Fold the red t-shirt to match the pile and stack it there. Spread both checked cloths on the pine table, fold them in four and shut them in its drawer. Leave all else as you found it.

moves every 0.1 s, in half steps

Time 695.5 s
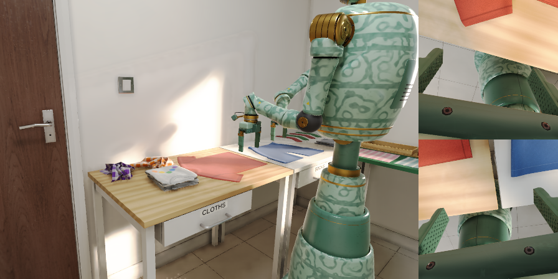C513 R596581611500600501572499569110e651486634 L546582550501600500573499569110e591538495

hold
Le491500493
Le477502482
L500498500e470502478
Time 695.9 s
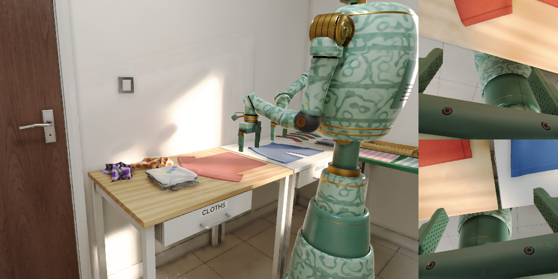C513 R596581612500600501572499569110e651486634 L546582551501600500573499569110e589538494

Le481500485
hold
hold
hold
hold
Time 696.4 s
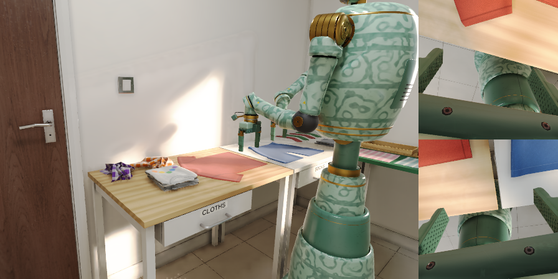C513 R596581612500600501572499569110e651486634 L546581551501600500573499569110e586538492

B501501499
B505508497
B512519492
B518528488
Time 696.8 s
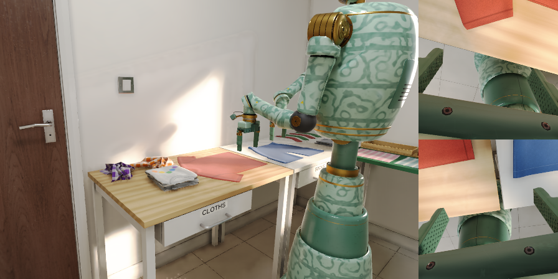C513 R594581611500600501573500568110e648486633 L543581551500600500573500568110e582538492

B522533486
B522533486
R502498500 B518528488
B512519492
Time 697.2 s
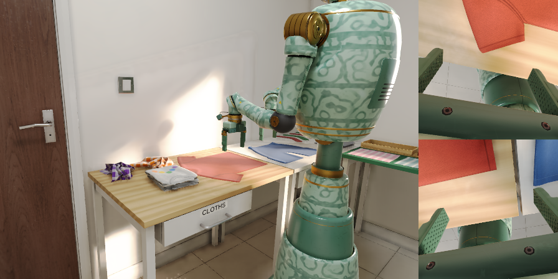C513 R580581610501600501576499565110e636486630 L527582552501600500576499565110e564538491

hold
hold
B500500500
R502502500500504500500 L502502500500502500500
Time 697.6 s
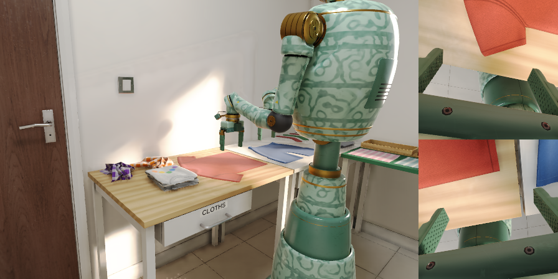C513 R580580610500600501576499565110e635485630 L526581552501600500576500564110e562538491

R496506500500510500494 L498506500500506500494
R498508500500516500500 L502508500500510500500
R502510502500522500490 L508508501500514500495
R502512502500526500500 L510512501500518500500
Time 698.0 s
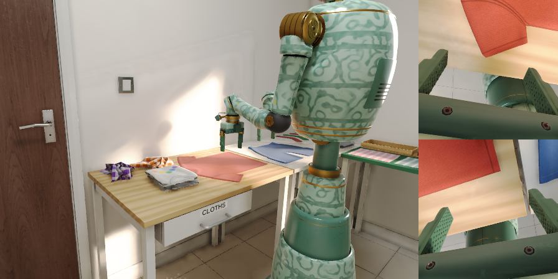C513 R579582610501600501583499556098e635487629 L526583552501600500581499559099e561538490

R500516502500530500495 L508516501500520500495
R500516502500532500500 L506516502500520500500
R500514502500530500495 L506514504500520500494
R502516504500530500500 L508514503500520500500
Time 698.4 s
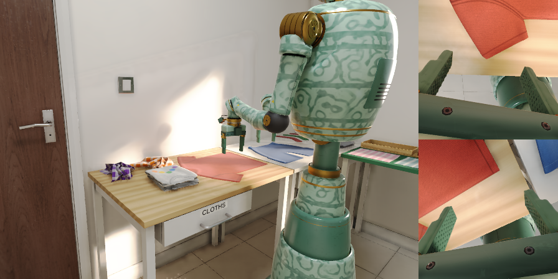C513 R579586611501600500594499535088e636491628 L527587553501600500589499546088e558538488

R500516504500532502494 L508516501500520500495
R500516502500530502500 L508514501502520500500
R500516502500530500495 L508514501502520500495
R500516502500530500500 L508516501500518500500
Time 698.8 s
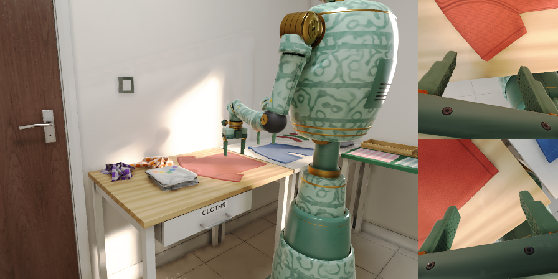C513 R579590612500600500599500512077e637495626 L529590553501600500595499532078e555537486

R500516502500532500495 L508516503500520500494
R502516502500532500500 L508514503500520500500
R502516502500530500494 L508514501500520500495
R500514504500530500500 L508514501500520500500
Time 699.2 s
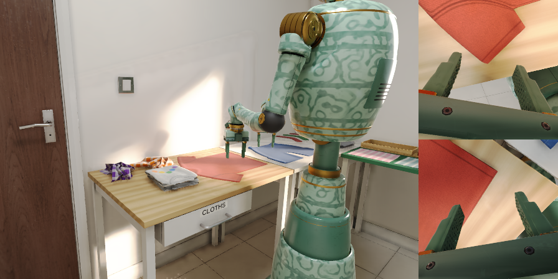C513 R579593612500600500599500488066e637498624 L531594554501600500599499517067e553537486

R500516502500532500495 L508514503500520500495
R500516502502532500500 L508516503500518500500
R502516502500530500495 L508516501500520500494
R500516502500530500500 L508514501502520500500
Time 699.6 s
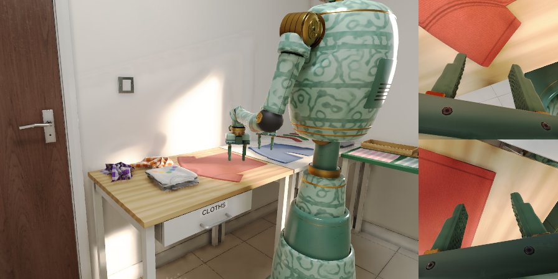C513 R579597613501600500594499465056e638502622 L533597555500600499600500502056e551537485

R500516502500530500495 L508514501502520500495
R500516502500530500500 L508514501500520500500
R500516504500532502494 L508516503500520502495
R502516504500532502500 L508516503500520500500
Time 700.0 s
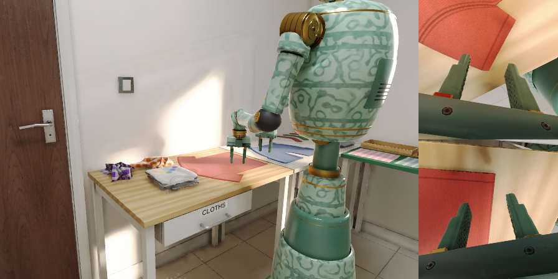C513 R579600614500600500584500447045e638505620 L534600555500600500599500489046e550536485

R502514504502530500496 L508514501500518500496
R500514502502528500500 L508512501500518500500
R500512500500524500500 L506510502500516500500
R500510500500518500500 L504508502500512500500
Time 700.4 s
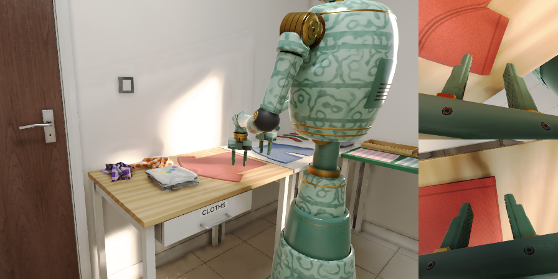C513 R579604614500600500569500428041e638508618 L536604556500600500596500473042e548536486

R500506500500512500500 L504506500500506500500
hold
L502500500500502500497
L500500500500502500497
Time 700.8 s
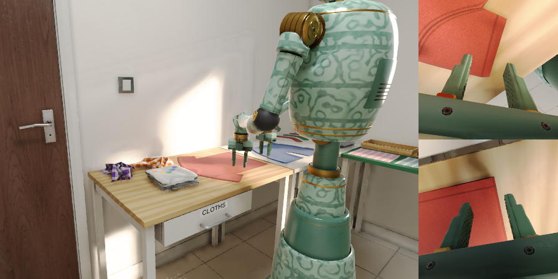C513 R579605614500600500565500424041e638508617 L537604556500600500595500470039e548536486

hold
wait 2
R500498500 L500498500
Re506506502
R500498500e506510506 Le498512496
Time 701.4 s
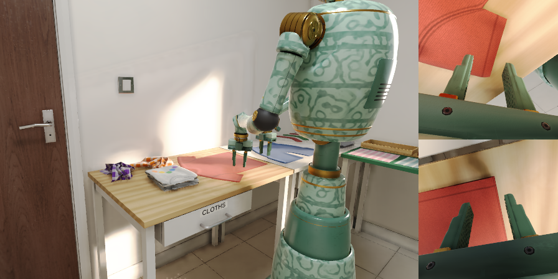C513 R579604614500600500565500424041e638509618 L536604556500600500595500470039e548536486

Re507510512 L502498500e500520494
Re507510516 Le500524494
Re507512518 Le502530494
R500498500e507514520 Le502534496
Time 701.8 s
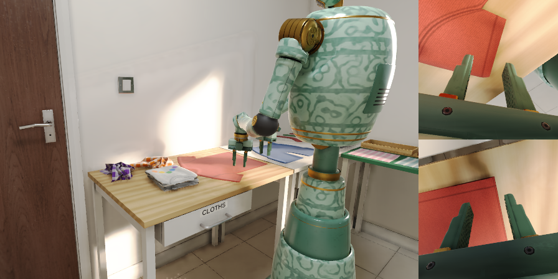C513 R579604614500600501565500424041e640511621 L537604556500600500595500470039e548541485

Re507516522 L500498500e502538496
Re508518524 Le502542498
R500498500e508520524 Le504544500
Re507520522 Le504544502
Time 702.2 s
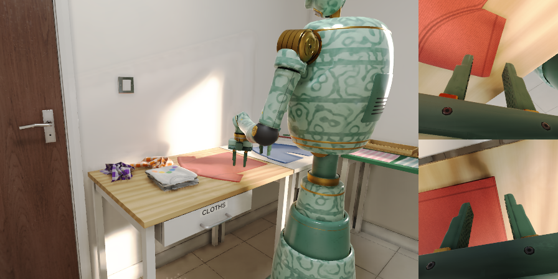C513 R579604614500600501565501424041e641516626 L536604556500600500595500470039e548550484

R500498500e505520522 Le506544504
Re505520522 Le506546506
Re503520520 L502500500e509544507
Re503520518 Le511542507
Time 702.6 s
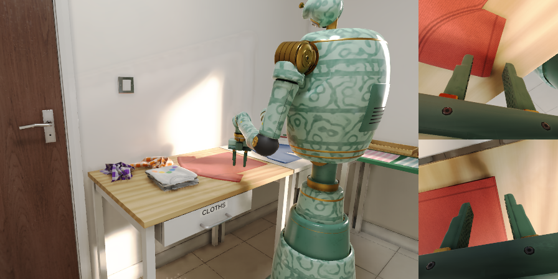C513 R579604614500600501565501424041e643520630 L536604556500600500595500470039e550560486

R500500500e503518516 Le511540509
Re501516514 Le511536509
Re501514512 L500502500500498500500e509530509
Re501512510 Le509524507
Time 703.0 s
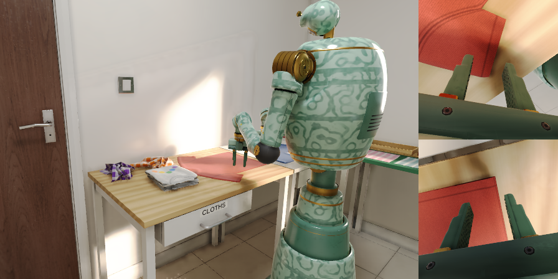C513 R579604615500600500565500424041e643524633 L536604556500600500595500470039e552568488

R500500500
R500502500e500506504 L502502498e504510504
hold
hold
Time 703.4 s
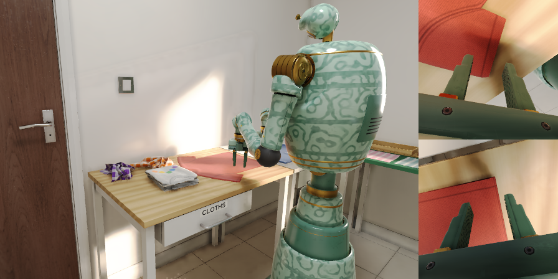C513 R579605615500600500565500424041e643525634 L537605556500600500596500470039e553570488

L500498500
hold
hold
hold
L500500502e455492489
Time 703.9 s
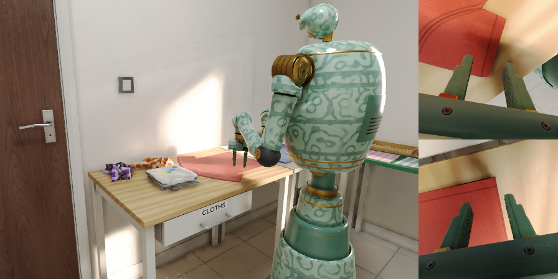C513 R579605615500600500565500424041e643525634 L536604556500600500596500470039e553570488

Le410478480
Le394468481
L500498500e397460487
Le401452495
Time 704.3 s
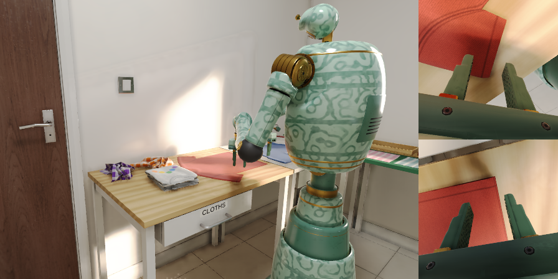C513 R579605615500600500565500424041e643525634 L536604556499600500595501470039e533564485

Le410448500
L500500500502500498500e416444506
Le425442511
Le431438519
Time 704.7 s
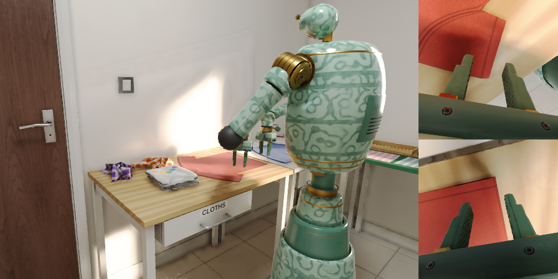C513 R579605615500600500565500424041e643525634 L537605556499600500595501470039e515552487

L502498500e437438522
Le446436526
Le452436529
Le458436533
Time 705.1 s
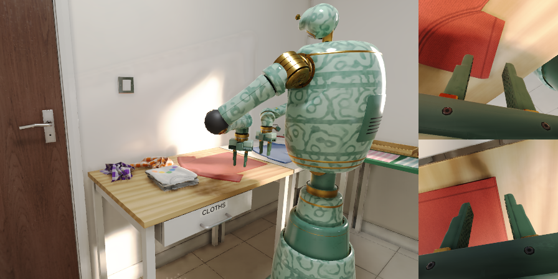C513 R579605615500600500565500424041e643525634 L537604556499600501596501470039e503539493

Le464438535
Le474448530
hold
hold
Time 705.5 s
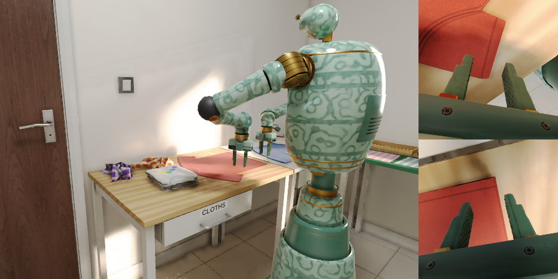C513 R579605615500600500565500424041e643525634 L536604556499600500596501471039e497529498

hold
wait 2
R502498500
Re500502504 L502498500e494500502
R500498498e501508508 Le492504505
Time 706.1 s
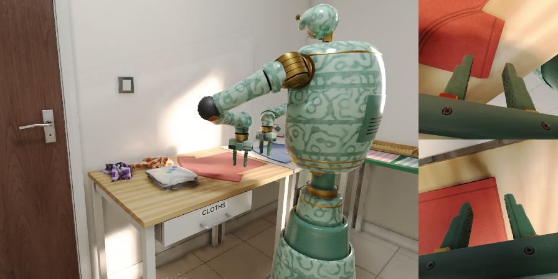C513 R579604615500600500565500424041e643525635 L537604556500600500596500470039e497529498

R500498500e501510510 L500498500e490510503
Re501510512 Le490512501
Re501514512 Le488514503
R500496498e499516514 Le486516505
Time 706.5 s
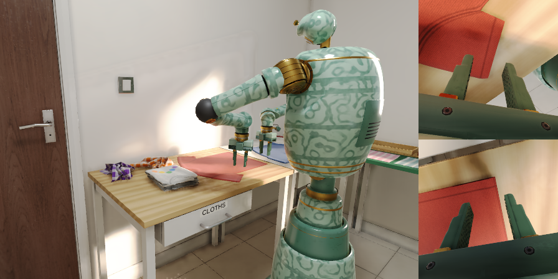C513 R579604615500600500565500424041e644528637 L537604556500600501596500470039e495531499

Re499518516 L500498498e484518505
Re499520518 Le484520507
Re499522518 Le485522509
Re497522518 Le485522509
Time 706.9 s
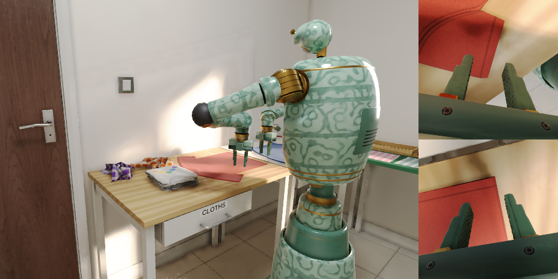C513 R579604614500600500565500424041e644532641 L536604556500600500596501470039e491536500

Re497522518 Le483520511
Re497522516 Le483520511
Re497522516 L502500500e485520513
Re495520516 Le485518513
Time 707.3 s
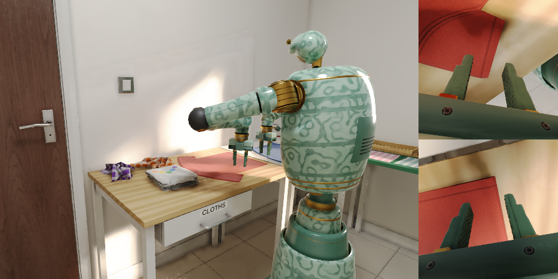C513 R579604614500600500565501424041e643537645 L536604556500600500596500470039e488541503

Re495520516 Le485516513
Re495522516 Le485518513
R500500500e495520514 Le487516513
Re495516512 Le489512511
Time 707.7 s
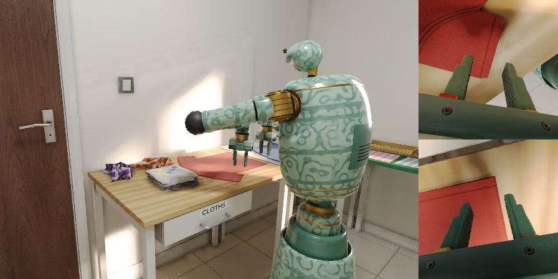C513 R579604614500600500565501424041e642542648 L536604556500600500596500470039e485544505

R502500500e495514510 L502500500e491510511
Re497512508 L502502500e493508509
R500502500 Le494506506
hold
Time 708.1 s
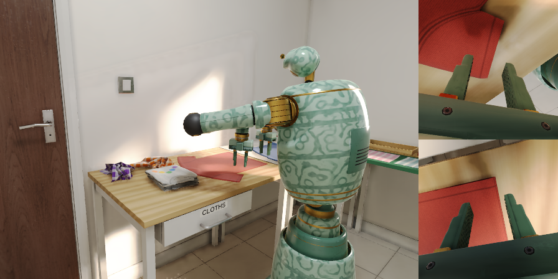C513 R579604615500600500565500424041e641544650 L536604556500600500596500470039e483546507

hold
hold
hold
hold
hold
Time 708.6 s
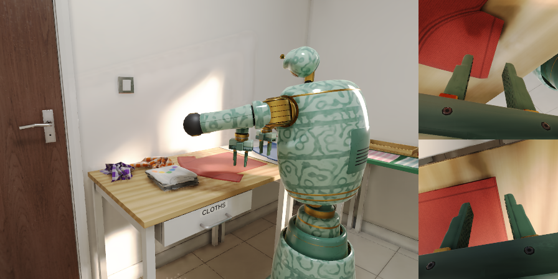C513 R579604615500600500565500424041e641544650 L537604556500600500596500470039e483546507

R500506500 L500506498
R500512500 L500512498
R500520498 L500520500
R500526498 L500526500500502498500
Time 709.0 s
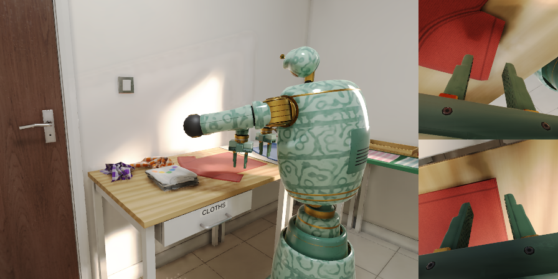C513 R579607614500600500565500424041e641546649 L536607556500600500596500470039e483548507

R500532498 L500532498
R498534498 L498534498500500500500
R498532498 L500532498
R500528500 L500528498
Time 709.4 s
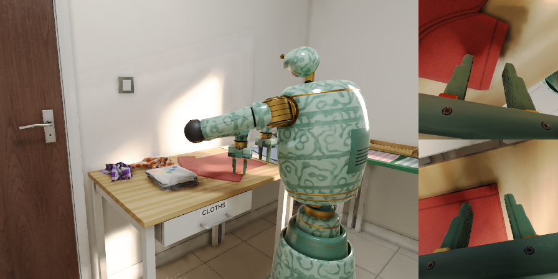C513 R578614614500600500565500424041e641550648 L536614556500600500595500470039e484553505

R500520500 L500522500
R500514500 L500514500
hold
L500502500
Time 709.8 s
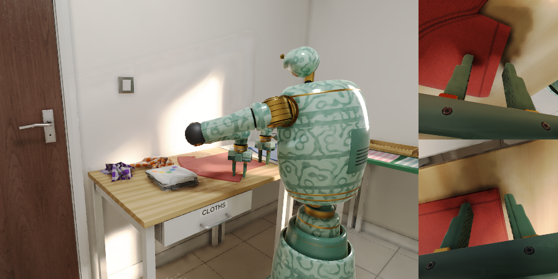C513 R578618614500600500565500424041e641551648 L536618556500600500595500470039e485555505

L500500500
hold
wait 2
R500504498 L500502500
R500506498 L500506500
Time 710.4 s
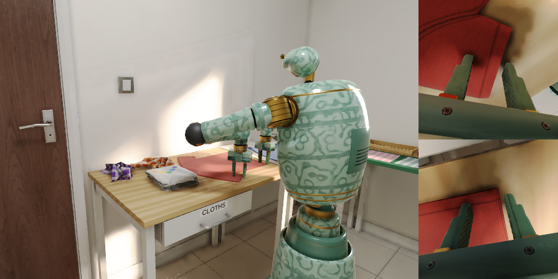C513 R578618614500600500565500424041e641552648 L536618556500600500595500470039e485555505

R500504500
L502502498
R502500500
hold
hold
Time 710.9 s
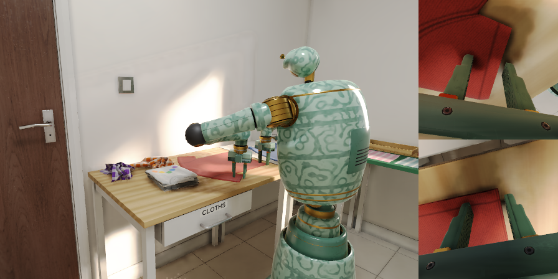C513 R578619614500600500565500424041e641552648 L536619556500600500595500470039e485556504

R500502500 L500502500
R500504500 L500504500
hold
hold
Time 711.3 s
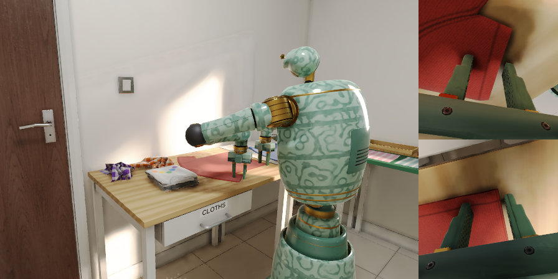C513 R578619614500600501565501424041e641552648 L536620556500600500595500470039e485556504

hold
L500502500
L500504500
hold
R500504500
hold
hold
R502504500498500498492 L500502500500500500495
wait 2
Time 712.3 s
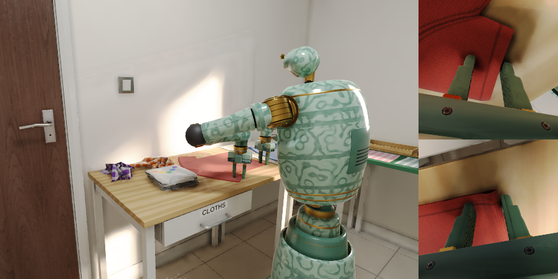C513 R578619615500600500565500424033e641552648 L536620556500600500595500470034e485556504

R502504498
R502504498500500500493 L502502500500500498493
hold
hold
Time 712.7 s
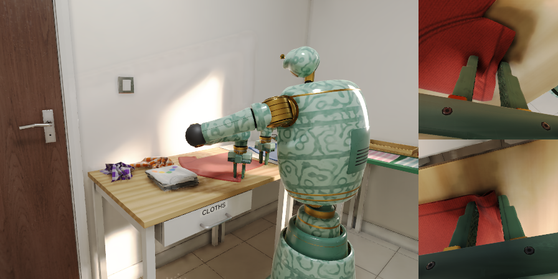C513 R578619614499600501565501424027e641552648 L536620556500600500595500470027e485556504

hold
R502502498498500498494 L502502498500500500494
hold
hold
hold
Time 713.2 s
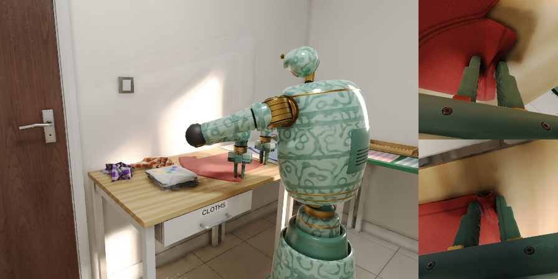C513 R578619614500600500565500424021e641552648 L536620556500600501595500470021e485556504

R502504500500500500494 L502502498498500498493
hold
hold
L500502500
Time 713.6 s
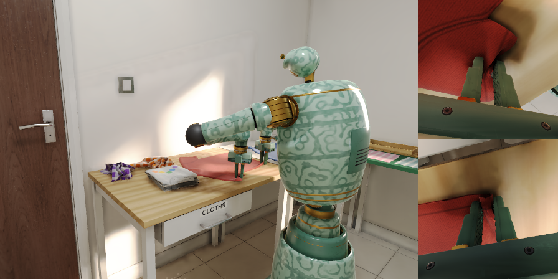C513 R578619614500600500565501424015e641552648 L536620556500600500595500470015e485556504

R502504498498500498494 L500502500500500500495
hold
hold
hold
R502504498500498500495 L502502498500500500495
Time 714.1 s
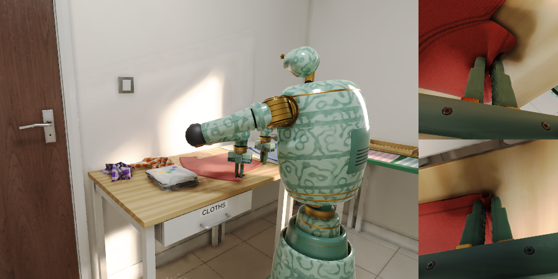C513 R578619614500600500565500424010e641552648 L536620556500600500595500470010e485556505

R502504498500498500495 L502502498500500500495
hold
hold
hold
R502504500500500498490 L500502500500500498490
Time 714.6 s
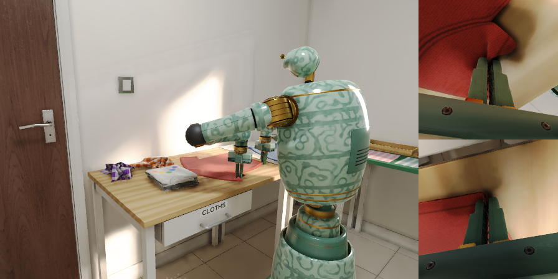C513 R578619614500600500565500424003e641552648 L536620556500600500595500470004e485556505

hold
hold
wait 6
R502500498 L502500498
R504496496 L504496496
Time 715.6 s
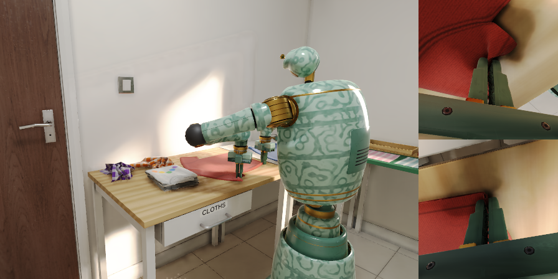C513 R578619614500600500565500424003e640552648 L536619556501600500595500470004e485556504

R507492491 L505492492
R511490487 L509490487
R515492483 L515494485
R517496481 L519496481
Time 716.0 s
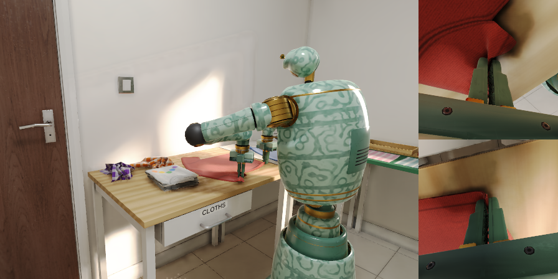C513 R581617611500600500565500424003e641551648 L539618553501600500595500470004e485555504

R519500481 L519498479
R519500481 L517500479
R517498481 L517500481
R513498483 L515498485
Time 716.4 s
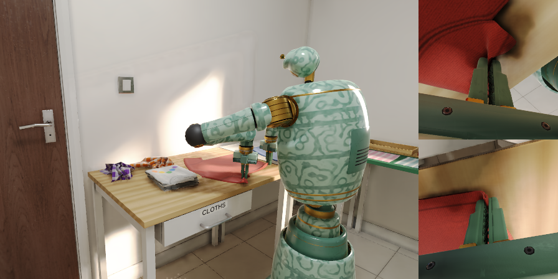C513 R585617607500600500565500424003e642552648 L542618549500600500595500470004e485556503

R509500487 L511500489
R507500491 L507500491
L504500494
R502500498
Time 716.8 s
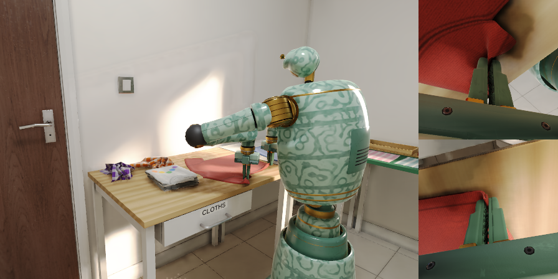C513 R586617606500600500565500424003e643552648 L543618547501600500595499470004e485557503

hold
hold
R500496500 L500492502500502500500
R498494500 L498484504500504500500
R498492502 L494476506500506500500
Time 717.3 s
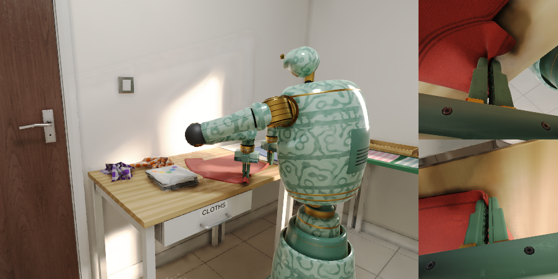C513 R585617606500600500565500424003e643552648 L543616548501600500595499468004e485555504

R496488504 L491470511500508500500
R496486506 L489466515500512500500
R496486506500502500500 L485462519500514500500
R494486506 L483462521500516500500
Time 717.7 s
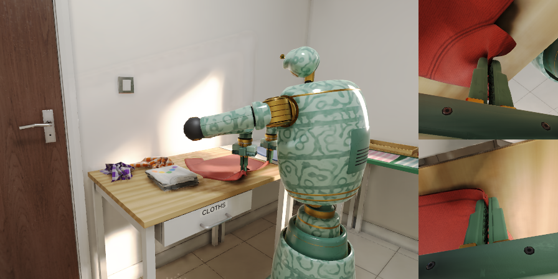C513 R585614607500600500565500424003e642550648 L540608551501600500591499459004e483550505

R493486509 L481462521500518502500
R493486509 L480464523500518502500
R495486508 L480466525500520500500e497484508
R493488509 L478470528500520500500
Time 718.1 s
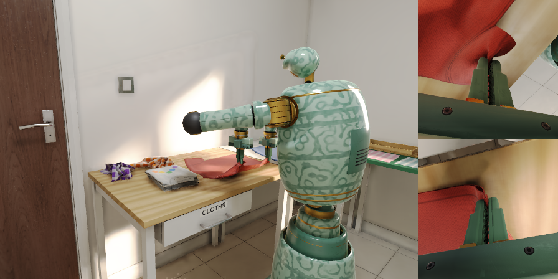C513 R583611609501600500565500424003e642549649 L536601557501600500585499447004e482545507

R491488509 L476472530500522500500
R491488511496500498500 L476474530496522500500
R495492510492500495500 L478478528490522501500
R493494511491500493500 L476484528488522499500
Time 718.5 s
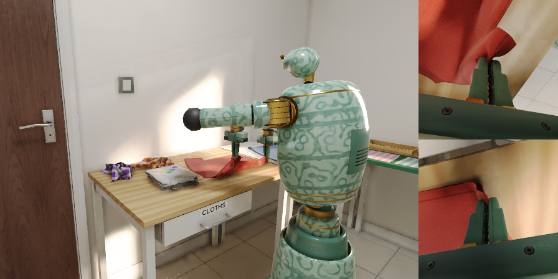C513 R581609612503600496564495424003e641547649 L530595563501600495574496433004e482541510

R491494511491502493500 L476488530488522497500
R491496509489502491500 L476492530488522497500
R493496509489500491500 L476494530488522497500
R493498511489500493500 L476498528490522497500
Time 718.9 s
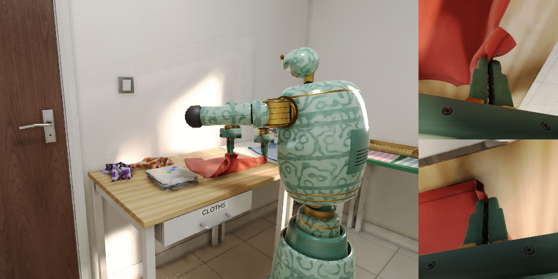C513 R579608614510599489563485424003e639547649 L525594570502599485562487423004e484539517

R491498511489500493500 L476500528490522497500
R491500511489500493500 L478504530488522497500
R493500511489500493500 L478508530488522495500
R493502509489500493500 L476512528488522495500
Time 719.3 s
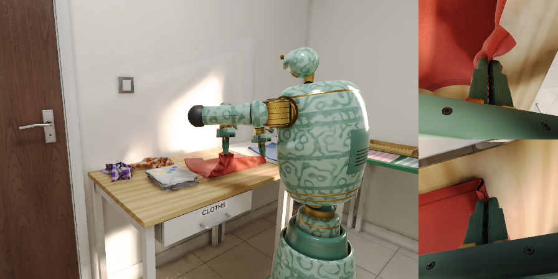C513 R577608616515597480562475426003e637547649 L519595577503597475548477415004e486539524

R493504509491500493500 L476516528488522495500
R493506509491500491500 L476520528489522493500
R493508511489500491500 L478522528489520493500
R493508511491502493500 L478526526489518493500
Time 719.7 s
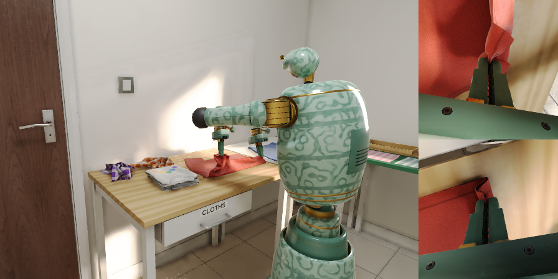C513 R575610619522594473560466428003e633547648 L514600583504594466532466412004e490542531

R493508509491500493500 L480528525490518495500e524528534
R494508506491500493500 L480530525492518495500
R494510506492500495500 L482532523491516493500
R494512506494500494500 L483534519491514493500
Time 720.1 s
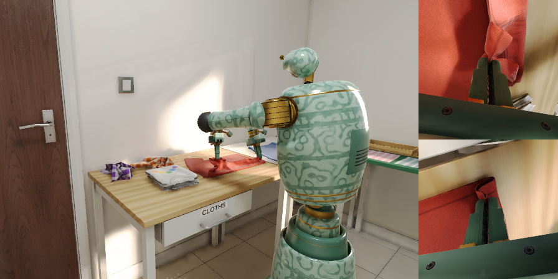C513 R574612621526591468558458430003e630548647 L510607588505591458519458411004e496548539

R494512506494500494500 L485536517494514494500
R496510504496500496500 L487534515496512496500
R498508504496500496500 L491530513496510496500
R498506502 L495522508496506498500
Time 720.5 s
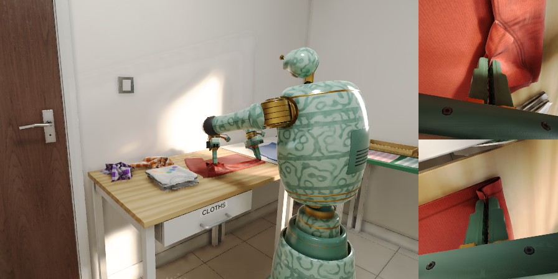C513 R573615622529589464556454432003e627549646 L507614591505588453510453412004e502553545

R498504502498500498500 L496516504498504498500
R500502500 L498508500
hold
hold
hold
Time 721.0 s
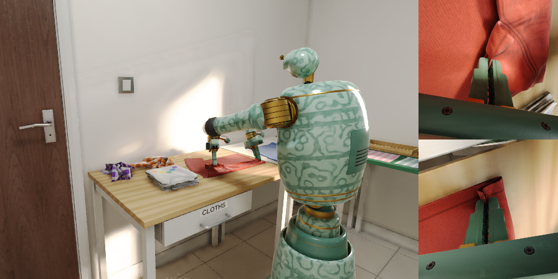C513 R573615622530588464556453432003e626549646 L507616592505588453508453412004e504555546

hold
R506500494 L506500494
R509500489 L509500489
R509498489 L509498489
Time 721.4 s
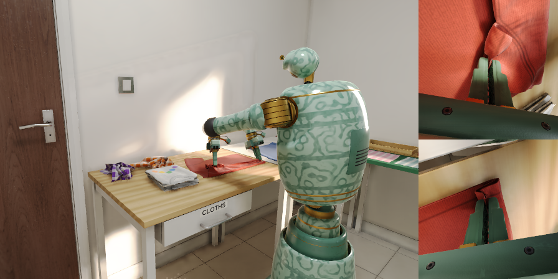C513 R574615621530588464556453432003e627550646 L508616590505588453508453412004e503555545

R505498492500500500510 L506498494500500500510
R502500498500500500505 L502498498500500500505
L502500500
R498498502500500498507 L500500504500500500506
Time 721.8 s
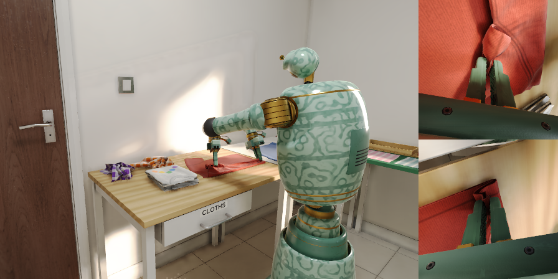C513 R574615620530588464556453432007e627550646 L508616590505588453508453412008e502555544

R498498502500500500514 L500500506500500500513
R496500504 L500500506
R496500504500500500507 L500498506500500500507
R496500504 L500498506
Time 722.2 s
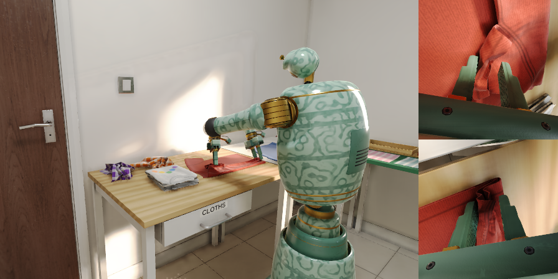C513 R573615621530588464556453432028e627550646 L508616592505588453508453412028e504555546

R494500506 L499500508
R491498511 L499500514
R489498513 L499498518
R487498517 L498498522
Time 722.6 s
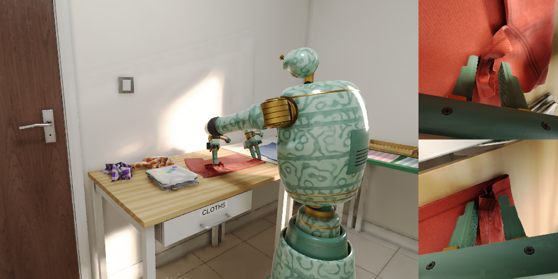C513 R571616624530588464556453432028e624549645 L508616595505588453508453412028e507555549

R485498519 L498498524
R485496519 L498496524
R487496515500500500504 L499496520500500500504
R489492511 L499490516
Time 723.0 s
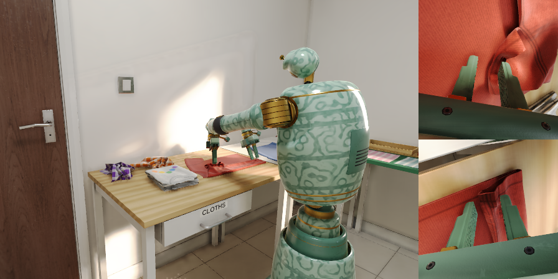C513 R568615628530588463556453432032e621548644 L507615600505588453508452413032e513554555

R493484509500500500504 L499484512500500502508
R493474509 L499474510
R495466508500500500505 L501466508502502500504
R496460506 L500460506
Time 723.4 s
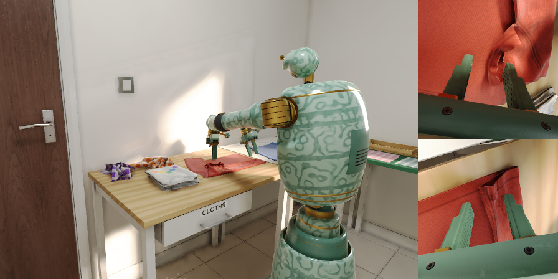C513 R566609630530588463556452432040e619545644 L507610602505588453508453412040e515551557

R496458504 L500458504500500500500
R500472500 L500472502
hold
hold
hold
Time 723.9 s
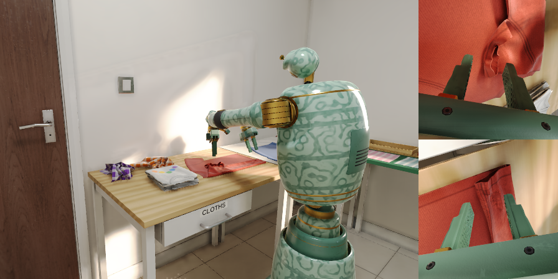C513 R566604630530588463556453432040e620541645 L507605603505588453508453412040e514547557

L502498496502494502500
L501498490502488504500
L501498482504482504500
L502498478506478506503
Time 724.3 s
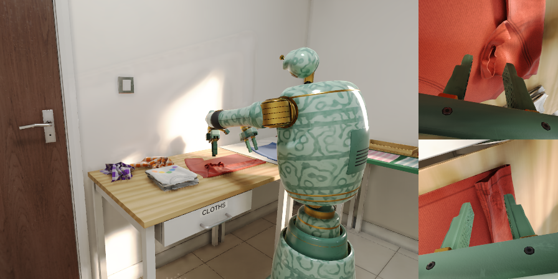C513 R566604630530588463556452432040e620541645 L507605601506589455516455412040e509547554

L502498472509472507500
L502498468509468509500
L502498468509466509500
L504498470511466507500
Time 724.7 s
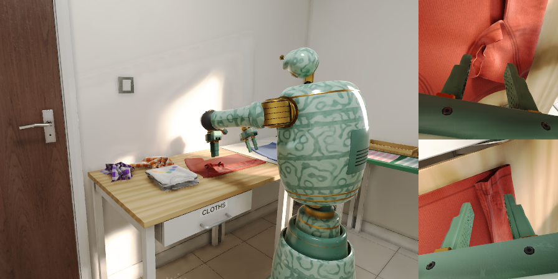C513 R566604630530588463556452432040e620541645 L507605596509592462536461415043e498547543

L504498472511466507500
L502498472509466507503
L500500474509466507500
L500500476509468507500e479506455
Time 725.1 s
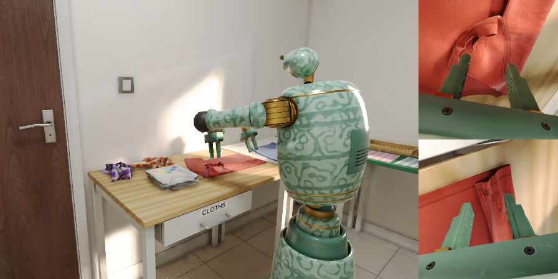C513 R566604630530588463556452432040e620541645 L508605589511596473562472427046e491547532

L502498476509468509500
L502498478509466509500
L501500480509466507500
L499500482511466507503
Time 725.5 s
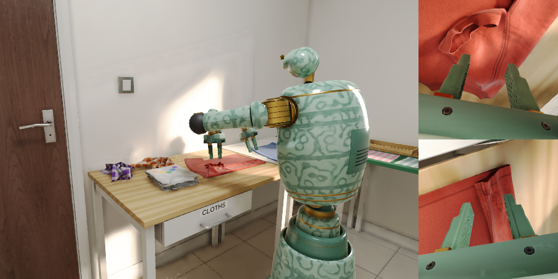C513 R566604630530588463556452432040e620541645 L508605584510598483580482443046e487547523

L499498484511466509500
L501498486509468509500
L501498488509468509500
L499500490509466507503
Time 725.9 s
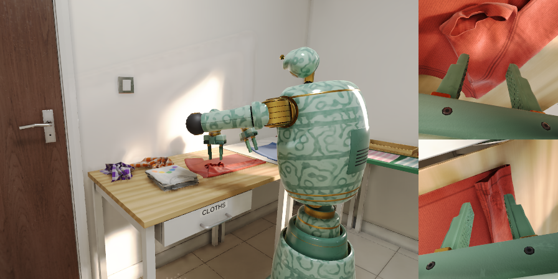C513 R566604630530588463556452432040e620541645 L508605581506600492593492465049e484546515

L498500494509468507500
L498500496509468509500
L500506498507466508500
L500514500504466504500
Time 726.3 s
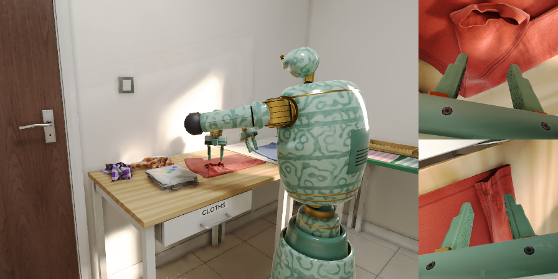C513 R566604630530588463556452432040e620541645 L507606580501600499599499489052e483546512

L500526500502470502500
L500536498500472500500
L500534500500478500500
L500528502500486500500
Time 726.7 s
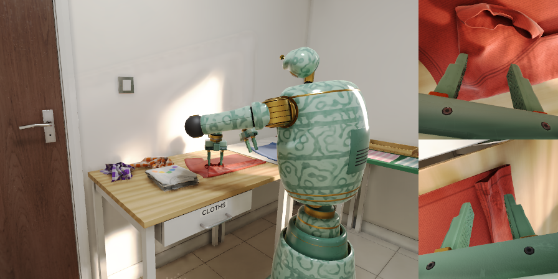C513 R566604630530588463556453432040e620541645 L507612580500600500599500510052e484549512

L501522508
L499518514
L497514518
L498510522502500500500
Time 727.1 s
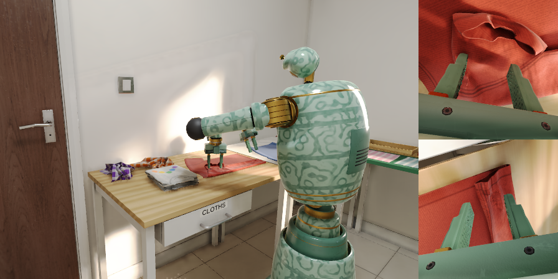C513 R566604630530588463556453432040e620541645 L507617583500600499599500513052e485551514

L498506524
L498502524
L498500524
L498500524
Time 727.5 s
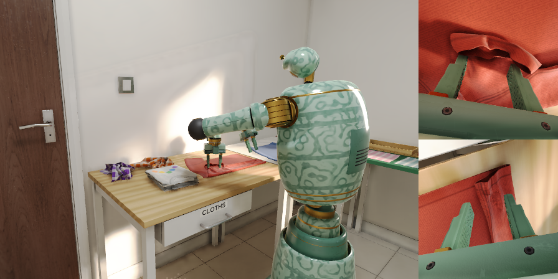C513 R566604630530588463556453432040e620541645 L506618589501600500599499513052e487553519

L496500524
L498498524
L498498524
L498498526
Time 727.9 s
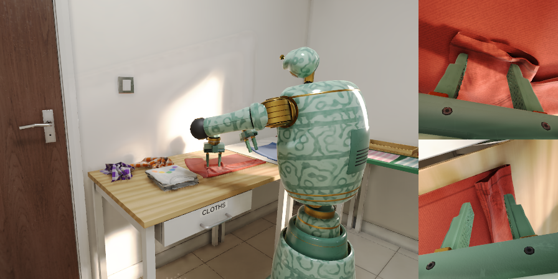C513 R566604630530588463556453432040e620541645 L505618594501600500599499513052e489553524

L496500524
L496500524
L498498524
L498496524
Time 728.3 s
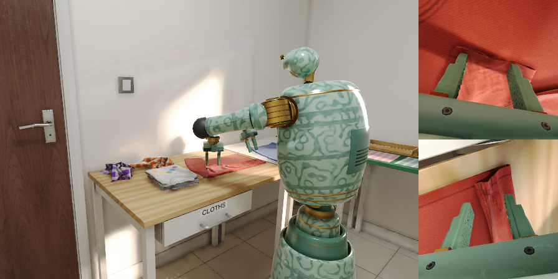C513 R566604630530588463556453432040e620541645 L504618600501600500599499513052e491553529

L499488520
L499480516
L499476512
L499476510
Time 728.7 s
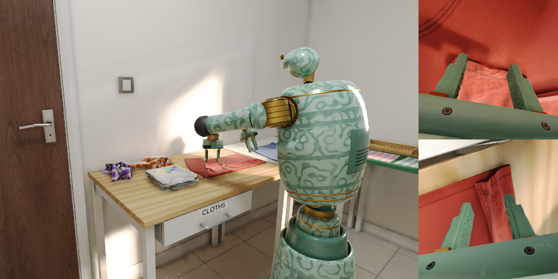C513 R566604630530588463556453432040e620541645 L504616603501600500599499513052e493551532

L499474508
L501474508
L500474506
L498474506
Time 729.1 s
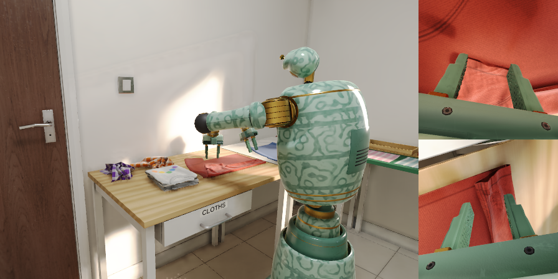C513 R566604630530588463556452432040e620541645 L504609606500600500599500513052e493548534

L500474506
L500476504
L500484502
hold
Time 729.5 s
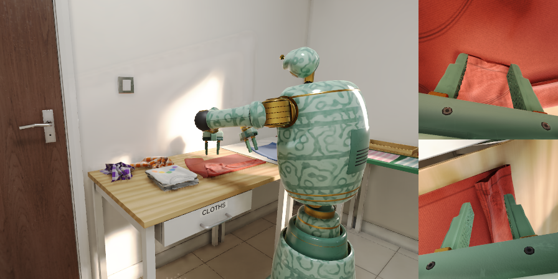C513 R566604630530588463556452432040e620541645 L504605607500600500599500513052e493546535

hold
hold
R500498500
R500496500e504508504 L502498498e498506500
Re505512508 Le494508500
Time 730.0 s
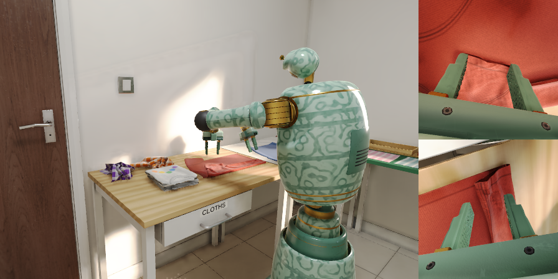C513 R566604630530588463556453432040e620542645 L504605607500600500599500513052e492546535

Re505512512 L500498500e490508503
Re505510514 L500496500e488510503
Re505514516 Le486512503
Re505516516 Le484512503
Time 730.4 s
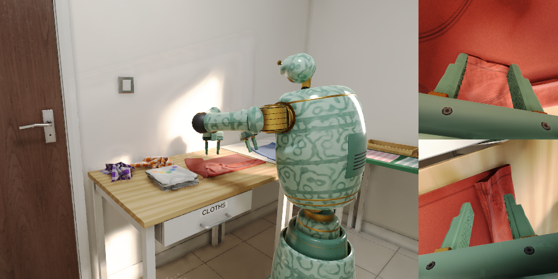C513 R566604630530588463556453432040e620545647 L504605607500600500599500513052e490548535

R502496500e505518518 L500496498e482516503
Re505520520 Le482516505
Re503522520 Le482516507
Re501522520 L502498500e482516507
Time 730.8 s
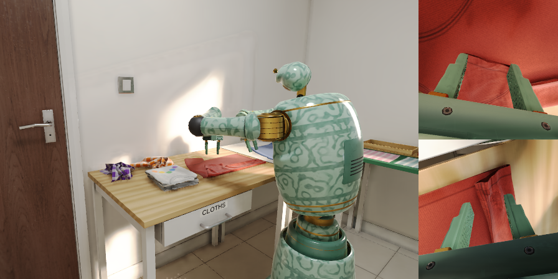C513 R566604630530588463556453432040e621549652 L503605607500600500599500513052e486552536

R500498498500500500500e501524520 Le482516507
Re499524518 Le482516507
Re499522518 Le484514507
R502498500e499522516 Le484514507
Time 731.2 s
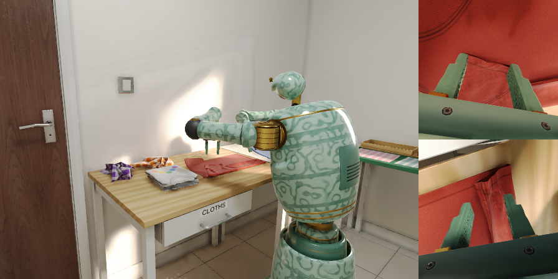C513 R566604630530588464556453432040e621554656 L504604607500600500599500513052e482556537

Re499520514 L500500498e488512507
Re497516512 Le490510505
R502500498e497514510 Le492508507
Re499512508 L502502500
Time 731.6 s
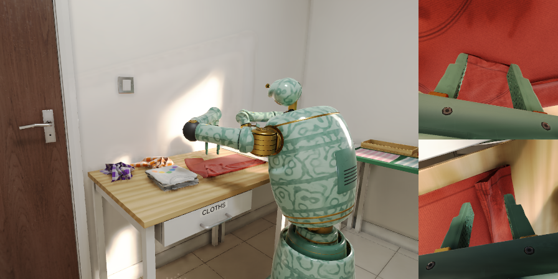C513 R566604630530588464556453432040e621558658 L504605607500600500599500513052e479558538

R500502500
hold
hold
hold
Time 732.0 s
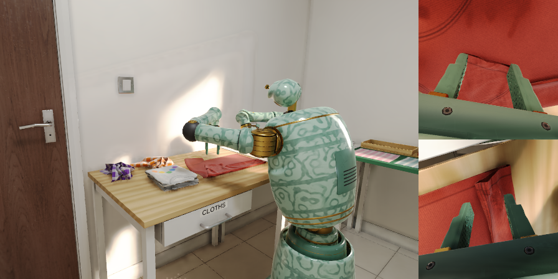C513 R566604630530588464556453432040e621559659 L504605607500600500599500513052e479558538

hold
hold
hold
R498500502502500502500 L496500502500504500500
R494502506 L492502505500512500500
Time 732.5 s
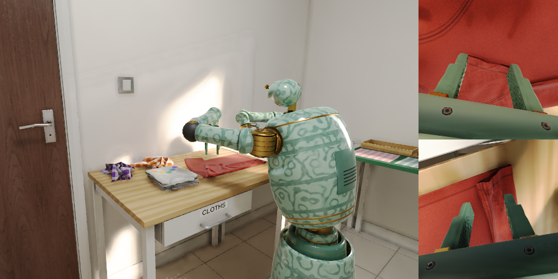C513 R566604631529589464556454431040e621559659 L503605607500600500599500511052e479559539

R491502513504500504500 L489504509500520500500
R487504517506500506500 L485504513500526500497
R483506521509500507500 L481504515500530502500
R482508523509500507500 L477506518500534502500
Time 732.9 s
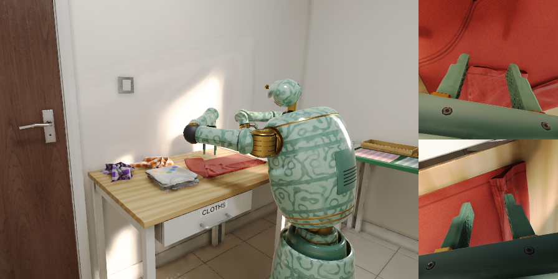C513 R562606635526591468558459429040e620558659 L499606610500600500600500490049e480561540

R482508525509500507500 L475508518500536500500
R482508525511500507497 L477506518500536500497
R482506523511500507500 L477506518500536502500
R482506525509500507500 L477506520502536502500
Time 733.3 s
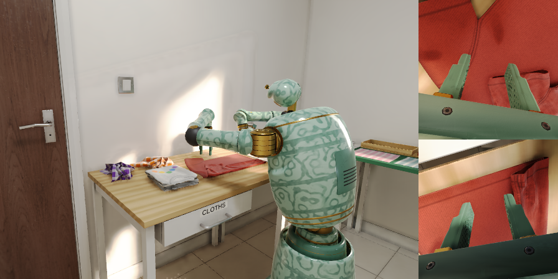C513 R558607641521595475560468427040e619558658 L494608615500600500593499463046e482565544

R482508525509500507500 L477506520500536502500e509524517
R482508523509500507500 L475506518500536502496
R482506525511500507500 L477506518500536500500
R482504525511500507500 L477504518500536500500
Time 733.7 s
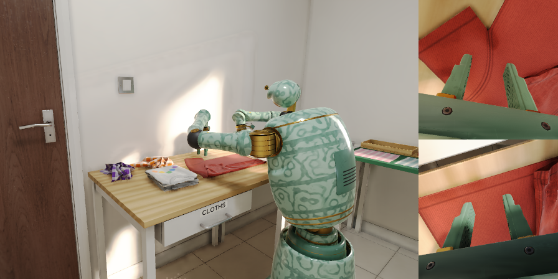C513 R554609646516597482561476425037e617558658 L489609619501600499579499439042e484569548

R482506523509500507500 L477506520502536502500
R482506525509500507500 L477506520502536502497
R482506525509500509500 L477506520500536502500
R482506523509500509500 L477504518500536502500
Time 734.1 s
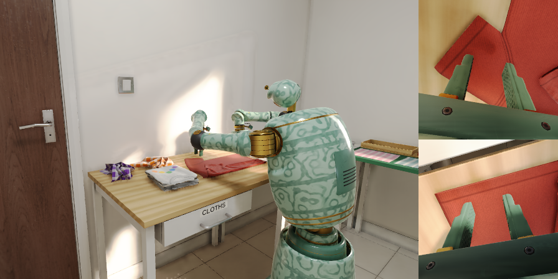C513 R550611652510599487563484424037e616558658 L483611623500600500559499419039e487572552

R482506523511500507500 L477506518500536502500
R480506523511500507500 L475506520500536500497
R482506525509502507500 L477506520502536500500
R482506525509500507500 L479506517502536502500
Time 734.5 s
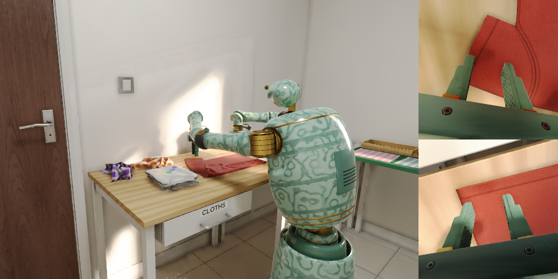C513 R546612657505600494563492423037e615559657 L479612627501600500538499408036e492572557

R484504523509500507500 L479506515500534502500
R485504519508500505500 L481502513500528502500
R489502515506500506500 L487502511502522502500
R493500509504500504500 L490500507502514502497
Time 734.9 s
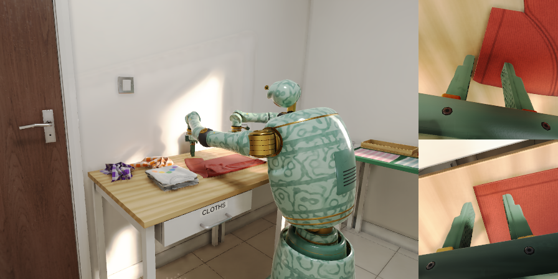C513 R542613662500600499563499423037e614560657 L474614630500600500516500401036e496571562

L496498504500508502497
R500500500
L500498498500500500500
hold
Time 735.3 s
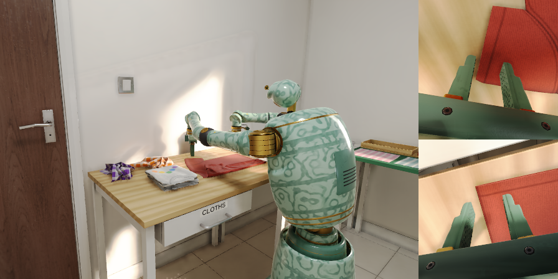C513 R542613662500600500563500422037e614560657 L474614631500600500514500401033e497570563

hold
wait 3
R502496498
L502496500
hold
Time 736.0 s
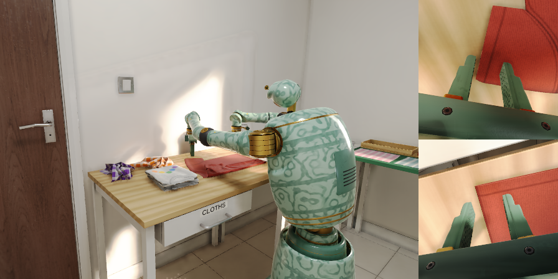C513 R542613662500600500563500423037e614560657 L474613631500600500514500401033e497570563

hold
hold
R500504498 L500504498
R500508498 L500510498
R500510500 L500512500
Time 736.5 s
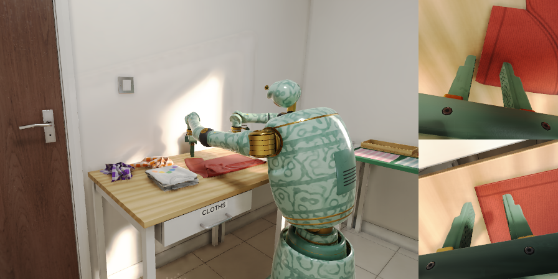C513 R542614662500600500563500423037e614560657 L474615631500600500514500401033e497571563

R500510500 L502510500
R500510500 L502510498
R500510500 L500512498
R500512500 L500512498
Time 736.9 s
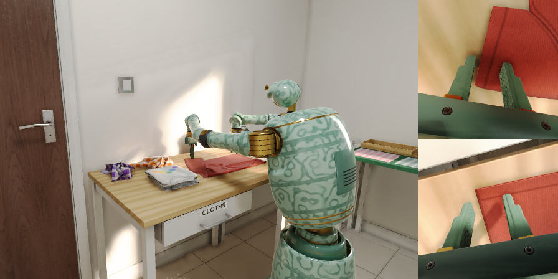C513 R542617662500600500563500423037e613562657 L474617631500600500514500401033e497572563

R502510500 L502510500
R502504500
hold
R500498498
hold
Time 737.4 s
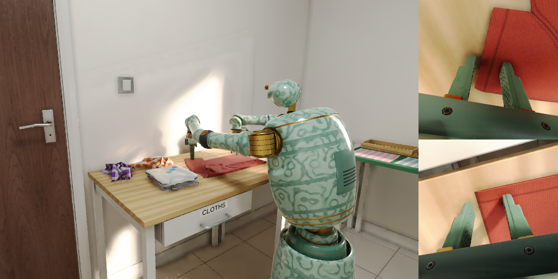C513 R542618662500600500563500423037e613562657 L474619631500600500514500401033e497573563

L500500498
R502502500 L500502498
R500506500 L502506498
L502504500
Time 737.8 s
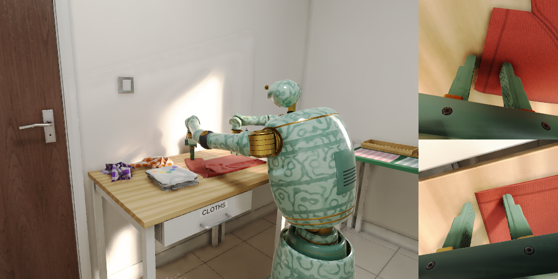C513 R542619662500600500563500423037e613563657 L474620631500600500514500401033e497573562

hold
R502502498
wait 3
L500502500
L500504500
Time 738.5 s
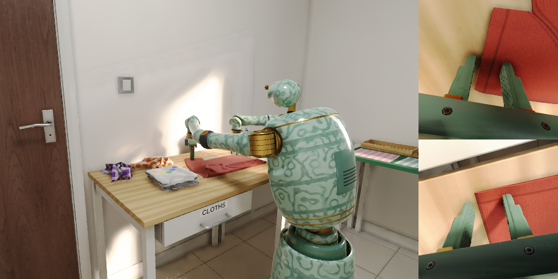C513 R542619662500600500563500423037e613563657 L474620631500600500514500401033e497573563

hold
hold
R500502500500500500493 L500504500502500500496
hold
hold
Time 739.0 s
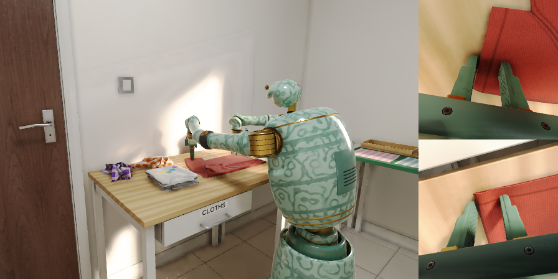C513 R542619662500600500563500423030e613563657 L474620631500600500514500401029e497574562

hold
R500502500500500500494 L500504500500500500495
hold
hold
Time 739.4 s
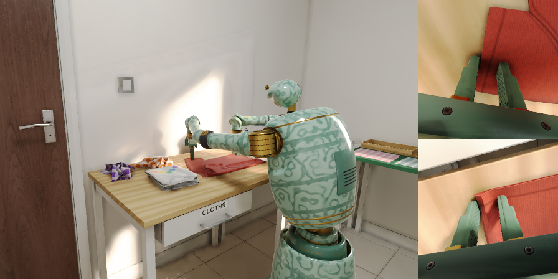C513 R542619662500600500563500423024e613563657 L474620631500600500514500401024e497573563

R500502500500500500495 L500504500500498500494
hold
hold
R500502500500500502494 L500504500502500500495
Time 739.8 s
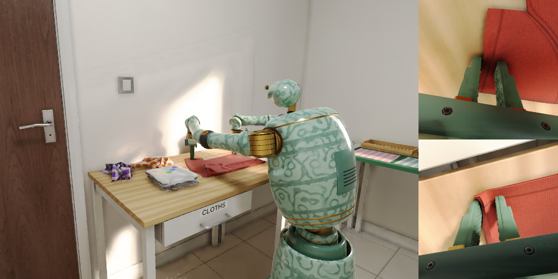C513 R542619662500600500563499423020e613563657 L474620631500600500514500401019e497573563

hold
hold
hold
R500502500502500500496 L500504500500500500495
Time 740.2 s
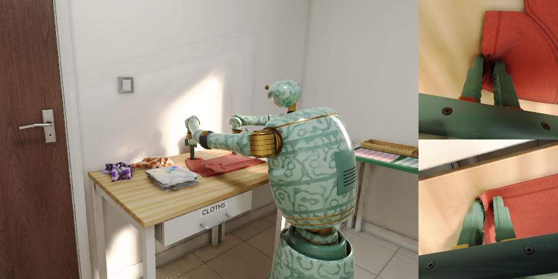C513 R542619662500600500563500423014e614563657 L474620631500600500514500401014e497574562

hold
R500502500500500500497
hold
L500504500500500500495
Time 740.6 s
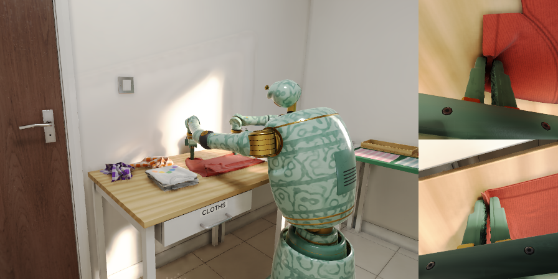C513 R542619662500600500563500423006e613563657 L474620631500600500514500401009e497573562

L500504500500500500495
hold
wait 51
R502500500 L502496498
R502496500 L504488496500498500500
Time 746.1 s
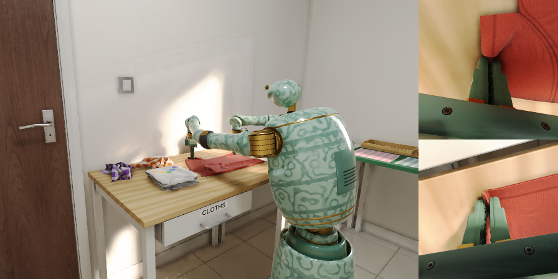C513 R542619662500600500563500423006e614563657 L474619631500600500514500401003e497573562

R504490498 L505478492500494500500
R506486494500500500495 L509468487500492500500
R505484492 L513462483500490500500
R505482492 L515458481500488500500
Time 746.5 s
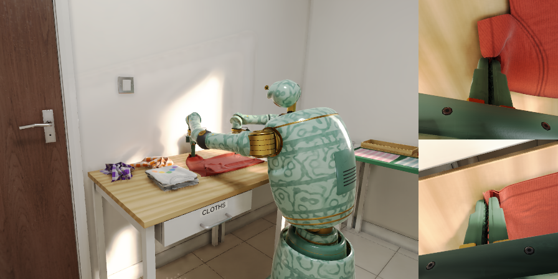C513 R543617661500600500563500422004e614562657 L476613628500600500520500402003e494573559

R505482492 L515456481500486500500
R507484491 L517456479500484500500
R509484491e506500502 L518462475500484498500
R509484489 L520462473500484498500
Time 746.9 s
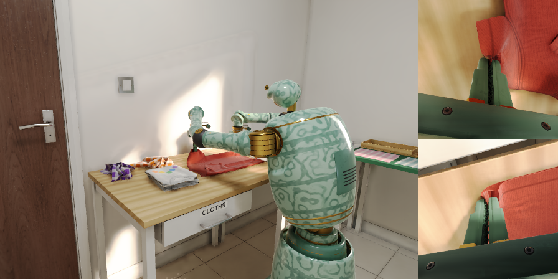C513 R544613660500600500563500423004e616560658 L479605624500600500531500405003e489570554

R509484489 L522462472500482500500
R509486487 L524466470500480500500
R509486487504500502500 L524470470500478502500
R509486487506500504500 L524472468502478506500
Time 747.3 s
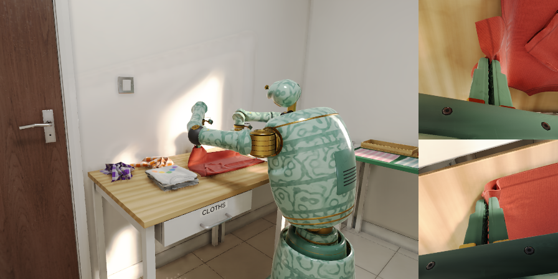C513 R546610657499600501563501423004e618559658 L484597618498600501545501411003e484564548

R511488487509502507500 L526474466505478508500
R511490487511500509500 L526480466505478510500
R511492487511500509500 L524486468505478512500
R509494487511500509500 L524488468507478512500
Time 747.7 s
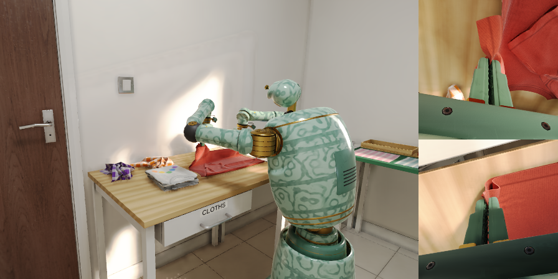C513 R548608655493599508563511423004e623559659 L489593611490599504559509420003e480559541

R509496487511500509500 L526494468507478512500
R511498487513500507500 L526498468507478512500
R511500487513502507500 L524502468509478511500
R509500487511502509500 L524504468509478511500
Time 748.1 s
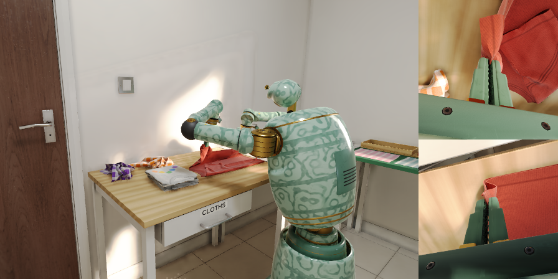C513 R550608652487598517561522424004e627559660 L495593604479598507570520431003e478555535

R511502487511500509500 L524508468509480511500e495492486
R511504489511500509500 L526514468509480511500
R509506487513500509500 L524520468511478511500
R509506487513500509500 L524522468511480511500
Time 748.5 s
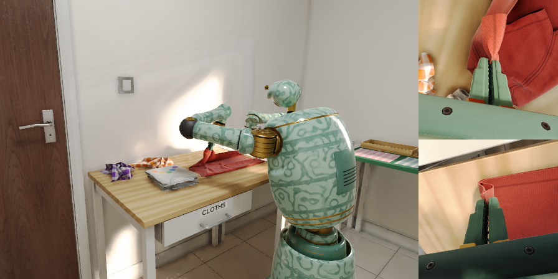C513 R552609649480595526559533426004e630560661 L500596597469594511577532445003e476554531

R511508487511500507500 L524526470509482509500
R509510489509500507500 L522530472509482509500
R507512489509500507500 L520532475511484507500
R509512489509500507500 L518534475511484507500
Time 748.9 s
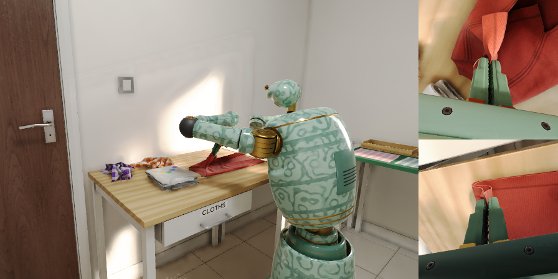C513 R554611647475592531557540429004e632562661 L504602591461591513581540457003e476553531

R507510491509500507500 L516534477509486507500
R507512491508500505500 L517536479509488507500
R505512492506500504500 L515534483506490506500
R504510494504500504500 L511532487504492504500e501518510
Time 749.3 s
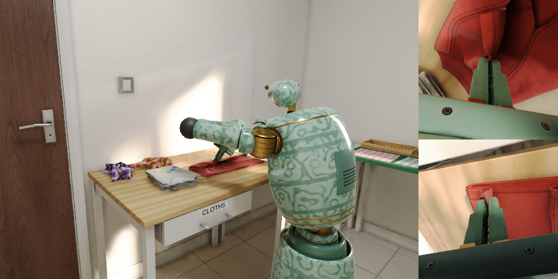C513 R555614645470588537555548432004e633563661 L508610586454588515582548469003e477554533

R504508496504500504500 L507524491504494502500
R504506498 L506516494
R502502498 L504508496502498500500
hold
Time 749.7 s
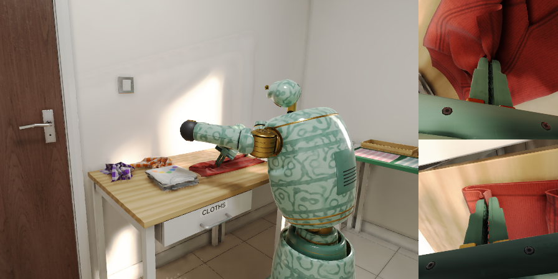C513 R556615645469587539554550432004e633564661 L509614585453587515582550473003e477557534

hold
hold
R504498496 L508498497
R507498491 L514498495
R509500491 L514498495
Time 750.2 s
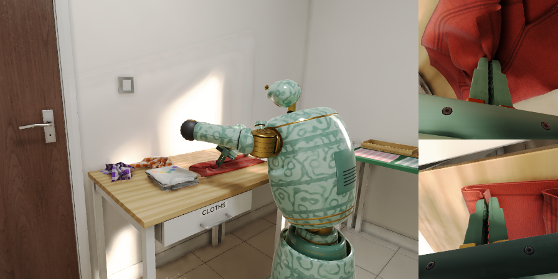C513 R556615644469587539554550432004e634564662 L510614585453587515583550473003e477556535

R507500491500500500510 L512500495500500500505
R504500494494500494504 L510500495497500492500
R504498494487500491509 L508500497495500484507
R504498494485500489500 L504500498493500482500
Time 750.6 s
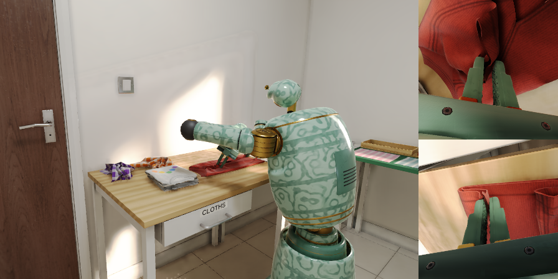C513 R557615642472590535556544430010e633564661 L512615584458590514585544472013e477557534

R504500494483500487509 L506500498493500480507
R504498494483500487500 L506500498495500480500
R506498494483500487507 L506498496495500480506
R506498494483500487500 L506498496495500480500
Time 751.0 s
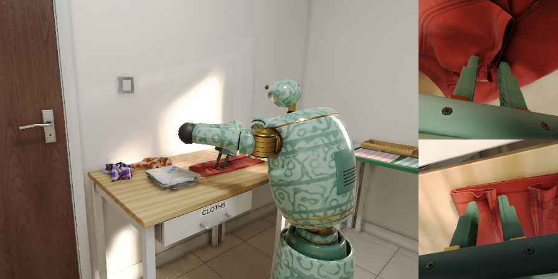C513 R558615641481596523560530425026e632564661 L513615583472595509591530470026e475559530

R506500494485500487500 L508500497495500480500
R506502494483500485500 L508504497493500478500
R505502492479500483500 L510506497492500474500
R507504489479500483500 L512506495492500474500
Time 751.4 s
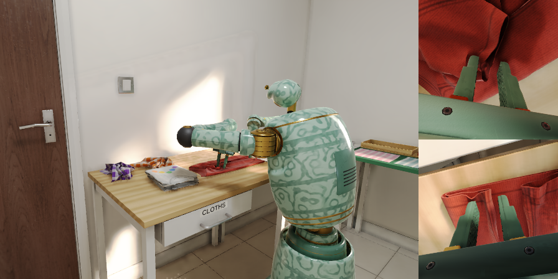C513 R559616640492599509562512422026e630564661 L515615583488599504594512469026e474563526

R507502489481500485500 L512504495492500476500e497524488
R507500491487500491500 L514502495495500484500
R509500491 L516502493
R511500489 L518500493
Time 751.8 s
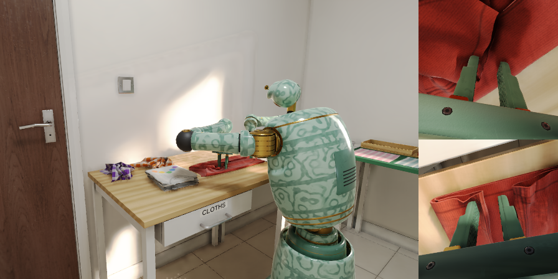C513 R561617638500600500562500422026e629564661 L518616582500600500595500469026e474566524

R511498487 L522498493
R509498487 L522498493
R509498487500500500505 L520498493500500500505
R507492489 L516492495
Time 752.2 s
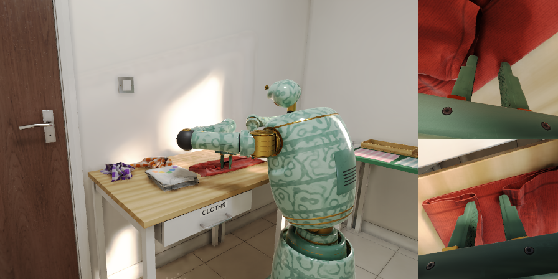C513 R563616636500600500562500422031e630564661 L522616581500600500595500469031e474565526

R507484491500500500504 L512482495500502500505
R507472491 L510470495
R506460494500500498505 L508460497500500500504
R506452494 L508452497
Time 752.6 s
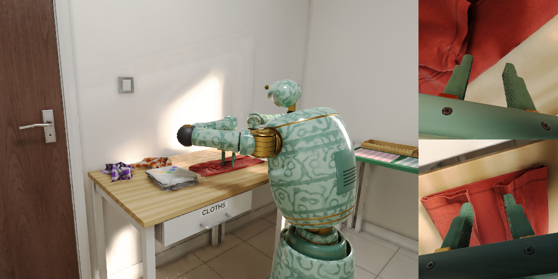C513 R564612634500600500562500422040e630561661 L524612580500600500595500469040e475560527

R504450494500498500500 L506452498
R502468496 L504468498
R502490498
hold
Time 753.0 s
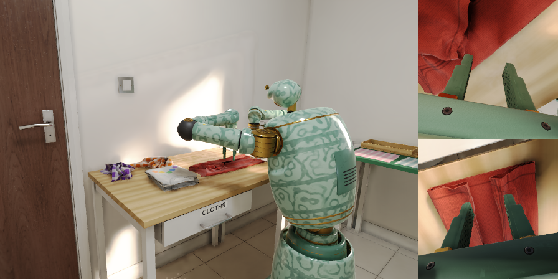C513 R565604633500600500563500422040e630557661 L525604580500600500595500469040e475555527

hold
R498498504500506500500 L506498506500496500500
R495498508500512500500 L513498511500494500500
R491500515500518500500 L521496519500490500500
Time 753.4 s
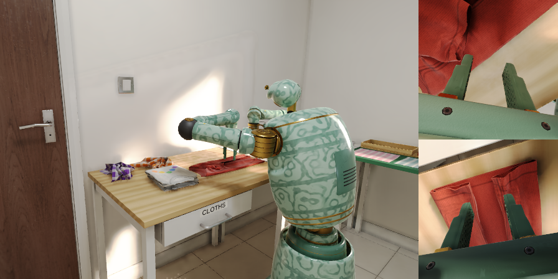C513 R564604634500600500559500419040e630557661 L526604581500600500596500471040e476554529

R489500519500524500500 L528494522500486500500
R488498523500528500500 L534494528502484500500
R486498525500532500497 L538496531502482500500e521490545
R486500525500534500500 L538496531500480500500e523492547
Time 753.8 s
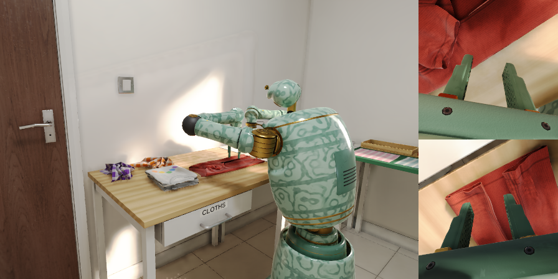C513 R561604639500600499541499409040e629558661 L533603587500600500599500483040e480551538

R486500523502534500500 L538496531500480500500
R485498521502534500500 L538496531500480500500
R487498519500532500500 L536496530502480500497
R489500519500534500500 L536498528502480498500
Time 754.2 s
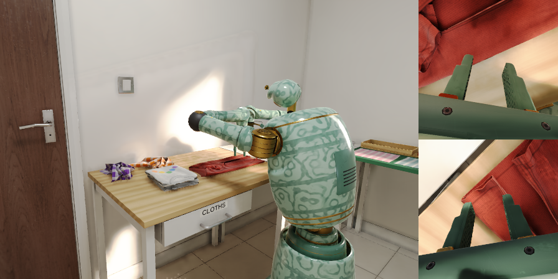C513 R558604644501600500517500401037e627558660 L541602594499600500600501499037e486548548

R489500519500534500500 L536498530500482498500
R491498515500534500500 L536496530500482500500
R493498513502532500500 L536498528502480500500
R495500510502532500500e496514500 L534498526502480500500
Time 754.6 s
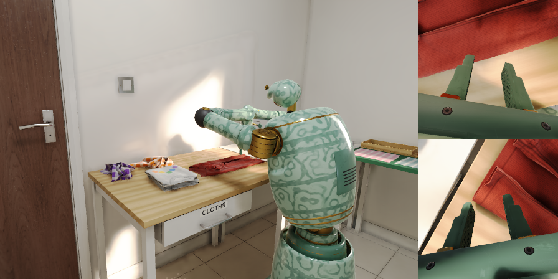C513 R556604648501600500491500400037e626559660 L549602601500600500599500513037e492545555

R495500508500534500500 L532498526500480500500
R498500506498534500500 L536500530500480500500
R500500504498532500500 L542502533502478502500e540496535
R500504504496534500500 L544504535502478504500
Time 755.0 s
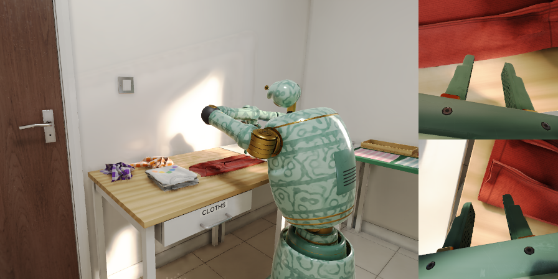C513 R555604650500600499466499406037e625562660 L557602607499600500596501529037e501543563

R498508502496534498500 L545510537502478504500
R498512502496532498500 L543514537504476504500
R500514502494532498500 L542518535504476506500
R500514502494534498500 L542520533502478506500
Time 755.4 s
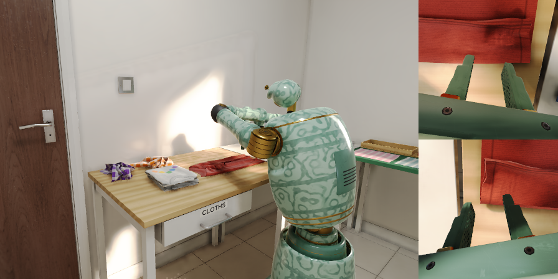C513 R555607650500600495443496418037e625565660 L566606616495600501589504546037e512542571

R500516500496534498500 L542522531502478504500
R500516498496528500500 L536522526502478504500
R500514498496524500500 L528520522502482504500
R500510500496520500500 L521514517502486502500
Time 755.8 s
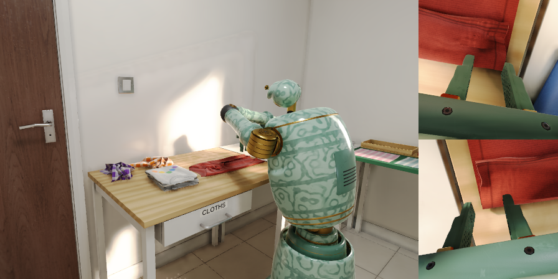C513 R555611651499600491426493433037e625570660 L574611622491600500580507559037e524543576

R500506498498514500500 L515510511502492502500
L508504505502496500500
hold
hold
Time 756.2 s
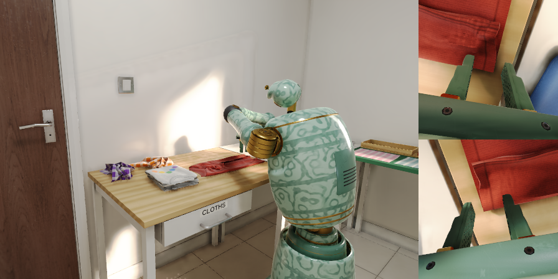C513 R555612650499600490422493438037e626571660 L576612624490600501577507563037e526543577

hold
R500514498 L498514498
R500528496 L496528498
R498534494 L496534498
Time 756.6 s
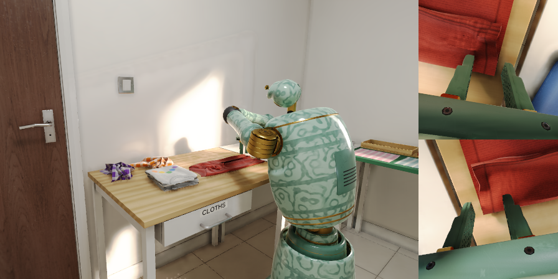C513 R554615650499600490422493438037e626573660 L576615623491600501578507563037e526545578

R498530494 L496530498
R500516496 L498518496
R500504498
hold
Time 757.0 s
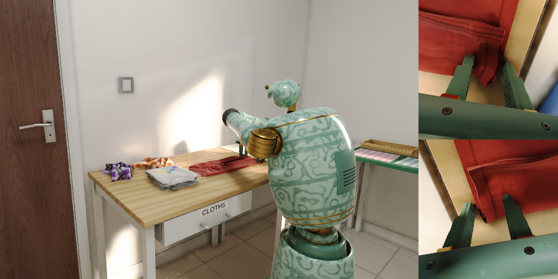C513 R554619650499600490422493438037e626575659 L575619623490600501578507563037e525548578

hold
hold
R500502500 L500502500
R500504500
hold
hold
R500504500500500500494 L500502500500500500494
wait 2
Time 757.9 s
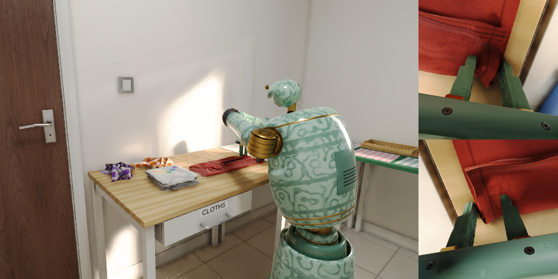C513 R554619650499600490422493438031e626575659 L575619623490600501578507563031e525548578

R502504500500500500497
hold
hold
R502504500500500498496 L502502500500500500494
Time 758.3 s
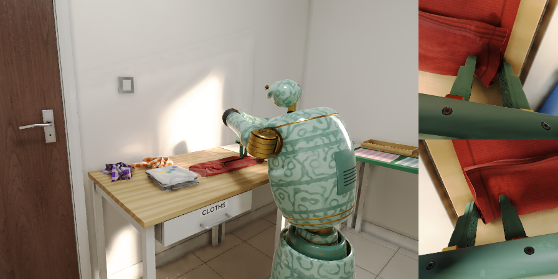C513 R554619649498600490422492438029e626575659 L575619623490600501578507563031e525548578

hold
hold
R502504500
R502504500500500498494 L500502500502500500494
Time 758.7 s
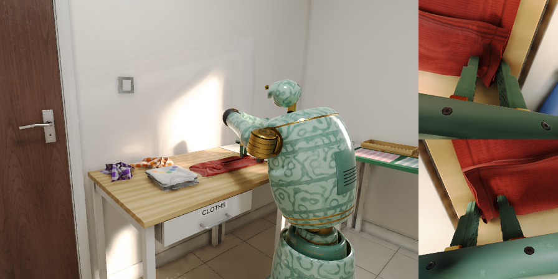C513 R554619649498600490422493438025e626575659 L575619623490600500578507563025e526548578

hold
hold
hold
R502504500500500500494 L500504500500500500495
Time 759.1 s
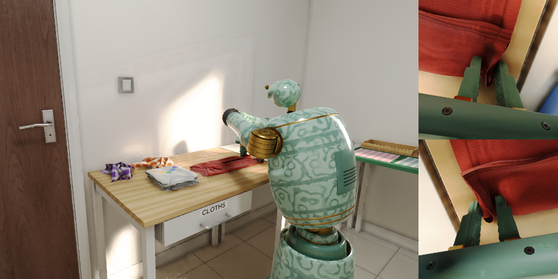C513 R554619649499599490422493438014e625575659 L575619623490599501578507563015e525548578

hold
hold
hold
R502504502500500498495 L502504500500500500494
hold
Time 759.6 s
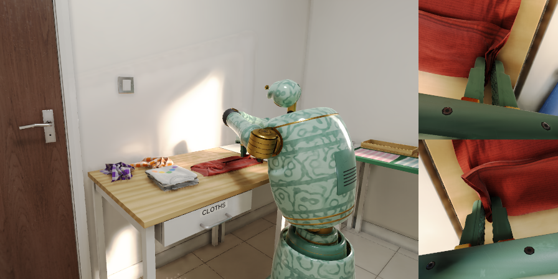C513 R554619649498599490422492438010e626575659 L575619623490599501578507563010e526548578

hold
hold
R502504500502500500495 L502504500500500498495
R502504500502500500495 L500504500500500498495
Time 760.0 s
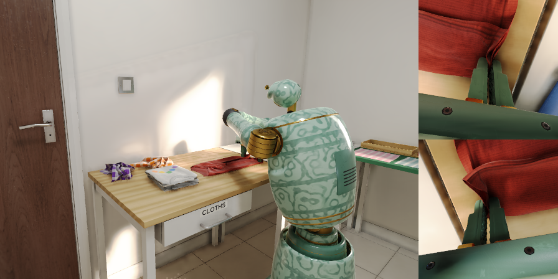C513 R554619649498600490422493438006e626575659 L575619623490599501578507563005e526548578

L500504500
hold
hold
R502506500500500498490 L500504500500500500490
hold
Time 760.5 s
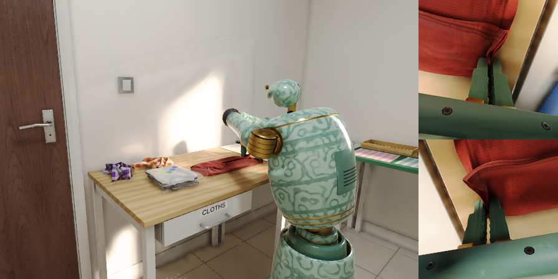C513 R554619649499600491422493438005e626575659 L575619623490600501578507563004e525548578

hold
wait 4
R500498498502500496500 L500496498504500496500
R498490498504500494500 L500488496506500494500e475504492
R492478495505498492500 L495476492506498494500e473498490
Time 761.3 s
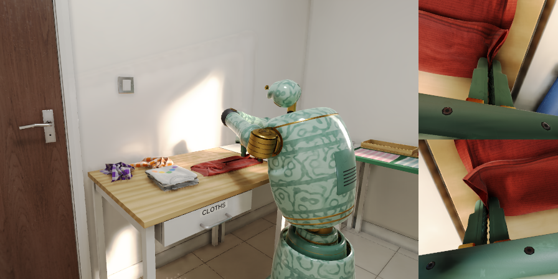C513 R554618649501600492422495438005e624574659 L575618623493600503578504563004e523548577

R489466489506498494500 L491466491506498494500e475480486
R485458487504498496500 L487460487e475472482
R483454485 L485454483
R481452483 L481454483
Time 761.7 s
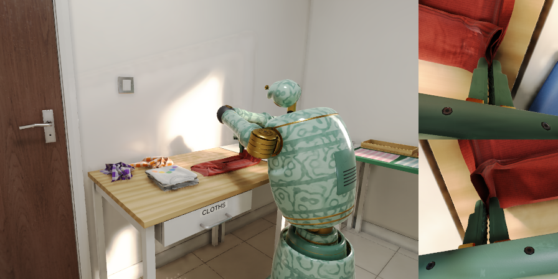C513 R551610647505600494423500437005e618567658 L572610620495600506577500563004e518543574

R481452481 L481452483
R481454481 L481454481
R479454481 L479456481
R479456481 L479456481
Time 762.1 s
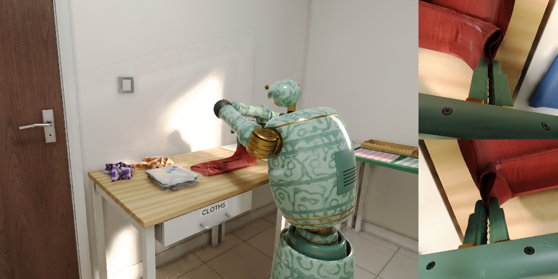C513 R546599643505600494423500437005e613560656 L567600617495600506577500563004e513536569

R479458479e473480488 L477458480
R474458478 L474458478
R472460478 L474460476
R472462474 L472462474
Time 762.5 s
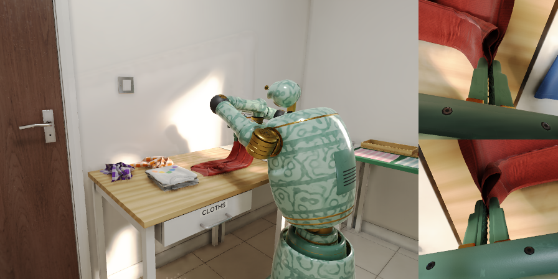C513 R541592639505600494423500437005e606554653 L562592613495600506577500563004e509530563

R472466474 L472466474
R472470476 L472470478
R477474480 L477474480
R483480485 L483480483
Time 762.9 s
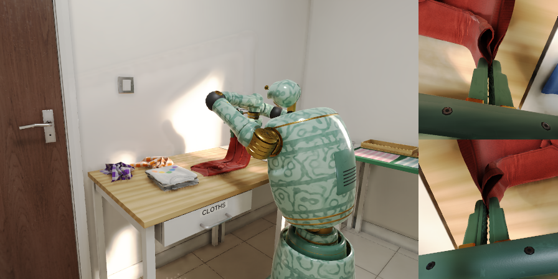C513 R534584634505600494423500437005e600549648 L556584607496600505577500563004e504526556

R489488489 L489486489
R493494492 L494494494
L498498498
hold
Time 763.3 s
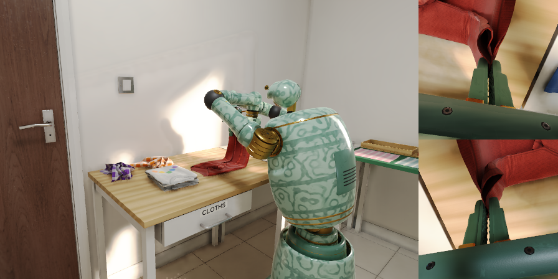C513 R533582632504600494423500437005e598548647 L554583606495600505577500563004e502525554

hold
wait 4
B500504500
B500515500
B501530500
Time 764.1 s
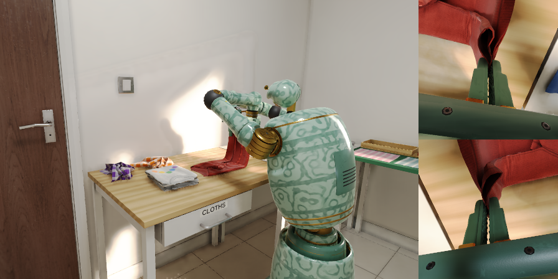C513 R531582631504600494423499437005e596548645 L552583605495600505577501563004e501525553

B501543499
B501552499
B501554499
B501552499
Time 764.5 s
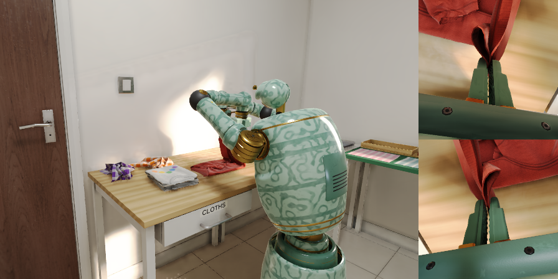C513 R517582619504600494423500437005e580548632 L538583593495600505577500563004e484525540

B501544500
B501532500
B500518500
hold
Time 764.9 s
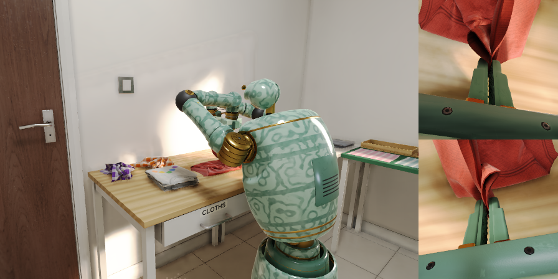C513 R503582608505600494422500437005e569548623 L524583582496600505577500563004e473525530

hold
hold
hold
R500498498
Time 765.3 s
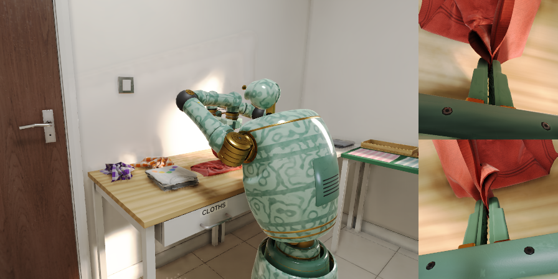C513 R503582608504600494422500437005e569548623 L524583582495600505577500563004e473525530

hold
hold
hold
hold
R502498500 L502498500 B500501500
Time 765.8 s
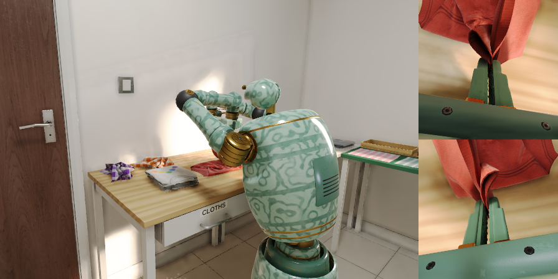C513 R503582608504600494422500437005e569548623 L525583582495600505577500563004e473525530

R506498502 L506498502 B500502500
R508498503 L508498503 B500504500
R511498507 L511500507 B500506500
R511500509 L511500509 B500507500
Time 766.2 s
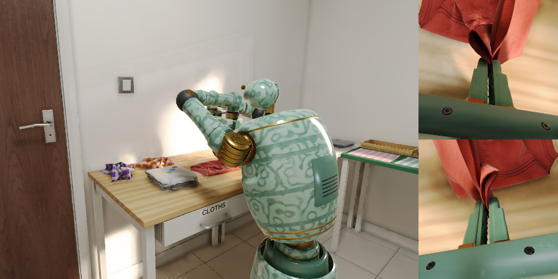C513 R504582608504600494422500437005e569548623 L525583582495600505577500563004e473524531

R513500509 L513498509 B500508500
R515498511 L517498511 B500510500
R517498515 L519498513 B500511500
R519498515 L519498515 B500512500
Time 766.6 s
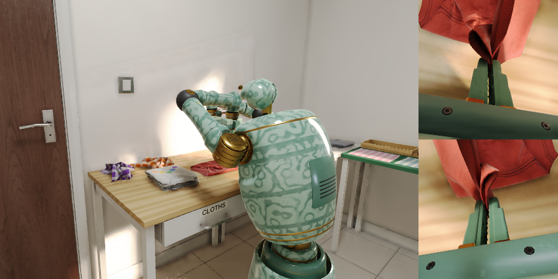C513 R503582609504600494422500437005e569548622 L525582582495600505577500563004e473524531

R521498517 L521500517 B500513500
R523498516 L523500516 B500514500
R523498518 L523498516 B500515500
R523498518 L525498518 B500516500
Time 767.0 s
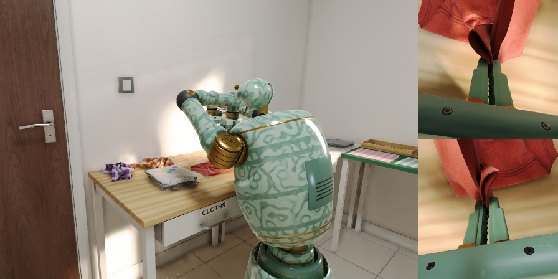C513 R504582609504600494422500437005e569548621 L525582582495600505577501563004e474524530

R525498518 L525498520 B500516500
R525498520 L525500520 B500516501
R526498522 L525500520 B500516501
R525500520 L525498520 B500516500
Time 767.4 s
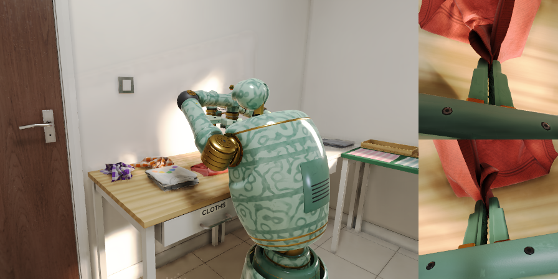C513 R503582608504600494423500437005e569548619 L525583582495600505577501563004e474525530

R525500518 L525498518 B500516500
R525498520 L525498518 B500516500
R523498520 L523498518 B500516500
R523498518 L523498518 B500515500
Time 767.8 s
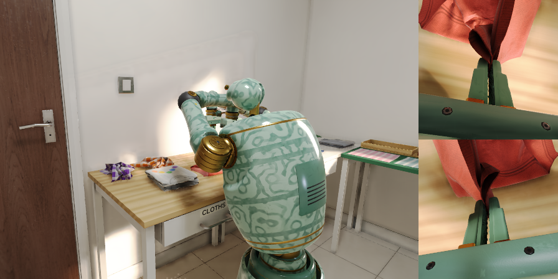C513 R503582608505600494422500437005e570548616 L525582582495600505577501563004e475526528

R523498516 L523500516 B500514500
R521498517 L523500516 B500513500
R519498515 L519498515 B500513500
R517498513 L517498513 B500512500
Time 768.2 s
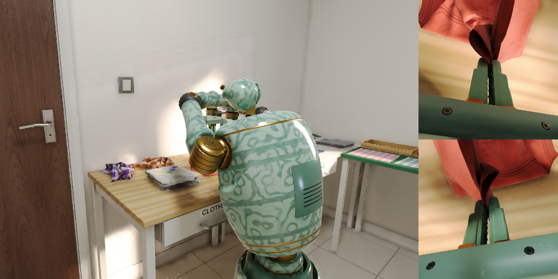C513 R503582608504600494422500437005e570548613 L524583582495600505577500563004e477527527

R515498511 L515498511 B500510500
R515498511 L515500511 B500508500
R513500509 L515500509 B500507500
R511500507 L510498505 B500506500
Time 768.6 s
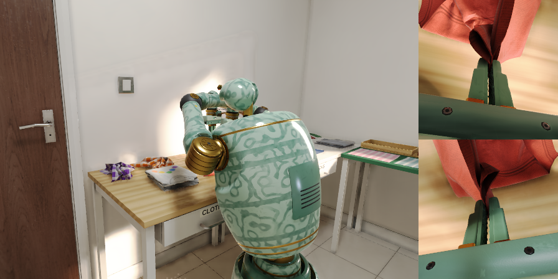C513 R503582608505600494422500437005e570548611 L525583582495600505577500563004e478528526

R506498504 L506498504 B500504500
R504498502 B500503500
hold
hold
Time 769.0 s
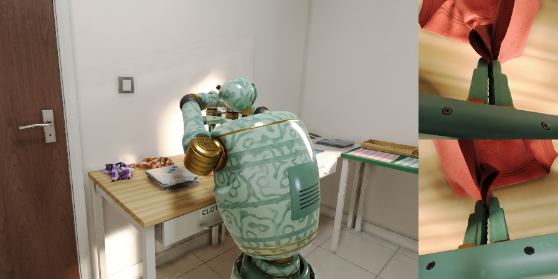C513 R503582608505600494423500437005e570548611 L524583582495600505577500563004e478528526

L502498500
hold
R500498500
hold
hold
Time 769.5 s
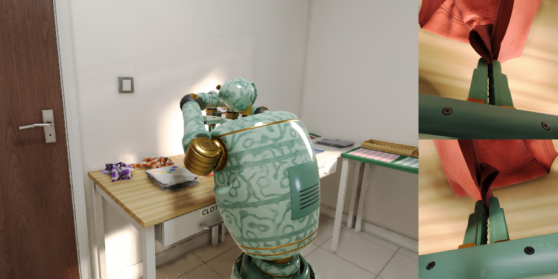C513 R503582608505600494423500437005e570547611 L525583582495600505577500563004e478528526

R498502496 L496502496
R491506493502500498500 L491506493502500498500
R485512491504500496500 L485512489504500496500
R483518487504500496500 L481518483504502496500
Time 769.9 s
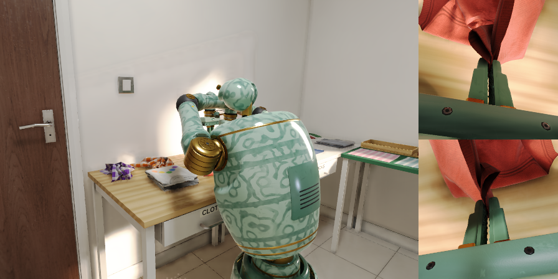C513 R501584607507600496423502437005e567548610 L522585580497600507577498563004e474529525

R481524483506500496500 L477522482504502494500
R477526482506500496500 L475524482504500494500
R475526484506500496500 L475526480504500494500
R477528482506498494500 L477528480504502494500
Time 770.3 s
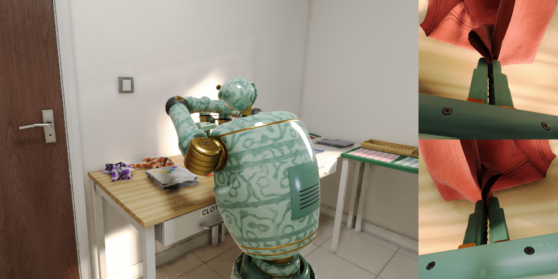C513 R496591604510599499423508437005e561550609 L517591576502599510578492562004e463531522

R479530481506498494500 L477528480506502494500
R479530481506500494500 L477530480506500494500
R479530481506500494500 L479530481505500492500
R479530481508500493500 L481532483505500492500
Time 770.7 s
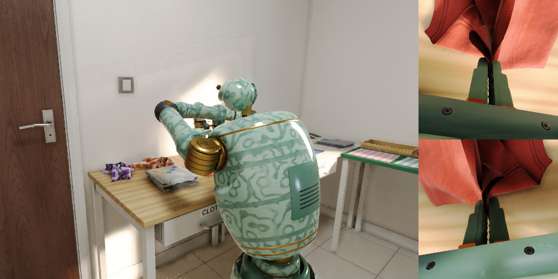C513 R491598600516599504424514437005e554552607 L512597573507599515577485562004e453536519

R481532481508500493500 L481532483505500492500
R481532481507498491500 L481532481507502491500
R481532483505498492500 L481532481507502491500
R481534483508500493500 L481534483506500494500
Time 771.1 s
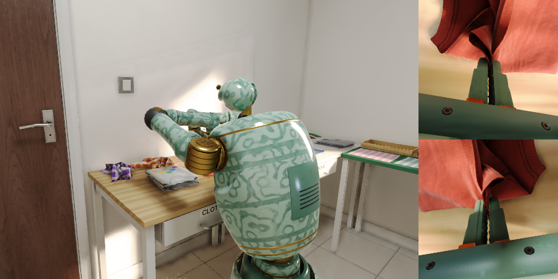C513 R487605596522597509425522437005e546555604 L507605569514597519577477560004e443542515

R483534483508500493500 L483534485506500494500
R485532483507498491500 L485532485507500491500
R485530485507500491500 L485530485507500491500
R487526487508500493500 L487526487507502491500
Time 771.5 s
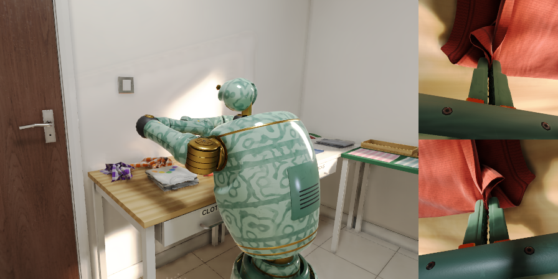C513 R483612593528595514427530439005e539557599 L503612566519595524575470559004e436549510

R491518491506498494500 L491518491506502494500
R496510494504498496500 L494510494504500496500
R498504496502500498500 L498504496502500496500
hold
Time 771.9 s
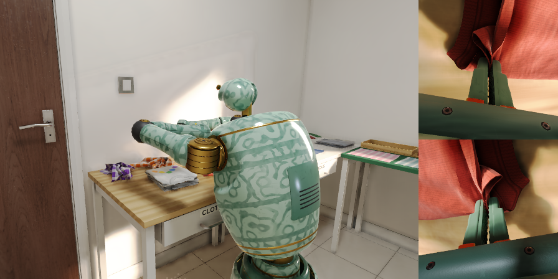C513 R482615592530594517429534439005e536558597 L502614565523594526574466557004e432554507

hold
hold
R498498498498500502510 L498500498498500504510
R496498494496500506509 L494500494496500506512
R494498494496502506500 L493498492494500506500
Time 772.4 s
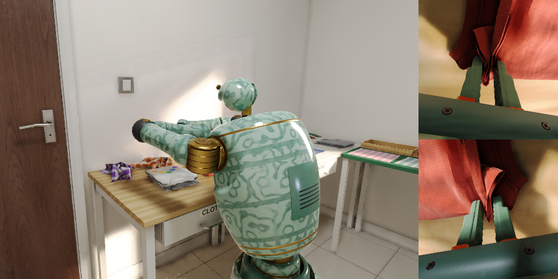C513 R481614592528595515428532438014e536559597 L502615564521595525575468558016e433553507

R494498494494502506507 L493496492494498506509
R493498492494500506500 L491498493494498506500
R496498494497500508507 L491498493494500506508
R493496492497500508500 L493498492494500504500
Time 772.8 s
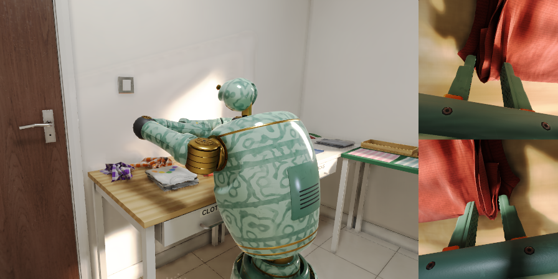C513 R480614590524596512426526438028e537560598 L500614563516596521576474560033e434550508

R493496492494500506507 L494498494494500506508
R494498494494500506500 L493498492492500507500
R496498494495502508507 L493498492494500506508
R496498494497502508500 L492498495494500506500
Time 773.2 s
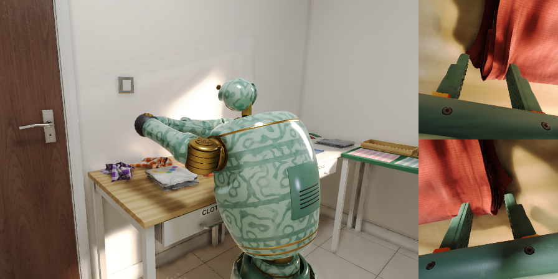C513 R478614589518598508424519437042e539562599 L498614562512598517577480561049e435547509

R494498494496500506500 L494498494494500506500
L496498494
hold
hold
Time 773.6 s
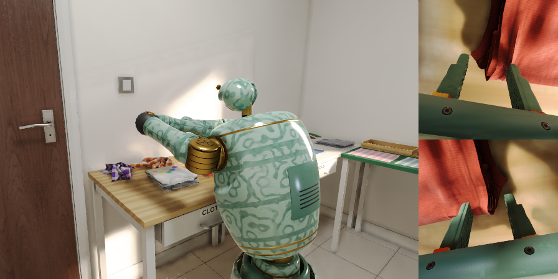C513 R477614589516599506424516437042e539563600 L497614561509599514577484561049e436546509

hold
R502502498500500500503 L502504500500498500503
R502506498500500500506 L502508502500498500506
R502508500 L502510502500500500500
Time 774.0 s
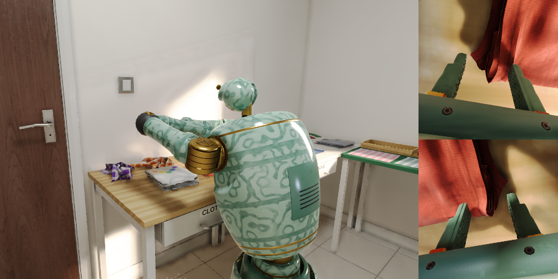C513 R477615588516599506424516437048e539563600 L497615561509599514577484562055e436546509

R504508500 L502510502
hold
hold
hold
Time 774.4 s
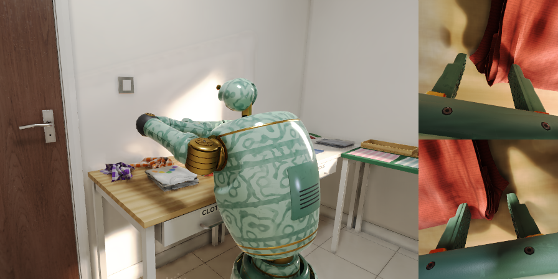C513 R478616588516599506424516437048e539564600 L497616561509599514577484562055e436547510

R500508500 L500510498
R500516500 L500518498
R500512498 L502512500
L502502500
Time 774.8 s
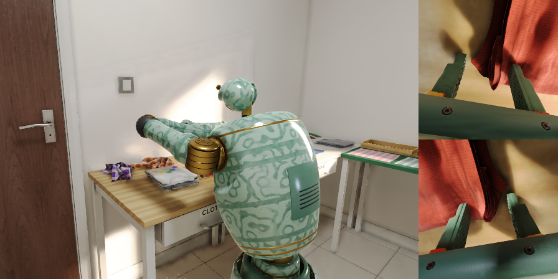C513 R478618589516599506424516437048e539566600 L497619561509599514577484562055e436549510

hold
hold
R502502500 L500502500
L500504500
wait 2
R500504500500500500495 L500504500500500500495
hold
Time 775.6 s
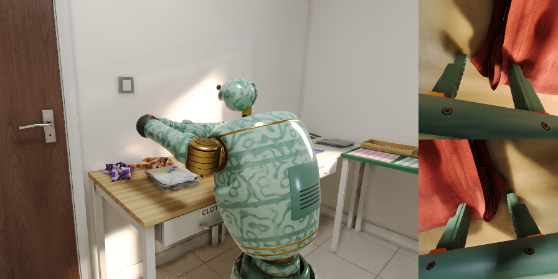C513 R478618588515599506424516437047e540566600 L497619561509599514577485562050e436549510

hold
R502502500
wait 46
R502502498500500500495 L500504500500500500493
hold
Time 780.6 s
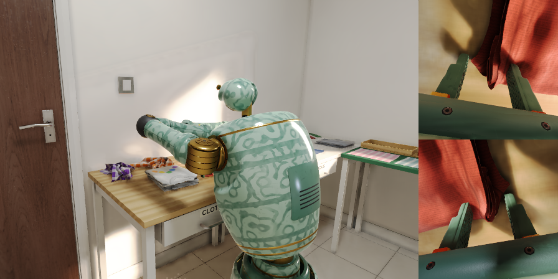C513 R478618588515599507424516437039e540566600 L497619561509599514577485562043e436549510

R500502500
R500502500
hold
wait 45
R500502500498500500494 L500504500500500500494
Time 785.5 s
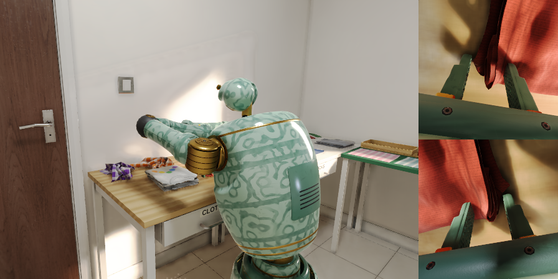C513 R478618588515599507424516437039e539566600 L497619561509599514577485562043e436549510

hold
hold
hold
R500502498500500500495 L500502500500500500494
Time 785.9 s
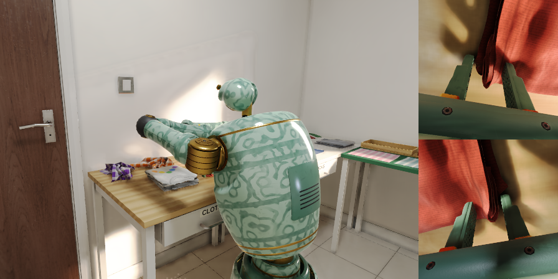C513 R478618589516599506424516437029e539566600 L497619561509599514577484562032e436549510

hold
L500504498
R502504500500500500494 L500504498500500502493
hold
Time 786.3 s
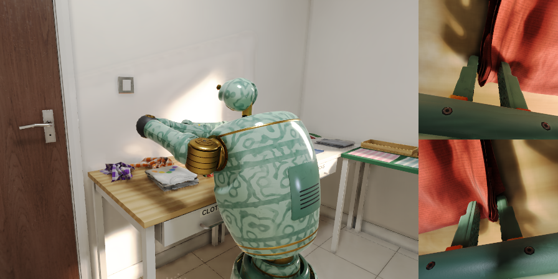C513 R478618589516599507424516437023e539566600 L497619561509599514577484562026e436549510

R500504498
R500504498498500502495 L500504500498500500494
hold
hold
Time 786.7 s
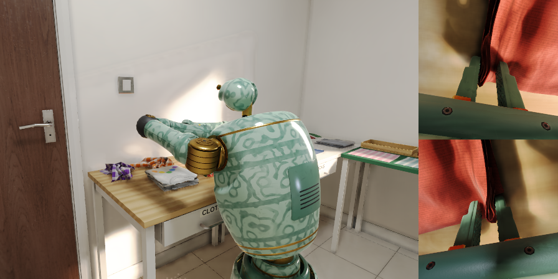C513 R478618588515599506424516437019e540566600 L497619561509599514577484562022e436549510

hold
R500504500500500500494 L500506498500500500492
hold
L498506500500500502492
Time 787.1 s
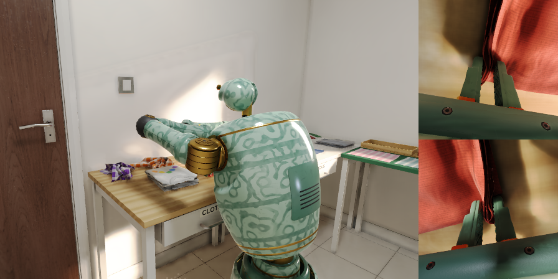C513 R478618588515599507424516437015e540566600 L498619561510598515577483562009e436549510

L498506500498500502492
R500506500498500500495
hold
hold
hold
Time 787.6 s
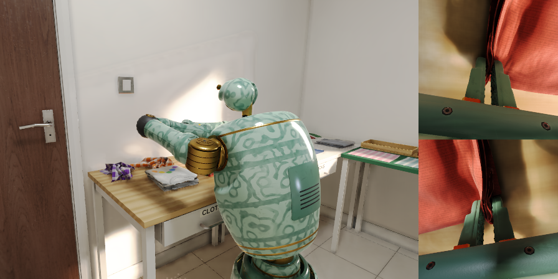C513 R478618588515599506424516437012e540566600 L497619561509599514577484562009e436549510

R500506500500500500494
R500506500500500500494
R500508500
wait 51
R500502500 L498502500
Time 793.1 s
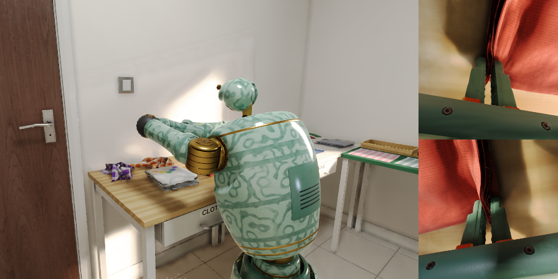C513 R478618588515599506424516437008e540566600 L497619561509599514577484562009e436549510

R500494500 L500494500
R502484502 L502484502
R504474504498500502500 L504474502
R506466506496500504500 L506464504498500504500
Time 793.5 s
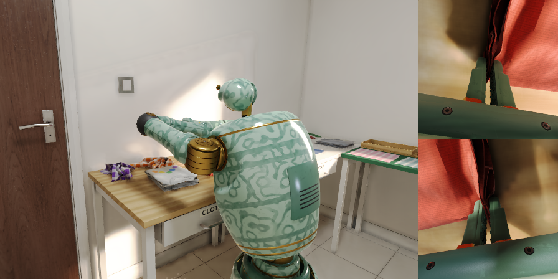C513 R478615589515599506424516437007e540563601 L498616562509599514577485562007e437546510

R511460507496500506500 L511460507496500506500
R513460507496500506500 L515460509494500506500
R513460509496500504500 L515460509494500504500
R515460511494500504500 L513460509494500504500
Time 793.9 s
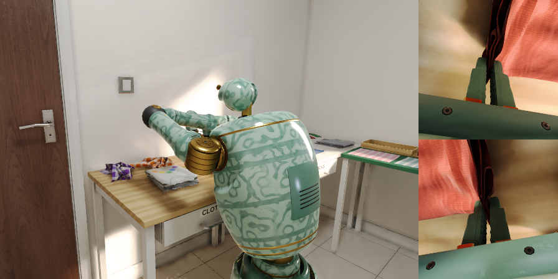C513 R481606591511599503423510437007e545559603 L500606564504599510577490562007e442539513

R515462511494500506500 L515462511494500506500
R517462513494500506500 L517464511496500506500e533478516
R517462513494502506500 L517464513496500506500e529480512
R515468511496502504500 L515468511496500506500
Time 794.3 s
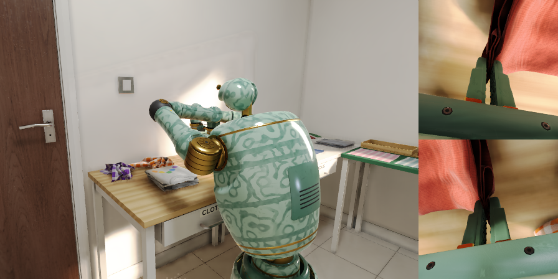C513 R484598594506600498422504437007e551556606 L503598566500600507578496563007e449533515

R515474511496500504500 L515472511496500506500
R513478507 L513478507
R508484505498500502500 L508486505498500502500
L504492502
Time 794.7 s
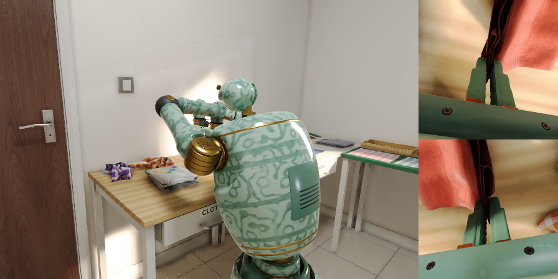C513 R487593595504600496422500437007e554554607 L506594568497600504578500563007e454530517

hold
hold
L500500498
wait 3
L500500498
hold
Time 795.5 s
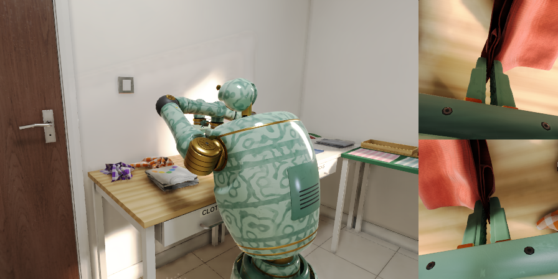C513 R486593596503600496422500437007e554554607 L506594568497600504578500563007e455530517

hold
hold
R502494498 L502496500
R502482498e504480494 L502486498e508480493
R502468498e507458487 L502470496e515460487
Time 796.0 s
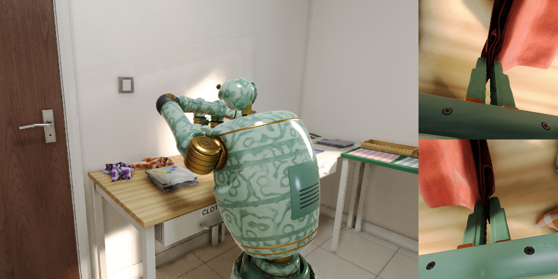C513 R486590596503600496422500437007e554552607 L506591569497600504578500563007e455528517

R502456496502500502500e509442483 L504456496e517450483
R502450496e507440481 L504450498e517452485
R500454500e507444481 L500456500e515454485
R502458498e505450482 L500460498500500502500e513460487
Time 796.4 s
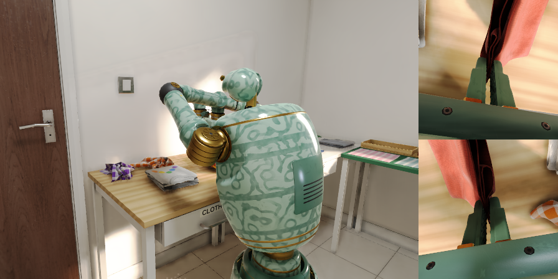C513 R487580595503600497422500437007e556539603 L506581568496600504578500563007e459517513

R502460498e505452482 L502462498e511462489
R500458500e505448480 L502458500502500500500e513458487
R500460498e503450480 L502458498e511460487
R500460498e503452482 L500460498e511462489
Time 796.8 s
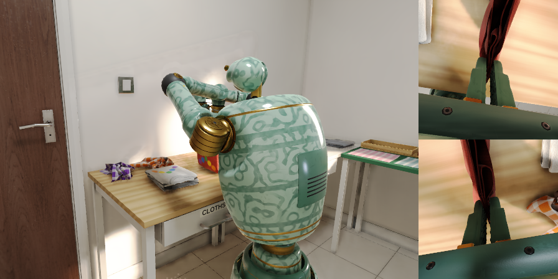C513 R487571595503600497422500437007e556528598 L506572568496600505578500563007e462508510

R500464500e503458484 L500466500e510468493
R500464500e503458484 L500466500e510468493
R500464500e501458482 L500462500e511466491
R500464500e501458482 L500462498e512466493
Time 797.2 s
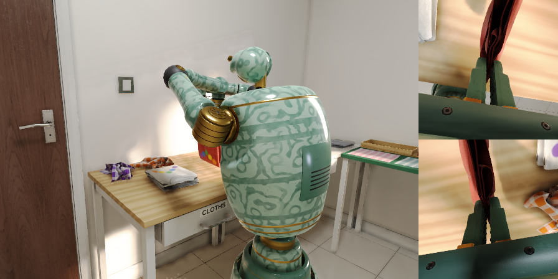C513 R487564595503600497422500437007e556518594 L506565568496600505578500563007e464501508

R500462498e501456482 L500462498e512466493
R500464498e501456482 L500464500500500500500e510470493
R500466500e499458482 L500468500e510472495
R500474502e499462482 L500472500e508474495
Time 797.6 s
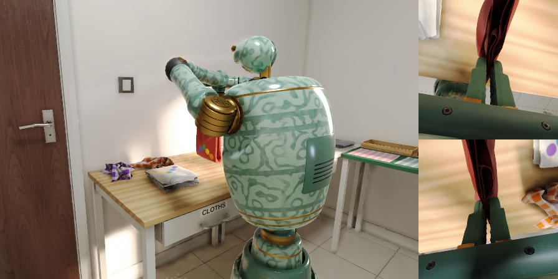C513 R487556595503600497422500437007e556509590 L506557568496600505578500563007e466494507

R500484500e497472486 L498482500498500500500e506484498
R500498500e498488494 L500496500e502498500
L500502500e498504500
Le500498498
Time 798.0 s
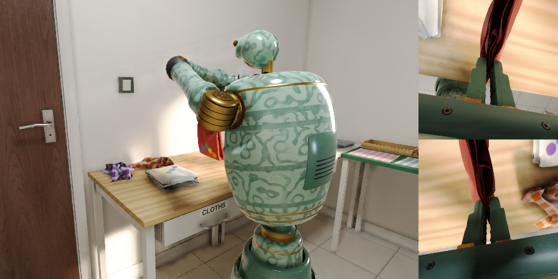C513 R486556596503600496422500437007e556506589 L506557569496600504578500563007e467493507

hold
R502494496500500500500
hold
hold
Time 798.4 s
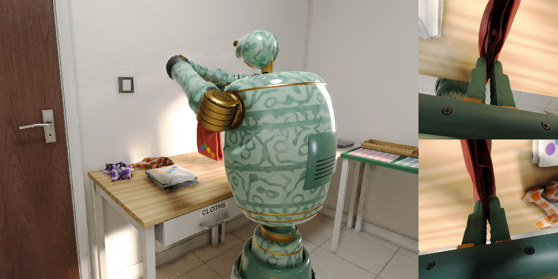C513 R486556596503600496422500437007e556505589 L506556568496600504578500563007e467492507

hold
hold
hold
hold
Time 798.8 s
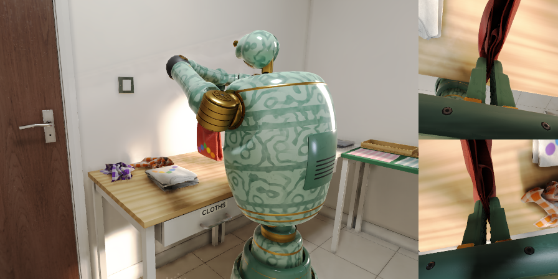C513 R486555596503600496422500437007e556505589 L506556568496600504578500563007e467492507

hold
hold
hold
hold
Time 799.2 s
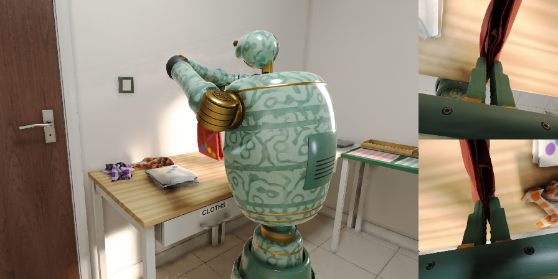C513 R486555596503600496422500437007e556505589 L506556568496600504578500563007e467492507

hold
hold
hold
hold
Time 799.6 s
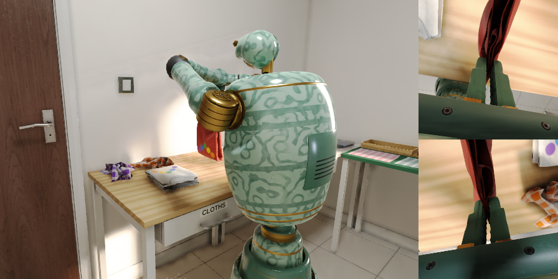C513 R486555596503600496422500437007e556505589 L506556568496600504578500563007e467492507

hold
hold
hold
hold
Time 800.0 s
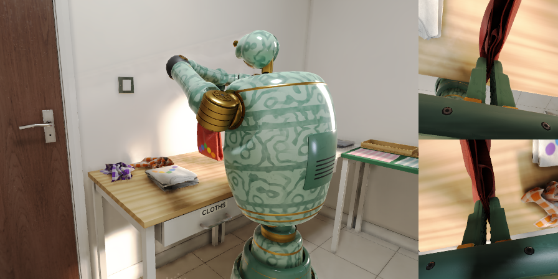C513 R486555596503600496422500437007e556505589 L506556568496600504578500563007e467492507

hold
hold
hold
B500504500
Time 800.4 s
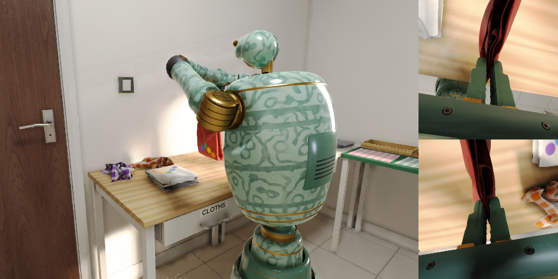C513 R486555596503600496422500437007e556505589 L506556568496600504578501563007e467492507

B499515500
B497530500
L496498494502500498500 B496541500
B496544500
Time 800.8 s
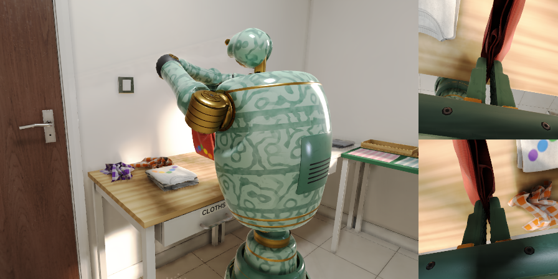C513 R477555585503600496423500437007e548505581 L496556558497600504578500563007e459492499

L500498498 B497540500
B498528500
B499513500
hold
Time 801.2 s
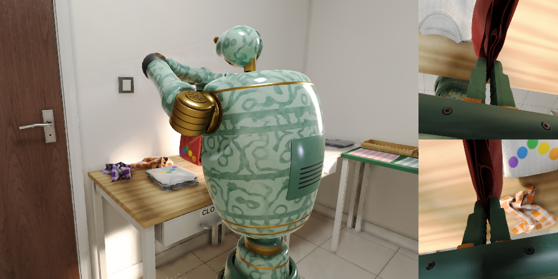C513 R469555578503600497423501437007e539505572 L489556551497600505578499563007e450492489

hold
hold
hold
hold
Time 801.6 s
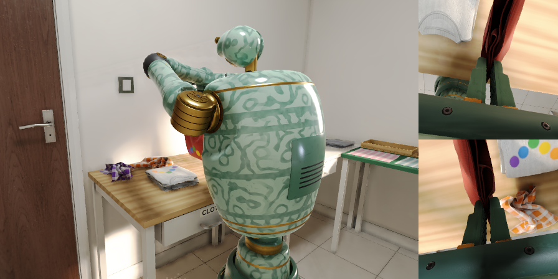C513 R470555579503600496423500437007e539505572 L489556551497600504578500563007e450492490

hold
hold
hold
hold
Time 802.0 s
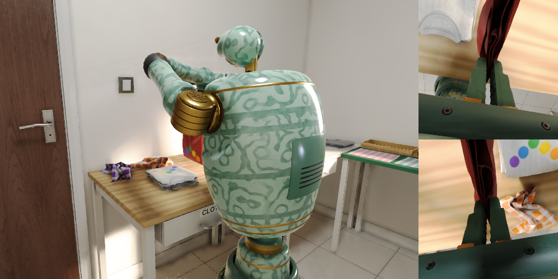C513 R470555579503600496423500437007e539505572 L489556552497600504578500563007e450492490

hold
hold
hold
hold
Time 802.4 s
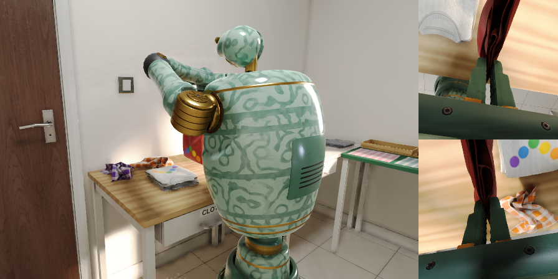C513 R470555579503600496422500437007e539505572 L489556552497600504578500563007e450492490

hold
hold
hold
hold
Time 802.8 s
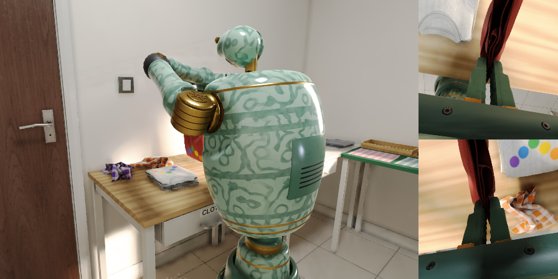C513 R470555579503600496422500437007e539505572 L489556552497600504578500563007e450492490

hold
hold
hold
hold
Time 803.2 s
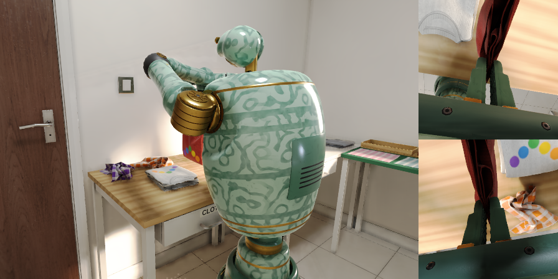C513 R470555579503600496422500437007e539505572 L489556552497600504578500563007e450492490

hold
hold
hold
hold
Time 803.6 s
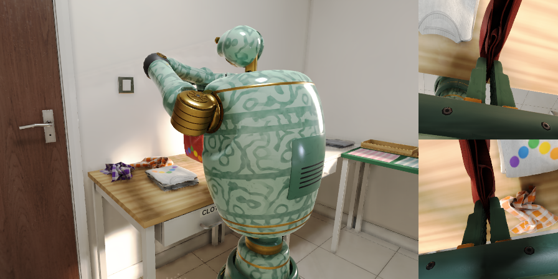C513 R470555579503600496422500437007e539505572 L489556552497600504578500563007e450492490

hold
hold
hold
R500498498500504500500 L498498496500504500500
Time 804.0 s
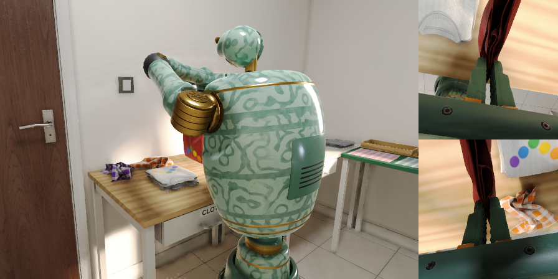C513 R470555579503600496422500437007e539505572 L489556552497600504578500563007e450492490

R500498498500508500500 L491498493500508502500
R498500498498514502500 L485500489498512502500
R498500498498518502500 L481500487498518502500
R498500496498522502500 L477500486498522502500
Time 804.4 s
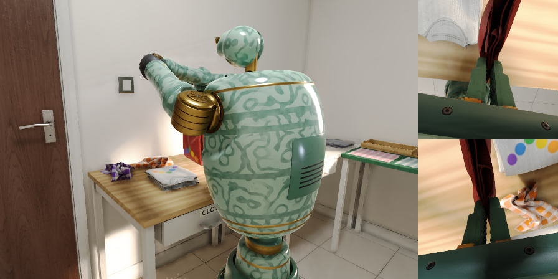C513 R469556579502600495417499445007e539506572 L486556550496600504583501555007e447493488

R498500496498524502500 L473500484498524504500
R498500496498526502500 L473500486498524504500
R496500496498526504500 L471500486498524504500
R496500498498524504500 L469500488498524504500
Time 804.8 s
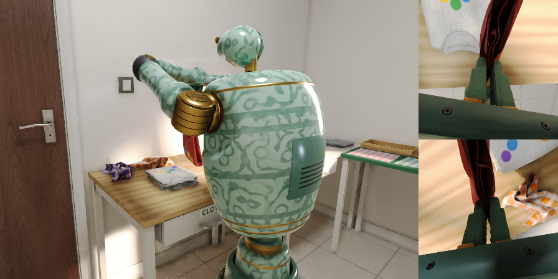C513 R468556578498600494408496462006e540507573 L480556547494600504592504539007e442494485

R496500498498526502500 L469502488498526504500
R496500496498526502500 L467502488498526504500
R496502496500526504500 L467500490498524504500
R496502496500526504500 L467500492498526504500
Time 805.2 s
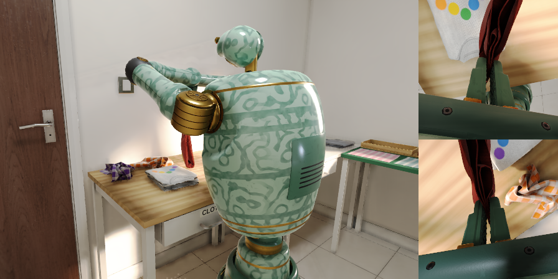C513 R467557577494600494402493483006e541509574 L472557544492600504598507518007e436497482

R496500496498526504500 L468502494500526504500
R494500494498526502500 L466502494500524504500
R494502494500526502500 L466500494500524504500
R494500494500526504500 L466500494500526504500
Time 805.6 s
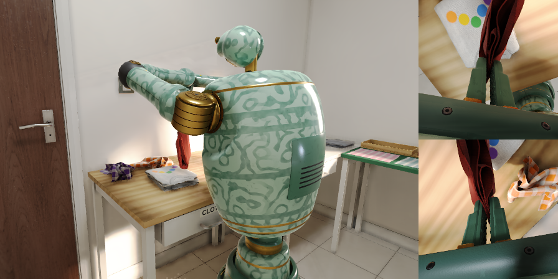C513 R466557577491599495400491503006e542511575 L464558543491599506600510499007e431500479

R494500494500526504500 L466500496500526504500
R494502494500526502500 L466500498500524504500
R494502494500526502500 L466502498500524504500
R491500493500526504500 L464502498500526504500
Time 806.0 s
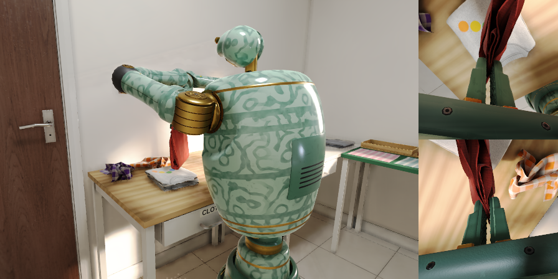C513 R464557576488599497403489522006e542512575 L456558543489599508597512480007e427504476

R491500493502526504500 L464502500500526504500
R491500493502524502500 L464500500500524504500
R491500493500524502500 L464500502502526504500
R491502491500526504500 L466500502502526504500
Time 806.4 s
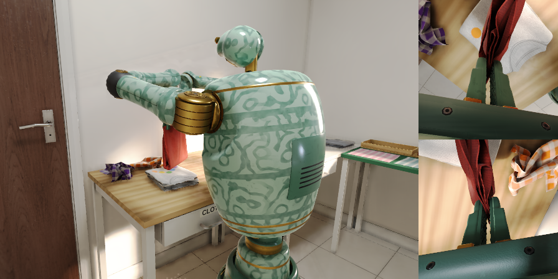C513 R462558574485599501410486540006e541513575 L448558544489599511591514461007e423508473

R491502491502526504500 L466502502500524504500
R489500491502526502500 L464502504502524504500
R489500491502526502500 L464500506502526504500
R489500491502526504500 L464500506502526504500
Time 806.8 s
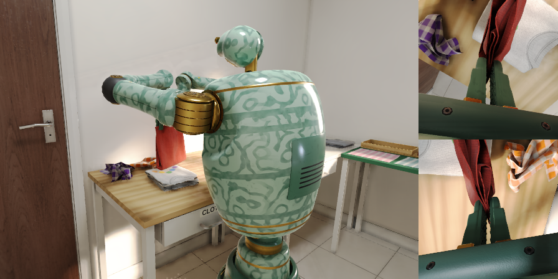C513 R459558572483598506420483557006e540514574 L440559545489598514581517444007e421512470

R489500491502526504500 L466500506502524504500
R487502489502524502500 L466500508502524504500
R487502489502524502500 L464500508502524504500
R487500491502524502500 L470502506502522502500
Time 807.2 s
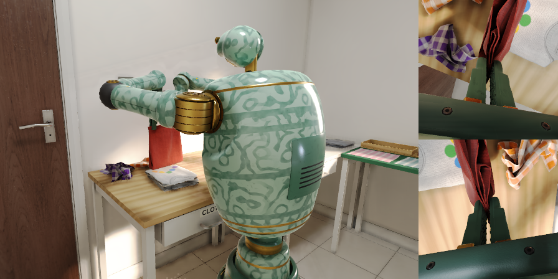C513 R456559570483598510432481571006e537514573 L433559547490598517569519431007e419516468

R489500493502520502500 L474500508502520502500
R491500493502516502500 L480500505502516502500
R496500496500510500500 L488500503502510502500
R500500496500504500500 L494500500
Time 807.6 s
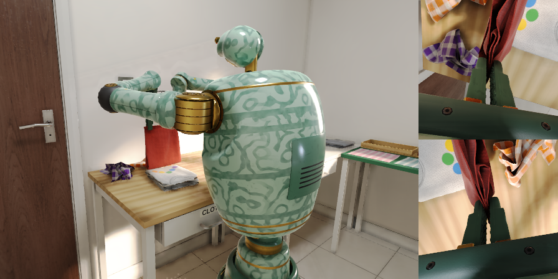C513 R455559569483598513440480577006e535514571 L429560548491598520562521424007e418519468

R500498498
L502498500500500500500
hold
hold
hold
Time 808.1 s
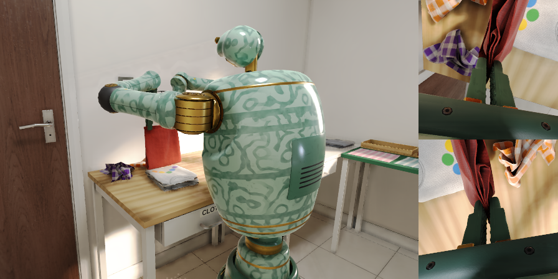C513 R455559569483598513440479577006e535514571 L429560548491598520562521424007e418519468

R502498498500502500500
hold
hold
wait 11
R500500502 L498498500
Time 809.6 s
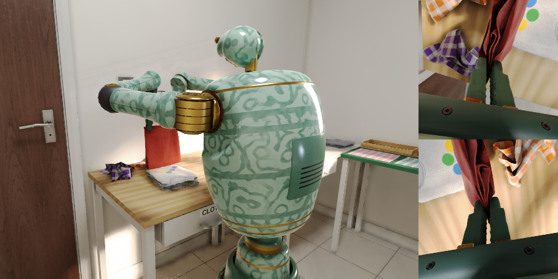C513 R455559569483598513441479578006e535514571 L429560548491598520562521424007e418519468

R496500506 L496498502
R493498509 L496498506
R491498513502500502500 L495498508
R491498517 L493498511502500502500
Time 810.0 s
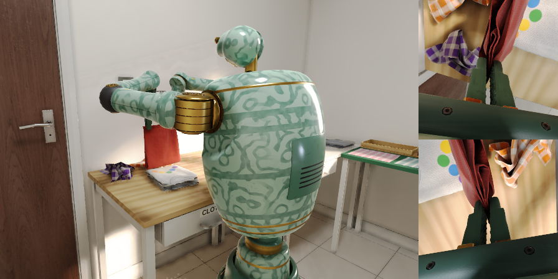C513 R453559572483598514441479578006e534514570 L427560550491598520562521424007e419519469

R489500517 L491500511
R487500517502500502500 L489500513502500502500
R485502517 L485500515502500502500
R487504517502500502500 L487504515502500502500
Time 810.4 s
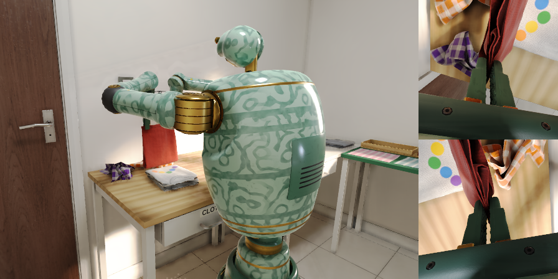C513 R450560576482597515441478577006e531515569 L425560553490597521561523424007e420520471

R489508515 L489508515502500502500
R493514509502500502500 L493514511502500502500
R496518504504502502500 L496518504504500502500
R502518498504502504500 L502518498504500504500
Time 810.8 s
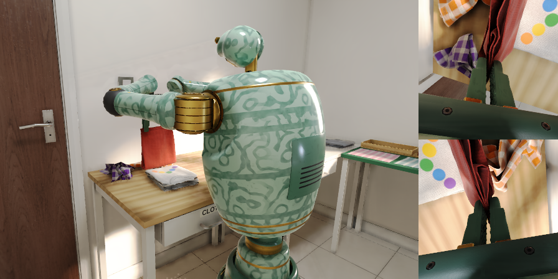C513 R448563578481597517441475577006e530517568 L423564555489597523561525425007e420522472

R505516492 L505516492
R511510487502500502500 L511512487502500502500
R513506485 L513508483
R515504483 L515504481
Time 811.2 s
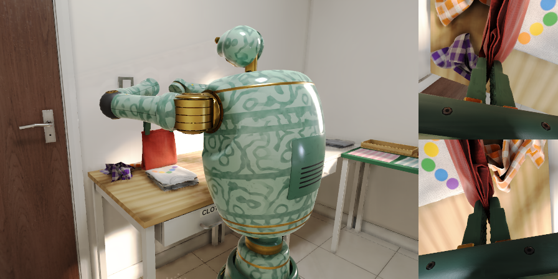C513 R450566575480596518442473577006e533519570 L425566552487596524561527425007e418524469

R515502481 L515502481
R517502483 L515502481
R515504483502500502500 L515504481
R515504481 L515504483502500502500
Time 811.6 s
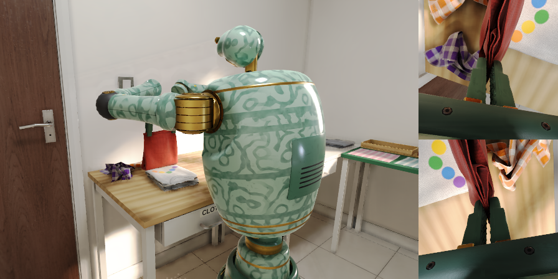C513 R453567571479596519442472576006e535519572 L428567549487596525561527425007e417525466

R515504481 L515504483
R515504483 L515504481
R515506483502500500500 L515506481500500502500
R515506483 L513506483
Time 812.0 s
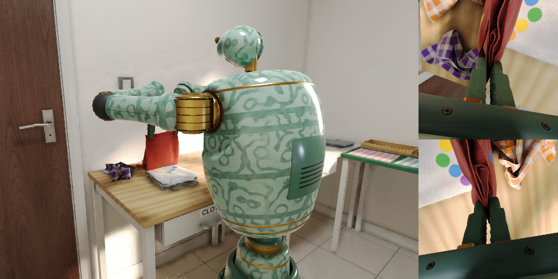C513 R456568568479596520442471576006e538520574 L431569545486596526560529426007e415525463

R513504481500502502500 L513504483502500500500
R513506481 L515504483502500500500
R513506483502500502500 L513506483
R513504485 L513506483
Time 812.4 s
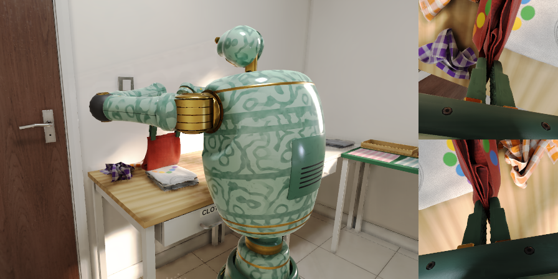C513 R459570564477595521443470576006e540521575 L434570541486595527560530426007e414526460

R511502487 L511504485500500502500
R509502489 L509502489
R507502491 L506502494
R504500496502500500500 L502500496
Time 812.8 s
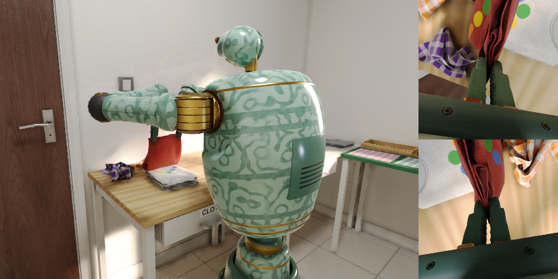C513 R461570562477595521443470576006e541521575 L436571539485595527560531426007e413526459

hold
hold
hold
R504502496 L504502496502500500500
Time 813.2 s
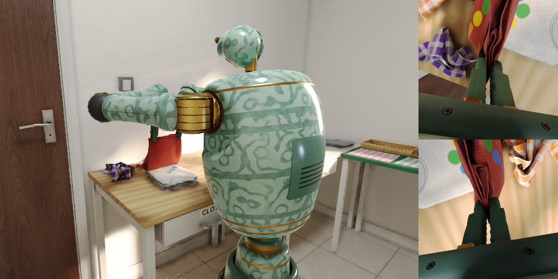C513 R461570562477595521442469576006e540521575 L436571539485595527560531426007e413526459

R507506491 L507506491
R509508487 L511508485
R513512483502500502500 L513512483500500502500
R517516479 L515516479502500502500
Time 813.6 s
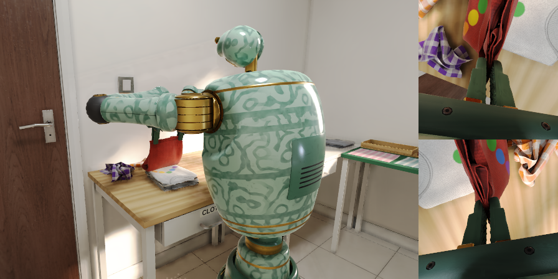C513 R463573558476595522443468575006e541522576 L438574536484595528560532427007e413527457

R516518477502500502500 L516518477502500502500
R516520477 L516520477
R517522479502502502500 L517522479502500502500
R517522479 L517522479e497522488
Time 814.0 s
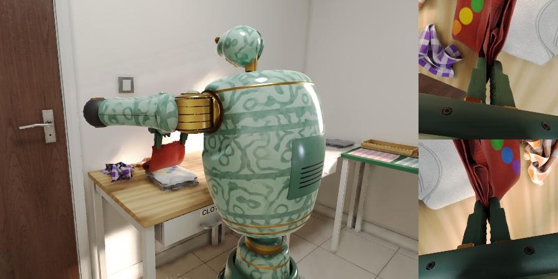C513 R467578554475594524444466575006e542525576 L441578531483594530560534427007e412529454

R517524479502500502500 L517522479502500502500
R515524479 L515524479
R515524481 L515526481
R515524481502500502500 L515526481502500502500
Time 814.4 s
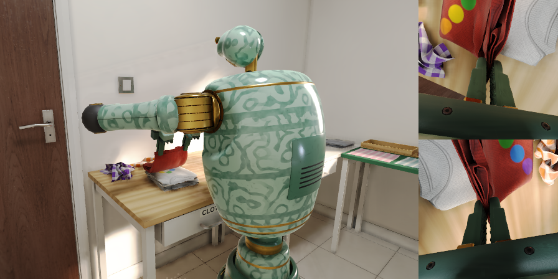C513 R470583549474594524444465575006e543528576 L445584527482593531559535428007e411534452

R515526483 L515526481
R515526483 L515526483
R513528483502500500500 L513528483502500502500
R513528483502500502500 L513528485
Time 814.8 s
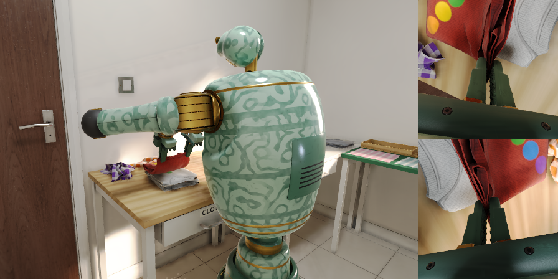C513 R473589546474593526444463574006e543532576 L448590523481593532559537428007e411537450

R513528483 L513528485
R513530485 L513528485
R511530487 L511530485
R511530487 L509532485
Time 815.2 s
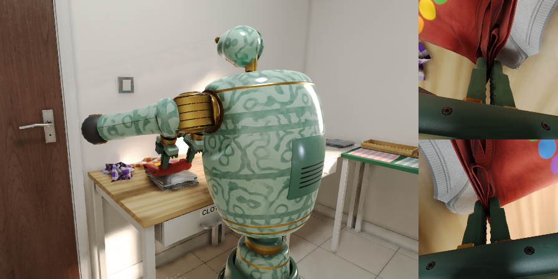C513 R475596543473593526444463574006e543536576 L450597520481593532559537428007e412542449

R511530487 L509532485
R509532487 L509530489
R509532489 L509532489
R507528491 L507530491
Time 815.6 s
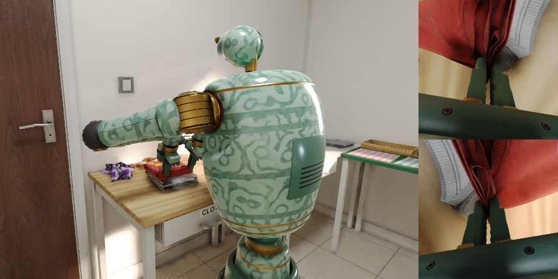C513 R477603540473593526444463574007e543541575 L452604518481593532559537428007e412546447

R506524494 L506524494
R504520496 L504518496
R504514498 L502514498
R502508500
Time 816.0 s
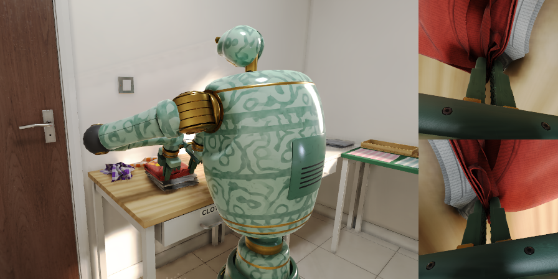C513 R477606540472593526444463574007e544544574 L453608517481593533559537428008e413549447

hold
R502506500500502498500
hold
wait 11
R504502500 L500498500
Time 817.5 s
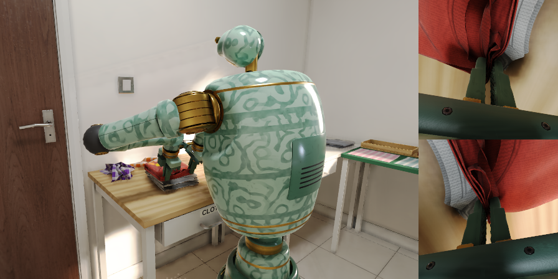C513 R477606539473592527445462574007e543544574 L453608517481593533559537428008e413549447

R504498500496500496500 L502494498498500498500
R504496498 L502492498496500496500
R504496498496500494505 L502492496494500496505
R506496496491500493500 L504494496494500494500
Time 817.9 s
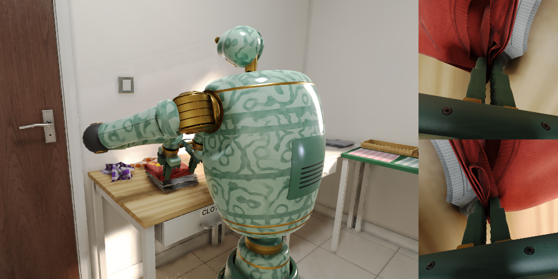C513 R478606539475594524444465575012e543543574 L453606517483594530559534427011e413548447

R504494494489500493505 L504496496491500493506
R504494494489498493500 L504496494489500493500
R504496494489498491508 L506496494489502491508
R506496494489500491500 L506496494489502491500
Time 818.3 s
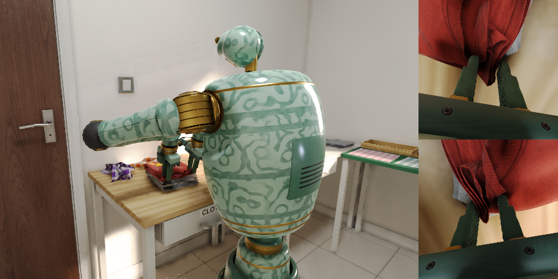C513 R479605538481597517441475577025e544544575 L454606515489597523561525425025e412546448

R506496494489500493509 L506498494489500493509
R506498494489498493500 L506498494489500493500
R506498494487498491500 L508498493487502491500
R505500492487500491500 L506498494487502489500
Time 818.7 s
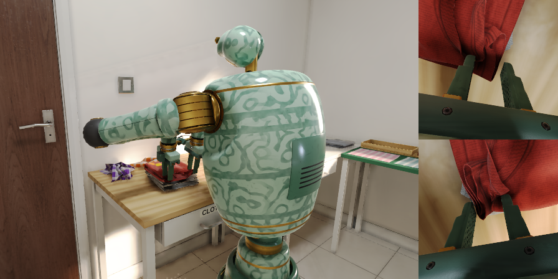C513 R480604537487599508439485578034e544544575 L455605514495599515562515423034e412544449

R507500491487500489500 L505500492487500489500
R507500489485498489500 L507500489485500489500
R507498489487498489500 L509500489485502491500
R509500491491500493500 L507500489492500495500
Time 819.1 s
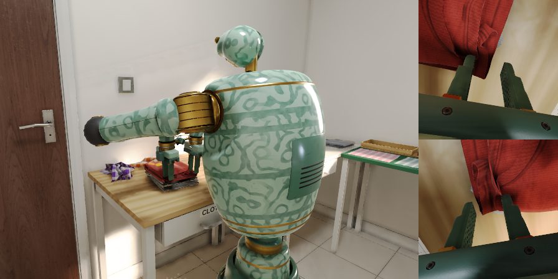C513 R481605535495600498438499578034e544545574 L456605512503600504562502421034e413543451

R509500489 L509500489
R511500485 L511500485
R513500483 L515500483
R515500481 L515500481
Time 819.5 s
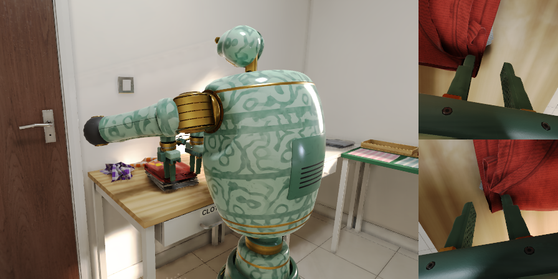C513 R484605532496600496438500579034e545546574 L459605509504600504562500422034e412543450

R517500481 L515502481
R515500483 L513502483
R513500485 L513498485
R511494485 L511492485
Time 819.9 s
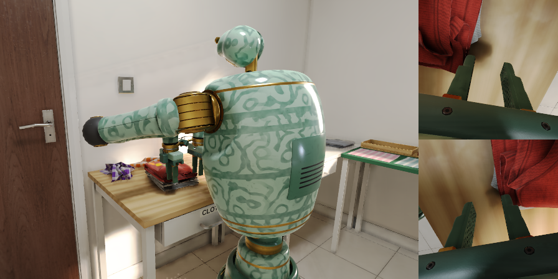C513 R487605528496600497438500579034e545547574 L461606506504600504562501422034e412543449

R509484487500500500504 L509484487500500498504
R507470489 L509470489
R507458489 L509458489500500500504
R507448491 L507448491
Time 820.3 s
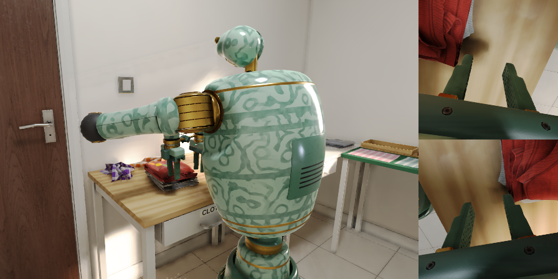C513 R488599526496600497438500579038e545544575 L463599503504600504562500422040e411539449

R506446494 L506446494
R504466496 L504466496
R502490498
hold
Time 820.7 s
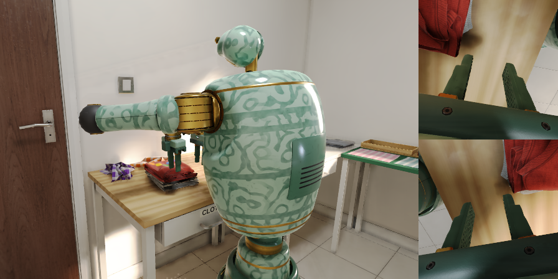C513 R489592525496600497438500579038e544540576 L464592502504600504562500422040e410534449

hold
R500490504502502500505 L496490500500496500503
R499480512502504498511 L490480503498492502509
R494472528502506498500 L481470511498486502500
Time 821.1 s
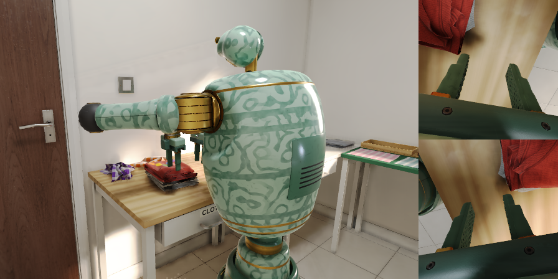C513 R489590526497600497440500580038e544538576 L463590503504600503564500424049e410532449

R489466543502508498518 L469462520498480502507
R484466559502508496500 L458462529496476502500
R481470569502510496518 L450468535496476504508
R477476574504512498500 L447476540498474504500
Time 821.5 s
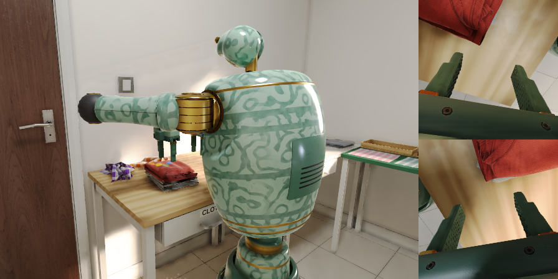C513 R485583538499600499445501583064e546532578 L454583509501600501576500435064e410525450

R477484576504514500511 L449484542500474502511
R477492574504518502500 L451492543502474502500
R475496572504522504510 L449494546504472504510
R473498574502522504500 L445496548504472504500
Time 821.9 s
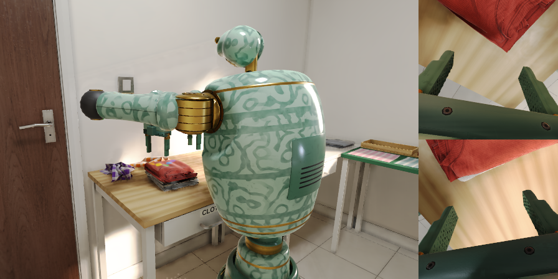C513 R480580555498600501457498590085e548529579 L443580519499600502588502452085e411523452

R471496578502520504509 L443496550504472504509
R471496580504520504500 L444496554504474502500
R471498580504518504508 L444496554504476502508
R469498580504518504500 L444498554504476504500
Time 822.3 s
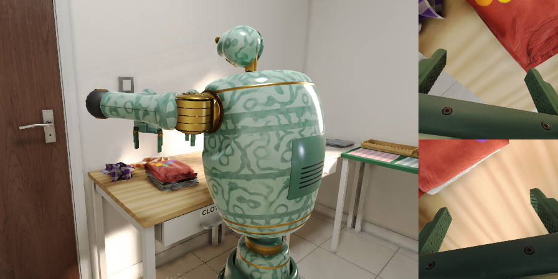C513 R475580570497600503469496595102e547528578 L432580529497600503595504469102e413523458

R469498576504516504505 L445500552504478504506
R473498570502514504500 L449500548504482504500
R478498560502512504503 L457498541504484502500
R483498543504510504500 L468498530504488502500
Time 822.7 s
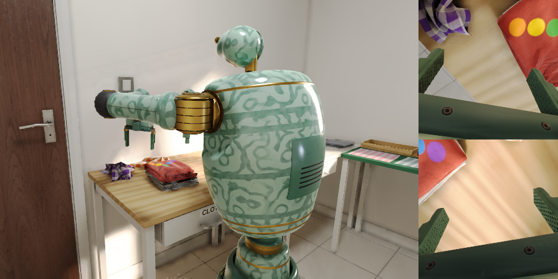C513 R468580588495600505482494598110e542527576 L419580541495600505599506486108e416524465

R488500529502506502500 L479498521502492502500
R493500515 L491498511
hold
hold
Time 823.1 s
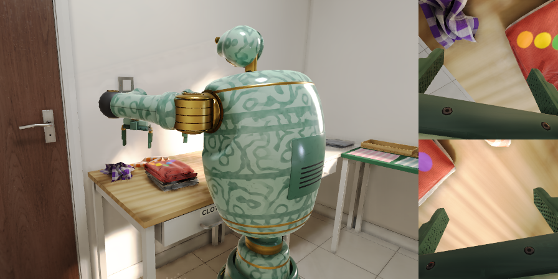C513 R466580593494600505484494599110e540527575 L416580544494600506599506490108e418524468

hold
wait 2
L500498500
R502496498
Re502502506 Le494510498
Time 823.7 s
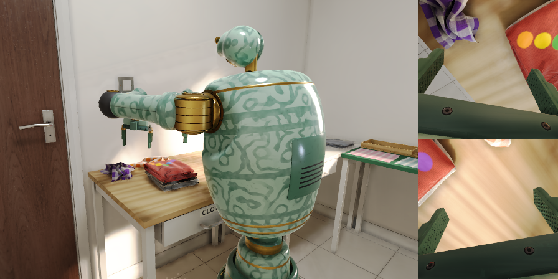C513 R466580592494600506484493599110e540527575 L416580544494600506599507490108e418524468

R500496500e503506510 L502496500e490514499
Re503510512 Le490512499
Re503510510 L500496500502500500500e490508499
Re503512512 L502496498e490512499
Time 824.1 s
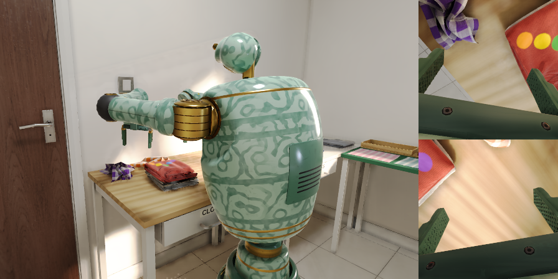C513 R466580593494600506484493599110e540529577 L416580544494600506599507490108e416527468

R502496498e503514514 Le488514501
Re503518516 Le488516503
Re501518516 Le488516503
Re499516516 L502496498e488516503
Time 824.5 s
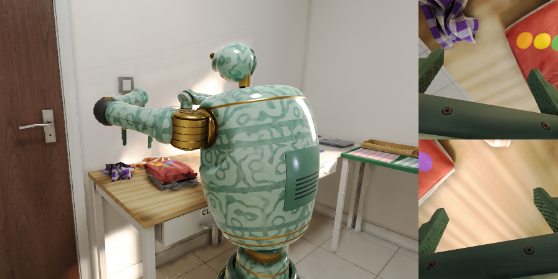C513 R466580593494600506484493599110e540533581 L416580544494600507599507490108e413530468

Re499518516 Le486518505
Re499520516 Le488518505
Re499518514 Le488516505
Re499518514 Le488516505
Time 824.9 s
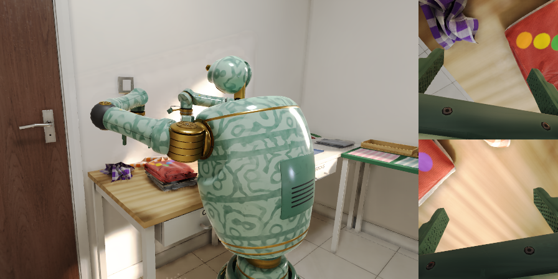C513 R466579593494600506485493599110e540537584 L416579544494600507599507490108e410534469

R502498498502500500500e497520514 Le488518505
Re497518514 Le490516507
R500498500e497514510 L502500500e492514505
Re497514508 L502500498e494514504
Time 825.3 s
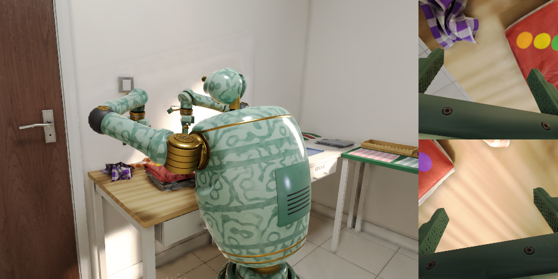C513 R466579592494600507485492599110e539541587 L416579544494600507599507490108e408538470

Re497512508 Le494510504
R502502498
Re498510506 L500502500e496508504
Le498506504
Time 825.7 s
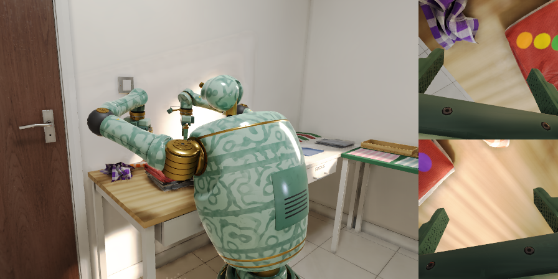C513 R466579592494600507485492599110e539543588 L416579544494600507599507490108e407539470

R500502500 L500502498
hold
hold
R500500500
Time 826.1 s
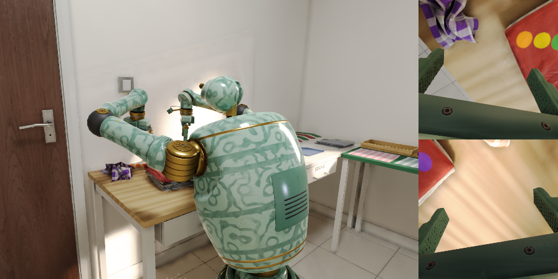C513 R466580592494600507485492599110e539543588 L416580544494600507599507490108e407540470

hold
hold
R500500500500496500500 L500500502500498500500
R498500502502490500495 L498502506502496502497
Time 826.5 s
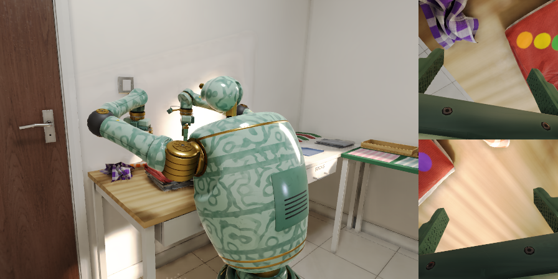C513 R466580593494600507483493598110e539543588 L415580544494600507599507490108e407540470

R496502504506482500500 L495504512504494502500
R494502504508476499495 L493506517504492502496
R492502507508472499500 L493508519506488502500
R491502509510468501495 L491508521506488504495
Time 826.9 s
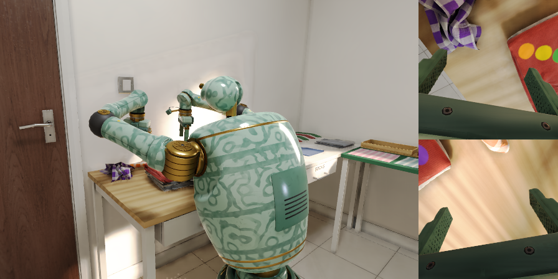C513 R464580594493599510467488594100e538542588 L414581548492599509600508497101e407541472

R489504509510466501500 L491506521506488504500
R489504509510468499496 L491508521506488504495
R487504509510466499500 L489508521508486503500
R487504509512466501495 L490508523508486503496
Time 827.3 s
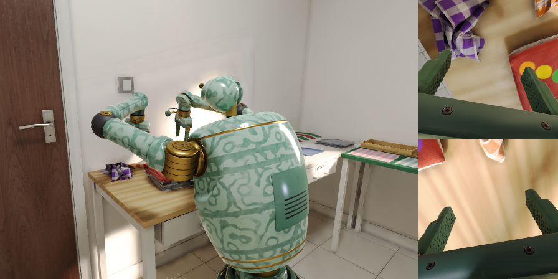C513 R462581596490598516444482581091e537542588 L412583552488598513599511507091e408543474

R487504509512466501500 L492508523508488501500
R487504511510468499495 L491508521506488502495
R485504509510466499500 L491508521506486504500
R483506509510466501496 L491508521508486503495
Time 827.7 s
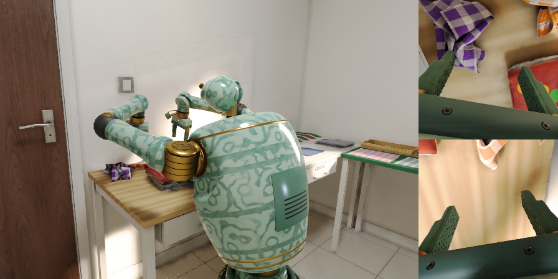C513 R458582599486597520425476562081e537543587 L409585558485598516598512518082e409544477

R485506509510468501500 L491506521508488503500
R483506509510468499495 L489508521506488504496
R483504509510466499500 L491508521506488504500
R483504509510466501496 L491508521508488503496
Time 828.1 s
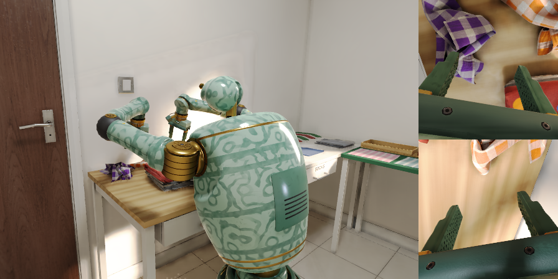C513 R454584601481595523412473539072e536544587 L407587562481596520595513528073e410545480

R483504509512468499500 L491508521508486501500
R483506511514468497500 L491510521508486501500
R481508511514470497500 L492510523508488501500
R479508511516470495495 L492510525508488499495
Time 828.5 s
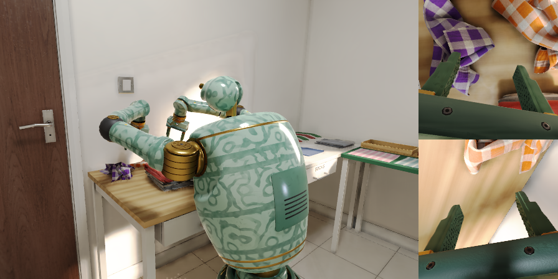C513 R450586603476593527405472514068e534545587 L405590567478595523592512538069e411547483

R477508514518470493500 L490510523508488499500
R475508514518470493500 L492510523508488499497
R475508514516468495500 L492508523508488499500
R475510514516470495495 L492508523508490499500
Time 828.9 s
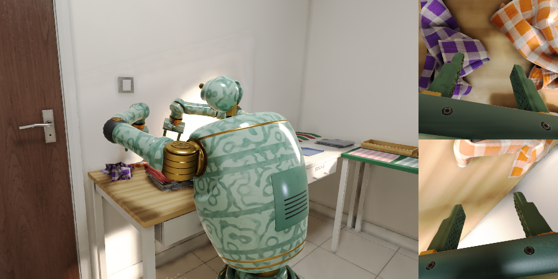C513 R444588607475591532403477488063e530545585 L403592573476593526588509547061e413549486

R473512512516470495500 L492510523508490499500
R471510512518470493497 L492510523510488501495
R471510514518470493500 L492510523510488501500
R469510514516470495500 L492510523508488499497
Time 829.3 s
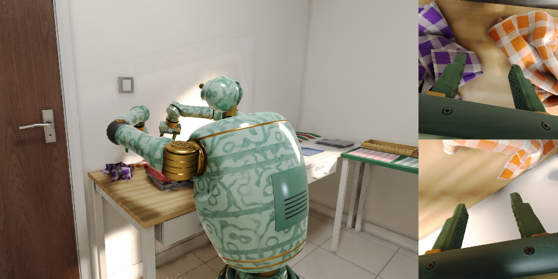C513 R438590610472588537408486464055e525547582 L401595578474592530584506555056e415552489

R469512514516470495500 L492512523508488499500
R471514514518470495496 L494510522508488499500
R471512512516472495500 L493508520508488499500
R475508510512476495500 L493506519506490500500
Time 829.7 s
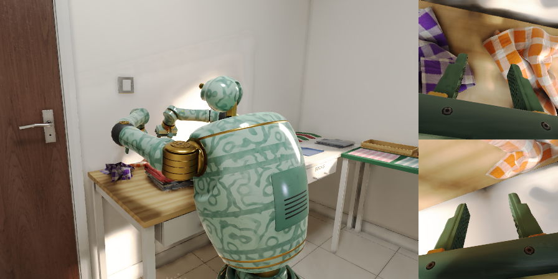C513 R431594613467585540418495443051e520550579 L399597583472590533578502562053e418554493

R480506507510482497500 L495506512506494500500
R486504505508488499500 L497504508504496500497
R494500500504494500500
R500498500
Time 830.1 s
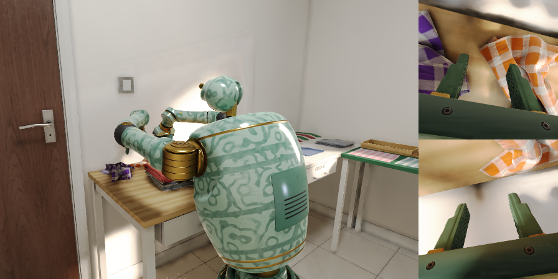C513 R428595614465584541424500435051e518551578 L398599585471589534576500565050e420555494

hold
hold
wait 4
L502496500
hold
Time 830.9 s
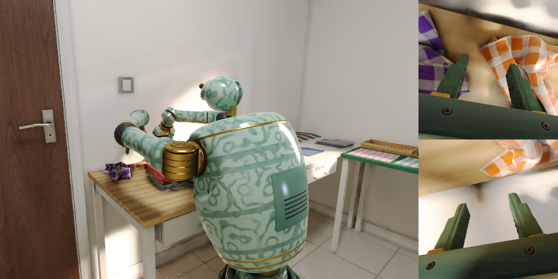C513 R428595615465584541424500435051e518551578 L398598585471589534576500565050e420555494

hold
L502498498
hold
R500500500500500500497 L500500498
R498504500 L498504500
R496510502502500502500 L498508500502500500495
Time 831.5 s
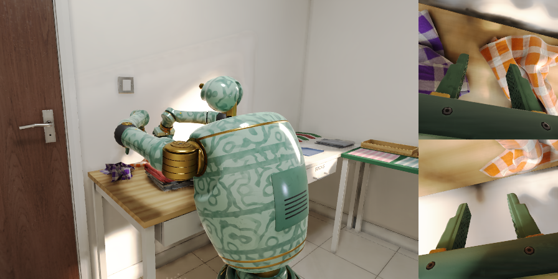C513 R428596615465584542424500435048e518552578 L398599585471589534576500565049e420555494

R494516506502502504500 L496512502
R491522511502502504495 L492516505502500502496
R489528513504502504500 L490522507502500502500
R487530515506504504497 L490526505502500500495
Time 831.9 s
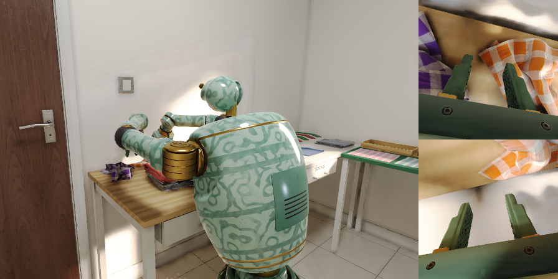C513 R425601618463582544423500436040e516555577 L396604587470589535576499565035e420557495

R487532513504504506500 L490526505504500500500
R487532515504504506500 L488524505504500502496
R489532513504504506500 L490524505
R489526511504502504497 L492520505502500500500
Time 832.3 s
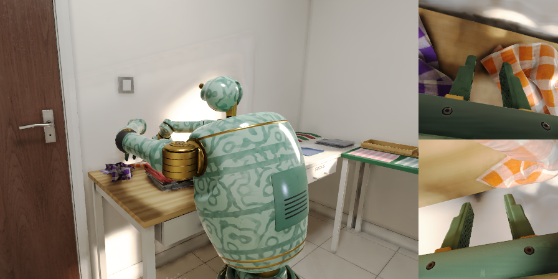C513 R422609621461579548421499438037e513561575 L394609588470588537576498565032e420561495

R493518509502502504500 L494514502
R494510504 L496508502502500500500
R500504502502500502500 L500502502
R500500500502500500500 L502500500
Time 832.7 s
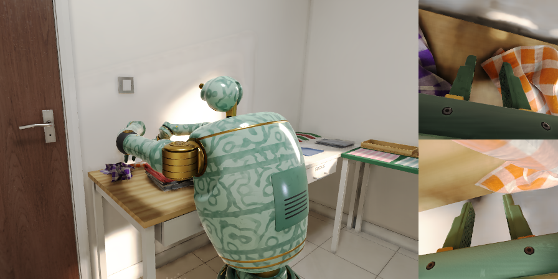C513 R421611622461578549421498439037e512563573 L393611589470588538576497565032e421563496

hold
L500498498
R502500500 L500500498
R498510502 L498512502
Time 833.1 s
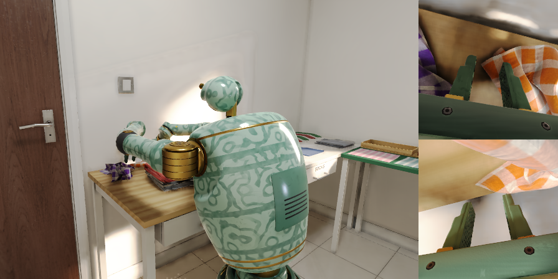C513 R421611622461578549421499439037e511564573 L393612588470588538576497565032e420563496

R494524502 L496526504
R492532503 L496532506
R494530504e489524489 L494530504
R498514502e496514498 L496514502
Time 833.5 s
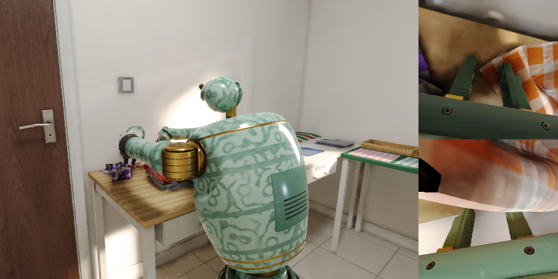C513 R420617623461578549421499439037e508568570 L392619590470588538576497565032e422567497

Re500504500 L500504500
R502504500
hold
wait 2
L500500500
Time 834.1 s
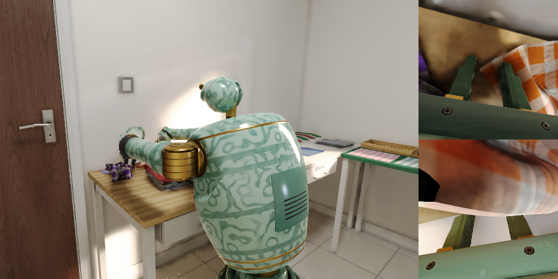C513 R420617623460578549421498439037e508568570 L392619590470588538576497565032e422567498

L500500502
hold
L500500500
hold
hold
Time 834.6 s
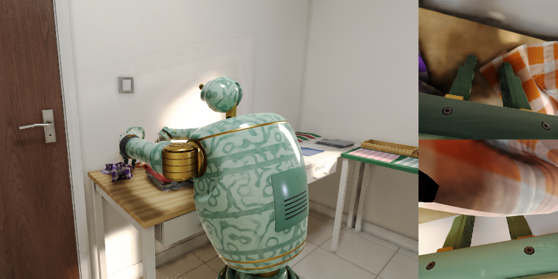C513 R420617623460578549421498439037e508568570 L392619590470588538576497565032e423567498

L500502500
hold
hold
R502504500500500500494 L500502500500500500494
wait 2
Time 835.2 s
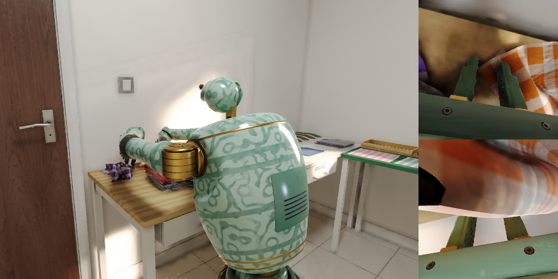C513 R420617623460577549421498439031e509568570 L392619590471587539576497565026e423567498

hold
R502504500500500498493 L500502498498500500496
hold
hold
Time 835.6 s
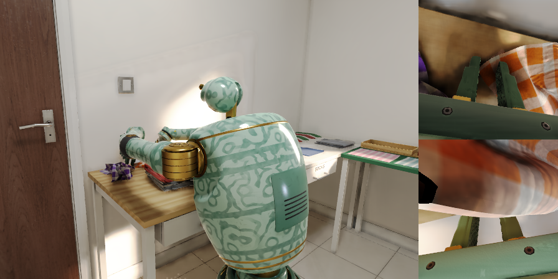C513 R420617623460577549421498439025e509568570 L392619590471588538576497565022e423567498

hold
R502504500500500498495 L498502500500500502496
hold
hold
hold
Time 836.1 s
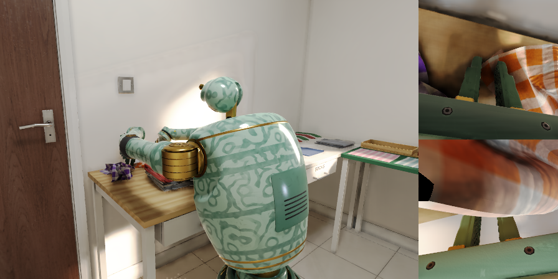C513 R419617623460577549421499439020e508568570 L392619590470587538576497565018e423567498

R502504502498502500494 L500504498500500500495
hold
R502504500500500498500
R502504500
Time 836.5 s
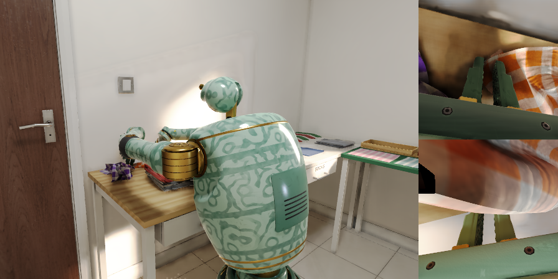C513 R419617623460578549421498439014e508568570 L392619590470587539576497565013e422567498

R502504500500500498495 L500504500498500500497
L500502500498500500506
hold
L498504498
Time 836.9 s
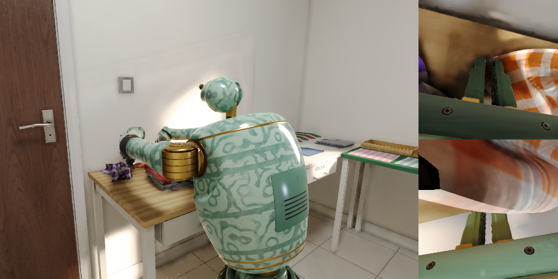C513 R419617623461578549421498439009e508568569 L392619590470587538576498565010e423567498

R502504500500500500495 L498504498500498500490
R502504500500500500495
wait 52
L500500500
L500498500
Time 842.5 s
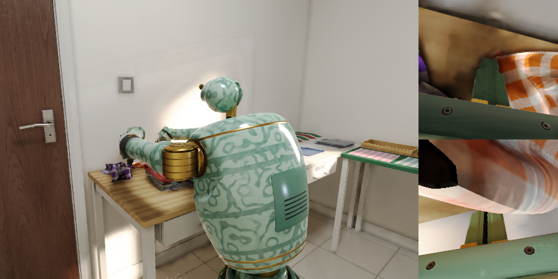C513 R420617623460577549421498439002e508568570 L392618590470587538576497566000e423567498

L500494500
L500490498500500500519
L498486498502500498500
L498486498504500496523
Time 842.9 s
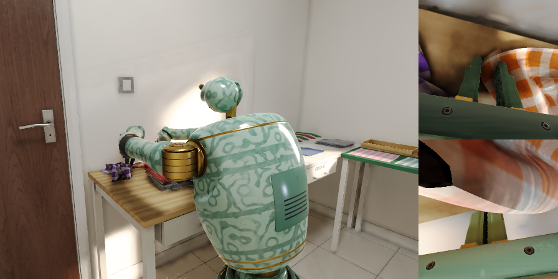C513 R420617623460577549421498439002e508568570 L391617590470587538575497566019e422566497

L496488496504500496500
L494490496504500496506
L494494496
L498496496502502498500
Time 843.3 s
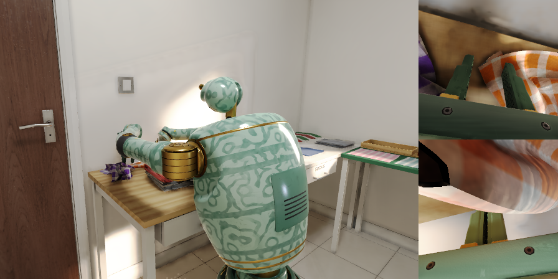C513 R420617623460577549421498439002e508568570 L390615589473587540575493565038e420566496

hold
hold
hold
L502504502498498502500
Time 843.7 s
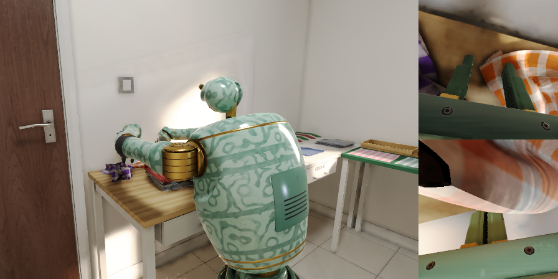C513 R420617623460577549421498439002e508568570 L390615589474587541576492565038e420566495

L504506506
L507508508496500504500
L504508506
hold
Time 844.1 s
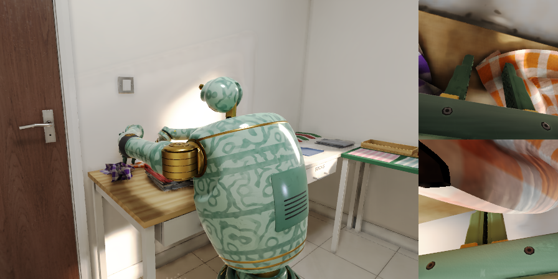C513 R420617623460577549421498439002e508568570 L391616590472588539576495565038e422566498

hold
L502500500
hold
L500502500
L500508500
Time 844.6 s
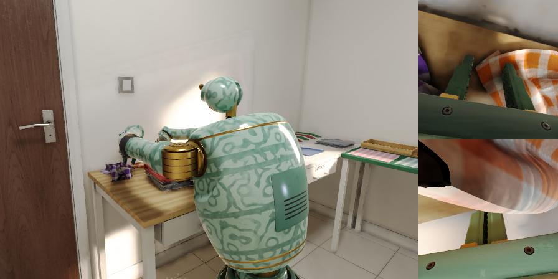C513 R420617623460577549421498439002e508568570 L391617590471587539576495565038e422567498

L502516500
hold
L500504500
hold
hold
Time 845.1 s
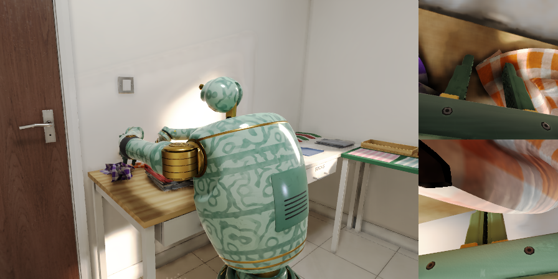C513 R420617623460577549421498439002e508568570 L391619590472587539576495565038e423568498

L500502500
L500504500
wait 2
L500504500500500500496
L500504500500500500491
hold
L498504498500500500494
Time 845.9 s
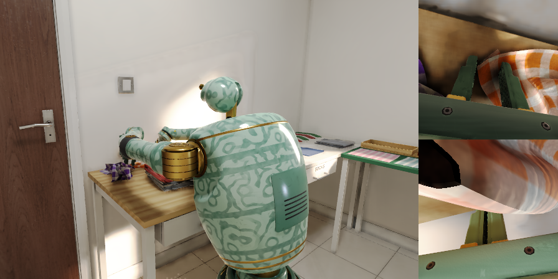C513 R420617623460577549421498439002e508568570 L391619590472587540576495565029e422568498

L498504498500500498500
L498504498500500498495
L500504498502500498500
L500504498502500498495e496496496
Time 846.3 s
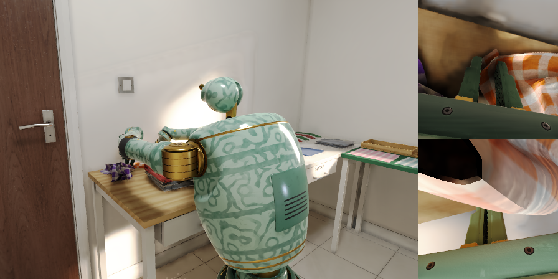C513 R420617623460577549421498439002e508568570 L391619590473587541576493565019e422568497

L498504498502500498500e496494498
L498504498502500498495
L498504498502500496500
L498504498504500494500
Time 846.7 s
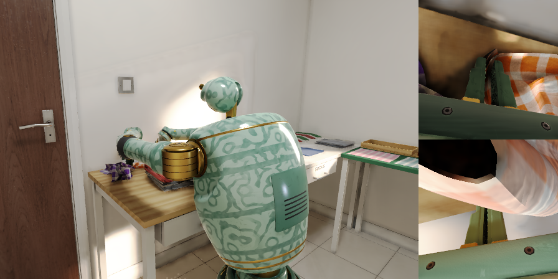C513 R420617623460577549421498439002e508568570 L391619590475587543576489565009e421567496

hold
hold
hold
L498504498498500500495
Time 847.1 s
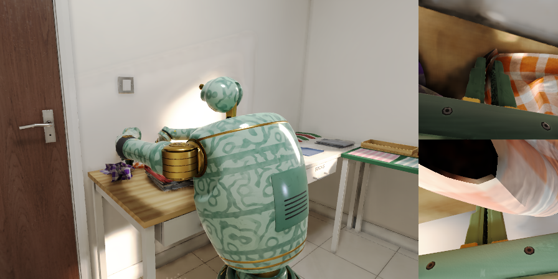C513 R420617623460577549421498439002e508568570 L391619590477587544575487564009e420567495

L498504498498500500495
hold
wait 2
L500504498500498500490
hold
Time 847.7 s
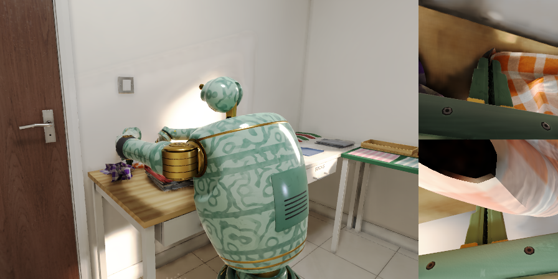C513 R420617623460577549421498439002e508568570 L391619590477587544575487565003e420567495

hold
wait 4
R502502500500498498500 L498502498496502504500
R504498498500496496500 L500496498492504507500
R506486496500494496500 L502482496491506511500
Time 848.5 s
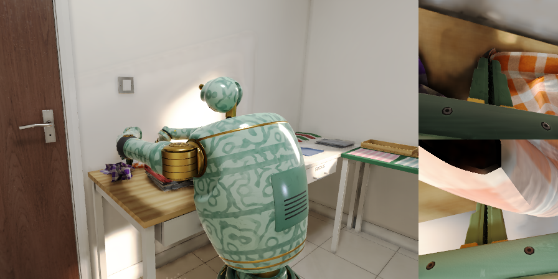C513 R420617623461578548422500437002e509568570 L391618590475587541577492564003e421567496

R508472493502490494500 L503466492489508515500
R511460489504488494500 L505454490489510515500
R513456487503486492500 L509452487487512513500
R515456485503482488500 L511452487487518513500
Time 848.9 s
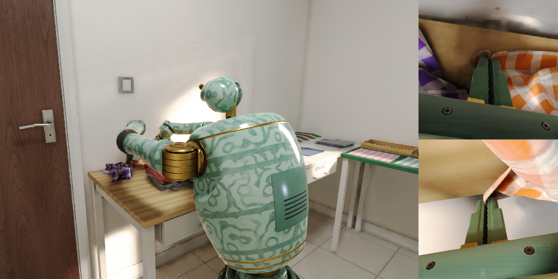C513 R422609621461579546429506430002e513563574 L393609588469588536582505557003e421562496

R515456483505480486500 L513454487489524511500
R517454483505480486500 L513452483491524509500
R517452481503480486500 L513452483490522507500
R519450481503480486500 L515450483490522507500
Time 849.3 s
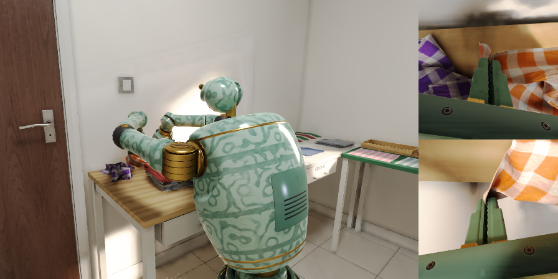C513 R425599617462582543441515420002e516555577 L395598585470588535590515541003e418556493

R519452481505482488500 L517452481490520507500
R519452481505484488500 L515452481492520507500
R519450483503484488500 L515454483492520507500
R519450483503482488500 L515452483491520509500e499466488
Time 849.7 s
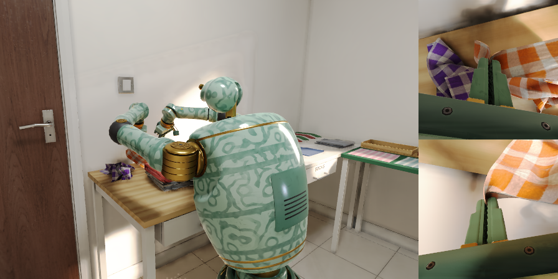C513 R429588613465584541454523414002e519547578 L399588581471589535594521525003e416551490

R519452483503482488500 L515452481491520509500e499466492
R521452483503482488500 L513452481490520507500
R521452483503480486500 L513454481490520507500
R519452485501480486500 L513452481490518507500
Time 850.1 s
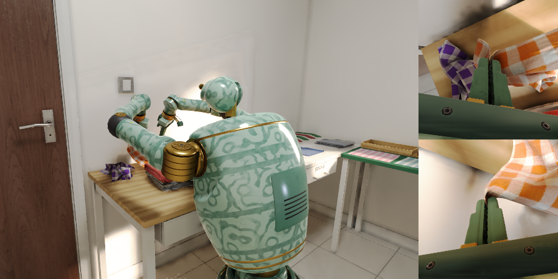C513 R433578608467586538470528409002e522540578 L402578578471590534596527509003e416545488

R519450485501482488500 L511450479490518507500
R521450485503482488500 L511452479490520507500
R523452486503480488500 L511454481490520507500
R523452488503482488500 L509452481490518507500
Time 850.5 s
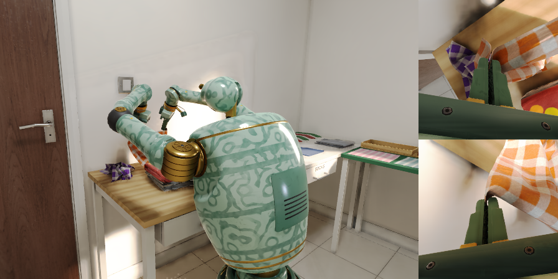C513 R437568604469589534486531406003e524533576 L406568575473591533595531492003e417540487

R521450489503482486500 L509452479490516507500
R519456489501484488500 L507456480492514507500
R519462491501486490500 L505464482492514507500
R516472495501490492500 L503472486494510506500
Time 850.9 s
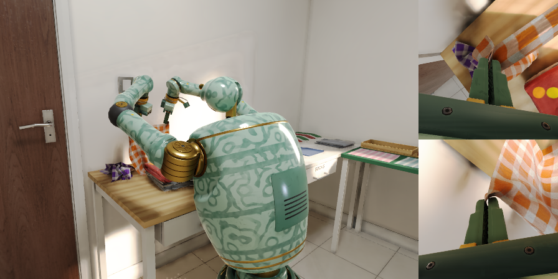C513 R440559601472591531500532405003e524527573 L409559572475591532592533480003e418535486

R512478499504494494500 L499480490494506504500
L493490492
hold
R507500508
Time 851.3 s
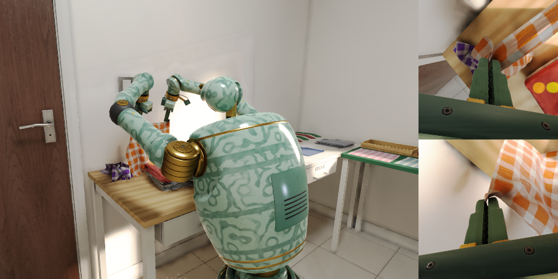C513 R441557600473591530502532405003e524525572 L409557571475592531592533477003e419534486

hold
hold
hold
hold
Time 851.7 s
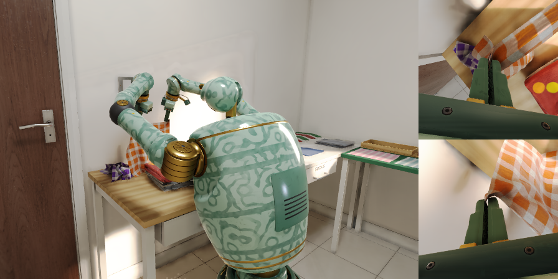C513 R441557600473591530502532405003e524525572 L409557571475592531592533477003e419534486

hold
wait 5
R510498499 L499498490
R514498493 L505496486
R515496489 L507496483
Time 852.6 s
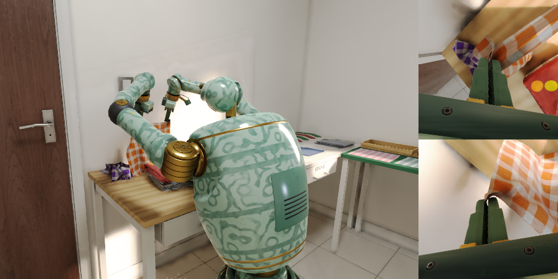C513 R442557599473591531502532405003e526525573 L411557570475591531592533477003e419533485

R515496489 L509498483
R513496489 L511498485
R513496487 L511496485
R513496487 L511496487
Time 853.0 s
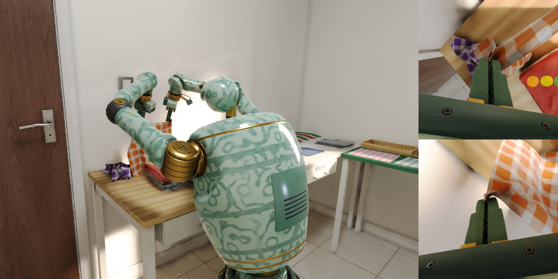C513 R444556595473591531502533406002e528523574 L414556567474591531591534477003e418532483

R511496487 L511498489
R507498491 L507498491
hold
hold
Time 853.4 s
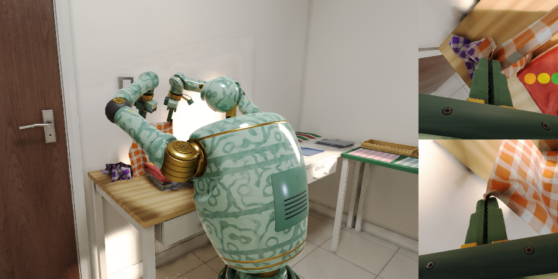C513 R445556594473591531502533406002e530522574 L415556566474592531591534477003e417531482

hold
R502498502
R502488500 L500490498500500502500
R504474498e501478488 L500474496e510478495
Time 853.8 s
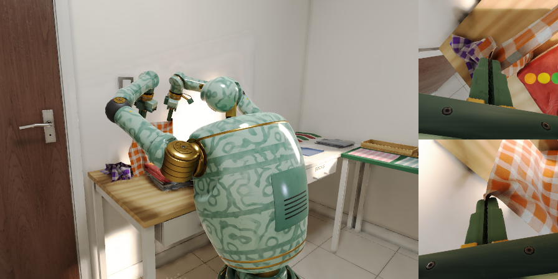C513 R445554594473591531502533406002e530522574 L415554566474591531591534477003e418531482

R504458498e503462480 L502460494e516464493
R504448496e500454476 L504448494502498502500e520458495
R502444500502500500500e498452472 L500444496e524456498
R500448502e496454472 L498448500e524458502
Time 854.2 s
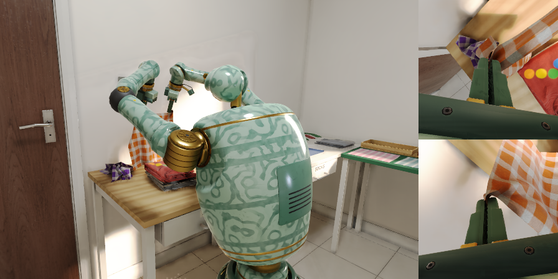C513 R446542593473591532502533406002e530512568 L416542565473591532591535478003e422522481

R500452502e496458474 L498452500e524460502
R500458502e496462476 L498458500e522464502
R500458502e494462476 L498458500e522462502
R500458502e494464476 L498460500e522464502
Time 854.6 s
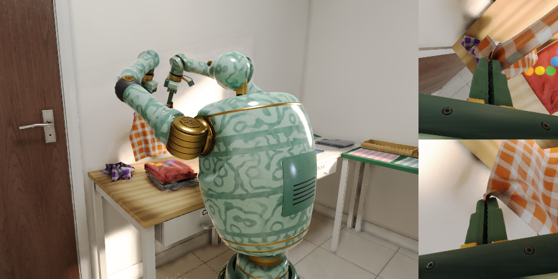C513 R446532593473591532502533406002e529503562 L416532565473591531591535478003e427513481

R500458502e492464474 L498458500e522466504
R498458504e490464473 L496458500e524466506
R498460504e488468473 L496462500e527468508
R498470504e488472477 L496470500498500500500e523472508
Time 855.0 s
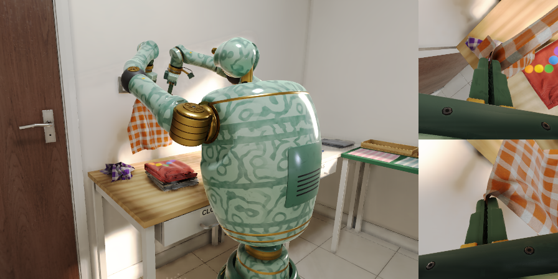C513 R446523593473591531502533406002e527495557 L416523565473591531591535477003e432505482

R498482506e491478483 L496482502e519482507
R498496506500500500500 L496496502e509496507
Le500508504
L496504500500498500500
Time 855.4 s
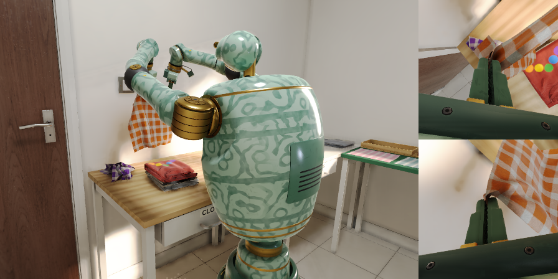C513 R445522594473591531503533406002e525492554 L415522566473591531591534477003e435503484

hold
hold
R504498500500502500500
hold
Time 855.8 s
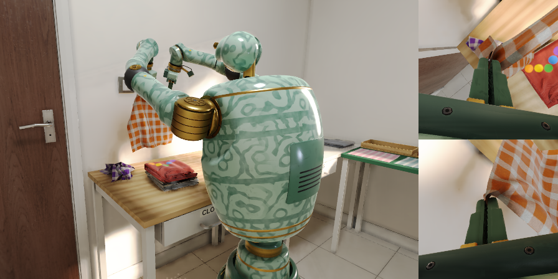C513 R445522594473591531502533405002e525492554 L415522566474591531591534477003e434503484

R500500502
hold
hold
hold
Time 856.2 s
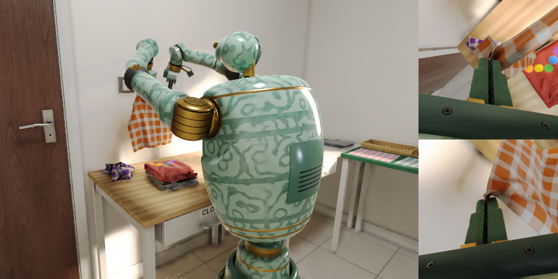C513 R445522594473591531502532405002e525493554 L415522566474591531591534477003e434503484

hold
hold
hold
hold
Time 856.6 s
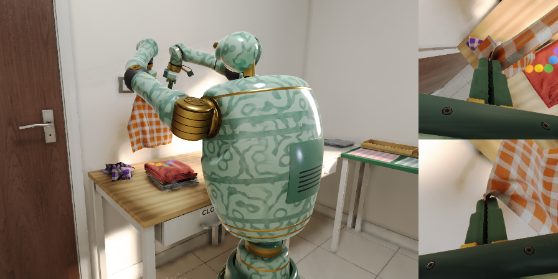C513 R445522594473591531502532405002e525493554 L415522566474591531591534477003e434503484

hold
hold
hold
hold
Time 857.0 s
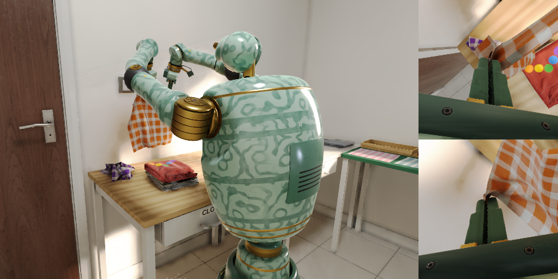C513 R445522594473591531502532405002e525492554 L415522566474591531591534477003e434503484

hold
hold
hold
hold
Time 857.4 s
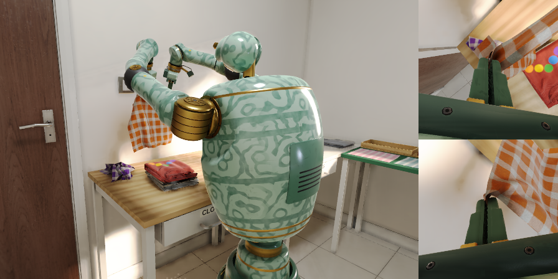C513 R445522594473591531502532405002e525492554 L415522566474591531591534477003e434503484

hold
R502500502
hold
hold
B500498500
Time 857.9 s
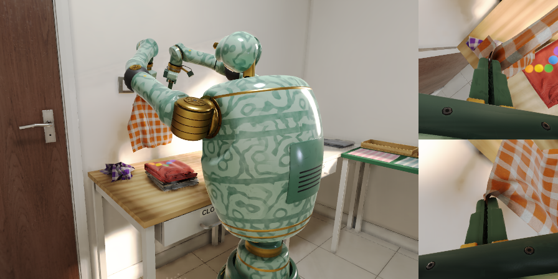C513 R445522594473591531502532405002e525492554 L415522566474591531591534477003e434503484

B499492500
B499483500
B498474500
B498467500
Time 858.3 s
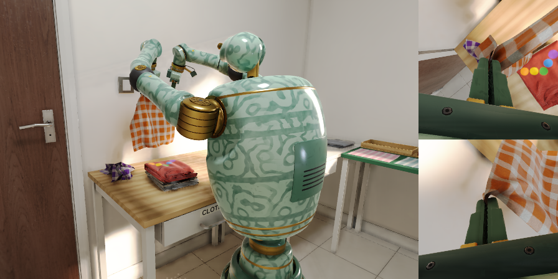C513 R450522598473591531502533405002e531492558 L420522570474591531591534477003e440503488

B497460500
B497454500
B497448500
B496444500
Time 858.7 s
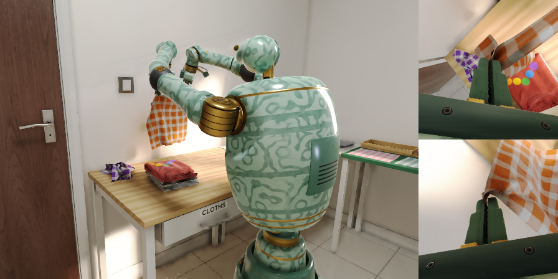C513 R466522609473591531502532405002e546492570 L436522582474591531591534477003e456503499

B496440500
B496439500
B496439499
B496438499
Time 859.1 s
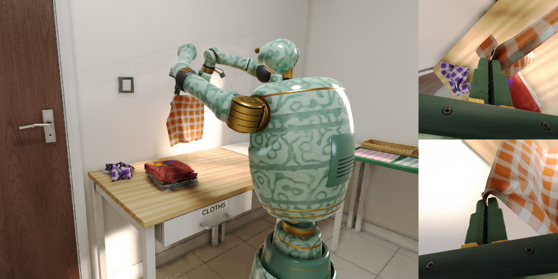C513 R488522626473591531502532405002e568492586 L458522598474591531591534477003e477503516

B496438500
B496442500
B496445500
B496450500
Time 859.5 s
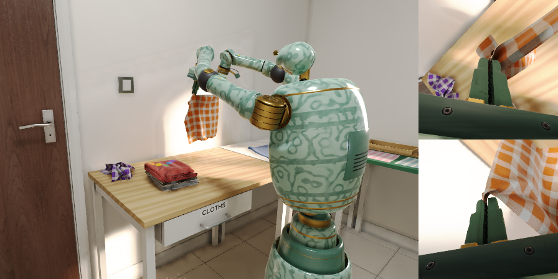C513 R509522641473591531502532405002e589492601 L479522614473591531591534477003e498503531

B497456500
B498462500
B498470500
B498477500
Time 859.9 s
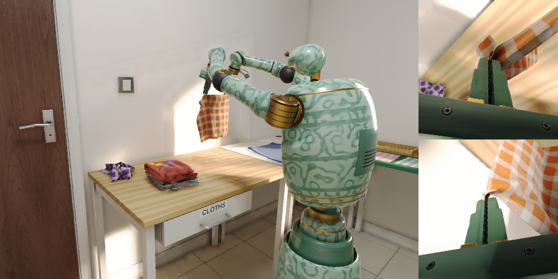C513 R523522652473591531502532405002e603492611 L493522624473591531591534477003e512503541

B499485500
B500494500
hold
hold
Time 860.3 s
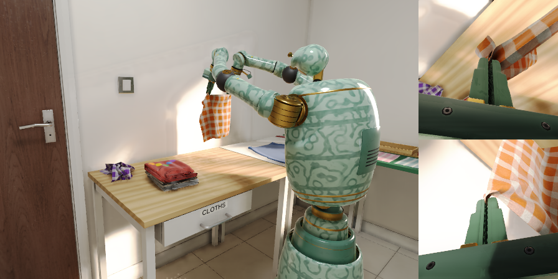C513 R526522654473591531502532405002e606492614 L496522626474591531591534477003e515503543

hold
hold
hold
hold
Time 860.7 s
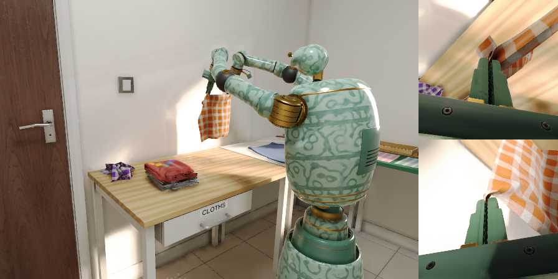C513 R526522654473591531502532405002e606492614 L496522626474591531591534477003e515503543

R500498498500500500500 L500498498500500500500
hold
hold
hold
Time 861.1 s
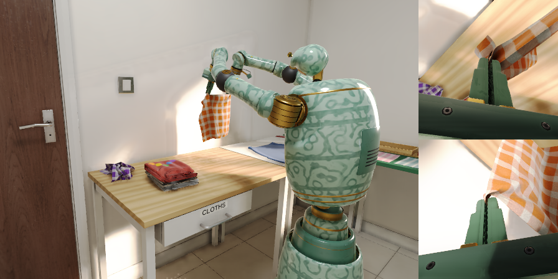C513 R526522653473591530502532405002e605492613 L496522626474591531591534477003e515503543

hold
hold
hold
hold
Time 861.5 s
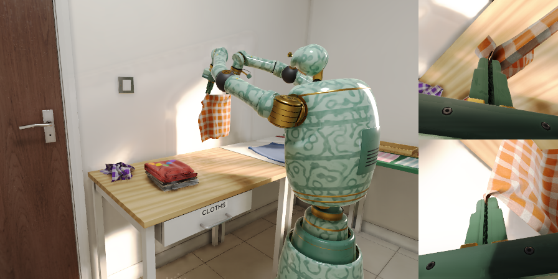C513 R526522653473591531502532405002e605493613 L495522626474591531591534477003e515503543

hold
hold
hold
hold
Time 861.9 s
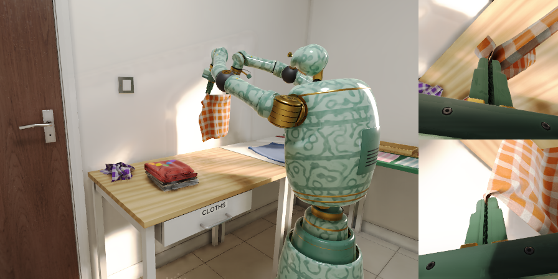C513 R526522653473591531502532405002e605493613 L495522626474591531591534477003e515503543

hold
hold
hold
hold
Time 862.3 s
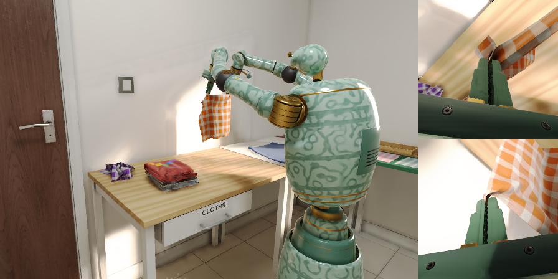C513 R526522653473591531502532405002e605493613 L495522626474591531591534477003e515503543

hold
hold
hold
hold
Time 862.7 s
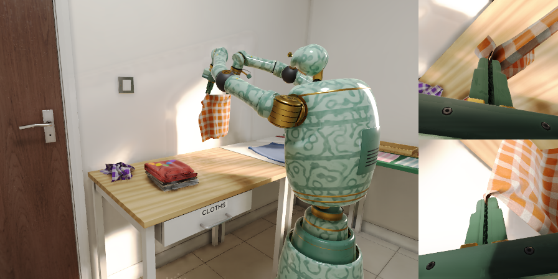C513 R526522653473591531502532405002e605493613 L495522626474591531591534477003e515503543

hold
hold
hold
hold
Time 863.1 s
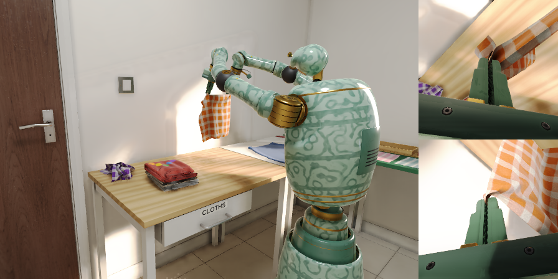C513 R526522653473591531502532405002e605493613 L495522626474591531591534477003e515503543

hold
hold
R498506502 L498506502
R494516506 L494516506500500502500
R491528513502498500500 L489528511
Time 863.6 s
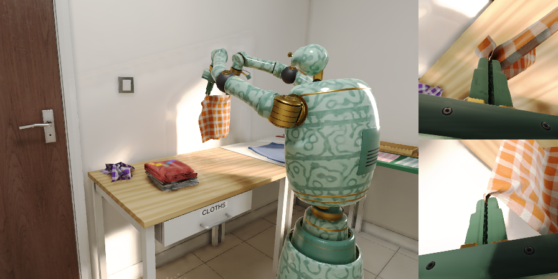C513 R525523654473591531502532405002e605494613 L495524627473591531591534477003e515504544

R487536515504498502500 L485538513502502502500
R483546515504498502500 L485546515502502504500
R483552515504496502500 L485552515502502506500
R487556513506496502500 L487556513502502506500
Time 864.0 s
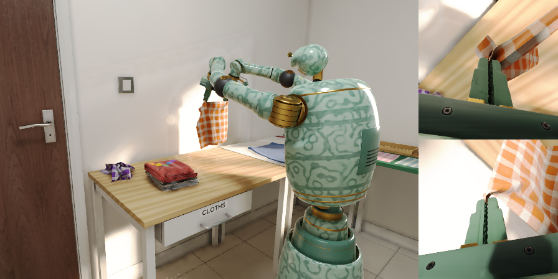C513 R521533658472590532504535406002e603499616 L492534630472590533590537477003e513510545

R494556506 L494556506502502504500
R509552491502498500500 L509552491500502502500
R522548476498498498500 L522548476498502498500
R532540470496500498500 L530542468496502496500
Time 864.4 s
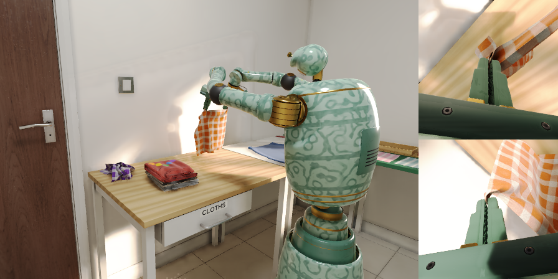C513 R522545656471590533505536407002e608502622 L493546629471590534589538476003e507518541

R536538465496500496500 L534540464496500496500
R536538463 L535540461496500496500
R536538463498500496500 L535542461496500496500
R536540463496500496500 L536540463496500496500
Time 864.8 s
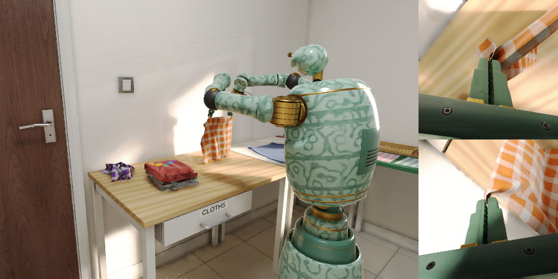C513 R529554649473591531506534406002e616502628 L500555621473591532590535475003e502523535

R536540463496500496500 L536540463496500496500
R536538465496500496500 L536540463496500496500
R536540465 L535540461496500498500
R534540466498500496500 L534540464496500498500
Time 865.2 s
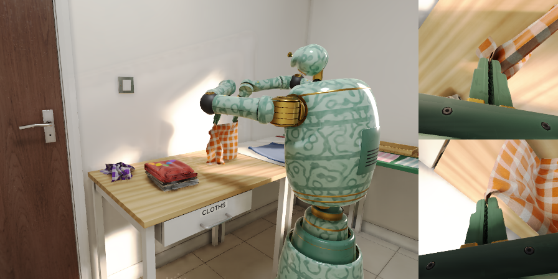C513 R537563641474592529506531405002e622503632 L508564614475592529591533474003e498527530

R534540466498500496500 L532542466496500496500
R534540468496500496500 L532542466496500496500
R534544466 L534544466496500498500
R534544468498500496500 L534542466496500498500
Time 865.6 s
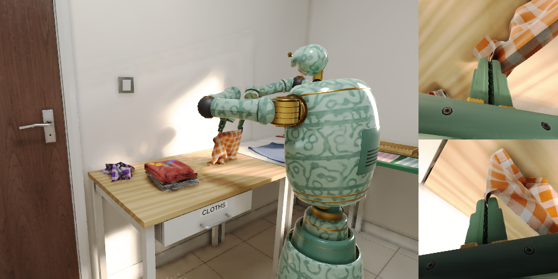C513 R544573634476593527507529405002e625506635 L514573607477593527592531474003e496531526

R532542468498500496500 L532542466
R532542468 L532544466496500496500
R534544468498500498500 L532544466
R534544468496500496500 L532544468496502498500
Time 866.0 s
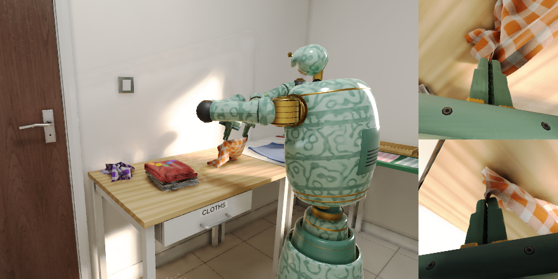C513 R551583627478594525507528404002e627509637 L521583599479594525592528473003e495535524

R532544468 L530544468
R530544468498500498500 L530544468498500498500
R530544468498500496500 L530544468498500496500
R532544468498500496500 L530546468496500496500
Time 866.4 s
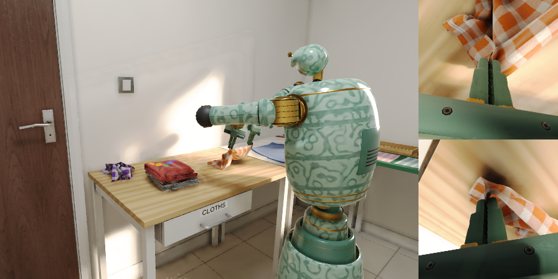C513 R557593620480595523508525404002e628514638 L528593592480595524592526472003e494540522

R532544468498500498500 L530544468
R532546468496500498500 L532544468496500498500
R532544470496500496500 L530542468
R532544468 L530544466498500498500
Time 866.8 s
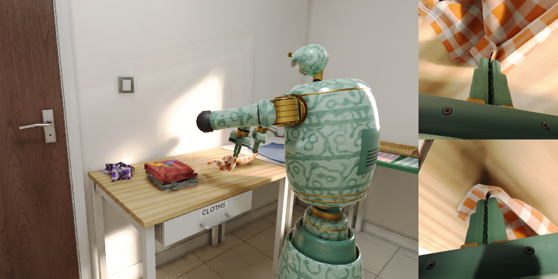C513 R564603613481596521508523403002e628520639 L535603585481596521593524472003e495546521

R532542468 L530544468498500498500
R528536472500500498500 L528538472498500498500
R524532476498500498500 L524532474498500498500
R521524481 L519524479
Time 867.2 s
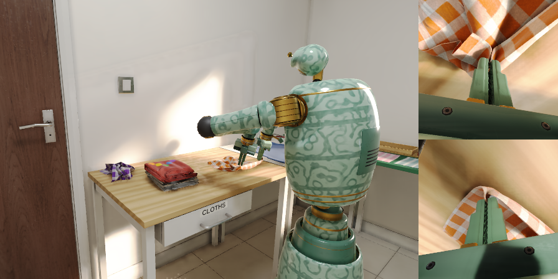C513 R570611607482596520508522403002e626525639 L541612579483596520593523472003e496551520

R515516485 L513516485
R508506493 L508508493
R504502498500500498500
hold
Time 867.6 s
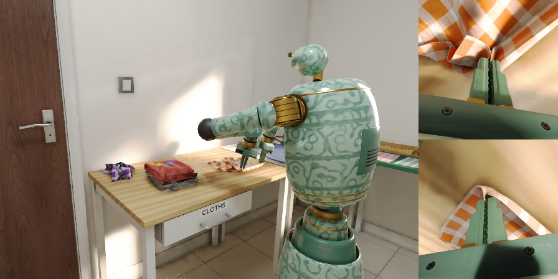C513 R572613605483597520508521403002e626527639 L543614577483596520593523472003e497553520

L500498498
L500498498498500500510
L500498498498500500506
L500498500500500500504
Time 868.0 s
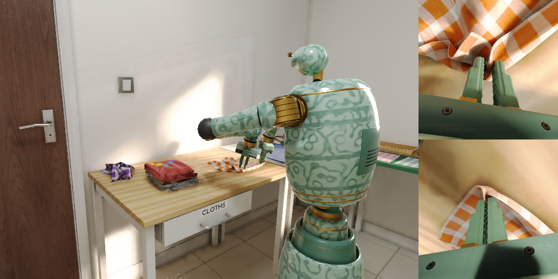C513 R572613605483597520508521403002e626527639 L542614577483597519593522472012e497553520

hold
L502500498
hold
L502500498500500500508
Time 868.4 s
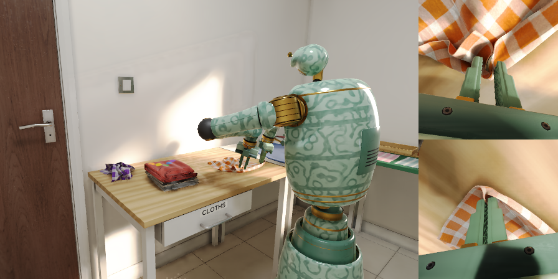C513 R572613605483597520508521403002e626527639 L542614577483597520593522472017e497553520

hold
L502498498500502498504
L502494494496504496500
L501488492492508495503
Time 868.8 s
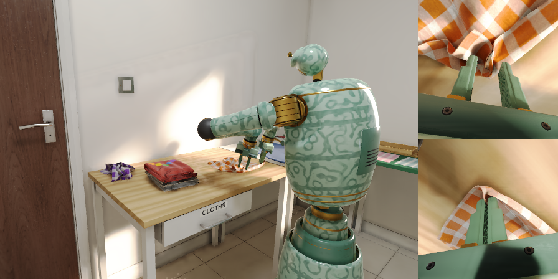C513 R572613605483597520508521403002e626527639 L543614576485597519593521470029e496552519

L499478492492510495500
L499470490492508495504
L499462486490508495500
L499454486490510495504
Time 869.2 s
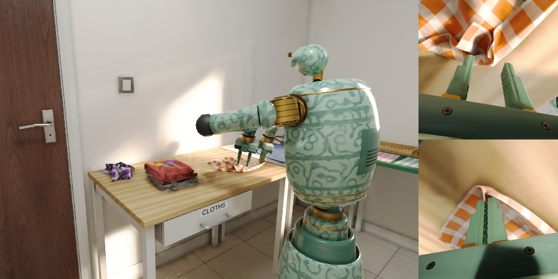C513 R572613605483597520508521403002e626527639 L543607574490599513592514463036e494547519

L499452484490510495500
L499454484490508495500
L499470490494504496500
hold
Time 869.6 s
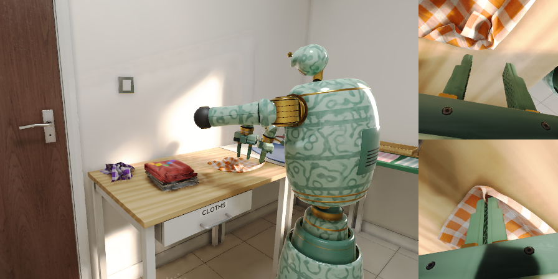C513 R572613605483597520508521403002e626527639 L542599571494600507590508457040e493540518

hold
hold
R500498500500500500507
hold
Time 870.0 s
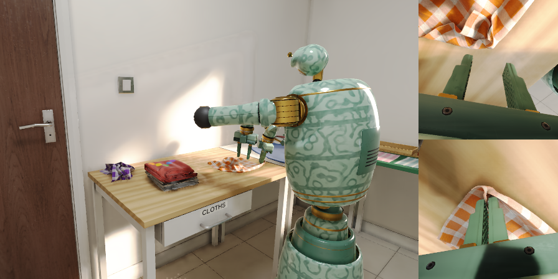C513 R572613605483597520508521403008e626527639 L542598571494600507590508457040e493540518

R502498498
hold
R500498500500500500508
R500498500
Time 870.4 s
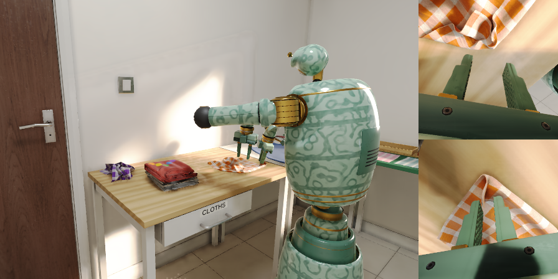C513 R572613605483597520508521403016e626527639 L542598571494600507590508457040e493540518

hold
hold
R502498498500500500508
hold
hold
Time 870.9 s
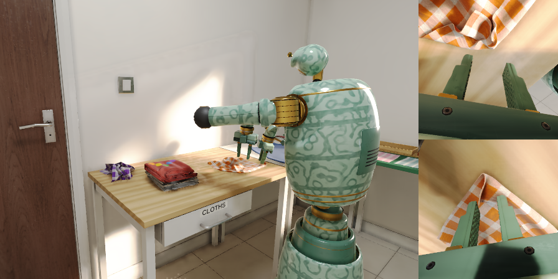C513 R572613605483597519508521403024e626526639 L542599571494600507590508457040e493540518

hold
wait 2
R502492500 L492498507
R502482500498500500503 L481498517500500498500
R500474500496500498500 L468500528498500498500
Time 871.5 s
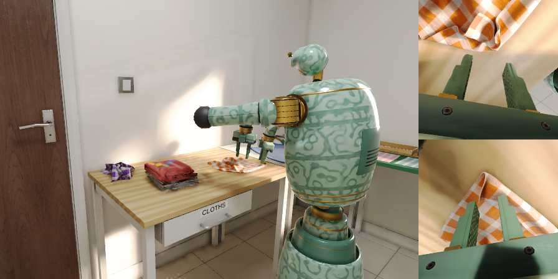C513 R573611605483597519508520402027e627525639 L540598573495600506590507457040e493540518

R498468502496502496504 L458500537496502498497
R494466506496502494500 L449500546496502496500
R491466511494502494503 L441502550496502496500
R489470515492502495500 L439502552496500496500
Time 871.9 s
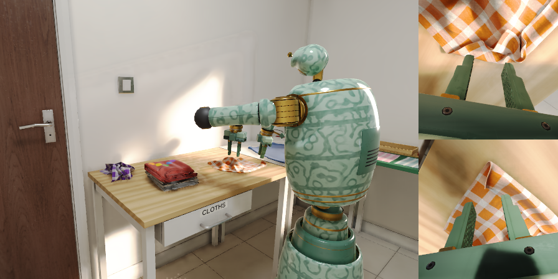C513 R571604606487598515508516402034e629521640 L529599583498600503589503455037e493541519

R485476519492502495500 L438504554496500496500
R478488526492504495500 L439506552498502496500
R470496532491506493500 L439508550498502498500
R461506543489506493500 L445514546
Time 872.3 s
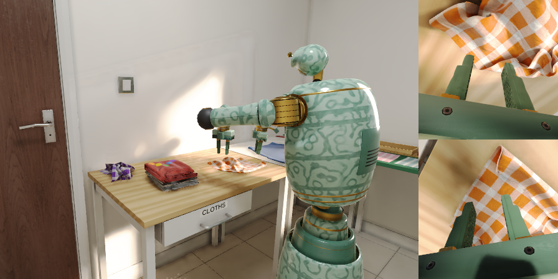C513 R566601612492599509505509401034e629520640 L516600595501600499589499454037e496542525

R452512555490506495503 L453520541500500500500
R450516558492506497500 L460522533
R448518556494504496500 L466524526
R448520556494504496500 L472522524502500500500
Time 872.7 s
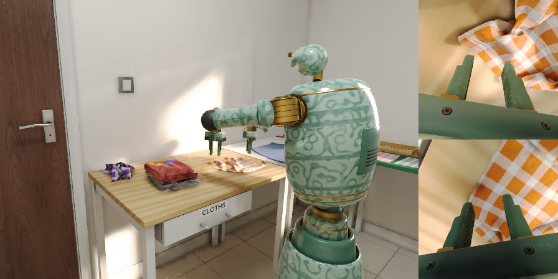C513 R556605624497600502502502400037e623525637 L507605602502600499589498454037e500545530

R448522556496504496500 L475522522
R453522551496504498500 L479520517500498500500
R461518543498502498500 L483516513
R472514532500502500500 L489512509
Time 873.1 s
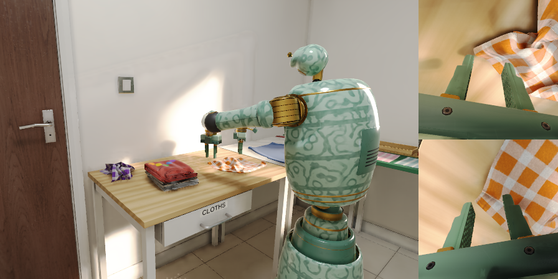C513 R546609634499600498499498400037e613531632 L502609606502600499589497455037e504547535

R479512521500502500500 L494508504
L498502502
hold
R500498500
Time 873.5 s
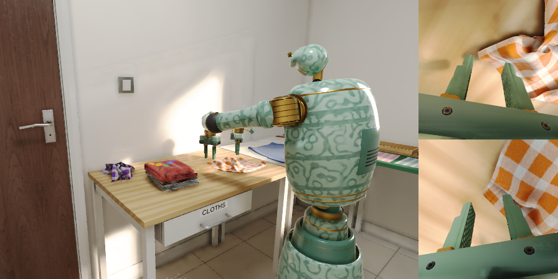C513 R542611638500600497498497400037e610534630 L501611607502600499589497455037e505548536

hold
hold
R500502498500504500500 L500502500
R500504498500510500500 L500504500
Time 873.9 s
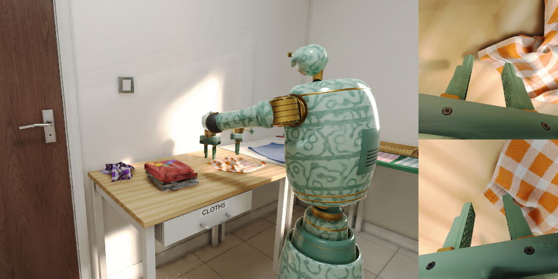C513 R542611638500600498497498400037e610534630 L501611607502600499589498455037e505548536

R500506498500518500500 L500506498
R498508500500522500497 L500508498
R498510500500526500500 L500512498
R498512498500532500500 L498512500
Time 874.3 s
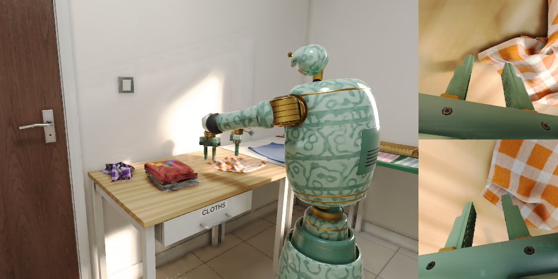C513 R542613638500600498481498402034e610535629 L501613607502600499589498455037e505549536

R498512498500534500500 L498512500
R498512498500532500500 L498512498
R498512498500528500500 L498512498
R498510498500524500500 L500510498
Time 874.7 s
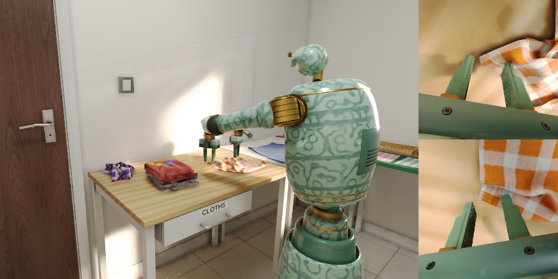C513 R541616638499600498458498409034e609538628 L500616607502600499589498455037e506551536

R498508498500520500500 L500508498
R500504500500512500500 L500504500
R500500500500506500500 L500502500
hold
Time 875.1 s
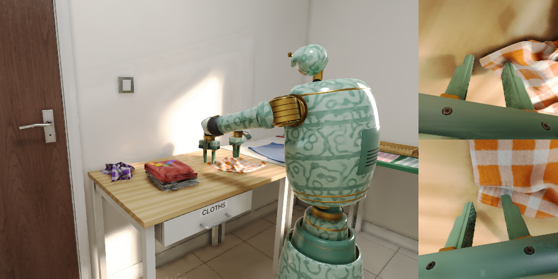C513 R541617638499600498448497414034e609539628 L500618607502600499589498455037e507551536

hold
hold
R502508498 L500506500
R502516498 L500514500
R500512500 L502512498
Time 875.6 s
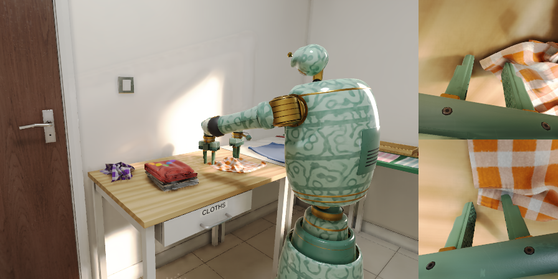C513 R541619638499600498448497414034e608540628 L500619607502600499589498455037e507552536

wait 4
R500504500 L500500500
hold
hold
R502504500500500500496 L500500500500500500495
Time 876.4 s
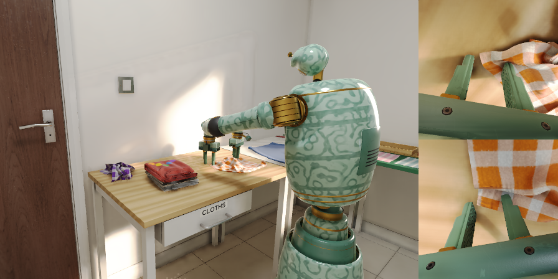C513 R541619638499600498448498414034e608540627 L500620607502600499589498455037e507553536

hold
hold
hold
R502504500500500500495 L500500500500500500495
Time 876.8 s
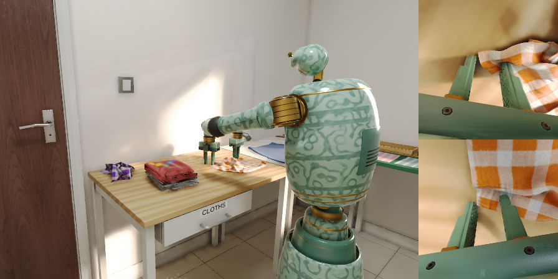C513 R541619638498600498448497414025e608540627 L500620607502600499589498455027e507553536

hold
R502504500500500500496 L500500500500500500495
hold
R502504500500500500496 L500500500498500498496
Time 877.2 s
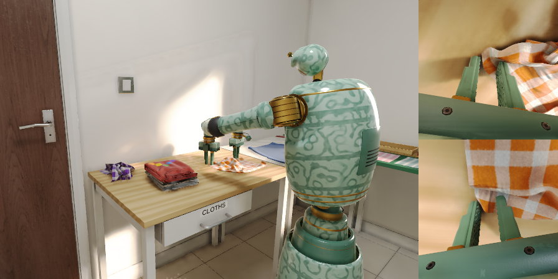C513 R541619638498600497449497414018e608540628 L500620607503600499589497455019e507553536

R502504500498500500500
R502504502498500500495 L500500500500500498495
hold
R502504500498500500497 L500500500498500498496
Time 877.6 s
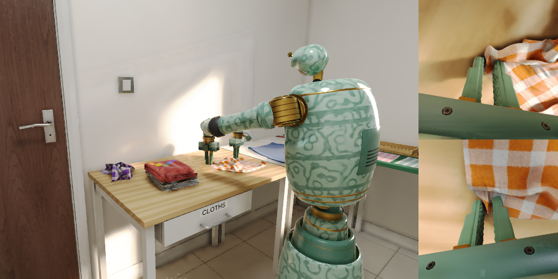C513 R541619638497600496449495414010e609540628 L500620607504600498589495455010e508553537

hold
R502504500498500500500
L500500500500500498500
R502504500500500500495 L500500500500500498495
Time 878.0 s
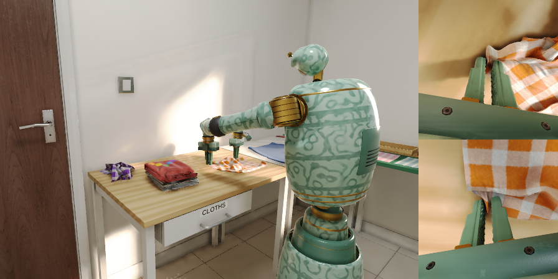C513 R541619638497600495449494414003e609541628 L500620607506600497589494455002e508552538

R502504500500500500495 L502500500500500500495
hold
L500502500
hold
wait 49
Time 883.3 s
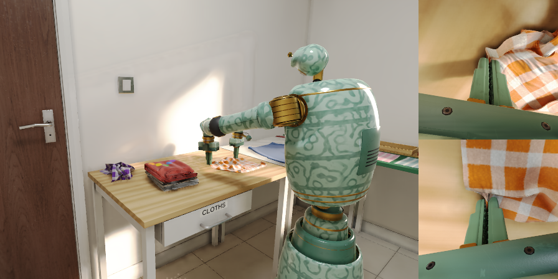C513 R541619638497600495449494414003e609541628 L500620607506600497589494455002e508552538

R502498502502496500500 L500494500502502502500
R502488502506492500500 L498486500504504506500
R500470502508486499500 L498470500505506508500
R500454502510482501500 L498454498507508510500
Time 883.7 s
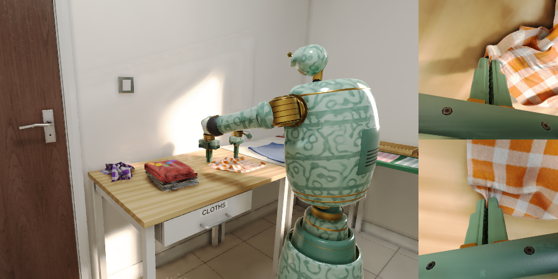C513 R541615639497600499456498410003e609538629 L500615607501600500588499452002e506551536

R500442504512480501500 L496444500509508509500
R498440504512478501500 L498442500507508510500
R494446506512474501500 L496446502507508510500
R493450511512470503500 L494452502509506509500
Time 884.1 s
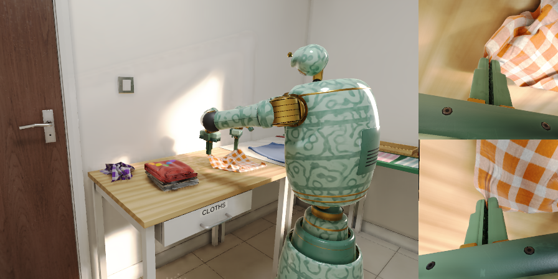C513 R540603640495600508473506404003e611529631 L498604608494600507584509447002e501546532

R491450513512468503500 L490450507509506507500
R489446515512468503500 L488446507509508507500
R485442515510468503500 L487442509509508509500
R483440517510468503500 L487440511507506510500
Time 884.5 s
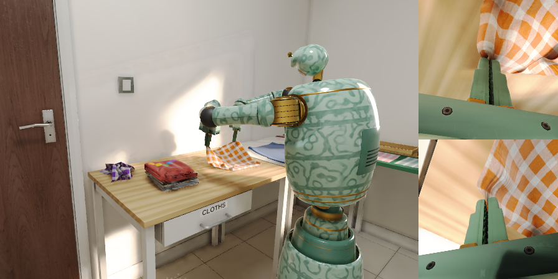C513 R537593643491599514494513401003e612521631 L496593609489599513581517444002e499541529

R483438519512468505500 L485436513507506510500
R483438519512468505500 L487436513509508507500
R483438517514470503500 L487438511509508507500
R483438517514470503500 L485438511509508509500
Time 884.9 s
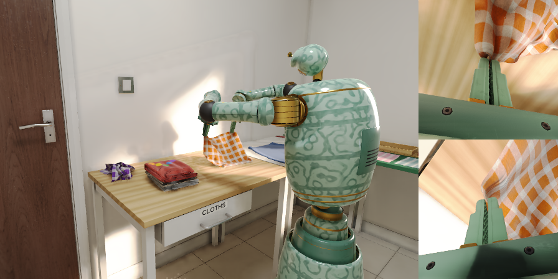C513 R533579647484597520517523404003e613514630 L493580612483597519576525441002e498535529

R483436517516470501500 L485438513509506511500
R483434519516470501500 L485434515509506511500
R483434519518470501500 L485432515507508512500
R483434521518472499500 L483434515507506510500
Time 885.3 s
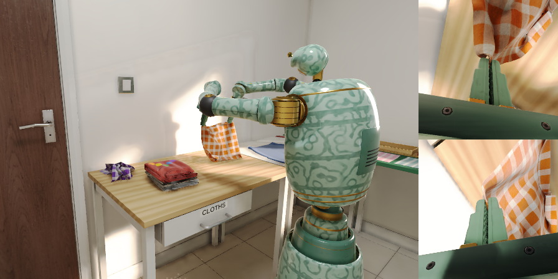C513 R529563652477593528541536416003e613507628 L489564616476593527570536438002e498529530

R483434521518472499500 L483436517509506509500
R481436519516472499500 L483436517509506511500
R483442517514474501500 L485440515507506510500
R485450515514478501500 L487448513505506508500
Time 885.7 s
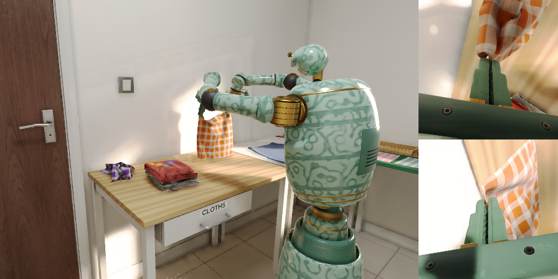C513 R525550656471590534557544430003e612502625 L485551620472590533564543437002e499523532

R489460513510484499500 L491462511505504508500
R492474507506488500500 L492474507504502506500
R496486502 L496486504
hold
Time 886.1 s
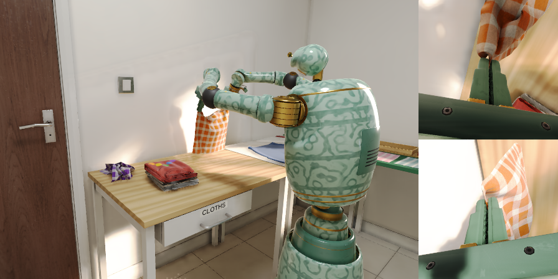C513 R524545658469588535562547437003e611501624 L483546621469588535562547437002e500520533

R502498500502500500500
hold
hold
hold
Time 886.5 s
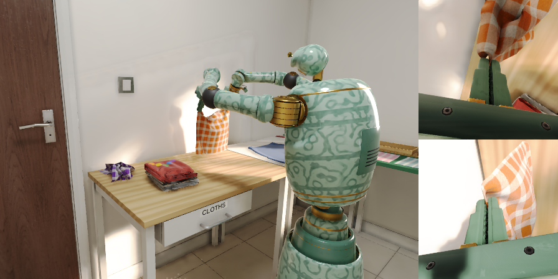C513 R524545658469588536562547437003e611500624 L483546621469588535562547437002e501520533

hold
hold
hold
hold
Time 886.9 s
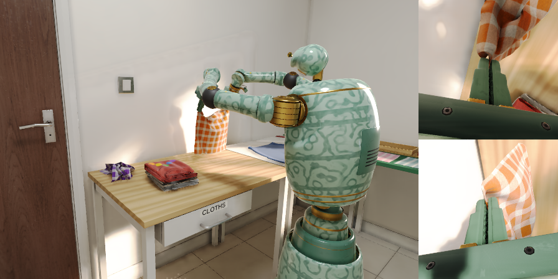C513 R524545658469588536562547437003e611500624 L483546621469588535562547437002e501520533

hold
hold
hold
hold
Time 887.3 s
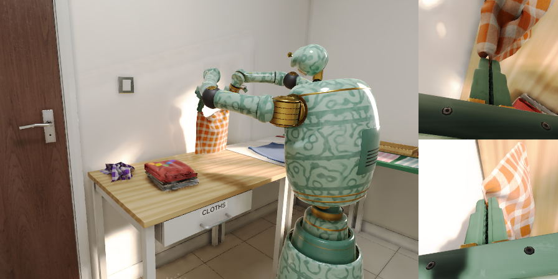C513 R524545658469588536562547437003e611500624 L483546621469588535562547437002e501521533

hold
hold
hold
hold
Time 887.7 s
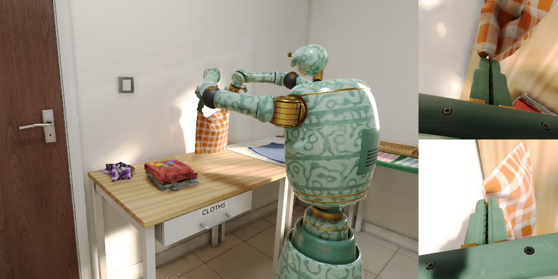C513 R524545658469588536562547437003e611500624 L483546621469588535562547437002e501521533

hold
hold
hold
hold
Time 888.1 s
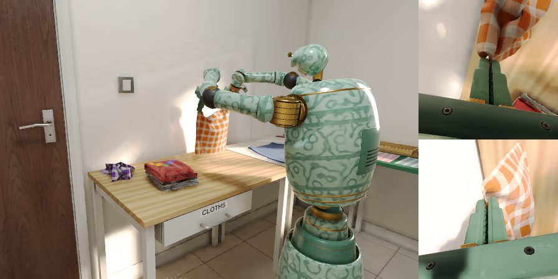C513 R524545658469588536562547437003e611500624 L483546621469588535562547437002e501520533

hold
hold
hold
hold
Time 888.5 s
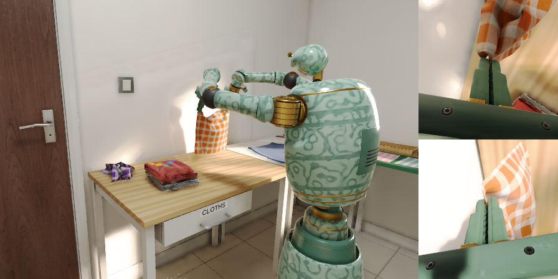C513 R524545658469588536562547437003e611500624 L483546621469588535562547437002e501521533

hold
hold
hold
hold
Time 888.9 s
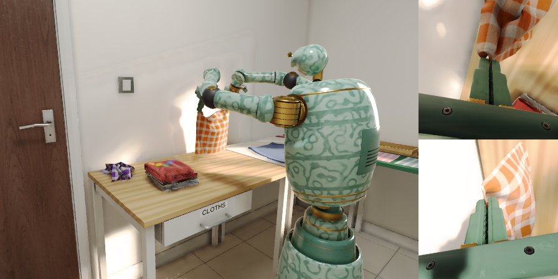C513 R524545658469588536562547437003e611500624 L483546621469588535562547437002e501521533

hold
hold
hold
hold
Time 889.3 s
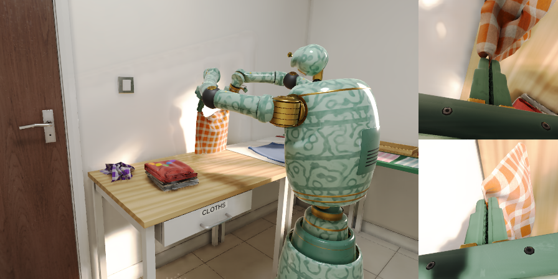C513 R524545658469588536562547437003e611500624 L483546621469588535562547437002e501521533

hold
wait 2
R504498502 L498498496
R506498504 L495498492
R508498505 L493498492
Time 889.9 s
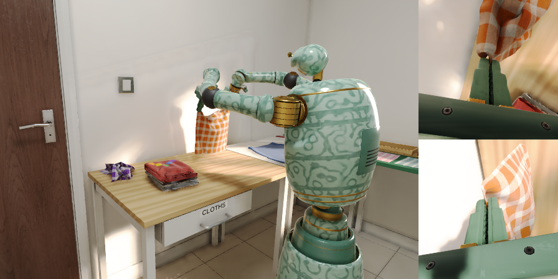C513 R524545659469588536562547437003e612500624 L483546621469588535562547437002e500521532

R506498506 L493498492
R504498504
hold
hold
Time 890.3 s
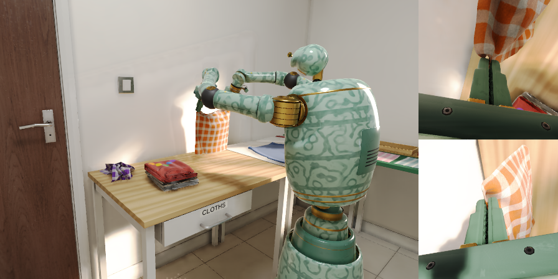C513 R525545659469588536562547437003e612500625 L482546620469588535562547437002e500521532

hold
R504500500 L500498496
R504500502 L498498494
R504498502
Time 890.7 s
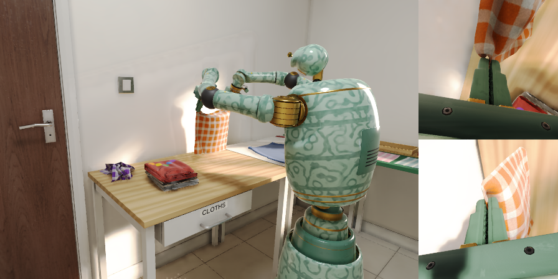C513 R525546660469588536562547437003e613500625 L481546619469588535562547437002e499521531

hold
hold
hold
R504498502 L498498498
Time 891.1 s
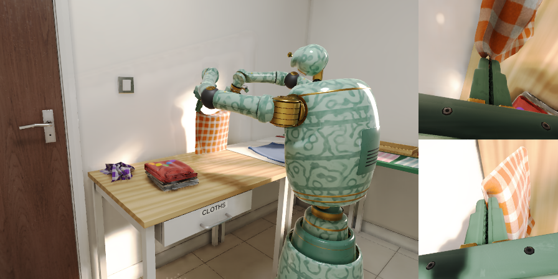C513 R526546660469588536562547437003e613500625 L481546619469588535562547437002e499521531

L496498496
R504498502
hold
hold
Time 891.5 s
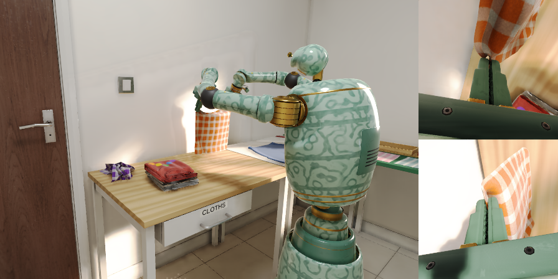C513 R526545660469588536562547437003e613500625 L481546619469588535562547437002e499521531

hold
R502498500 L500498496
R504498502 L498498494
R504498502
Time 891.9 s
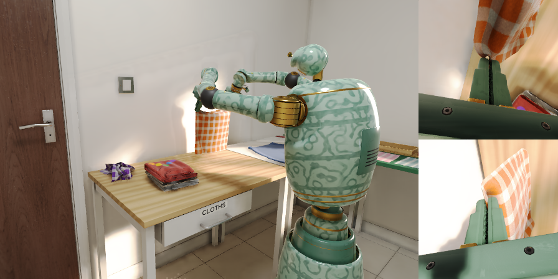C513 R527545661469588536562547437003e614500626 L480546618469588535562547437002e499521530

hold
hold
hold
R504498500 L498498496
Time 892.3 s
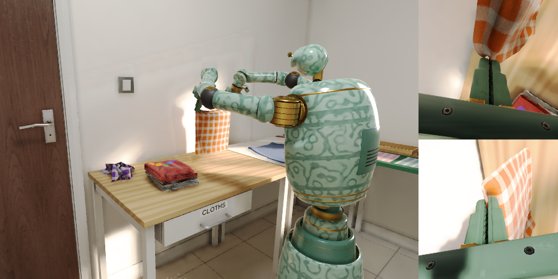C513 R527545661469588536562547437003e614500626 L480546618469588535562547437002e499521530

R506498502 L496498494
R504498502
hold
hold
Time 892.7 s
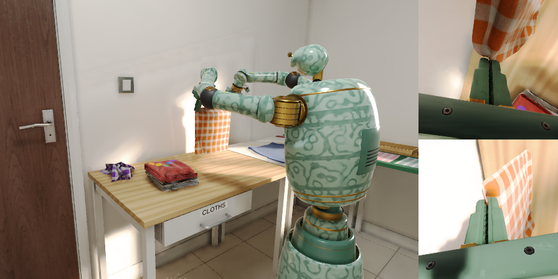C513 R527545661469588536562547437003e614500626 L480546618469588535562547437002e498521530

hold
R504500502 L500498496
R506500504 L498498496
L498500496
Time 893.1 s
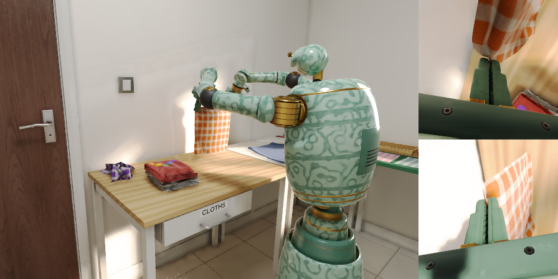C513 R528546662469588536562547437003e615500626 L479546617469588535562547437002e498521529

hold
hold
hold
hold
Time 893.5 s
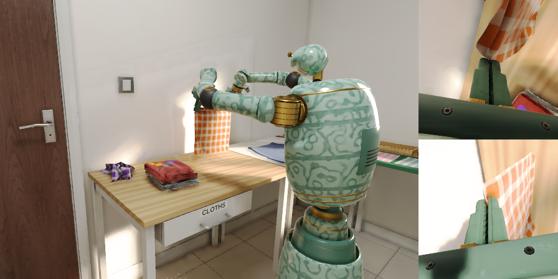C513 R528546662469588536562547437003e615500627 L479546617469588535562547437002e498521529

hold
hold
hold
hold
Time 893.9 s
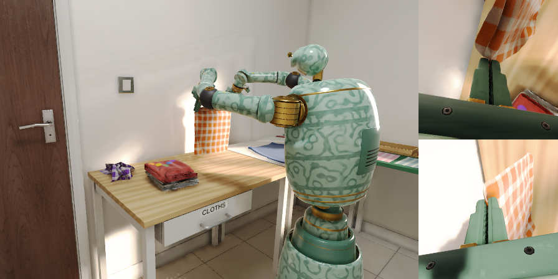C513 R528546662469588536562547437003e615500627 L479546617469588535562547437002e498521529

hold
hold
hold
R494502506 L492502507
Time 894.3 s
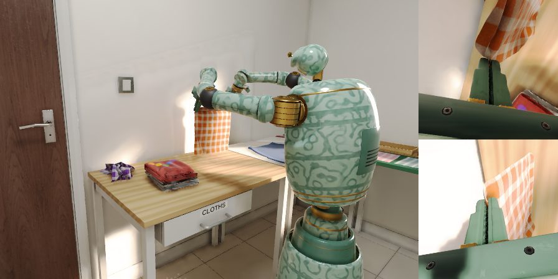C513 R528546662469588536562547437003e615500627 L479546617469588535562547437002e498521529

R491508515 L485508511
R493522515502500502500 L487522511502500502500
R498534506 L494534502
R519540483500500498500 L515540483498502500500
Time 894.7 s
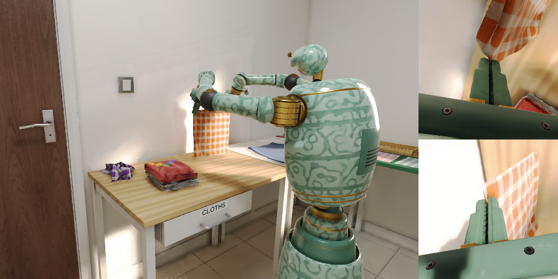C513 R526550664469588536562548437003e614503627 L477551619469588536562548437002e498524530

R538540463498498496500 L535540461496502498500
R547536453498496494500 L547538451494504498500
R549534451496494494500 L547536451494506498500
R549536451495494492500 L547538451492506497500
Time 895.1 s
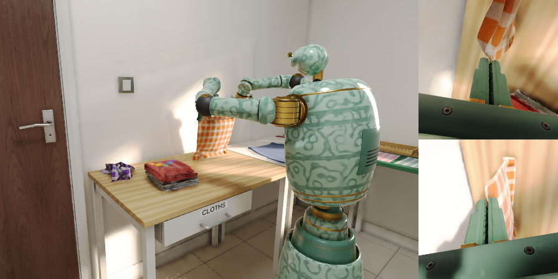C513 R535559655471589534565545438003e623502632 L485560610471589534560545434002e494529522

R547538453497494492500 L547538451492506497500
R547538451497490492500 L549538451492510497500
R547538453497488490500 L547540451490512499500
R547542455497486488500 L547542453488514499500
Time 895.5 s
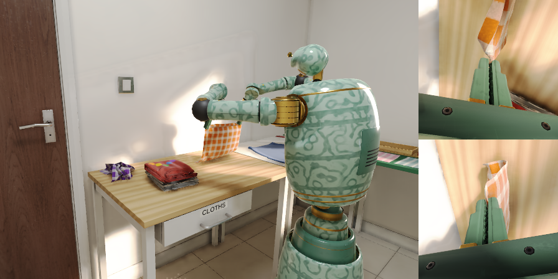C513 R544566646473591531570540442003e629502635 L494567601474591531557541428002e491532514

R547544453497486488500 L547544453488514499500
R545542453497486490500 L545544453490514499500
R545542455497486490500 L543544453490514499500
R545544455497486490500e513502507 L545544455490514499500
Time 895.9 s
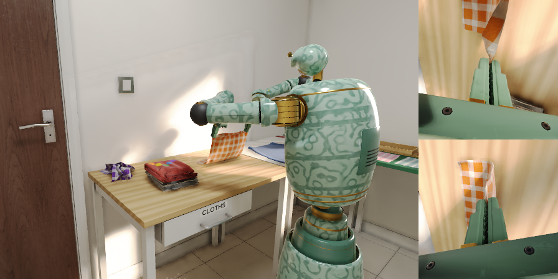C513 R555577635478594526580533450003e633504637 L505578590478594526548534419002e489536509

R545544455497486490500 L545544455490516499500
R545544455495486490500 L545544453490516497500
R545544453495484490500 L545544453490514497500
R545544453495484490500 L545544455490514497500
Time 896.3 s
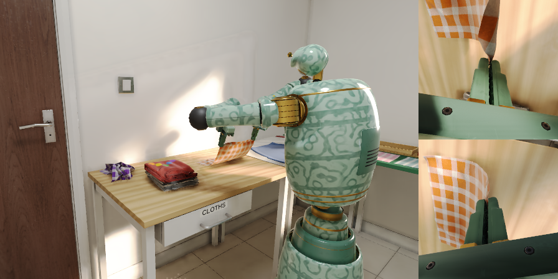C513 R564587625481596521587526459003e635506638 L515588580482596522539527412002e489540505

R545544455493486490500 L543544455490514497500
R543542455493486490500 L543544455490516495500
R545542455495484490500 L545544455488516495500
R545542455495484490500 L545542455488516497500
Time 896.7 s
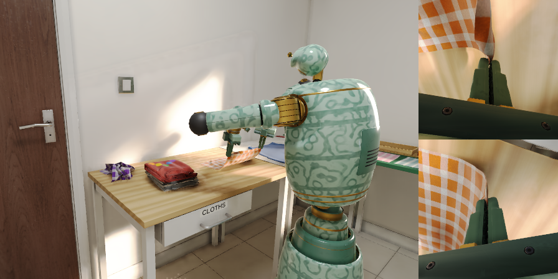C513 R573596616486598516592519467003e636510640 L523596571486598517530520407002e489544502

R547544453493482490500 L545542453490518497500
R545544453493482490500 L545544453490518495500
R545542453493482490500 L545544455489518493500
R545540455493480488500 L545540455487520493500
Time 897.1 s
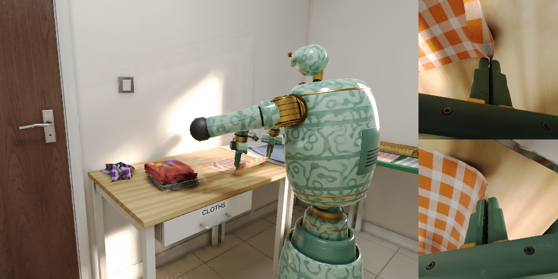C513 R584607605491599509598510481003e634515641 L534607560492599510516511402002e490550500

R545538453491480489500 L545538453488520495500
R543532455491486491500 L543532455489514493500
R539526461491492493500 L539526459491508493500
R530518470494494494500 L528518470494506494500
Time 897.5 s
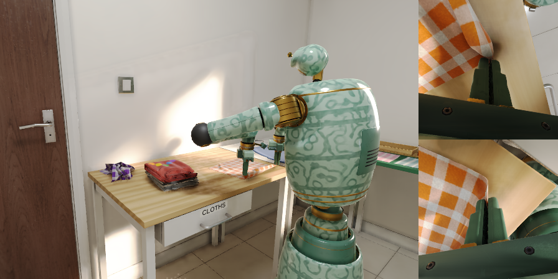C513 R593614595498600502600502491003e632520641 L543614550498600502506503400002e491555499

R523512478496496494500 L521512479494504496500
R511504489 L511504487
R504500498
R502498500498500500500 L500500500500500498500
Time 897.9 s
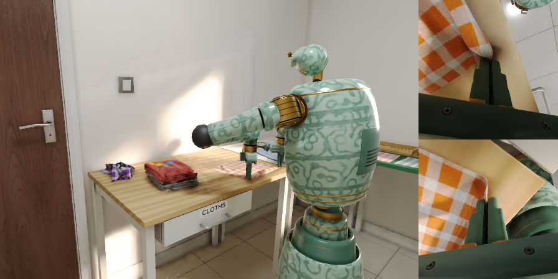C513 R596616593500600500600500493003e632522641 L546616547500600500504500400002e492556499

L500500500
hold
hold
R502500500498500498506 L500500496498500498507
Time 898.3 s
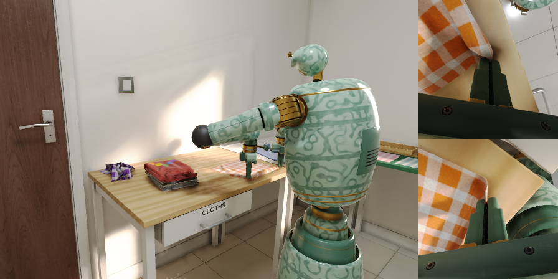C513 R596615593500600500600500493003e632522641 L546616547501600500504500400002e492556499

R506502500496500496513 L497500492496500496514
R508502499496500496500 L497502492494500496500
R508502499496500494508 L499502492494500496508
R508502499494500494500 L503502492496500494500
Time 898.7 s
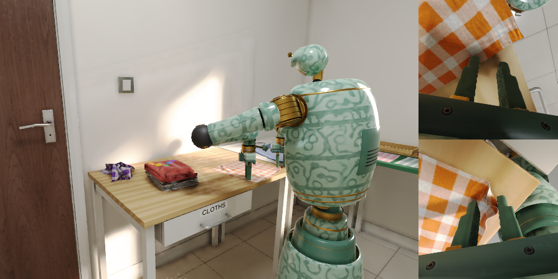C513 R597616593503600496600496493024e634522641 L546617546503600496504496400024e492556498

R508502497494500494500 L503502492496500494500
R508502495494500496500 L505502492494500494500
R508502495496500496500 L509504491492500495500
R512504493496500494500e498498500 L511504489494500494500
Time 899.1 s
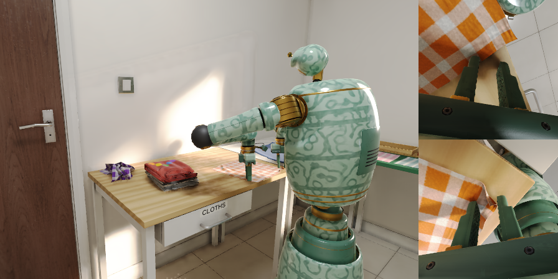C513 R599617592507599492599493493024e635523642 L547617544508599491504491400024e492556498

R511504491496500494500 L513502487494500494500
R511500491496500496500 L517500483494500494500
R516500493 L519500483
R518500493498500498500 L523500480498500498500
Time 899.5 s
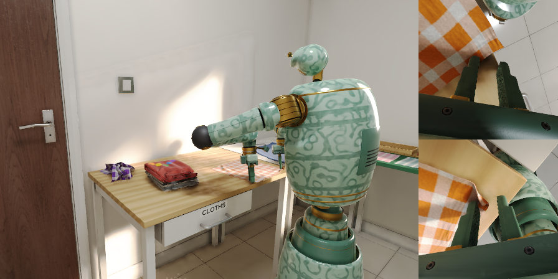C513 R601617590510599489599490494024e635523642 L550618541511599487503487401024e492557498

R518500493498500498500 L525500478496500496500
R516500495498500498500 L521500481
R512498495498500498504 L515498487496500498504
R506492498498504496500 L510492493496496496500
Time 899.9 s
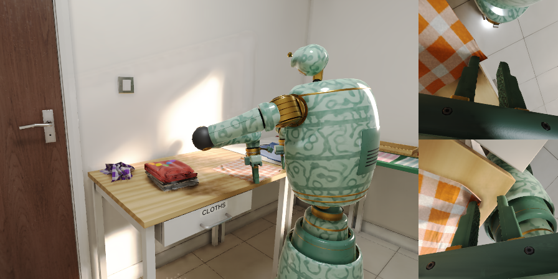C513 R605617589511599487599488494025e637524642 L554618537513598485503484401027e492558498

R502482500498508496507 L504482498494492496505
R500470500500510496500 L500470498494490498500
R500460500500512496504 L498460498494490498504
R498450500500512496500 L496450500494490496500
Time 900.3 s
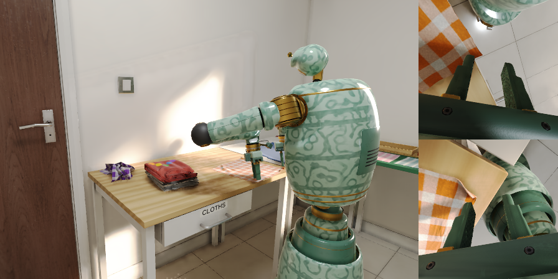C513 R605611589513598485598485487036e639520643 L555612537516597481509480403036e491553499

R496448502498510498500 L494448500494490498500
R498466502 L496468500
L500490500
hold
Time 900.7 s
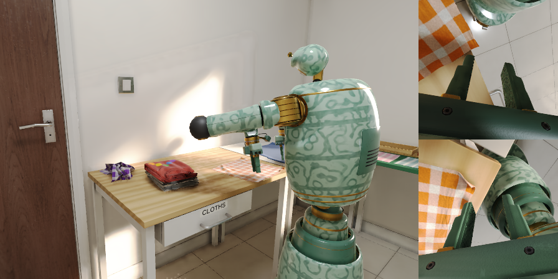C513 R605604590513598484597484482036e642516643 L554605537518596480514477404036e489548500

hold
hold
R494496504502504500500 L494496506500494500500
R487494511504510500500 L487492513500488502500
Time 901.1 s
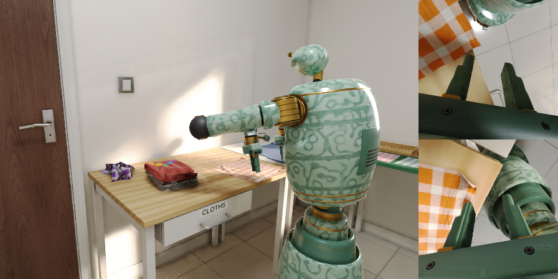C513 R604604590513598485597484480036e642516643 L553604538518596480517477404036e489548500

R477492520504516500500 L477490522500482506500
R472490526504520500500 L472490528501478508500
R464490533506526500500 L464488537503472508500
R458490535508528501500 L461490539503468510500
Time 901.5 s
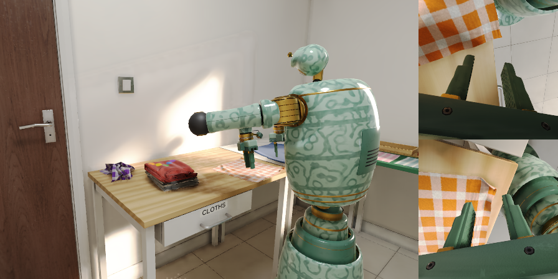C513 R597602597511598486592485464036e642515642 L546602545516597484535479409036e489544500

R456492537508530501500 L457490541503466510500
R457494539506530502500 L457492543503466510500
R457496539506528500500 L459494541503466510500
R455498541508530499500 L459496541503466512500
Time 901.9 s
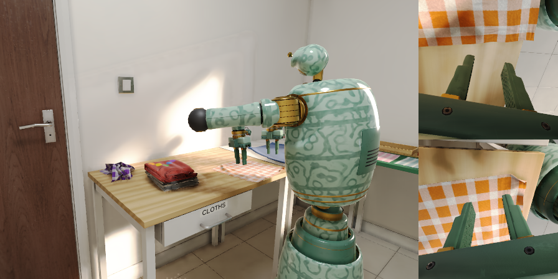C513 R587601605508599489581487443036e640515642 L537601554512599489559484421036e488540501

R457498539508530501500 L459498541503468512500
R455498539508530501500 L459498543503468510500
R455500539506528502500e478498494 L463500541503466508500
R455502539506530502500 L461502541502464506500
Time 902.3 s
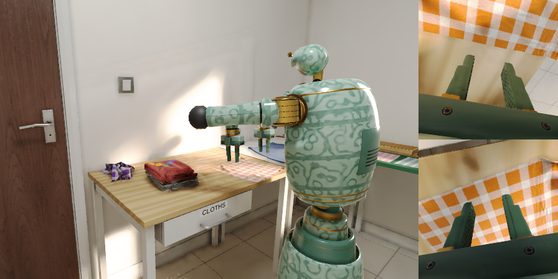C513 R577601614506600493566491426036e635515641 L528601563507599493578490438036e488538504

R459504539504530502500 L463504539502466504500
R457506539504532502500 L465506539502466504500
R456510537504530502500 L466510536502466504500
R457514539504530502500 L464514537502466504500
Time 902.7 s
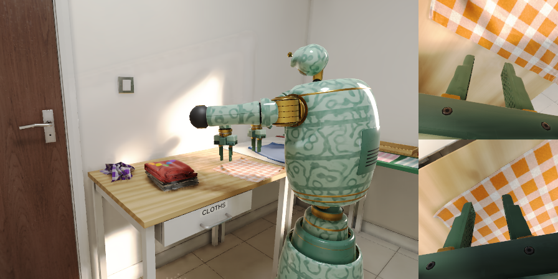C513 R568603622504600494549493413036e630518640 L521603571506600495591492458036e489538507

R457518539502532502500 L465518539502466504500
R455518539502532502500 L465518539502466504500
R455520541504530502500 L465520539502464504500
R455522539504530502500 L467522538504466504500
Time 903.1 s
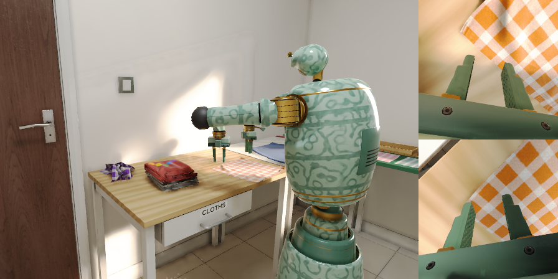C513 R557608632502600496525495403036e623523637 L512608580504600498599495487036e491540512

R458522535504528502500 L470522534504470504500
R464520533502524502500 L474518530502472502500
R472516524502518502500 L479514521502478502500
R481510515502512502500 L487510515502486502500
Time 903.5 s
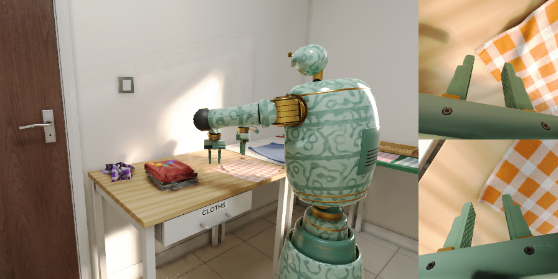C513 R550612638501600497508497400036e616529634 L506612586503600500600497506036e492542516

R490504507 L493504509
L498500502
hold
hold
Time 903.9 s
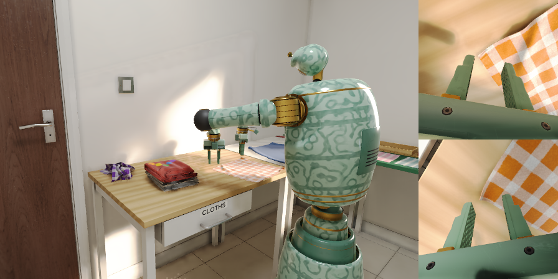C513 R549612639500600497507497400036e615530633 L506612587503600500600497507036e493543517

R504510500 L500510496
R506520500 L500520496
R506524498 L502524496
R506520498 L502522496
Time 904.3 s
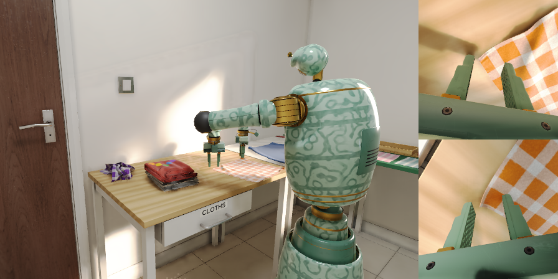C513 R550616639500600497507497400036e615532633 L506616587503600500600497507036e493545516

R504512498 L502512496
L502504498
hold
hold
R502508498 L500508498
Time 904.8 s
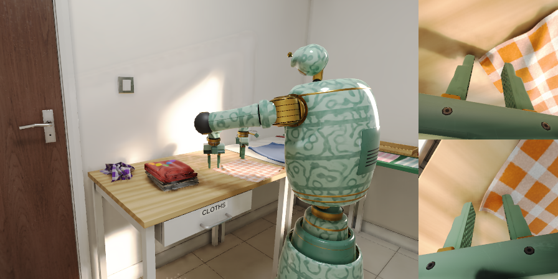C513 R550617639500600497507497400036e615533633 L506618586503600500600497507036e493546516

R502518498 L500516498
R500514500 L500512500
hold
hold
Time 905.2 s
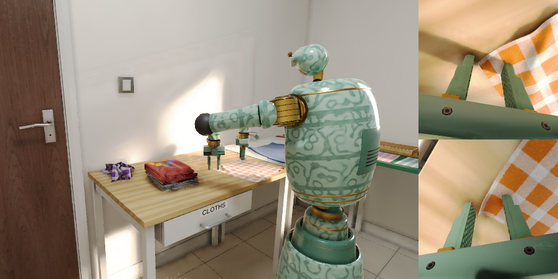C513 R551619639500600497507497400036e615534633 L506620586503600500600497507036e494547516

L500502500
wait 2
R500504498500500500496 L502502500500500500495
R502504496500500500491 L506502500500500500491
R502502494 L506502500
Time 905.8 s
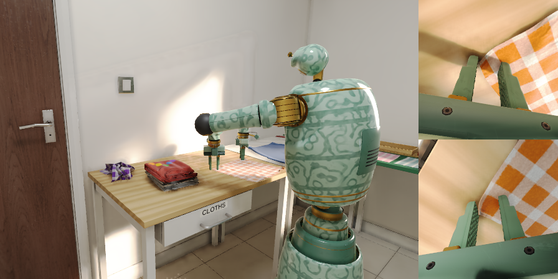C513 R551619638500600497507497400027e615534633 L506620586503600500600497507027e494547516

R502504494500500500495 L506502500500500500495
R502504494 L506502500
R502504494498500500497 L506502500500500500496
R501504492 L506502502500500498500
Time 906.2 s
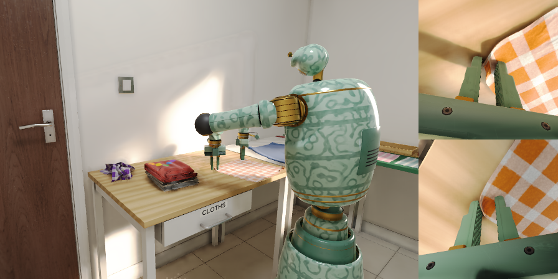C513 R551619637500600497507497400019e615534633 L507620586503600500600497507018e494547516

R502504494498500500495 L506502502500500498496
R502504494 L506502500
R502504494498500500496 L506502500500500498496
R502504494 L506502500
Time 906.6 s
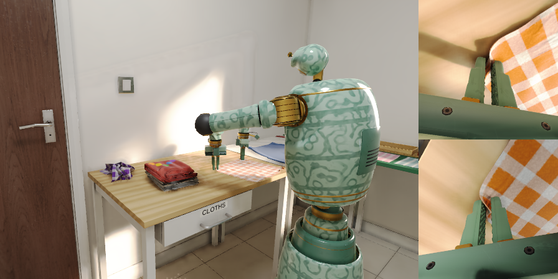C513 R551619636500600496507496400009e615534633 L508620586504600500600496507009e494547517

R502504494496500500495 L506502500500500496495
R501504492498500498495 L508502499500500498495
R503504492 L506504500
hold
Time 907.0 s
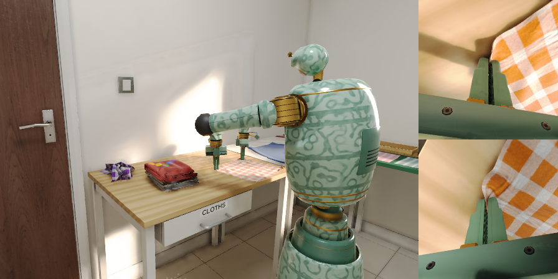C513 R551619635501600495507495400002e615534633 L509620587506600500600494507003e494547517

hold
R502504498498500500500
hold
hold
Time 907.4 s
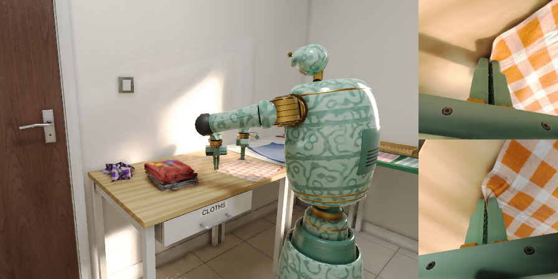C513 R551619635500600494507494400002e615534633 L510620587506600500600494507003e494547517

R500498498504500500500 L502498500500500502500
R498492500506500500500 L500492502500500506500
R495488508508500501500 L495488508501500508500
R491488517508500501500 L491486517499500508500
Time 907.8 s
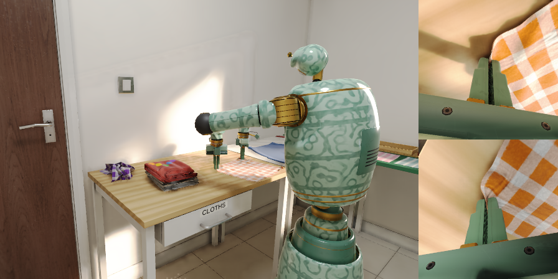C513 R550618636500600498507498400002e615533633 L509619587502600500600498507003e494546518

R486492523 L486490525
R480496527 L482496529
R480498529 L478498530
R480498531 L480498529
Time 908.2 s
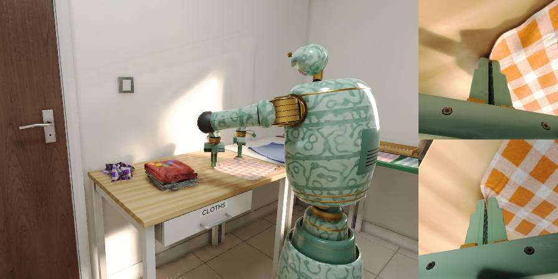C513 R546617642500600500506500400002e611534631 L505618594500600499600500507003e496546523

R484498529 L484498527
R486498523 L486498525
R489498517 L489498519
R491500511 L493500513
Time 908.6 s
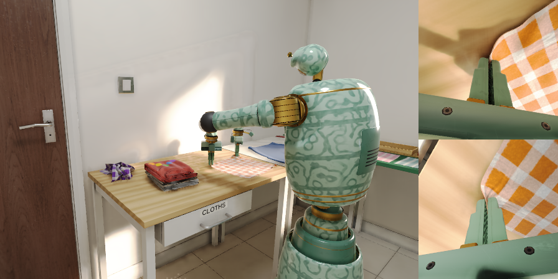C513 R543617647500600499506499400002e607537627 L502617599501600499600500507003e499546528

R496500506 L496500504
hold
hold
hold
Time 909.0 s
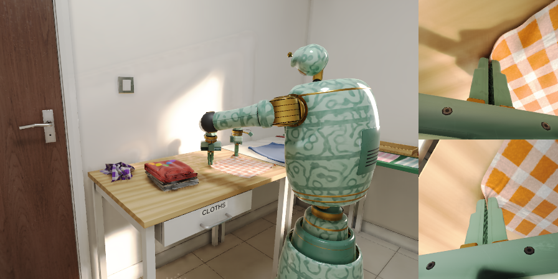C513 R542617648500600500506500400002e606537626 L501617600500600500600500507003e500547529

R502490498500496500500 L502490498500502500500
R504480496500494500500 L506482496500506500500
R509470491500492500500 L512472493500508502500
R513464487500488500500 L515464489500512500500
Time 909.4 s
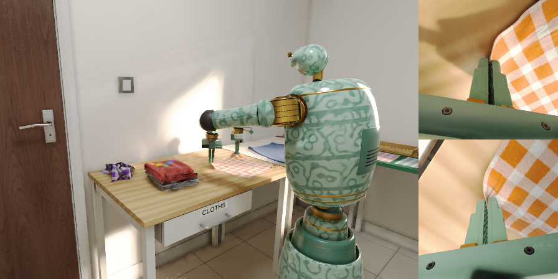C513 R543612647500600500512500401002e608534628 L503613599500600500600500502003e499545528

R519458483500482500500 L521456485500518500500
R522456476500478500500 L525454480500522500500
R528456474500474500500 L531456478500526500500
R530460472500472500500 L532462474500528500500
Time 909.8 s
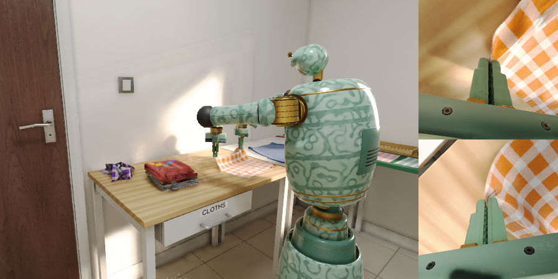C513 R548604642500600500526500404002e615525633 L508605595500600500599500487003e495540524

R532464472500470500500 L534466474500530500500
R532468470500468500500 L536470473500530500500
R532474470500468500500 L534474474500530500500
R532480472500470502500 L532478472500530500500
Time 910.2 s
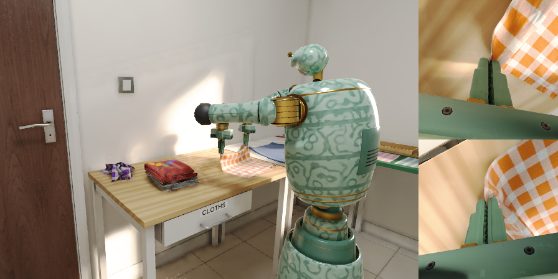C513 R555597636499600501548501412002e622518636 L515598589499600501594501465003e493537520

R532484474498470504500 L534482472502530500500
R532486472498470504500 L534486474506530502500
R532488472500472506500 L532490474506530502500
R532492472500472506500 L532494472506528502500
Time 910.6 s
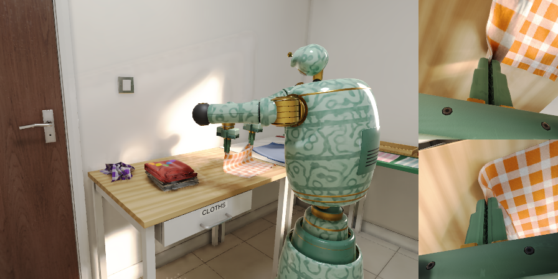C513 R562594629494600500569504427002e631514639 L523595583499600505582504442003e491536515

R532496474500470506500 L534498472506530502500
R532500474502470506500 L532500472506530502500
R532502472503470508500 L532502472506530504500
R532506472501470508500 L532504472506530504500
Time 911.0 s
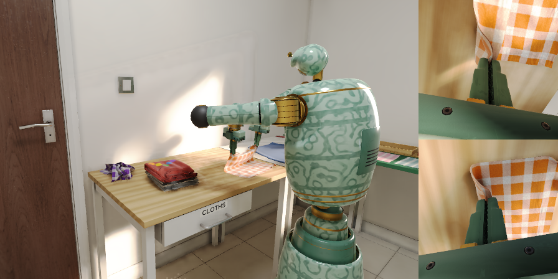C513 R569595623489599500583509445002e638513641 L530595576499599511566509426003e490538511

R532508474502470506500e528498506 L532508472506528504500
R532512474504470506500e524498504 L532512472506528504500
R532516474503472508500e526500504 L532516472506528504500
R534520474503472508500e524506504 L532520472506530506500
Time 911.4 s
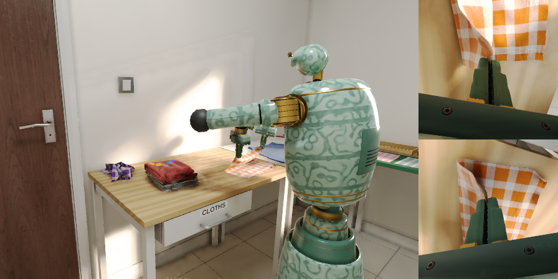C513 R575597618485599499592514463002e645513643 L536598571499599516551514415003e490542507

R534522476504470506500 L532524470504530506500
R532528476504470506500 L530528470504528506500
R532532476505472508500 L528532472506528506500
R532536474505472508500 L530538472507528508500
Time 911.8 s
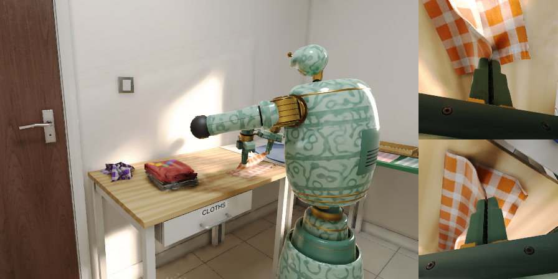C513 R583604612479598498597521487002e649516644 L543605564499598521528520406003e490548504

R531540478506474506500 L528540474507526508500
R527544480506478506500 L524542476504524506500
R521542483504482506500e512536505 L519540481504518504500
R517536487502486504500e516540505 L515536485504512504500
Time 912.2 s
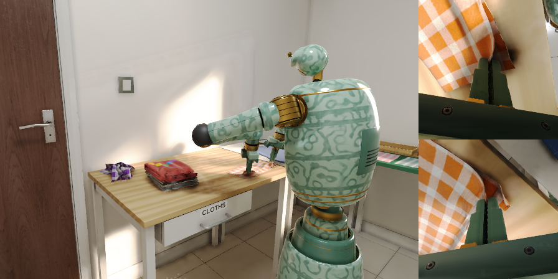C513 R588614608475597498597525503002e652522645 L548614560498597525512525404003e492556501

R512528493502490502500e510530503 L509530489502510502500
R508520495 L506522494500506502500
R504510498500498500500 L502510496
hold
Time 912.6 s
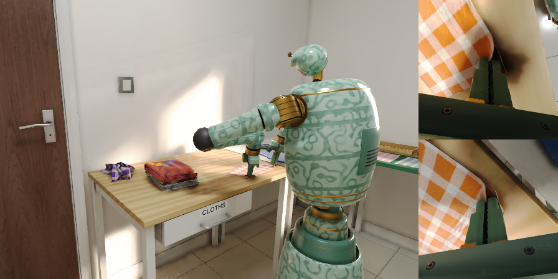C513 R590617607475597498596526507002e653527645 L549618558498597526508526404003e493559500

hold
hold
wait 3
R502500500502500496506 L500500498496500500506
R506500500501500492511 L502500494492500499510
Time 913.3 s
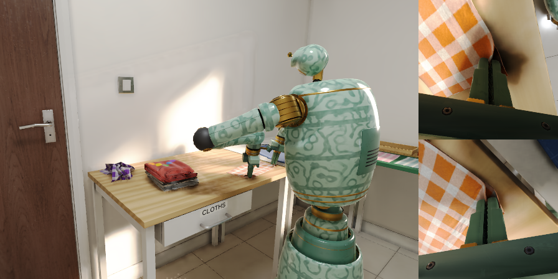C513 R590617607476597498597524507006e652527645 L549618558498597524508524403008e493559501

R506500500501500490500 L502500494490500499500
R506500500501500490506 L502500494490500499507
R506500500501500490500 L502500494490500499500
R506498500501500490507 L501500492490500499506
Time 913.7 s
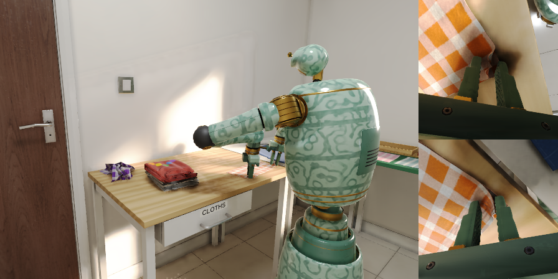C513 R591617607483599499598517507019e649525645 L549618557499599517508517402020e493558503

R508498499499500490500 L499500492490500501500
R508500499499500490500 L502498494490500501500
R508502499501500488500 L501500492488502499500
R510502499501500486500 L501502490486502499500
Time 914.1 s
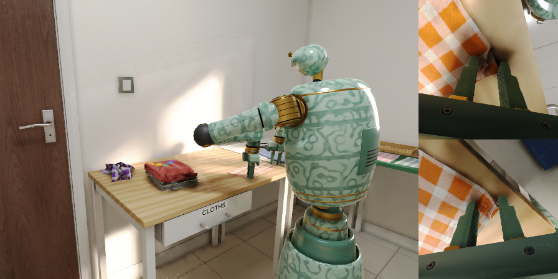C513 R593618607491600499599509507026e645523644 L550618555499600509508509401026e493556506

R512500499501500486500 L501502488486500499500
R514500501501500488500 L501500486488498499500
R516500501 L503500484
R518500501e516504503 L503500480498500500500
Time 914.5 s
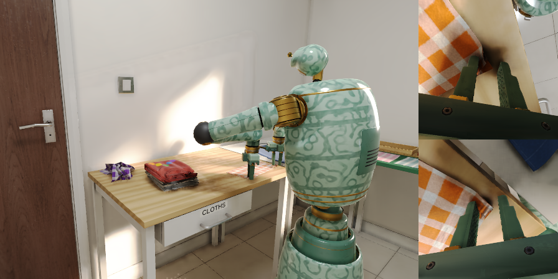C513 R596618608500600500600500507026e643522644 L550619552500600500508501400026e493555508

R520498501e522512502 L502500476
R522496500500500500507e528512504 L502498476500500500507
R518488501 L503488480
R516476501500500498507 L503474484500500500510
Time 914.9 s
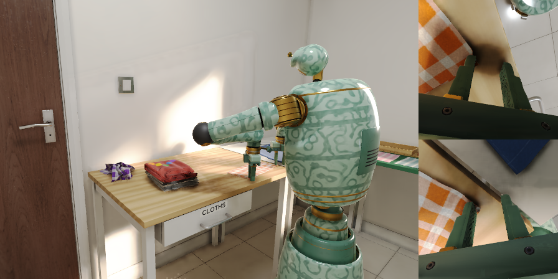C513 R600617608499600500600501507033e649524645 L550618548500600500508500400033e492554505

R512456501 L501456488
R510448499 L501448490e492468503
R506464500 L502464494e494480502
R502486500
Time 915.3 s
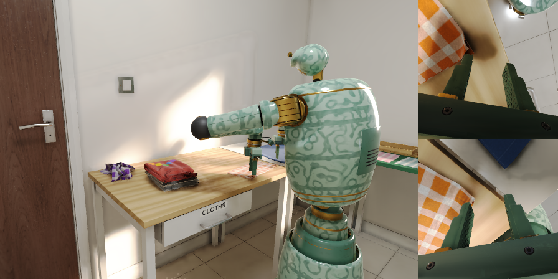C513 R602608608500600500600500507040e653518644 L550609546500600501508501400040e490549505

R500498500
hold
hold
hold
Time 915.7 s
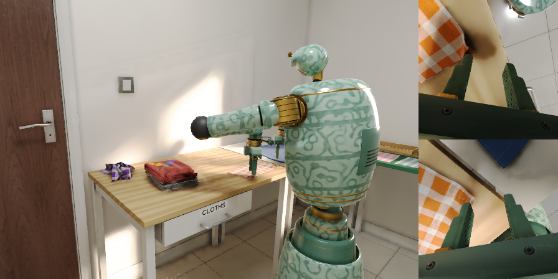C513 R602608608500600500600500507040e653517644 L550609546500600500508500400040e490549505

R491498491500496500500 L496498504500504500500
R483494481500490500500 L491496509500506500500
R472490470500486500500 L485496513500510500500
R461488459500480502500 L481496517500514500500
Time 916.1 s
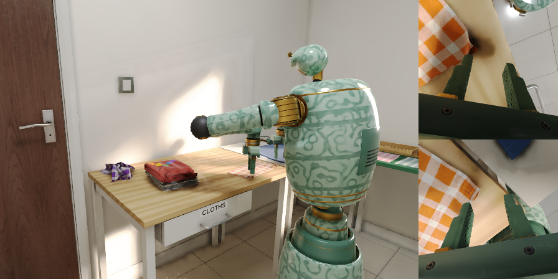C513 R598607604500600500599500514040e647517644 L548608548500600500503500400040e490548504

R452488449500476502500 L475496522500516500500
R446488446500474500497 L474498524500518500500
R446490442500472500497 L474498526500520500500
R446492440500472500500 L474498526500520500500
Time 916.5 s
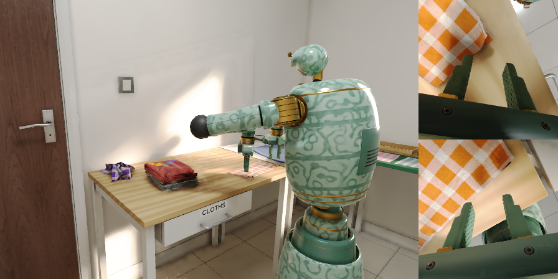C513 R587605593500600500594500533037e630516639 L543608553500600500490500401040e490547503

R444496442500472502500 L476498526500518500500
R444498442500474502500 L476498524500518500500
R444502442500474502500 L478498524502518502500
R444506442502476504500 L479498521502518502497
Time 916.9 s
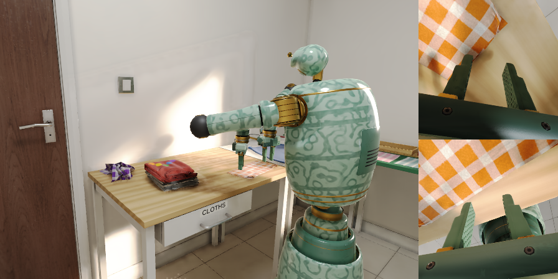C513 R575604581500600501586499551037e613517631 L537608558500600500476500403040e490547504

R444508442502476504500 L479500521500518500497
R446508444502476504500 L479500521500518498500
R446510446502474504500 L482502523500520498500
R448512447502474504500 L482504527500524498500
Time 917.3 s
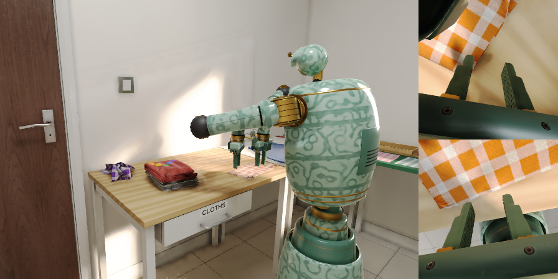C513 R562607568497600503575500567037e599519619 L533608563501600499462500407037e490548505

R450514449500480502500 L478508534498528498500
R455514453500488502500 L478510536498530498500
R463512464500494502500 L482512533500528498500
R474512472500494502500 L486512529500524498500
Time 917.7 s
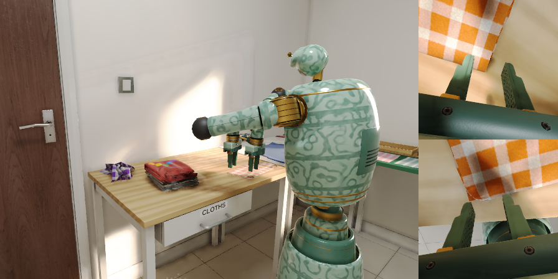C513 R552610559497600504567500574037e591522609 L528610571503600497443500418037e492550509

R485508483 L489510521500518498500
R491506493500498500500 L493506515500512498500
L497502508500506500500
R500500498
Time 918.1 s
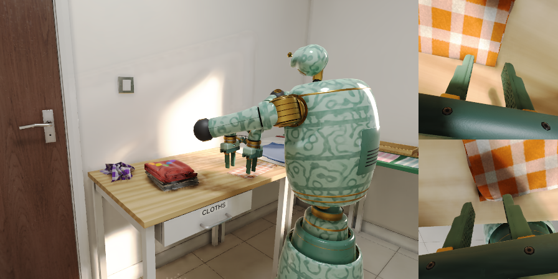C513 R550612556497600504565499576037e589524606 L527612574504600496435500424037e493552511

hold
hold
R498506502 L500506498
R496512502502500500500 L500512498502500498500
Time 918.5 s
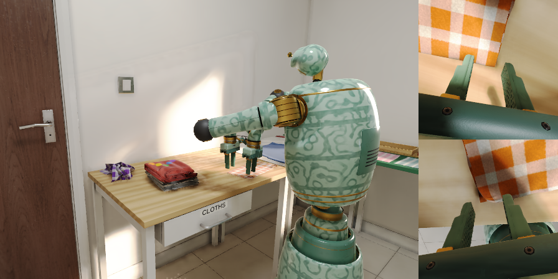C513 R549612557496600504565499576037e589524606 L527613574504600497435500424037e493552511

R496514502 L500514500
R498514502502500498500 L500514500504500498500
R498514504502500498500 L502514500
R496514502502500498500 L502514498502500498500
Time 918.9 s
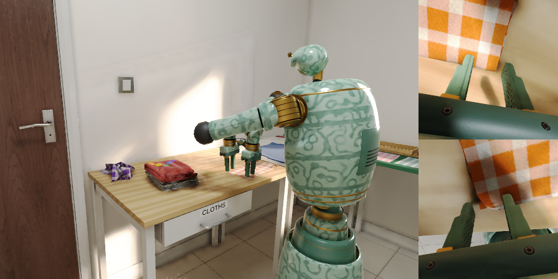C513 R549615557498600505565498576037e588526605 L527616574506600498435503424037e493555509

R496514502502500498500 L500514498502500498500
R496512502502500498500 L500512498
R498506500502500500500 L500506500502500500500
L500502500
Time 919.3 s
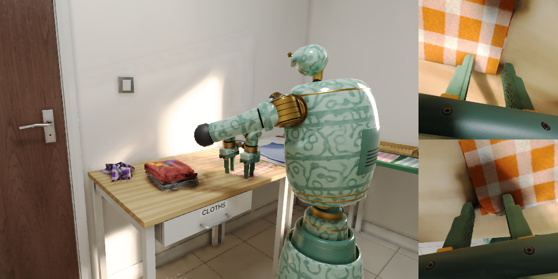C513 R548618558499600507565496576037e587528603 L526619574507600500435504424037e494556508

hold
hold
R500506500 L502504500
R502512500e502518504 L502508500
R502510500e502518504 L500506500
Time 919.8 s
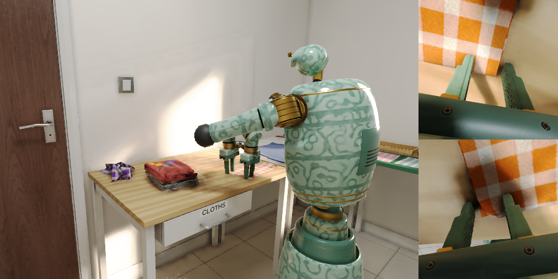C513 R548619558499600507565496576037e587529603 L527620574507600500435504424037e494557508

L500502500
hold
hold
R502502502500500500494 L502502502500500500495
R504502504500500498490 L502502502502500498490
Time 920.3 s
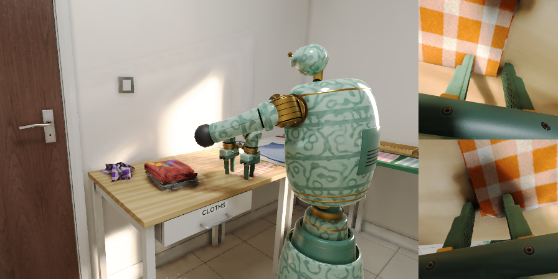C513 R548619558499600507565496576037e587530603 L527620574506600500435504424034e494557508

R504504504502500498500 L504502504
R504504504502500500495 L504502506502500498495
R504502506502500500500 L506502506
R504504506502500498496 L504502506502500498495
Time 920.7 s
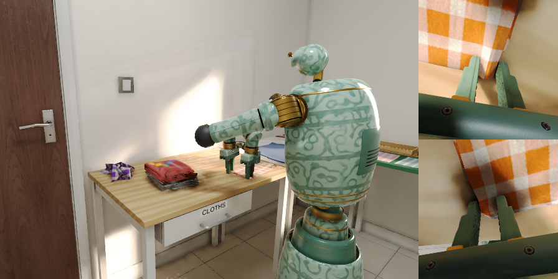C513 R549619558500600508565494576022e587530603 L527620575507600501435505424023e494557508

R504504506 L504502506504500498500
R504504504502500498495 L504500506504500498494
R504504506 L504502506504500498500
R504504506504500498495e500510500 L504502506504500496497
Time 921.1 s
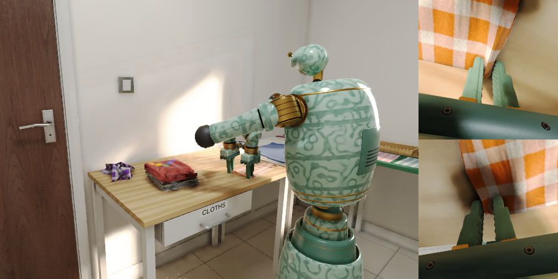C513 R549619559501600509565492576014e587529603 L528620576509600503435508424014e494558508

R506504506506500496500e500514500 L504502506506500496500
R506504504504500496495e500512498 L504502506506500496494
R506504506502500498495e500508500 L505502508504502496494
R506506506 L505502508
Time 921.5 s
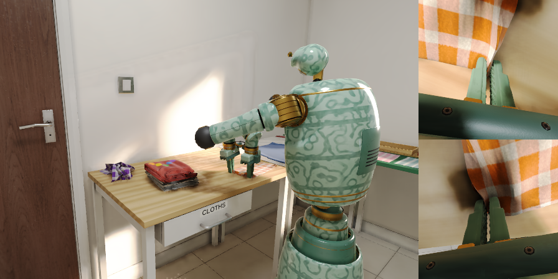C513 R550619560503599512565489575006e587531603 L529620576511599505436511424007e495559507

R504506506 L504502506
hold
R504506504502500498490
hold
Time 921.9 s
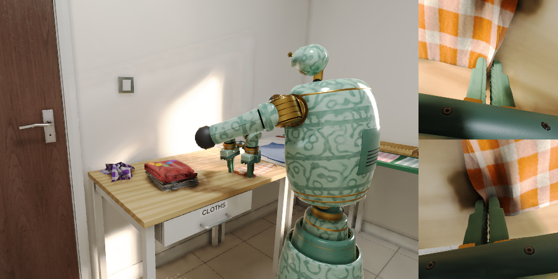C513 R550619561504599513565488575004e587531603 L529620577512599505435512425007e495559507

R502508500500500500500
hold
hold
hold
R502504502496500502500 L502496502498500502500
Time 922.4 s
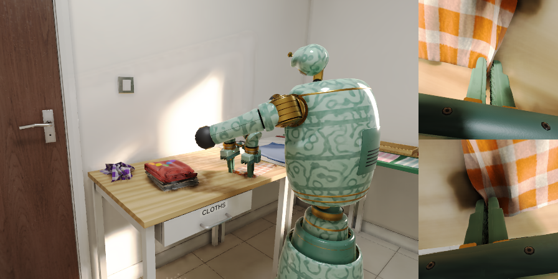C513 R550618561504599513565488575003e587530603 L529620577512599505435511425007e495559507

R504498504494500504500 L504490504496500504500
R506490506490500507500 L504482506492500507500
R506482506490500507500 L507476508491500509500
R509472509491500509500 L509472509491500509500
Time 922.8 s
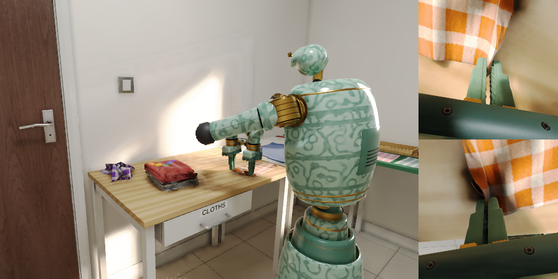C513 R551615562498600506565496576002e591529609 L530616579506600499435504424007e495556513

R511468511492500507500 L511468511492500507500
R513468513 L513468513
R513470515498500500500 L513470515
R513474515 L513472515
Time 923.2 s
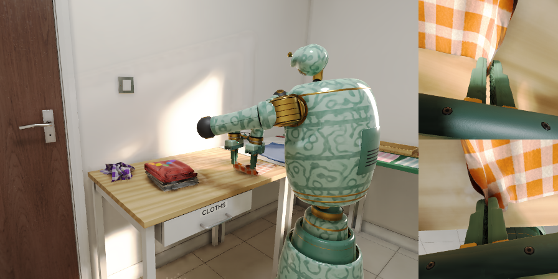C513 R554609565496600503565500576002e595525615 L533609582504600497435500424007e496551519

R513478515 L513478513
R511484511 L509484511
R509490507 L507490508
R504494504 L504494504
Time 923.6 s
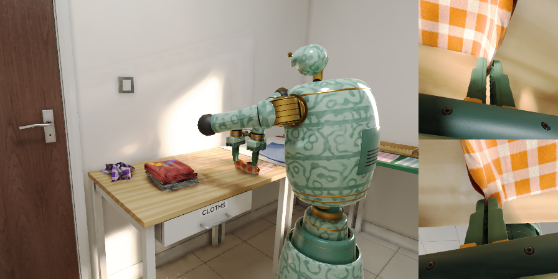C513 R556606567496600503565500576002e598522618 L534606584504600497435500424007e497548522

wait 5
L500498500
hold
hold
R502500500
hold
hold
R504494504 L504494504
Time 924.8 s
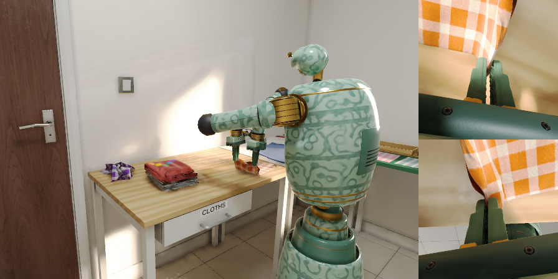C513 R556605568496600503565500576002e598522618 L535606584504600497435500424007e497548522

R507488508 L509486507e505500510
R511480513 L513480513500498500500
R517474519 L517476519
R524472526 L522472527
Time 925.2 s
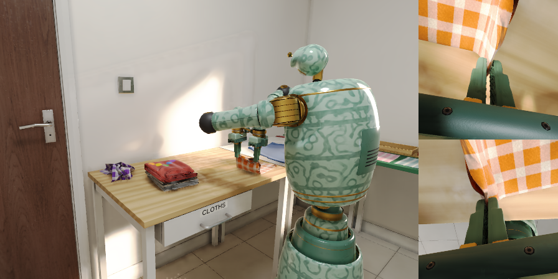C513 R559601571496600503565500576002e601519621 L538601588504600497436500423007e498547526

R526472532500498500500 L526472532
R529476536 L530476534498500502500
R531480536498500500500 L531480536
R531486536496500502500 L531484536496500502500
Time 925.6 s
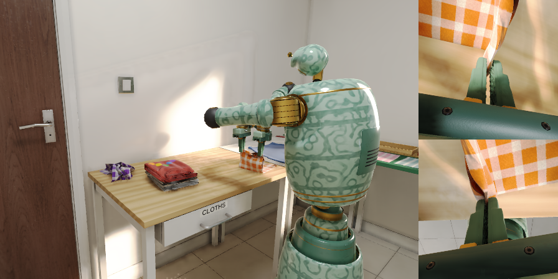C513 R565596579495600502564502577002e610514628 L544596596503600495436499423007e503542535

R531490538496498504500 L531488536496500502500
R531496540496498504500 L533496538496500504500
R531500538496500502500 L533502538496498504500
R533506538496500502500 L531506538496498504500
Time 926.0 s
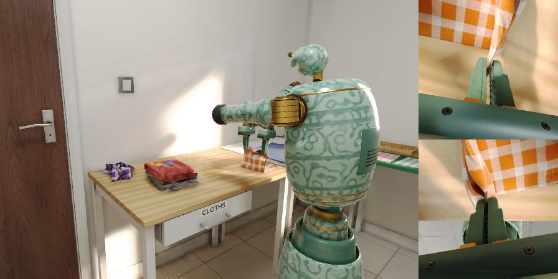C513 R572595588492600499564506577002e621513635 L551596604500600492436494423007e512540545

R531510538496498504500 L531510536496500504500
R531516538496500504500 L531514536496500504500
R530520534496500502500 L530520534496500504500
R526524532496500502500 L528526532
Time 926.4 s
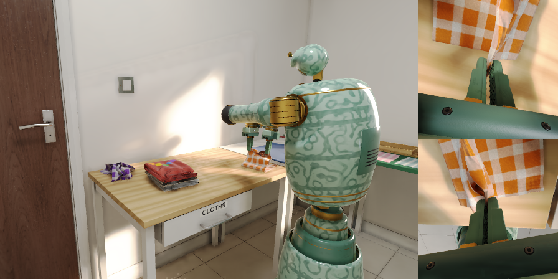C513 R579599595490599495563510577002e633516640 L557600612498599488437489423007e523541554

R526528532496498502500 L524528530498500502500
R524532530498498502500 L524532528496500502500
R524536528498500504500 L524534528498500504500
R520538525 L522538525498500504500
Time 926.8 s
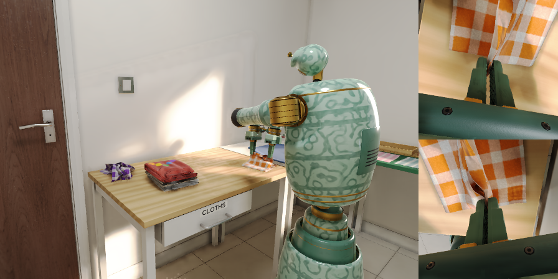C513 R584607602487599493562513577002e642521643 L562607618496599486437486424007e535545559

R517538521498500502500 L517540521
R515538517 L513538517500500502500
R511534511498500502500 L509534511500500502500
R507526508 L506526506
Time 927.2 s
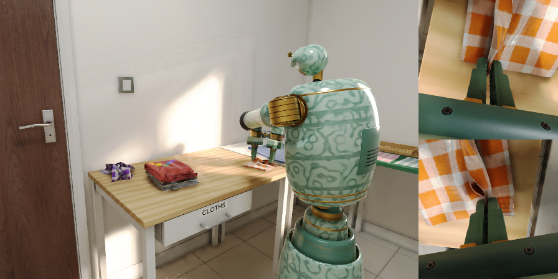C513 R587615605486599491562515577002e647526644 L565616622494599485437485424007e545549562

R504518504 L504518504
R502508500 L502510502500500500500
hold
R500500500
hold
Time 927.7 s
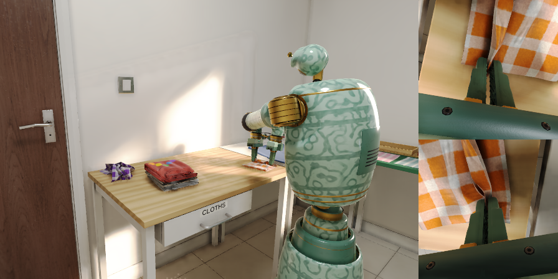C513 R587617606486599491562515577002e647527645 L565617622495599485437485424007e548550562

hold
R504500496 L502500500
R506500494500500500510 L502500500500500500505
R506502498502500498506 L502500500502500498500
R504502502504500498500 L502500502506500496500
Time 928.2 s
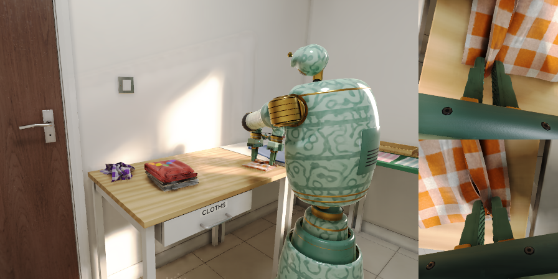C513 R588617605486599492562515577011e647527645 L566618622495599485437485424012e547550562

R504500502504500496506 L502500504508498495500
R504498504504500496512 L504498504508498495508
R504500506506500496500 L506498506508500493500
R504500506506500496507 L504500506508500493506
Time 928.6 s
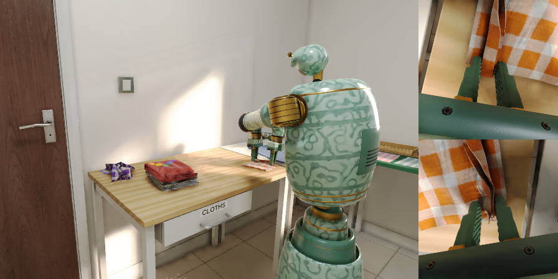C513 R589617606489599495562511577019e645527644 L566618623498599490437491423020e543551561

R504500504506500496500 L504500506508500493500
R504498504506500498500 L504500504508500493500
R506500506506500496500 L506500506508500493500
R509500507506500494500 L506500506508498493500
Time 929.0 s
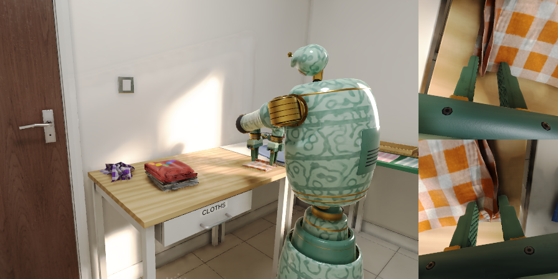C513 R590617608493600499563505578026e644525644 L568618625504600496437500422026e540552559

R509500507506500496500 L507500508510498493500
R509500507506500496500 L509498509510500493500
R509500509 L511498509506500496500
R509500511 L511500511
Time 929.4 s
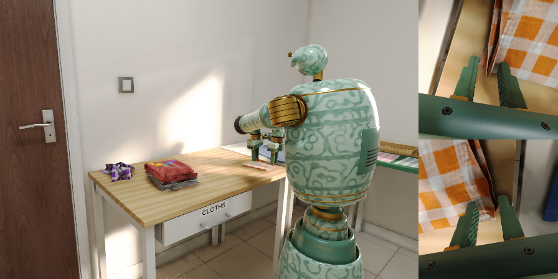C513 R591618610496600503563500578026e643524644 L569618627508600502438507422026e539553558

R511500513 L513500515
R513500513 L513498515
R513500511 L511498513
R509496509502500500507 L509496511500500500507
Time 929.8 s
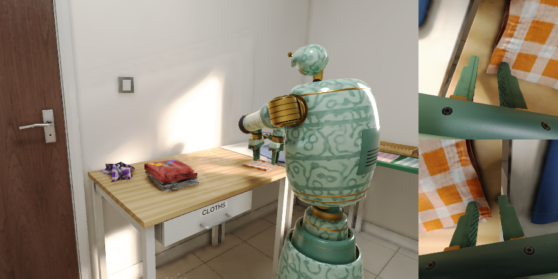C513 R594618612496600503563500578026e646524644 L572618630508600502438507422026e545553561

R507484508 L509486507502500498500
R504470506500500500507 L504470506504500498507
R502450504 L502450502504500498500
R502440502 L502442500504500498500
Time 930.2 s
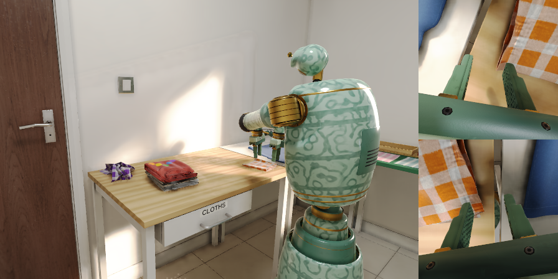C513 R595611614496600503563500578040e650519644 L573612631510599504438509422040e543550561

R502460500 L502460500
L502486500
hold
hold
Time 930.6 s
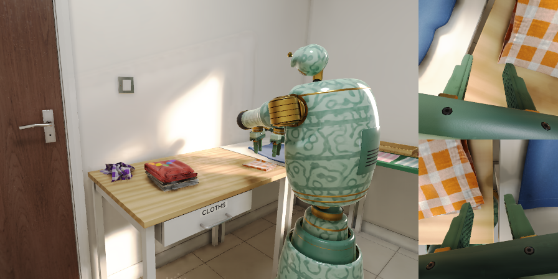C513 R595606614496600503563500578040e651516644 L573607632510599505438510422040e542548561

B500501500
B502509500
B504523500
B507538500
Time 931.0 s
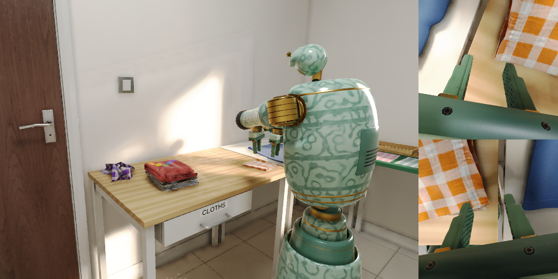C513 R592607612495600503563501578040e647516642 L570607630510599505438510422040e538548559

B509548500
B509552500
B508548500
B508541500
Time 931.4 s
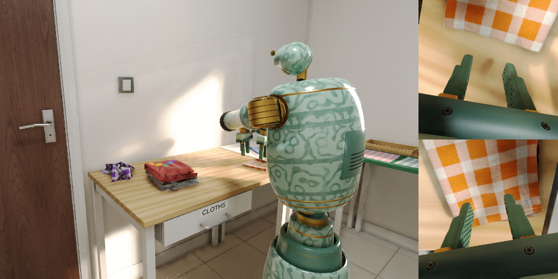C513 R572606601496600503563500578040e629516631 L550607618511599505438510422040e519548548

B505528500
hold
hold
L506498502
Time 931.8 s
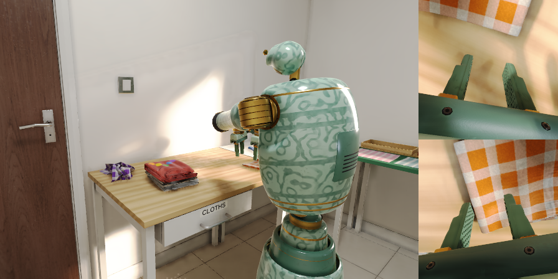C513 R566606597496600503563500578040e622516627 L544607615511599505438510422040e513548544

hold
hold
hold
hold
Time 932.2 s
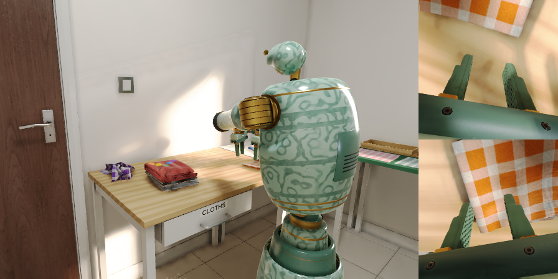C513 R566606597496600503563500578040e622516627 L544607615511599505438510422040e513548544

hold
hold
L489494491500496502500
L477486482500492502500
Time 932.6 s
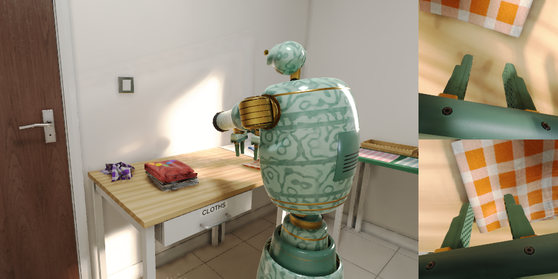C513 R566607597496600503563500578040e622516627 L543606614510599505439510422040e512548544

L462480473500490502500
L449476463498486504500
L437472456498482506500
L426470449498480506500
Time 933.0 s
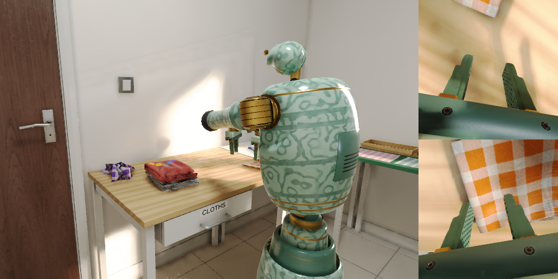C513 R566607597496600503563500578040e623516627 L533601607506600506447508416040e498546538

L424470447498480506500
L422472447496480506500
L422476449496480506500
L418478449496480506500
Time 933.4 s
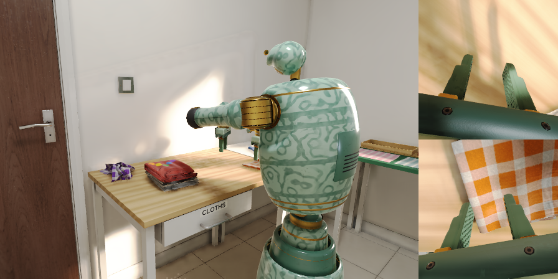C513 R566607597496600503563500578040e623516627 L516596596500600505460505408040e483542528

L418482447498480506500
L418484447498480504500
L416486450500476504500
L416488450502472502500
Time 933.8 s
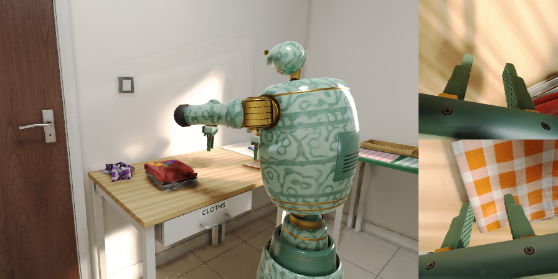C513 R566607597496600503563500578040e623516627 L500593586497600505473504404040e471538515

L418490449502472502500
L417490452502474502500
L419490453502474502500
L417492454502474502500
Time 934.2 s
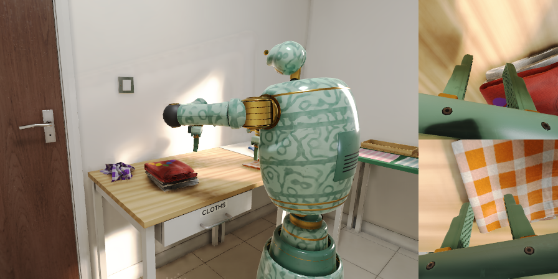C513 R566607597496600503563500578040e623516627 L479590574494600506496506400040e463536500

L417492456502474502500
L419494455504474502500
L417494454504474502500
L417494454502474502500
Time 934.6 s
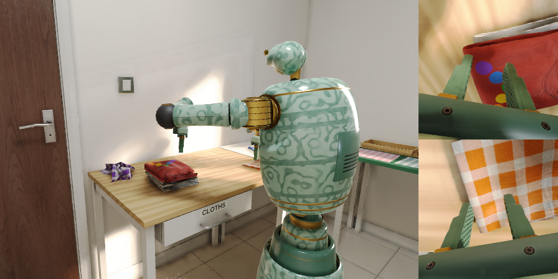C513 R566607597496600503563500578040e623516627 L461589564492599508515509402040e459536488

L415494456504470502500
L415496458504470502500
L415498458504472502500
L419500459504474502500
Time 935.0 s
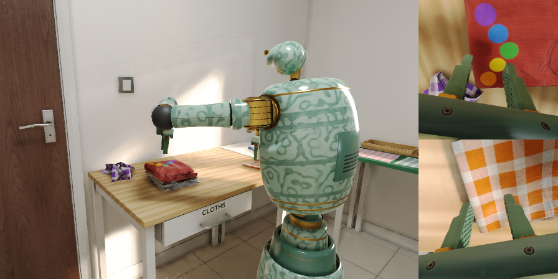C513 R566606597496600503563500578040e623516627 L443589555489599508536512408040e458535478

L417506460504476500500
L417510460504476500500
L415516460506476500500e499502484
L417520464506476500500
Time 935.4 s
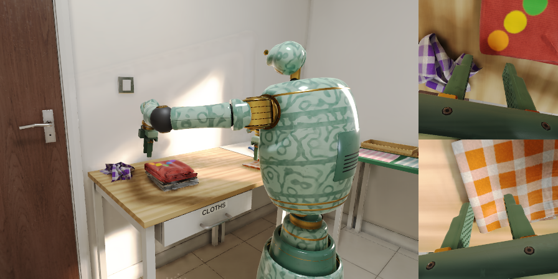C513 R566607597496600503563500578040e623516627 L424591547489599510553514417040e458536474

L426522469506476500500
L438524476504478500500
L455520483504482502500
L471514490502488502500
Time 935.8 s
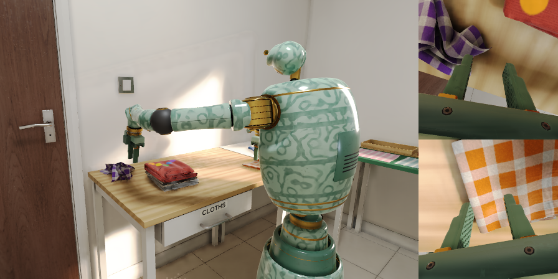C513 R566607597496600503563500578040e623516627 L410596541487599511566517427040e458538475

L486508495502494500500
hold
L500498500500498502500
hold
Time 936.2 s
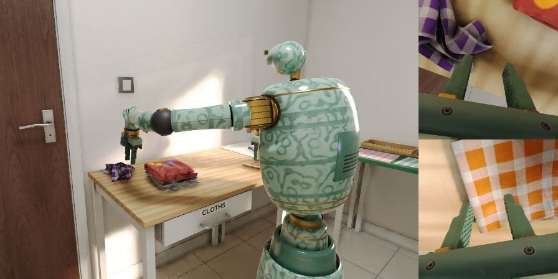C513 R566607597496600503563500578040e623516627 L408597540487599512568517429040e458539475

hold
L502504498500502498500
L504508496498506498500
L505514492496508498500
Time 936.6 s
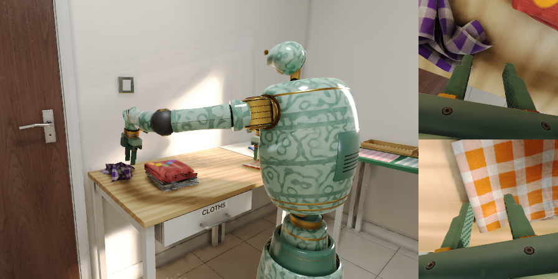C513 R566607597496600503563500578040e623516627 L408598540488599511567516428040e458539476

L507516489496510496497
L507522487496512494500
L509526487494514494500
L507528487493516492500
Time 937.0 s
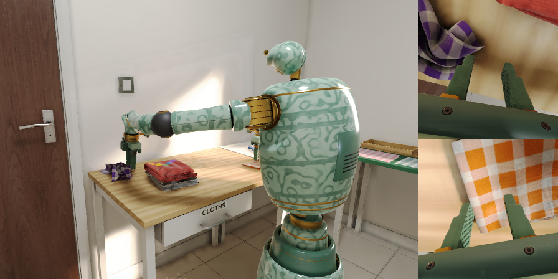C513 R566607597496600503563500578040e623516627 L410603538492599508561511422037e459541476

L505526490493518492500
L502528496496512494500
L498528504498504498500
L495526510
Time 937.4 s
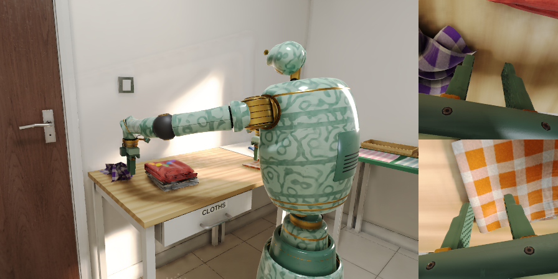C513 R566606597496600503563500578040e623516627 L410609537497600505554506416037e459544480

L493524513
L491522515
L489522515
L491520513
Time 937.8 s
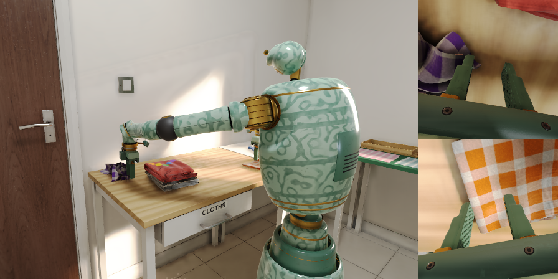C513 R566606597496600503563500578040e622516627 L408614540497600505554506416037e461547487

L495518510
L496514506
L498510504
L500506500
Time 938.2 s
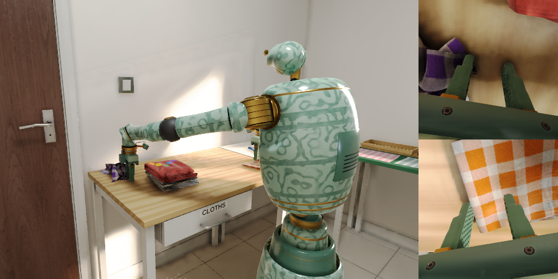C513 R566606597496600503563500578040e622516627 L407618542497600505554506416037e463548492

hold
hold
L500498500
hold
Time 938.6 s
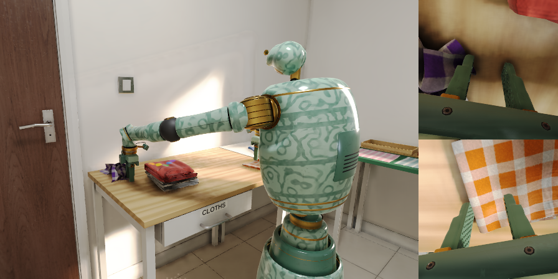C513 R566606597496600503563500578040e623516627 L407619542496600505554506416037e463548492

hold
L502496498500496500500
L504492496500488500497
L506488494502480500500
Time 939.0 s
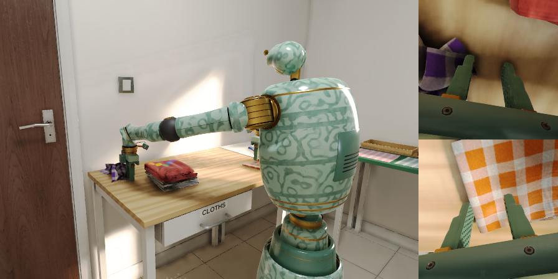C513 R566607597496600503563500578040e623516627 L407618541496600505558506419034e462548491

L505484492502474500500
L504482494502470500500
L502482496502466498500
L502484498504464498500e495486490
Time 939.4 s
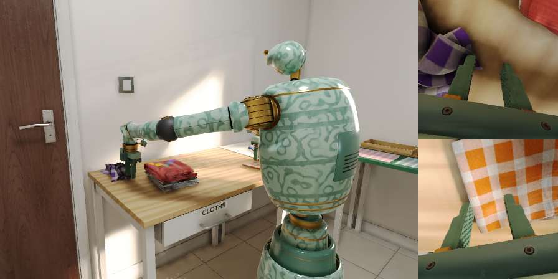C513 R566606597496600503563500578040e623516627 L408615540495600505575507434034e461547486

L500486498504464500500e493486490
L498486498504464500500
L498488498504466498497
L498488498504466498500
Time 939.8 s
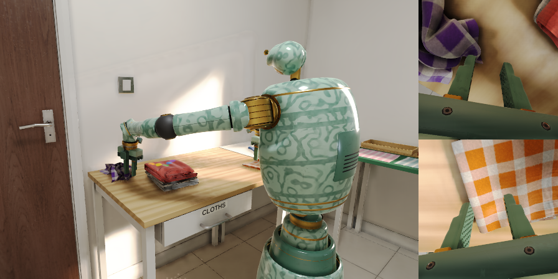C513 R566607597496600503563500578040e622516627 L408612540494600507590508457031e460544484

L498488498504464500500
L498490498502464500500
L498492498502464498500
L498494498504464498500
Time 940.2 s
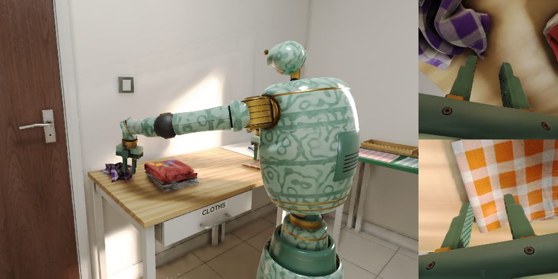C513 R566606597496600503563500578040e623516627 L407610540493600507598508483031e460543484

L498496498504464498500
L498498498504464498500
L500500500504466498500
L500500500504464498500
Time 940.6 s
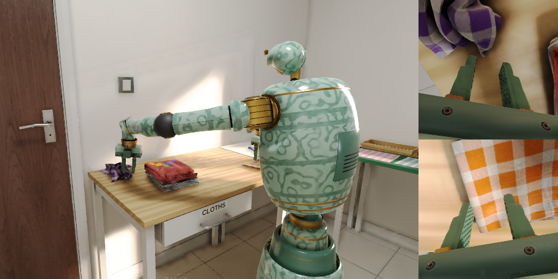C513 R566607597496600503563500578040e623516627 L406610540493599508599506511031e460543483

L498500498504464498500
L498500498504464498500
L498500500504464498497
L498500502504464498500e498492506
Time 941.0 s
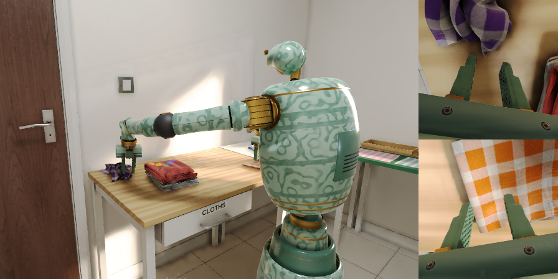C513 R566606597496600503563500578040e623516627 L406610540492599509592504538030e460543483

L498500502504466498500
L498498500502470498500
L498500500502472498500
L498500502502480498500
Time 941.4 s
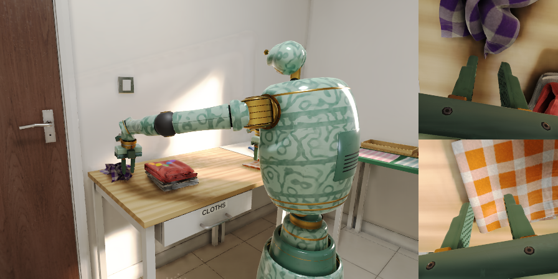C513 R566607597496600503563500578040e622516627 L405610540492599508581502559028e460542484

L500500500502486500500
hold
L500500498500498500500
hold
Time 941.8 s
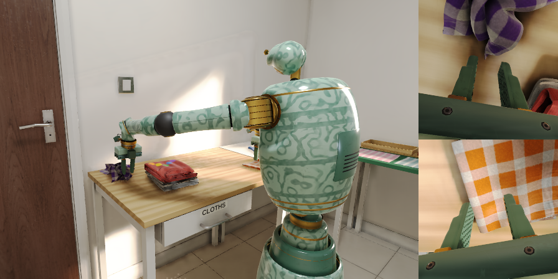C513 R566606597496600503563500578040e622516627 L405611540491599508577501564028e460542484

hold
L502502500
L502506500
L500510500
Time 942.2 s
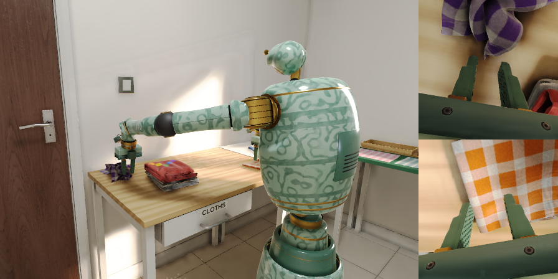C513 R566606597496600503563500578040e622516627 L405611540492599508577501564028e460543485

L498514500500500498500
L498520500
L500522500498500498500
L498520500
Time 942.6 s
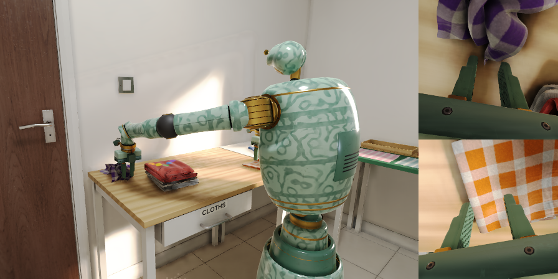C513 R566607597496600503563500578040e622516627 L405616540493599508577500564028e461545488

L496516502
L496510504
L498506504
hold
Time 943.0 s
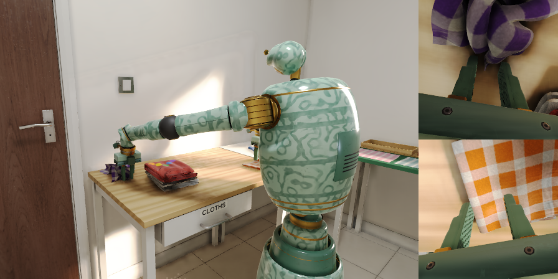C513 R566606597496600503563500578040e622516627 L404619541493599507577500564028e462547492

L500500500
hold
hold
L500504500
L500508498
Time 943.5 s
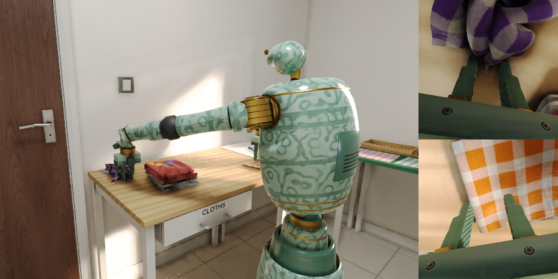C513 R566606597496600503563500578040e622516627 L404620541493599507577501564028e463547493

L502506500
hold
hold
L500500498
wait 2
L500502500
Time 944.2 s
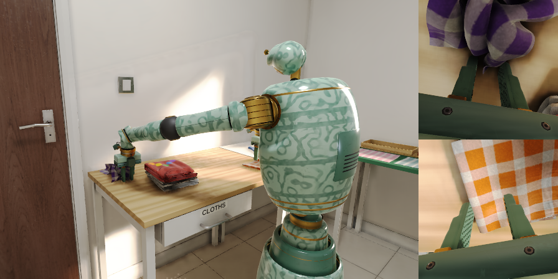C513 R566607597496600503563500578040e622516627 L404620541493599508577500564028e463547493

hold
hold
L500502498500500500494
hold
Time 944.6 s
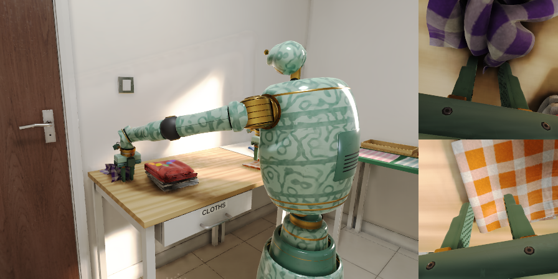C513 R566607597496600503563500578040e622516627 L404620541494599508577500564022e463547494

L500502500
L498502498
hold
hold
L498502498500500502492
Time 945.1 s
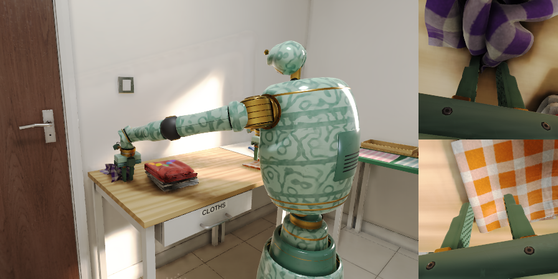C513 R566607597496600503563500578040e622516627 L404620541494600508577500564022e463548494

hold
L498502498
hold
L498502498498500500495
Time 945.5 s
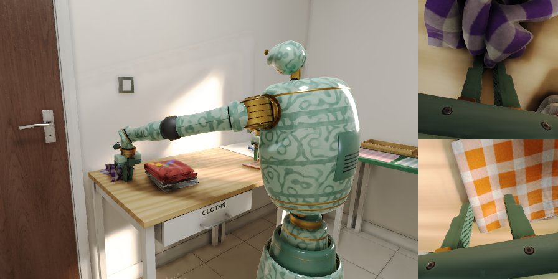C513 R566606597496600503563500578040e622516627 L404620542493599508577500564015e463548493

L496502500
L496502500500500502500
hold
hold
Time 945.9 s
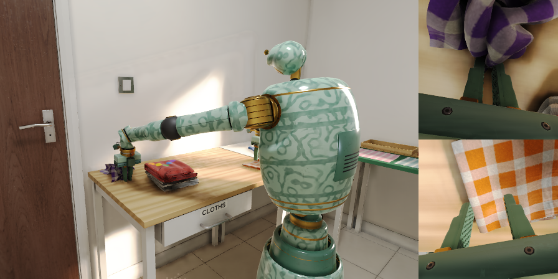C513 R566606597496600503563500578040e622516627 L404620542493599507577501564012e463548494

hold
L500502500500500500494
L498502500500500500494
hold
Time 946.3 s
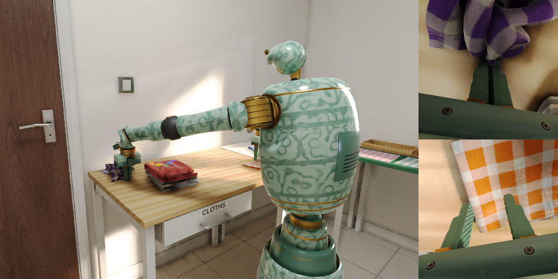C513 R566606597496600503563500578040e622516627 L404620542493599507577500564003e463548495

hold
hold
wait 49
L500490498502500504500
L504474498504500506500
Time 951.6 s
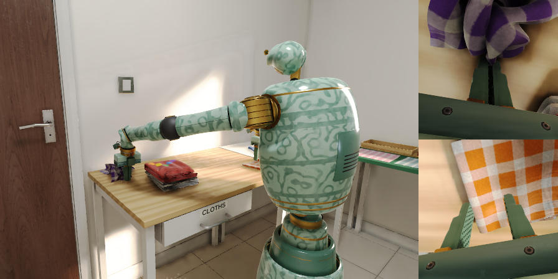C513 R566607597496600503563500578040e622516627 L404619541492599508577501564003e463547493

L504454496506500504500
L504438498506500504500
L502426502507500508500
L498418504507502508500e489458461
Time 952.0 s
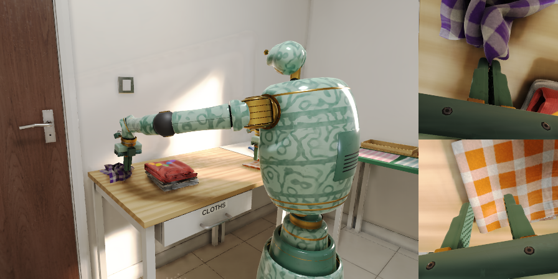C513 R566607597496600503563500578040e623516627 L404605541487598513577502564003e459541481

L498414506509504507500
L498414506506504506500
L498416506506502506500
L499416508506502506500
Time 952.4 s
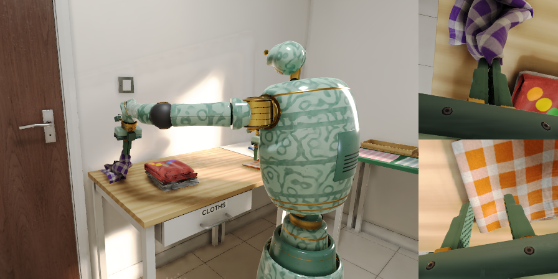C513 R566607597496600503563500578040e623516627 L403586543482597518578502562003e458533476

L498416506507502508500
L499416508507504508500
L497416510507504508500
L497414512507504508500
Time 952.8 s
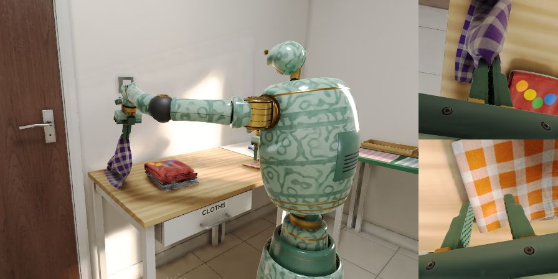C513 R566607597496600503563500578040e623516627 L403568545477594524580504560003e458527474

L499414514507504510500
L499416514507504510500e502464506
L501414514507504510500
L503414516507504508500
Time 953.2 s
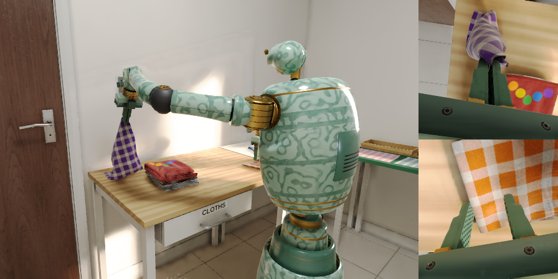C513 R566606597496600503563500578040e622516627 L402549548472591529581507558003e458520475

L505416518507506508500
L505416520505506508500
L512418523505506508500
L518420527502508506500
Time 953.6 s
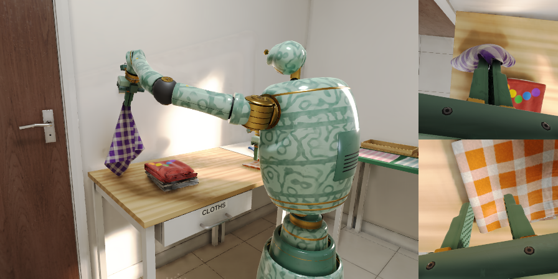C513 R566607597496600503563500578040e622516627 L404531553469589534583509554003e460513479

L524426530502508506500
L531430538502510506500
L541448545502510506500
L552462551502510504500
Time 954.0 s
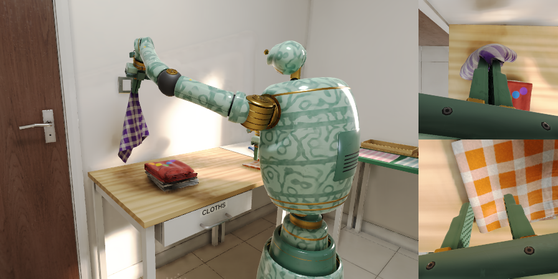C513 R566606597496600503563500578040e622516627 L412518562468587537587511548003e462506487

L558474554500510502500
L560480556500510502500e514478529
L562486558500508502500
L564488556498508502500
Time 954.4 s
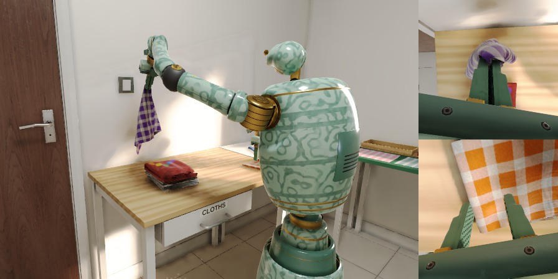C513 R566607597496600503563500578040e622516627 L423515573469587539589513543003e465502493

L564492556498510502500
L562494554500510500500
L566496552500510500500
L570498549498510500500
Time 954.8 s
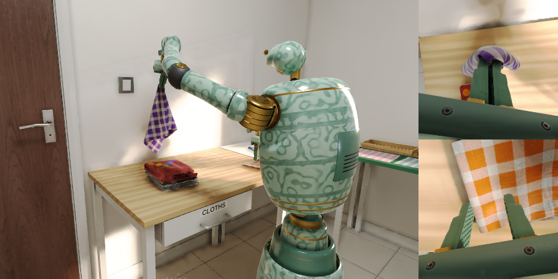C513 R566606597496600503563500578040e622516627 L439514587471587540592514535003e469500501

L573498541498510500500
L579498535498510498500
L580498527498510498500
L584498520498510498500
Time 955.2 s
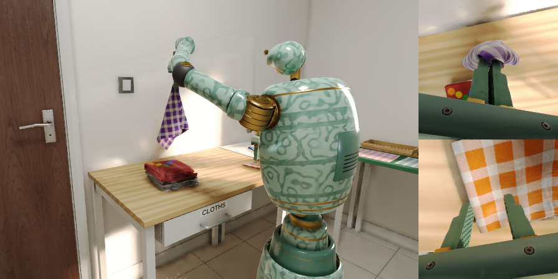C513 R566607597496600503563500578040e622516627 L456514594475588541595514528003e473498507

L585498512498512498500
L585500506496512498500
L584502496494512496500
L581502488494510496500
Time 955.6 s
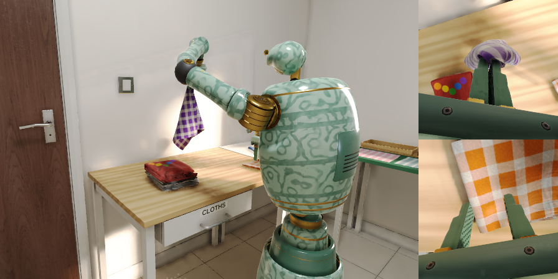C513 R566607597496600503563500578040e622516627 L475514595480590540597513519003e475496508

L573502483494510498500
L565502478494508498500
L547502479496506496500
L531502482498504496500
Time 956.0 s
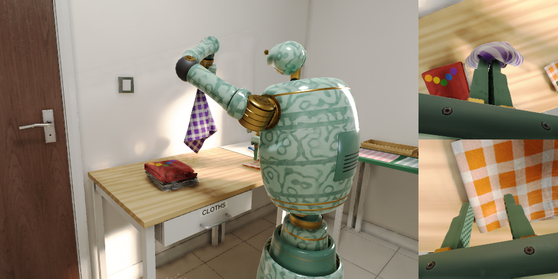C513 R566606597496600503563500578040e623516627 L487515591483591538598513514003e476493507

L515502489498504498500
hold
hold
hold
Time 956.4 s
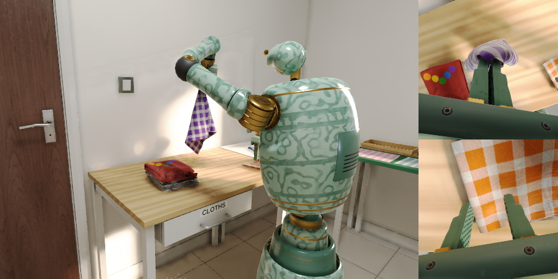C513 R566607597496600503563500578040e623516627 L488515590484591537598513512003e475493506

hold
hold
hold
hold
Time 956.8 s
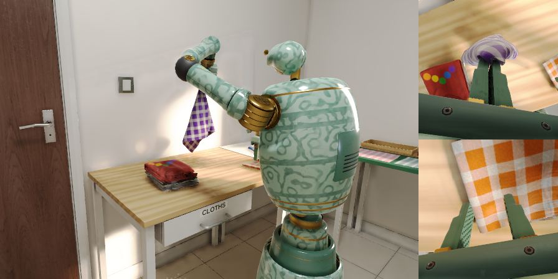C513 R566607597496600503563500578040e623516627 L488515590484591537598512512003e475493506

hold
hold
hold
hold
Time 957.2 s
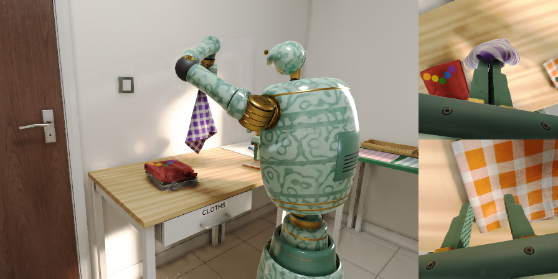C513 R566607597496600503563500578040e623516627 L488515590484591537598512512003e475493506

hold
hold
hold
hold
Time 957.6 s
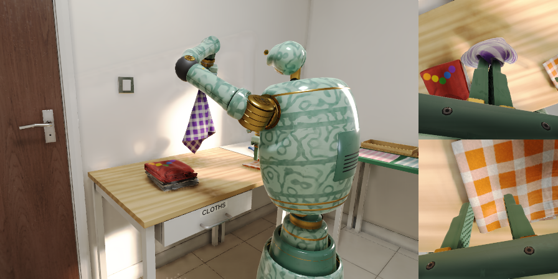C513 R566607597496600503563500578040e623516627 L488515590484591537598512512003e475493506

hold
hold
hold
hold
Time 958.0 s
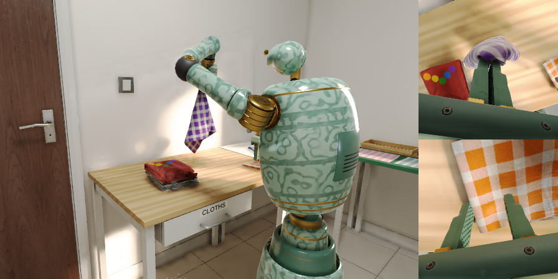C513 R566607597496600503563500578040e623516627 L488515590484591537598512512003e475493506

hold
hold
hold
hold
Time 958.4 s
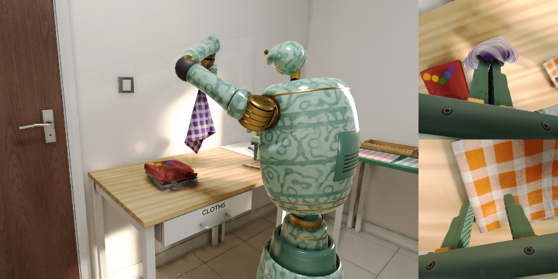C513 R566607597496600503563500578040e623516627 L488515590484591537598512512003e475493506

hold
hold
hold
hold
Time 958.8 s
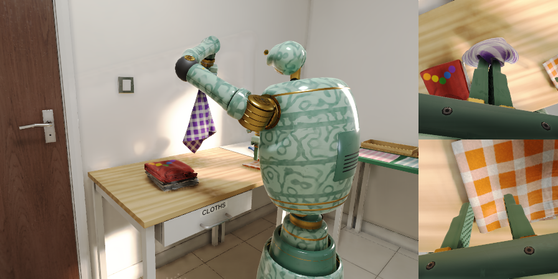C513 R566607597496600503563500578040e623516627 L488515590484591537598512512003e475493506

hold
hold
hold
hold
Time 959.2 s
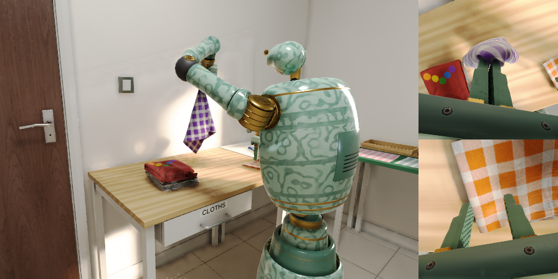C513 R566607597496600503563500578040e623516627 L488515590484591537598512512003e475493506

hold
hold
hold
hold
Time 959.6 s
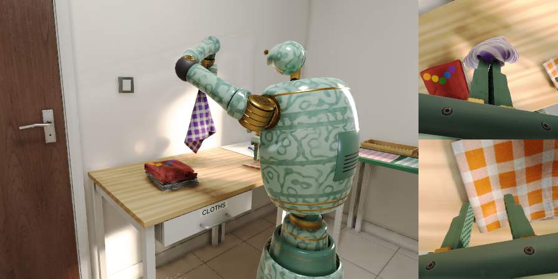C513 R566607597496600503563500578040e623516627 L488515590484591537598512512003e475493506

hold
hold
hold
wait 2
R496496498500498504500
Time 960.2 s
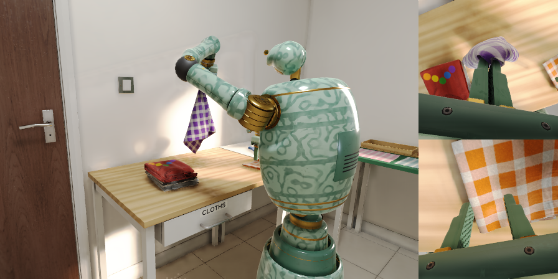C513 R566607597496600503563500578040e623516627 L488515590484591537598512512003e475493506

R490494495501494508500
R483490493501490514500
R477486492499486518504
R473484490500484522500
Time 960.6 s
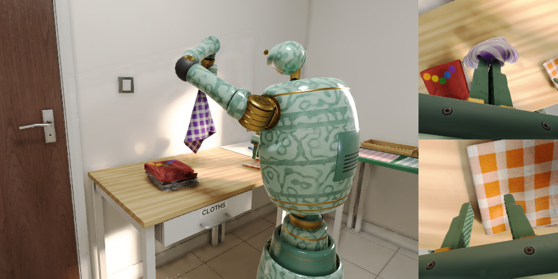C513 R563605596486599502557506582044e625517627 L488515590484591537598512512003e475493506

R469482488500482524500
R465480486500480524500
R465478486500480526503
R465478488500480526500
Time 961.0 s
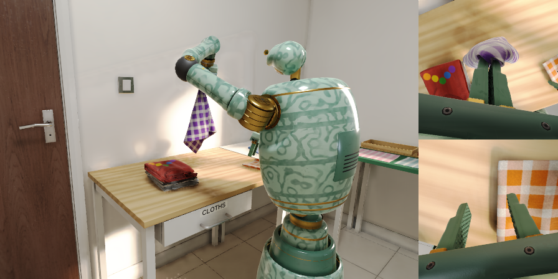C513 R555601593468595499542515589047e628518628 L488515590484591537598512512003e475493506

R465478486500480526500
R465478486500482526500
R465476486502482526504
R463476486504484528500
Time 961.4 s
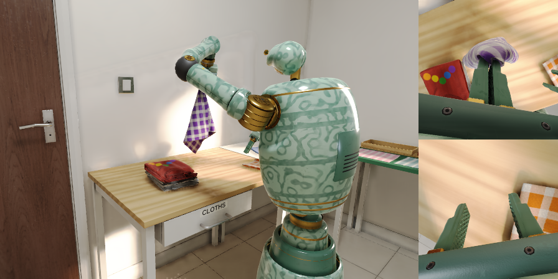C513 R547596591451587494525521594051e631520628 L488515590484591537598512512003e475493506

R465476486506486528500
R465476488510488527500
R465476488512490527503
R465476486510490527500
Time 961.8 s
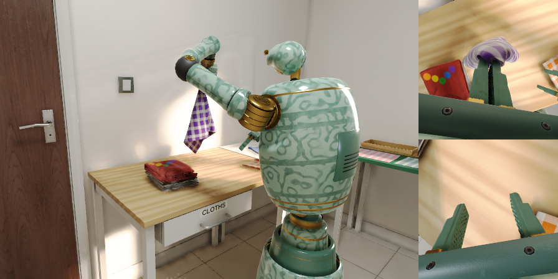C513 R539591588435576494512518598054e632524628 L488515590484591537598512512003e475493506

R463476488510490529500
R463474488512490529500
R463472484512488529504e510576495
R463474484510488527500e525628484
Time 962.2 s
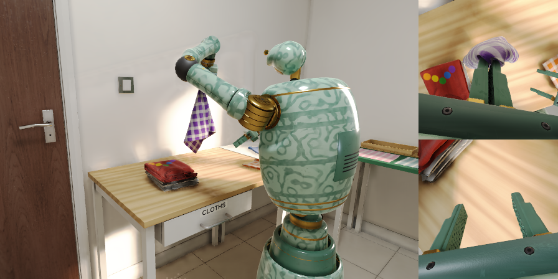C513 R531585585421561493500511599058e632535628 L488515590484591537598512512003e476493506

R467476490510492525500e530652468
R471476492510492525500e523642456
R474478494508492524500e513620451
R478484496505496520500e505584460
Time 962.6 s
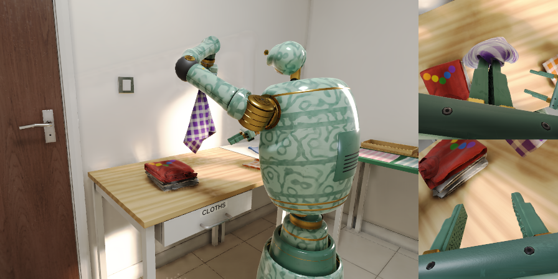C513 R524580583412546491491503600058e636563620 L488515590484591537598512512003e475493506

R484488495505498514500e500552472
R492492495505498508500e499528484
hold
hold
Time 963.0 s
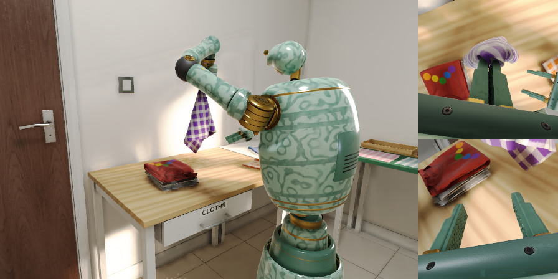C513 R522578582409541491490500599058e636570616 L488515590484591537598512512003e475493506

hold
R500500500494502500500
R500500500488504501500
R500498500482506499500
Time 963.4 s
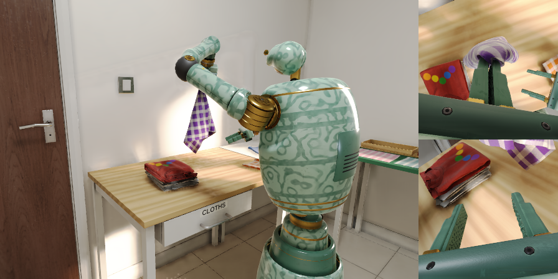C513 R521578582409540490491503600058e636571616 L488515590484591537598512512003e475493506

R500498500476508500500
R500500500470512500500
R500500502466514500500
R498498502466514500500
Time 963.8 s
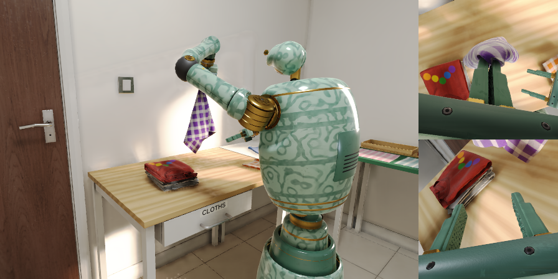C513 R521578583408538489499526597058e637575613 L488515590484591537598512512003e475493506

R498498502466512500500
R498500504466512498500
R500498504466514498500
R500498502466514500500
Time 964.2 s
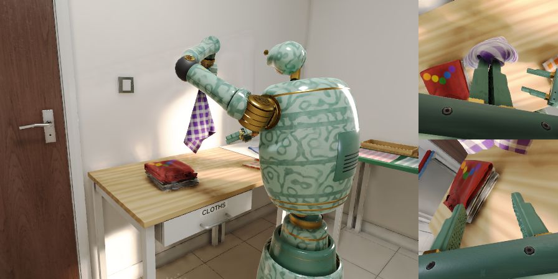C513 R521578584407536489509550586058e638579610 L488515590484591537598512512003e475493506

R498500502466514500497
R498500504466512500500
R498498504466512500500
R498498504464512500500
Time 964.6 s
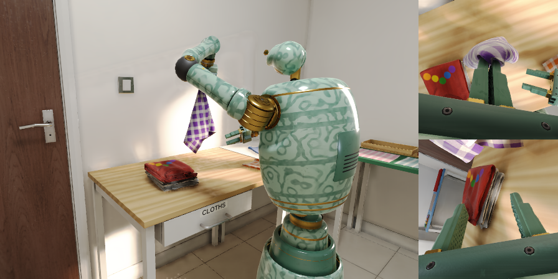C513 R520578584406533489516570569055e638583605 L488515590484591537598512512003e475493506

R498498502464510498500
R498498504464510498500
R498498506466510500500
R498500504466510500500
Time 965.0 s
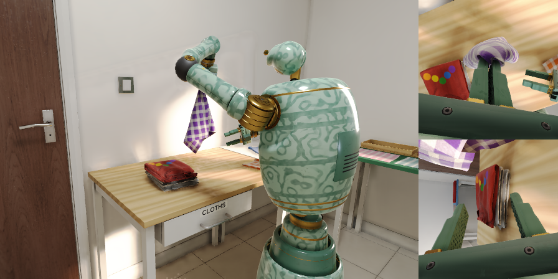C513 R520578585406530487521586546055e639587602 L488515590484591537598512512003e475493506

R496498504466510498497
R496498506466512498500
R496500506464512498500
R498500504464510500500e494522470
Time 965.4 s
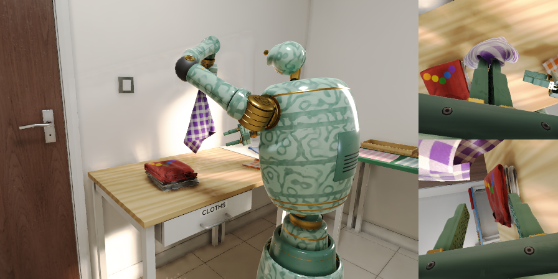C513 R519578587405528487525595519052e638591597 L488515590484591537598512512003e475493506

R498498504464510500500
R496498506466510498500
R496498506466508498500
R496498506464508498500
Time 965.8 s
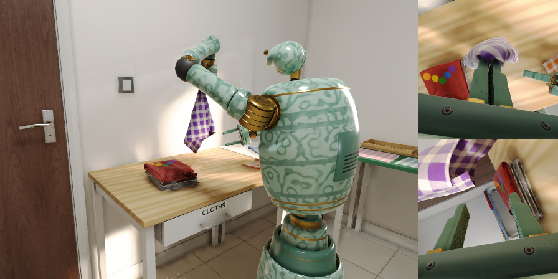C513 R518578588404525487526596492052e636595592 L488515590484591537598512512003e475493506

R496498506464508498500
R496498506464508500500
R496498506464508500497
R498500506466508498500
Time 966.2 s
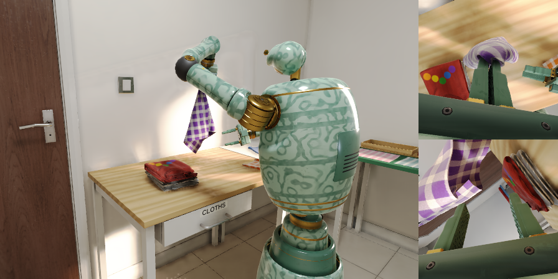C513 R517578589404522486526591467052e634598587 L488515590484591537598512512003e475493506

R496498506466506498500
R496498506464508498500
R496500506464508498500
R497498508464508498500e484512473
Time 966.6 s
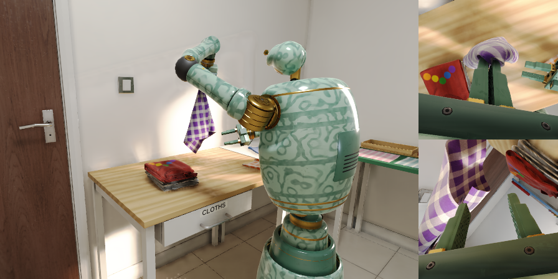C513 R516578591403519486524576439049e632600583 L488515590484591537598512512003e475493506

R497498508464506498500e482512473
R496500506464504498500
R496498506464504498500
R496496506464506498500
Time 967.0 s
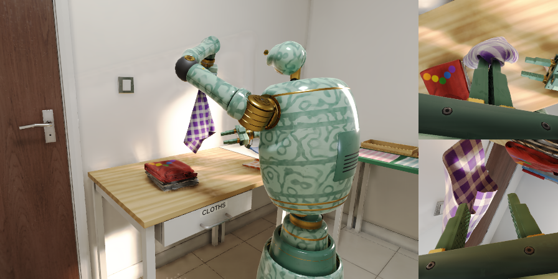C513 R515578593403517485523558422049e628602578 L488515590484591537598512512003e475493506

R494498506464506498497
R495500508466504498497
R497498508464504498500
R496498506464506498500
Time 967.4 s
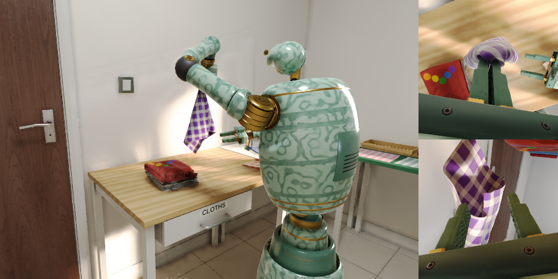C513 R514577595402514484520531407049e625603574 L488515590484591537598512512003e475493506

R496498506464506498500
R496498506468504498500
R497498508474504498500
R496498506480502499500
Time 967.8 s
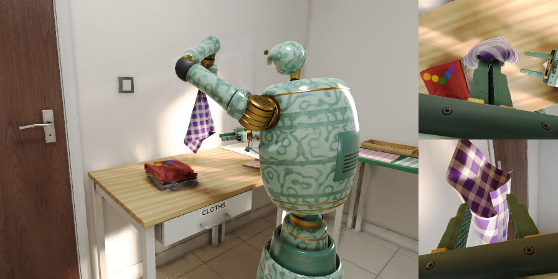C513 R513577596402511484516507402046e622604571 L488515590484591537598512512003e475493506

R498498502486502499500
R500498500492502499500
hold
hold
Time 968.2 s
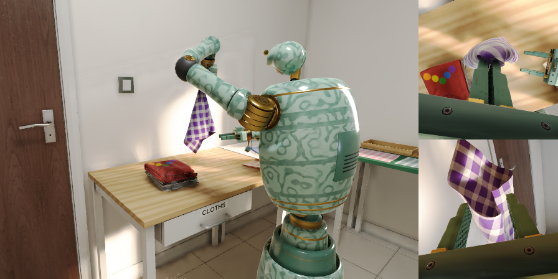C513 R513577597402511485515499401046e621604570 L488515590484591537598512512003e475493506

R496498494e491502493
R491496491500500500497e487502491
R485496485e485500493
R477496482e481498493
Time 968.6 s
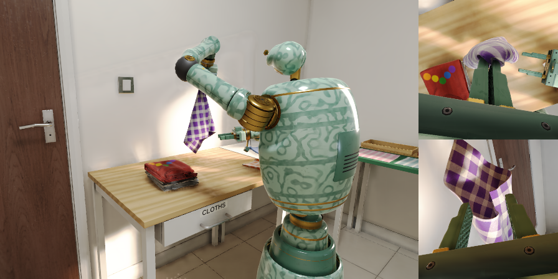C513 R511576595402511485515499401043e619605569 L488515590484591537598512512003e475493506

R471496482e475498492
R465496482e470496494
R461496487e468494496
R461496489e466494498
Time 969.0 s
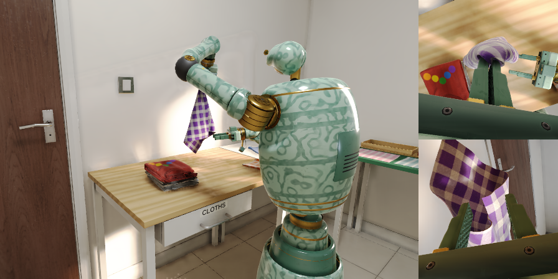C513 R503576592402511485515500401043e613604568 L488515590484591537598512512003e476493506

R461498491e466494498
R459498493e466492498
R463498492e470490498
R470498494e474492498
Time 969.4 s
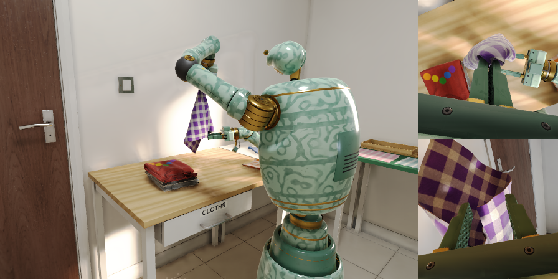C513 R494575590402511485515499401043e605602567 L488515590484591537598512512003e476493506

R478498496e480494497
R484498497
hold
R500500498
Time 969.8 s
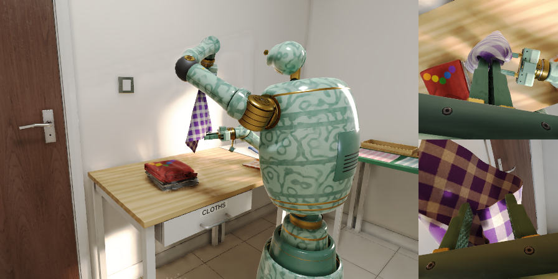C513 R491575590402511485515500401043e602601567 L488515590484591537598512512003e475493506

hold
hold
hold
hold
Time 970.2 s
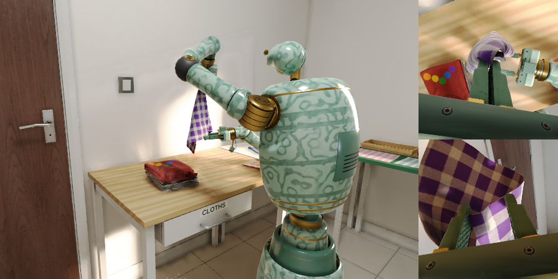C513 R491575590402511485515500401043e602601567 L488515590484591537598512512003e475493506

hold
hold
hold
hold
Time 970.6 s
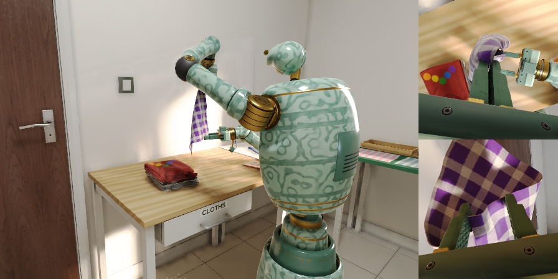C513 R491575590402511485515500401043e602601567 L488515590484591537598512512003e475493506

hold
hold
hold
hold
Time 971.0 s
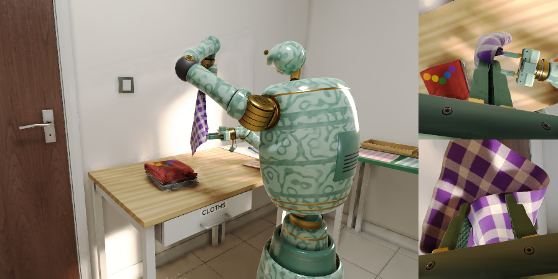C513 R491575590402511485515500401043e602601567 L488515590484591537598512512003e475493506

hold
hold
hold
hold
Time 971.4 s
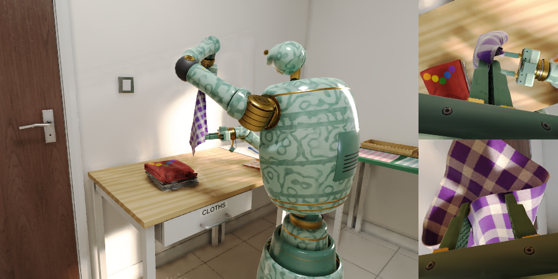C513 R491575590402511485515500401043e602601567 L488515590484591537598512512003e475493506

hold
hold
hold
hold
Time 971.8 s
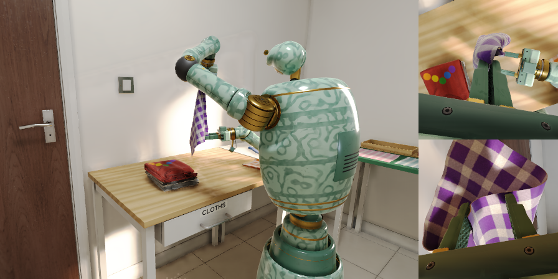C513 R491575590402511485515500401043e602601567 L488515590484591537598512512003e475493506

hold
hold
hold
hold
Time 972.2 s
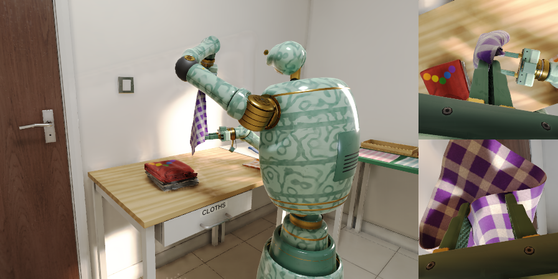C513 R491575590402511485515500401043e602601567 L488515590484591537598512512003e475493506

hold
hold
hold
hold
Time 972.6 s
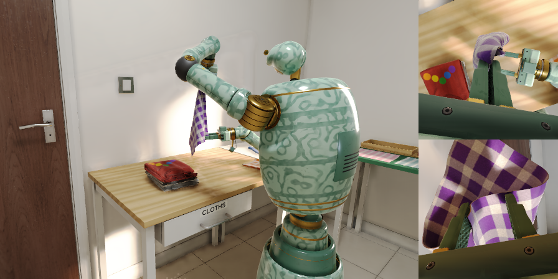C513 R491575590402511485515500401043e602601567 L488515590484591537598512512003e475493506

hold
hold
hold
hold
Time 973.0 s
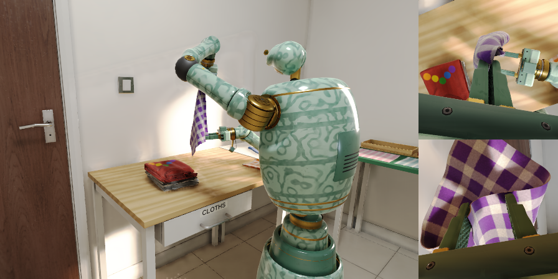C513 R491575590402511485515500401043e602601567 L488515590484591537598512512003e475493506

hold
hold
hold
hold
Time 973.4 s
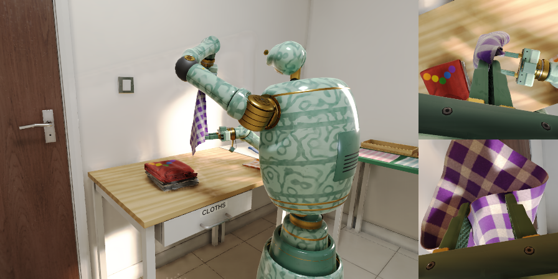C513 R491575590402511485515500401043e602601567 L488515590484591537598512512003e475493506

hold
hold
hold
hold
R504498502500498500495
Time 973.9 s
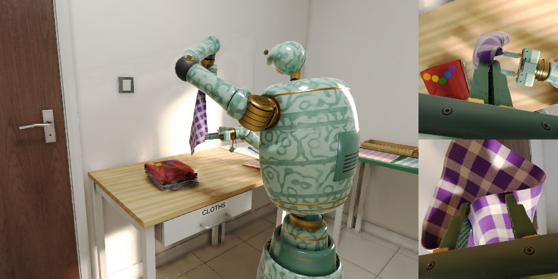C513 R491575590402511485515500401043e602601567 L488515590484591537598512512003e475493506

R506498506500498500490
R507500508500500500492
R505500508500500500489
R503498508
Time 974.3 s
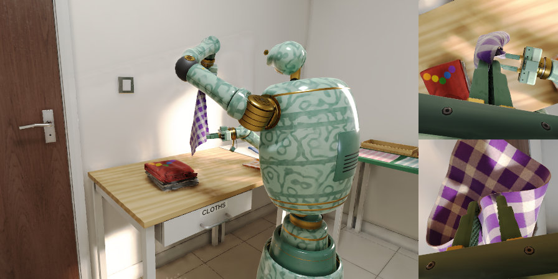C513 R492576591402511484516499401022e603601568 L488515590484591537598512512003e475493506

R501498508500500502492
R501498508
R501498508502500500486
R498498506
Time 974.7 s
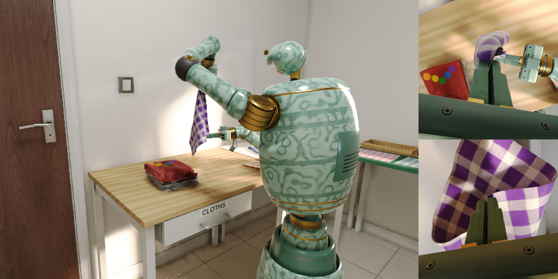C513 R492575593402511484516500401002e603601570 L488515590484591537598512512003e475493506

hold
R500500502
hold
hold
hold
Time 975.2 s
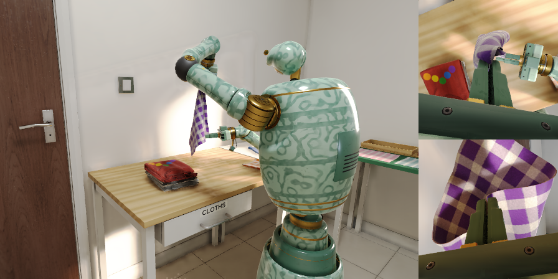C513 R491575594402511484516500401002e603600570 L488515590484591537598512512003e475493506

hold
hold
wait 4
R504496506502500496500 L496498500
R507494514505500492500 L492498503500500502500
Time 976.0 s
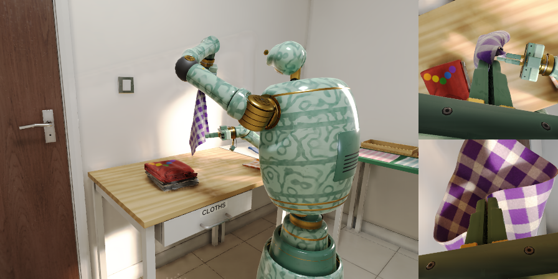C513 R492575595402513484516501401002e603600571 L487515590484591537598513512003e475493506

R510492523511498487500 L486500503498502502500
R512490531515496483500 L482502503498504502500
R513488537517494479500 L476504506498506504500
R513484541518494477500 L472504508498506504500
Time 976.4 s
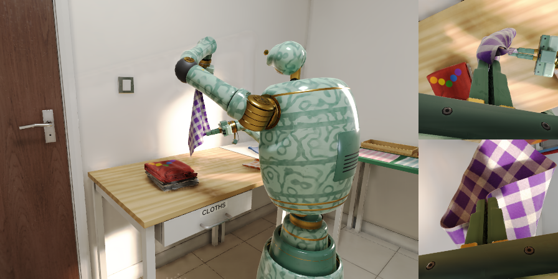C513 R494573602405528484520510402002e603596583 L483516591483592536598515509003e475494507

R513482543520494477500e495456571 L472506508498504504500
R513480541520494475500 L474508506498504504500
R511480539520496475500 L474510506498506504500
R511480541520496475500e497436572 L472512506498506504500
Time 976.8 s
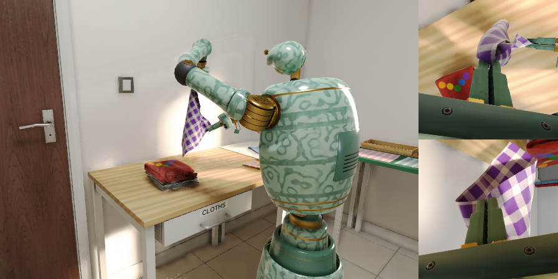C513 R497569611413548487525520405002e602585598 L477518593482592536598518505003e475497508

R509480541520494477500e501430570 L472514508498504504500
R509480539520494477500e496426560 L472514508498504504500
R507478538520494475500e494422555 L474514506498506504500
R507478538520496475500e491418549 L474518506498506504500
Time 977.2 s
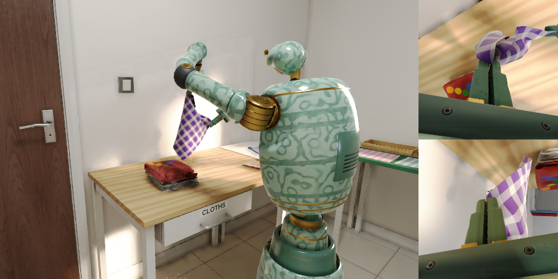C513 R498565621424565492534528410002e601569612 L471522595481592535598520500003e474500509

R505478538520496477500e486422537 L472520508498506504500
R502478534520494477500 L472518508500506504500
R500476532520494475500 L472520506500504504500
R498474530520496475500e475416518 L472522506498504504500
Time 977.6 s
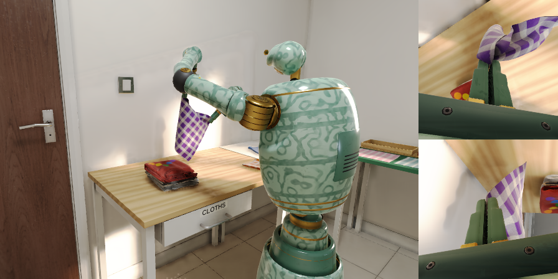C513 R499560628438578500543534416002e597552618 L464526597480592535597523496003e473504510

R496474530520496477500e475418510 L472524506498506504500
R496474530520494477500 L474524508498506504500
R492474525520494475500 L474526506498504504500
R488474523520496475500 L474526506498504504500
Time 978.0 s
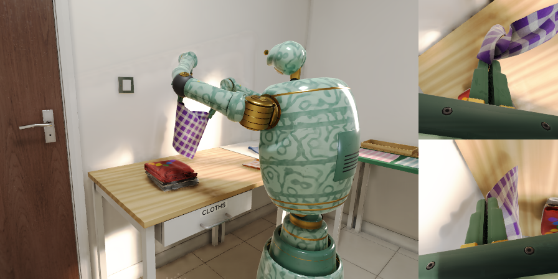C513 R497555635454588511552537423002e590535618 L458532598479592534596525492003e472508512

R486472523520496477500e454422475 L472528506498506504500
R485474521520494477500e452430465 L472528508498506504500
R485476519519496479500 L476528506498504504500
R485478513517496481500 L480524505498504504500
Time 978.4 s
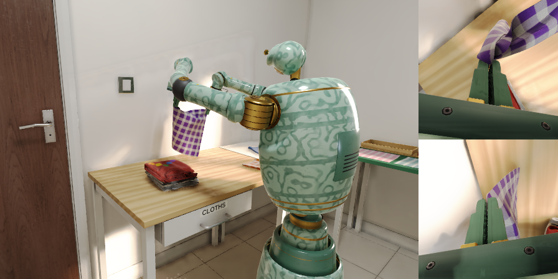C513 R494550640469592522561537430002e579521611 L453539600478592533595528488003e472512513

R488484507513496487500 L486518503
R492488505509498491500 L490510503500502502500
L496504500
R500496500502500498500
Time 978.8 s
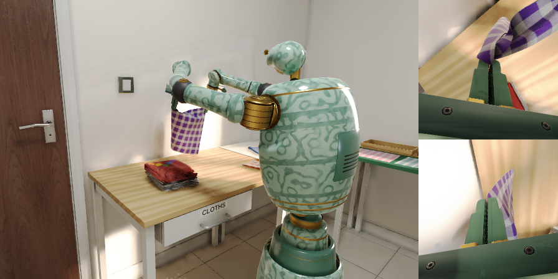C513 R492548641474593527564537433002e573516604 L451541601477591533595529486003e472514514

hold
hold
hold
hold
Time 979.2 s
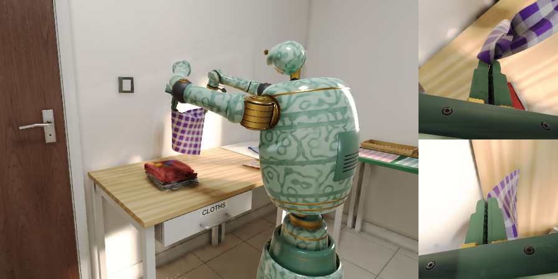C513 R492548641474593527565537433002e572516603 L451541601477591533595529486003e471514514

hold
hold
hold
hold
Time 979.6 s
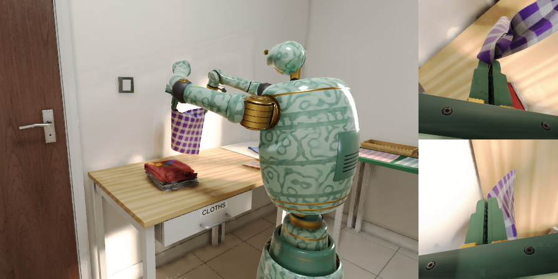C513 R492548641474593527565537433002e572516603 L451541601477591533595529486003e471514514

hold
hold
hold
hold
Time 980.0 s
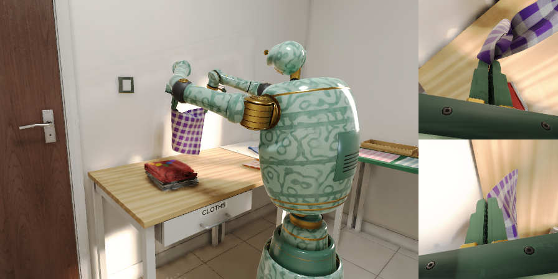C513 R492548641474593527565537433002e572516603 L451541601477591533595529486003e471514514

hold
R504498504 L498498494
R509498507 L493498490
L495498492
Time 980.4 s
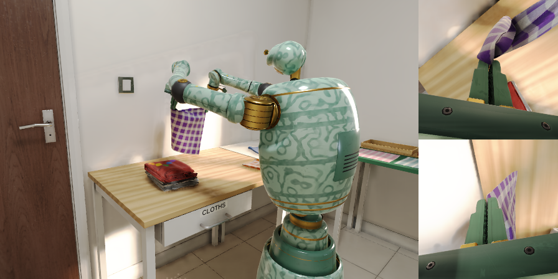C513 R493548642474593527565537433002e573516604 L450541600477591533595529486003e471514513

R504500500
L500498498
hold
hold
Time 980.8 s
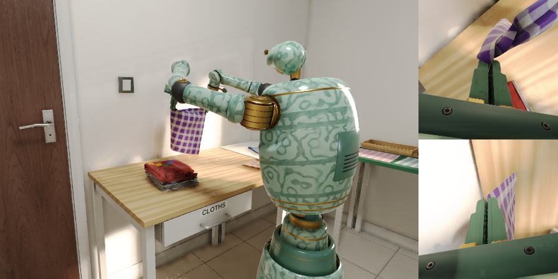C513 R493548642474593527565537433002e573516605 L449541599477591533595529486003e471514513

R502498500 L500498498
R504498502 L498498496
hold
hold
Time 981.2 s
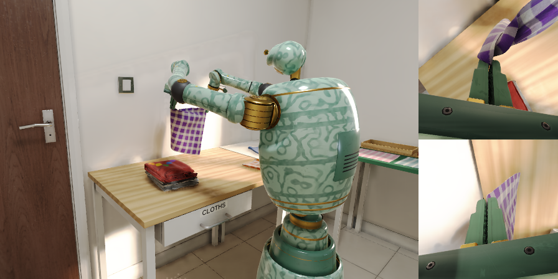C513 R494548642474593527565537433002e574516605 L449541599477591533595529486003e471514512

hold
R502498502 L500498496
R504498502 L498498496
R504498502 L498498496
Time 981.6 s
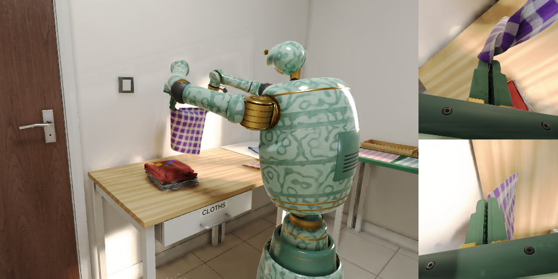C513 R494548643474593527565537433002e574516605 L449541599477591533595529486003e470514512

hold
hold
hold
R502498500 L500498498
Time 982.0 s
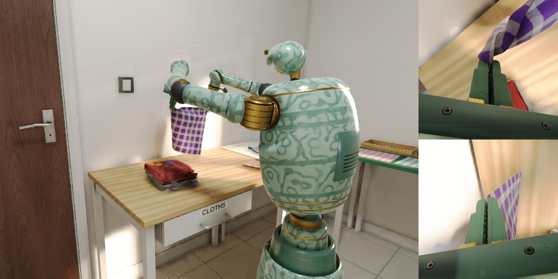C513 R494548643474593527565537433002e574516605 L449541599477591533595529486003e470514512

R504498502 L498498496
hold
hold
hold
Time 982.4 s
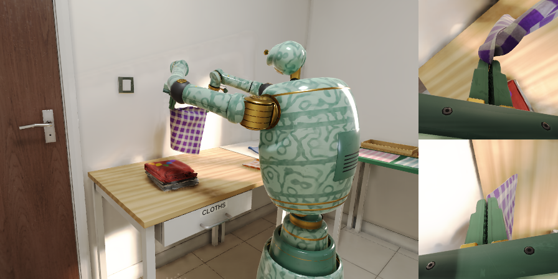C513 R494548643474593527565537433002e574516606 L448541598477591533595529486003e470514512

hold
hold
hold
hold
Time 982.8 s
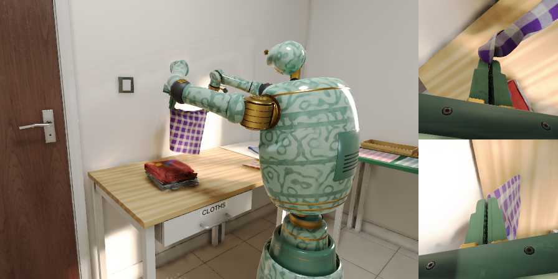C513 R494548643474593527565537433002e574516606 L448541598477591533595529486003e470514512

hold
hold
hold
hold
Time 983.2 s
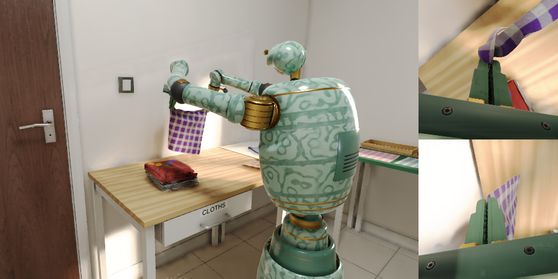C513 R494548643474593527565537433002e574516606 L448541598477591533595529486003e470514512

hold
hold
hold
hold
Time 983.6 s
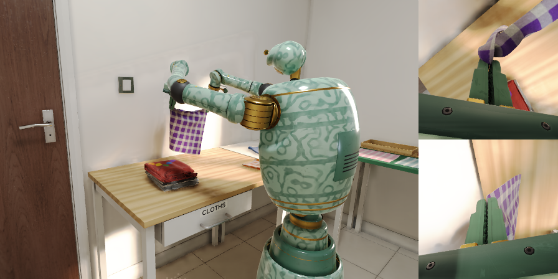C513 R494548643474593527565537433002e574516606 L448541598477591533595529486003e470514512

hold
hold
hold
hold
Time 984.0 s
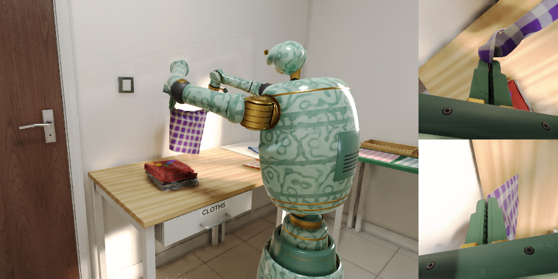C513 R494548643474593527565537433002e574516606 L448541598477591533595529486003e470514512

hold
hold
hold
hold
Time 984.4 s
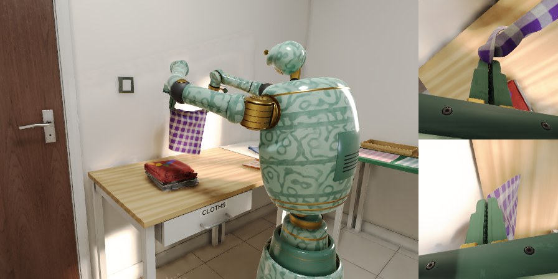C513 R494548643474593527565537433002e574516606 L448541598477591533595529486003e470514512

hold
hold
hold
hold
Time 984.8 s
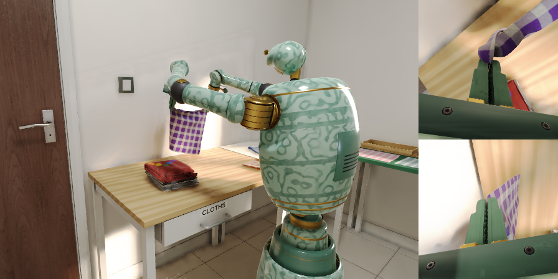C513 R494548643474593527565537433002e574516606 L448541598477591533595529486003e470514512

hold
hold
hold
hold
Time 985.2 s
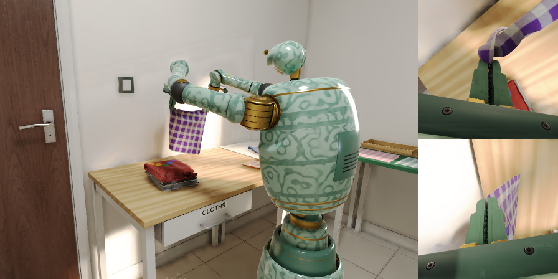C513 R494548643474593527565537433002e574516606 L448541598477591533595529486003e470514512

hold
hold
hold
hold
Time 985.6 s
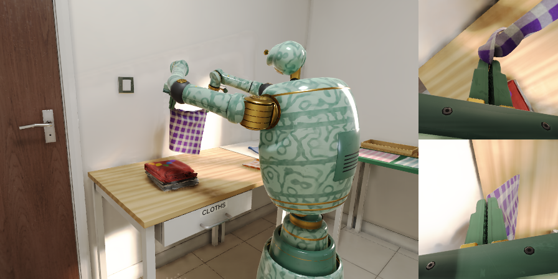C513 R494548643474593527565537433002e574516606 L448541598477591533595529486003e470514512

hold
hold
hold
R504498502 L500498496
R506498504 L497498492
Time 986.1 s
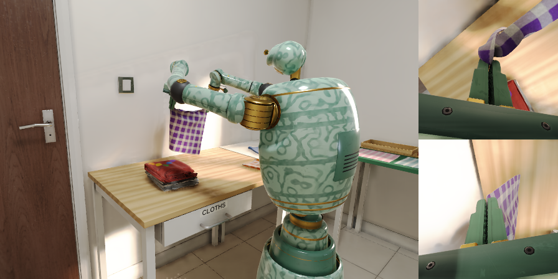C513 R495548644474593527565537433002e575516606 L448541598477591533595529486003e470514511

L498498494
hold
hold
hold
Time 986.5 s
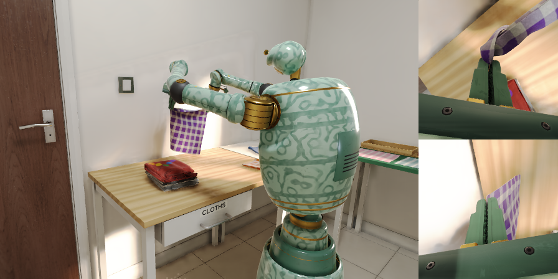C513 R495548644474593527565537433002e575516606 L448541597477591533595529486003e470514511

R502498500
hold
hold
hold
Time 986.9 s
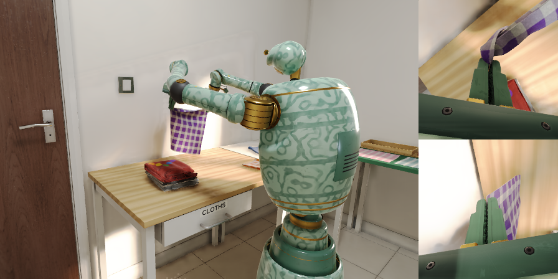C513 R495548644474593527565537433002e575516606 L448541597477591533595529486003e470514511

hold
hold
hold
hold
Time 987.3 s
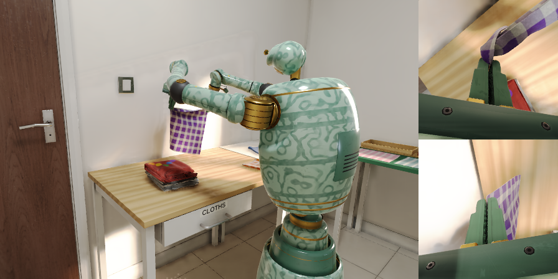C513 R495548644474593527565537433002e575516606 L448541597477591533595529486003e470514511

hold
hold
hold
hold
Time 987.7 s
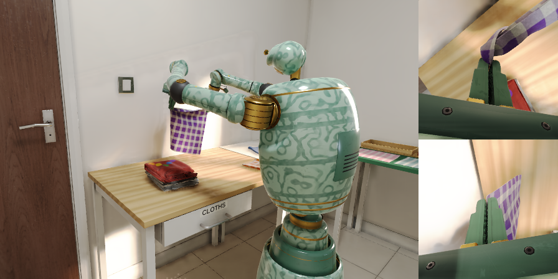C513 R495548644474593527565537433002e575516606 L448541597477591533595529486003e470514511

hold
hold
hold
hold
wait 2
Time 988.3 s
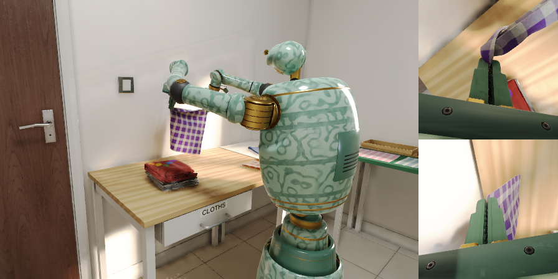C513 R495548644474593527565537433002e575516606 L448541597477591533595529486003e470514511

R506502496 L504506498496502500500
R511506491 L510514495490506499500
R519516485500502500500 L519526491484508497500
R524522476 L525536484480510495500
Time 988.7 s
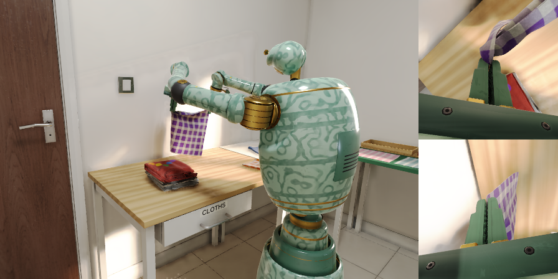C513 R498551642474593527564537433002e579518610 L450545596480594526594526479003e471515513

R528528472500502500500 L526544476477512492500
R532534470 L528548472475514488500
R532538466 L532548468475516486500
R534540464e540514525 L534550466477518484500
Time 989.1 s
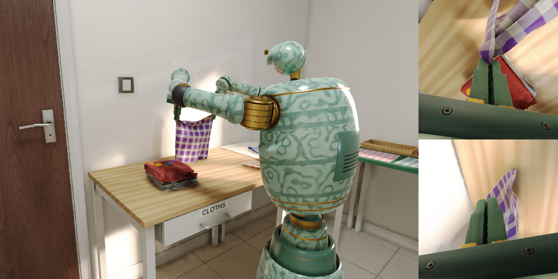C513 R504559635474593528563538432002e587524617 L457556590491599510593512465003e471518514

R534542466e538510521 L534548464479516483500
R534542466 L534548464477514482500
R534542464 L534546464479514481500
R536542463 L534546466479514479500
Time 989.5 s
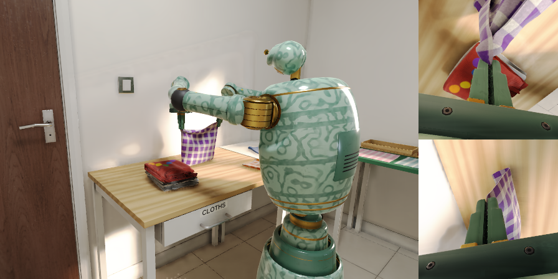C513 R512568627474593528563538432002e595528621 L464567582505600494589493454003e470522514

R536544463 L536546463479514479500
R536544463 L536544463481514481500
R534542464 L536544463483514481500
R536542463e523512508 L533544462483512481500
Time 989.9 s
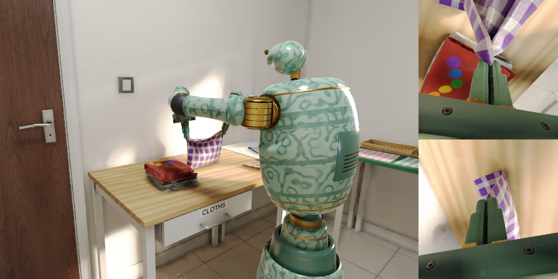C513 R519578619474593527563538432002e602534624 L471577574518596479581473448003e470527514

R536542463e520510507 L533544462487510485500
R536544463498500498500 L536544463491510487500
R535544461498500496500 L537544461491510489500
R535542461498500496500 L535544461491508489500
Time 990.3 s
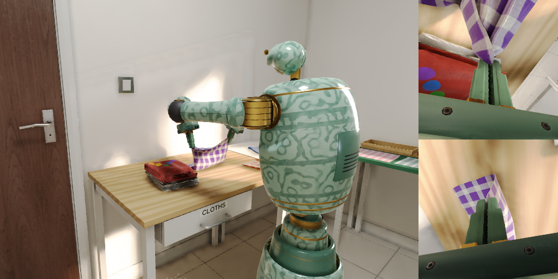C513 R527588611476593526564536432002e606537625 L479587566525592470574462445003e468533510

R537542461498500498500 L535544461491508487500
R537542461498500498500e514508503 L535542461493508488500
R537542461498500498500e510508501 L537540461495506492500
R537540461498500498500e510516499 L537540461496504494500
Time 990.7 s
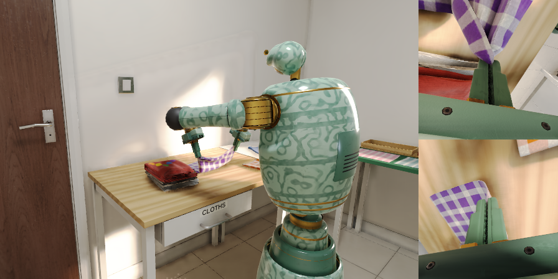C513 R534596604477594525564535431002e609540625 L486595559530589465568454443003e466540506

R537540461498500496500e508516499 L535540461498504496500
R537540461498500496500e504506500 L537540461500504496500
R537538459496500498500e504506500 L537538461500502496500
R537536459496500498500 L537538459498502496500
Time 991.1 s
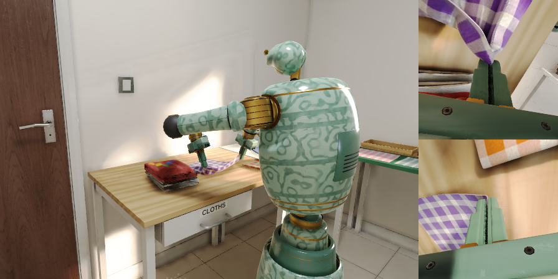C513 R543606594478595523564532430002e611543625 L495605549532587463565451442003e465547499

R539536459498500496500e498508498 L539536459
R541534457498500496500e496504498 L539534459
R541532455496498496500e496506498 L541532457
R539528457496498496500e492502499 L539530457
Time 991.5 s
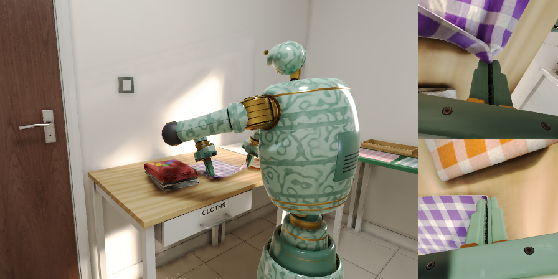C513 R552614585480596521566529430002e610545625 L504613540532587462565451442003e464553493

R537524461498500496500e492504497 L537524461
R534518466498500496500e494508496 L534518466
R526512472e494506498 L526512474
R519508481498500498500e494500498 L519508481
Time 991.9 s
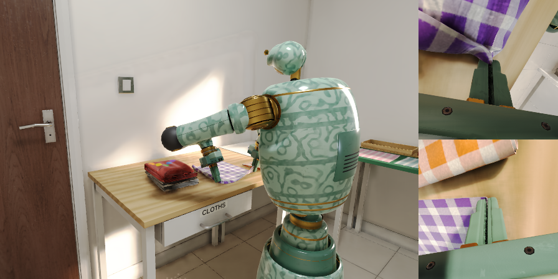C513 R558617578482596519566527430002e608546624 L510617533532587462565451442003e464557488

Re496496500 L509502489
hold
R502502500
hold
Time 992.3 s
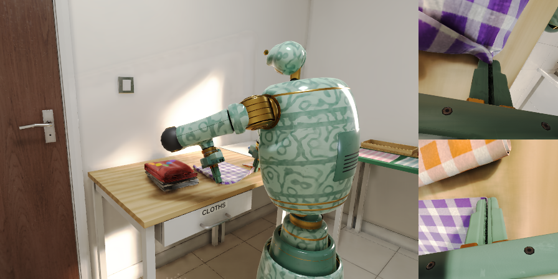C513 R559617577482597519566526430002e608545624 L511617532533587462565450442003e464557488

L500498500
hold
hold
L500500500
hold
L500500500
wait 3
L502498498500500500505
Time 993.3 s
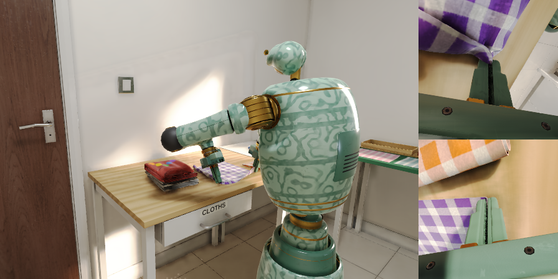C513 R559617577482597519566526430002e608545624 L511617533533587462565450442003e464557488

L504496496500500500510
L506496496
L506496496500500500507
L504496496
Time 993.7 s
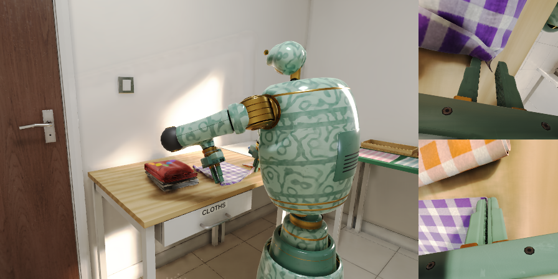C513 R559617577482597519566526430002e608545624 L512616532533587462565450442020e464557487

L502496496
L499496492
L493494488
L485494481
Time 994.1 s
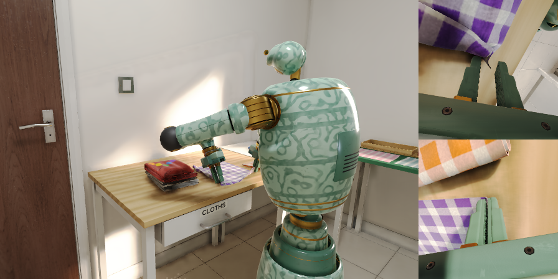C513 R559617577482597519566526430002e608545624 L511616530533587462565450442020e464556486

L480494477500500500503
L487496485
hold
hold
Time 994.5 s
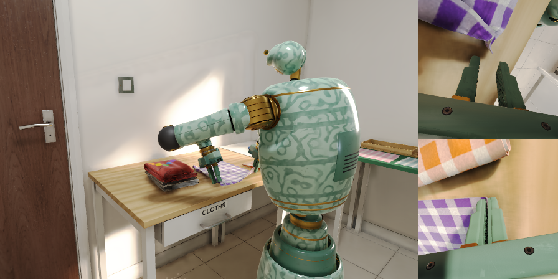C513 R559617577482597519566526429002e608545624 L509615527533587462565450442023e463555482

hold
hold
L500490500504500502503
L500478502508502505510
L500464506513502511500
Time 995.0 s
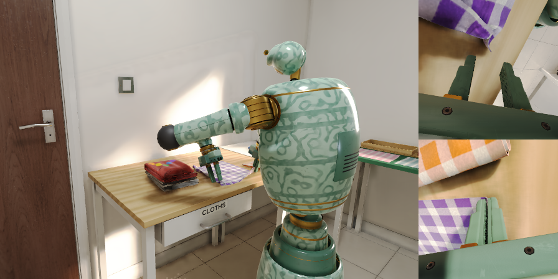C513 R559617577482597519566526430002e608545624 L508613527531588465565453440033e462553481

L501458510515502513513
L503464516519502515500
L504474528521502519511
L505484548519504517500
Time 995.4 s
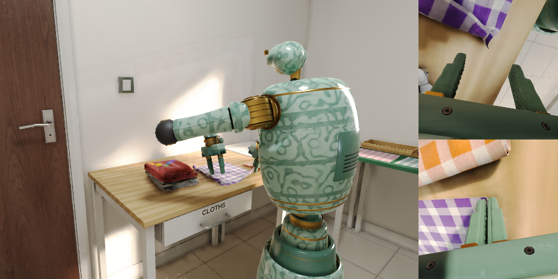C513 R559617577482597519566526430002e608545624 L509606530521595476568468434057e461549482

L506492566515504513509
L507498574513504509500
L507498574513502507508
L505498574513502507500
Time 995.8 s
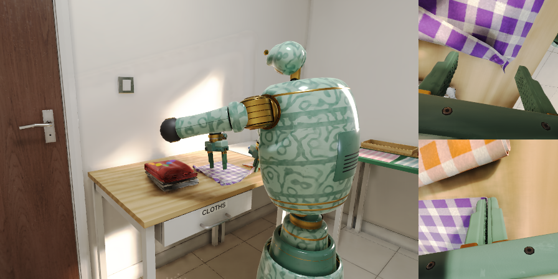C513 R559617577482597519566526430002e608545624 L510604545512598486569482430074e463549494

L503498574511502509508
L503500574511502509500
L501500574511504507505
L499506572508502505500
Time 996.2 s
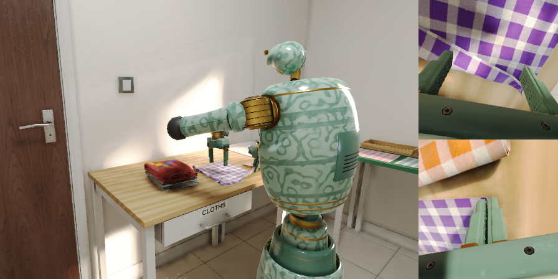C513 R559617577482597519566526430002e608545624 L511604563504600494568493427087e468549505

L497512570506502504505
L497518568504502504500
L495522567504500504504
L494524561504500504500
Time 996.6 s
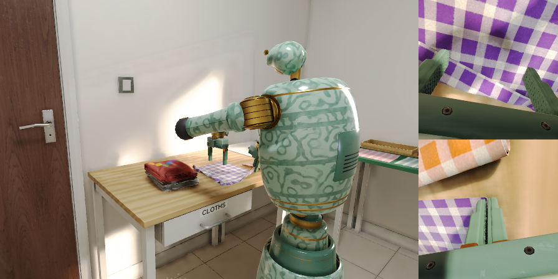C513 R559617577482597519566526430002e608545624 L510608578502600497567497426096e475552516

L493522551504502504500
L494518536
L496514524504500502500
L497508512
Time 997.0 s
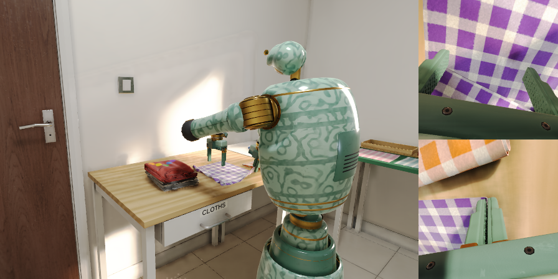C513 R559617577482597519566526430002e608545624 L509612587500600499567500426096e480554521

L498502502502500500503
L500500500500500500500
hold
hold
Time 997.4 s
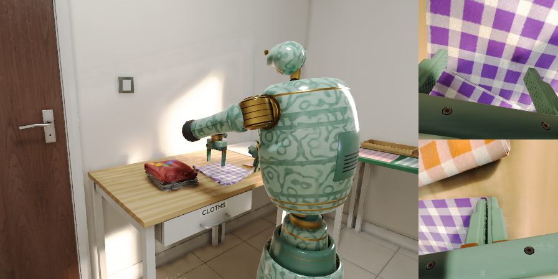C513 R559617577482597519566526430002e608545624 L508612588500600500567500426099e480555521

hold
L500498494500502500492
L499500488500502500476
L501502480500504500500
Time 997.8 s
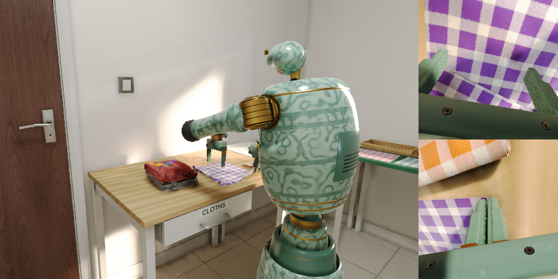C513 R559617577482597519566526430002e608545624 L508612587500600500566500425099e480555520

L500504472500506500460
L500506468500508500465
L498506464500508500472
L499506462500508500500
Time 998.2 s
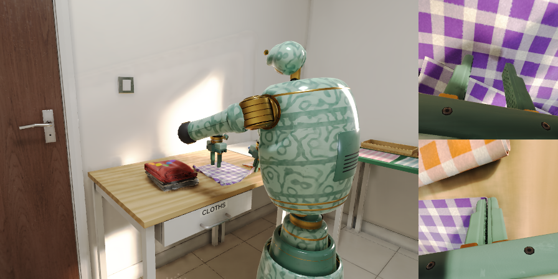C513 R559617577482597519566526430002e608545624 L508613581500600500563500422039e476556515

L500506464500508500484
L500506468500508500500
L500504472498508500494
L500502478
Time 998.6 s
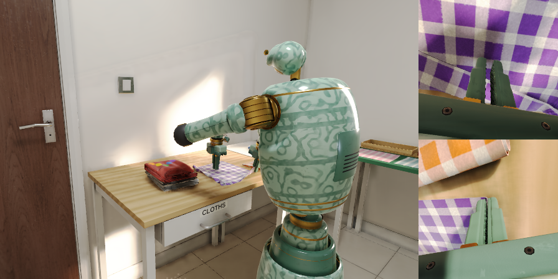C513 R559617577482597519566526429002e608545624 L508615573500600500557500418008e473557509

L499502484500504500500
hold
hold
hold
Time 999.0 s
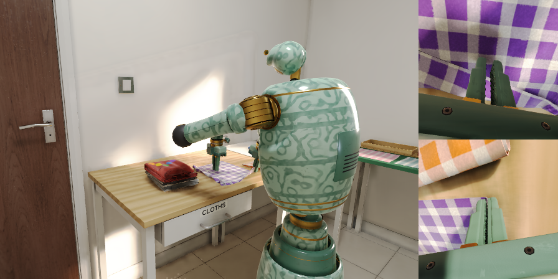C513 R559617577482597519566526429002e608545624 L508615571500600500556500417008e472557507

L502502496
L503504492500502500500
L505508488500504500500
L507510481500506500500e499514488
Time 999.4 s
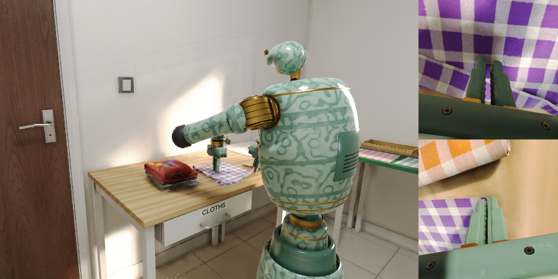C513 R559617577482597519566526430002e608545624 L509617569500600500554500416008e472558506

L504512478500508500500e499516482
L500512476500510500500
L490510477500510500500
L482506477500510500500
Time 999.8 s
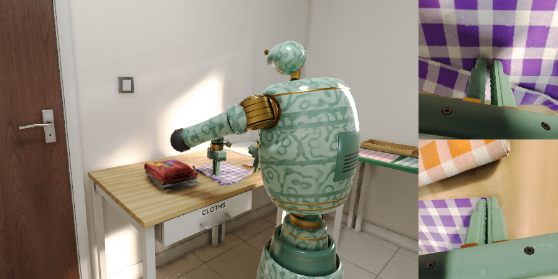C513 R559617577482597519566526430002e608545624 L508619564500600500548500412008e471561502

L477502480500508500500
L475500482
L473500484498502500500
L473500486
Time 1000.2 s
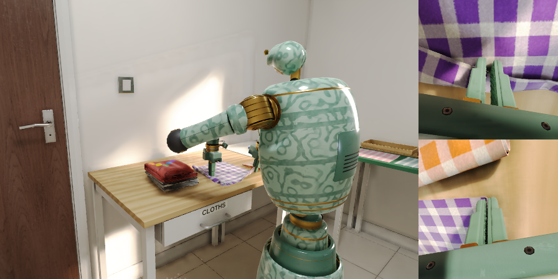C513 R559617577482597519566526430002e608545624 L502619560500600500545500411008e468560496

L471498488
L471498490500498500500
L470500496500496500500
L470500500500496500500
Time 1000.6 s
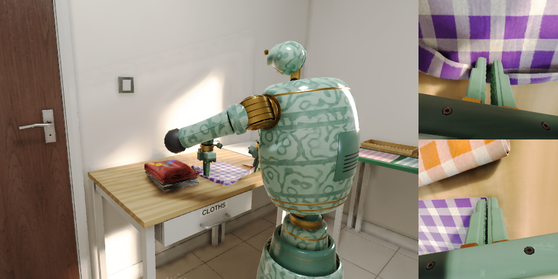C513 R559617577482597519566526430002e608545624 L495619558500600500546500411008e467559492

L470498504500492500500
L473498510500490502500
L475498514500490502500
L475498516500490500500
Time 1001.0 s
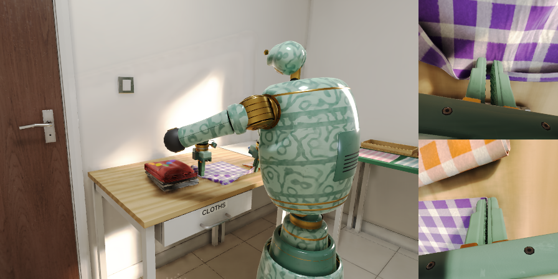C513 R559617577482597519566526430002e608545624 L489619561500600499553500415008e466559492

L475498518500492500500
L475500520502492500500
L477498522502492500500
L480498523500492500500
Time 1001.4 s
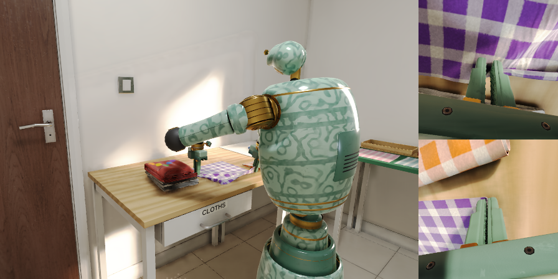C513 R559617577482597519566526430002e608545624 L484619565500600500558500418008e467558494

L482498525500492500500
L482498523500492502500
L479498521500492502500
L480498523500492500500
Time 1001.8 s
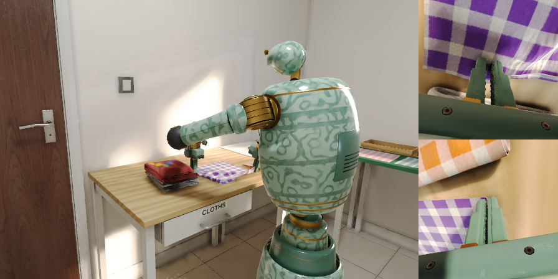C513 R559617577482597519566526430002e608545624 L479619570500600499563500422008e468558499

L480498523502494500500
L481498521502496500500
L481500519500496500500
L485500517500496502500
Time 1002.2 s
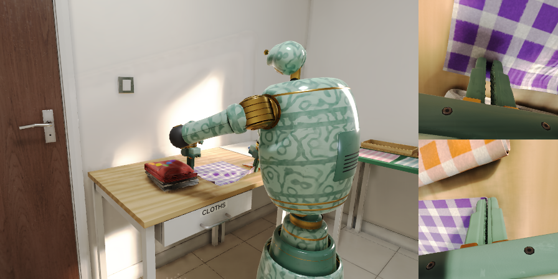C513 R559617577482597519566526430002e608545624 L475619575500600500566499424008e470557503

L489498513500496502500
L493498509
L496498504
hold
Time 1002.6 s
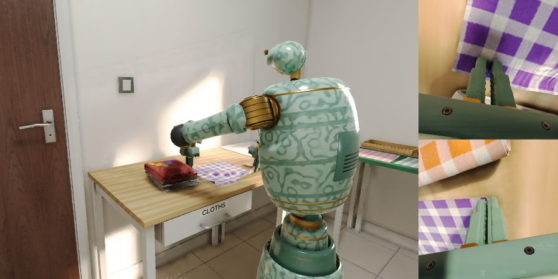C513 R559617577482597519566526430002e608545624 L474619577500600500567500425008e471557505

hold
hold
R504504500496500496510
R506504498494500494511
R506504498493500492500 L500500500
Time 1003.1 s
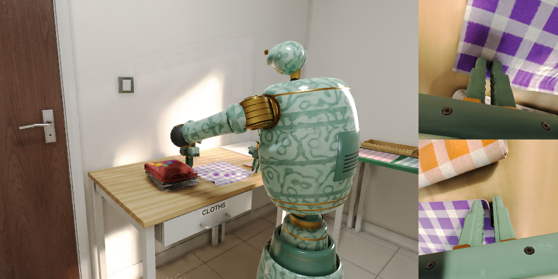C513 R560618577484597517566523429013e609545624 L474619577500600500567500425008e471557505

R504500496491500493506
R506500496491500493500
R506500496491500493507
R506500496493500492500
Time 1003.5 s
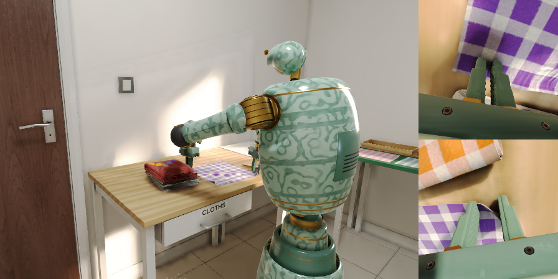C513 R561618576490599511568515428026e610546624 L474619577500600500567500425008e471557505

R506500496493500492500
R506500494491500493500
R507500491489500493500
R507498491489500491500
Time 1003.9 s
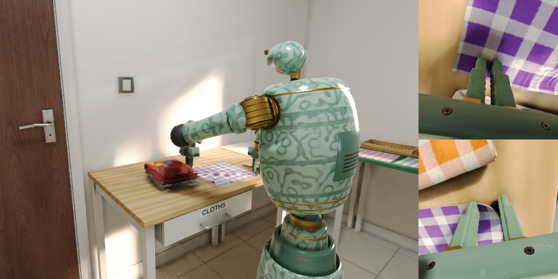C513 R562618575496600504568506427026e611546625 L474619577500600500567500425008e471557505

R509498491491500491500
R511500489
R513500487498500498500
R517500483
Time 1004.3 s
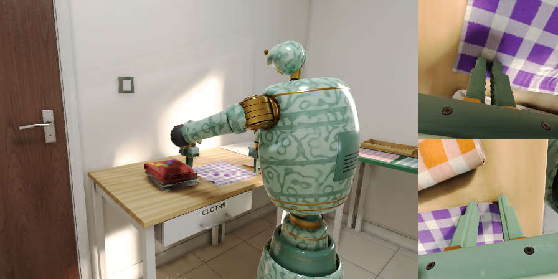C513 R564618573500600500568500427026e611547624 L474619577500600500567500425008e471557505

R519500481
R517498483
R513496485500500500507
R509490489
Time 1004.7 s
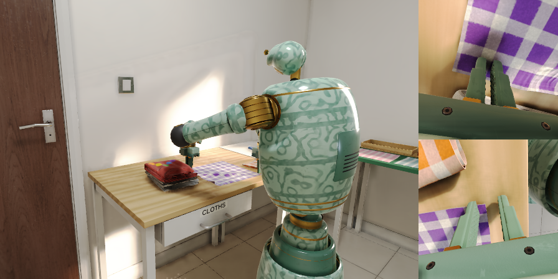C513 R567618569500600500568500427027e611548624 L474619577500600500567500425008e471557505

R508478493500500500513
R504462496
R502454498
R502468498
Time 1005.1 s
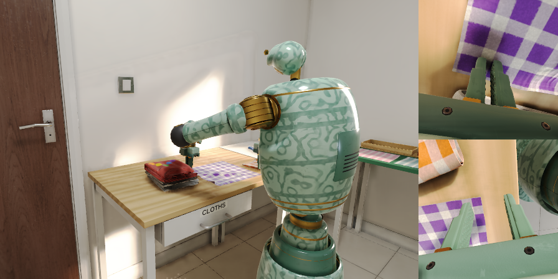C513 R568611568500600500568500427040e611544625 L474619577500600500567500425008e471557505

hold
hold
hold
R491496509500504500500 L498494498500494500504
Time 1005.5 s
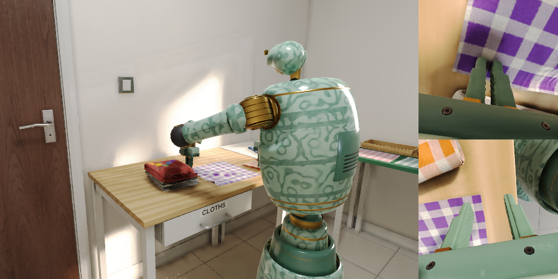C513 R568609569500600500568500427040e611543625 L474619577500600500567500426011e471557505

R481494519500508500500 L498488498500488500508
R470492532500512500500 L496488500500488500500
R461488543500516500500 L494490500500488500504
R451488551500520500500 L492490503500488500500
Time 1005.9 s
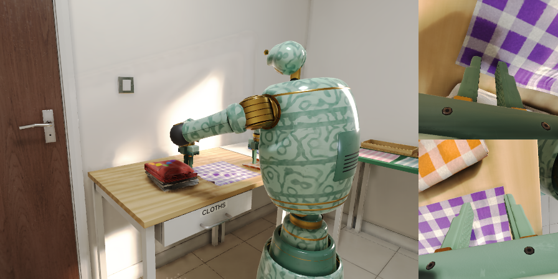C513 R561607577500600500560499420040e612541626 L472617577500600499574500433020e470556505

R446488558500524500497 L492490503500486500500
R444490562500524500500 L494492502502484500500
R442494564502524502500 L496496500502480500505
R442498562502524502500 L496496500500478500500
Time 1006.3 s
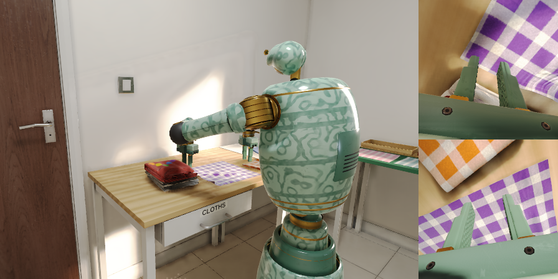C513 R548606590500600500544500410037e610539626 L471615578500600500582500443025e470555505

R442500562500526500500 L496496502500478500500
R444502562500526500500 L494496504500478500500
R442502562502526502500 L492496505500478500504
R442504564502528502500 L492496505500478500500
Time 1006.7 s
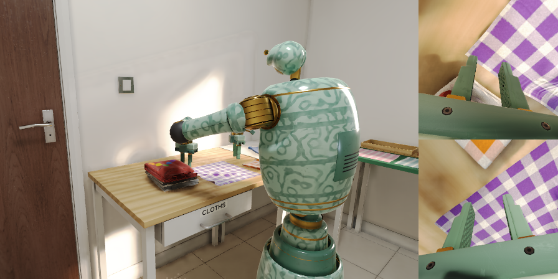C513 R536606604500600500525500403037e605539624 L469615579500600500591500458029e470554506

R444506564500528502500 L494498504500478500500
R448508560500528500500 L494498504500478500500
R452510555502526500500 L492496505500478500505
R457512549502522502500 L492496505500478500500
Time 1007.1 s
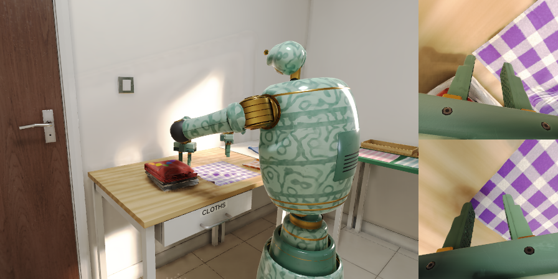C513 R525608617501600499505499400037e596541621 L468614580500600500596500474034e470553507

R461516545502518502500 L492496507500478500500
R472518532502514500500 L492498507500478500500
R485518517502512500500 L492498505500480500500
R494510506 L494496502500488500500
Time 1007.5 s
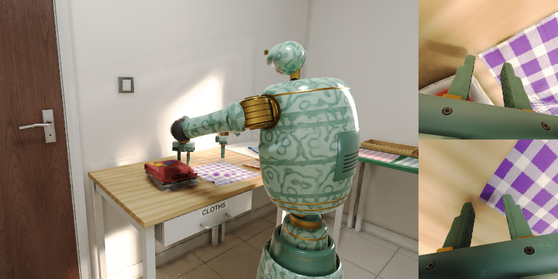C513 R520612624501600500495500400037e590543617 L466614581500600499599500489034e471552509

L500496502500496500503
L502498500
hold
L500500498
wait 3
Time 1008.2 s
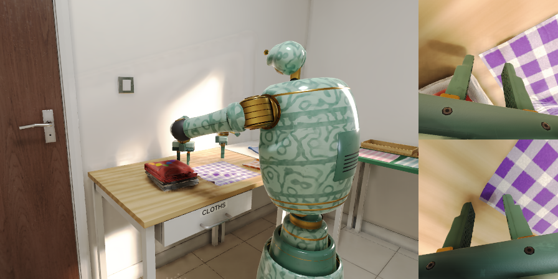C513 R519612624500600500495500400037e589543617 L466614581500600499599500489037e471552509

R500504500 L500502500
R498510500498500500500 L500508500502500498500
R498514500 L502510500
R498512502 L500510498500500498500
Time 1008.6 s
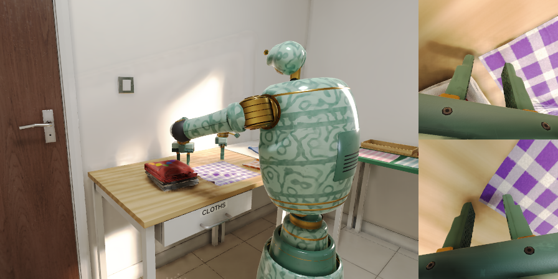C513 R519615624501600499495499400037e589545616 L466616581501600500599499489037e471553509

R498512500498500502500 L500510498
R496514500 L502510500
R498512500498500500500 L502510500500500498500
R498510500 L500508498
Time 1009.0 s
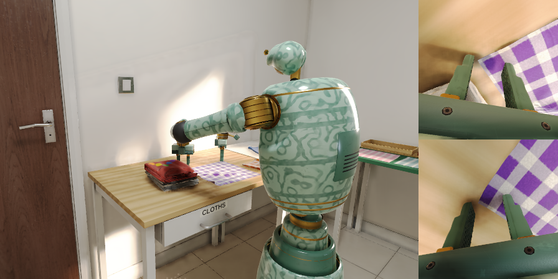C513 R518618624500600497495497400037e588546615 L466618581502600499599498489037e472554510

R498506502 L500504498
R500502500
hold
hold
R500504500 L500504500
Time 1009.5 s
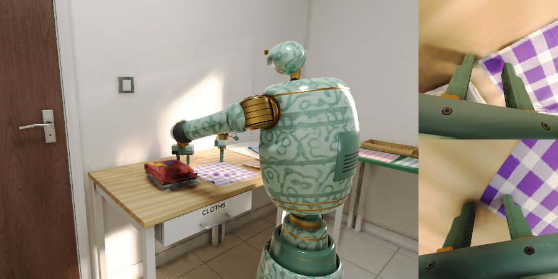C513 R518618624500600497495497400037e587547615 L466619581502600500599498489037e472554510

R500510500 L500510500
hold
hold
L500502500
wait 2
R500504502
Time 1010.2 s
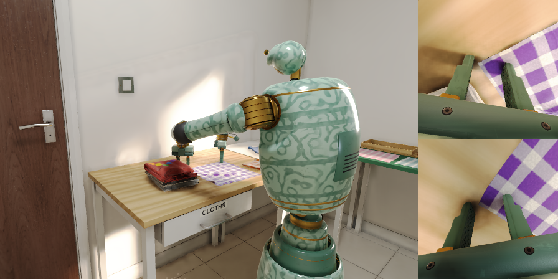C513 R518619624500600498495498400037e587548614 L466620581503600500599497489037e473555510

R500504506
R501504510
R499504512
R499504510
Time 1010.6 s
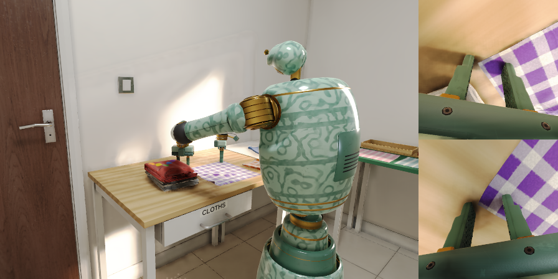C513 R518619625500600497495497400036e586548614 L466620581502600500599498490037e473555510

hold
hold
hold
R500504502500500500495 L502502500500500500495
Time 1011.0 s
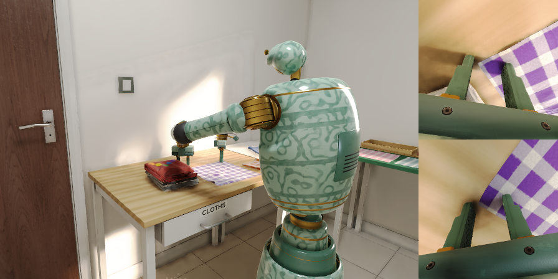C513 R518619626500600497495497400035e586548614 L466620581502600500599498489037e473555510

R500504500500500500491 L504502498500500500490
R500504496 L506502498
R502502494498500500494 L504502498500500498495
R501502492 L506502498
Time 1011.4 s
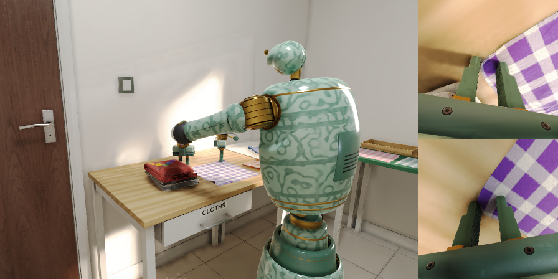C513 R518619625500600496494496400022e586548614 L467620581504600500599496489022e473555510

R500504494498500500496 L504502498498500498496
R499504492 L506502498
R502504494498500500495 L504502500500500500495
R501504492 L506502500500500498500
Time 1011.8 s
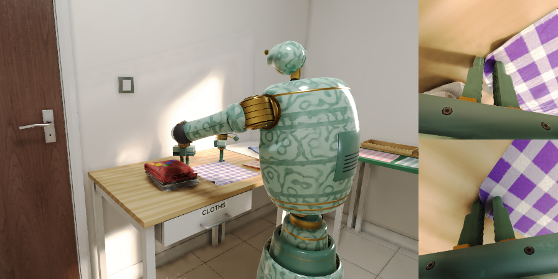C513 R518619624500600495494495400013e587548614 L468620581505600500599495489013e473555510

R502504494498500500497 L504502498500500498496
R500502494496500500500 L506502498500500496500
R500504494496500500495 L506502498500500496495
R499504492498498500495 L506502498500500498495
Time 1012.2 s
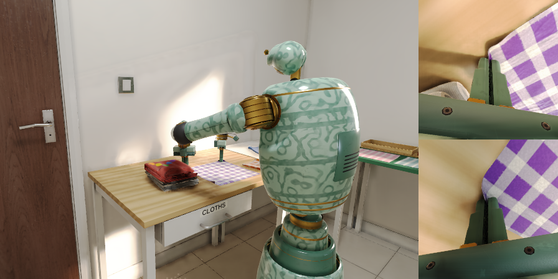C513 R517619623499600493495493400002e587548614 L469620581507600500599493489002e473556510

R501504492 L506502498
hold
hold
hold
R502496496 L504494498500502502500
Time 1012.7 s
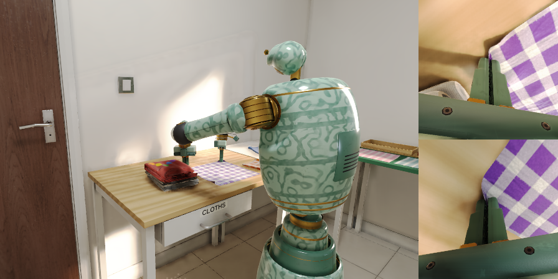C513 R518619623499600493495493400002e587548614 L470620581507600500599493489002e472556509

R505486492504496500500 L506486496500504504500
R507472489508492499500 L508472493500508506500
R509462487510490499500 L511462489501510508500
R513456481508484499500 L517456483501516508500
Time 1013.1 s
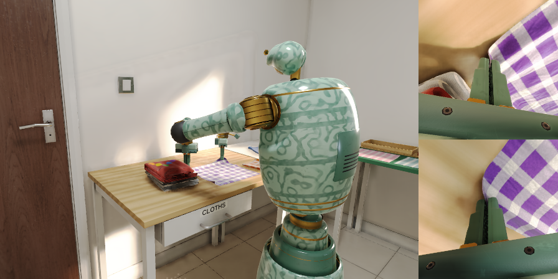C513 R519614621500600498500498400002e589544616 L471615579502600500599498484002e470553507

R518454477504478500500 L521454479500522506500
R522454472502476500500 L524454474500524502500
R524456470500474500500 L528456472500526500500
R526460466500472500500e523482514 L528462470498530500500
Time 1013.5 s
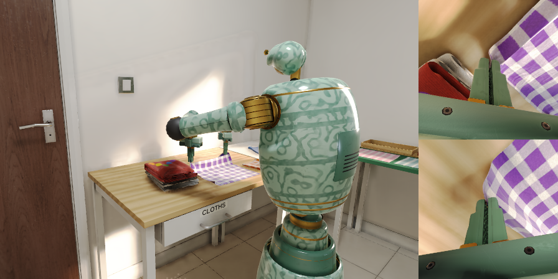C513 R523604615500600500518500402002e594538620 L476605574500600500594501467002e466549502

R528466466500472498500 L528466470498530500500
R528470468500470500500 L530470470500530500500
R528474466498470502500 L530474468502530500500
R528480466500470502500 L528478468504530498500
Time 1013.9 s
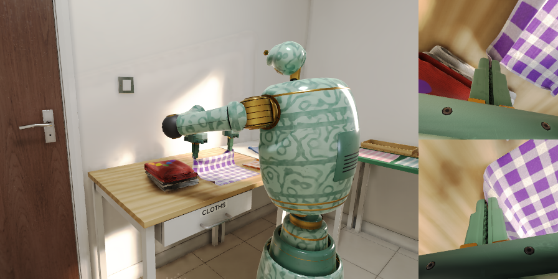C513 R529598607499600500540501408002e599534623 L483598567499600501584501446002e463546497

R526482466500470504500 L528482468504532500500
R528486466500472506500 L528488468506532500500
R528490468500472506500 L528492468506530500500
R528494468502470506500 L528494468506530502500
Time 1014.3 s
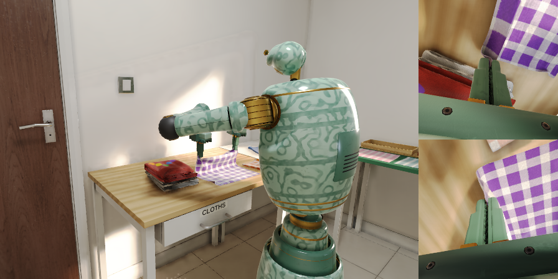C513 R534595601495600501557503418002e605532625 L488596561500600505571504430002e462547490

R528498468502470506500 L526498468506530502500
R528500468502472506500 L526500468506530502500
R528504468502472506500 L528504468506528502500
R528508468502472506500 L528508468506528502500
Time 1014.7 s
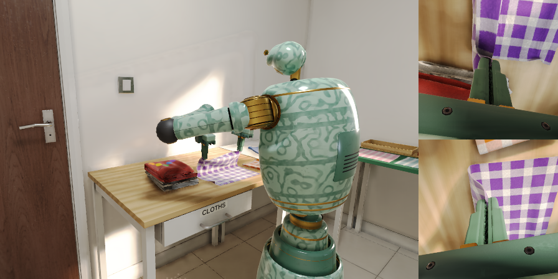C513 R540595594490600501573508432002e609532626 L493595555501599510553509416002e461549483

R530510468504470506500 L526512468508530503500
R530514468504472506500 L526514468508530503500
R528518468504472506500 L528518466506530504500
R528522468504470506500 L528522466506530504500
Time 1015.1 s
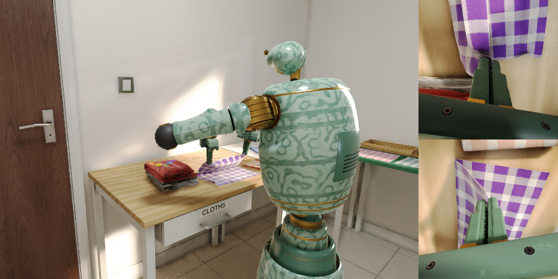C513 R546598587485599502586514450002e613533627 L499598547501599516533515407002e461552476

R530528468504470506500 L526528468506530506500
R530532470506472506500 L524532468506528506500
R528538472506474506500 L526538468506528506500e513534461
R526540474506476506500 L522540470506526506500
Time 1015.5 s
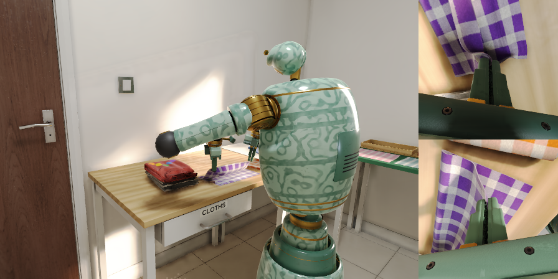C513 R553605580480598502594520473002e615536627 L505606540502598522508521403002e463559468

R524542476504478506500 L520542475506524506500
R519542481504482504500 L515542479504518504500
R515538485502488502500 L511538483504512502500
R509530489502492502500 L507530489502510502500
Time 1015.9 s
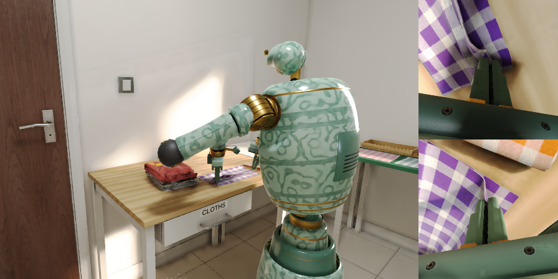C513 R557614575477597502596523487002e616542626 L509615535503597525493525403002e466564461

R508520493502494502500 L505520492502506502500
R504510498 L502510496
hold
hold
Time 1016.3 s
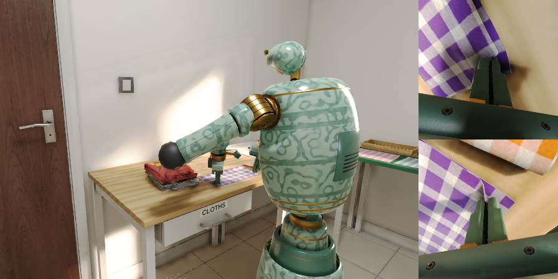C513 R558617575476597502596524490002e616544626 L509618534503597526491526404002e467565460

hold
R504500496 L504500498
R507500491500500500506 L506500496500500500506
R507500491500500496500 L504500494496500500500
R506500496499500492509 L502500494492500503509
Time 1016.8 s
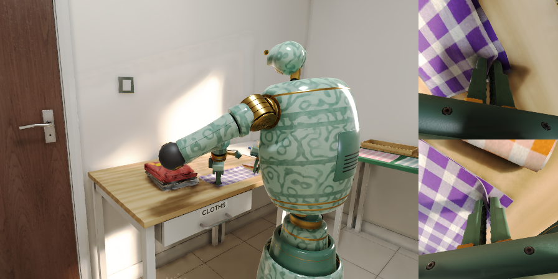C513 R559617573477597502597523490007e615544626 L510618533503597525491525404006e467565460

R506500498499500490500 L500500494490500503500
R508500497499500490506 L500500494488500501507
R506500500499500490500 L500500494488500501500
R506500500499500490507 L499500492490500501506
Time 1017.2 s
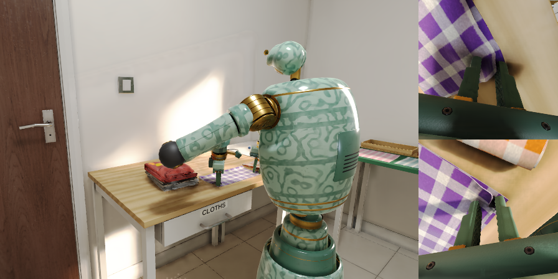C513 R561618573484599502598516490019e612543626 L510618532501599517490517402020e467565464

R506500500499500490500 L499500492490500501500
R508498499499500490500 L499500492490500501500
R510500499499500490500 L499500492488500501500
R510502497497500488500 L499500490486500501500
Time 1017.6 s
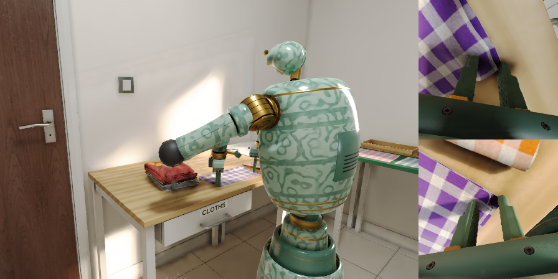C513 R562618573492600501599508490026e610542625 L510618530501600509490509401026e466564467

R512502497497500488500 L499502488486500501500
R512500499499500488500 L499500488488500503500
R516500499 L501500482
R520500497 L498500476498500500500
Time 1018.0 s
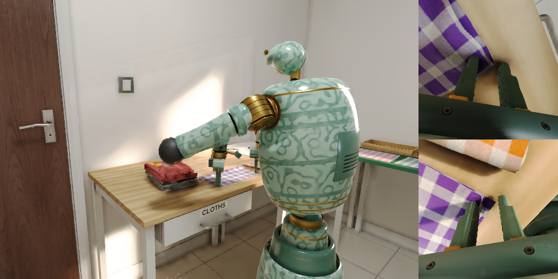C513 R565618573500600500599500490026e609541625 L509619527499600501490501401026e465563470

R520500497 L498500474
R518498497500500500507 L498496476500500500507
R514488499 L499488482
R510474499500498500507 L499476490500500500507
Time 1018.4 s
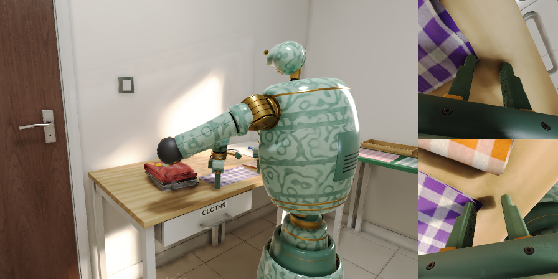C513 R569617572500600500599500490033e612541626 L509618523500600501490501400033e465561465

R506458500 L502460494
R504450500 L500450498
R502466500 L500466498
hold
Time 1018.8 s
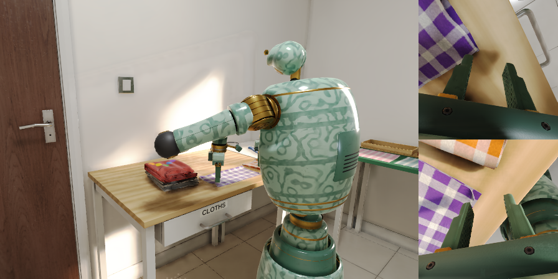C513 R570609572500600500600500490040e613535627 L509609522500600501490501401040e463556465

hold
L500498500
hold
R498498498
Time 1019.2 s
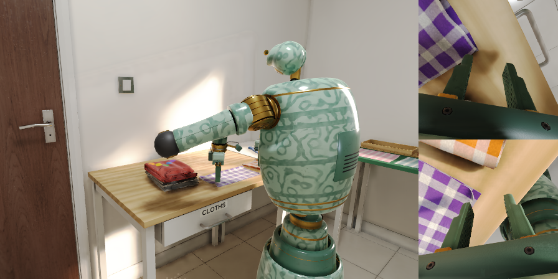C513 R570609572500600500600500490040e613535627 L509609522500600500490500401040e463556466

R489496493500496500500 L500498504498502500500
R481492487502490500500 L499496508498506500500
R469490480502484500500 L497496514500510498500
R458488473500478502500 L495494520500512498500
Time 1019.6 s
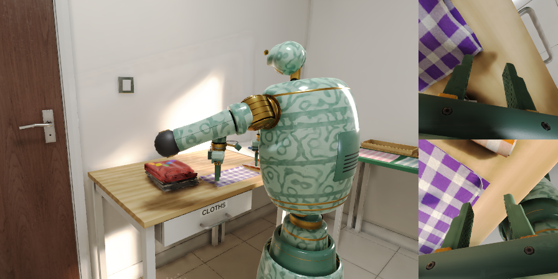C513 R564607569500600501600500499040e606534625 L508609524500600500485500401040e462556467

R448486467502472502500 L492494525500514498500
R441486464502470502497 L492494527500516498500
R439488462502470502500 L492494527500516498500
R441492460502468502500 L492494527498516500500
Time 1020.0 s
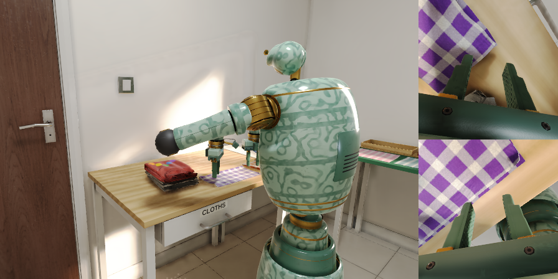C513 R551605561499600503598501522037e591531619 L506607530502600499473499404040e462556472

R441494460502468502500 L490494527498518500500
R441496460502470504500 L490496525500518498500
R439500460502472504500 L488498525500518498500
R435502456502476502500 L486498525500518498497
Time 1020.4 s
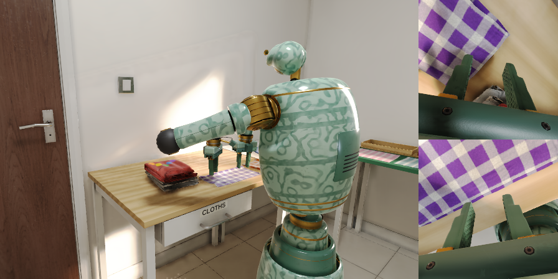C513 R538605553497600504590501543037e578530610 L504607536503600497460499408039e462556476

R433506454502478502500 L484498525500518498500
R433508456502478502500e450510447 L484498523500518500500
R435510456504476502500e452512443 L482500523500518500500
R439512454504474502500 L480502525500520498500
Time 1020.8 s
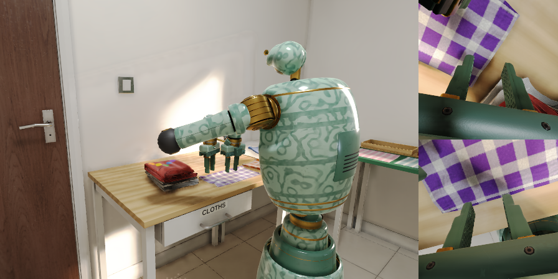C513 R523607543496600506581500559037e566531598 L499607541503600497447499415037e463557479

R440514450502478502500 L474506532500524496500e509516515
R447514452502488502500 L470512536498528496500
R457514457500492502500 L470514536498526498500
R470512468 L472514530500524498500
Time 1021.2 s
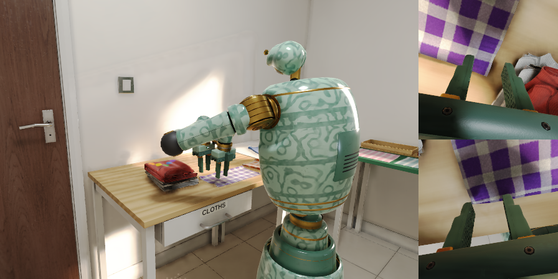C513 R512610533495600507575499566037e558533584 L493610549506600494431499427037e465560484

R481510481500498502500 L479512521500518498500
R489506489 L485510515500512500500
L493504509
hold
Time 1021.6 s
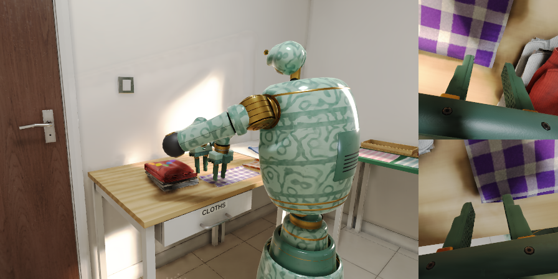C513 R510611531494600507575500567037e556534581 L490612552506600493426500433037e466561486

R502500500
L500498500500500500500
hold
R500500500 L502500500
R500506500 L502506500502500500500
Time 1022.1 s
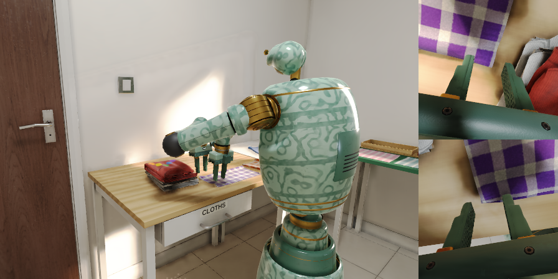C513 R510611531494600507575500567037e556535581 L490612552506600493426500433037e466561486

R500512500502498498500 L500512500502500498500
R500514500 L500514500502500498500
R500514500502500498500 L502516500502500498500
R500514502 L502516500
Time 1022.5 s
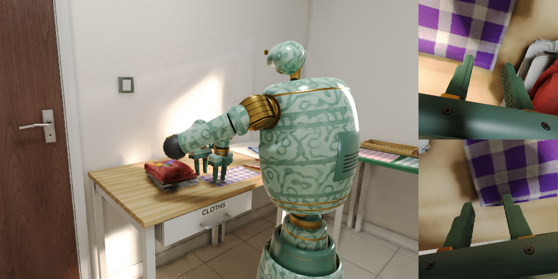C513 R510614532495600508574498567037e556536579 L490614552507600495426502433037e467564485

R502514502502500498500 L500514500502500498500
R500514502502500498500 L500514500504500498500
R500514500502500498500 L502514500
hold
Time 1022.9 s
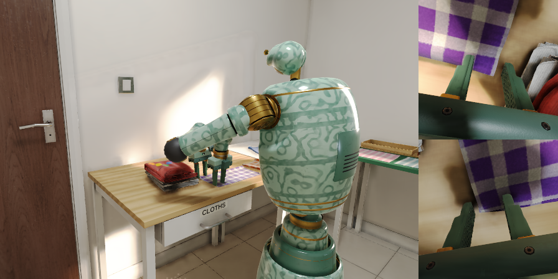C513 R510618532497600509574496567037e555538578 L491618552509600496426504433037e468566484

hold
L500500500
hold
R500500500
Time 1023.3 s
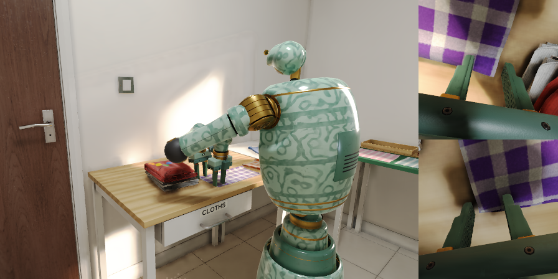C513 R510618532497600509574496567037e555538578 L490619552509600496426504433037e468566484

R500506500 L502504500
R502512500 L502510500
R502508500 L500508498
hold
hold
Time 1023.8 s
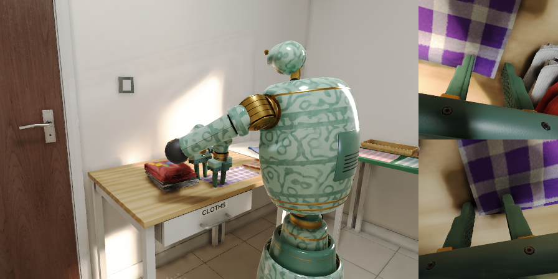C513 R510619532497600509574496567037e555539577 L491620552509600497426504433037e468567484

hold
R500504500
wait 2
R502504502500500500494 L502502500500500500495
R504504502500500500490 L504502502500500500491
R504504504 L506502504500500498500
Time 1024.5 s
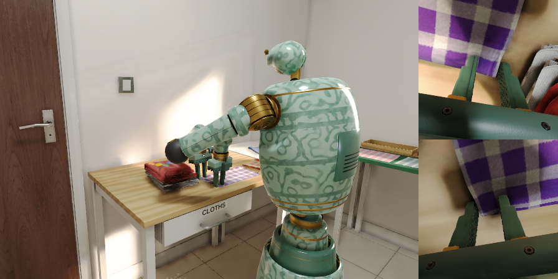C513 R510619532498600510574495567027e555539577 L491620552508600497426504433028e469567484

R504504504500500500494 L506502504502500498494
R506504504 L506502506
R504504504502500500497 L504502504502500498496
R504504504502500498500 L506502506
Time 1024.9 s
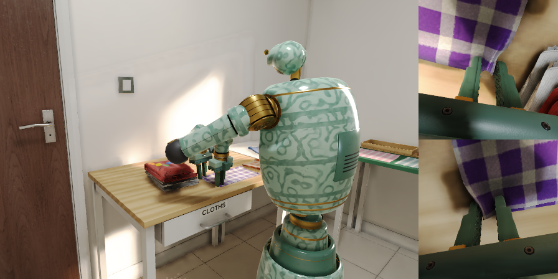C513 R511619533498599510574495567018e555538578 L492620553509600498426505433019e469567484

R504504504502500498495 L506502504502500496495
R506504506502500498500 L506502506
R504504504504500498496 L504502504504502496495
R504504504504500496500e500510496 L506502506506502496500
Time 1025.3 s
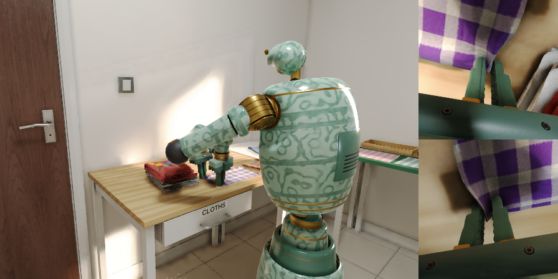C513 R512619534500599512574492567012e555538577 L492620554512599499426508433009e469568484

R506504504504502496494e500514498 L506502506504500496495
R506504506502502498494 L506502506502500496495
R508506503500500498500 L504502506
hold
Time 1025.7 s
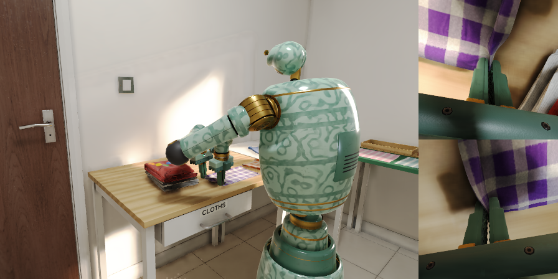C513 R512619534501599514574490566005e555539578 L493620555514599500426511433003e469569484

L502504502
hold
R502508502500500498490
hold
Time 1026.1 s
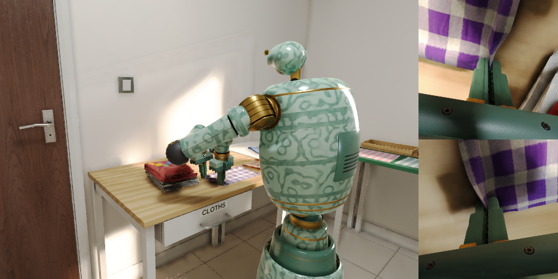C513 R513619534502599514574489566003e555539578 L494620555514599500426511433003e469569484

hold
R504500504496500502500 L502496504498500504500
R506490506494500506500 L506486506496500506500
R509480507491500509500 L509474507493500511500
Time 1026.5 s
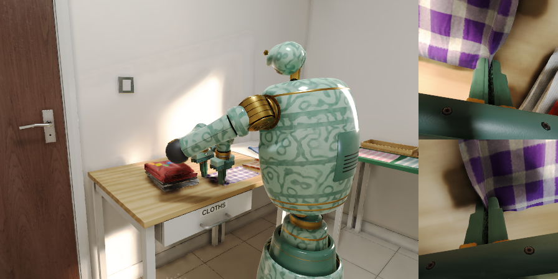C513 R513618535499599511574493567003e556538580 L494618555511599498426507433003e469568486

R511466507489500511500 L511464507489500513500
R517456513493500509500 L517456513
R523454516 L521454519
R525456520 L525456520
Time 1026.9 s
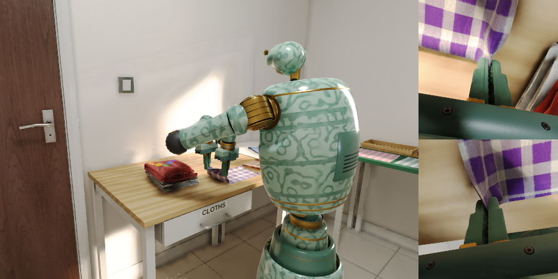C513 R517608538493600507574500567003e560533590 L498609559506600494426500433003e468561494

R528458522 L530458522
R532462526500502498500 L532460524
R534464528 L534462528e511480541
R536468530 L536468530498502500500
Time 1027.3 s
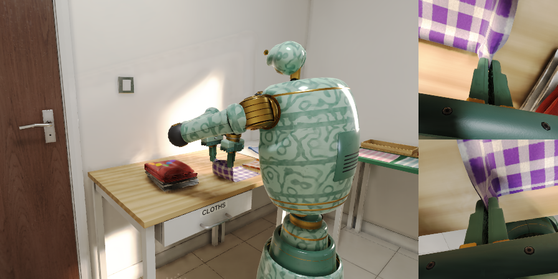C513 R524600544494600507575500566003e565527597 L505600564506600494425500433003e469556502

R538474529498500502500e533488540 L536472532
R538478531e537494542 L538478531498502502500
R540482533496502504500 L540482533496502504500
R540490533494500506500 L540488533494502506500
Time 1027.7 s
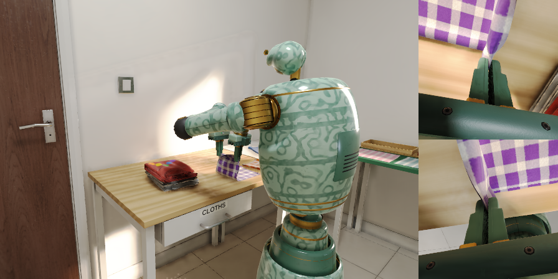C513 R533595551491599504575504566003e574524606 L513596571503600491424496435003e473551513

R540496533494500506500 L542496533495500508500
R540502533494500506500 L540502533495500508500
R540506533494500506500 L540506533494502506500
R540512533492500507500 L540512531494502506500
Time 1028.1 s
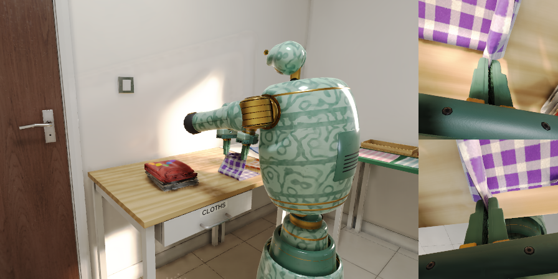C513 R542596558486599500574511566003e586525616 L522597579497599486424489436003e482547525

R538518531494500506500 L538518531495502508500
R536524530494500506500 L536522532496502506500
R534528528494500506500 L534528528496502506500
R532532526494502506500 L532532526496502506500
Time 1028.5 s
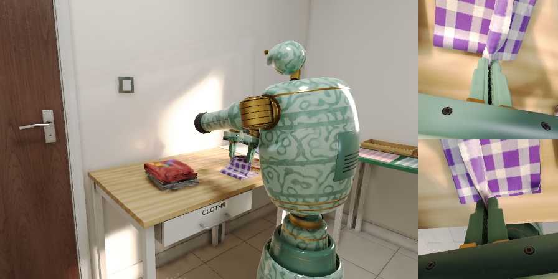C513 R549602565481598495574518565003e600529623 L530602586492598482424482437003e492548534

R532536526496502506500 L532536524496502506500e554526526
R530540522496500504500 L528540522496500504500
R525542520496500504500 L525544520496500504500
R519540515 L519542515498502504500
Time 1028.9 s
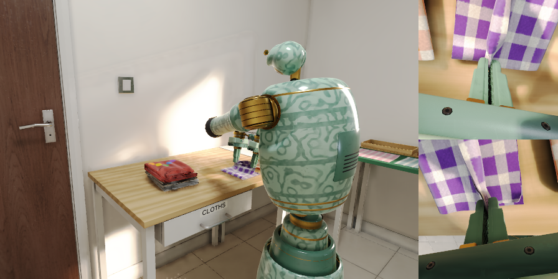C513 R555610569477597492573522564003e611536626 L535610590489597479425478438003e504554539

R515538511498500502500 L513536509
R509530507 L508528505500500502500
R506520504 L504520504
R502508502500500502500 L504510502
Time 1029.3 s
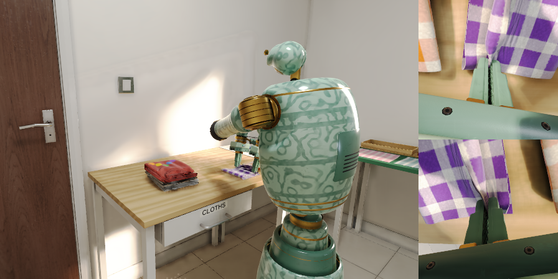C513 R557616571476597491573524564003e615540627 L537617592487597478425476439003e510557540

hold
R500502498
L498500500
hold
R498502496 L496500496
R494504494500500498510 L496502494500500500505
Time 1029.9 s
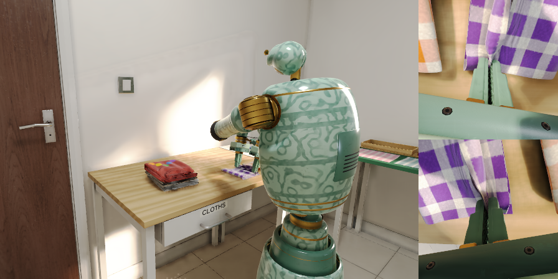C513 R557616571476597491573524564003e615540627 L537617592487597478425476439003e510558540

R496504496504500496505 L498502496504500496500
R500502500507500491506 L502500500507500491505
R504500502507500489500 L502498502507498491500
R506500502507502489506 L504500502507498491506
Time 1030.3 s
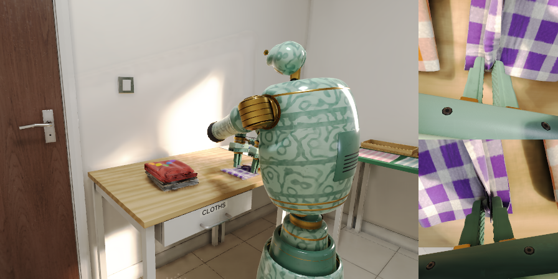C513 R557617571481598495574518565011e610539626 L537618591492598482424482438012e506559538

R504500504509502491500 L506500504509500489500
R504498504509500491500 L504500504509500489500
R506500504507500489500 L506500504507498489500
R508502503507502489500 L508502505507498491500
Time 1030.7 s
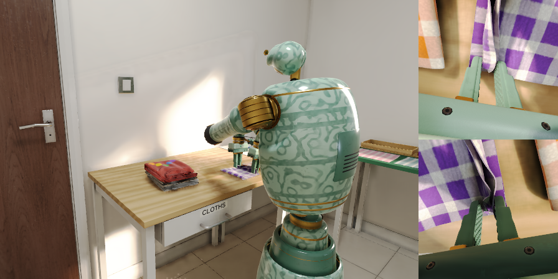C513 R558617572488599501575508565018e605537625 L538618592499599488423492436018e503561535

R508502505509502489500 L511502507509500491500
R509500507509500491500 L509500507509500491500
R511500509 L509500507
R515500509 L513500509
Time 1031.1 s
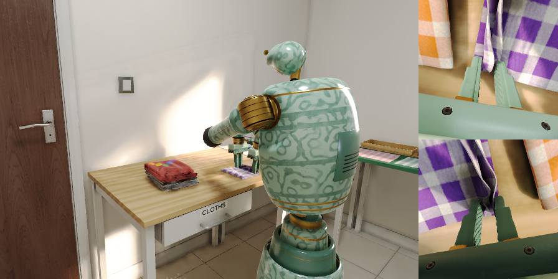C513 R560618574494600507576500565018e602535624 L540618594505600494423500436018e503563534

R517500513 L517500511500500498500
R517498513 L515500511
R513498509 L513500509
R509498507500500498503 L509496507500500500503
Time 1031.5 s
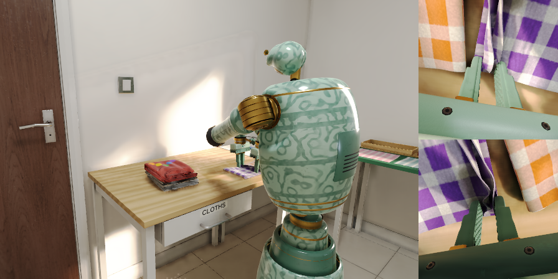C513 R563618576494600507576500565018e606534625 L543618596506600493423500436018e506563536

R504486506 L504484504
R502468502500500500503 L502468500500500500503
R502448498 L502448498
R502438498 L502436498
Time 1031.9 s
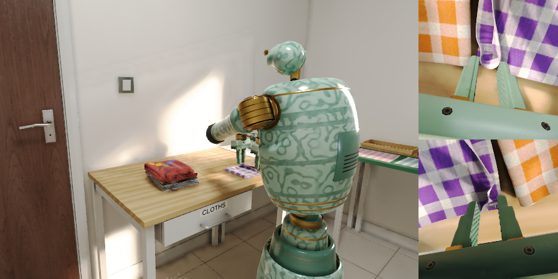C513 R564611577494600506576500565024e608530626 L544612597506600493423500436024e505559537

R500458498 L500456500
R500484500 L500484500
L500500498500500500500
R500500500
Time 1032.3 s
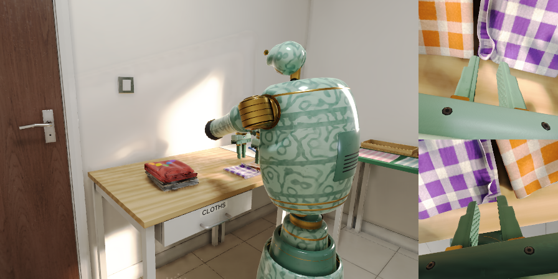C513 R564606577494600506576500565024e609526626 L544606597506600493423500436024e504556538

hold
hold
hold
R487504487500500500488 L487504485500500500488
R474510474500500500476 L472508470500500500476
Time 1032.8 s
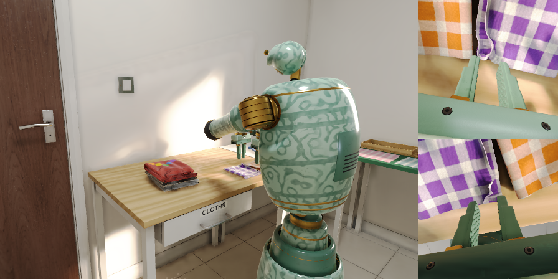C513 R563606576494600506576500565022e607527625 L543607596506600494423500436016e502557537

R472514472 L468514466
R479516479 L476518474
R485522485 L485526481
R489526487 L487534485
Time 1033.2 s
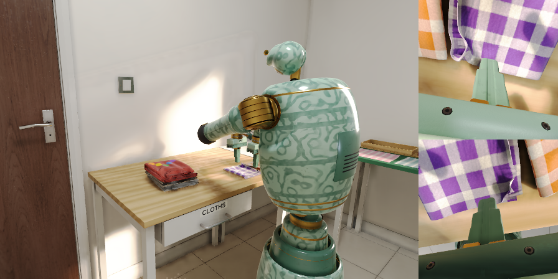C513 R558610571495600507576500565000e599530623 L537611590506600494423500436000e496560532

R491526491 L489536489
R496526494 L493534492
R502520500 L498526498
R506514504 L500518500
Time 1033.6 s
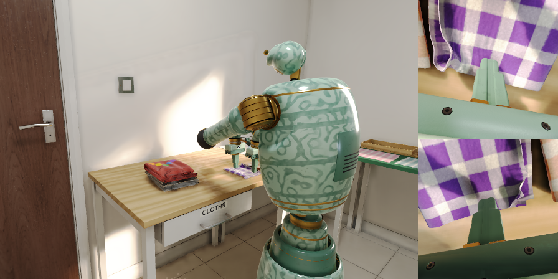C513 R557616570495600507576500565000e597534622 L535618588506600493423500436000e496565529

R511510507
R515506511e520508507
R519504515
R521504515
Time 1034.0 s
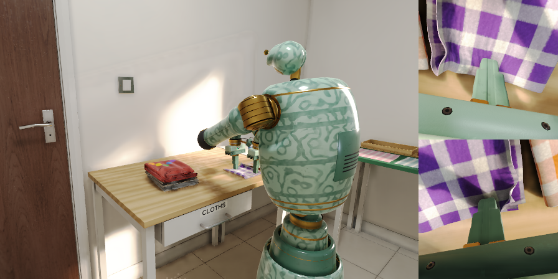C513 R560618573494600506576500565000e601535623 L536619588506600494423500436000e496565529

R519506513 L500502498
R515504513
R515504511
R513504507
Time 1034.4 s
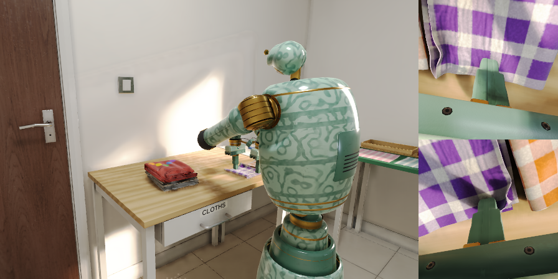C513 R563618575494600506576500565000e605535625 L535619588506600494423500436000e496565529

L502498500
L504496504
R502504500 L509496507
L513496511
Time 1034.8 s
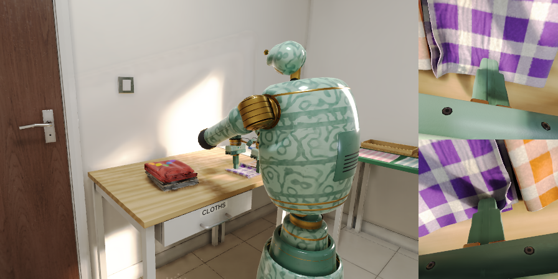C513 R564618576494600506576500565000e606535625 L536619589506600493423500436000e497565530

L517498515
L521498517
L521498517
L519498517
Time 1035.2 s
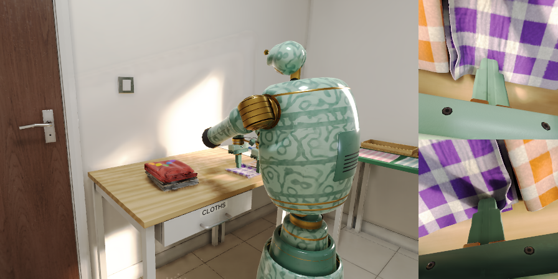C513 R564618576494600506576500565000e606535625 L540619593506600493423500436000e502564533

L517500515
L515500511
L511504509
L509506507
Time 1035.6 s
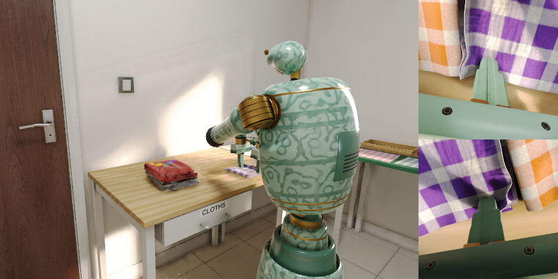C513 R564618576494600506576500565000e606535625 L543619595506600493423500436000e506564535

hold
L502502502
hold
L502502500
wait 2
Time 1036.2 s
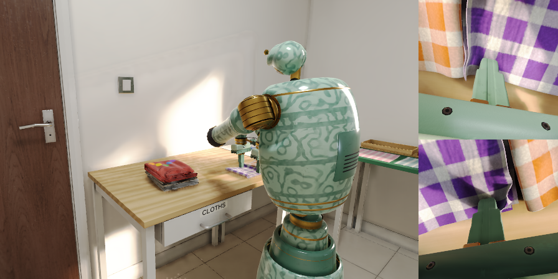C513 R564618576494600506576500565000e606535625 L544619596506600494423500436000e507564536

R502492500500502500510 L500492498500500500510
R502480500500502500513 L500480498500498500512
R500466500 L500464498500496500500
R502458500500502498511 L498454494500494502510
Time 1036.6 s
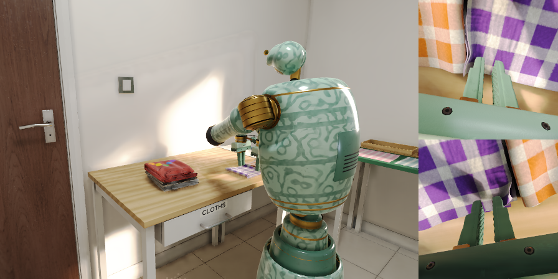C513 R564614576494600506576500564013e607532625 L544615596506600494424500435012e505561536

R504460506498506496500 L485454483502484504500
R509464509496508496508 L472456472504474504507
R513466515496508496500 L461456461504474504500
R515466519496508496508 L457458451502476504507
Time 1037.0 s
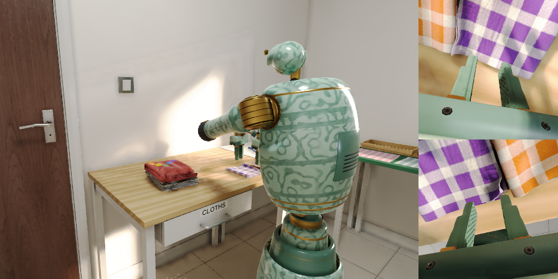C513 R566606578497600504580500560032e612527627 L538605590503600498435500424029e495556533

R517468519496508498500 L454462447500478504500e437478462
R517470521496508498508 L452464447500478502507
R517474521496508496500 L452466445502478502500
R515474521498508496505 L452470443502476504504
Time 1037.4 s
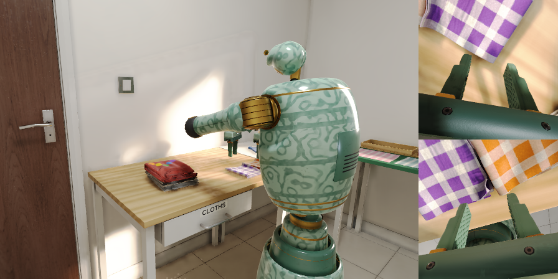C513 R569600583499600501583501555048e621523628 L528597579501600500449501414043e481551524

R515476521498506498500 L454476445500474502500
R516480523500506498503 L458482449498472502500
R516484523500508498500 L462486448498470500500
R515484521500508500503 L462486448498468500505
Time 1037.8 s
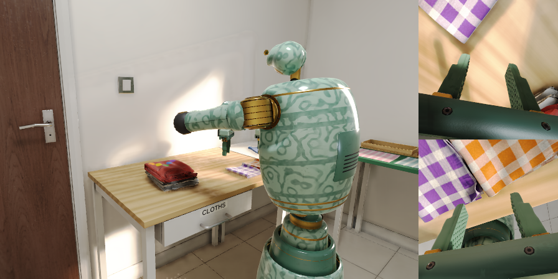C513 R573595587500600500586500551056e629520628 L519593568500600501468501405047e471545513

R514482523500506500500 L464486446498468500500
R516484523500506500504 L466486444500470500503e468486444
R516486525500506500500 L464490442500468500500
R516486525502506500503 L464490440498468500500
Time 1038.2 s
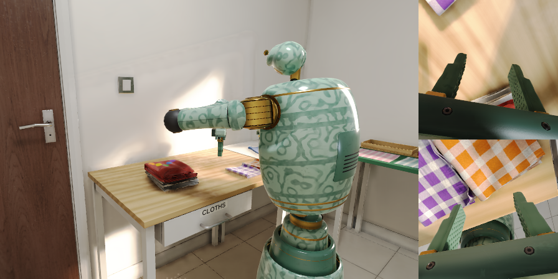C513 R576592593499600500588501547063e637519627 L511590556500600501492501400055e464541501

R516486527502506500500 L464490438498470500500
R518488527500506498503 L464492438498470500504
R516490527500506498500 L466496442498472500500
R514492523500504500500 L470496448500476498500
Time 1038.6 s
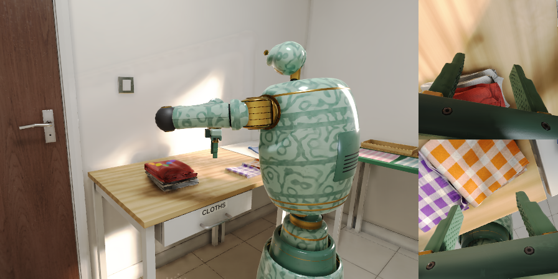C513 R579589599500600500590500543069e644518626 L503589543499600500514500401059e459538486

R511494517500504500500 L479496459500482500500
R509494511 L486498473498488500500
L493500486498494500500
hold
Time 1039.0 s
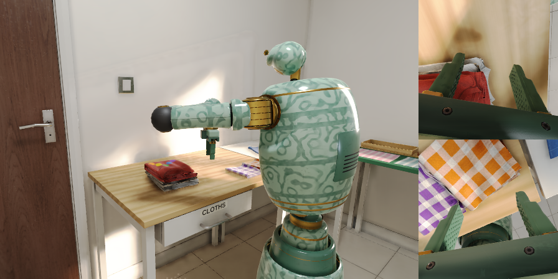C513 R581588601500600500591500541069e647518625 L500588537500600500524500403059e458537477

R500500500
hold
hold
B499494500
B498485500
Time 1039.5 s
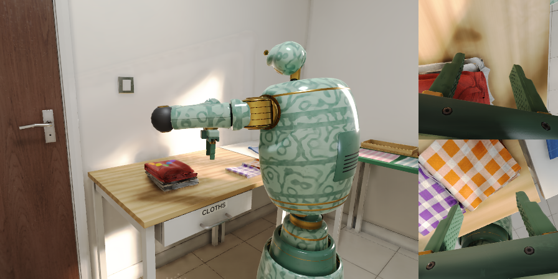C513 R581588602500600500591500541069e648518626 L500589537500600500524500403059e459536478

B497475500
B495466499
B494458499
B494453500
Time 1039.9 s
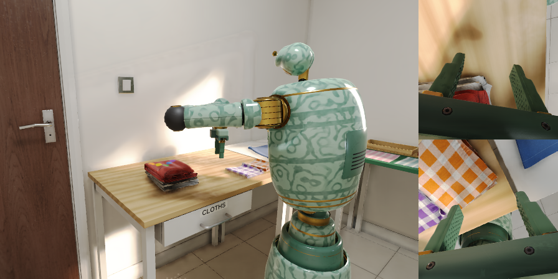C513 R594588609500600500591500541069e660518633 L512589545500600500524500403059e471537486

B494449500
B493448500
B493450500
B493454499
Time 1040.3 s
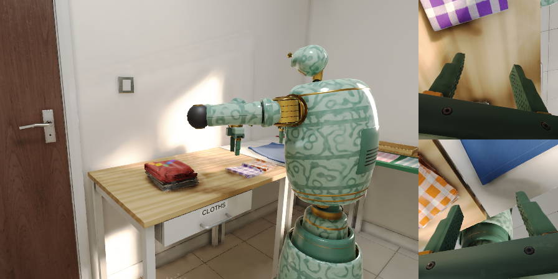C513 R613589622500600500591500541069e679518645 L532588557500600500524500403059e490536498

B494460499
B496466500
B497475500
L498500498 B498486500
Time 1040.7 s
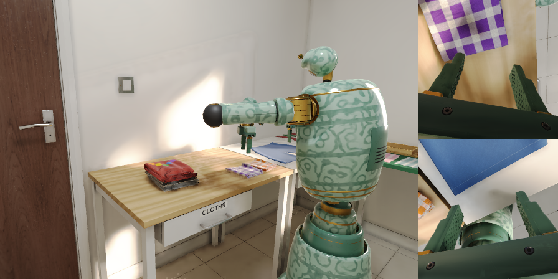C513 R626589630500600500591500541069e692518653 L545588566499600500524500403059e502536506

hold
hold
hold
hold
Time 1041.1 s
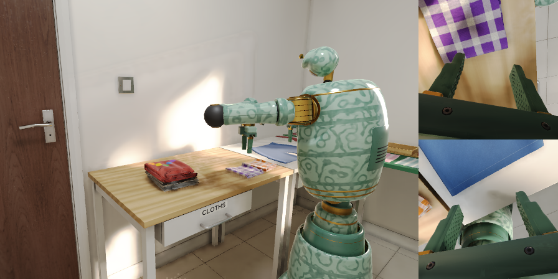C513 R627589630500600500591500541069e693518654 L545589566500600500524500403059e503536507

hold
hold
hold
L491500491500498500500
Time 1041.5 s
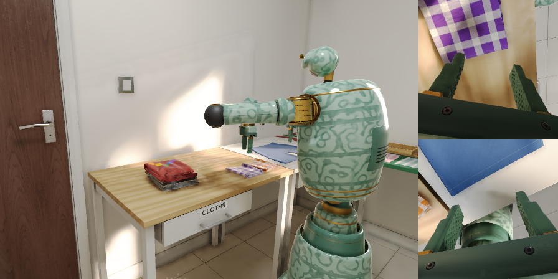C513 R627589631500600500591500541069e693518654 L545588566500600500524500403059e503536507

L481500479
L468500466502496500500
L459500457502492502500
L450502445500490502500
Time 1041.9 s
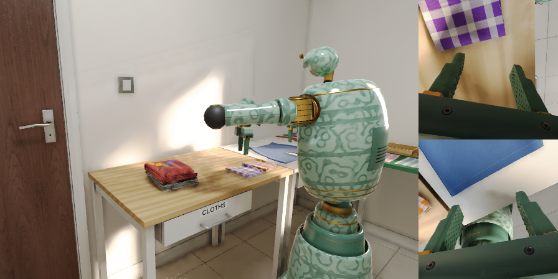C513 R627589631500600500591500541069e693518654 L539589559499600501527501404059e503536496

L444504440500490502497
L440506436502490502500
L441508436502490502500
L443508436502488502500
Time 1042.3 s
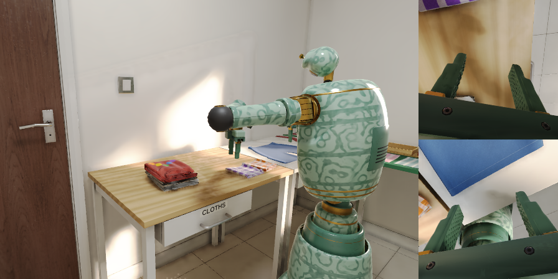C513 R627588631500600500591500541069e693518654 L526590546499600502535503406056e508535475

L445510434502488502497
L449512433504488504500
L451514431509488507500
L457516427511486509500
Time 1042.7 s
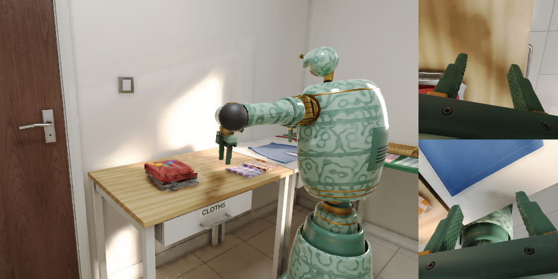C513 R627589631500600500591500541069e693518654 L514593531496600506543507410053e517530456

L467520426511486509496
L475524426513488507500
L481526425513488509500e576476435
L489530425513486509500e578478441
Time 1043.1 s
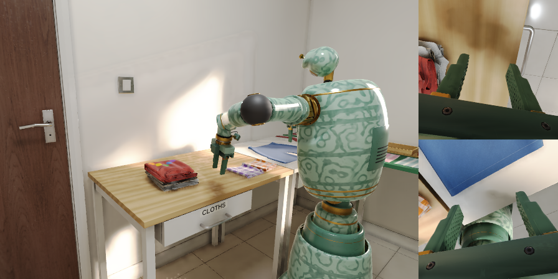C513 R627589631500600500591500541069e693518654 L508598515488598514551518416049e533523440

L497534426515486511495e581480448
L509538429519488513500e587486454
L522540436521490515497e593492456
L530540438521494515500e598500461
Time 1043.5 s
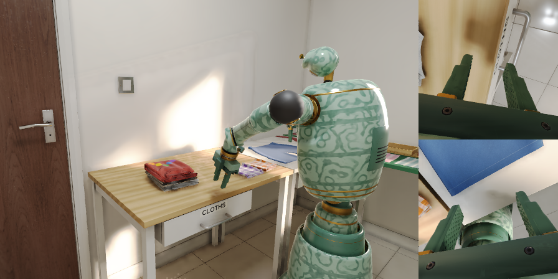C513 R627589631500600500591500541069e693518654 L510607499477594526556534425041e552520429

L532540444521496515497e598510467
L529546450523494516500e589522476
L523552460525494518500e571530485
L516564473523496516500
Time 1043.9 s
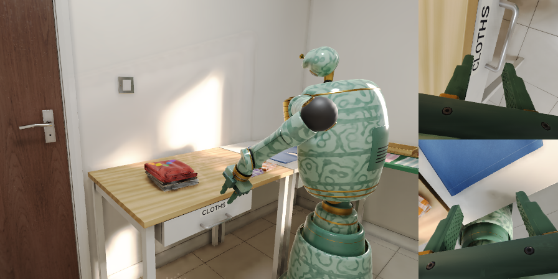C513 R627589631500600500591500541069e693518654 L516617489465584541553554435038e571524424

L511568487519498515500
L506546496513498509500e514544499
L502516500504500502497e486504501
L502500500500500498497e478486501
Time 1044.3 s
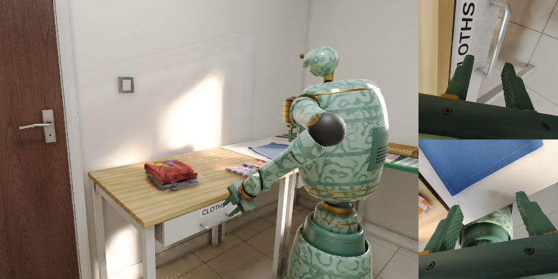C513 R627588630500600500591500541069e693518654 L517627487458577548550564441035e575533423

L500498500e480486501
Le482488501
Le482490503
hold
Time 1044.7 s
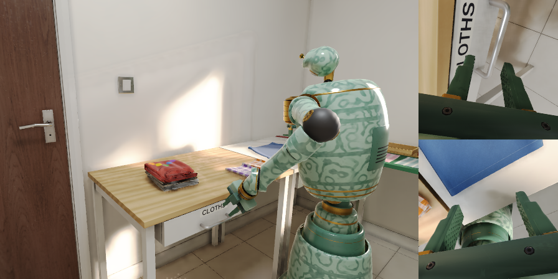C513 R627589631500600500591500541069e693518654 L517627487459577548550563441035e571530423

Le488490501
Le482490503
Le482490503
L500500500e482490503
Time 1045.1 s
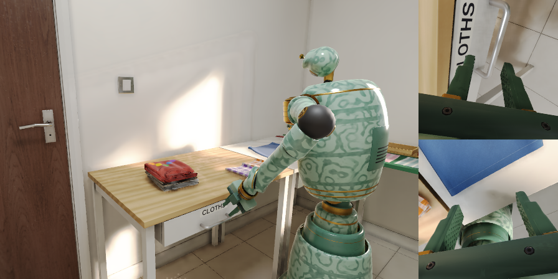C513 R627588631500600500591500541069e693518654 L517627487459577548550563441035e568528424

Le482490503
hold
Le480490505
Le472484508
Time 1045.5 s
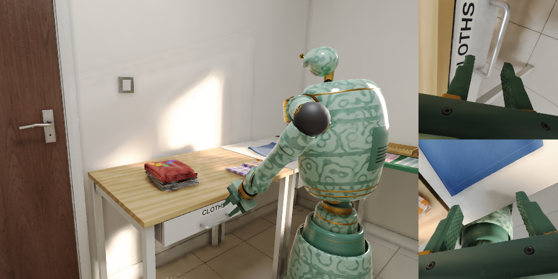C513 R627589631500600500591500541069e693518654 L517627487458577548550563441035e564526425

Le472484508
Le472484508
Le465484512
L500500500500500500500e455480517
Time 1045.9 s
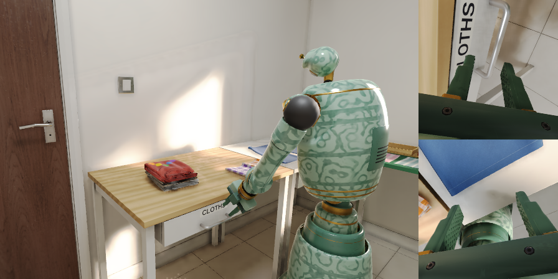C513 R627588631500600500591500541069e693518654 L517627487458577548550563441035e557522427

L500500500e449478521
Le446478526
L500502500e442482530
L500524500504500504500e444514528
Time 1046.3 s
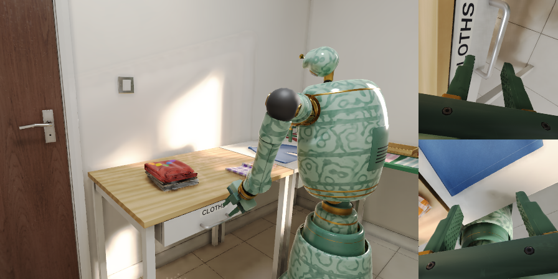C513 R627588631500600500591500541069e693518654 L517627487459577548550563441035e545518432

L500548498511498509500e442548528
L500546500513498509500e436552536
L500532500508500505500e437538544
L500518500e458522533
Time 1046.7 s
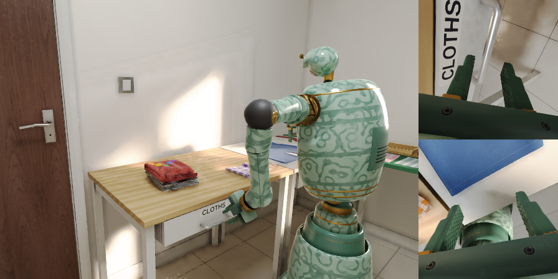C513 R627588631500600500591500541069e693518654 L517636487454571553546570446035e532527440

L500506500500500502500e483506513
Le500502500
hold
hold
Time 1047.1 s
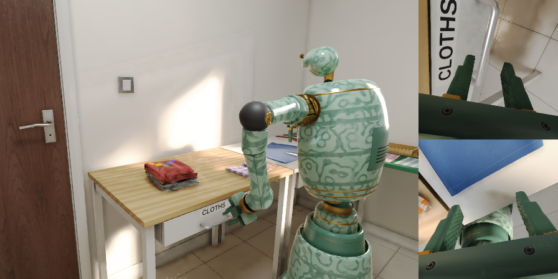C513 R627588631500600500591500541069e693518654 L517637487454571554546571446035e530528442

L498504504
L495508508
L489514513e478514524
L485518515e474522528
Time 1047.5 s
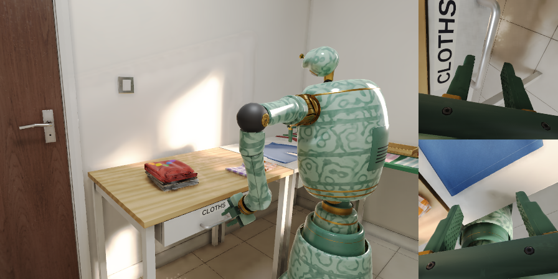C513 R627588631500600500591500541069e693518654 L516639489454571554546571446035e528530444

L483524519e472526528
L481526521
L483526519
L485520517
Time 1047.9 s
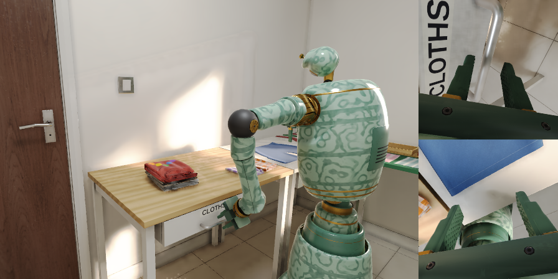C513 R627588631500600500591500541069e693518654 L512644493454571554546571446035e522536450

L489514513
L493510511
L496506504
hold
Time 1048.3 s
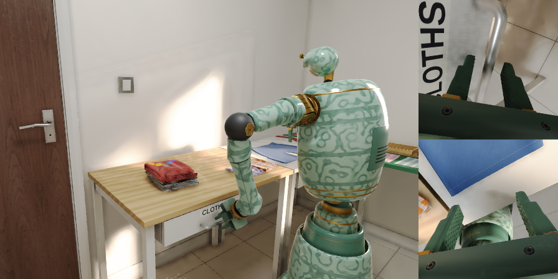C513 R627589631500600500591500541069e693518654 L510647495454571554546571446035e520538453

hold
hold
hold
L500498500500500500465
hold
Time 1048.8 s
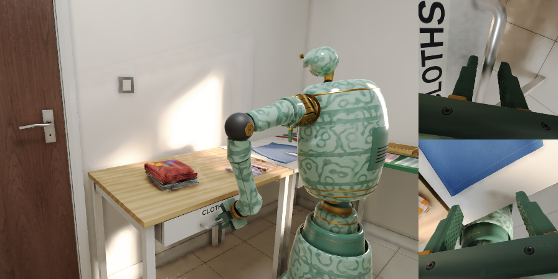C513 R627589631500600500591500541069e693518654 L510647495454571553546571446027e520538453

hold
hold
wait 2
L507502491
L513502487
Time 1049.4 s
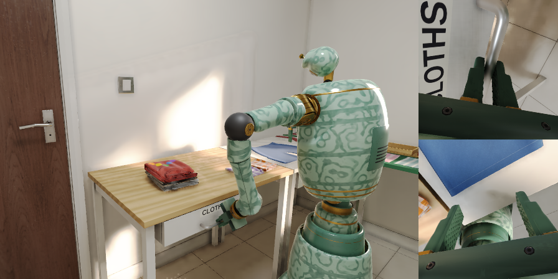C513 R627589631500600500591500541069e693518654 L510647495453570554545571447012e520538453

L517502481
L519502479
L519502479
L519502479
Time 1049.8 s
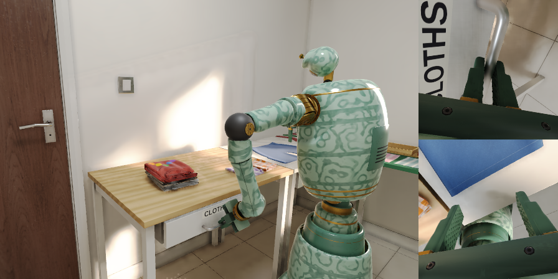C513 R627589631500600500591500541069e693518654 L512647492453570554545572447012e521538452

L519502479
L517502481
L513502485
hold
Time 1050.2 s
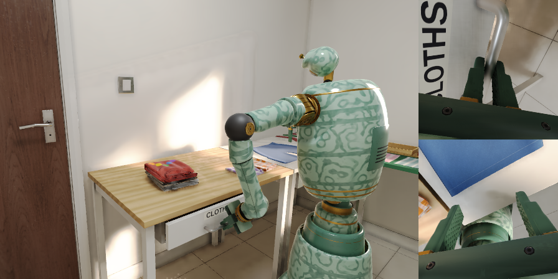C513 R627589631500600500591500541069e693518654 L514647490453570554545572447012e521539452

hold
L511502487
L517502483
L522502476
L526502470
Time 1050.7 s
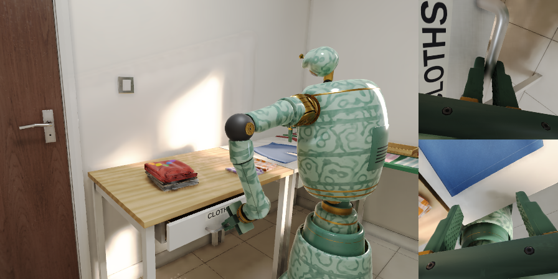C513 R627589631500600500591500541069e693518654 L516647488453570554545572447012e521539452

L530502466
L534502464
L535502461e508506493
L533502462
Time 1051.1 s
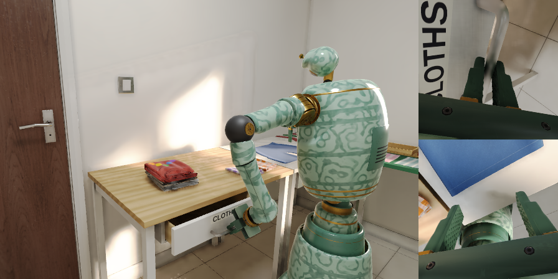C513 R627589631500600500591500541069e693518654 L520647483453570554545572447012e521540452

L535502461
L534502464
L535502461
L535500461e509510491
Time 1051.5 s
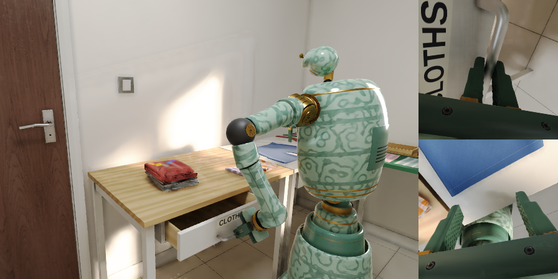C513 R627589631500600500591500541069e693518654 L527646475453570554545572447012e522543452

L535500461e511510489
L535500461e510514493
L534500464e508514495
L536500463e508514495
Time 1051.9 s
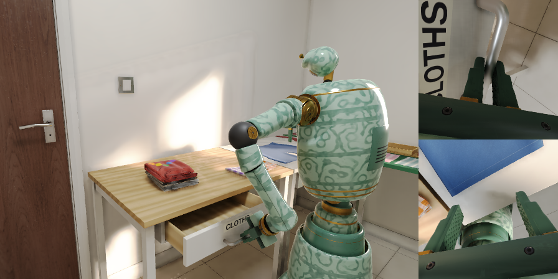C513 R627589631500600500591500541069e693518654 L532646469453570554545572447012e524545450

L535500461
L536500463
L532500466
L530500470
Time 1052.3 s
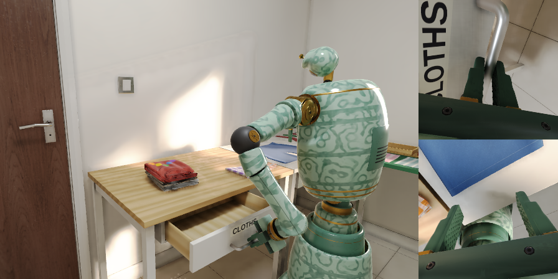C513 R627589631500600500591500541069e693518654 L538646462453570554545572447012e526549450

L524500476
L519500481
L513500487
L511500491
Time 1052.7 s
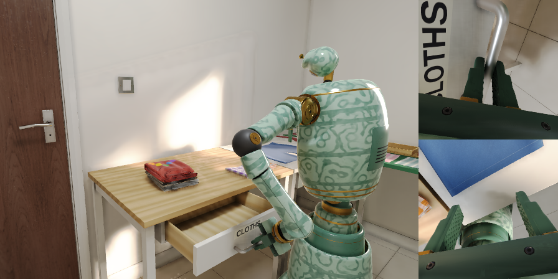C513 R627589631500600500591500541069e693518654 L541646459453570554545572447012e527551449

hold
hold
L515500487
L523500478
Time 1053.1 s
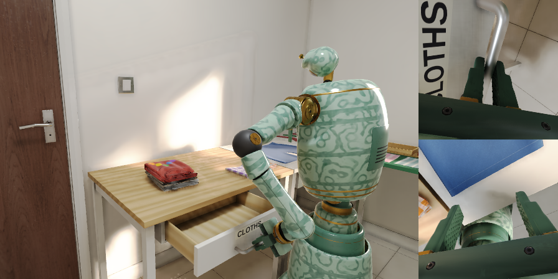C513 R627589631500600500591500541069e693518654 L542646458453570554545572447012e527551449

L526500474
L526500474
L524500474
L524500474
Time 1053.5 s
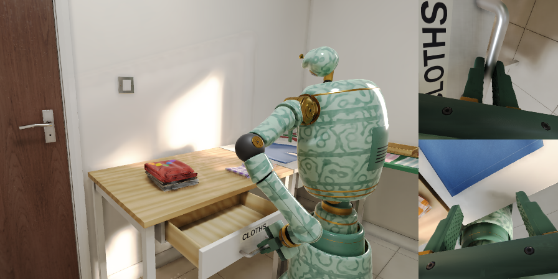C513 R627589631500600500591500541069e693518654 L545646453453570554545572447012e529554448

L526500472
L526500472
L524500474
L522500476
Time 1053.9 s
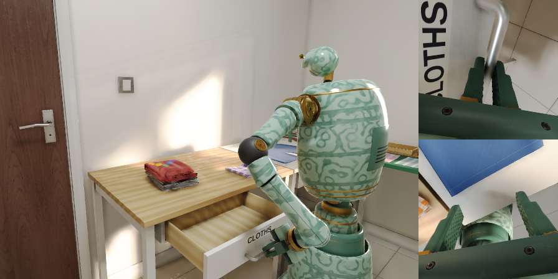C513 R627589631500600500591500541069e693518654 L549646449453570554545572447012e531556447

L517500483
L511500489
hold
hold
L504498496498502498510
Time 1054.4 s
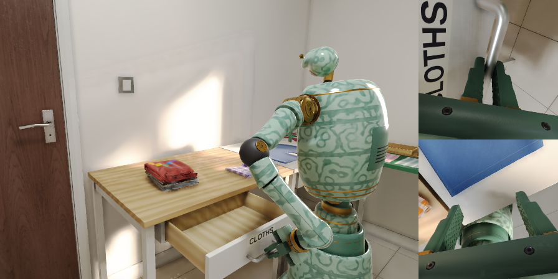C513 R627589631500600500591500541069e693518654 L550646448453570554546571447012e532557447

L500498498498502498522
hold
L498498502500500500500
L502496498
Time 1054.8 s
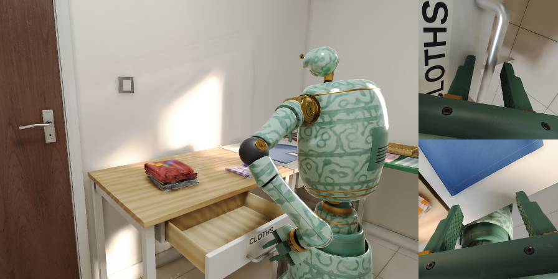C513 R627589631500600500591500541069e693518654 L550646448454571554546571446034e532556447

L504492496
L509486489
L515478483
L519474479
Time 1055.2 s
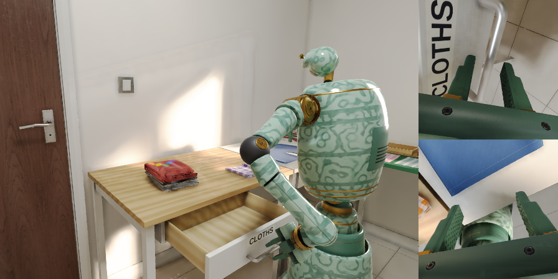C513 R627588631500600500591500541069e693518654 L552642445454571554546571446034e532555446

L517474481
L511482487
hold
hold
hold
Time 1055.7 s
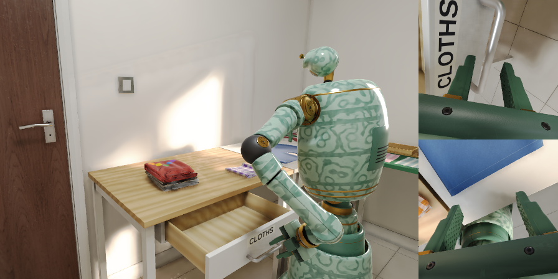C513 R627588631500600500591500541069e693518654 L554639443454571554546571446034e533554445

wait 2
R500492500e502498498 L502494500e502490496
R500478498e506492496 L500482500e507470487
R502466498e508480493 L500468500e509450483
R502456498e507468491 L500456498e509440483
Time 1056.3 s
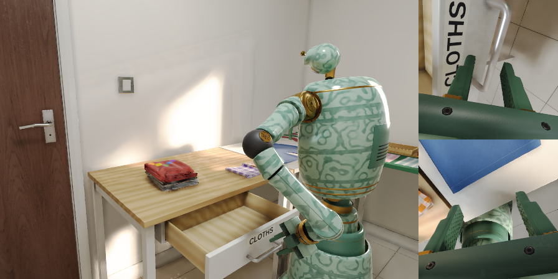C513 R627584630500600500591500541069e694516653 L554635443454570554546571446034e534548443

R500446500e507462489 L500448500502500500500e507434483
R500444500e507458489 L500444500e505434484
R502454500e505462492 L500452500e505442488
R502460500e505464492 L500460500e505450490
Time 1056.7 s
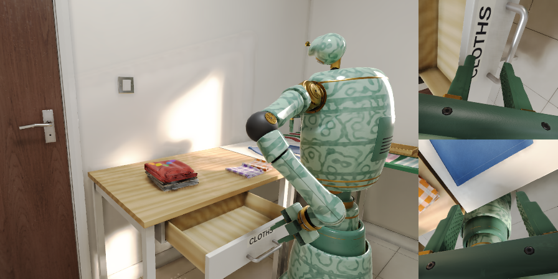C513 R627573630500600500591500541069e695507651 L554624443454570554546571447034e535534439

R500460500502500502500e503462492 L500460500e505452492
R500456500e503460492 L500456500e503448492
R500460500500500500500e501464492 L502460500e505452492
R500462500e501462492 L502460500e505452492
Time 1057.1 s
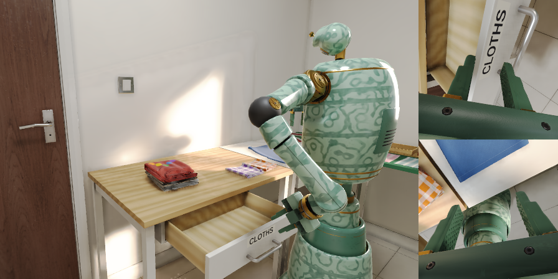C513 R627564630500600501591500541069e696499649 L554615443454570554546571447034e536523437

R500458500e501458492 L500456500e505446492
R500454498e501458492 L500452500e503444492
R500456498e502462494 L500454500e503446492
R500464500e502466494 L500462500498500500500e505452492
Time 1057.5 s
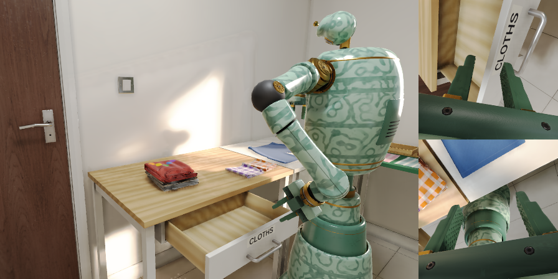C513 R627554630500600500591500541069e696490648 L554605443454570554546571447034e537512435

R500474502498500500500e500472494 L502472500e509462491
R500488502 L502486500e508480493
Le504492496
hold
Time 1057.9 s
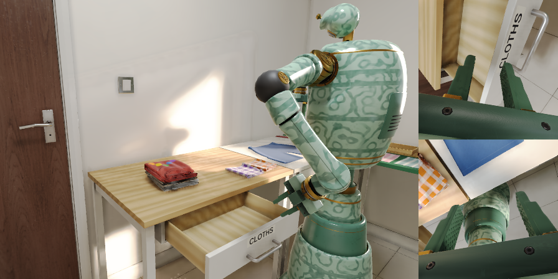C513 R627551630500600499591500541069e696486647 L554602443453571553546571447034e539507434

hold
hold
L492504507498500496500
L483512517495498492500
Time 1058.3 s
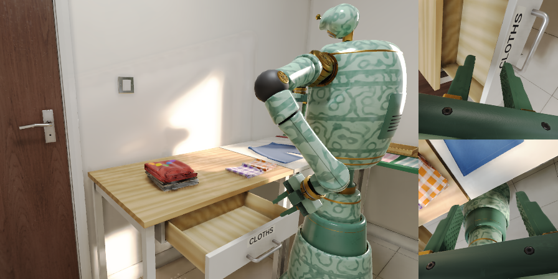C513 R627551631500600500591501541069e696486647 L554602443454571553547570446034e538506434

L472518532493496490500
L463522543491496489500
L456524553489496485500
L452522559489494483500
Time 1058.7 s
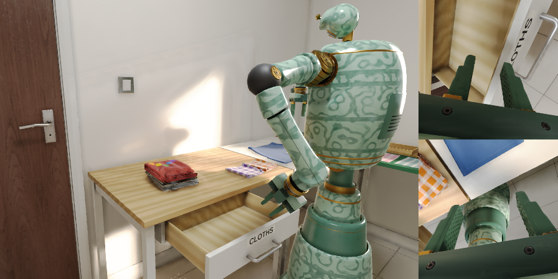C513 R627551631500600500591500541069e696486647 L546607452459579547555562443034e533501438

L450514564489492483500
L450508566489490481500
L455502569489486481500
L459500573491482481500
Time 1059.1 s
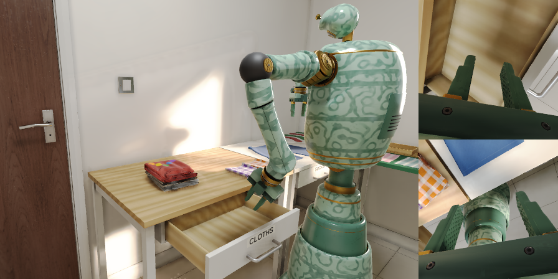C513 R627551631500600500591500541069e696486647 L535610467467587537567549444034e528494442

L465498577491480481500
L469498578493480480500
L473498580493482482500
L477498580493482482500
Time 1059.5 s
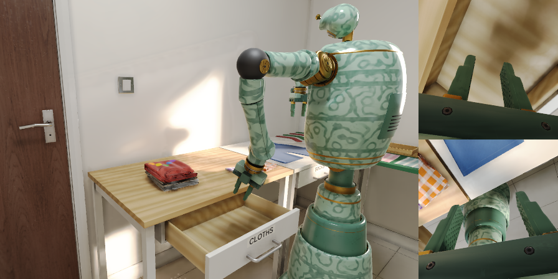C513 R627551631500600500591500541069e696486647 L528610482474593528579537451034e527492444

L479496578493478482500
L481496577493476484500
L489496577493472484500
L493494579493468484500
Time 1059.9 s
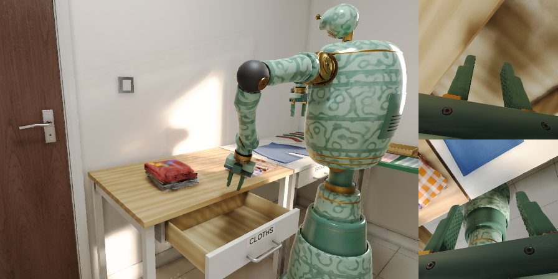C513 R627551631500600500591500541069e696486647 L524609502483597518592522467034e528501444

L497490580493468486500
L502490582495468486500
L506492582495468486500
L506492582495468488500
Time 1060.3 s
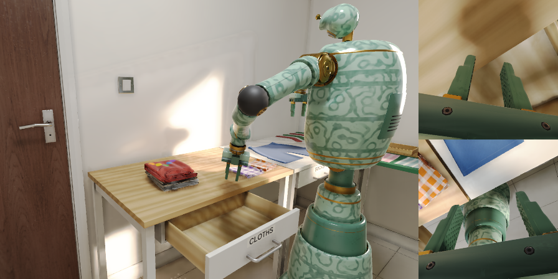C513 R627551631500600500591500541069e696486647 L524608520490599511599511489034e529520450

L507494578495468488500
L509496574495466490500
L511498575495466492500
L513500579496466494500
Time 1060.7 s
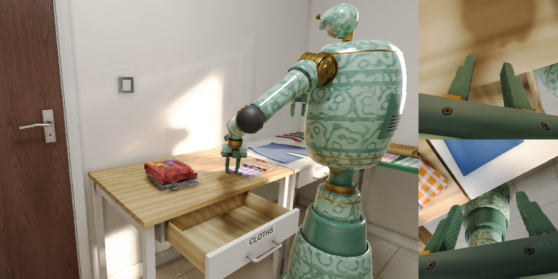C513 R627551631500600500591500541069e696486647 L526607538496600505599503514034e530535464

L515500579498466496500
L517500575498466496500
L517500567498466496500
L518498561498464496500
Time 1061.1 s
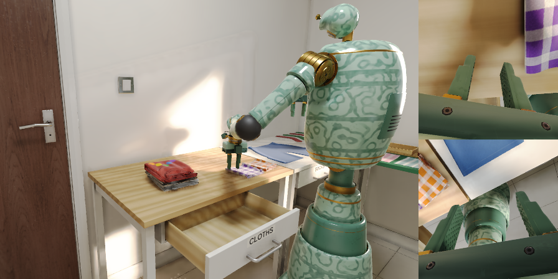C513 R627551631500600500591500541069e696486647 L529607553498600502593501536034e532544481

L522500555498464498500
L525502550500466498500
L525508544502470498500
L522512535500474500500
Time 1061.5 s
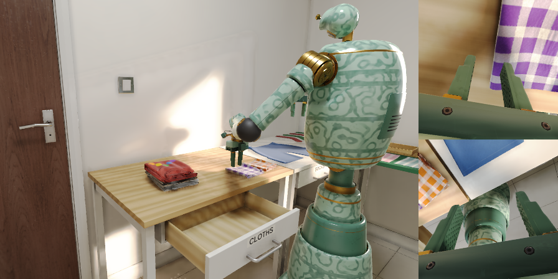C513 R627551631500600500591500541069e696486647 L534608566500600500579500561034e535548493

L515510521500480500500
L509508511502486500500
L502504504502492500500
L500502500
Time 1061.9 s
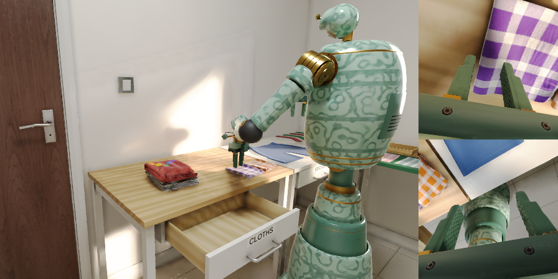C513 R627551631500600500591500541069e696486647 L536610569500600501572500570034e537549496

hold
hold
L500502498500502500503
L500506498
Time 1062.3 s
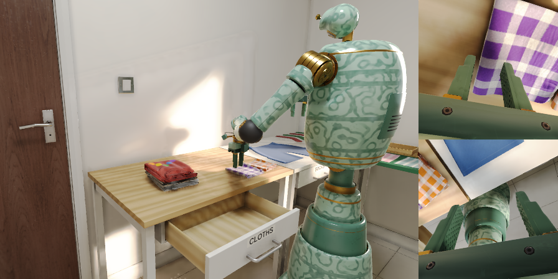C513 R627551631500600500591501541069e696486647 L536610569500600501572499569037e537550496

L500512500502500498500
L502516500504500496500
L502520500506502496500
L500522500506502496500
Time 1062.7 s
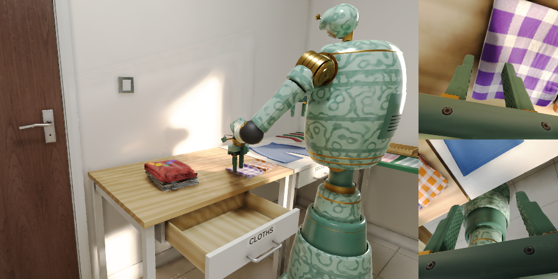C513 R627551631500600500591501541069e696486647 L536613569503600503572496569037e538550495

L500520500504502496500
L500516500504502496500
L500512500504500498500
L500508498
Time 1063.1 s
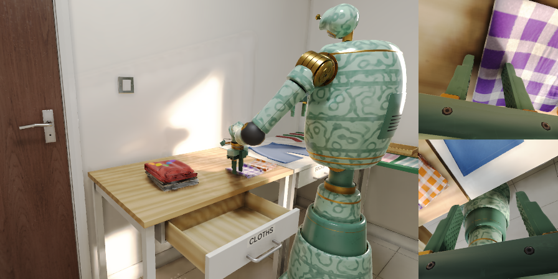C513 R627551631500600500591501541069e696486647 L536617569506600506573492568037e539551494

hold
L500502500
hold
hold
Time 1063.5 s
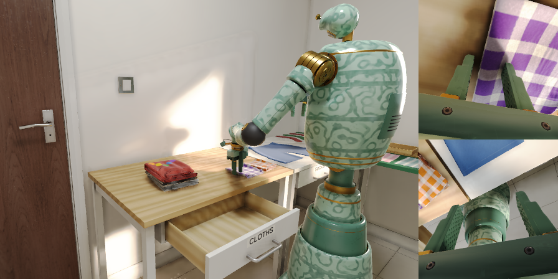C513 R627551631500600500591501541069e696486647 L536618569505600506573492568037e539552494

L502506498
L502512498
L500510500
hold
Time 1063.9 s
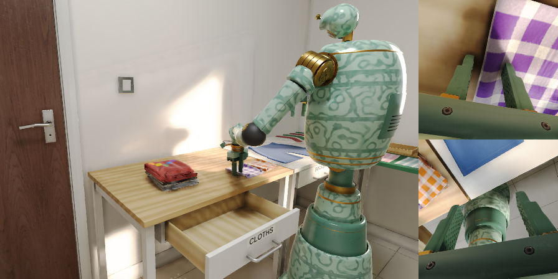C513 R627551631500600500591501541069e696486647 L536620569505600506573492568037e540552494

hold
hold
L502502502502502498497
L502502504504502498492
L504502504504500498500
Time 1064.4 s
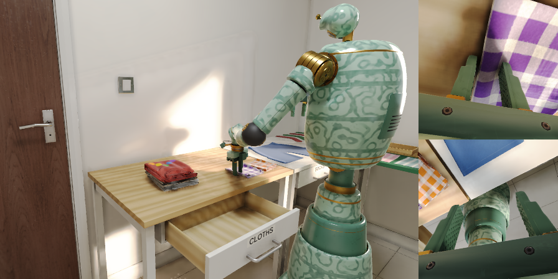C513 R627551631500600500591501541069e696486647 L537620569506600507573491568029e540552494

L504502504502500498495
L506502506504500496500
L506502506504500496494
L506504506506500496500
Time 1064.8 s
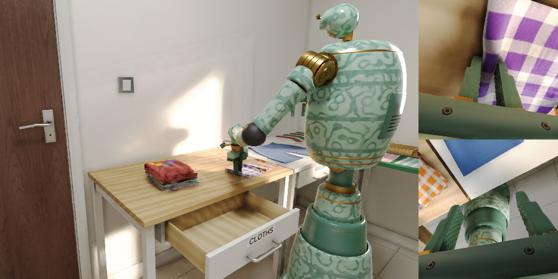C513 R627551631500600500591501541069e696486647 L537620570509599508573488568019e540552494

L504502506506500496495
L507504508
L506504506502500498495
L506504506
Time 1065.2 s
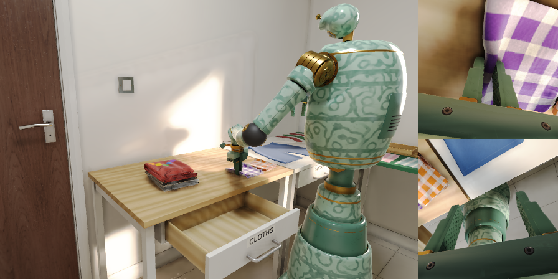C513 R627551631500600500591501541069e696486647 L538620570511599510572485568013e540552494

L506504506502500498494
L509504507502500498494
R500500500 L509504507502500500494
L507504508502500500494
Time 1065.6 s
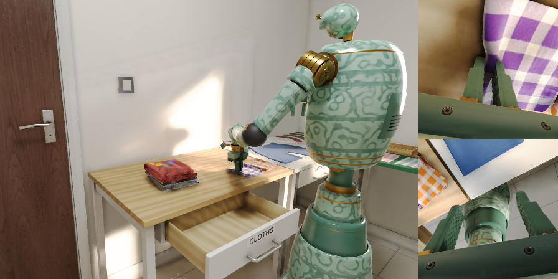C513 R627551631500600500591501541069e696486647 L539620571511599511572485568011e540552494

L504504504502500500494
hold
hold
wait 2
L502492502
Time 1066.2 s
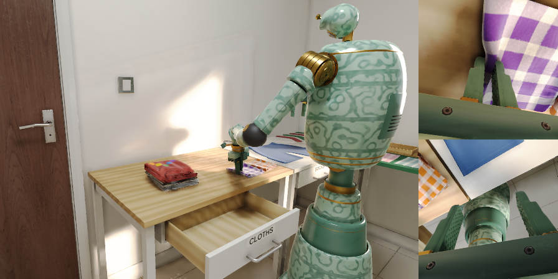C513 R627551631500600500591501541069e696486647 L539619571511599511572484567011e540553494

L502480502500500500500
L498464498498500502500
L496450494
L493440490496500502500
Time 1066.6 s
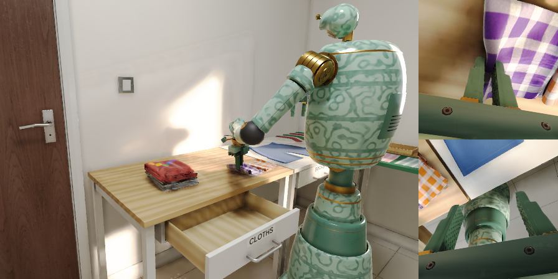C513 R627551631500600500591501541069e696486647 L539611571510599510572486568011e538551493

L491434489496500502500
L487432483496500502500
L482436477496500502500
L478440471496502502500
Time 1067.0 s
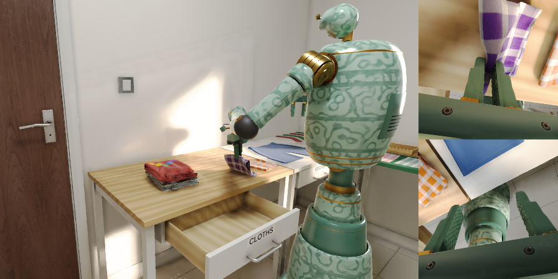C513 R627551631500600500591501541069e696486647 L535596567507599508573489568011e532545490

L473448462498502500500
L473458452500502498500
L476468443502502496500
L478476439504502496500
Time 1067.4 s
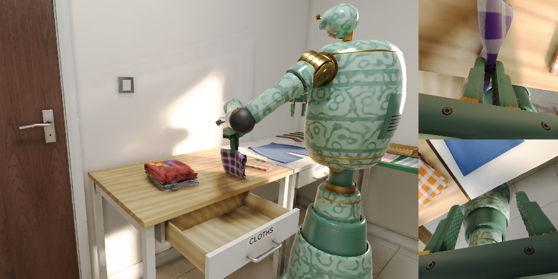C513 R627551631500600499591501541069e696486647 L530589558508599508574488567011e526537480

L478480437504502496500e495470432
L479482433
L481486433502502498500
L483490433502502496500
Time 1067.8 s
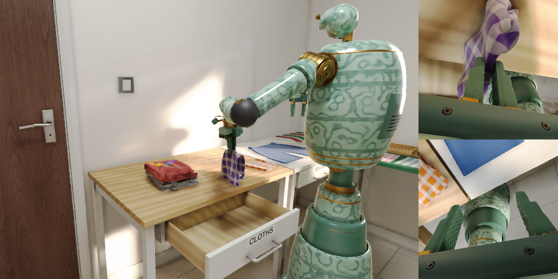C513 R627551631500600499591501541069e696486647 L525585541511599511574484565011e526529465

L485494433502502496500
L489496431504502496500
L493500430
L497500430502500498500
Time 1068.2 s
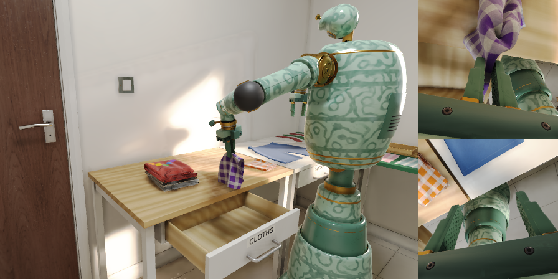C513 R627551631500600500591501541069e696486647 L523584526514598513574481564011e526514451

L501502432502500496500
L505504431504502496500
L507504433504502496500
L509504433
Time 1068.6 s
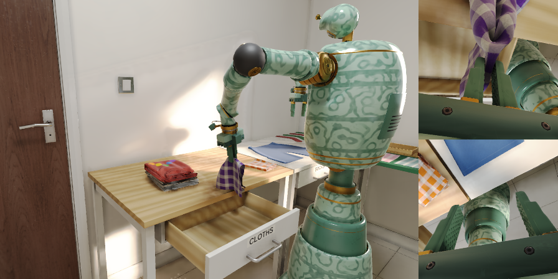C513 R627551631500600500591501541069e696486647 L524585511516598515574478563011e524488447

L509504431502500496500
L509506429504498496500
L507510429504498496500
L507516433504500496500
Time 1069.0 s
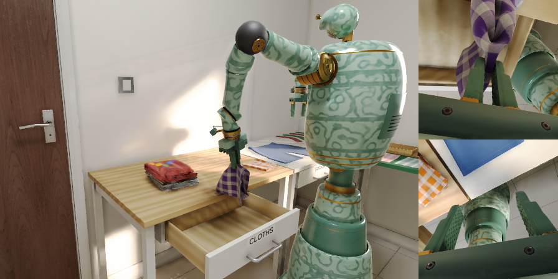C513 R627551631500600500591501541069e696486647 L526587496519597517573474564011e526473449

L508524435504500496500
L508536443
L507546451502502496500
L504550466502502496500
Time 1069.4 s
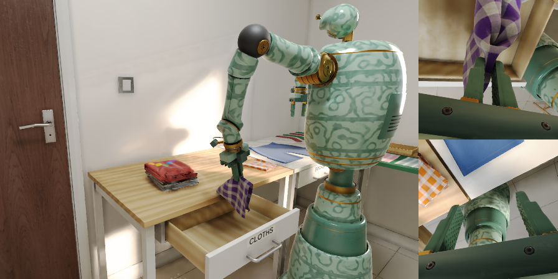C513 R627551631500600500591501541069e696486647 L527594485522596519572471563011e527476446

L502548478502500498500
L503538488
L502526494502500500500
L500512498
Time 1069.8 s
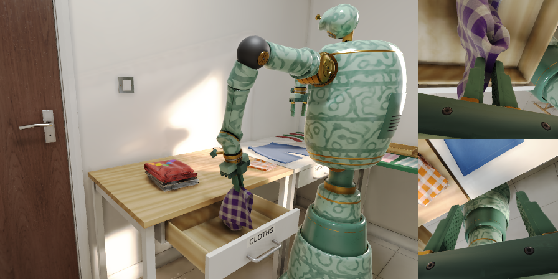C513 R627551631500600500591501541069e696486647 L528603482523595521572469562011e527484445

hold
hold
hold
hold
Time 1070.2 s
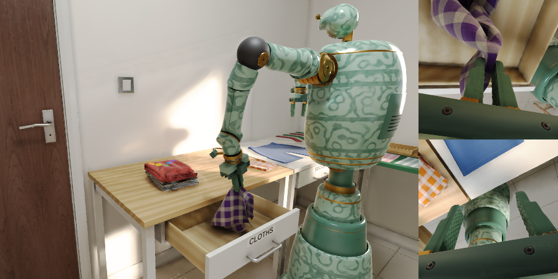C513 R627551631500600500591501541069e696486647 L528603482523595521572469562011e527484445

hold
hold
hold
hold
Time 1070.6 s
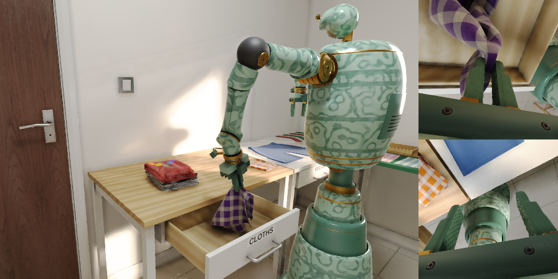C513 R627551631500600500591500541069e696486647 L528603482523595521572469562011e527484445

hold
hold
hold
hold
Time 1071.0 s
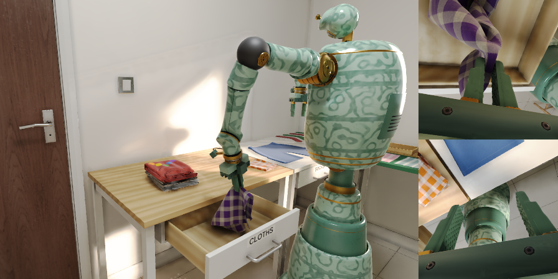C513 R627551631500600500591500541069e696486647 L528603482523595521572469562011e527484445

hold
hold
hold
hold
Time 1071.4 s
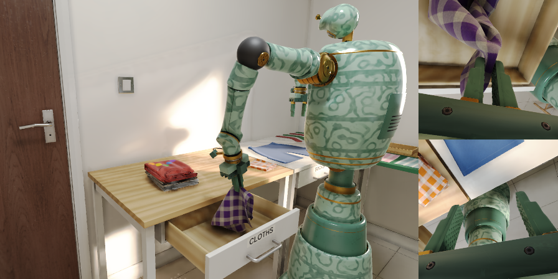C513 R627551631500600500591500541069e696486647 L528603482523595521572469562011e527484445

hold
hold
hold
hold
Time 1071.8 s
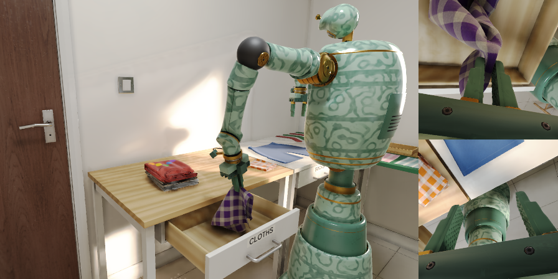C513 R627551631500600500591500541069e696486647 L528603482523595521572469562011e527484445

hold
hold
hold
hold
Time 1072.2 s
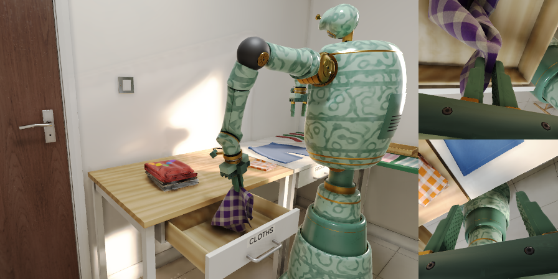C513 R627551631500600500591501541069e696486647 L528603482523595521572469562011e527484445

hold
hold
hold
hold
hold
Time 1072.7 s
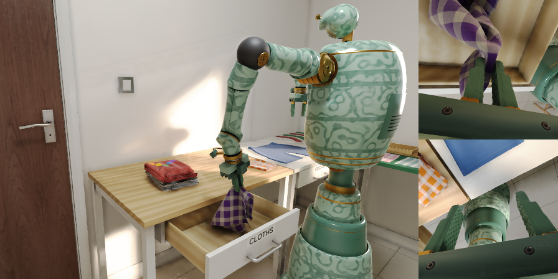C513 R627551631500600500591500541069e696486647 L528603482523595521572469562011e527484445

hold
hold
L504502502502500498500
L508506503
L511512507504500496500
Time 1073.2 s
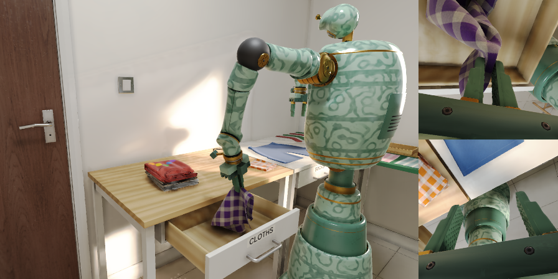C513 R627551631500600500591501541069e696486647 L528604482524595522572468562011e527485445

L515516513506500494500
L517522515505500492500
L517526513507500491500
L515528509509500491500
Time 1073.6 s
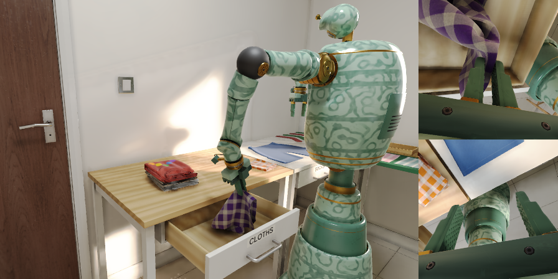C513 R627551631500600500591501541069e696486647 L532609485530592526570461560011e527492444

L511530507509500491500
L506532504507500489500
L502532500507500491500
L498532498507500491500
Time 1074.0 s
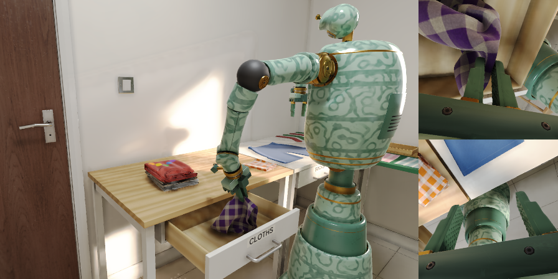C513 R627551631500600500591501541069e696486647 L533616486536588532566452557011e527500444

L498532494507500491500
L493530492506500494500
L491530491504500496500
L487528489
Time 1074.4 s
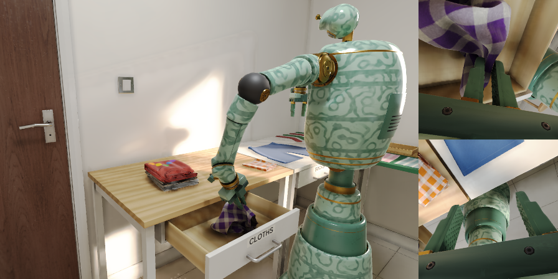C513 R627551631500600500591501541069e696486647 L532623485541584536564446555011e529509445

L485524485
L483522483502500500500
L481522483502498498500
L481518483
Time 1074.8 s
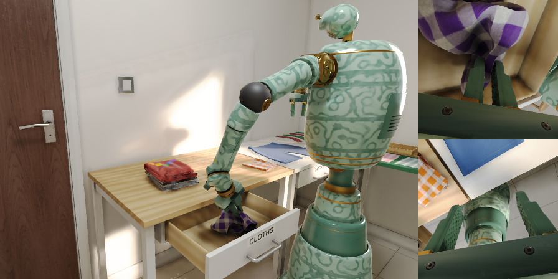C513 R627551631500600500591501541069e696486647 L528628482542583537563444554011e530516446

L485514485500500500500
L489512489e510522499
L491508493e510518497
L498504494500500500500
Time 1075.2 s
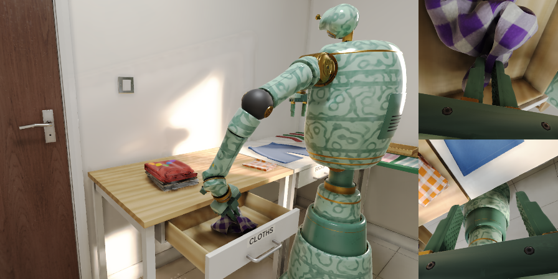C513 R627551631500600500591501541069e696486647 L525631479542583537562444554011e532520446

hold
hold
hold
L496498498
L492498495
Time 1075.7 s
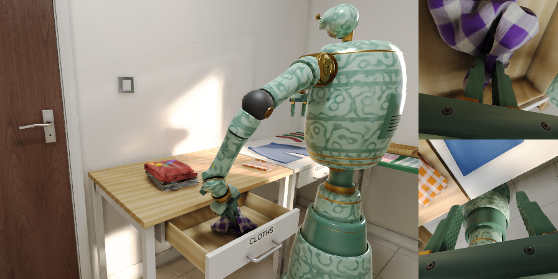C513 R627551631500600500591501541069e696486647 L525631479542583537563444554011e532520446

L489500489
L485500485e508512497
L483500483e512516495
L481502479e512518497
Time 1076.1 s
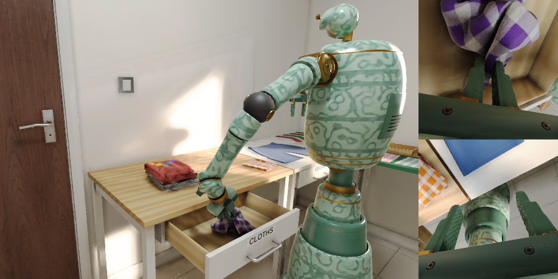C513 R627551631500600500591501541069e696486647 L522631476542583537563444554011e534522446

L478502477e510518501
L478502477498500502500e508516501
L477502480496500504500e508514501
L479504479496500504500e508516501
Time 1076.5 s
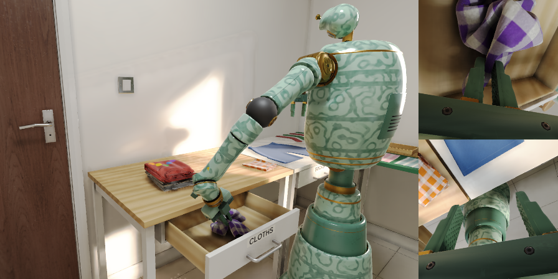C513 R627551631500600500591501541069e696486647 L518631472541583537563445555011e536526446

L481504481496500504500e506514502
L483504483e504514506
L487502487498500502500e504512504
L491502493498500502500
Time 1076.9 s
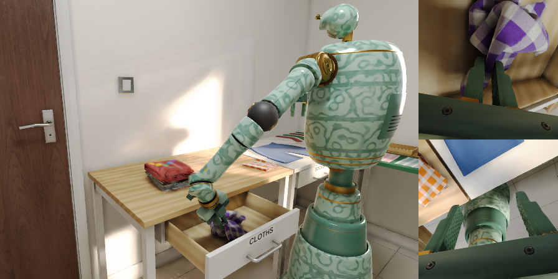C513 R627551631500600500591501541069e696486647 L513632468539585535564447556011e537529447

L496502494
hold
hold
hold
L498502500498500500500
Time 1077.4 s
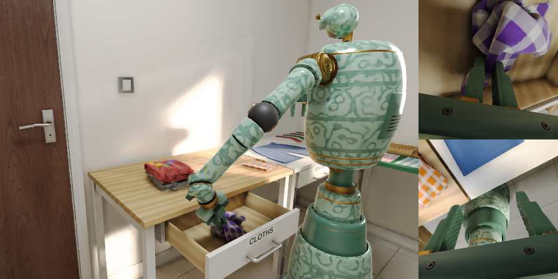C513 R627551631500600500591501541069e696486647 L513633467539586534565448556011e537530447

L498506498496498502500
L496510496496496504500
L493514492494496504500
L491518493494496504500
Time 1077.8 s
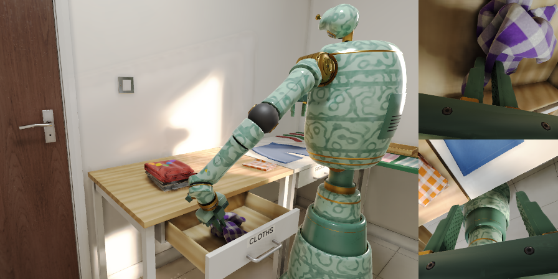C513 R627551631500600500591501541069e696486647 L512635466536587532565451559011e537531448

L491520493492496505500
L493520490490494507500
L491520491491494509500
L491520493491494509500
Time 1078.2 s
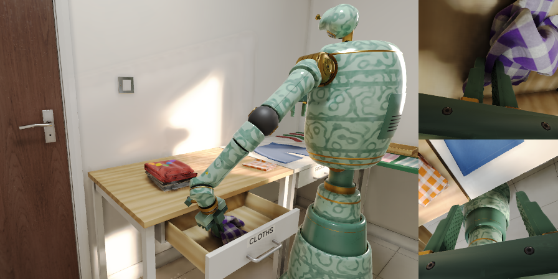C513 R627551631500600500591501541069e696486647 L510639464531591528564458564011e538533449

L491518493491494509500
L493518492490494507500
L495516492490496507500
L496512494492496505500
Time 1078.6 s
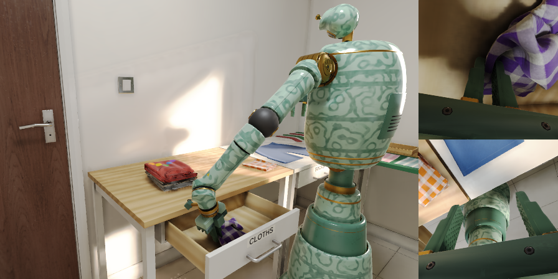C513 R627551631500600500591501541069e696486647 L508644463525594523564466570011e538534450

L496506496496498504500
L498504498498500502500
hold
hold
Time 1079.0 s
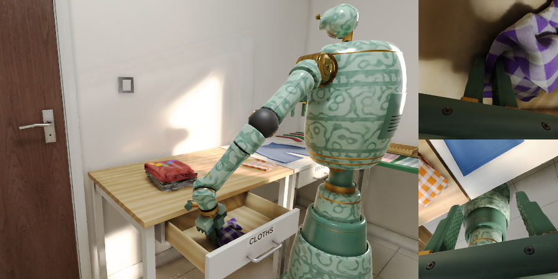C513 R627551631500600500591501541069e696486647 L508645462523595521563469571011e539535451

hold
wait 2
Le512510495
Le522516493
L502500500e524520494
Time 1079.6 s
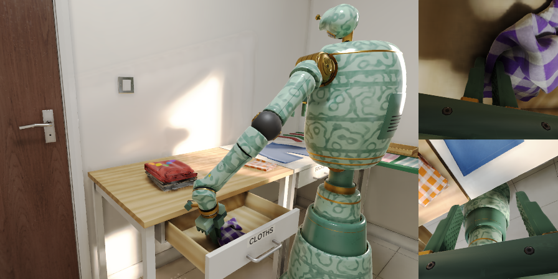C513 R627551631500600500591501541069e696486647 L508645462523595521563469571011e541536450

Le524520498
Le524522500
Le524522502
L500500498e524524504
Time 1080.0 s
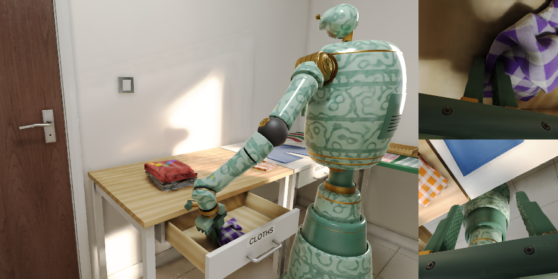C513 R627551631500600500591500541069e696486647 L508645462523595521563469571011e546541450

Le525524508
Le525526510
Le523526514
L500500500e521526517
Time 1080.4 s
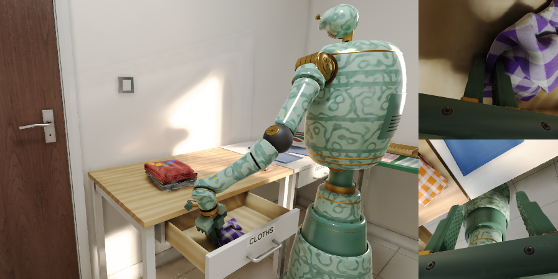C513 R627551631500600500591500541069e696486647 L508645462523595521563469571011e551547452

L502494500e521518509
L504484504e521506491
L511472509500502502500e526494472
L517458517500504502500
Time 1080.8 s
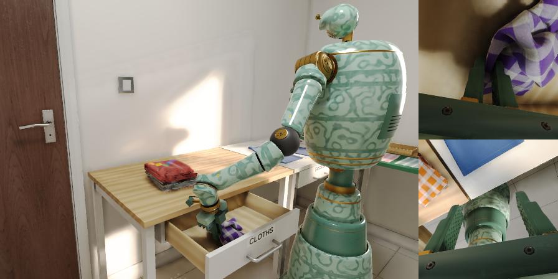C513 R627551631500600500591500541069e696486647 L509640464523595521564470570011e556549450

L521446521502506500500
L524440524502506500500
L528434528502506500500
L530434528504506500500
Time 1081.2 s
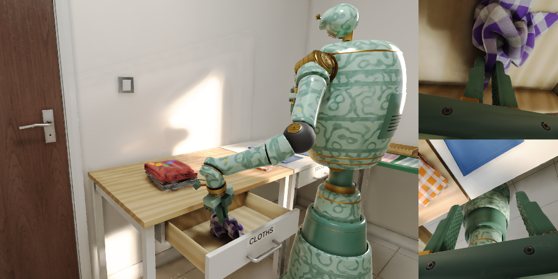C513 R627551631500600500591500541069e696486647 L515627469522595520568470567011e563543439

L530434528504506500500
L528436530502504500500
L528436532502504500500
L526436532502504500500e508472475
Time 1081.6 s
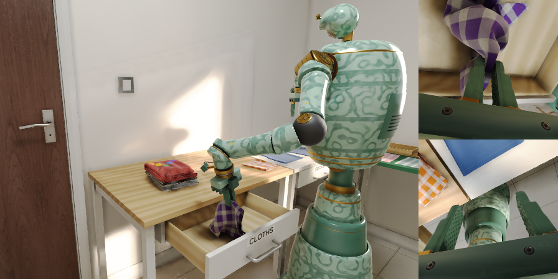C513 R627551631500600500591500541069e696486647 L520614474522595520570470565011e567535431

L526436534502504500500e507474480
L529440536500504500500
L525442542500504502500
L519448549498502502500
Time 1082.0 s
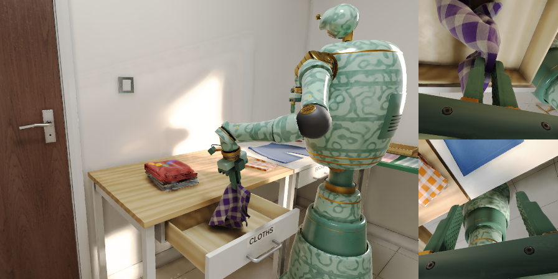C513 R627551631500600500591500541069e696486647 L526599484521596519573472563011e567529427

L512452555496500504500
L502458562496500504500
L497462566496500504500
L495466567498500504500e441490524
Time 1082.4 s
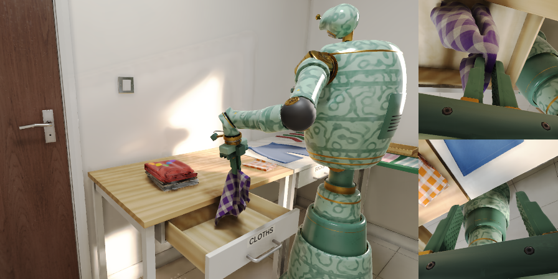C513 R627551631500600500591500541069e696486647 L526591497517597515573477564011e557524429

L495470569498500504500e440490528
L497472572498500506500
L497476572500500506500
L497480572503500508500e443490542
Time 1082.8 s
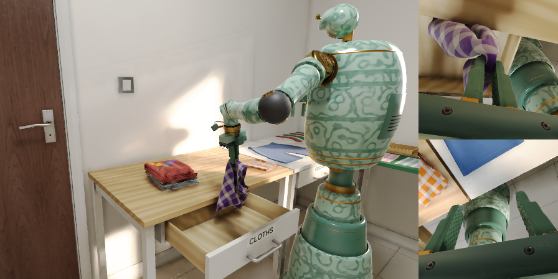C513 R627551631500600500591500541069e696486647 L525585513513598514574481564011e543521436

L497482572503500508500e449500548
L497484574503500508500e456512553
L495484573503500508500e470532556
L495486575503498508500
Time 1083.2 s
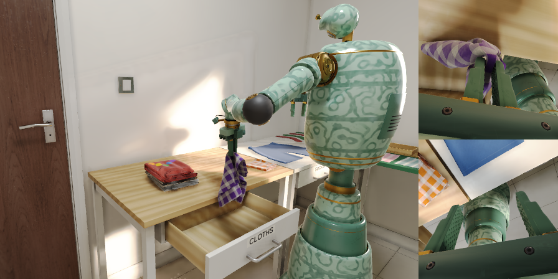C513 R627551631500600500591500541069e696486647 L524582529507599514575486564011e533524448

L493484575503498508500
L491482575503500508500
L491480573503500508500
L489476573503498510500
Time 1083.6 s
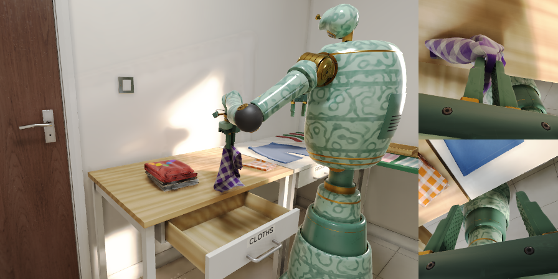C513 R627551631500600500591500541069e696486647 L522578545501599515576489564011e529532463

L487474573505498512500e491528571
L487472571507500514500e495524567
L487472569507500514500e494516565
L485468571507498514500e495512567
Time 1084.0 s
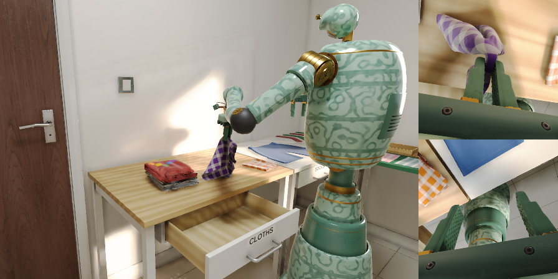C513 R627551631500600500591500541069e696486647 L519572561491598519576494565011e527537479

L483466569507498512500
L481466567507498512500
L476466564509498513500
L470464562509500515500
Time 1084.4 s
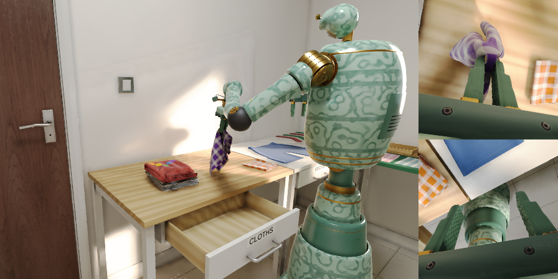C513 R627551631500600500591500541069e696486647 L514565576482595524576498565011e525537493

L464464559507500514500
L460464555507500510500e502494552
L458464555509500507500
L456464553509500507500
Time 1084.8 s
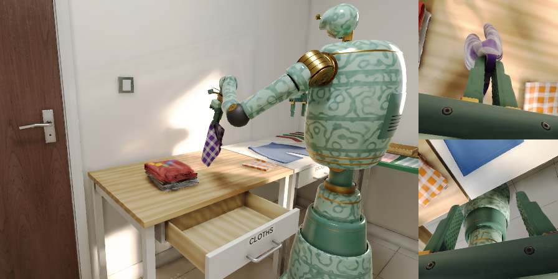C513 R627551631500600500591500541069e696486647 L505558589475592529576500565011e525535505

L454464553509500507500
L453466551508500505500
L455468547508500505500
L461470543506500506500
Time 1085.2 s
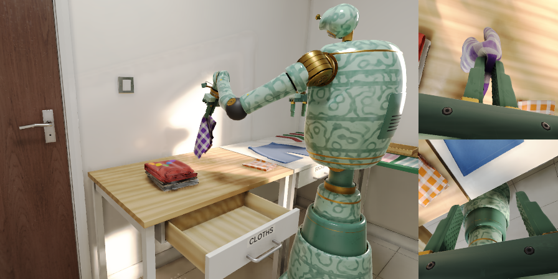C513 R627551631500600500591500541069e696486647 L495550600471590533576500565011e525530515

L468474534506500506500
L478482524
L487490513504500502500
L492494505502500502500
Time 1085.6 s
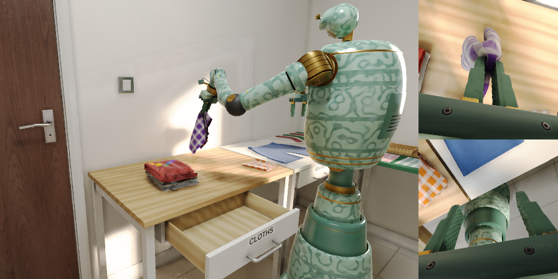C513 R627551631500600500591500541069e696486647 L491547605469588536576500565011e525527520

hold
hold
L502500498
hold
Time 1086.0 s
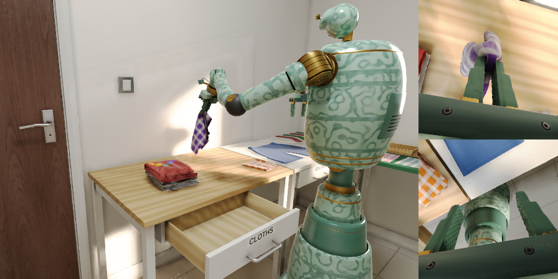C513 R627551631500600500591501541069e696486647 L491547605469588536576500565011e525527520

hold
hold
hold
hold
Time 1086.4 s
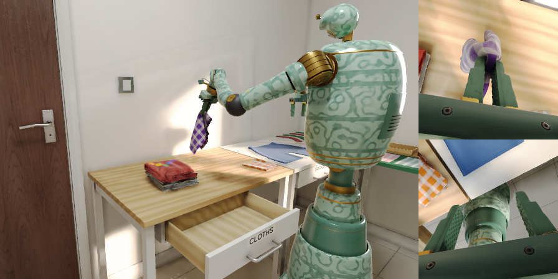C513 R627551631500600500591501541069e696486647 L491547605469588536576500565011e525527520

hold
hold
hold
hold
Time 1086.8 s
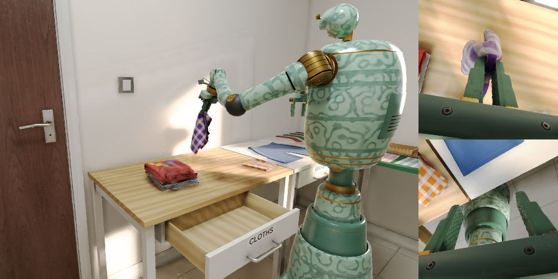C513 R627551631500600500591501541069e696486647 L491547604469588536576500565011e525527520

hold
hold
hold
hold
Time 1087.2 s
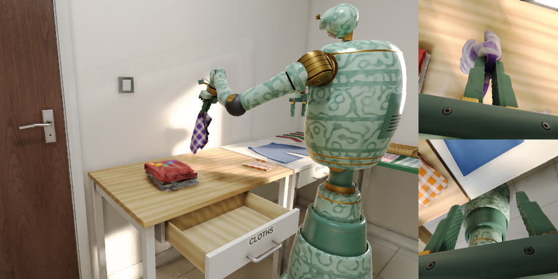C513 R627551631500600500591501541069e696486647 L491547604469588536576500565011e525527520

hold
hold
hold
hold
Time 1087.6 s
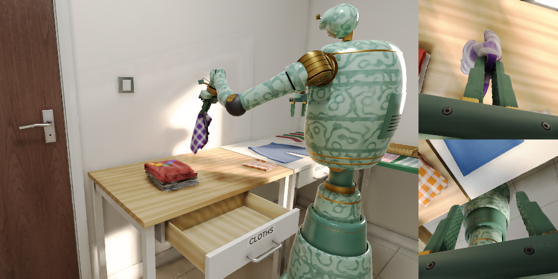C513 R627551631500600500591501541069e696486647 L491547604469588536576500565011e525527520

hold
hold
hold
hold
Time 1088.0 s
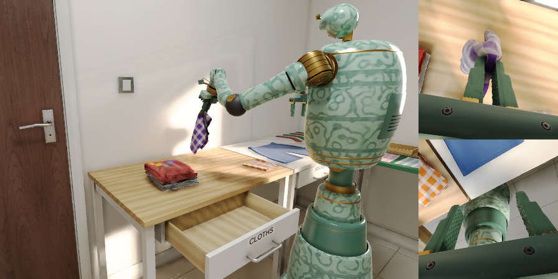C513 R627551631500600500591501541069e696486647 L491547604469588536576500565011e525527520

hold
hold
hold
hold
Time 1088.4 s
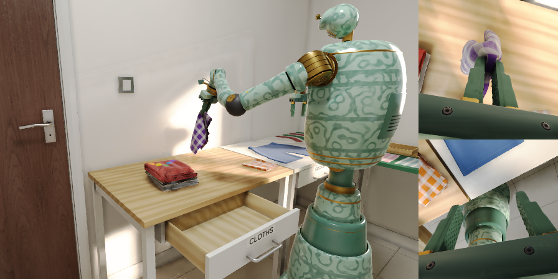C513 R627551631500600500591501541069e696486647 L491547604469588536576500565011e525527520

hold
hold
hold
L508500493
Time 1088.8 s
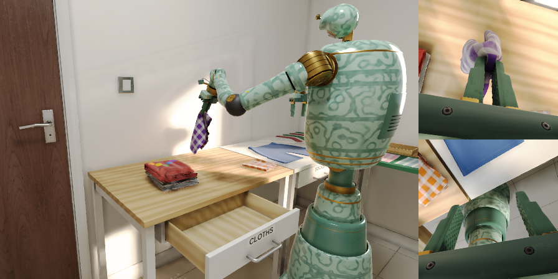C513 R627551631500600500591501541069e696486647 L491547604469588536576500565011e525527520

L515500485
L522500474498500498500
L530500468496500496500
L537502461496500496500
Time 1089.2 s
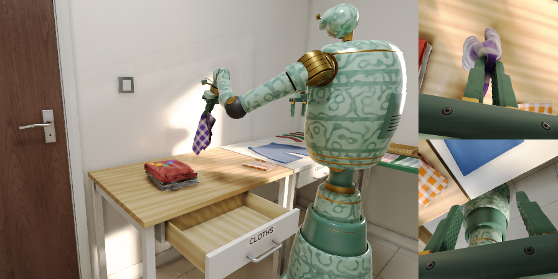C513 R627551631500600500591501541069e696486647 L496547599470589534576500565011e524529516

L543502457496500496500
L545504455496500494500
L545504453496500494500
L543506455494500494500
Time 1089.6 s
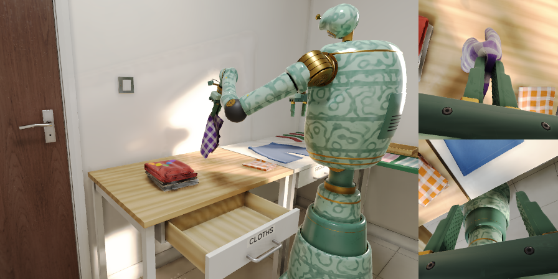C513 R627551631500600499591501541069e696486647 L506548589473591532576500565011e523531508

L545508455494500494500e496506468
L547508455494500494500
L545508455494500494500
L543508453494500494500
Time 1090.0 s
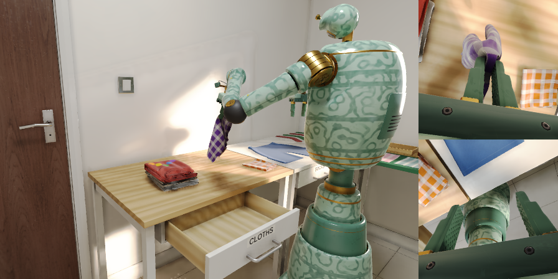C513 R627551631500600499591501541069e696486647 L515550579476593528576500565011e522532500

L545510453494500494500
L545512455493500492500
L545514455493500492500e496494468
L543516455493500492500e500496472
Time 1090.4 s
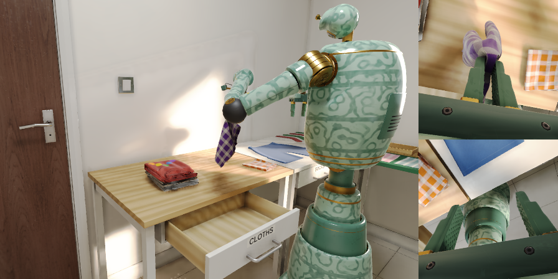C513 R627551631500600499591501541069e696486647 L524552570479595525576500565011e520530492

L541520457491500493500e498496474
L528534472491500493500e505506484
L511546489491500493500e514520493
L494552504494500494500e520530503
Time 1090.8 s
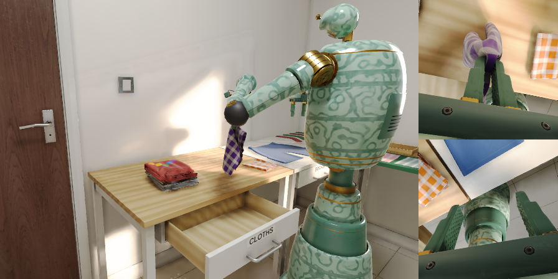C513 R627551631500600500591501541069e696486647 L529561564485597518576500565011e522532488

L485552515496500496500e523536510
L479550521
L476548526
L472546528
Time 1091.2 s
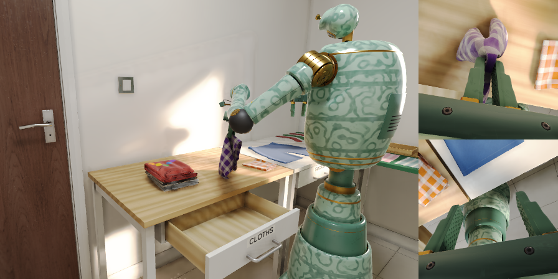C513 R627551631500600500591501541069e696486647 L525573569487598516576500565011e527539491

L470542530502500504500
L470540532
L470540532
L468540532504500502500
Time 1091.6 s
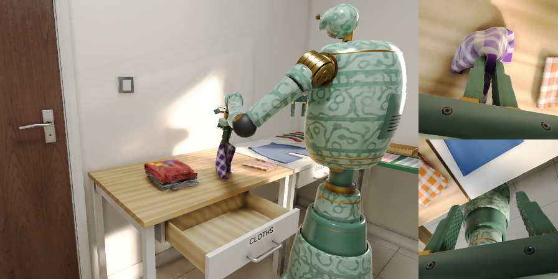C513 R627551631500600500591501541069e696486647 L518582576486598517576500565011e531544496

L466538532
L466538532
L466536534502500504500
L466536536504500504500
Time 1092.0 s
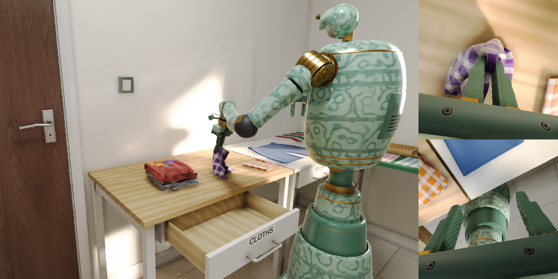C513 R627551631500600500591500541069e696486647 L511591584484597518576500565011e533546502

L466536534506500506500
L464536535
L464534537506500506500
L466534536506500506500
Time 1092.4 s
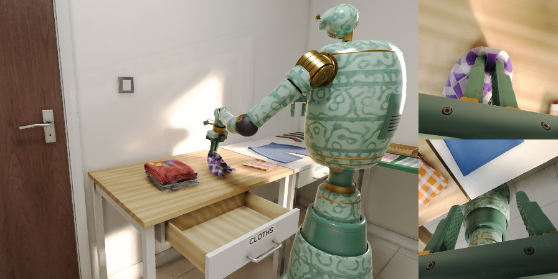C513 R627551631500600500591500541069e696486647 L504600591482596521576500565011e535546509

L465534539506500506500
L463532539506500506500
L463530539506500506500
L463530539506500506500
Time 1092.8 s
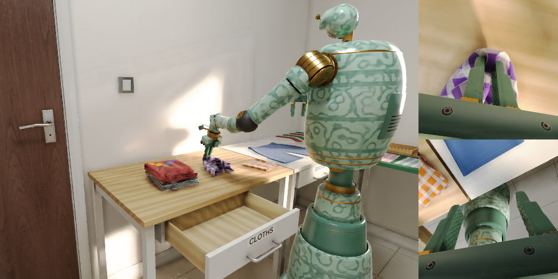C513 R627551631500600500591500541069e696486647 L496607599479595525576500565011e537543519

L465530539506500506500
L466528536506500506500
L470522532506500506500
L476514526506500506500
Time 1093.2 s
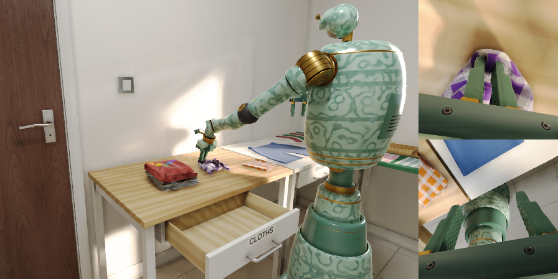C513 R627551631500600500591500541069e696486647 L489614606476593529576499565011e540537533

L483506517
L491500509502498504500
hold
hold
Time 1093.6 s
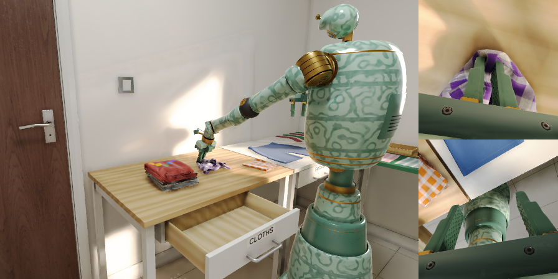C513 R627551631500600500591500541069e696486647 L487614608474592530575500566011e542531541

hold
hold
L500498500500500500509
hold
L500498498500500500510
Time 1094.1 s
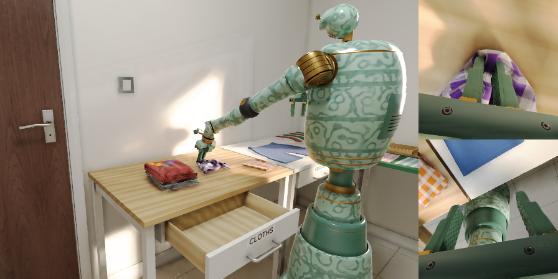C513 R627551631500600500591501541069e696486647 L487614608474592530575500566013e542531541

L500498498500500500507
L500496498500500500507
hold
L500498500
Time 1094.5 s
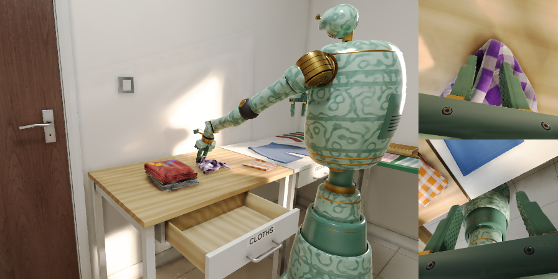C513 R627551631500600500591501541069e696486647 L487614608474592530575500566030e541532539

hold
R500500500500502500500
R500500500500506500500 L502496500
R498502500500514500500 L502494498500502500500
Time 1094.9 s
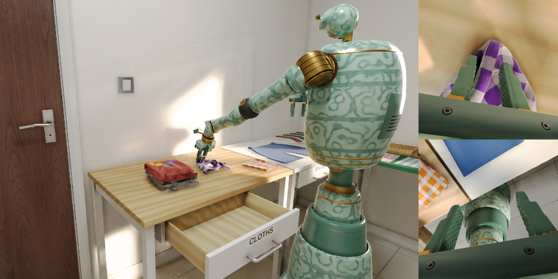C513 R627551631500600499592501539069e696486647 L487613608474592530575500566030e541532539

R496504500500522500500 L500490498
R496506498500526500500 L500488498498502500503
R496508498500530498500 L502486498
R494508500500534498497 L502484498
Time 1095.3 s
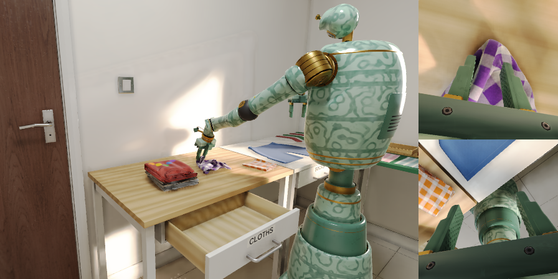C513 R626553631500600499598500520069e695488647 L488611608474592529576501564033e540534536

R492508501500536500500 L502486498498502500500
R492510499500536500500 L502486498
R494510498502536500500 L502486498498502498500
R494510498502536500500 L502486496
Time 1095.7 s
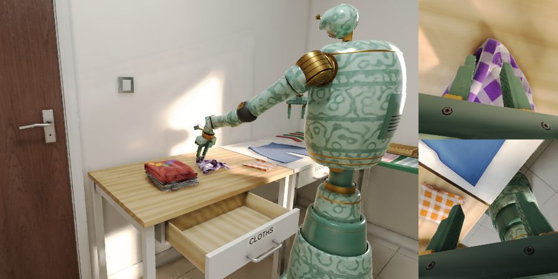C513 R624555631501600500600499493066e693490648 L488608608475593528577501563033e539535534

R494510498500536500500 L502486496500502500503
R492510499500536500497 L504486496498504500500
R492512497500534500497 L504486498
R494512496500534500500 L504486498
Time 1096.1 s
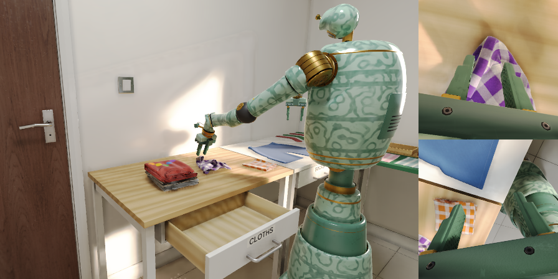C513 R623557631501600500594499466063e691493648 L488605607476593528579502562036e537536531

R494512498500536500500 L504488496498502500500
R494512496500536500500 L504488496
R492512497500534500500 L506490496498502498503
R492514497500534500497 L506490496
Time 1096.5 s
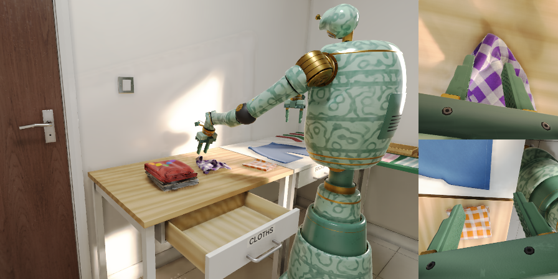C513 R621560630501600500582499442063e689496648 L489603606477593527579502561039e537537529

R494514494500536500497 L504488496500502500500
R494514494500536500500 L504490494498502500500
R494512494502536500500 L504490494498502500500
R494514494500536500500 L506490496498504500500
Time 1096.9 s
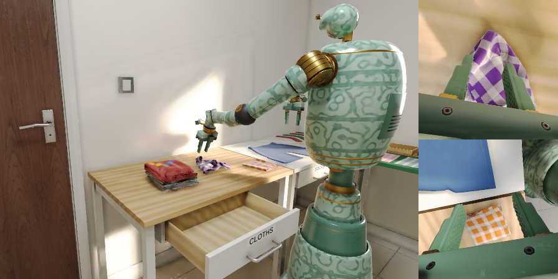C513 R619563629501600500563499422060e688499648 L490601605477594526580503560039e536537527

R494514494500534502500 L508492495496508500500
R494514494500534502500 L512492493496512500503
R493514492500536500500 L516492493494514500500
R491516493500536500497 L519492491494516500500
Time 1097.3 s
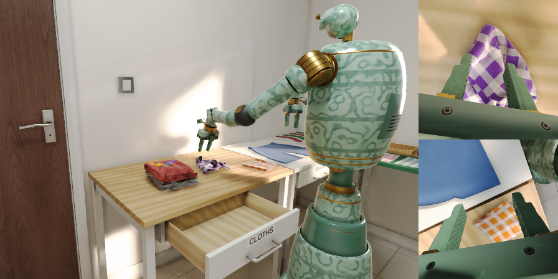C513 R618567628500600500540500408060e686503648 L492599604479594525585505553042e535538525

R491516493500534500500 L526490492494516500500
R491516493500534502500 L530490492494514500500
R491518493500536502500 L532492492494514498500
R491518493500536500500 L535492490494516498500
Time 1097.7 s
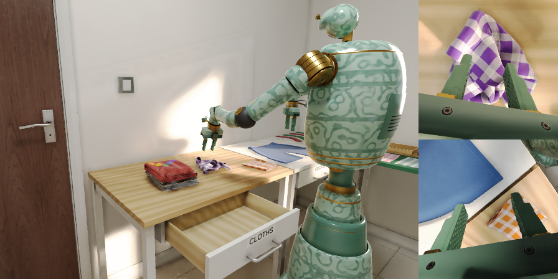C513 R616571627499600500514500401057e685507647 L498597602482595523590507543042e535540522

R491518491500536500500 L537492489494516500500
R489518491502534502497 L539494491494514500500
R489520491502534502500 L543492491494514500500
R491520491500536500500 L545492489494514500500
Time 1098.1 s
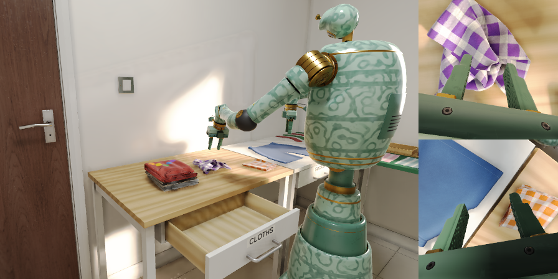C513 R613575625498600501487500401054e682512646 L507596600484596521594509531042e536543519

R491518491500536500500 L545494489494514500500
R491518491500536502500 L545494489494516498500e499504488
R489518491500534502500 L545496489494516498500
R489520491500534502497 L547494489494514500500
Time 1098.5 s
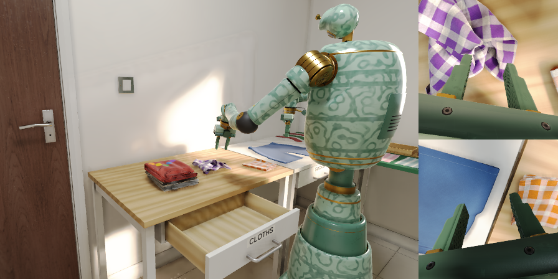C513 R611579623498600501461500408054e680516645 L517594598486597519597510520042e536544516

R491520489500536500497 L547496491494514500500
R491520491500536500500 L545496491494516500503
R489518491500534500500 L543496489494516500500
R489518489500536502500 L543498489494514498500
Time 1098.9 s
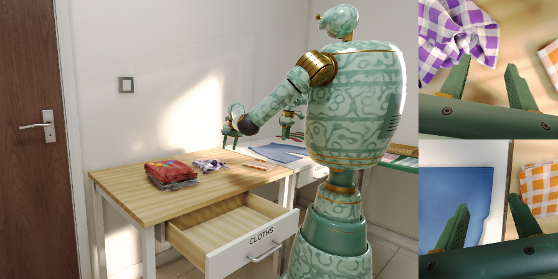C513 R609584621498600501437500422051e678521643 L527594596487598516599512508045e537546514

R489518489500536502500 L541498491494514498500
R491518489500534500500 L539498491494516500500
R491518491500534500500e489514493 L539500491496516500500
R489520487498536502497e490510495 L539502491498516498500
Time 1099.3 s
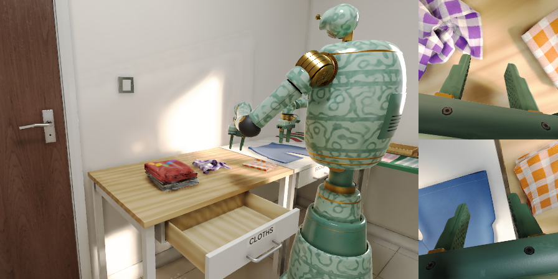C513 R607588619498600502419499442051e676526640 L536593594489598514599512496045e539547514

R489518489496536502500e491512493 L539504491498518498500
R489518489496534502500e491512493 L539504491498518498500
R489518487496534502500e490508495 L539506491498516500500
R489518487496534502500e490508495 L539508491498516500500
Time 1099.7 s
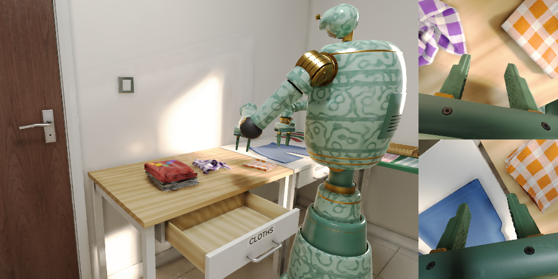C513 R604592616496600500406496466048e673528639 L544594592491599514598511483045e540549513

R489518487496536502500e491512493 L539508491500518498500
R489518487496536502500e491514491 L540510493500518498500
R487518487496536502500e491516491 L539512491498518498500
R487518487496534502500e491512493 L539512491498516498500
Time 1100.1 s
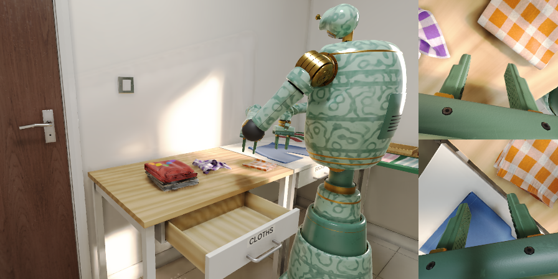C513 R601597614494600498400494493048e672531637 L553597590494599514595510470045e542551512

R489518487496534502500e489508493 L539512491498516500500
R489518487496536502497e489508493 L540514493498518500500
R489516487496536500500e491512491 L538516491498518498500
R487518487496534500500e489512491 L539518491500516498500
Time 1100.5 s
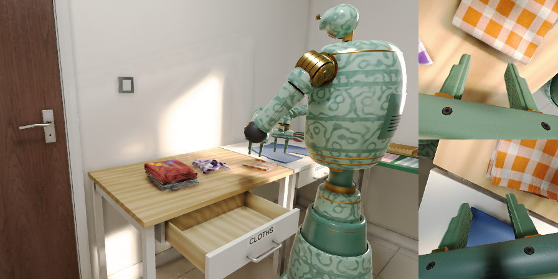C513 R599601611493600497402493520045e669533636 L561600588497599513590509458045e545553511

R487518487498534502500e489508493 L539518491500516500500
R487518487498536502500e489508493 L539518491498518500500
R489516487496536502500e491512491 L540518493498518498500
R487516487496534502500e491510491 L538520493498516498500
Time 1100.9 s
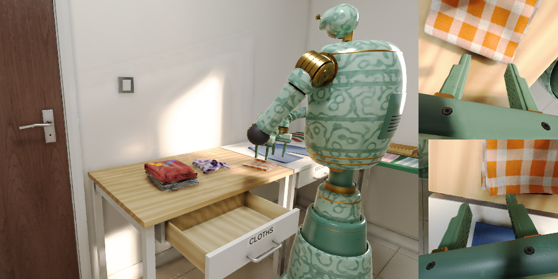C513 R596605608490599497411493545045e667535634 L570604587499599513584508446045e548555511

R489514489496530502500e490504495 L534520492500514498500
R491512489498526502500e490502497 L528514494500512500500
R493508490498518500500 L522510497500510500500
R496506494498512500500 L514506497500506500500
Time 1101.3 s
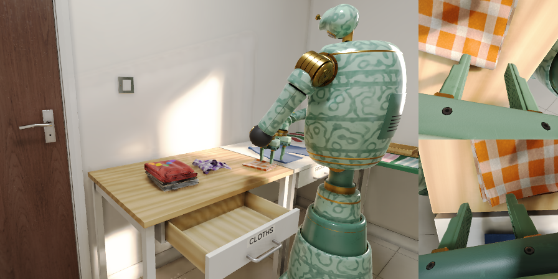C513 R594608606489599497421493561045e665536632 L576608586501599512579507439045e550557511

L506504498
hold
hold
R500504500 L500504500
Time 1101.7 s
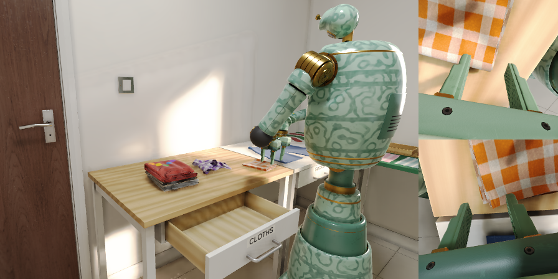C513 R593608606488599497423493563045e665537632 L577608585501599512578507438045e550557511

R500508500 L500508500
R498512502 L500514500
R498518502 L500518502500502498500
R496522500 L500522502
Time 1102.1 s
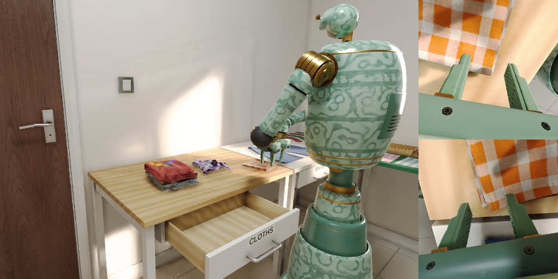C513 R593612606489599497423493563045e665538631 L577612586502599512578506437045e551557511

R496524500 L498526502
R498522502 L498524502
R498520502 L500520502
R498514502500498500500 L500514502
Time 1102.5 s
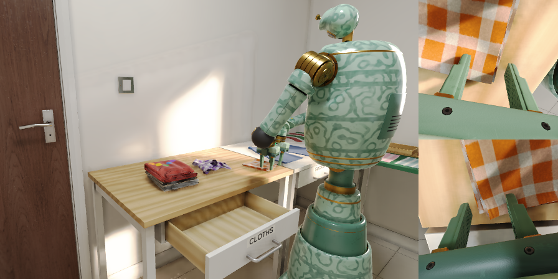C513 R592617607489599497423493563045e664540629 L577617586502599512578506437045e552558511

R498510500 L500512500
hold
hold
hold
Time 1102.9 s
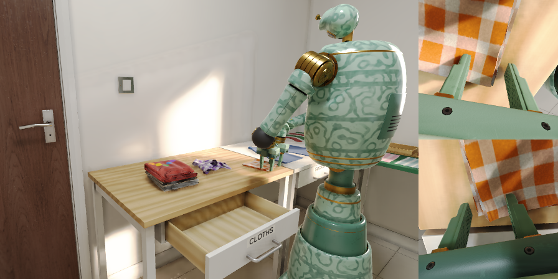C513 R592617607489599497422493563045e664541628 L577618586502599512578506437045e552558511

R500508500 L500506500
R500514500 L500512500
R502510498 L502510500
hold
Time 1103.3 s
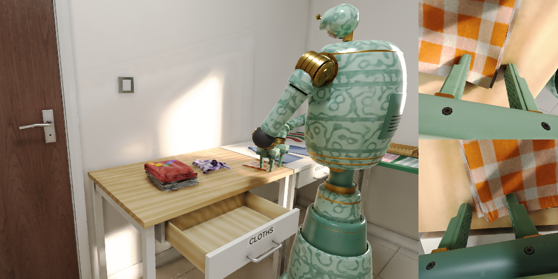C513 R592619607488599497422493563045e664542628 L577619586502599512578507437045e553558511

L502506500498500500500
hold
hold
R500506500500500500494 L500504500502500502495
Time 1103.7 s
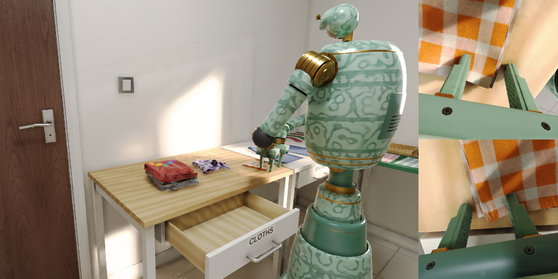C513 R592619607488599497422492563045e664542628 L577619586501599511577506437042e553558512

R498506502502500502489 L498504502504500502490
R496506502 L494504504504500504500
R496506504500500502494 L492504507502500504492
Re498496502 L490506507502500504500
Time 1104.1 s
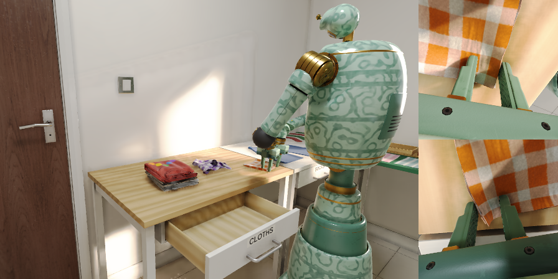C513 R591619607486599499423490562029e664542627 L576619586500599513577508437029e553558511

R496506504502500502495 L490504507504500504495
R494506506502500502500 L490504507
R496506506502500502495 L492506507504498504493
R496506506502500504500 L493506509504498506500
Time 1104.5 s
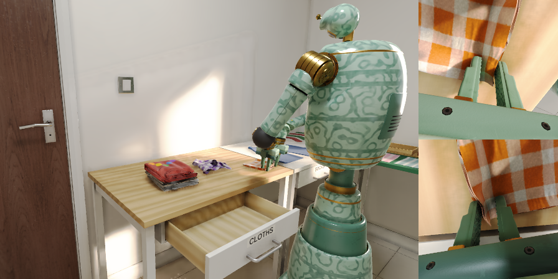C513 R590619608484599500423487562020e663541628 L575619587498599514577511437019e553558511

R496506506502500504494 L492504507506500506494
R496506506502500504500 L493506509506500506500
R496506506502502502495 L492506507502500504495
R496506506
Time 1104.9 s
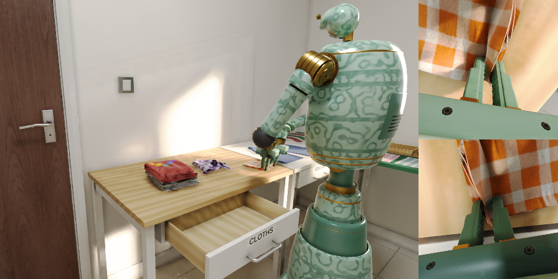C513 R589619608482598502423484562012e664542628 L574619588495598517577515437011e553558511

R494506506500500500494 L492506507502500502494
R495506508500500500494 L492506507502500500494
R494508506 L492504503500500500500
hold
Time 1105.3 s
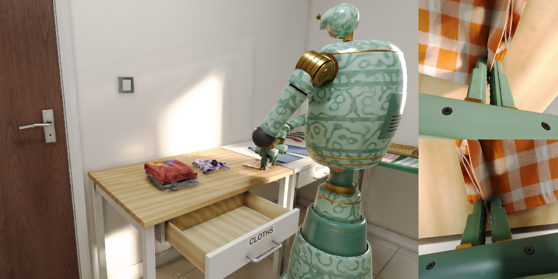C513 R588618609481598502423484562008e663541628 L573619589494598518576516437006e552558512

hold
hold
R502508502500500494500e486492503 L498504500502500498500
R504506500497500488507e474484504 L496504500504500498500
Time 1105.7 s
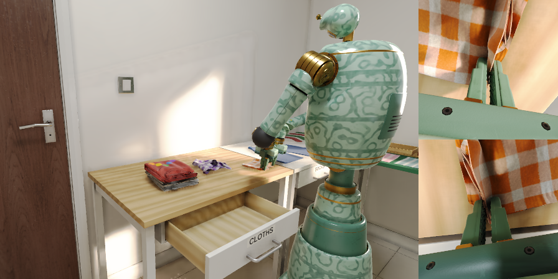C513 R588618609484599502423486562013e662541628 L573619589495598519577516438006e552558511

R506504498497502484500 L496502498504500496500
R504500496497502484508 L498502498504502496500
R506500496497500486500 L500502498506502496500
R506500496497500488509
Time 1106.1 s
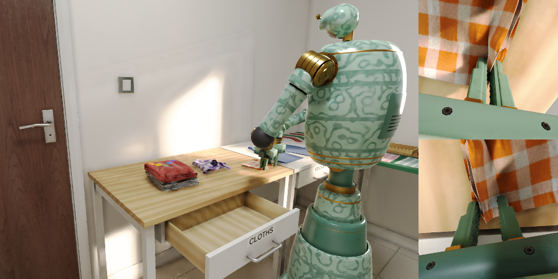C513 R589619608494600500422496563032e657538628 L573619589498597522577516438006e551558509

R508500493497500490500 L500502498502500498500
R508500495498500494508
R508502495
R508502495
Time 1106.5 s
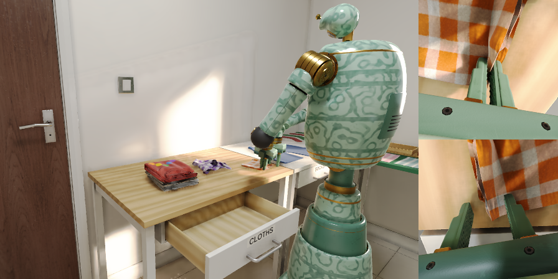C513 R591618607497600499422499563041e656538628 L573619590499597523577516438006e551558508

R506502496502500502500
R504502498504500506500
R502504498505500508500
R502504500507500508500e504498506
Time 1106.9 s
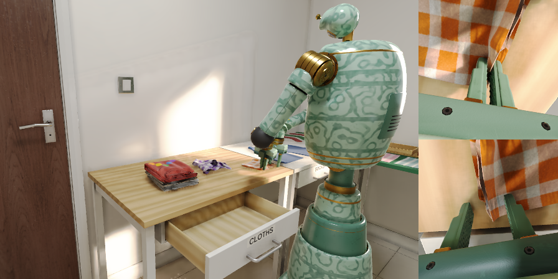C513 R591619607493600502422493563041e658538628 L573619590499597523577516438006e551558508

R502504500506500506500
R500506500504500506500e500494506
R500506500502500504500
hold
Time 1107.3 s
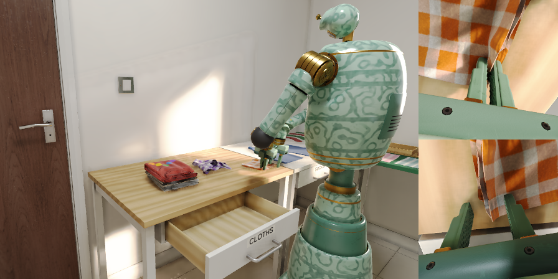C513 R591619607490599505423489562041e658537630 L573619589499597523577516438006e551558508

hold
R498506502502500502496
R496506504502500502491
R492504507502500504500 L500504500
R492504507502500506495
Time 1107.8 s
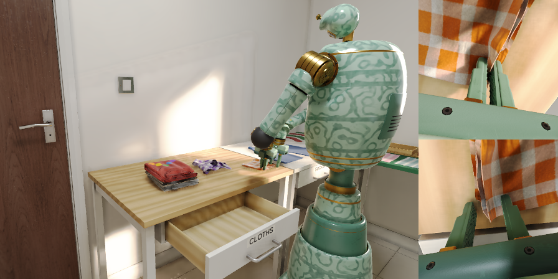C513 R591619607489599506423488562032e658537630 L573619590499597523577516438006e551558508

R494504506504502506500
R494504506504500506494
R492506507504500506500
R492506507507500508495
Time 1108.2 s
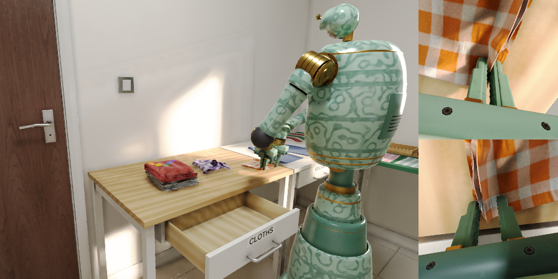C513 R590619608486599508423485562023e659537630 L573619590499597523577516438006e551558509

R492506507507500510500
R492506507507500510494
R490506507507500510500
R490506507505500508495
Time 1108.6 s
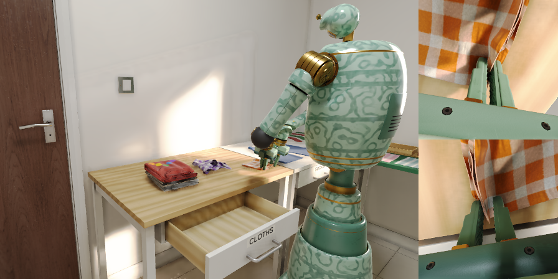C513 R590619608481597512424478562014e660538630 L573619590498597523577516438006e551558509

R489506509
R492504507502500502495
R492504507502500502495
hold
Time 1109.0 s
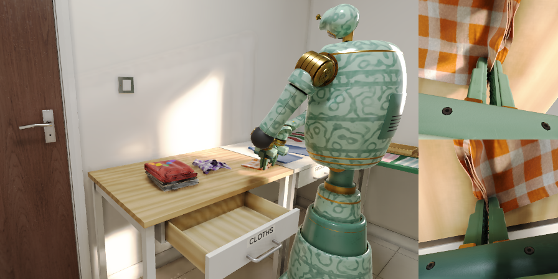C513 R588619609479597513425476561004e660538629 L573619590499597523577516438006e551558509

R498504502
hold
R498504502500500500490
hold
hold
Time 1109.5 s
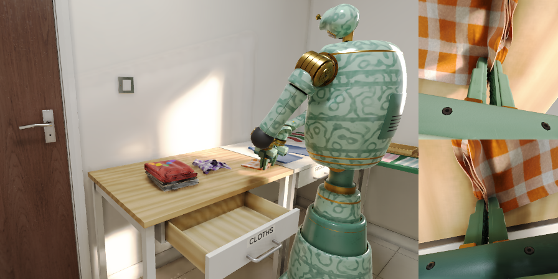C513 R588619610479597514425475561003e660538629 L573619590499597523577516438006e551558509

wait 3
R500498500 L500498498500500500500
R500492502498498498500 L498494500
R498484502 L498486500500500502490
R498476502498498498500 L498478502500498504500
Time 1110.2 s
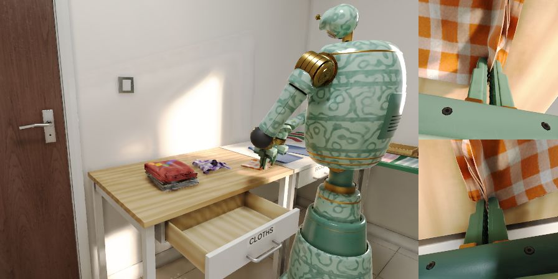C513 R588617610479597512424476561003e660537630 L573617590498597523577516438005e550558508

R498472500498498498500 L498472502500498504500
R498470502496498500500 L496468502502498504500
R498470502 L496470502502498504500
R498474502498498498500 L498476502500498504500
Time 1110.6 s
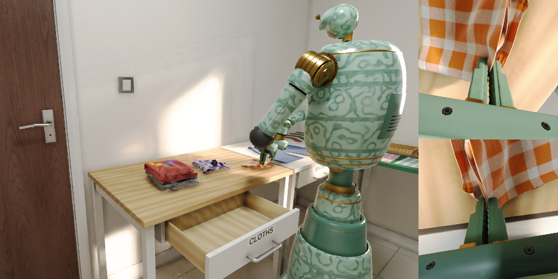C513 R587611610479597510424478560003e661534633 L572611590495597524577519439005e550557509

R498480500498498498500 L498482502
R498486500 L498486502500500502500
L500494500500500502500
R502498500 L502498500
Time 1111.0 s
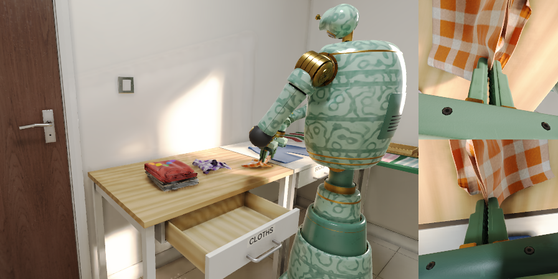C513 R587608611480598509423479560003e660532634 L571608591493597524577520440005e549557510

hold
hold
R500512498500500498500 L500510498
R500524498 L500520498502500498500
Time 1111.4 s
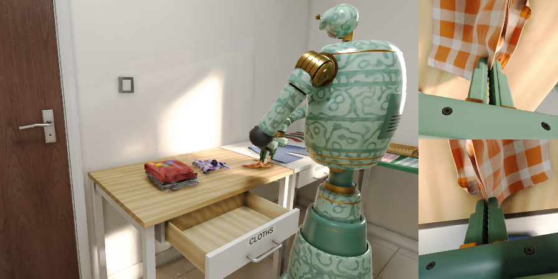C513 R587609611481598509423479560003e660533633 L572609591493597524577520440005e550557510

R500526498500500498500 L502524496502500496500
R500524498502500498500 L502522496502500496500
R500524498502500496500e487504493 L500520498502500496500
R500522500 L500520498502500496500
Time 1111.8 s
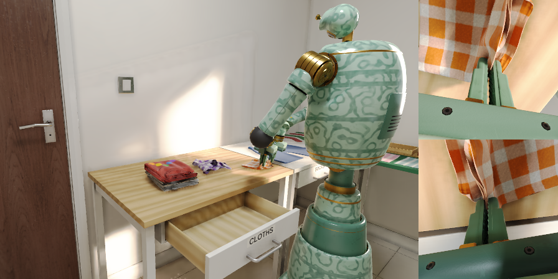C513 R587615610483598510422481560003e658535631 L572614590496597525578519440005e550557508

R500516500502498498500 L502516498502500496500
R502514498502498496500 L502512498500498496500
R502510498 L502508498500498496500
R502506500500500496510 L502506500502500496500
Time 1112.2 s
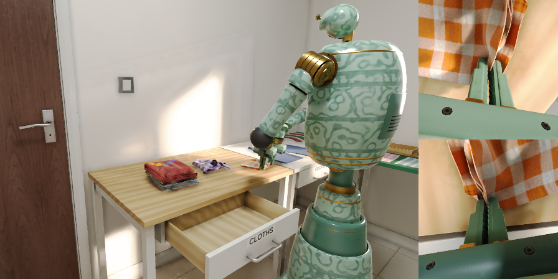C513 R587618610485598510421482559003e657536630 L572617590499597525579516441005e550558507

R504504498495500492500
R506502496493500488520 L500500500500500498500
R510500493491500489500
R511498491491500489512
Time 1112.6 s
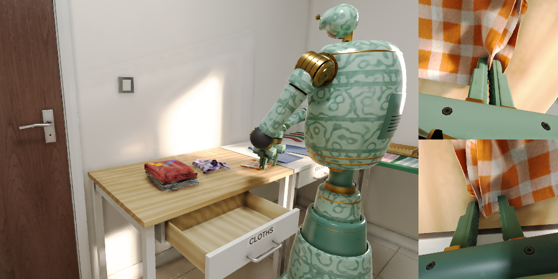C513 R588618609492600506420490560025e655536629 L572618590500597525579515440005e550558507

R511498491491500491500
R511496491493500492512
R511496491496500494500
R511496491498500494500
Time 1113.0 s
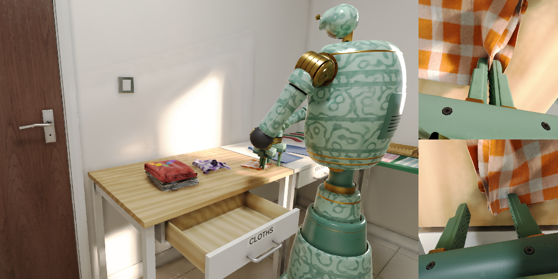C513 R591618607498600501420498560049e654535629 L572618590500597525579515440005e550558507

R508498495498500496500
R502498498
hold
hold
R494496496500500502500 L500500498502500498500
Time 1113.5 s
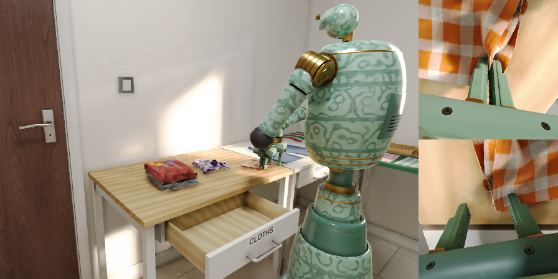C513 R592617607500600500420500560049e654535630 L572618590500597525579515440005e550558507

R490494495500500504500 L500500498504500496500
R490494495498500504500 L500500498504502494500
R490496495498500504497 L498500498502502494500
R492496497498500506500 L500500500502500494500
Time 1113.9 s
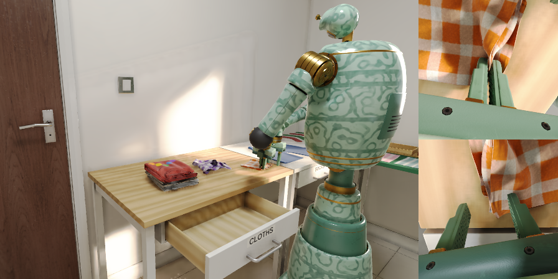C513 R589616606497600499420498560046e654535629 L572618590504596527579513440005e549557505

R494498496500500506500 L500498500504500494500
R494506498502500506500
R494512498504500506500
R496510498502500504500
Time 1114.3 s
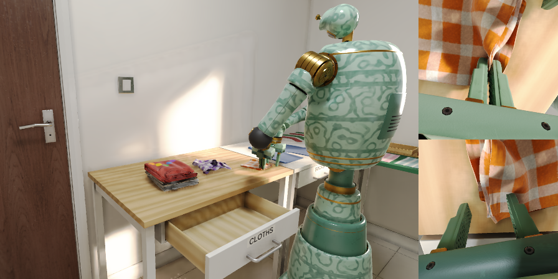C513 R588618605493600500420494560046e654536629 L572618590507595529579512440005e548557504

R498508500
R500508500
R500508500
hold
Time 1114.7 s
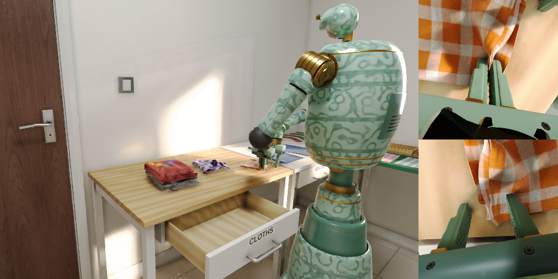C513 R587619605491600501420493560046e654537628 L572617590507595529579512440005e548557504

hold
R502506500500500500500
hold
R500506500500506500497
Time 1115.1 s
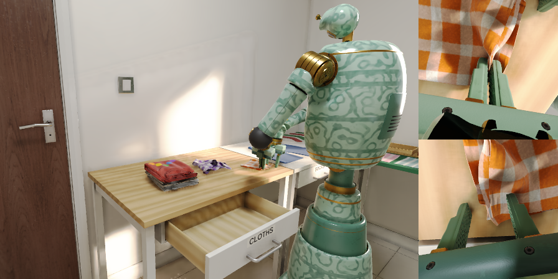C513 R587619605491600501420492560046e655537628 L572617590507595529579512440005e548557504

R498506498500518498500
R496506498502520498496
R498506500 L500500500
R500506500500504502496
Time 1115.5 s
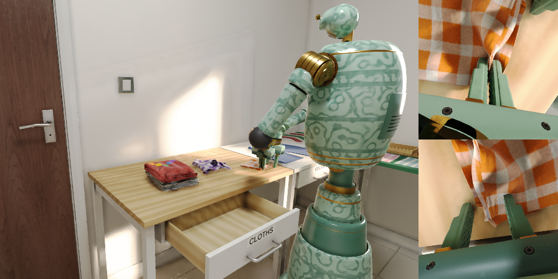C513 R586619606492600504427491568040e654538627 L572618590507595529579512440005e548557504

R498506502
R500506502500500500496
R498506502502500502500
R498506502502500502495
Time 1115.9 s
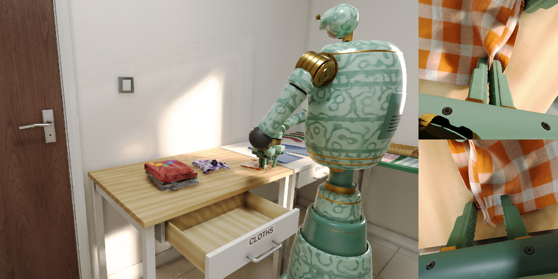C513 R586619606490599505428489568032e654538627 L572618590507595529579512440005e548557504

R498506504
R498506504502500502496
R498506504502500504500
R500506502502500504496
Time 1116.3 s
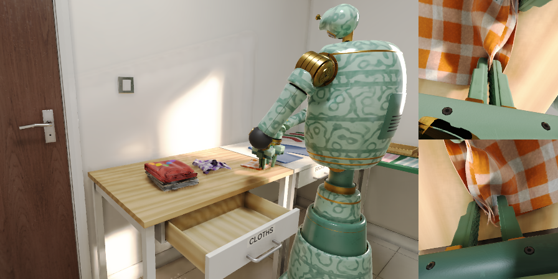C513 R585619607488599506428487568024e654538627 L572618590507595529579512440005e548557504

R498506504504500504500
R498506504504500504496
R496506506506500506500
R498506504507500508496
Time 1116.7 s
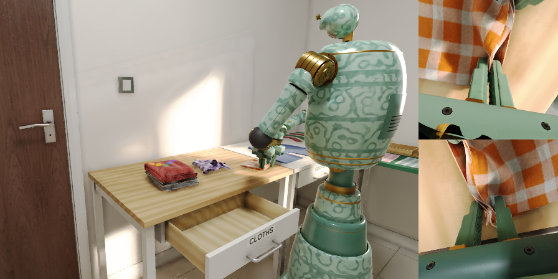C513 R585619607485598509428482567017e655539627 L572617590507595529579512440005e548557504

R496508506509500509500
R496508506509500509496
R494508506e500498500
R493508509504500504494e496494502
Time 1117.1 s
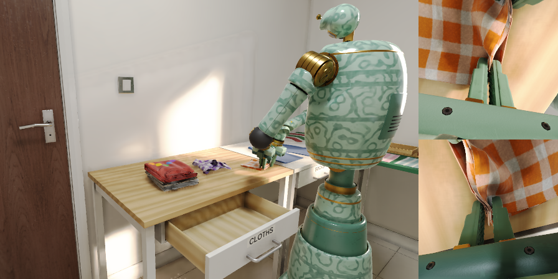C513 R585619607480597514429476567012e656539627 L572617589507595529579512440005e548557504

R491506511504500504494
hold
hold
R500506502
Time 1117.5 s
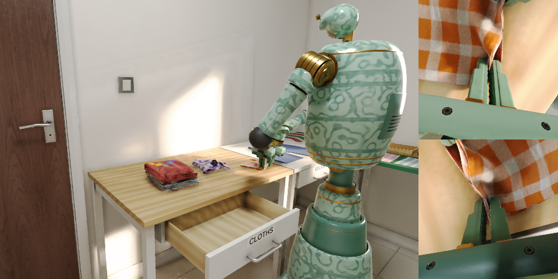C513 R583619608478596515430474566007e655538628 L572617590507595529579512440005e548557504

hold
hold
R500502502498498500500 L500498500
R500496502 L498492500500500502500
R498488504498498500500 L496486500500500504500
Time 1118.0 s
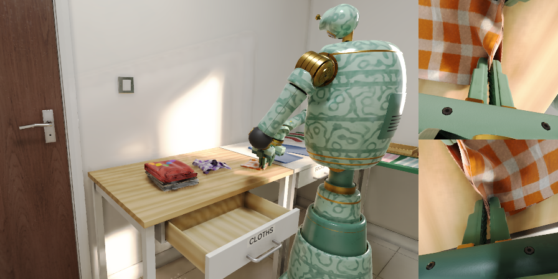C513 R583618608478597514429474565006e656538628 L572616590506595529579513440005e548557504

R498482502498496500500 L496484500500502504500
R498476502496494498490 L496480502500502504500
R498472502496494498500 L496476502500500506500
R496470502496494500500 L496476502500500506500
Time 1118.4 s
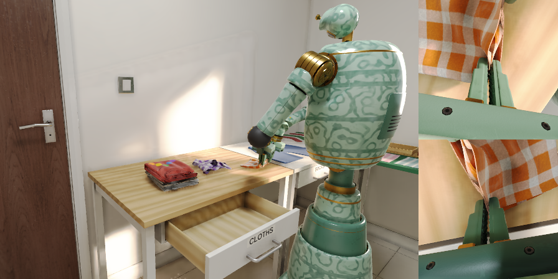C513 R583612609478597511426476563005e656535630 L571612590503596530578516440005e547556505

R496472500496494500500 L496476502500500506500
R498474500496494498500 L496478502500500506500
R498476502496494498500 L496482500502500506500
R498482500 L498486500
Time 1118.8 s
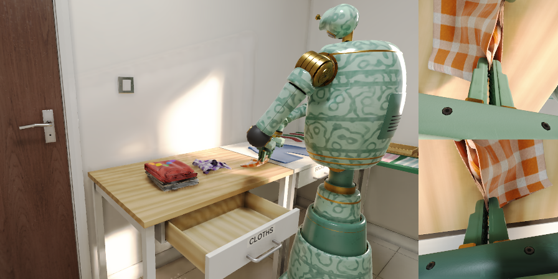C513 R582607609478597507423479561004e657532633 L570607591499595531577520440005e546556505

R498488500498498500500 L498490500500500502500
hold
hold
R502498500
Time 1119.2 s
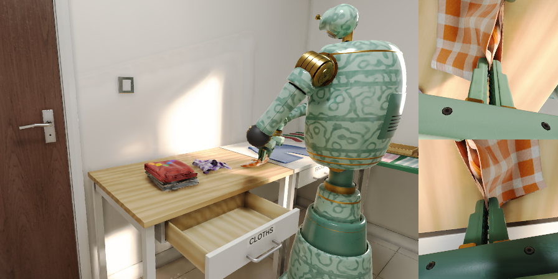C513 R582606609478597506423479560004e657531633 L570607591499595531577521440005e546556506

hold
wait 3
L500502498
hold
hold
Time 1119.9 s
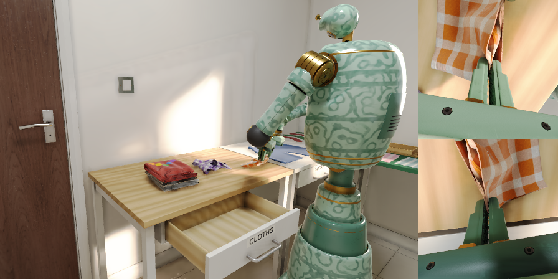C513 R582606609478597506423479560004e657531633 L570607591499595531577520440005e546556506

hold
R500494500498502500500 L498492500498502500500
R498486502 L496486502496504500500
R496478504496504500500 L494478504496506500500
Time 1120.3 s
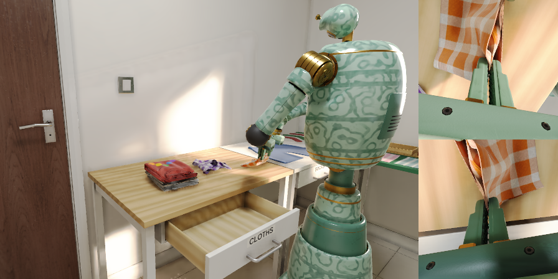C513 R582604609478598505424480562004e657531634 L569605591499596529576519438005e545555507

R496472504494506498500 L492472505494506500500
R494464504494508498500 L488464507492508499500
R494458504492510499500 L488460507492510499500
R498456502492510499500 L488458505492510499500
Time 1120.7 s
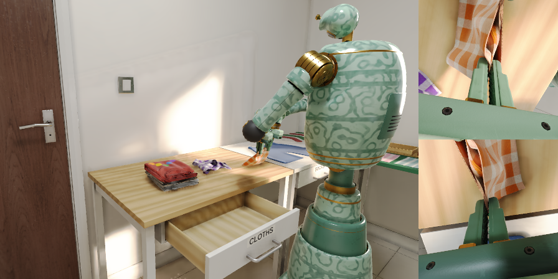C513 R580596610480598501428484568004e657528635 L567597593502597524572516432005e542552511

R500456500492512497500 L490458505492512499500
R500456496494514496500 L490458503492514497500
R500458496494516496500e493476509 L490458501492514497500
R500460494494514496500 L492462501492514497500
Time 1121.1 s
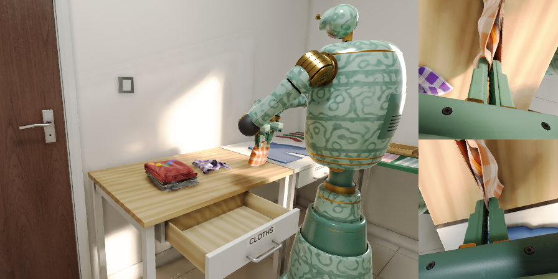C513 R580587609482598498435490575004e656523637 L565588594507598519565510425005e538547515

R500466494494512496500 L494468500494512498500
R502474494496510498500 L494474500496510498500
R502482496498506498500 L496482498496508500500
R502490498 L498492498498504500500
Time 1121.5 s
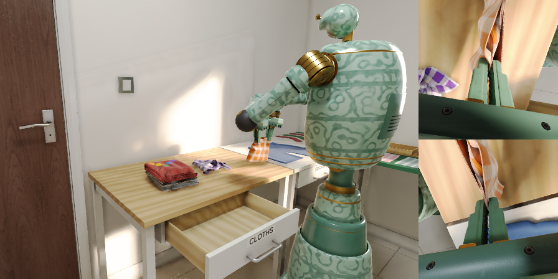C513 R580582608483598496440493579004e655521638 L564583594509598515560507420005e536543518

hold
L500500498
hold
hold
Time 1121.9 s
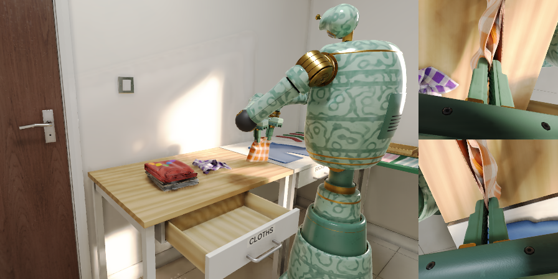C513 R580582608483599496440493579004e655521638 L564583594509598515560507420005e535542518

hold
B497503500
B490509500
B483517500
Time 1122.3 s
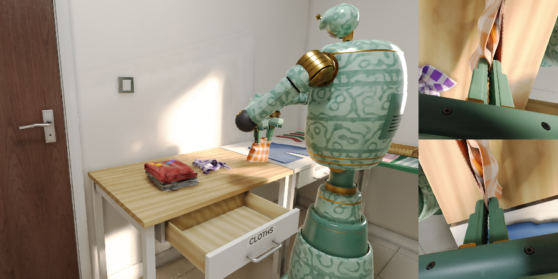C513 R580582605483598496440493579004e655521636 L564583591509598515560506420005e535542516

B476523500
B471527500
B468530500
B467533500
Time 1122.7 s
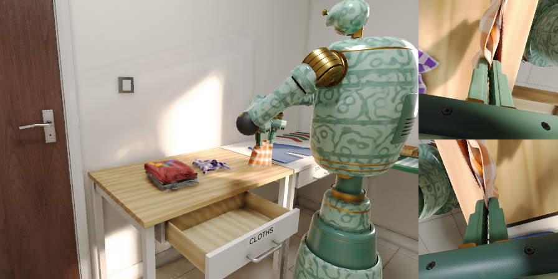C513 R579582587483598496440493579004e654521619 L562583572509598515560507420005e534542499

R500498498 B467532500
B468531500
B471527500
B476523500
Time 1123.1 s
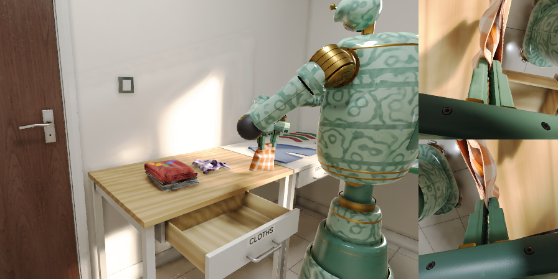C513 R578582568483599496440493579004e653521600 L561583553509598515560507420005e533543480

B482517500
B489511500
hold
B499506500
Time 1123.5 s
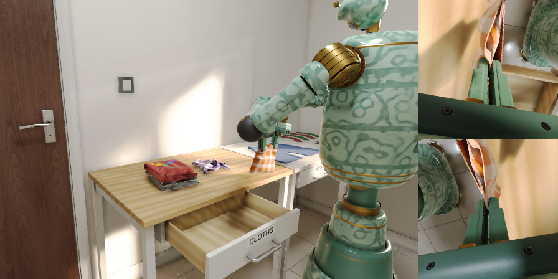C513 R577582562483599496440493579004e652521592 L561583548509598515560507420005e532543472

B498513501
B495522500
B493529500
B492536500
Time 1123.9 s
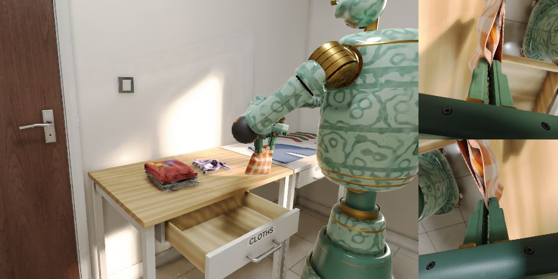C513 R571582554483599496440493579004e647521585 L554583539509598515560507420005e527543465

B491541501
B490545500
B489547500
B489549500
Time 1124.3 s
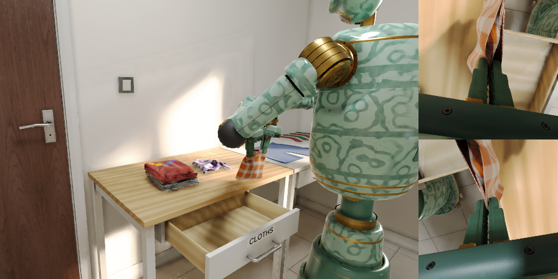C513 R558582537483599496439493579004e635521569 L541583523509598515560507420005e515543449

B489548501
B489547500
B490543500
B491539500
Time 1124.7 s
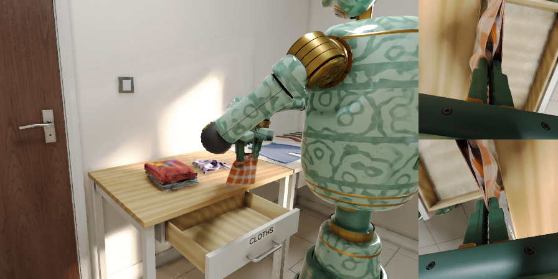C513 R546582521483599496439493579004e622521553 L529583506509598515560507420005e503543432

B493532501
B494526500
B496518500
B498509500
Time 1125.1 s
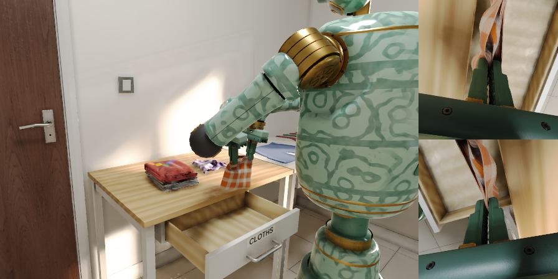C513 R539582512483599496439493579004e615521543 L523583498509598516560507421005e495543423

hold
hold
hold
hold
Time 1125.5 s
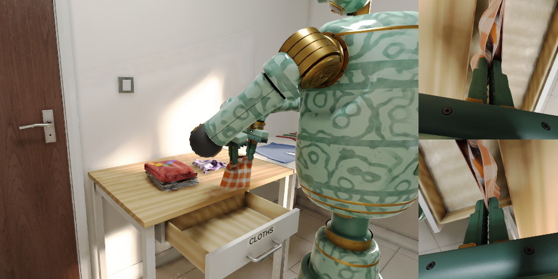C513 R539582513483599496439493579004e614521543 L523583498509598515560507421005e495543422

hold
hold
hold
hold
hold
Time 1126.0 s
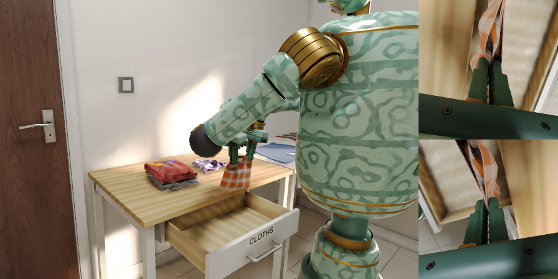C513 R539582513483599496439493579004e614521543 L523583498509598515560507421005e495543422

R500506500 L500506500
R500514500 L500512500
R500522500 L498522500
R498528500 L498530500
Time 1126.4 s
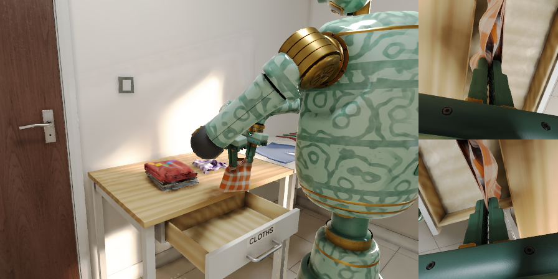C513 R539586513483599496439493579004e614522542 L523586498509598515560507420005e496544422

R498536500 L498536500
R500540500500502500500 L498540500
R500540500 L498542500
R498542500 L498542500500502502500
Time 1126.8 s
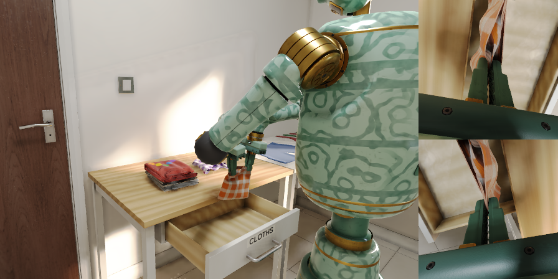C513 R539595513484599496440493580004e614527539 L522595499509598515560507420005e499547420

R498542500 L498542498
R500542500500502502500 L498542498
R502542500 L500542498
R502542500502502502500 L502544498502500502500
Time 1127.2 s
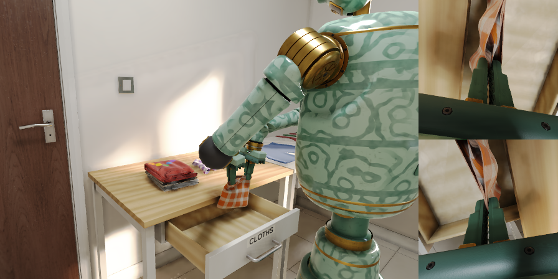C513 R539605513483598496440493580004e614532536 L522605498508598515560507420005e502550419

R502540498504500502500 L502542498502500504500
R504542498504500502500 L502542496502500504500
R506542496 L504542496504500504500
R508540495502500504500 L506542494
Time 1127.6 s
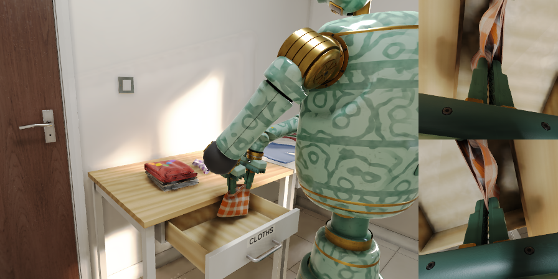C513 R539614512482598498440490580004e614537533 L523615498506598517559510420005e505553418

R509538491504500504500 L507538489502500502500
R513538487 L511538487504500502500
R515534485504502502500 L515536483504500504500
R519534483 L517534481
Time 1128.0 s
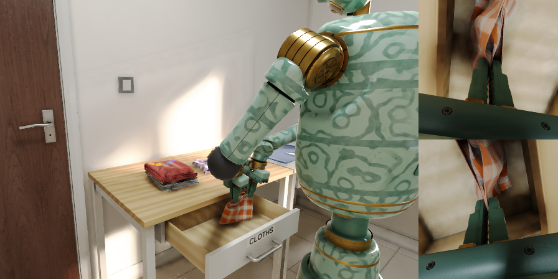C513 R542622509480598501441487580004e616542529 L526623495505598520560513421005e507555415

R519532481 L517534481
R521534481e509514489 L519534481
R521532481 L519534479
R521532479498500500500 L518532477498502498500
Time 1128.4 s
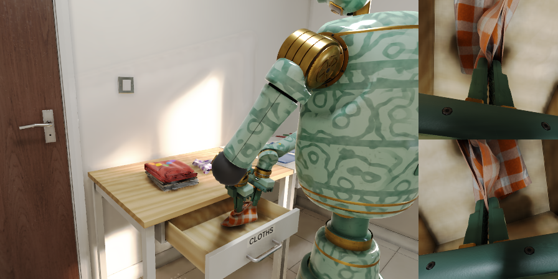C513 R546630505480598501441487580004e618546527 L530630491505598520560513421005e510558412

R521532479498500498500 L520532477
R523530478498500498500 L521532479496500498500
R523530478496500496500 L520532477496500498500
R523532478494500496500 L522532476494500496500
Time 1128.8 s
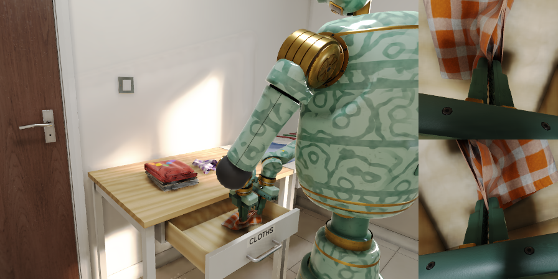C513 R551637500482598498440490580004e620549523 L534637486507598517559510420005e513560410

R523532478492500495500 L522532476492500495500
R525530478491500493500 L522532476492500495500
R521528481491500493500 L521530479492500495500
R517524483492500495500 L515526483492500495500
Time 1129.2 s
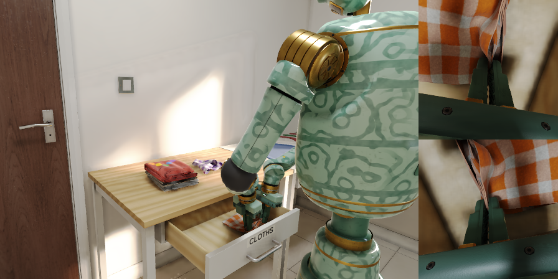C513 R555644496486599492440498580004e621552520 L539644481511599511560502420005e516561410

R513518485492502495500 L511520487492500495500
R511514489494500494500 L507512491492500495500
R508510495496500496500 L504506494
hold
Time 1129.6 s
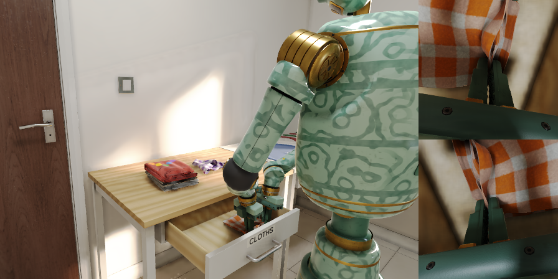C513 R557646494489599488440503580004e621553518 L540646480514599507560497420005e517561412

hold
R502504500
R502504500500500498505 L500504498500500498510
L502504498500500498504
R502502500500500500506 L502502498
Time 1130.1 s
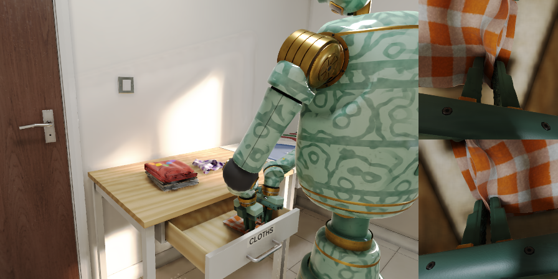C513 R557646494489599488440503580007e621553518 L540646480514599507560497420008e517561411

R502500500 L502500498498500500505
R502498502500500500507 L500498498498500500512
R500496502 L500494500
R498494502 L500492502
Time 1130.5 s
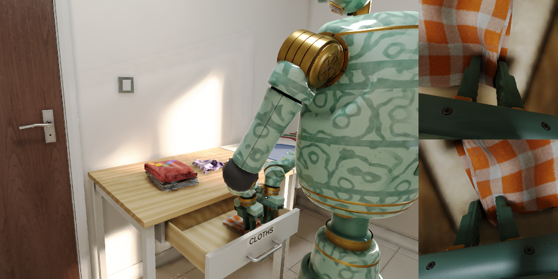C513 R557645494489599488440503580020e622553519 L540646479514599506560496420020e517562411

R498488500 L500488502
R500484500 L498484500
R500478500 L498478500
R500474502e499486520 L498472502
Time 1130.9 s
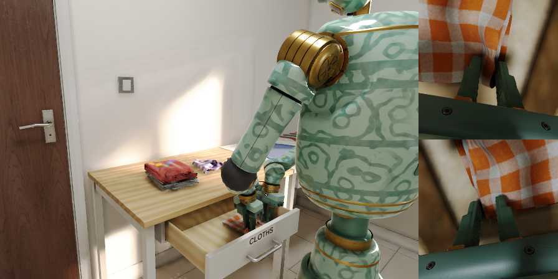C513 R557642494489599488440503580020e622552521 L540643479514599506560496420020e516561410

R498470504 L496468502
R498470504 L496470502
R500480502 L498482500
hold
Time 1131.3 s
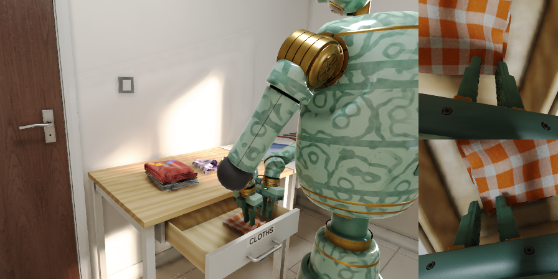C513 R557636495489599488440503580020e622549524 L539637480514599506560497420020e514560409

R500498500
hold
L500498500
hold
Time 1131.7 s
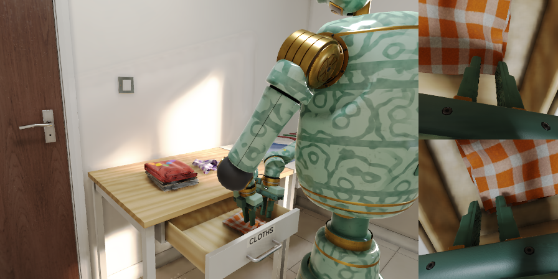C513 R557636495489599488441503580020e622549525 L539637480514599506560496420020e514560409

R502494500500500500503 L500494500502500500503
R502484502 L500484500500500502500
R502468504502500498500 L498468500
R502454506504500498500 L494454500500500504500
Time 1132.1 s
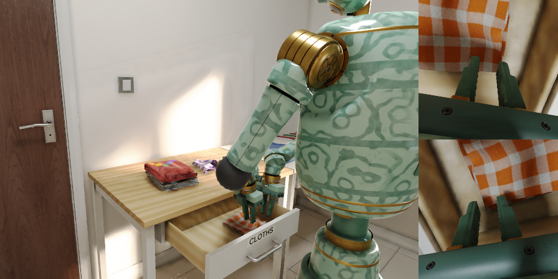C513 R557632495490599489441503580023e623548526 L539633480514599506560497420023e512560409

R500442506504498498504 L490442499500500504504
R500432506504500498500 L488432499500500504500
R500428506504500498500 L484428501498500504500
R498426506506500498500 L482426501498500504500
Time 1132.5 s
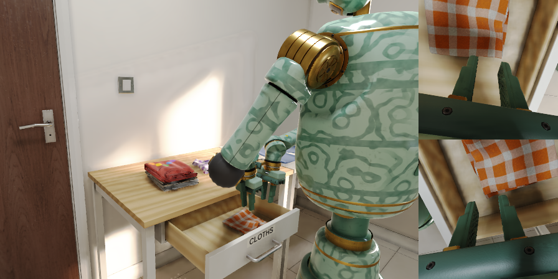C513 R557618497491599492440501580027e623541533 L536619480510599507560499420027e507557408

R494432506506498498503 L478430501498506506504
R490440505504496498500 L474440502500516506500e476482508
R482446507504494498500 L466444502500524506500
R472448508506492500500e465462512 L456446503498530506500
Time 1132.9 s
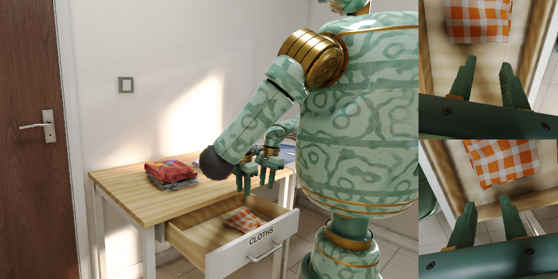C513 R555604498492600496439499579030e619534537 L530605480506600506551502414031e501553409

R462452509506492500500 L448450506498530506500
R459454511504492498500 L440452506500526506500
R457458509504492498503 L438456506500524506503
R453460511504494500500 L434456506500524506500
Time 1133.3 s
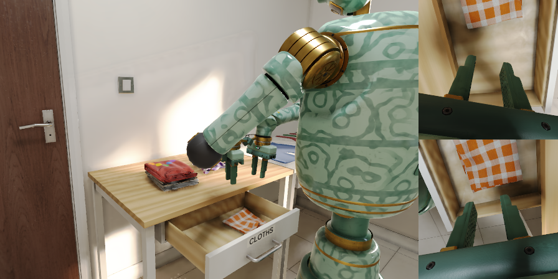C513 R546594500493600499434496575033e610527538 L518594482503600505532504405034e493545410

R451462511504496500500 L434458506498522506500
R451462509504494498500 L432460507498520506500
R451462509504494500500 L432462507500520506500
R451464511504496500500 L434462506500518506500
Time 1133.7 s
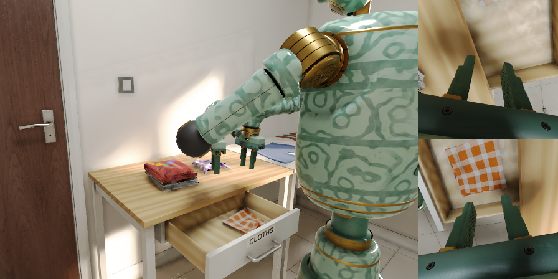C513 R535586503494600502431495572033e601521536 L503586483500600505516505401034e487538410

R451464511502496500503 L434462506500518504503e484480499
R451464511502494500500 L432462507500518504500
R453468509504496500500 L436466506500516504500
R459472509504496500500 L444468506500514504500
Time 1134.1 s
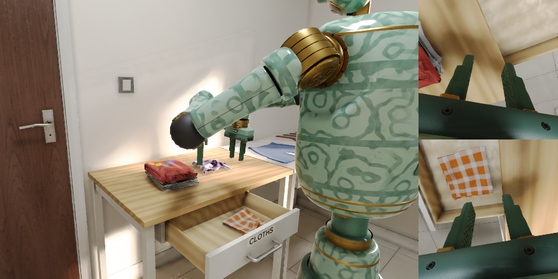C513 R524579505495600503428494570036e592515532 L488578485498600505502505400037e484533410

R466476506 L454474505500512504500
R476482506502498500500 L466480502500510504500
R486488503 L482488501
hold
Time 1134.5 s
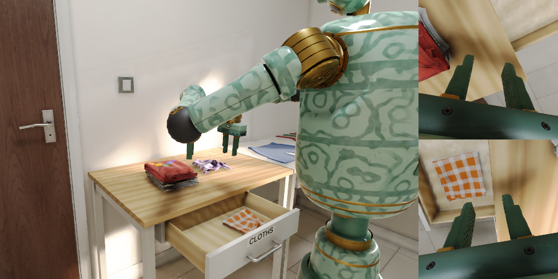C513 R519575507495600505427493568036e588511529 L480573486496600506495505400037e482530411

hold
hold
hold
B500499500
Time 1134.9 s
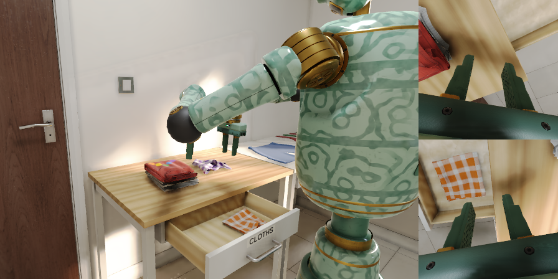C513 R518575507495600505427493568036e588511529 L480573486496600506495505400037e482530411

B502493500
B504483500
L502498504 B507470500
B510459500
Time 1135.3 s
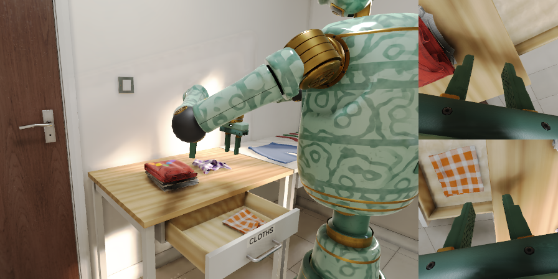C513 R522575512495600505427493568036e592511535 L484574491496600506495506400037e486530417

B513449500
B514444500
B514441500
B514440500
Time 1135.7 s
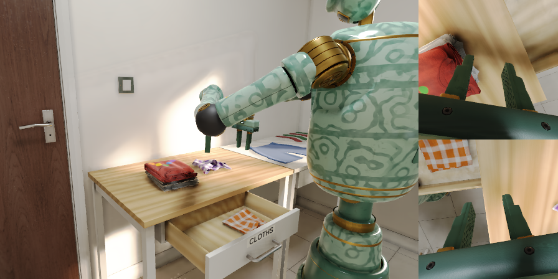C513 R537575533495600505427493568036e607511555 L499574512496600506495505400037e501530437

B514442500
B513447500
B511455500
B509465500
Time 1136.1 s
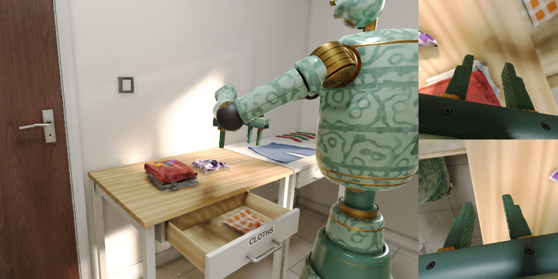C513 R550575551495600505427493568036e621511575 L512573530496600505495505400037e515530456

B506477500
B503489500
B502497500
B504498501
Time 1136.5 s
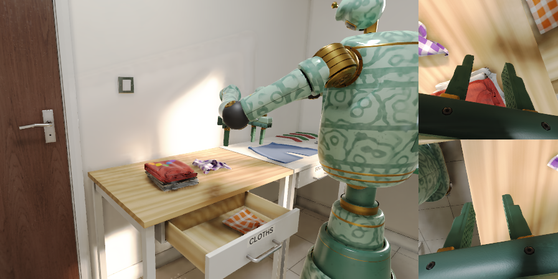C513 R555575558495600505427493568036e624511580 L517573537496600505495505400037e518530462

B507496503
B511494505
B515493507
B518491508
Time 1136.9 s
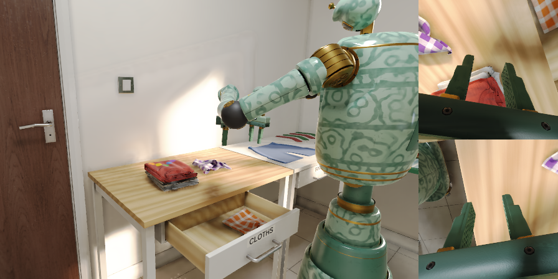C513 R553575561495600505426493567036e622511585 L515573540496600506497505400037e517530465

B519490509
B522489510
B524488510
B525488511
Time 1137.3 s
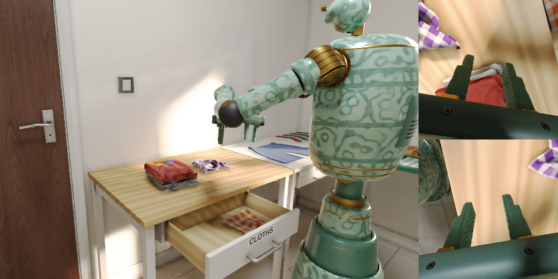C513 R548575569495600505424493565036e616511595 L511573546496600505499505400037e515530472

B525488511
B525487511
B524487511
B524488511
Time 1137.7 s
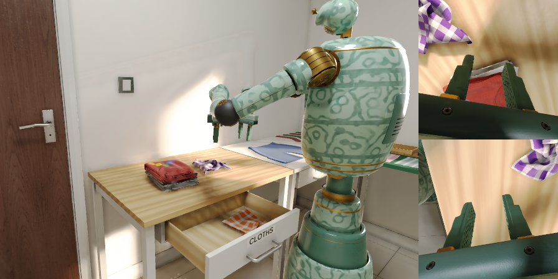C513 R542575578495600504422493562036e609511606 L505573554495600505503505400037e513530480

B523489510
B520490509
B518491508
R502498498 B515492507
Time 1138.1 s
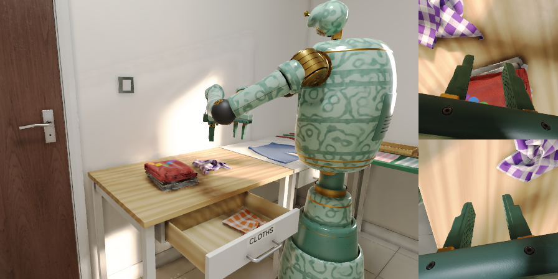C513 R536575585495600504420493560036e603511615 L500573560495600505506505400037e510530486

B512493505
B509495504
B506497502
hold
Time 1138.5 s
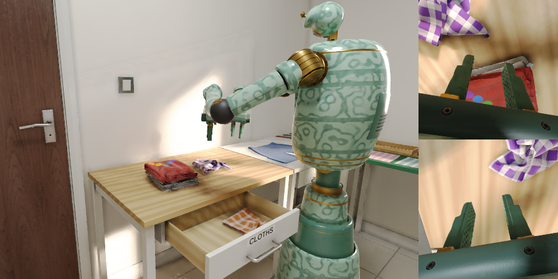C513 R534575588495600504420493559036e600511619 L498573563495600505507505400037e509530489

hold
hold
R500504500 L500504500
R500516500e498514502 L500516500e488500497
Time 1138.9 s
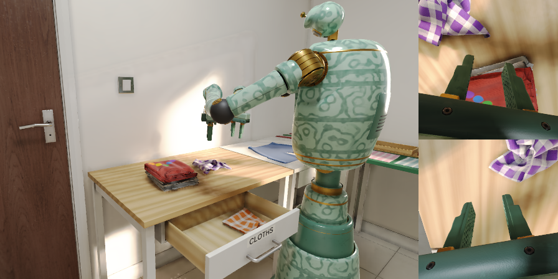C513 R534575588495600504420493559036e600512619 L499574563495600505507505400037e509530489

R502532500e497530508 L502532500e480508495
R500544500e495542510 L500544500e480522497
R500552500e495548508 L500552500e484530497
R500548500e495546508 L500548500e486532499
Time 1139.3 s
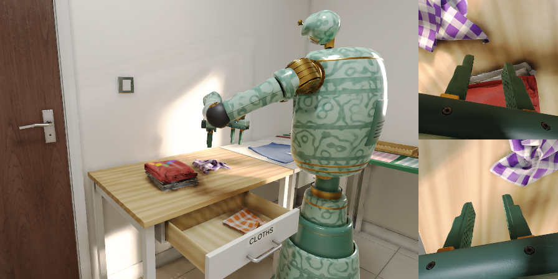C513 R534583588495600504420493559036e599520620 L499582563495600505507505400037e505535488

R500544500e495544508 L500544500e486532499
R500540500e495542510 L502542500500500498500e486532501
R502538500e495542510 L500538500e486532501
R502540500e495542510 L500538498e488532499
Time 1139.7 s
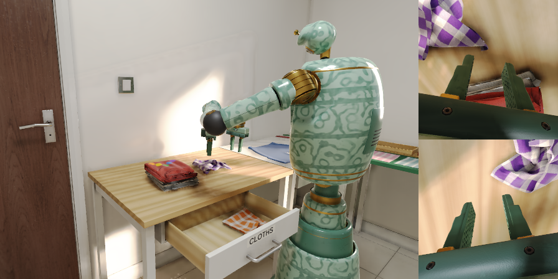C513 R534594588495600504420493559036e598530623 L498593563496600505507505400037e502542488

R500536500e493540511 L502536500e488530499
R500534500e493538511 L502534500e486530501
R502536500e493540513 L500536500e486530499
R502530500e493536513 L500530500500500502500e484526499
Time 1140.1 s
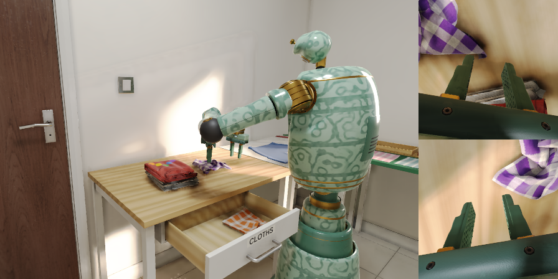C513 R534603588495600504420493559036e596539625 L499601563496600505507505400037e499548488

R500516500e491526513 L502516500e484516499
Le488502499
hold
R502498498 L502498498
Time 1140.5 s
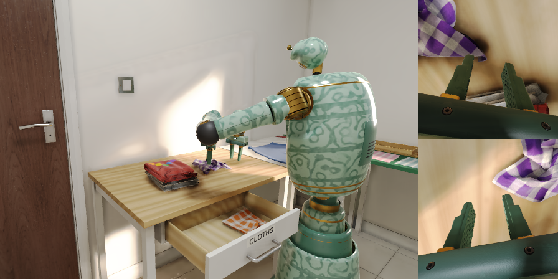C513 R534605589494600504420493559036e595542627 L499603563495600505507505400037e497550488

hold
hold
R498504500500502500500 L498506500
R496508502500504498500 L496510500500498498500
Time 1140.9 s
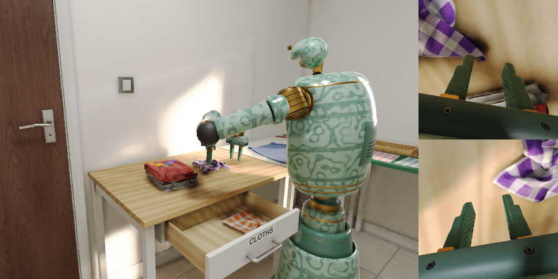C513 R534605588495600504420493560036e595542627 L498604563495600505507505400037e497550488

R490514505498506498500 L494516502500496498500
R488520505498510498500 L492522503500494498500
R486524505498514498500 L490528503502492496500
R486526507498514498500 L490530505502492496500
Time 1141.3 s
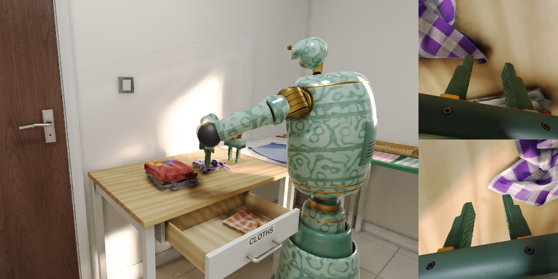C513 R531609590497600503424495565036e594545624 L497608564497600505511505401037e498552488

R486528505498512498500 L492532505500492496500
R490530505498508498500 L494532504500494498500
R492526503 L496528504
R496522500500502500500 L498526502
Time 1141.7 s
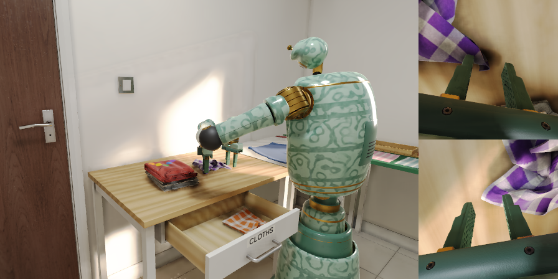C513 R529615591498600502429498570036e593548621 L495616565499600505516505401037e500556490

R498518502 L500520502500500500500
R500512502 L500512502
R500506500 L502506500
hold
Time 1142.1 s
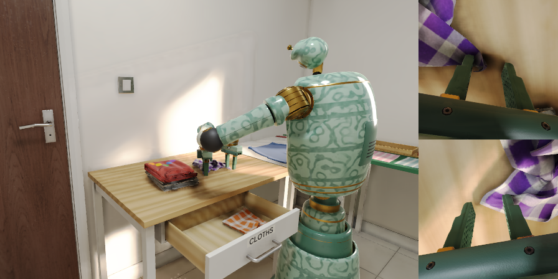C513 R528618591498600502429497570036e593550620 L495619565499600505516505401037e500557490

hold
hold
R502506500 L500504500
R502510500 L500508500
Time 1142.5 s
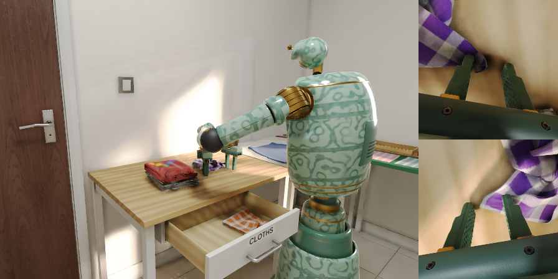C513 R528619591498600502429497570036e593550620 L495619565499600505516505401037e500557490

R500508500
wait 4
L500502500
hold
L500502500
hold
hold
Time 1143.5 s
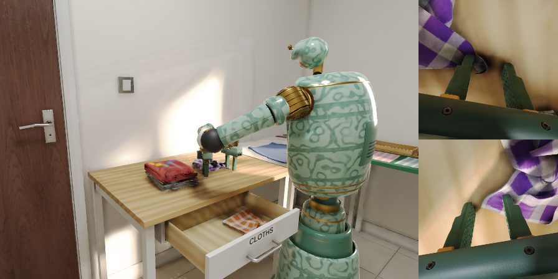C513 R528619591498600502429497571036e593551619 L495620565499600505516505401037e501558490

R498502502500500500495 L500502502500500500496
R496502502500500500491 L500502504500500500491
R496502502 L498502504
R498502502500500500495 L498502504500500500496
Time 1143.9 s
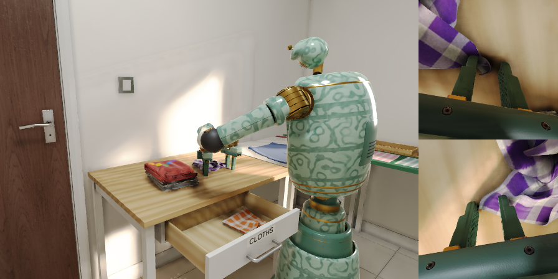C513 R528619591498600502429497571022e593550619 L495620566499600505516505401024e501558491

R496504504 L498502506502500500500
R496504504500500502496 L500502506502500500495
R496502504 L500502506502500500500
R496502504502500502496 L500502506502500500494
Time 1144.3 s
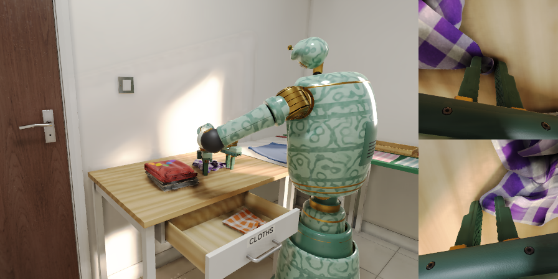C513 R527619592497600503429496570014e593550619 L495620567499600507516507401014e501558491

R496504504 L498502506504500502500
R496504504502500502496 L500502506504500502496
R496502504502500502500 L500504506506500502500
R498502504502500502495 L498504506506500500495
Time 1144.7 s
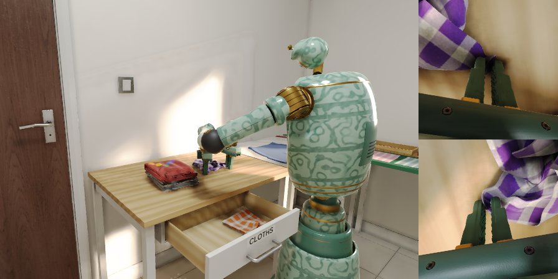C513 R526619593495600505429493570002e593550619 L495620568498599511516511402002e501559491

R496504504502500502495 L498502506504500500495
R496504504 L500502506
R496504504
L500502502
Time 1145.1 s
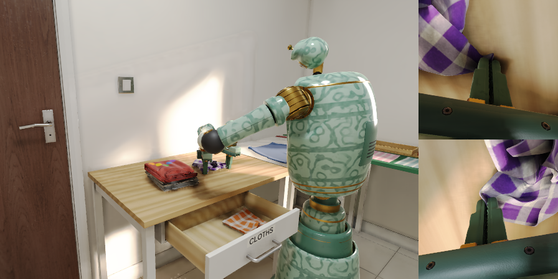C513 R525619594495600505429493570002e593550619 L494620569498599512516512402002e501559491

hold
hold
R500494502 L500494502498498502500
R500484502 L500482502496494502500
R500468504 L502466506494494502500
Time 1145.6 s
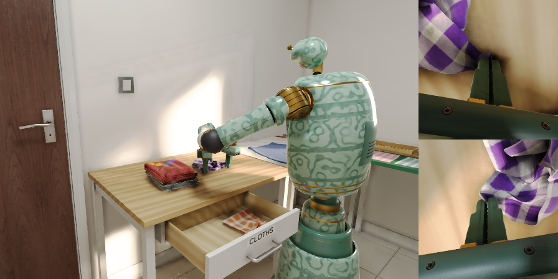C513 R525618594495600506429493570002e593549620 L494618570497599510518511402002e501558491

R502454506502500502500 L505454508496494504500
R503444512504500504500 L503444512498490504500
R503440518506500504500 L501440514502484504500
R502440524506500504500 L499440520506484504500
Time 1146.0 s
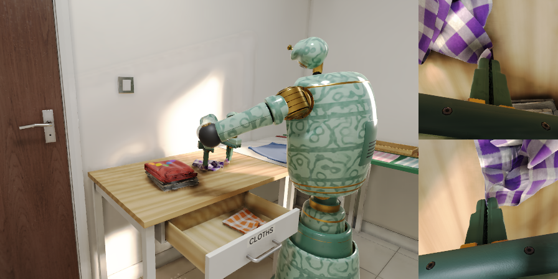C513 R526607596493599508429489570002e593542624 L495607572493599509525510404002e498553494

R502440530506500504500 L497440520506484504500
R502444534504500506500 L498442522506486504500
R502446536504500506500 L498444522506486504500
R502444536506500504500 L496446524506486502500
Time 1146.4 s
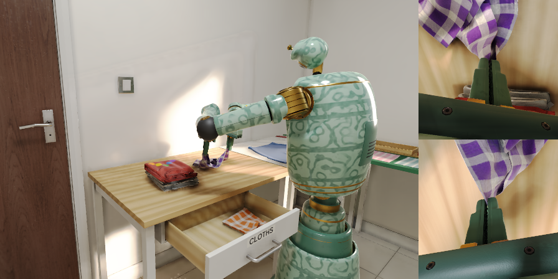C513 R526594604489599512430483570002e596535630 L494594577489599513535516408002e497547498

R503444538506500504500 L494446524506486502500
R503446542506500506500 L496446524508486503500
R503448542506500506500 L496448526508488503500
R503450542506500506500 L494448528510488503500
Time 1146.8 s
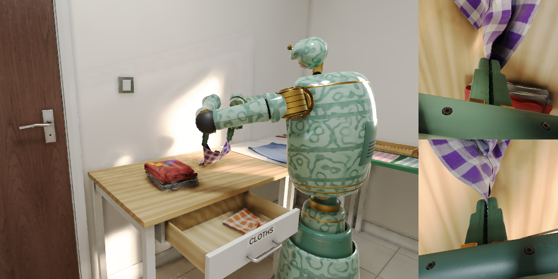C513 R526582613485597517431477569002e599527634 L492583583486598517544521413002e495541502

R505452544506500506500 L492450531510488503500
R505452548506502506500 L494452530508490503500
R505452550506502506500 L494452532508490503500
R505454548506500506500 L492452533510488503500
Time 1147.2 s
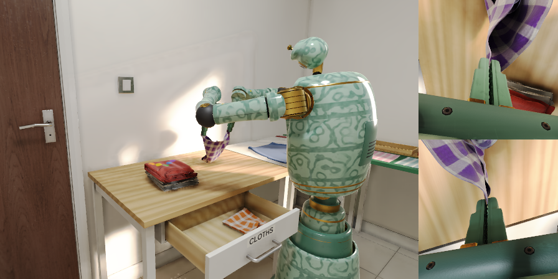C513 R527572623481596521432471568002e604521639 L491572590482596522551528419002e495536507

R505456548506500506500 L490456533510488503500
R503454550508502505500 L490456535510490505500
R504456552509502507500 L492454537510490505500
R504456552507502508500 L492456537508490503500
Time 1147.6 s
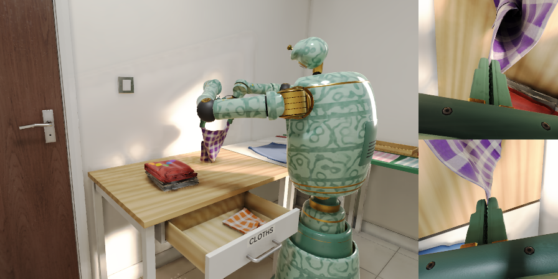C513 R528562634477593527434465567002e609515642 L489563597477593527556536426002e496531513

R501458550506500506500 L492456537508490503500
R500458552506500506500 L492456537508492503500
R502458552506500506500 L493458539508494503500
R502458554506500506500 L493458541508496503500
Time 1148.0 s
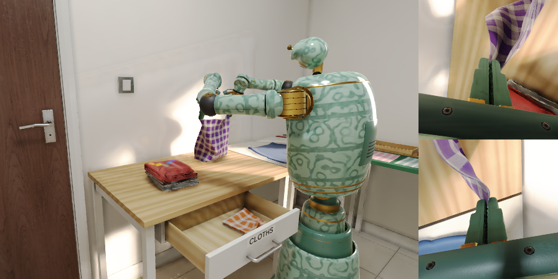C513 R528553645473591531436459565002e613511644 L487553606473591531560541431002e499526520

R500460552506500504500 L493460541506496504500
R497464548506500504500 L493464539506494504500
R497468542504500506500 L494470534508496501500
R498478532504500504500 L496476526506496502500
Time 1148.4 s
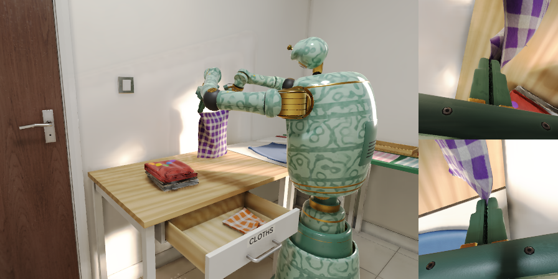C513 R528545656470589534437455563002e615508645 L485546614471589534562545436002e502522527

R499484520504500502500 L497484518504498502500
R501492510 L499492508
R500496502
hold
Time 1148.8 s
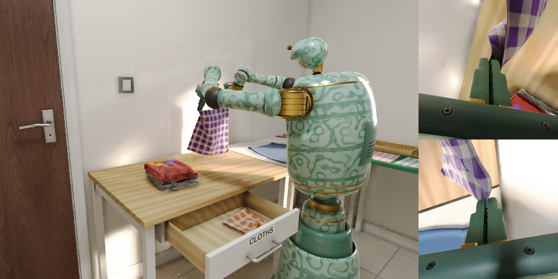C513 R528543659469588535438453563002e615507644 L484544617470588536562547437002e503521529

hold
hold
hold
hold
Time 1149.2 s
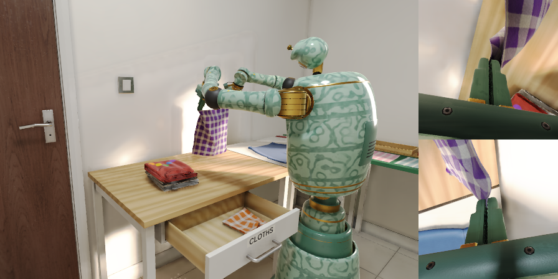C513 R528543659469588535438453563002e615507644 L484544617470588536562547437002e503521529

hold
hold
hold
hold
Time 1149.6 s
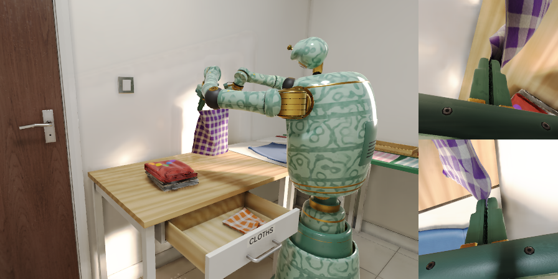C513 R528543659469588535438453563002e615507644 L484544617470588536562547437002e503521529

hold
hold
hold
hold
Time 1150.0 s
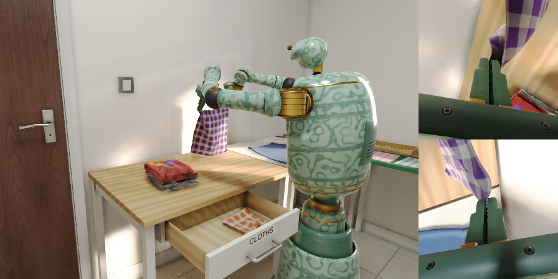C513 R528543659469588535438453563002e615507644 L484544617470588536562547437002e503521529

hold
hold
L502498500
hold
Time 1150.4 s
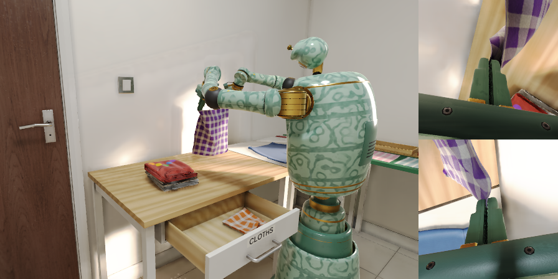C513 R528543659469588535438453563002e615507644 L484544617470588536562547437002e503521529

hold
hold
hold
hold
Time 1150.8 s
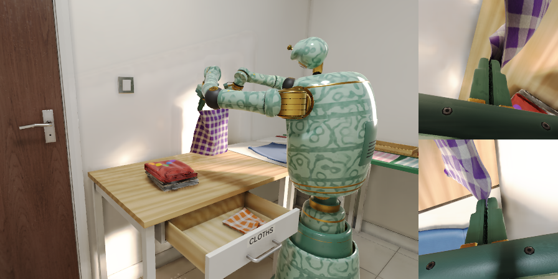C513 R528543659469588535438453563002e615507644 L484544617470588536562547437002e503521529

hold
hold
hold
hold
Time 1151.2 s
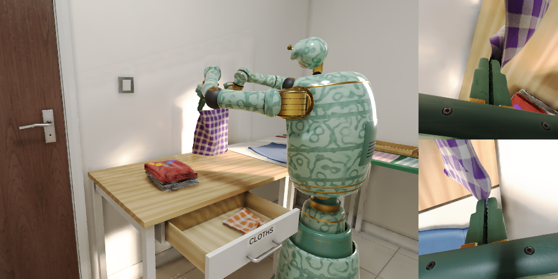C513 R528543659469588535438453563002e615507644 L484544617470588536562547437002e503521529

hold
hold
hold
hold
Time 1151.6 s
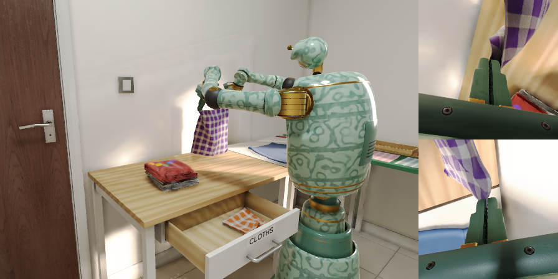C513 R528543659469588535438453563002e615507644 L484544617470588536562547437002e503521529

hold
hold
hold
hold
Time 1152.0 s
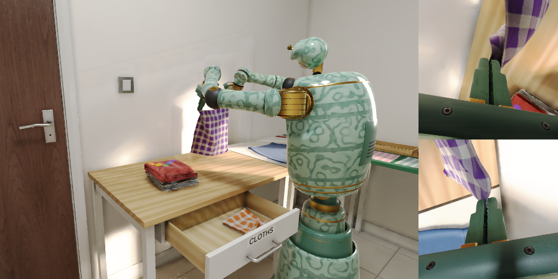C513 R528543659469588535438453563002e615507644 L484544617470588536562547437002e503521529

hold
hold
hold
hold
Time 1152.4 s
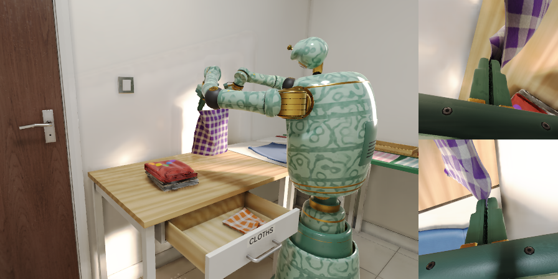C513 R528543659469588535438453563002e615507644 L484544617470588536562547437002e503521529

hold
L500498498508478493500
L500498498515456483500
L502498500522438474500
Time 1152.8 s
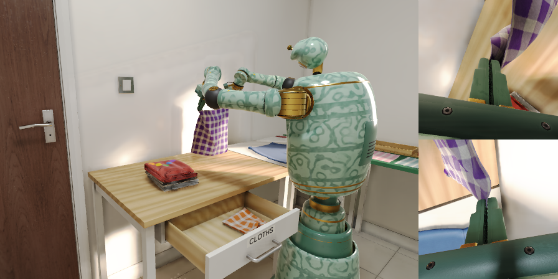C513 R528543659469588535438453563002e615507644 L484544617469588535574546451002e503521529

L502498500528422468500
L502498498532412464500
L500498498533408462500
L500500500533408462500
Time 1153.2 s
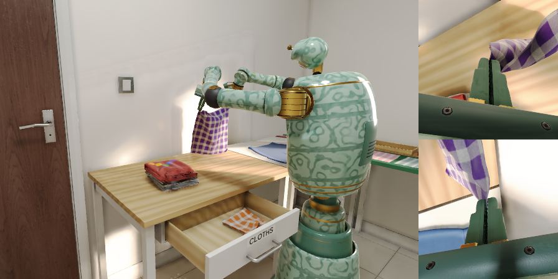C513 R528543659469588535438453563002e615507644 L484544617469588536595527515002e503520529

L502500500531406462500
L502498498533406462500
L502498498533406462500
L500498498533408462500
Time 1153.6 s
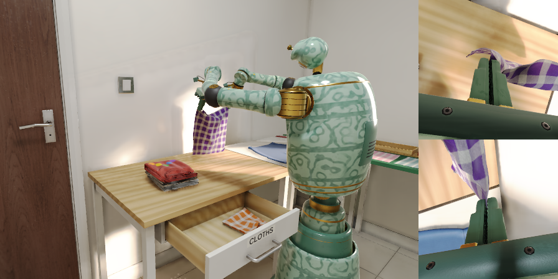C513 R528543659469588535438453563002e615507644 L484544617469588535570496571002e503519529

L502498500533408462500
L502498500530416466500
L500498498528422468500
L500498498520440477500
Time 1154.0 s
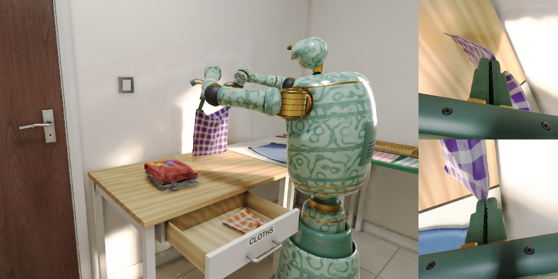C513 R528543659469588535438453563002e615507644 L484544617469588535499463593002e503517528

L502498498513462485500
L502498500507480491500
hold
hold
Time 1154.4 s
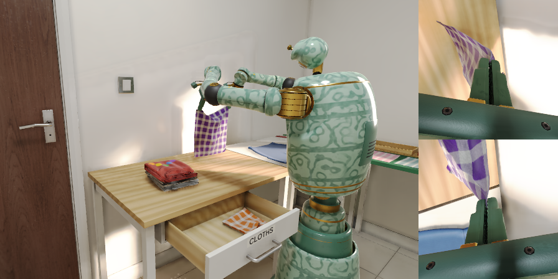C513 R528543659469588535438453563002e615507644 L484544617469588535479458588002e503517528

hold
hold
hold
hold
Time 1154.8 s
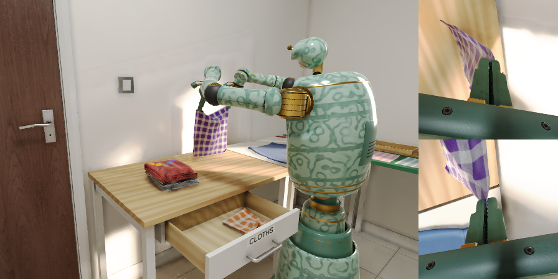C513 R528543659469588535438453563002e615507644 L484544617469588535479458588002e503517528

hold
R502500500 L500498498
R504500502 L498498496
R506500504 L498500494
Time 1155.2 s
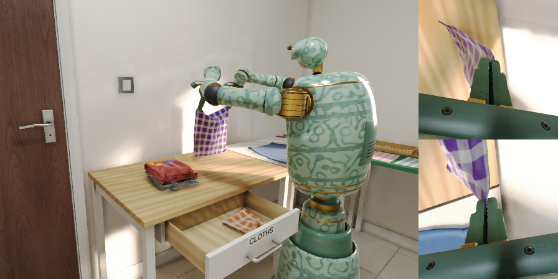C513 R528544659469588535438453563002e615507645 L484544617469588535479458588002e503517528

R506500504 L498500494
L498500494
R504500502 L498500496
hold
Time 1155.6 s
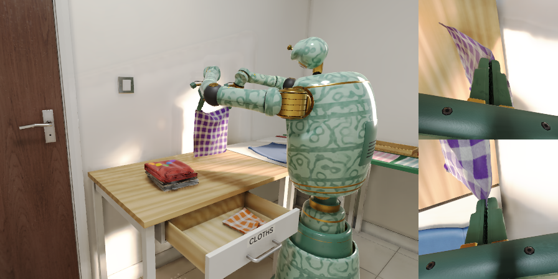C513 R529544660469588535438453563002e616508645 L483544616469588535479458588002e502517527

hold
hold
hold
hold
hold
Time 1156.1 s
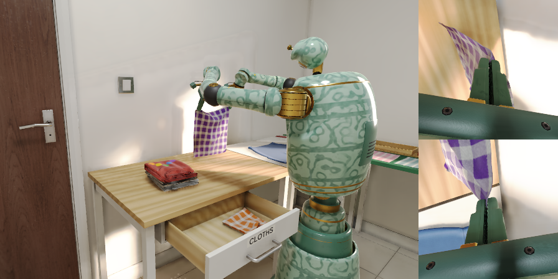C513 R529544660469588535438453563002e616508645 L483544616469588535479458588002e502517527

R502500502 L500502498
R502504504 L498504498
R502506506 L496506498500502502500
R502506506 L496506498
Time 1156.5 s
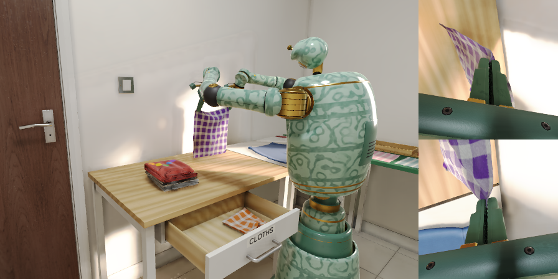C513 R529545661469588535438453563002e617508646 L482545616469588535480458588002e502518527

R502504504 L496504498
R504504504 L496504498498502500500
R504506504 L496506496
R502506504 L496506498500502502500
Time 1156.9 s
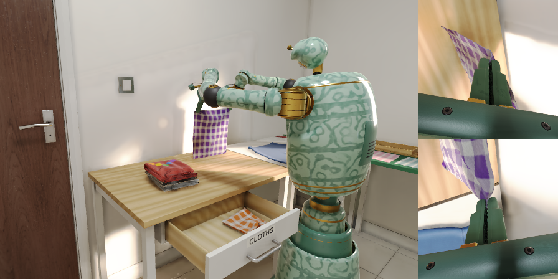C513 R530546662469588535438453563002e617509646 L482547616469589535481459589002e502519527

L498502498500502502500
hold
hold
hold
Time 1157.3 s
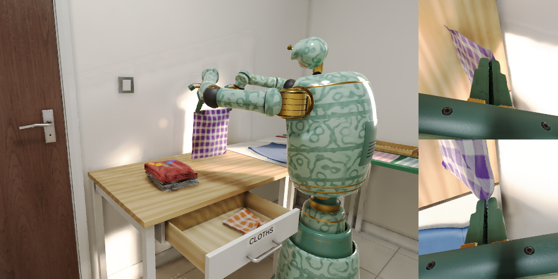C513 R530547663469588535438453563002e617510646 L481547615469588535482458589002e502519527

hold
hold
hold
hold
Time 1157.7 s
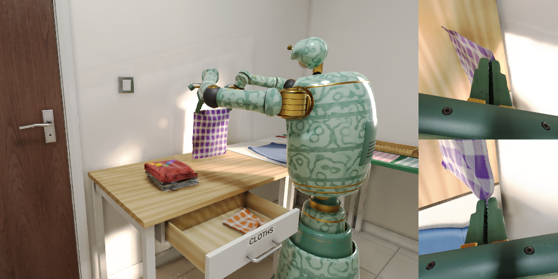C513 R530547663469588535438453563002e617510646 L481547615469588535482458589002e502519527

hold
hold
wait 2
R506506496 L504508494
R512516493498500500500 L507518489498500498500
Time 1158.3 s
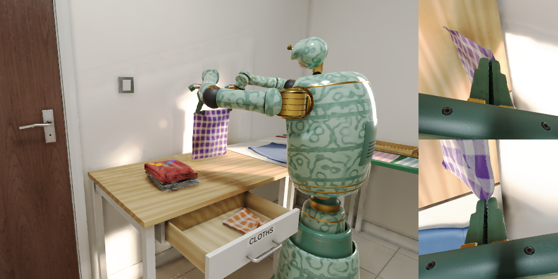C513 R530548662469589535438454563002e618510646 L482548615469588535482459589002e501520526

R519528487498500498500 L515528481
R525536478498498496500 L522536474498502498500
R532540468498496496500 L532540468496504498500
R539540461498494494500 L537540461492508499500
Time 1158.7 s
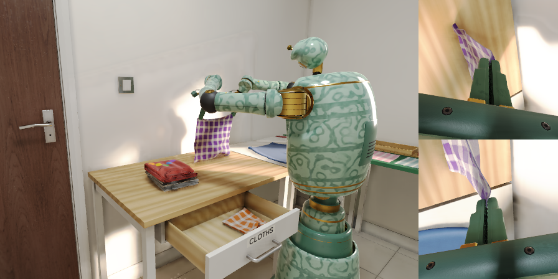C513 R536556657471590533435456562002e622513649 L487557609471590533484461591002e499524521

R543540457497492492500 L541540457492508499500
R543542457497492492500 L543542457494506498500
R541542457498492494500 L541542457494508498500
R541542457497490492500 L541542457492510497500
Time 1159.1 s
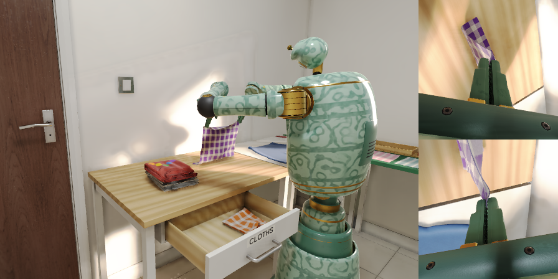C513 R545566647473592530429460559002e628517651 L496566599473591531489466593002e496528513

R539540459497490492500 L541542459490510497500
R539542459495490492500 L539544459490510499500
R541544459495490492500 L541546459492510499500
R541544459497490492500 L541544459492510497500
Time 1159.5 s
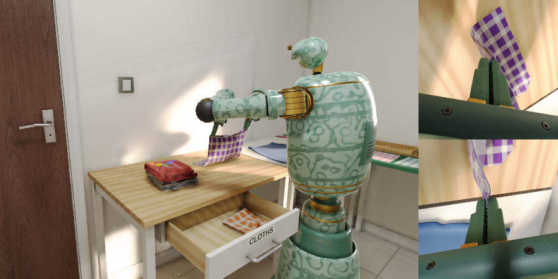C513 R554575638477594526423466554002e632522653 L505576590477594526496472596002e495532508

R541544459497490492500 L541544457492510497500
R539542459497492492500 L539542459492510499500
R539544459495490490500 L539544459492510497500e503526484
R541544459495490490500 L539544459490510495500
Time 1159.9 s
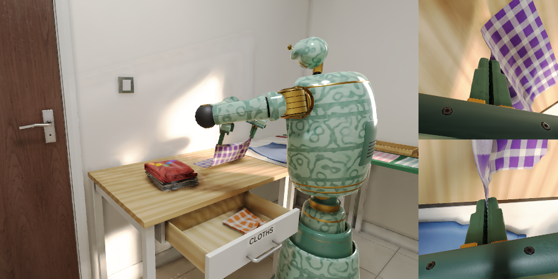C513 R563585629481596522417472548002e635526653 L513585581481596522503478597002e495537503

R541544459495490492500 L539544459490510495500
R541544457493490492500 L541544459492510497500
R539544459493490490500 L541544459492510497500
R541544459493488490500 L541546459490510495500
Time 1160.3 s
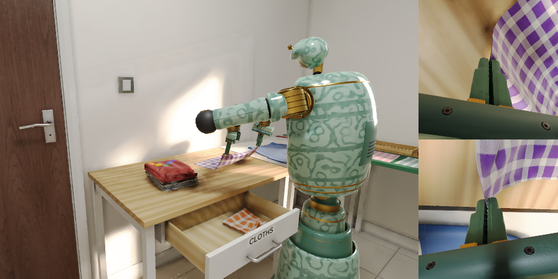C513 R571595620485598517412480543002e637531653 L522595572485597517510484598002e495542500

R539544459493488490500e504518498 L539544459490510495500
R541544459493488490500e502518498 L539544459490512495500
R541544457493488490500 L539544459490512495500
R541544457491488491500 L541546457489512493500
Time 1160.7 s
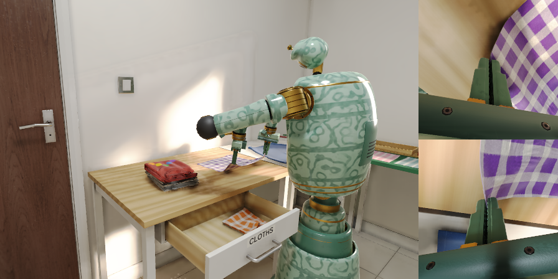C513 R580605611491599510407488535002e637536653 L531605564491599511518491598002e496547497

R541544459491488491500 L541544457489512493500
R541542459491488491500 L541542459487512493500
R537538461491490491500 L539538461489510491500
R534530466491494493500 L534530466491506493500
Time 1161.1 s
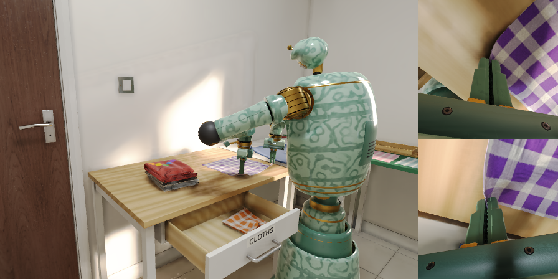C513 R589614603497600503404497528002e638542651 L540614555497600503526498597002e498552495

R526520472494498494500 L524520474494504494500
R519512481494498494500 L519514483494502494500
R509508489 L511508489
R502502498
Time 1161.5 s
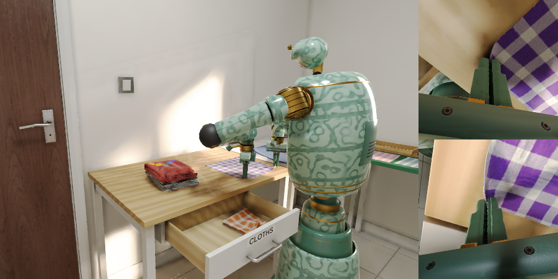C513 R592616599500600500404500527002e639545651 L543617552500600500527500596002e499554494

hold
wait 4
L498500500
R500502502
hold
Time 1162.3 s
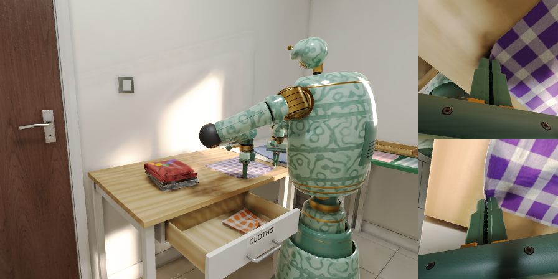C513 R592617599500600500404500527002e639545651 L542617552500600500527500596002e499554494

R502500500
hold
R502502500 L500500500
R502506500 L500504498
R502508500500500500507 L500506498500500500507
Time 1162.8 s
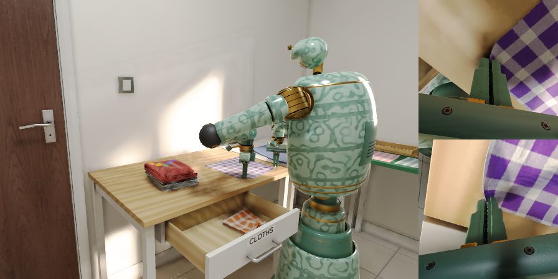C513 R592617600500600500404500527002e640546651 L542617551500600500527500596002e499554494

R504506500 L500504496
R506504500500500500508 L500502494500500500510
R508500497 L499500492
R510500495500500500509 L499498490500500500508
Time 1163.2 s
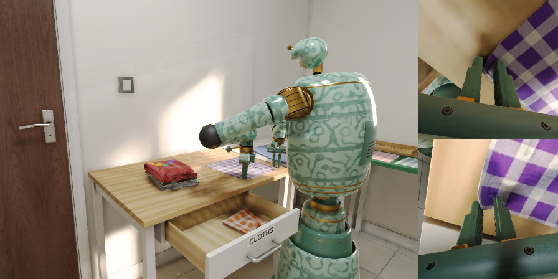C513 R593618599500600500404500527015e640546651 L542618550500600500527500596016e499555492

R510500497 L499500490
R510500497 L499502490
R510502497 L499502490
R512504497 L499502488
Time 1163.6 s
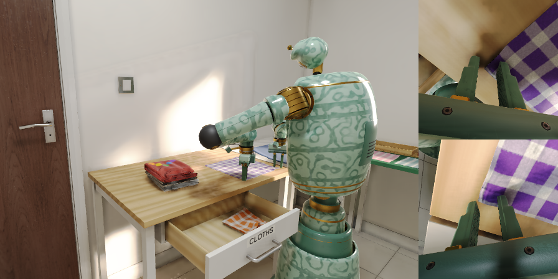C513 R595618599500600500404500527024e642546651 L542618548500600500527500596024e499554490

R512504497 L499504488
R512502495 L499504488
R516500495 L499502484
R518500497 L499498482
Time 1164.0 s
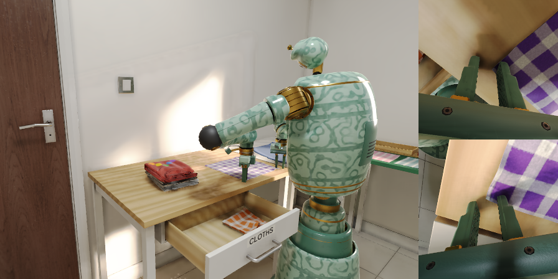C513 R598619598500600500404500527024e644547651 L542619545500600500527500596024e499555487

R516500497e506494502 L499498484
R512494495500504500508 L497494488500504502508
R510482497500508500500 L497484490500510502500
R508468499500512500507 L499468492500512500508
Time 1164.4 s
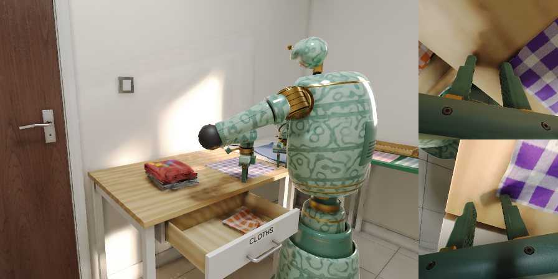C513 R601617597500600500405500530032e645546651 L541618543500600500530500595032e499553485

R504454500500514500500 L502454496500514500500
R502460498500510500500 L502460498500510500500
R502480498 L500480498500504500500
hold
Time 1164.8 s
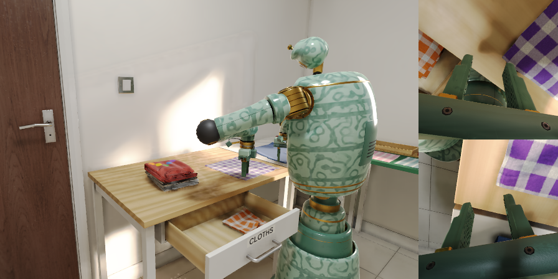C513 R601610597500600500407500537039e646543652 L541610542500600500537500593040e497549485

hold
R492496507500506500500 L497496508500506500500
R483490515500512500500 L491490519500512500500
R472486524500518500500 L482486529500518500500
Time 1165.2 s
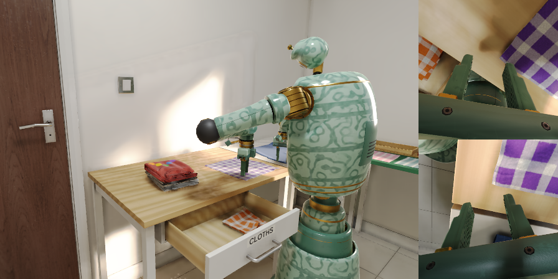C513 R600609598500600500408500540039e646542652 L540610543500600500540500592040e497548486

R464484533500524500500 L477484540500524500497e498496522
R455484541500530500500 L469484548500530500500e500498528
R447484550500534500497 L464484555500534500500
R445486552500536500500 L460486559500536502500
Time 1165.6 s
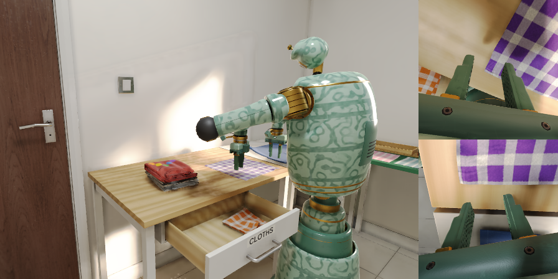C513 R590606608500600500420501559036e645541653 L534606554500600500560500580037e496547492

R443490552500536500500 L458488561500536502500
R444494554500534500500 L456492561500534500500
R444496556502536502500e478494498 L452496561500534500500
R448498554502536502500 L454500559500536502500
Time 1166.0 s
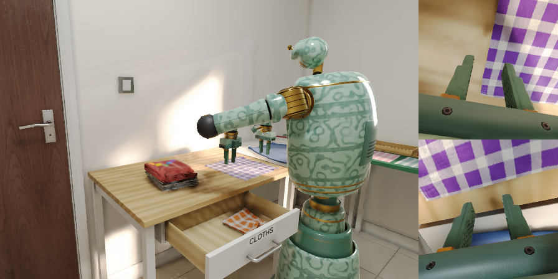C513 R578604620501600500439501579036e641540652 L524605568501600499579500562037e497546500

R449500550500534500500 L458500555502536502500
R451504549500536500500 L458504555502536500500
R451508551502536500500 L456508555502536500500
R450510554502534502500 L454510555500536502500
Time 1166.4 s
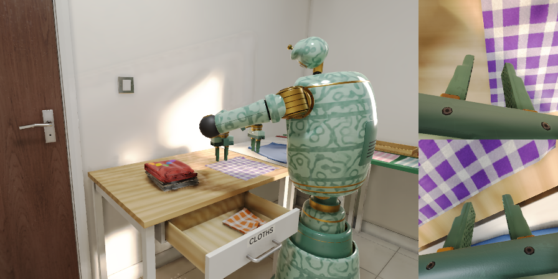C513 R567605631501600500462501593036e635541651 L514606580501600500592499538037e499548509

R448512554500536502500 L452512557500536502500e521518549
R448516556500536502500 L450516562502536502500e526518552
R450518554502534500500 L450518560502534502500
R453516549502530500500 L453516551502530502500
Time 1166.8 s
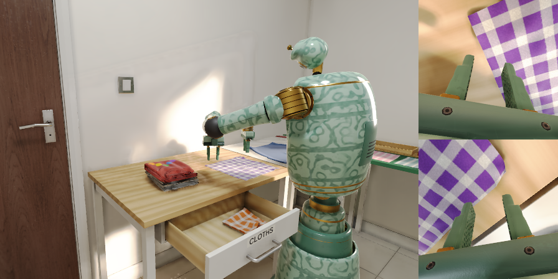C513 R555609643501600499488501599036e626543648 L503609593501600500599499512037e505550521

R461516543502526502500 L461516545502526502500
R470512532502520502500 L470512534500520504500
R479508521500514500500 L480508525500514504500
R491504511 L489504513
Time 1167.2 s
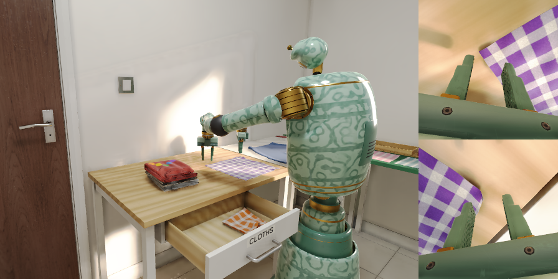C513 R548611650500600499503501600036e618545644 L497611601501600499600499497037e510550530

hold
R500498500502500502500
hold
hold
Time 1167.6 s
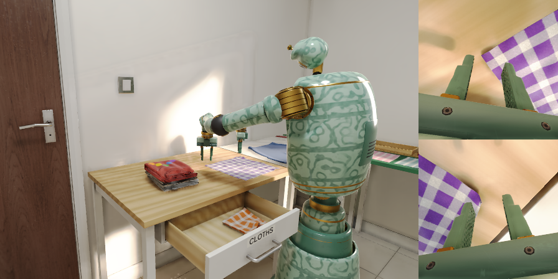C513 R548612651500600500505500600036e618545644 L496612602500600500600500495037e511550531

R502506498 L500506498
R504512496498500500500 L500512496500500498500
R502514496 L502514498
R502514496 L502514498500500498500
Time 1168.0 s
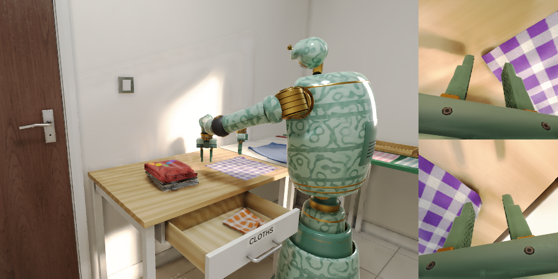C513 R548613651500600499505501600036e618546643 L496614601501600500600499495037e511551531

R502514496498500500500 L500514498
R502514496 L500514496500500498500
R502514496 L502514496
R502514496498500500500 L502514498
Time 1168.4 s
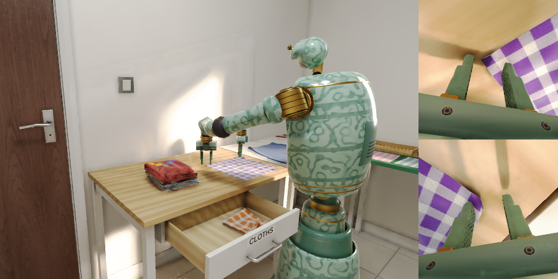C513 R548617650500600498505502600036e618548642 L496618601502600499600498495037e512552531

R502508498
hold
hold
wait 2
R500504500 L500506500
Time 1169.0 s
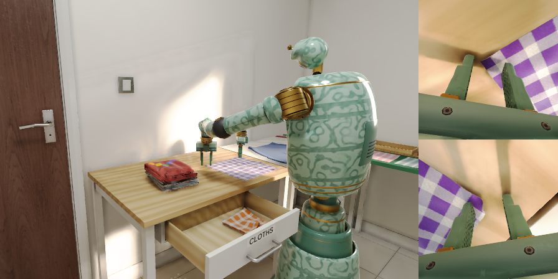C513 R548618650500600497505503600036e618549642 L496619601502600500600498495037e512553531

R500508500 L500512500
hold
R502504498
hold
hold
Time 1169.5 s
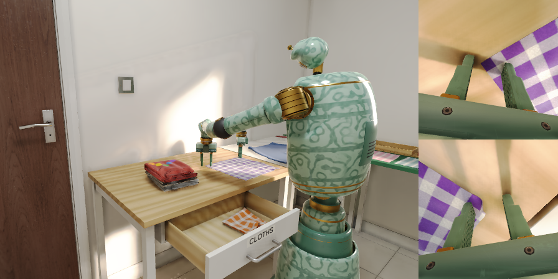C513 R548619650500600497505503600037e618549642 L496620601502600500600498495037e513553532

R502504496500500500495 L502504498500500498495
R502504494498500500491 L504504498500500498490
R501504492 L506502498
R501504492498500500486 L506502498500500500496
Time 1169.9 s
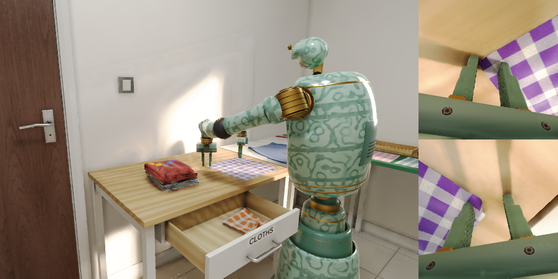C513 R548619650499600498505503600037e618549642 L497620601503600500600497495023e513553531

R501504490 L506502500
R499504490496500500494 L506504500500500498495
R499504492 L506504500
R502504494498500498496 L506502498500500498496
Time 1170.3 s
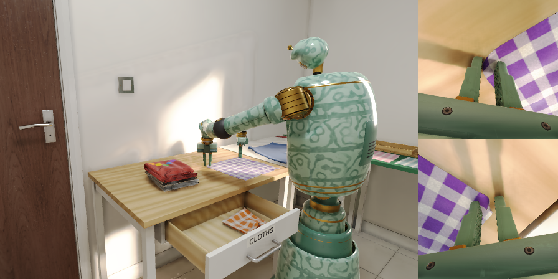C513 R548619648499600496505504600014e618550642 L498620601504600500600496495014e513554531

R501504492498500498500 L506502498
R501504492496500500496 L506504498500500498496
L506504500500500496500
R500504494496500500495 L506504500500500496495
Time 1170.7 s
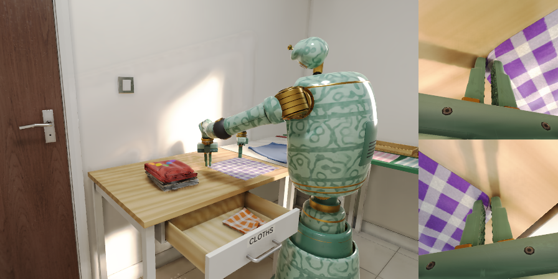C513 R548619647499600494505506600002e618550642 L499620601506600500600494495002e513554531

R499504492496500500495 L508502497500500496495
R501504492 L506504498
L504504498500500500500
hold
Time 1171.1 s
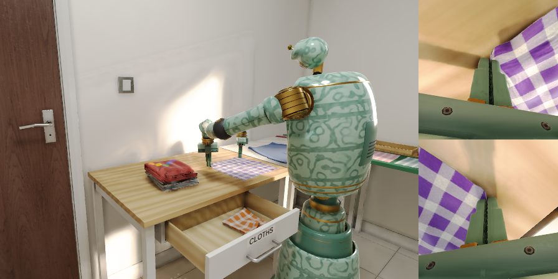C513 R548619646499600492505508600002e618550642 L500620601507600500600493495002e513554531

hold
hold
R504496496502498498500 L504496498500502502500
R505488492504496500500 L508486495500504504500
R507474489508492499500 L509472491500508506500
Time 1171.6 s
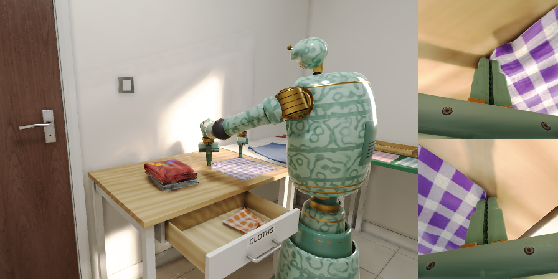C513 R548618646500600494503506600002e619549642 L500619600506600500600494494002e512554530

R511462485510488499500 L513462487501512510500
R515456481508484499500 L519456483501516508500
R518454477504480500500 L523454478500520504500
R522454472502476500500 L524454474500524502500
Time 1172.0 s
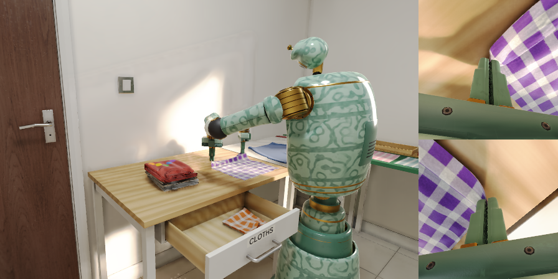C513 R551609642500600500492500600002e622544646 L504610597500600501598500482002e507552524

R526456468500472500500 L528456472498528500500
R528460466500470500500 L530462470498530500500
R528466466500470500500 L532466470500530500500
R528470466500468500500 L532470468500532500500
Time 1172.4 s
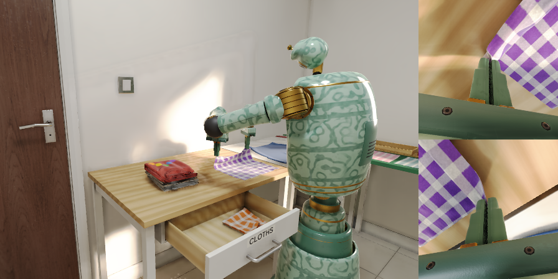C513 R557601635500600500470499595002e627539649 L510601590499600501592501461002e503549518

R530474464500468500500 L532474468500532500500
R530478466500470502500 L532478468502530500500
R530482466500470506500 L532482468504530498500
R530486466500470506500 L530486466506532500500
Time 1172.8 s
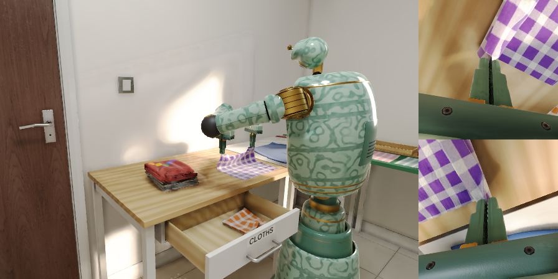C513 R563596628498600501451498587002e632537651 L516597584499600503582502443002e500548511

R530490466500470506500 L528490468506530502500
R530494466500470506500 L530494468506530502500
R530498466502470506500 L532498468506530500500
R530502466502470506500 L530502468506530502500
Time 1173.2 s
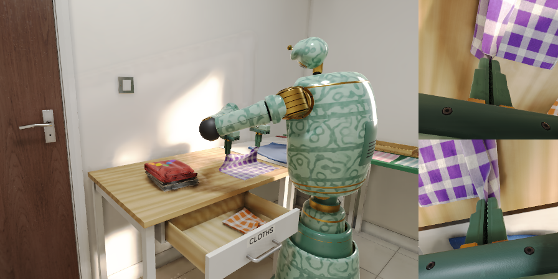C513 R570595619492600501431494572002e637536653 L524595576500600508565506424002e499550504

R530504466502470506500e520496505 L530504468508530503500
R530508466502470506500e518496503 L530508468508530503500
R530510468505470508500 L530512466506530504500
R530514468505470508500 L528514466506530504500
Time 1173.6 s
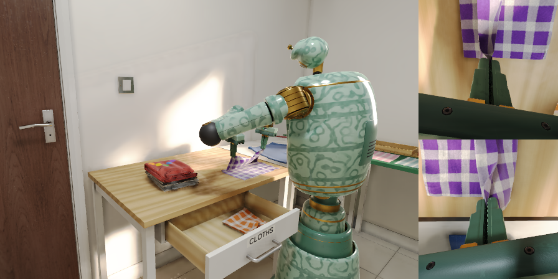C513 R576596612487599501416488554002e642536653 L530597569500599514545513412002e499553496

R530520468504470506500 L528518468506530504500
R530524468504470506500 L528524468506530504500
R530528468504470506500 L528528468506530506500
R532532468504472506500 L528532466506528506500e517534459
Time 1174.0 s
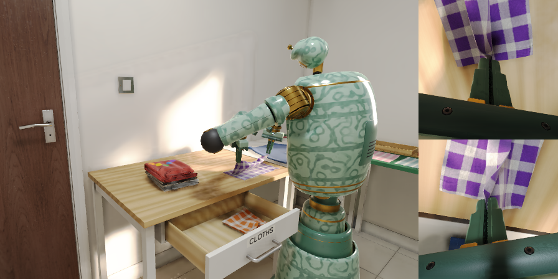C513 R583602605482598501407483532002e645539653 L536602562501598520523519405002e501558488

R530536470506474506500 L528536468506528506500
R528540472506474506500 L524542470506526506500
R524542474504476506500 L520542473506524506500
R521542481504482504500e504518494 L516542477504518504500
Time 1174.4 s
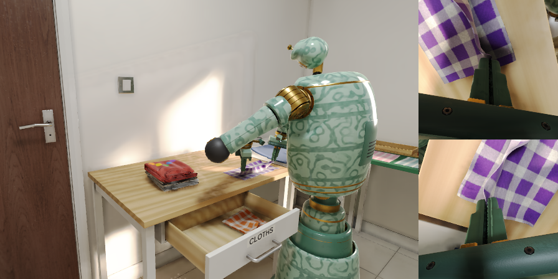C513 R589610599478597501403478513002e647544652 L541611556501597524503524403002e506565479

R515540487504486502500e494508496 L513538483502512504500
R509530489502490502500e478488501 L507530489502508504500
R506522494502494502500e468470506 L504522494502506502500
Re476474506 L502512496
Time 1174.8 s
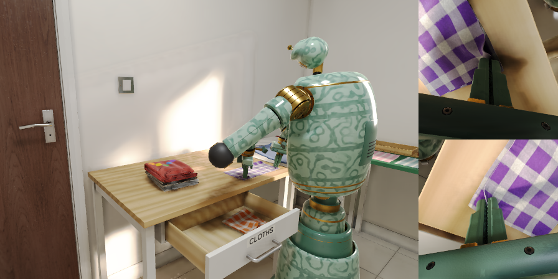C513 R591617597476597501403476505002e643542652 L543618553501597526496526403002e508568475

R502502500
hold
hold
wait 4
R502500500 L498500494
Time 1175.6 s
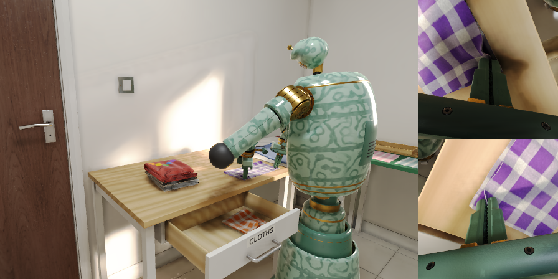C513 R591618597476597501403476505002e642541652 L543618553501597526496526404002e509568475

R504500500500500500506e496492502 L495500490500502500506
R506500500500500496500e490488501 L497500490496502500500
R504500500499500492507 L497500492492500501507
R504500500499500490500 L500500494490498501500
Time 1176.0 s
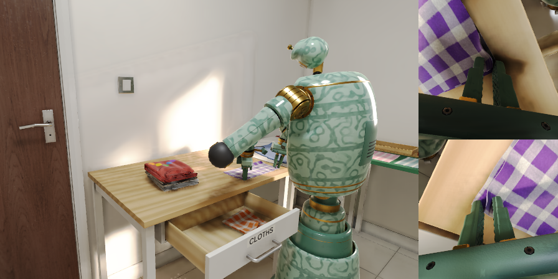C513 R592618597479598501402479505013e640539652 L542618551501597523495523403013e508567474

R506500498499500490506 L502500494490500501507
R508498497499500490500 L500498494490500501500
R508498499499500492507 L500498494490500501506
R508500499499500492500 L500500494488500501500
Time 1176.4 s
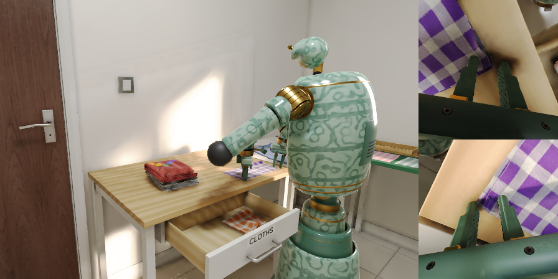C513 R593618597486599501401486505026e638538652 L542618550501599516495516401026e507567478

R508500499499500490500 L501500492488500501500
R508500499499500488500 L501500492488500501500
R510500497499500488500 L499502490488500501500
R512502497499500488500 L499502488486500501500
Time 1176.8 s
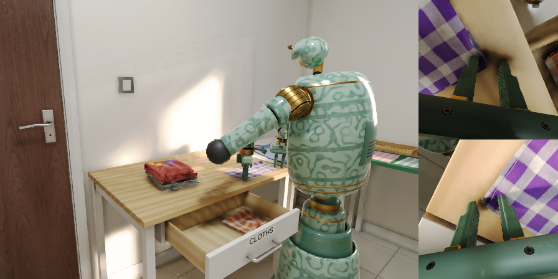C513 R595618597493600500400493505026e636537652 L542619548500600508495508400026e506566481

R514502499499500488500 L499500488486500501500
R516500501499498492500 L501500484
R518498499 L501500480
R518498499 L500500478
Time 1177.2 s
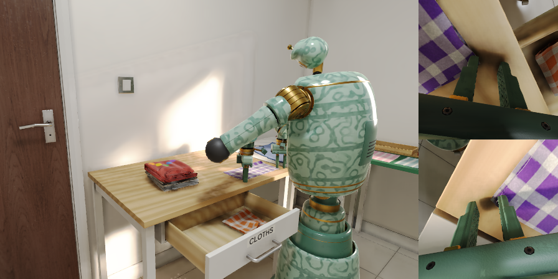C513 R598618596500600500400500504026e636537652 L542619545500600500495500400026e505565482

R518498499502502500507 L499498480500500500507
R514490499 L499488486
R508476499500500500513 L501476490500500500508
R504458500 L502460494
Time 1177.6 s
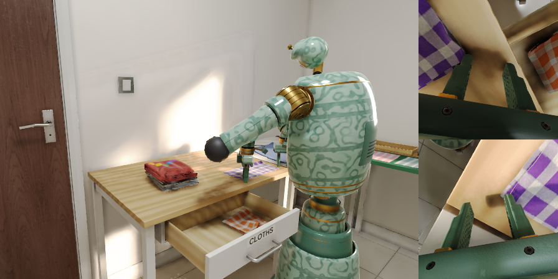C513 R601616596500600500400500505040e638536653 L542616541500600501495501400040e504563479

R504450500e502464506 L500450496
R504466500 L500466498
L502488500
hold
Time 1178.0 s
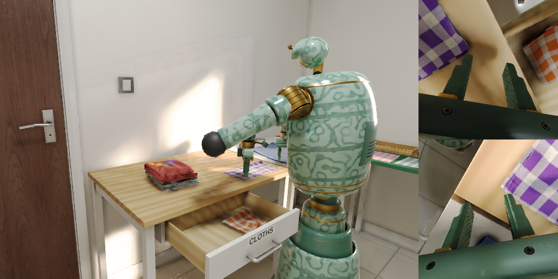C513 R602609596500600500400500505040e638531654 L542609541500600501495500400040e502559480

L500500500
L500500500500498500500
R496498502500498500500 L498498504500494500500
R492496505500496500500 L499494512500490500500
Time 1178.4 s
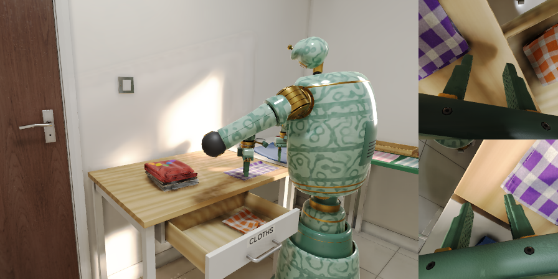C513 R602609596500600500400500505040e638531654 L542609541500600500497500400040e502559481

R491494509500494500500 L499492520500482500500
R487494513498492500500 L498490524502474500500
R485494515498490500500 L498490530502470500500
R483492515500488500500 L500488534502466500500
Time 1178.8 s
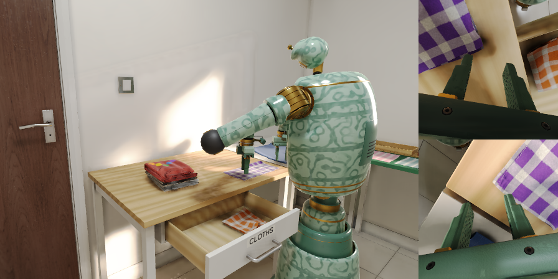C513 R599608599500600499400500500040e639529654 L541608546500600501512501401040e501558486

R483492517500488498500 L502488534502466500500
R481494517498490498500 L504488534502466500500
R481494515498490500500 L506490534502464500500e501500538
R483494515500488500500 L508492534502464500500e503500538
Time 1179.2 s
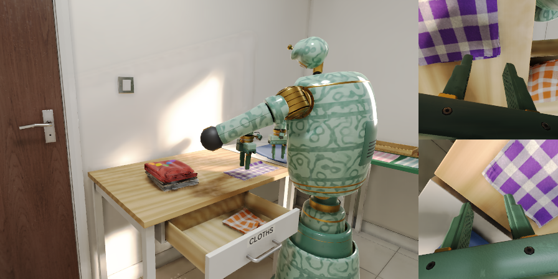C513 R595606603501600498400501490040e638526654 L542605554499600502540502409040e501557495

R483496515500488500500 L510492533502464500500e503496538
R483496515498488500497 L512492531502466500497
R483496515498488500500 L516494529502466500500
R483498515500488500500 L518496527502464500500
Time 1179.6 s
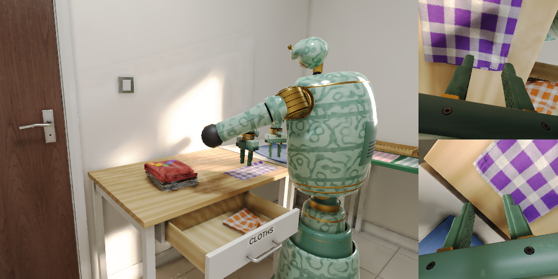C513 R591606606502600498402501481037e638524654 L545604561498600502563503423037e501556503

R485498515500488498500 L520496527502464500500
R485498513498488498500 L524498526502464500500
R485500513498488500500 L528500524502466500500
R483500513500488502500e492490499 L530500524502466500500
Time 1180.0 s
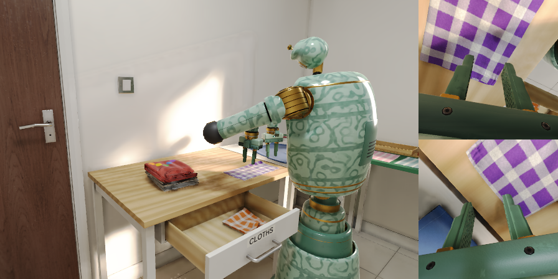C513 R587606609503600497404502472037e636523654 L550604567497600503582504443037e503554512

R483500513500488500500 L532500524502466498500
R483502513498488500500 L534498526504466498500e517504537
R483502513498488500500 L534500526504464500500e521504539
R483502513498488500500 L536502526502464500500
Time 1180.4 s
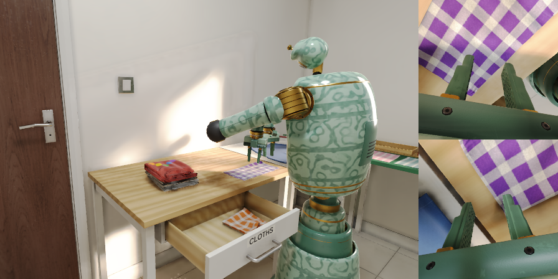C513 R583606613503600496407502463037e634522653 L557604573497600504594505467037e507554520

R485502513500486500500 L538502527502466498500
R485504511500486500500 L538502527504466498500
R485504511498488500500 L538500525504466500500
R487504511498488500500 L538500525502464500500
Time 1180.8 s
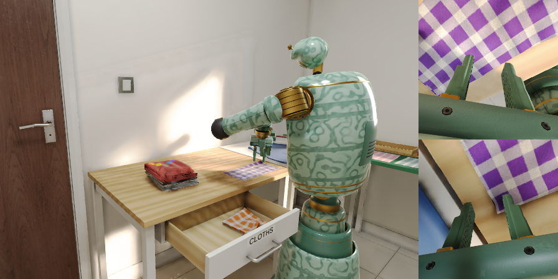C513 R580607615504600496411502454037e632522653 L565605579496600505600505493037e512553530

R489504509500488500500 L536502526502464498500
R488504507500488500500 L534502524504466498500
R490502505498488500500 L536504524504466500500e530502532
R492504505498488500500 L538504527502464500500e537504536
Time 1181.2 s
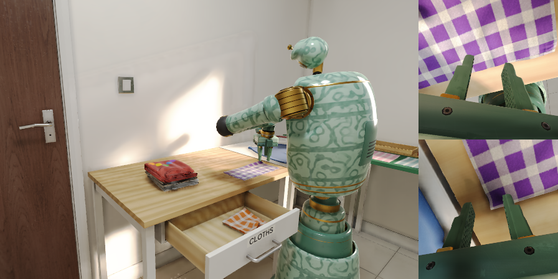C513 R577608617505600495416501445037e630522652 L573605584495600505598504520037e518552538

R492506505496490502500 L544508533502464500500
R490506505496490502500 L551510537502466502500
R490506505496492504500 L553514539502466502500
R492508505496492504500 L548516535504466502500
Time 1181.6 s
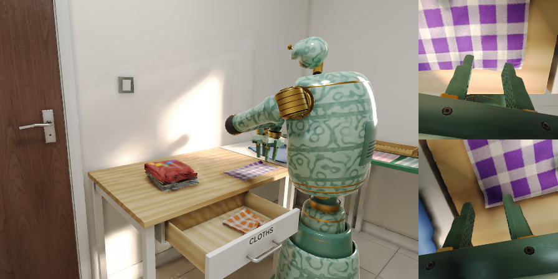C513 R575609618504600493420499440037e630523652 L582607591492600504590505542037e528552547

R494508502496492502500 L542516527504468502500
R496506500496494502500 L534514522502474502500
R498504498496496502500 L525512516502480500500
R500502498498496502500 L517508511502486500500
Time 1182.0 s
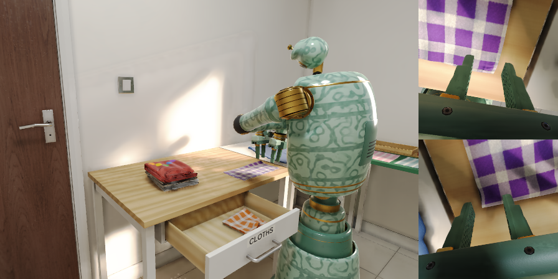C513 R574611619503599490424495436037e631524652 L590611598490599504578506563037e538552553

L508504505
R500500500
L500500498500500500500
hold
hold
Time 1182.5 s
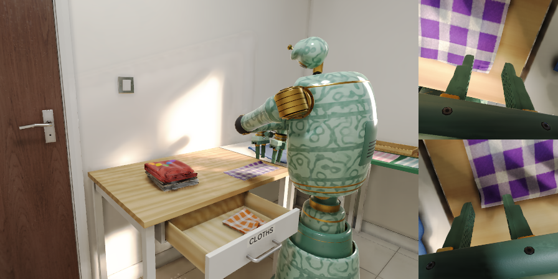C513 R574612619502599490424495435037e631525652 L591612598490599504576506565037e539552553

R500504498 L500504500
R502510498500500498500 L500512500
R502514500 L500514498500500498500
R502514500 L502514498e504516494
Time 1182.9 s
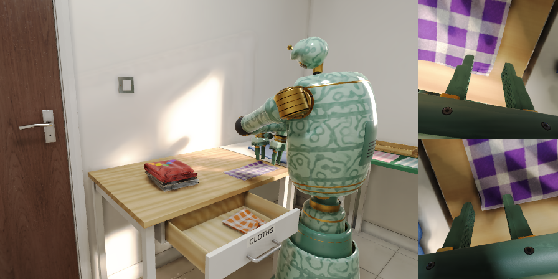C513 R574614619503599489424495435037e630526652 L591614598490599504576505565037e539554553

R500514500 L502514500e506516494
R500514500 L500514500498500500500e504512496
R502514498 L500514498
R502514498 L500512498
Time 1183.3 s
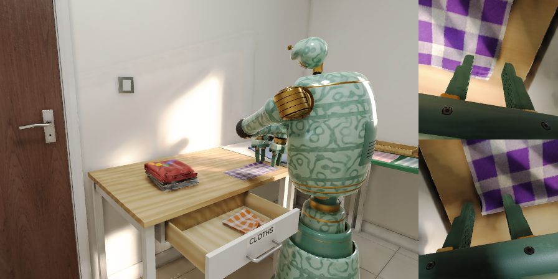C513 R574617619503599489424495435037e629528652 L591618598490600502576506565037e540557552

L502506498
hold
hold
hold
R500504500 L500506500
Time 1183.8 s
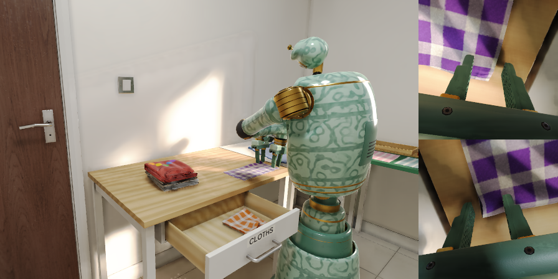C513 R574618619503599489424495435037e629529652 L592618598490600503576506565037e540557551

R500510500 L500512500
hold
hold
R500502500498500500500 L500504500
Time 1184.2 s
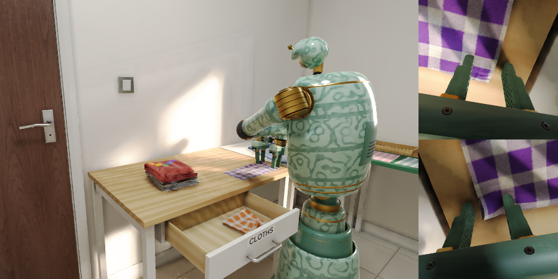C513 R574619619503599489424496435037e629529651 L592619598490600503576505565037e541558551

hold
hold
R500504500
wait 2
R498504498500500500494 L498504498500500500495
R498504496498500502490 L496504496498500500490
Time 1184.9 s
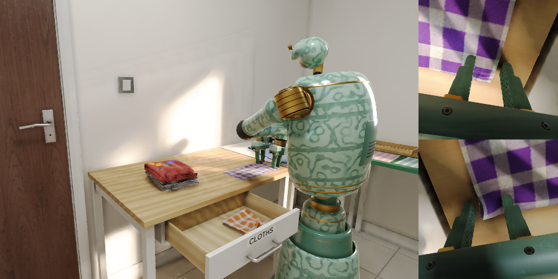C513 R574619619504599489424496435028e629529651 L591619598490600503576506565027e540558551

R496504494 L496504496498500502500
R496504494498500502493 L496504496498500502495
R493504492496500502500 L494504494498500502500
R493504492496500504496 L494504494498500502495
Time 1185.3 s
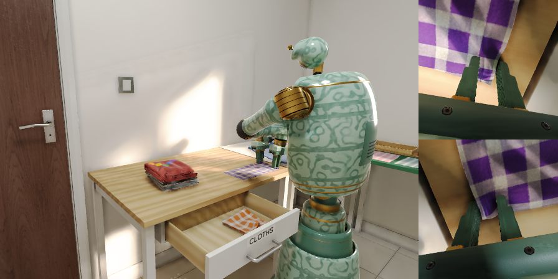C513 R574619618502599488424494435019e629530651 L591619597489599501576508565019e540558551

R493504492496498504500 L494504494496500504500
R493504492496498504493 L494504496496500504495
R493504492494500506500 L494506494496500504500
R493504492492500507496 L494506494494500506495
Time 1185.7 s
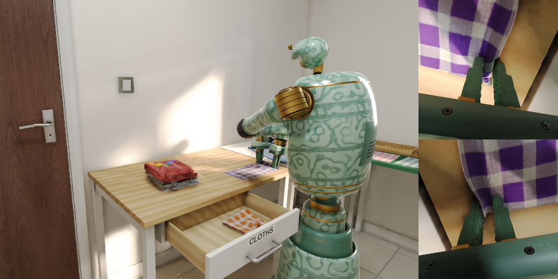C513 R573619618499599486424490435010e630530652 L590619597486599499575511565011e541557552

R493504492491500509500 L491506493491500511500
R493504492491500511494 L491506493491500511495
R491504491493500511494 L489506491493500509495
R493504492494500506500 L489506493
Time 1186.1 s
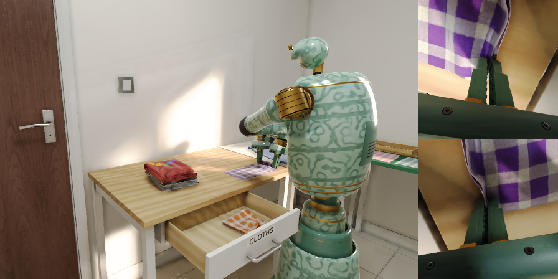C513 R572619617494598481425483436003e634532652 L589619596481598494575519564006e544555554

R494504494
hold
L494506496500500500490
hold
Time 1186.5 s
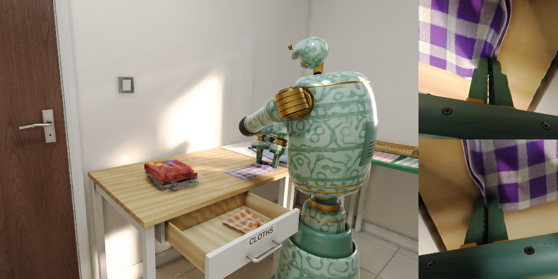C513 R572619617493598481425482436003e634532652 L589619596481598494575519564004e543555554

hold
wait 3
R496500494 L496504498
R496496494 L494500498
R496490496500500500500 L494494496502500500500
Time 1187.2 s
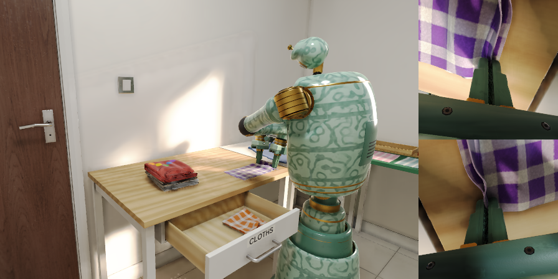C513 R571619616493598480425482436003e634532652 L589619595481598493575519564003e543554554

R498484498502500498500 L496488496504500498500
R498478496 L498480496
R498478494502500498500 L498476496502500498500
R498480496502500496500e488478499 L498480496502500496500
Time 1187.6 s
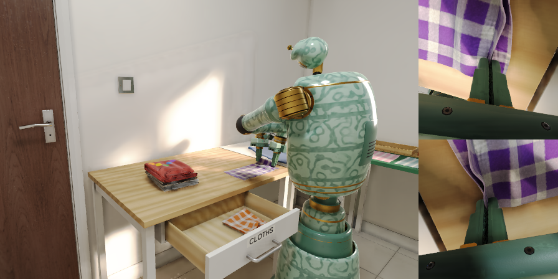C513 R571615615494598482425484436003e633530652 L588615595482598496575516564002e540552554

R498482498502500496500 L496482496
R496484498502500498500 L496486498502498498500
R500490496 L500490498
hold
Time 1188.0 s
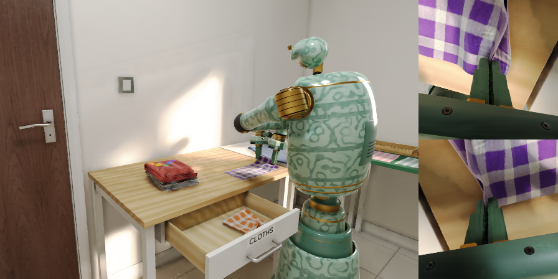C513 R570612615496598483425486436003e631527652 L587612594484599497575514565002e537551553

R500498500
hold
hold
R500506500500500498500 L500510500500500498500
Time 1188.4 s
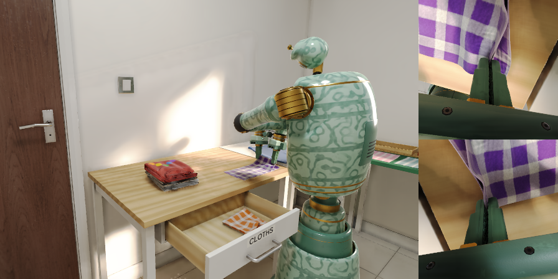C513 R570611615496598483425486435003e631527652 L587612594484599497575514565002e537550553

R500512500500500496500 L500518500498500498500
R502514500498500494500 L500522502498500496500
R502514500 L500520502498500496500
R502512500500498496500 L502516500498500496500e505520492
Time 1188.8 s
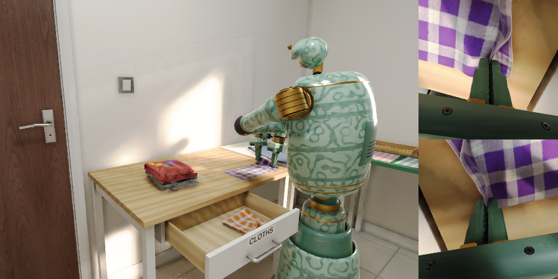C513 R570614615499598481425487436003e629528652 L587616595487599495575513565002e538554552

R502508500500498494500 L502514502
R502506500498500494500 L500510502498498496500
R500504500498500496500 L502506502498498496511
L506504504504500494500
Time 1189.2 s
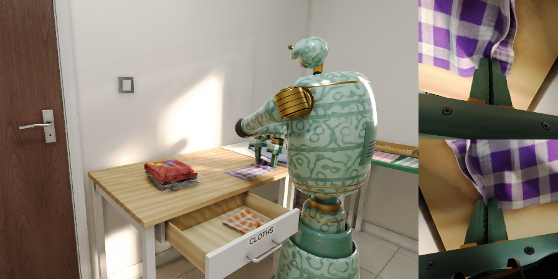C513 R571616615503598480424490435003e627529651 L588618595489599493575513565002e539556551

L508502505507500491524
L509500507509500489500
L511498507509500489533
R502500500 L508498505
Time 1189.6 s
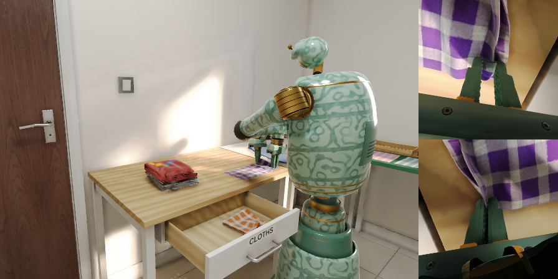C513 R570616615504598480425490435003e627529651 L589619597495600498576505565016e537559549

L506498504502500498512
L506496504
L504496502
hold
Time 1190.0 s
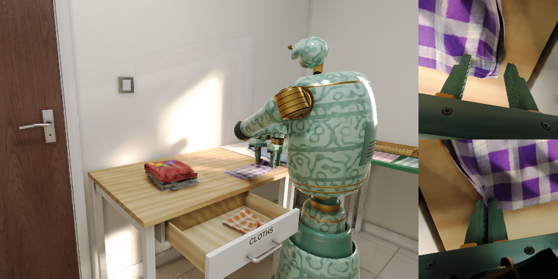C513 R571616615503598480425490435003e627529651 L591618598497600499576502565044e538559549

hold
L502504502
L502508502498500502500
L502510502
L502510504498500502500
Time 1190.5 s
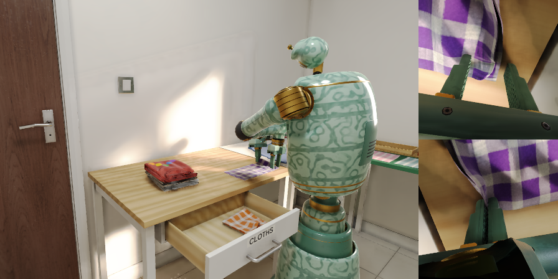C513 R571616615503598480425490435003e627529651 L591620598496600499576504565044e539559550

L502506502
hold
L500506500
hold
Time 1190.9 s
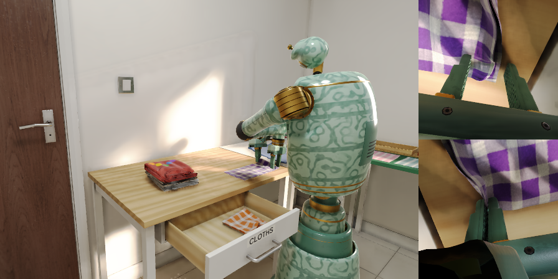C513 R571616615504598480425490435003e627529651 L591620598496600498576505565044e540559550

L500506500500500500497
L498506500
L498506498500500502495
L496506496
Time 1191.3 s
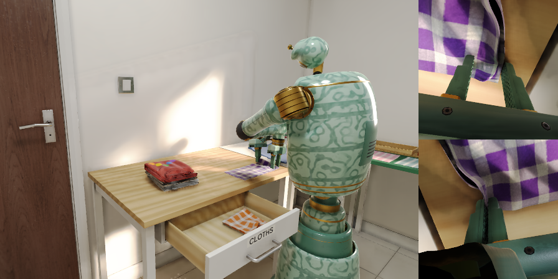C513 R571616615503598480425490435003e627529651 L591620598495600497576505565037e540559551

L496506496500500502495
L494506494
L494506494500500502497
L494506494498500502500
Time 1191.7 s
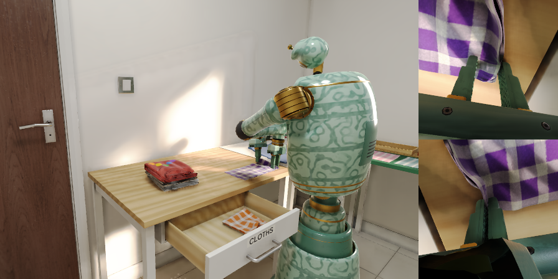C513 R571616615503598480425490435003e627529651 L590620598494600497576506565029e540558550

L496506496498500502496
L494506494498500502500
L494506494498500502495
L494506494
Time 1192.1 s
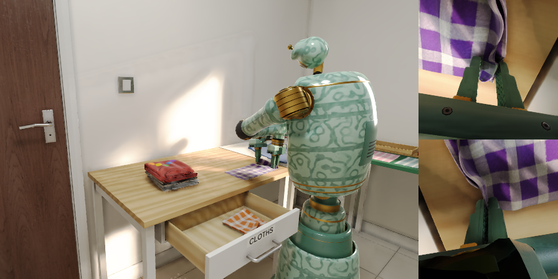C513 R571616615503598480425490435003e627529651 L590620597493600496576507565021e539558550

L494506494496500504496
L494506494
L494506494496500506494
L492506495494500506500
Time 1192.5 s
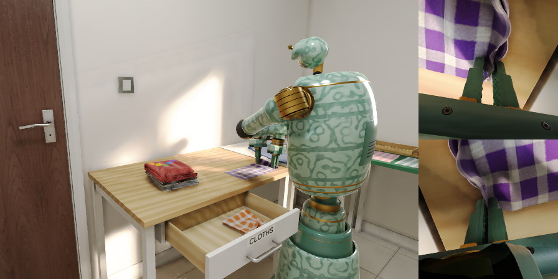C513 R571616615503598480425490435003e627529651 L589620597491599494575511565013e540557551

L492506495494500506497
L492508495493500511500
L491506493491500513494
L489508491491500511494
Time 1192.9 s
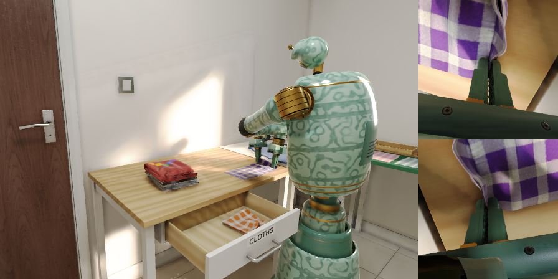C513 R571616615503598480425490435003e627529651 L588619596485598489574519564004e543555554

L491506493493500509500
L491508493
hold
L492508495
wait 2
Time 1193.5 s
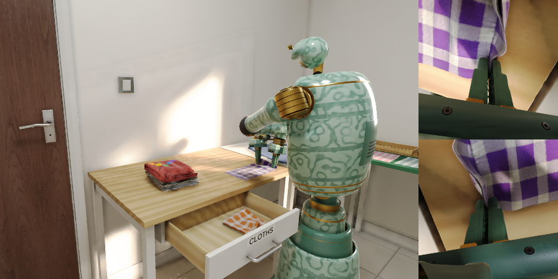C513 R571616615503598480425490435003e627529651 L588619596483598487574521564004e544554555

R498496498498500500500 L491500493500500502500
R496494496498500502500 L489492493502500500500
R494490494498500504500 L491476493504502496500
R491482493496500506500 L493464492508502493500
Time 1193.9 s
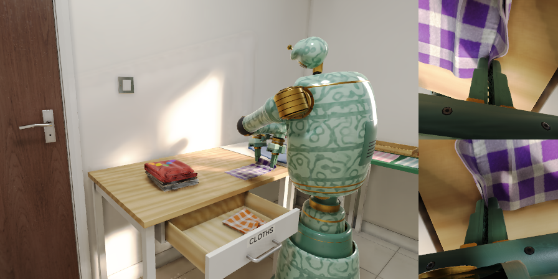C513 R570615615502598479425488435003e628529651 L586617595485598489574519564004e541553553

R489470487498500504500 L489458489508500495500e463486488
R485464483504500500500 L485458485506500496500
R479462479506500498500 L481458481508500495500
R476460478508500497500 L477460480508498497500
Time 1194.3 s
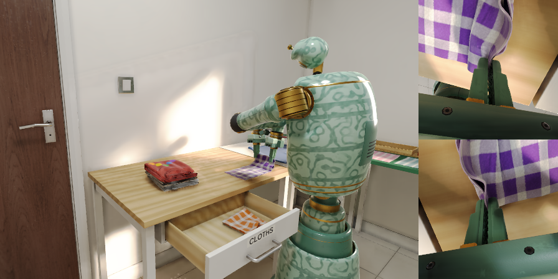C513 R567609612501598480425487435003e625525650 L584609592488599494575513565004e532550551

R474460474508500495500 L474462478508498497500
R474464474510500495500 L474466474508500495500
R472470472510498495500 L472470472508500495500
R470472470510498495500 L470472472510500495500
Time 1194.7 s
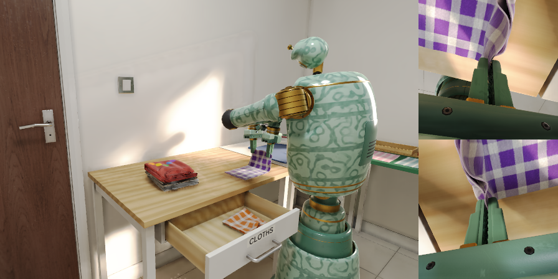C513 R560600606504599488425495434003e616520646 L577601586491600502575505566004e522545545

R468474468510500495500 L468476470510500495500e455500457
R466478468510500493500 L466480468508500493500
R464484466508500493500 L464484468506498494500
R463490464506498494500 L464490466506498494500
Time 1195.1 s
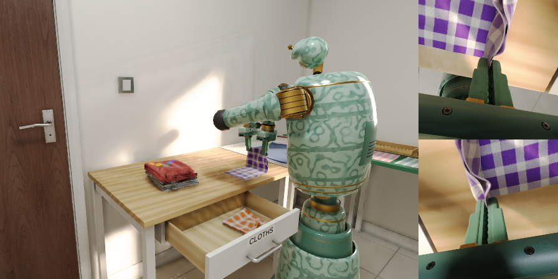C513 R553595599509599494425503434003e605516639 L570596580496600508575498566004e512545535

R464496466506498494500 L464496468506500494500
R463500464508500493500 L464500466506500494500
R466506466508500493500 L464506466506498494500e471524432
R466510466506498494500 L464510466506498494500e477530427
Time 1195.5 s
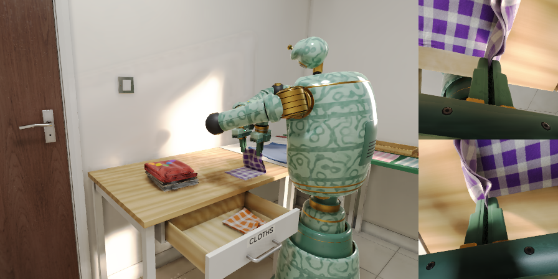C513 R544596592514599500426510434003e593516628 L562596573501599513574490567004e504548521

R466516468506498494500 L466516468506500494500
R466520468506500496500 L468522468506500496500
R468524470506500496500 L468526470506498496500
R472528472506498496500 L470528472506498496500
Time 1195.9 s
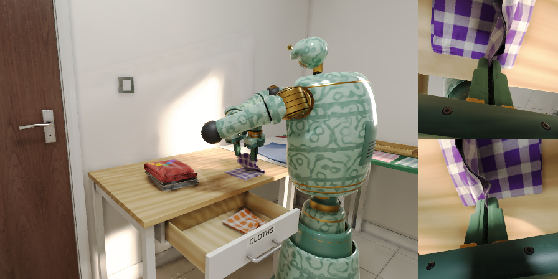C513 R537600585519598504427517434003e585520616 L554601566506598517573484567004e501554505

R472532474506498496500 L472532474506500496500
R474536476504500496500 L474536478504500496500
R476538478504500496500 L477540480504500496500
R479542479504500498500 L479542481504500496500
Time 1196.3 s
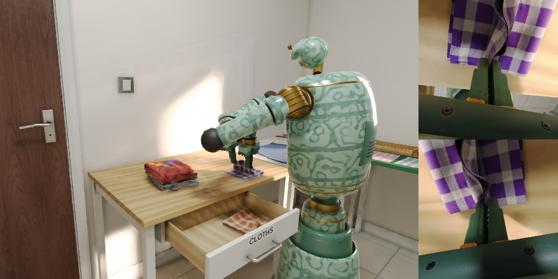C513 R531608580523597507428522434003e579527604 L548609561509597521572479566004e501559490

R483538483504500500500 L483538483
R489536489502498500500e494542466 L487534489502498498500
R493528492e499542478 L494528494
R498520496502500500500e503534486 L498520496502500500500
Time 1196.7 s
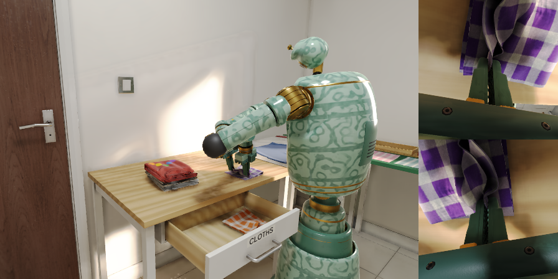C513 R528616577524597509429524434003e578536596 L545616558511597522571477566004e503561483

Re502518494 L500510496
R500502500500500500500
hold
hold
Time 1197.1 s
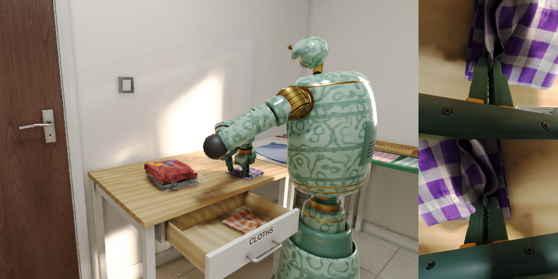C513 R528617577524597509429524434003e578538595 L545618558511597523571476566004e503562482

hold
hold
R498500506 L504500500
R497500510 L506500500
R497500508 L508500499
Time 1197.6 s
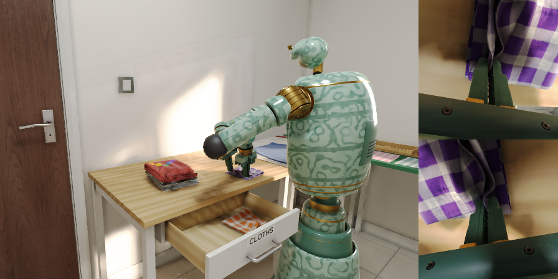C513 R527617578524597509429524434003e578539595 L546618558511597523571476566004e503562482

R496500506500500500505 L506500498500500500504
R498500502498500502500 L502500496498500502500
R498500498496500504509 L498502496496500504507
R496500498496500506500 L498500498494500504500
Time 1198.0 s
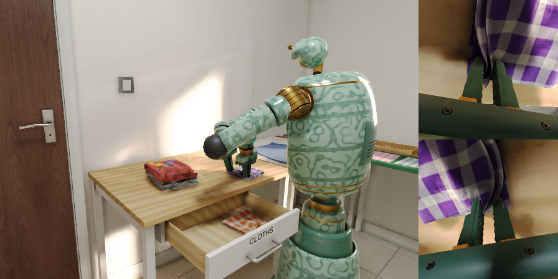C513 R527617579524597508429523434013e578539596 L546618557510597522572478566013e503562483

R496500496494500506507 L496500496494500504507
R496500494494500506500 L494500494494500506500
R496500494494500506500 L496500494494500506500
R496500494496500504500 L496498494494500504500
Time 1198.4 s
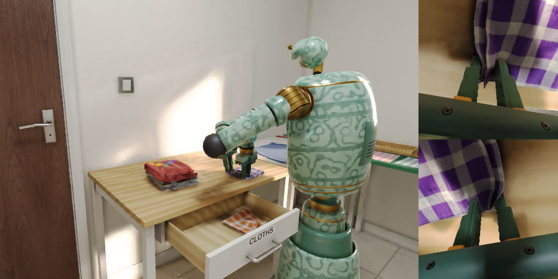C513 R525617578518598504428516433020e579539599 L545618556506598517572484567020e503562485

R493498492496500504500 L493498492494500504500
R491498491494500506500 L491500493496500506500
R491500491494500504500 L491500493496500506500
R489500491496500502500 L491500491
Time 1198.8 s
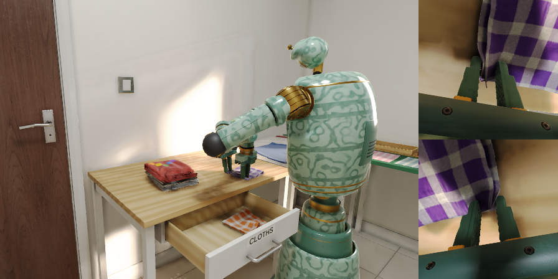C513 R524618576515599500427511432020e579539599 L543618555502599514573489567020e503561486

R489498489 L489498489498500500503
R493492492 L493492490
R500486496500500500504 L498486498500500500504
R502474502 L502474502
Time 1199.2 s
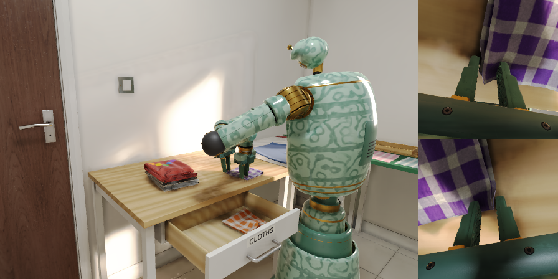C513 R522616575515599500427511432024e579539597 L542617553502599513573490567024e502559485

R502466502 L502464502
R504458502 L504458502
R504456504 L504458502
R504472504 L504472502500500500503
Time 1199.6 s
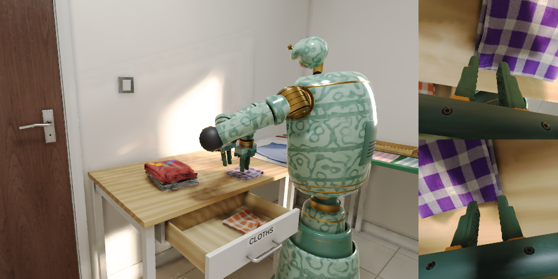C513 R523608575514599500427511432024e579533601 L542608554502599514573490567024e499555487

R502490500
hold
hold
R506498504500504502503 L500498498498506500500
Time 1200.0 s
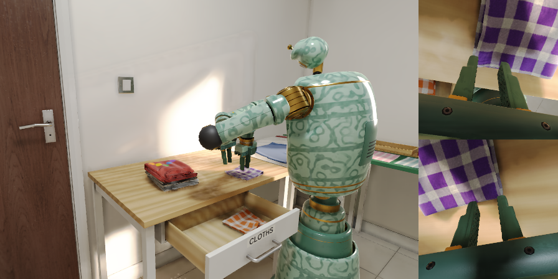C513 R523606575515599500427511432024e579532602 L542607554502599514573490567027e499554487

R513496507500510502500 L500498498498510502500
R521494513498516502500e517504541 L498496498498516502500
R527492514496522502500e524506553 L498496496498524504503
R533492516496528502500 L498496496498530504500
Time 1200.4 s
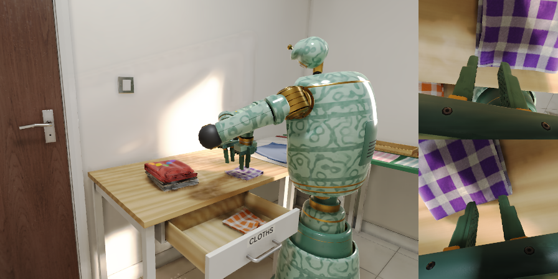C513 R527605578512599497420508441027e582533610 L542606553502599512581492558028e499553488

R537492516496530502504 L498496496496532504503
R537494516496530502500 L498496496496532504500
R537496514496532502500 L500496496496532504500
R535496510496532502500 L500498496496534504500
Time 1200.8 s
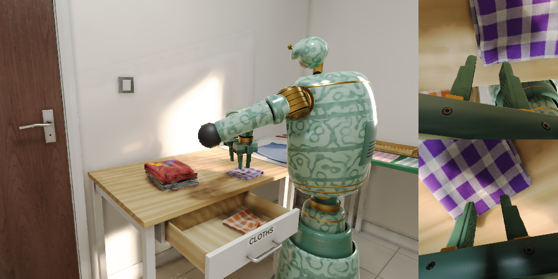C513 R535604581508599492408504461031e590534622 L541606553501600509593495537031e498552488

R537496508496530502503 L500498496496534504504e502504504
R534496504496530502500 L500498498496532504500
R532498502496532502500 L502498498496534504500
R530500500496532502500 L502498498498534504500
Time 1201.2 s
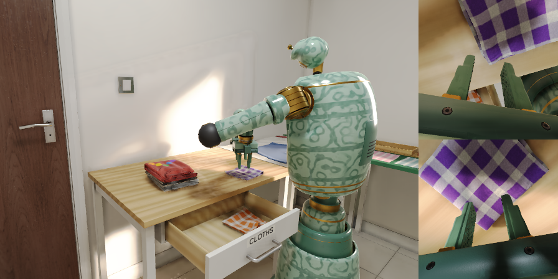C513 R541604582504599488402502481034e597536631 L541605552501600507599498515035e498553490

R530500498498532502503 L502500498498532504503
R528500496498532502500 L502502500498532504500
R528502494498532502500 L502502500498532504500
R528504492498532502500 L504502500498530504500
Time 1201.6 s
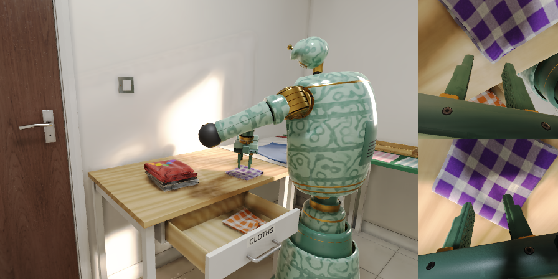C513 R548604581498599486400499506037e604540635 L541606552499600506599501489038e499553491

R527504490498534504504 L506504502500530504503
R529508488500534504500 L508506503500532504500
R529508486500534502500 L508506503498532504500
R531510486498534502500 L508508505498532504500
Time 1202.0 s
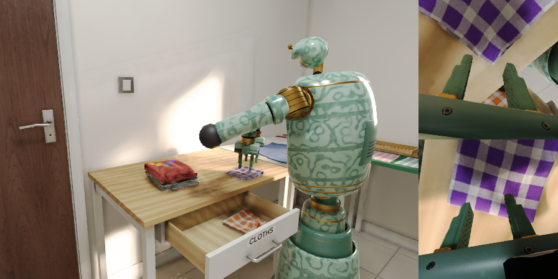C513 R554605579491599487405496531041e609544638 L543607552498600505594504466041e499554493

R531512484498534504503 L510510505500530504503
R531514482500534504500 L512510505500530504500e509520507
R531514480500532502500 L512510505500530504500
R527512480498530502500 L512512505500528504500
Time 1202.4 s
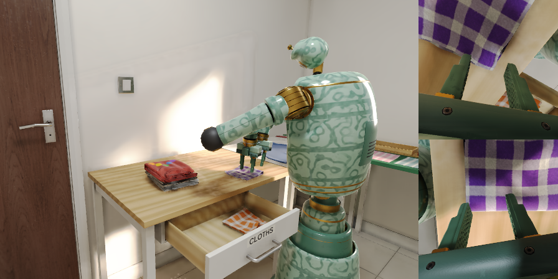C513 R561608575485598489418493557044e612550638 L545610554496600506581506442044e501558495

R523510482498526502500 L510510505500524502500
R517510485500520502500 L508506503500518502500
R511506489500512502500 L506504502500512502503
R506502494500506500500 L504502502
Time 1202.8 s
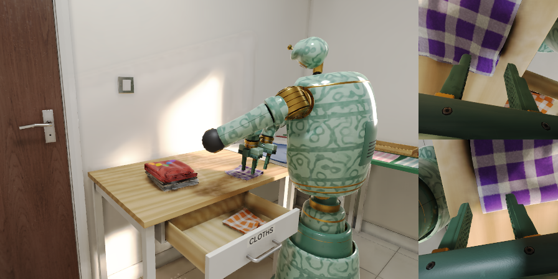C513 R565610572481598491428492569044e614554637 L547611555495600507572508431047e502559496

L502500502500502500500
hold
hold
hold
hold
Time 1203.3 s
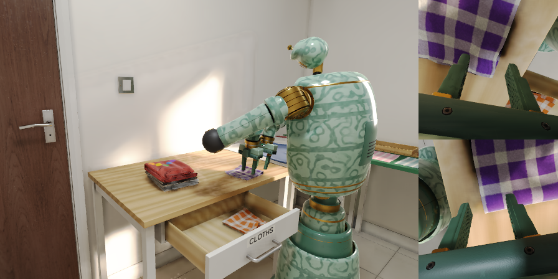C513 R565611572482598491429493570044e614554637 L547611555496600507571508430047e502560496

R498514502 L500514498500502500497
R496530504500502500500 L500530498
R496532504 L500530498500502502500
R498526502500502500500 L502524498
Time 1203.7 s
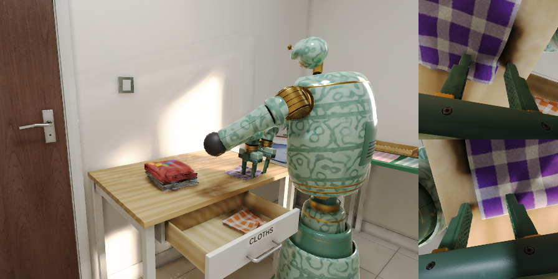C513 R564616572482598491429493570044e615557636 L547617555495600507570508429044e504562495

R500518500 L502518498
R500514500 L502516500
R502512500 L500510500
R502510500 L500506500
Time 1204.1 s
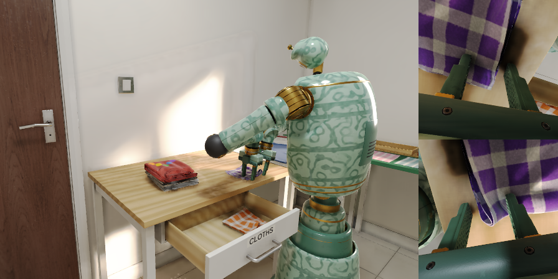C513 R564619572481598492429492570045e615559635 L547619555495600506570508429044e505564494

hold
hold
L500506500500500500500
R500504500500502500496 L500506500500500500497
L498506502
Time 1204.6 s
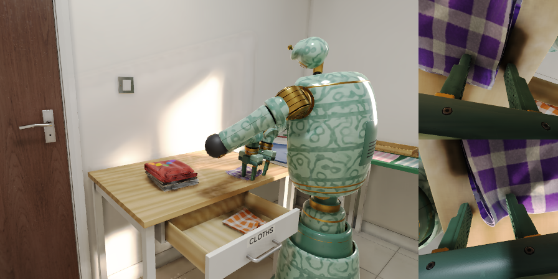C513 R564619572481598492430492571045e616559635 L547619555495600506570507429044e505564494

R498504502500500500492 L496506502502500502493
L494504504
R496504504502500502497 L496504504502500502496
L494504504504500502500
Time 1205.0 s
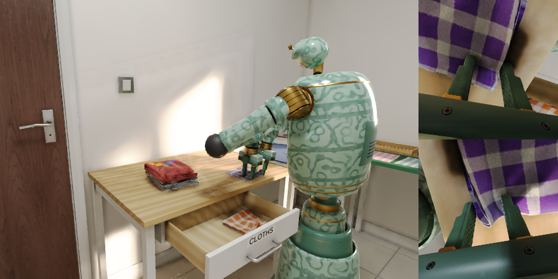C513 R564619573480598493430491571034e615559635 L547620555494600506570508429034e505564495

R496504504502500502495 L496504504504500502496
R494504506 L494506506502500504500
R494504506502500502496 L494506506502500504496
L492506507504500504500
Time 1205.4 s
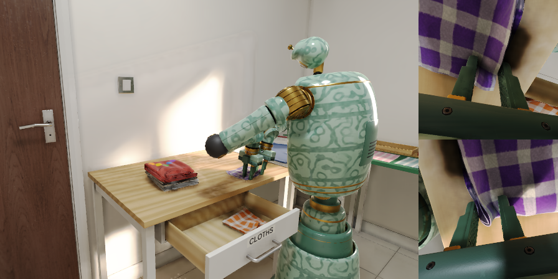C513 R563619573479598494430489570026e615559635 L546619555493599508570510429028e505564495

R496504504504500504497 L492504507506500504495
R494504506 L493506509
R494504506504500504495 L494506506504500504495
R495504508 L495506508506498506500
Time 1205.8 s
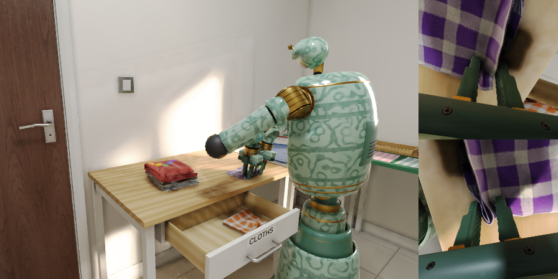C513 R562619574477597496430486570020e615558635 L546619556491599510569513429021e505564494

R496504506502500504496 L495506508508498505495
R494504506 L493506509509500507500
R494504506502500500496 L495506508509500507495
L493506509509500507500
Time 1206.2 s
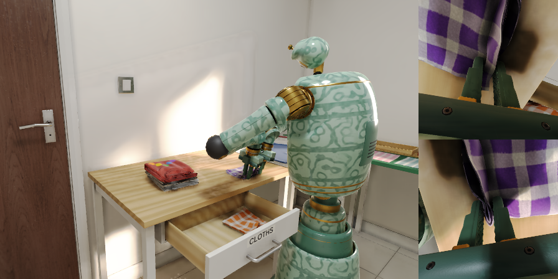C513 R562619574475597497430485570014e615558635 L545619556487598514569519430014e505565493

R496504506500500500496 L495506508506500506495
R496504506 L493506509
R496504506500500500495 L493506509502500502494
R496502506500502500495 L491506511502500500494
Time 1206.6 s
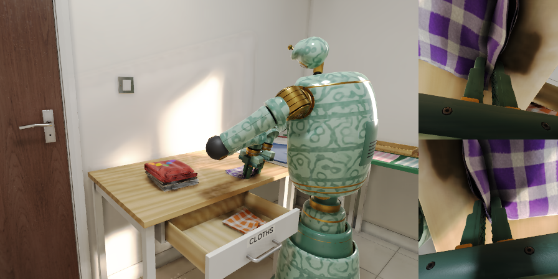C513 R561619575475597497430484570009e615558636 L545619557485598516568522430011e506566493

R498502506500502498495 L493504509502500500495
R498504504 L494504506502498502495
L498504504502498502495
L498504502502500500500
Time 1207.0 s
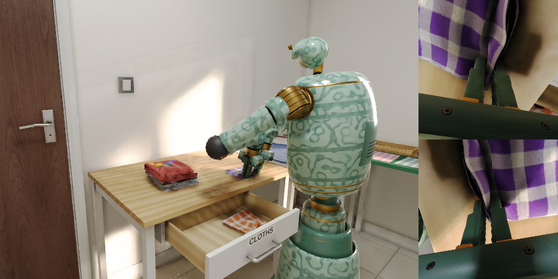C513 R561619576476597497431485570008e615558636 L544619558484597516569523431010e506566494

hold
hold
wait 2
R500500502 L498500502
R500494502502500500500 L498496502500500498500
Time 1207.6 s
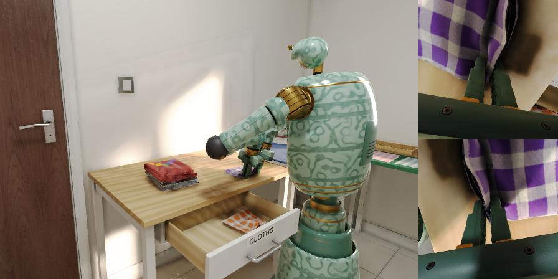C513 R560618576476597497431485570008e615558636 L544619558485597517568523431010e505565493

R498488502 L498488502500500496500
R498482502502498498500 L496480500500500496500
R498476502 L498474500498500494500
R498474502502500498500 L496474502498500494500
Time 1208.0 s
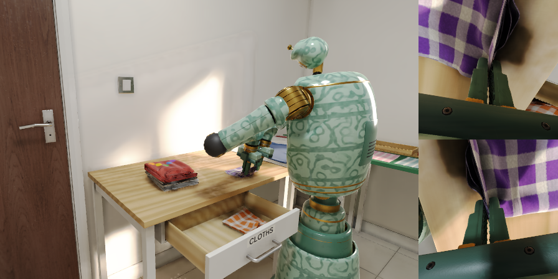C513 R560615576477597498430485570005e614555636 L544615558488598516569520430005e504563493

R498476502502500498500e486476503 L496474502498498494500
R498478502502500498500 L498478502
R498482502 L498484502500500496490
R500488502 L500488500
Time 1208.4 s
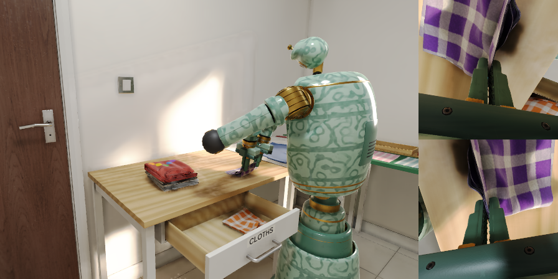C513 R559610577477597499430484570005e611551637 L543611559492599515570516431004e502560494

hold
hold
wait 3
R500494502500500498500 L500494502
R498486506 L498486506500500498500
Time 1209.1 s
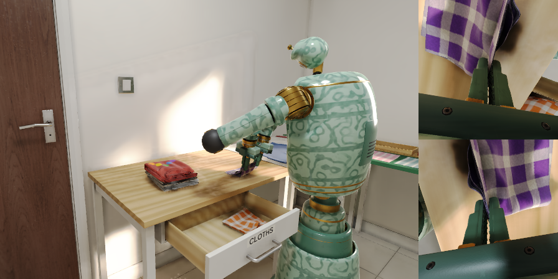C513 R559609577478597499430485570005e611551637 L543610559492599515570516431004e502559494

R497478510500500498500 L497478510
R497472514500498496500 L495472512498500496500
R495468518500498496500 L495468516498500496500
R494464522500500496500 L495464520500498496500
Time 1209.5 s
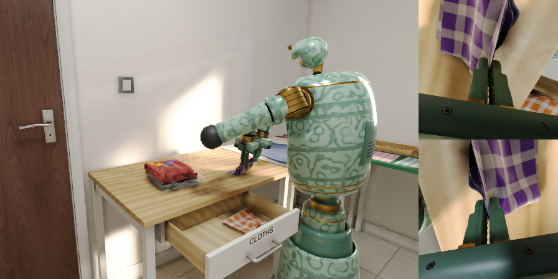C513 R558603580480598499429486569005e611547639 L542604562495599514571514430004e500555497

R494462524498500496500 L494462522500498496500
R494464524498498496500 L494464522498500494500
R494464524500498496500 L494464524e495482520
R494464526500498496500 L494464524500498496500
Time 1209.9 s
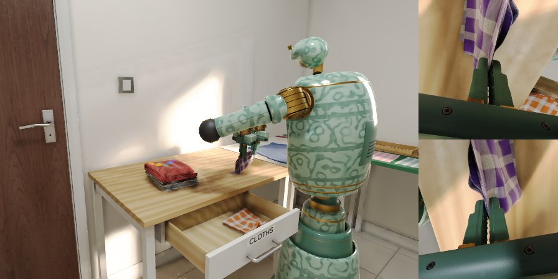C513 R557595586483598498428489569005e612541642 L540596568498599514571511431004e499550502

R494466526498500494500 L494466524500498496500
R494468528 L494466526500498496500
R494468528500498496500 L494468528498498496500
R494468530500498496500 L494468528498500496500
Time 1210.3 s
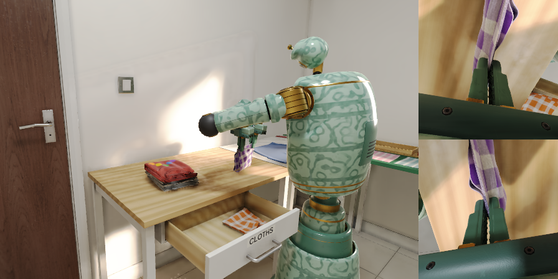C513 R555588592486599496427492568005e614536644 L539589574501599513573508432004e498545507

R494472528498500496500 L494472526500500496500
R494478524 L494478522
R495482518500498498500 L495482518500498498500
R499488512 L499488512
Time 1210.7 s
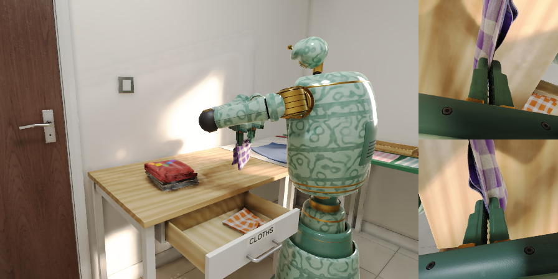C513 R554583597488599495427495568005e615532645 L537584579503599512573506432004e498542511

R500494506 L500492504
hold
R500498500
L500500500
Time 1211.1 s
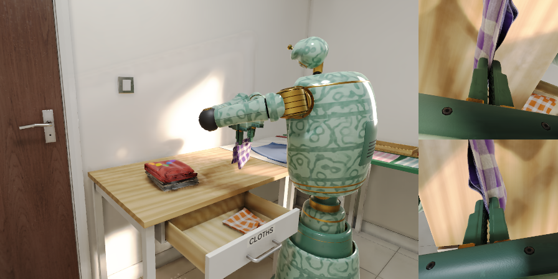C513 R553582598488599495427495568005e616532645 L537583580503599512574506432004e498541512

hold
hold
hold
hold
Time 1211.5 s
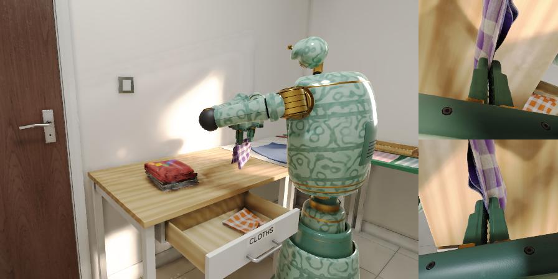C513 R553582598488599495427495568005e616532645 L537583580503599512574506432004e498541512

hold
hold
hold
hold
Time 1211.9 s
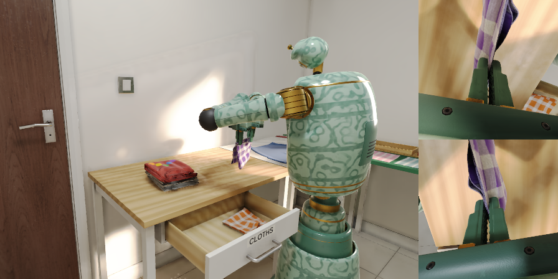C513 R553582598488599495427495568005e616532645 L537583580503599512574506432004e498541512

hold
hold
B497501499
B488505495
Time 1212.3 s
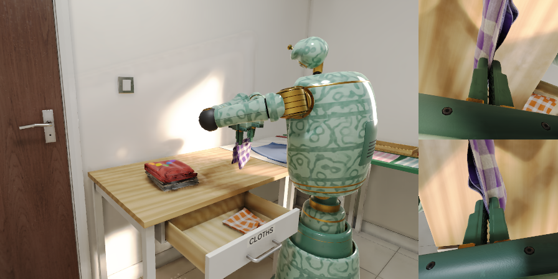C513 R553583598488599495427495568005e616532645 L538583580504599512573506432004e498541512

B474511490
B462516485
B453521481
B449523479
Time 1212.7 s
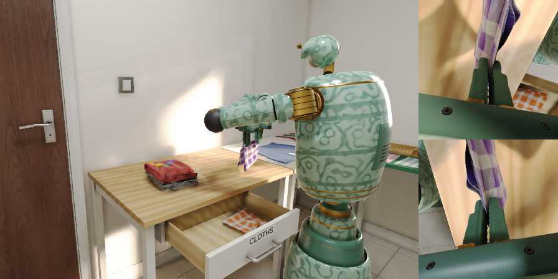C513 R564582586488599496429495571005e628531631 L547583568504599512571506429004e505541502

B448522479
B452520481
B460517484
B471512488
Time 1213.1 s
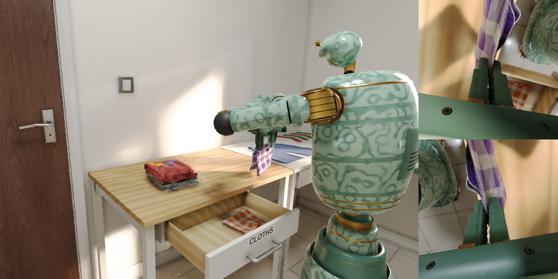C513 R577582568488599497434494575005e643532610 L559583552504599512566506425004e513541489

B484507494
B495504498
B500506500
B499513500
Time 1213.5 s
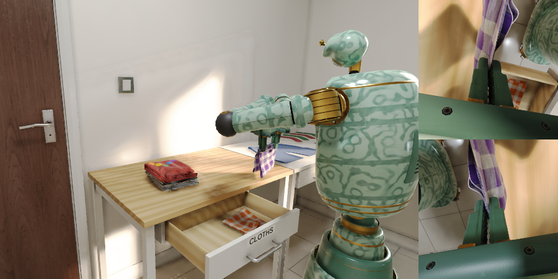C513 R579582565488599497435494575005e645532605 L561583548505599512566506425004e513541485

B496520500
B495527501
B495534501
B494539500
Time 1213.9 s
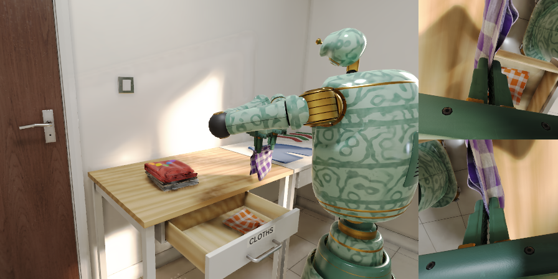C513 R571582556488599496434494575005e638532596 L553583539505599512566506425004e506541476

B493544500
B492549500
B491552500
B491554500
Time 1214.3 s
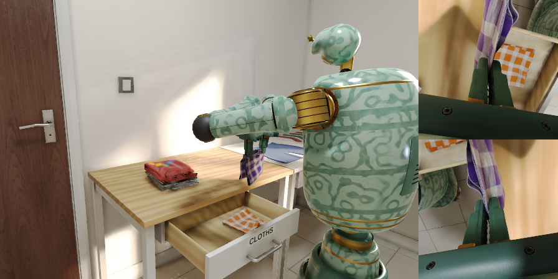C513 R557582539488599496434495575005e624532580 L539583523505599512566506425004e492541460

B491555500
B491556500
B491557501
B491557501
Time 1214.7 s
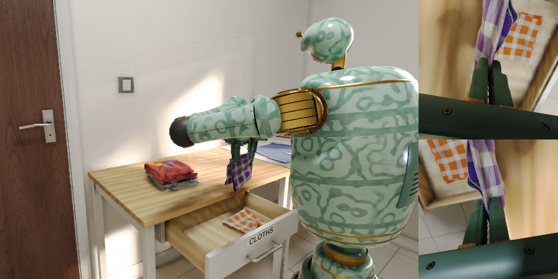C513 R541582520488599496434495575005e608532560 L523583504505599512566506425004e476541441

B491554500
B491551500
B492547500
B493543500
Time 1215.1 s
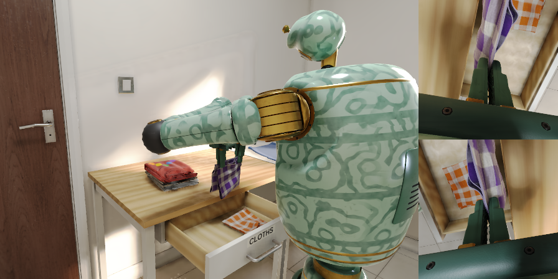C513 R527582504488599497434495575005e593532543 L510583488505599512566506425004e462541423

B494539500
B495533500
B496526501
R504500502 B497519501
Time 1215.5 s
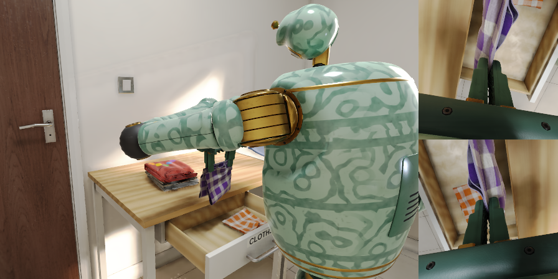C513 R516582490488599497434495575005e583532531 L498583474505599512566506425004e452541411

B498512500
B499506500
hold
hold
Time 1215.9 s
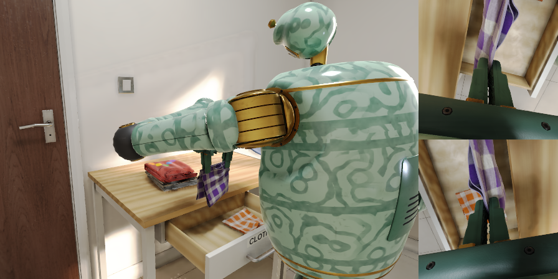C513 R514583488488599496434495575005e581532529 L496583472505599512566506425004e450541408

hold
hold
hold
hold
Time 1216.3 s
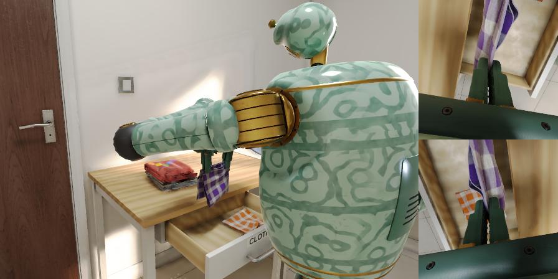C513 R514583488488599496434495575005e581532529 L496583472505599512566506425004e450541409

hold
hold
hold
R498504498 L498504498
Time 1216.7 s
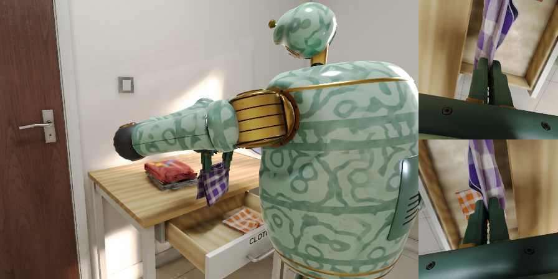C513 R514583488488599496434495575005e581532529 L496583472505599512566506425004e450541409

R494510498 L494510498
R490518499 L490518499
R486524499 L486524497
R482530499 L484530497
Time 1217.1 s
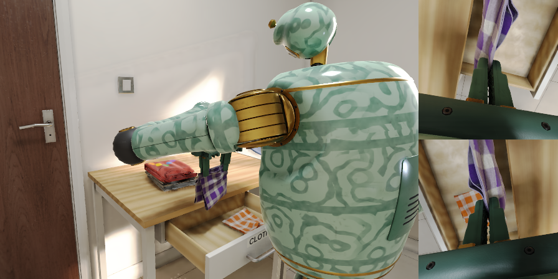C513 R512586488488599496434495575005e579534528 L494587471505599512566506425004e450544407

R480534499 L482534497500498500500
R482534497500498500500 L480536495
R482534497 L482536495
R484538497 L484536495
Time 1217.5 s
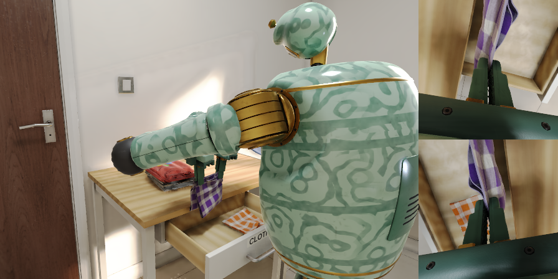C513 R507594488488599496433495574005e576538525 L490595471505599512567505426004e450549403

R486538495 L483536493
R487538493502500502500 L485536493
R487536493504500504500 L487538493502500504500
R489538493504500504500 L487538491504500504500
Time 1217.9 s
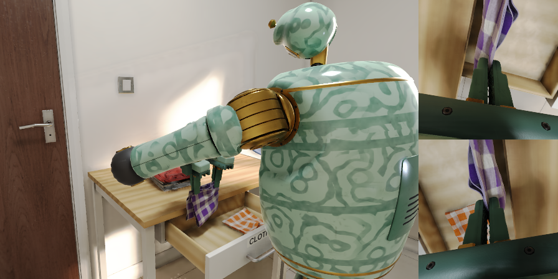C513 R504603486487599497433493574005e574543523 L487603470504599512566507426004e451554399

R489538493504500504500 L489538491504500504500
R491538493504500504500 L492538495504500504500e511530481
R498538494504500504500 L496538494504500504500
R507536491 L505536490504500504500
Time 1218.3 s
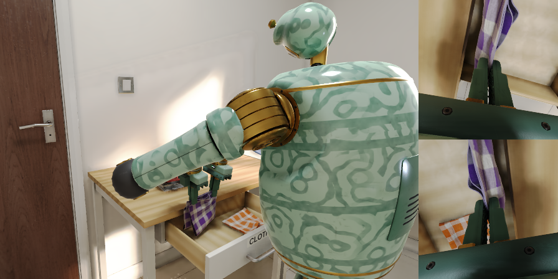C513 R502612485485599500433489574005e573549520 L485612468502599515566510426004e453560394

R513532485502500502500 L513532483502500504500
R519530481504500502500 L519530481502500504500
R521528481504500504500 L519528479
R521530481 L519528479
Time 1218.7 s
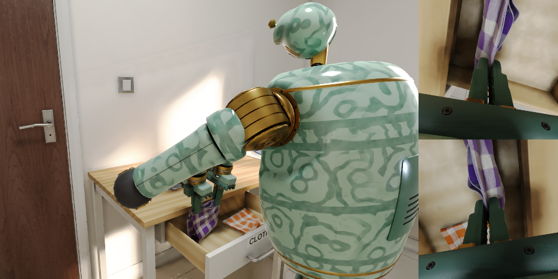C513 R506619481483598503433486573005e574553519 L488619464499599517566513426004e455565391

R519530481 L519530481
R519530481500500498500 L519532481
R521530481 L519532479
R521530481 L519530481
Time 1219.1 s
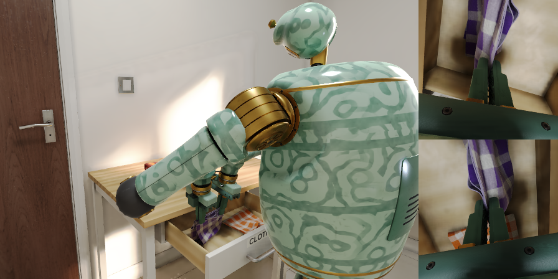C513 R509625478483598503433487573005e576558517 L492625461500599517566513426004e457568387

R521532481498500498500 L521530481498500498500
R521532481496500496500 L521532479
R521532481496500496500 L521532479496500496500
R521532481496500496500 L519530479494500494500
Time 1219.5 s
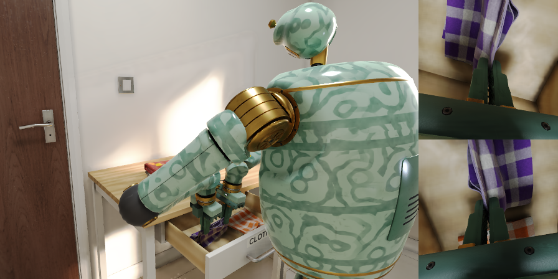C513 R514633473485599500433490574005e578563515 L497633456501599515566511426004e459572385

R521530481494502494500 L521532479494500494500
R521530479493500492500 L521532479494500494500
R521530479491500493500e503514490 L519530479491500493500
R519528481492500495500 L517528481491500493500
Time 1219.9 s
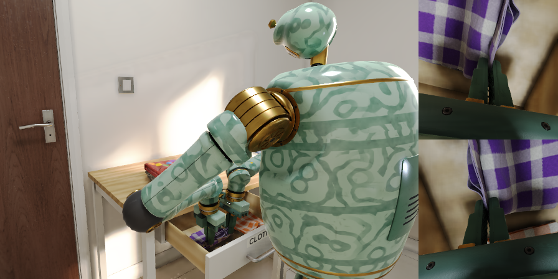C513 R518640468490599495433497574005e579567513 L501640451506599510567503426004e462574384

R517524485494500494500 L517524483493500492500
R513518489494500494500 L513518487494500494500
R509512491496500494500 L507512491496500496500
R506506496 L504506496498500498500
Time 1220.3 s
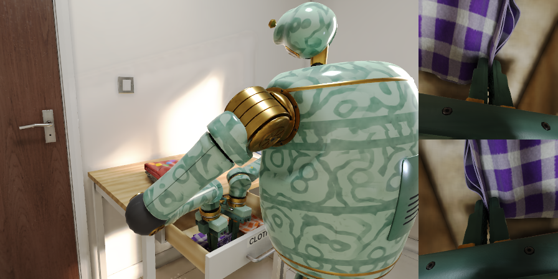C513 R521644466493599491433503574005e580569511 L504645449510599506567497426004e463576383

hold
hold
hold
R500500500498500500510 L502502498500500500510
R502498498498500500508 L502500498
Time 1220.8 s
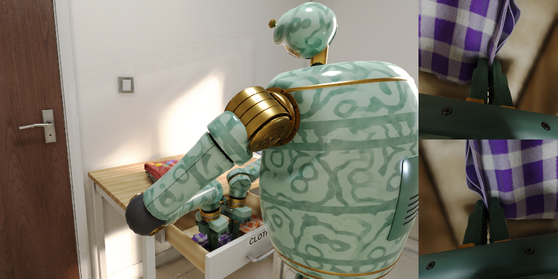C513 R521644465494599490433503574010e581569511 L504645448510599505567497426013e463576383

R502496498
R500494500500500500506 L500494500500500500506
R500494500 L500492500
R500492500500500500507 L500490500
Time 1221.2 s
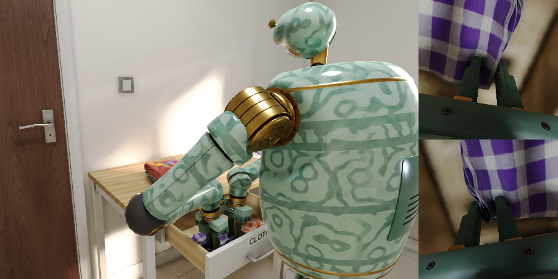C513 R522644465494599490433503574020e581569511 L504644448510599505567497426020e463576383

R500488500 L500488500
R500482500 L500484500
R500476502 L498476500
R500472502 L496470500500500500503
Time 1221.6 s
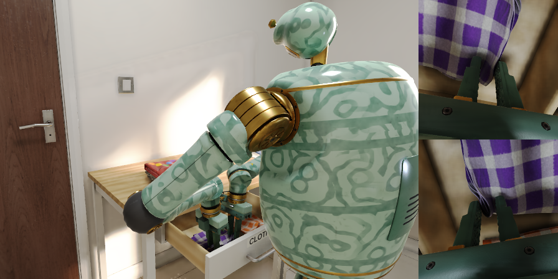C513 R521640466494599490433503574020e580567513 L504640448510599505567497426020e462574383

R498466504 L498466500
R498464504 L496464502
R500476502 L498478502
L500492500
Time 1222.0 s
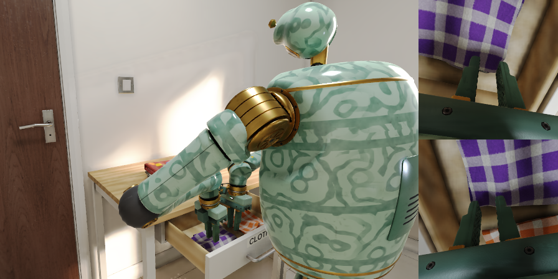C513 R521633466494599490433503574020e580564515 L503634449510599505567497426023e459572384

hold
hold
R500490500502500498503 L500490498498500502497
R502480502504500498506 L502476498498500504494
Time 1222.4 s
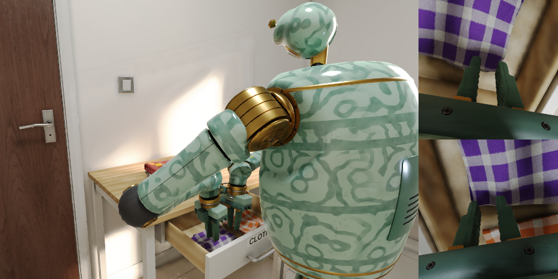C513 R521633466494599490433504574023e580564515 L503633448510599505567497426020e459571384

R506466506508500495500 L504462498496500506500
R511454509510498495503 L508452495495498508496
R515444515510498493500 L516450493495498510500
R521436521512498493507 L521452491495500510496
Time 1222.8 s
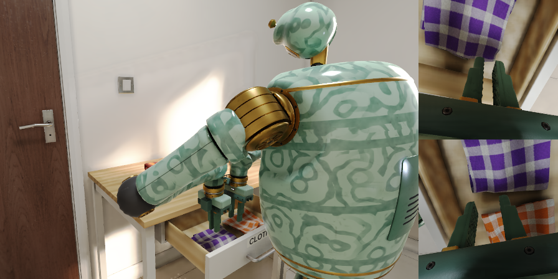C513 R523623469498600497433501574029e577557518 L505624448504600502567499426013e457568390

R530438526508496495500 L527462490494500506500
R534446534504492498506e522452535 L535474488494502500500
R539452539500490498500e537454536 L541484485494502496500
R541458541500492498506 L543488485494502496493
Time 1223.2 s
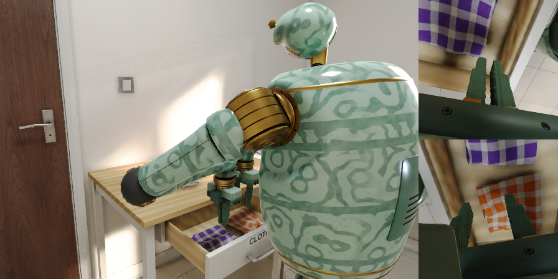C513 R529612474500600500430499571042e582547525 L511618445501600499567498426007e457565397

R543464543500492500500 L545490485496502496500
R547466545500492500507 L545492485496502496500
R549470545500492500500 L543496483496502496500e515512519
R549472545500490498507 L541502483496500496500
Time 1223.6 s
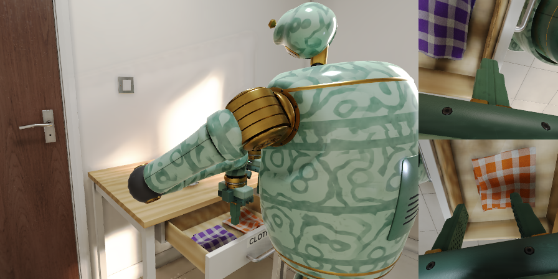C513 R541603485499600500425500566055e595540531 L521616442504600495566493425000e460566402

R551474543502490498500 L541510483
R553476540502492500505 L539514483498500498500
R550482535500492500500 L535518484498500498500
R544488529500492500503 L529520486498500498500
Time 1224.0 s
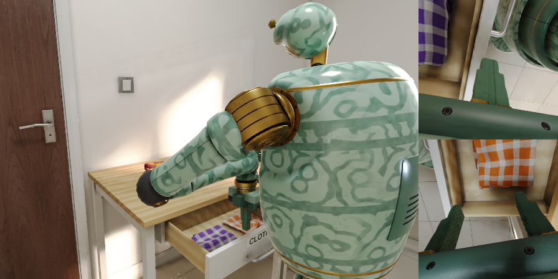C513 R552598494499600500421500561067e611534534 L529619438506600493566491425000e464570405

R536492524500494498500 L521518489
R525494516500496498500 L513512491500500498500
R513498507
hold
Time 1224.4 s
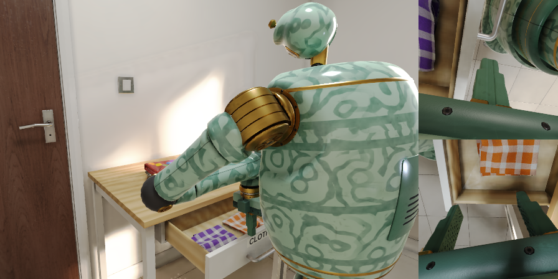C513 R558597498500600500419500558070e619532534 L533622436507599492566490425000e466573404

L500500500
hold
L500502500
L500514500
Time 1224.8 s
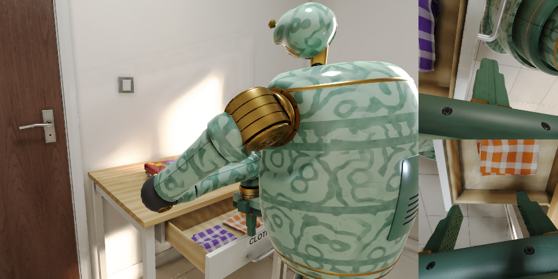C513 R557597498500600500419500558070e619532534 L533622436507599492566490425000e466573404

L500528498
L502534498502500502500
L502534498e515522479
L500532500e515520479
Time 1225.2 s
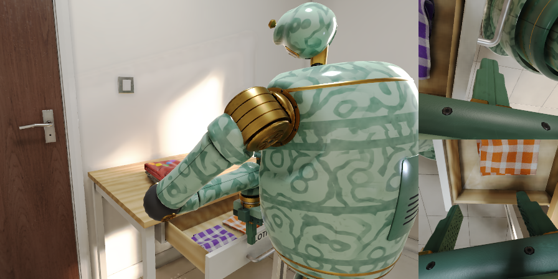C513 R557597498500600500419500558070e618532534 L533629436506600493566491425000e469577400

L498530500502500502500
L494520504504500504500
L491506511506500506500
L483500521509500507500
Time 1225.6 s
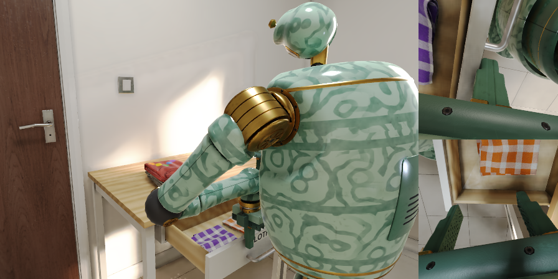C513 R557597498500600500419500558070e618532534 L531633438503600496566495425000e470579398

L476500528511500509500
L467500538515500513500
L461500545515500515500
L459500545515500515500
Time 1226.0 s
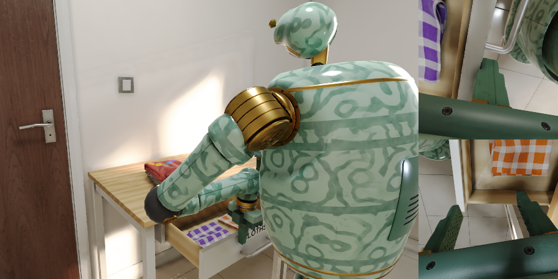C513 R558597498500600500419500558070e618532534 L526634445495600505565507424000e469578399

L459500545517498515500
L457500545519498515500
L457500545519498517500
L457500545517498517500
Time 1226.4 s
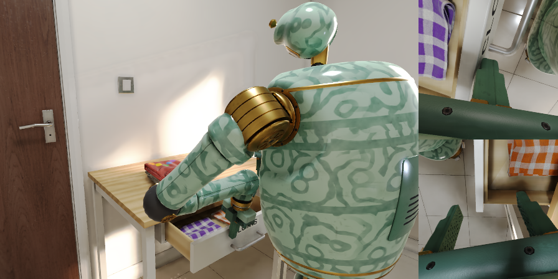C513 R558597498500600500419500558070e619532534 L519634453486597517564523426000e469577400

L457500543517498517500
L457500543517498517500
L457500543515500517500
L455500543515498517500
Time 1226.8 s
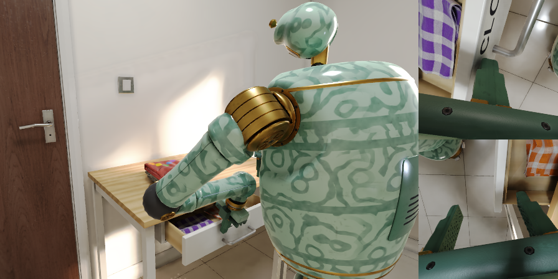C513 R558597498500600500419500558070e618532534 L511634462476593528560537429000e468576401

L455498543515498517500
L457498541515498515500
L457500541513498513500
L457500541513498513500
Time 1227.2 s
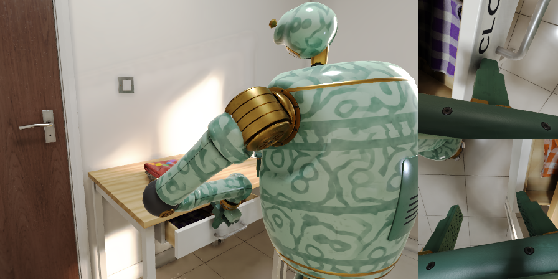C513 R558597498500600500419500558070e618532534 L504635470469588537557548434000e468575402

L455500541513498513500
L455500541513498513500
L457500539511496511500
L460500535509496511500e497490514
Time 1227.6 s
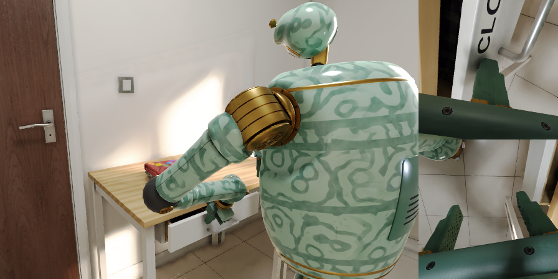C513 R558597498500600500419500558070e618532534 L497635478463582544553557438000e467574404

L462500531509498509500e495490514
L468500524507498508500e497492508
L475500516504496506500
L481500509504496506500
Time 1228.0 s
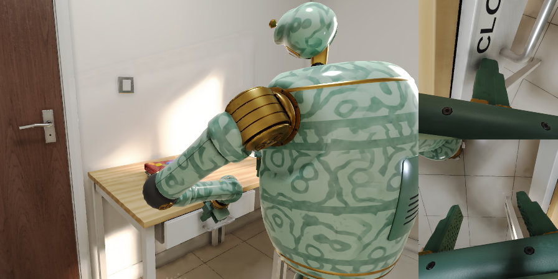C513 R558597498500600500419500558070e619532534 L494635483460579547551562440000e467572406

hold
hold
L482500507
L479498511
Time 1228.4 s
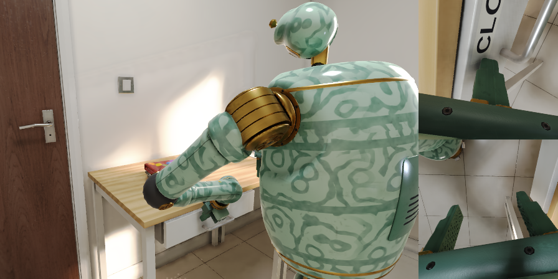C513 R558597498500600500419500558070e618532534 L493635483460578548551562441000e467572406

L477498514
L475498514
L477498514
L479500511
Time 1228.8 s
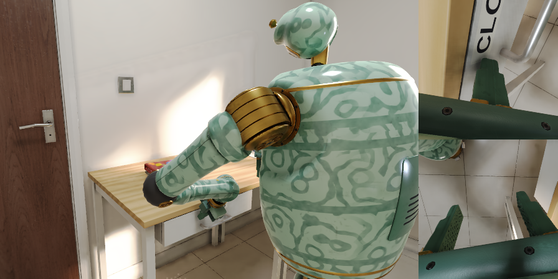C513 R558597498500600500419500558070e618532534 L491635486460578548551562441000e467571407

L479500509
L477500512
L475500514
L473500516
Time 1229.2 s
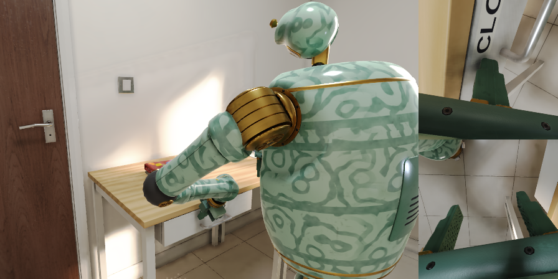C513 R558597497500600500419500558070e618532534 L491635486461579547551561440000e466571408

hold
hold
L481498509
L490498499502496504500
L503494484
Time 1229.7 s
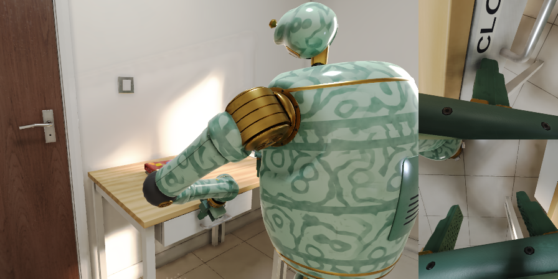C513 R558597498500600500419500558070e619532534 L491635486460579547551562440000e466571407

L520490467e501508488
L537486453498498500500
L539478447496498498514
L530470446491500493500
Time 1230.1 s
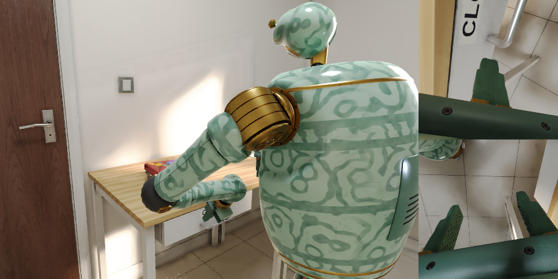C513 R557597498500600500419500558070e618532534 L497632477460579546552561440000e466574403

L518464445485500487525
L508458443483500485500
L500454444483500487536e470478476
L494454446483500487500
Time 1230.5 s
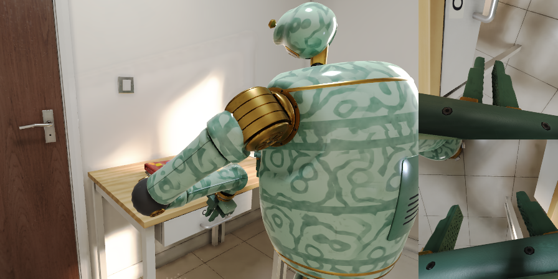C513 R557597498500600500419500558070e618532534 L499623464468587537557549434027e462571397

L492454446483502487518
L488454445483502487500
L486456443481504487509
L482456443481504485500
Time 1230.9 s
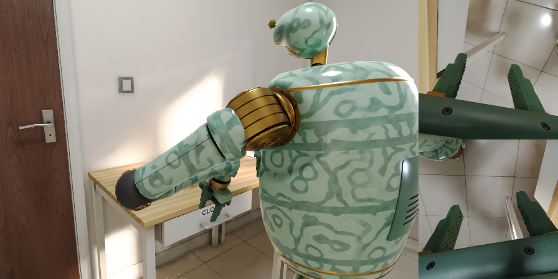C513 R557597498500600500419500558070e619532534 L497613452478594526559534427054e454564390

L478458445483504487508
L476458443483504487500
L476460445483504489505
L477462451485504489500
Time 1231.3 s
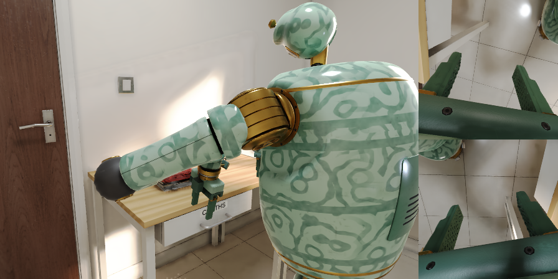C513 R557597498500600500419500558070e619532534 L492604440487598515560520422067e448554381

L479468457487502491503
L484476467491502493500
L489484479494502496500
L493492488
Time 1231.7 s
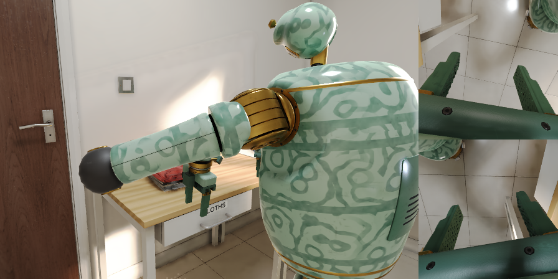C513 R557597498500600500419500558070e619532534 L488599433493599508559511420070e445547373

L498496496
hold
hold
hold
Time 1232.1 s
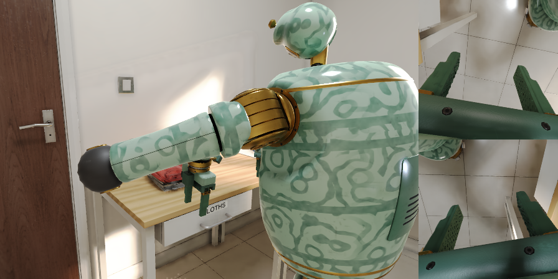C513 R557597498500600500419500558070e618532534 L488598433493599508559511420070e445547373

hold
hold
hold
hold
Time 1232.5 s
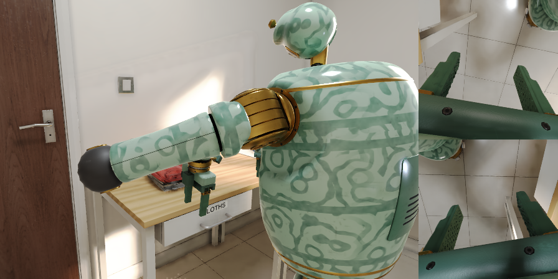C513 R557597498500600500419500558070e618532534 L488598433493599508559511420070e445547373

hold
hold
hold
hold
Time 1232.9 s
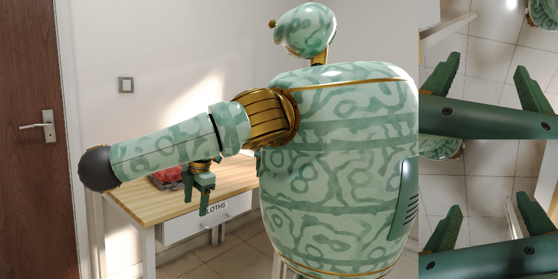C513 R557597498500600500419500558070e618532534 L488598433493599508559511420070e445547373

done
